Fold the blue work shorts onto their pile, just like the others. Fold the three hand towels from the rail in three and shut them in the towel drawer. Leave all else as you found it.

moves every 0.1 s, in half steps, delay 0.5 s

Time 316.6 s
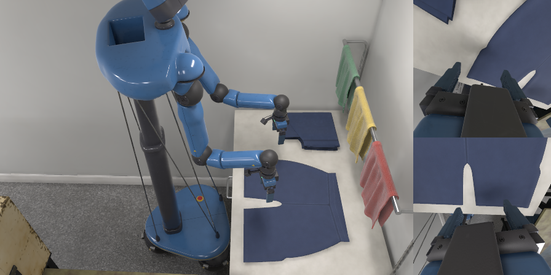C545 R550859511500600500516500401094e480824541 L575861599500600500516500401094e501809630

hold
B500499496
B501497485
B502494471
B504491457
B504488446
B505486438
B505485432
B505485429
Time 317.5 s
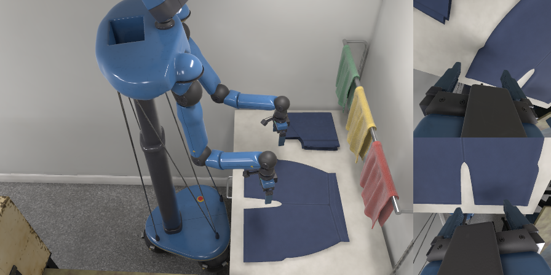C545 R548858508500600500513500401094e479824539 L575861595500600500513500401094e502809629

B504485430
B504486434
R498498502 L498498502 B504487440
B504489448
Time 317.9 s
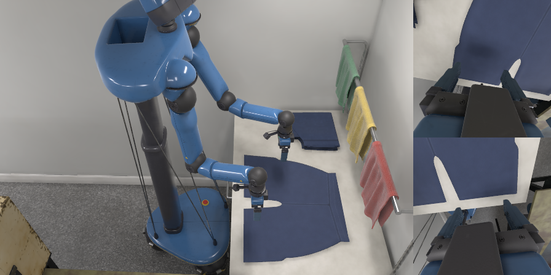C545 R534859485500600500495500400094e472824530 L576861566500600500496500400094e510809614

B503492460
B502495474
B501498489
B504495498
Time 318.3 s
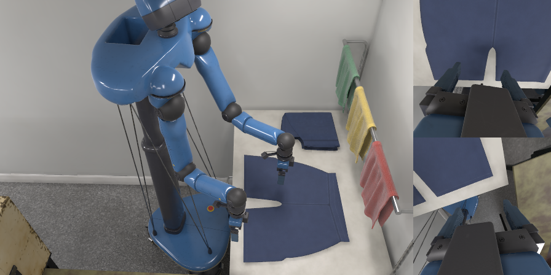C545 R509859460500600500472500404094e458824517 L569861529500600500472500404094e516809589

B510487501
B518475500
B525466500
B530460500
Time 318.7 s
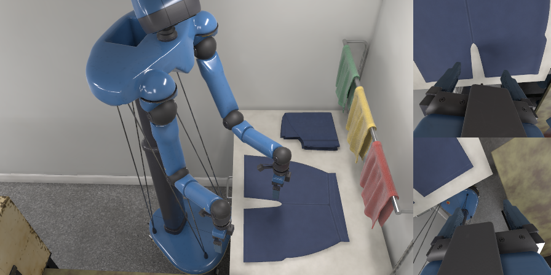C545 R499859452500600501464500407094e453824514 L564861516500600500464500407094e517809580

B531458500
B530459500
B527464500
B521472500
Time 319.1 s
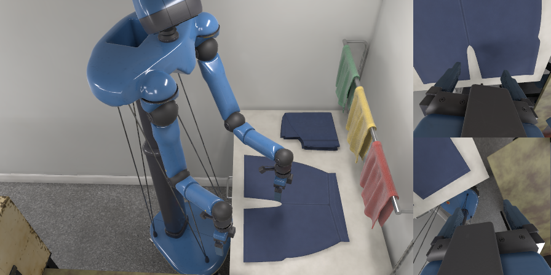C545 R502858443500600499464499407094e456824502 L568860507500600499464499407094e520809569

B513482500
B505493500
hold
hold
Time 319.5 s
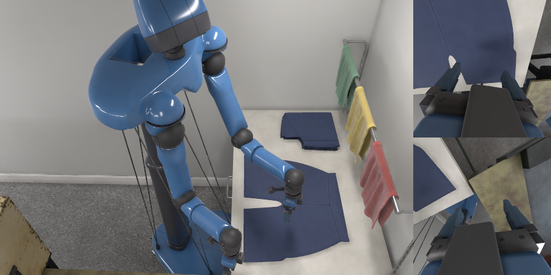C545 R508860420500600501464501407094e461824485 L574861484500600501464501407094e525809552

hold
hold
hold
hold
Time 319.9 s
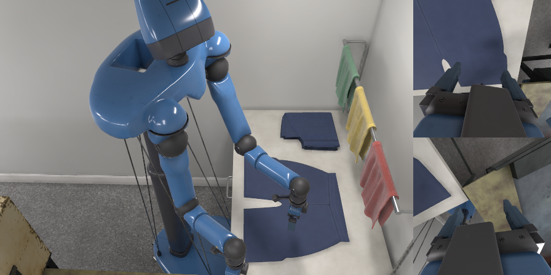C545 R510859413500600501464501407094e464824474 L576861476500600501464500407094e528809541

hold
hold
hold
R511496532500492500460 L536494503496500488460
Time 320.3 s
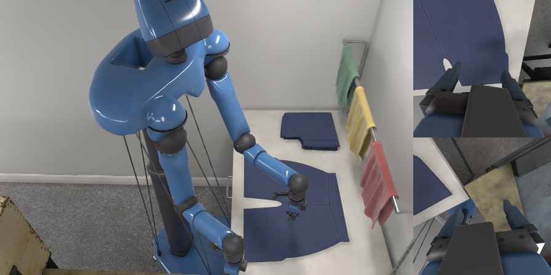C545 R510858415500600500464500407094e464824475 L575860478500600500464500407094e528809542

R525494560500486498460 L574492503492500478460
R529494570500484498460 L588490503490500474460
R529494570500484498500 L590490502490498472460
R529494570500484498466 L588488501490498472500
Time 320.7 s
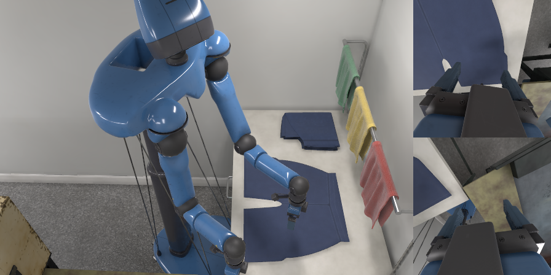C545 R510859414500600500464500407094e464824475 L576861477500600500464500407094e528809541

R527494568500484498500 L586486503490500474500
R527494568502482498500 L586486503492500474500
R527494568502482498500 L586488501492498472500
R527494568500484498500 L586488501490498472500
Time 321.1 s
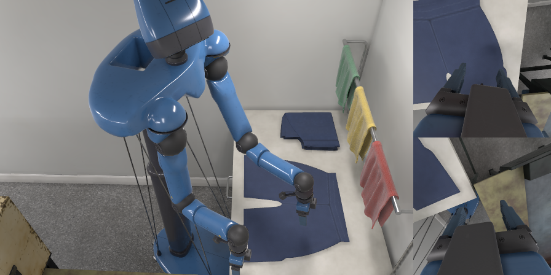C545 R516857428501600500475500403066e460824480 L593859478518598493465500406057e531809543

R529494568500484498500 L586486503490500472500
R529492568502484498500 L586486503490500472500
R525494564502484498500 L578488503490500474500
R515496540 L548492503494500484500
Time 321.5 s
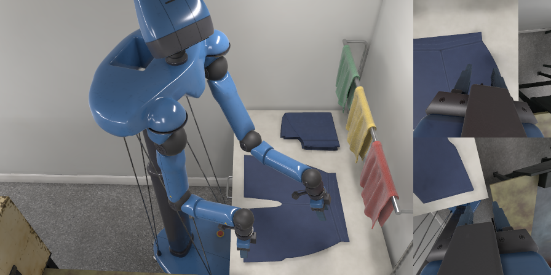C545 R521856441502600500486500401046e457824482 L610856478535593487465500406046e534807543

L514496500
R500500500
hold
hold
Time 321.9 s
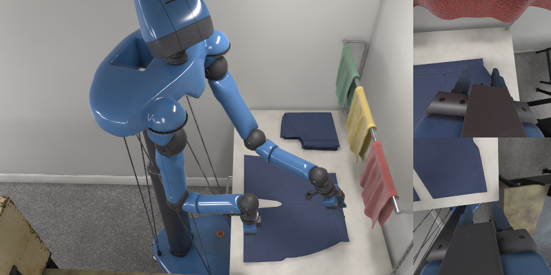C545 R528855458503600500501500400046e455824482 L632854479555581480466500406046e540805544

hold
R500502500 L500502502
R500512500e500512500 L500512500e500512500
R500524500e500526500 L500524500e500526500
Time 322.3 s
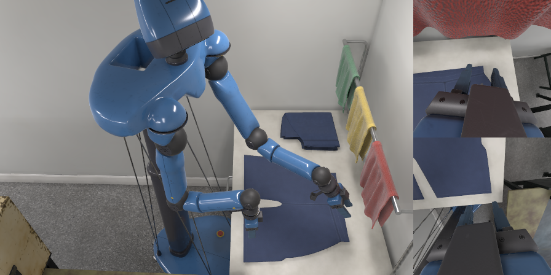C545 R529855460503600500501500400046e455824482 L633853479557580479466500406046e540804544

R498536500e500536500 L500536500e500536500
R500544500e498540500 L500546500e500538500
R500548500e498540500 L500548500e500540500
R500544500e498540500 L500542500e500540500
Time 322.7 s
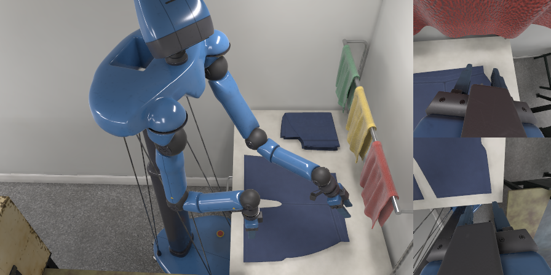C545 R529855460504600500501500400046e455824482 L633854479557580479466500406046e540805544

R500538500e500540500 L500538500e500540500
R500538500e500540500 L500538500e500540500
R500538500e500540500 L500538500e500540500
R500538500e500540500 L500538500e500540500
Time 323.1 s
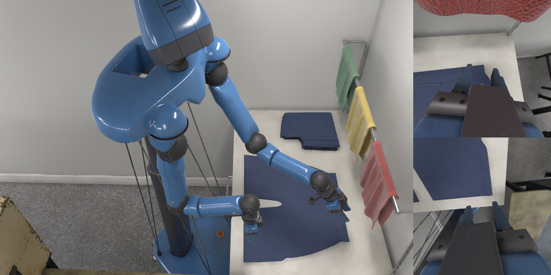C545 R529864460503600500501500400046e455831482 L633863479557580479466500406046e540812544

R500538500e500540500 L500538500e500540500
R500540500e500540500 L500540500e500540500
R500540500e500540500 L500540500e500540500
R498538500e500540500 L500538500e500540500
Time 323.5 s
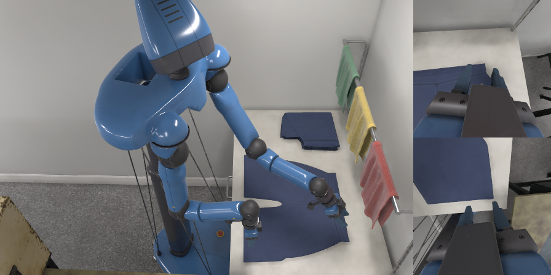C545 R529874460503600500501500400046e455840482 L633872479557580479466500406046e540821544

R498538500e500540500 L500536500e500540500
R500536500e502540500 L498536500e500540500
R500528502e504540498 L498528500e498540500
R500514502e504528498 L500516502e500528500
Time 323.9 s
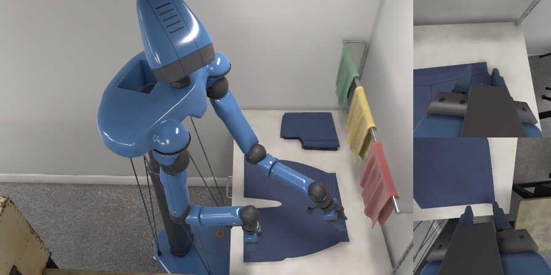C545 R529883459503600500501500400046e455849482 L633881479557580479466500406046e540830544

R500504500
hold
hold
hold
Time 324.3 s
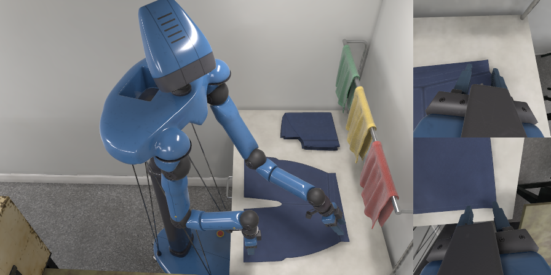C545 R529891459503600500501500400046e455858482 L633889479557580479466500406046e540839544

R498514498500498500500 L506512500
R498526496 L512526500500500502500
R496532496500500502500 L514530502
R496530496 L514528502
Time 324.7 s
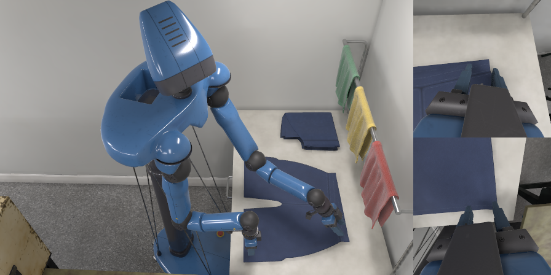C545 R529892460504600500501500400046e455861482 L633891479557580479466500406046e540842544

R498530496498500502500 L512528502502498502500
R498528496 L510528502
R498516498 L508516500
hold
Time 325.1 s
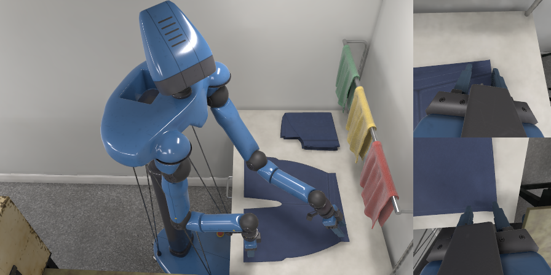C545 R529897459503600500502500400046e454861482 L636895479556580479466500406046e542840543

R500500500
hold
hold
R500502500 L500502500
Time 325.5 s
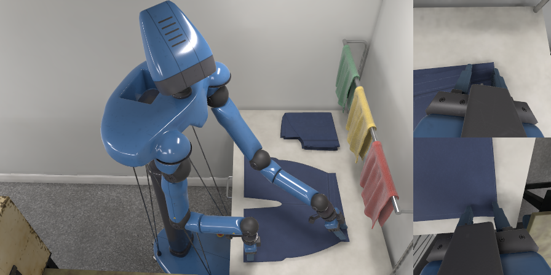C545 R528902458502600499502499400046e453861483 L638901479555581481466500406046e546837541

L502504498
R500502500 L504504498
R500502500
R500504500 L502504500
L502504500
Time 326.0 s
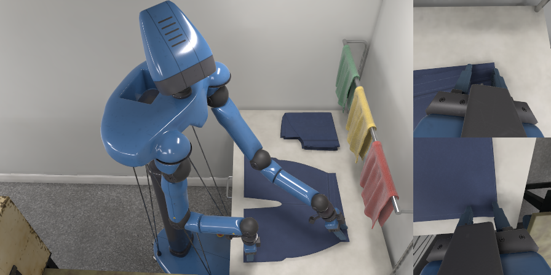C545 R528903458502600499502499400046e453861483 L638901479555581480466500406046e546837541

R500504500 L502504500
R500504500 L502504500
R500504500 L504504498
R500504500 L504506498
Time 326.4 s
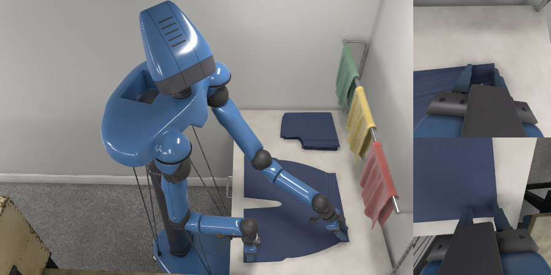C545 R528903458502600499502499400046e453861483 L639901479555581481466500406046e546836540

hold
R500502500 L502506500
hold
hold
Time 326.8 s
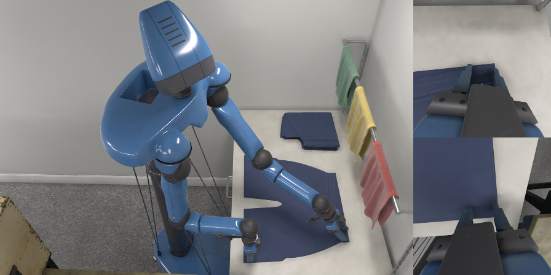C545 R528904458502600499502499400046e453861483 L639902479555581480466500406046e547835540

R500502500500500500495 L502506500500500500495
hold
R500504500
R500506500 L502508500
R500506500500498502505 L502508500500502500495
R500506498500498502505
R500506498500500500505 L502508502500500502495
R500506498500500500505
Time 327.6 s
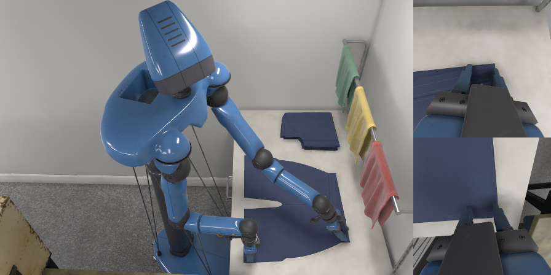C545 R528904458502600499502499400046e452861483 L640902478556581480467500406046e548834539

R500506498498500500505 L500510502502500500495
R500506498498500500505
R500506498500500502505 L500510500500500502495
R500508498500500502505
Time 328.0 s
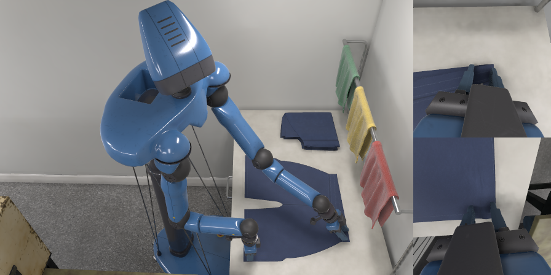C545 R528904458502600500503500400037e453861483 L640902478556581480466500406037e548834539

R500508498500500500505 L502510502500498502495
R500506498500500500505
R500506496498500500505 L500510500502500500495
R502508496498500502505
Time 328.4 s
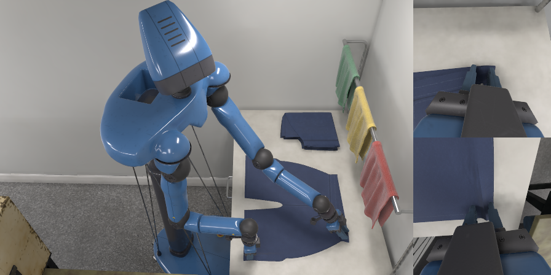C545 R528904458502600500502500400028e452861483 L640902478556580480466500406028e548834539

R500508498500500502505 L500512500500500502495
R500508498500500500505
R500508498500500500505 L502512502500500500496
R500506498500500500505
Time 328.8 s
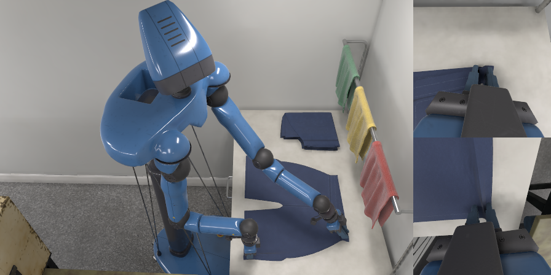C545 R528904458502600500502500400019e452861483 L640902478555581480466500406020e548834539

L500512502502500502500
R502508498498500502505
L502512502500500502497
hold
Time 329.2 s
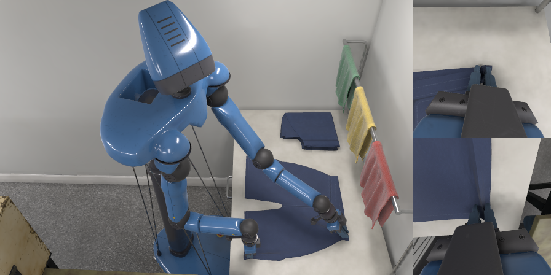C545 R528904458502600500502500400014e453861483 L640902478556581480466500406012e548834539

L500512502502500502497
hold
hold
R500506498 L502512502
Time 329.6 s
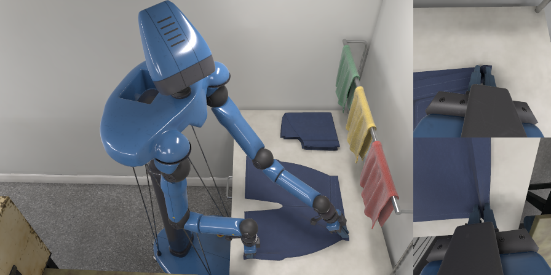C545 R528904458502600500502500400012e453861483 L640902478556581480466500406012e549833539

hold
R502508498500500500505
L502512502500500500500
hold
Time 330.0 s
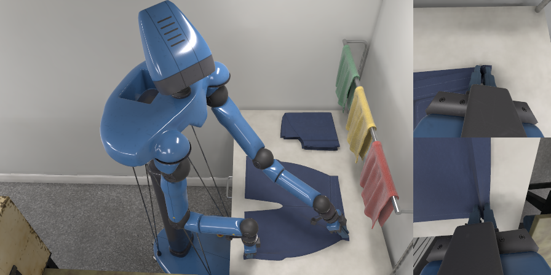C545 R528904458502600500502500400012e453861483 L640902478555581480466500406011e549833539

hold
hold
hold
hold
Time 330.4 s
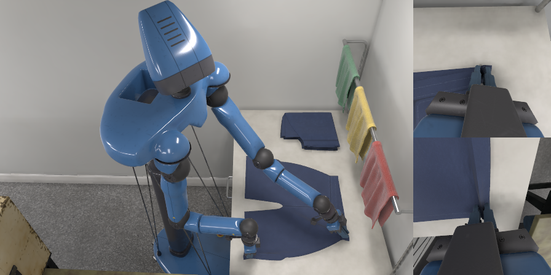C545 R528904458502600500502500400012e453861483 L640902478555581480466500406011e549833539

R504490506500500494490 L500506502502498502495
R506470516500500488500 L500498504502498504500
R506458520500500484500 L500492504502500506500
R506454520502500484500 L500486504500500504495
R506454522502500484500 L500482504500500502495
R506456524502500484500 L498482506502500502500
R506460528502498486500 L500480508502500504500
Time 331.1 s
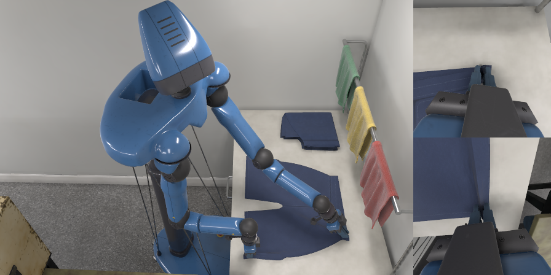C545 R528902459505600500502500400008e450861483 L640902478555581481466500406011e548834539

R505464532502498488500 L500478510
R505466536504498490500 L500476512500500504500
R507466538504498490500 L500476512502500504500
R505466538504496490500 L500474512502500504500
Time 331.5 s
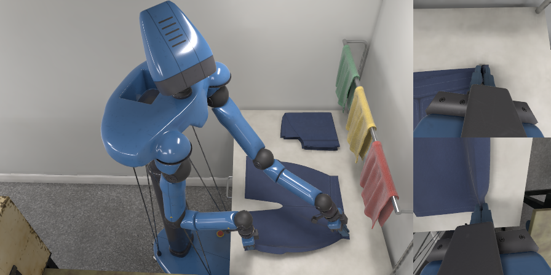C545 R530892464517598500502500400005e446860484 L640899479553583481466500406009e548834540

R505468536504496490500 L500474514
R505468536504498490500 L500474514500500502500
R505468538504498490500 L500474514502500504500
R505468538504498490500 L500474514502500504500
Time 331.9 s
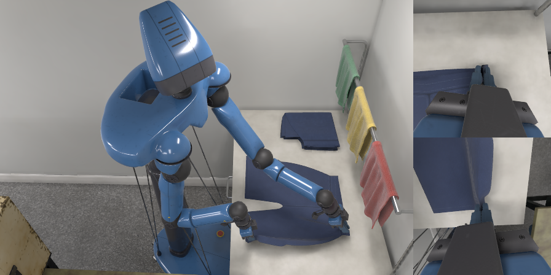C545 R531885470525597502503501400005e444860484 L640895481551584482466500406009e548835541

R505470536504498492500 L500476512502500504500
R502480522504498494500 L500486506
R502494506502498498500
R500500500
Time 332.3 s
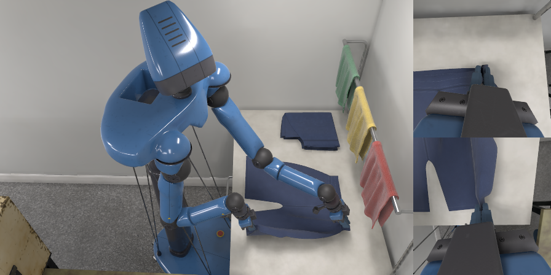C545 R532878478533594505505503400005e443860482 L640889484549585482466500406009e548836543

hold
hold
hold
hold
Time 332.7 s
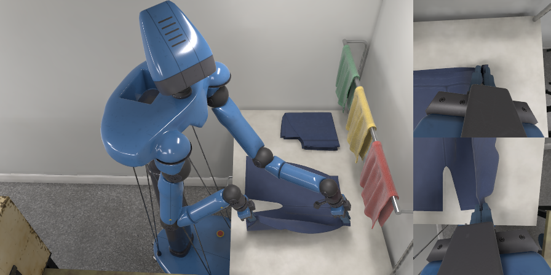C545 R533872486539592507507505400005e443860480 L640884486546587484466500406009e549836543

R500500500
hold
hold
hold
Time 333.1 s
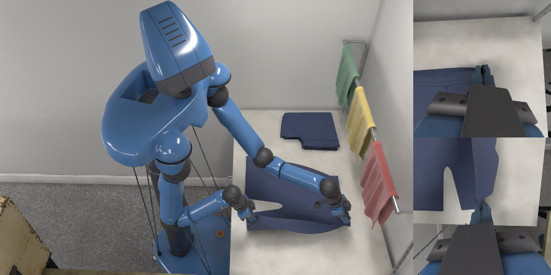C545 R533872486538592508507505400005e443860480 L640884486546587484466500406009e549836543

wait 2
B499505500
B496514500
B493524500
B490532500
B488539500
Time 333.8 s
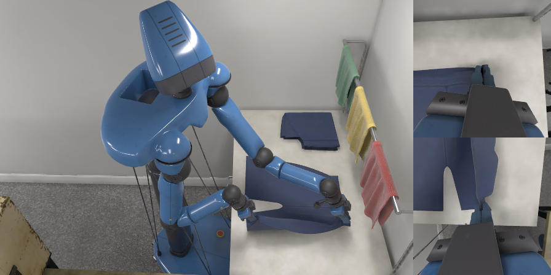C545 R534872486538592508507505400005e443860480 L640884486546587484466500406009e549836543

B486544500
B486547500
B485549500
L500500500 B485548500
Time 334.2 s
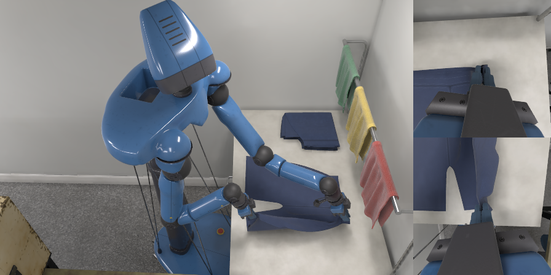C545 R534872490538592508507506400005e444860486 L641884491546587484467501406009e549836549

B486546500
B488542500
B489537500
B491529500
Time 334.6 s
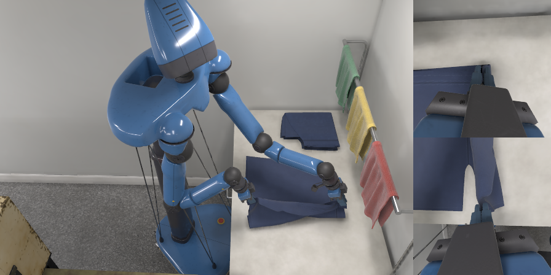C545 R535872511538592507507505400005e445860506 L642884512546587484467500406009e551836569

B493521500
B496512500
hold
hold
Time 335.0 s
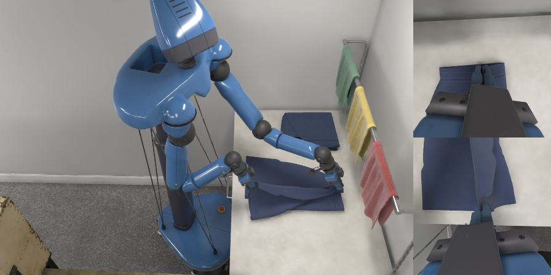C545 R537872536538592507507505400005e447860532 L644884536546587483466500406009e553836595

hold
hold
hold
hold
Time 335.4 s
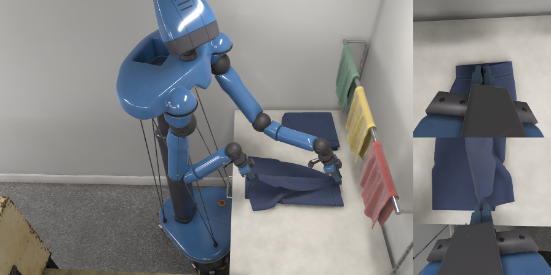C545 R538872544538592507507505400005e447860538 L644884545546587483466500406009e553836602

hold
hold
hold
hold
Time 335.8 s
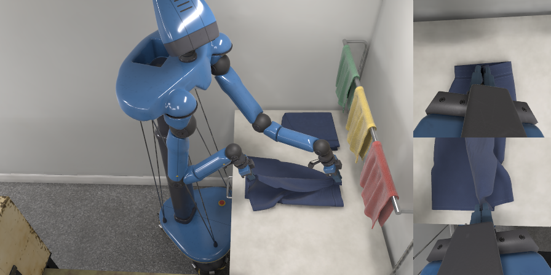C545 R538872543538592508507505400005e447860538 L644884543546587484466500406009e553836601

hold
hold
R498504520500498498500 L500502504
R499512538 L502506506500498500500
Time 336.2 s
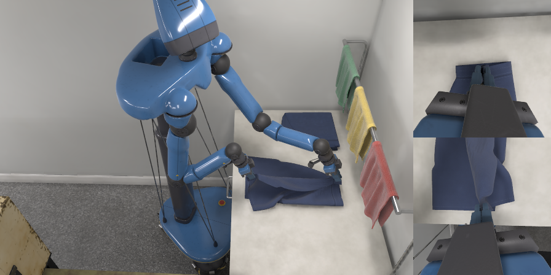C545 R538872544538592507507505400005e447860538 L644884544546587484466500406009e553836601

R499514544502496498500 L502508508500496502500
R501512544502496496500 L502508506500496502500
R501514544 L502508506
R499514544500496498500 L502508508500498500500
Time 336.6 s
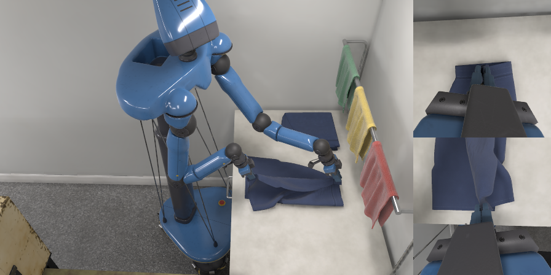C545 R538872543538592508507505400005e447860538 L644884544546587484466500406009e553836601

R499512544502496498500 L502508508500496502500
R499514544502496496500 L502508508
R499514544 L502508508502498500500
R501514544502496498500 L502508508502496500500
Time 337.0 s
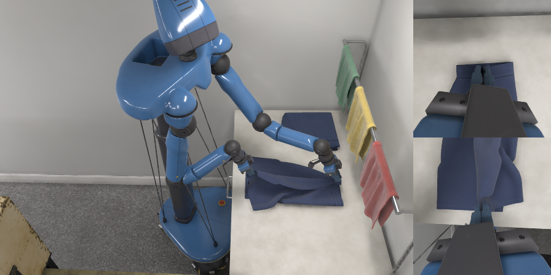C545 R538875552540591509510505401005e445860535 L645886545546588485469500405009e553836602

R501516542502496498500 L502508506
R501520540 L502510506500498502500
R501524540500498500500 L502512506
R503524538500496502500 L502512504500498500500
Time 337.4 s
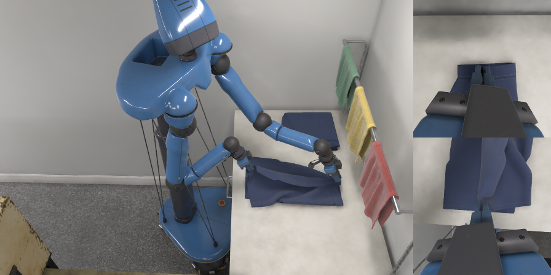C545 R538878562542590510512505401005e445859532 L645888547545588486471500404009e554836602

R503524536 L500512504500498500500
R503526538500496502500 L500512504
R501526538 L502512504500498500500
R501526536 L502512504
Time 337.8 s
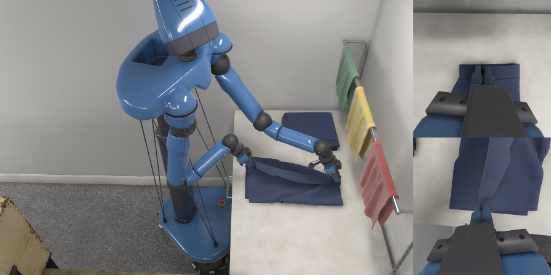C545 R538883573543590511514505401005e449860530 L646891549545589488473500404009e554835602

R503526536500496502500 L502512504
R503526538 L502512504500498502500
R501526538502496502500 L502512504
R501520530 L502512502
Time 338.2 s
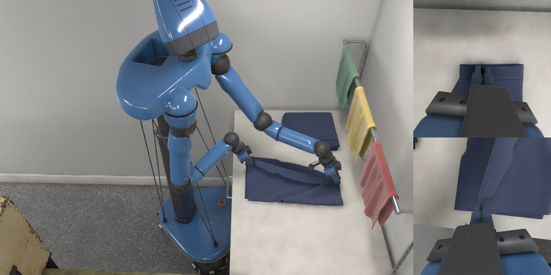C545 R539888580541590511516505401005e452860530 L646893549545589488474500404009e554836602

R498510516
L500500500
hold
hold
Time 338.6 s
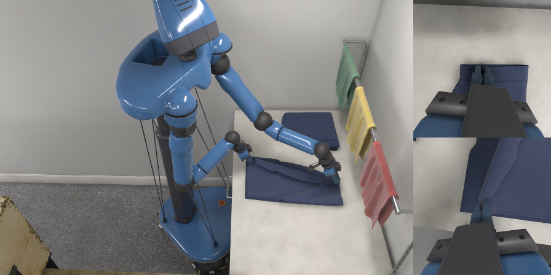C545 R539894588540591512518505402005e456861532 L646896550544589489475500403009e555835602

hold
L502500500
R498498500500500502540 L502500500500498500540
R498498500500500502540 L502498504500498500540
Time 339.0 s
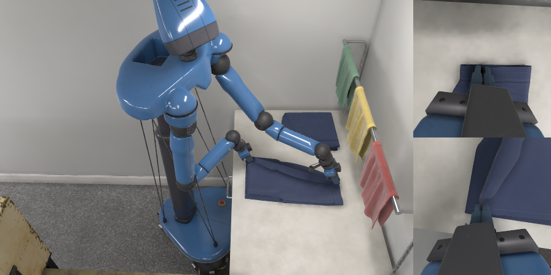C545 R540897592540591513519505402005e458861533 L646898551544589489475500403009e555835602

R498498498500498500540 L500498506498500498540
R498498498500498500540 L500500510500500498540
R500500500500500500540 L500500510500500500537
R500500500500500500539 L500500510
L500502510
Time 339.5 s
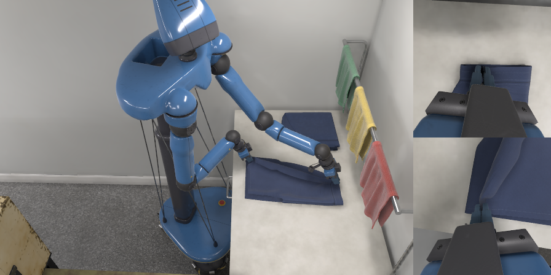C545 R540897592539591513519506402005e458861533 L646898551543589490476500403009e556834602

L500500510
L500500508
hold
L500498500
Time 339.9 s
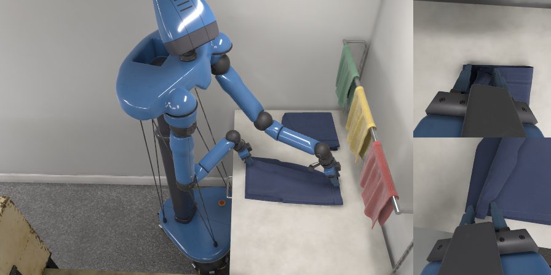C545 R539897592539591513519506402045e458861533 L647898553544589489476500403049e555836603

hold
hold
R502504498 L496502500
R506508496 L492504498
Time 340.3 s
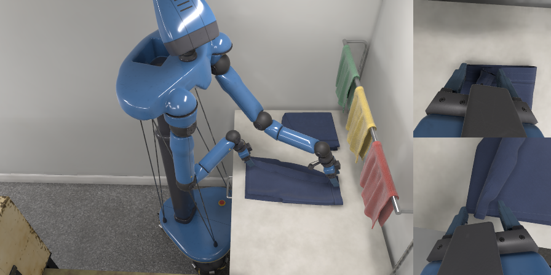C545 R539897592539591513519506402070e458861533 L647898555544589489476500403070e554837605

R506508496 L492506496
R506508496 L492506496
R506510496 L492506498
R504508496 L492504498
R502504498 L494504500
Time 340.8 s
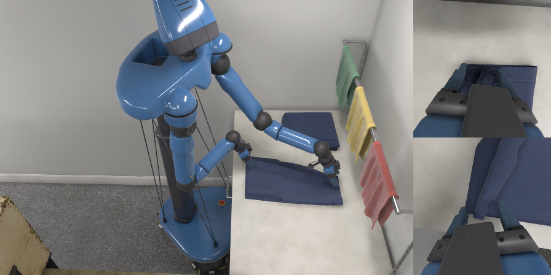C545 R540898592539591513519506402070e458861533 L646899555544589489476500403070e554837605

hold
hold
hold
hold
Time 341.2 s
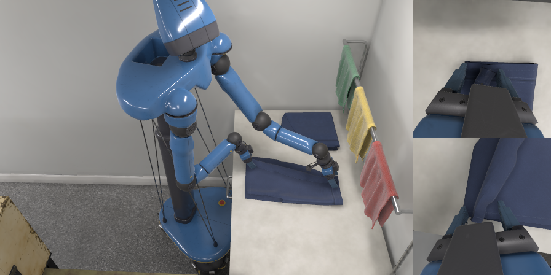C545 R541900591539591513519506402070e457861533 L644900554544589489476500403070e553838605

hold
R500500500
hold
B499502502
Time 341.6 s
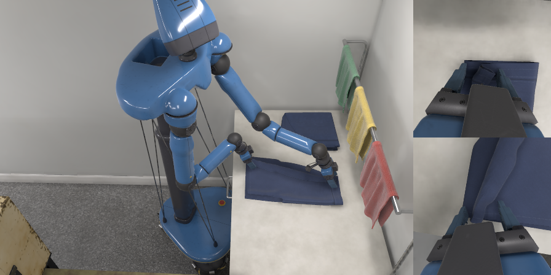C545 R541900591539591513519506402070e457861533 L644900554544589489476500403070e552838605

B499505503
B498508504
B498508505
B498507505
B499505503
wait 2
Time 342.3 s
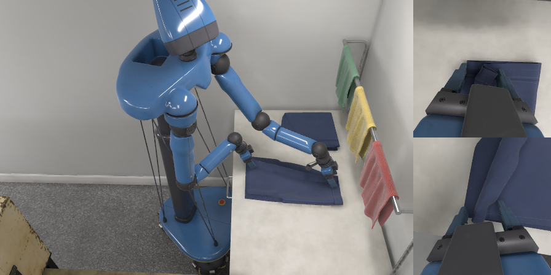C545 R542900592539591513520506402070e458861534 L644900556544589489477500403070e552838606

B500500501
B499501501
B499502501
L500498502 B499503502
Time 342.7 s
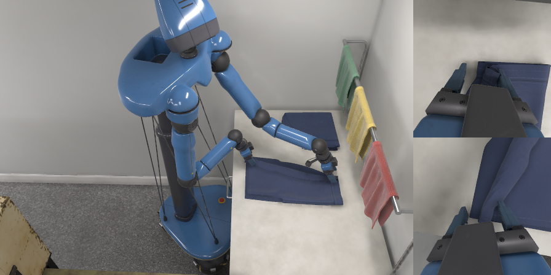C545 R542900597539591513521505402070e459861538 L645900562544589490478500403070e553838611

B500503502
B500503502
B499503502
B499504502
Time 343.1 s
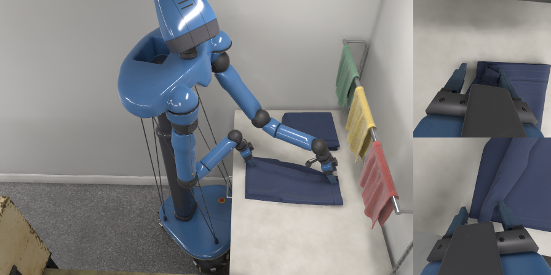C545 R542900597539591514521506402070e459861538 L645900562544589490478500402070e553838611

B499504502
B499504503
B498505504
B499505503
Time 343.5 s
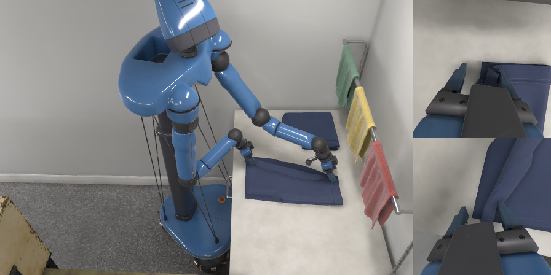C545 R542900599539591514522506403070e460861539 L646900564544589490478500402070e553838613

B499505503
B499505503
B498505503
B499505503
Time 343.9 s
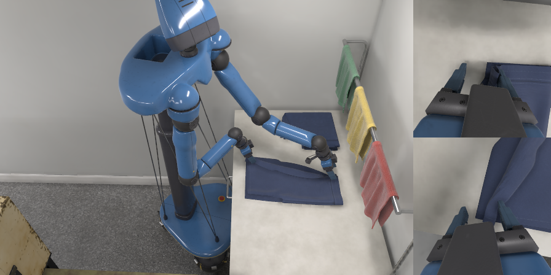C545 R542900602538591514523506403070e460861541 L646900568544589491479500402070e553838616

B499505504
B499505503
B498504503
B499504503
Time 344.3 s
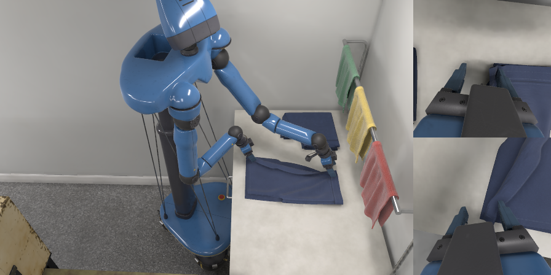C545 R543900604538591515524506403070e461861543 L647900572544589491480500402070e553838618

B499504503
B499504502
B499504502
B499504502
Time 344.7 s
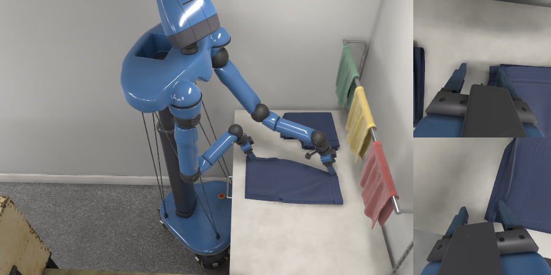C545 R543900607538591515525506403070e462861545 L647900576544589491481500402070e553838622

B499503502
B499502502
B500502502
hold
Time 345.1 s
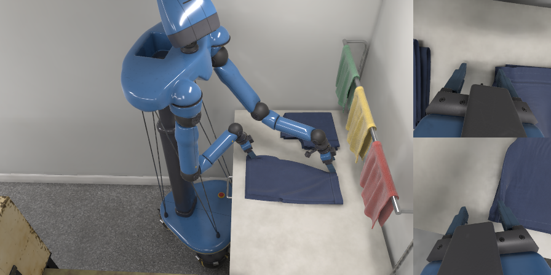C545 R543900610538591515525506403070e462861547 L647900579545589492482500402070e553838624

B500501500
hold
hold
hold
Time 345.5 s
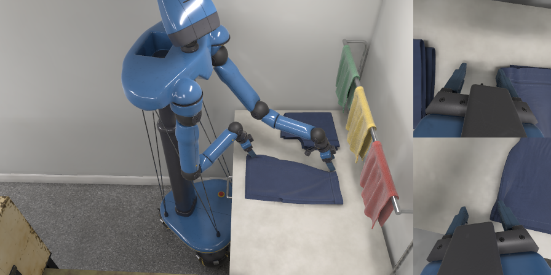C545 R543900612538591515526506404070e463861549 L648900582545589492483500402070e553838626

hold
R512462500500502492494 L490464504500500500494
R526430500500504484500 L480432508
R536434489498500486500 L478434506502504500500
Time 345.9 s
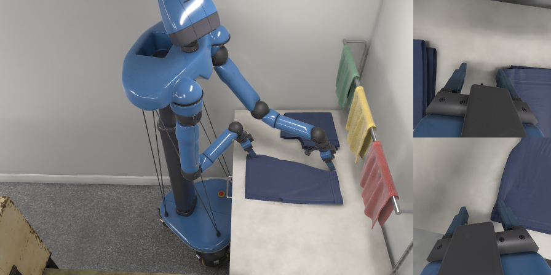C545 R543900612538591515526506404070e463861549 L648900582545589492483500402070e553838627

R540456475496496492500 L482456504504510502500
R539472467494490498500 L488474500506520502500
R535484467492486502500 L492486498508526502500
R535488467490484504500 L492488498510528502500
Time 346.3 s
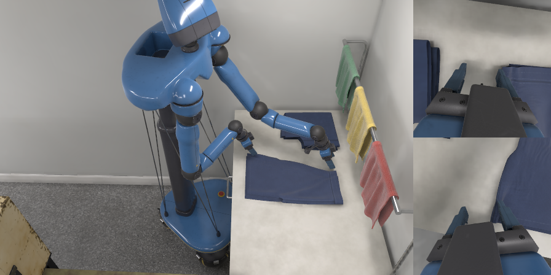C545 R545895612542589515525505403070e463861549 L647895583545589492483500402070e552840628

R537488465490482504500 L492486500510528502500
R539488463490482504500 L490486500510528502500
R539488461490484504500 L490486498510528502500
R541486459490484504500 L490486498510528502500
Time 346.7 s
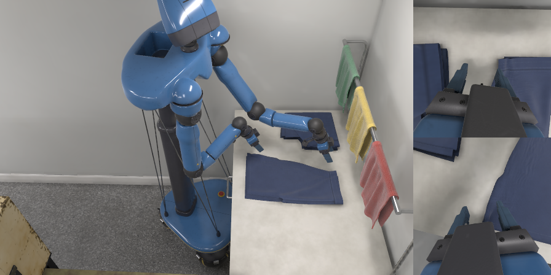C545 R554885605545588514532499405064e467861553 L643886583543590490469504405064e549842629

R543486459490484504500 L490486498510530502500
R543486459490484504500 L490486498510530502500
R541486459490484504500 L490486500510528502500
R541488459490484504500 L490486500510528504500
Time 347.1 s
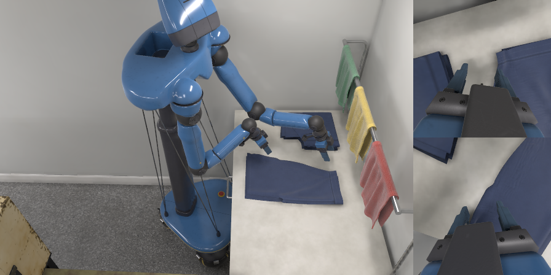C545 R563883597539591513545494411064e474861557 L641883583539591488449511415064e549842629

R541486457490482504500 L490486498510528504500
R541486457490482504500 L490486498510528502500
R543486459490484504500 L488486498510528502500
R543486459490484504500 L490486498510528502500
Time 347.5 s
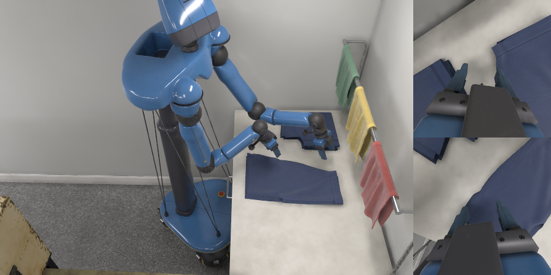C545 R571880589535593512555490417064e481861559 L639880583536593487433515427064e550842629

R541486459490484504500 L490486500510530502500
R541486457490484504500 L490486500510530502500
R541486457490484504500 L490486500508528502500
R543486459490482502500 L488486500510528502500
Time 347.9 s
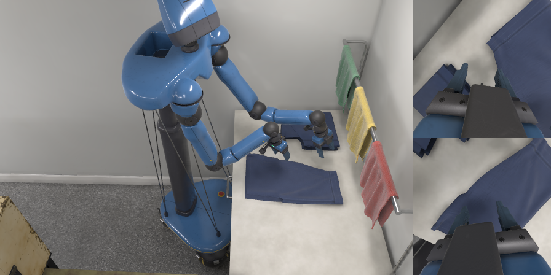C545 R581877580530595510566486426064e492858559 L636877583531594487418519445064e551841629

R543486459490482504500 L488488500510528502500
R543486457490484504500 L490486498510528504500
R543484457490484504500 L490486500510528504500
R543486457490484504500 L490486500510528502500
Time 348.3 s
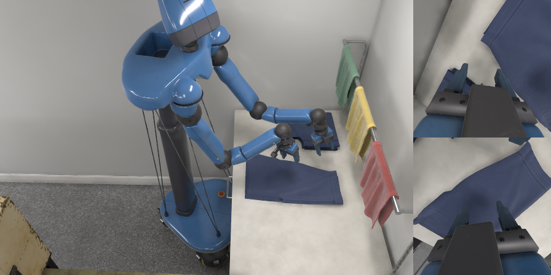C545 R590874570526596506576484436064e503855559 L634874583527596488408521467064e552840628

R541486459492484502500 L490486500510528502500
R541486459492482502500 L490486500510528502500
R543484457490482504500 L490486500510530502500
R543484457490484504500 L490486500510530502500
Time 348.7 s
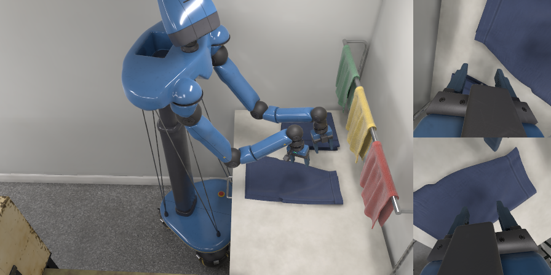C545 R601871559521598502585483450064e516848556 L632871583522597490403521492064e553838627

R539486461490484504500 L490486500508526502500
R524492476 L494492500506516502500
hold
L498498500500500500500
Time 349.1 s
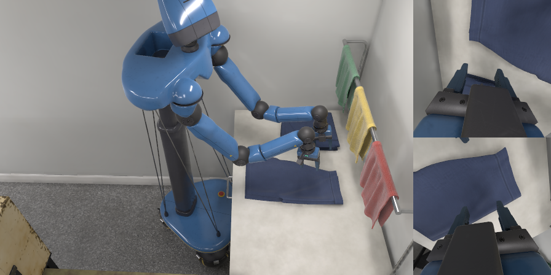C545 R610868551519598499591482462064e524843554 L630868583519598493403520513064e554837626

hold
hold
hold
B501497502
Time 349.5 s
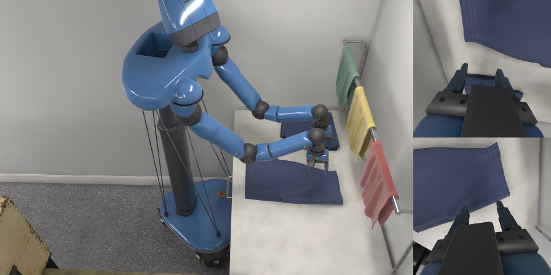C545 R616866544516599495594483471064e532836551 L628866583517598495406517530064e554836625

B503488507
L500500500 B505474515
B508461523
B511452529
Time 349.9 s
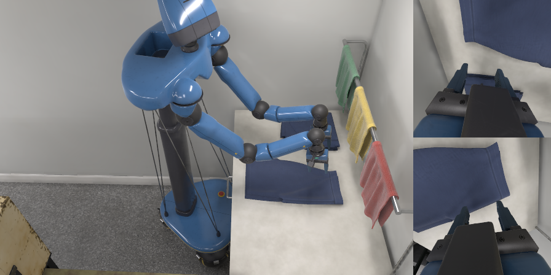C545 R616866544516599495594483471064e532836551 L628866583517598495406517529064e554836625

B513445532
B513442534
B513442535
B513446534
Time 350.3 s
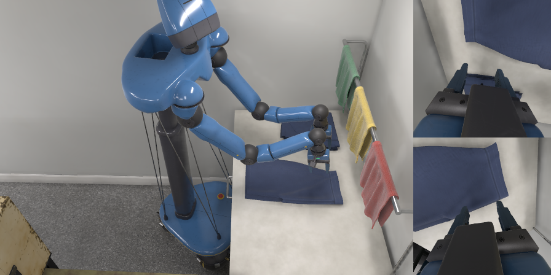C545 R618866543517598495595483474064e533836547 L629866582517598495405518526064e553836621

B512453530
B509462524
B506472517
B503484509
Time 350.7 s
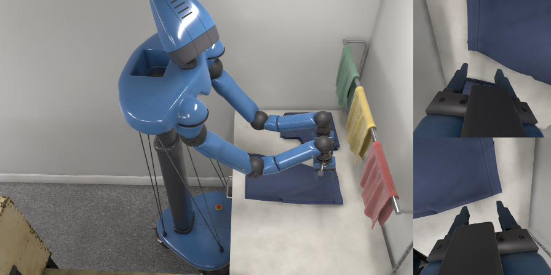C545 R623866532517599497597483483064e537836530 L629866571517598497403517516064e551836605

hold
hold
hold
hold
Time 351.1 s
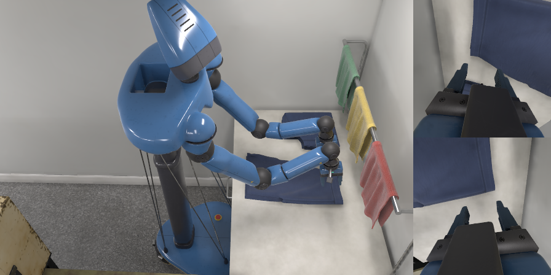C545 R628866525517599499598483492064e543836515 L631866565517598499402517508064e550836591

hold
hold
R500502498 L500502498 B500500500
R498512502e500514500 L498512502e500514500
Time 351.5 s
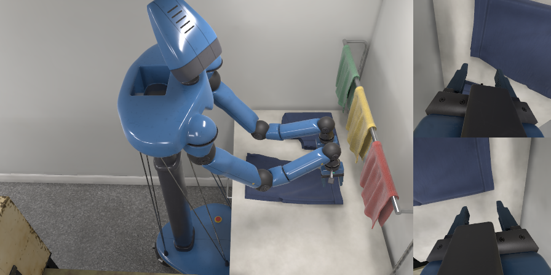C545 R628866525517599499598483493064e544836512 L631866565517598499402517507064e550836588

R498528504e500532500 L498528504e500532500
R500542502e500542500 L500542502e500542500
R502550500e498544500 L502550498e498544500
R500552498e498544500 L500552498e498544500
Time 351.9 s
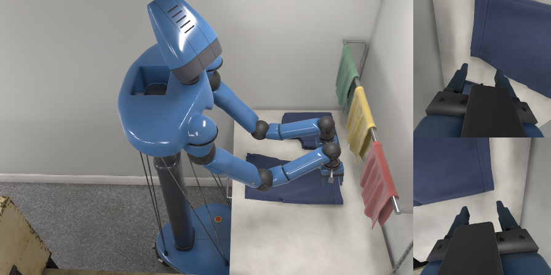C545 R628866524517599499598483493064e544836512 L631866564517598499402517507064e550836589

R500544498e498542500 L500544498e498542500
R500536500e500540500 L500536500e500540500
R498536502e500540500 L498536502e500540500
R498538500e500540500 L498540502e500540500
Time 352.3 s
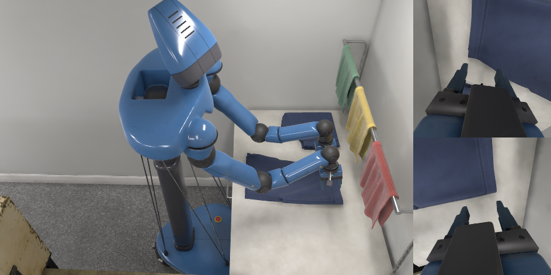C545 R628875525517599499598483493064e544845512 L631875565517598499402517507064e549845589

R500534500e502538500 L500534500e502538500
R500520500e504530500 L500520498e504530498
R500506500 L500504500
hold
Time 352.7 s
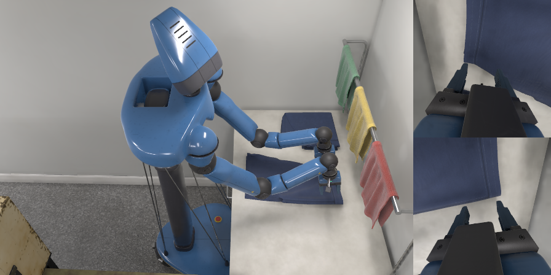C545 R628884525517599499598483493064e544852512 L631884565517598499402517507064e549852589

hold
R498500500
hold
R504506500500500502500 L504506498500500502500
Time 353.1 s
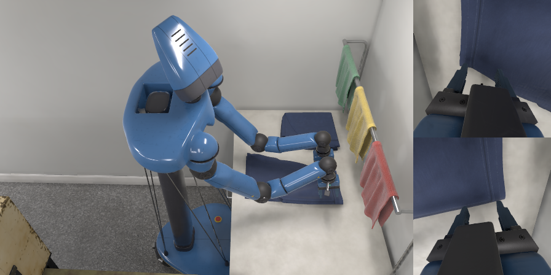C545 R628890525517599499598483493064e544860512 L631890565517598499402517507064e550860589

R510514504500500506500 L510516496500500506500
R516520506500500510500 L514522494500500510500
R520522506500498510500 L518522492500500510500
R518524506500498510500 L518524494500498510500
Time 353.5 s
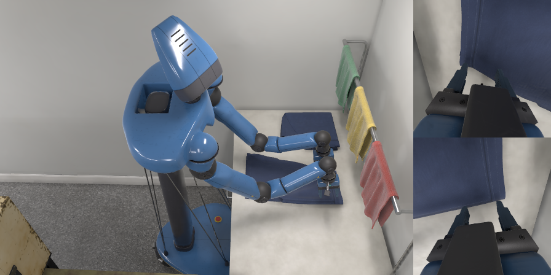C545 R628890525517599499598483493064e544860512 L631890565517598499402518507064e550860589

R518524506502500510500 L516524494500498510500
R518522506502500510500 L516522494500500510500
R518522506500500510500 L518522494500500510500
R514518504500500508500 L514518494500500508500
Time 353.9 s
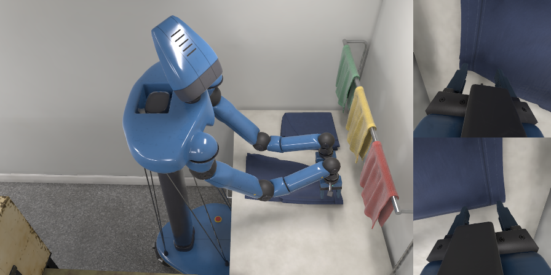C545 R631893526512599499599488493064e547857513 L634893564512599499401512507064e552857588

R508508502 L506508498500500504500
hold
hold
hold
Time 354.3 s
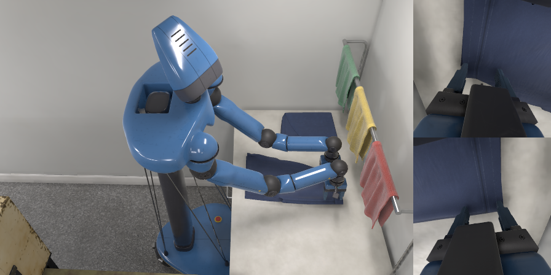C545 R636900527502600500600498493064e556847514 L638900562503600499400503506064e560847586

hold
hold
R500502500 L500504500
R498506500 L500506500
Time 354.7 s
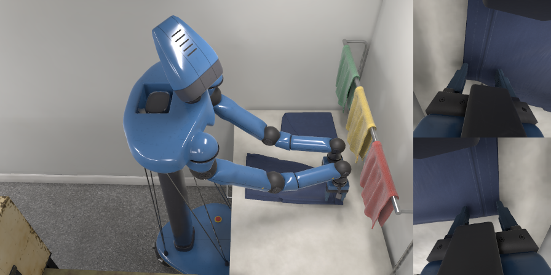C545 R637901527501600500600499493064e557844514 L639901562501600500400501506064e562845586

R498506500 L498508500
R500506500 L500508498
R500506500 L500510498
R500508500 L500510500
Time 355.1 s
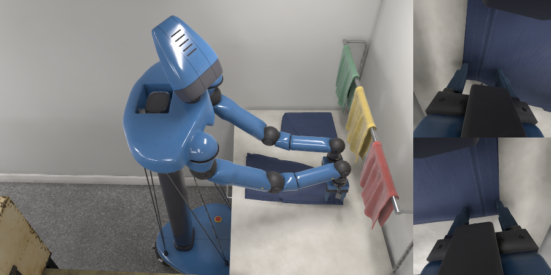C545 R637901527501600500600499493064e557844514 L639901562501600499400501506064e562845586

R500508500 L498510500
R500506500 L498510500
R500508500 L500512500
R500510500
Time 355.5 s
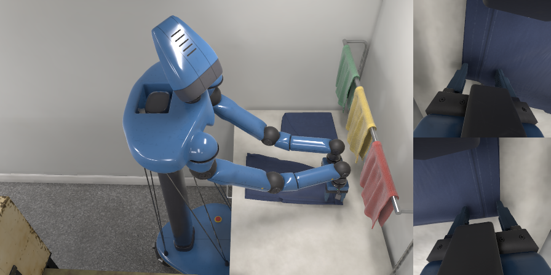C545 R637902527501600500600499493064e557845514 L639903562501600500400501506064e562845586

R502510500
R502510500
hold
hold
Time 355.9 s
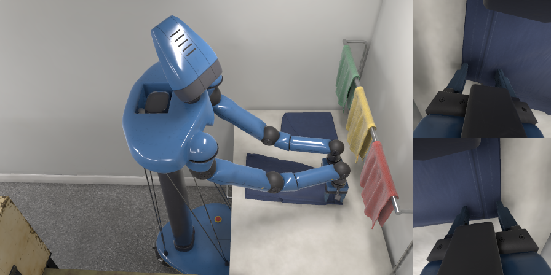C545 R637903527501600500600499494064e557844514 L639904562502600499400502506064e562845586

L500510500
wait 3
R500510500500500500492 L498510500500500502492
hold
R500510500500500500492 L500512500
hold
R502508500500500500492
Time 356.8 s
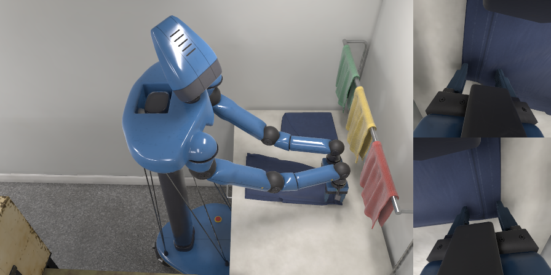C545 R637904527501600500600499494064e558844514 L639904562501600499400501506064e562845586

R502510500500500500492 L498512502502500502492
R504510500500500498492
R502510500500500498492 L500514500500500502492
R502510500500500500492
R502510500500500500492 L498514502500500502492
R502510500500500500492
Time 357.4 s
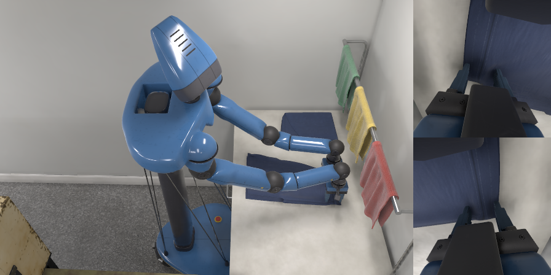C545 R636904527500600500600500494050e558844514 L639904562502600499400502506051e562845586

R502510498500500500492 L500514502500500502492
hold
R502512500500500500492 L500514502502500502492
hold
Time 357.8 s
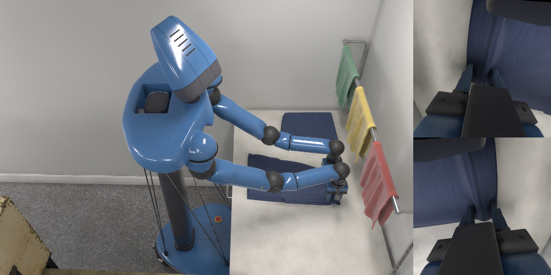C545 R636904527501600500600499494039e558844514 L639904562502600500400502506043e562844586

R500512498500500502492 L500514502500500502492
hold
R500512498500500502492 L500516502502500502492
hold
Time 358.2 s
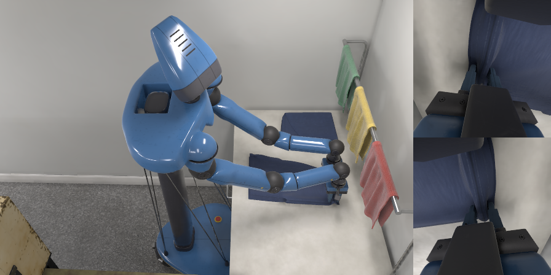C545 R636904527501600500600499494029e557844514 L639904562501600499400501506030e562845586

L498514502500500502494
R500512498
R500512498500500500492
hold
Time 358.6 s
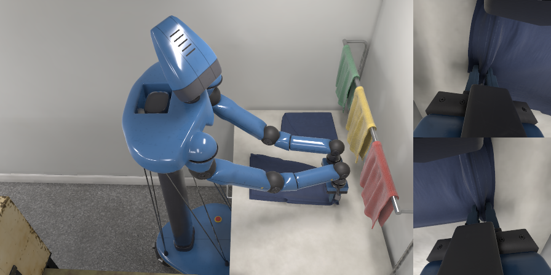C545 R637904527501600500600499494017e558844514 L639903562501600499400501506014e563844586

R500512498 L498516502502500502495
hold
R500512498500500502493
hold
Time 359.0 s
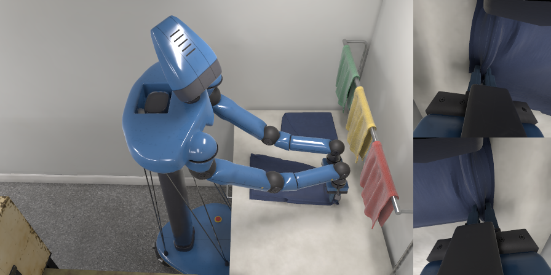C545 R637903527501600500600499494017e558844514 L639903562501600499400501506012e562844586

hold
hold
hold
hold
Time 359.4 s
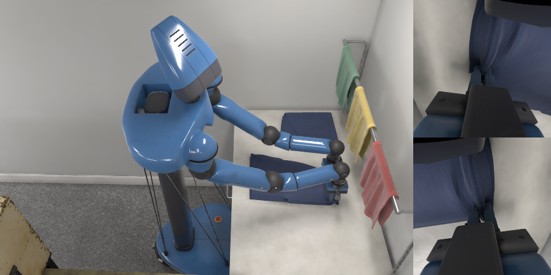C545 R637903527502600500600498494015e557845514 L639903562501600500400501506012e562844586

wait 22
R492498498498500498500 L490502502500500498500
R482484500498500494500 L478486504500500494500
R474476500498500492493 L472476504502500492500
R468472501500500492493 L468472503502500490500
R462476501500500492493 L462476503500500490500
R460480501498500490494 L460480503500498490500
R462484501498500490494 L462484505500498490500
R462484503500500492494 L464484505500500492500
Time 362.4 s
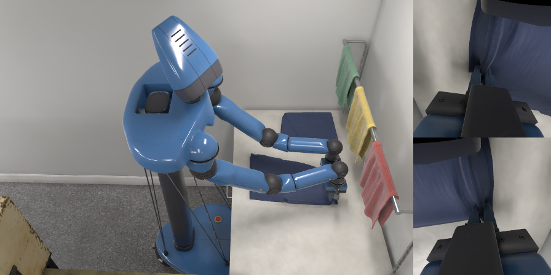C545 R634901528505600499600495494013e552852514 L636902562505600499400505506011e557852587

R462484503500500492500 L464484503500500492500
R462484501498500490500 L462484503500500490500
R462484501498500490500 L462484503500500490500
R464484503500500492500 L464484503500500492500
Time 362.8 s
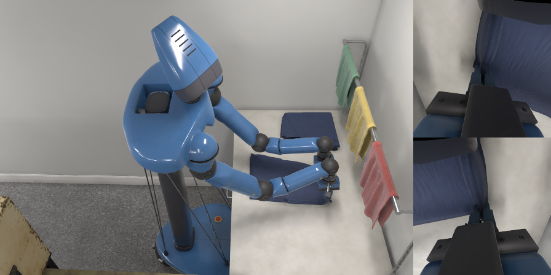C545 R626896528513599499599487494012e543861513 L628896562513599500401513506011e547862588

R480490500500500494500 L478490500
L494498500500500498500
hold
hold
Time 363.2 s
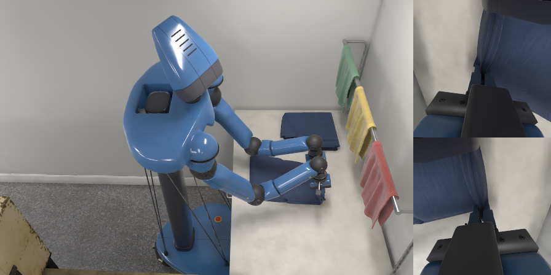C545 R619893528519598498598481494011e536867513 L621893563520598499402520506011e541867589

hold
hold
R498496500 L498496500
R498484500e500484500 L500484500e500484500
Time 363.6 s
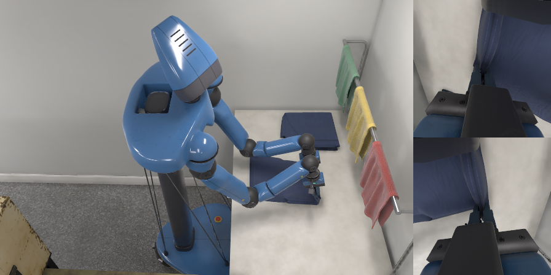C545 R614890529524597498597476494011e531870513 L616891563524597499403524506011e536870590

R500468500e500466500 L500468500e500466500
R500454500e502456500 L498454500e502456500
R498448500e504456500 L498448502e504456498
R498450500e504458500 L500450500e504458498
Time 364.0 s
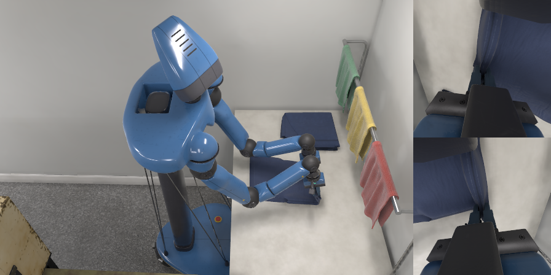C545 R614891529524597498597476494011e531870513 L616891563524597499403524506011e536870590

R500460500e502460500 L500460500e502460500
R500462500e500460500 L500462500e500460500
R500464498e498460500 L500464500e498460500
R498474498e496464498 L500472500e496464502
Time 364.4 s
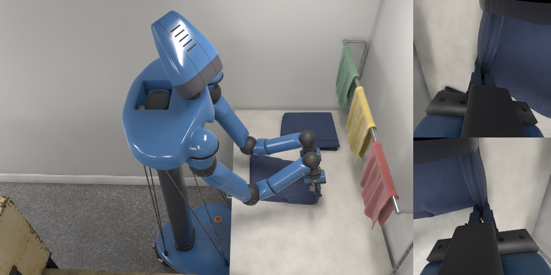C545 R615884529524597498597476494011e532864513 L616885563524597499403524506011e536864590

hold
R500498500
hold
hold
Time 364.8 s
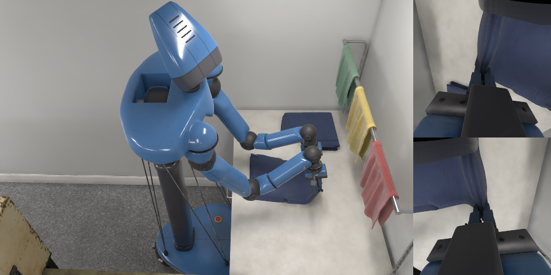C545 R614874529523597498597476494011e532855513 L616875563524597499403524506011e537855590

hold
hold
hold
hold
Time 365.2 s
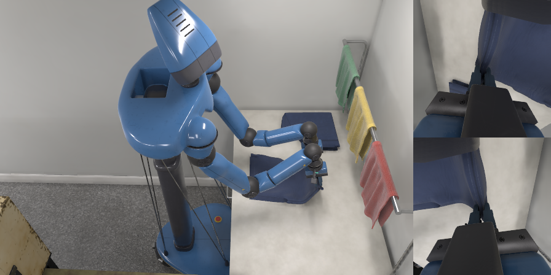C545 R614871529524597498597476494011e531850513 L616871563524597499403524506011e536851590

hold
hold
hold
hold
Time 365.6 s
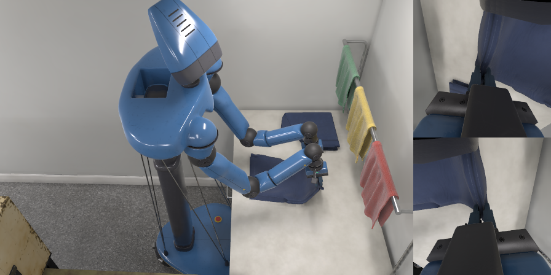C545 R614871529524597498597476494011e531850513 L616871563524597499403524506011e536851590

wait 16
B497500500
B487501500
B473501500
B460502500
B450502500
B444502500
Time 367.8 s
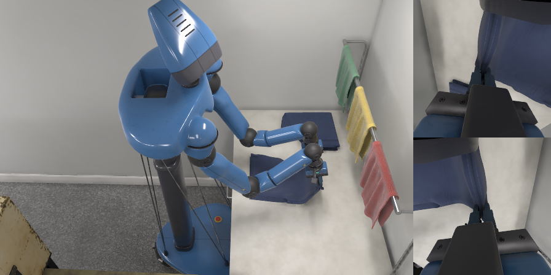C545 R614871529524597498597476494011e531850513 L616871563524597499403524506011e536851590

B441502500
L500500500 B442502499
B446502499
B454502500
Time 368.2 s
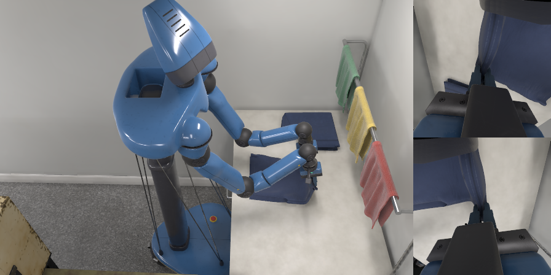C545 R605872530523597498597477494011e521850514 L607872564523597499403523506011e526850591

B464502500
B476501500
B489500500
hold
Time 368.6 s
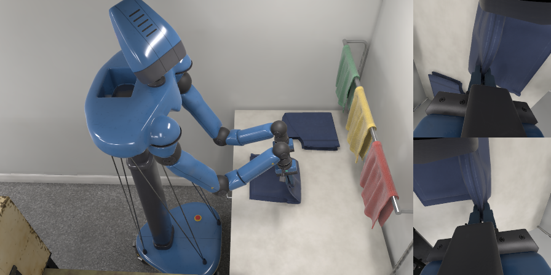C545 R578870533524597498597476494011e495850517 L580871567524597499403524506011e500851594

hold
hold
hold
hold
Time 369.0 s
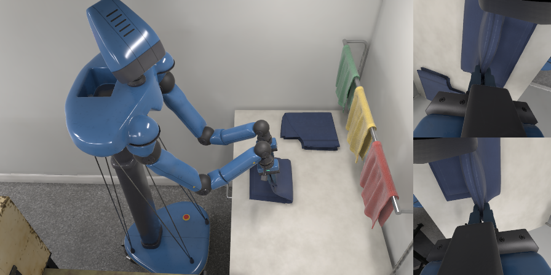C545 R560870534524597498597476494011e478850519 L562870569524597499403524506011e483851596

hold
hold
hold
hold
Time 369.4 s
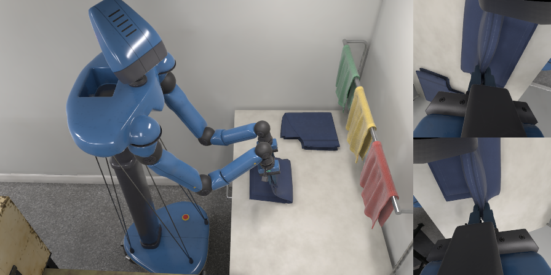C545 R562871534523597498597477494011e478850518 L564872569523597499403523506011e483851596

hold
hold
hold
hold
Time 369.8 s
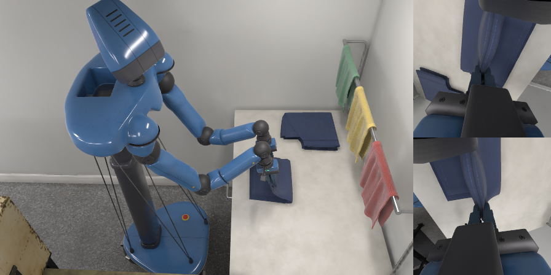C545 R560870534524597498597476494011e478850519 L562871569524597499403524506011e482851596

R488512502 L488510502
R476524504500500502500 L478522504500500502500
R470528507 L472526506
R472526506500500502500 L472524506500500502500
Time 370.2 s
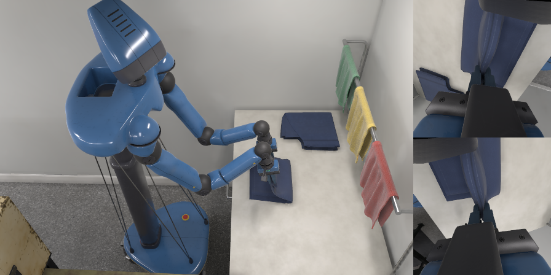C545 R561871534524597498597476494011e478850519 L563871569524597499403524506011e483851596

R472528504 L472526506500500504500
R472528504500500504500 L472526504
R474530504500500506500 L474528504500500504500
R476530504500500506500 L476530504500500506500
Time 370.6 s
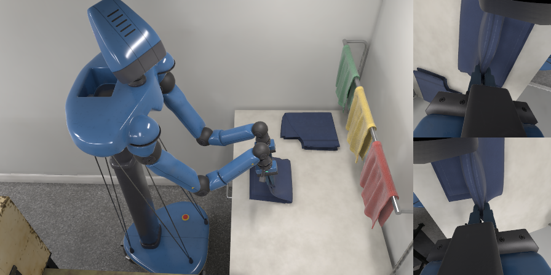C545 R558874535523597498597477494011e475852518 L560874569523597499403523506011e480852597

R476530504502500506500 L476532504500500508500
R476532502502500508500 L476532504502500508500
R476534502500500510500 L476532504502500508500
R476532502500500510500 L476532502500500510500
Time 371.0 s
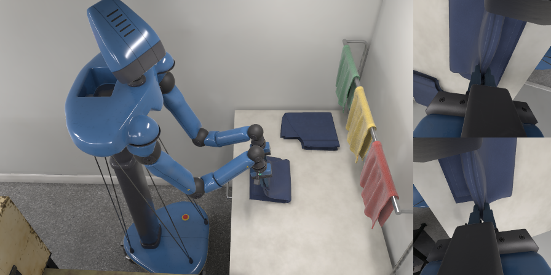C545 R551881536521598498598479494011e468856518 L553881571521598499402521506011e473856599

R476532502500500508500 L478532502500500510500
R480530502500500508500 L480530504500500508500
R488518502 L486518502
hold
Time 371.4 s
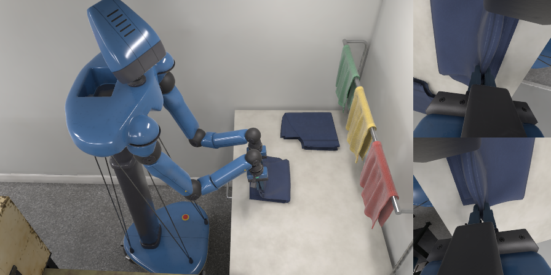C545 R546888537515599499599485494011e465857517 L548888572515599500401515506011e469858600

hold
hold
hold
R498500500500500502540 L498500500500500502540
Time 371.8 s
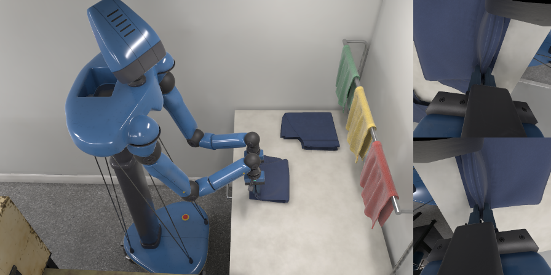C545 R542894538509600499599491494011e463858516 L544894572509600500401509506011e468859601

R496502500500500504540 L498500502500500504540
R496504500500500504540 L498502502500500506540
R496502500500500504540 L496502500500500506540
R498502500500500504540 L496502500500500506540
R498502500500500504540 L496502500500500504540
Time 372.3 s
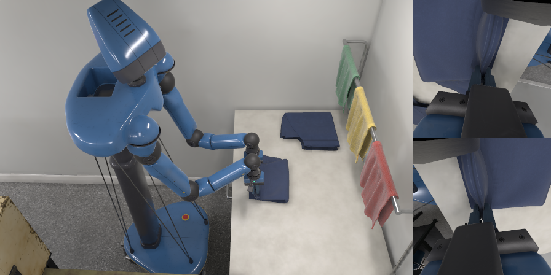C545 R541895538508600500599492494011e463858516 L543895572509600499401509506011e467859601

R496502500500500506540 L498502500500502504534
R496502500500500506540 L496502500502502504500
R498502500500500502540 L498502500
R498502500500500500528
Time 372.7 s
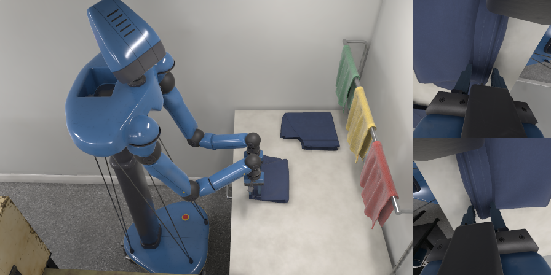C545 R541896538505600500600495494043e463858517 L543896572505600499400505506053e468858601

R498500500
hold
hold
hold
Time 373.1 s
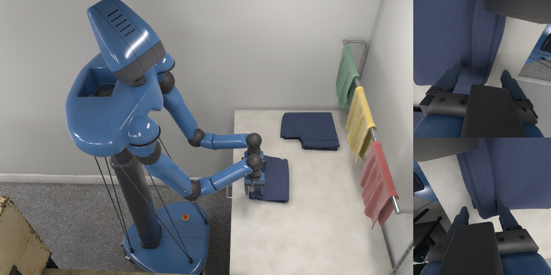C545 R540896538502600500600498494074e464857517 L542896572502600500400502507094e469858601

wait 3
R502504500 L500508496498498502500
R502508500500500502500 L500518492
R498508500500500504500 L498518492500500502500
R494506500 L494514494500500502500
R486504500 L486508496
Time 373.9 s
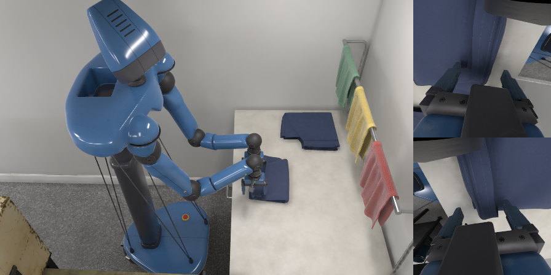C545 R540896538502600500600498494094e464857517 L542896572502600500400502507094e469858601

R478502502 L478504500
R476500502 L474500502
R476500502 L474500502
R476502500 L476500500
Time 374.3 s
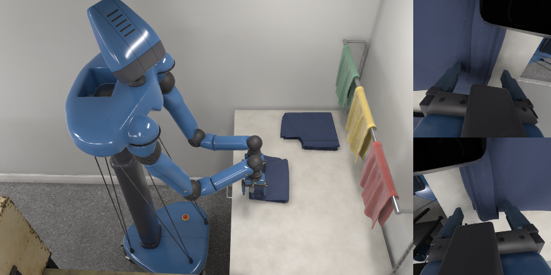C545 R540898538500600500600500494094e465857517 L542900571500600500400500506094e470858601

R478502500 L476500500
R476500502 L478498500
R476500502 L476500502
R476500500 L476500502
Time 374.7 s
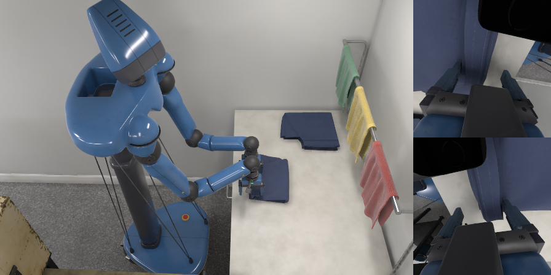C545 R535899538500600500600500494094e460859516 L537900571500600500400500506094e465860602

R476502500 L476500502
R476502502 L476500500
R476500502 L476498500
R476500500 L476500500
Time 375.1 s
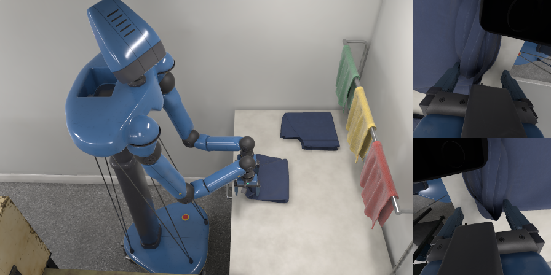C545 R530899539500600500600500494094e456861515 L532901571500600500400500506094e461861603

R476502500500500498500 L478500500500500498500
R478502502 L478502502
R478500502500500496500 L478502502500500496500
R478502500500500494500 L478502502500500494500
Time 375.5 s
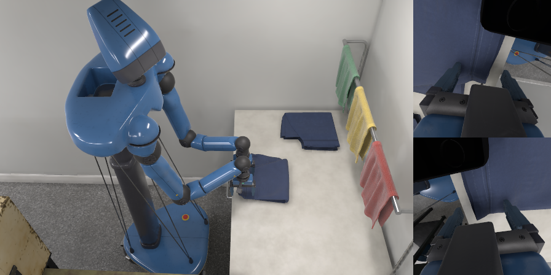C545 R525899539500600500600500494094e452862514 L527901571500600500400500506094e457862604

R478502500500500494500 L476500500500500494500
R478502500500500496500 L476500500500500496500
R476502502500500496500 L478502502500500496500
R478502502500500496500 L478502502500500496500
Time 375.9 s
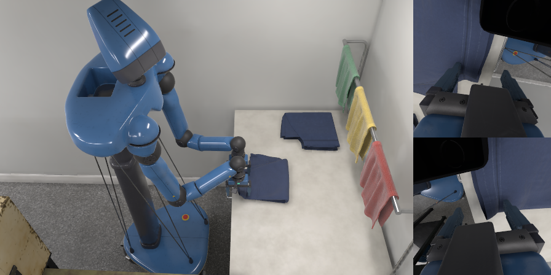C545 R519900539502600500600498494094e446863513 L521901572502600500400502506094e451864607

R478502500500500496500 L478502500498500496500
R478502500500500494500 L478502500500500496500
R478502502 L480500500500500494500
R488502500500500498500 L486500500
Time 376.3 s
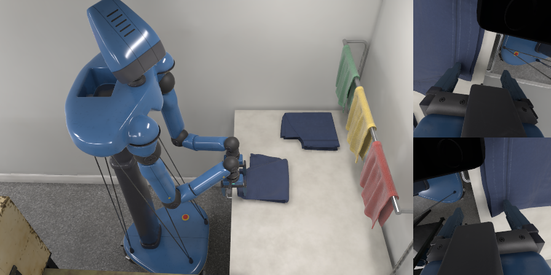C545 R514900540506600500600494494094e440865511 L516901572506600500400506506094e445865609

R496500500
hold
hold
R514470494500504488500 L514468498500500492490
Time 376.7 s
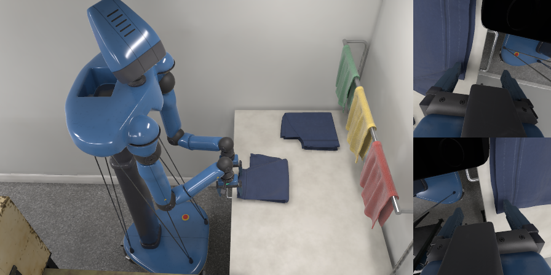C545 R509901540510600499599490494094e434865509 L512901572510599499401510506094e440865612

R524440486502508476500 L526438496500502482500
R522444478506510478500 L532446493500502486500
R516462472512514488500 L534470495
R514474472518518494500 L536484493
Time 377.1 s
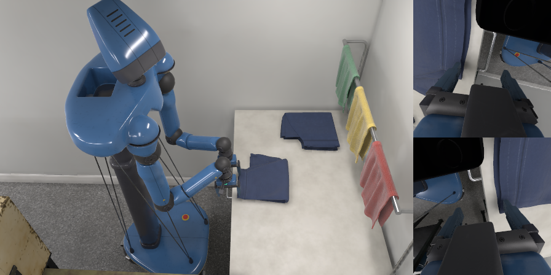C545 R509901540510599499599490494094e433865508 L511902572510599499401511506094e439865613

R512478472522520496500 L536492493500500502500
R510478472524520496500 L536494493
R510478472524520496500 L536494493500500502500
R509478470522520498500 L536494493500500504500
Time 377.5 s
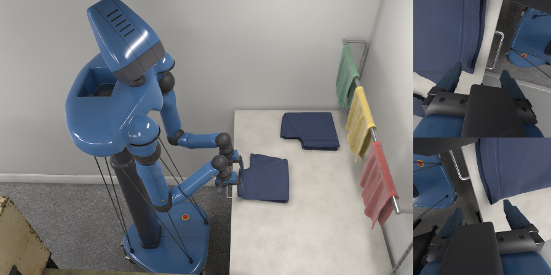C545 R513891536524597501596477487094e431865508 L517892571519598498402519507085e441865611

R509478470522520498500 L536494493
R511478470522520496500 L536494493502500502500
R511478468522520496500 L536494493502500504500
R511478468522520498500 L538494493500500504500
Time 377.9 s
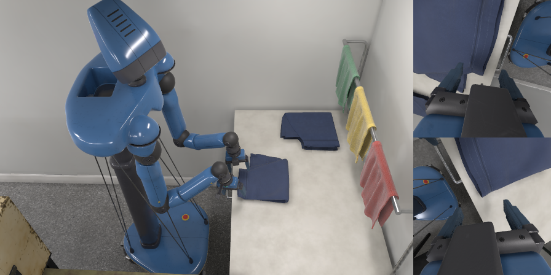C545 R516885530528595514592477468094e429865507 L525890570518598498402518507084e449864607

R511478470522520498500 L538494493
R511478470522518496500 L536494491500500502500
R511476468524520496500 L536494493500500504500
R511476470524520498500 L536496493
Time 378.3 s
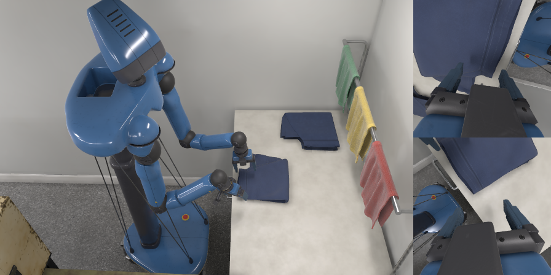C545 R518881523534590525585482451094e427865507 L533889568515599499401515507084e457862603

R511476470522520496500 L536496493500500502500
R513474470518520494500 L534498493500500504500
R516472472516520490500 L534502493
R520468472512522486500 L534506493500500502500
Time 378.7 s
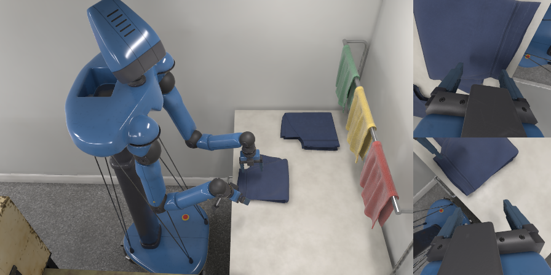C545 R521875515542583537575491434094e427865507 L542887567512599499401512507084e468858599

R520466472508524484500 L534508493500500504500
R520466474508524482500 L534508493500498504500
R520466474508524482500 L532510493500500504500
R520466472508524482500 L532510493500500504500
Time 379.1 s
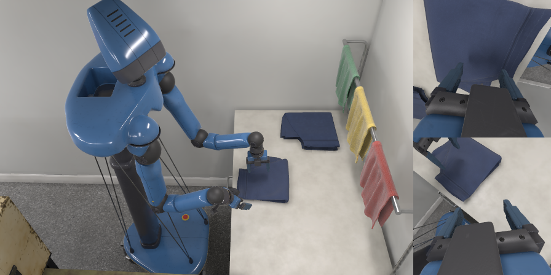C545 R524869508552575541563499423094e428865507 L550887565509600499401509507084e475855596

R520466472508524482500 L532510493
R520464472508524482500 L532510493500500502500
R520464472508522482500 L532510493500500504500
R520464472508522482500 L534510493500500504500
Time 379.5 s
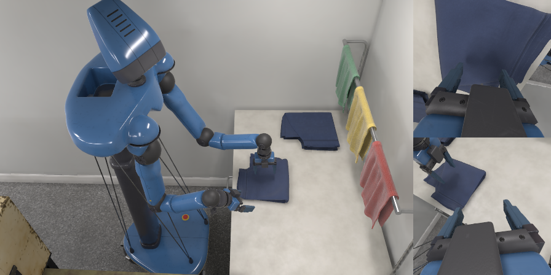C545 R528863503566566536550497413094e426865508 L557889564506600500400506506084e481851595

R520464472508524482500 L534510495500500504500
R520466472508524482500 L532510495500500504500
R516468474508522482500 L530508493
R508480484504514488500 L518504496
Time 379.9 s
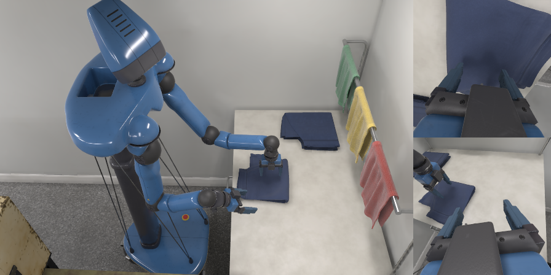C545 R532855496580554526533497406094e423865509 L564892562503600500400503506084e488846593

L504500498500500500500
R500498500
L498500500
hold
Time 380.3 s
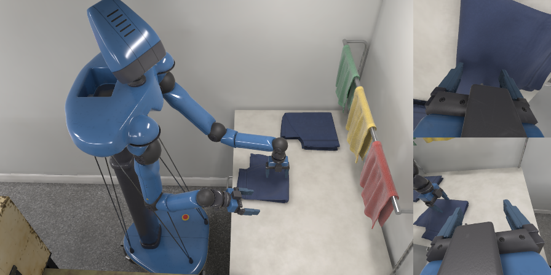C545 R537847490590541513515499401094e421865510 L571894561500600500400500506084e496839590

hold
L498508500500502500500
L494518500500506500500
L490520500500506500500
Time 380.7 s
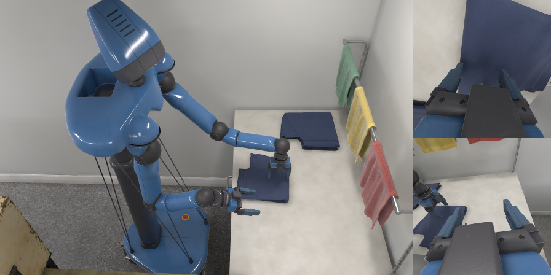C545 R537845488592537510511500401094e420865510 L573895560500600500400500506084e499836590

L492518502500506500500
L496510502
hold
hold
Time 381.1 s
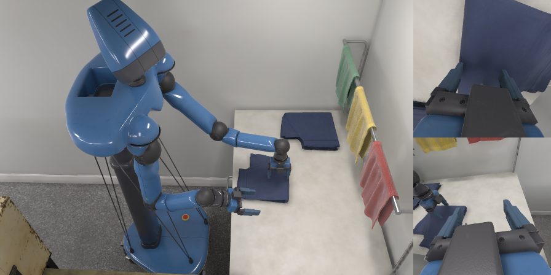C545 R537845488592537510511500401094e420865510 L573896561500600500400500508084e498836590

hold
L500504500
L500508500
L500510500
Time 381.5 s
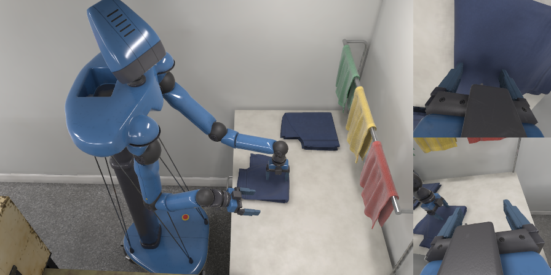C545 R537845488592537510511500401094e420865510 L571899561500600500401500511084e497838590

L500510500
L498512500
L498512500
L498512500
L498514500
hold
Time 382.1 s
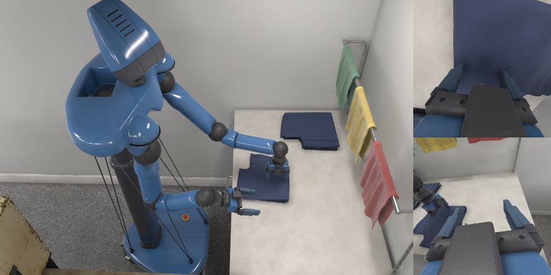C545 R537845488592537510511500401094e420865510 L571901561500600500401500511084e497838590

hold
hold
hold
hold
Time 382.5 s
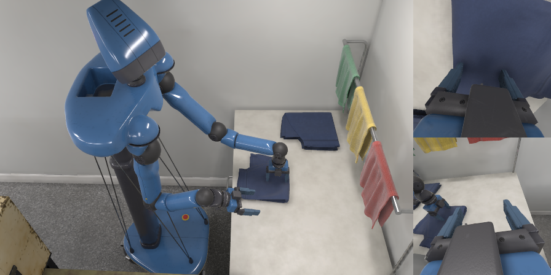C545 R537845488592537510511500401094e420865510 L571902561501600500401501511084e497838590

hold
L498514500
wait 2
L498514500500500504490
L498512500500500504490
L498514502500500504490
hold
L496512500500500504490
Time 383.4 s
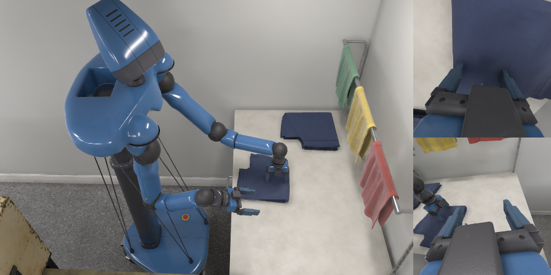C545 R537845488592537510511500401094e420865510 L571902561501600500401501511084e497838590

L494512500500500504490
L496514502500500502490
L496514502500500502490
L496512502500500502490
L496514502500500502490
L498514502500500502490
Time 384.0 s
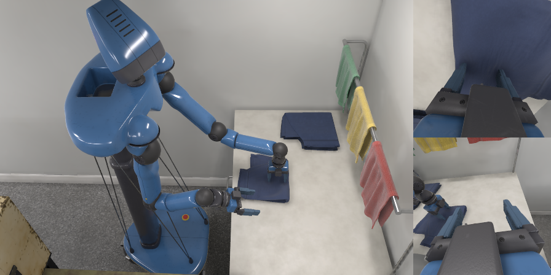C545 R537845488592537510511500401094e420865510 L572903561501600500401501511070e497838590

L498514502502500504490
L498514502502500502490
L496514502500500502490
L496514502500500502490
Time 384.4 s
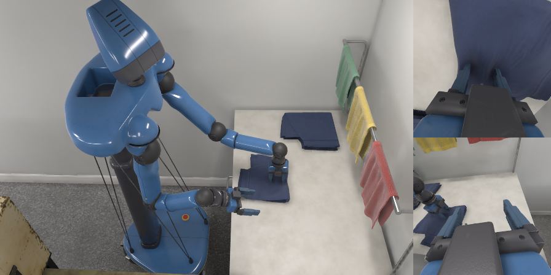C545 R537845488592537510511500401094e420865510 L571903561501600500401501511049e497838590

L496514502500500502490
L496514502500500502490
L496514502500500502490
L496514502500500502490
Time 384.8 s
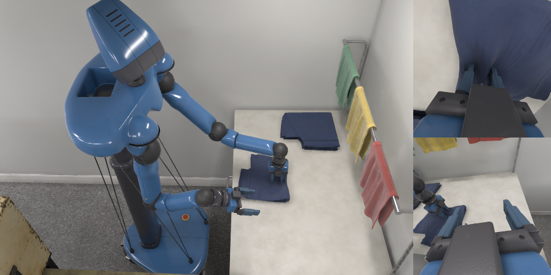C545 R537845488592537510511500401094e420865510 L572903560501600500401501511033e497837590

L496514502502500502491
L496514502502500502491
L494514502500500502492
L494516502500500504492
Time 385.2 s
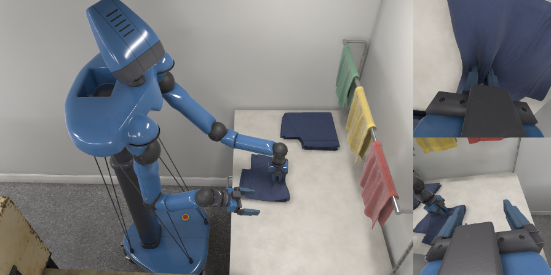C545 R537845488592537510511500401094e420865510 L572903561501600500401501511021e497838590

hold
hold
hold
L496514502
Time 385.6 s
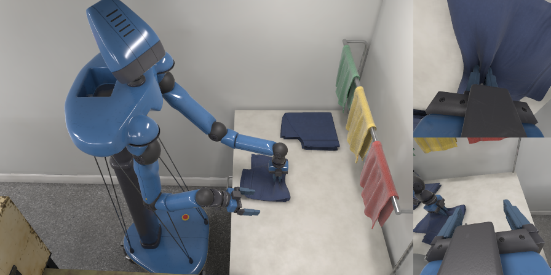C545 R537845488592537510511500401094e420865510 L572903560501600500401501511016e497837590

hold
hold
hold
hold
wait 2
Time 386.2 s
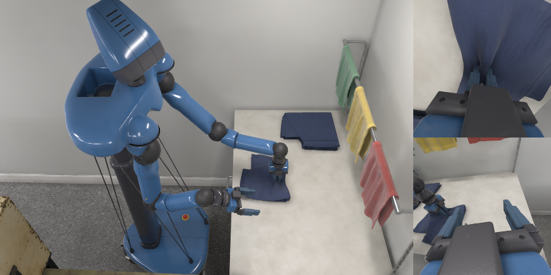C545 R537845488592537510511500401094e420865510 L572903561501600500401501511016e498837590

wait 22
R502496500 L494510502
R502484500e500484500 L494498502e498486500
R502468500e500466500 L496482502e498468500
R500456500e502458500 L498464500e500460500
R498450500e506460498 L498450500e498462500
R498454500e504460498 L498452500e498462500
R500462500e500460500 L500460500e500460500
R500462502e498460500 L502460500e500460500
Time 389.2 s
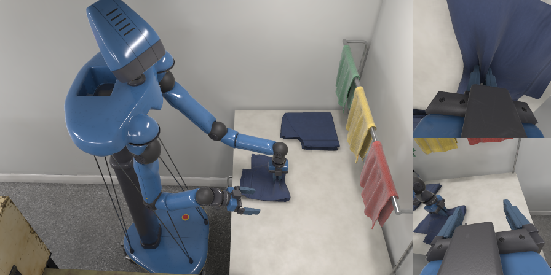C545 R537842488592537510511500401094e421864510 L571901561500600500401500511014e497836590

R500462502e498460500 L502458500e500462500
R500464500e498460500 L500462500e498462500
R498464500e498460500 L498462500e498462500
R498468500e494460502 L498468500e500462500
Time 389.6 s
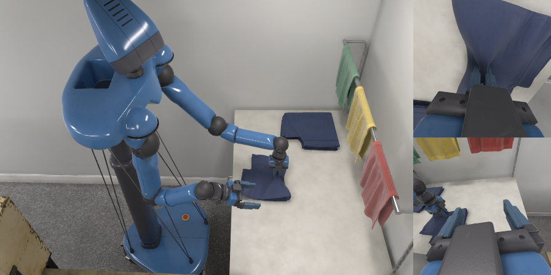C545 R537832488592537510511500401094e422855510 L571892561499600500401499511013e497828590

R498480500e492468504 L500480500e500468500
R500494500
hold
hold
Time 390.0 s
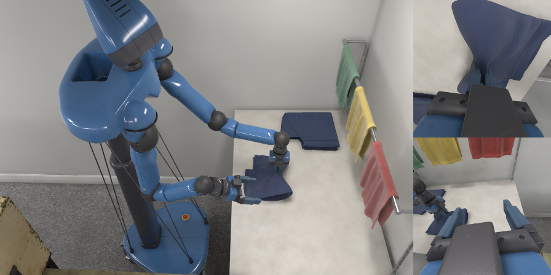C545 R537823488592537510511500401094e421844510 L571882561499600500401499511013e497817590

hold
hold
hold
R498504500 L500502500
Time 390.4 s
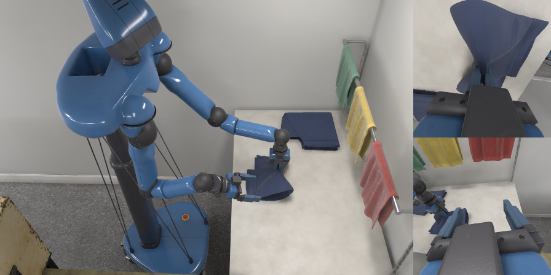C545 R537820488592537510511500401094e420840510 L571880561499600500401499511013e497812590

R500516500e500516500 L500516500e498518500
R500534500e502534500 L500532500e498538500
R500544500e500544500 L500544500e498546500
R500546500e498542500 L500546500e500544500
R500542500e500542500 L500542500e498542500
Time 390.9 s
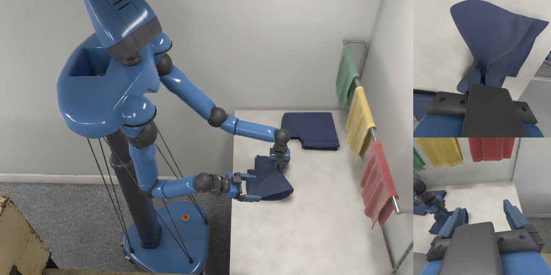C545 R537820488592537510511500401094e420840510 L571880561499600500401499511013e497812590

R498528500e504538498 L498530500e498540500
R498512500e504522498 L498512500e498522500
hold
hold
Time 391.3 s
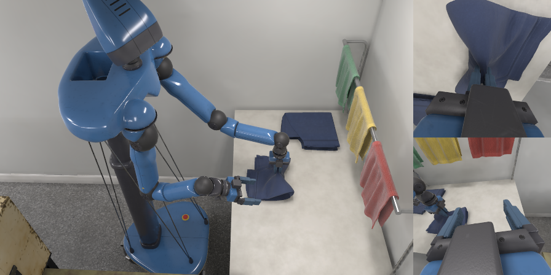C545 R537829488592537510511500401094e420849511 L571888561500600500401500511013e497821590

hold
L500500500
hold
L504504500
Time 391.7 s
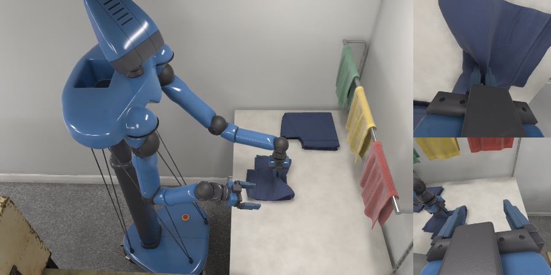C545 R537834488592537510511500401094e420854510 L571893561500600500401500511013e497827590

L510508500
L514508498
L514510498
L514510498
L512510500
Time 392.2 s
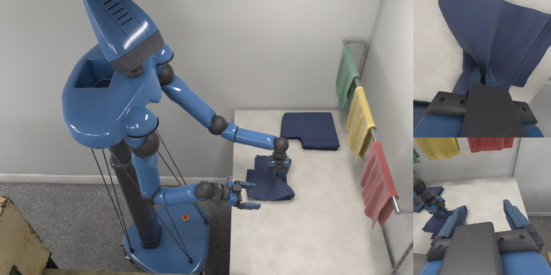C545 R537834488592537510511500401094e420854510 L571893561500600500401500511013e497826590

L512510500
L510512500
L510514500
L510514500
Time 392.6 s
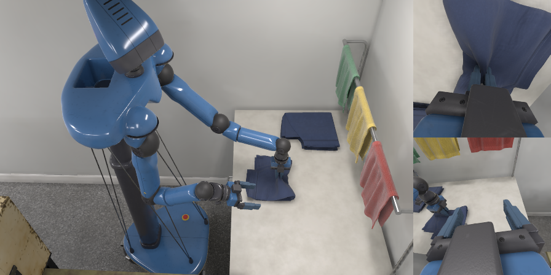C545 R537834488592537510511500401094e420854510 L574895560499600500401499511013e501822589

L508510500
L504508500e528446490
Le520462494
hold
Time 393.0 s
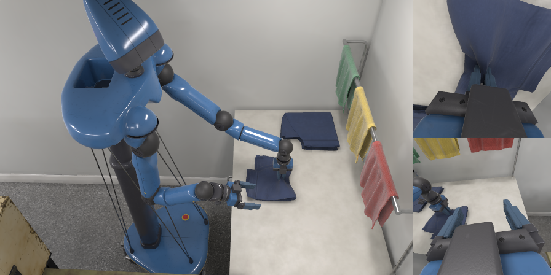C545 R537834488592537510511500401094e420854510 L577898560499600500401499511013e507814587

hold
hold
hold
L498504502500500500540
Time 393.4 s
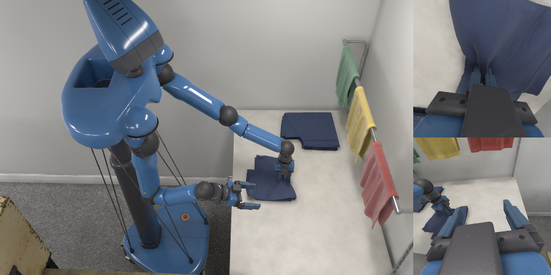C545 R537834488592537510511500401094e420854510 L578900560499600500401499511013e512804585

L498504502500500500540
L500504502500500500540
L500504502500500500540
L500502500500500500540
L500500500500500500540
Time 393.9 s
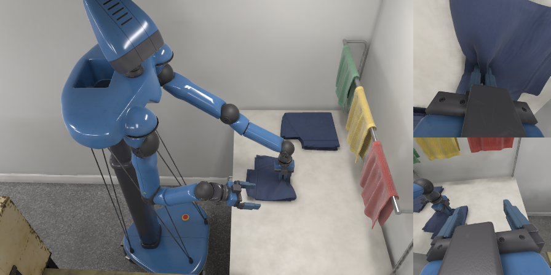C545 R537834488592537510511500401094e420854510 L578900560499600500401499511013e512804585

L498500500500500500538
hold
hold
hold
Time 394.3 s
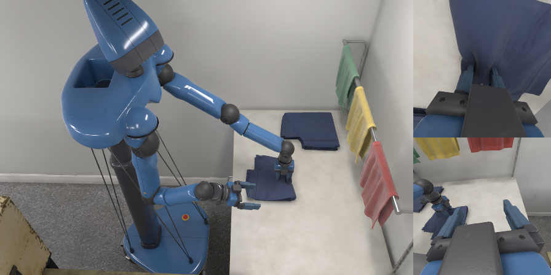C545 R537834488592537510511500401094e420854510 L578900560499600500401499511052e512804585

hold
hold
hold
R498506496500502504468 L502492498500498498472e480538506
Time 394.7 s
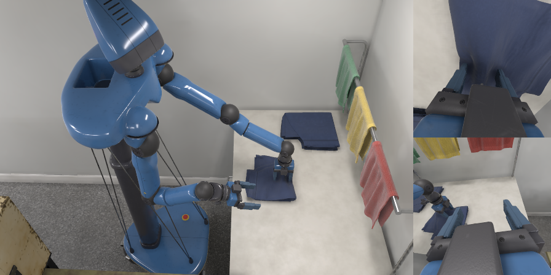C545 R537834488592537510511500401094e420854510 L578900560499600500401499511074e512805585

R496512494500502508500 L498484500500496498500
R496514492500504510500 L492480502500496498500
R496516492500504510500 L492480502500498496500
R496516494500504508500 L494480500500498498500
R496516492498504508500 L494480500500496498500
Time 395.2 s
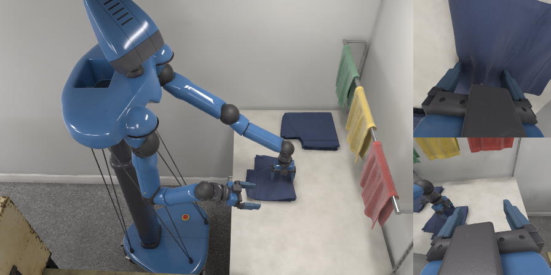C545 R537834488592537510511500401094e420854510 L578900560499600500401499511090e512805585

R494526486498504514500 L490470496500494496500
R490542480498508522500 L480458490500492494500
R486544480500510524500 L474460482498486494500
R486536484500508520500 L468478475496478496500
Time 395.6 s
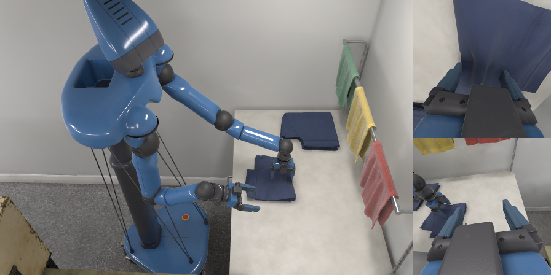C545 R536838487589544508508501400077e421854510 L577896560502600500400502509074e503819588

R486528486500506518500 L467490467496472498500
R484526488502506518500 L465494463496470500500
R484528488502508516500 L463496461496470500500
R482530486502508516500 L461498459494468498500
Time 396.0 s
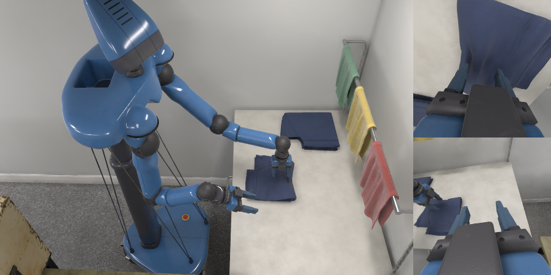C545 R535844484585553504504500400062e423854509 L575889559505600500400505504062e498825589

R480530486502506516500 L461496457494468498500
R482530488502506516500 L459496457494470498500
R482530488500508516500 L459496457496470498500
R482530486500508516500 L459498457496470498500
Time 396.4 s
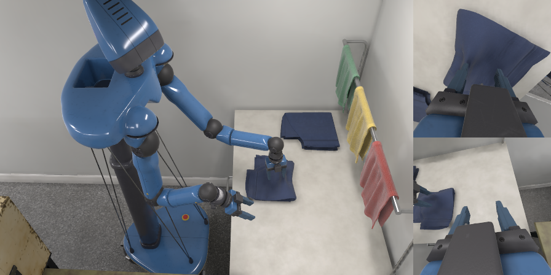C545 R532851481576565500498502400062e424854509 L568886553507600498402507484062e491831588

R482530486502506516500 L461496457494470498500
R482528488502506516500 L459498457494470498500
R482528488502506516500 L459496457494470498500
R482528486502508518500 L459496457494470498500
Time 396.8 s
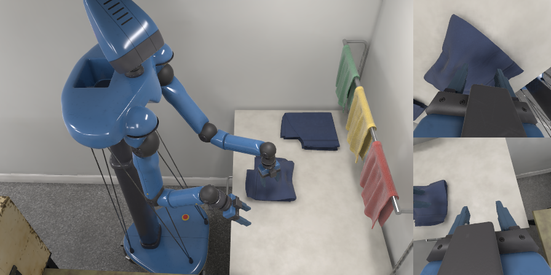C545 R528858478567574497493503400062e425854508 L559885543510599496408507461062e485835586

R480528486502508518500 L459496457494468498500
R480530488502506516500 L461496457494468498500
R480530488502506516500 L461496457494470498500
R482528488500506516500 L459498457496470498500
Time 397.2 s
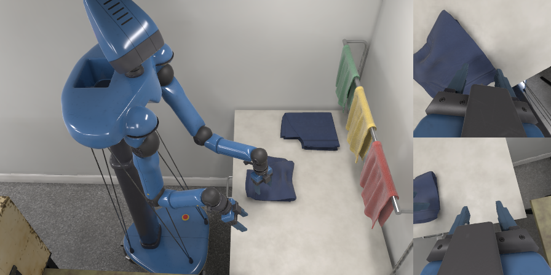C545 R523865475556582495487503401062e426854508 L549884532513599495422507438062e477838583

R482528488500508516500 L459496459496470498500
R482528488502508516500 L459496459494470500500
R480528488502506516500 L459496457494470500500
R480528488502506516500 L461496457494470498500
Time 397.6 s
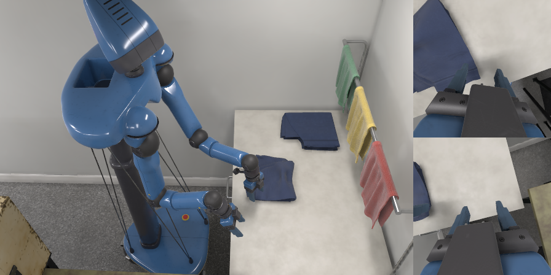C545 R519872472545589494481503402062e428854507 L540883522516598494440505420062e472839580

R486520490500506512500 L471498468496478498500
R494508496 L488498486498490500500
hold
L500500502500500500500
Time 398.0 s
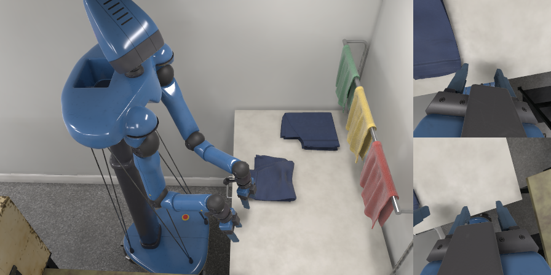C545 R515879469533594493475501403062e429854506 L530883513518598494460502408062e468839576

L500500502
hold
B501501501
B505504503
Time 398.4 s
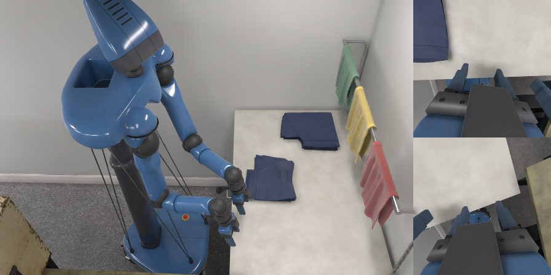C545 R512882467527596492472500404062e430854506 L526882507520598494473500404062e466839574

B511509506
B517513509
B521517511
B525521514
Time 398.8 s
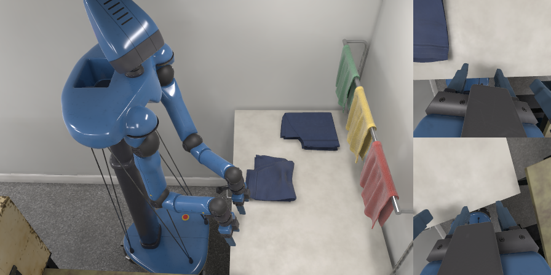C545 R512882468527596492472500404062e430854506 L526882508520598494473500404062e466839574

B529524516
B532526517
B534527518
B535529520
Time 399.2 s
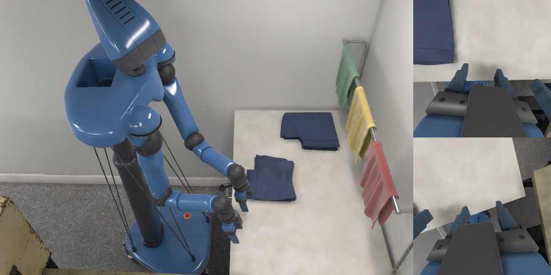C545 R518882472527596493474500403062e435854510 L530882512521598495474501403062e471839578

B536530521
B537530520
B536529519
B534528519
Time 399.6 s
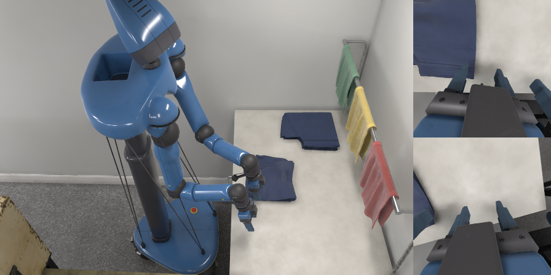C545 R535882487527596494479500402062e451854520 L546882528521598496479500402062e483839590

B532526518
B529524516
B526521514
B522517512
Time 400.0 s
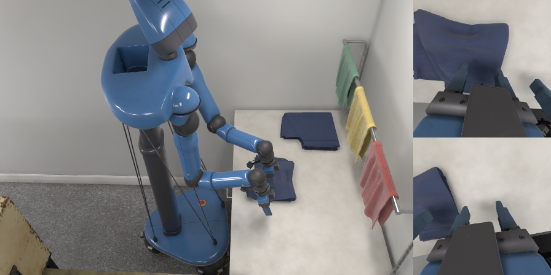C545 R560882510527596496485500401062e475854539 L568882551521598497486500401062e502839611

B517513510
B512510507
R496498496502500500500 B506506504
R496498498
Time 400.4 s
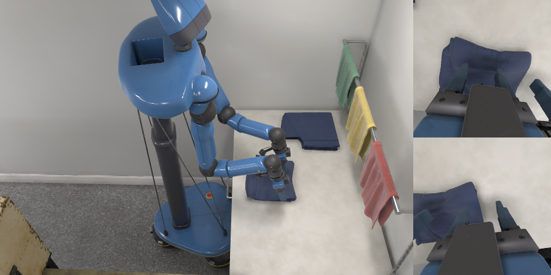C545 R577882529527596497491500400062e490854552 L583883570521598498491500400062e513839626

hold
hold
hold
hold
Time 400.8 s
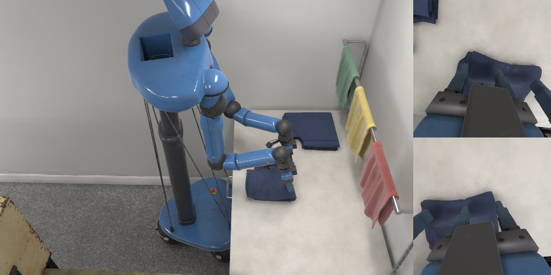C545 R585882538527596498493500400062e496854558 L590883580521598499494500400062e518839632

R502500502
hold
hold
hold
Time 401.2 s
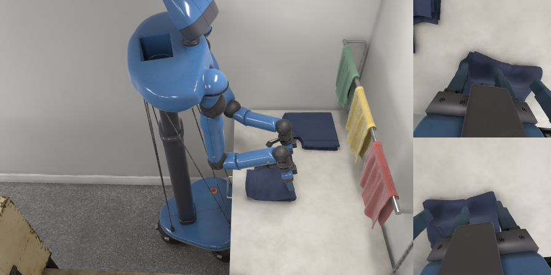C545 R584882538528596499493501400062e496854558 L589882580521598499494500400062e517839632

R504516498500502504496 L502514496500496502496
R508532496500502508500 L506530496500492506500
R510536496500502508500 L506536496500492508500
R510536496500504508500 L506536494498492508500
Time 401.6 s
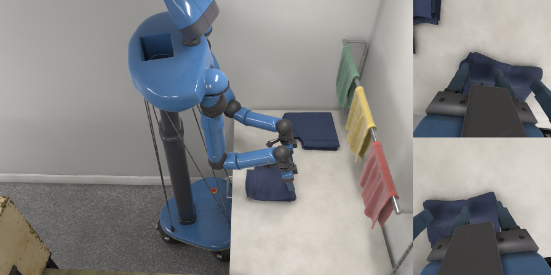C545 R585882538527596499494500400062e496854558 L590882580521598499494500400062e518839632

R510536496500504510500 L506534494500490506500
R508534496500502510500 L506532494500490506500
R508534496500502508500 L504534494498492506500
R508532496500504508500 L504532494498492506500
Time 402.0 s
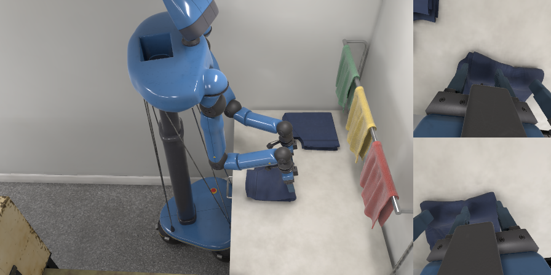C545 R586886538524597499493500400060e498854558 L590886580519598500497500400062e519838631

R506518498 L502520496
hold
R498500500 L498500502500500500500
hold
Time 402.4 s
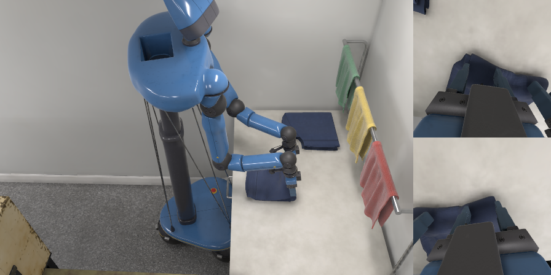C545 R588894537517598498490500400058e502854557 L591894578513599501504500400058e522835629

hold
hold
hold
R500504500 L502506500
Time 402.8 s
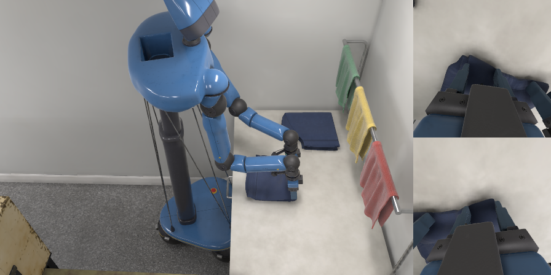C545 R589898536514599498489500401058e504853556 L592898577510599501508500400058e524833628

R500506500 L500510500
R502506500 L500510500
R502506500 L500510500
R500506500 L502510500
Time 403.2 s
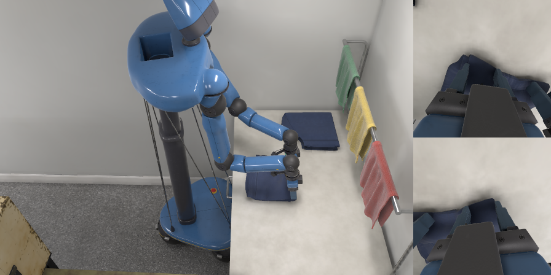C545 R589898536514599498489500401058e504853556 L592898578510599501508500400058e524833628

R500506500 L502510500
R500506500 L502508500
R502506500 L500510500
R502506500 L500512500
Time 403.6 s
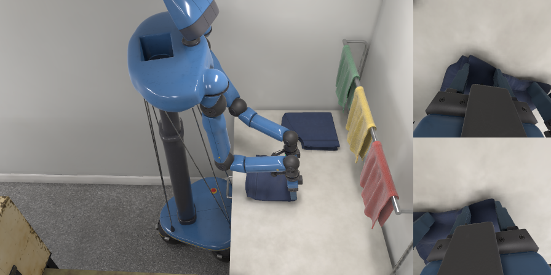C545 R589900536514599498489500401058e504853556 L592900578510599501508500400058e525832628

R502506500
hold
L502508502
R502504500
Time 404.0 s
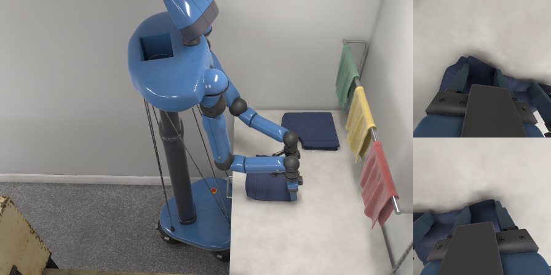C545 R589901536514599498489500401058e504853556 L592902578510599501508500400058e525832627

hold
hold
hold
hold
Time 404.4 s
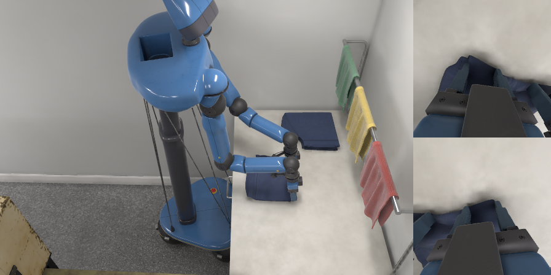C545 R589902536514599498489500401058e504853556 L592902577510599501508500400058e525832627

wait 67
R502504500502500500490 L500510500500500500490
R502506502506500500490 L500510500500500500490
R502506502510500500490 L502510498498500500490
R502506504514500500500 L502510496
R502508504514500500490 L500510496
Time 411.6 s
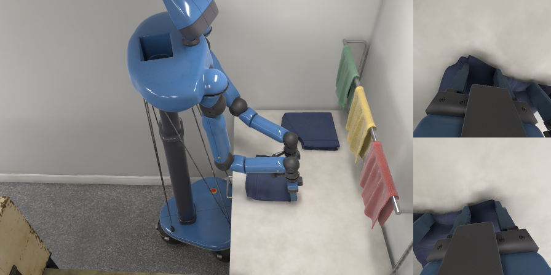C545 R589902536514599498489500401058e504853556 L592903578510599501508500400058e525832627

R502508504508500500490 L500510496500500500490
R502508502504500500490 L500510498500500500490
R502508502502500500490 L500512498498500500490
R502508502502500500490
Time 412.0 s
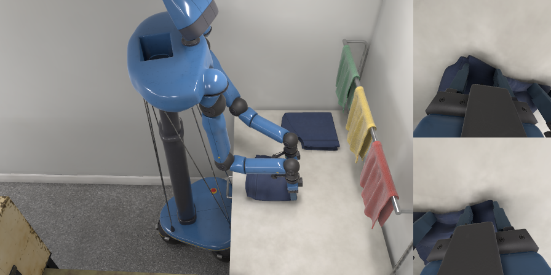C545 R589902537514599504489505401048e505853556 L592903577511599501508500400056e526831627

L500512498498500502490
R500510502502500500490 L500512498500500502490
R500510500502500502490 L500512500500500500490
R502510500502500502490
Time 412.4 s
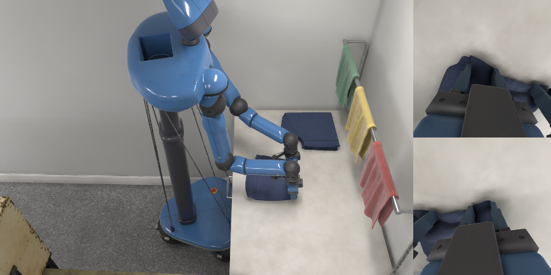C545 R590903537515599508489510401039e505853555 L593903577511599502508501400043e526831626

R502510500500500500490 L498512502500500500490
R502510500500500500490 L498512502500500500490
R500510498500500500490 L500512502500502502490
R500510498500500500490 L500512502500502502490
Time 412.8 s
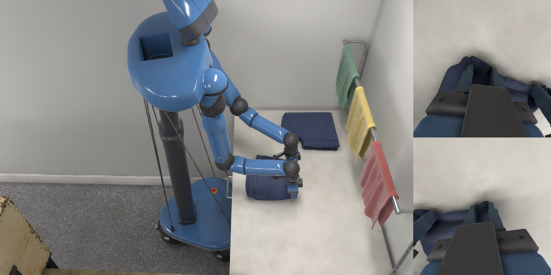C545 R590902537515599508489510401024e505853555 L593903577510599502508501400040e526830626

R500510498500500502491
R500510498500498502492
R500512498498498500492
R500510498498500500492
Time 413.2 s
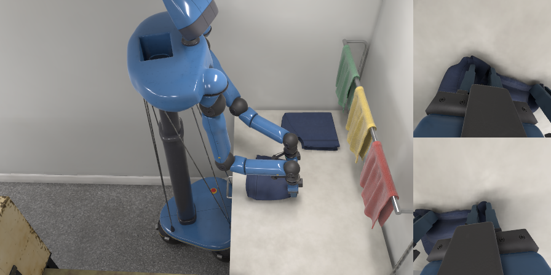C545 R590902538515598509488511401017e505853555 L593903576511599500508500400033e526831626

R500510498500500502492 L498512504502500500490
L498512504502500500490
L498512504502500502492
L498512504502500502492
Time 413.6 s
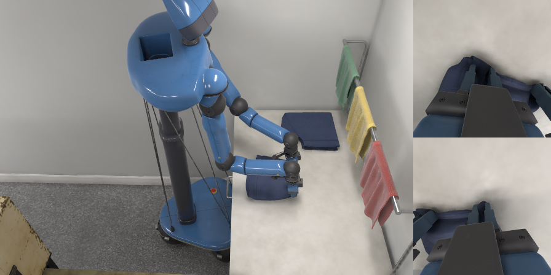C545 R590902538515598509489511401015e505853555 L593903576511599500508499400026e526831626

L498512504502500500492
hold
L498512506502500502494
R500512496498500500500 L498512506502500502494
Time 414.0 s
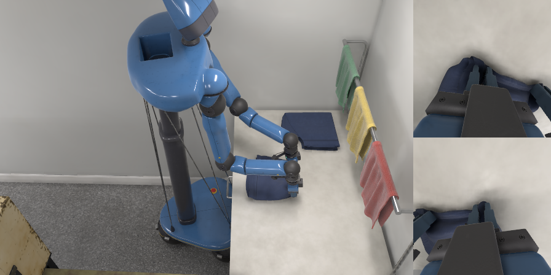C545 R590902538514599509489511401015e506853555 L593903576511599500508499400017e526831626

L498512506502500502495
hold
hold
hold
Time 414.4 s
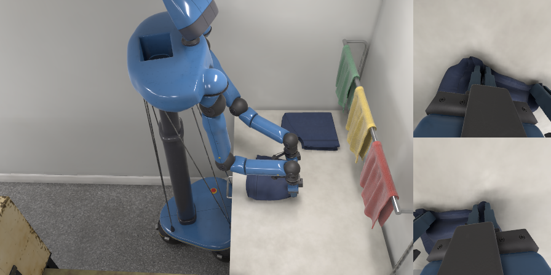C545 R590902538514598510489511401015e506853555 L593903576511599500508499400012e526831626

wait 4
L498510510502500502540
L498506514498502502540
L498502520496502504540
L500498526496502504540
R500510498 L502494526494504504540
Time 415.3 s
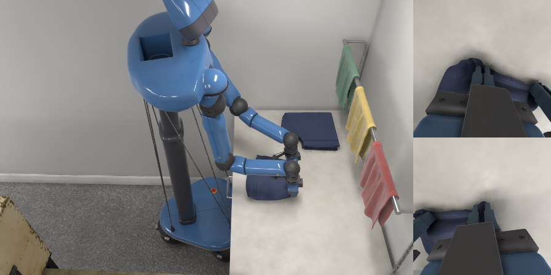C545 R590902538515598509488511401015e505853555 L593903576511599499507498400007e526831626

L504492524492504504540
L504496524494504502532
L504502520496504502500
L502508512
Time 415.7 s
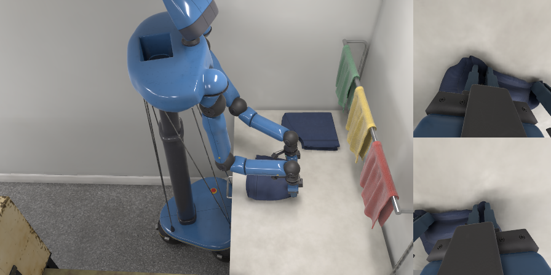C545 R590902537515599509488511401014e505853555 L592902579509599495506495400034e525834630

L504510504
hold
L502502500
hold
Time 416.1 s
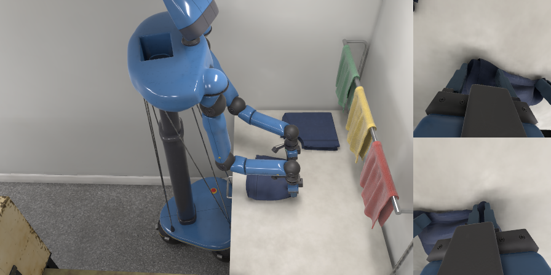C545 R590902537514599509488510401014e505853555 L593901584507599490503490401073e524836634

hold
hold
hold
L502502498
hold
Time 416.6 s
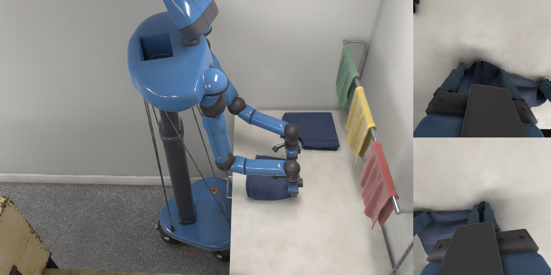C545 R590902537515599509488511401014e505853555 L593902585506599490503490401079e524837635

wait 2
L502502498
L502506498
L502508498
L502510498
L502512498
L502516498
hold
L500514498
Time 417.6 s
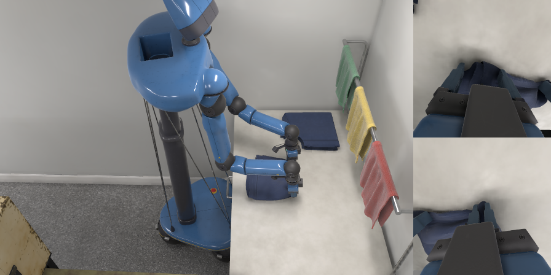C545 R590902537515599509488510401014e505853555 L593903585506599490503490401079e524836635

L500512498
L500512498496500500500
hold
hold
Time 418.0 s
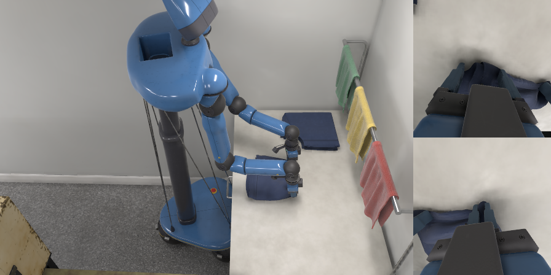C545 R590902537515598509489510401014e505853555 L594903584506599491503491400079e525835634

L500512496498500500490
L498512494498500500490
L498512488496500500490
L496510484
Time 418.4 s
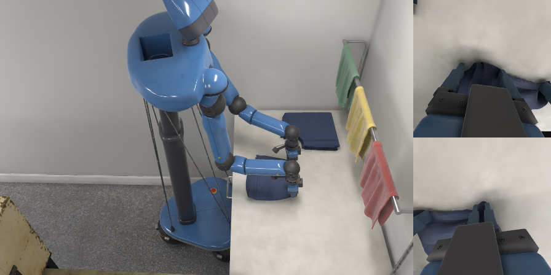C545 R590902537515599509488510401014e505853555 L594903584506599491504491401079e525836634

L494512482
L496510484498500500490
L496510484498500500490
L494510482498500500490
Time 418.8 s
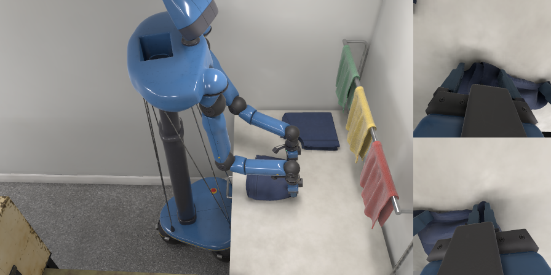C545 R590902537515599509488510401014e505853555 L594903584506599491504491400079e525835634

L494510484
L496510488498500500490
L498512492498500502490
L500510496498500502490
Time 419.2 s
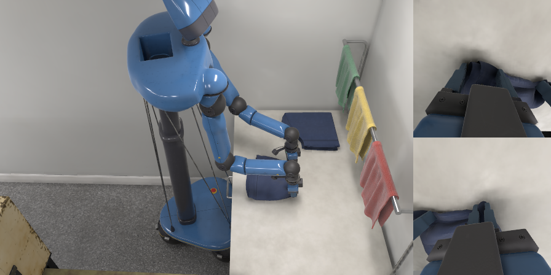C545 R590902537515599509488510401014e505853555 L593903581506599491503490401069e525835632

L500510498498500500490
L500510500500500500490
L498510500500500500490
L498510502500500500490
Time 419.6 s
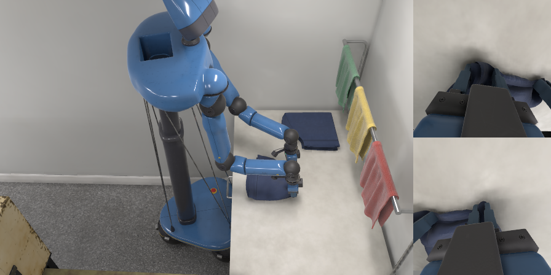C545 R590902537515599509488510401014e505853555 L592904578507599490503490401050e525834631

L500510502500500500490
L500512506502500502490
L500510506502500502490
L498512506504500500490
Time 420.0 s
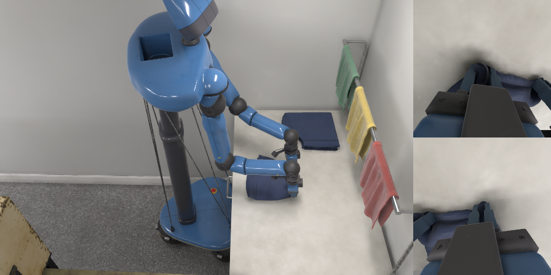C545 R590902537515599509488511401014e505853555 L592904577506599489503489401032e525834631

L498512506504500500490
L498512508504500502491
L500512508502500502492
L500512508502500502492
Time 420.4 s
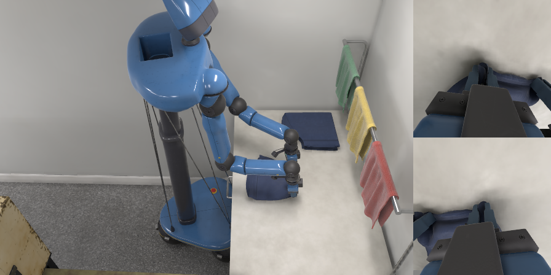C545 R590902537515598509488511401014e505853555 L592904577506599488504488401020e525834631

hold
hold
L498512508504502500500
hold
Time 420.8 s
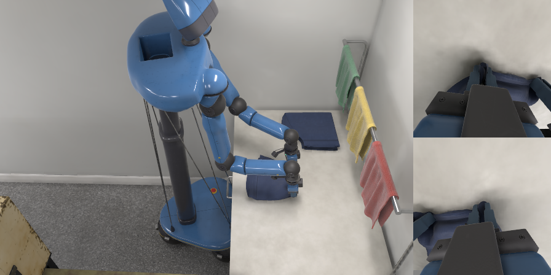C545 R590902538515598509488511401014e505853555 L592903577506599488504488401016e525834631

R504500498498498496500 L502500508506500498500
R510482498498498488500 L506478508506500494500
R516464496496498482500 L510460508506502490493
R516450496494498480500 L514450506506502490493
R516444496494498480500 L512448506506502490494
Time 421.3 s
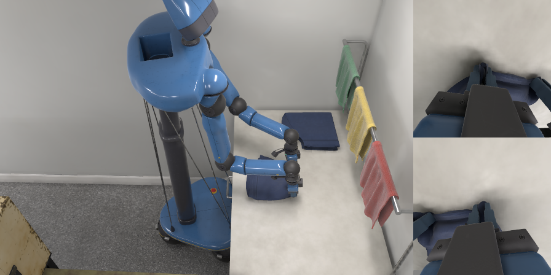C545 R590902538515598509488511401014e505853555 L592903577506599488503487401016e525834631

R516444494496498478500 L512448506506502488500
R518444494496500478500 L514448506506502488500
R518444494494500478500 L514448506506502488500
R520448496494496482500 L510452506504498494500
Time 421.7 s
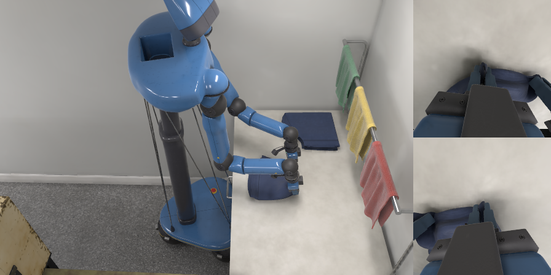C545 R592896538525596508491511401013e502854556 L594896577512599490502489401013e523836631

R524452494492490488500 L502458504502490502500
R526456494492486490500 L498460504498486508500
R528458496492484492500 L498460502496484512500
R528458496492484494500 L498462502496482514500
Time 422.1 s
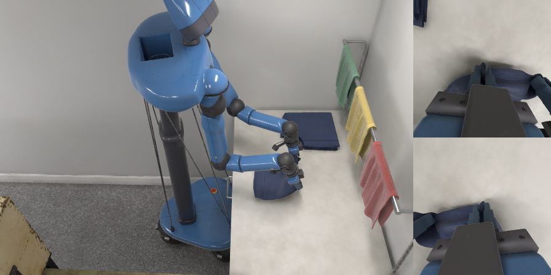C545 R596885538539592507493510401013e500854557 L597885576520597491500491400013e522836631

R528456496492484492500 L496462502498482512500
R528458496492484492500 L494460500496482512500
R528458496492486492500 L494460500496482514500
R528456496492486492500 L496460500496484514500
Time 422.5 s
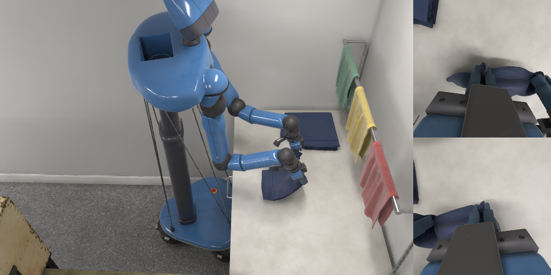C545 R601874538546588507504506400012e504854556 L597875576518598490509489401013e525834630

R528456498492484492500 L496462500496484512500
R528462498492484492500 L496466498496482512500
R528474500492486492500 L494478498496482514500
R528484500492486492500 L494486498496484514500
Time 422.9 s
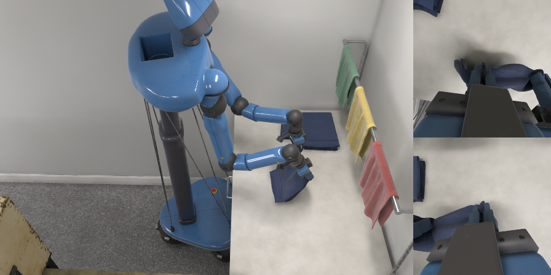C545 R607866538550586509516502401012e511853554 L596866575511599488524486404013e528830628

R528490500492484490500 L494494498496484514500
R530494501492484490500 L494498498496482514500
R530494501490486492500 L494498498496482514500
R528494502490486490500 L494498496496484514500
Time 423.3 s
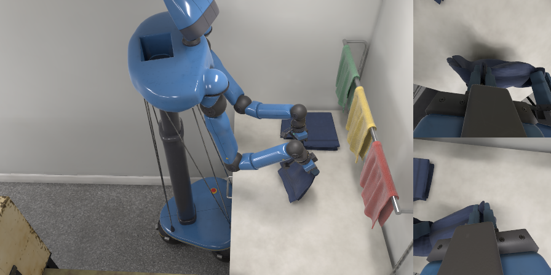C545 R612859538552585512526497404012e516851552 L596860573505599485536484408013e531827627

R528494502492484490500 L494498496496484514500
R530494501492484490500 L492498496496484514500
R530492499492486490500 L494498496496484514500
R530494501490486490500 L494498494496484514500
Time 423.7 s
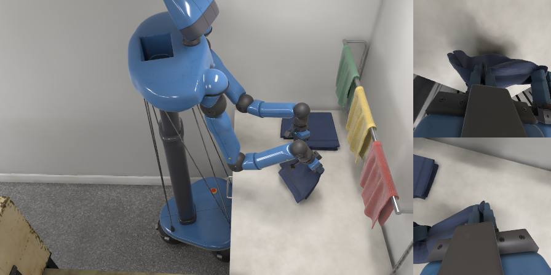C545 R618858540554583515539491408012e520850551 L596859571498598481551485415013e534825626

R530494503490484488500 L492498494496484514500
R530492503492484488500 L492498494494486516500
R530492503492486488500 L492498494494486516500
R530494503492486488500 L492498492496486516500
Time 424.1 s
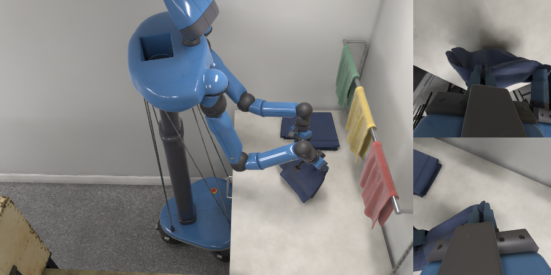C545 R623857542556581518548486413013e523849550 L595858569494597477562485423013e535823626

R532494503490486488500 L490498492496486516500
R528494508492486490495 L494496490494484514500
R526492510492486490495 L496498490494484514500
R526494508492484488495 L496498488494486514500
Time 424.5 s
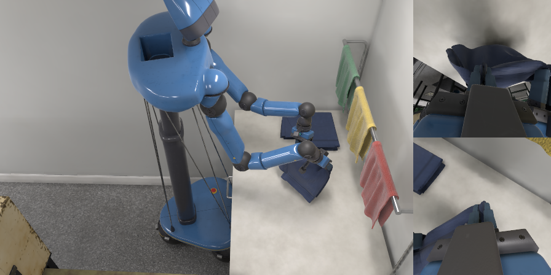C545 R628857543557579522557481420012e526848550 L596858567489595471573488433013e537822627

R528492508492484488500 L494498488494486514500
R524492506494488490500 L492498490496490514500
R516494502
L488500500500502506500
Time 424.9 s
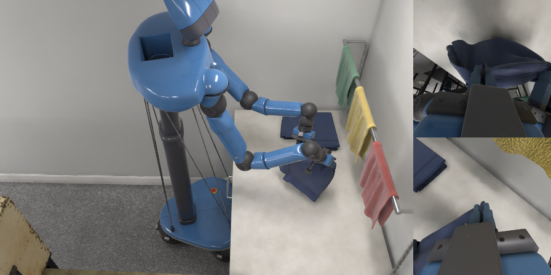C545 R633857546558577525566473430010e529847549 L596858564485592464583492445013e539820627

hold
hold
hold
hold
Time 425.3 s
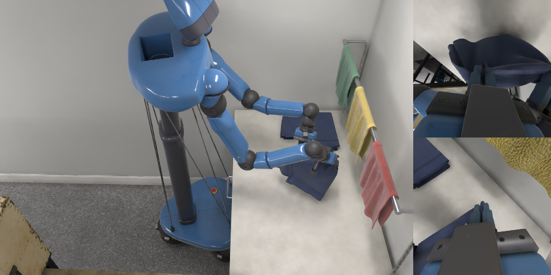C545 R636856548558576528571469437008e531846549 L597857561483590460588496453013e540819627

L488500502
hold
hold
hold
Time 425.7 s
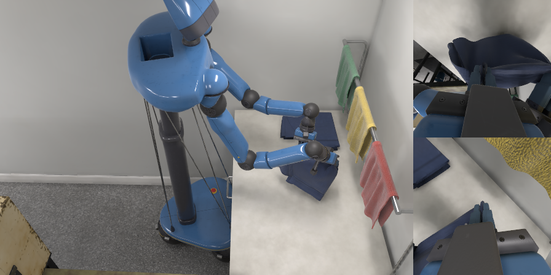C545 R636856548558576528571469437008e532846549 L597857561483590460588496453013e540819627

hold
hold
hold
hold
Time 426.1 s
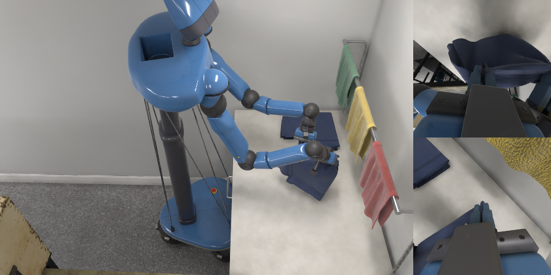C545 R636856548558576528571469437008e532846549 L597857561483590460588496453013e540819627

hold
hold
hold
hold
hold
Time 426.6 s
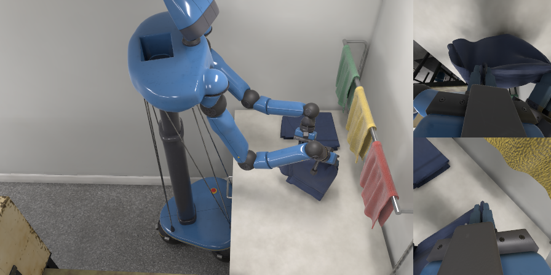C545 R636856548558576528571469437008e532846549 L597857561483590460588496453013e540819627

hold
hold
R504496498 L492500498
R500496502 L496500496
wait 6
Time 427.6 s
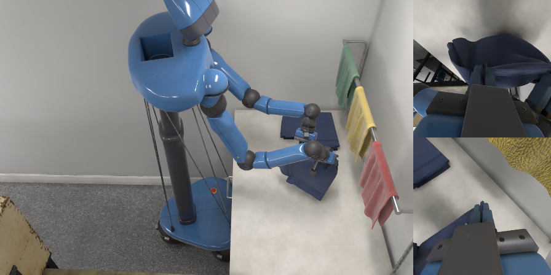C545 R635856548559576528571468437008e531846549 L598857561482590460588497453012e541817626

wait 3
B500500501
B501501509
B501501523
B502502538
L496498504 B503503551
B504505560
B504505565
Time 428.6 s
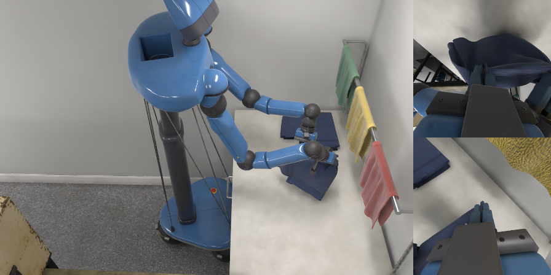C545 R636856549559576528571468437008e531846550 L598857561482590460588497453013e541817627

B504505567
B503504564
B503503557
B503503547
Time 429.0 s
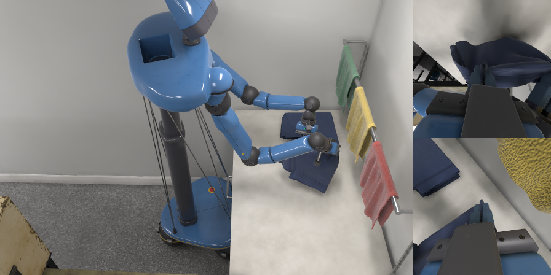C545 R642856567556575534577468445008e537846558 L603858576486590459593497462012e540817635

B502502534
B501501518
hold
hold
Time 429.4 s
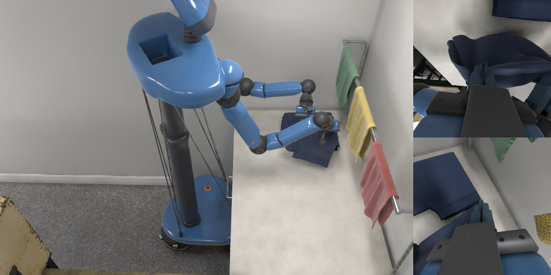C545 R648857607548576545587468462008e547846576 L608858607494590456598497482012e534817652

hold
hold
hold
hold
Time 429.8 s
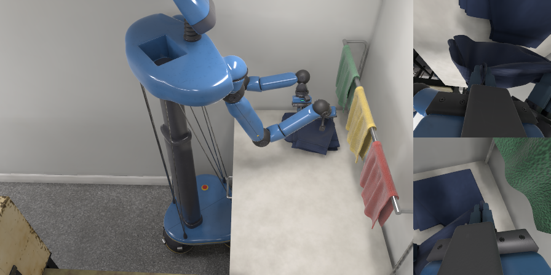C545 R648856628543576549590468471008e551846585 L608857624499590456600497493012e530817660

R500498500500500500500 L498500500500500500500
hold
R502498500 L498498498
hold
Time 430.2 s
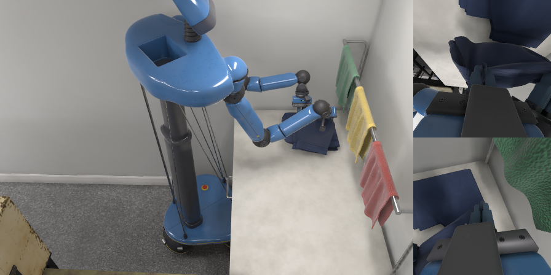C545 R648856627543576550590468471008e551846585 L608857623499590456600497493012e530817659

hold
hold
hold
hold
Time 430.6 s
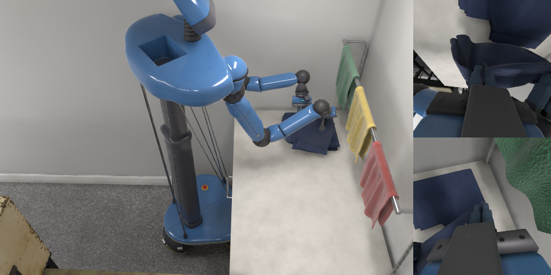C545 R648857627542576550591469471008e552846585 L608858623500590457600497493012e530817660

hold
hold
hold
hold
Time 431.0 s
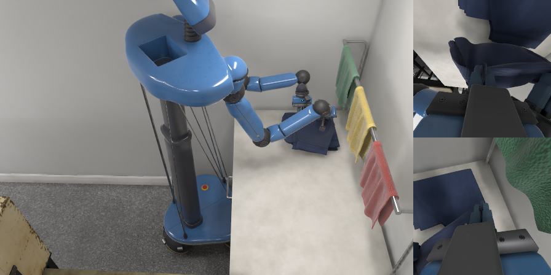C545 R648857627542576550590469471008e552846585 L608858623500590457600497493012e530817660

hold
hold
hold
hold
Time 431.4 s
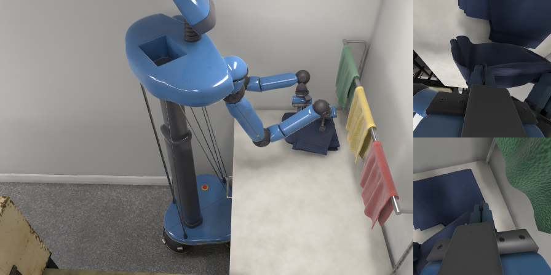C545 R648857627542576550590469471008e551846585 L608858623500590457600497493012e530817660

hold
hold
hold
hold
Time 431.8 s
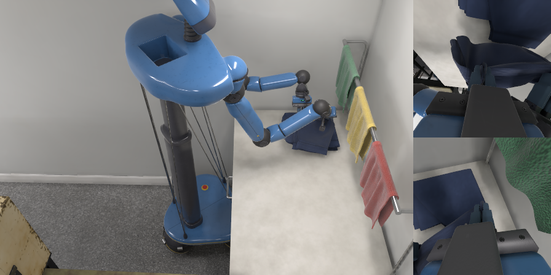C545 R648857627542576550590468471008e551846585 L608858623500590457600497493012e530817660

hold
hold
hold
hold
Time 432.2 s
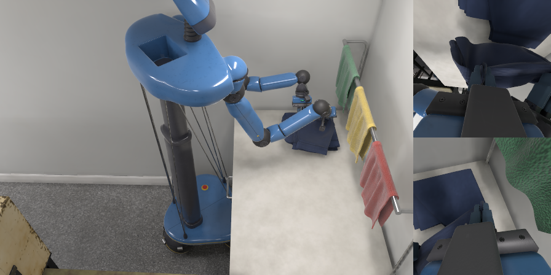C545 R648857627542576550590468471008e551846585 L608858623500590457600497493012e530817660

hold
R502498512500500500500 L498498512502500500500
R502498524498498500500 L498498528504500500500
R503500530498498500500 L501500534504500502500
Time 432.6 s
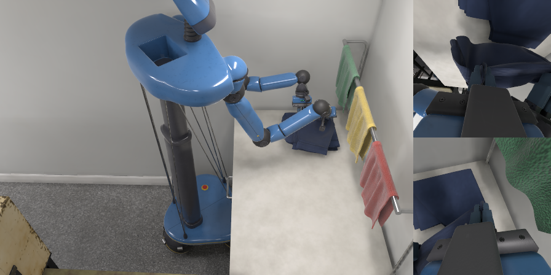C545 R648857627542576550590468471008e551846585 L608858623500590457600497493012e530817660

R503500532498498502500 L501500536504500502500
R503498530498498502500 L501500536504500502500
R500500528498500502500 L501500534506502500500
R500502528498500502500 L503500532506500500500
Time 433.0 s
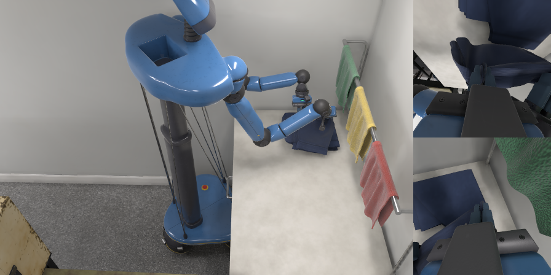C545 R648857629541576550591469472008e552846586 L608858625500591458600497493012e530817660

R501500530498498502500 L503500532504500502500
R500500528498498502500 L503500534504500502500
R500502528498498502500 L503500534506500500500
R501504530498498504500 L501502534506500500500
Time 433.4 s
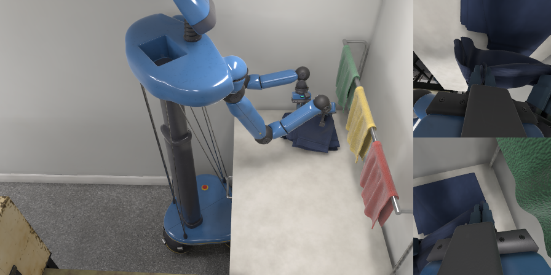C545 R648858636539578548592471473007e554845589 L609858634499593462600498493012e531817663

R501504530498498504500 L501504534506498500500
R500506528498498502500 L501508532506498500500
R500510528496498502500 L501510532506500500500
R501510530496498504500 L501510532506500502500
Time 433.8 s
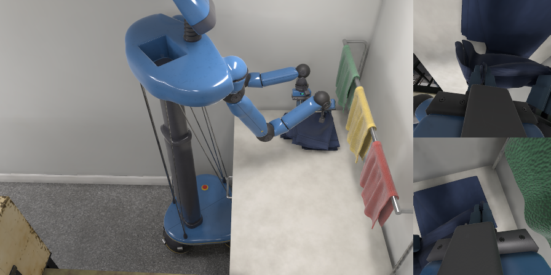C545 R648858642537580548593472475007e556843591 L610859640499594465600499493012e532816665

R501508530498498504500 L503508532506500502500
R501510530498498504500 L503510530506500500500
R502510528498498504500 L501510530506498500500
R502510528498498502500 L501510532506498500500
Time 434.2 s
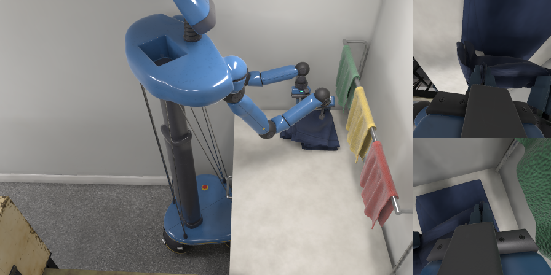C545 R649860649534582546594474477007e559841596 L610861649499596470600499493012e532816668

R500508528498498502500 L501508530506500500500
R500504516498498502500 L500504518
hold
R498498500
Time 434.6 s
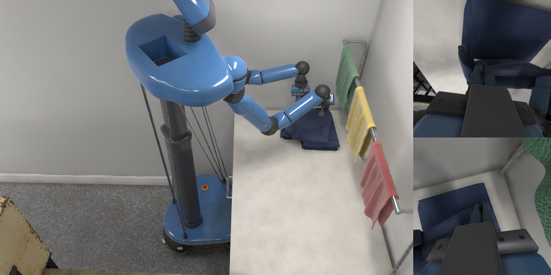C545 R649862655531584545595477478007e561839598 L611863655499597474600500493012e532815669

hold
hold
hold
L498496500
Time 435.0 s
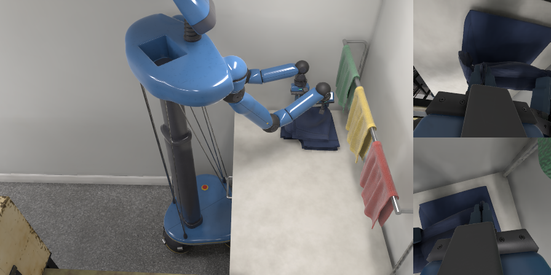C545 R650864660529585544595478480007e563837601 L611865660499597478600500493012e532815671

R498498498 L496496500
hold
hold
R500498500
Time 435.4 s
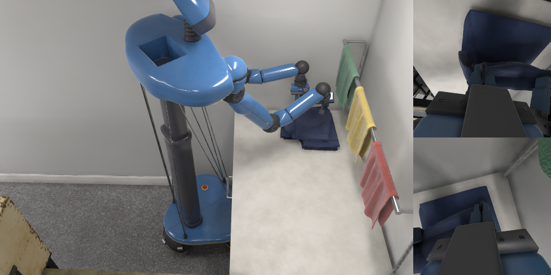C545 R650864660529585545595478480007e563837601 L611865660499597478600500493012e532815671

hold
R500502500 L500502500
R498516500e500518500 L498516500e500516498
R498532500e500534500 L498532500e500534498
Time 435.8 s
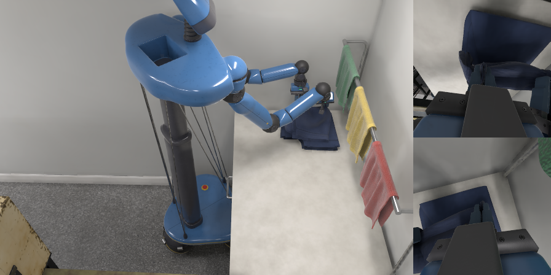C545 R650864659529585545595478480007e563838601 L611864660499597478600500493012e532815671

R500542500e500542500 L500542500e500542500
R502540500e500540500 L500540500e500540500
R500532500e502538500 L500532500e500538498
R498516500e502524500 L500516498e502522498
L498502498
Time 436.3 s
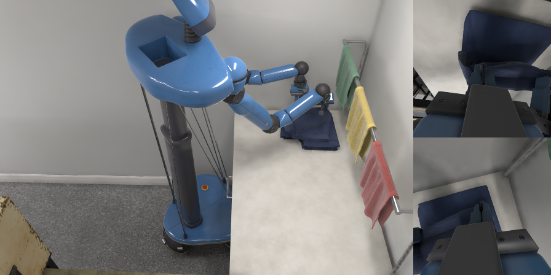C545 R649867659529585545595478480007e563839601 L611867660499597478600500493012e532817671

hold
hold
hold
hold
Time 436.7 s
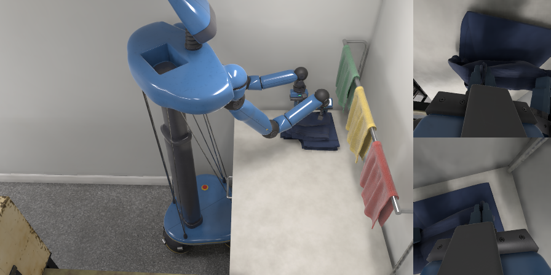C545 R650875660529585545595478480007e563848601 L611876660499597478600500493012e532826671

R500506510498498502500 L500506512504500502500
R502512520496498504500 L500512522506498502500
R502514524496498506500 L502514526506498500500
R500516524496498506500 L502516528508500500500
R502516524496498506500 L502516526508500500500
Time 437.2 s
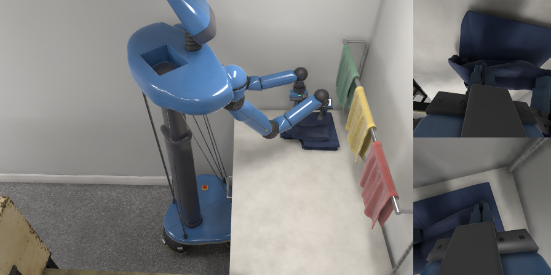C545 R649875660529585545595478480007e563849601 L611875660499597478600500493012e532827671

R502514522496496506500 L502514526508500500500
R500514522496496504500 L502516524506498500500
R500518522498498504500 L500518522506498500500
R500520520498498504500 L500520522506500500500
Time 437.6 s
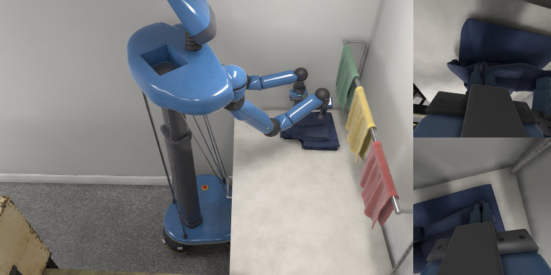C545 R650878663526586543596480482007e565847603 L611878663498598481600501494012e532826672

R500520518498498504500 L500522520506500500500
R500522518496498504500 L500522520
R502522518496498504500 L500522518504500500500
R502522518498498504500 L500522518506500500500
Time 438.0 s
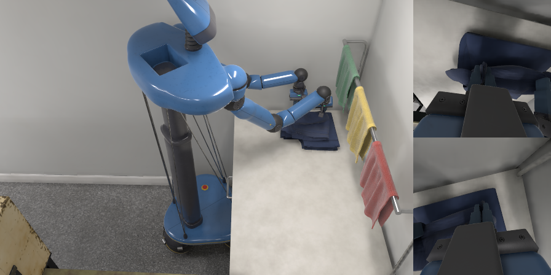C545 R650882669521589541598484485007e569842608 L612882670498599487600501495012e533825674

R500520518500498504500 L500522518
R500512510500498502500 L500512512502498500500
R500504504
hold
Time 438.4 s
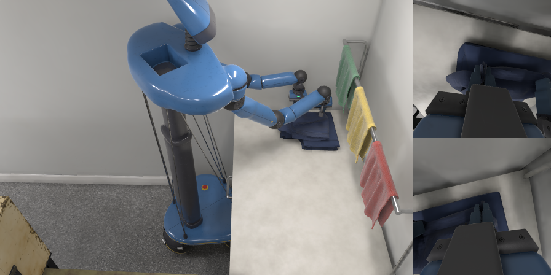C545 R651886673517590539598487486007e571840610 L612887674498600490600502495012e533824674

hold
hold
hold
L500502500
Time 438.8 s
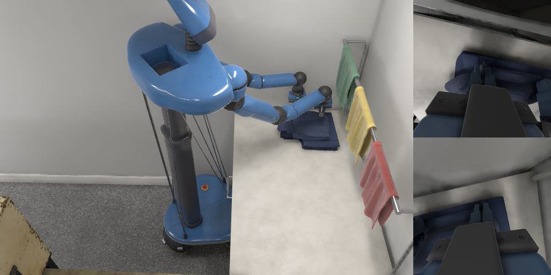C545 R651890676514591538599490488008e573836613 L612891678498600493600502495012e534823675

L502502500
hold
hold
hold
hold
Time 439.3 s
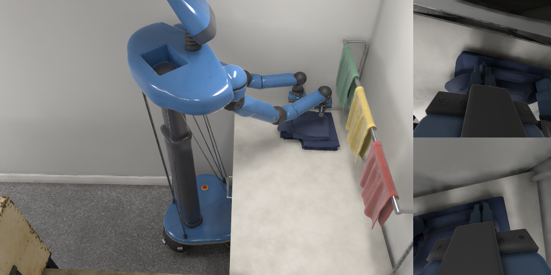C545 R651890676515591538599489488008e573836613 L612891677498600493600502495012e534823675

hold
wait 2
R500486486502500498500 L498486484496500500500
R498474472504502494500 L497472468492500500500
R497468466506504492500 L497468462490500498500
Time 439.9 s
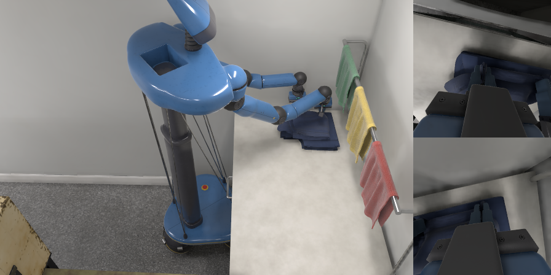C545 R651890676515591538599489488008e573836613 L612891677498600493600502495012e534823675

R497466464506502492500 L495468462490500498500
R497466464506502492500 L495468462490500500500
R497468464504502492500 L497468462488500500500
R497470466504502492500 L497468464488500498500
R497470466504504492500 L497468464490500498500
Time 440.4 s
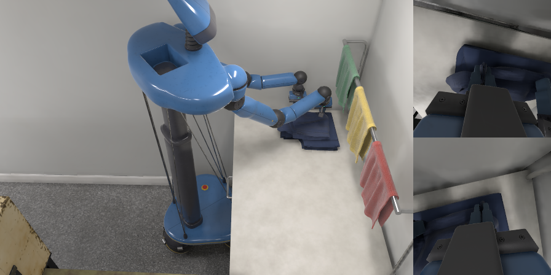C545 R651886671519590540598486486007e570841609 L612886672499599488600501495012e533825674

R497470464506504492500 L495470460490502500500
R497472462506502492500 L495472460488500500500
R497474460504502492500 L497474458486500498500
R497478458504502492500 L495476456486500498500
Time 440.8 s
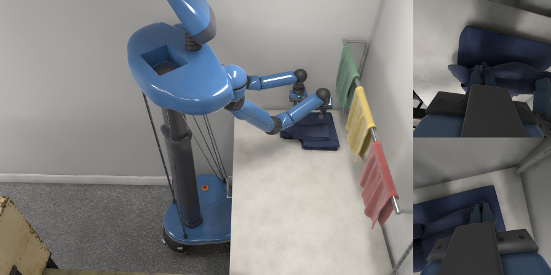C545 R650879664524587543597481484007e566845605 L611880665499598481600500495012e532826673

R497478460506502492500 L495478456486500498500
R497478458506504492500 L495478456486500498500
R497478458504504490500 L495478456486500498500
R497478458504502490500 L495478456486502500500
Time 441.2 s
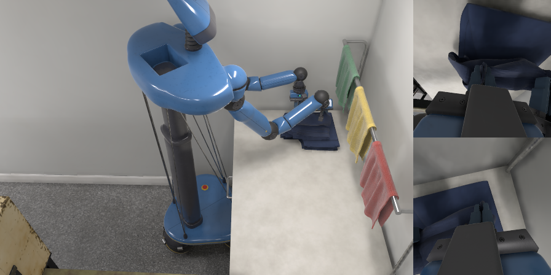C545 R649873655531583546595475480007e561851598 L611873655500596472600498494012e531828670

R497480458504502492500 L495478456486502500500
R497480460506504492500 L495480458488500498500
R498488476 L498488474492500498500
L498494492
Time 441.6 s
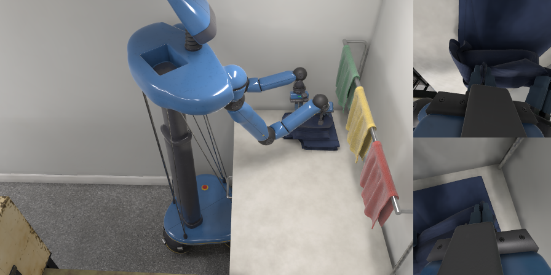C545 R649868646537580548593470477007e558853594 L610869646501593464600496495012e530829669

hold
hold
hold
hold
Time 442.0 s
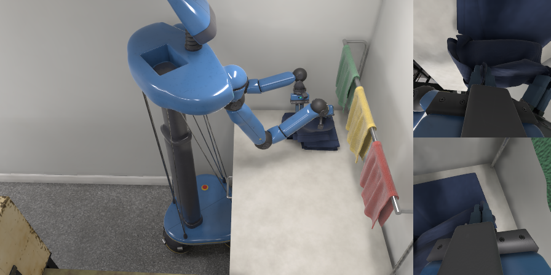C545 R648864638543575550590466474007e554856590 L609865637502590456600495494012e530829667

R500498498
hold
R500492500e500492500 L498492500e502492502
R500480500e500480500 L498478500e502478502
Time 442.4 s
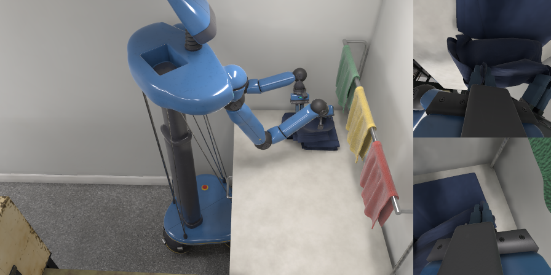C545 R648864638543575550590466474007e554856590 L609865637502589455600495494012e530829667

R500466500e500466500 L498464500e502464502
R500454500e500458500 L498454500e502456502
R498446500e504456502 L498446500e502454502
R498448500e504458502 L498448500e502456500
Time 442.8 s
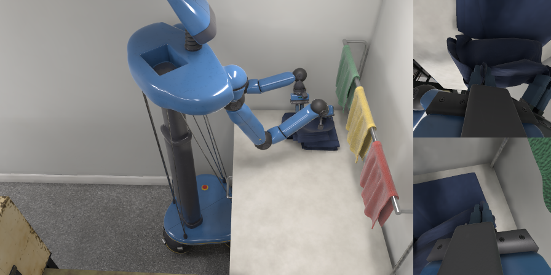C545 R648864637543575550590466474007e554856589 L609864637502589455600495494012e530829667

R500456500e502460500 L498456500e502458500
R502460500e500460500 L498460500e500460500
R500458500e500460500 L498458500e500458500
R500456500e500458500 L498456500e502458500
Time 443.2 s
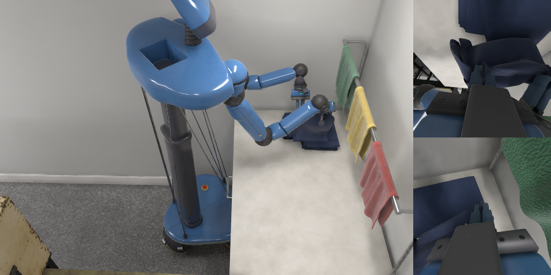C545 R648856638543575550590466474007e554849590 L609856637502589455600495494012e530823667

R500458500e500460500 L498458498e502458500
R500460500e500460500 L498460498e500460500
R500460500e498460500 L498460500e500460502
R500466500e496462500 L498466500e500460502
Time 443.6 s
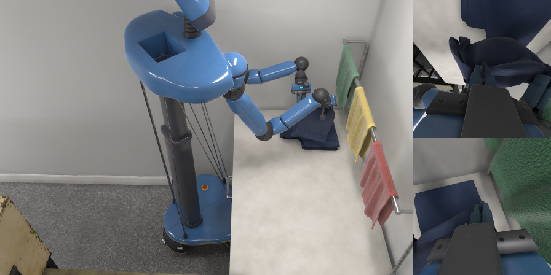C545 R648846638543575550590466474007e555840590 L609846637502589455600495494012e530813667

R500480500e494472498 L498478500e498470502
hold
hold
hold
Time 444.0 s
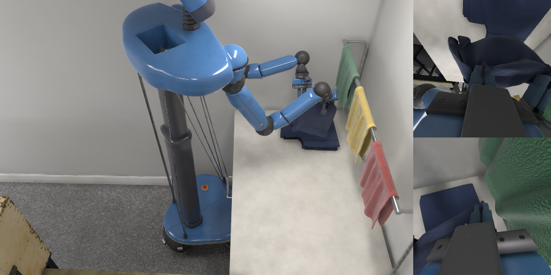C545 R648836638543575550590466474007e555831590 L609837637502589455600495494012e530804667

hold
hold
hold
hold
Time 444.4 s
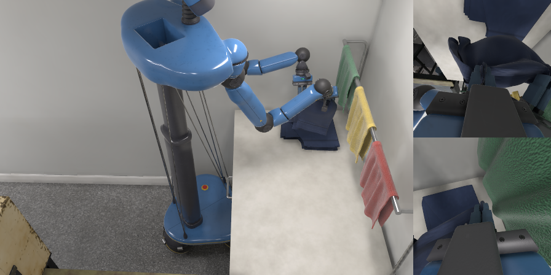C545 R648833638543575550590466474007e554825589 L609834637502589455600495494012e530798667

L498498500
hold
hold
hold
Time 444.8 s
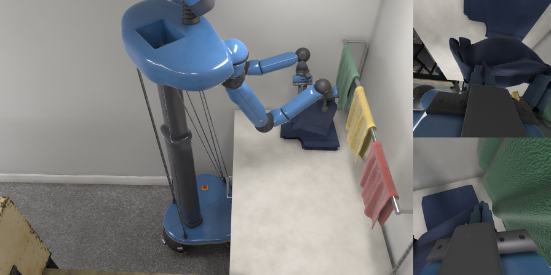C545 R648833638543575550590466474007e554825589 L609834637502589455600495494012e530798667

hold
hold
hold
hold
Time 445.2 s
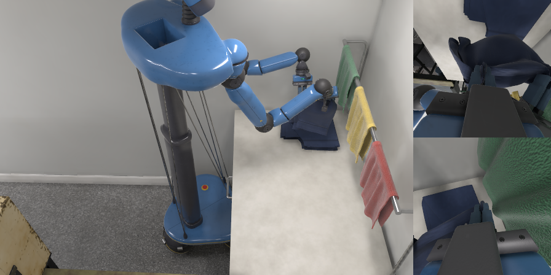C545 R648833638543575550590466474007e554825589 L609834637502589455600495494012e530798667

hold
hold
R498500486 L498500482
R497504470 L497502464
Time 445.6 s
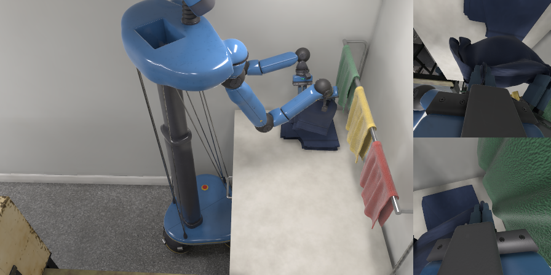C545 R648833638543575550590466474007e554825590 L609834637502589455600495494012e530798667

R499506464 L497504456
R499504464 L499504456
R499502466 L499504456
R499504470 L497504462
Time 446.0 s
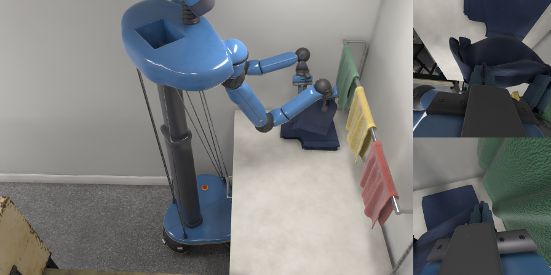C545 R648833637543575550590466474007e554825590 L609834637502589455600495494012e530798667

R500502482 L498500478
hold
hold
hold
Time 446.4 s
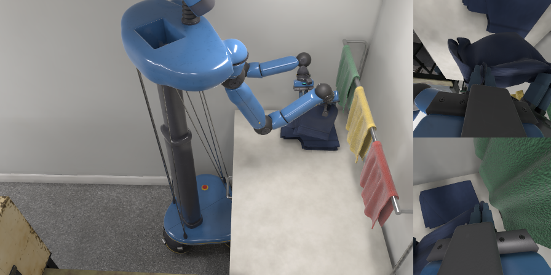C545 R648834629543575550590466474007e553826587 L609835627502589455600495494012e530798662

hold
hold
hold
R500500500
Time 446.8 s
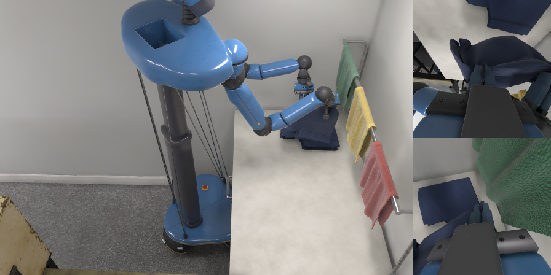C545 R648835626543575550590466474007e552826585 L609836623502589455600495494012e530797660

R498506500e498508500 L498506500e502506500
R498520500e498522500 L498520500e502520500
R500536500e498536500 L498536500e500534500
R502548500e496542500 L500546500e500540502
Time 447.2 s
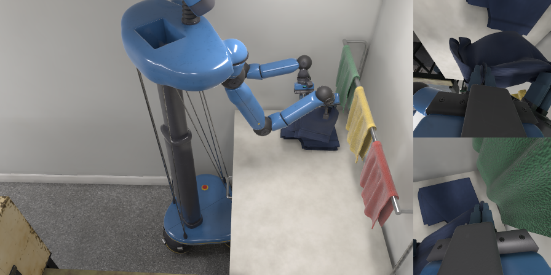C545 R648835626543575550590466474007e552826585 L609836623502589455600495494012e530797660

R502548500e496542500 L500546500e500540502
R500540500e498540500 L498540500e500538500
R498532500e500538500 L498534500e500538500
R498532502e502538502 L498534500e502538500
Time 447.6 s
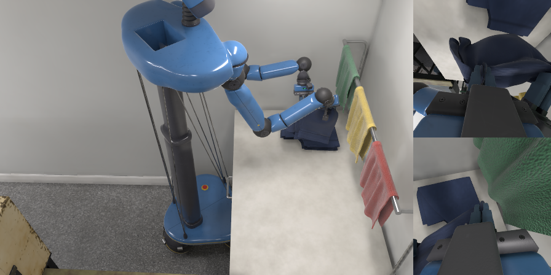C545 R648840626543575550590466474007e552831585 L609841623502589455600495494012e530802660

R500528502e504538502 L498528500e502536500
R500514500e506526502 L498512500e502526500
hold
hold
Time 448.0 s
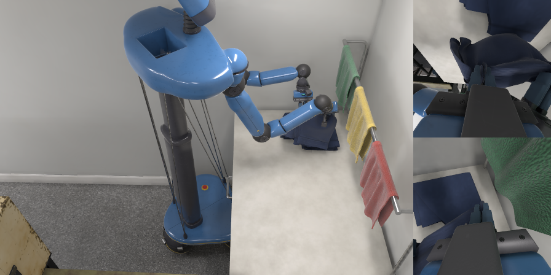C545 R648849626543575550590466474007e551837585 L609850623502589455600495494012e530808660

hold
hold
hold
hold
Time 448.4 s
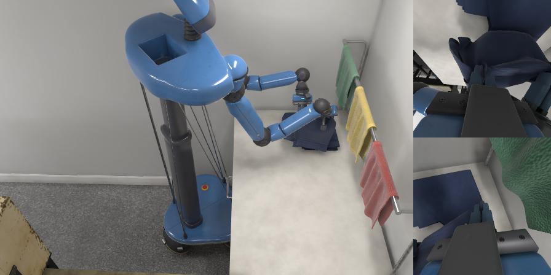C545 R648854626543575550590466474007e552845585 L609854623502589455600495494012e530816660

hold
hold
hold
hold
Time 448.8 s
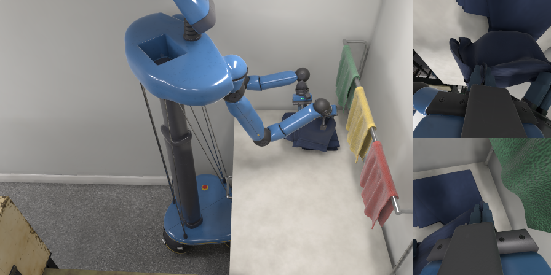C545 R648853626543575550590466474007e552845585 L609854623502589455600495494012e530816660

hold
R502506508 L500506510
R502512518498500500500 L502512520502500502500
R502514522 L500516524
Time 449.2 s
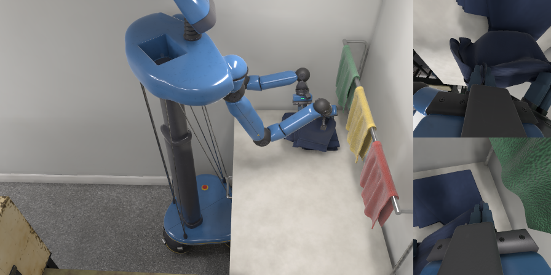C545 R648854626543575550590466474007e552845585 L609854623502589455600495494012e530816660

R504514522 L502514524504500500500
R502516522500498500500 L502514522
R502514520498498500500 L500512522502500500500
R502514520498500502500 L500514522504500500500
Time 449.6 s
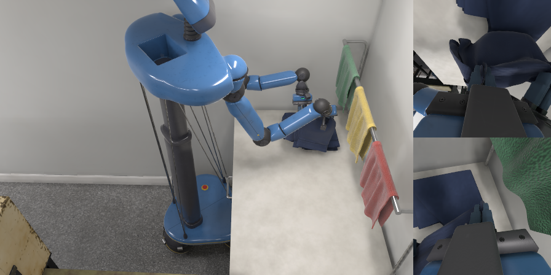C545 R648855627543576550590466474007e552845585 L609855624502589455600495494012e530816660

R502514520 L502514522
R502514520 L502514524502500500500
R502512522498498500500 L502514524504500500500
R502514522 L500514522
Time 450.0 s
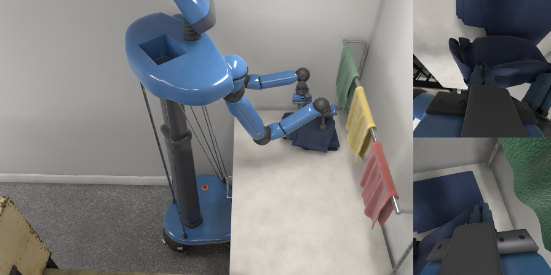C545 R649858632542576549591466476007e552845587 L610859630501591458600496494012e530816662

R502512518 L500512520502500500500
R500508510500500500500 L500508512
hold
L500498500
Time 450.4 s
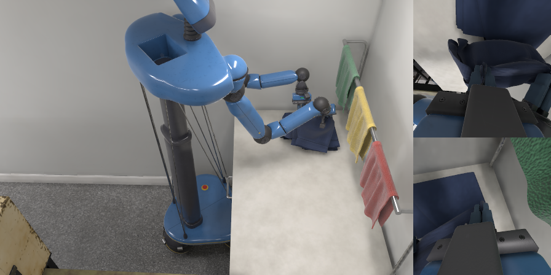C545 R649862637541577549591467476007e553844589 L611862635502592460600496494012e530816664

hold
hold
hold
hold
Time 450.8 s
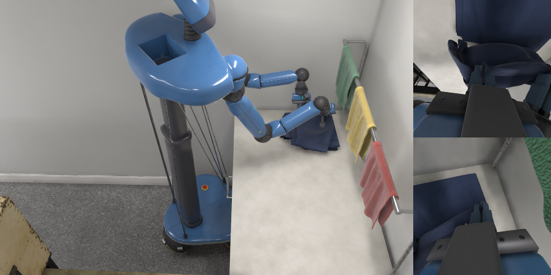C545 R650864640540578548592468477007e553844590 L611865638501592461600496494012e531816665

L498496500
hold
R500498500
hold
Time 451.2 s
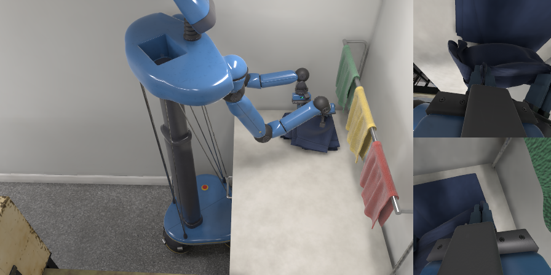C545 R650864640540578548592468477007e553844590 L611865638501592461600496494012e531816665

hold
hold
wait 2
R500504500 L498504498
R500516500e502518500 L498516498e502516500
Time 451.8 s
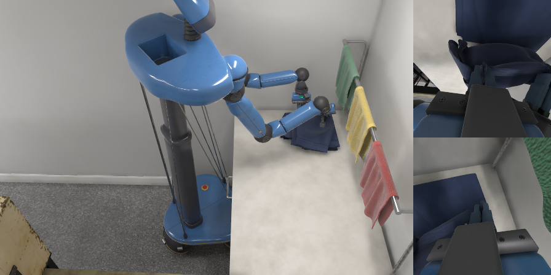C545 R650864640540578548592468477007e554844590 L611865638502592461600496494012e531816665

R500534500e502534500 L500532500e502534500
R500544500e500542500 L500544500e502540500
R502546500e498540500 L500546500e500538500
R500542500e500538500 L500542500e500538500
R498530500e502538500 L498530500e502538500
R498512500e504526502 L498512500e502526500
R500500500
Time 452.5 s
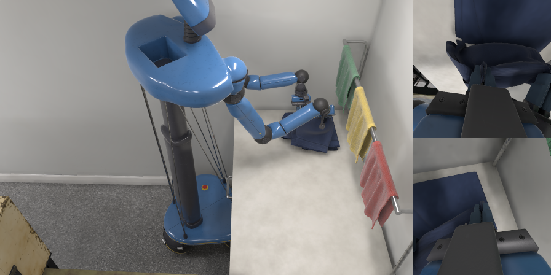C545 R650868640540578548592468477007e553847590 L611869638501592462600496494012e531820665

hold
hold
L498500500
hold
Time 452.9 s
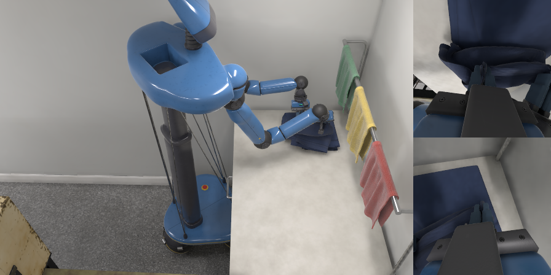C545 R650878640540578548592468477007e553857590 L611879638501592461600496494012e531830665

hold
R500504510498500502500 L500504510504500502500
R502510520498500504500 L500510524506500502500
R502512526498498504500 L503510530506500500500
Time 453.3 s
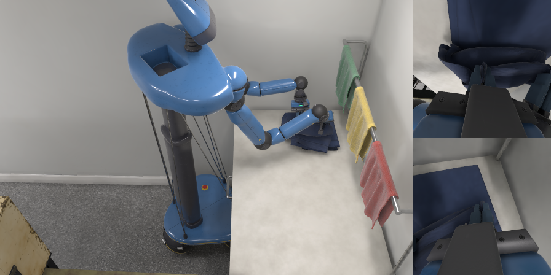C545 R650878640540578548592467477007e554857590 L611878638502592461600496494012e531829665

R502510526498498502500 L502512528506500500500
R502510526498498502500 L500512528508498500500
R502512524498498504500 L500510528508498500500
R502510524496500504500 L502510528506500502500
R502510526496500504500 L502510528506500502500
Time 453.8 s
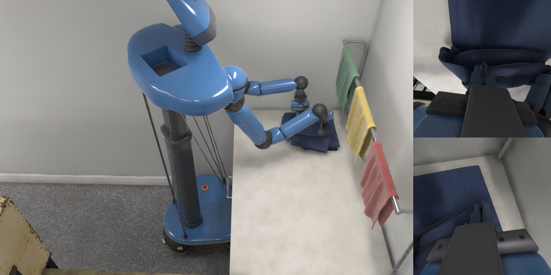C545 R650879643538579548592469477007e555856592 L611880642501593464600497494012e531829667

R502512526498498504500 L501512530508500500500
R502512526498498504500 L501514530508500500500
R500512526498498504500 L500512528506500502500
R502510526498498504500 L502510528508500500500
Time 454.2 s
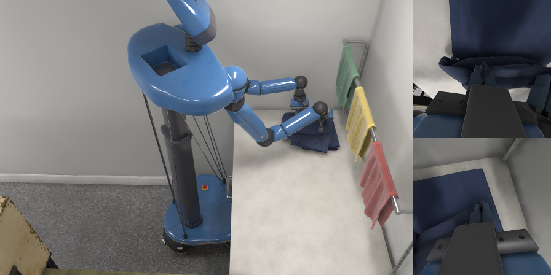C545 R651882648535581547594471479007e557855594 L612882647501595469600497494012e531829668

R502508526498498504500 L502508528508498500500
R500508526498498502500 L501508530508498500500
R502506528496498502500 L503506530506500500500
R502506528496498504500 L501506530506500502500
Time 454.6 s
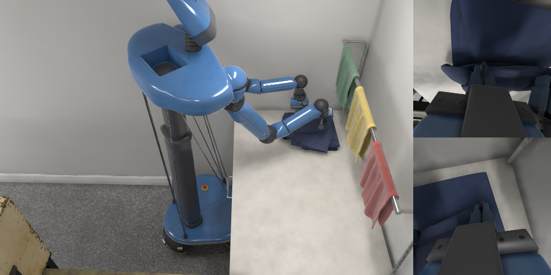C545 R651884654532583545595474480007e560853597 L612885654500596474600498494012e532828669

R501506530498498506500 L501506530508500502500
R501506530498498504500 L501506530508500500500
R503504530498498504500 L503506530508500500500
R500506528496498504500 L501506530508498500500
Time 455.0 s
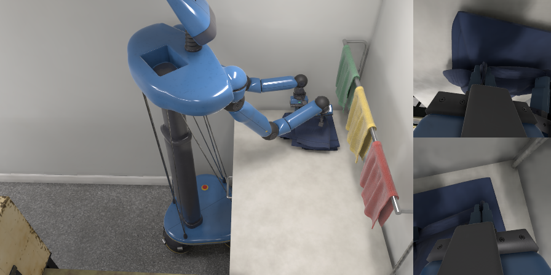C545 R652887660529585544596477482007e563850601 L613887660500598479600498495012e533827671

R502506528496498504500 L501504530506498500500
R503506530498498504500 L501506530506500502500
R501506530498498504500 L501506532508500502500
R500506528498498504500 L501504530508500500500
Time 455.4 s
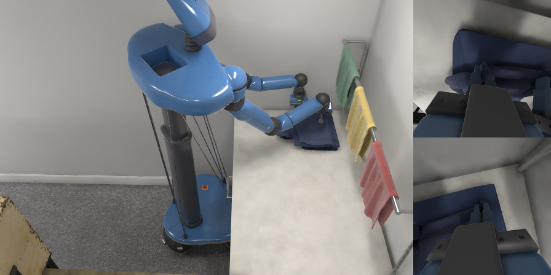C545 R652888666525587543597480484007e566846605 L613889667500599485600499494012e534825673

R500504518498498502500 L500502518
L500502506
hold
hold
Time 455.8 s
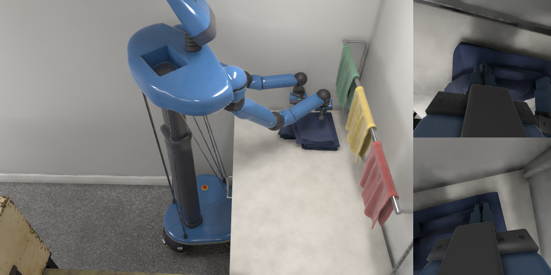C545 R653890672522589541597483486007e570842610 L613890673499599490600500495012e535824674

hold
hold
hold
R504500502500500500540 L496500502500500500540
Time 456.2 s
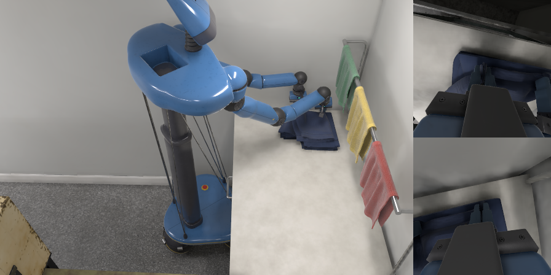C545 R653891676520590539598484487007e572838613 L614891678499600493600500494012e535823676

R508500500500500498540 L490500502500500500540
R512500500500500494540 L484502500500500500540
R518500500500500492540 L480502500500500502540
R520502500500500492540 L480500502500500502540
R518502498500500492530 L480500502500500500529
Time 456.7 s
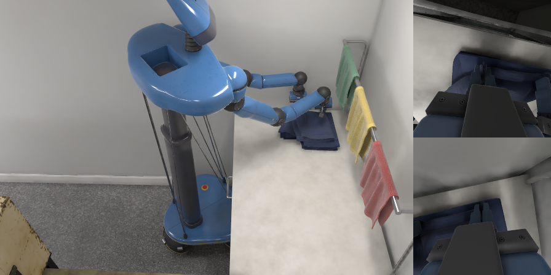C545 R653891676520590539598484487007e573838613 L614891678499600493600500494012e535824676

R512500498500500494500 L484502500
R508500500500500496500 L488500498
R504500500
hold
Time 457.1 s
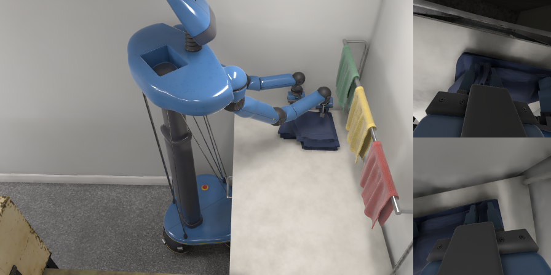C545 R655891676522589539597481487032e573837613 L611891678499600493600500494041e532828676

hold
L500500500
L498500500
R506500500500500498500 L490500500
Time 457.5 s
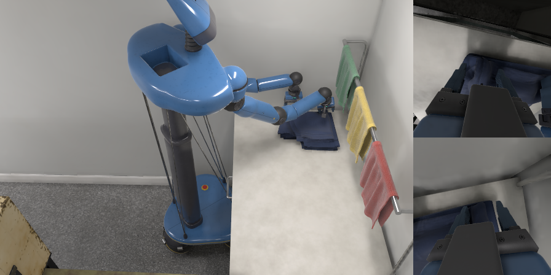C545 R658891676526588539596477487063e574837613 L607891678499600493600500494070e528833675

R512498500500500496500 L482500502
R516496502500500496500 L480500502
R518498502500500496500 L480500502
R518500500 L480500502
R516500500500500496500 L478502502
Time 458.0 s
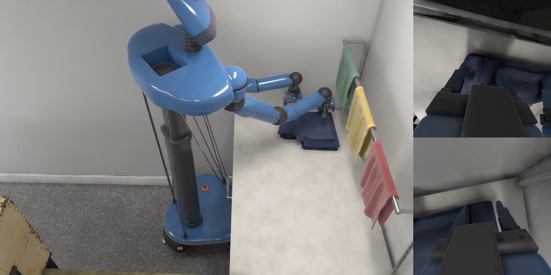C545 R659891676527588539596476487063e574836613 L607891678499600493600500494070e527834675

R516498502 L478500502
R516498500500500496500 L478500502
R516498500500500496500 L480500502
R518498502500500496500 L478502500
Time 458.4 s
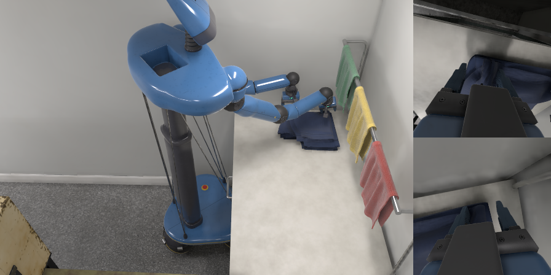C545 R661891677529588539596474488063e576834614 L603891679500600493600500494070e524837675

R518498502500500496500 L480502500
R516500500 L482502502
R508500500500500498500 L488500502
R502500500
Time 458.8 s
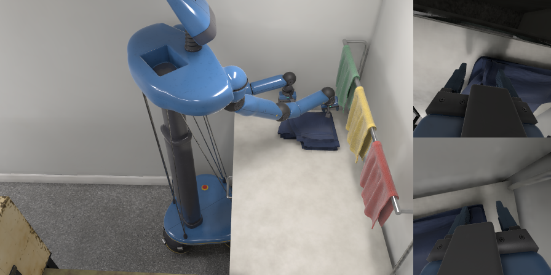C545 R665891677530587539595472488063e578832614 L599891679500600493600500495070e520842676

hold
hold
hold
hold
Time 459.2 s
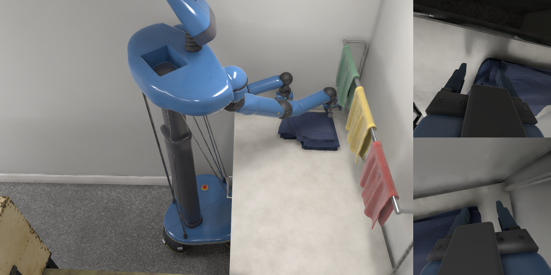C545 R669890677532586539595470488063e581828615 L594892680499600493600500494070e516845676

R502502500
hold
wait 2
R496484500502500492500 L498480496502504492500
R492466500502498482500 L496462494504508484500
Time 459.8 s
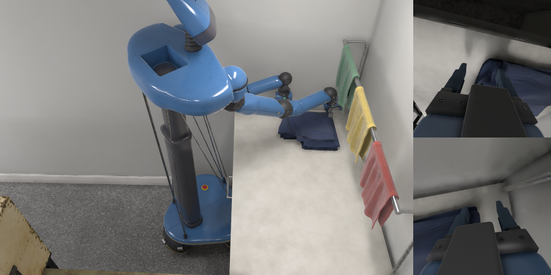C545 R669891677532586539595470488063e581827615 L593892680499600493600500494070e515846676

R486460496502498480500 L492454492504510482500
R482460490504498482500 L490456492504510484500
R480472482504498490500 L490468494506514488500
R480482480502496496500 L492480494506518492500
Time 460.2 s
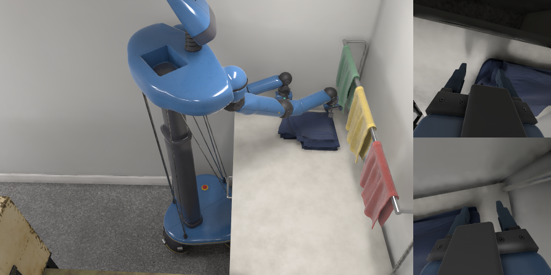C545 R669890677533586539594469488063e581827616 L594891680500600493600500494070e515846676

R480488476500494498500 L494486494506520496500
R478492474500494500500 L494486494506520496500
R476490472502494502500 L492486492506520496500
R476486472502494502500 L488486492508520496500
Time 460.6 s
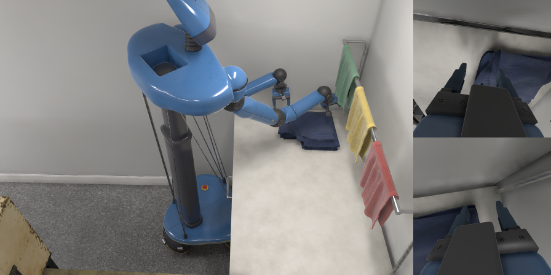C545 R666882675544580541589457488062e572839612 L592882678513599496598487486070e510850674

R473486470500494500500 L488486492508518494500
R473488468500494500500 L490486492506518494500
R473488470500494500500 L492486492506520496500
R473488470500494500500 L490486492506520496500
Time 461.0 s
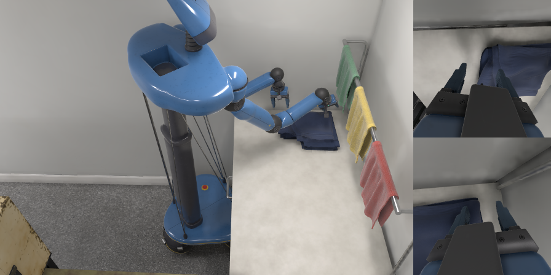C545 R660879669542579544590456492062e566846606 L590878676517599499593483468070e507852673

R473490470502494502500 L490484492506520496500
R473488470502494502500 L490484492508520496500
R473488470500494500500 L490486492508520496500
R473488468500494500500 L490486492506520496500
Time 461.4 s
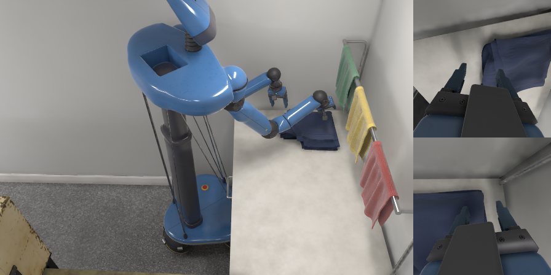C545 R655876663541579546590456496062e562850602 L588875675521598501588482456070e504853672

R475488468500494502500 L490484492506520496500
R473488470500494502500 L490484492506520496500
R473488470500494500500 L492486492506520494500
R473488470502494500500 L492486492506518494500
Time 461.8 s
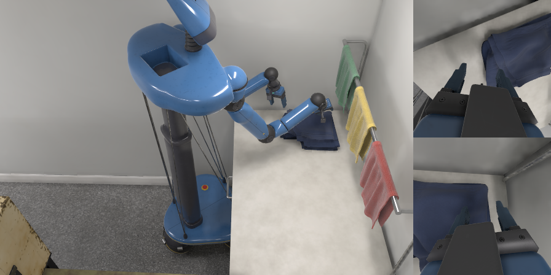C545 R648874656538579549590457500062e557854597 L586872673525597503578482440070e502855670

R473486468 L490486494506518496500
R473488468500496502500 L490484494506520496500
R473488470500494502500 L490484492506520496500
R473488470500494500500 L490486492508520496500
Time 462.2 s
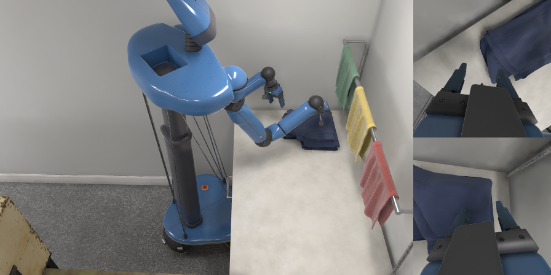C545 R643871650535579550590457503062e555856594 L584869671528596503568482429070e500856670

R473488470500494500500 L490486492508520496500
R475488470502494502500 L490486492506520494500
R473488470502494502500 L490486492506520494500
R475488470500494500500 L492486492506518496500
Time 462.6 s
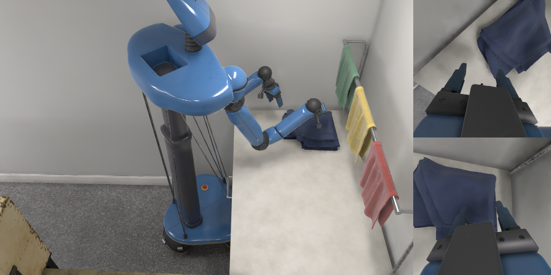C545 R637868643533579552590458506062e551859591 L582865670533595503556483419070e498857669

R484494484 L494490496504510498500
hold
R500500500
hold
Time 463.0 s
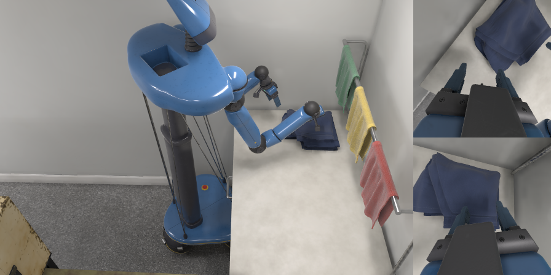C545 R631866636530578554590458510062e547860587 L579862668537593502542486410070e496858669

hold
hold
R500498500
hold
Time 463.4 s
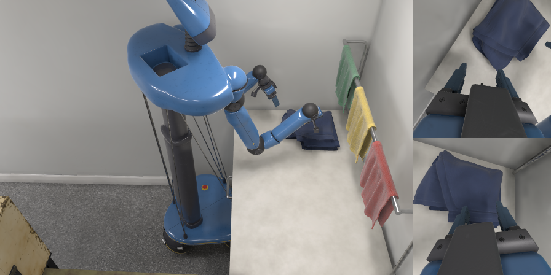C545 R629865633529578555590458512062e545861586 L578861667539592502536487407070e495858668

R500498500 L500500500
hold
hold
hold
R500514510500502508514
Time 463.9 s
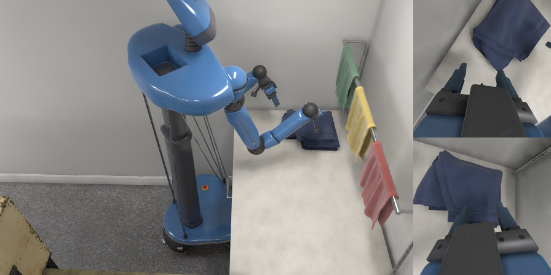C545 R629864633529578555590458512062e546861586 L578861667538592502536487408070e495858668

R500528518500506514500
R502532522498506516500
R502532522498506516500
R502530522500508516500
R502530520500508514500
R502530520498506514500
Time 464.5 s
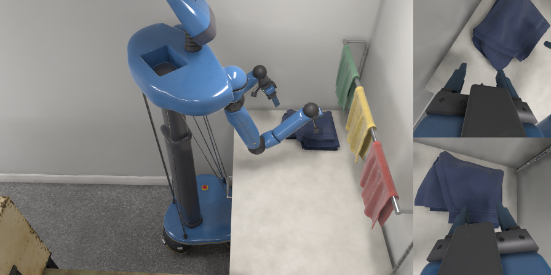C545 R629867634527579555592462511062e546861586 L578861667538592502536487407070e495858668

R502530520498506516500
R502530522500508516500
R502532522500508516500
R502530522500506514500
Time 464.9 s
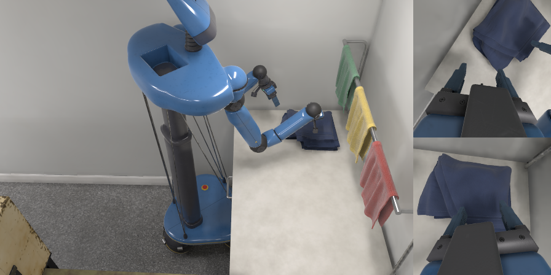C545 R630874639520583553596473506076e548860588 L578861668538592502536487408070e495858668

R502528524498504512500
R500526524498504512500
R500524526498504510500
R501522530500504508500
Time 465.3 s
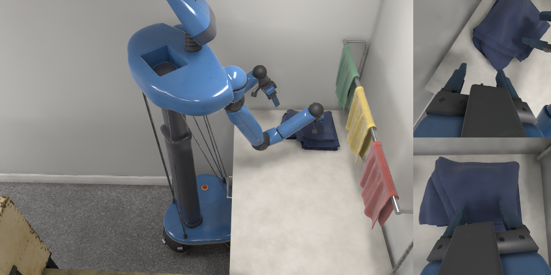C545 R630881644512585552599485501076e551858590 L578861667538592502536487408070e495858668

R501520532500504508500
R501514534
R503506536500502502500
R501502536
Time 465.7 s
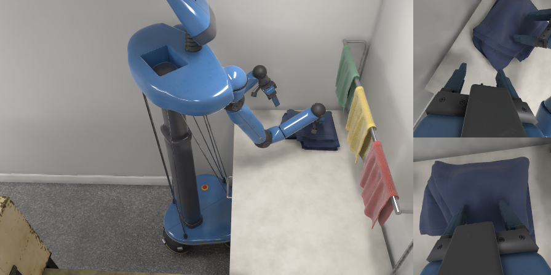C545 R631887649505586550600495497076e554857593 L578861667538592502536487407070e495858668

R501500538
R501500538
R503500540
R503500540 L500500500
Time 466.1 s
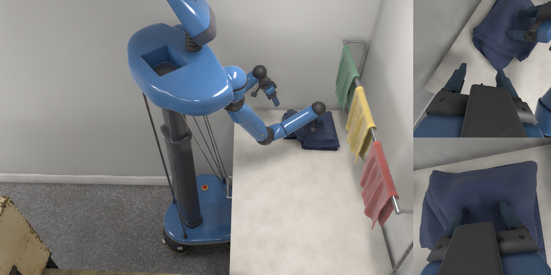C545 R631891658502586550600500495076e557854597 L578861667538592502536487407070e495858668

R501500540
R501500538
R503500538
R501498540
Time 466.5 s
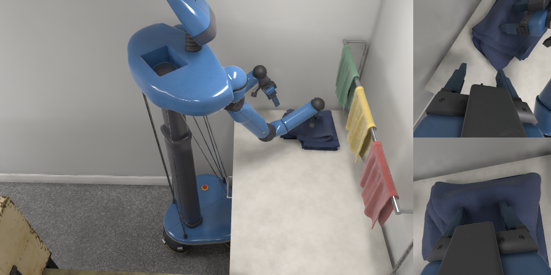C545 R631892665502587550600500494076e559853600 L578861667538592502536487407070e495858668

R501492536500498498500
R500482524500498496497
R502470508500498492496
R502462498500498490490
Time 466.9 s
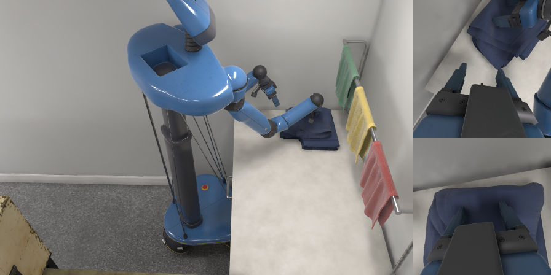C545 R632891674502587550600500494077e561850604 L578861667538592502536487407070e495858668

R500460494500498492500
R498460494500496492500
R498464496500496492510
R500480498
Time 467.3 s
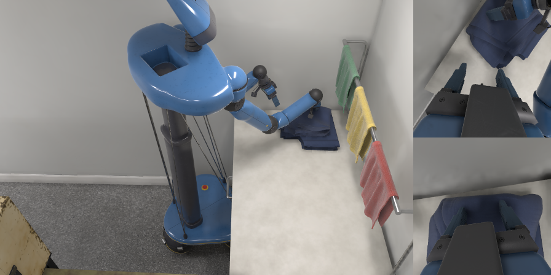C545 R632888680505587550600497496077e562848609 L579861668538592502536487408070e495858668

hold
hold
hold
hold
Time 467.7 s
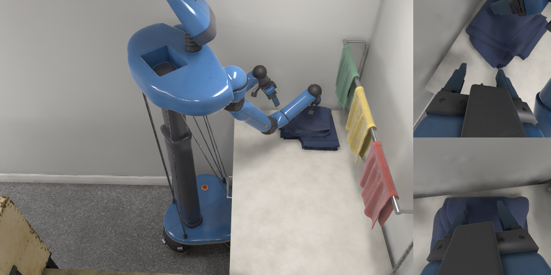C545 R632880679509586550600491498067e562848608 L578861667538592502536487408070e495858668

hold
R496508496492502502500
R492520492484504506500
R490524492482504508500
R490522490484504508500
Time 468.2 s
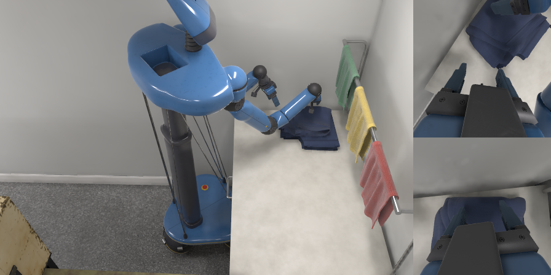C545 R632878679509586550599490498077e561848608 L579861667538592502536487408070e495858668

R492522490484504508500
R492524490484504508500
R494524492486502506500
R496526494488500502500
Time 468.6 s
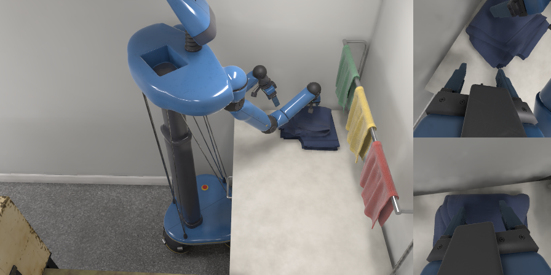C545 R631881678507590543600493497077e562848609 L578861667538592502536487408070e495858668

R498528494488500502500
R498526494490500500500
R500516496494500500500
hold
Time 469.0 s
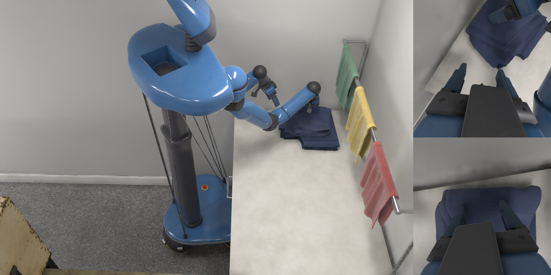C545 R629887676503595532600499495077e563846612 L578861667538592502536487408070e495858668

hold
hold
hold
hold
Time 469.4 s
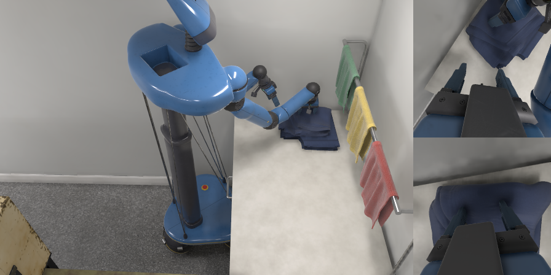C545 R629893675501597524600500495076e564844614 L578861667538592502536487408070e495858668

R498500490
R498500482
R498502478
R498502476
R500500476
R500500478500502500500
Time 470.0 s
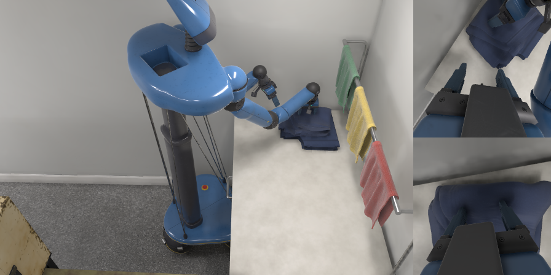C545 R629893674501597524600500495076e564844614 L578861667538592502536487408070e495858668

R498500478
R498500478
R500500476
R500502478
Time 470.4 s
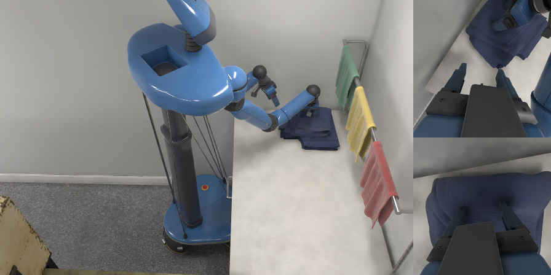C545 R628893669501597524600500495076e562847611 L578861667538592502536487407070e495858668

R500500488
hold
hold
hold
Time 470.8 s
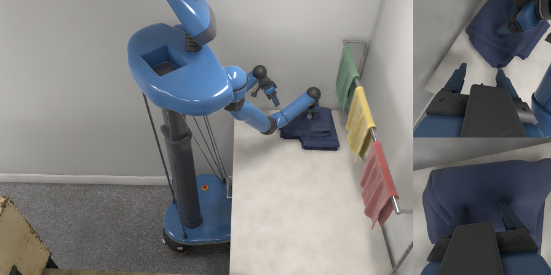C545 R628893664502597524600500494076e561849608 L578861667538592502536487408070e495858668

R500502500
R500504500
R498506500
R498506500
R500506500
hold
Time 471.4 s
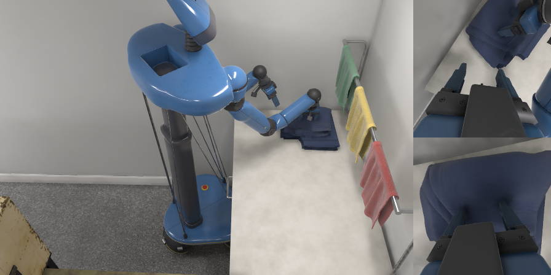C545 R628893662502597524600500494076e560850607 L578861667538592502536487408070e495858668

hold
R500504498
R500504490
R498504482
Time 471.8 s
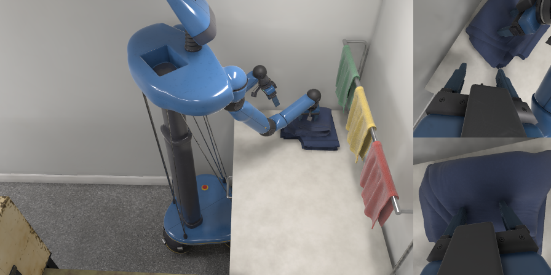C545 R628894662502597524600500494076e560850607 L578861667538592502536487407070e495858668

R498504478
R500506476
R500506476
R498504476
R498504476
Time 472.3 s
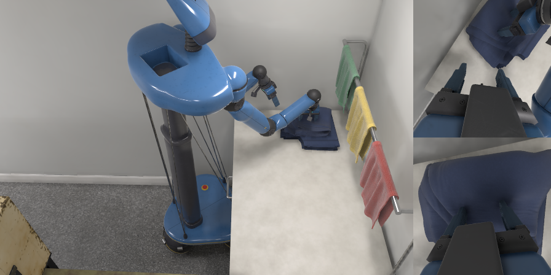C545 R628894662502597524600500494076e560850606 L578861667538592502536487408070e495858668

R500506476
R500506476
R498504476500500500497
R498504484500500500496
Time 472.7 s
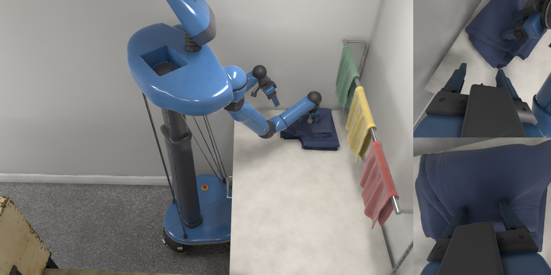C545 R628894658502597524600500494076e559852604 L578861668538592502536487408070e495858668

R500506492498500500490
R500506496498500500505
R498506498500500500509
hold
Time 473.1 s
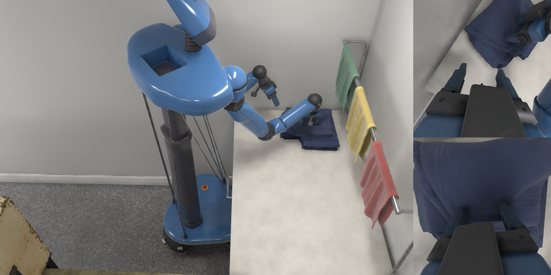C545 R628894653502597525600500494077e557853601 L578861668538592502536487408070e495858668

hold
hold
hold
R500506498
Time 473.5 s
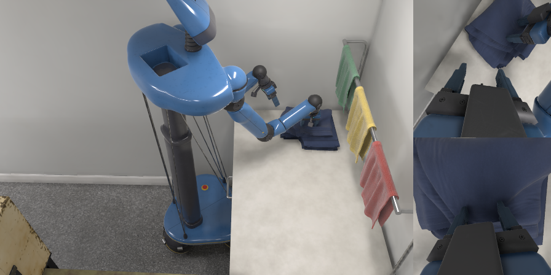C545 R628894651502597524600499494067e557853601 L578861667538592502536487407070e495858668

hold
hold
hold
hold
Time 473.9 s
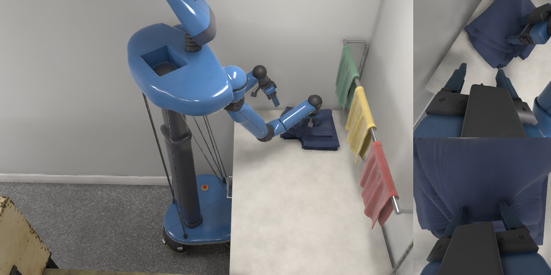C545 R628894651502597525600500494076e557854600 L578861667538592502536487408070e495858668

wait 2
R500504492
R500504484
R498506482
R498506480
R498504480
R500504480
R500506480
R498506482
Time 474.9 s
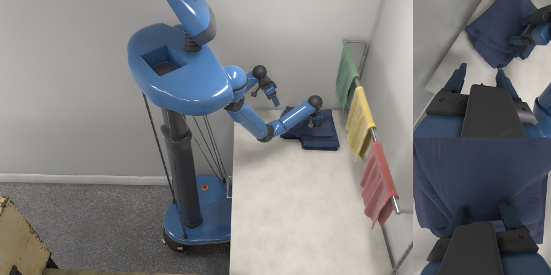C545 R627894649502597525600500494076e556854599 L578861668538592502536487408070e495858668

R498506486
hold
hold
hold
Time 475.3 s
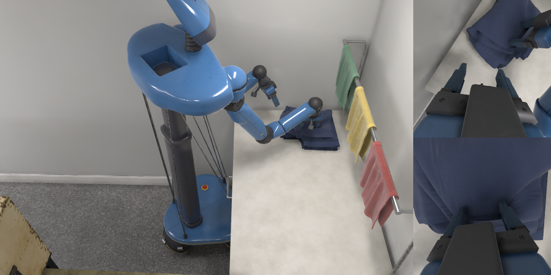C545 R627894646502597525600499494076e556855598 L578861668538592502536487408070e495858668

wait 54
R500478498
R500452496
R498444482502498500500
R495452466508498500500
R493460456512500502500
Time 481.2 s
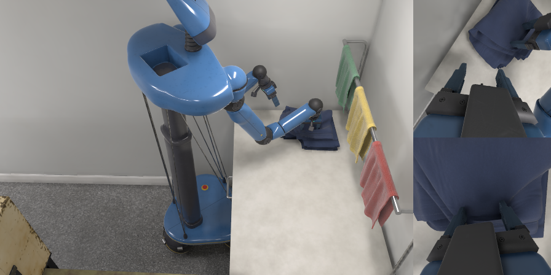C545 R627894644502597525600499494076e555855597 L578861668538592502536487408070e495858668

R493462452512500502500
R495464452512500500500
R495468454512500500500
R495480470
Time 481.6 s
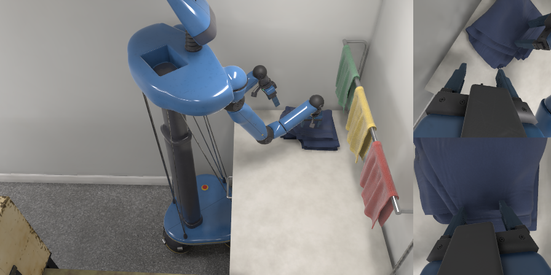C545 R627886642502597525600499494076e556855597 L579861667538592502536487407070e495858668

R500492490502500500500
R500500500
hold
hold
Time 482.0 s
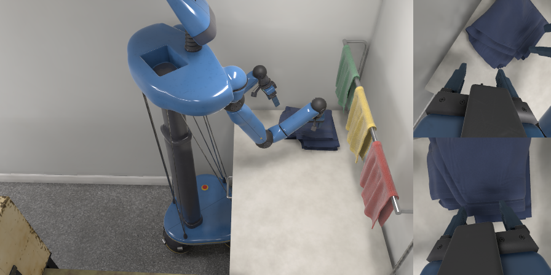C545 R626877632502594534600500494076e555856591 L578861667538592502536487407070e495858668

hold
R508514502492498500470
R518530504482498500500
R522538504480500500500
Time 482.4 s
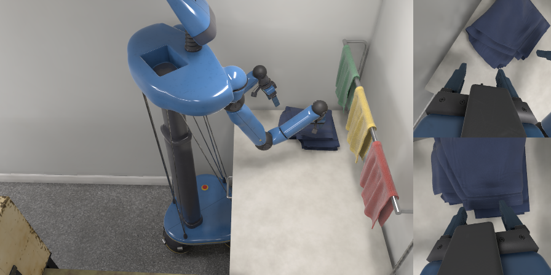C545 R625875628502593537600500494076e555857589 L578861667538592502536487408070e495858668

R520538504480500500500
R520536502478500500500
R518536500478500500500
R516536498478500500500
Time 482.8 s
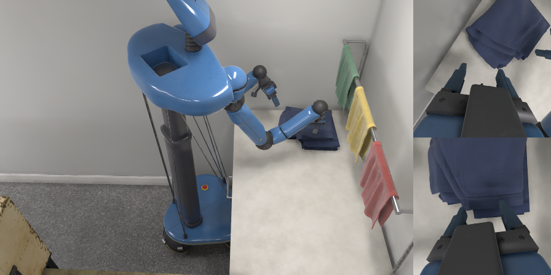C545 R627878629501595531600500495076e557856591 L578861667538592502536487407070e495858668

R512532496478500500500
R506520498486500498500
hold
hold
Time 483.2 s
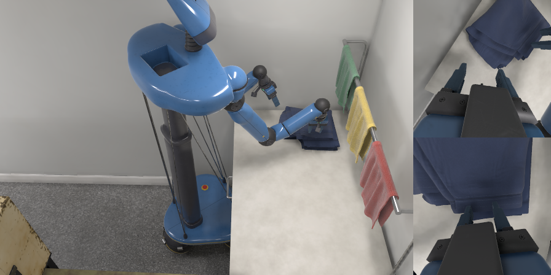C545 R631886629500598517600501495046e559854594 L579861667538592502536487408070e495858668

hold
R500500498
R500504500
R500506500
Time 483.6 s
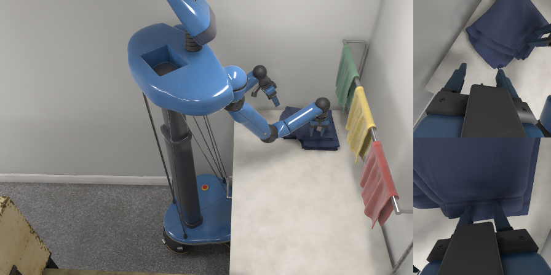C545 R633892629501600505600500495046e561852597 L579861668538592502536487408070e495858668

R500506500
R500506500
R498508500
R498508500
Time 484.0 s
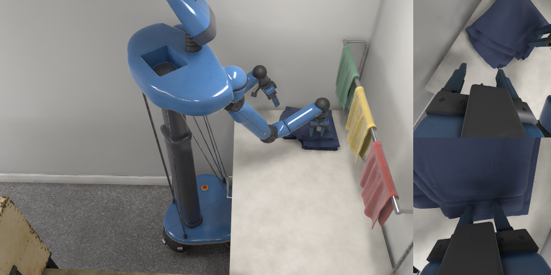C545 R633892628501600505600499495046e561852597 L578861667538592502536487407070e495858668

R500506502
R500506502
R500506500
hold
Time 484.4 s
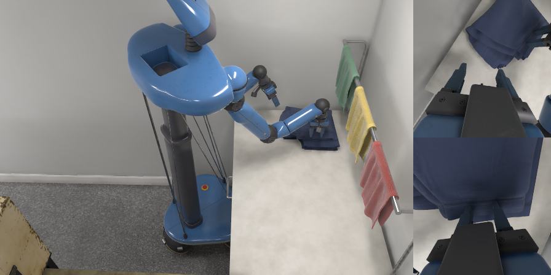C545 R633894628501600505600500495046e560853597 L578861667538592502536487408070e495858668

R500504500
R500506500
hold
hold
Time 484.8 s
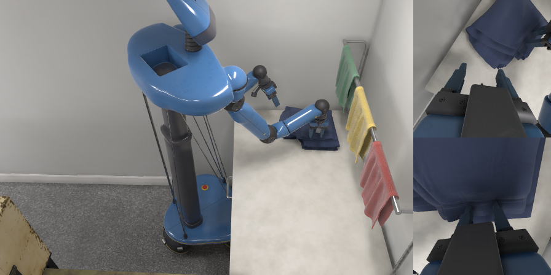C545 R633895629501600505600499495046e560853597 L578861667538592502536487407070e495858668

R500506500
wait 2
R500506500500502502490
R500506500500502502490
R500508500500500500490
hold
R498506500500500500490
R498506500500500500490
R500508500500500500490
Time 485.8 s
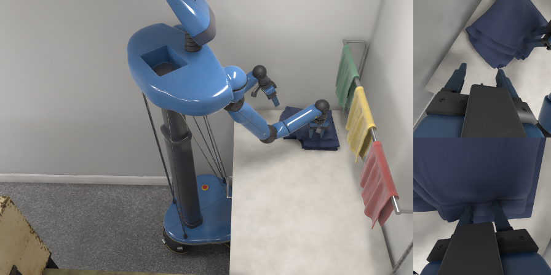C545 R633895629500600505600500495046e560853597 L578861667538592502536487407070e495858668

R500508500498500500490
R500506500498500502490
R500506500500500502490
R500508500500500500494
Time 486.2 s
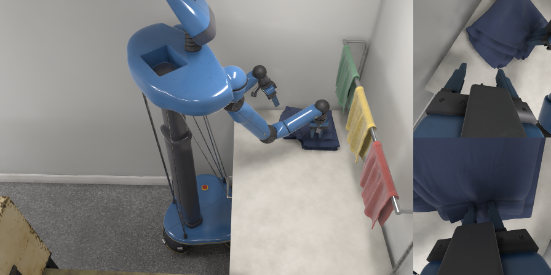C545 R633895629501600506600500495028e560853597 L578861667539592502536487408070e495858668

R500508500500500500494
R500508500500500500495
R500508500500500500495
R500508500500500500495
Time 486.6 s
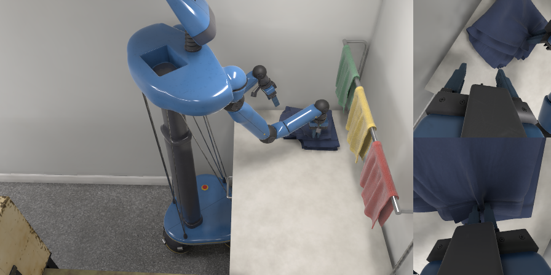C545 R633895629501600505600500495012e560853597 L578861667539592502536487407070e495858668

hold
hold
hold
hold
hold
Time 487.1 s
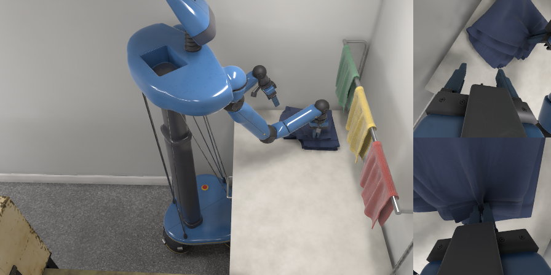C545 R633895629501600505600499494010e560853597 L578861667539592502536487407070e495858668

R500506500
hold
R500508500
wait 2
R500508496
R500508488
R500506482
R500506480
R500506480
R498506478
R498506478
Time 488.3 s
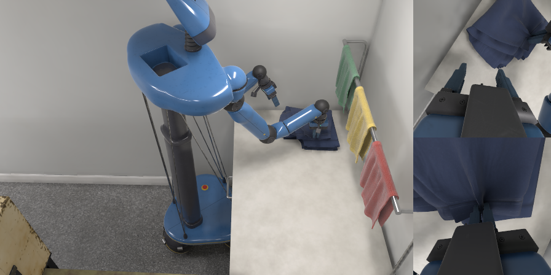C545 R633895628501600506600499495010e560853597 L578861667539592502536487408070e495858668

R498506480
R498506484
R500506488498500502500
hold
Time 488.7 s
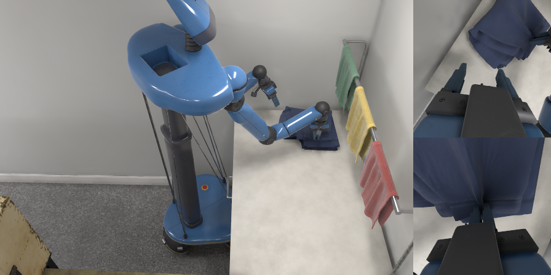C545 R633895625501600506600499495009e559854595 L578861668538592502536487408070e495858668

R500504496
hold
L508512498500504502460
L524534498504510506460
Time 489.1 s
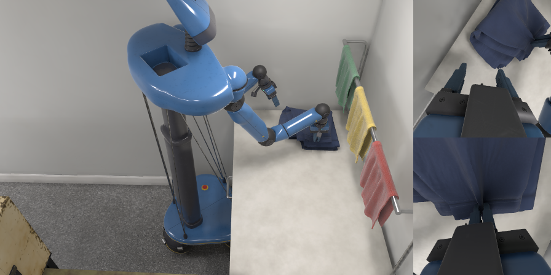C545 R633895622501600506600499495009e559854593 L578861668538592502536487408070e495858668

L534550497506516508460
L536554497504518508460
L536552497504516508460
L534552497506516508471
L534552497506516508500
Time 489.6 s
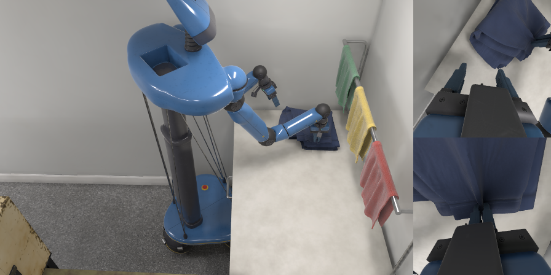C545 R633895622500600506600500495009e559854593 L579862667538593502535488407070e495858668

L534554497504514508500
L532554497504514508500
L530554499504512506500
L522542498504510504500
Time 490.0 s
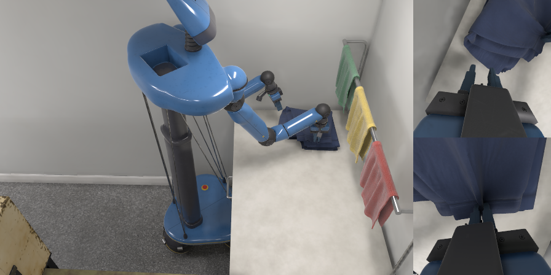C545 R633895622500600506600500495009e559854593 L588875667531595501522494403022e499856668

L510518498
hold
L500500500
hold
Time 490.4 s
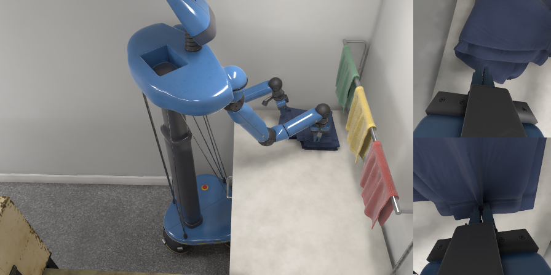C545 R633895622500600506600500495009e559854593 L594886667526597502512498401007e503854668

L500502500
L500504500
L500506500
L500506498
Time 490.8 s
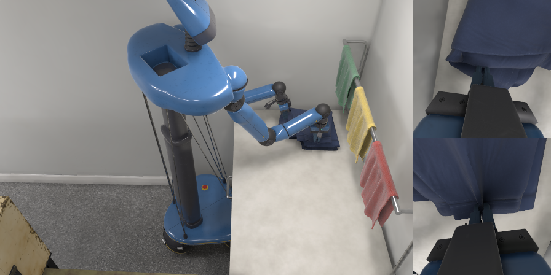C545 R633895622500600506600500495009e559854593 L597891666524597502508500400007e505853668

L500506498
L500506500
L500506500
L500508500
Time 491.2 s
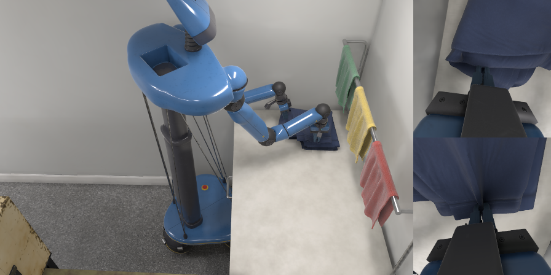C545 R633895622500600506600500495009e559854593 L597892667524597502508500400007e505853668

L500508500
L500506500
L500506498
L500506498
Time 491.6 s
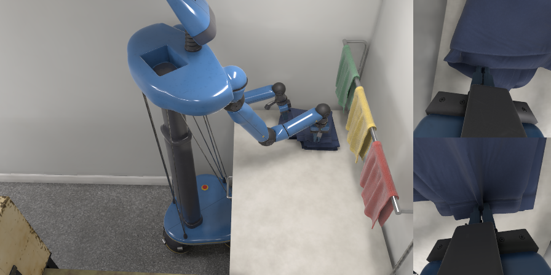C545 R633895622500600506600500495009e559854593 L597893666524597502508500400007e505853668

L500506500
L500506500
L500506500
hold
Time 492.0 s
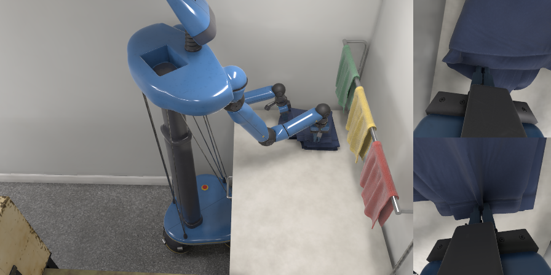C545 R633895622500600506600500495009e559854593 L597895667524597502508500400007e504853668

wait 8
L500506496
L500506490
L500506484
L500506480
L500504478
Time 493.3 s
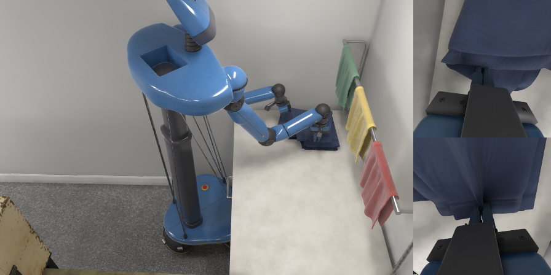C545 R633895622500600506600500495009e559854593 L597895666524597502508500400007e504853668

L500506478
L500506480
L498506480
L500504478
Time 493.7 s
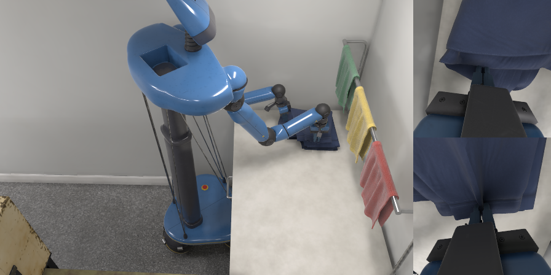C545 R633895622500600506600500495009e559854593 L597895665524597502508500400006e504853667

L500506478
L500506482
L500506488
L500506492
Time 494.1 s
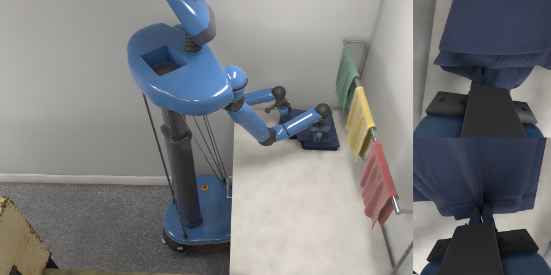C545 R633895622500600506600500495009e559854593 L597895661524597502508500400006e504853666

hold
hold
hold
hold
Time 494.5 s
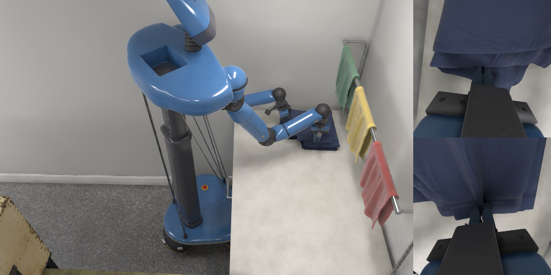C545 R633895622500600506600500495009e559854593 L597895658524597503508501400006e504853665

hold
hold
hold
R502500500500500500500
hold
R500502498
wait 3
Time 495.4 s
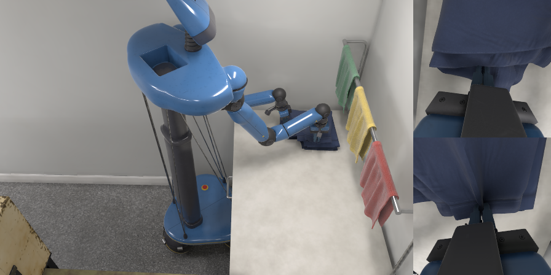C545 R633895622500600506600500495009e559854593 L597895657524597502508501400006e504853665

R500500500
hold
hold
hold
R502502498500500500535
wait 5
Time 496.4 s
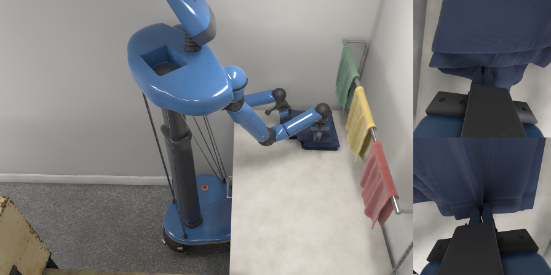C545 R633895622501600506600500495009e559854594 L597895657524597502508501400006e504853664

hold
hold
hold
hold
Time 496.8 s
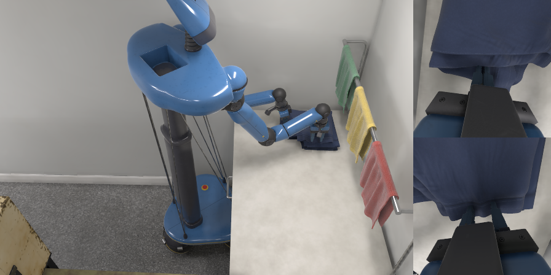C545 R633895622501600506600500495044e559854593 L597895657524597503508501400006e504853665

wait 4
R500502500
hold
R502502500
hold
hold
R500482498 L498478496498500500540
R498466496 L496450498498500500540
R496464490508502496500 L486440500500498494540
R494472486516504492500 L472442500502496490540
R490476486518504490500 L464444501502494488540
R490476486518504490500 L464446501502494486540
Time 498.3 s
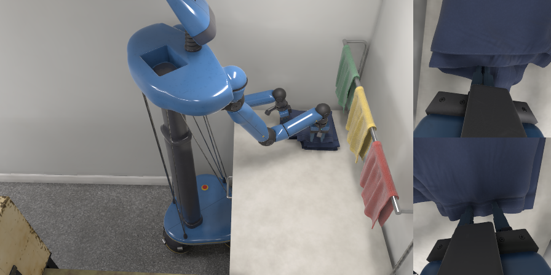C545 R633895622500600505600500495044e559854594 L596895657524597502508500400006e504853664

R494478484518504490500 L464448503502496486528
R496480484520504490500 L464448503502496488500
R494480486520504490500 L466448503502496488500
R494480486518504492500 L468452503502496488500
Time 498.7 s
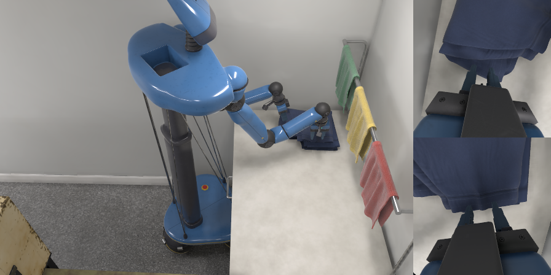C545 R632887619506599515600495492044e556856590 L591880657530595503511500401042e500856664

R496486490510502494500 L480472500
L494490500500498498500
R500500502500500500500
hold
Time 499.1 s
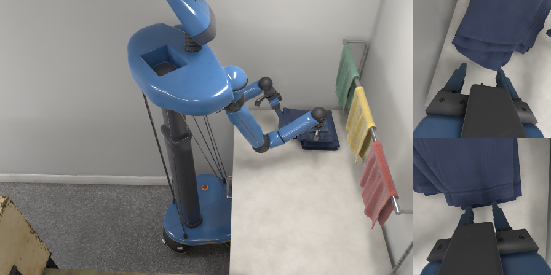C545 R631882616515595529599488488044e550859585 L583869658540591505514500401070e493859664

hold
hold
hold
hold
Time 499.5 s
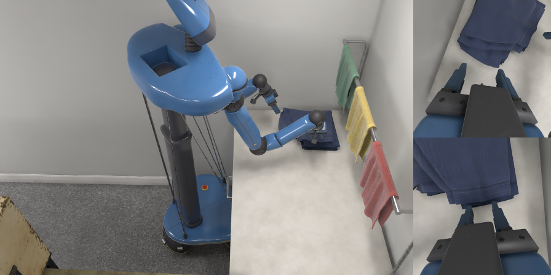C545 R630880614518593533598486486044e548860584 L580865658543590506516499401070e492859664

hold
B500500499
B499497493
B497492482
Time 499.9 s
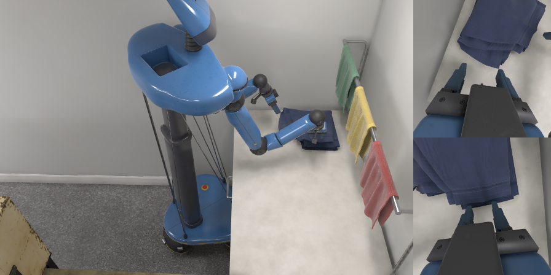C545 R630880614518593533598486486044e548860584 L581865658543590506516499401070e492859664

B494486468
B492482456
R500500492 B490477446
B488474438
B487472432
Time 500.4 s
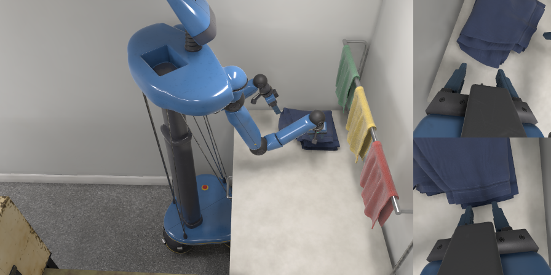C545 R630880612518593532598486485044e548860581 L582865656543590505514499401070e494859662

B486471428
B486470427
B486471428
B487473432
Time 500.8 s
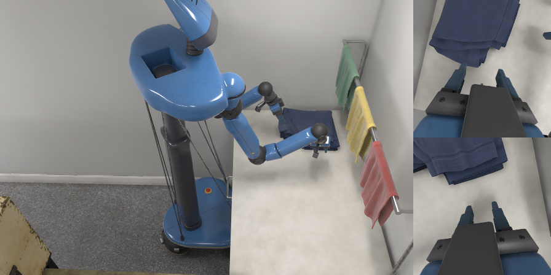C545 R629880578523593529595486471044e543860558 L588865629544590499499499400070e502859647

B488475438
B490478447
B492483457
B494488468
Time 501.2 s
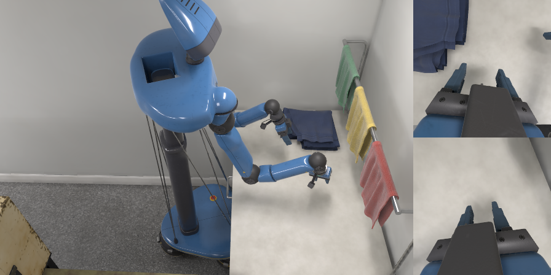C545 R619880529529593524586486450044e530860528 L590865588542590490477499403070e510859624

B497493481
hold
hold
hold
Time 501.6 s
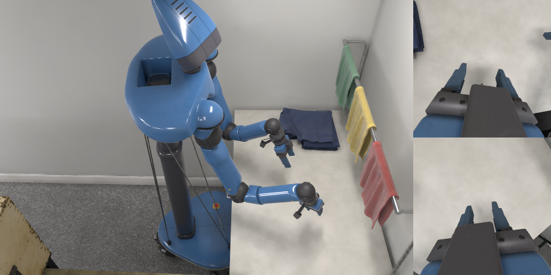C545 R602880491533593518575486436044e515860509 L584865554540590482460500408070e512859607

hold
hold
hold
hold
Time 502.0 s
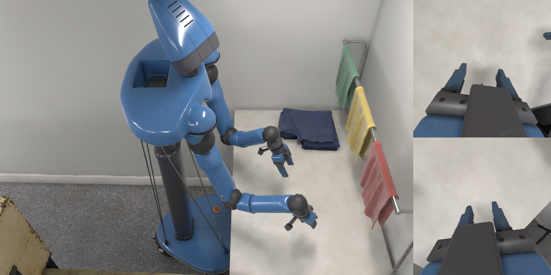C545 R596880482534593517572486432044e512860505 L581865546539590481456500410070e513859603

hold
L500500502
hold
R500498504498500498526 L502498506504502498500
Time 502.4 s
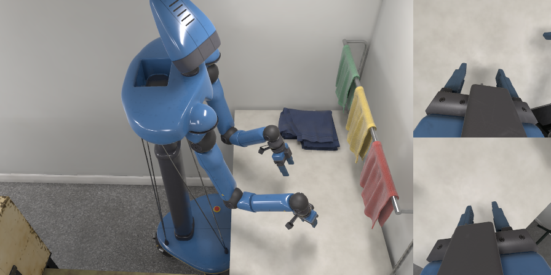C545 R597880483533593516572486432044e512860506 L582865547539590480456499410070e513859604

R502492518490496488500 L512498524514508490500
R507486532484494480500 L521496540522512482500
R507482538482494478500 L523496548524514480500
R507482540482494478500 L523494550524514480500
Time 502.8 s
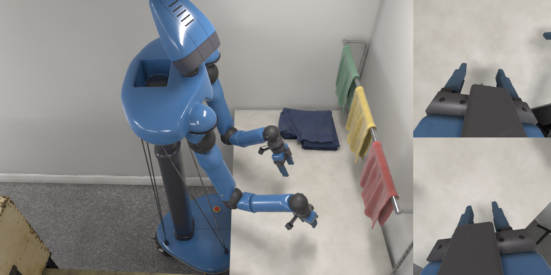C545 R597880483533593516572486432044e512860505 L582865547539590480456499410070e513859603

R507482538482494478500 L523496548526514480500
R509484536484494478500 L523496546526514478500
R509484536484494478500 L523494546526514478500
R507484538482494478500 L523496546526514480500
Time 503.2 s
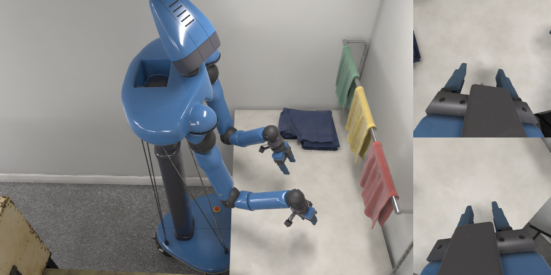C545 R598879487540591511572476435045e509862509 L584865552545588487451511413070e512860605

R507482538482494478500 L525496548524512480500
R507482538482494478500 L525496548524512480500
R507484538482494478500 L523496548526514480500
R507484536484494478500 L523496546526514478500
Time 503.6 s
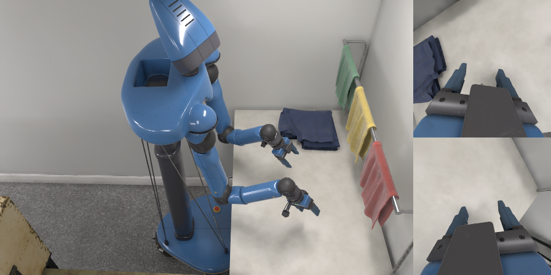C545 R600874496556583500569453444070e498865516 L590864564559580498446538425070e507863610

R509482536484494478500 L523494546524514478500
R509482536482494478500 L523494546524514480500
R507484538482494478500 L525496546526514480500
R507484538482494478500 L525498546526514480500
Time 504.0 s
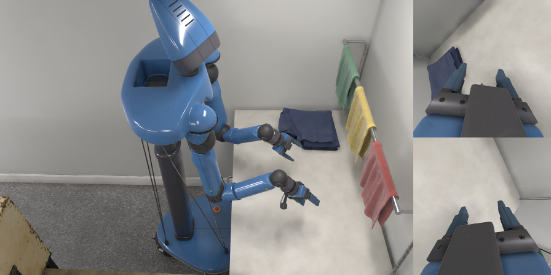C545 R601871505569572491562435456070e489866519 L596863574571570506446560440070e502864616

R507484536482494478500 L523496546524514480500
R509484536482494478500 L523494546524514478500
R509482536484494478500 L523494542526514478500
R509482534484494478500 L523494538524512480500
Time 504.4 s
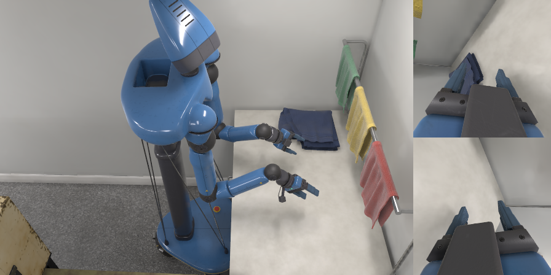C545 R603867513581558486551420469070e482866520 L601862584582556509452578459070e495866622

R513484530484496478500 L525494534522512478500
R518482528484496474500 L528490526520510476500
R530480525487498470500 L534486513514504472500
R538478521493500466500 L542480499505500466500
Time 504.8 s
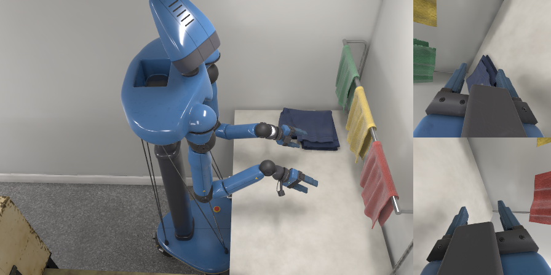C545 R605863521589541482538409483070e478866519 L607861595591540509462591481070e488866628

R544476517493500466500 L546478489501500464500
R544476515493500466500 L544478483501500466500
R542478513493500466500 L542478481501500466500
R542478513493500468500 L540478481503500468500
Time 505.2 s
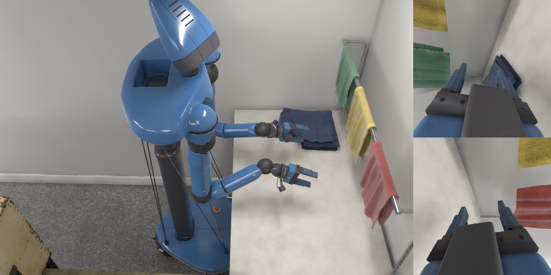C545 R608860527595524481524403495070e477866518 L612859601597525506476597497070e485866629

R540478513495500470500 L538478481503500468500
R540478511495500470500 L538478481501500468500
R542478511493500468500 L540478483501500468500
R544476513493500466500 L542476481501500466500
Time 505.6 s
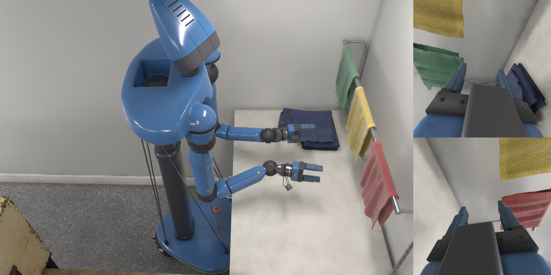C545 R618854532598495481495400501070e485866521 L623854599600495507505600500070e492866626

R544476515493500464500 L544476479501500464500
R544476515493498464500 L542474479501502464500
R530482513496498476500 L528482484502502476500
R510492506 L510492492
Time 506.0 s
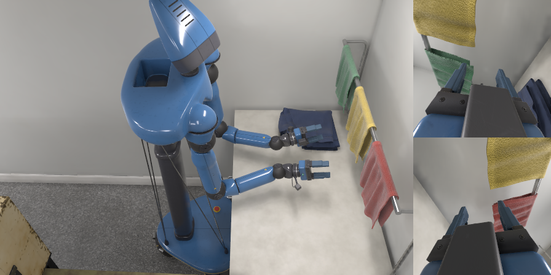C545 R628850534594471481472404506070e497865524 L631850594596471506529596502070e503865621

R498496502500500498500
hold
hold
hold
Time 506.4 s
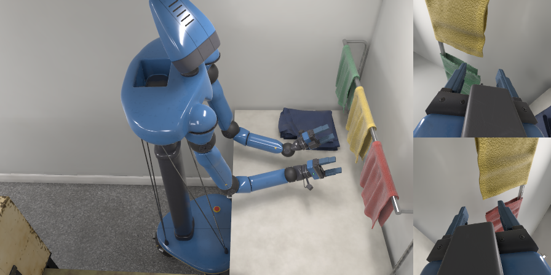C545 R636845537584449484450414510070e510862527 L640845591586449506551586503070e516861616

R502502498 L504502500
R502502498 L504502502
hold
L498500500
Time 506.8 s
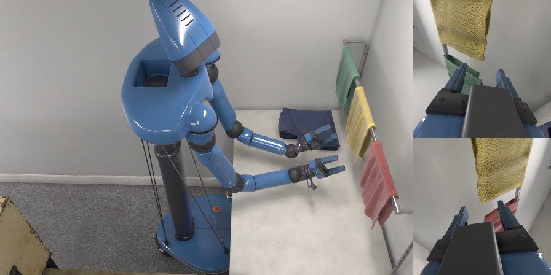C545 R638844538582445484446416510070e514861528 L641844590584446505554584503070e519860615

hold
hold
R516488498 L512486496
R532474497 L526474492500500498500
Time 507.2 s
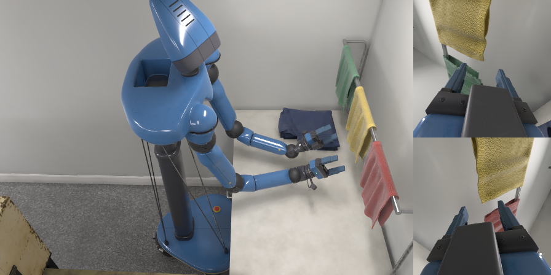C545 R638845538582446484446416510070e514861528 L642845590584446505554584503070e519860615

R536470497 L530470491
R536472497 L528470492
R536470497 L528470490
R534470499500498500500 L528470490
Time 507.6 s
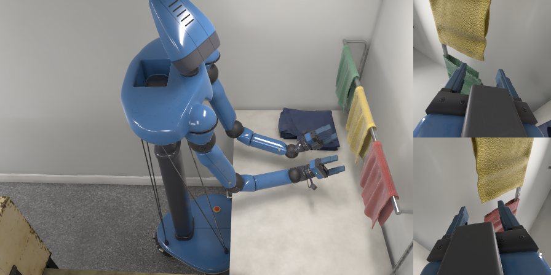C545 R638844538582446484447416510070e515860528 L642845590584446505554584503070e520860615

R534472499 L526470490502502500500
R532472497 L524472492
R518482498 L516482496500500500500
hold
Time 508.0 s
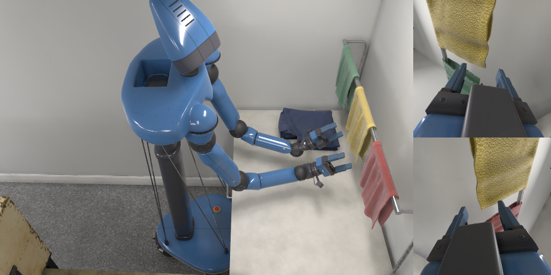C545 R647838537582445484446416510070e522857529 L648838587583445505555584503070e526856613

hold
hold
hold
hold
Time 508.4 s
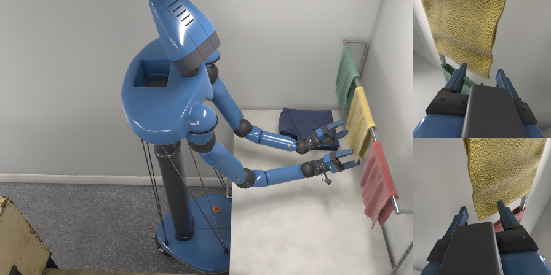C545 R654832537582445485446416510070e528854529 L654832585583445504555584503070e531854611

R500498502 L498498500
R498498502
hold
hold
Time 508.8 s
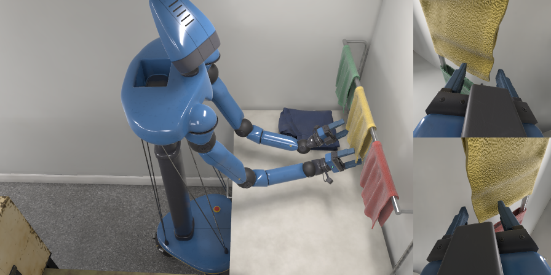C545 R654832537582445485446416510070e528854529 L654832585583445505555584503070e531854611

hold
R500500500500500500460 L500500500500500500460
R500500500500500500460 L500500500500500500460
R500498500500500500460 L500498500500500500460
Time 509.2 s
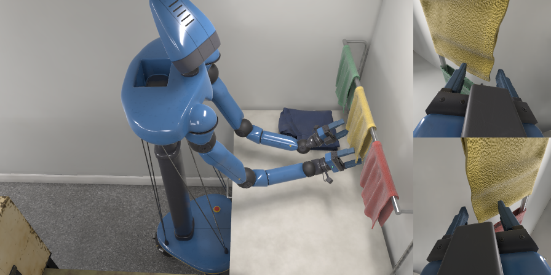C545 R654831537582445485446416510070e527854529 L654831585584445505555584503070e531854611

L500498500500500500460
R500498500500500500460 L498498500500500500460
R500500500500500500460 L498500500500500500466
L500500500
hold
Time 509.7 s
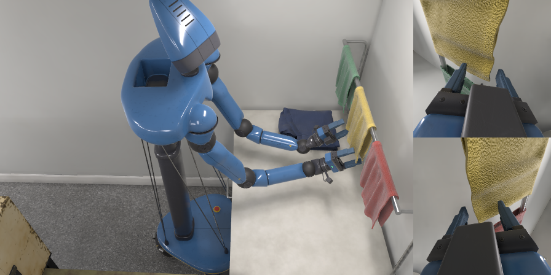C545 R654832537582445485446416510062e527854529 L654832585584445504555584503056e531854611

hold
hold
hold
hold
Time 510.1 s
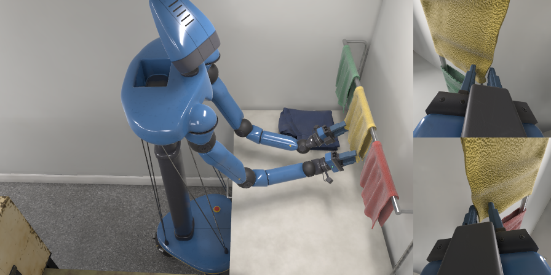C545 R654831537582446485446416510022e527854529 L654831585584445505555584503025e530854611

hold
hold
hold
hold
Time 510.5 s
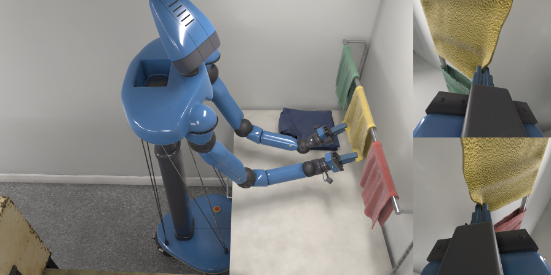C545 R654831537582446485446416510003e528854529 L654831585584445504555584503004e531854611

hold
hold
hold
hold
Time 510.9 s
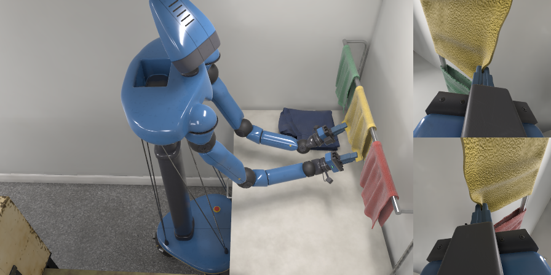C545 R654831537582446485446416510003e527854529 L654831585584445504555584503004e531854611

hold
hold
hold
hold
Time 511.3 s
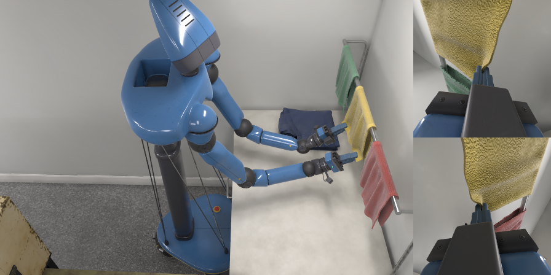C545 R654831537582446485446416510003e527854529 L654831585584445504555584503004e531854611

hold
hold
hold
hold
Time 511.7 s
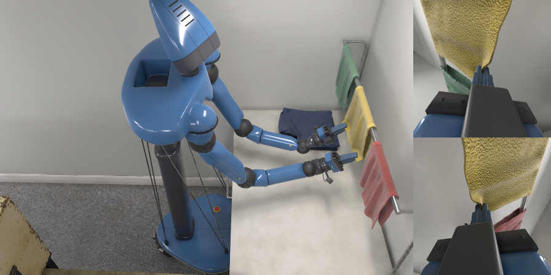C545 R654831537582446485446416510003e527854529 L654831585584445504555584503004e531854611

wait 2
B498500500
B488499499
B474499498
B459499498
B449499498
R484488500 B444498497
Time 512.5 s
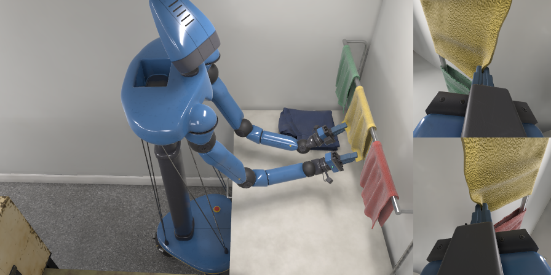C545 R654831537582446485446416510003e527854529 L654831585584445504555584503004e531854611

B444498497
B449499497
B458499497
B471499498
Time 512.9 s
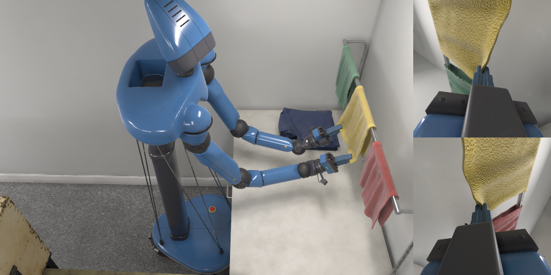C545 R645833536583446484447416510003e517854529 L645833584584446504554584503004e521854611

B486499500
hold
hold
hold
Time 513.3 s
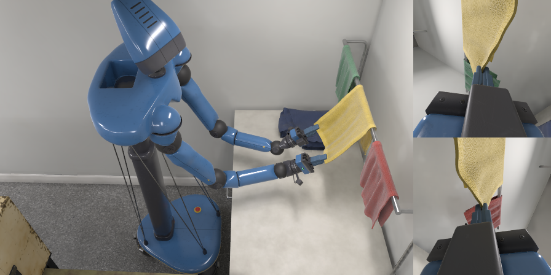C545 R615831535582445484446416510003e487854529 L615831583583445503555584502004e492854611

hold
hold
hold
hold
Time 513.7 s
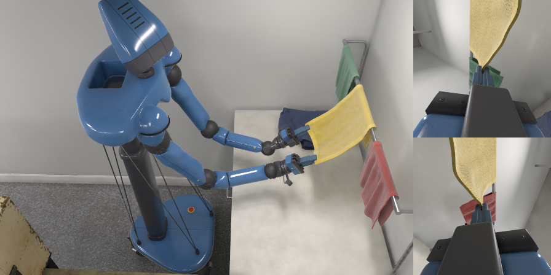C545 R609831535582445483446416511003e484854529 L610831583584445503555584502004e488854611

hold
hold
hold
hold
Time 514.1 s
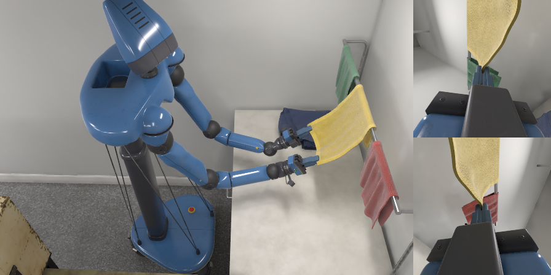C545 R611832535582446483447416511003e484854529 L611832583584445503555584502004e488854611

hold
hold
hold
R490482504502500512500 L492484508498498512500
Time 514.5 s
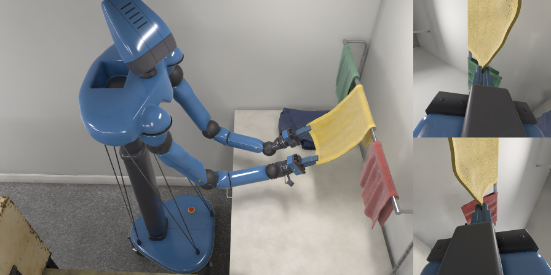C545 R610832535582446483447416511003e483854529 L611832583584445503555584502004e488854611

R478466508504500522500 L482466514498498522500
R470460513504500522500 L476460512498500522500
R472462510502500518500 L476464510498500520500
R480468510502498518500 L482468510500498518500
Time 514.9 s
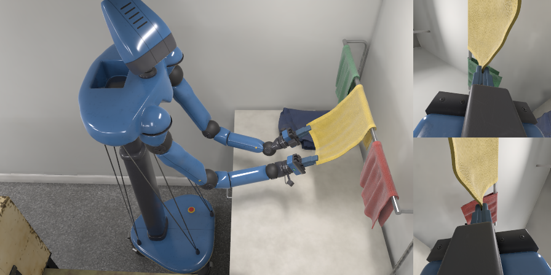C545 R610831535582445483447416511003e484854529 L611831583584445503555584502004e488854611

R484472508504498518500 L486470510500498518500
R484474508504500518500 L488472508498498520500
R480468508502500520500 L484470510498498520500
R474464508502500522500 L478466512498500522500
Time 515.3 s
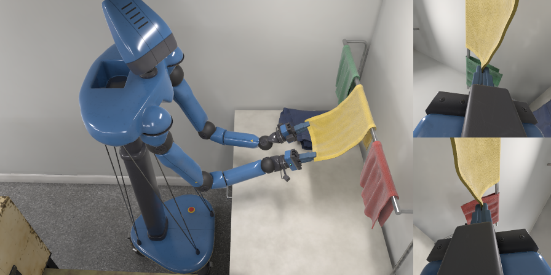C545 R606826536588457482457410508003e477858529 L608826585590456505544590502004e482858613

R470464509504500524500 L474464512498500526500
R466466509504498528500 L468466507500500528500
R464468507505496530500 L466468503501502530500
R464470503505496530500 L464470503499504530500
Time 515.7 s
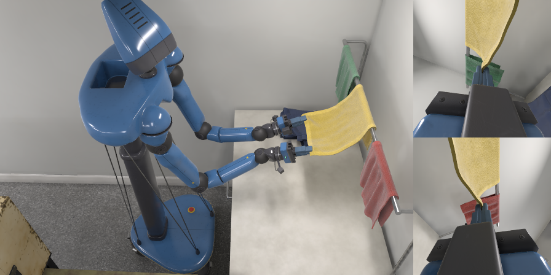C545 R602818538594471482471404505003e472860530 L604818588595471506529596501004e478859614

R462470503504496528500 L462470501499504530500
R460470503504496528500 L460470501499504530500
R460468503505496530500 L460470503499504530500
R462470503505496530500 L460470503501504530500
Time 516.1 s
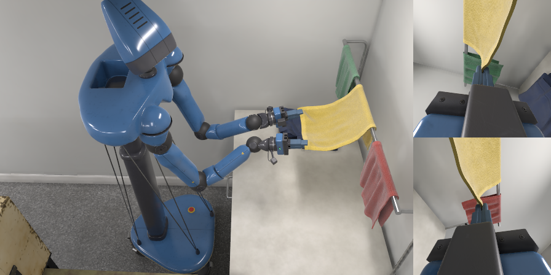C545 R594810540598490482490400502003e473859531 L597810590599490506510599501004e478859614

R470478501502498524500 L468476503500502524500
R484490500
R496498500500500504500 L498498500500500504500
hold
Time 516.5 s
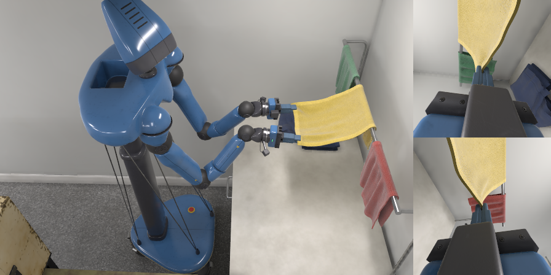C545 R586803541598512485512401498003e479856534 L589803591599513502487599500004e484856610

hold
hold
hold
hold
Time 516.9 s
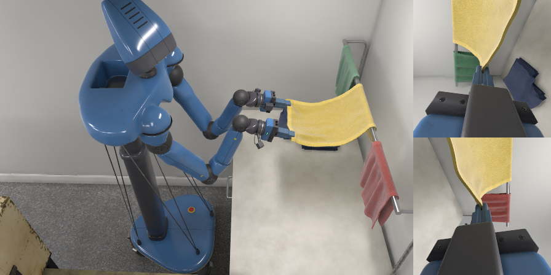C545 R580799541596526487525403497003e485853536 L583799591597526501474597500004e489852608

hold
hold
hold
hold
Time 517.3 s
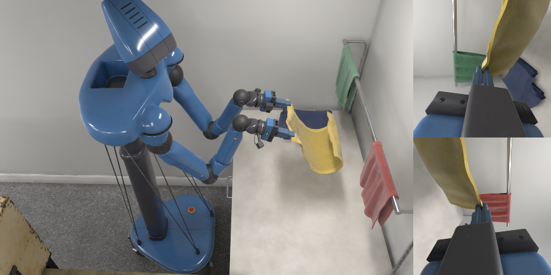C545 R580799541596526487526403497003e485852536 L584799591597526501474597500004e490852608

hold
hold
hold
hold
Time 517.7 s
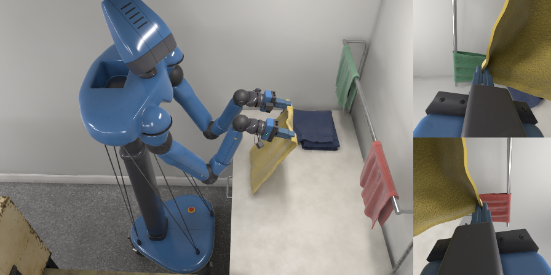C545 R580799541596526487526403497003e485852536 L584799591597526501474597500004e490852608

hold
hold
hold
hold
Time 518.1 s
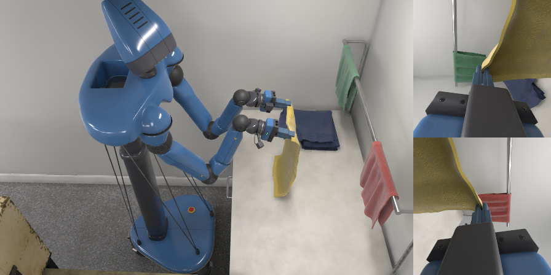C545 R580799541596526487526403497003e485852536 L584799591597526501474597500004e490852608

hold
hold
hold
hold
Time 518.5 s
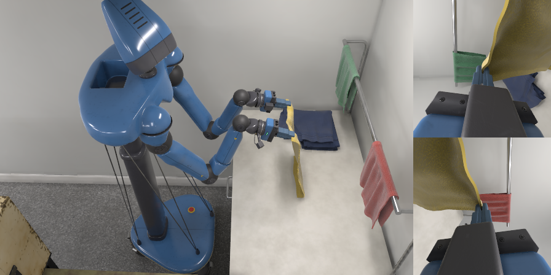C545 R580799541596526487526403497003e485852536 L584799591597526501474597500004e490852608

hold
hold
hold
hold
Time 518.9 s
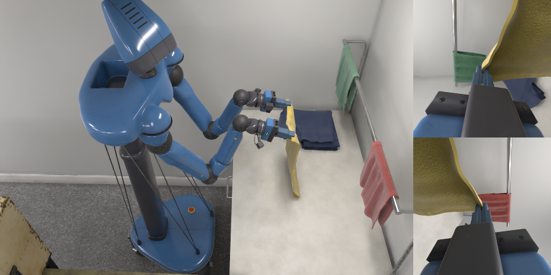C545 R580799541596526487526403497003e485852536 L584799591597526501474597500004e490852608

hold
hold
hold
hold
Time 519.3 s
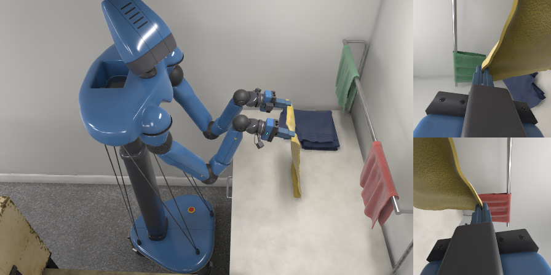C545 R580799541596526487526403497003e485852536 L584799591597526501474597500004e490852608

hold
hold
hold
hold
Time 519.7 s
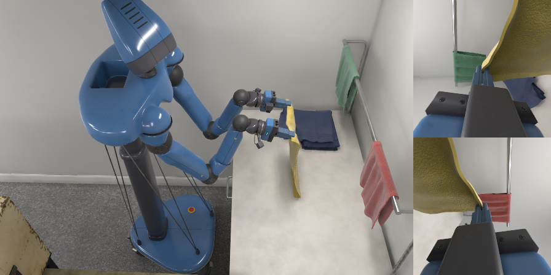C545 R580799541596526487526403497003e485852536 L584799591597526501474597500004e490852608

hold
hold
hold
hold
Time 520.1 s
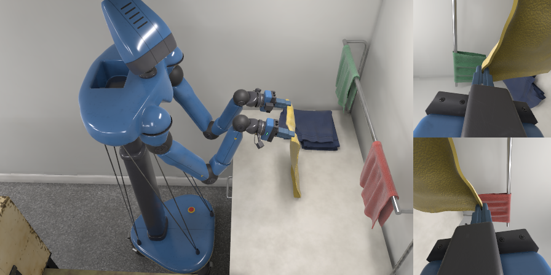C545 R580799541596526487526403497003e485852536 L584799591597526501474597500004e490852608

hold
hold
hold
hold
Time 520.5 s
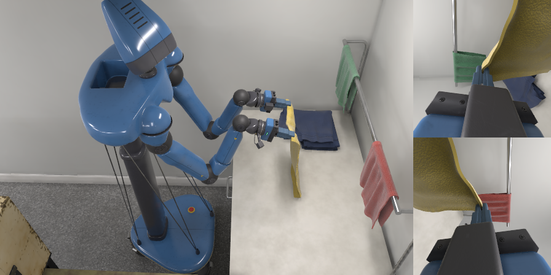C545 R580799541596526487526403497003e485852536 L584799591597526501474597500004e490852608

hold
hold
hold
hold
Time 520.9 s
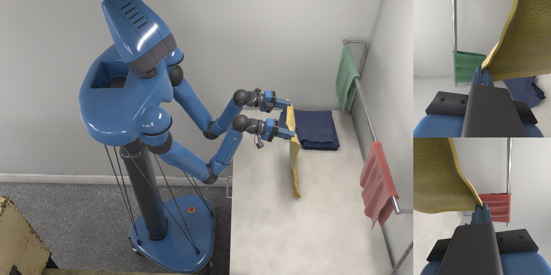C545 R580799541596526487526403497003e485852536 L584799591597526501474597500004e490852608

hold
hold
hold
hold
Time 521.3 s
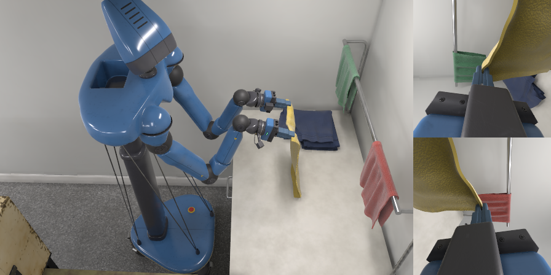C545 R580799541596526487526403497003e485852536 L584799591597526501474597500004e490852608

hold
R510476500500500498500 L510476500500500498500
R520452498500500496500 L520452500498500496500
R526446498 L524446500498500496500
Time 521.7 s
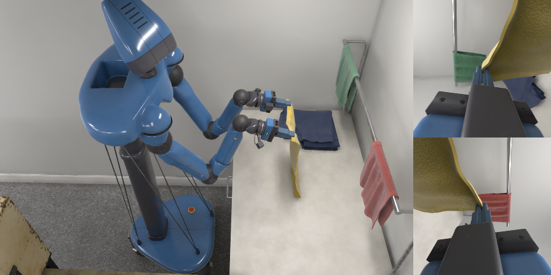C545 R580799541596526487526403497003e485852536 L584799591597526501474597500004e490852608

R526446498500500496500 L524446500500500496500
R526446498 L526446500500500496500
R528448498500500496500 L528450500
R538462497500500500500 L538462499500500502500
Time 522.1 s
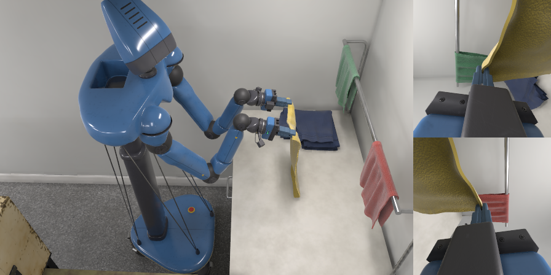C545 R582795541596525487524403497003e486851536 L585795591597525501475597500004e491851607

R550476497502500506500 L550476497500500506500
R556486497502500508500 L558486497500500508500
R558492495500500508500 L558492497500500508500
R558492495500500508500 L556492497500500508500
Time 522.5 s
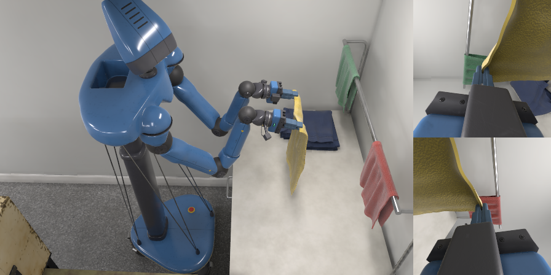C545 R588784540597522487522403497003e497844538 L591784591598522501478598499004e501844604

R556490497502500508500 L556490497500500508500
R556490497502500510500 L556490497498500510500
R552490497500500508500 L552490497498500510500
R530494499500500504500 L532494497
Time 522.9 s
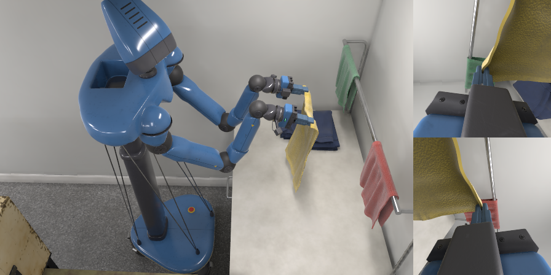C545 R601779539595527487527404496003e507833538 L604779590596527501473596500004e512833603

R508498500
hold
hold
hold
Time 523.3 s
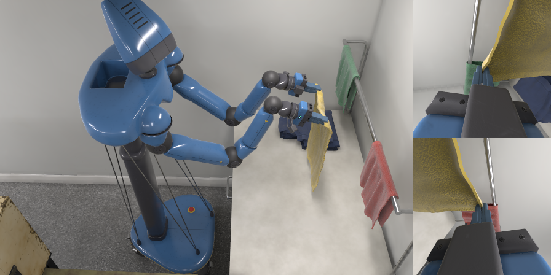C545 R613777539593533487533406495003e513825537 L616777589594533501467594499004e517825603

hold
hold
hold
hold
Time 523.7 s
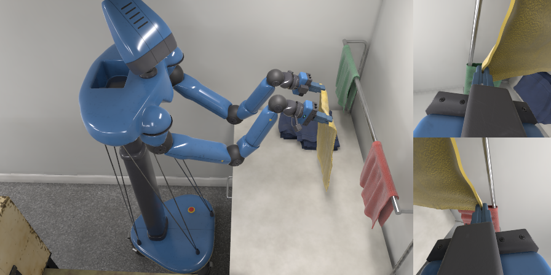C545 R615776538593534487534406495003e515822537 L618777589594534501466594499004e520822603

hold
hold
hold
hold
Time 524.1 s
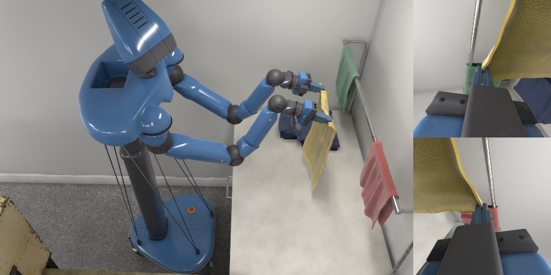C545 R615777538593534487534406495003e515822537 L618777589594534501466594499004e520822603

hold
hold
hold
hold
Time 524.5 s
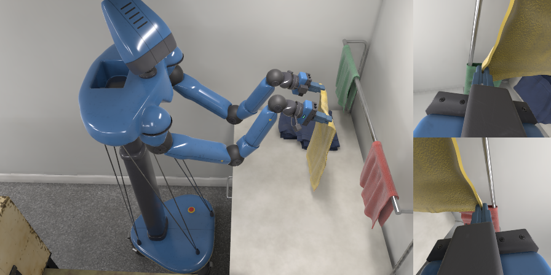C545 R615777538593534487534406495003e515822537 L618777589594534501466594499004e520822603

hold
hold
hold
hold
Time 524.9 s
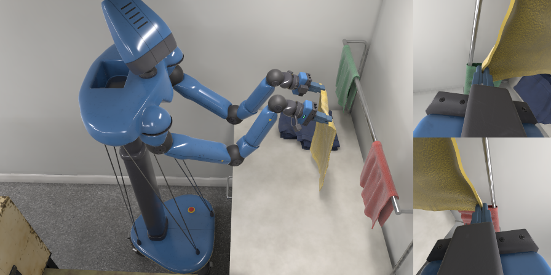C545 R615777538593534487534406495003e515822537 L618777589594534501466594499004e520822603

hold
hold
hold
hold
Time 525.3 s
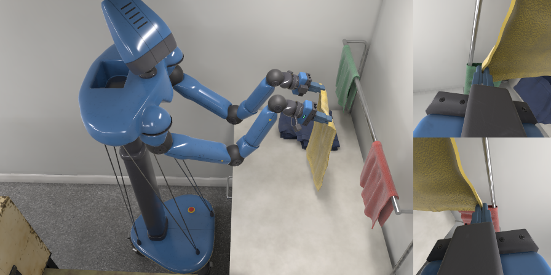C545 R615777538593534487534406495003e515822537 L618777589594534501466594499004e520822603

hold
hold
hold
hold
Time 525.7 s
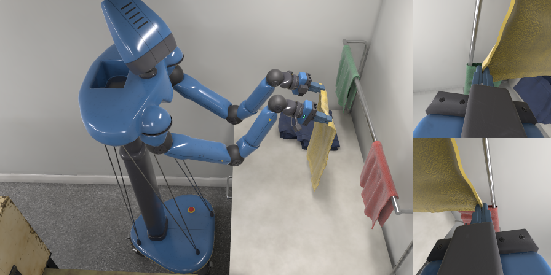C545 R615777538593534487534406495003e515822537 L618777589594534501466594499004e520822603

hold
hold
hold
hold
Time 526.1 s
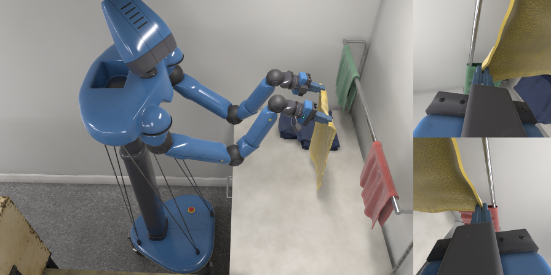C545 R615777538593534487534406495003e515822537 L618777589594534501466594499004e520822603

hold
hold
hold
hold
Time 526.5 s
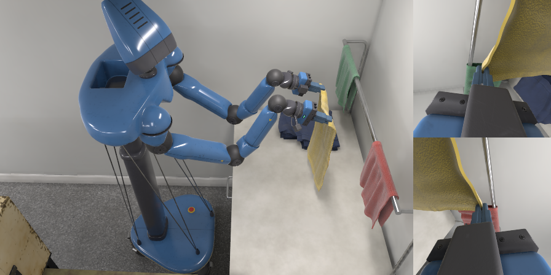C545 R615777538593534487534406495003e515822537 L618777589594534501466594499004e520822603

hold
hold
hold
hold
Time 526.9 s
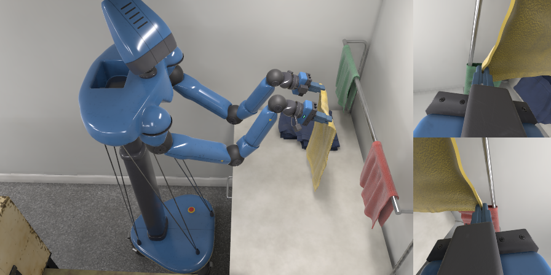C545 R615777538593534487534406495003e515822537 L618777589594534501466594499004e520822603

hold
hold
hold
hold
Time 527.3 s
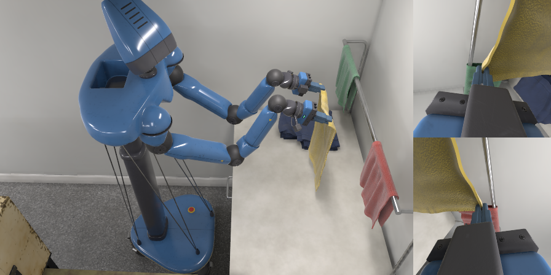C545 R615777538593534487534406495003e515822537 L618777589594534501466594499004e520822603

hold
hold
hold
hold
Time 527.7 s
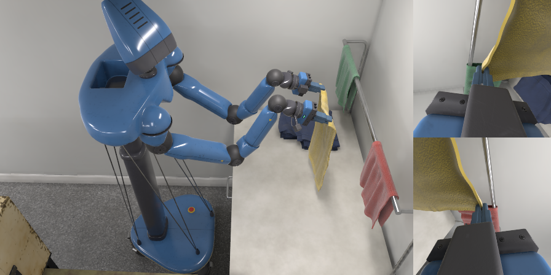C545 R615777538593534487534406495003e515822537 L618777589594534501466594499004e520822603

hold
hold
hold
hold
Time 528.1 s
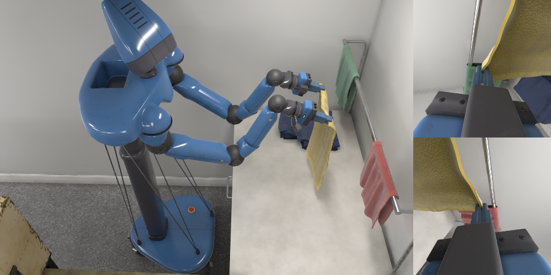C545 R615777538593534487534406495003e515822537 L618777589594534501466594499004e520822603

hold
hold
hold
hold
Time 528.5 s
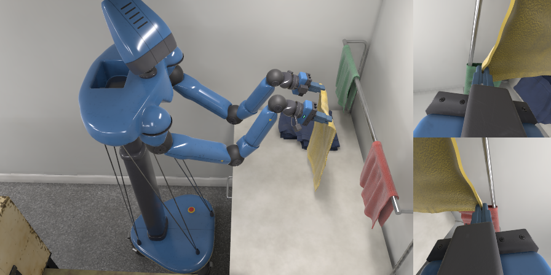C545 R615777538593534487534406495003e515822537 L618777589594534501466594499004e520822603

hold
hold
hold
hold
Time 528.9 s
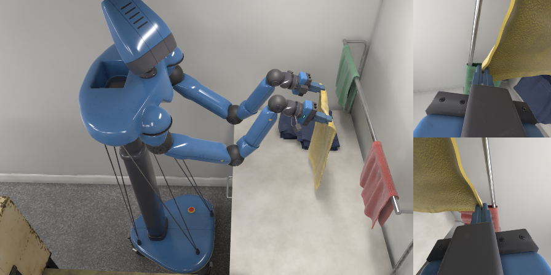C545 R615777538593534487534406495003e515822537 L618777589594534501466594499004e520822603

hold
hold
hold
hold
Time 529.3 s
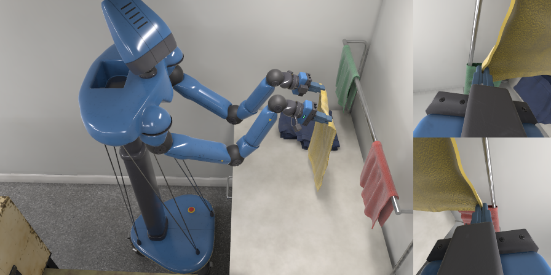C545 R615777538593534487534406495003e515822537 L618777589594534501466594499004e520822603

hold
hold
hold
hold
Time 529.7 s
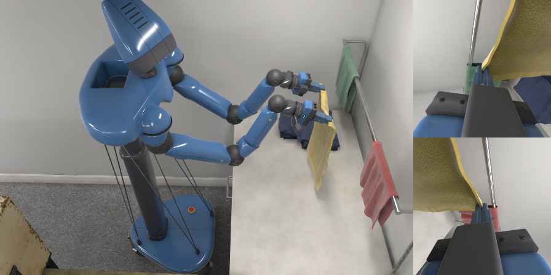C545 R615777538593534487534406495003e515822537 L618777589594534501466594499004e520822603

hold
hold
hold
R482522502500500502500 L482522500500500502500
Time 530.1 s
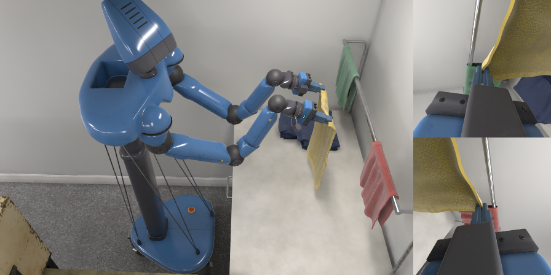C545 R615777538593534487534406495003e515822537 L618777589594534501466594499004e520822603

R466546503500498504500 L466546503502500504500
R460554503500498504500 L458554503502500504500
R458552505500500506500 L458550501500500504500
R456550505502500506500 L456548501500502506500
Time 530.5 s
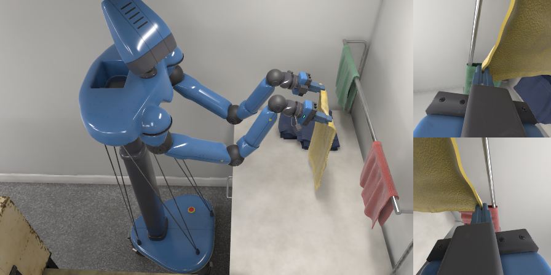C545 R615777538593534487534406495003e515822537 L618777589594534501466594499004e520822603

R454548503502500506500 L454548503500502506500
R452546503500500506500 L452546503500500506500
R450544503500498506500 L452544503500500506500
R450544503500498508500 L450544503500500508500
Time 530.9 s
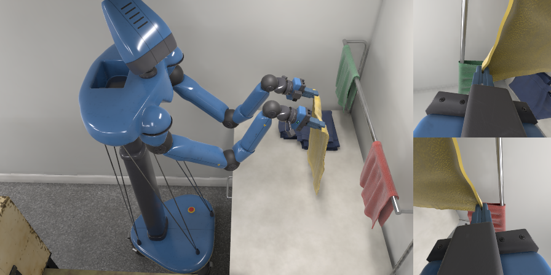C545 R608786539592536488536407495003e510829536 L611786590593536501464593500004e515830604

R450542503500500508500 L450544503500502508500
R450542503500500506500 L450544503500502508500
R452544503502498506500 L452544503500500506500
R452544503502498508500 L452544505500500506500
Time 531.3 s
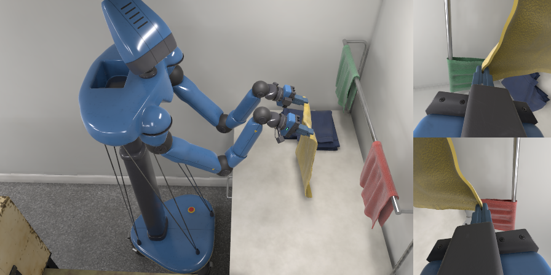C545 R598797540591540489540408495003e502839536 L601797590592540500460592500004e507839605

R452544503500500508500 L452544503500502508500
R452546503500500508500 L454546503500502510500
R454548503500498510500 L454548503500502510500
R456548503500498510500 L454550503500502510500
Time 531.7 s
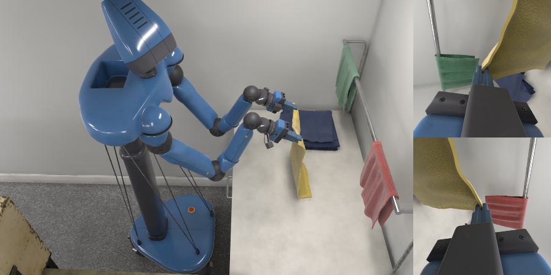C545 R585808541589545490545411495003e491849535 L588808591589545499455589501004e495849608

R456548503502498510500 L454550503500500510500
R454548503502498510500 L456548503500500510500
R454548503500498510500 L456548503500502510500
R454548503500498510500 L454548503500502510500
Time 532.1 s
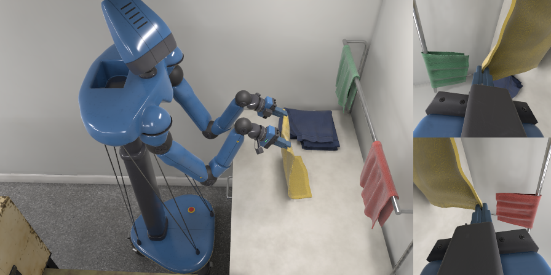C545 R575818541586551491550414495003e481855534 L578818592586550498450586501004e486855611

R454548503500500510500 L454548503500502510500
R454548503500500510500 L454548503500502510500
R454548503500498510500 L454548503500502510500
R456548503502498510500 L456548503502502510500
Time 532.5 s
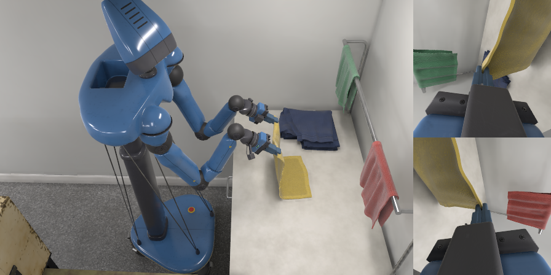C545 R566828542582556493556417495003e473859532 L569828592583556498444583502004e478859613

R456548503502498510500 L456548503502502510500
R454548501500498508500 L454548503500500510500
R454548503500498508500 L454548503500500510500
R454548503500498510500 L454548503500502510500
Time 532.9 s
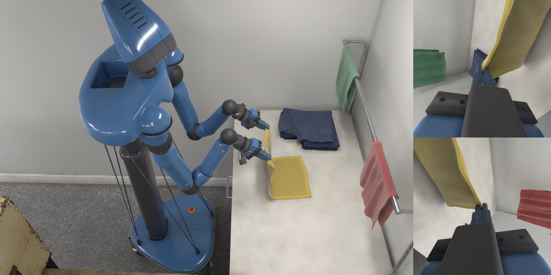C545 R556839543578562493562421495003e462863529 L559839593579561496439579503004e467863618

R458544503500498510500 L458544503500502510500
R474526502 L474526502
R492508500 L492508500
hold
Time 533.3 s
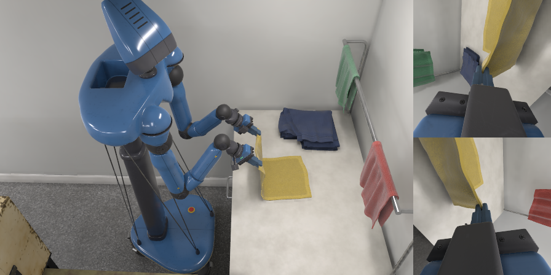C545 R545850543574567495567426495003e450866525 L549850593574567496433574504004e456866623

hold
hold
R500500500
hold
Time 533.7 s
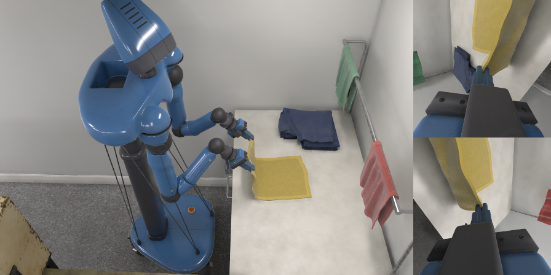C545 R538857544571570496570429496003e440866521 L541857594571570496430571505004e446866628

hold
hold
hold
hold
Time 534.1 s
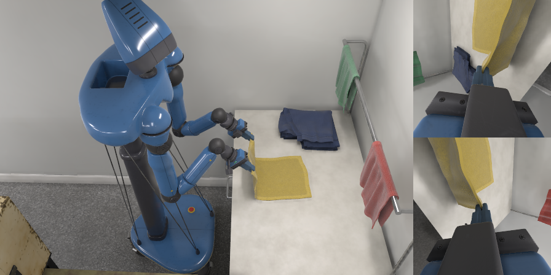C545 R538857544571571496571429496003e440866521 L542858594571570496430571505004e446866628

R488516500500500508500 L488516500500500508500
R478532498502500514500 L478534498500500514500
R474538498502500516500 L474538498500500516500
R474540498500502516500 L474538498500500518500
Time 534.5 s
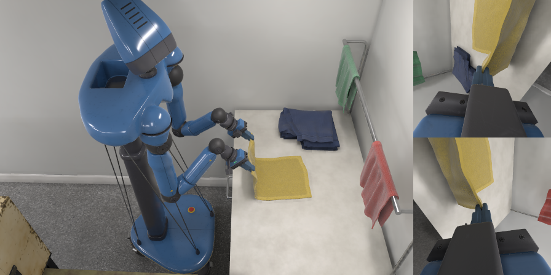C545 R538858544571571496570429496003e440866521 L542858594571570496430571505004e446866628

R478540498500502518500 L478540498500500518500
R486540498502500520500 L486540498500500518500
R504538498502500520500 L504538498502500522500
R522536498500500522500 L522534498502500524500
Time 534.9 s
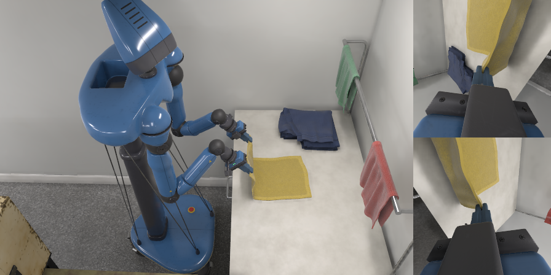C545 R535862543566575497575434495003e439866520 L539862594566575496425566505004e445866629

R532532497500500524500 L530532497500500524500
R534532497502500524500 L532532497500500524500
R532532499502500524500 L532532497502500524500
R530530499500500524500 L530532499502500524500
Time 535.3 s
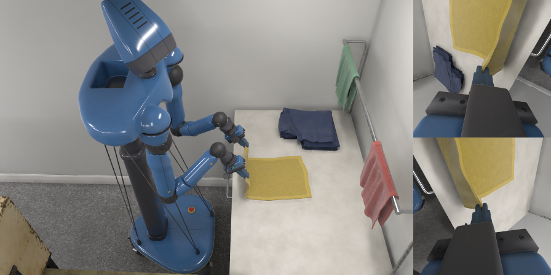C545 R532871543555583497583445494003e437866520 L535871593555583496417555505004e444866629

R528530498500500524500 L528532500500500524500
R528534498502500522500 L528532498500500522500
R528536498502500522500 L528534498502500522500
R526534500500500524500 L528534500502500524500
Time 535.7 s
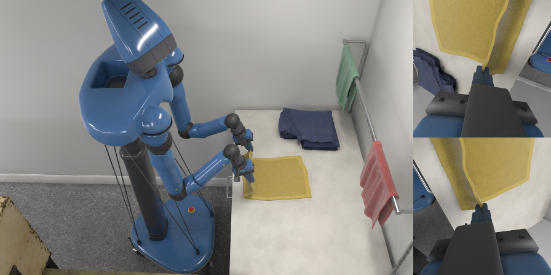C545 R538879543539592498592461494003e448866523 L542879593539592497408539506004e455866624

R528534500500500524500 L528534498500500524500
R528536500502500522500 L526536498500500522500
R528534500502500522500 L526534498500500522500
R528532498500500522500 L528532498500500522500
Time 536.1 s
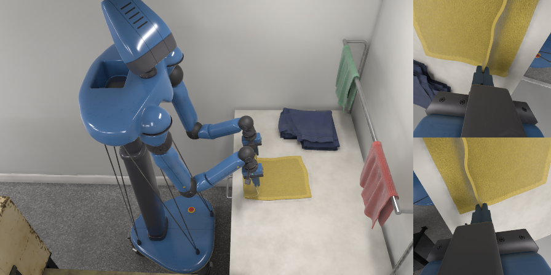C545 R545886542522598499597478493003e460864526 L548886592522598499403522506004e466864620

R526534498502500522500 L528534500502500522500
R524532498502500520500 L526532500502500520500
R516518498500500512500 L516518500500500512500
L504504500
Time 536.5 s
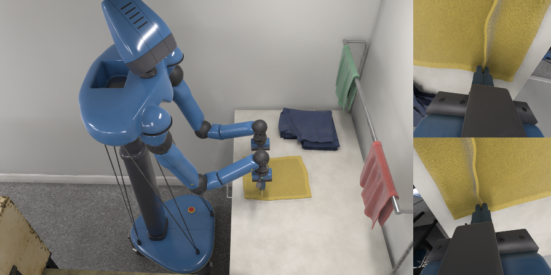C545 R552896542501600500600499493003e475858527 L555895592502600500400502506004e481858616

hold
hold
hold
hold
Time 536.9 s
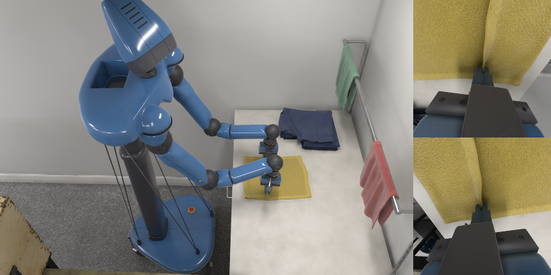C545 R557902541488599501599512493003e485854528 L560902592488599501401488506004e490854614

R502502500
L500502500
hold
hold
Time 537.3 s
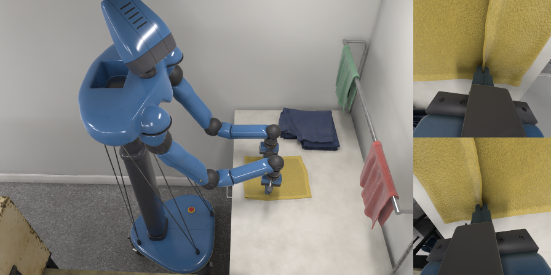C545 R557902541488599501599512493003e486853528 L560902592488599500401488506004e491853614

hold
hold
R500498500500498500540 L500500500500500500540
R502496500500498500540 L500500500502500500540
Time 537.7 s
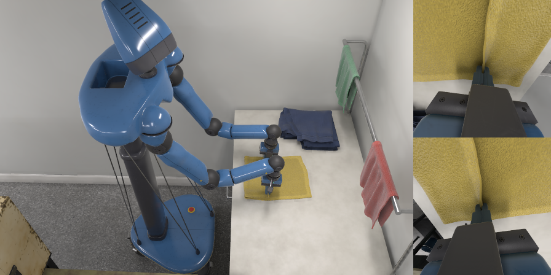C545 R557902541488599501599512493003e486853528 L560902592488599500401488506004e491853614

R502496500500500498540 L502500500502500500540
R502496500500500496540 L504498500500500498540
R506496500500500496500 L508496500500500496533
R512496500500500496500 L514494500500500494500
R526492500500500496500 L526492498500500494500
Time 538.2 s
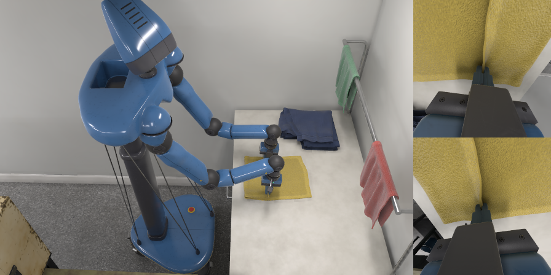C545 R557902541488599501599512494003e486853528 L560902592488599500401488506004e491853614

R540488497500500496500 L540488497500500496500
R552484497500500496500 L550484497500500496500
R552482497500500496500 L550482497500500496500
R532486497 L532486497
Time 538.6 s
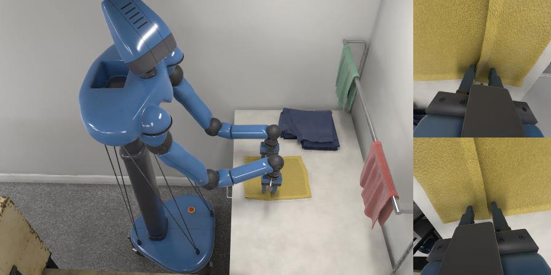C545 R558901541490600501599510494046e486853528 L562901592490599501401490506044e492853614

hold
hold
hold
hold
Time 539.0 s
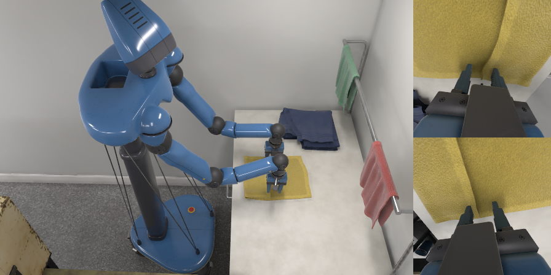C545 R568898541493600501600507494046e494847529 L571898591493600501400493506046e499847613

hold
B501500500
B505500500
B511501500
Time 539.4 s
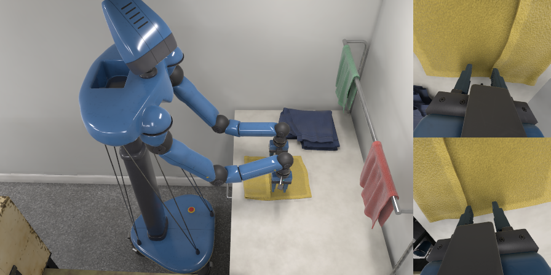C545 R570897540494600501600506494046e495847529 L573897591494600501400494506046e500846612

B517501500
B522501500
B525501500
B528501500
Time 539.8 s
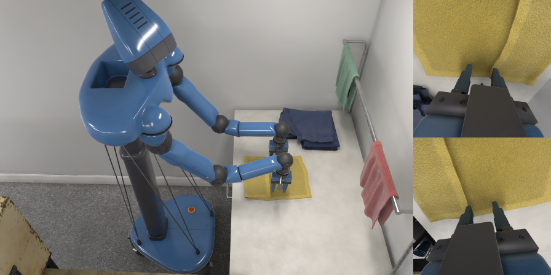C545 R570897540494600501600506494046e495847529 L574897591494600501400494506046e501846612

B529501500
B529501500
B528502500
B526502500
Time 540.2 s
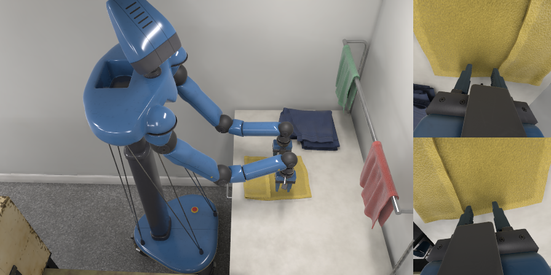C545 R577897540494600501600506494046e502847529 L580897591494600501400494506046e507846612

B523501500
B519500500
B514501499
R496496500500500498500 L496496500500500498500 B508501499
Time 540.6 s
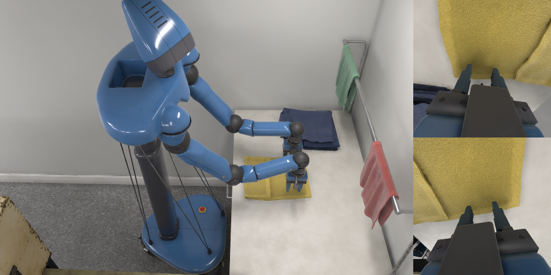C545 R590897540494600501600506494046e515847528 L593897590494600501400494506046e520846612

hold
L496498502
R498498500
hold
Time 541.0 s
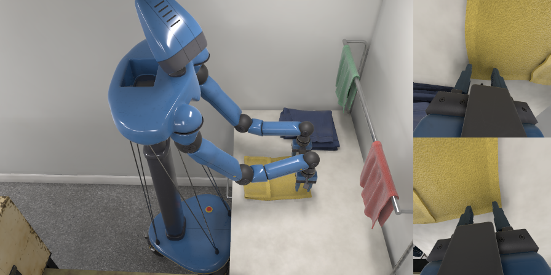C545 R602897540494600501600506494046e527847528 L605898590494600501400494506046e532846612

hold
hold
hold
hold
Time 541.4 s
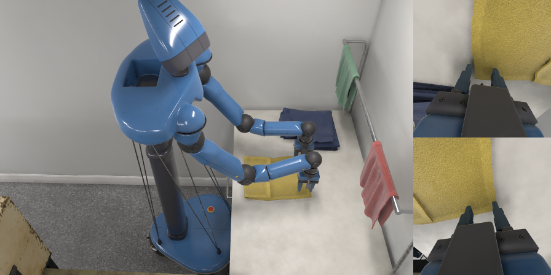C545 R602897540495600501600505494046e527847528 L606897590495600501400494506046e532847612

R500500500 L500500502500498500500
R514510500 L506508508500492500500
R530520499 L512518514500486500500
R538524501 L516524518498482500500
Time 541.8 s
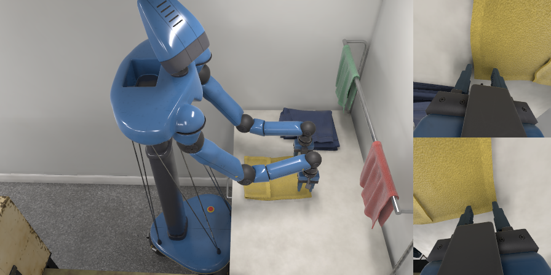C545 R603897540495600501600505494046e527847528 L606897590494600501400494506046e532847612

R536522501 L514522518498484500500
R520512500498500500500 L508512510500490500500
L502502502
R498498500500500500500
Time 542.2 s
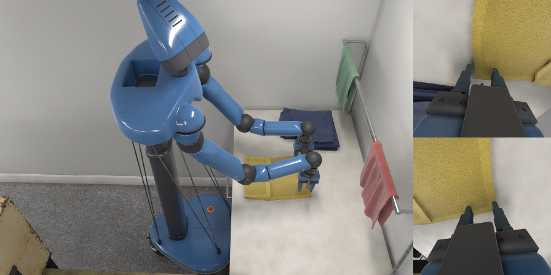C545 R604898540495600501600505494046e528846528 L606898591494600501400494504046e533846612

hold
hold
hold
R500504500 L500504500
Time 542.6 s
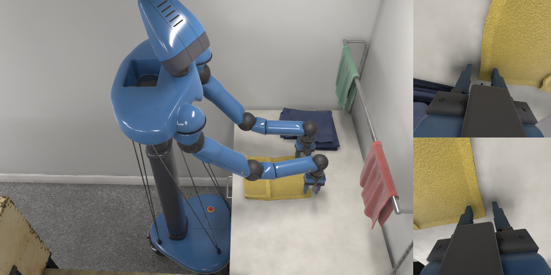C545 R611903540494600500600506494046e535840529 L609903594494600499400494492046e535845614

R500506500 L498508500
R500506500 L498510500
R498506500 L498510500
R498506500 L498510500
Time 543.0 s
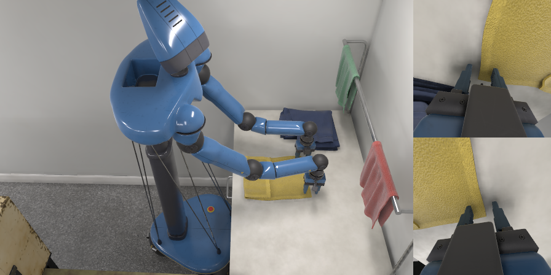C545 R611902540494600500600506494046e535840529 L609902594494600499400494492046e535845614

R500506500 L498512500
R500508500 L498514500
R500508500 L498512500
R500508500
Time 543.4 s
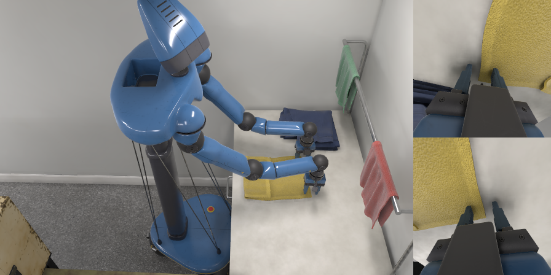C545 R611904540494600500600506494046e535839529 L609904594494600500400494493046e535845614

hold
hold
L498510500
hold
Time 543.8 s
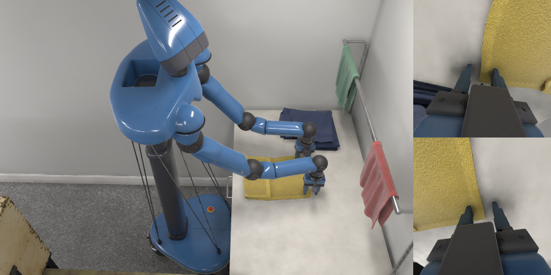C545 R611904540494600500600506494046e535839529 L609904594495600500400495493046e535845614

hold
R500508500500500500460 L498510500500500502460
R500508500500500500460 L498510500500500502460
R500508500500500500460 L498510500500500500460
L498510500500500500460
R502508500500500500468
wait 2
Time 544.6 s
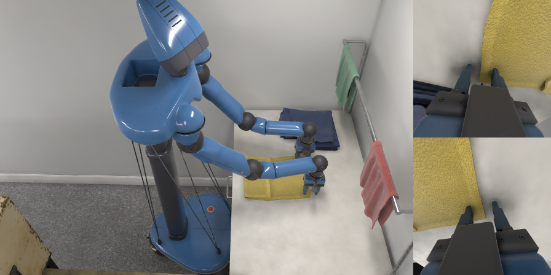C545 R611904540494600500600506494046e535839529 L609904594494600500400494493040e535845614

L502512502
R500510498 L500512502
R496510498 L496512502
R490510500 L490512500
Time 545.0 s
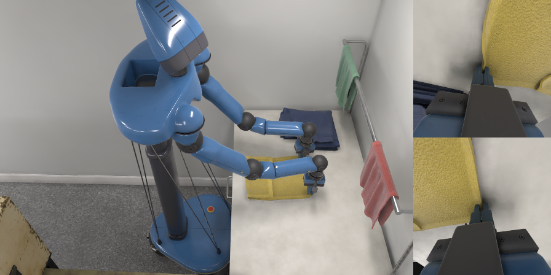C545 R610904540494600500600506494003e536839529 L609904594494600499400494493005e535845614

R484510500 L486512500
R482510500 L482512500
R482508498 L482510500
R486508498 L484510500
R492510500 L490510500
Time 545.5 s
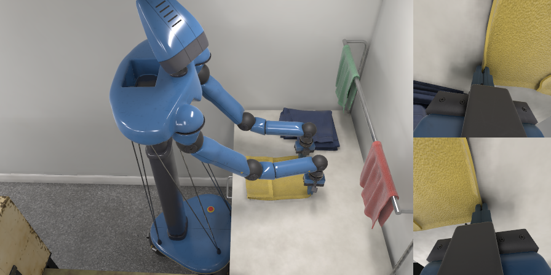C545 R610904540494600501600506494003e535840529 L609904594494600499400494493005e535845614

R494508500 L494512500
hold
hold
hold
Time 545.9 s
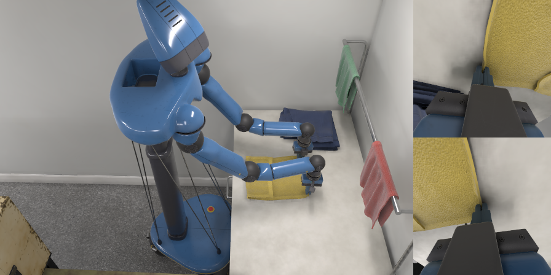C545 R607904540495600501600505494003e532843529 L606904594495600499400495493005e532847614

hold
R488486498500500496500 L486490500500502496500
R478464498498500490500 L476468500502504492500
R470452501498500488500 L472454500502506488500
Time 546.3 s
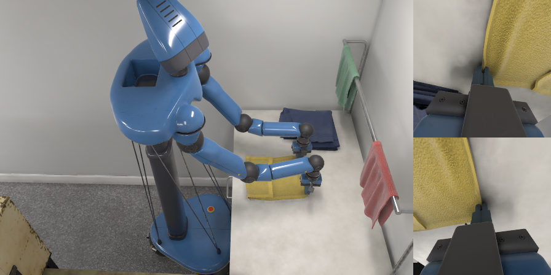C545 R607904540494600501600506494003e531844529 L605904594495600499400495493005e531848614

R464452501500500488500 L470452499500506486500
R464456501500500486500 L468456499500504486500
R464458501500500486500 L468458499502504486500
R466460499498500486500 L470460499502504486500
R466460499498500486500 L470460499500504486500
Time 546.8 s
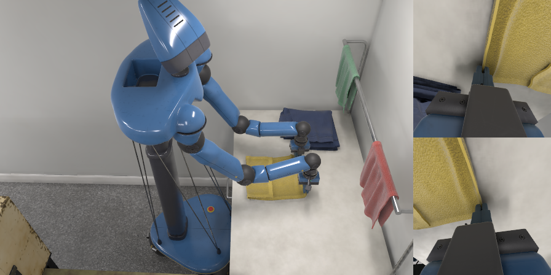C545 R603898540501600500600499494003e524849528 L601898594500600500400500496004e525853615

R462462501500500486500 L466462499500504486500
R458464501500500486500 L462466499500504486500
R452472499500500486500 L458472499500504486500
R450480499500500486500 L454480499500502486500
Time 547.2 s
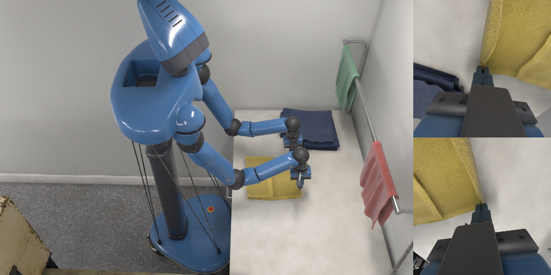C545 R595888540512599499599488494003e513856528 L594889593512599500401512499004e516857616

R448486499498500486500 L452486499500502486500
R448486501498500486500 L452486499500504486500
R448486501500500486500 L452486499500504486500
R446488501500500486500 L452488499500504486500
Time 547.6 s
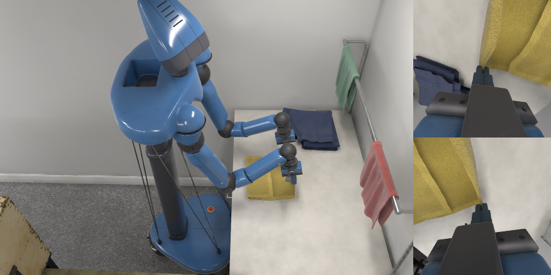C545 R587881540522598499597478494003e506859527 L587882593521598499402521501004e509860617

R446494501500500486500 L452496499500504486500
R448504501500500488500 L452504501500502486500
R452516501498500490500 L454514501500500488500
R454526501498500490500 L456524503500500490500
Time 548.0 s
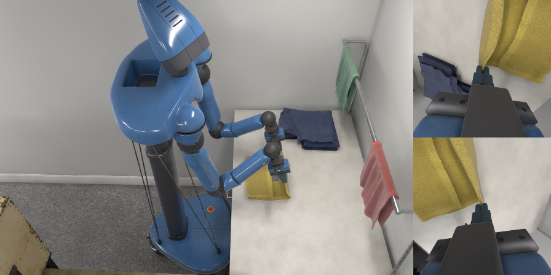C545 R575877540532595498594468494003e492864525 L576878593532595499405532504004e497864620

R456532503500500490500 L458530503500502492500
R456532503500498490500 L458530503500500492500
R456532503500500490500 L458530503498500490500
R456532503500500492500 L458530503498500490500
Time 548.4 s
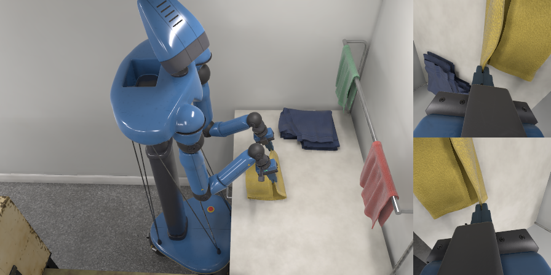C545 R563877540542591497591458494003e477866522 L566878593542591498409542505004e483866625

R456534503500500492500 L460532503500500492500
R458536503500500492500 L462536503500500492500
R462540503500500494500 L464540501500500492500
R466542503500500494500 L466542501500500494500
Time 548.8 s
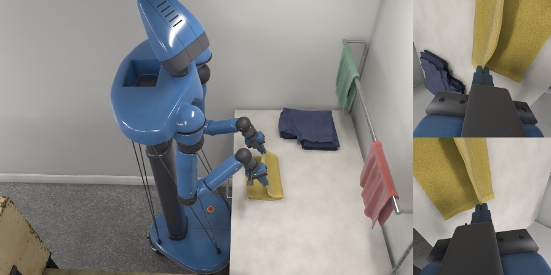C545 R552885541549587496587451495003e456865513 L555885594548587497413549505004e465865636

R466542501500500494500 L468542503500500494500
R468540501500498494500 L472538502
R480524500 L482524500498502498500
R494508500 L494508500
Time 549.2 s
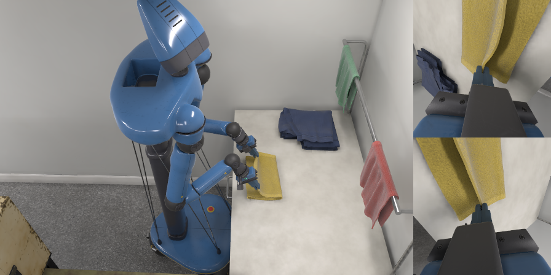C545 R544892542553584496584446495003e446862506 L547892594553585497415553505004e458862644

L500502500500500500500
L500500500
hold
hold
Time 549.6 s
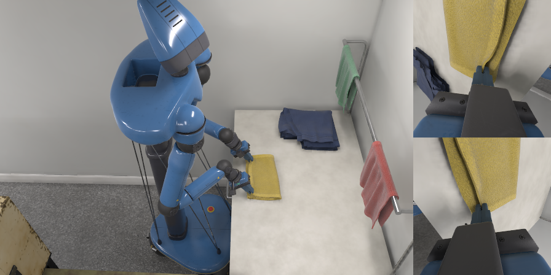C545 R537901542557582496582443496003e439858497 L541900594556583497417556505004e453859654

hold
R492498500 L502498500500500498500
R486496502502502500500
R482496502 L502496500500498498500
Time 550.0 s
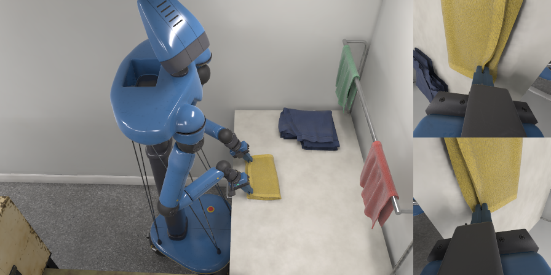C545 R537901542557582496582443496003e439857496 L540901594556583496418556505004e453858655

R482496500500500498500
R490498500500500498500 L500496500500500498500
L500498502
hold
hold
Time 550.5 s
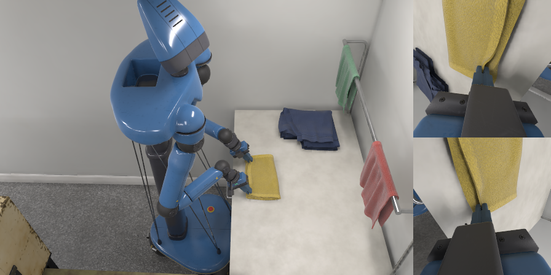C545 R534900542557582497582443494003e439856494 L541900594557582497418557505004e453859655

R500498500500500500527 L500500500500500500526
L500498500
R498496500 L500496500
R496494500 L498494500
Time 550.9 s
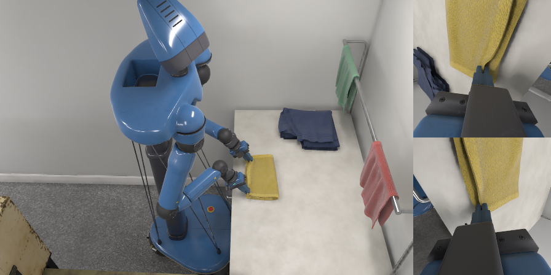C545 R533900542557582497582442494003e438855492 L541900595558582496418558505004e453858655

R492496500500500502500 L490494500500500502500
R484496500500500504500 L482496500500500504500
R474492500500500506500 L476494502502500506500
R470486503500500508500 L470488503502500508500
R474468502500500510500 L472468500500500510500
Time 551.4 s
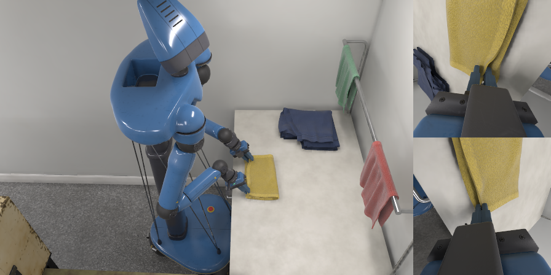C545 R533900542557582497582443494008e439855492 L541900594557582496418558505021e453858655

R480456502500500510500 L480454500500500508500
R490468502 L490468500500500506500
hold
hold
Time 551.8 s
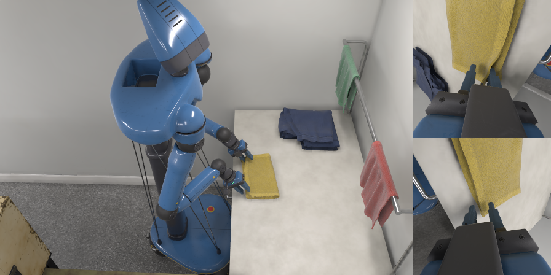C545 R529898542555583497583445494030e439855489 L537898595555583497417555505030e453858657

hold
R514490502500500494540 L514500494500500510540
R528478506500500486500 L526500488500500522500
R534476507500500484500 L530500483502500526500
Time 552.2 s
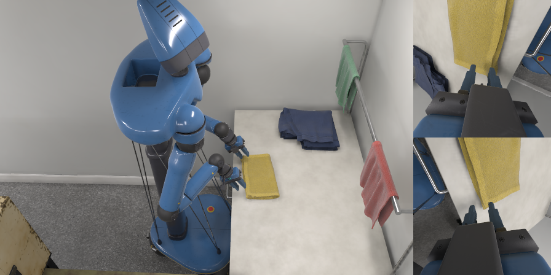C545 R525891543550587497586450494030e440855489 L532891595550587497414550505030e454858657

R536476507500500486500 L530502483502500526500
R538476507498500484500 L530508485502500526500
R536474507498500482500 L530516487500500526500
R536474507500500484500 L528522488500500526500
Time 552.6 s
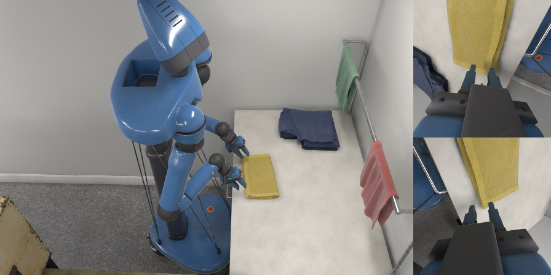C545 R527889543553585497585447494030e441856490 L534891594545589497411545505030e456861650

R538474505500500484500 L528526488502500526500
R538474505498500482500 L530528489502500524500
R536476505500500484500 L528526490500500522500
R522484504500500490500 L516516494500500514500
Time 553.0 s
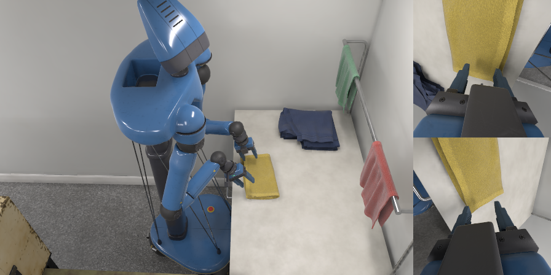C545 R534885544561579496579438495062e443857492 L540892591529596499404529506064e465865638

hold
L498500500
R498500500
hold
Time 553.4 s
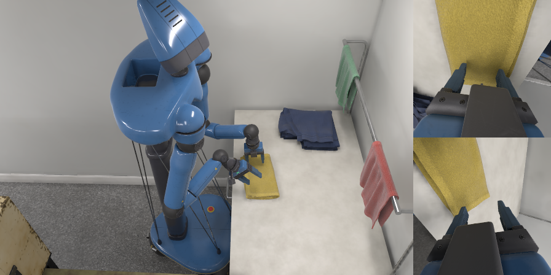C545 R542879546571570495570429496070e445859495 L547898588509600500401509506070e477866628

hold
hold
L500502500
L500506500
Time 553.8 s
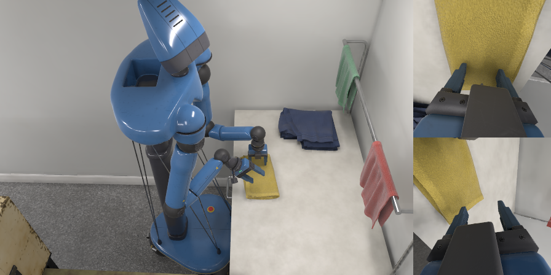C545 R545877546574567495567426496070e446859496 L549900587503600500400503506070e482866626

L498506500
L498504500
L500504500
L500506500
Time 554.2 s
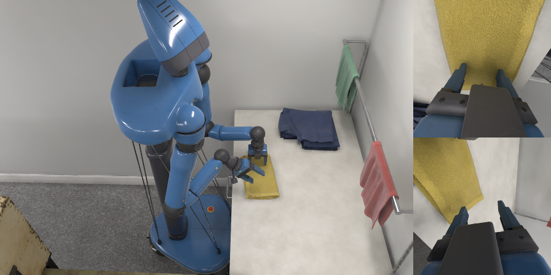C545 R545877546574567495567426496070e446859496 L549900587503600500400503506070e481866626

L500506500
L500506500
L500508500
L500506500
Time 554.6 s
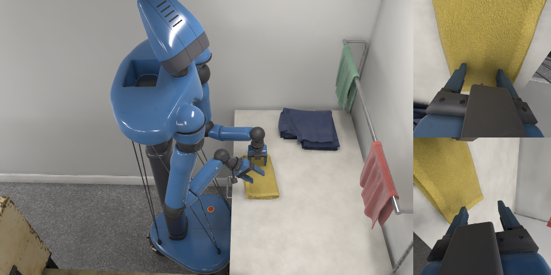C545 R545877546574567495567426496070e446859496 L549901587503600500400503506070e481866626

hold
hold
L500504500
hold
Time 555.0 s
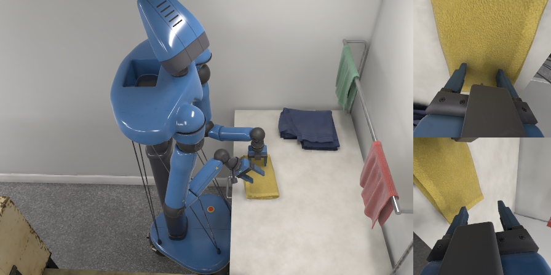C545 R545877546574567495567426496070e446859496 L549902587503600500400503506070e481866626

hold
L500504504
L500504520500504500500
L499504538500508500500
L499504548500508500500
L499506552500508500500
L499506550502510498500
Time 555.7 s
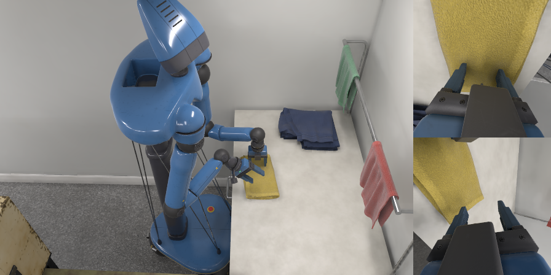C545 R545877546574567495567426496070e446859496 L549902587503600500400503506070e481866626

L499504550502510498500
L499506550502510500500
L499506550500510500500
L499504550500510500500
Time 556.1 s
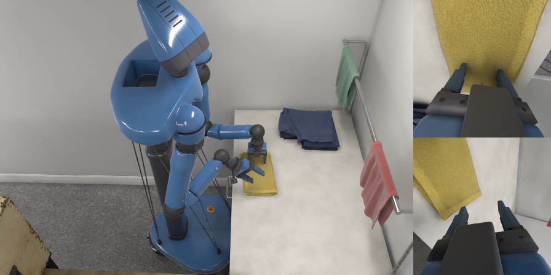C545 R545877546574567495567426496070e446859496 L549902594503600499401503511070e478866628

L497506546502508500500
L499506530
hold
hold
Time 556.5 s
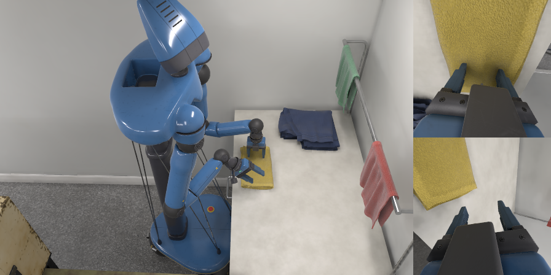C545 R545877546574567495567426496070e446859496 L549902604503600499402503518070e474866629

hold
L500506502500502498500 B501503502
B504514506
L502506504500500500500 B509528513
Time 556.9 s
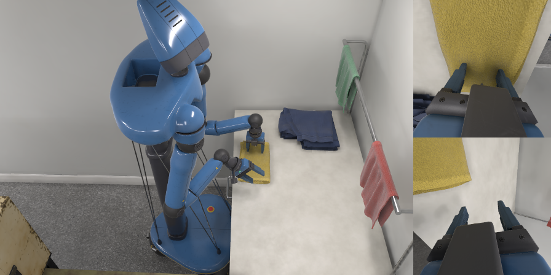C545 R545877546574567495567426496070e446859496 L548902613502600499403503523070e472866629

B513541519
B515550523
B516554525
B516553525
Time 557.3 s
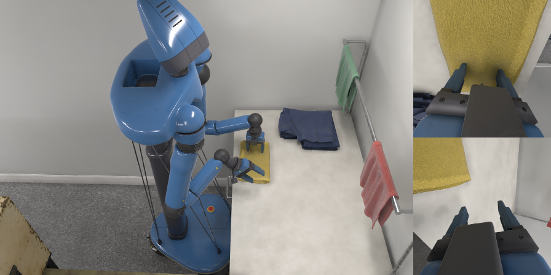C545 R546877548574567496567426496070e447859498 L548902615503600500403503523070e472866632

L498504500 B515548523
B512539518
B508528513
B504514507
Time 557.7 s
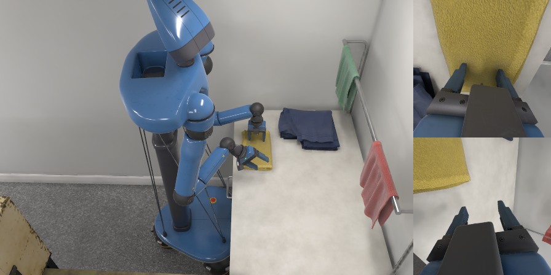C545 R556877576574567501567426501070e460859518 L553902643502600499401503516070e476866653

hold
hold
hold
hold
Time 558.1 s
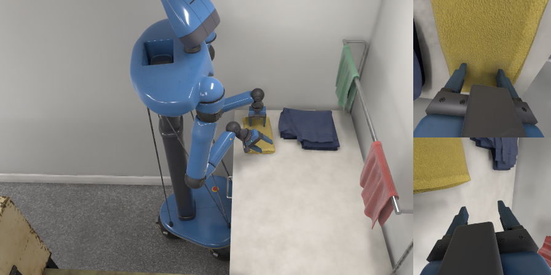C545 R561877599574567505567426505070e468859534 L556902666502600499401503511070e478866669

hold
hold
hold
hold
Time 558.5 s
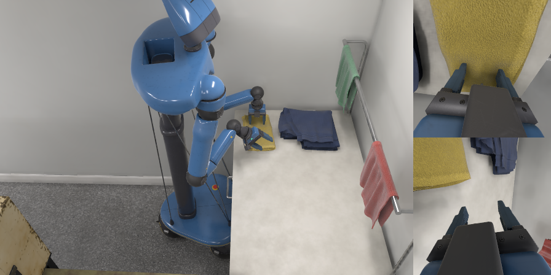C545 R562877600574567506567426505070e470859537 L555902667503600500401503510070e477866673

hold
R504498502 L502496500500500498500
R516488504 L508478500498500486500
R528478508 L514460500498500472500
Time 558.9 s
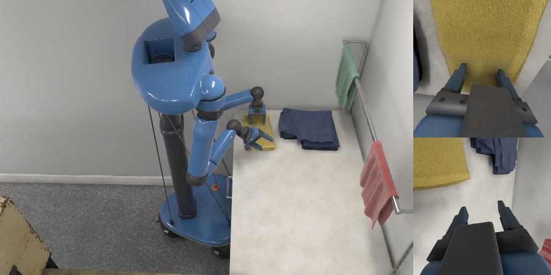C545 R562877601574567505567426505070e470859537 L556902668503600500401503510070e477866673

R534474511500502494500 L522448502499498466500
R534474513500502488500 L530444501499494466500
R534476517502504484500 L536442501499492466500
R536476519502504482500 L540440501499490466500
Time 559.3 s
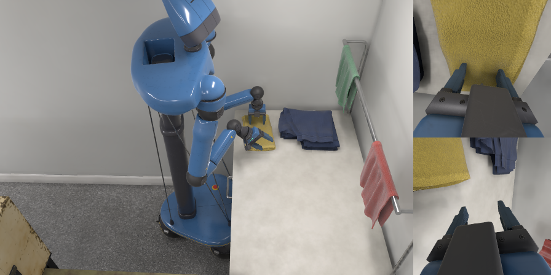C545 R563876601574567505567426505070e471860539 L556900668507600499401507510070e476866673

R538474521500504480500 L542442503499490466500
R538474521500504480500 L542442503499490466500
R536474521502504480500 L542440503499490468500
R536474519502504480500 L542440503499492468500
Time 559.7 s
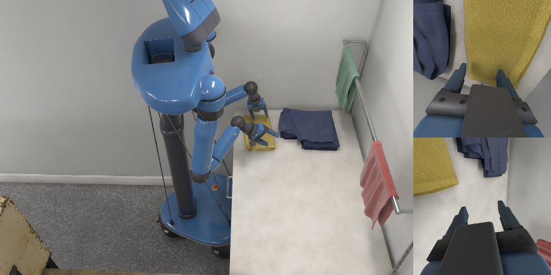C545 R570871604578562505562422504070e474862545 L561890668529596499405529507070e472866673

R538474519500504480500 L544442503499492466500
R542474519502504480500 L548448503501490466500
R546474519502502478500 L554454505503490466500
R550474519500500478500 L558460507503492466500
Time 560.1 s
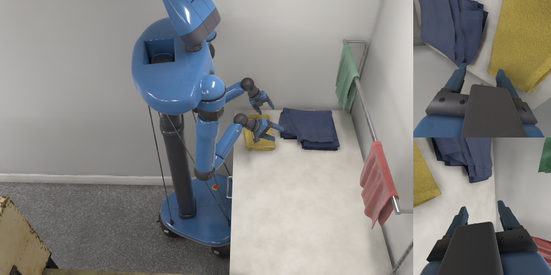C545 R579865608587550502550413502070e479864549 L571876668553585502415553500070e470865674

R552474519500500480500 L560464509505492466500
R554474517500500480500 L562466509507492466500
R554474517500500478500 L562466507505492466500
R554474517502500478500 L562466507505492466500
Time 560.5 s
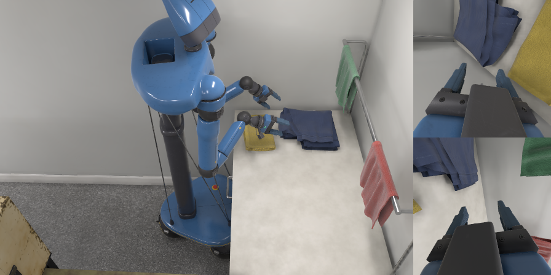C545 R589859613594534500534406500070e485866556 L583863669574567508434575494070e472865674

R554474517502500480500 L562464509505492466500
R554474519500500480500 L562466509505492468500
R552476517500500478500 L562468509505492468500
R552476515500500478500 L562468507507492466500
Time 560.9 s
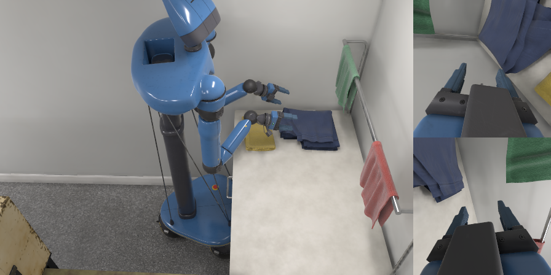C545 R600854617598520499520402500070e489866561 L595856671587548514453588494070e474866674

R554478515500498478500 L564472507507494466500
R554480513500498476500 L566478507507496466500
R554484511502498478500 L564482505507496468500
R552484511502498478500 L560486503509498470500
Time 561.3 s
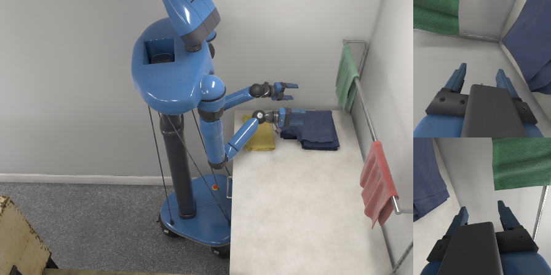C545 R612848621600504499504400500070e496866568 L609848673595524521477597496070e480866673

R546486509500498480500 L554490503510498472500
R540488507500498482500 L550490505508498476500
R536488507500498482500 L546490503506498476500
R538488505500498482500 L546490503506498476500
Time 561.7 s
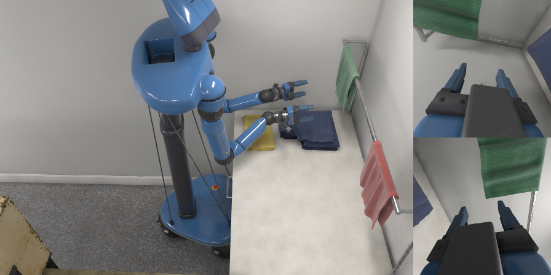C545 R625843624599486500486401500070e503865574 L624843674596497526503600501070e490866672

R540488505502498482500 L546490503506498476500
R536490505502498484500 L542488501506500478500
R520494504 L524492500504500488500
R504496502500500498500
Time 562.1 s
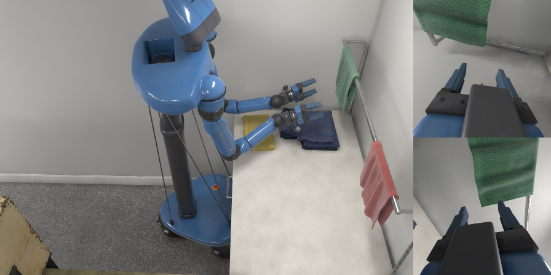C545 R635841626596471501471404500070e512863579 L636840675593476527523597507070e501865670

R496498500
hold
hold
R504500498 L504500498
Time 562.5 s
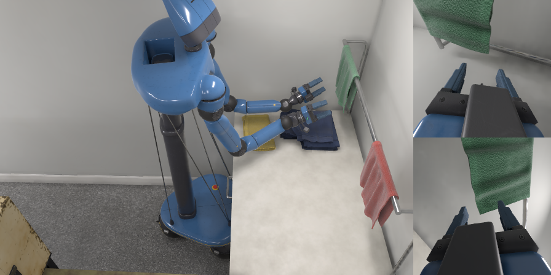C545 R643839627592460503460408499070e521860583 L646839675588460526538592511070e514861669

R518494494500502496500 L518494492502502496500
R532486487500502492500 L530486485502504492500
R538484485500502492500 L534484485502506492500
R538486485500504492500 L534482483502506494500
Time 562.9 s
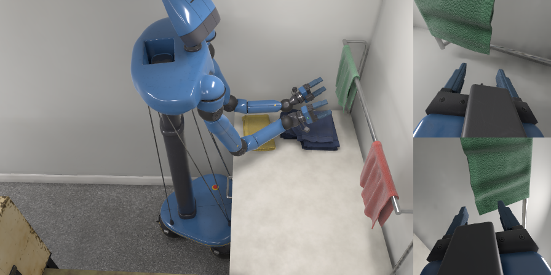C545 R643838627591459502459409499070e522859583 L646838675588459526539591512070e515861669

R538486485500504492500 L534482483502504494500
R536484485500502492500 L534482483502504492500
R538484483500504494500 L534482483502504492500
R536486485500504494500 L532484483502504492500
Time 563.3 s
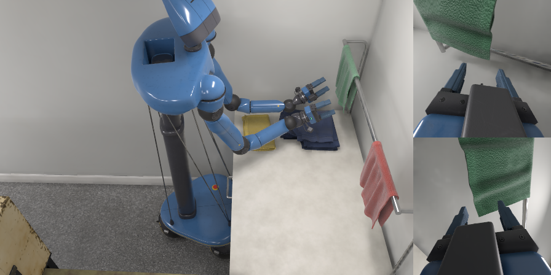C545 R648836625590456502456410499070e525858584 L650836673586456524543590512070e519859668

R520492492 L520490490
R506496498500500498500
R498498500
hold
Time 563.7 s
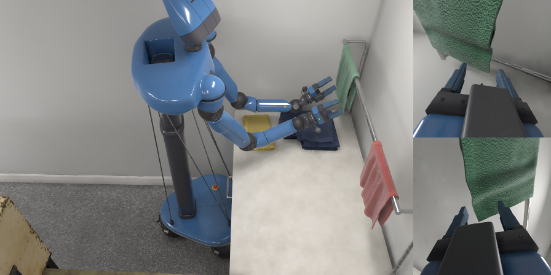C545 R656833622587451499451413501070e533854586 L658833670585451520548587511070e528855667

hold
hold
R506498500500500500460 L506498502500500500460
R510494500500500500460 L510494502500500500460
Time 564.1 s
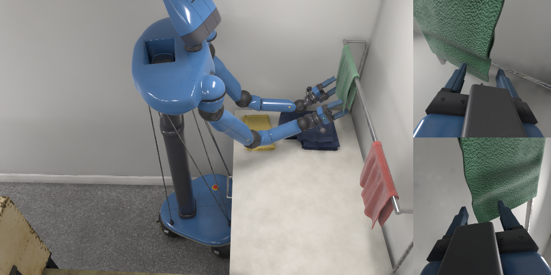C545 R661832620586448498448414501070e539850587 L662831668583448519550586511070e534851666

R506494500500500500460 L506494502500500500460
hold
R498498500500500500460
R498498500500500500460 L500500500500500500460
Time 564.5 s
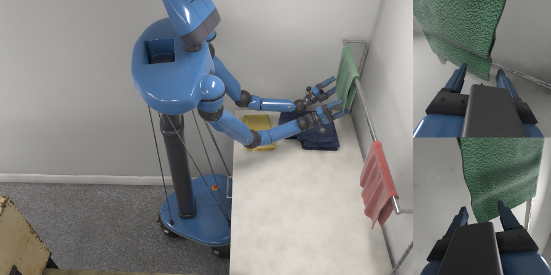C545 R660832620586448498448414501070e538850587 L662831668584448519550586511070e534852666

R500500500500500500490 L500500500500500500460
R500500500500500500490 L500498500500500500490
R500500500500500500484 L500498500500500500472
hold
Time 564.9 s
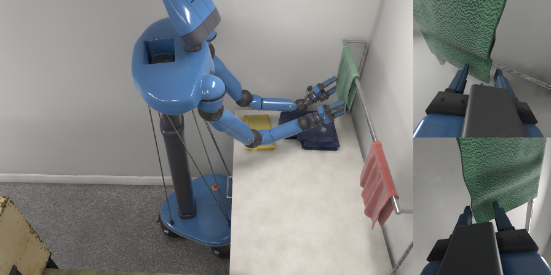C545 R662831620586448498448414501043e540850587 L663830668584448519550586511054e535851666

L498500500
hold
R500498500
hold
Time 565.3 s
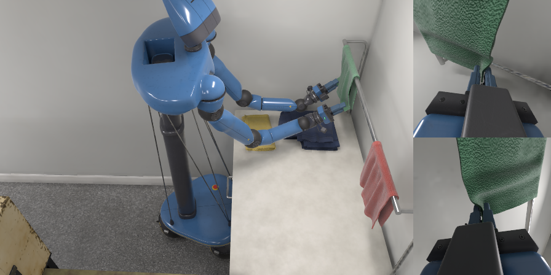C545 R662831620586448498448414501014e540850587 L663830668584448519550586511005e535851666

hold
hold
hold
hold
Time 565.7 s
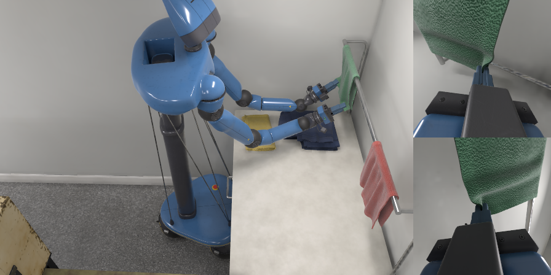C545 R662831620586448498448414501003e540850587 L663830668584448519550586511004e535851666

R498498500 L500496500
hold
L498498500
hold
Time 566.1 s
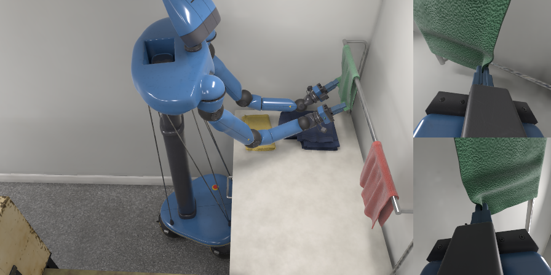C545 R662831620586448498448414501003e540850587 L663830668584448519550586511004e535851666

hold
hold
hold
hold
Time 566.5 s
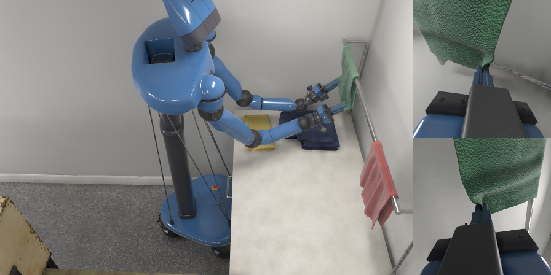C545 R661831620586448498448414501003e539850587 L663830668584448519550586511004e535851666

hold
R496494500500500502500 L498496500500500502500
R482474496500502510500 L482474500498500508500
R464452497502502516500 L466452501496500516500
R460446499500500514500 L462450499496502516500
R466454499500500512500 L466456497498502512500
R474464498500502512500 L474464498498500512500
R478468498500502512500 L480468500498500512500
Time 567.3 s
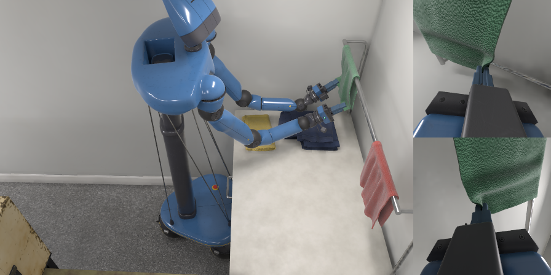C545 R661830620587450498450413501003e537852586 L662829668584450519549587511004e532853667

R478468498500500512500 L480468500498500510500
R476466498500500512500 L476468500498500510500
R474462496500502512500 L474466500498500512500
R468456497500502514500 L470458499496500514500
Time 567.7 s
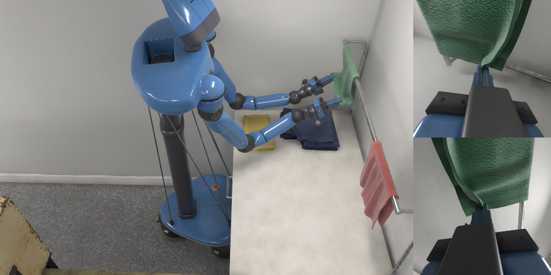C545 R653819620592460497460408501003e529856585 L654819668589460520539592509003e524857667

R464448497500502516500 L466450499496500518500
R464442499500502518500 L466442499496502518500
R466436499500500518500 L468436497496502516500
R470432499500500516500 L470434497498500516500
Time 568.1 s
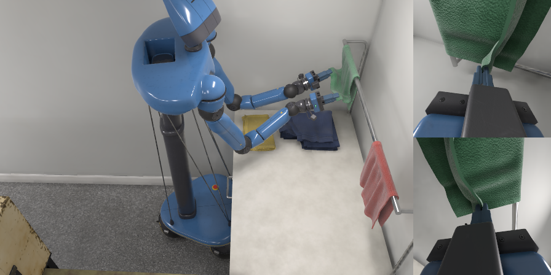C545 R649813619594467497467406501003e527857584 L650812668592467520533594507003e521858667

R472432496500500514500 L472432496498500516500
R472432496500500514500 L472432496496502514500
R472432496500502514500 L470432497496502514500
R472430496500502514500 L470432499498500514500
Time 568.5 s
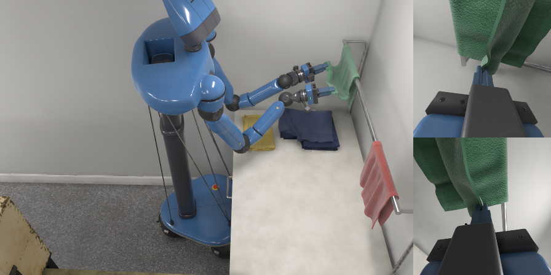C545 R640800619598480495480402501003e527856587 L642800668596480520520598504003e522858666

R472430496500500514500 L472430498498500514500
R474430496502500514500 L472430498496500514500
R474430496502502516500 L472430498496500514500
R472432496500502516500 L472432498496500514500
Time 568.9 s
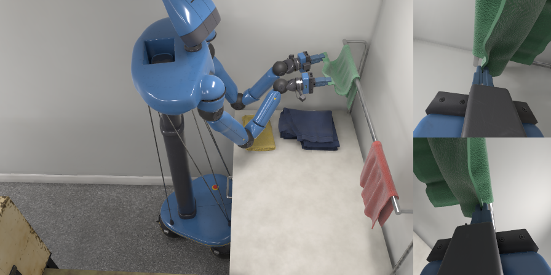C545 R634786618599490495490401500003e532853592 L636786667598490519510599502003e529854665

R472434496500502514500 L470434499496500514500
R482454498500500508500 L480456498498502510500
R492482498 L492482498
hold
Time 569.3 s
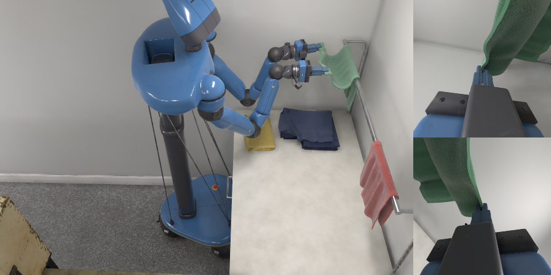C545 R627769617600502495502400499003e544839603 L629769667598502519498600500003e546841660

hold
hold
hold
hold
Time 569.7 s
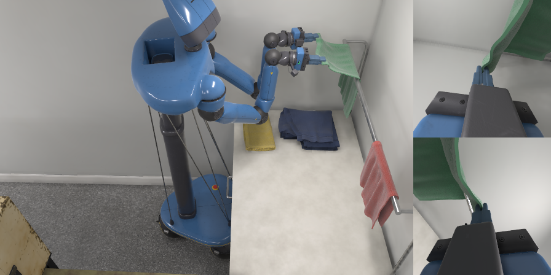C545 R623758617599510494510401499003e550830609 L624758666598510518490600498003e555831658

hold
hold
B499499500
R500498500500500502500 B495496498
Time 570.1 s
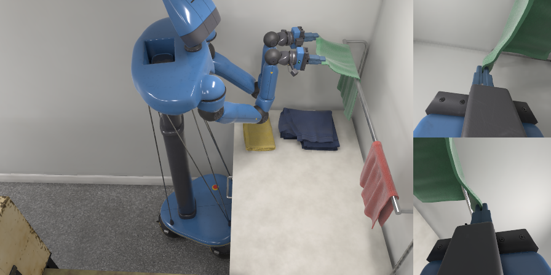C545 R623758617599510494510401499003e550830609 L624758666598510518490599498003e555831658

B488490495
B480482492
R490496490 B472476489
B466472487
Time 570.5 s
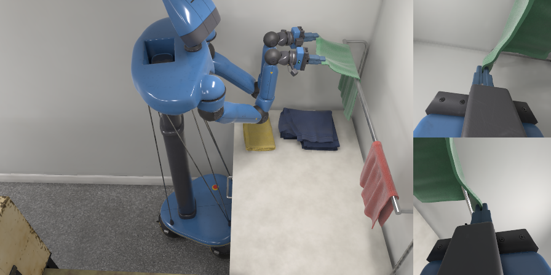C545 R623758617599510494510401499003e550830609 L624758666598510518490599498003e555831658

B463469485
B461466484
B459465484
B459466484
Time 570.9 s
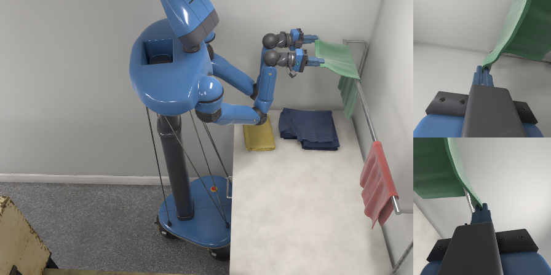C545 R620758612599511493511401500003e546829604 L622758661598511516490599498003e551831652

B461468484
B465471486
B470474488
L504502506500500502500 B475479490
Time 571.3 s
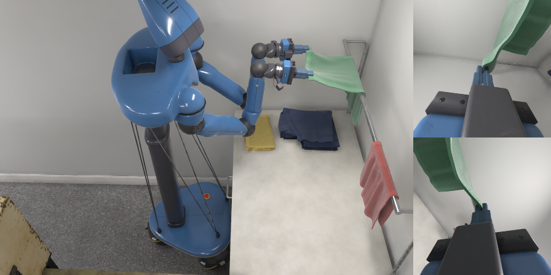C545 R602757588599511488511401499003e530829585 L606757638599510512490600499003e537831634

B482484493
B490491496
hold
hold
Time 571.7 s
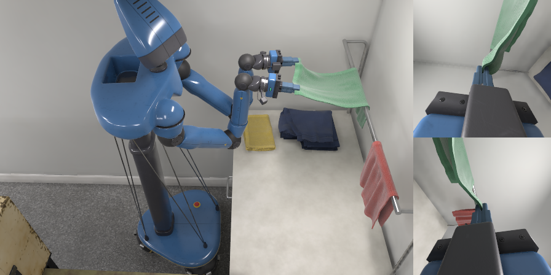C545 R582757564598511483510401498003e508829563 L589757613599510507490600500003e518831611

hold
hold
hold
hold
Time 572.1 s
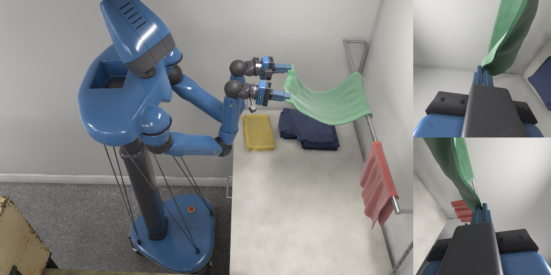C545 R574757555598511482510401498003e502829558 L582757604599510505490599500003e513830605

hold
L500500500
hold
hold
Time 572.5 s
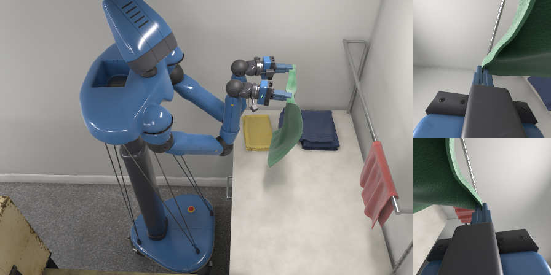C545 R576758557598511481511401498003e503829558 L584758606599511505489599500003e514830606

hold
hold
hold
hold
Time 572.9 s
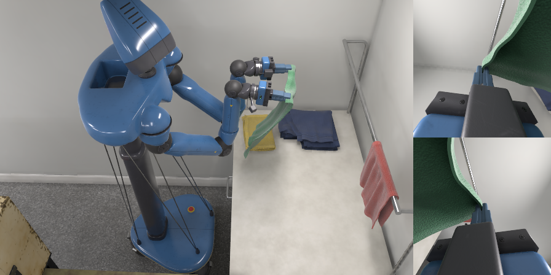C545 R575757556598511481511401498003e502829558 L583757605599510505489599500003e514830605

hold
hold
hold
hold
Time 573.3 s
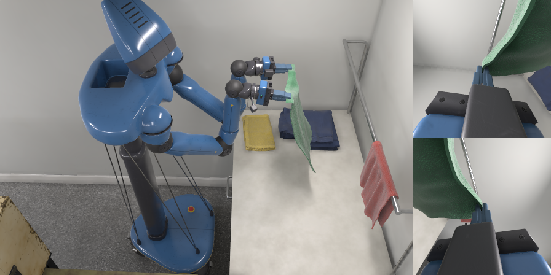C545 R575758556598511481511401498003e502829558 L583758605599511505489599500003e514830606

hold
hold
hold
hold
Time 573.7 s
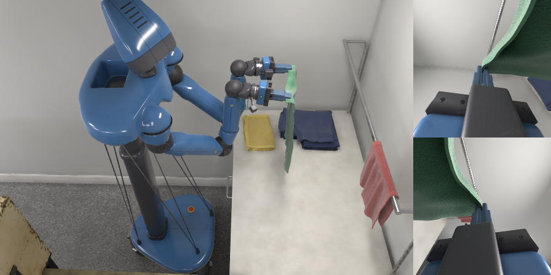C545 R575758556598511481511401498003e502829558 L583758605599511505489599500003e514830605

hold
hold
hold
hold
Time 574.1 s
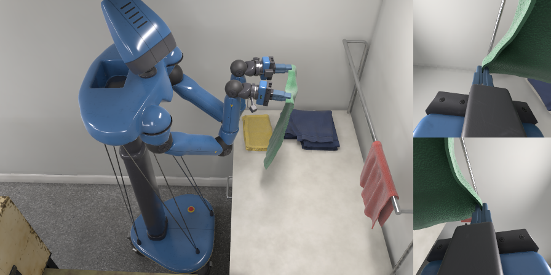C545 R575758556598511481511401498003e502829558 L583758605599511505489599500003e514830606

hold
hold
hold
hold
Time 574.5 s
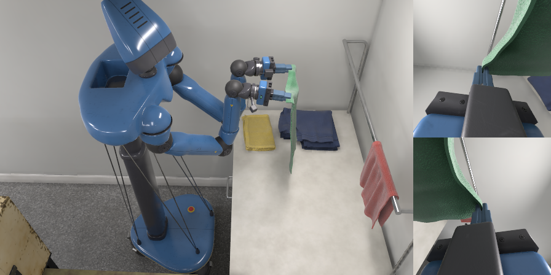C545 R575758556598511481511401498003e502829558 L583758605599511505489599500003e514830606

hold
hold
hold
hold
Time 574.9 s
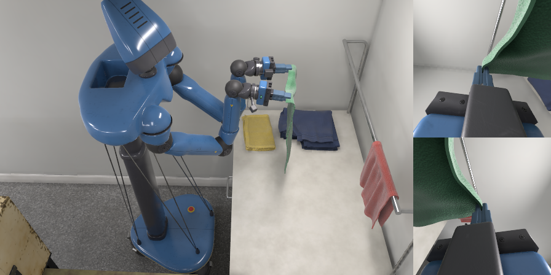C545 R575758556598511481511401498003e502829558 L583758605599511505489599500003e514830606

hold
hold
hold
hold
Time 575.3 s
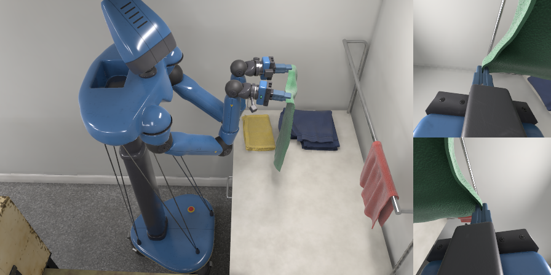C545 R575758556598511481511401498003e502829558 L583758605599511505489599500003e514830606

hold
hold
hold
hold
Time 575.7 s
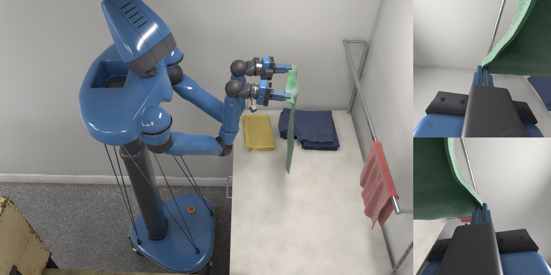C545 R575758556598511481511401498003e502829558 L583758605599511505489599500003e514830606

hold
hold
hold
hold
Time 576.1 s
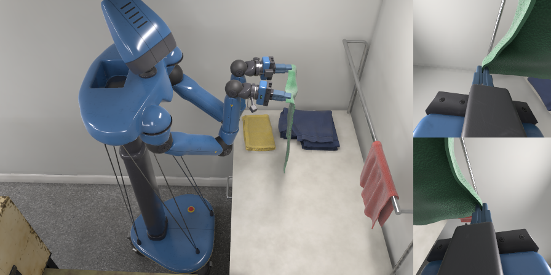C545 R575758556598511481511401498003e502829558 L583758605599511505489599500003e514830606

hold
hold
hold
hold
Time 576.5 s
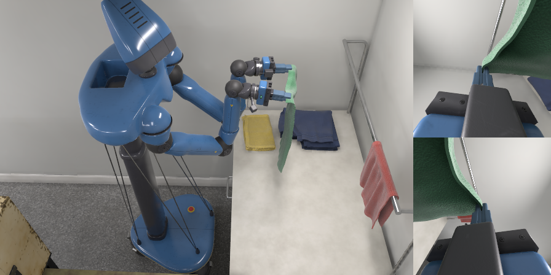C545 R575758556598511481511401498003e502829558 L583758605599511505489599500003e514830606

hold
hold
hold
hold
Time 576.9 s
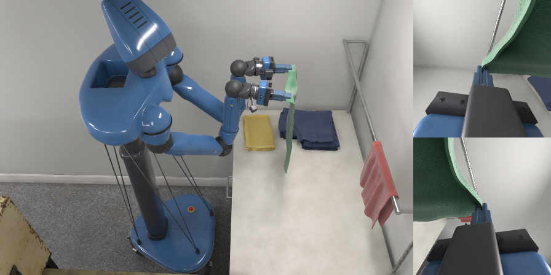C545 R575758556598511481511401498003e502829558 L583758605599511505489599500003e514830606

hold
hold
hold
hold
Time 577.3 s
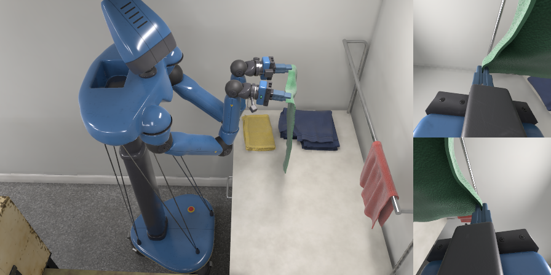C545 R575758556598511481511401498003e502829558 L583758605599511505489599500003e514830606

hold
hold
hold
hold
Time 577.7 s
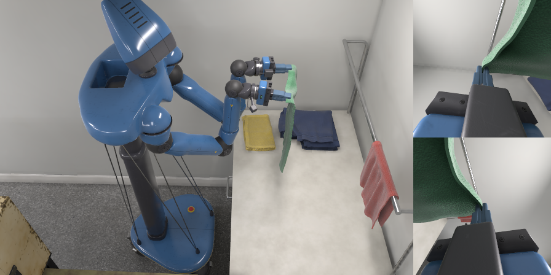C545 R575758556598511481511401498003e502829558 L583758605599511505489599500003e514830606

hold
hold
hold
hold
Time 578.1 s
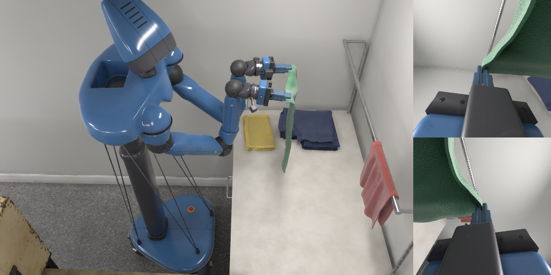C545 R575758556598511481511401498003e502829558 L583758605599511505489599500003e514830606

hold
hold
hold
hold
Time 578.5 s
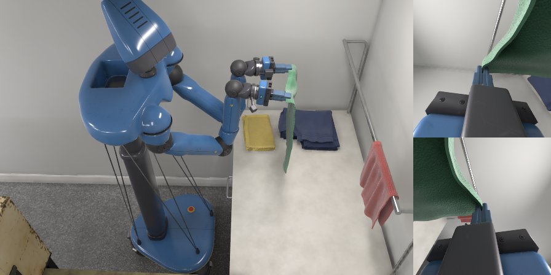C545 R575758556598511481511401498003e502829558 L583758605599511505489599500003e514830606

hold
hold
hold
hold
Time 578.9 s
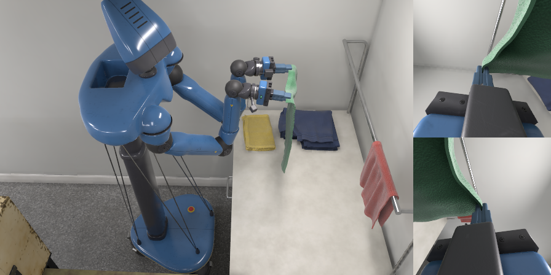C545 R575758556598511481511401498003e502829558 L583758605599511505489599500003e514830606

hold
hold
hold
hold
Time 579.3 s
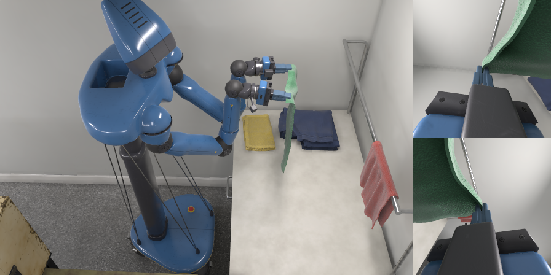C545 R575758556598511481511401498003e502829558 L583758605599511505489599500003e514830606

hold
hold
hold
hold
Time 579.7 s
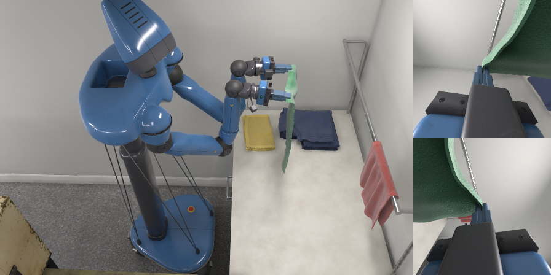C545 R575758556598511481511401498003e502829558 L583758605599511505489599500003e514830606

R502500498 L502500498
R520510492500500504500 L518510492500500504500
R542522483502498508500 L536522483500500508500
R552526479502498510500 L546526479500502508500
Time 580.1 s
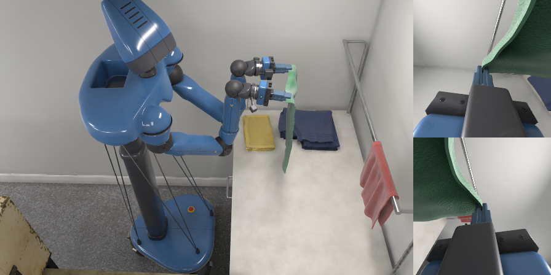C545 R575758556598511481511401498003e502829558 L583758605599511505489599500003e514830606

R554526477502498510500 L546526479498502510500
R552526477502498508500 L544526481498500510500
R548524479500498508500 L542524481500500508500
R546524481500498508500 L542524481500502508500
R548524481502498508500 L542524481498502508500
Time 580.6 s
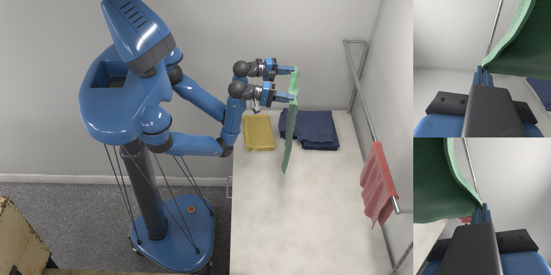C545 R580760554597514482513401498003e504829555 L587760603599514505486599500003e514830605

R550526479502498510500 L544524481498502510500
R550526479502498510500 L544524481500502510500
R550524479502498508500 L544526481500500508500
R550524479500498508500 L542524481498500508500
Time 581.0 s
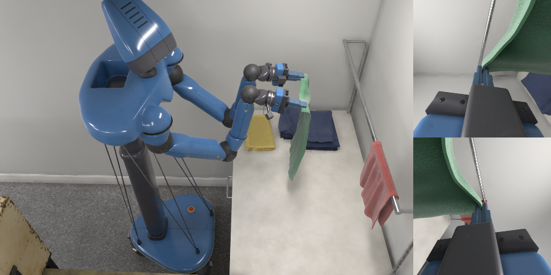C545 R592766549596521483520402497003e508828548 L597766599598521505479598500003e514829605

R548524479500498508500 L542524481498502510500
R544522481502498508500 L538522483500502508500
R526514488 L522514490500500504500
R508504496500500502500 L506504496500500502500
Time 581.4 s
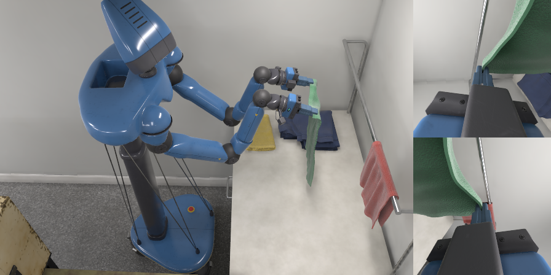C545 R603772544595528485527404496003e511826543 L607772594596528503472596499003e516827604

R498498500
hold
hold
hold
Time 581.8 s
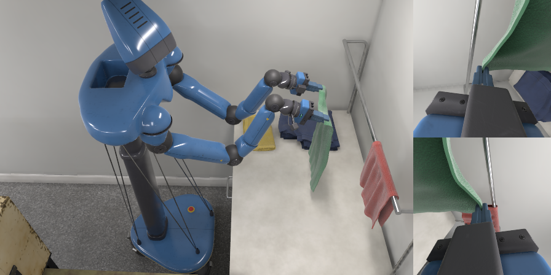C545 R614777540593534486533406495003e514823538 L617777590594534503466594499003e518823604

hold
hold
hold
hold
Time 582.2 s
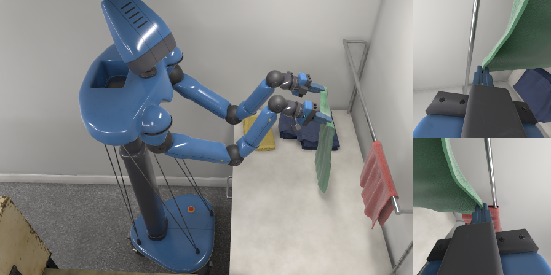C545 R615778539593534486534406495003e515823538 L618778590594534503466594499003e519823603

hold
hold
hold
hold
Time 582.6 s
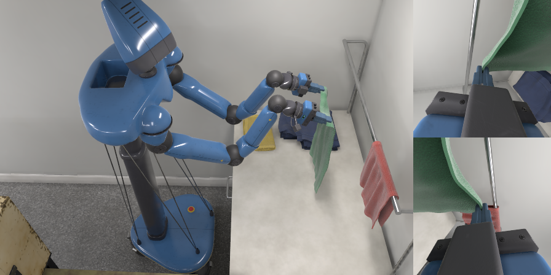C545 R615778539593534486534406495003e515823538 L618778590594534503466594499003e519823603

hold
hold
hold
hold
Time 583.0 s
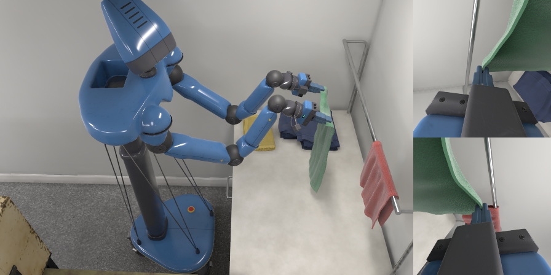C545 R615778539593534486534406495003e515823538 L618778590594534503466594499003e519823603

hold
hold
hold
hold
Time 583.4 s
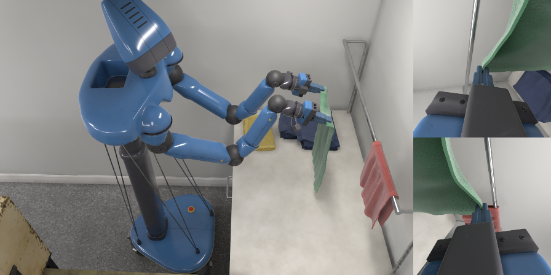C545 R615778539593534486534406495003e515823538 L618778590594534503466594499003e519823603

hold
hold
hold
hold
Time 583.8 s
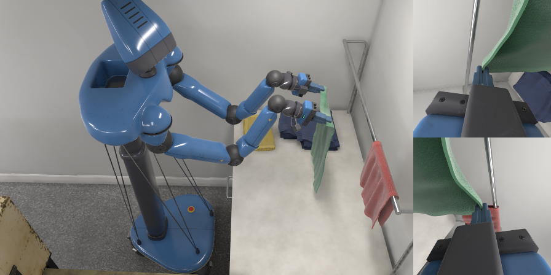C545 R615778539593534486534406495003e515823538 L618778590594534503466594499003e519823603

hold
hold
hold
hold
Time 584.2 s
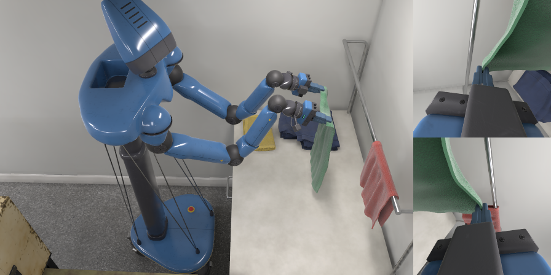C545 R615778539593534486534406495003e515823538 L618778590594534503466594499003e519823603

hold
hold
hold
hold
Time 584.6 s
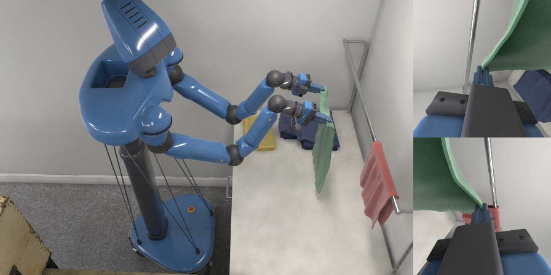C545 R615778539593534486534406495003e515823538 L618778590594534503466594499003e519823603

hold
hold
R496502500 L496502500
R480520500500500502500 L482522500500502502500
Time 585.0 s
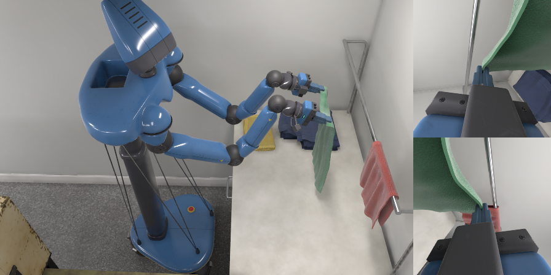C545 R615778539593534486534406495003e515823538 L618778590594534503466594499003e519823603

R464540503500498504500 L466542501500502504500
R456550503500498504500 L456548503500502504500
R454550501500498504500 L454548503500502504500
R454548503500498506500 L454548503500502504500
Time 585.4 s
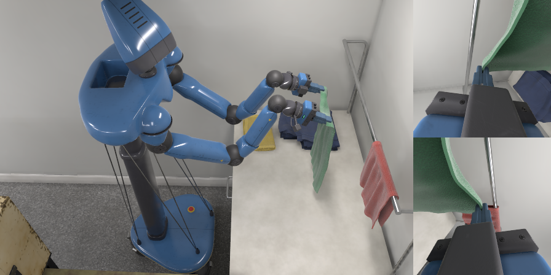C545 R615778539593534486534406495003e515823538 L618778590594534503466594499003e519823603

R454546503502498506500 L454546503500500506500
R452544503502500506500 L452546503500500508500
R450544503500500508500 L450544501500500508500
R450544503500500508500 L450544501500502506500
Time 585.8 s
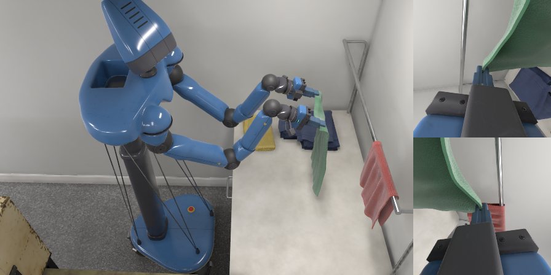C545 R607787540592536487536407495003e508833537 L610787590593536501464593500003e512833605

R450544503500500506500 L450544503500502506500
R450542503500498506500 L450544505498500508500
R452544503500498508500 L452542503498500508500
R452546503502500508500 L452544503500502508500
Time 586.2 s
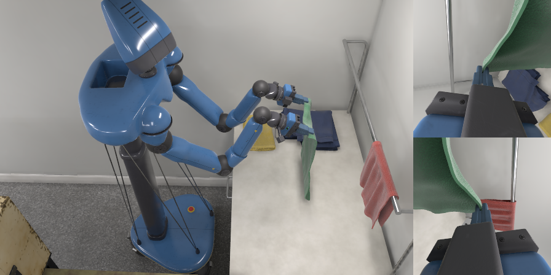C545 R598796540591540489539408495003e502840537 L601796591592540500460592500003e506839606

R454546501502500508500 L452546503500502508500
R454546503500498508500 L454548503500502508500
R454546503500498510500 L454548503500500510500
R454548503500498510500 L454546503500500510500
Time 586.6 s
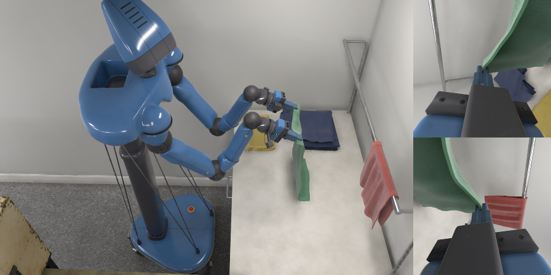C545 R587806541589544489544410495003e493847536 L590806591590544500456590500003e497847608

R454548503500498510500 L454548501500502510500
R454548503502498510500 L454548501502502510500
R454548503502498510500 L454546503502502510500
R454548503500498510500 L454548503500502510500
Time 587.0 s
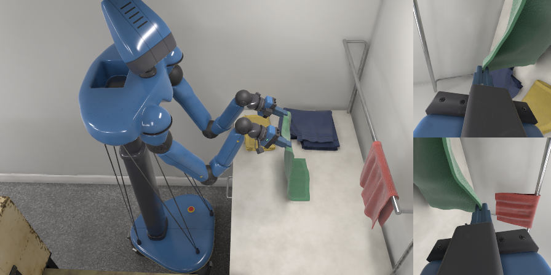C545 R575818542586550491550413495003e480855534 L578818592587550498450587501003e485855611

R454548503500500510500 L454548503500502510500
R454546503500500510500 L454548503500502510500
R454546503500498510500 L454548503500502510500
R454548503500498510500 L454548503500502510500
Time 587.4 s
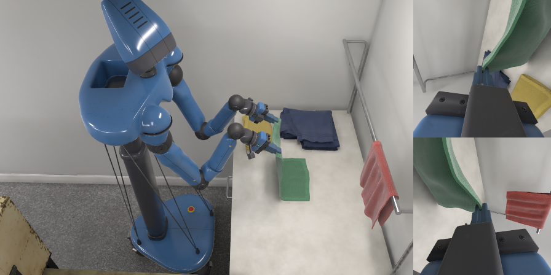C545 R566827542583555492555417495003e472859532 L569827592583555498445583501003e477859614

R454548503502498510500 L454546501500500510500
R454546501502498508500 L454546501500500510500
R454548501500498508500 L454548503500502508500
R454548503500498510500 L454548503500502508500
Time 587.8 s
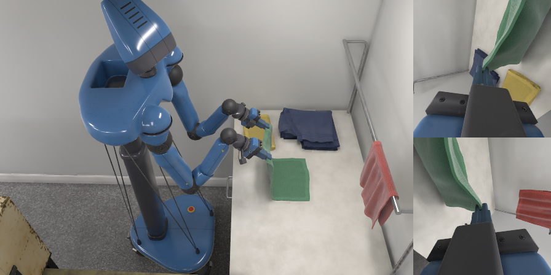C545 R556838543579561493561421495003e461863529 L559838593579561497439579503003e466863618

R458544503500498510500 L458544503500502510500
R474526502 L476526502
L492508500
hold
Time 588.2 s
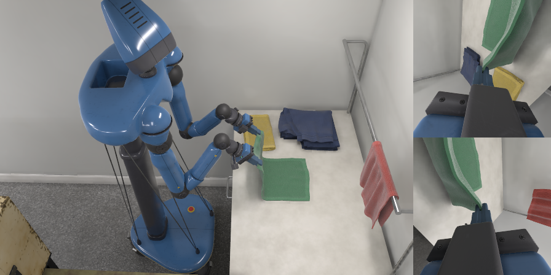C545 R546849543575566495566425495003e448866525 L549849593575567496434575503003e455866623

L502500500
hold
hold
hold
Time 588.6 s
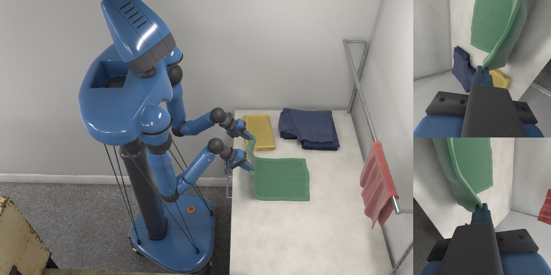C545 R537857544571570496570429496003e438866521 L540857594571570496430571504003e445866629

hold
hold
hold
hold
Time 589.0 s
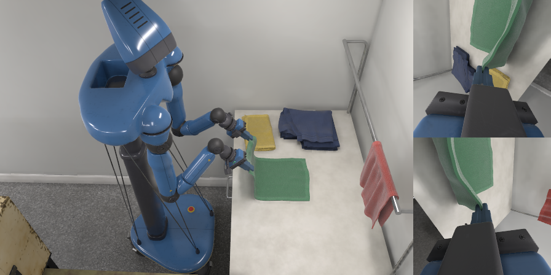C545 R537858544571571496570429496003e438866521 L540858594571571496430571504003e445866629

hold
hold
hold
hold
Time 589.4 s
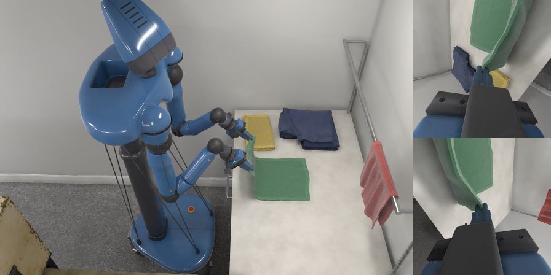C545 R537858544571570496570429496003e439866521 L540858594571571496430571504003e445866629

hold
hold
hold
hold
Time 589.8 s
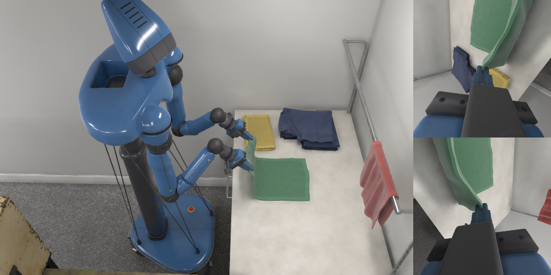C545 R537858544571570496570429496003e439866521 L540858594571571496430571504003e445866629

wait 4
R492518496500500508500 L492518500500500508500
R484538494502500516500 L484538500500500516500
R482544494502500520500 L482544500502500520500
R484542494502500520500 L484542500502500520500
R496540496502500522500 L496540500500500522500
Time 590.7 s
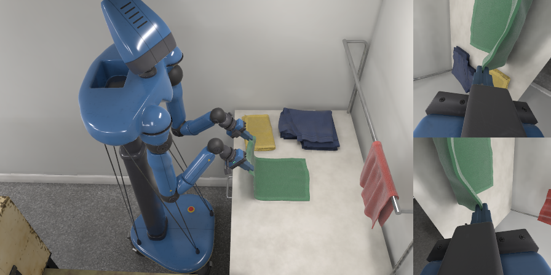C545 R537858544571570496570429496003e439866521 L540858594571571496430571504003e445866629

R510540496500500524500 L510538500500500522500
R524536496500500524500 L524534500502500524500
R532532497500500524500 L532532499502500524500
R534530497500500522500 L536530497500500524500
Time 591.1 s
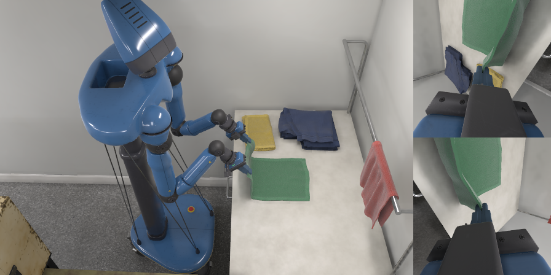C545 R534864543564577496577436495003e437866521 L538864594564577496423564505003e445866629

R534530497502500522500 L534530497500500522500
R532528497502500522500 L532528499502500522500
R532528497500500522500 L532530499502500522500
R532532497500500522500 L530532499500500522500
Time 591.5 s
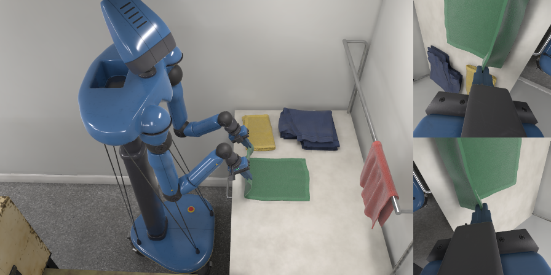C545 R536873542550587497587450495003e444866523 L539873594550587497414550505003e451866626

R530534499502500522500 L530534499500500522500
R528534500502500522500 L530534499500500522500
R528534498500500522500 L528532500502500522500
R530534497500500522500 L528534498502500522500
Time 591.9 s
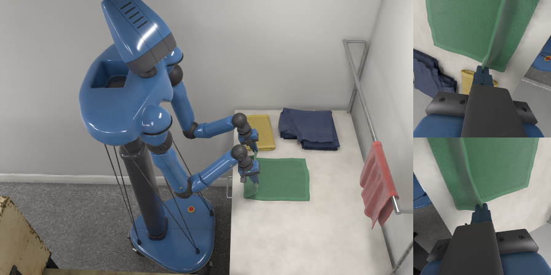C545 R545881541532595498595468494003e460864526 L548881594532595498405532506003e466863621

R528534498500500522500 L530534497500500522500
R526534498500500520500 L530534499500500520500
R526534500502500520500 L530532499500500518500
R524532500502500520500 L528532498500500520500
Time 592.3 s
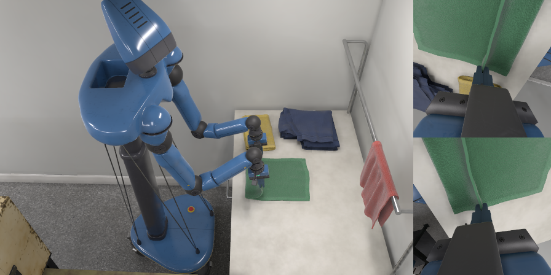C545 R551888541517599500598483494003e468861527 L554888594517599499402517506003e474861619

R522530498500500518500 L526530498502500518500
R512518498500500510500 L516518500502500510500
R504504500
R498500500
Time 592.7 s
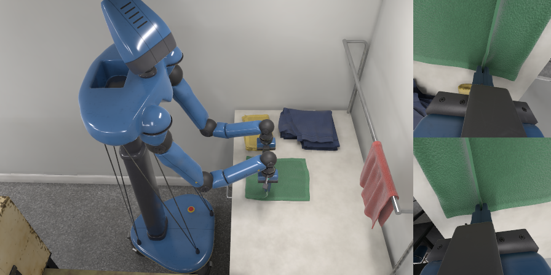C545 R558897540498600500600502494003e483855528 L561897593498600500400498506003e489854616

hold
L500502500
hold
hold
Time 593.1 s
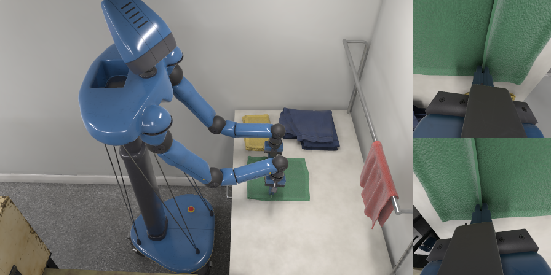C545 R562902540487599501599513494003e490850529 L566902593487599501401487506003e497849614

L504500500
R502500500 L510500500
L514502500
R504500500500502500500 L512502500
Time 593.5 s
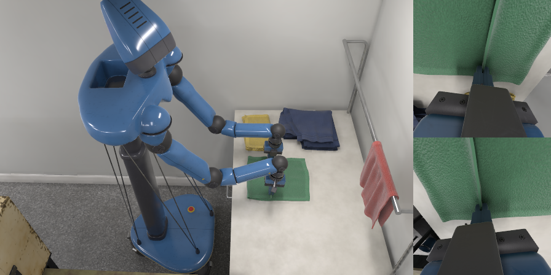C545 R561902540488599501599512494003e490851528 L566901593488599501401488506003e496849614

L508500500
hold
hold
hold
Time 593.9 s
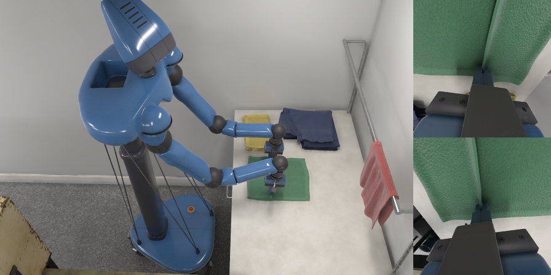C545 R561902540488599501599512494003e490850529 L567901593488599501401488506003e497848614

R500500500500500500540 L500502500500500500540
R500498500500500500540 L502500500500500500540
R504496500500500498540 L504496500500500498540
R508494500500500496540 L508494500500500496539
R514492500500500496540 L514492500500500496500
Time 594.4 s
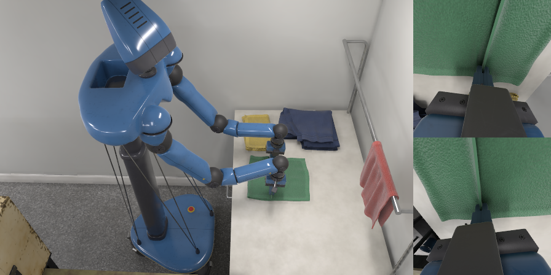C545 R562901540488599501599512493003e490850529 L569901593488599501401488506003e499847614

R520490498500500496530 L520490500500500496500
R528488498500500496500 L528490500500500496500
R536488499498500494500 L534488497500500494500
R540486499 L540486497500500494500
R540486497500500496500 L540486497500500496500
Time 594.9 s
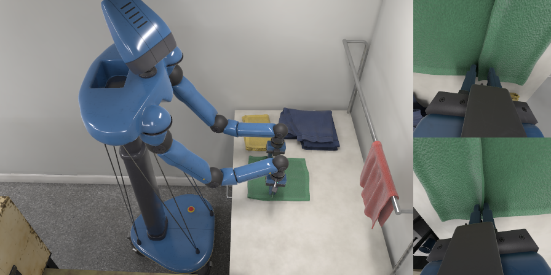C545 R563901540489599501599511493016e490850529 L570901593489599501401489506036e499847614

R524490498 L526490500
R506496500
hold
hold
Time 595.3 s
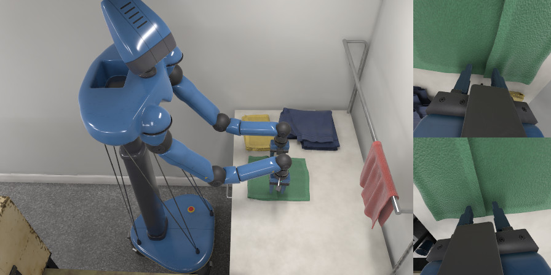C545 R570898540493600500600507493046e496846529 L577898592493600501400493506047e504842613

hold
R500500500
B503500500
B508499500
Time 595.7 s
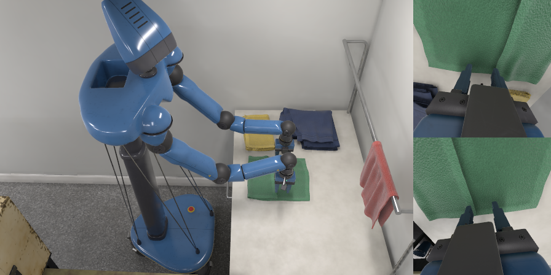C545 R575897539494600500600506493046e498844529 L581897592494600501400494506047e507840612

B514499500
B519499500
B524499499
B527499499
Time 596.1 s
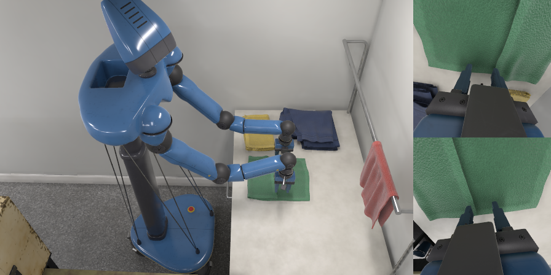C545 R574897539495600500600505493046e499844529 L581897592495600501400495506047e507840612

B528499500
B528499500
B527499499
B525499499
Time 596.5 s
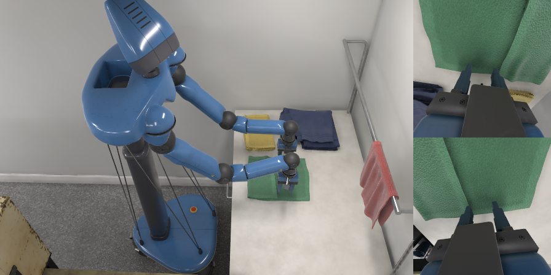C545 R579896539495600500600505493046e504844528 L586896591495600501400495506047e512840612

B522499500
B518500500
B513500500
B507500500
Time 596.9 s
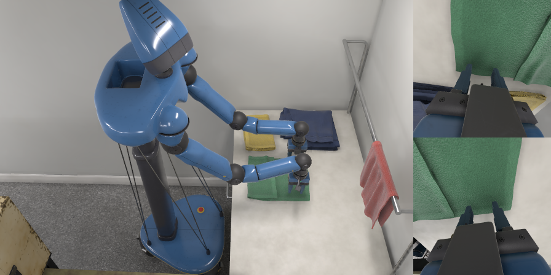C545 R594897537495600500600505493046e519844527 L601897590495600501400495506047e528840610

L496496500
hold
hold
hold
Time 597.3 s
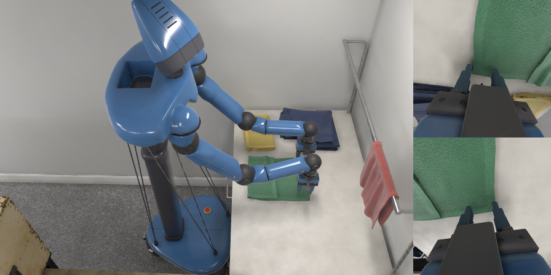C545 R603897536494600500600506493046e527844526 L610897589494600501400494506047e536840609

hold
R512514498500504500500 L506514500
R518526496500506502500 L510524500
R522528494500508502500 L512526498
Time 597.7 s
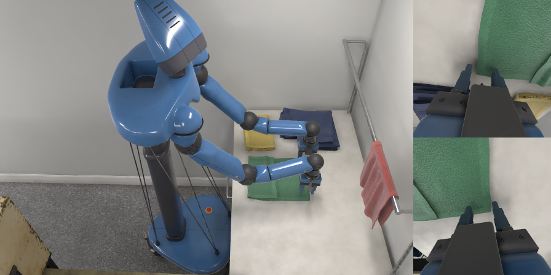C545 R604896536495600500600505493046e528844526 L611897589495600501400495506047e537840609

R520524494500508500500 L510526498500498502500
R512514496 L506516500
R504504498
hold
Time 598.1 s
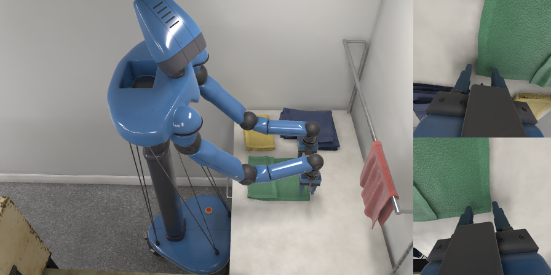C545 R605898536495600500600505492046e529843526 L611898589495600501400495506047e537840609

hold
hold
hold
R500502500 L500502500
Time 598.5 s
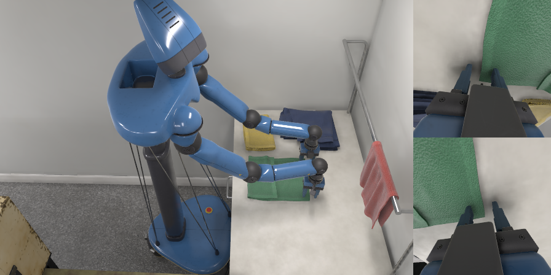C545 R609903535493600501599507487046e533839526 L614903588493600501400493506047e540836609

R500504500 L500506500
R498506500 L498510500
R498506500 L498510500
R500506500 L498510500
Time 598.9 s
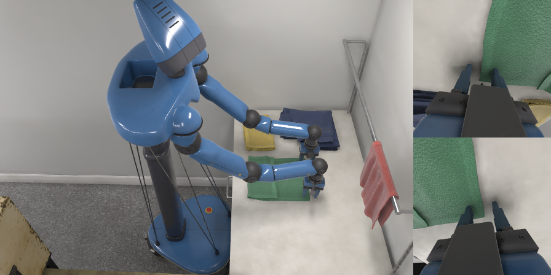C545 R609903535494600501599506487046e533839526 L613903589494600501400494506047e540836609

R500506500 L498512500
hold
R500506500
hold
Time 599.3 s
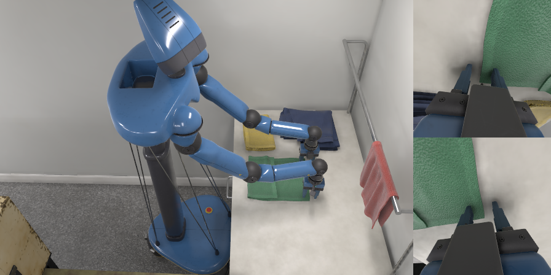C545 R609904535494600501599506487046e533839526 L614904588494600501400494506047e540836609

R500508500
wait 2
R500508500500500500460 L498512500500500502460
R500508500500500500460 L496512500500500500460
R498508500500500500460 L496512500500500500460
hold
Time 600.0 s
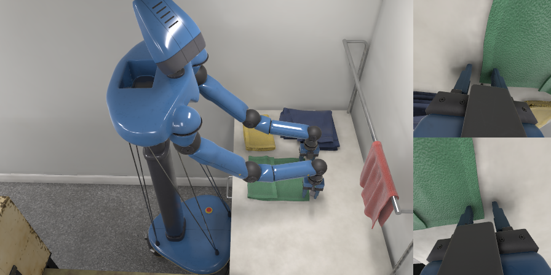C545 R608904535494600501599506487046e533839526 L614904588494600500400494506047e541836609

L498512500500500500461
R502508500500500500464
hold
L502514502
hold
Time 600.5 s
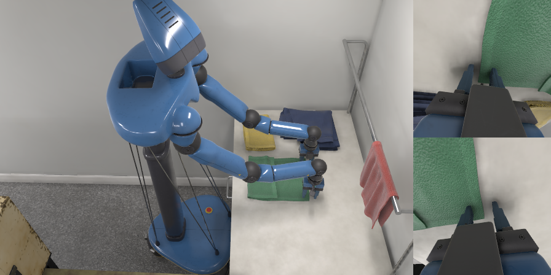C545 R608905535494600501599506487044e533839526 L613904588494600500400494506032e540836609

hold
R498510500 L498512502
R492510500 L494512502
R486512500 L488514502
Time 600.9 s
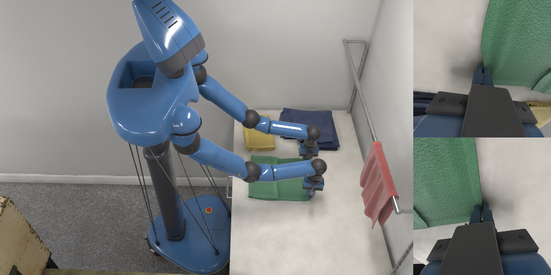C545 R608904535494600501599506487008e533839526 L613904588494600500400494506004e540836609

R482510500 L482514502
R480510502 L478512502
R482510502 L480512504
R488510500 L486512502
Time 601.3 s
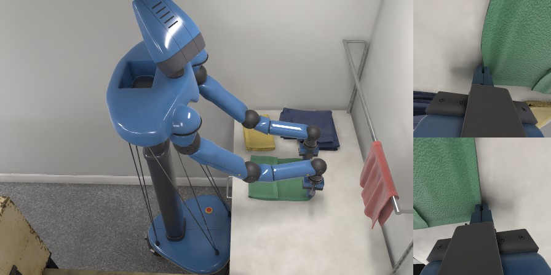C545 R608904535495600501599505487006e533839526 L613904588495600500400495506004e540837609

R492510500
L494514502
hold
hold
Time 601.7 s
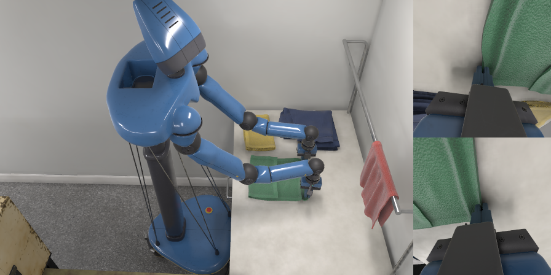C545 R605903535495600501599505487005e529843526 L610904589495600500400495506004e536841609

hold
R488490498500500498500 L486492502500500498500
R478470500498500492500 L478470502500500492500
R472460502498498488500 L474456502500500488500
R468454503498498486500 L468454503500500488500
R464456503498496486500 L464456505500500488500
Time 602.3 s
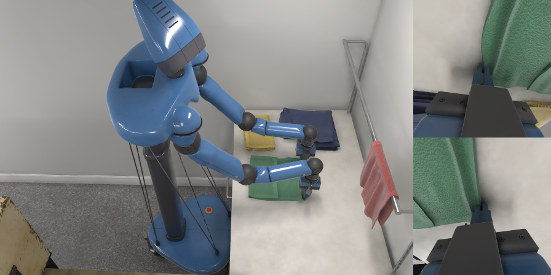C545 R604903535495600501599505487004e528843526 L609904589495600500400495506004e535841610

R464462505498494486500 L466458505500500486500
R466464505498496486500 L468460505500500486500
R464462505500496488500 L468462505500502488500
R462464505500494488500 L464462505500502488500
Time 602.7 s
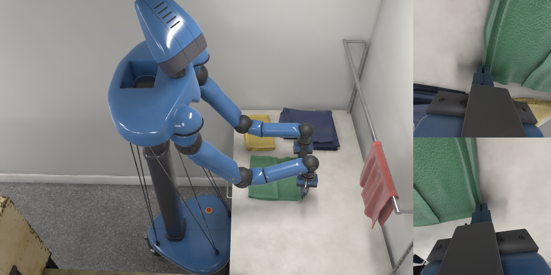C545 R600896536502600500599498488003e519851525 L605897589502600500400502506004e526849611

R460466505498496486500 L462464505500500486500
R456472505498498486500 L458472505500500486500
R452480505498498486500 L454480507500500486500
R450486507500500486500 L452484507500500486500
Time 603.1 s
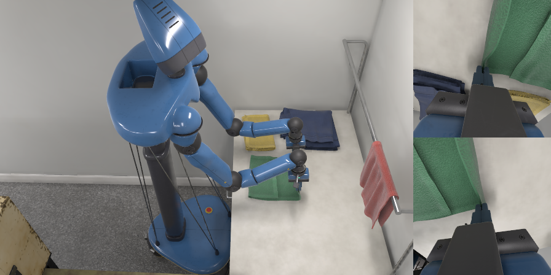C545 R592887537513599499599487491003e509857525 L597888590512599499401512506004e516855613

R450488507500500486500 L452486505500500486500
R450486507498500486500 L452486505500500486500
R450488505498500486500 L452488507500500486500
R450494505500500486500 L452494507500500486500
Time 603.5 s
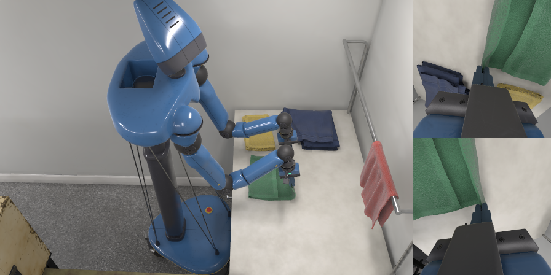C545 R584881538522598498597478494003e501860525 L590881591522598498403522506004e509859615

R450502505500500488500 L452502505498500486500
R452514505500500488500 L454514503498500488500
R454524503500500490500 L456524503500500490500
R456528501500500490500 L458528503500500490500
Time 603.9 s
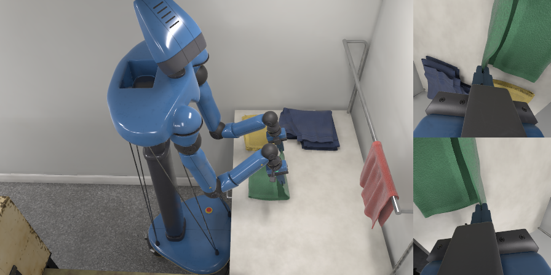C545 R573878539533594497594467494003e488864524 L579878592532595498406532506004e496863618

R458530503500500490500 L458530503500500490500
R456530503500500492500 L458530503500500492500
R456528503500500492500 L460528503500500492500
R458532503500500492500 L460532503500500492500
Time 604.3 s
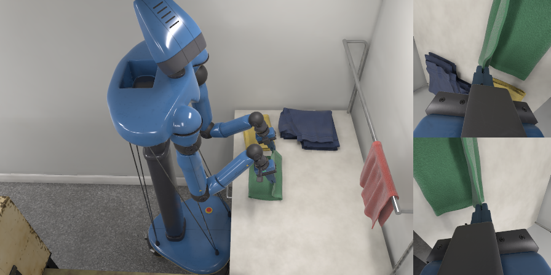C545 R560879540543590497590457494003e468866518 L567879593542590497410543506004e478866625

R462534501500500492500 L462536503500500492500
R464538501500500492500 L464538503500500492500
R466540503500500494500 L466540503498500494500
R466542501498498494500 L468540503498500494500
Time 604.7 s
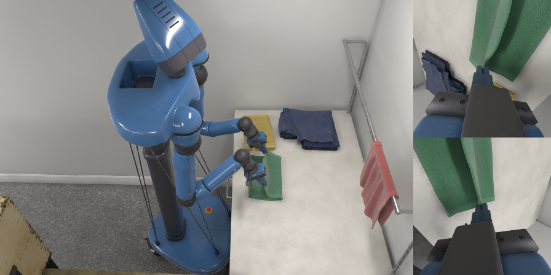C545 R551885541549587497587451495003e453865511 L558885594548587497413549506004e463865633

R470538501 L470538503500500494500
R482522500500500498500 L480522502
R494506500 L494506500
hold
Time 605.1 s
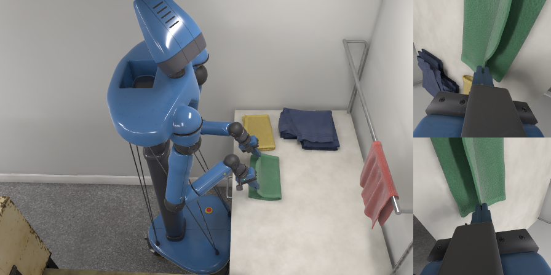C545 R543892541554584497584446495003e444862505 L550892594553585497415553506004e455863640

hold
R500500500
hold
R500500500500500498527 L500500500500500500526
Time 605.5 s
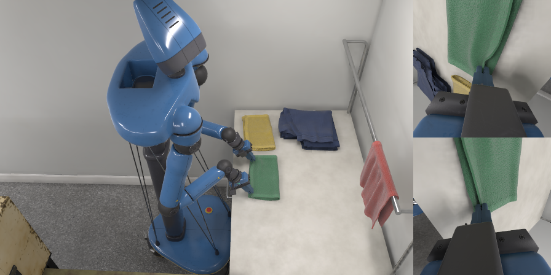C545 R537900542556583496582444496003e439859498 L544900595556583496418556505004e449860647

R500498500 L500498500
R500496500500500500500 L500496500
R500494500 L500494500
R498494500 L498494500
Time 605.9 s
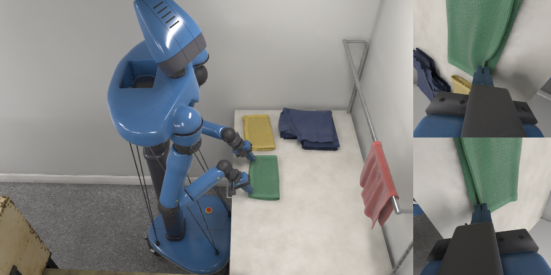C545 R537900542556583496583444496003e439859498 L544900595556583496417556505004e449860647

R490494500500500502500 L490494500500500502500
R482492502500500504500 L482492502500500504500
R476490502500500506500 L474490502500500506500
R472484500500500508500 L472484500500500508500
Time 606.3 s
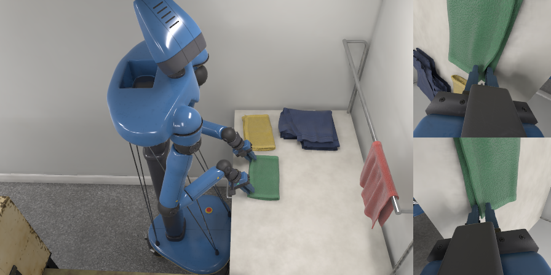C545 R537899542556582496582443495024e439859497 L544899595556583496417556505027e449860647

R472470500500500510500 L474470500500500508500
R480458502500500510500 L480458500500500508500
R490470502 L490470502500500506500
hold
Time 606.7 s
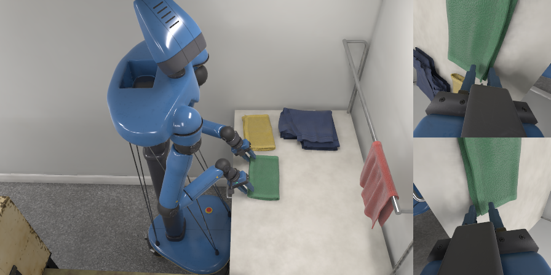C545 R534898542555584496583445495030e439859496 L541898595554584496416554505030e449860648

L500500500
hold
R506496498500500498540 L504496500502500498540
R532474495500502486500 L528474500500498486500
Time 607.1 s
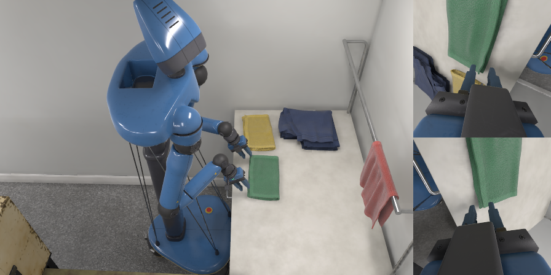C545 R529891542549587497587451495030e440858495 L536891595549587496413549505030e449860649

R562452493500504474500 L554452499500498474500
R574444493499502470500 L564444501499496470500
R576442491497502470500 L564444499499496470500
R574442491497504470500 L564444499499498468500
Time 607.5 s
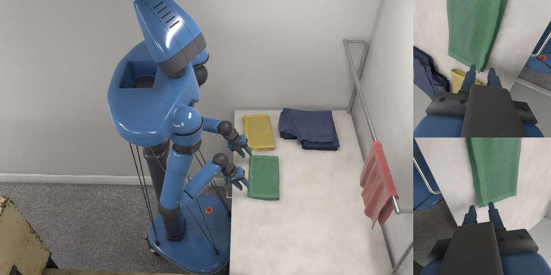C545 R529890542549587496587450495030e440859496 L536890595549587497413549506030e450860648

R574444493497504468500 L564444499499498468500
R578452493497504468500 L568450497499496468500
R582458491497502468500 L572458493499496468500
R584464491495502468500 L576464491499498468500
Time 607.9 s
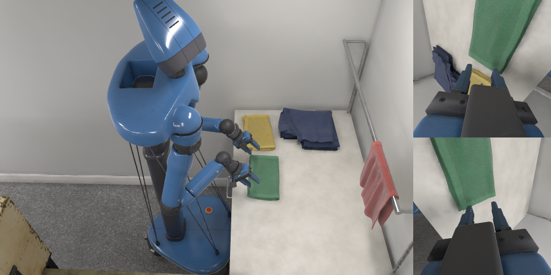C545 R544879540566575495574433494057e443861501 L549879595566575498425566503061e452862645

R586466493495504466500 L578468489499498466500
R588468495497504466500 L578470489501498466500
R588470493497504468500 L576470489501498468500
R588470493495504468500 L576468489499496468500
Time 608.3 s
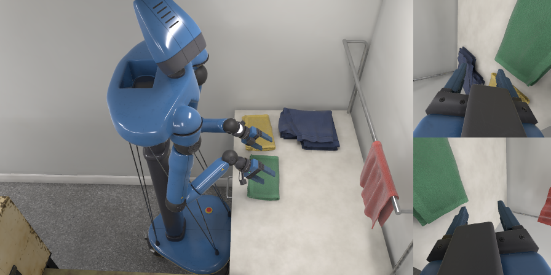C545 R560869539580559492559419494070e447863506 L563869595581559499441581502070e455863641

R586470493495504466500 L578470487499496466500
R586470493495504466500 L578470487499498466500
R584472495495504466500 L574470487499498466500
R578472495495504464500 L568472487501498464500
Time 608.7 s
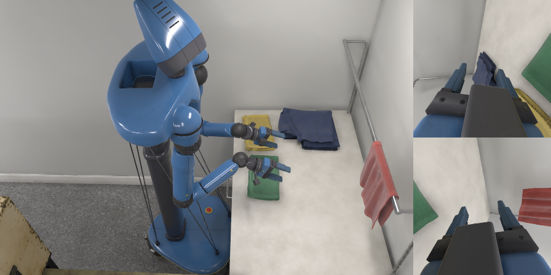C545 R579861537592537488537407495070e455865512 L580862592593537500463593501070e462865635

R568474497495502464500 L560474487501498464500
R560478497495500468500 L552476485501500466500
R554480499495500470500 L548478485501500470500
R552480497495500470500 L546480487502500472500
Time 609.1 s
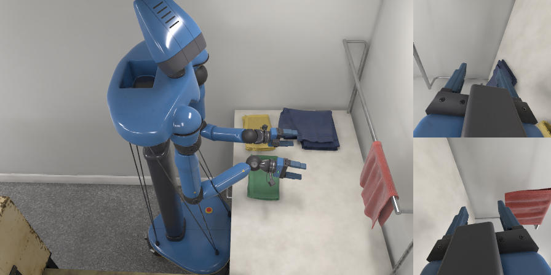C545 R599854535598512484512401498070e466866518 L597855589599512503488599500070e471866628

R552480497494500472500 L544480489501500470500
R552480497494502472500 L546480489501500470500
R556476499495502468500 L550476487499500468500
R554476499495500468500 L548476485499500470500
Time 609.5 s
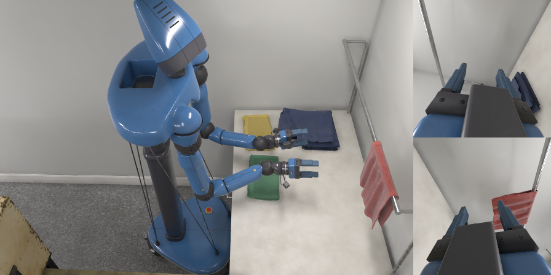C545 R615848534597483482483401502070e482865522 L612848586598483504517599501070e484866621

R532484499 L528484490502500482500
R508494502500500494500
R496496502500500498500 L494496500500500498500
hold
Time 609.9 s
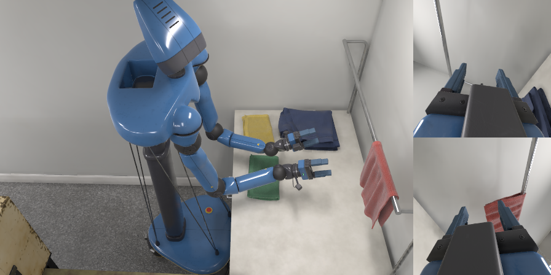C545 R627844533590461482461408507070e497862525 L623844583592461504539592502070e497863616

hold
B500499499
B502492495
B507479489
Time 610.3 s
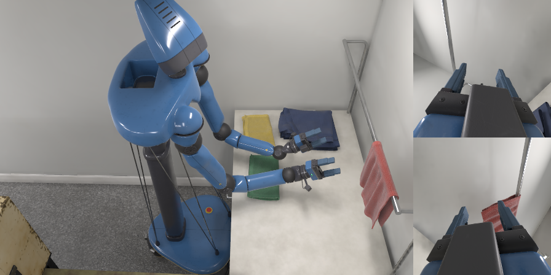C545 R632842533587453483454412508070e503859526 L627842582588453504547588503070e502861613

B512465482
B515454476
B516447472
B517444470
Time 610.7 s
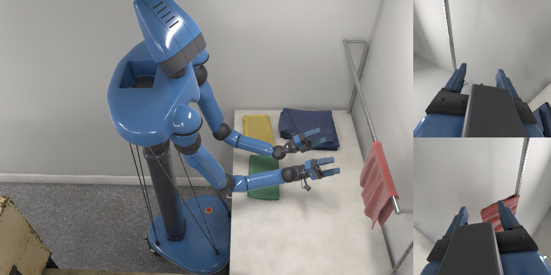C545 R632842532587453483454412509070e503859526 L626842581588453504547588502070e502861613

B517445471
B515451474
L498498506 B512459478
B509470483
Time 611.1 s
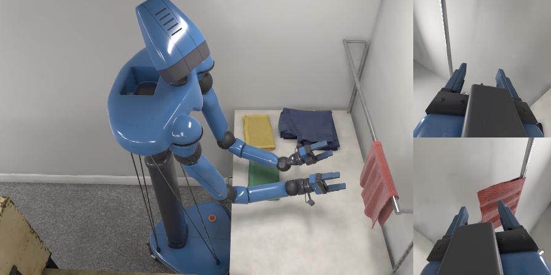C545 R633842499585453477455412512070e504859502 L631842548588453497547588499070e510861589

B506483490
hold
hold
hold
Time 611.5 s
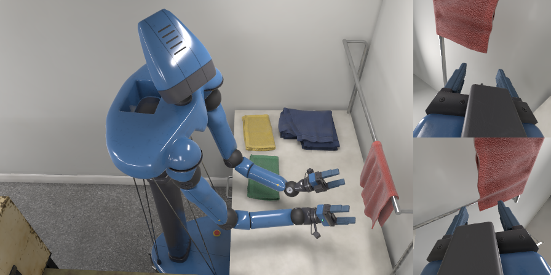C545 R632842464583453470456412515070e504859480 L633842513588453490547588496070e515861566

hold
hold
hold
hold
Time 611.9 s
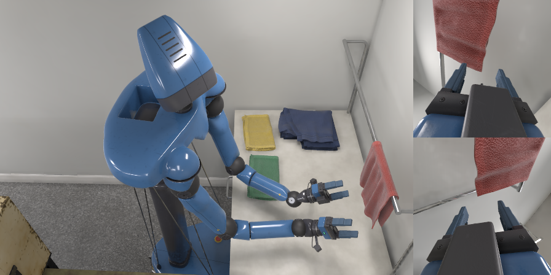C545 R631842453583453468456412516070e503859469 L634842502588453488547588495070e517861555

hold
hold
hold
R520488500 L514488500500500498500
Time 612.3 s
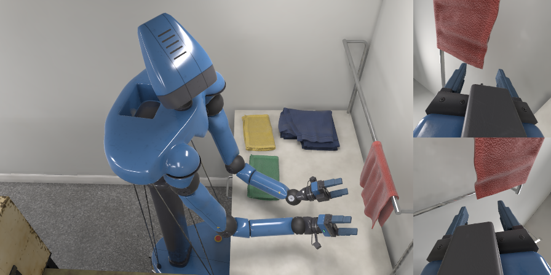C545 R630842454582453468456412516070e503859470 L633842503587453488547588494070e517861556

R540478501500500498500 L530478501
R548476503 L536474503500500498500
R550478505498500498500 L536476503498500496500
R548474505 L534476505
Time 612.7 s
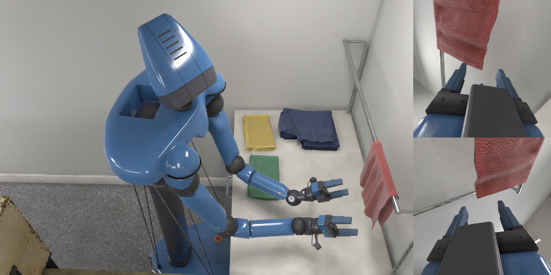C545 R631842454582453469456412516070e503859469 L634842503587453488547588494070e517861555

R546474503500498498500 L532474503500500496500
R544474503 L532474503
R542476503498500498500 L532474503500500498500
R526486502498500500500 L520486502
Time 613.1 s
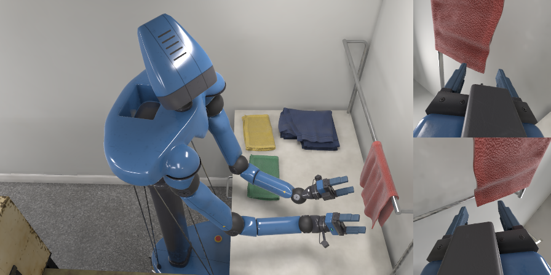C545 R639838454582452469455412517070e510856470 L640837503587451489548587494070e521860554

L506496500
hold
R498498500
hold
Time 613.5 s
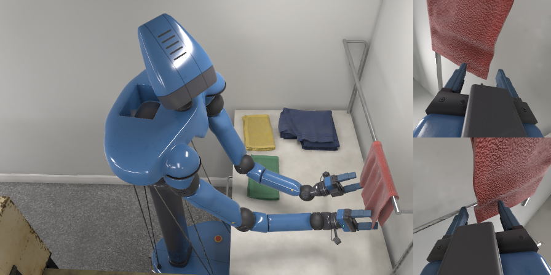C545 R649832455581450470453413517070e522848470 L647832504585449489551586494070e528856552

hold
hold
hold
R500500500 L500500500
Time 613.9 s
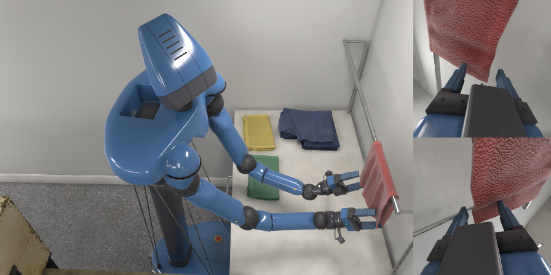C545 R652831455581450470453413517070e525845470 L649831504585449489551586494070e530855551

hold
R500500500
hold
hold
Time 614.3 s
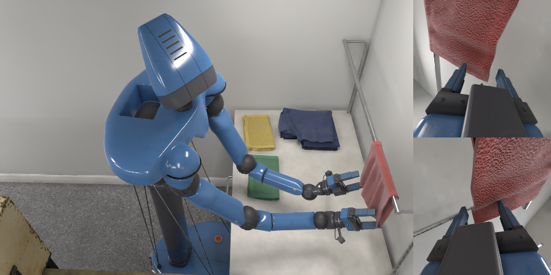C545 R652831455581450470453413517070e525845470 L649831504585449489551586494070e530855551

hold
hold
hold
R500498498500500500460 L506496498500500500460
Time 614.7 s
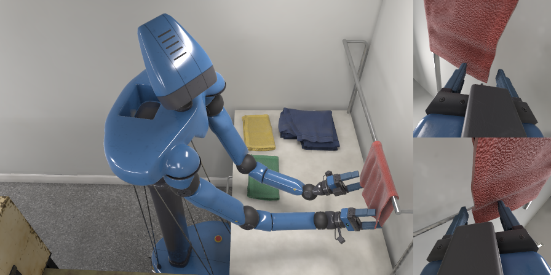C545 R652831455581450470453413517070e526845470 L649831504585449489551586494070e530855551

R502498498500500500460 L512492498500500500460
R502498498500500500460 L508494500500500500460
L502498500
R500498500500500500460
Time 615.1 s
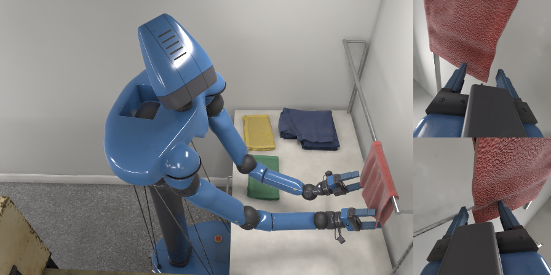C545 R652831455581450470453413517070e526845470 L649831504585449489551586494070e530855551

R500498502500500500490 L500498500500500498460
R498500502500500500490 L500500500500500500460
R498500500500500500492 L500500500500500500490
R500500500500500500492 L498500500500500500470
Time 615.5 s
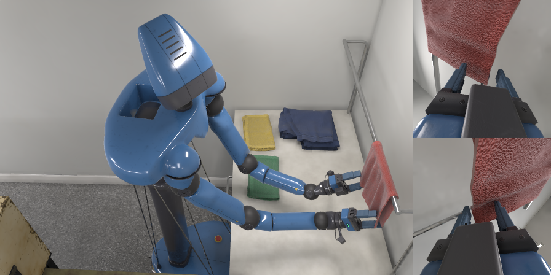C545 R652831455581450470453413517049e526845470 L651830504585449489551586494063e532854550

R500500500500500500494
hold
L500498500
R500498500
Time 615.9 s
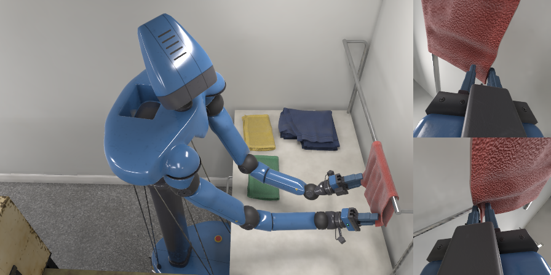C545 R652831455581450470453413517016e526845470 L651830504585449489551586494030e532854550

hold
hold
hold
hold
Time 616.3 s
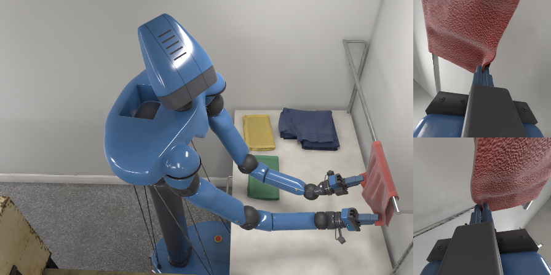C545 R652831455581450470453413517006e526845470 L651830504585449489551586494004e532854550

hold
R498498500 L498498500
hold
hold
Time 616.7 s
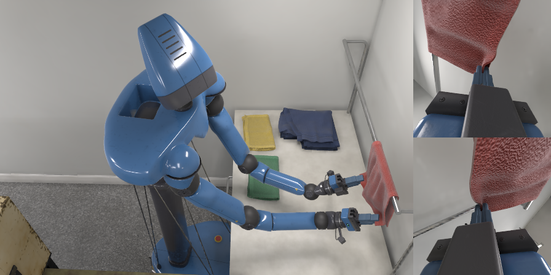C545 R652831455581450470453413517004e526845470 L651830504585449489551586494004e532854550

hold
hold
hold
hold
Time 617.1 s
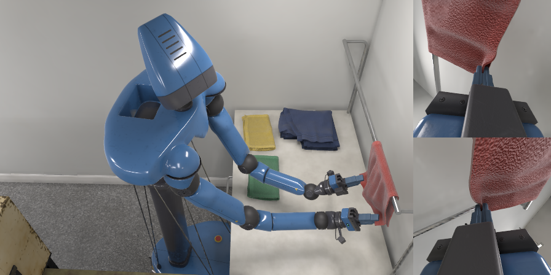C545 R652831455581450470453413517004e526845470 L651830504585449489551586494004e532854550

R480480496502500506500 L484482500500498508500
R462462495506500514500 L470462501500498514500
R454454497506498514500 L464456499502500516500
R458458501504498512500 L466460497502500514500
R466464499504498512500 L470466499502500514500
R470466499504498512500 L476470498502500514500
R470468497502498510500 L478472498502498512500
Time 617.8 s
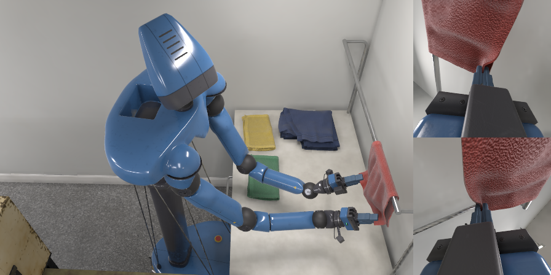C545 R650828454583454469457411516004e523847470 L649828504587453490547588494004e530855551

R470468497502500510500 L476470498500498512500
R468464497504500512500 L472466498500500514500
R464458499504498514500 L470460499502500516500
R460456497504498516500 L470458499502498518500
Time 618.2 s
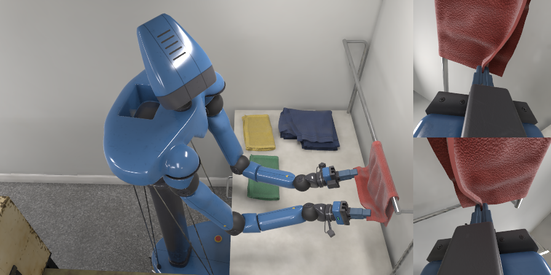C545 R641819454588464469466407512004e512855470 L642819504592462489537593495004e523859553

R460450497506498516500 L470450499502498518500
R462444499506498516500 L470442499502500518500
R464438499504498516500 L470438499502500516500
R466436501504498516500 L470438499502500516500
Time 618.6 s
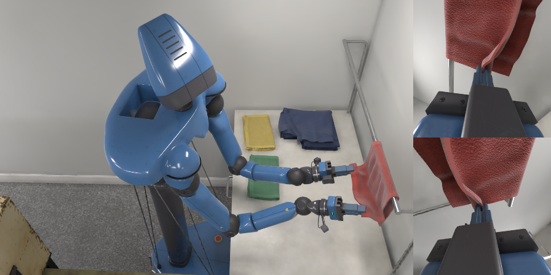C545 R634812453591472469474404509004e507857469 L636812503595472489528596496004e520860553

R466436499504498516500 L472436500502500516500
R464436499504498516500 L472436498502500518500
R464436499504498516500 L472436498502500518500
R464436499504498516500 L472434500502500516500
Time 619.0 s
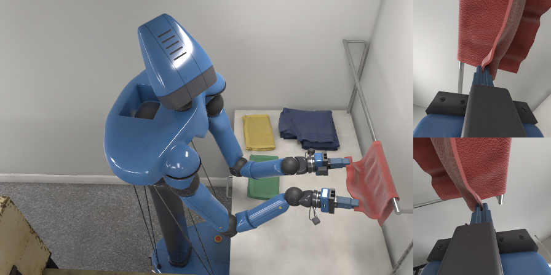C545 R624798453594486469487401504004e507857469 L628798503599486489513599498004e523857548

R464436499504498516500 L472436500500500516500
R466438499504500516500 L472438500500500516500
R478460500504500510500 L480458500502500510500
R490484500 L492484500500500504500
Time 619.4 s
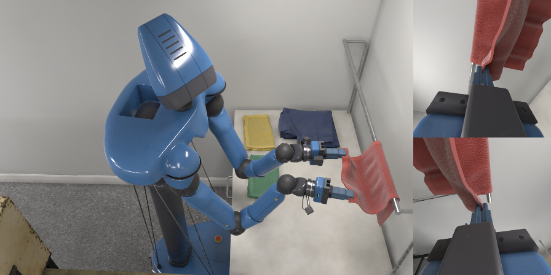C545 R616784453596499471499400500004e517852469 L622784503599499489501600500004e530851539

hold
hold
hold
hold
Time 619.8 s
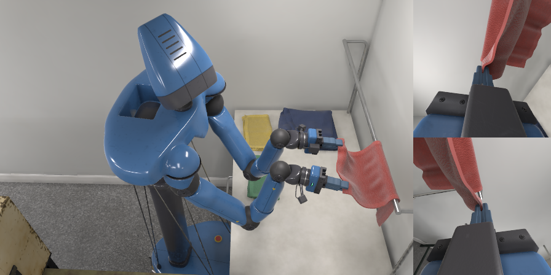C545 R609772453596509472509400498004e527844469 L616772503599509489491600501004e537842530

R500500500
hold
hold
B499500500
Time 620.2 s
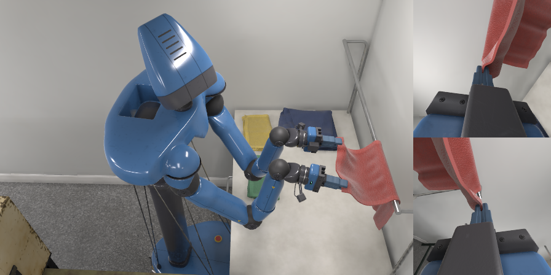C545 R609771453596510472509400497004e529842469 L616771503599510489490599501004e538840529

B491499500
B477498500
B462498500
B450498500
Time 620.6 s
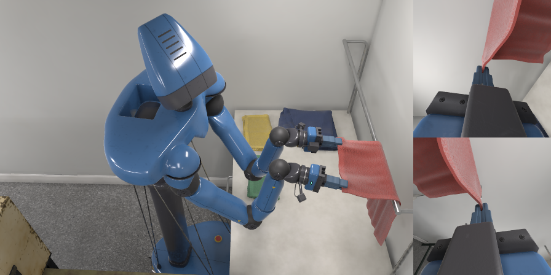C545 R609771453596510472509400497004e529842469 L616771503599510489490600501004e538841529

B444498500
L486492504500500500500 B443497501
B448497501
B457498501
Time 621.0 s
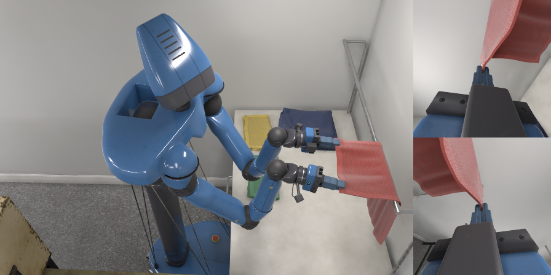C545 R603773454595511472510401497004e520842470 L610773504599511489489599501004e529841530

B469499500
B483499500
hold
hold
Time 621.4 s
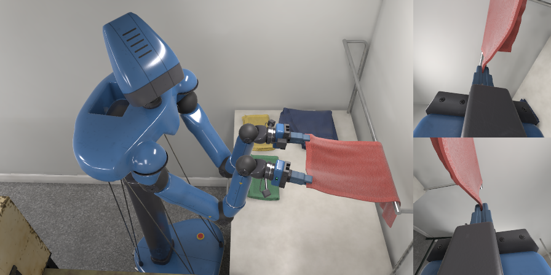C545 R574770460596509472509400497004e496842475 L581770510599510489490600501004e504840535

hold
hold
hold
hold
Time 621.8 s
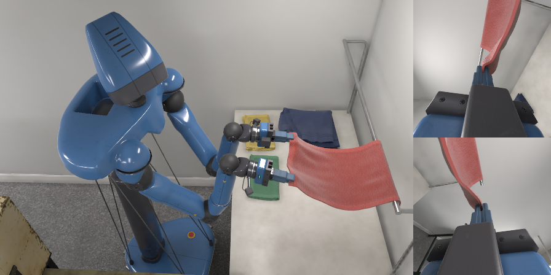C545 R565771461596509472509400497004e487842477 L572771511599510489490600501004e495840537

B500500500
hold
hold
hold
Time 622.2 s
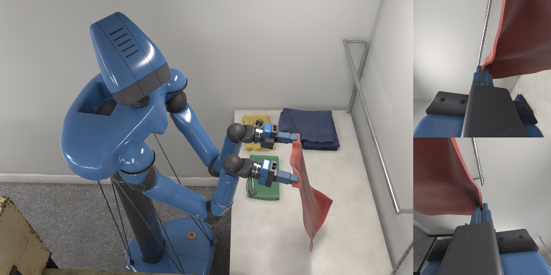C545 R568772461596510472510401497004e487842477 L575772511599511489489599501004e496840537

hold
hold
hold
hold
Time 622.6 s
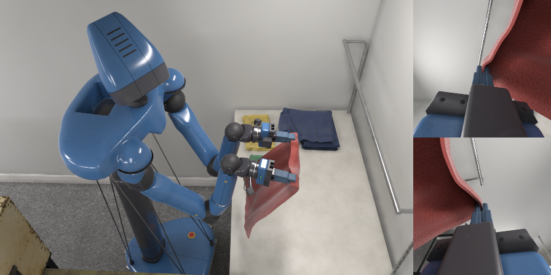C545 R567771461596510472509400497004e487842477 L574771511599510489490599501004e496840537

hold
hold
R500500500
hold
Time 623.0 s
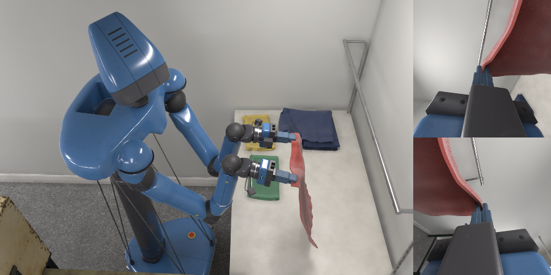C545 R567771461596510472509400497004e487842477 L574771511599510489490599501004e496840537

hold
hold
hold
hold
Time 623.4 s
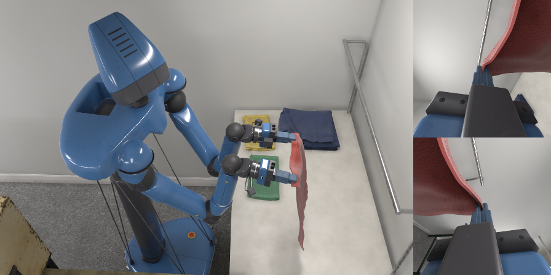C545 R567772461596510472510400497004e487842477 L574771511599510489490599501004e496840537

hold
hold
hold
hold
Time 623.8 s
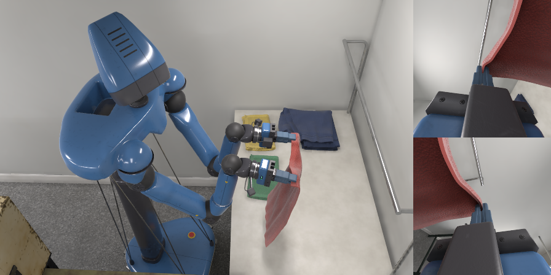C545 R567771461596510472509400497004e487842477 L574771511599510489490599501004e496840537

hold
hold
hold
hold
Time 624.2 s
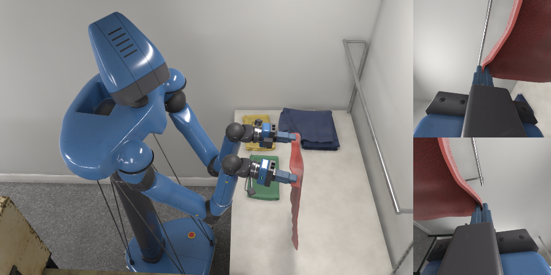C545 R567772461596510472509400497004e487842477 L574771511599510489490599501004e496840537

hold
hold
hold
hold
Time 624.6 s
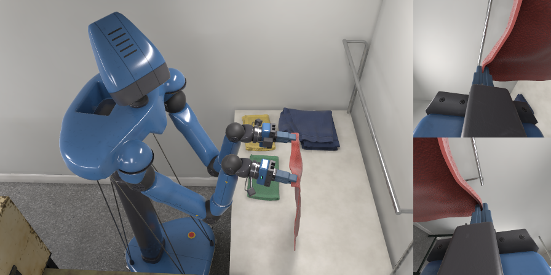C545 R567772461596510472509400497004e487842477 L574771511599510489490599501004e496840537

hold
hold
hold
hold
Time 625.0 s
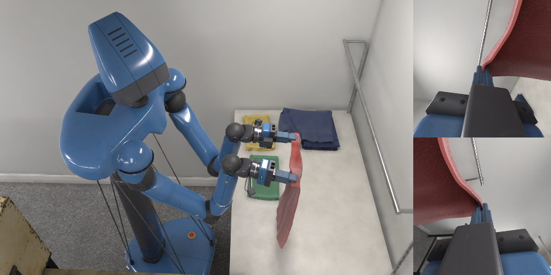C545 R567771461596510472509400497004e487842477 L574771511599510489490599501004e496840537

hold
hold
hold
hold
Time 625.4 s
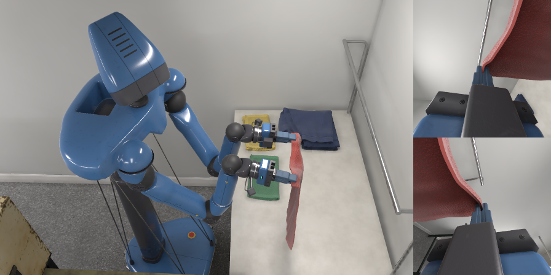C545 R567771461596510472509400497004e487842477 L574771511599510489490599501004e496840537

hold
hold
hold
hold
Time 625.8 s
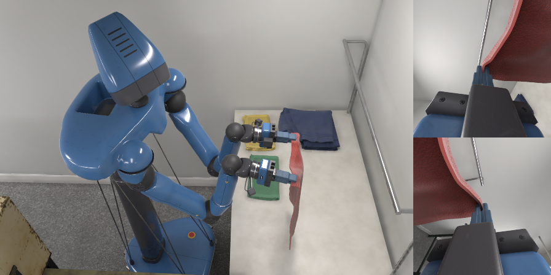C545 R567771461596510472509400497004e487842477 L574771511599510489490599501004e496840537

hold
hold
hold
hold
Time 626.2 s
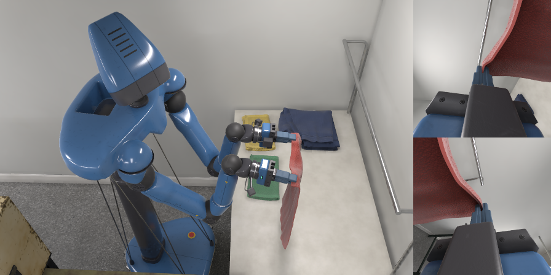C545 R567771461596510472509400497004e487842477 L574771511599510489490599501004e496840537

hold
hold
hold
hold
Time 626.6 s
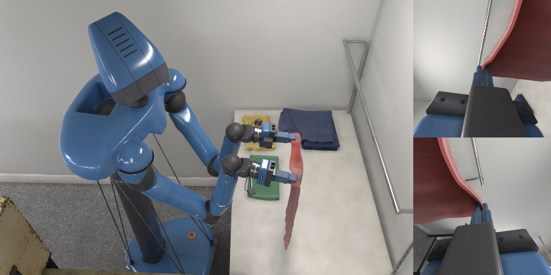C545 R567771461596510472509400497004e487842477 L574771511599510489490599501004e496840537

hold
hold
hold
hold
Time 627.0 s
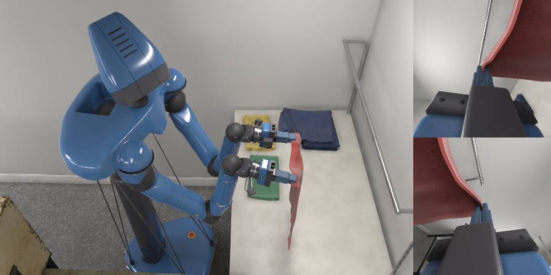C545 R567771461596510472509400497004e487842477 L574771511599510489490599501004e496840537

hold
hold
hold
hold
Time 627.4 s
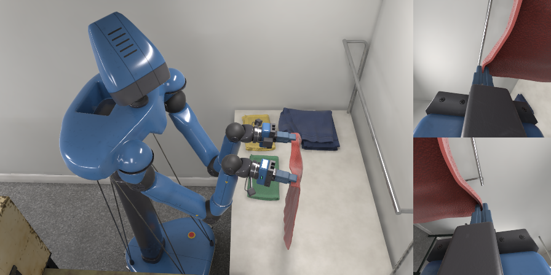C545 R567771461596510472509400497004e487842477 L574771511599510489490599501004e496840537

hold
hold
hold
hold
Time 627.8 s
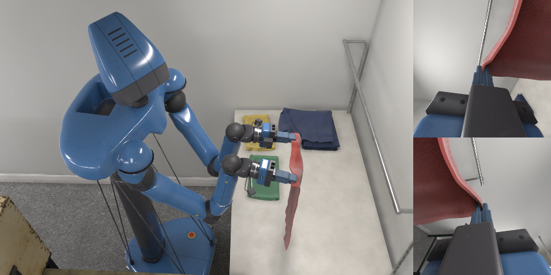C545 R567771461596510472509400497004e487842477 L574771511599510489490599501004e496840537

hold
hold
hold
hold
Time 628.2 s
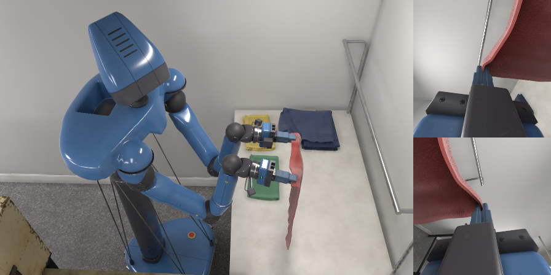C545 R567771461596510472509400497004e487842477 L574771511599510489490599501004e496840537

hold
hold
hold
hold
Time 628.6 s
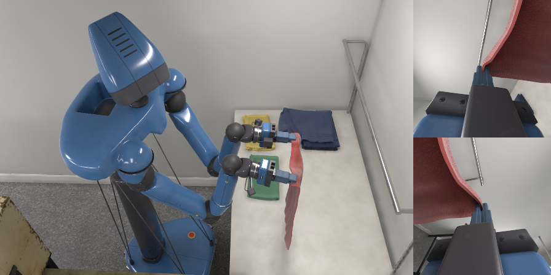C545 R567771461596510472509400497004e487842477 L574771511599510489490599501004e496840537

hold
hold
hold
hold
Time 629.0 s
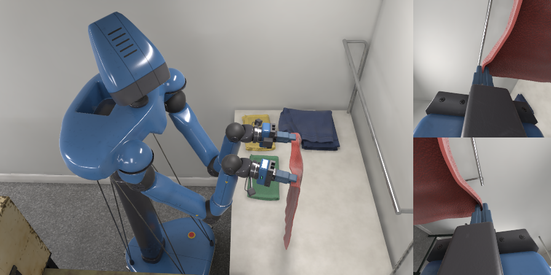C545 R567771461596510472509400497004e487842477 L574771511599510489490599501004e496840537

hold
hold
hold
hold
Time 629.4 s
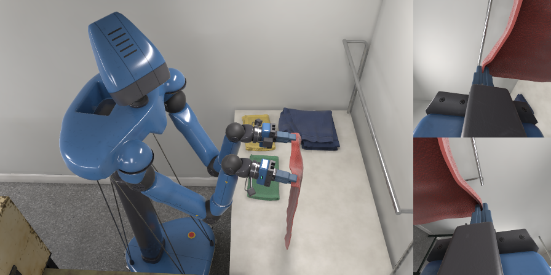C545 R567771461596510472509400497004e487842477 L574771511599510489490599501004e496840537

hold
hold
hold
hold
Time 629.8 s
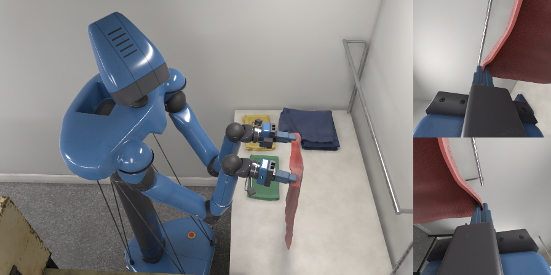C545 R567771461596510472509400497004e487842477 L574771511599510489490599501004e496840537

hold
hold
hold
hold
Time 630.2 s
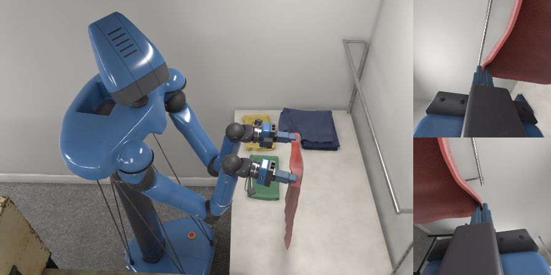C545 R567771461596510472509400497004e487842477 L574771511599510489490599501004e496840537

hold
hold
hold
hold
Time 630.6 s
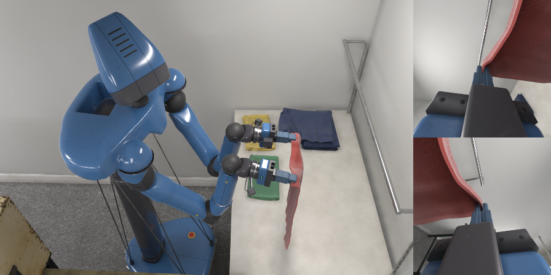C545 R567771461596510472509400497004e487842477 L574771511599510489490599501004e496840537

R524502496502500504500 L526504496500500504500
R548506491502500508500 L552506491500500510500
R556508489502500510500 L562508489502500512500
R556510489502500510500 L562510487502500510500
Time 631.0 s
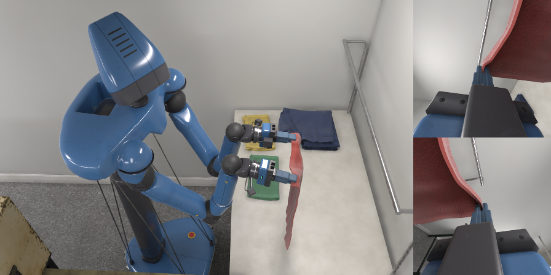C545 R567771461596510472509400497004e487842477 L574771511599510489490599501004e496840537

R554508489502500510500 L558508489500500510500
R552506489502500510500 L556506489500500510500
R552506491504500510500 L554506489502502510500
R552506491504500510500 L556508489502502510500
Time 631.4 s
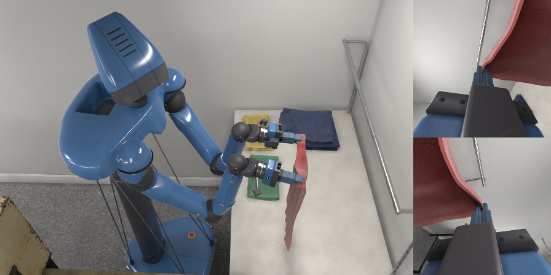C545 R574772460595514472513401496004e490840476 L581772510598515489485599501004e499838537

R554508489502500510500 L558508489500500510500
R554508489502500510500 L558508489500500510500
R554506489502500510500 L558506489502500510500
R548506491502500510500 L554506491502500510500
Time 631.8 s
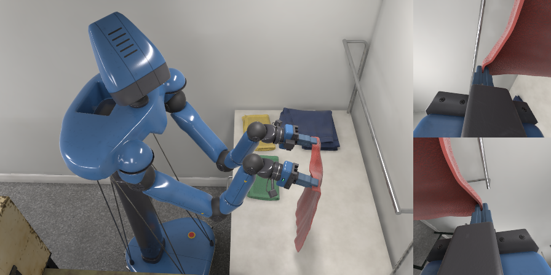C545 R588775457593523473522403493004e497832474 L597775507597524489477597503004e508830537

R528502496 L530504493
hold
hold
R496498500 L496496500
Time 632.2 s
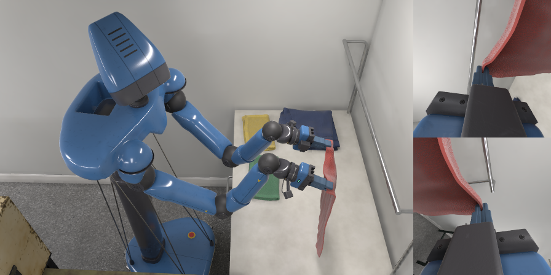C545 R599776455591530473529405491004e501826473 L608776504595530490470595503004e513824537

R498500500
hold
hold
R500500502
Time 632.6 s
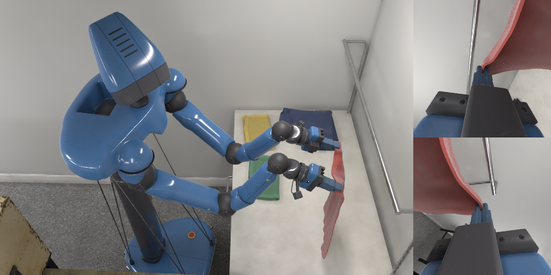C545 R604777453590534473532406491004e504821472 L614777503594534490467594504004e517819537

R500500502 L498498502
hold
hold
hold
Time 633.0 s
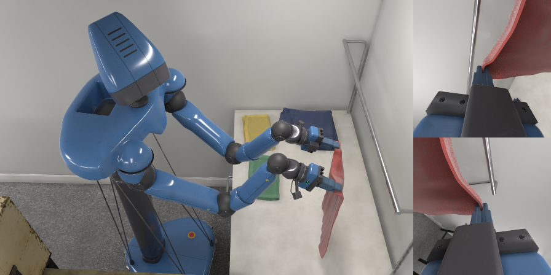C545 R604777453590534473532406491004e504822472 L614777503594533490467594504004e517819537

hold
hold
hold
hold
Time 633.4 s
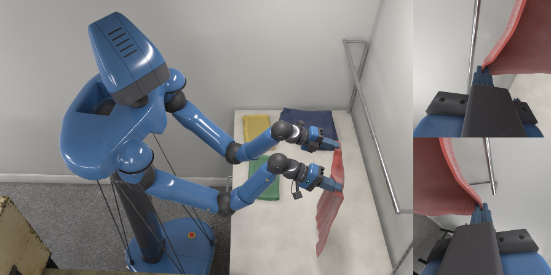C545 R604777454590534473532406491004e504822472 L614777503594533490467594504004e517819537

hold
hold
hold
hold
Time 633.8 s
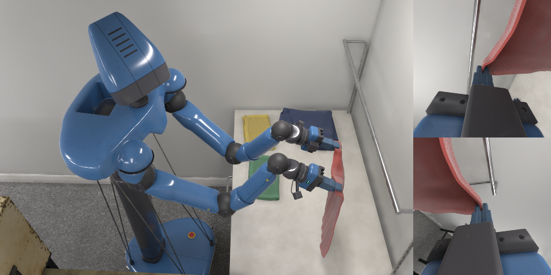C545 R604777454590534473532406491004e504822472 L614777503594533490467594504004e517819537

hold
hold
hold
hold
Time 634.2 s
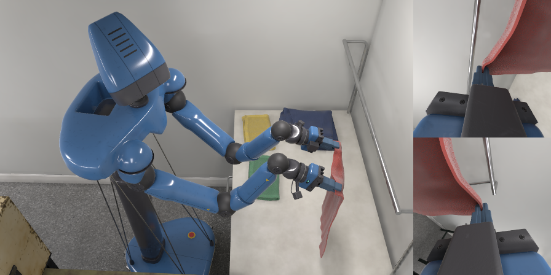C545 R604777454590534473532406491004e504822472 L614777503594533490467594504004e517819537

hold
hold
hold
hold
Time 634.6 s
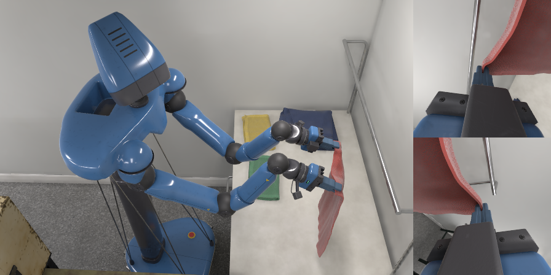C545 R604777454590534473532406491004e504822472 L614777503594533490467594504004e517819537

hold
hold
hold
hold
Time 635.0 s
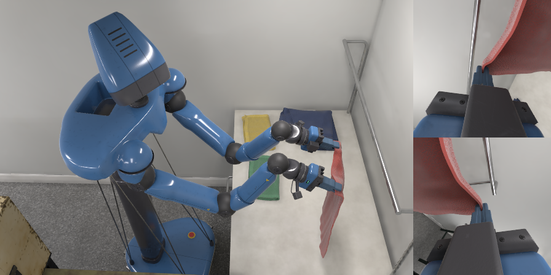C545 R604777454590534473532406491004e504822472 L614777503594533490467594504004e517819537

hold
hold
hold
hold
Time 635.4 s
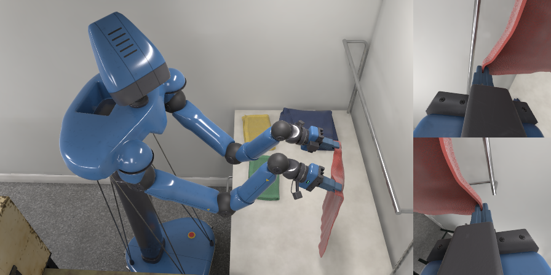C545 R604777454590534473532406491004e504822472 L614777503594533490467594504004e517819537

hold
hold
hold
R482522502502498502500 L484522502500500504500
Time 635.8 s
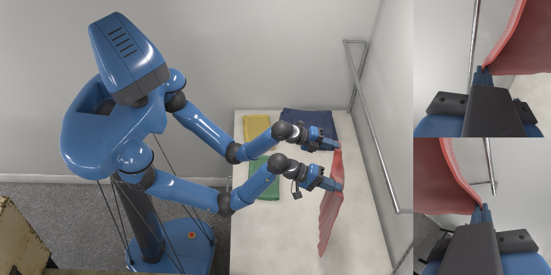C545 R604777454590534473532406491004e504822472 L614777503594533490467594504004e517819537

R466546507502498504500 L468546507500502506500
R460552507502498504500 L460556507500502504500
R460550507502498504500 L460554507500502504500
R458550509502498506500 L458550507500502506500
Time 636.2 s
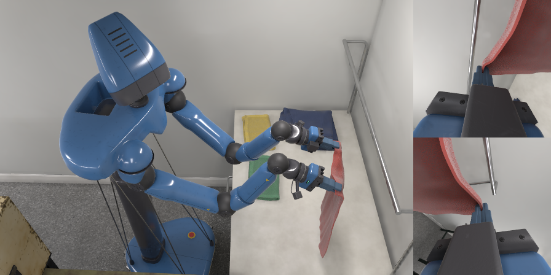C545 R604777454590534473532406491004e504822472 L614777503594533490467594504004e517819537

R454548509500498506500 L454546509500502508500
R452544509500498506500 L452546509500500508500
R452544511502500508500 L452544509502500508500
R452544511502500508500 L452542509502502506500
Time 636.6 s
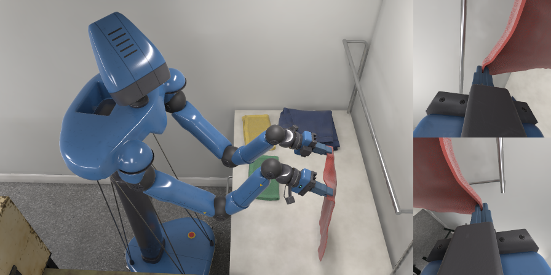C545 R598787455590536475535407490004e499829472 L607787504593536489464593504003e513827539

R450542511502498506500 L450544511500502506500
R450542509502498506500 L450544511500500508500
R452544509502500506500 L452542509502500508500
R454546509502500508500 L454544509502500506500
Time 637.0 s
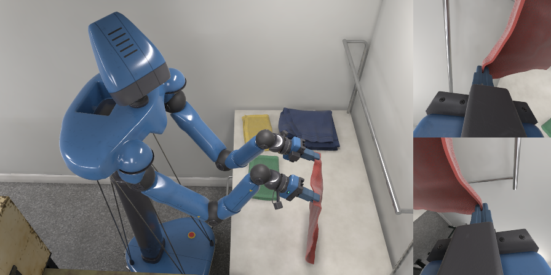C545 R586799457588541477540409489004e489840473 L596799507590542488459591505003e504838542

R454544509500498508500 L454546509500502508500
R454546509500498508500 L454548509500502510500
R454546509502498508500 L454546509502502510500
R454546509502498510500 L454546509502502510500
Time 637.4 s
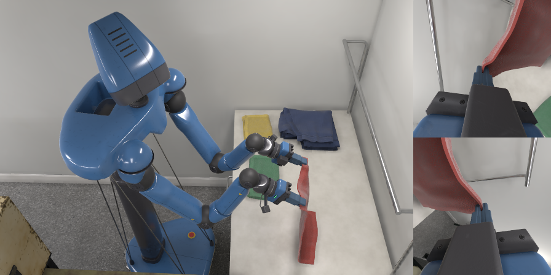C545 R576807459587545478544411488004e482846474 L586807509588545487455589506003e498844545

R454548509502500510500 L454548509502500510500
R456548509502500510500 L454548509502500510500
R456546509502498508500 L454548509502502508500
R454546511502498508500 L454548509502502508500
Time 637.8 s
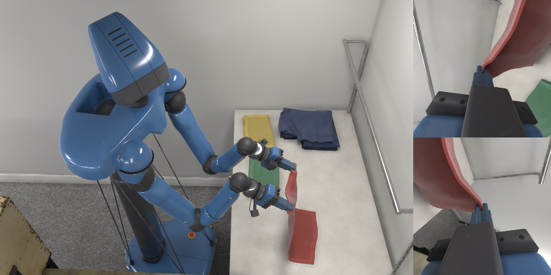C545 R565819461584551480549414488004e470855475 L575819511585551486449586508003e488852550

R454546509502498510500 L456546509502502510500
R454548509502498510500 L456546509500502510500
R454548509502498510500 L454548507500502510500
R456548509502498510500 L454548509502502510500
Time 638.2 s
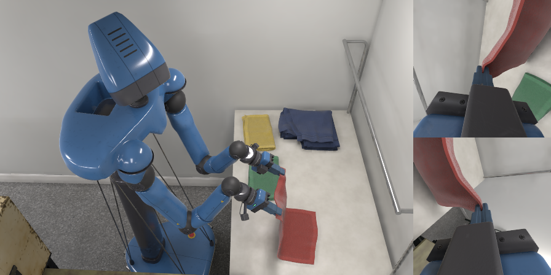C545 R556828463580556481555417487004e462859475 L566828513581556487444583509003e481856553

R456546509502498508500 L454548509502502510500
R454546509502500508500 L454548509502502510500
R454546509502500510500 L454548509502500510500
R454548509502498510500 L456548509502500510500
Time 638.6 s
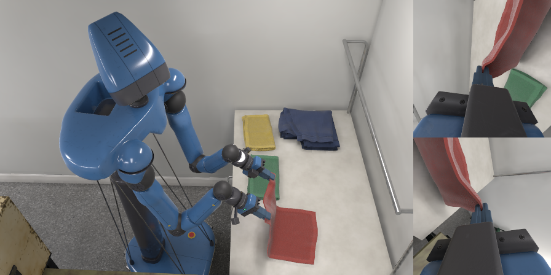C545 R546839465577562483561422487004e450863476 L556839514577562486439579511003e472861560

R458544509502498508500 L458544509500502508500
R474526504 L474526506500502506500
R492508502500500502500
hold
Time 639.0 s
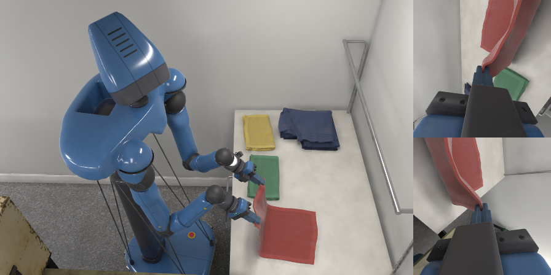C545 R534851467572568485567427486004e434866476 L544851517572568486433573513003e462865568

hold
hold
hold
hold
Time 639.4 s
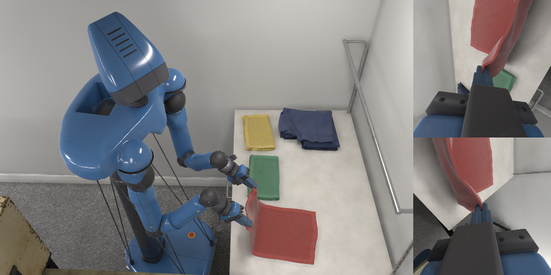C545 R528857469570570486569429486004e426866476 L538857518569571486431571514003e457866573

R498498500
R500498500
hold
hold
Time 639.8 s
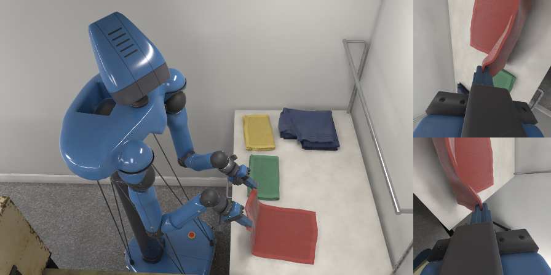C545 R529857469569571486570430486004e426866476 L539857518569571486430570514003e457866573

hold
hold
hold
hold
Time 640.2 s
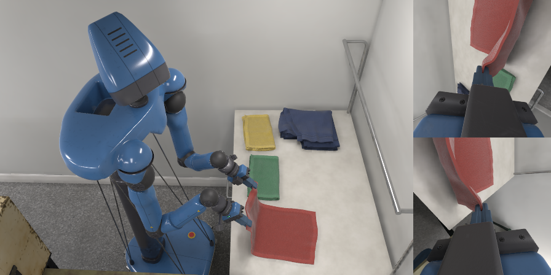C545 R529857469569571486570430486004e426866476 L539857518569571486430570514003e457866573

hold
hold
hold
hold
R492518502502500508500 L492518502502500508500
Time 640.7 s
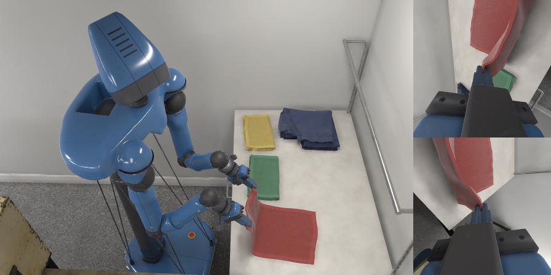C545 R529857469569571486570430486004e426866476 L539857518569571486430570514003e457866573

R486538502502500514500 L486538504504500514500
R484544502502500516500 L484544504504500518500
R486542502504500518500 L486542506504500518500
R496540500504498520500 L496540504504500520500
R508538498504498522500 L506538500504500522500
R522536496504500522500 L520536498504500522500
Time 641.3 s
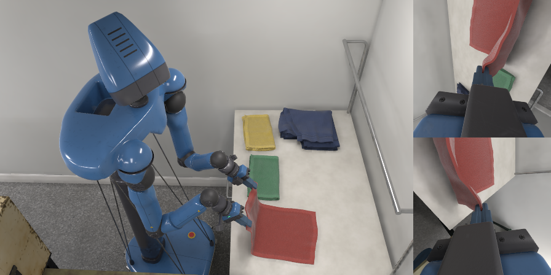C545 R528859469567573487571431485004e426866476 L538859518567573486429569514003e457866573

R530532493504500522500 L530532495504500522500
R532530493504500522500 L534530493504500524500
R532530493504500522500 L534530495504500524500
R532530493504500524500 L532530495504500522500
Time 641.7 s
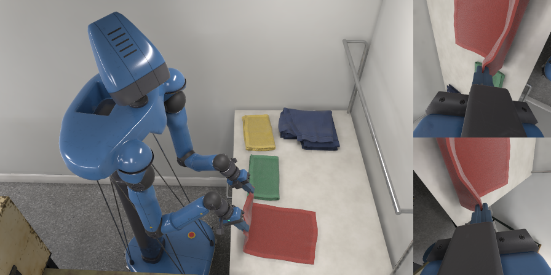C545 R525868469557581489580442484004e427866476 L536868519557581489420558516003e457866574

R532528493502500522500 L530530495504498522500
R530530493502500522500 L530530495504498522500
R528534496504500522500 L528532496504500522500
R528534496504500520500 L528534496502500520500
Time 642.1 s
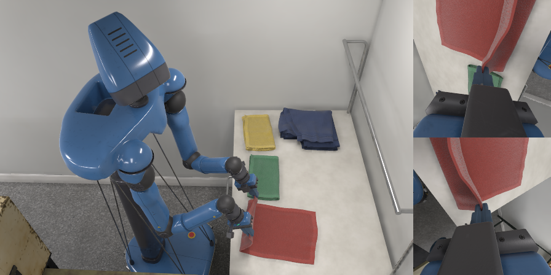C545 R531876468542590492589457483004e439865475 L541876518542590492411543518003e465864568

R528534494504500520500 L528534496502500520500
R528534496504500522500 L528534496504500522500
R528534496504500522500 L528532496504500522500
R528534496504500520500 L528532496504500520500
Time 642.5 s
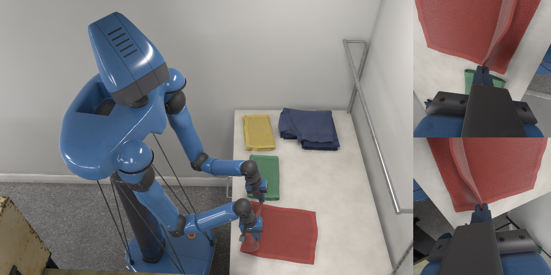C545 R538883466526597495595474482004e452862474 L548883517526597495405526518003e475861562

R528532496504500520500 L526534496504500520500
R526532494502500520500 L526534496504500520500
R524530494502500518500 L524530496502500518500
R514518498502500510500 L514518498502500512500
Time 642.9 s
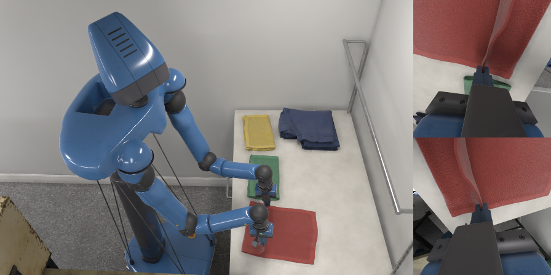C545 R545891465509600498598491481004e464858473 L555891516509600498402509519003e485856558

R504506500
L498500500
hold
hold
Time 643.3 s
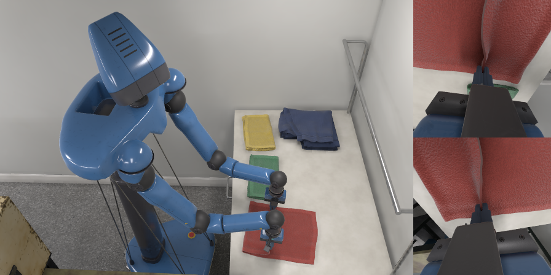C545 R551899464493600501598507481004e476851471 L561899515493600502402493519003e496849554

hold
R502500500500500500540 L502500500500500500540
R500498500500500500540 L500498500500500500540
R500496500500500498540 L502498500500500498540
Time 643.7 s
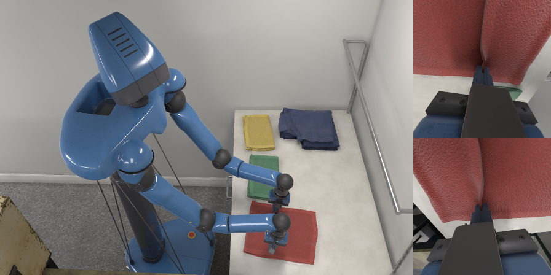C545 R553901464488599502597512481004e480848470 L563901515488599503403487519003e500846552

R504494500500500496540 L504496500498500496540
R510494498500500496540 L510494498498500494540
R518494496498500496531 L516494496500500496530
R528490496498500496500 L528490494500500496500
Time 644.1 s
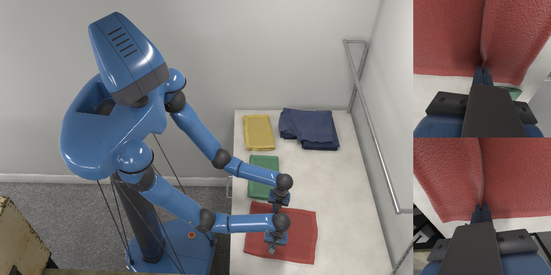C545 R553901464488599502597512481004e480848470 L563901514488599503403488519003e500846552

R536488493500500496500 L538488493500500494500
R542484491500500496500 L542484493
R542482491500500496500 L542482491498500496500
R528488496 L528486496
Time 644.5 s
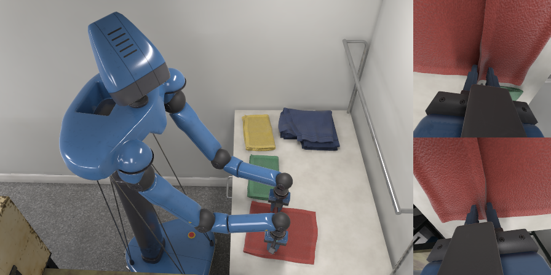C545 R554900464491600502598510481030e480848470 L564900514491600502402490519031e500846553

R508496500500500498500
hold
R498498500
hold
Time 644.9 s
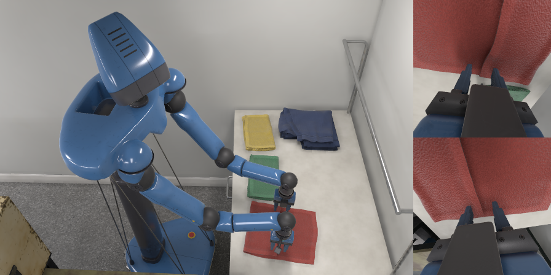C545 R563897462494600501598506481046e488841469 L573897512494600502402494519046e507839550

hold
hold
hold
hold
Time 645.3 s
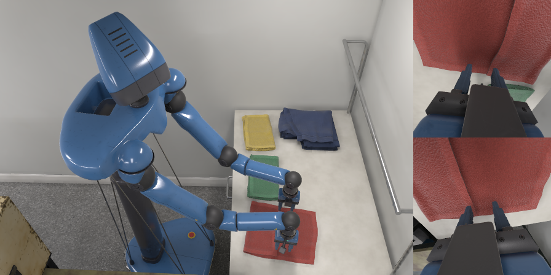C545 R565896461495600501598505481046e489841469 L575896512495600501402495519046e508838550

B503500500
B508500500
B514501500
B518501500
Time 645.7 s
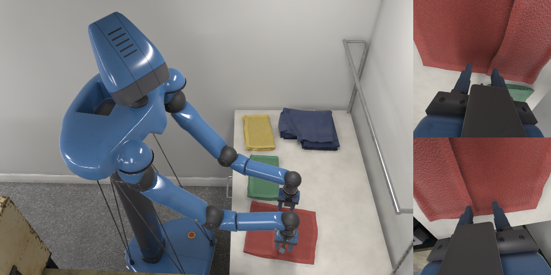C545 R565896461495600501598505481046e489841469 L575896512495600501402495519046e508839550

B522501500
B526501501
B528502501
B528502500
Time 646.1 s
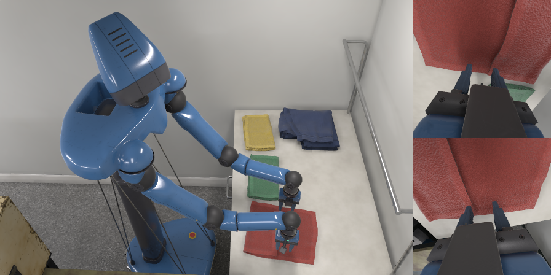C545 R568896461495600501598505481046e492841468 L578896512495600501402495519046e511839549

L500500500 B528501500
B527501500
B524501501
B521501500
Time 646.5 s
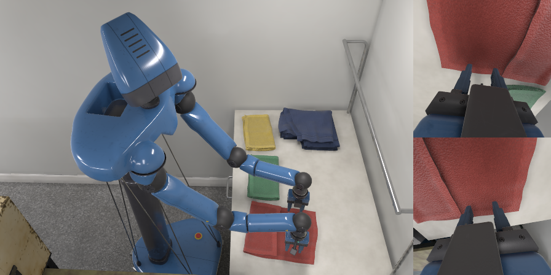C545 R578896459495600501598505481046e499841467 L588896510495600501402495519046e519839548

B517501500
B512501500
B507501501
hold
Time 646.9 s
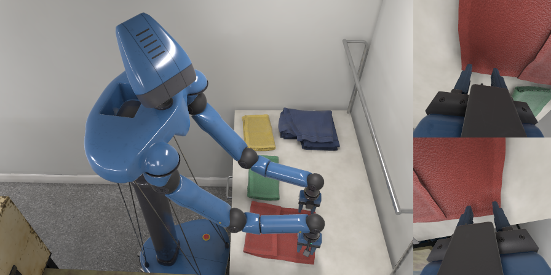C545 R590897457495600501598505481046e512841465 L600897508495600501402495519046e531839545

hold
hold
hold
hold
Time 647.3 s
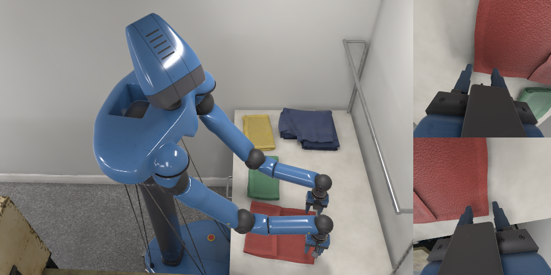C545 R597897456495600501598505481046e520841464 L607897507494600501402494519046e539839544

hold
R504512492500504500500 L508512496500496500500
R506524484500508502500 L514524490500492500500
R506528480500510502500 L516528486500492502500
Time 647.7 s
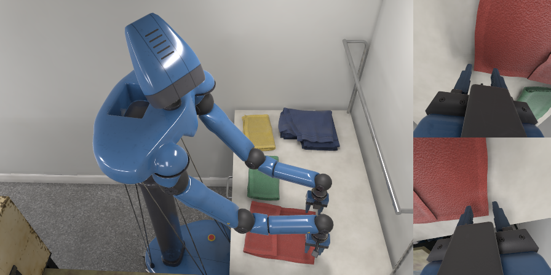C545 R597896456495600501598505481046e520841464 L607896507495600501402495519046e539839544

R506528482500510500500 L516528488500494502500
R504518488500506500500 L510516494500496500500
L502504498
hold
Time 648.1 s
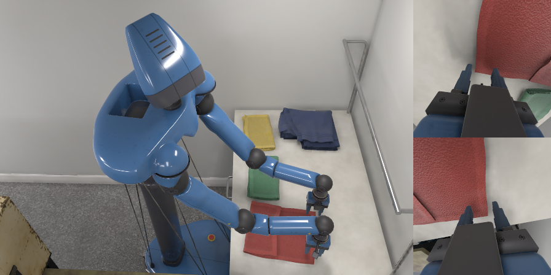C545 R598899454494600502597506478046e522839463 L609899506495600501401494516046e541836543

hold
hold
hold
R500502500 L500502500
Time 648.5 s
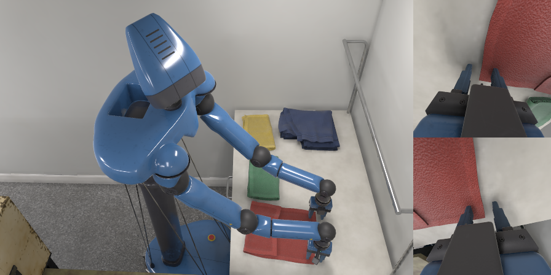C545 R599903452494600502596507474046e523838461 L611903504493600501401493513046e545831541

R500504500 L500504500
R498506502 L500506500
R498506502 L500508500
R498508500 L498508500
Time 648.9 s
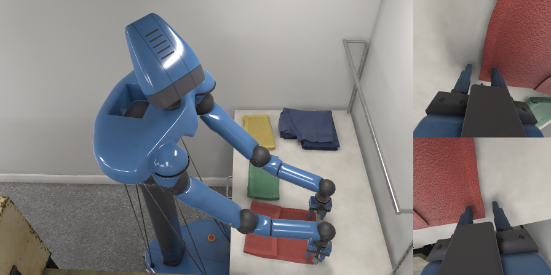C545 R599903452494600502596506474046e523838461 L610903504494600501401494513046e545832541

R500508500 L498510500
L498514500
hold
R500508500
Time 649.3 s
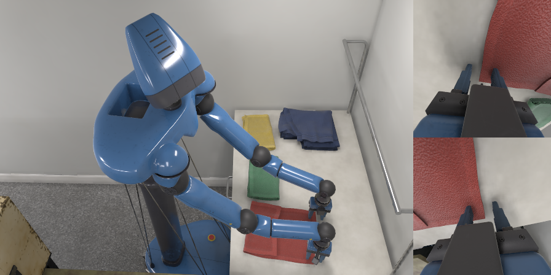C545 R598904452494600502596506474046e523838461 L611904504494600501401494513046e545831541

hold
hold
hold
R500508500500500500460 L498514502500500502460
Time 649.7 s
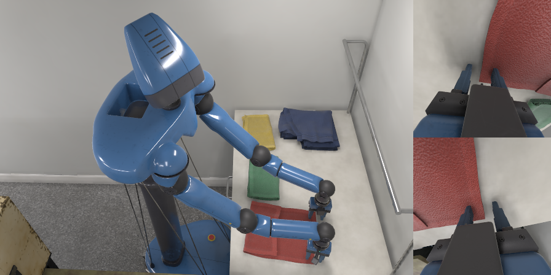C545 R598904452494600502596506474046e523837461 L611904504494600501401494513046e545830541

R498508500500500500460 L496512502500500502460
R498508500500500502460 L496512502500500500460
L496512500500500500460
R500508500500500500460
hold
L502512502
hold
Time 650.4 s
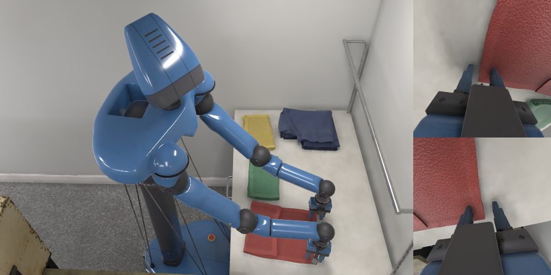C545 R598904452494600502596506474046e523838462 L610904504494600501401494513033e545831541

R496512500 L500512502
R492512500 L494512502
R486512502 L488512504
R482512502 L482512504
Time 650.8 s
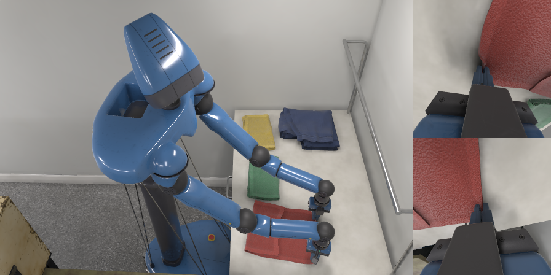C545 R598904452494600502596506474006e523837462 L610904504494600500401494513004e545831541

R480512502 L482512504
R484512500 L484512502
R488512500 L486512502
R492510500
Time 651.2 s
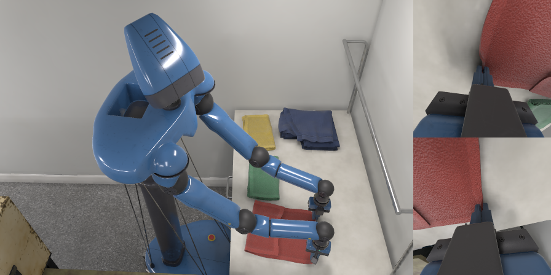C545 R598903452495600502596505474005e522838462 L610904504495600500401495513004e544833541

R494510500
hold
R496508498
hold
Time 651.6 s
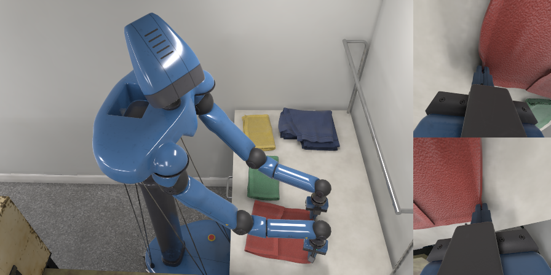C545 R595903453495600501596505474003e519842462 L607904505495600500401495513004e541837543

L494512500
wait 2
R490488500500500496500 L488492502500500498500
R480468502498500492500 L478472504498500492500
R474458504498500488500 L474458506498502488500
R470456507498498486500 L470454509498504486500
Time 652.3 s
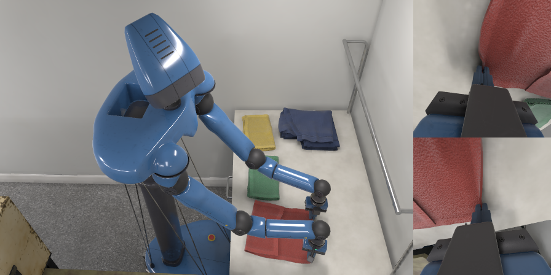C545 R594903453495600501596506474003e518842463 L606904505495600500401495513004e540837543

R466458509496498486500 L466456507498504486500
R466460507496498488500 L466458507500504486500
R468464507496496488500 L468460507500506488500
R470466507496496486500 L468462507498506488500
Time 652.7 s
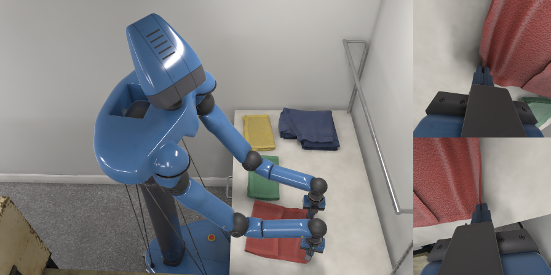C545 R592899453499600500597501474003e514846463 L604900505499600499401499513004e536842545

R468464507496498486500 L466462507498506486500
R464466507498498486500 L462464509498506486500
R458472509498498486500 L458470509498504486500
R454480509496498486500 L454478509498502486500
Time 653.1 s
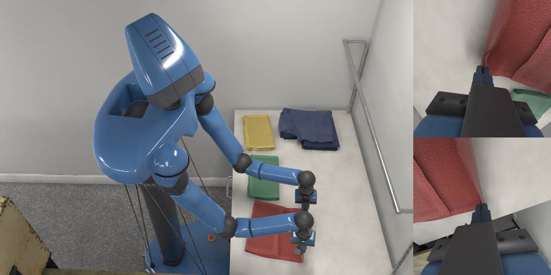C545 R584888455511599497597489476003e502855465 L595889507511599498402511517004e524852549

R452484509496500486500 L452484509498500486500
R452486509498500486500 L452486509498500486500
R452486511498500486500 L452486509498500486500
R452488511496500486500 L452488511498500486500
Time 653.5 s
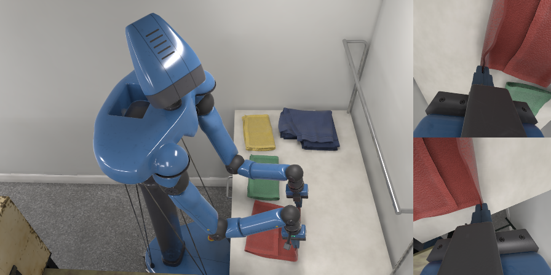C545 R576881457522597495595478478003e491860467 L587881509521598495405522521004e515857553

R452494511496500488500 L450494511498500486500
R452502511498500488500 L450502509498500486500
R454514509498500490500 L454514509498500490500
R458524509498500490500 L456524509498500492500
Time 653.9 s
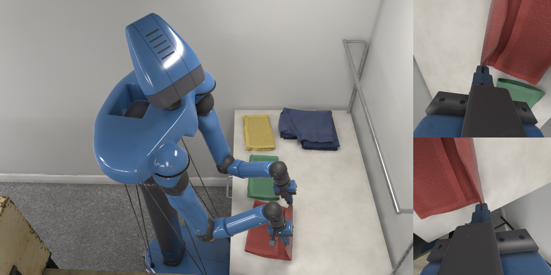C545 R566878459531595493592468479003e481863468 L578878510530595493407531520004e506861557

R458528509498500492500 L458530509498500492500
R458530509498500492500 L460530509498500492500
R460530509500500492500 L458530511498500492500
R460530509500500492500 L458530511498500492500
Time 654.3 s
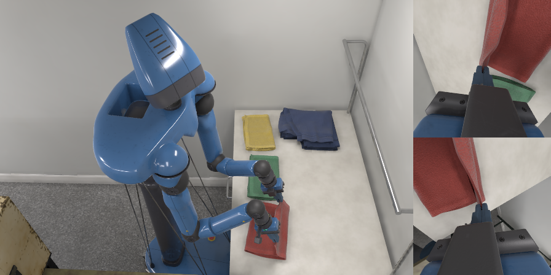C545 R555877461540591491589459480003e466866470 L567878513540591492411541520004e494865564

R460532509498500492500 L460532509498500492500
R462534509498500492500 L462534507498500492500
R466538507498500494500 L466538507498500494500
R468540507498500494500 L468540507498500494500
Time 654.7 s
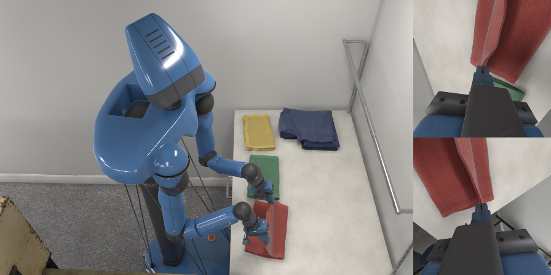C545 R546884463546588489586453481003e449866470 L557884515545589490414547519004e484866573

R468540507500500494500 L468540509500500494500
R470538507500498494500 L470538507500500496500
R482522504 L482522504
hold
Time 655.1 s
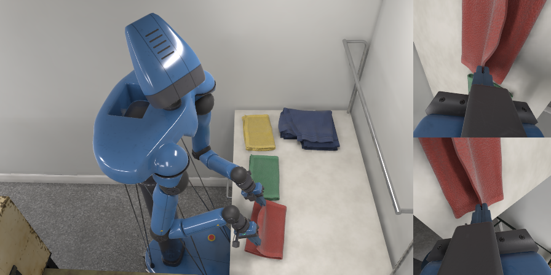C545 R537892465551585488583448481003e429862469 L548893517551585489417552518004e474865586

R500502500 L500500500
hold
hold
R494498504 L500498504500500498500
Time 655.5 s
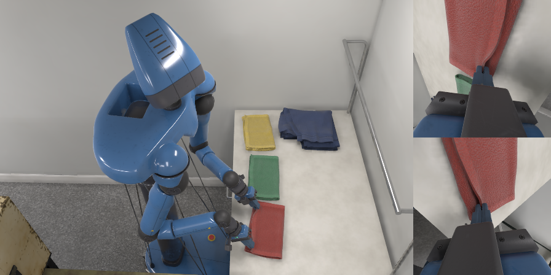C545 R531900467554583488581445482003e421859467 L542900518554584489418555518004e472864593

R490496510 L500498508
R488496512 L500498508
R490496510 L500498508
R494498506 L500498506
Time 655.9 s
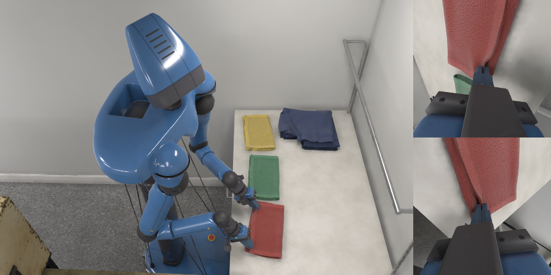C545 R531900467554583488581445482003e420858467 L542900518553584488418555518004e471864594

hold
hold
R500498500
R500498500500500500527 L500500500500500500526
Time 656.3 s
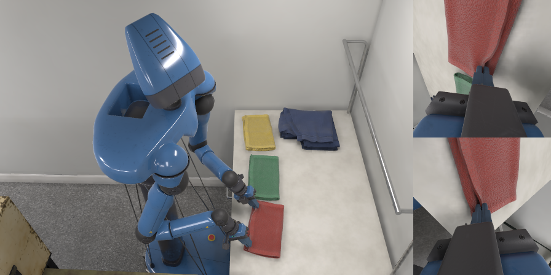C545 R529899469554583488581445482003e418857465 L542900520554583488418555518004e470863595

R500498500 L500498500
R500496500 L500496500
R500494500 L500494500
R496494502 L498492500
R490492502500500502500 L492492502500500502500
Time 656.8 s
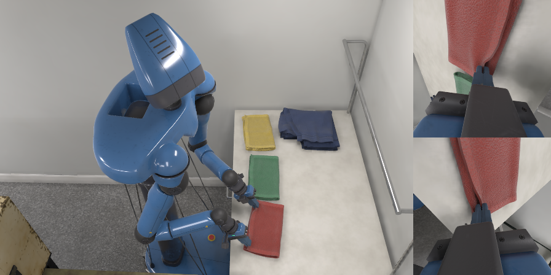C545 R528899469554583488581445482003e418857464 L542900520554583488418555518004e470863595

R484492502500500504500 L484492504500500504500
R476490504502500506500 L476490504502500506500
R472486506502500508500 L470486505502500508500
R476470506502500512500 L474470504502500512500
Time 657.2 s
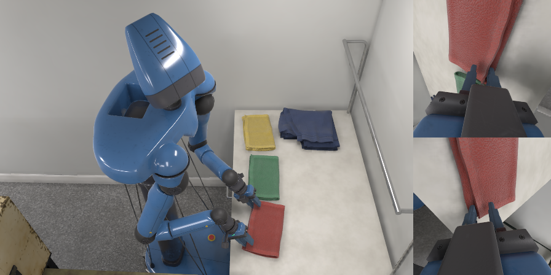C545 R528898469554583488581445482030e418857464 L542899520554583488418555518030e470863595

R484458504502500512500 L484458504502500512500
R492470502 L494470502502500508500
hold
R500500500500502502500
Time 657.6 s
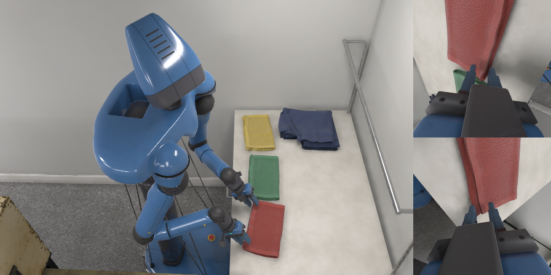C545 R524896470551585489583448482030e416856463 L538897521551585489417552518030e470863596

R500500500
R500498500500500500500
hold
hold
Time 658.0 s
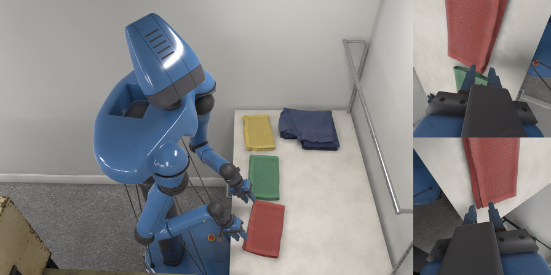C545 R521890471546588490586453481030e417857463 L535890522545589490413546519030e472864594

B498500500
B492501502
B483502503
R496498502 B474503505
B466503507
B459504508
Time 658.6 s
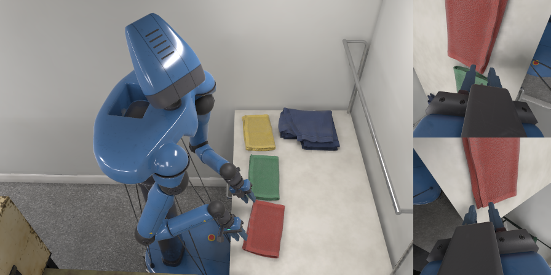C545 R521890471545589490586454481030e418857463 L535890522545589490413546519030e472864594

B453505509
B447505510
B442505512
B438506513
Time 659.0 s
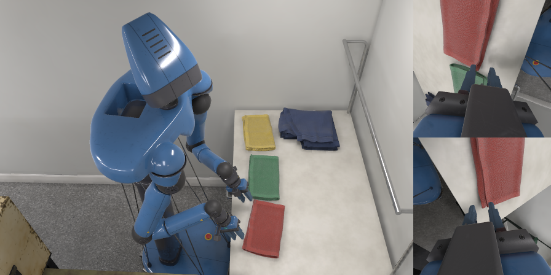C545 R516890474545589490587454481030e412857465 L529891524545589491413545518030e465864596

B435506513
B433506513
B432506513
B433507513
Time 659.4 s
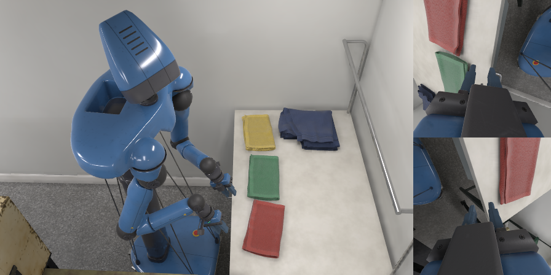C545 R494890484545589492587454484030e388857472 L506891535545589492412546515030e436864605

B434506513
B437506513
B440506512
B444506511
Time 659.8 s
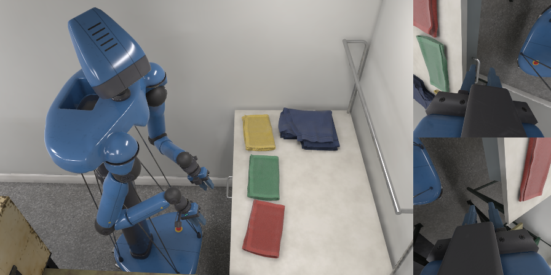C545 R467890495546589493588454488030e362857479 L477890546546589494412546512030e404864614

B450505510
L502500500 B457504509
B464503508
B471503506
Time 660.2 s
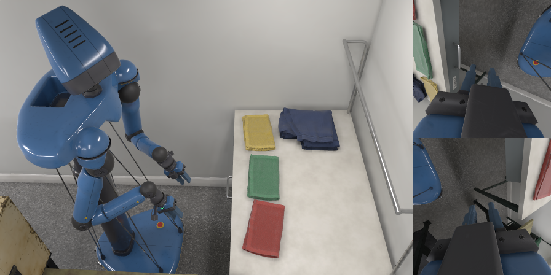C545 R444890504546589495588453491030e343857483 L451890555546589496412546508030e380864619

B479502504
B487501502
hold
hold
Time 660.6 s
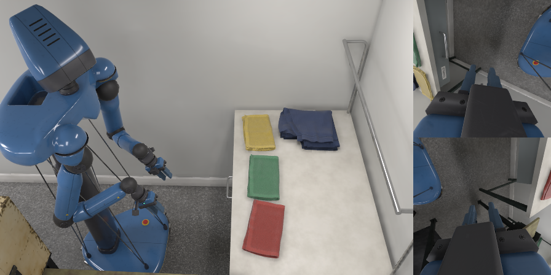C545 R422890511547588496588453494030e322857487 L428890563546589497412546506030e356864624

L510502500500500500503 B500500500
L542508503500500496500
L574514505500500490500
L588516507500500488500
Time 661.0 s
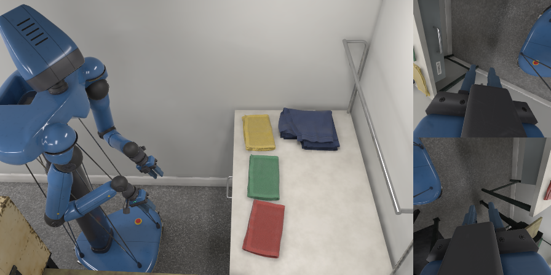C545 R413890513547588497588453495030e313857488 L418890566546589498411546504030e345864626

L592516506500500488500
L594516506500500488500
L594518506500500488500
L592518506500500488500
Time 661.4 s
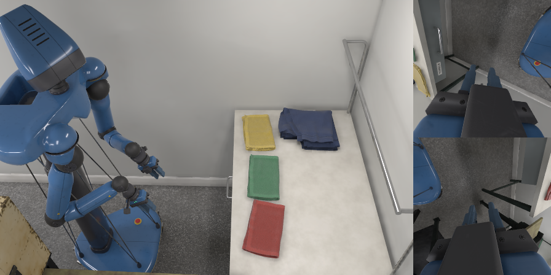C545 R414890513546589497589454495030e313857488 L423891566547588498412547504030e345864625

L590518504498500488500
L588524505498500488500
L586532505500500488500
L586538505500500490500
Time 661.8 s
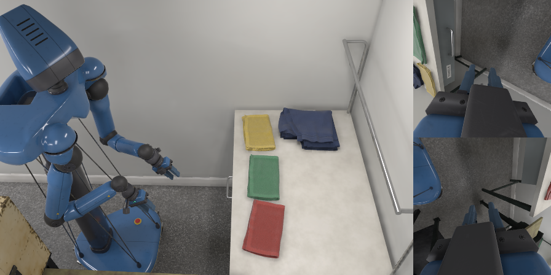C545 R413890513546589497588454495030e313857488 L442895567554584498416554504033e349866616

L586540505500500490500
L584540503500500490500
L582542503500500492500
L582542503500500492500
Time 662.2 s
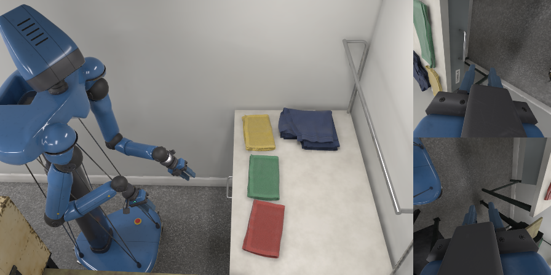C545 R413890513546589497588454495030e313857488 L465901568562578497422562504033e361866608

L578538505500500492500
L548522501500502494500
L514506500
hold
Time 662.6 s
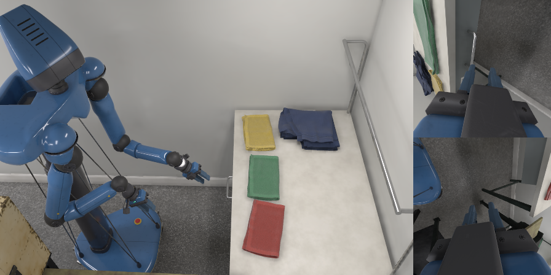C545 R413890513546589497588454495030e313857488 L484910569567574497426567503033e373865603

L498498500
L502500500
L512512500
L524522500
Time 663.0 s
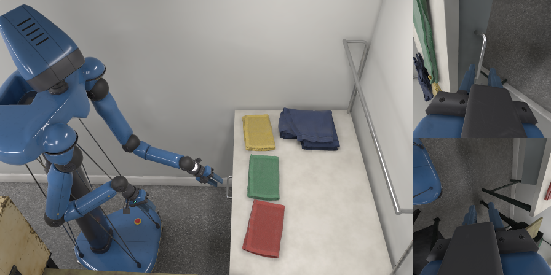C545 R414890513546589497588454495030e313857488 L497917570570571497429570504033e382863600

L528526500
L528524500
L528524500
L526524500
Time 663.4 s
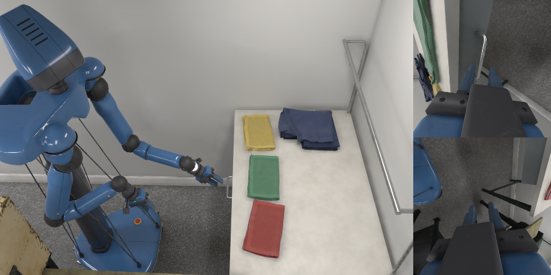C545 R413890513546589497588454495030e313857488 L497917570570571496429571504033e382863600

L526526500
L524524500498498500500
L516512500
L504502498500500500500
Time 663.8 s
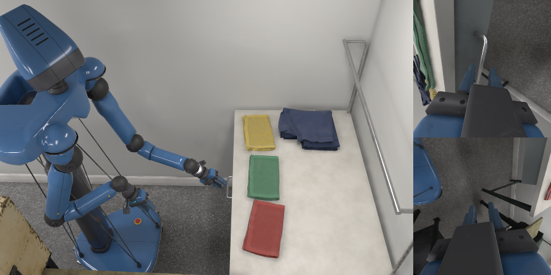C545 R413890513546589497588454495030e313857488 L503922570570571496429571504033e389860598

L498500500
hold
hold
hold
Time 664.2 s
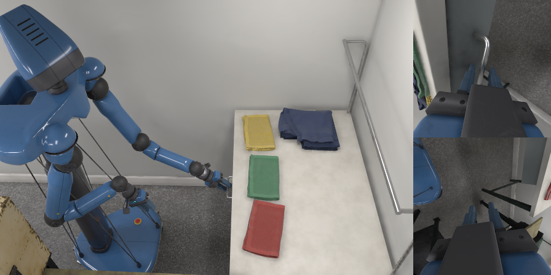C545 R413890513546589497588454495030e313857488 L509928570571571496429571503033e398856596

L502500500
hold
hold
L500500502
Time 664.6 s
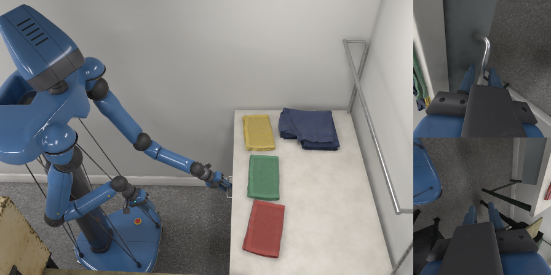C545 R413890513546589497588454495030e313857488 L509928570571571496429571503033e398856596

hold
hold
L500498500500500500467
hold
hold
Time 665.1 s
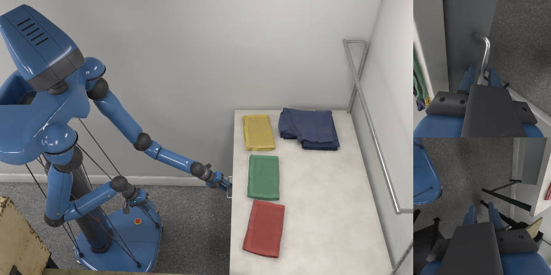C545 R413890513546589497588454495030e313857488 L510929570570571496429571503033e399855596

hold
hold
hold
hold
hold
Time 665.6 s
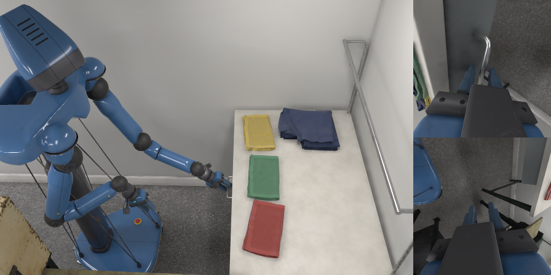C545 R413890513546589497588454495030e313857488 L510929570571571496429571503029e399855596

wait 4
L498502500
L494502500
L490502500
L486502500
L480502500
L472502500
L468502501
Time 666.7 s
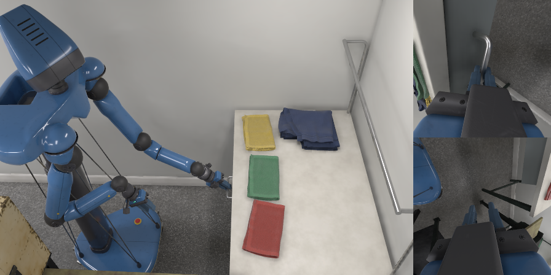C545 R413890513546589497588454495030e313857488 L510928570571571496429571504012e399855596

L466502501
L464502501
L460502501
L454502501
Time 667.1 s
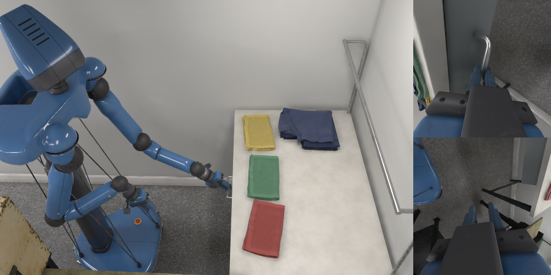C545 R414890513546589497589454495030e313857488 L509928570571570496430571504012e397856596

L450502499
L450502499500500500500
L448502499
L446502499
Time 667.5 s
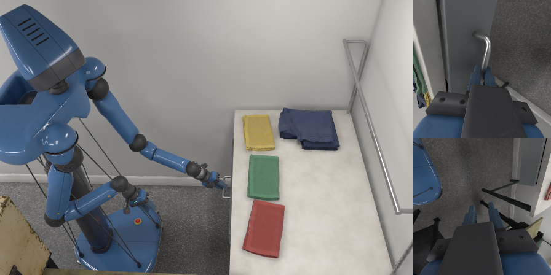C545 R414890513546589497589454495030e313857488 L503928570571570497430571504012e391859598

L446502499
L448502499
L446502497
L446502497
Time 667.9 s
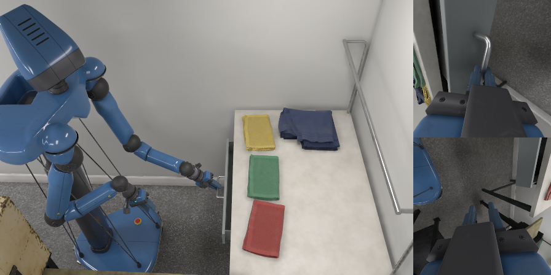C545 R414890513546589497589454495030e313857488 L495928571571570497430571504012e382863600

L450502497500502502500
L460502497
L476502494
hold
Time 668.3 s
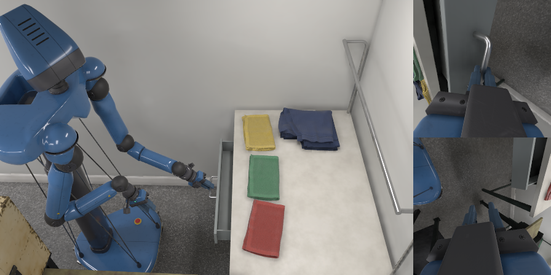C545 R414890513546589497589454495030e313857488 L485928572571570497430571504012e372865604

hold
L490502494
L480502494
L468502497
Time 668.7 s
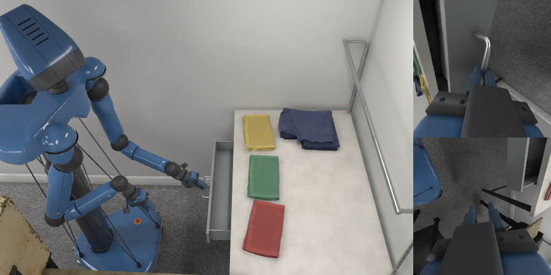C545 R413890514546589497588454495030e313857488 L476928572571570497430571504012e364866607

L456502497500504502500
L448500499500506504500
L444500501
L442500501500506502500
L442500501
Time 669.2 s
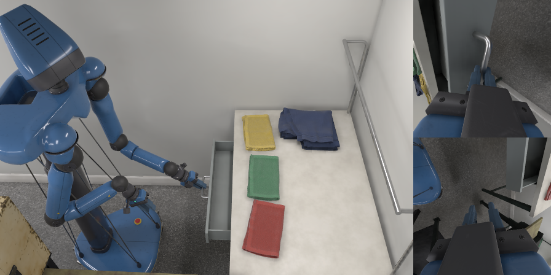C545 R414890513546589497589454495030e313857488 L475928572571570497430571504012e363866607

L442498503
L446498503
L452498503500502500500
L458498503
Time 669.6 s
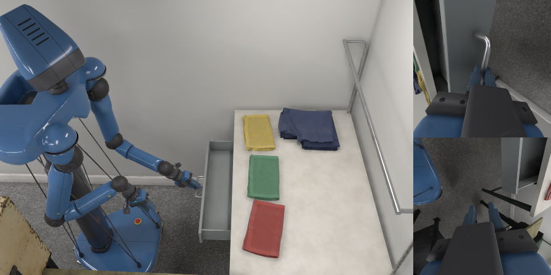C545 R414890513546589497589454495030e313857488 L466928573570571496429570505012e356866611

L466498505
L478498502
hold
hold
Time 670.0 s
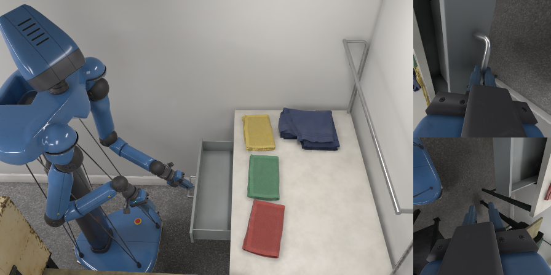C545 R414890513546589497589454495030e313857488 L454928574570571496429570505012e346865617

hold
L488498502
L484498504
L482498504
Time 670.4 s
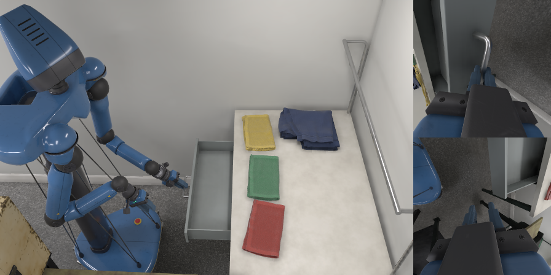C545 R414890513546589497588454495030e313857488 L450928574570571495429571505012e344865619

L480498504
L478498504
L478498504
L480498504
L480498504
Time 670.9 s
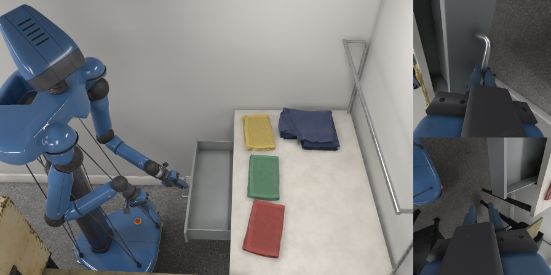C545 R414890513546589497589454495030e313857488 L449928574570571495429571505012e343865619

L480498504
L480498504
L480498504
L480498504
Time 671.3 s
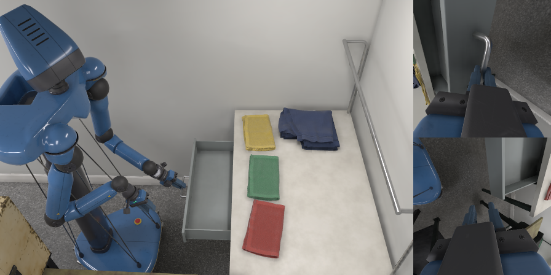C545 R414890513546589497589454495030e313857488 L446928574570571495429571505012e341864621

L478498504
L478498504
L480498504
L480498504
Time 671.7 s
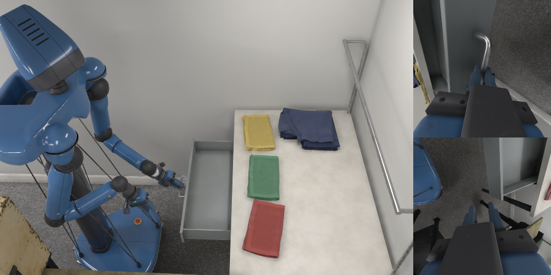C545 R414890513546589497589454495030e313857488 L444928575570571495429571505012e340864622

L480498504
L480498504
L480498504
L480498504
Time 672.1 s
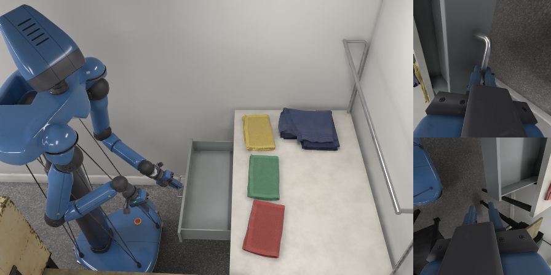C545 R414890513546589497589454495030e313857488 L441928575570571495429571505012e339863624

L480498504
L480498504
L478498504
L478498504
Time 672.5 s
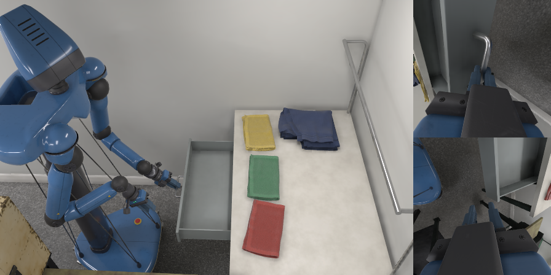C545 R414890513546589497589454495030e313857488 L439928575570571495429571505012e338863626

L482498504
hold
hold
hold
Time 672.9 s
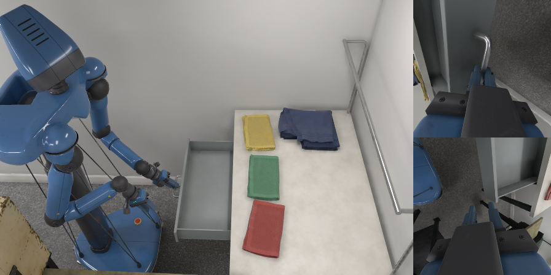C545 R414890513546589497589454495030e313857488 L437928575570571495429571505012e337862627

L498498500500500500500
hold
hold
hold
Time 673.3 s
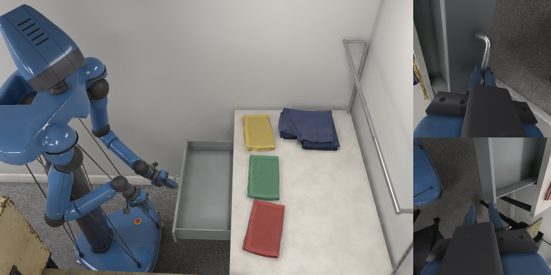C545 R414890513546589497588454495030e313857488 L435928575570571495429571505012e336862629

L500500500
hold
hold
hold
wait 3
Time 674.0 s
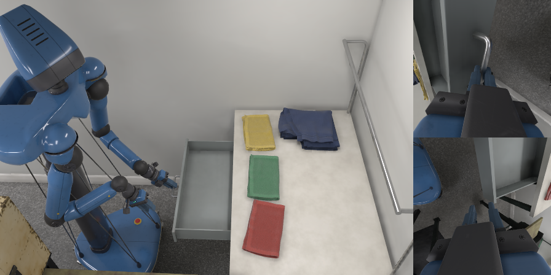C545 R413890513546589497588454495030e313857488 L435928575570571495429571504012e336862629

hold
L500500500500500500518
hold
hold
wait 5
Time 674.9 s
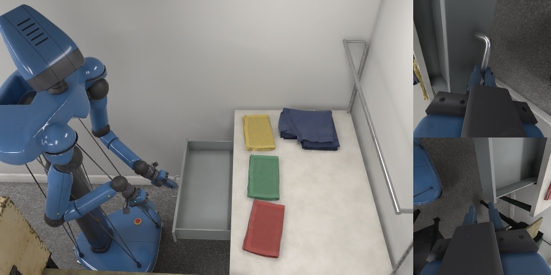C545 R413890513546589497588454495030e313857488 L435928575570571495429571504012e336862629

L500498500
L492494502
L482488504502502502500
L478480504
L476478502500500500500
L480480500
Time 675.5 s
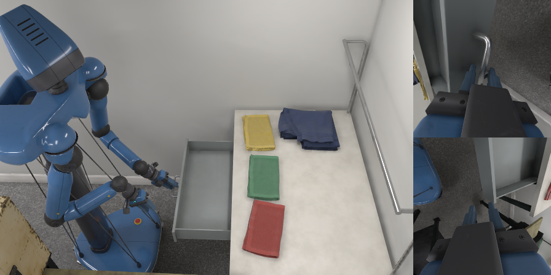C545 R413890513546589497588454495030e313857488 L435928575570571495429571504030e336862629

L482482502
L490488500
L496496500
hold
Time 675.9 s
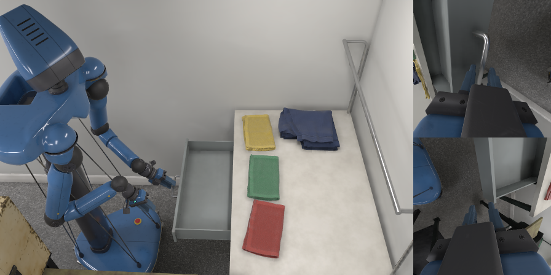C545 R413890513546589497588454495030e313857488 L431925576570571495429570506030e335861631

hold
R518500510500500500528 L506466504500500506528
R534500519 L512432510500498512500
R540500521 L516422514500498512500
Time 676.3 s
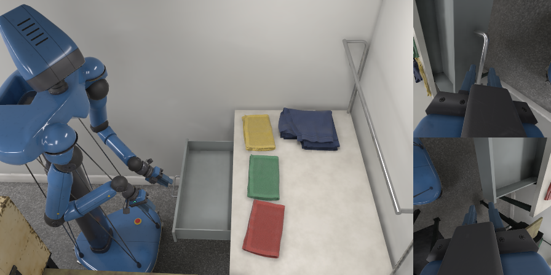C545 R413890513546589497588454495030e313857488 L428922576570571495429570505030e334859635

R542500525 L520426516500498512500
R549500535500500502500 L530440521500498514500
R557500545500498506500 L542456527500498514500
R559500551500498506500 L551468531502496512500
R559500555500498506500 L555476533502498512500
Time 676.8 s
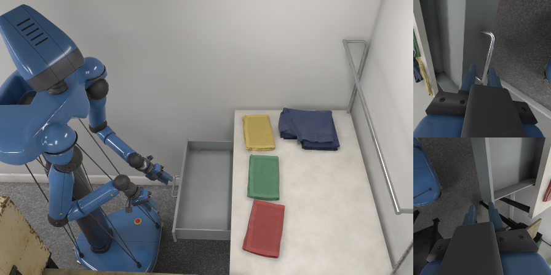C545 R417890515546589497588453495030e318859490 L429915577567574496426567505030e332859634

R559500555500498508500 L555480533500498512500
R557500555502498508500 L555482533500498512500
R557500555502498506500 L555480535502498512500
R557500553500498506500 L553480535502498512500
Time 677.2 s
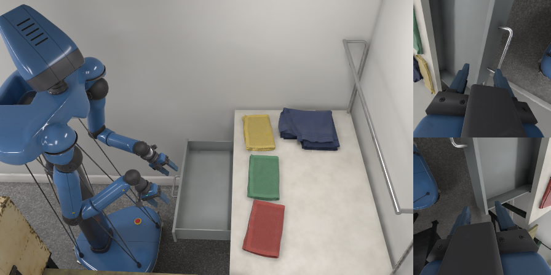C545 R430890524544590498590456496058e338865496 L437900583558581497419558504058e334863622

R559500553500498506500 L555480533500498512500
R559500553500498506500 L555482533500496514500
R561502551500498508500 L557488531500496514500
R565504547502498508500 L557494529500498514500
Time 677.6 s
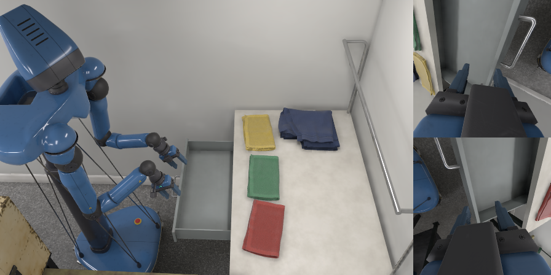C545 R443890537539592498592461497058e356866505 L449896590550587498414550503058e348866612

R567504543502498508500 L559500529500498514500
R567504541500498508500 L558502527500498512500
R567504539500498508500 L558504527502500512500
R567504539500498508500 L558504527500498514500
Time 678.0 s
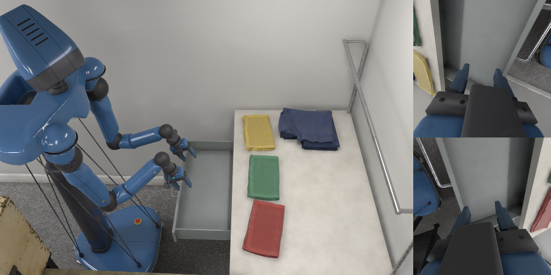C545 R455890547535594498594465498058e369864512 L460892597542591499409542502058e361866609

R569504541500498510500 L558504527500498514500
R565504537500498510500 L552502525500498514500
R538502521 L532500515
R510500506502500500500
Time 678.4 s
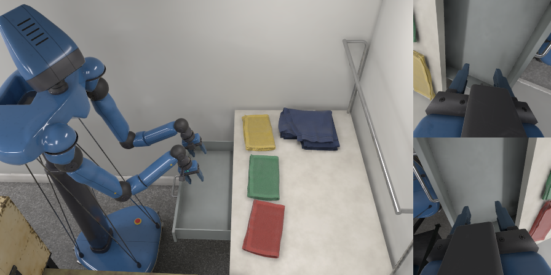C545 R470892557528596499596472499058e385857521 L473892603532595499405532500058e379864608

hold
hold
hold
hold
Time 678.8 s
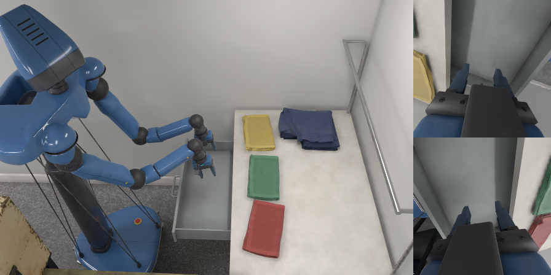C545 R486893566520598499598480501058e404844530 L487893610521598500402521499058e398857610

R504502502
hold
hold
hold
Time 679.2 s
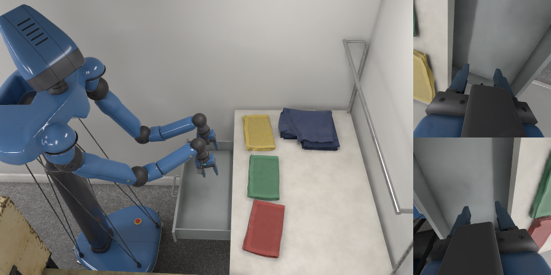C545 R486893566521598500598479501058e403844530 L487893610521598500402521499058e398857610

B501500500
L500500500 B504500499
B509499499
R502502500 L502502500 B514498498
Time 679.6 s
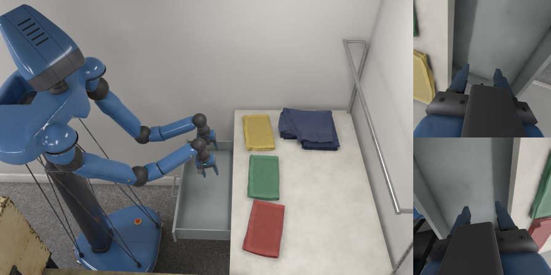C545 R486893567521598500598479501058e403844530 L487893610521598500402521499058e398857610

B518498497
B522498496
B526497496
B528497496
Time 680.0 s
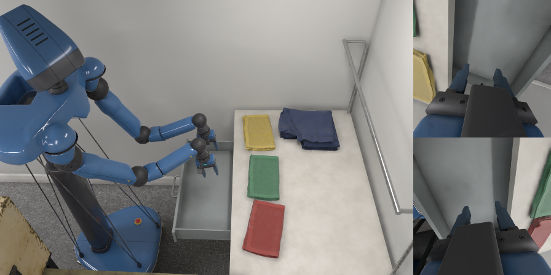C545 R487893566521598500598479500058e405844529 L488893609521598500402521499058e400857609

B530497496
B532497495
B533496495
B533496495
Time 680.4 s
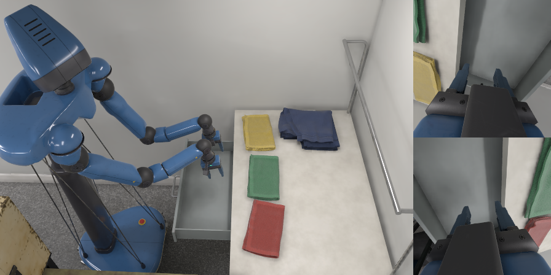C545 R494893564521598500598479500058e411844528 L496893607521598500402521500058e406857608

B532496495
B531497495
B529497495
B527497495
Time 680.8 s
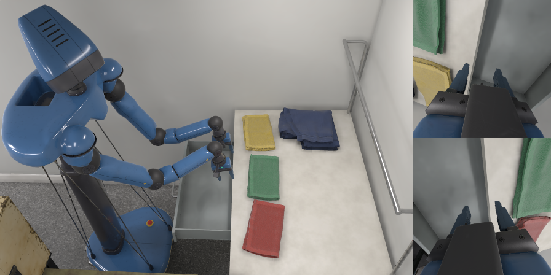C545 R508893559521598500598479498058e424844524 L510893602521598499402521502058e420857604

B524498496
B520498497
B516498498
B512499498
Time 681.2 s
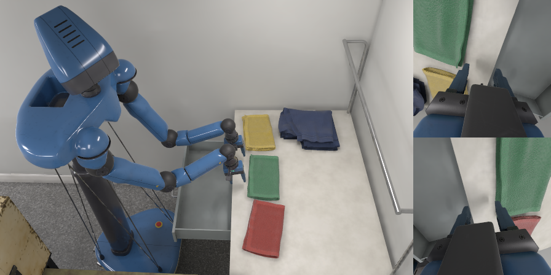C545 R522893554521598499598479497058e438844520 L525893597521598499402521503058e436857600

B507499499
hold
hold
hold
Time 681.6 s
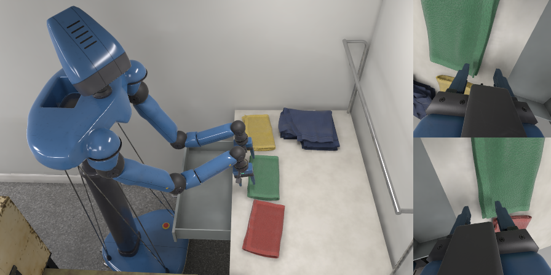C545 R533893550521598499598479496058e449844517 L537893593521598499402521504058e447857597

hold
hold
hold
R498516500500504504500 L504516498500506504500
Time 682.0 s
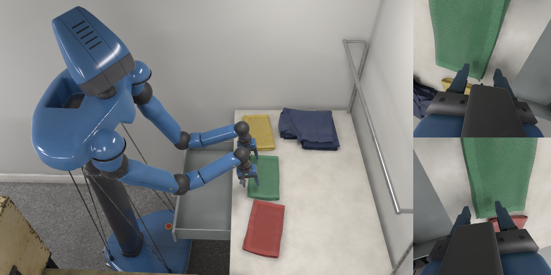C545 R537893548520598499598479495058e452844516 L540893591521598499402521505058e451857596

R496532500500506508500 L504532498500510508500
R496536500500506508500 L506538500502512510500
R496534498502506508500 L506534500502512508500
R498522498502504506500 L502522498
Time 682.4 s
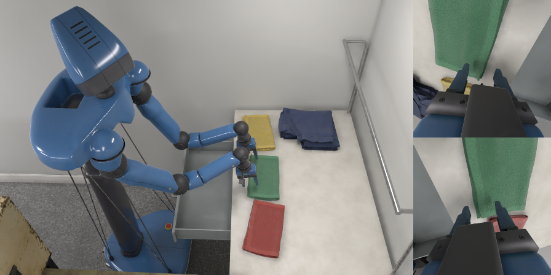C545 R536893548521598499598479495058e452844516 L540893591521598499402521505058e450857596

R500506500500502502500
L500498500500500500500
hold
R498498500
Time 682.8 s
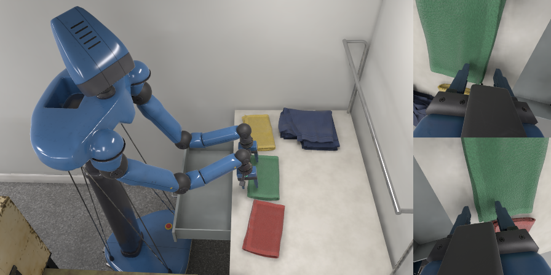C545 R536899548516599498598484492058e453843516 L541899591516599498402516511058e453856596

hold
hold
R500502500 L500504498
R500506500 L500506498
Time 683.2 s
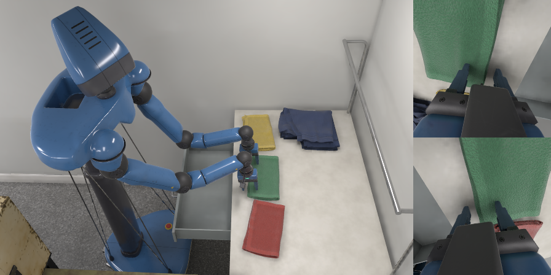C545 R536902548514599499599486489058e455842517 L541902591514599498402514514058e454855596

R502506500 L500508500
R502506500 L500508500
R500508500 L500508500
R500508500 L502510500
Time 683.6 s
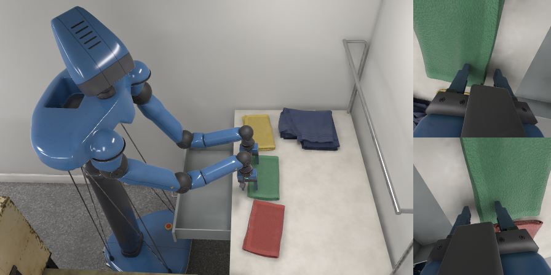C545 R536902548514599499599486490058e454842517 L541902591514599498402514514058e454855596

R500508500 L502510500
L502512500
R502508500 L502510500
hold
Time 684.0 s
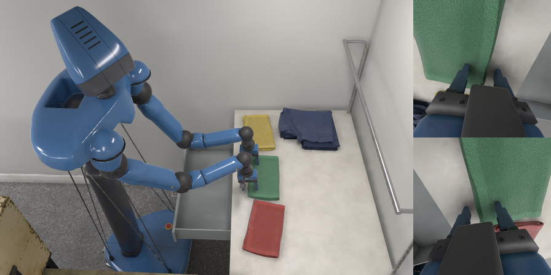C545 R536903548514599499598486490058e455841517 L541903591514599498402514514058e454855596

hold
R502508500500500500460 L502510500500500500460
R502508498500500500460 L502510500500500500460
R506508498500500500460 L506510500500500500460
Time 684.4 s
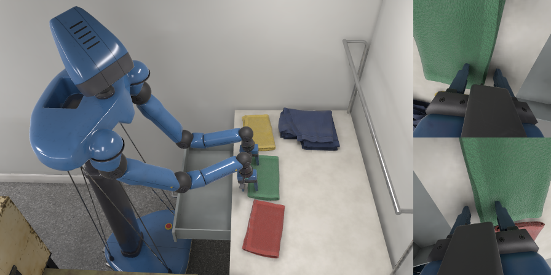C545 R536904548514599499598486490058e455841517 L541904591514599498402514514058e454855596

R510508498500500500460 L510510498
R510508498500500502490 L514510498
R512508498500500504490 L512508500500500502460
R512510498500500502490 L510510500500500504490
R512510498500500502492 L510512500500500504490
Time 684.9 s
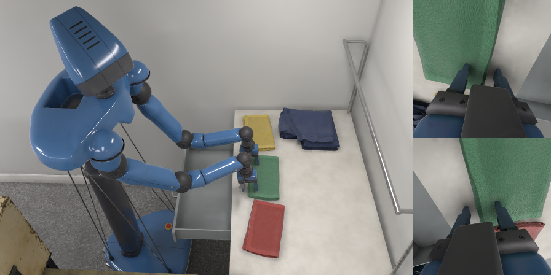C545 R536904548514599499598486490053e455841517 L541904591514599498402514514058e454855596

R512508498500500502492 L512510500500500502490
R510510498498500502494 L510512502500500502492
R506510496498500502494 L508510502502500502490
R504510496500500502495 L502512502502500502492
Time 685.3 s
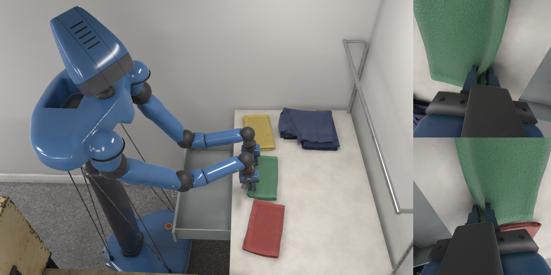C545 R539903548514599499598486489016e458839517 L544903590515599498402515514020e457853596

R502510496500500500495 L500512502500500502494
L500512502500500502494
L502512502500500502493
L500514504500500504495
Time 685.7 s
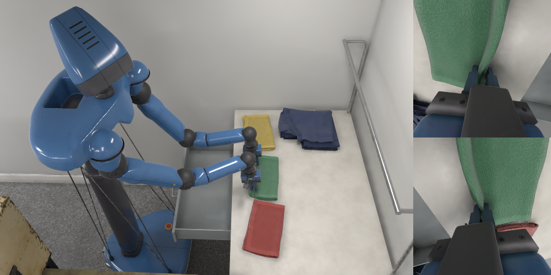C545 R540903548514599499598486489009e459837518 L546903590515599497402515514017e458853596

L500512504502500502495
L500512504502498502495
hold
hold
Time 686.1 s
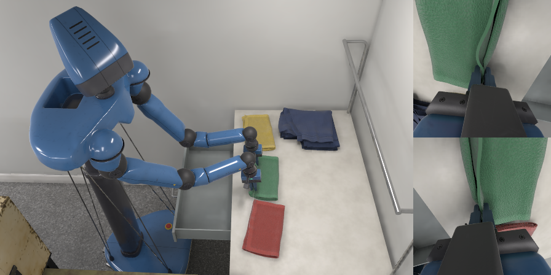C545 R541903548515599499598485489009e459837517 L546903590515599498402515514010e459852596

hold
hold
hold
R492492498498500496500 L488492504500498496500
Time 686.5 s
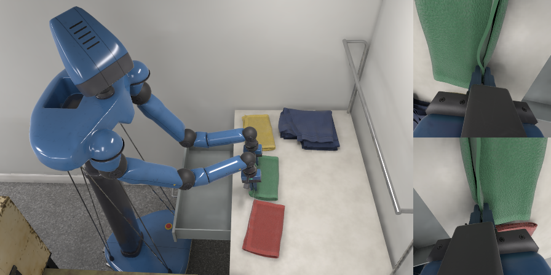C545 R541903548515599499598485489009e459837517 L546903590515599498402515514010e459852596

R480474498496502490500 L478472506500498490500
R472462500496502486500 L470460505498498488500
R468454503498502484500 L466454503498498486500
R466456501498500484500 L462454503498496484500
R464458501498498482500 L462458501498496482500
R466460499498498482500 L462462501500498482500
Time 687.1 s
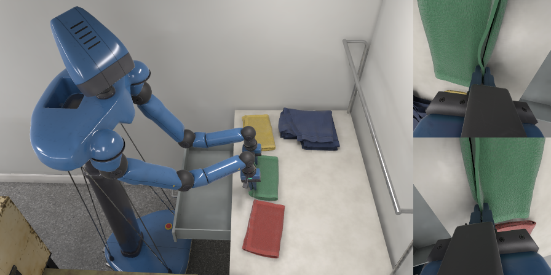C545 R539900548518598498598482489008e455842517 L544900590518598498403519513008e454855596

R466462499498498482500 L462462501500498482500
R466462501498496482500 L462462501498498482500
R464462499498496484500 L462464501498498484500
R460466497498498486500 L458468499498496486500
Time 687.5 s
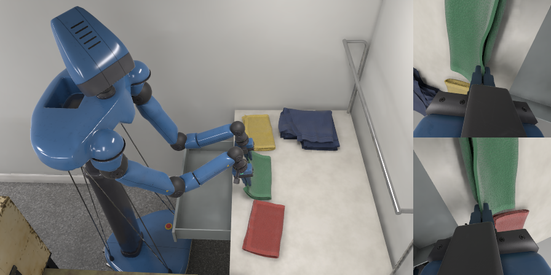C545 R532890548531595496595469489008e444850515 L536890591531595496405531510008e443860597

R458472495498498488500 L454472495500496488500
R456478493498498490500 L452476493500498490500
R454480491500498492500 L452480493500498492500
R454480491500498492500 L450480493500498494500
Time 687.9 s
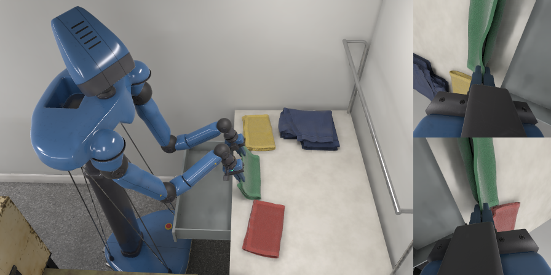C545 R525883548542591496590458492008e436855513 L529883591542591496410542509008e433863597

R454480491500498492500 L450480491500498494500
R456484487498498494500 L452484487500496492500
R462488479498498494500 L458488479
R473500464500498498500 L471500464
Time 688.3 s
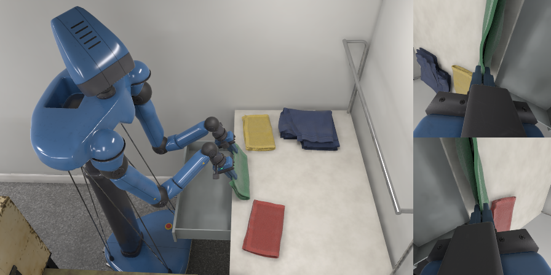C545 R514876547550587496586450494007e425860509 L517876590550586496414550506008e419866598

R487512452 L487512452
R497516448500500502500 L497518448500500502500
R499518448 L499518448
R499518448500500502500 L499518448498500502500
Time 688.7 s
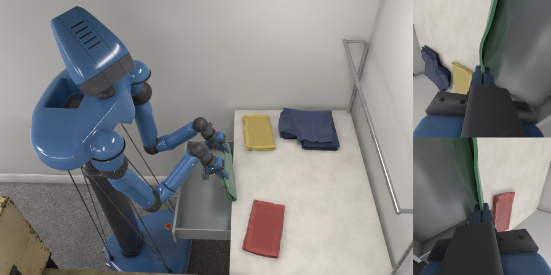C545 R505873544554584496584446495007e418863506 L507873587554584497416554505008e410866598

R497518450500500502500 L497520450498500504500
R497526454498500504500 L497526454500500504500
R499534458498500506500 L499534460500500506500
R501540462500500508500 L501540464500500508500
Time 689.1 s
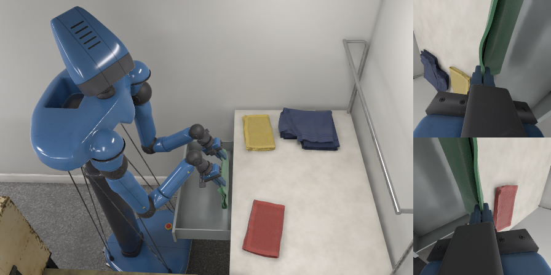C545 R502875534553585497584447496007e412865500 L505875577553585498415553505008e407866599

R503542464500500510500 L501542466500500510500
R501544466500500510500 L501542466500500510500
R499538468500500508500 L501538468500500508500
R500522480 L500524482500500506500
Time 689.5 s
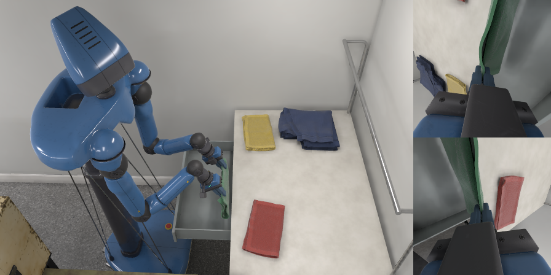C545 R502882522550587497586450496007e407866495 L504882565550587498414550505008e411866598

R500506494500500502500
hold
hold
hold
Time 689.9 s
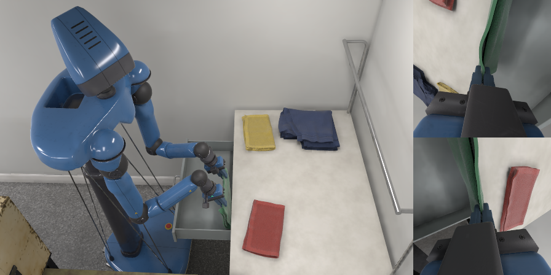C545 R502890515544590497589456496007e405866494 L505890558544590498411544505008e413866597

hold
hold
R498498498
hold
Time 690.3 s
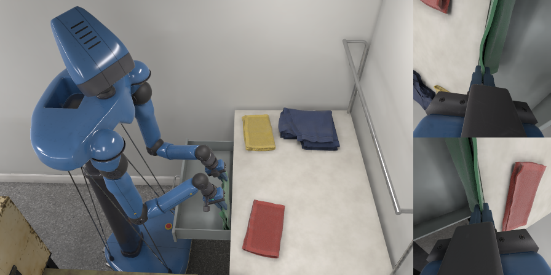C545 R502892514543590497590457496007e405866493 L504892557543590498410543505008e415866596

hold
hold
hold
hold
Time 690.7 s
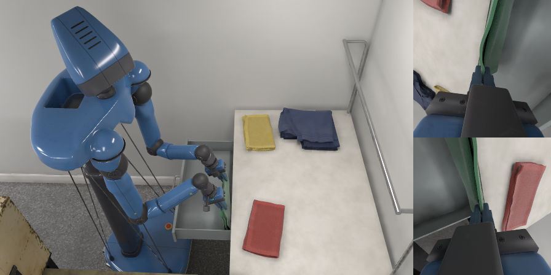C545 R502892514543590497590457496007e405866494 L505892557543590498410543505008e415866596

R500498500
hold
hold
hold
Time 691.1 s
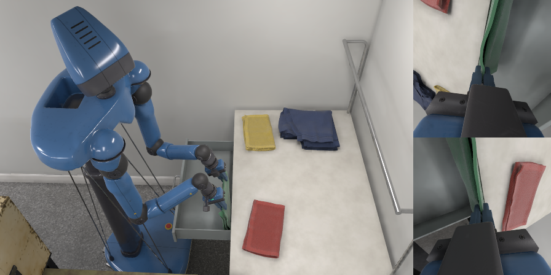C545 R502892513543590497590457496007e405866493 L505892557543590498410543505008e415866596

hold
hold
hold
hold
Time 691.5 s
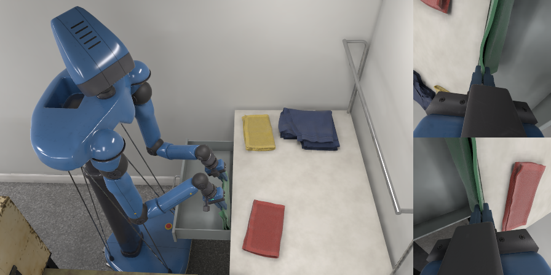C545 R502892514543590497590457496007e405866493 L505892557543590498410543505008e415866596

hold
R494520500500500504500 L494518498500500502500
R488540500500500506500 L486538496500500504500
R482546500500500506500 L480544498500500504500
R474542502500500506500 L476540500500500506500
R470538503500500506500 L472538500500500506500
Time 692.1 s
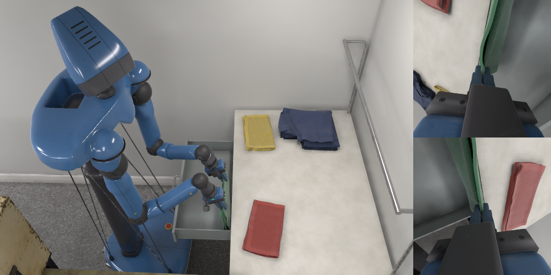C545 R502892514543590497590457496007e405866493 L505892557543590498410543505008e415866596

R468538501500500506500 L468538501500500506500
R468538501502500506500 L468538501500500506500
R468536503500500506500 L468538503500500506500
R468536503500500506500 L468536503500500508500
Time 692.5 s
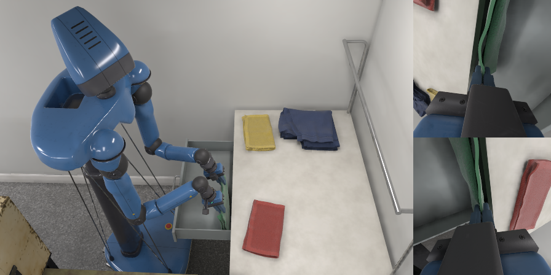C545 R499900514540592497592460495007e403866493 L501900556540591498409540505008e412866597

R468536501500500508500 L468536501500500508500
R468536501500500508500 L468536501500500506500
R466536503502500508500 L466534503500500508500
R464536503502500508500 L466534503500500508500
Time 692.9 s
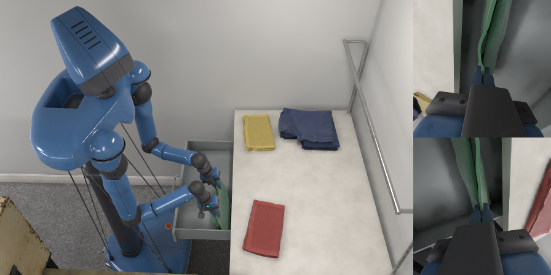C545 R491909514535593498593464495007e396866491 L494910557536593498407536505008e406866601

R466534503500500508500 L466534501500500506500
R466534501500500508500 L464534503500500508500
R464532501500500506500 L464534503500500508500
R464530503500500506500 L464532501500500508500
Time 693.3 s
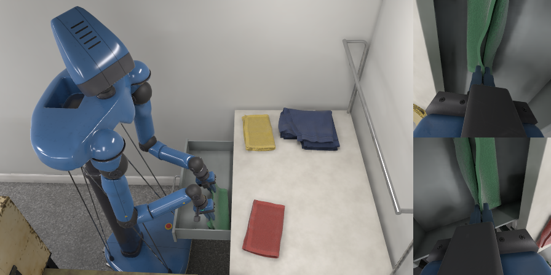C545 R485917514531595498595469495007e392866489 L487917557532595498405532505008e404866603

R462530503500500508500 L462530501500500506500
R460530501500500508500 L462530503500500506500
R464528501500500506500 L464528503500500506500
R478518500 L476518502
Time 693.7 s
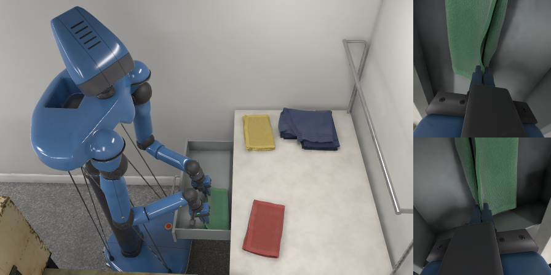C545 R477924515526597498596474495007e388866488 L480925557526596499404526505008e400866606

hold
hold
L500504502500500504500
R498504500
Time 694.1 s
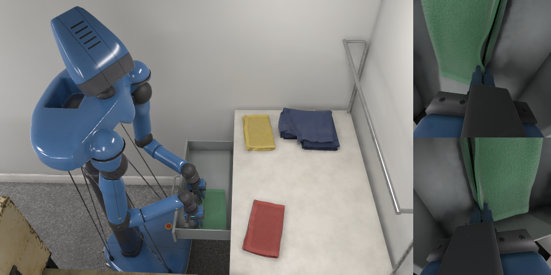C545 R469931515521598498598479495008e384865485 L471931558522598499403522505008e398865609

L500504500
R498504500500500502540 L500504500500500500540
R500500500500500502540 L500500500500500500540
R498496500500500502540 L500496500500500502540
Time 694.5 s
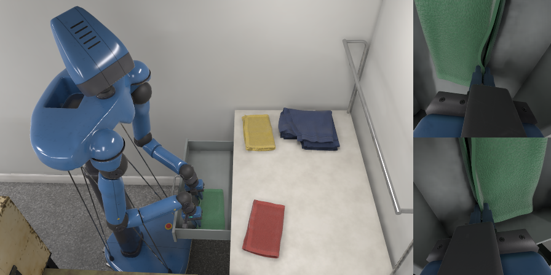C545 R467932515521598498597478494008e382865485 L469932558522598499403522505008e397864610

R496494500500498502540 L498494500500500502539
R494490500 L494492500
R488490500 L488490500
R484490500 L484488500
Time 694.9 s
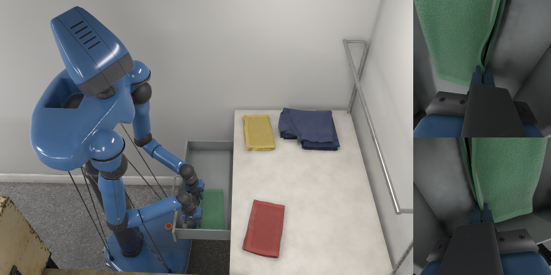C545 R467932516521598499598479494014e382865484 L469932558521598499402521505016e397865610

R482486500 L482486502
R482480500 L484482502
R488468500 L488468500
R496456500 L494456500
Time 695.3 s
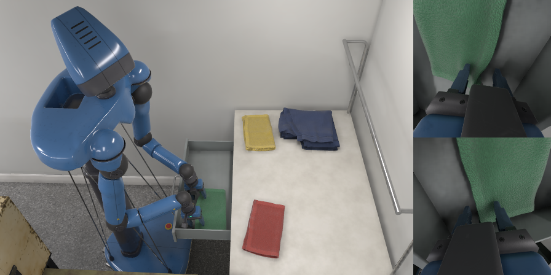C545 R466931515521598499598479495054e381865484 L468931558520598499402521505055e396864611

R502444500 L502444500
R506442500 L506442500
R506464500 L506462500
R502488500
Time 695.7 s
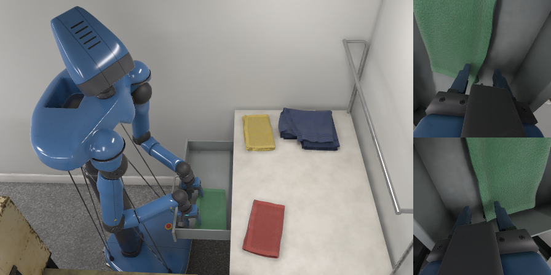C545 R462927516521598499598479495054e378864482 L465927558521598499402521505055e395864613

hold
hold
hold
hold
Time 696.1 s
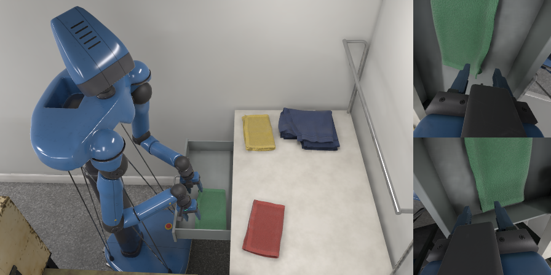C545 R463915516521598499598479495054e378864482 L465915558521598499402521505055e394864613

hold
L498500498
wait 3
L500510506
L502520512
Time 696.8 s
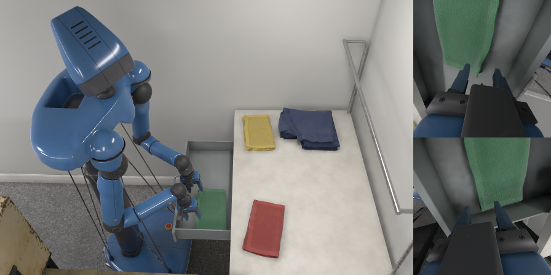C545 R463915516520598499598479495054e379864482 L465915558520598499402521505055e395864613

L502522512
L502522512500500498500
L502522512
L502522510
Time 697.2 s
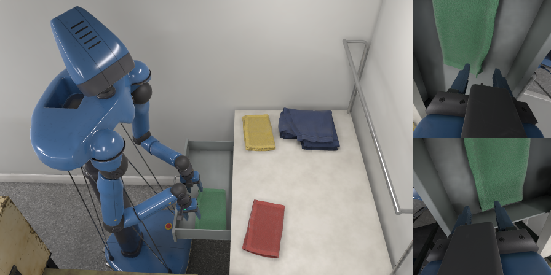C545 R463915516520598499598479495054e379864482 L465915558521598499402521505055e395864613

L502524508
L500526506
L500524504
L500524502
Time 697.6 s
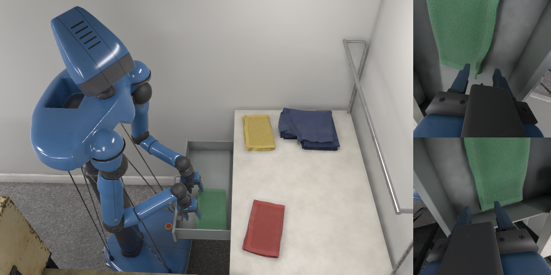C545 R463915516520598499598479495054e379864482 L465921561521598499402521505055e392863614

L500524500
L498524502
L488514502
L480506502
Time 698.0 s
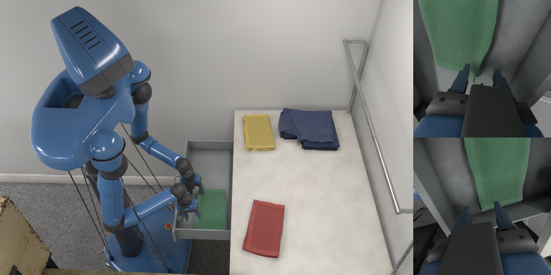C545 R463915516520598499598479495054e379864482 L466926562521598499402521505055e392863614

L486502500
hold
hold
hold
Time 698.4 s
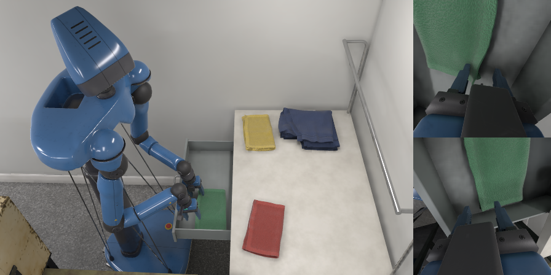C545 R463915516520598499598480495054e379864482 L465931563521598499402521505055e392863614

hold
L498476500
L498454498500500502500
L502448494
L508450488
L510452484
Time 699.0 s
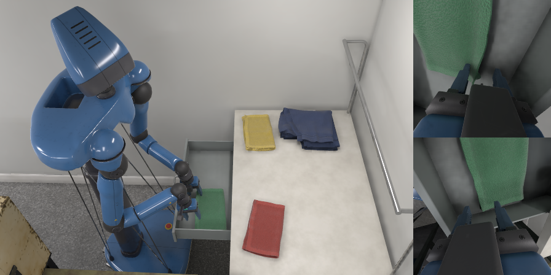C545 R463915516520598499598480495054e379864482 L463932563521598499402521505055e391863616

L510454486
L506472492
hold
hold
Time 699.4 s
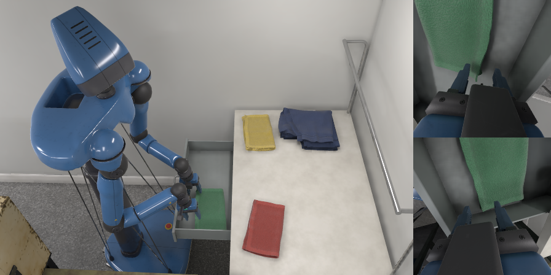C545 R463915516520598499598479495054e379864482 L463924562521598499402521505055e391863616

hold
L504512502498498502460
L506522504498498504460
L508526506500500504460
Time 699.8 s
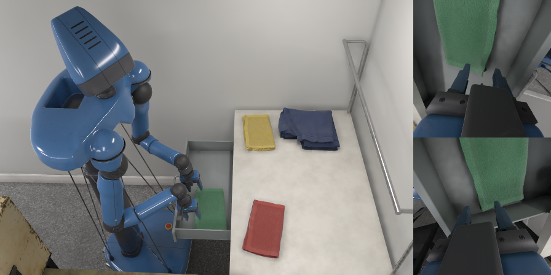C545 R463915516520598499598480495054e379864482 L465915560520598499402521505055e393863614

L508528506500500504460
L504528504500500504471
L500526502500500504500
L500528500500500504500
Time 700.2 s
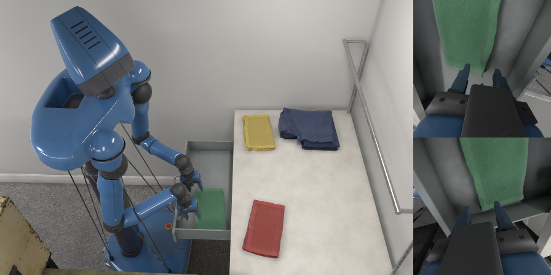C545 R463915516520598499598479495054e379864482 L465917560519598498402520504055e393864613

L500526500500500504500
L500516500
hold
hold
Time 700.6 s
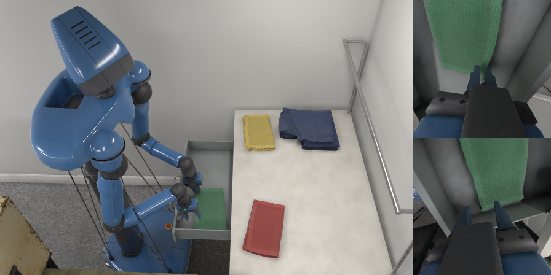C545 R463915516520598499598479495054e379864482 L466923561516599499401516505008e394864611

hold
hold
hold
L500502500
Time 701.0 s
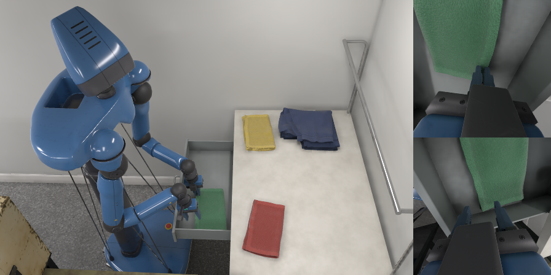C545 R463915516520598499598479495054e379864482 L467927561514599499401514504007e395864610

L502504500
L502506500
L500506500
L500504500
L500504500
L500506500
L502506500
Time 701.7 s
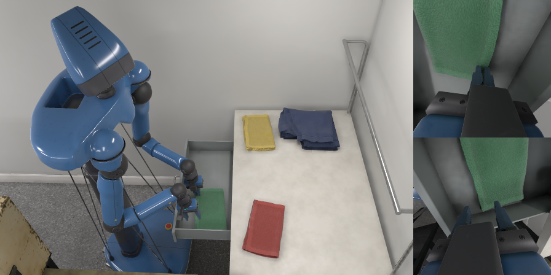C545 R463915516520598499598479495054e379864482 L467928561514599499401514504007e395864610

L502506500
L500506500
L500506500
L500506500
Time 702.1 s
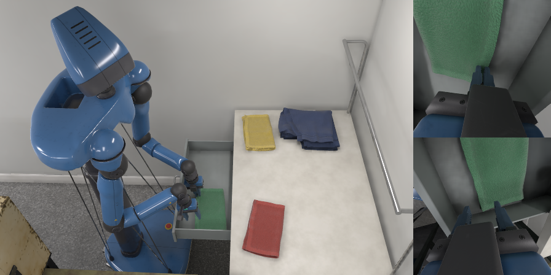C545 R463915516520598499598479495054e379864482 L467929561514599499401514505007e395864610

L502506500
L502506500
L500506500
hold
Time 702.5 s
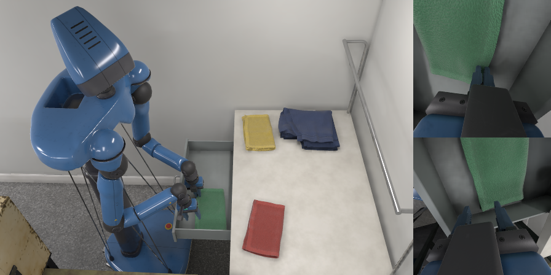C545 R463915516520598499598479495054e379864482 L467930561514599499401514504007e395864610

hold
L502472500500500500540
L504440498500500498540
L510428494500502492540
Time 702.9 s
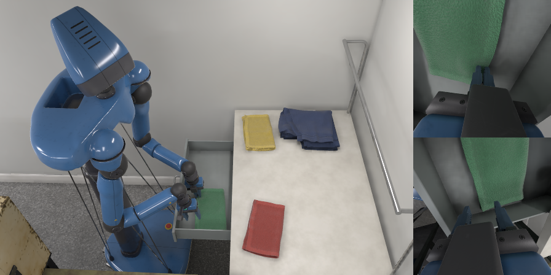C545 R463915516521598499598479495054e379864482 L467931561514599499401514504007e396864610

L512432490502502490540
L506458494502500494533
L502486498500500498500
hold
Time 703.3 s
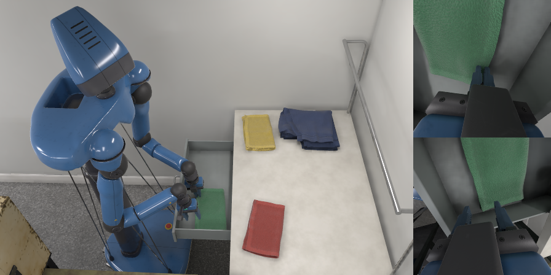C545 R463915516520598499598479495054e379864482 L467927561515599499401515504007e395864610

hold
hold
hold
R518474484500504494504 L518472486500502494500
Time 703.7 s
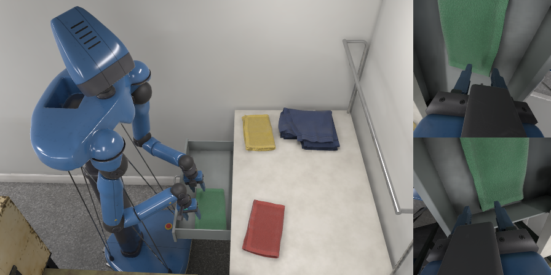C545 R463915516520598499598479495054e379864482 L469915559520598499402520505047e396864610

R533446467500506488500 L538444471498504486500
R539438461498506486500 L543436467498506484500
R539440463498506484500 L541438469500506486500
R541440463498506484500 L543438469500506486500
R543444461498506486500 L547442467498506486500
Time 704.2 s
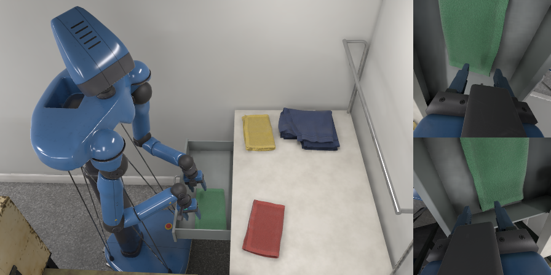C545 R463915516520598499598479495054e379864482 L469915559520598499402520505059e396864610

R551460459500506492500 L555458465500506492500
R559476457500506500500 L563474463500506498500
R565486455500506504500 L569486463500506502500
R567490457500506504500 L573490463500506504500
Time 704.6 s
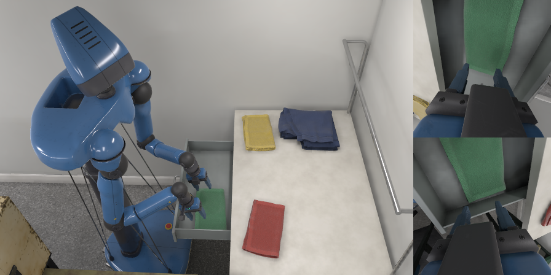C545 R471902508531595497595469491058e379864485 L478902553530595497405530509059e402866606

R565492459500506504500 L571492461500506506500
R563490457500506504500 L569492463502506504500
R563492457500506504500 L569490465502506504500
R563494459500506504500 L571492465500504504500
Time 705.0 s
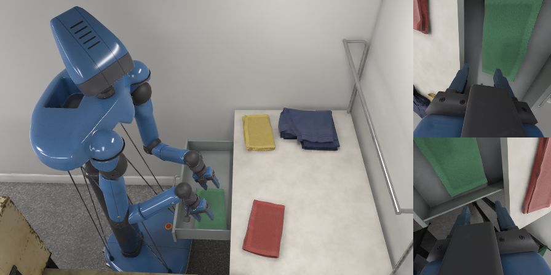C545 R484892497535593495592464486058e391866491 L492892544536593495408536514059e416866594

R565500461500504508500 L573500467500504506500
R565506463502504510500 L573506469502504510500
R565510463502504510500 L573510469502502512500
R565512463502504510500 L574512471502502510500
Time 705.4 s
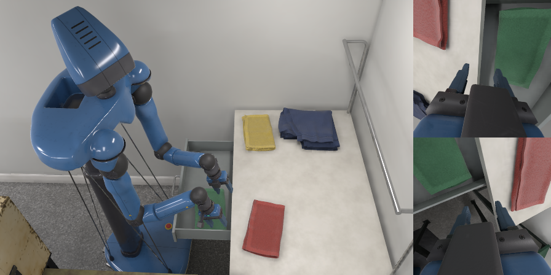C545 R497891489532594494593467483058e404866491 L506891536532594494407533518059e428864585

R563512465502504512500 L574512473502504510500
R557510467502502510500 L568510475502504510500
R536504481502500506500 L540504485
R512500494 L512500496
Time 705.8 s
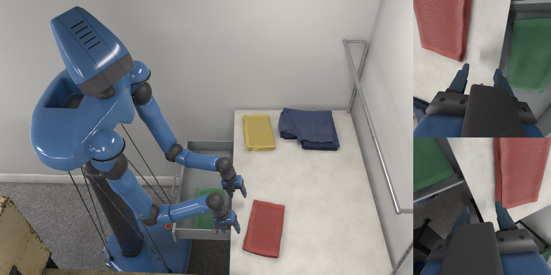C545 R511891480526596494594473479058e421863489 L522891529526596494406527521059e444857575

hold
L496496500
L498498500500500500500
R500500500
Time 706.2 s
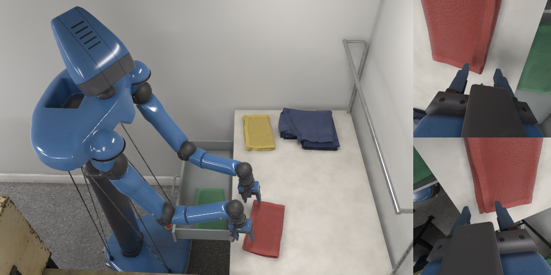C545 R527894471517598496596483476058e440855485 L540894522517598496405518524059e462843566

hold
R500502500
hold
hold
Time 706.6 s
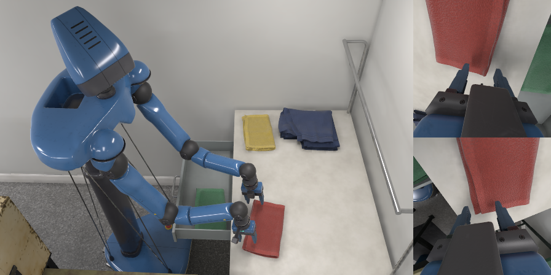C545 R527894471517599496596483476058e440855485 L540894522517598496405518524059e462843566

L498500500
hold
R498506500500502500500 L500508500500500502500
R494520500500502502500 L498522500500502504500
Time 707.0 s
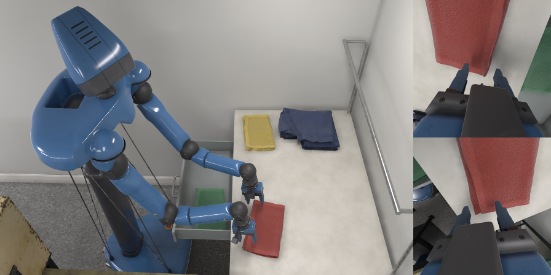C545 R527894471517599496596483476058e440855485 L540894522517598496405518524059e462843566

R492530500500502504500 L496532502500504504500
R490532500500502504500 L496534502500506504500
R492524500500502504500 L496524502500504504500
L498510502
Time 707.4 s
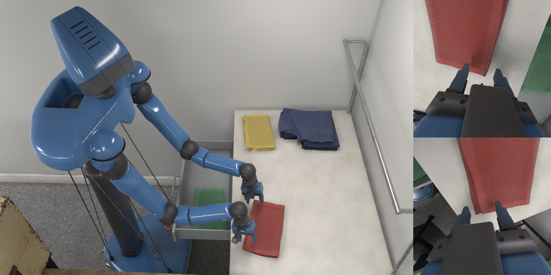C545 R527894471517599496596483476058e440855485 L540894522517598496405518524059e462843566

hold
hold
hold
hold
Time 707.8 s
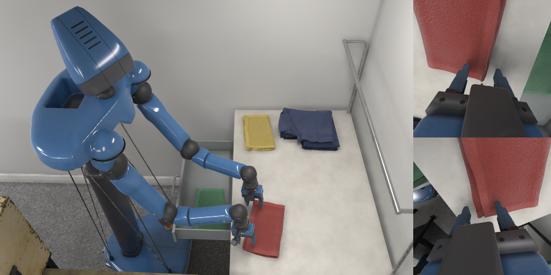C545 R525901471514599496596485474058e439856485 L539901522513599496405514527059e463842566

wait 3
R498500500 L500502500
R498504500 L500504500
R500506500 L500506500
R502506500 L500506500
R502506500 L500508498
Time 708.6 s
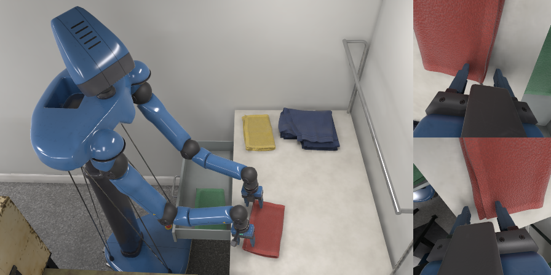C545 R525901471513599496596486474058e439856485 L539902522513599496405514527059e463842566

R500506500 L502508498
R500506500 L502510500
R500508498 L500510500
R502508498 L500512500
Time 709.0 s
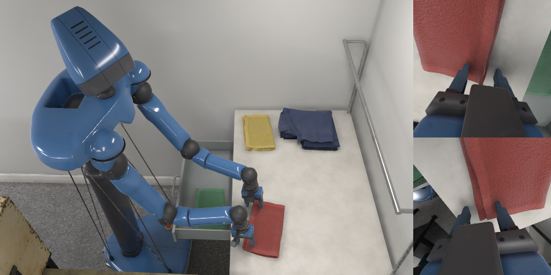C545 R525902471513599496596486474058e439856485 L539903522513599496405514527059e463842566

R502506500500500500500
hold
hold
R502504500500500502460 L500510500500500500460
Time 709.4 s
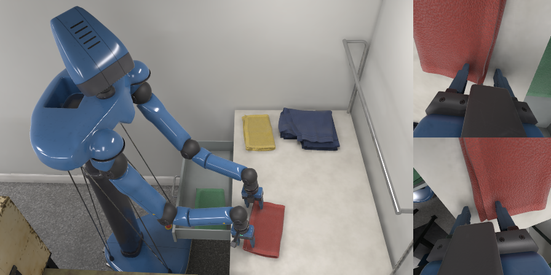C545 R525903471514599496595486474059e439856485 L540903522513599496405514527058e464842566

R504504500500500502460 L502510500500500500460
R506504498500500500460 L504510500500500502460
R510504498 L510510498
R510506498500500502460 L508510500500500502460
R510506498502500502490 L506512500502500502490
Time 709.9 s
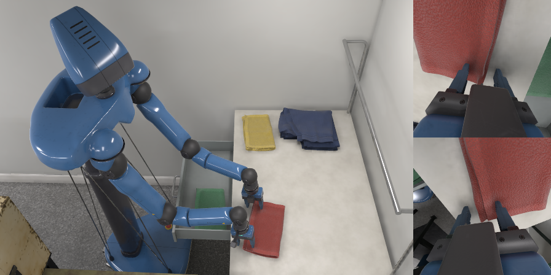C545 R525904471514599496595485474058e439856485 L540904522513599496405514527058e464841566

R512506496502500502490 L508512500502500502490
R516508494500500502490 L514510498500500502490
R514510494500500502494 L514512500500500502490
R510510496500500502493 L512512500
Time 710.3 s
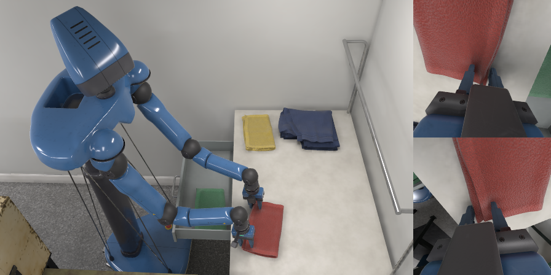C545 R526903471515599495595485474033e439856485 L541903521514599495405515527028e465840565

R504510496 L504512502502500502492
L502512504502500502492
L500512504502500504493
R502510498 L500512504502500504493
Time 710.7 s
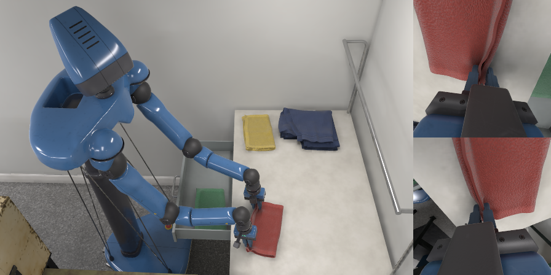C545 R529903470514599496595485474013e442854484 L543903521514599495405515527021e467838564

L500512504502498502493
hold
hold
L500514504500500502500
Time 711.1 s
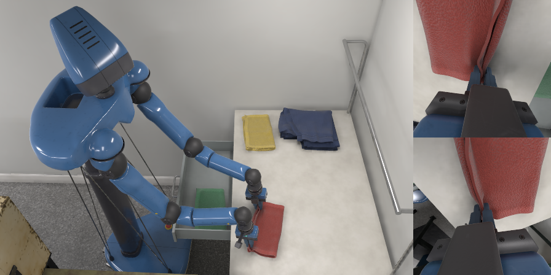C545 R530903470514599496595486474009e443854484 L544903520514599495405515528014e468836564

hold
hold
hold
hold
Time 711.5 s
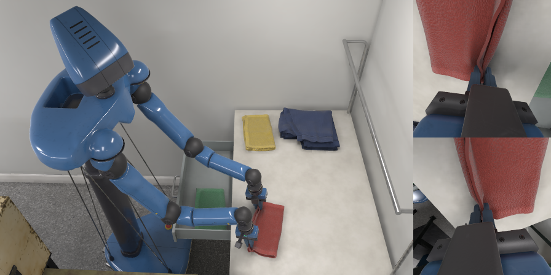C545 R530903470514599496595486474009e444854484 L544903520514599496405515527013e469836563

R496490500498500494500 L494490508500498496500
R492468504496500488500 L486468512500496490500
R486456510496498484500 L480458516500496486495
R482452516496496484500 L474454520498496486500
R478456520496496484500 L468456525498494486500
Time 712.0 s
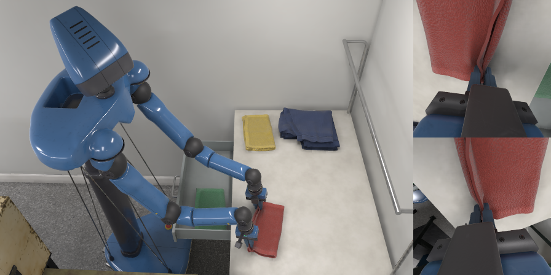C545 R530903470514599496595486474009e444854484 L545903520514599495405515528013e468836564

R480460522496496484500 L468460527498494484500
R480464524496494486500 L470464527498494484500
R480464524498494486500 L472464528498494486500
R480464524498494484500 L470464529498494486500
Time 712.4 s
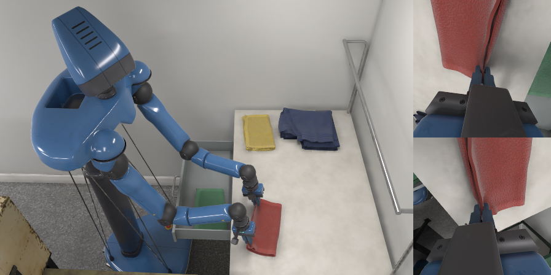C545 R528896471523597494594476475008e438857486 L542896523522597494406523525009e461844567

R478464524496494484500 L468464527496494486500
R476466526496496486500 L466466529498494486500
R474470528498496488500 L467470531498494486500
R473478530500494490500 L465476533498494490500
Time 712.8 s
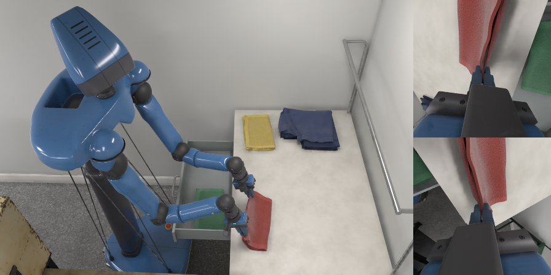C545 R523887477534594492591465480008e430860488 L535887529534594493408535521008e451853573

R471484531500494492500 L463482533500496494500
R469484533498496494500 L461484533500496494500
R469484533498496494500 L461484535500494492500
R469486533500496494500 L461484535500494494500
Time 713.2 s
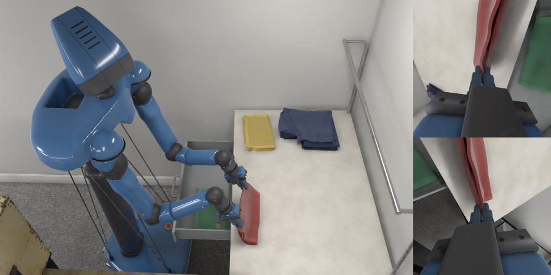C545 R518878483546588491587453485008e420864491 L527878536545589493413546515008e439860580

R469486533500496494500 L461484535500496494500
R469484533500494494500 L461484535500496494500
R469488533500494494500 L461488535500494494500
R475498536500496496500 L467496537500494496500
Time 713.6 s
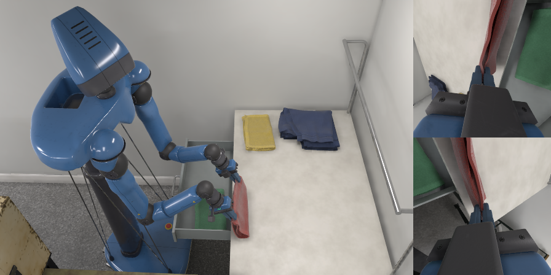C545 R512875490550586492585449488008e414865492 L519875542550587493414550512008e433862584

R481508538500496500500 L471506539500494500500
R489520538500494504500 L479520540500494504500
R497532538500494506500 L489534538500494506500
R502544526500496510500 L496544528500496510500
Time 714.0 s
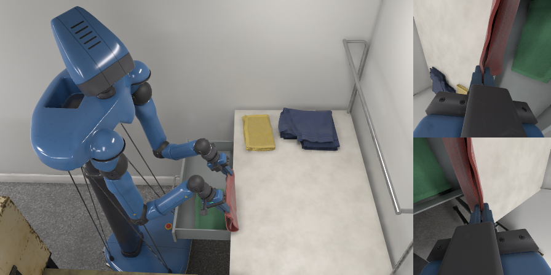C545 R505872497555584494583445491008e407866492 L510871550554584495416554509008e424865590

R504550512500498512500 L500550514502498514500
R504552504500498514500 L502554506502498514500
R502550500502500514500 L502550502500498512500
R500530498 L500530500500500508500
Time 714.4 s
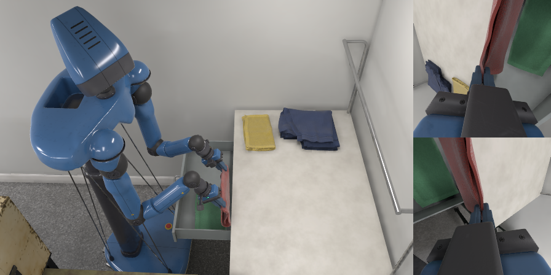C545 R501875506554584496584446494008e402866492 L504874559553585497416553506008e416866595

R500510500500500502500
hold
hold
hold
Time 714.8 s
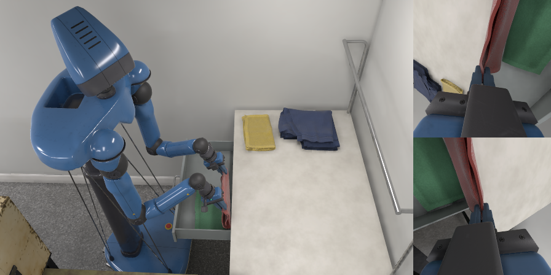C545 R502886509546589497589454496008e404866493 L505885562545589498411545505008e414866597

R500498498
L500500500
R500498498
hold
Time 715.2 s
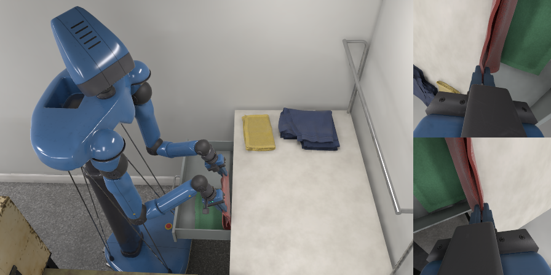C545 R502889509544590497590456495008e404866493 L505888562543590498410543505008e414866596

hold
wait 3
R496518500500500504500 L496520502500500502500
R490538502500500506500 L492540502500500504500
R484544502500500506500 L486546500500500506500
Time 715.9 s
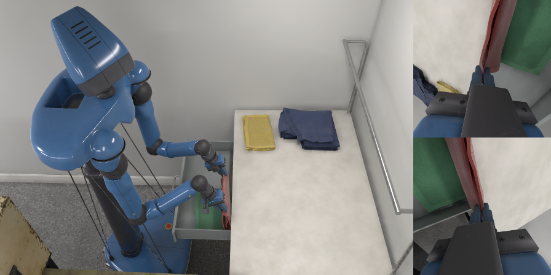C545 R502888508544590498590456495008e404866493 L505888561543590498410543505008e414866596

R478542500500500506500 L480542500498498506500
R474538500500500506500 L474540502500498506500
R468536501500500506500 L468538503500500506500
R468536501500500506500 L466536501500500506500
R466536501500500506500 L466536503500500506500
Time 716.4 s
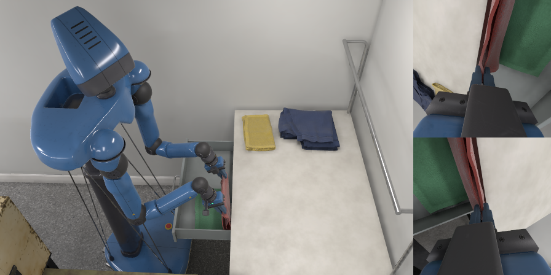C545 R501894509541591498591459495008e403866493 L503894562541591498409541505008e413866597

R468536503500498506500 L468534503500500506500
R466536503500498508500 L468534503500500508500
R466534501500500508500 L466534501500500508500
R466534501500500506500 L464534501500500508500
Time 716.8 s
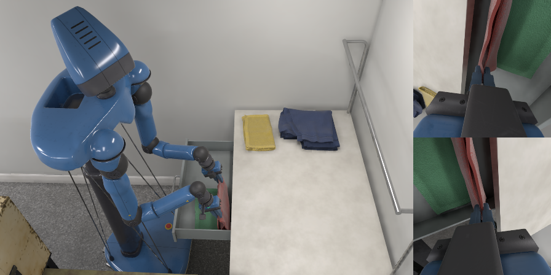C545 R495903509537593498593463495008e398866491 L497903562537593498407537505008e408866600

R466532501500500506500 L464534503500500508500
R464532501500500508500 L466534503500500508500
R464532503500500508500 L466532503500500506500
R464534503500500508500 L462532503502500506500
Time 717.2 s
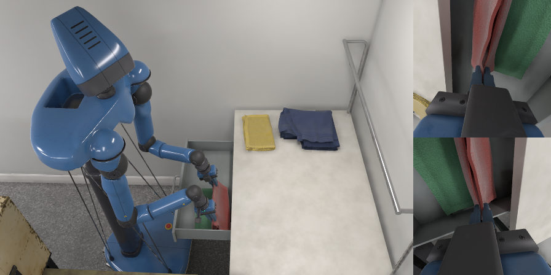C545 R487911509532595498595468495008e392866490 L490911562532595498406532505008e403866603

R462530501500500506500 L462530503500500508500
R460528501500500506500 L462528503500500508500
R460528501500500506500 L460528503500500506500
R464526501500500506500 L462526503500500506500
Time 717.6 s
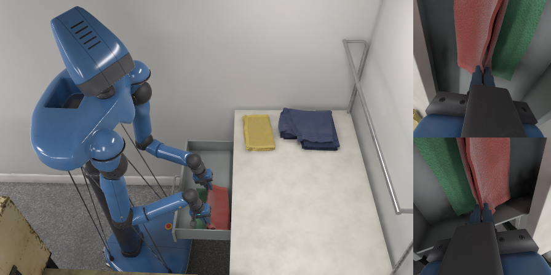C545 R480918510528596498596472495008e387866488 L482918563527596498404527505008e399865605

R476516500 L476516502
R492504500500500502500
hold
hold
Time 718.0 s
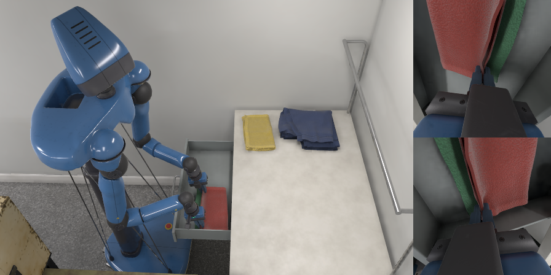C545 R471925510523597498597477495008e382865486 L474925563523597499403523505008e395864609

hold
R500498500500500502534 L498498500500500502534
R500494500 L498494500
R496492500500500500500 L496492502
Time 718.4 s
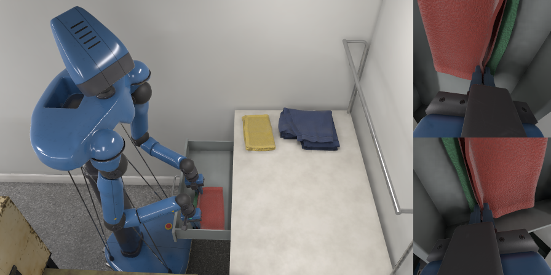C545 R467928510521598498598479495008e379864485 L470928563521598499402521505008e393864611

R490490500 L492492502
R484490500 L488492500
R480492500 L480492500
R474494502 L474492500
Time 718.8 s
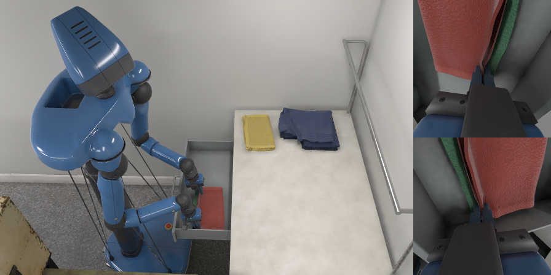C545 R467927510521598499598479495008e379864485 L470927563521598498402521505008e393864611

R472494502 L472494500
R474492500 L472492500
R478484500 L478482500
R490456502 L490456502
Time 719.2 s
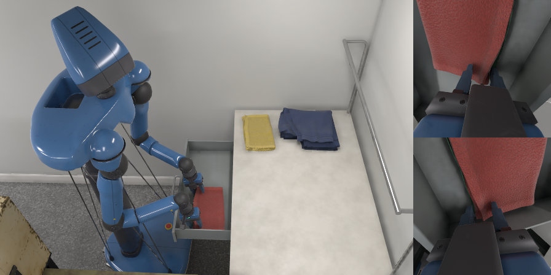C545 R464926510521598499598479495042e378864484 L467926564520598499402520505042e392863612

R500436500 L502436500
R502454500 L502456500
L502486500
L500498500
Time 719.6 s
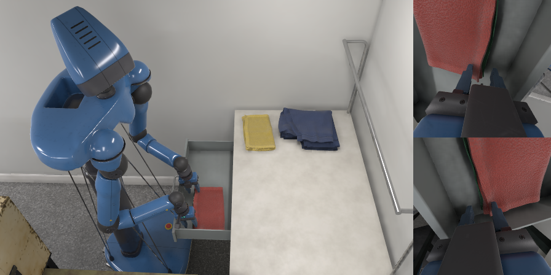C545 R458923511521598498598479495042e372862481 L461923564520598499402520505042e389862617

hold
hold
hold
hold
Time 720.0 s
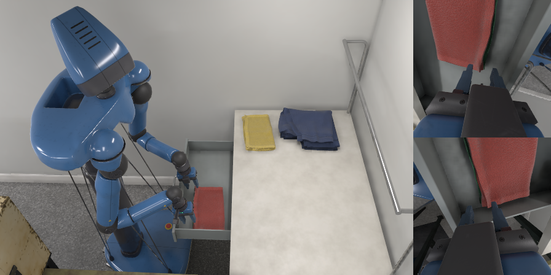C545 R458914511521598499598479495042e372862481 L461914564520598499402520505042e389862617

R500500502
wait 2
R500500500
hold
L504504500502500502467
L512512500502500504500
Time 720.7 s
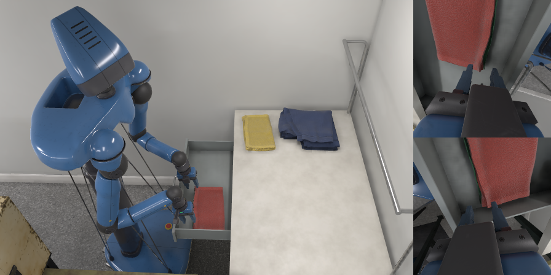C545 R458914511521598499598479495042e372862481 L461914564520598499402520505042e389862617

L518516500500500508500
L518516500500500508500
L514518500500500506500
R500500500 L506522500
L504524500
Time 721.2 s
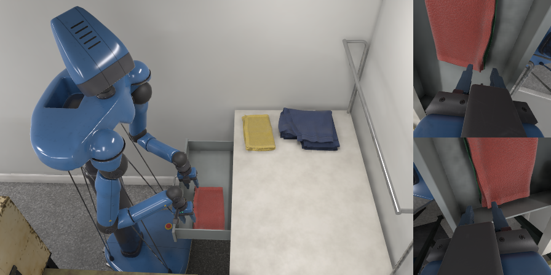C545 R458914511521598499598479495042e372862481 L461915564519598499402519505042e389862617

L502524502
L500518502
hold
hold
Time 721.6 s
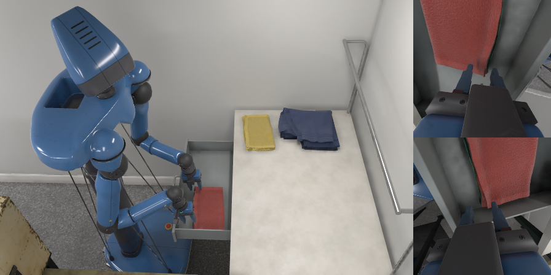C545 R458914511521598499598479495042e372862481 L465920564514599499401514505042e392864612

hold
L500500500
hold
hold
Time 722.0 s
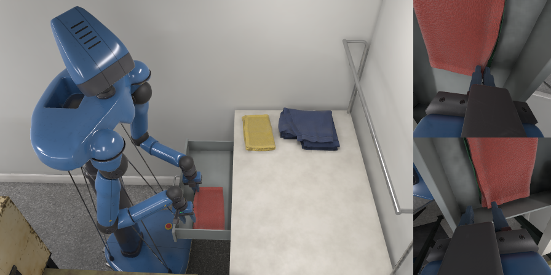C545 R458914511521598499598479495042e372862481 L465923564514599499401514505009e392864612

hold
L500502500
L500504500
L500504500
L502504500
L502504500
L500504500
L500504500
L500504500
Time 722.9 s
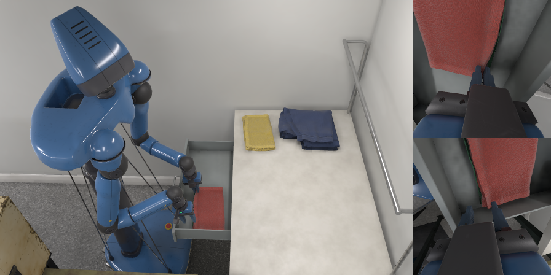C545 R458914511521598499598479495042e372862481 L465924564514599499401514505009e392864612

L500504500
L500506500
L502506500
L502504500
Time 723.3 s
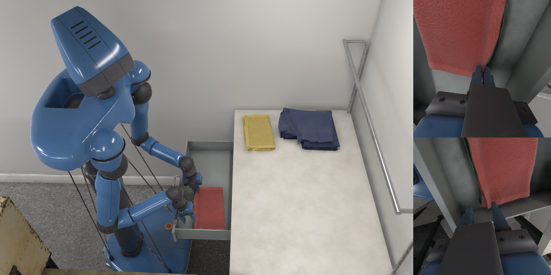C545 R458914511521598499598479495042e372862481 L465925564514599499401514505009e393864611

L500504500
L500504500
L500506500
hold
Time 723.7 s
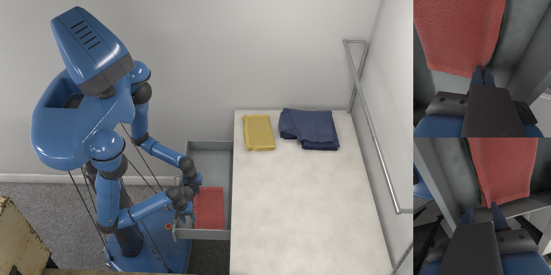C545 R458914511521598499598479495042e372862481 L465926564514599499401514505009e393864611

hold
L500502500
hold
hold
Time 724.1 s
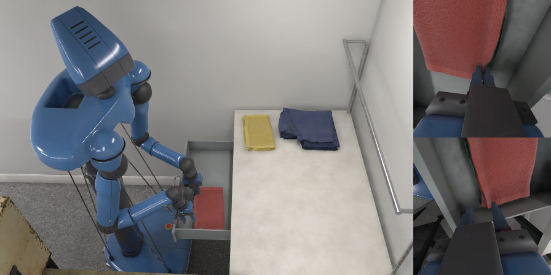C545 R458914511521598499598479495042e372862481 L466927564514599499401514505008e393864611

R504484500500500500516 L500470500500500500540
R508468502 L502438502502500500540
R516462506 L508430504502500500540
R524464510 L518432506500500500540
R538464517 L532440511500500498530
R552466523 L546450517500500496500
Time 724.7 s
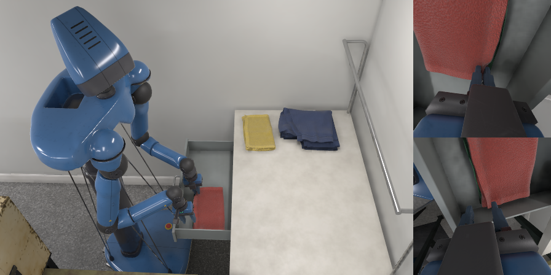C545 R458914511520598498598479495042e372862481 L466927564514599499401514505009e393864611

R558468525 L552454521500500496500
R558468527 L554454521500500494500
R558468527 L554454521500500494500
R558472527 L552458523500500496500
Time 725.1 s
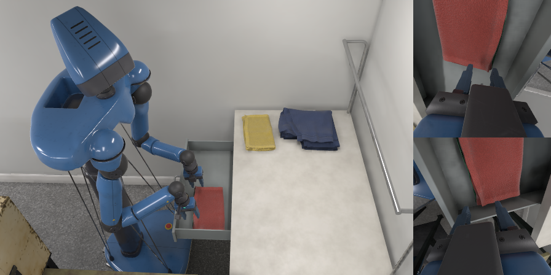C545 R462906513521598499598479495058e377863483 L468911565515599500401515505050e394864610

R561480529 L556470525
R563486529 L560482525502498498500
R566492529 L562490527
R567496531502500502500 L563494529500500500500
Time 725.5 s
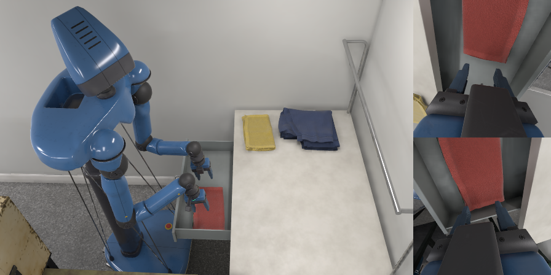C545 R475898518521598499598479495058e391866489 L480901570518598499402518505058e399865604

R565496531 L563496529500500502500
R565496531500498500500 L563496529
R567498531500498500500 L563496531500498500500
R566498529 L563496531500498500500
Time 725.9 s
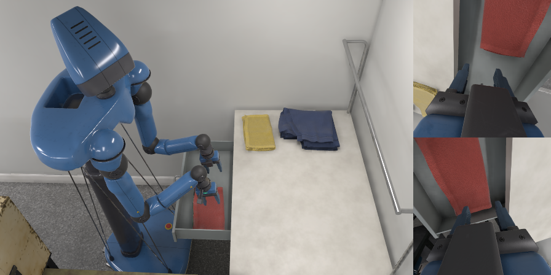C545 R491894525520598498598480495058e410865497 L495895576520598500402520505058e412866598

R565498529500500500500 L563498529
R565496531 L563498529
R565496531500498502500 L563496529500498502500
R567496531 L563496529
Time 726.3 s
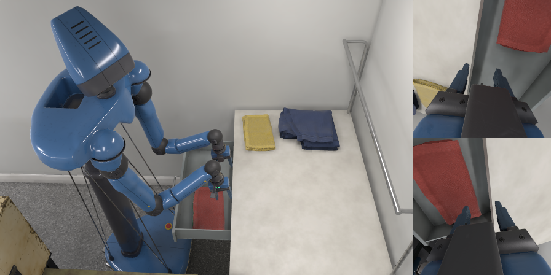C545 R504894531519598499598481496058e421863501 L507894582519598500402519504058e421866596

R566496529 L563496529
R560496527 L558496527
R536498517 L534496515
L510498504
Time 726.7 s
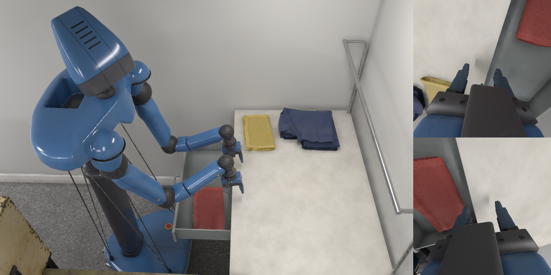C545 R521893539518598499598482496058e439854509 L523894589518598499402518503058e438862596

L498498500
hold
hold
hold
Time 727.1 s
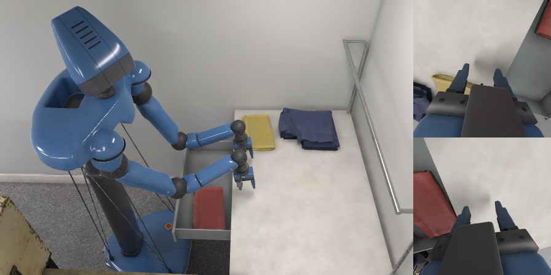C545 R533893544517599499598483497058e450846514 L535893594517599499402517503058e448858597

B500502500
B499509501
B499518503
B499528504
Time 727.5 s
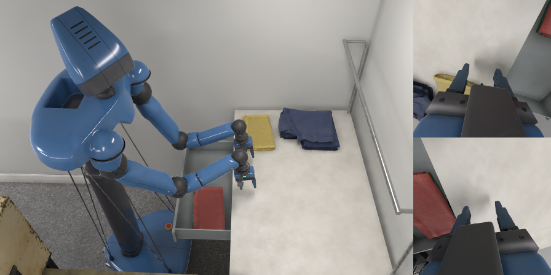C545 R533893544518598499598482497058e450846514 L535893594518598500402518503058e448858597

B499536506
B498543507
B498549507
B498552507
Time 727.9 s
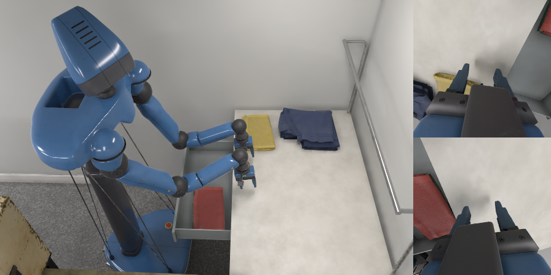C545 R533893548518598500598482497058e450846518 L535893598518598500402518503058e448858601

B498554508
B498554509
B498553508
B498550507
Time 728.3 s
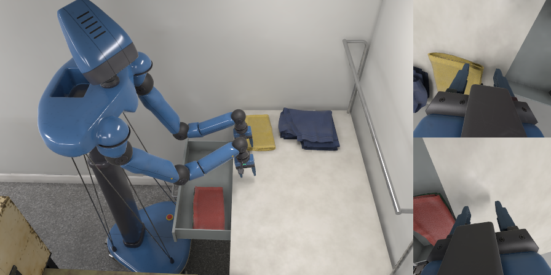C545 R535893570518598500598482499058e452846538 L535893620517598500402517501058e448858621

B498545507
B499539506
B499532505
B499524504
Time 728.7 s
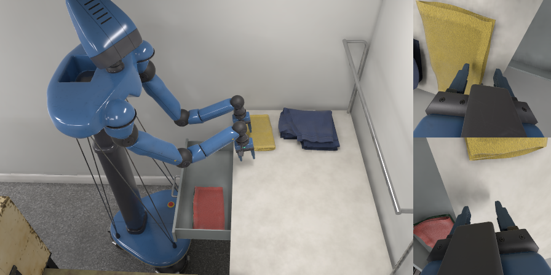C545 R536893595518598500598482501058e454846557 L535893645518598500402518499058e448858641

B499515503
hold
hold
hold
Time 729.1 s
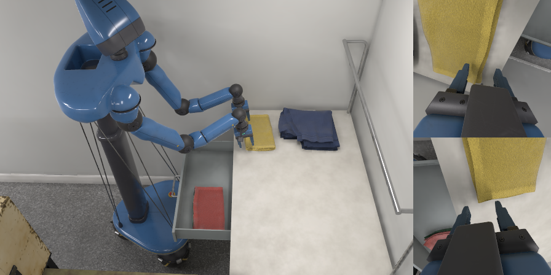C545 R536893618518598500598482503058e455846579 L535893668518598501402518497058e448858662

hold
hold
hold
hold
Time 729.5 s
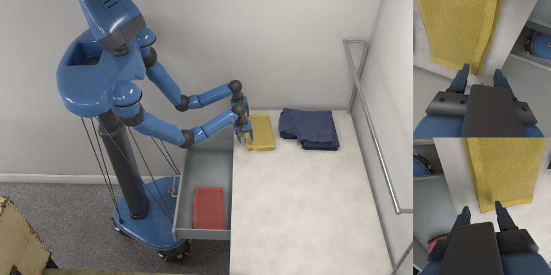C545 R536893625518598500598482504058e455846587 L534893675518598501402518496058e448858670

hold
hold
hold
R504516500500500502500 L506516502500500502500
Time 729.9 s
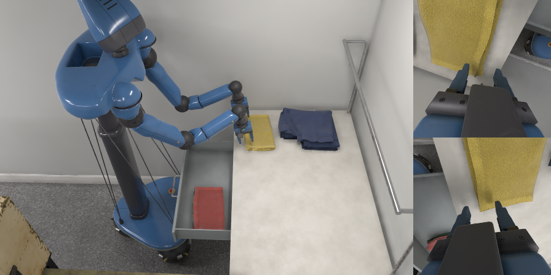C545 R536893624518598500598482504058e455846587 L534893674517598501402518496058e448858670

R506532500500502504500 L514532504500502504500
R508538498500502506500 L518536504500502504500
R508534498 L516534502498502504500
R504520498500502502500 L508520500
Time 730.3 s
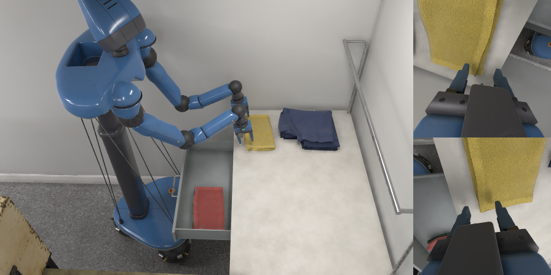C545 R536893624518598501598482504058e455846587 L534893674517598501402518496058e448858670

L502504500500500500500
L498498500
hold
hold
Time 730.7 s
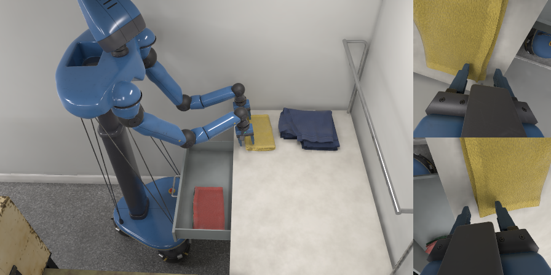C545 R538900624515599500599485503058e457845587 L537900674515599501401515497058e450857670

R500504500 L500504500
R502508500 L500506500
R500508500 L500508500
R500506500 L502508500
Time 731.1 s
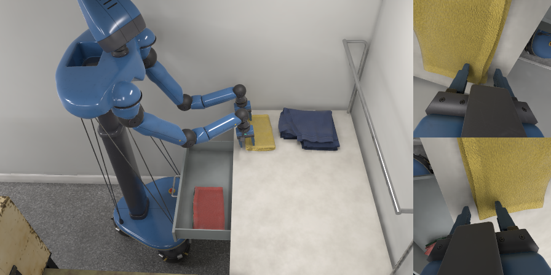C545 R538901623514599500599486502058e458844587 L538901674514599500401514497058e451857670

R500508500 L502508500
R502506500 L502508500
L500510500
R500506500 L500510500
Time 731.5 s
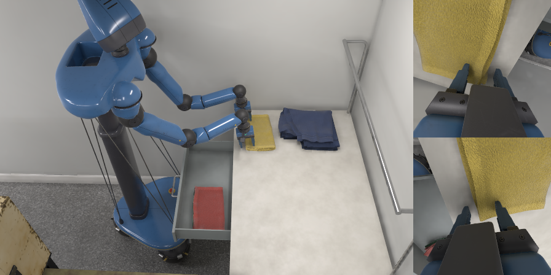C545 R538903623514599500599486502058e458844588 L538903674514599500401514497058e451857670

hold
R502506500
hold
hold
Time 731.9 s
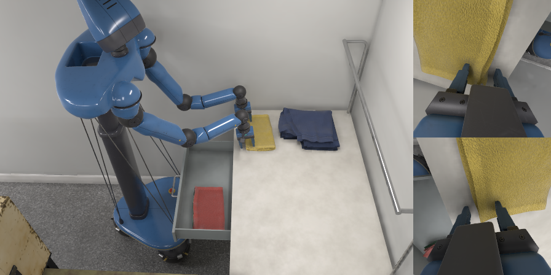C545 R538903623514599500599486502058e458844588 L538903674514599500401514497058e451857670

R502506500500500502460 L502510500500500502460
R502506500500500500460 L502510500500500502460
R506506500500500500460 L504508500500500500460
R510506500 L510508500
R516506500 L514508500500500500460
R512506500500500502460 L512508500500500502490
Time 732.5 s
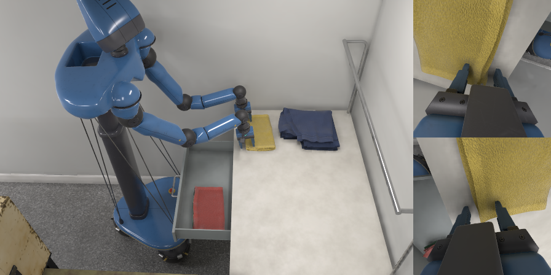C545 R538904623514599500599486502058e459844588 L538904674514599500401514497058e451856670

R510508500500500502490 L510510500500500502490
R512510500500498502491 L508512500500500502491
R510508500500498502493 L510510502500500502490
R510508500500500502490 L510510502500500502490
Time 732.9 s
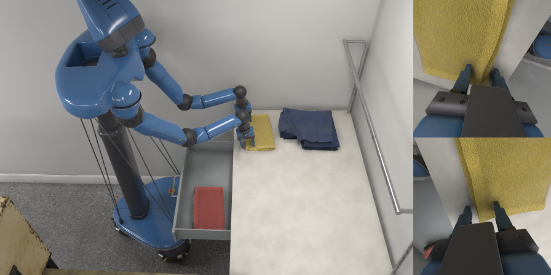C545 R540903623515599500599485502038e460843588 L540903674515599500401515497035e453856670

R508510500500500502490 L508510502500500502490
R502510500498500502493 L500510500500500504491
R500510498498500500493 L498512500500500502491
R500510500500500500492 L500512502500500502490
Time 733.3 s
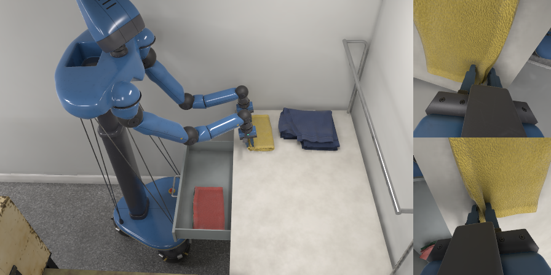C545 R542903624515599501599485503021e462841588 L542903674515599501401515497032e454855670

R500510500500500502492 L498512502500500504494
R500510498500500504493 L498512502500500504494
R498510498500500502493 L498512502500500502493
R498510500498500502493 L498512502500500502493
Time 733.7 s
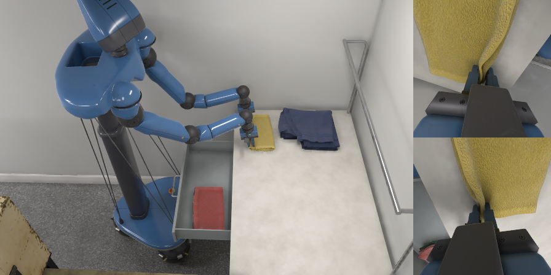C545 R543903624514599501599486503016e463839589 L543903674515599501401515497022e456854671

R500510500498500502500 L498512502500500502493
L498512502500500504495
R498510498 L498512502500500504495
L498512502500500502495
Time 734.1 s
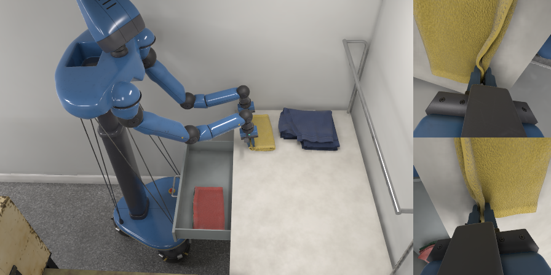C545 R543903624515599501599485502014e463839589 L544903674515599501401515498014e456854671

hold
hold
hold
hold
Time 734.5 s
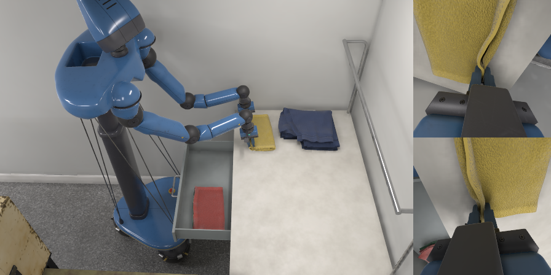C545 R544903624515599501599485502014e463839589 L544903674515599501401515498010e456854671

hold
R498490500500502496500 L498492500500500498500
R496468498500504490500 L496470500500502492500
R494456498500504486500 L494456500500504486500
R488452496498502486500 L490452498500504484500
R480454494498502486500 L484454494500502484500
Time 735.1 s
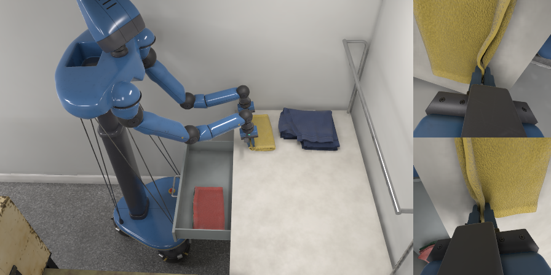C545 R543903624515599501599485502014e463840589 L544903674515599501401515498009e456854671

R476456492500502484500 L480456492500502484500
R476458492500500484500 L478458492500502484500
R476460492500500484500 L476460492500500484500
R476460490500500484500 L476460492500500484500
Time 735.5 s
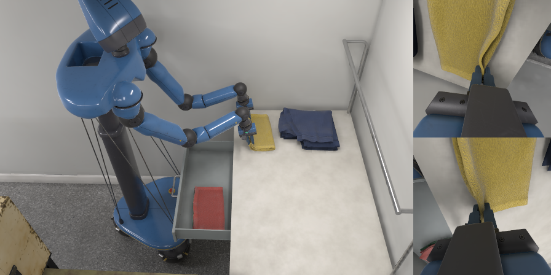C545 R543896623523597500597477500013e459844588 L543896674523597500403523500009e452856671

R476460488500502486495 L476460490500500484500
R472464486500502488495 L476464484500500486500
R470470481500500488495 L474470478500502488500
R470476473500500490500 L474474472500502490500
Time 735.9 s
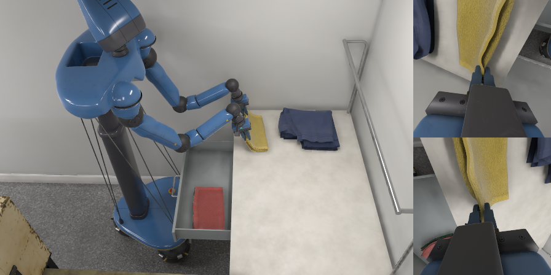C545 R537885622536593500593464499011e448852585 L537885672536593499407536500009e442860670

R469480469500502492500 L471478470500502492500
R469480469500502492500 L471480468500502492500
R469480469500502492500 L473480468500502492500
R469480469498502492500 L473482468500502492500
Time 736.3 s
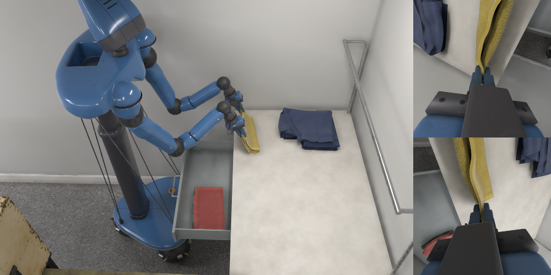C545 R531878619544590499590456499010e443855583 L533878670544590499410544501009e437862669

R469482467498502494500 L471482468500502492500
R469486467500502494500 L471484464500502494500
R471490464500502494500 L473490462500502496500
R473496460 L475496460500502496500
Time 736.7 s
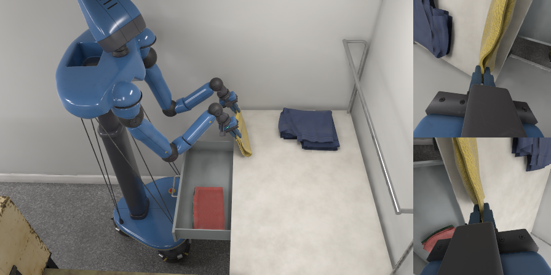C545 R524872611551586499586449498010e433860577 L526873662551586498414551502009e428864667

R473500458500502498500 L477500460
R475502458 L477500460500502498500
R475502460500502500500 L477500458
R473502460500502500500 L477502458500502498500
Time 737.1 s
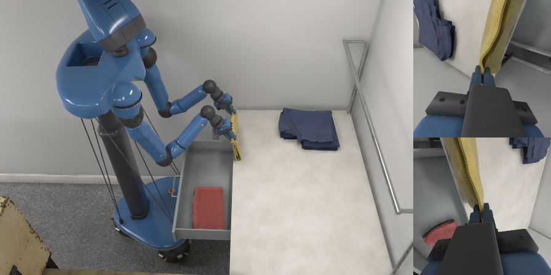C545 R518869605555584498584445497010e428863574 L520870656554584498416554503009e424865667

R473502460 L477504458
R477510460500502500500 L479510460500502502500
R483518460500502504500 L483518460500502504500
R487526460498502506500 L487524462500502506500
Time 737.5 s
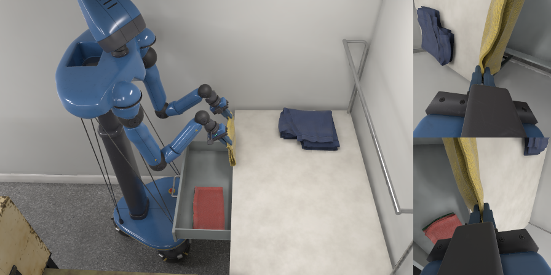C545 R511869595556583497583444496010e419865567 L514869645556583497417556504009e418866666

R489526464498502506500 L491526466500500506500
R494518480500500504500 L496518480500500504500
L498506494
hold
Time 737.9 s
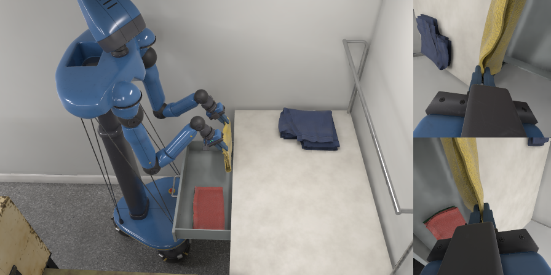C545 R506871587555583497583445495010e413866564 L510871638555584497417555505009e417866666

hold
hold
hold
L500498500
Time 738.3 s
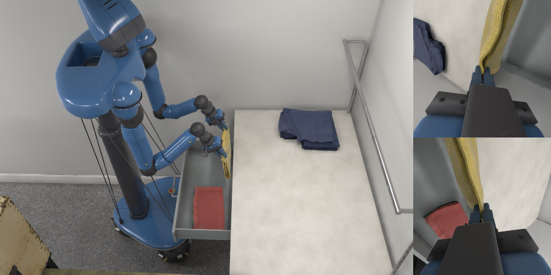C545 R505876581552585496585448495010e409866562 L508876632552586497415552505009e417866665

hold
hold
hold
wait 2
R500520500500500504500 L502520500500500504500
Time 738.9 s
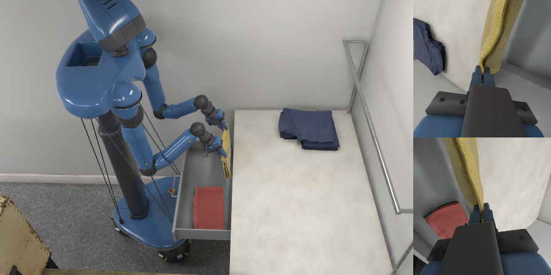C545 R505875581552585496585448495010e409866562 L508876632552586497415552505009e417866665

R502542500500500508500 L502542500500502506500
R502548502502500510500 L502548502500502508500
R500548502502500510500 L500548502500500508500
R500548502500500508500 L500548500500500508500
R498548502500502508500 L498548500500502508500
R494546502500500506500 L494546500500502506500
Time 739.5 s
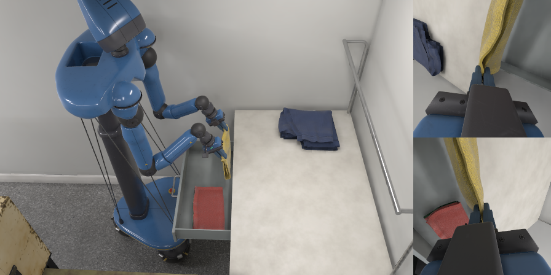C545 R505880581550587496587450495010e408866562 L509880632550587497413550506009e416866665

R490544500500500506500 L490546500502500506500
R482542500500500506500 L482544500502500506500
R476540500500500506500 L476540500500500506500
R472540502502500506500 L472538502500500506500
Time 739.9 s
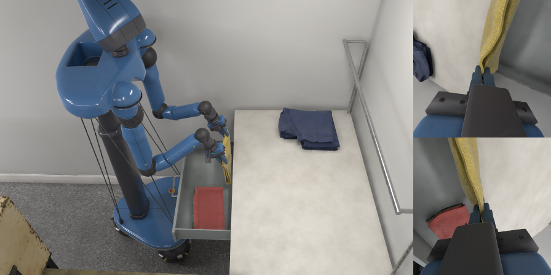C545 R505890581544590497589456494010e408866562 L509890632545589496411545506009e415866666

R470536503502500506500 L470536503500500506500
R470536501500500506500 L468538503500500508500
R470536503500500506500 L470536503500500506500
R468536503500500506500 L470536503500500506500
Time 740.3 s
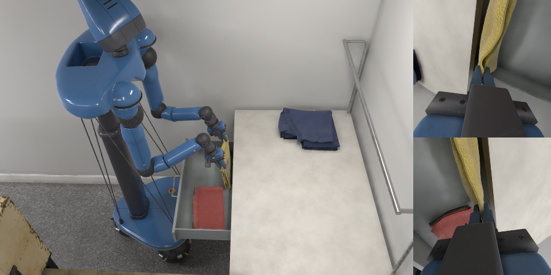C545 R502901582539592497592461494010e404866561 L505901632540592497409540506008e412866668

R466536501500500506500 L468536503500500508500
R466536501500500506500 L466534501500500508500
R468534503500500508500 L466534501500500506500
R468534503500500508500 L466534503500502506500
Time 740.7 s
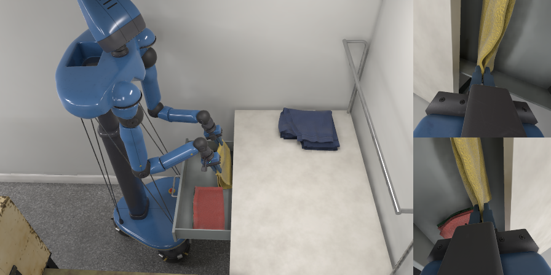C545 R496908582536593498593464493010e400866559 L499908633536593497407536506008e408866669

R466534503502500506500 L466536503500502508500
R466534503502500506500 L466534501500500508500
R464534501500500508500 L464534503500500508500
R462530501500500506500 L464530503500500508500
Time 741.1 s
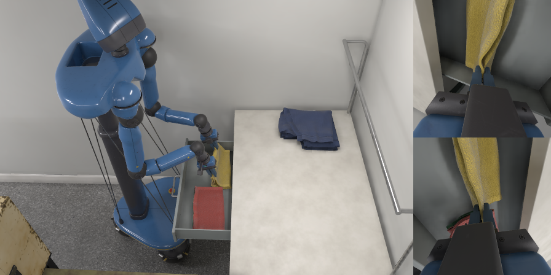C545 R488917582531595498595469493010e395866557 L492916633532595498405532506008e404866672

R462528503500500506500 L462528503500500506500
R460528503500500508500 L460530503502500506500
R464526503 L464526503502500506500
R478516500500498504500 L478516502500500506500
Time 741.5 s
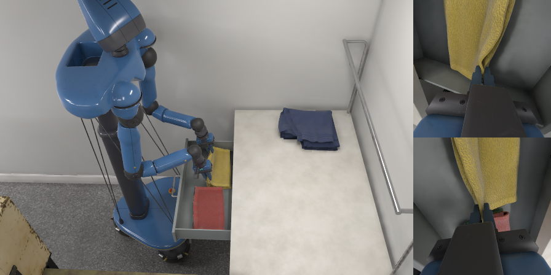C545 R480925583525597498596475493010e390865555 L484925634526597498404526507008e399865675

hold
hold
R500502500 L498504500500500502500
hold
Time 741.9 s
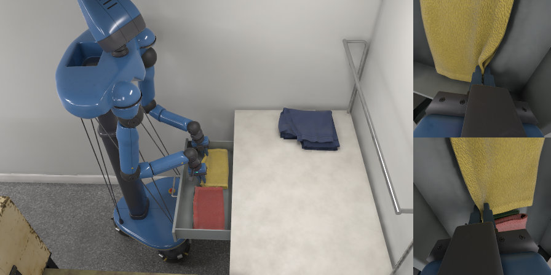C545 R472931584521598498597478493010e387864553 L476931634522597498403522507008e396865677

hold
R500498500500500500532 L500500502500500502534
R500494500 L500496502
R496492500 L496494500
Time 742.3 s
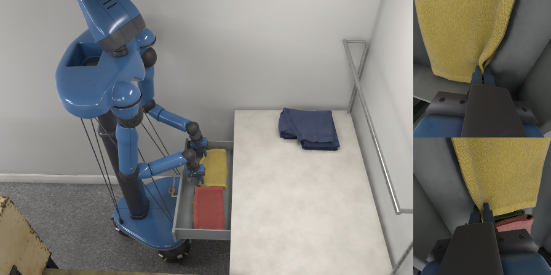C545 R471932584520598498598479494010e386864553 L475932634521598498403521507009e395865678

R492490502 L492492500
R486490502 L486490500
R480492500 L480492500
R474494500 L474494500
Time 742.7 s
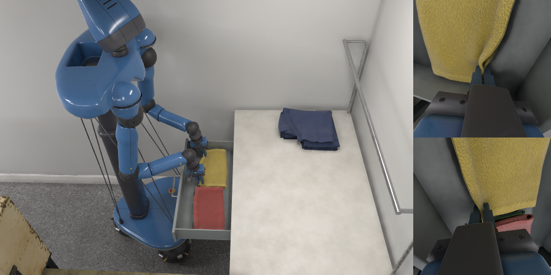C545 R470931583521598498598479494020e386864552 L474931634521598498402521507015e395865678

R472494500 L470494503
R474490500 L472490502
R478484500 L478484500
R488464500 L490464500
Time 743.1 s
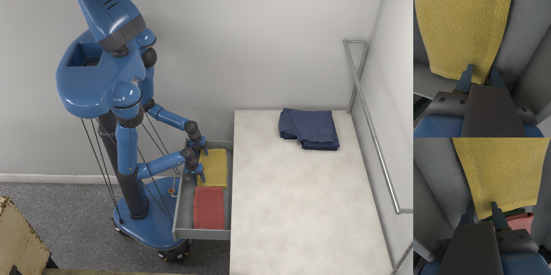C545 R468930584520598498598479494042e384863551 L472930634521598498402521507043e394864679

R500442500 L502442500
R508430500 L510430498
R512434500 L512434498
R508460500 L508460500
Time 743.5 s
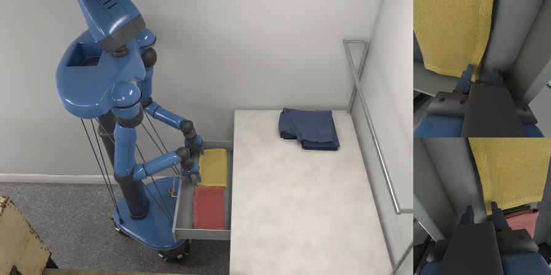C545 R462928584521598498598479494042e380862548 L466928635521598498402521507043e390863683

hold
hold
hold
R506494496500500486490 L506490502500500496500
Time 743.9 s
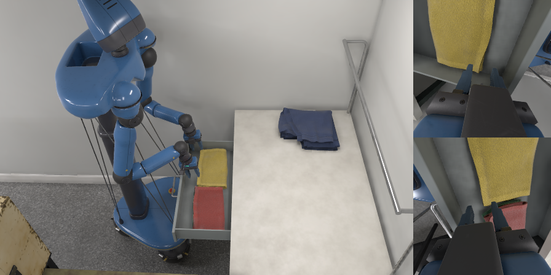C545 R463913584521598499598479494042e380862548 L467913634521598498402521507043e391863683

R510488492499500470500 L510478504500498494500
R510486490499500466500 L512474506500498492500
R510484490497500466500 L512474506500498492500
R512484490497498466500 L512476506500498494500
R512486490497498466500 L512476506502500494500
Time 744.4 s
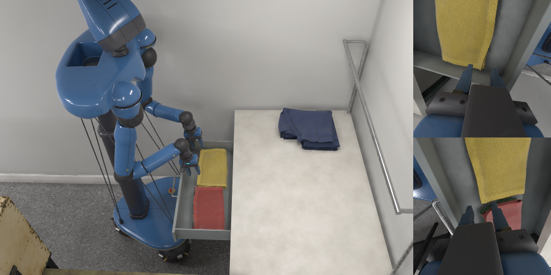C545 R463912584522598498597478494042e379861547 L467912634521598498402521507043e391863683

R512486490497500466500 L514476504502500492500
R510486492499498468500 L512478504500498494500
R506490494500498480500 L508486504500498496500
hold
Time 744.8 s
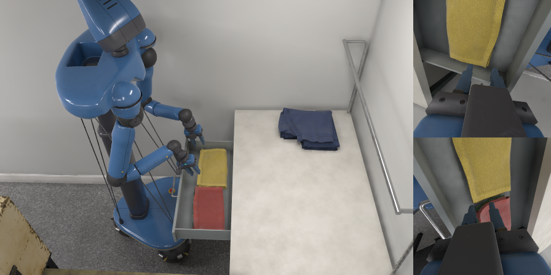C545 R465909582543590497590457494032e373858540 L470907635526597498404526505043e390863683

R500500500500500498500 L500500500
hold
R500500500
B499500500
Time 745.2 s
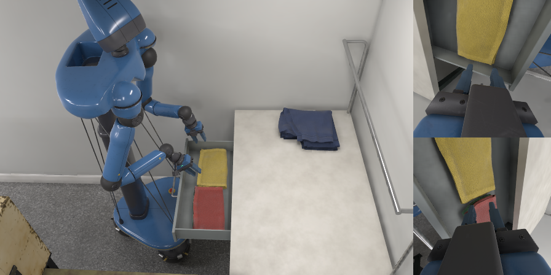C545 R468906580564576497576435496032e369853531 L472902637530595499405530505043e391863682

B492499500
B480498500
B466496500
B455494500
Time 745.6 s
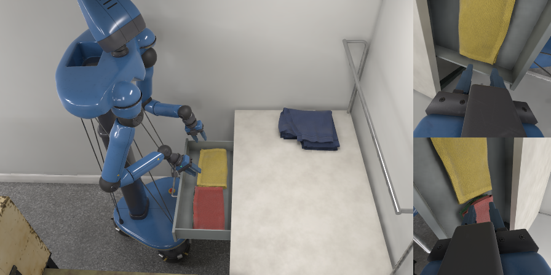C545 R468905579567574497574433496032e368852529 L473901637531595499405531505043e391863682

B446493500
B442492499
B442492499
B447493500
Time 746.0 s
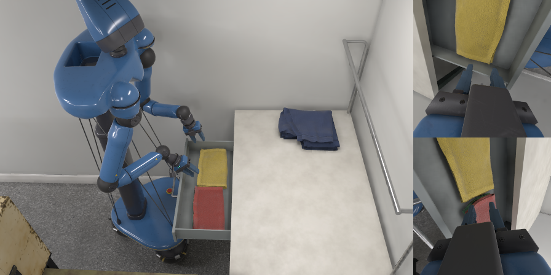C545 R463906579567575497575433496032e365853529 L468902636531595499405531505043e387863682

B455494500
B465495500
B477497500
B490499500
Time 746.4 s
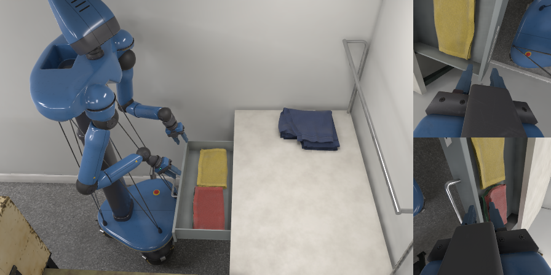C545 R437905577567574497574433496032e342852527 L442901634531595499405531505043e364863680

hold
hold
R514518502500500498500 B499500500
R518532502500502496500
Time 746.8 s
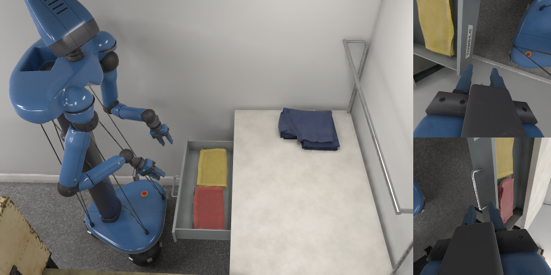C545 R418905575567574497574433496032e320852525 L423901632532595499405532505043e343863678

R516536502500502496500
R518536502500502496500
R524538502500502496500
R528538504
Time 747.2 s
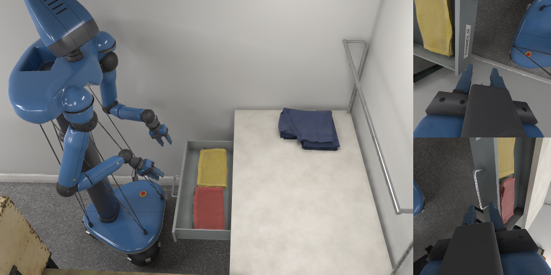C545 R418906575567574497574433496032e318852525 L423901632531595499405531505043e340863678

R528536500
R528532500
R528532500
R528532498
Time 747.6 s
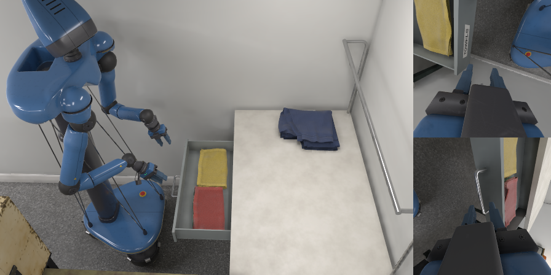C545 R422914575570572495572430495032e319855529 L421901632532595499405532505043e340863678

R530532497
R530528499
R518516500
R504504500500500498500
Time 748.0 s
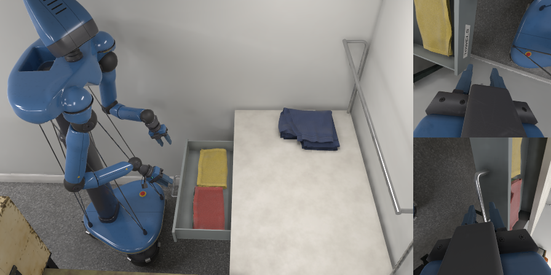C545 R429923576570571495571430495032e323859537 L422901632531595499405531505043e340863678

hold
hold
R500498500500500500468
R502500500
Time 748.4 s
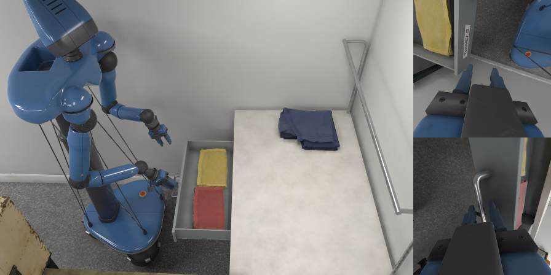C545 R435929575570571495571430495032e327861542 L422901632531595499405531505043e340863678

hold
hold
hold
hold
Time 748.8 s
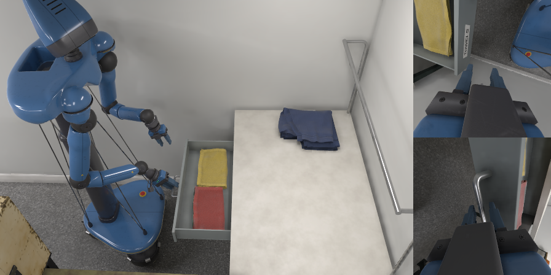C545 R435929575570571495571429495032e327861542 L422901632531595499405531505043e340863678

hold
hold
R502498500
R508498500
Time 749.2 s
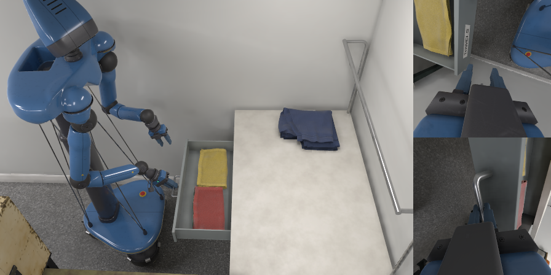C545 R435929575570571495571429495012e327861542 L422901632531595499405531505043e340863678

R516498498
R528498498
R540498497
R548498497
R552498497
R556498495
R560498495
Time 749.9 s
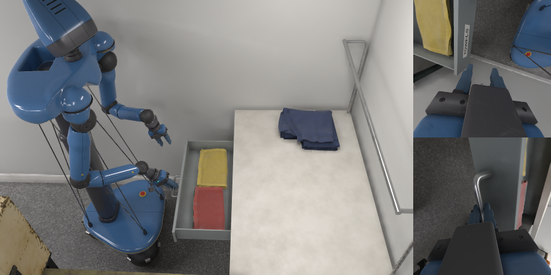C545 R436929575570571496571430495012e328862544 L421901633531595499405532505043e340863678

R562498495
R564498495
R564498495
R564498495
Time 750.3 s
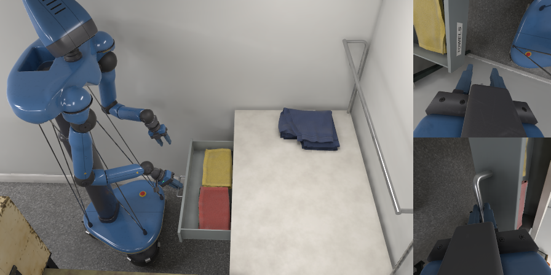C545 R443929575570571496571430495012e332863548 L422901632531595499405531505043e340863678

R564500495
R564500495
R564500495
R564500495
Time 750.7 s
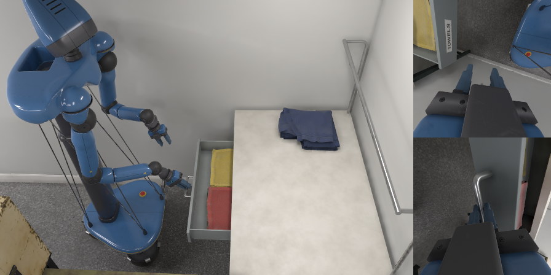C545 R455929574570571496571430495012e341865552 L422901632531595499405531505043e340863678

R564500495
R562500495
R562500495
R562500495
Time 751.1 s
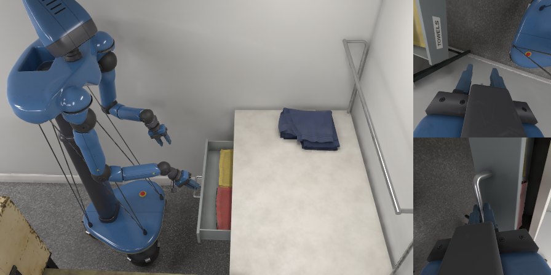C545 R467929573570571496571430495012e351866556 L422901632532595499405532505043e340863678

R560500495
R558500495
R554500495
R550500497
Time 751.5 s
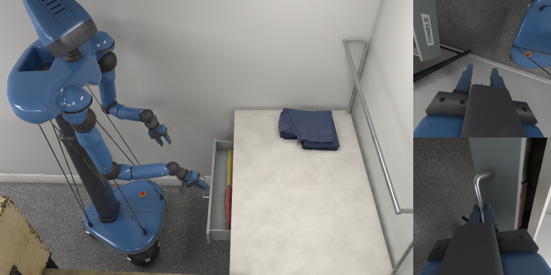C545 R479929572570571496571430495012e363866558 L422901632531595499405531505043e340863678

R546500497
R542500497
R536500497
R532500497
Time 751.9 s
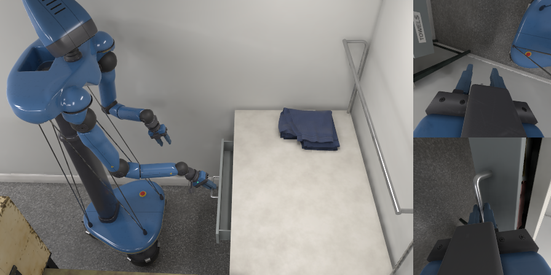C545 R492929571570571496571430495012e376863560 L422901632531595499405532505043e340863678

R528500498
R522500498
hold
hold
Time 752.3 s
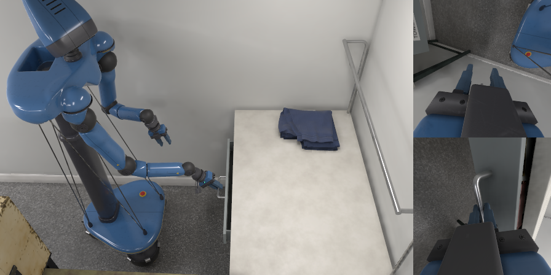C545 R499929571570571496571430495012e383862561 L422901632531595499405531505043e340863678

hold
R512500500
R516500500
R520500498
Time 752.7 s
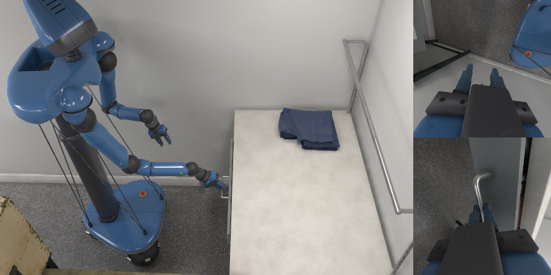C545 R503929570570571496571430495012e387860562 L422901632531595499405531505043e340863678

R522500498
R522500498
R520500498
R520500498
R520500498
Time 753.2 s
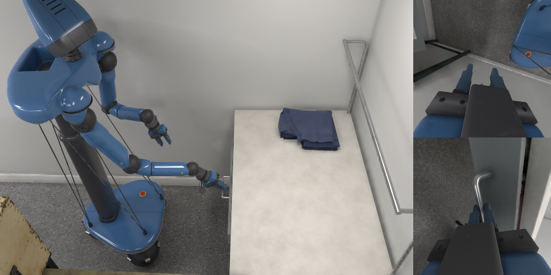C545 R503929570570571496571430495012e388859562 L422901632531595499405531505043e340863678

R520500498
R520500498
R518500498
R516500498
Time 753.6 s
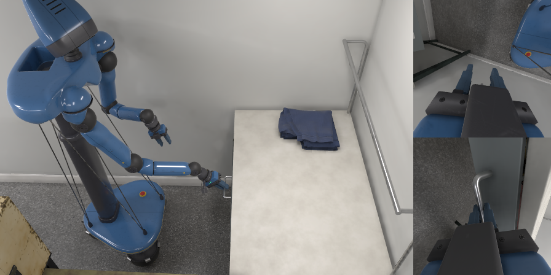C545 R506929570570571496571430495012e391858562 L422901632531595499405531505043e340863678

R516500498
R516500498
R516500498
R516500498
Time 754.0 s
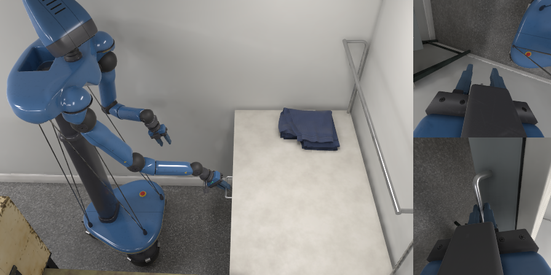C545 R508929570570571496571430495012e394857562 L422901632531595499405531505043e340863678

R516500498
R520500498
R522500498
R504502500500500500500
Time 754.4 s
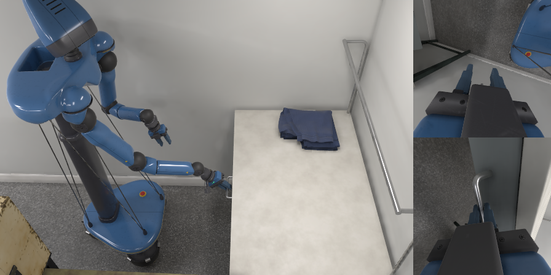C545 R510929570570571496571430495012e397856562 L422901632531595499405531505043e340863678

hold
hold
hold
hold
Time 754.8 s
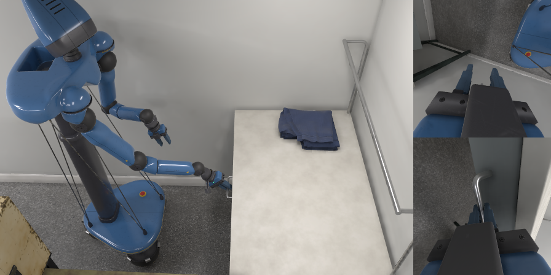C545 R510929570570571496571430495012e397855562 L421901632532595499405532505043e340863678

hold
R502502500
hold
hold
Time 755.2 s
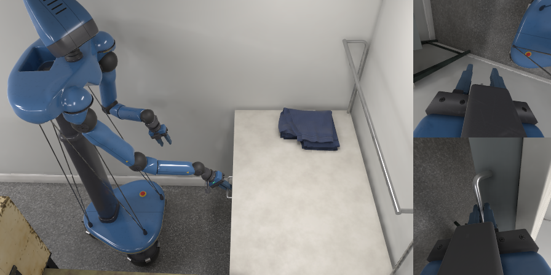C545 R510929570570572496571430495012e397855562 L422901632531595499405531505043e340863678

hold
R502502500500500500520
hold
hold
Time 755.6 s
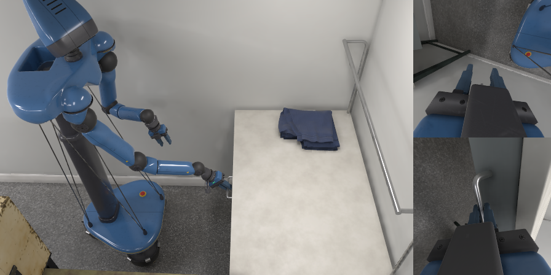C545 R510929570570572496571430495012e396856562 L422901632531595499405531505043e340863678

hold
hold
R500500500
hold
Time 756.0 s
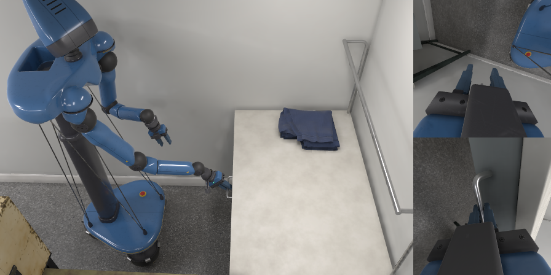C545 R510929570570571496571430495012e396856562 L422901632531595499405531505043e340863678

hold
hold
R498496500
R496492500500500498500
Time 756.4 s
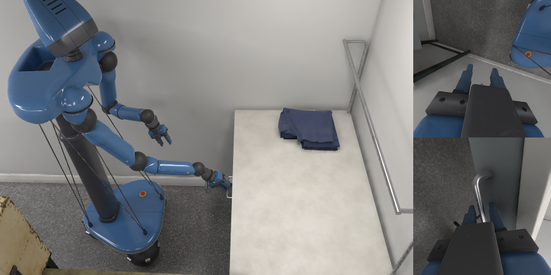C545 R511930570570572495571430495032e397855562 L422901632531595499405531505043e340863678

R490486500
R482482500
R474474502
R464466503
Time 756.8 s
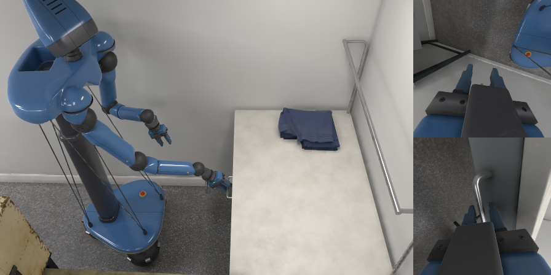C545 R510929570570571495571430495032e397856562 L422901632531595499405531505043e340863678

R454458503
R446454503
R438454503
R434456503
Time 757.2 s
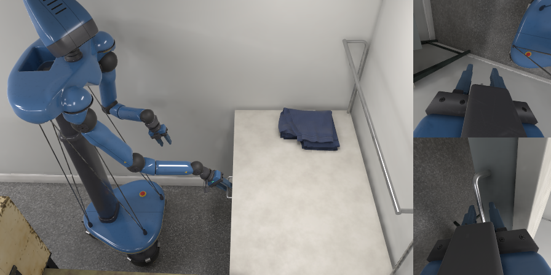C545 R508927570570571495571430495032e392858562 L422901632531595499405531505043e340863678

R438460503
R446464503
R456474503
R468482503
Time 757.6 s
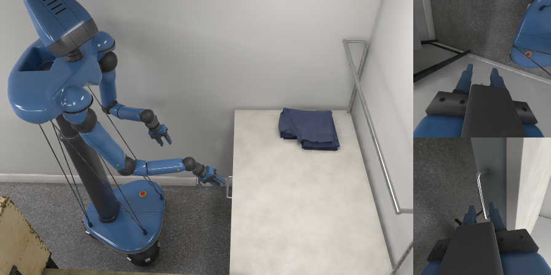C545 R497916570570571495571429495032e375864560 L422901632531595499405531505043e340863678

R484492502
R496498500
hold
hold
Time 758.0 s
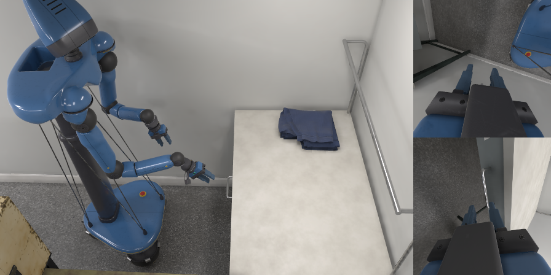C545 R485909571570571496571429495032e365866559 L422901632531595499405531505043e340863678

hold
hold
hold
hold
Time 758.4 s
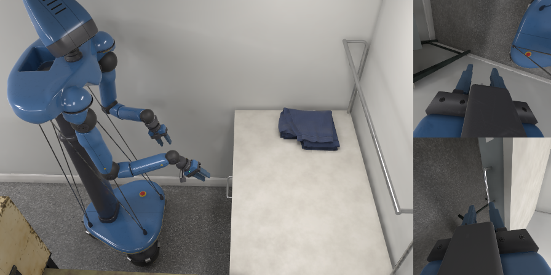C545 R480906571570571495571429495032e360866558 L422901632531595499405531505043e340863678

hold
hold
hold
hold
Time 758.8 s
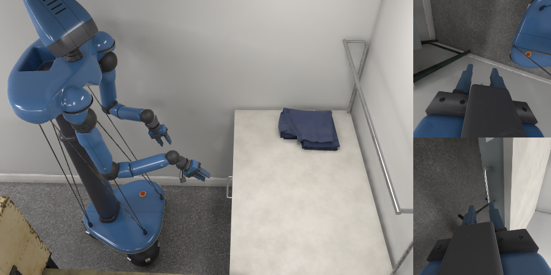C545 R480906571570571495571429495032e360866558 L422901632531595499405531505043e340863678

hold
hold
hold
hold
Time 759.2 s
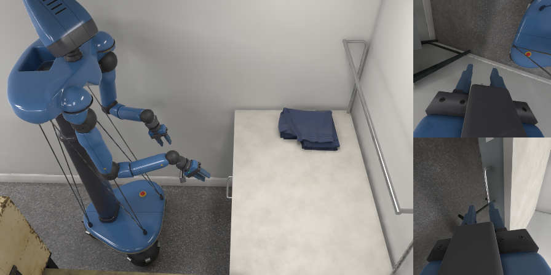C545 R480906571570571495571429495032e360866558 L422901632531595499405531505043e340863678

done
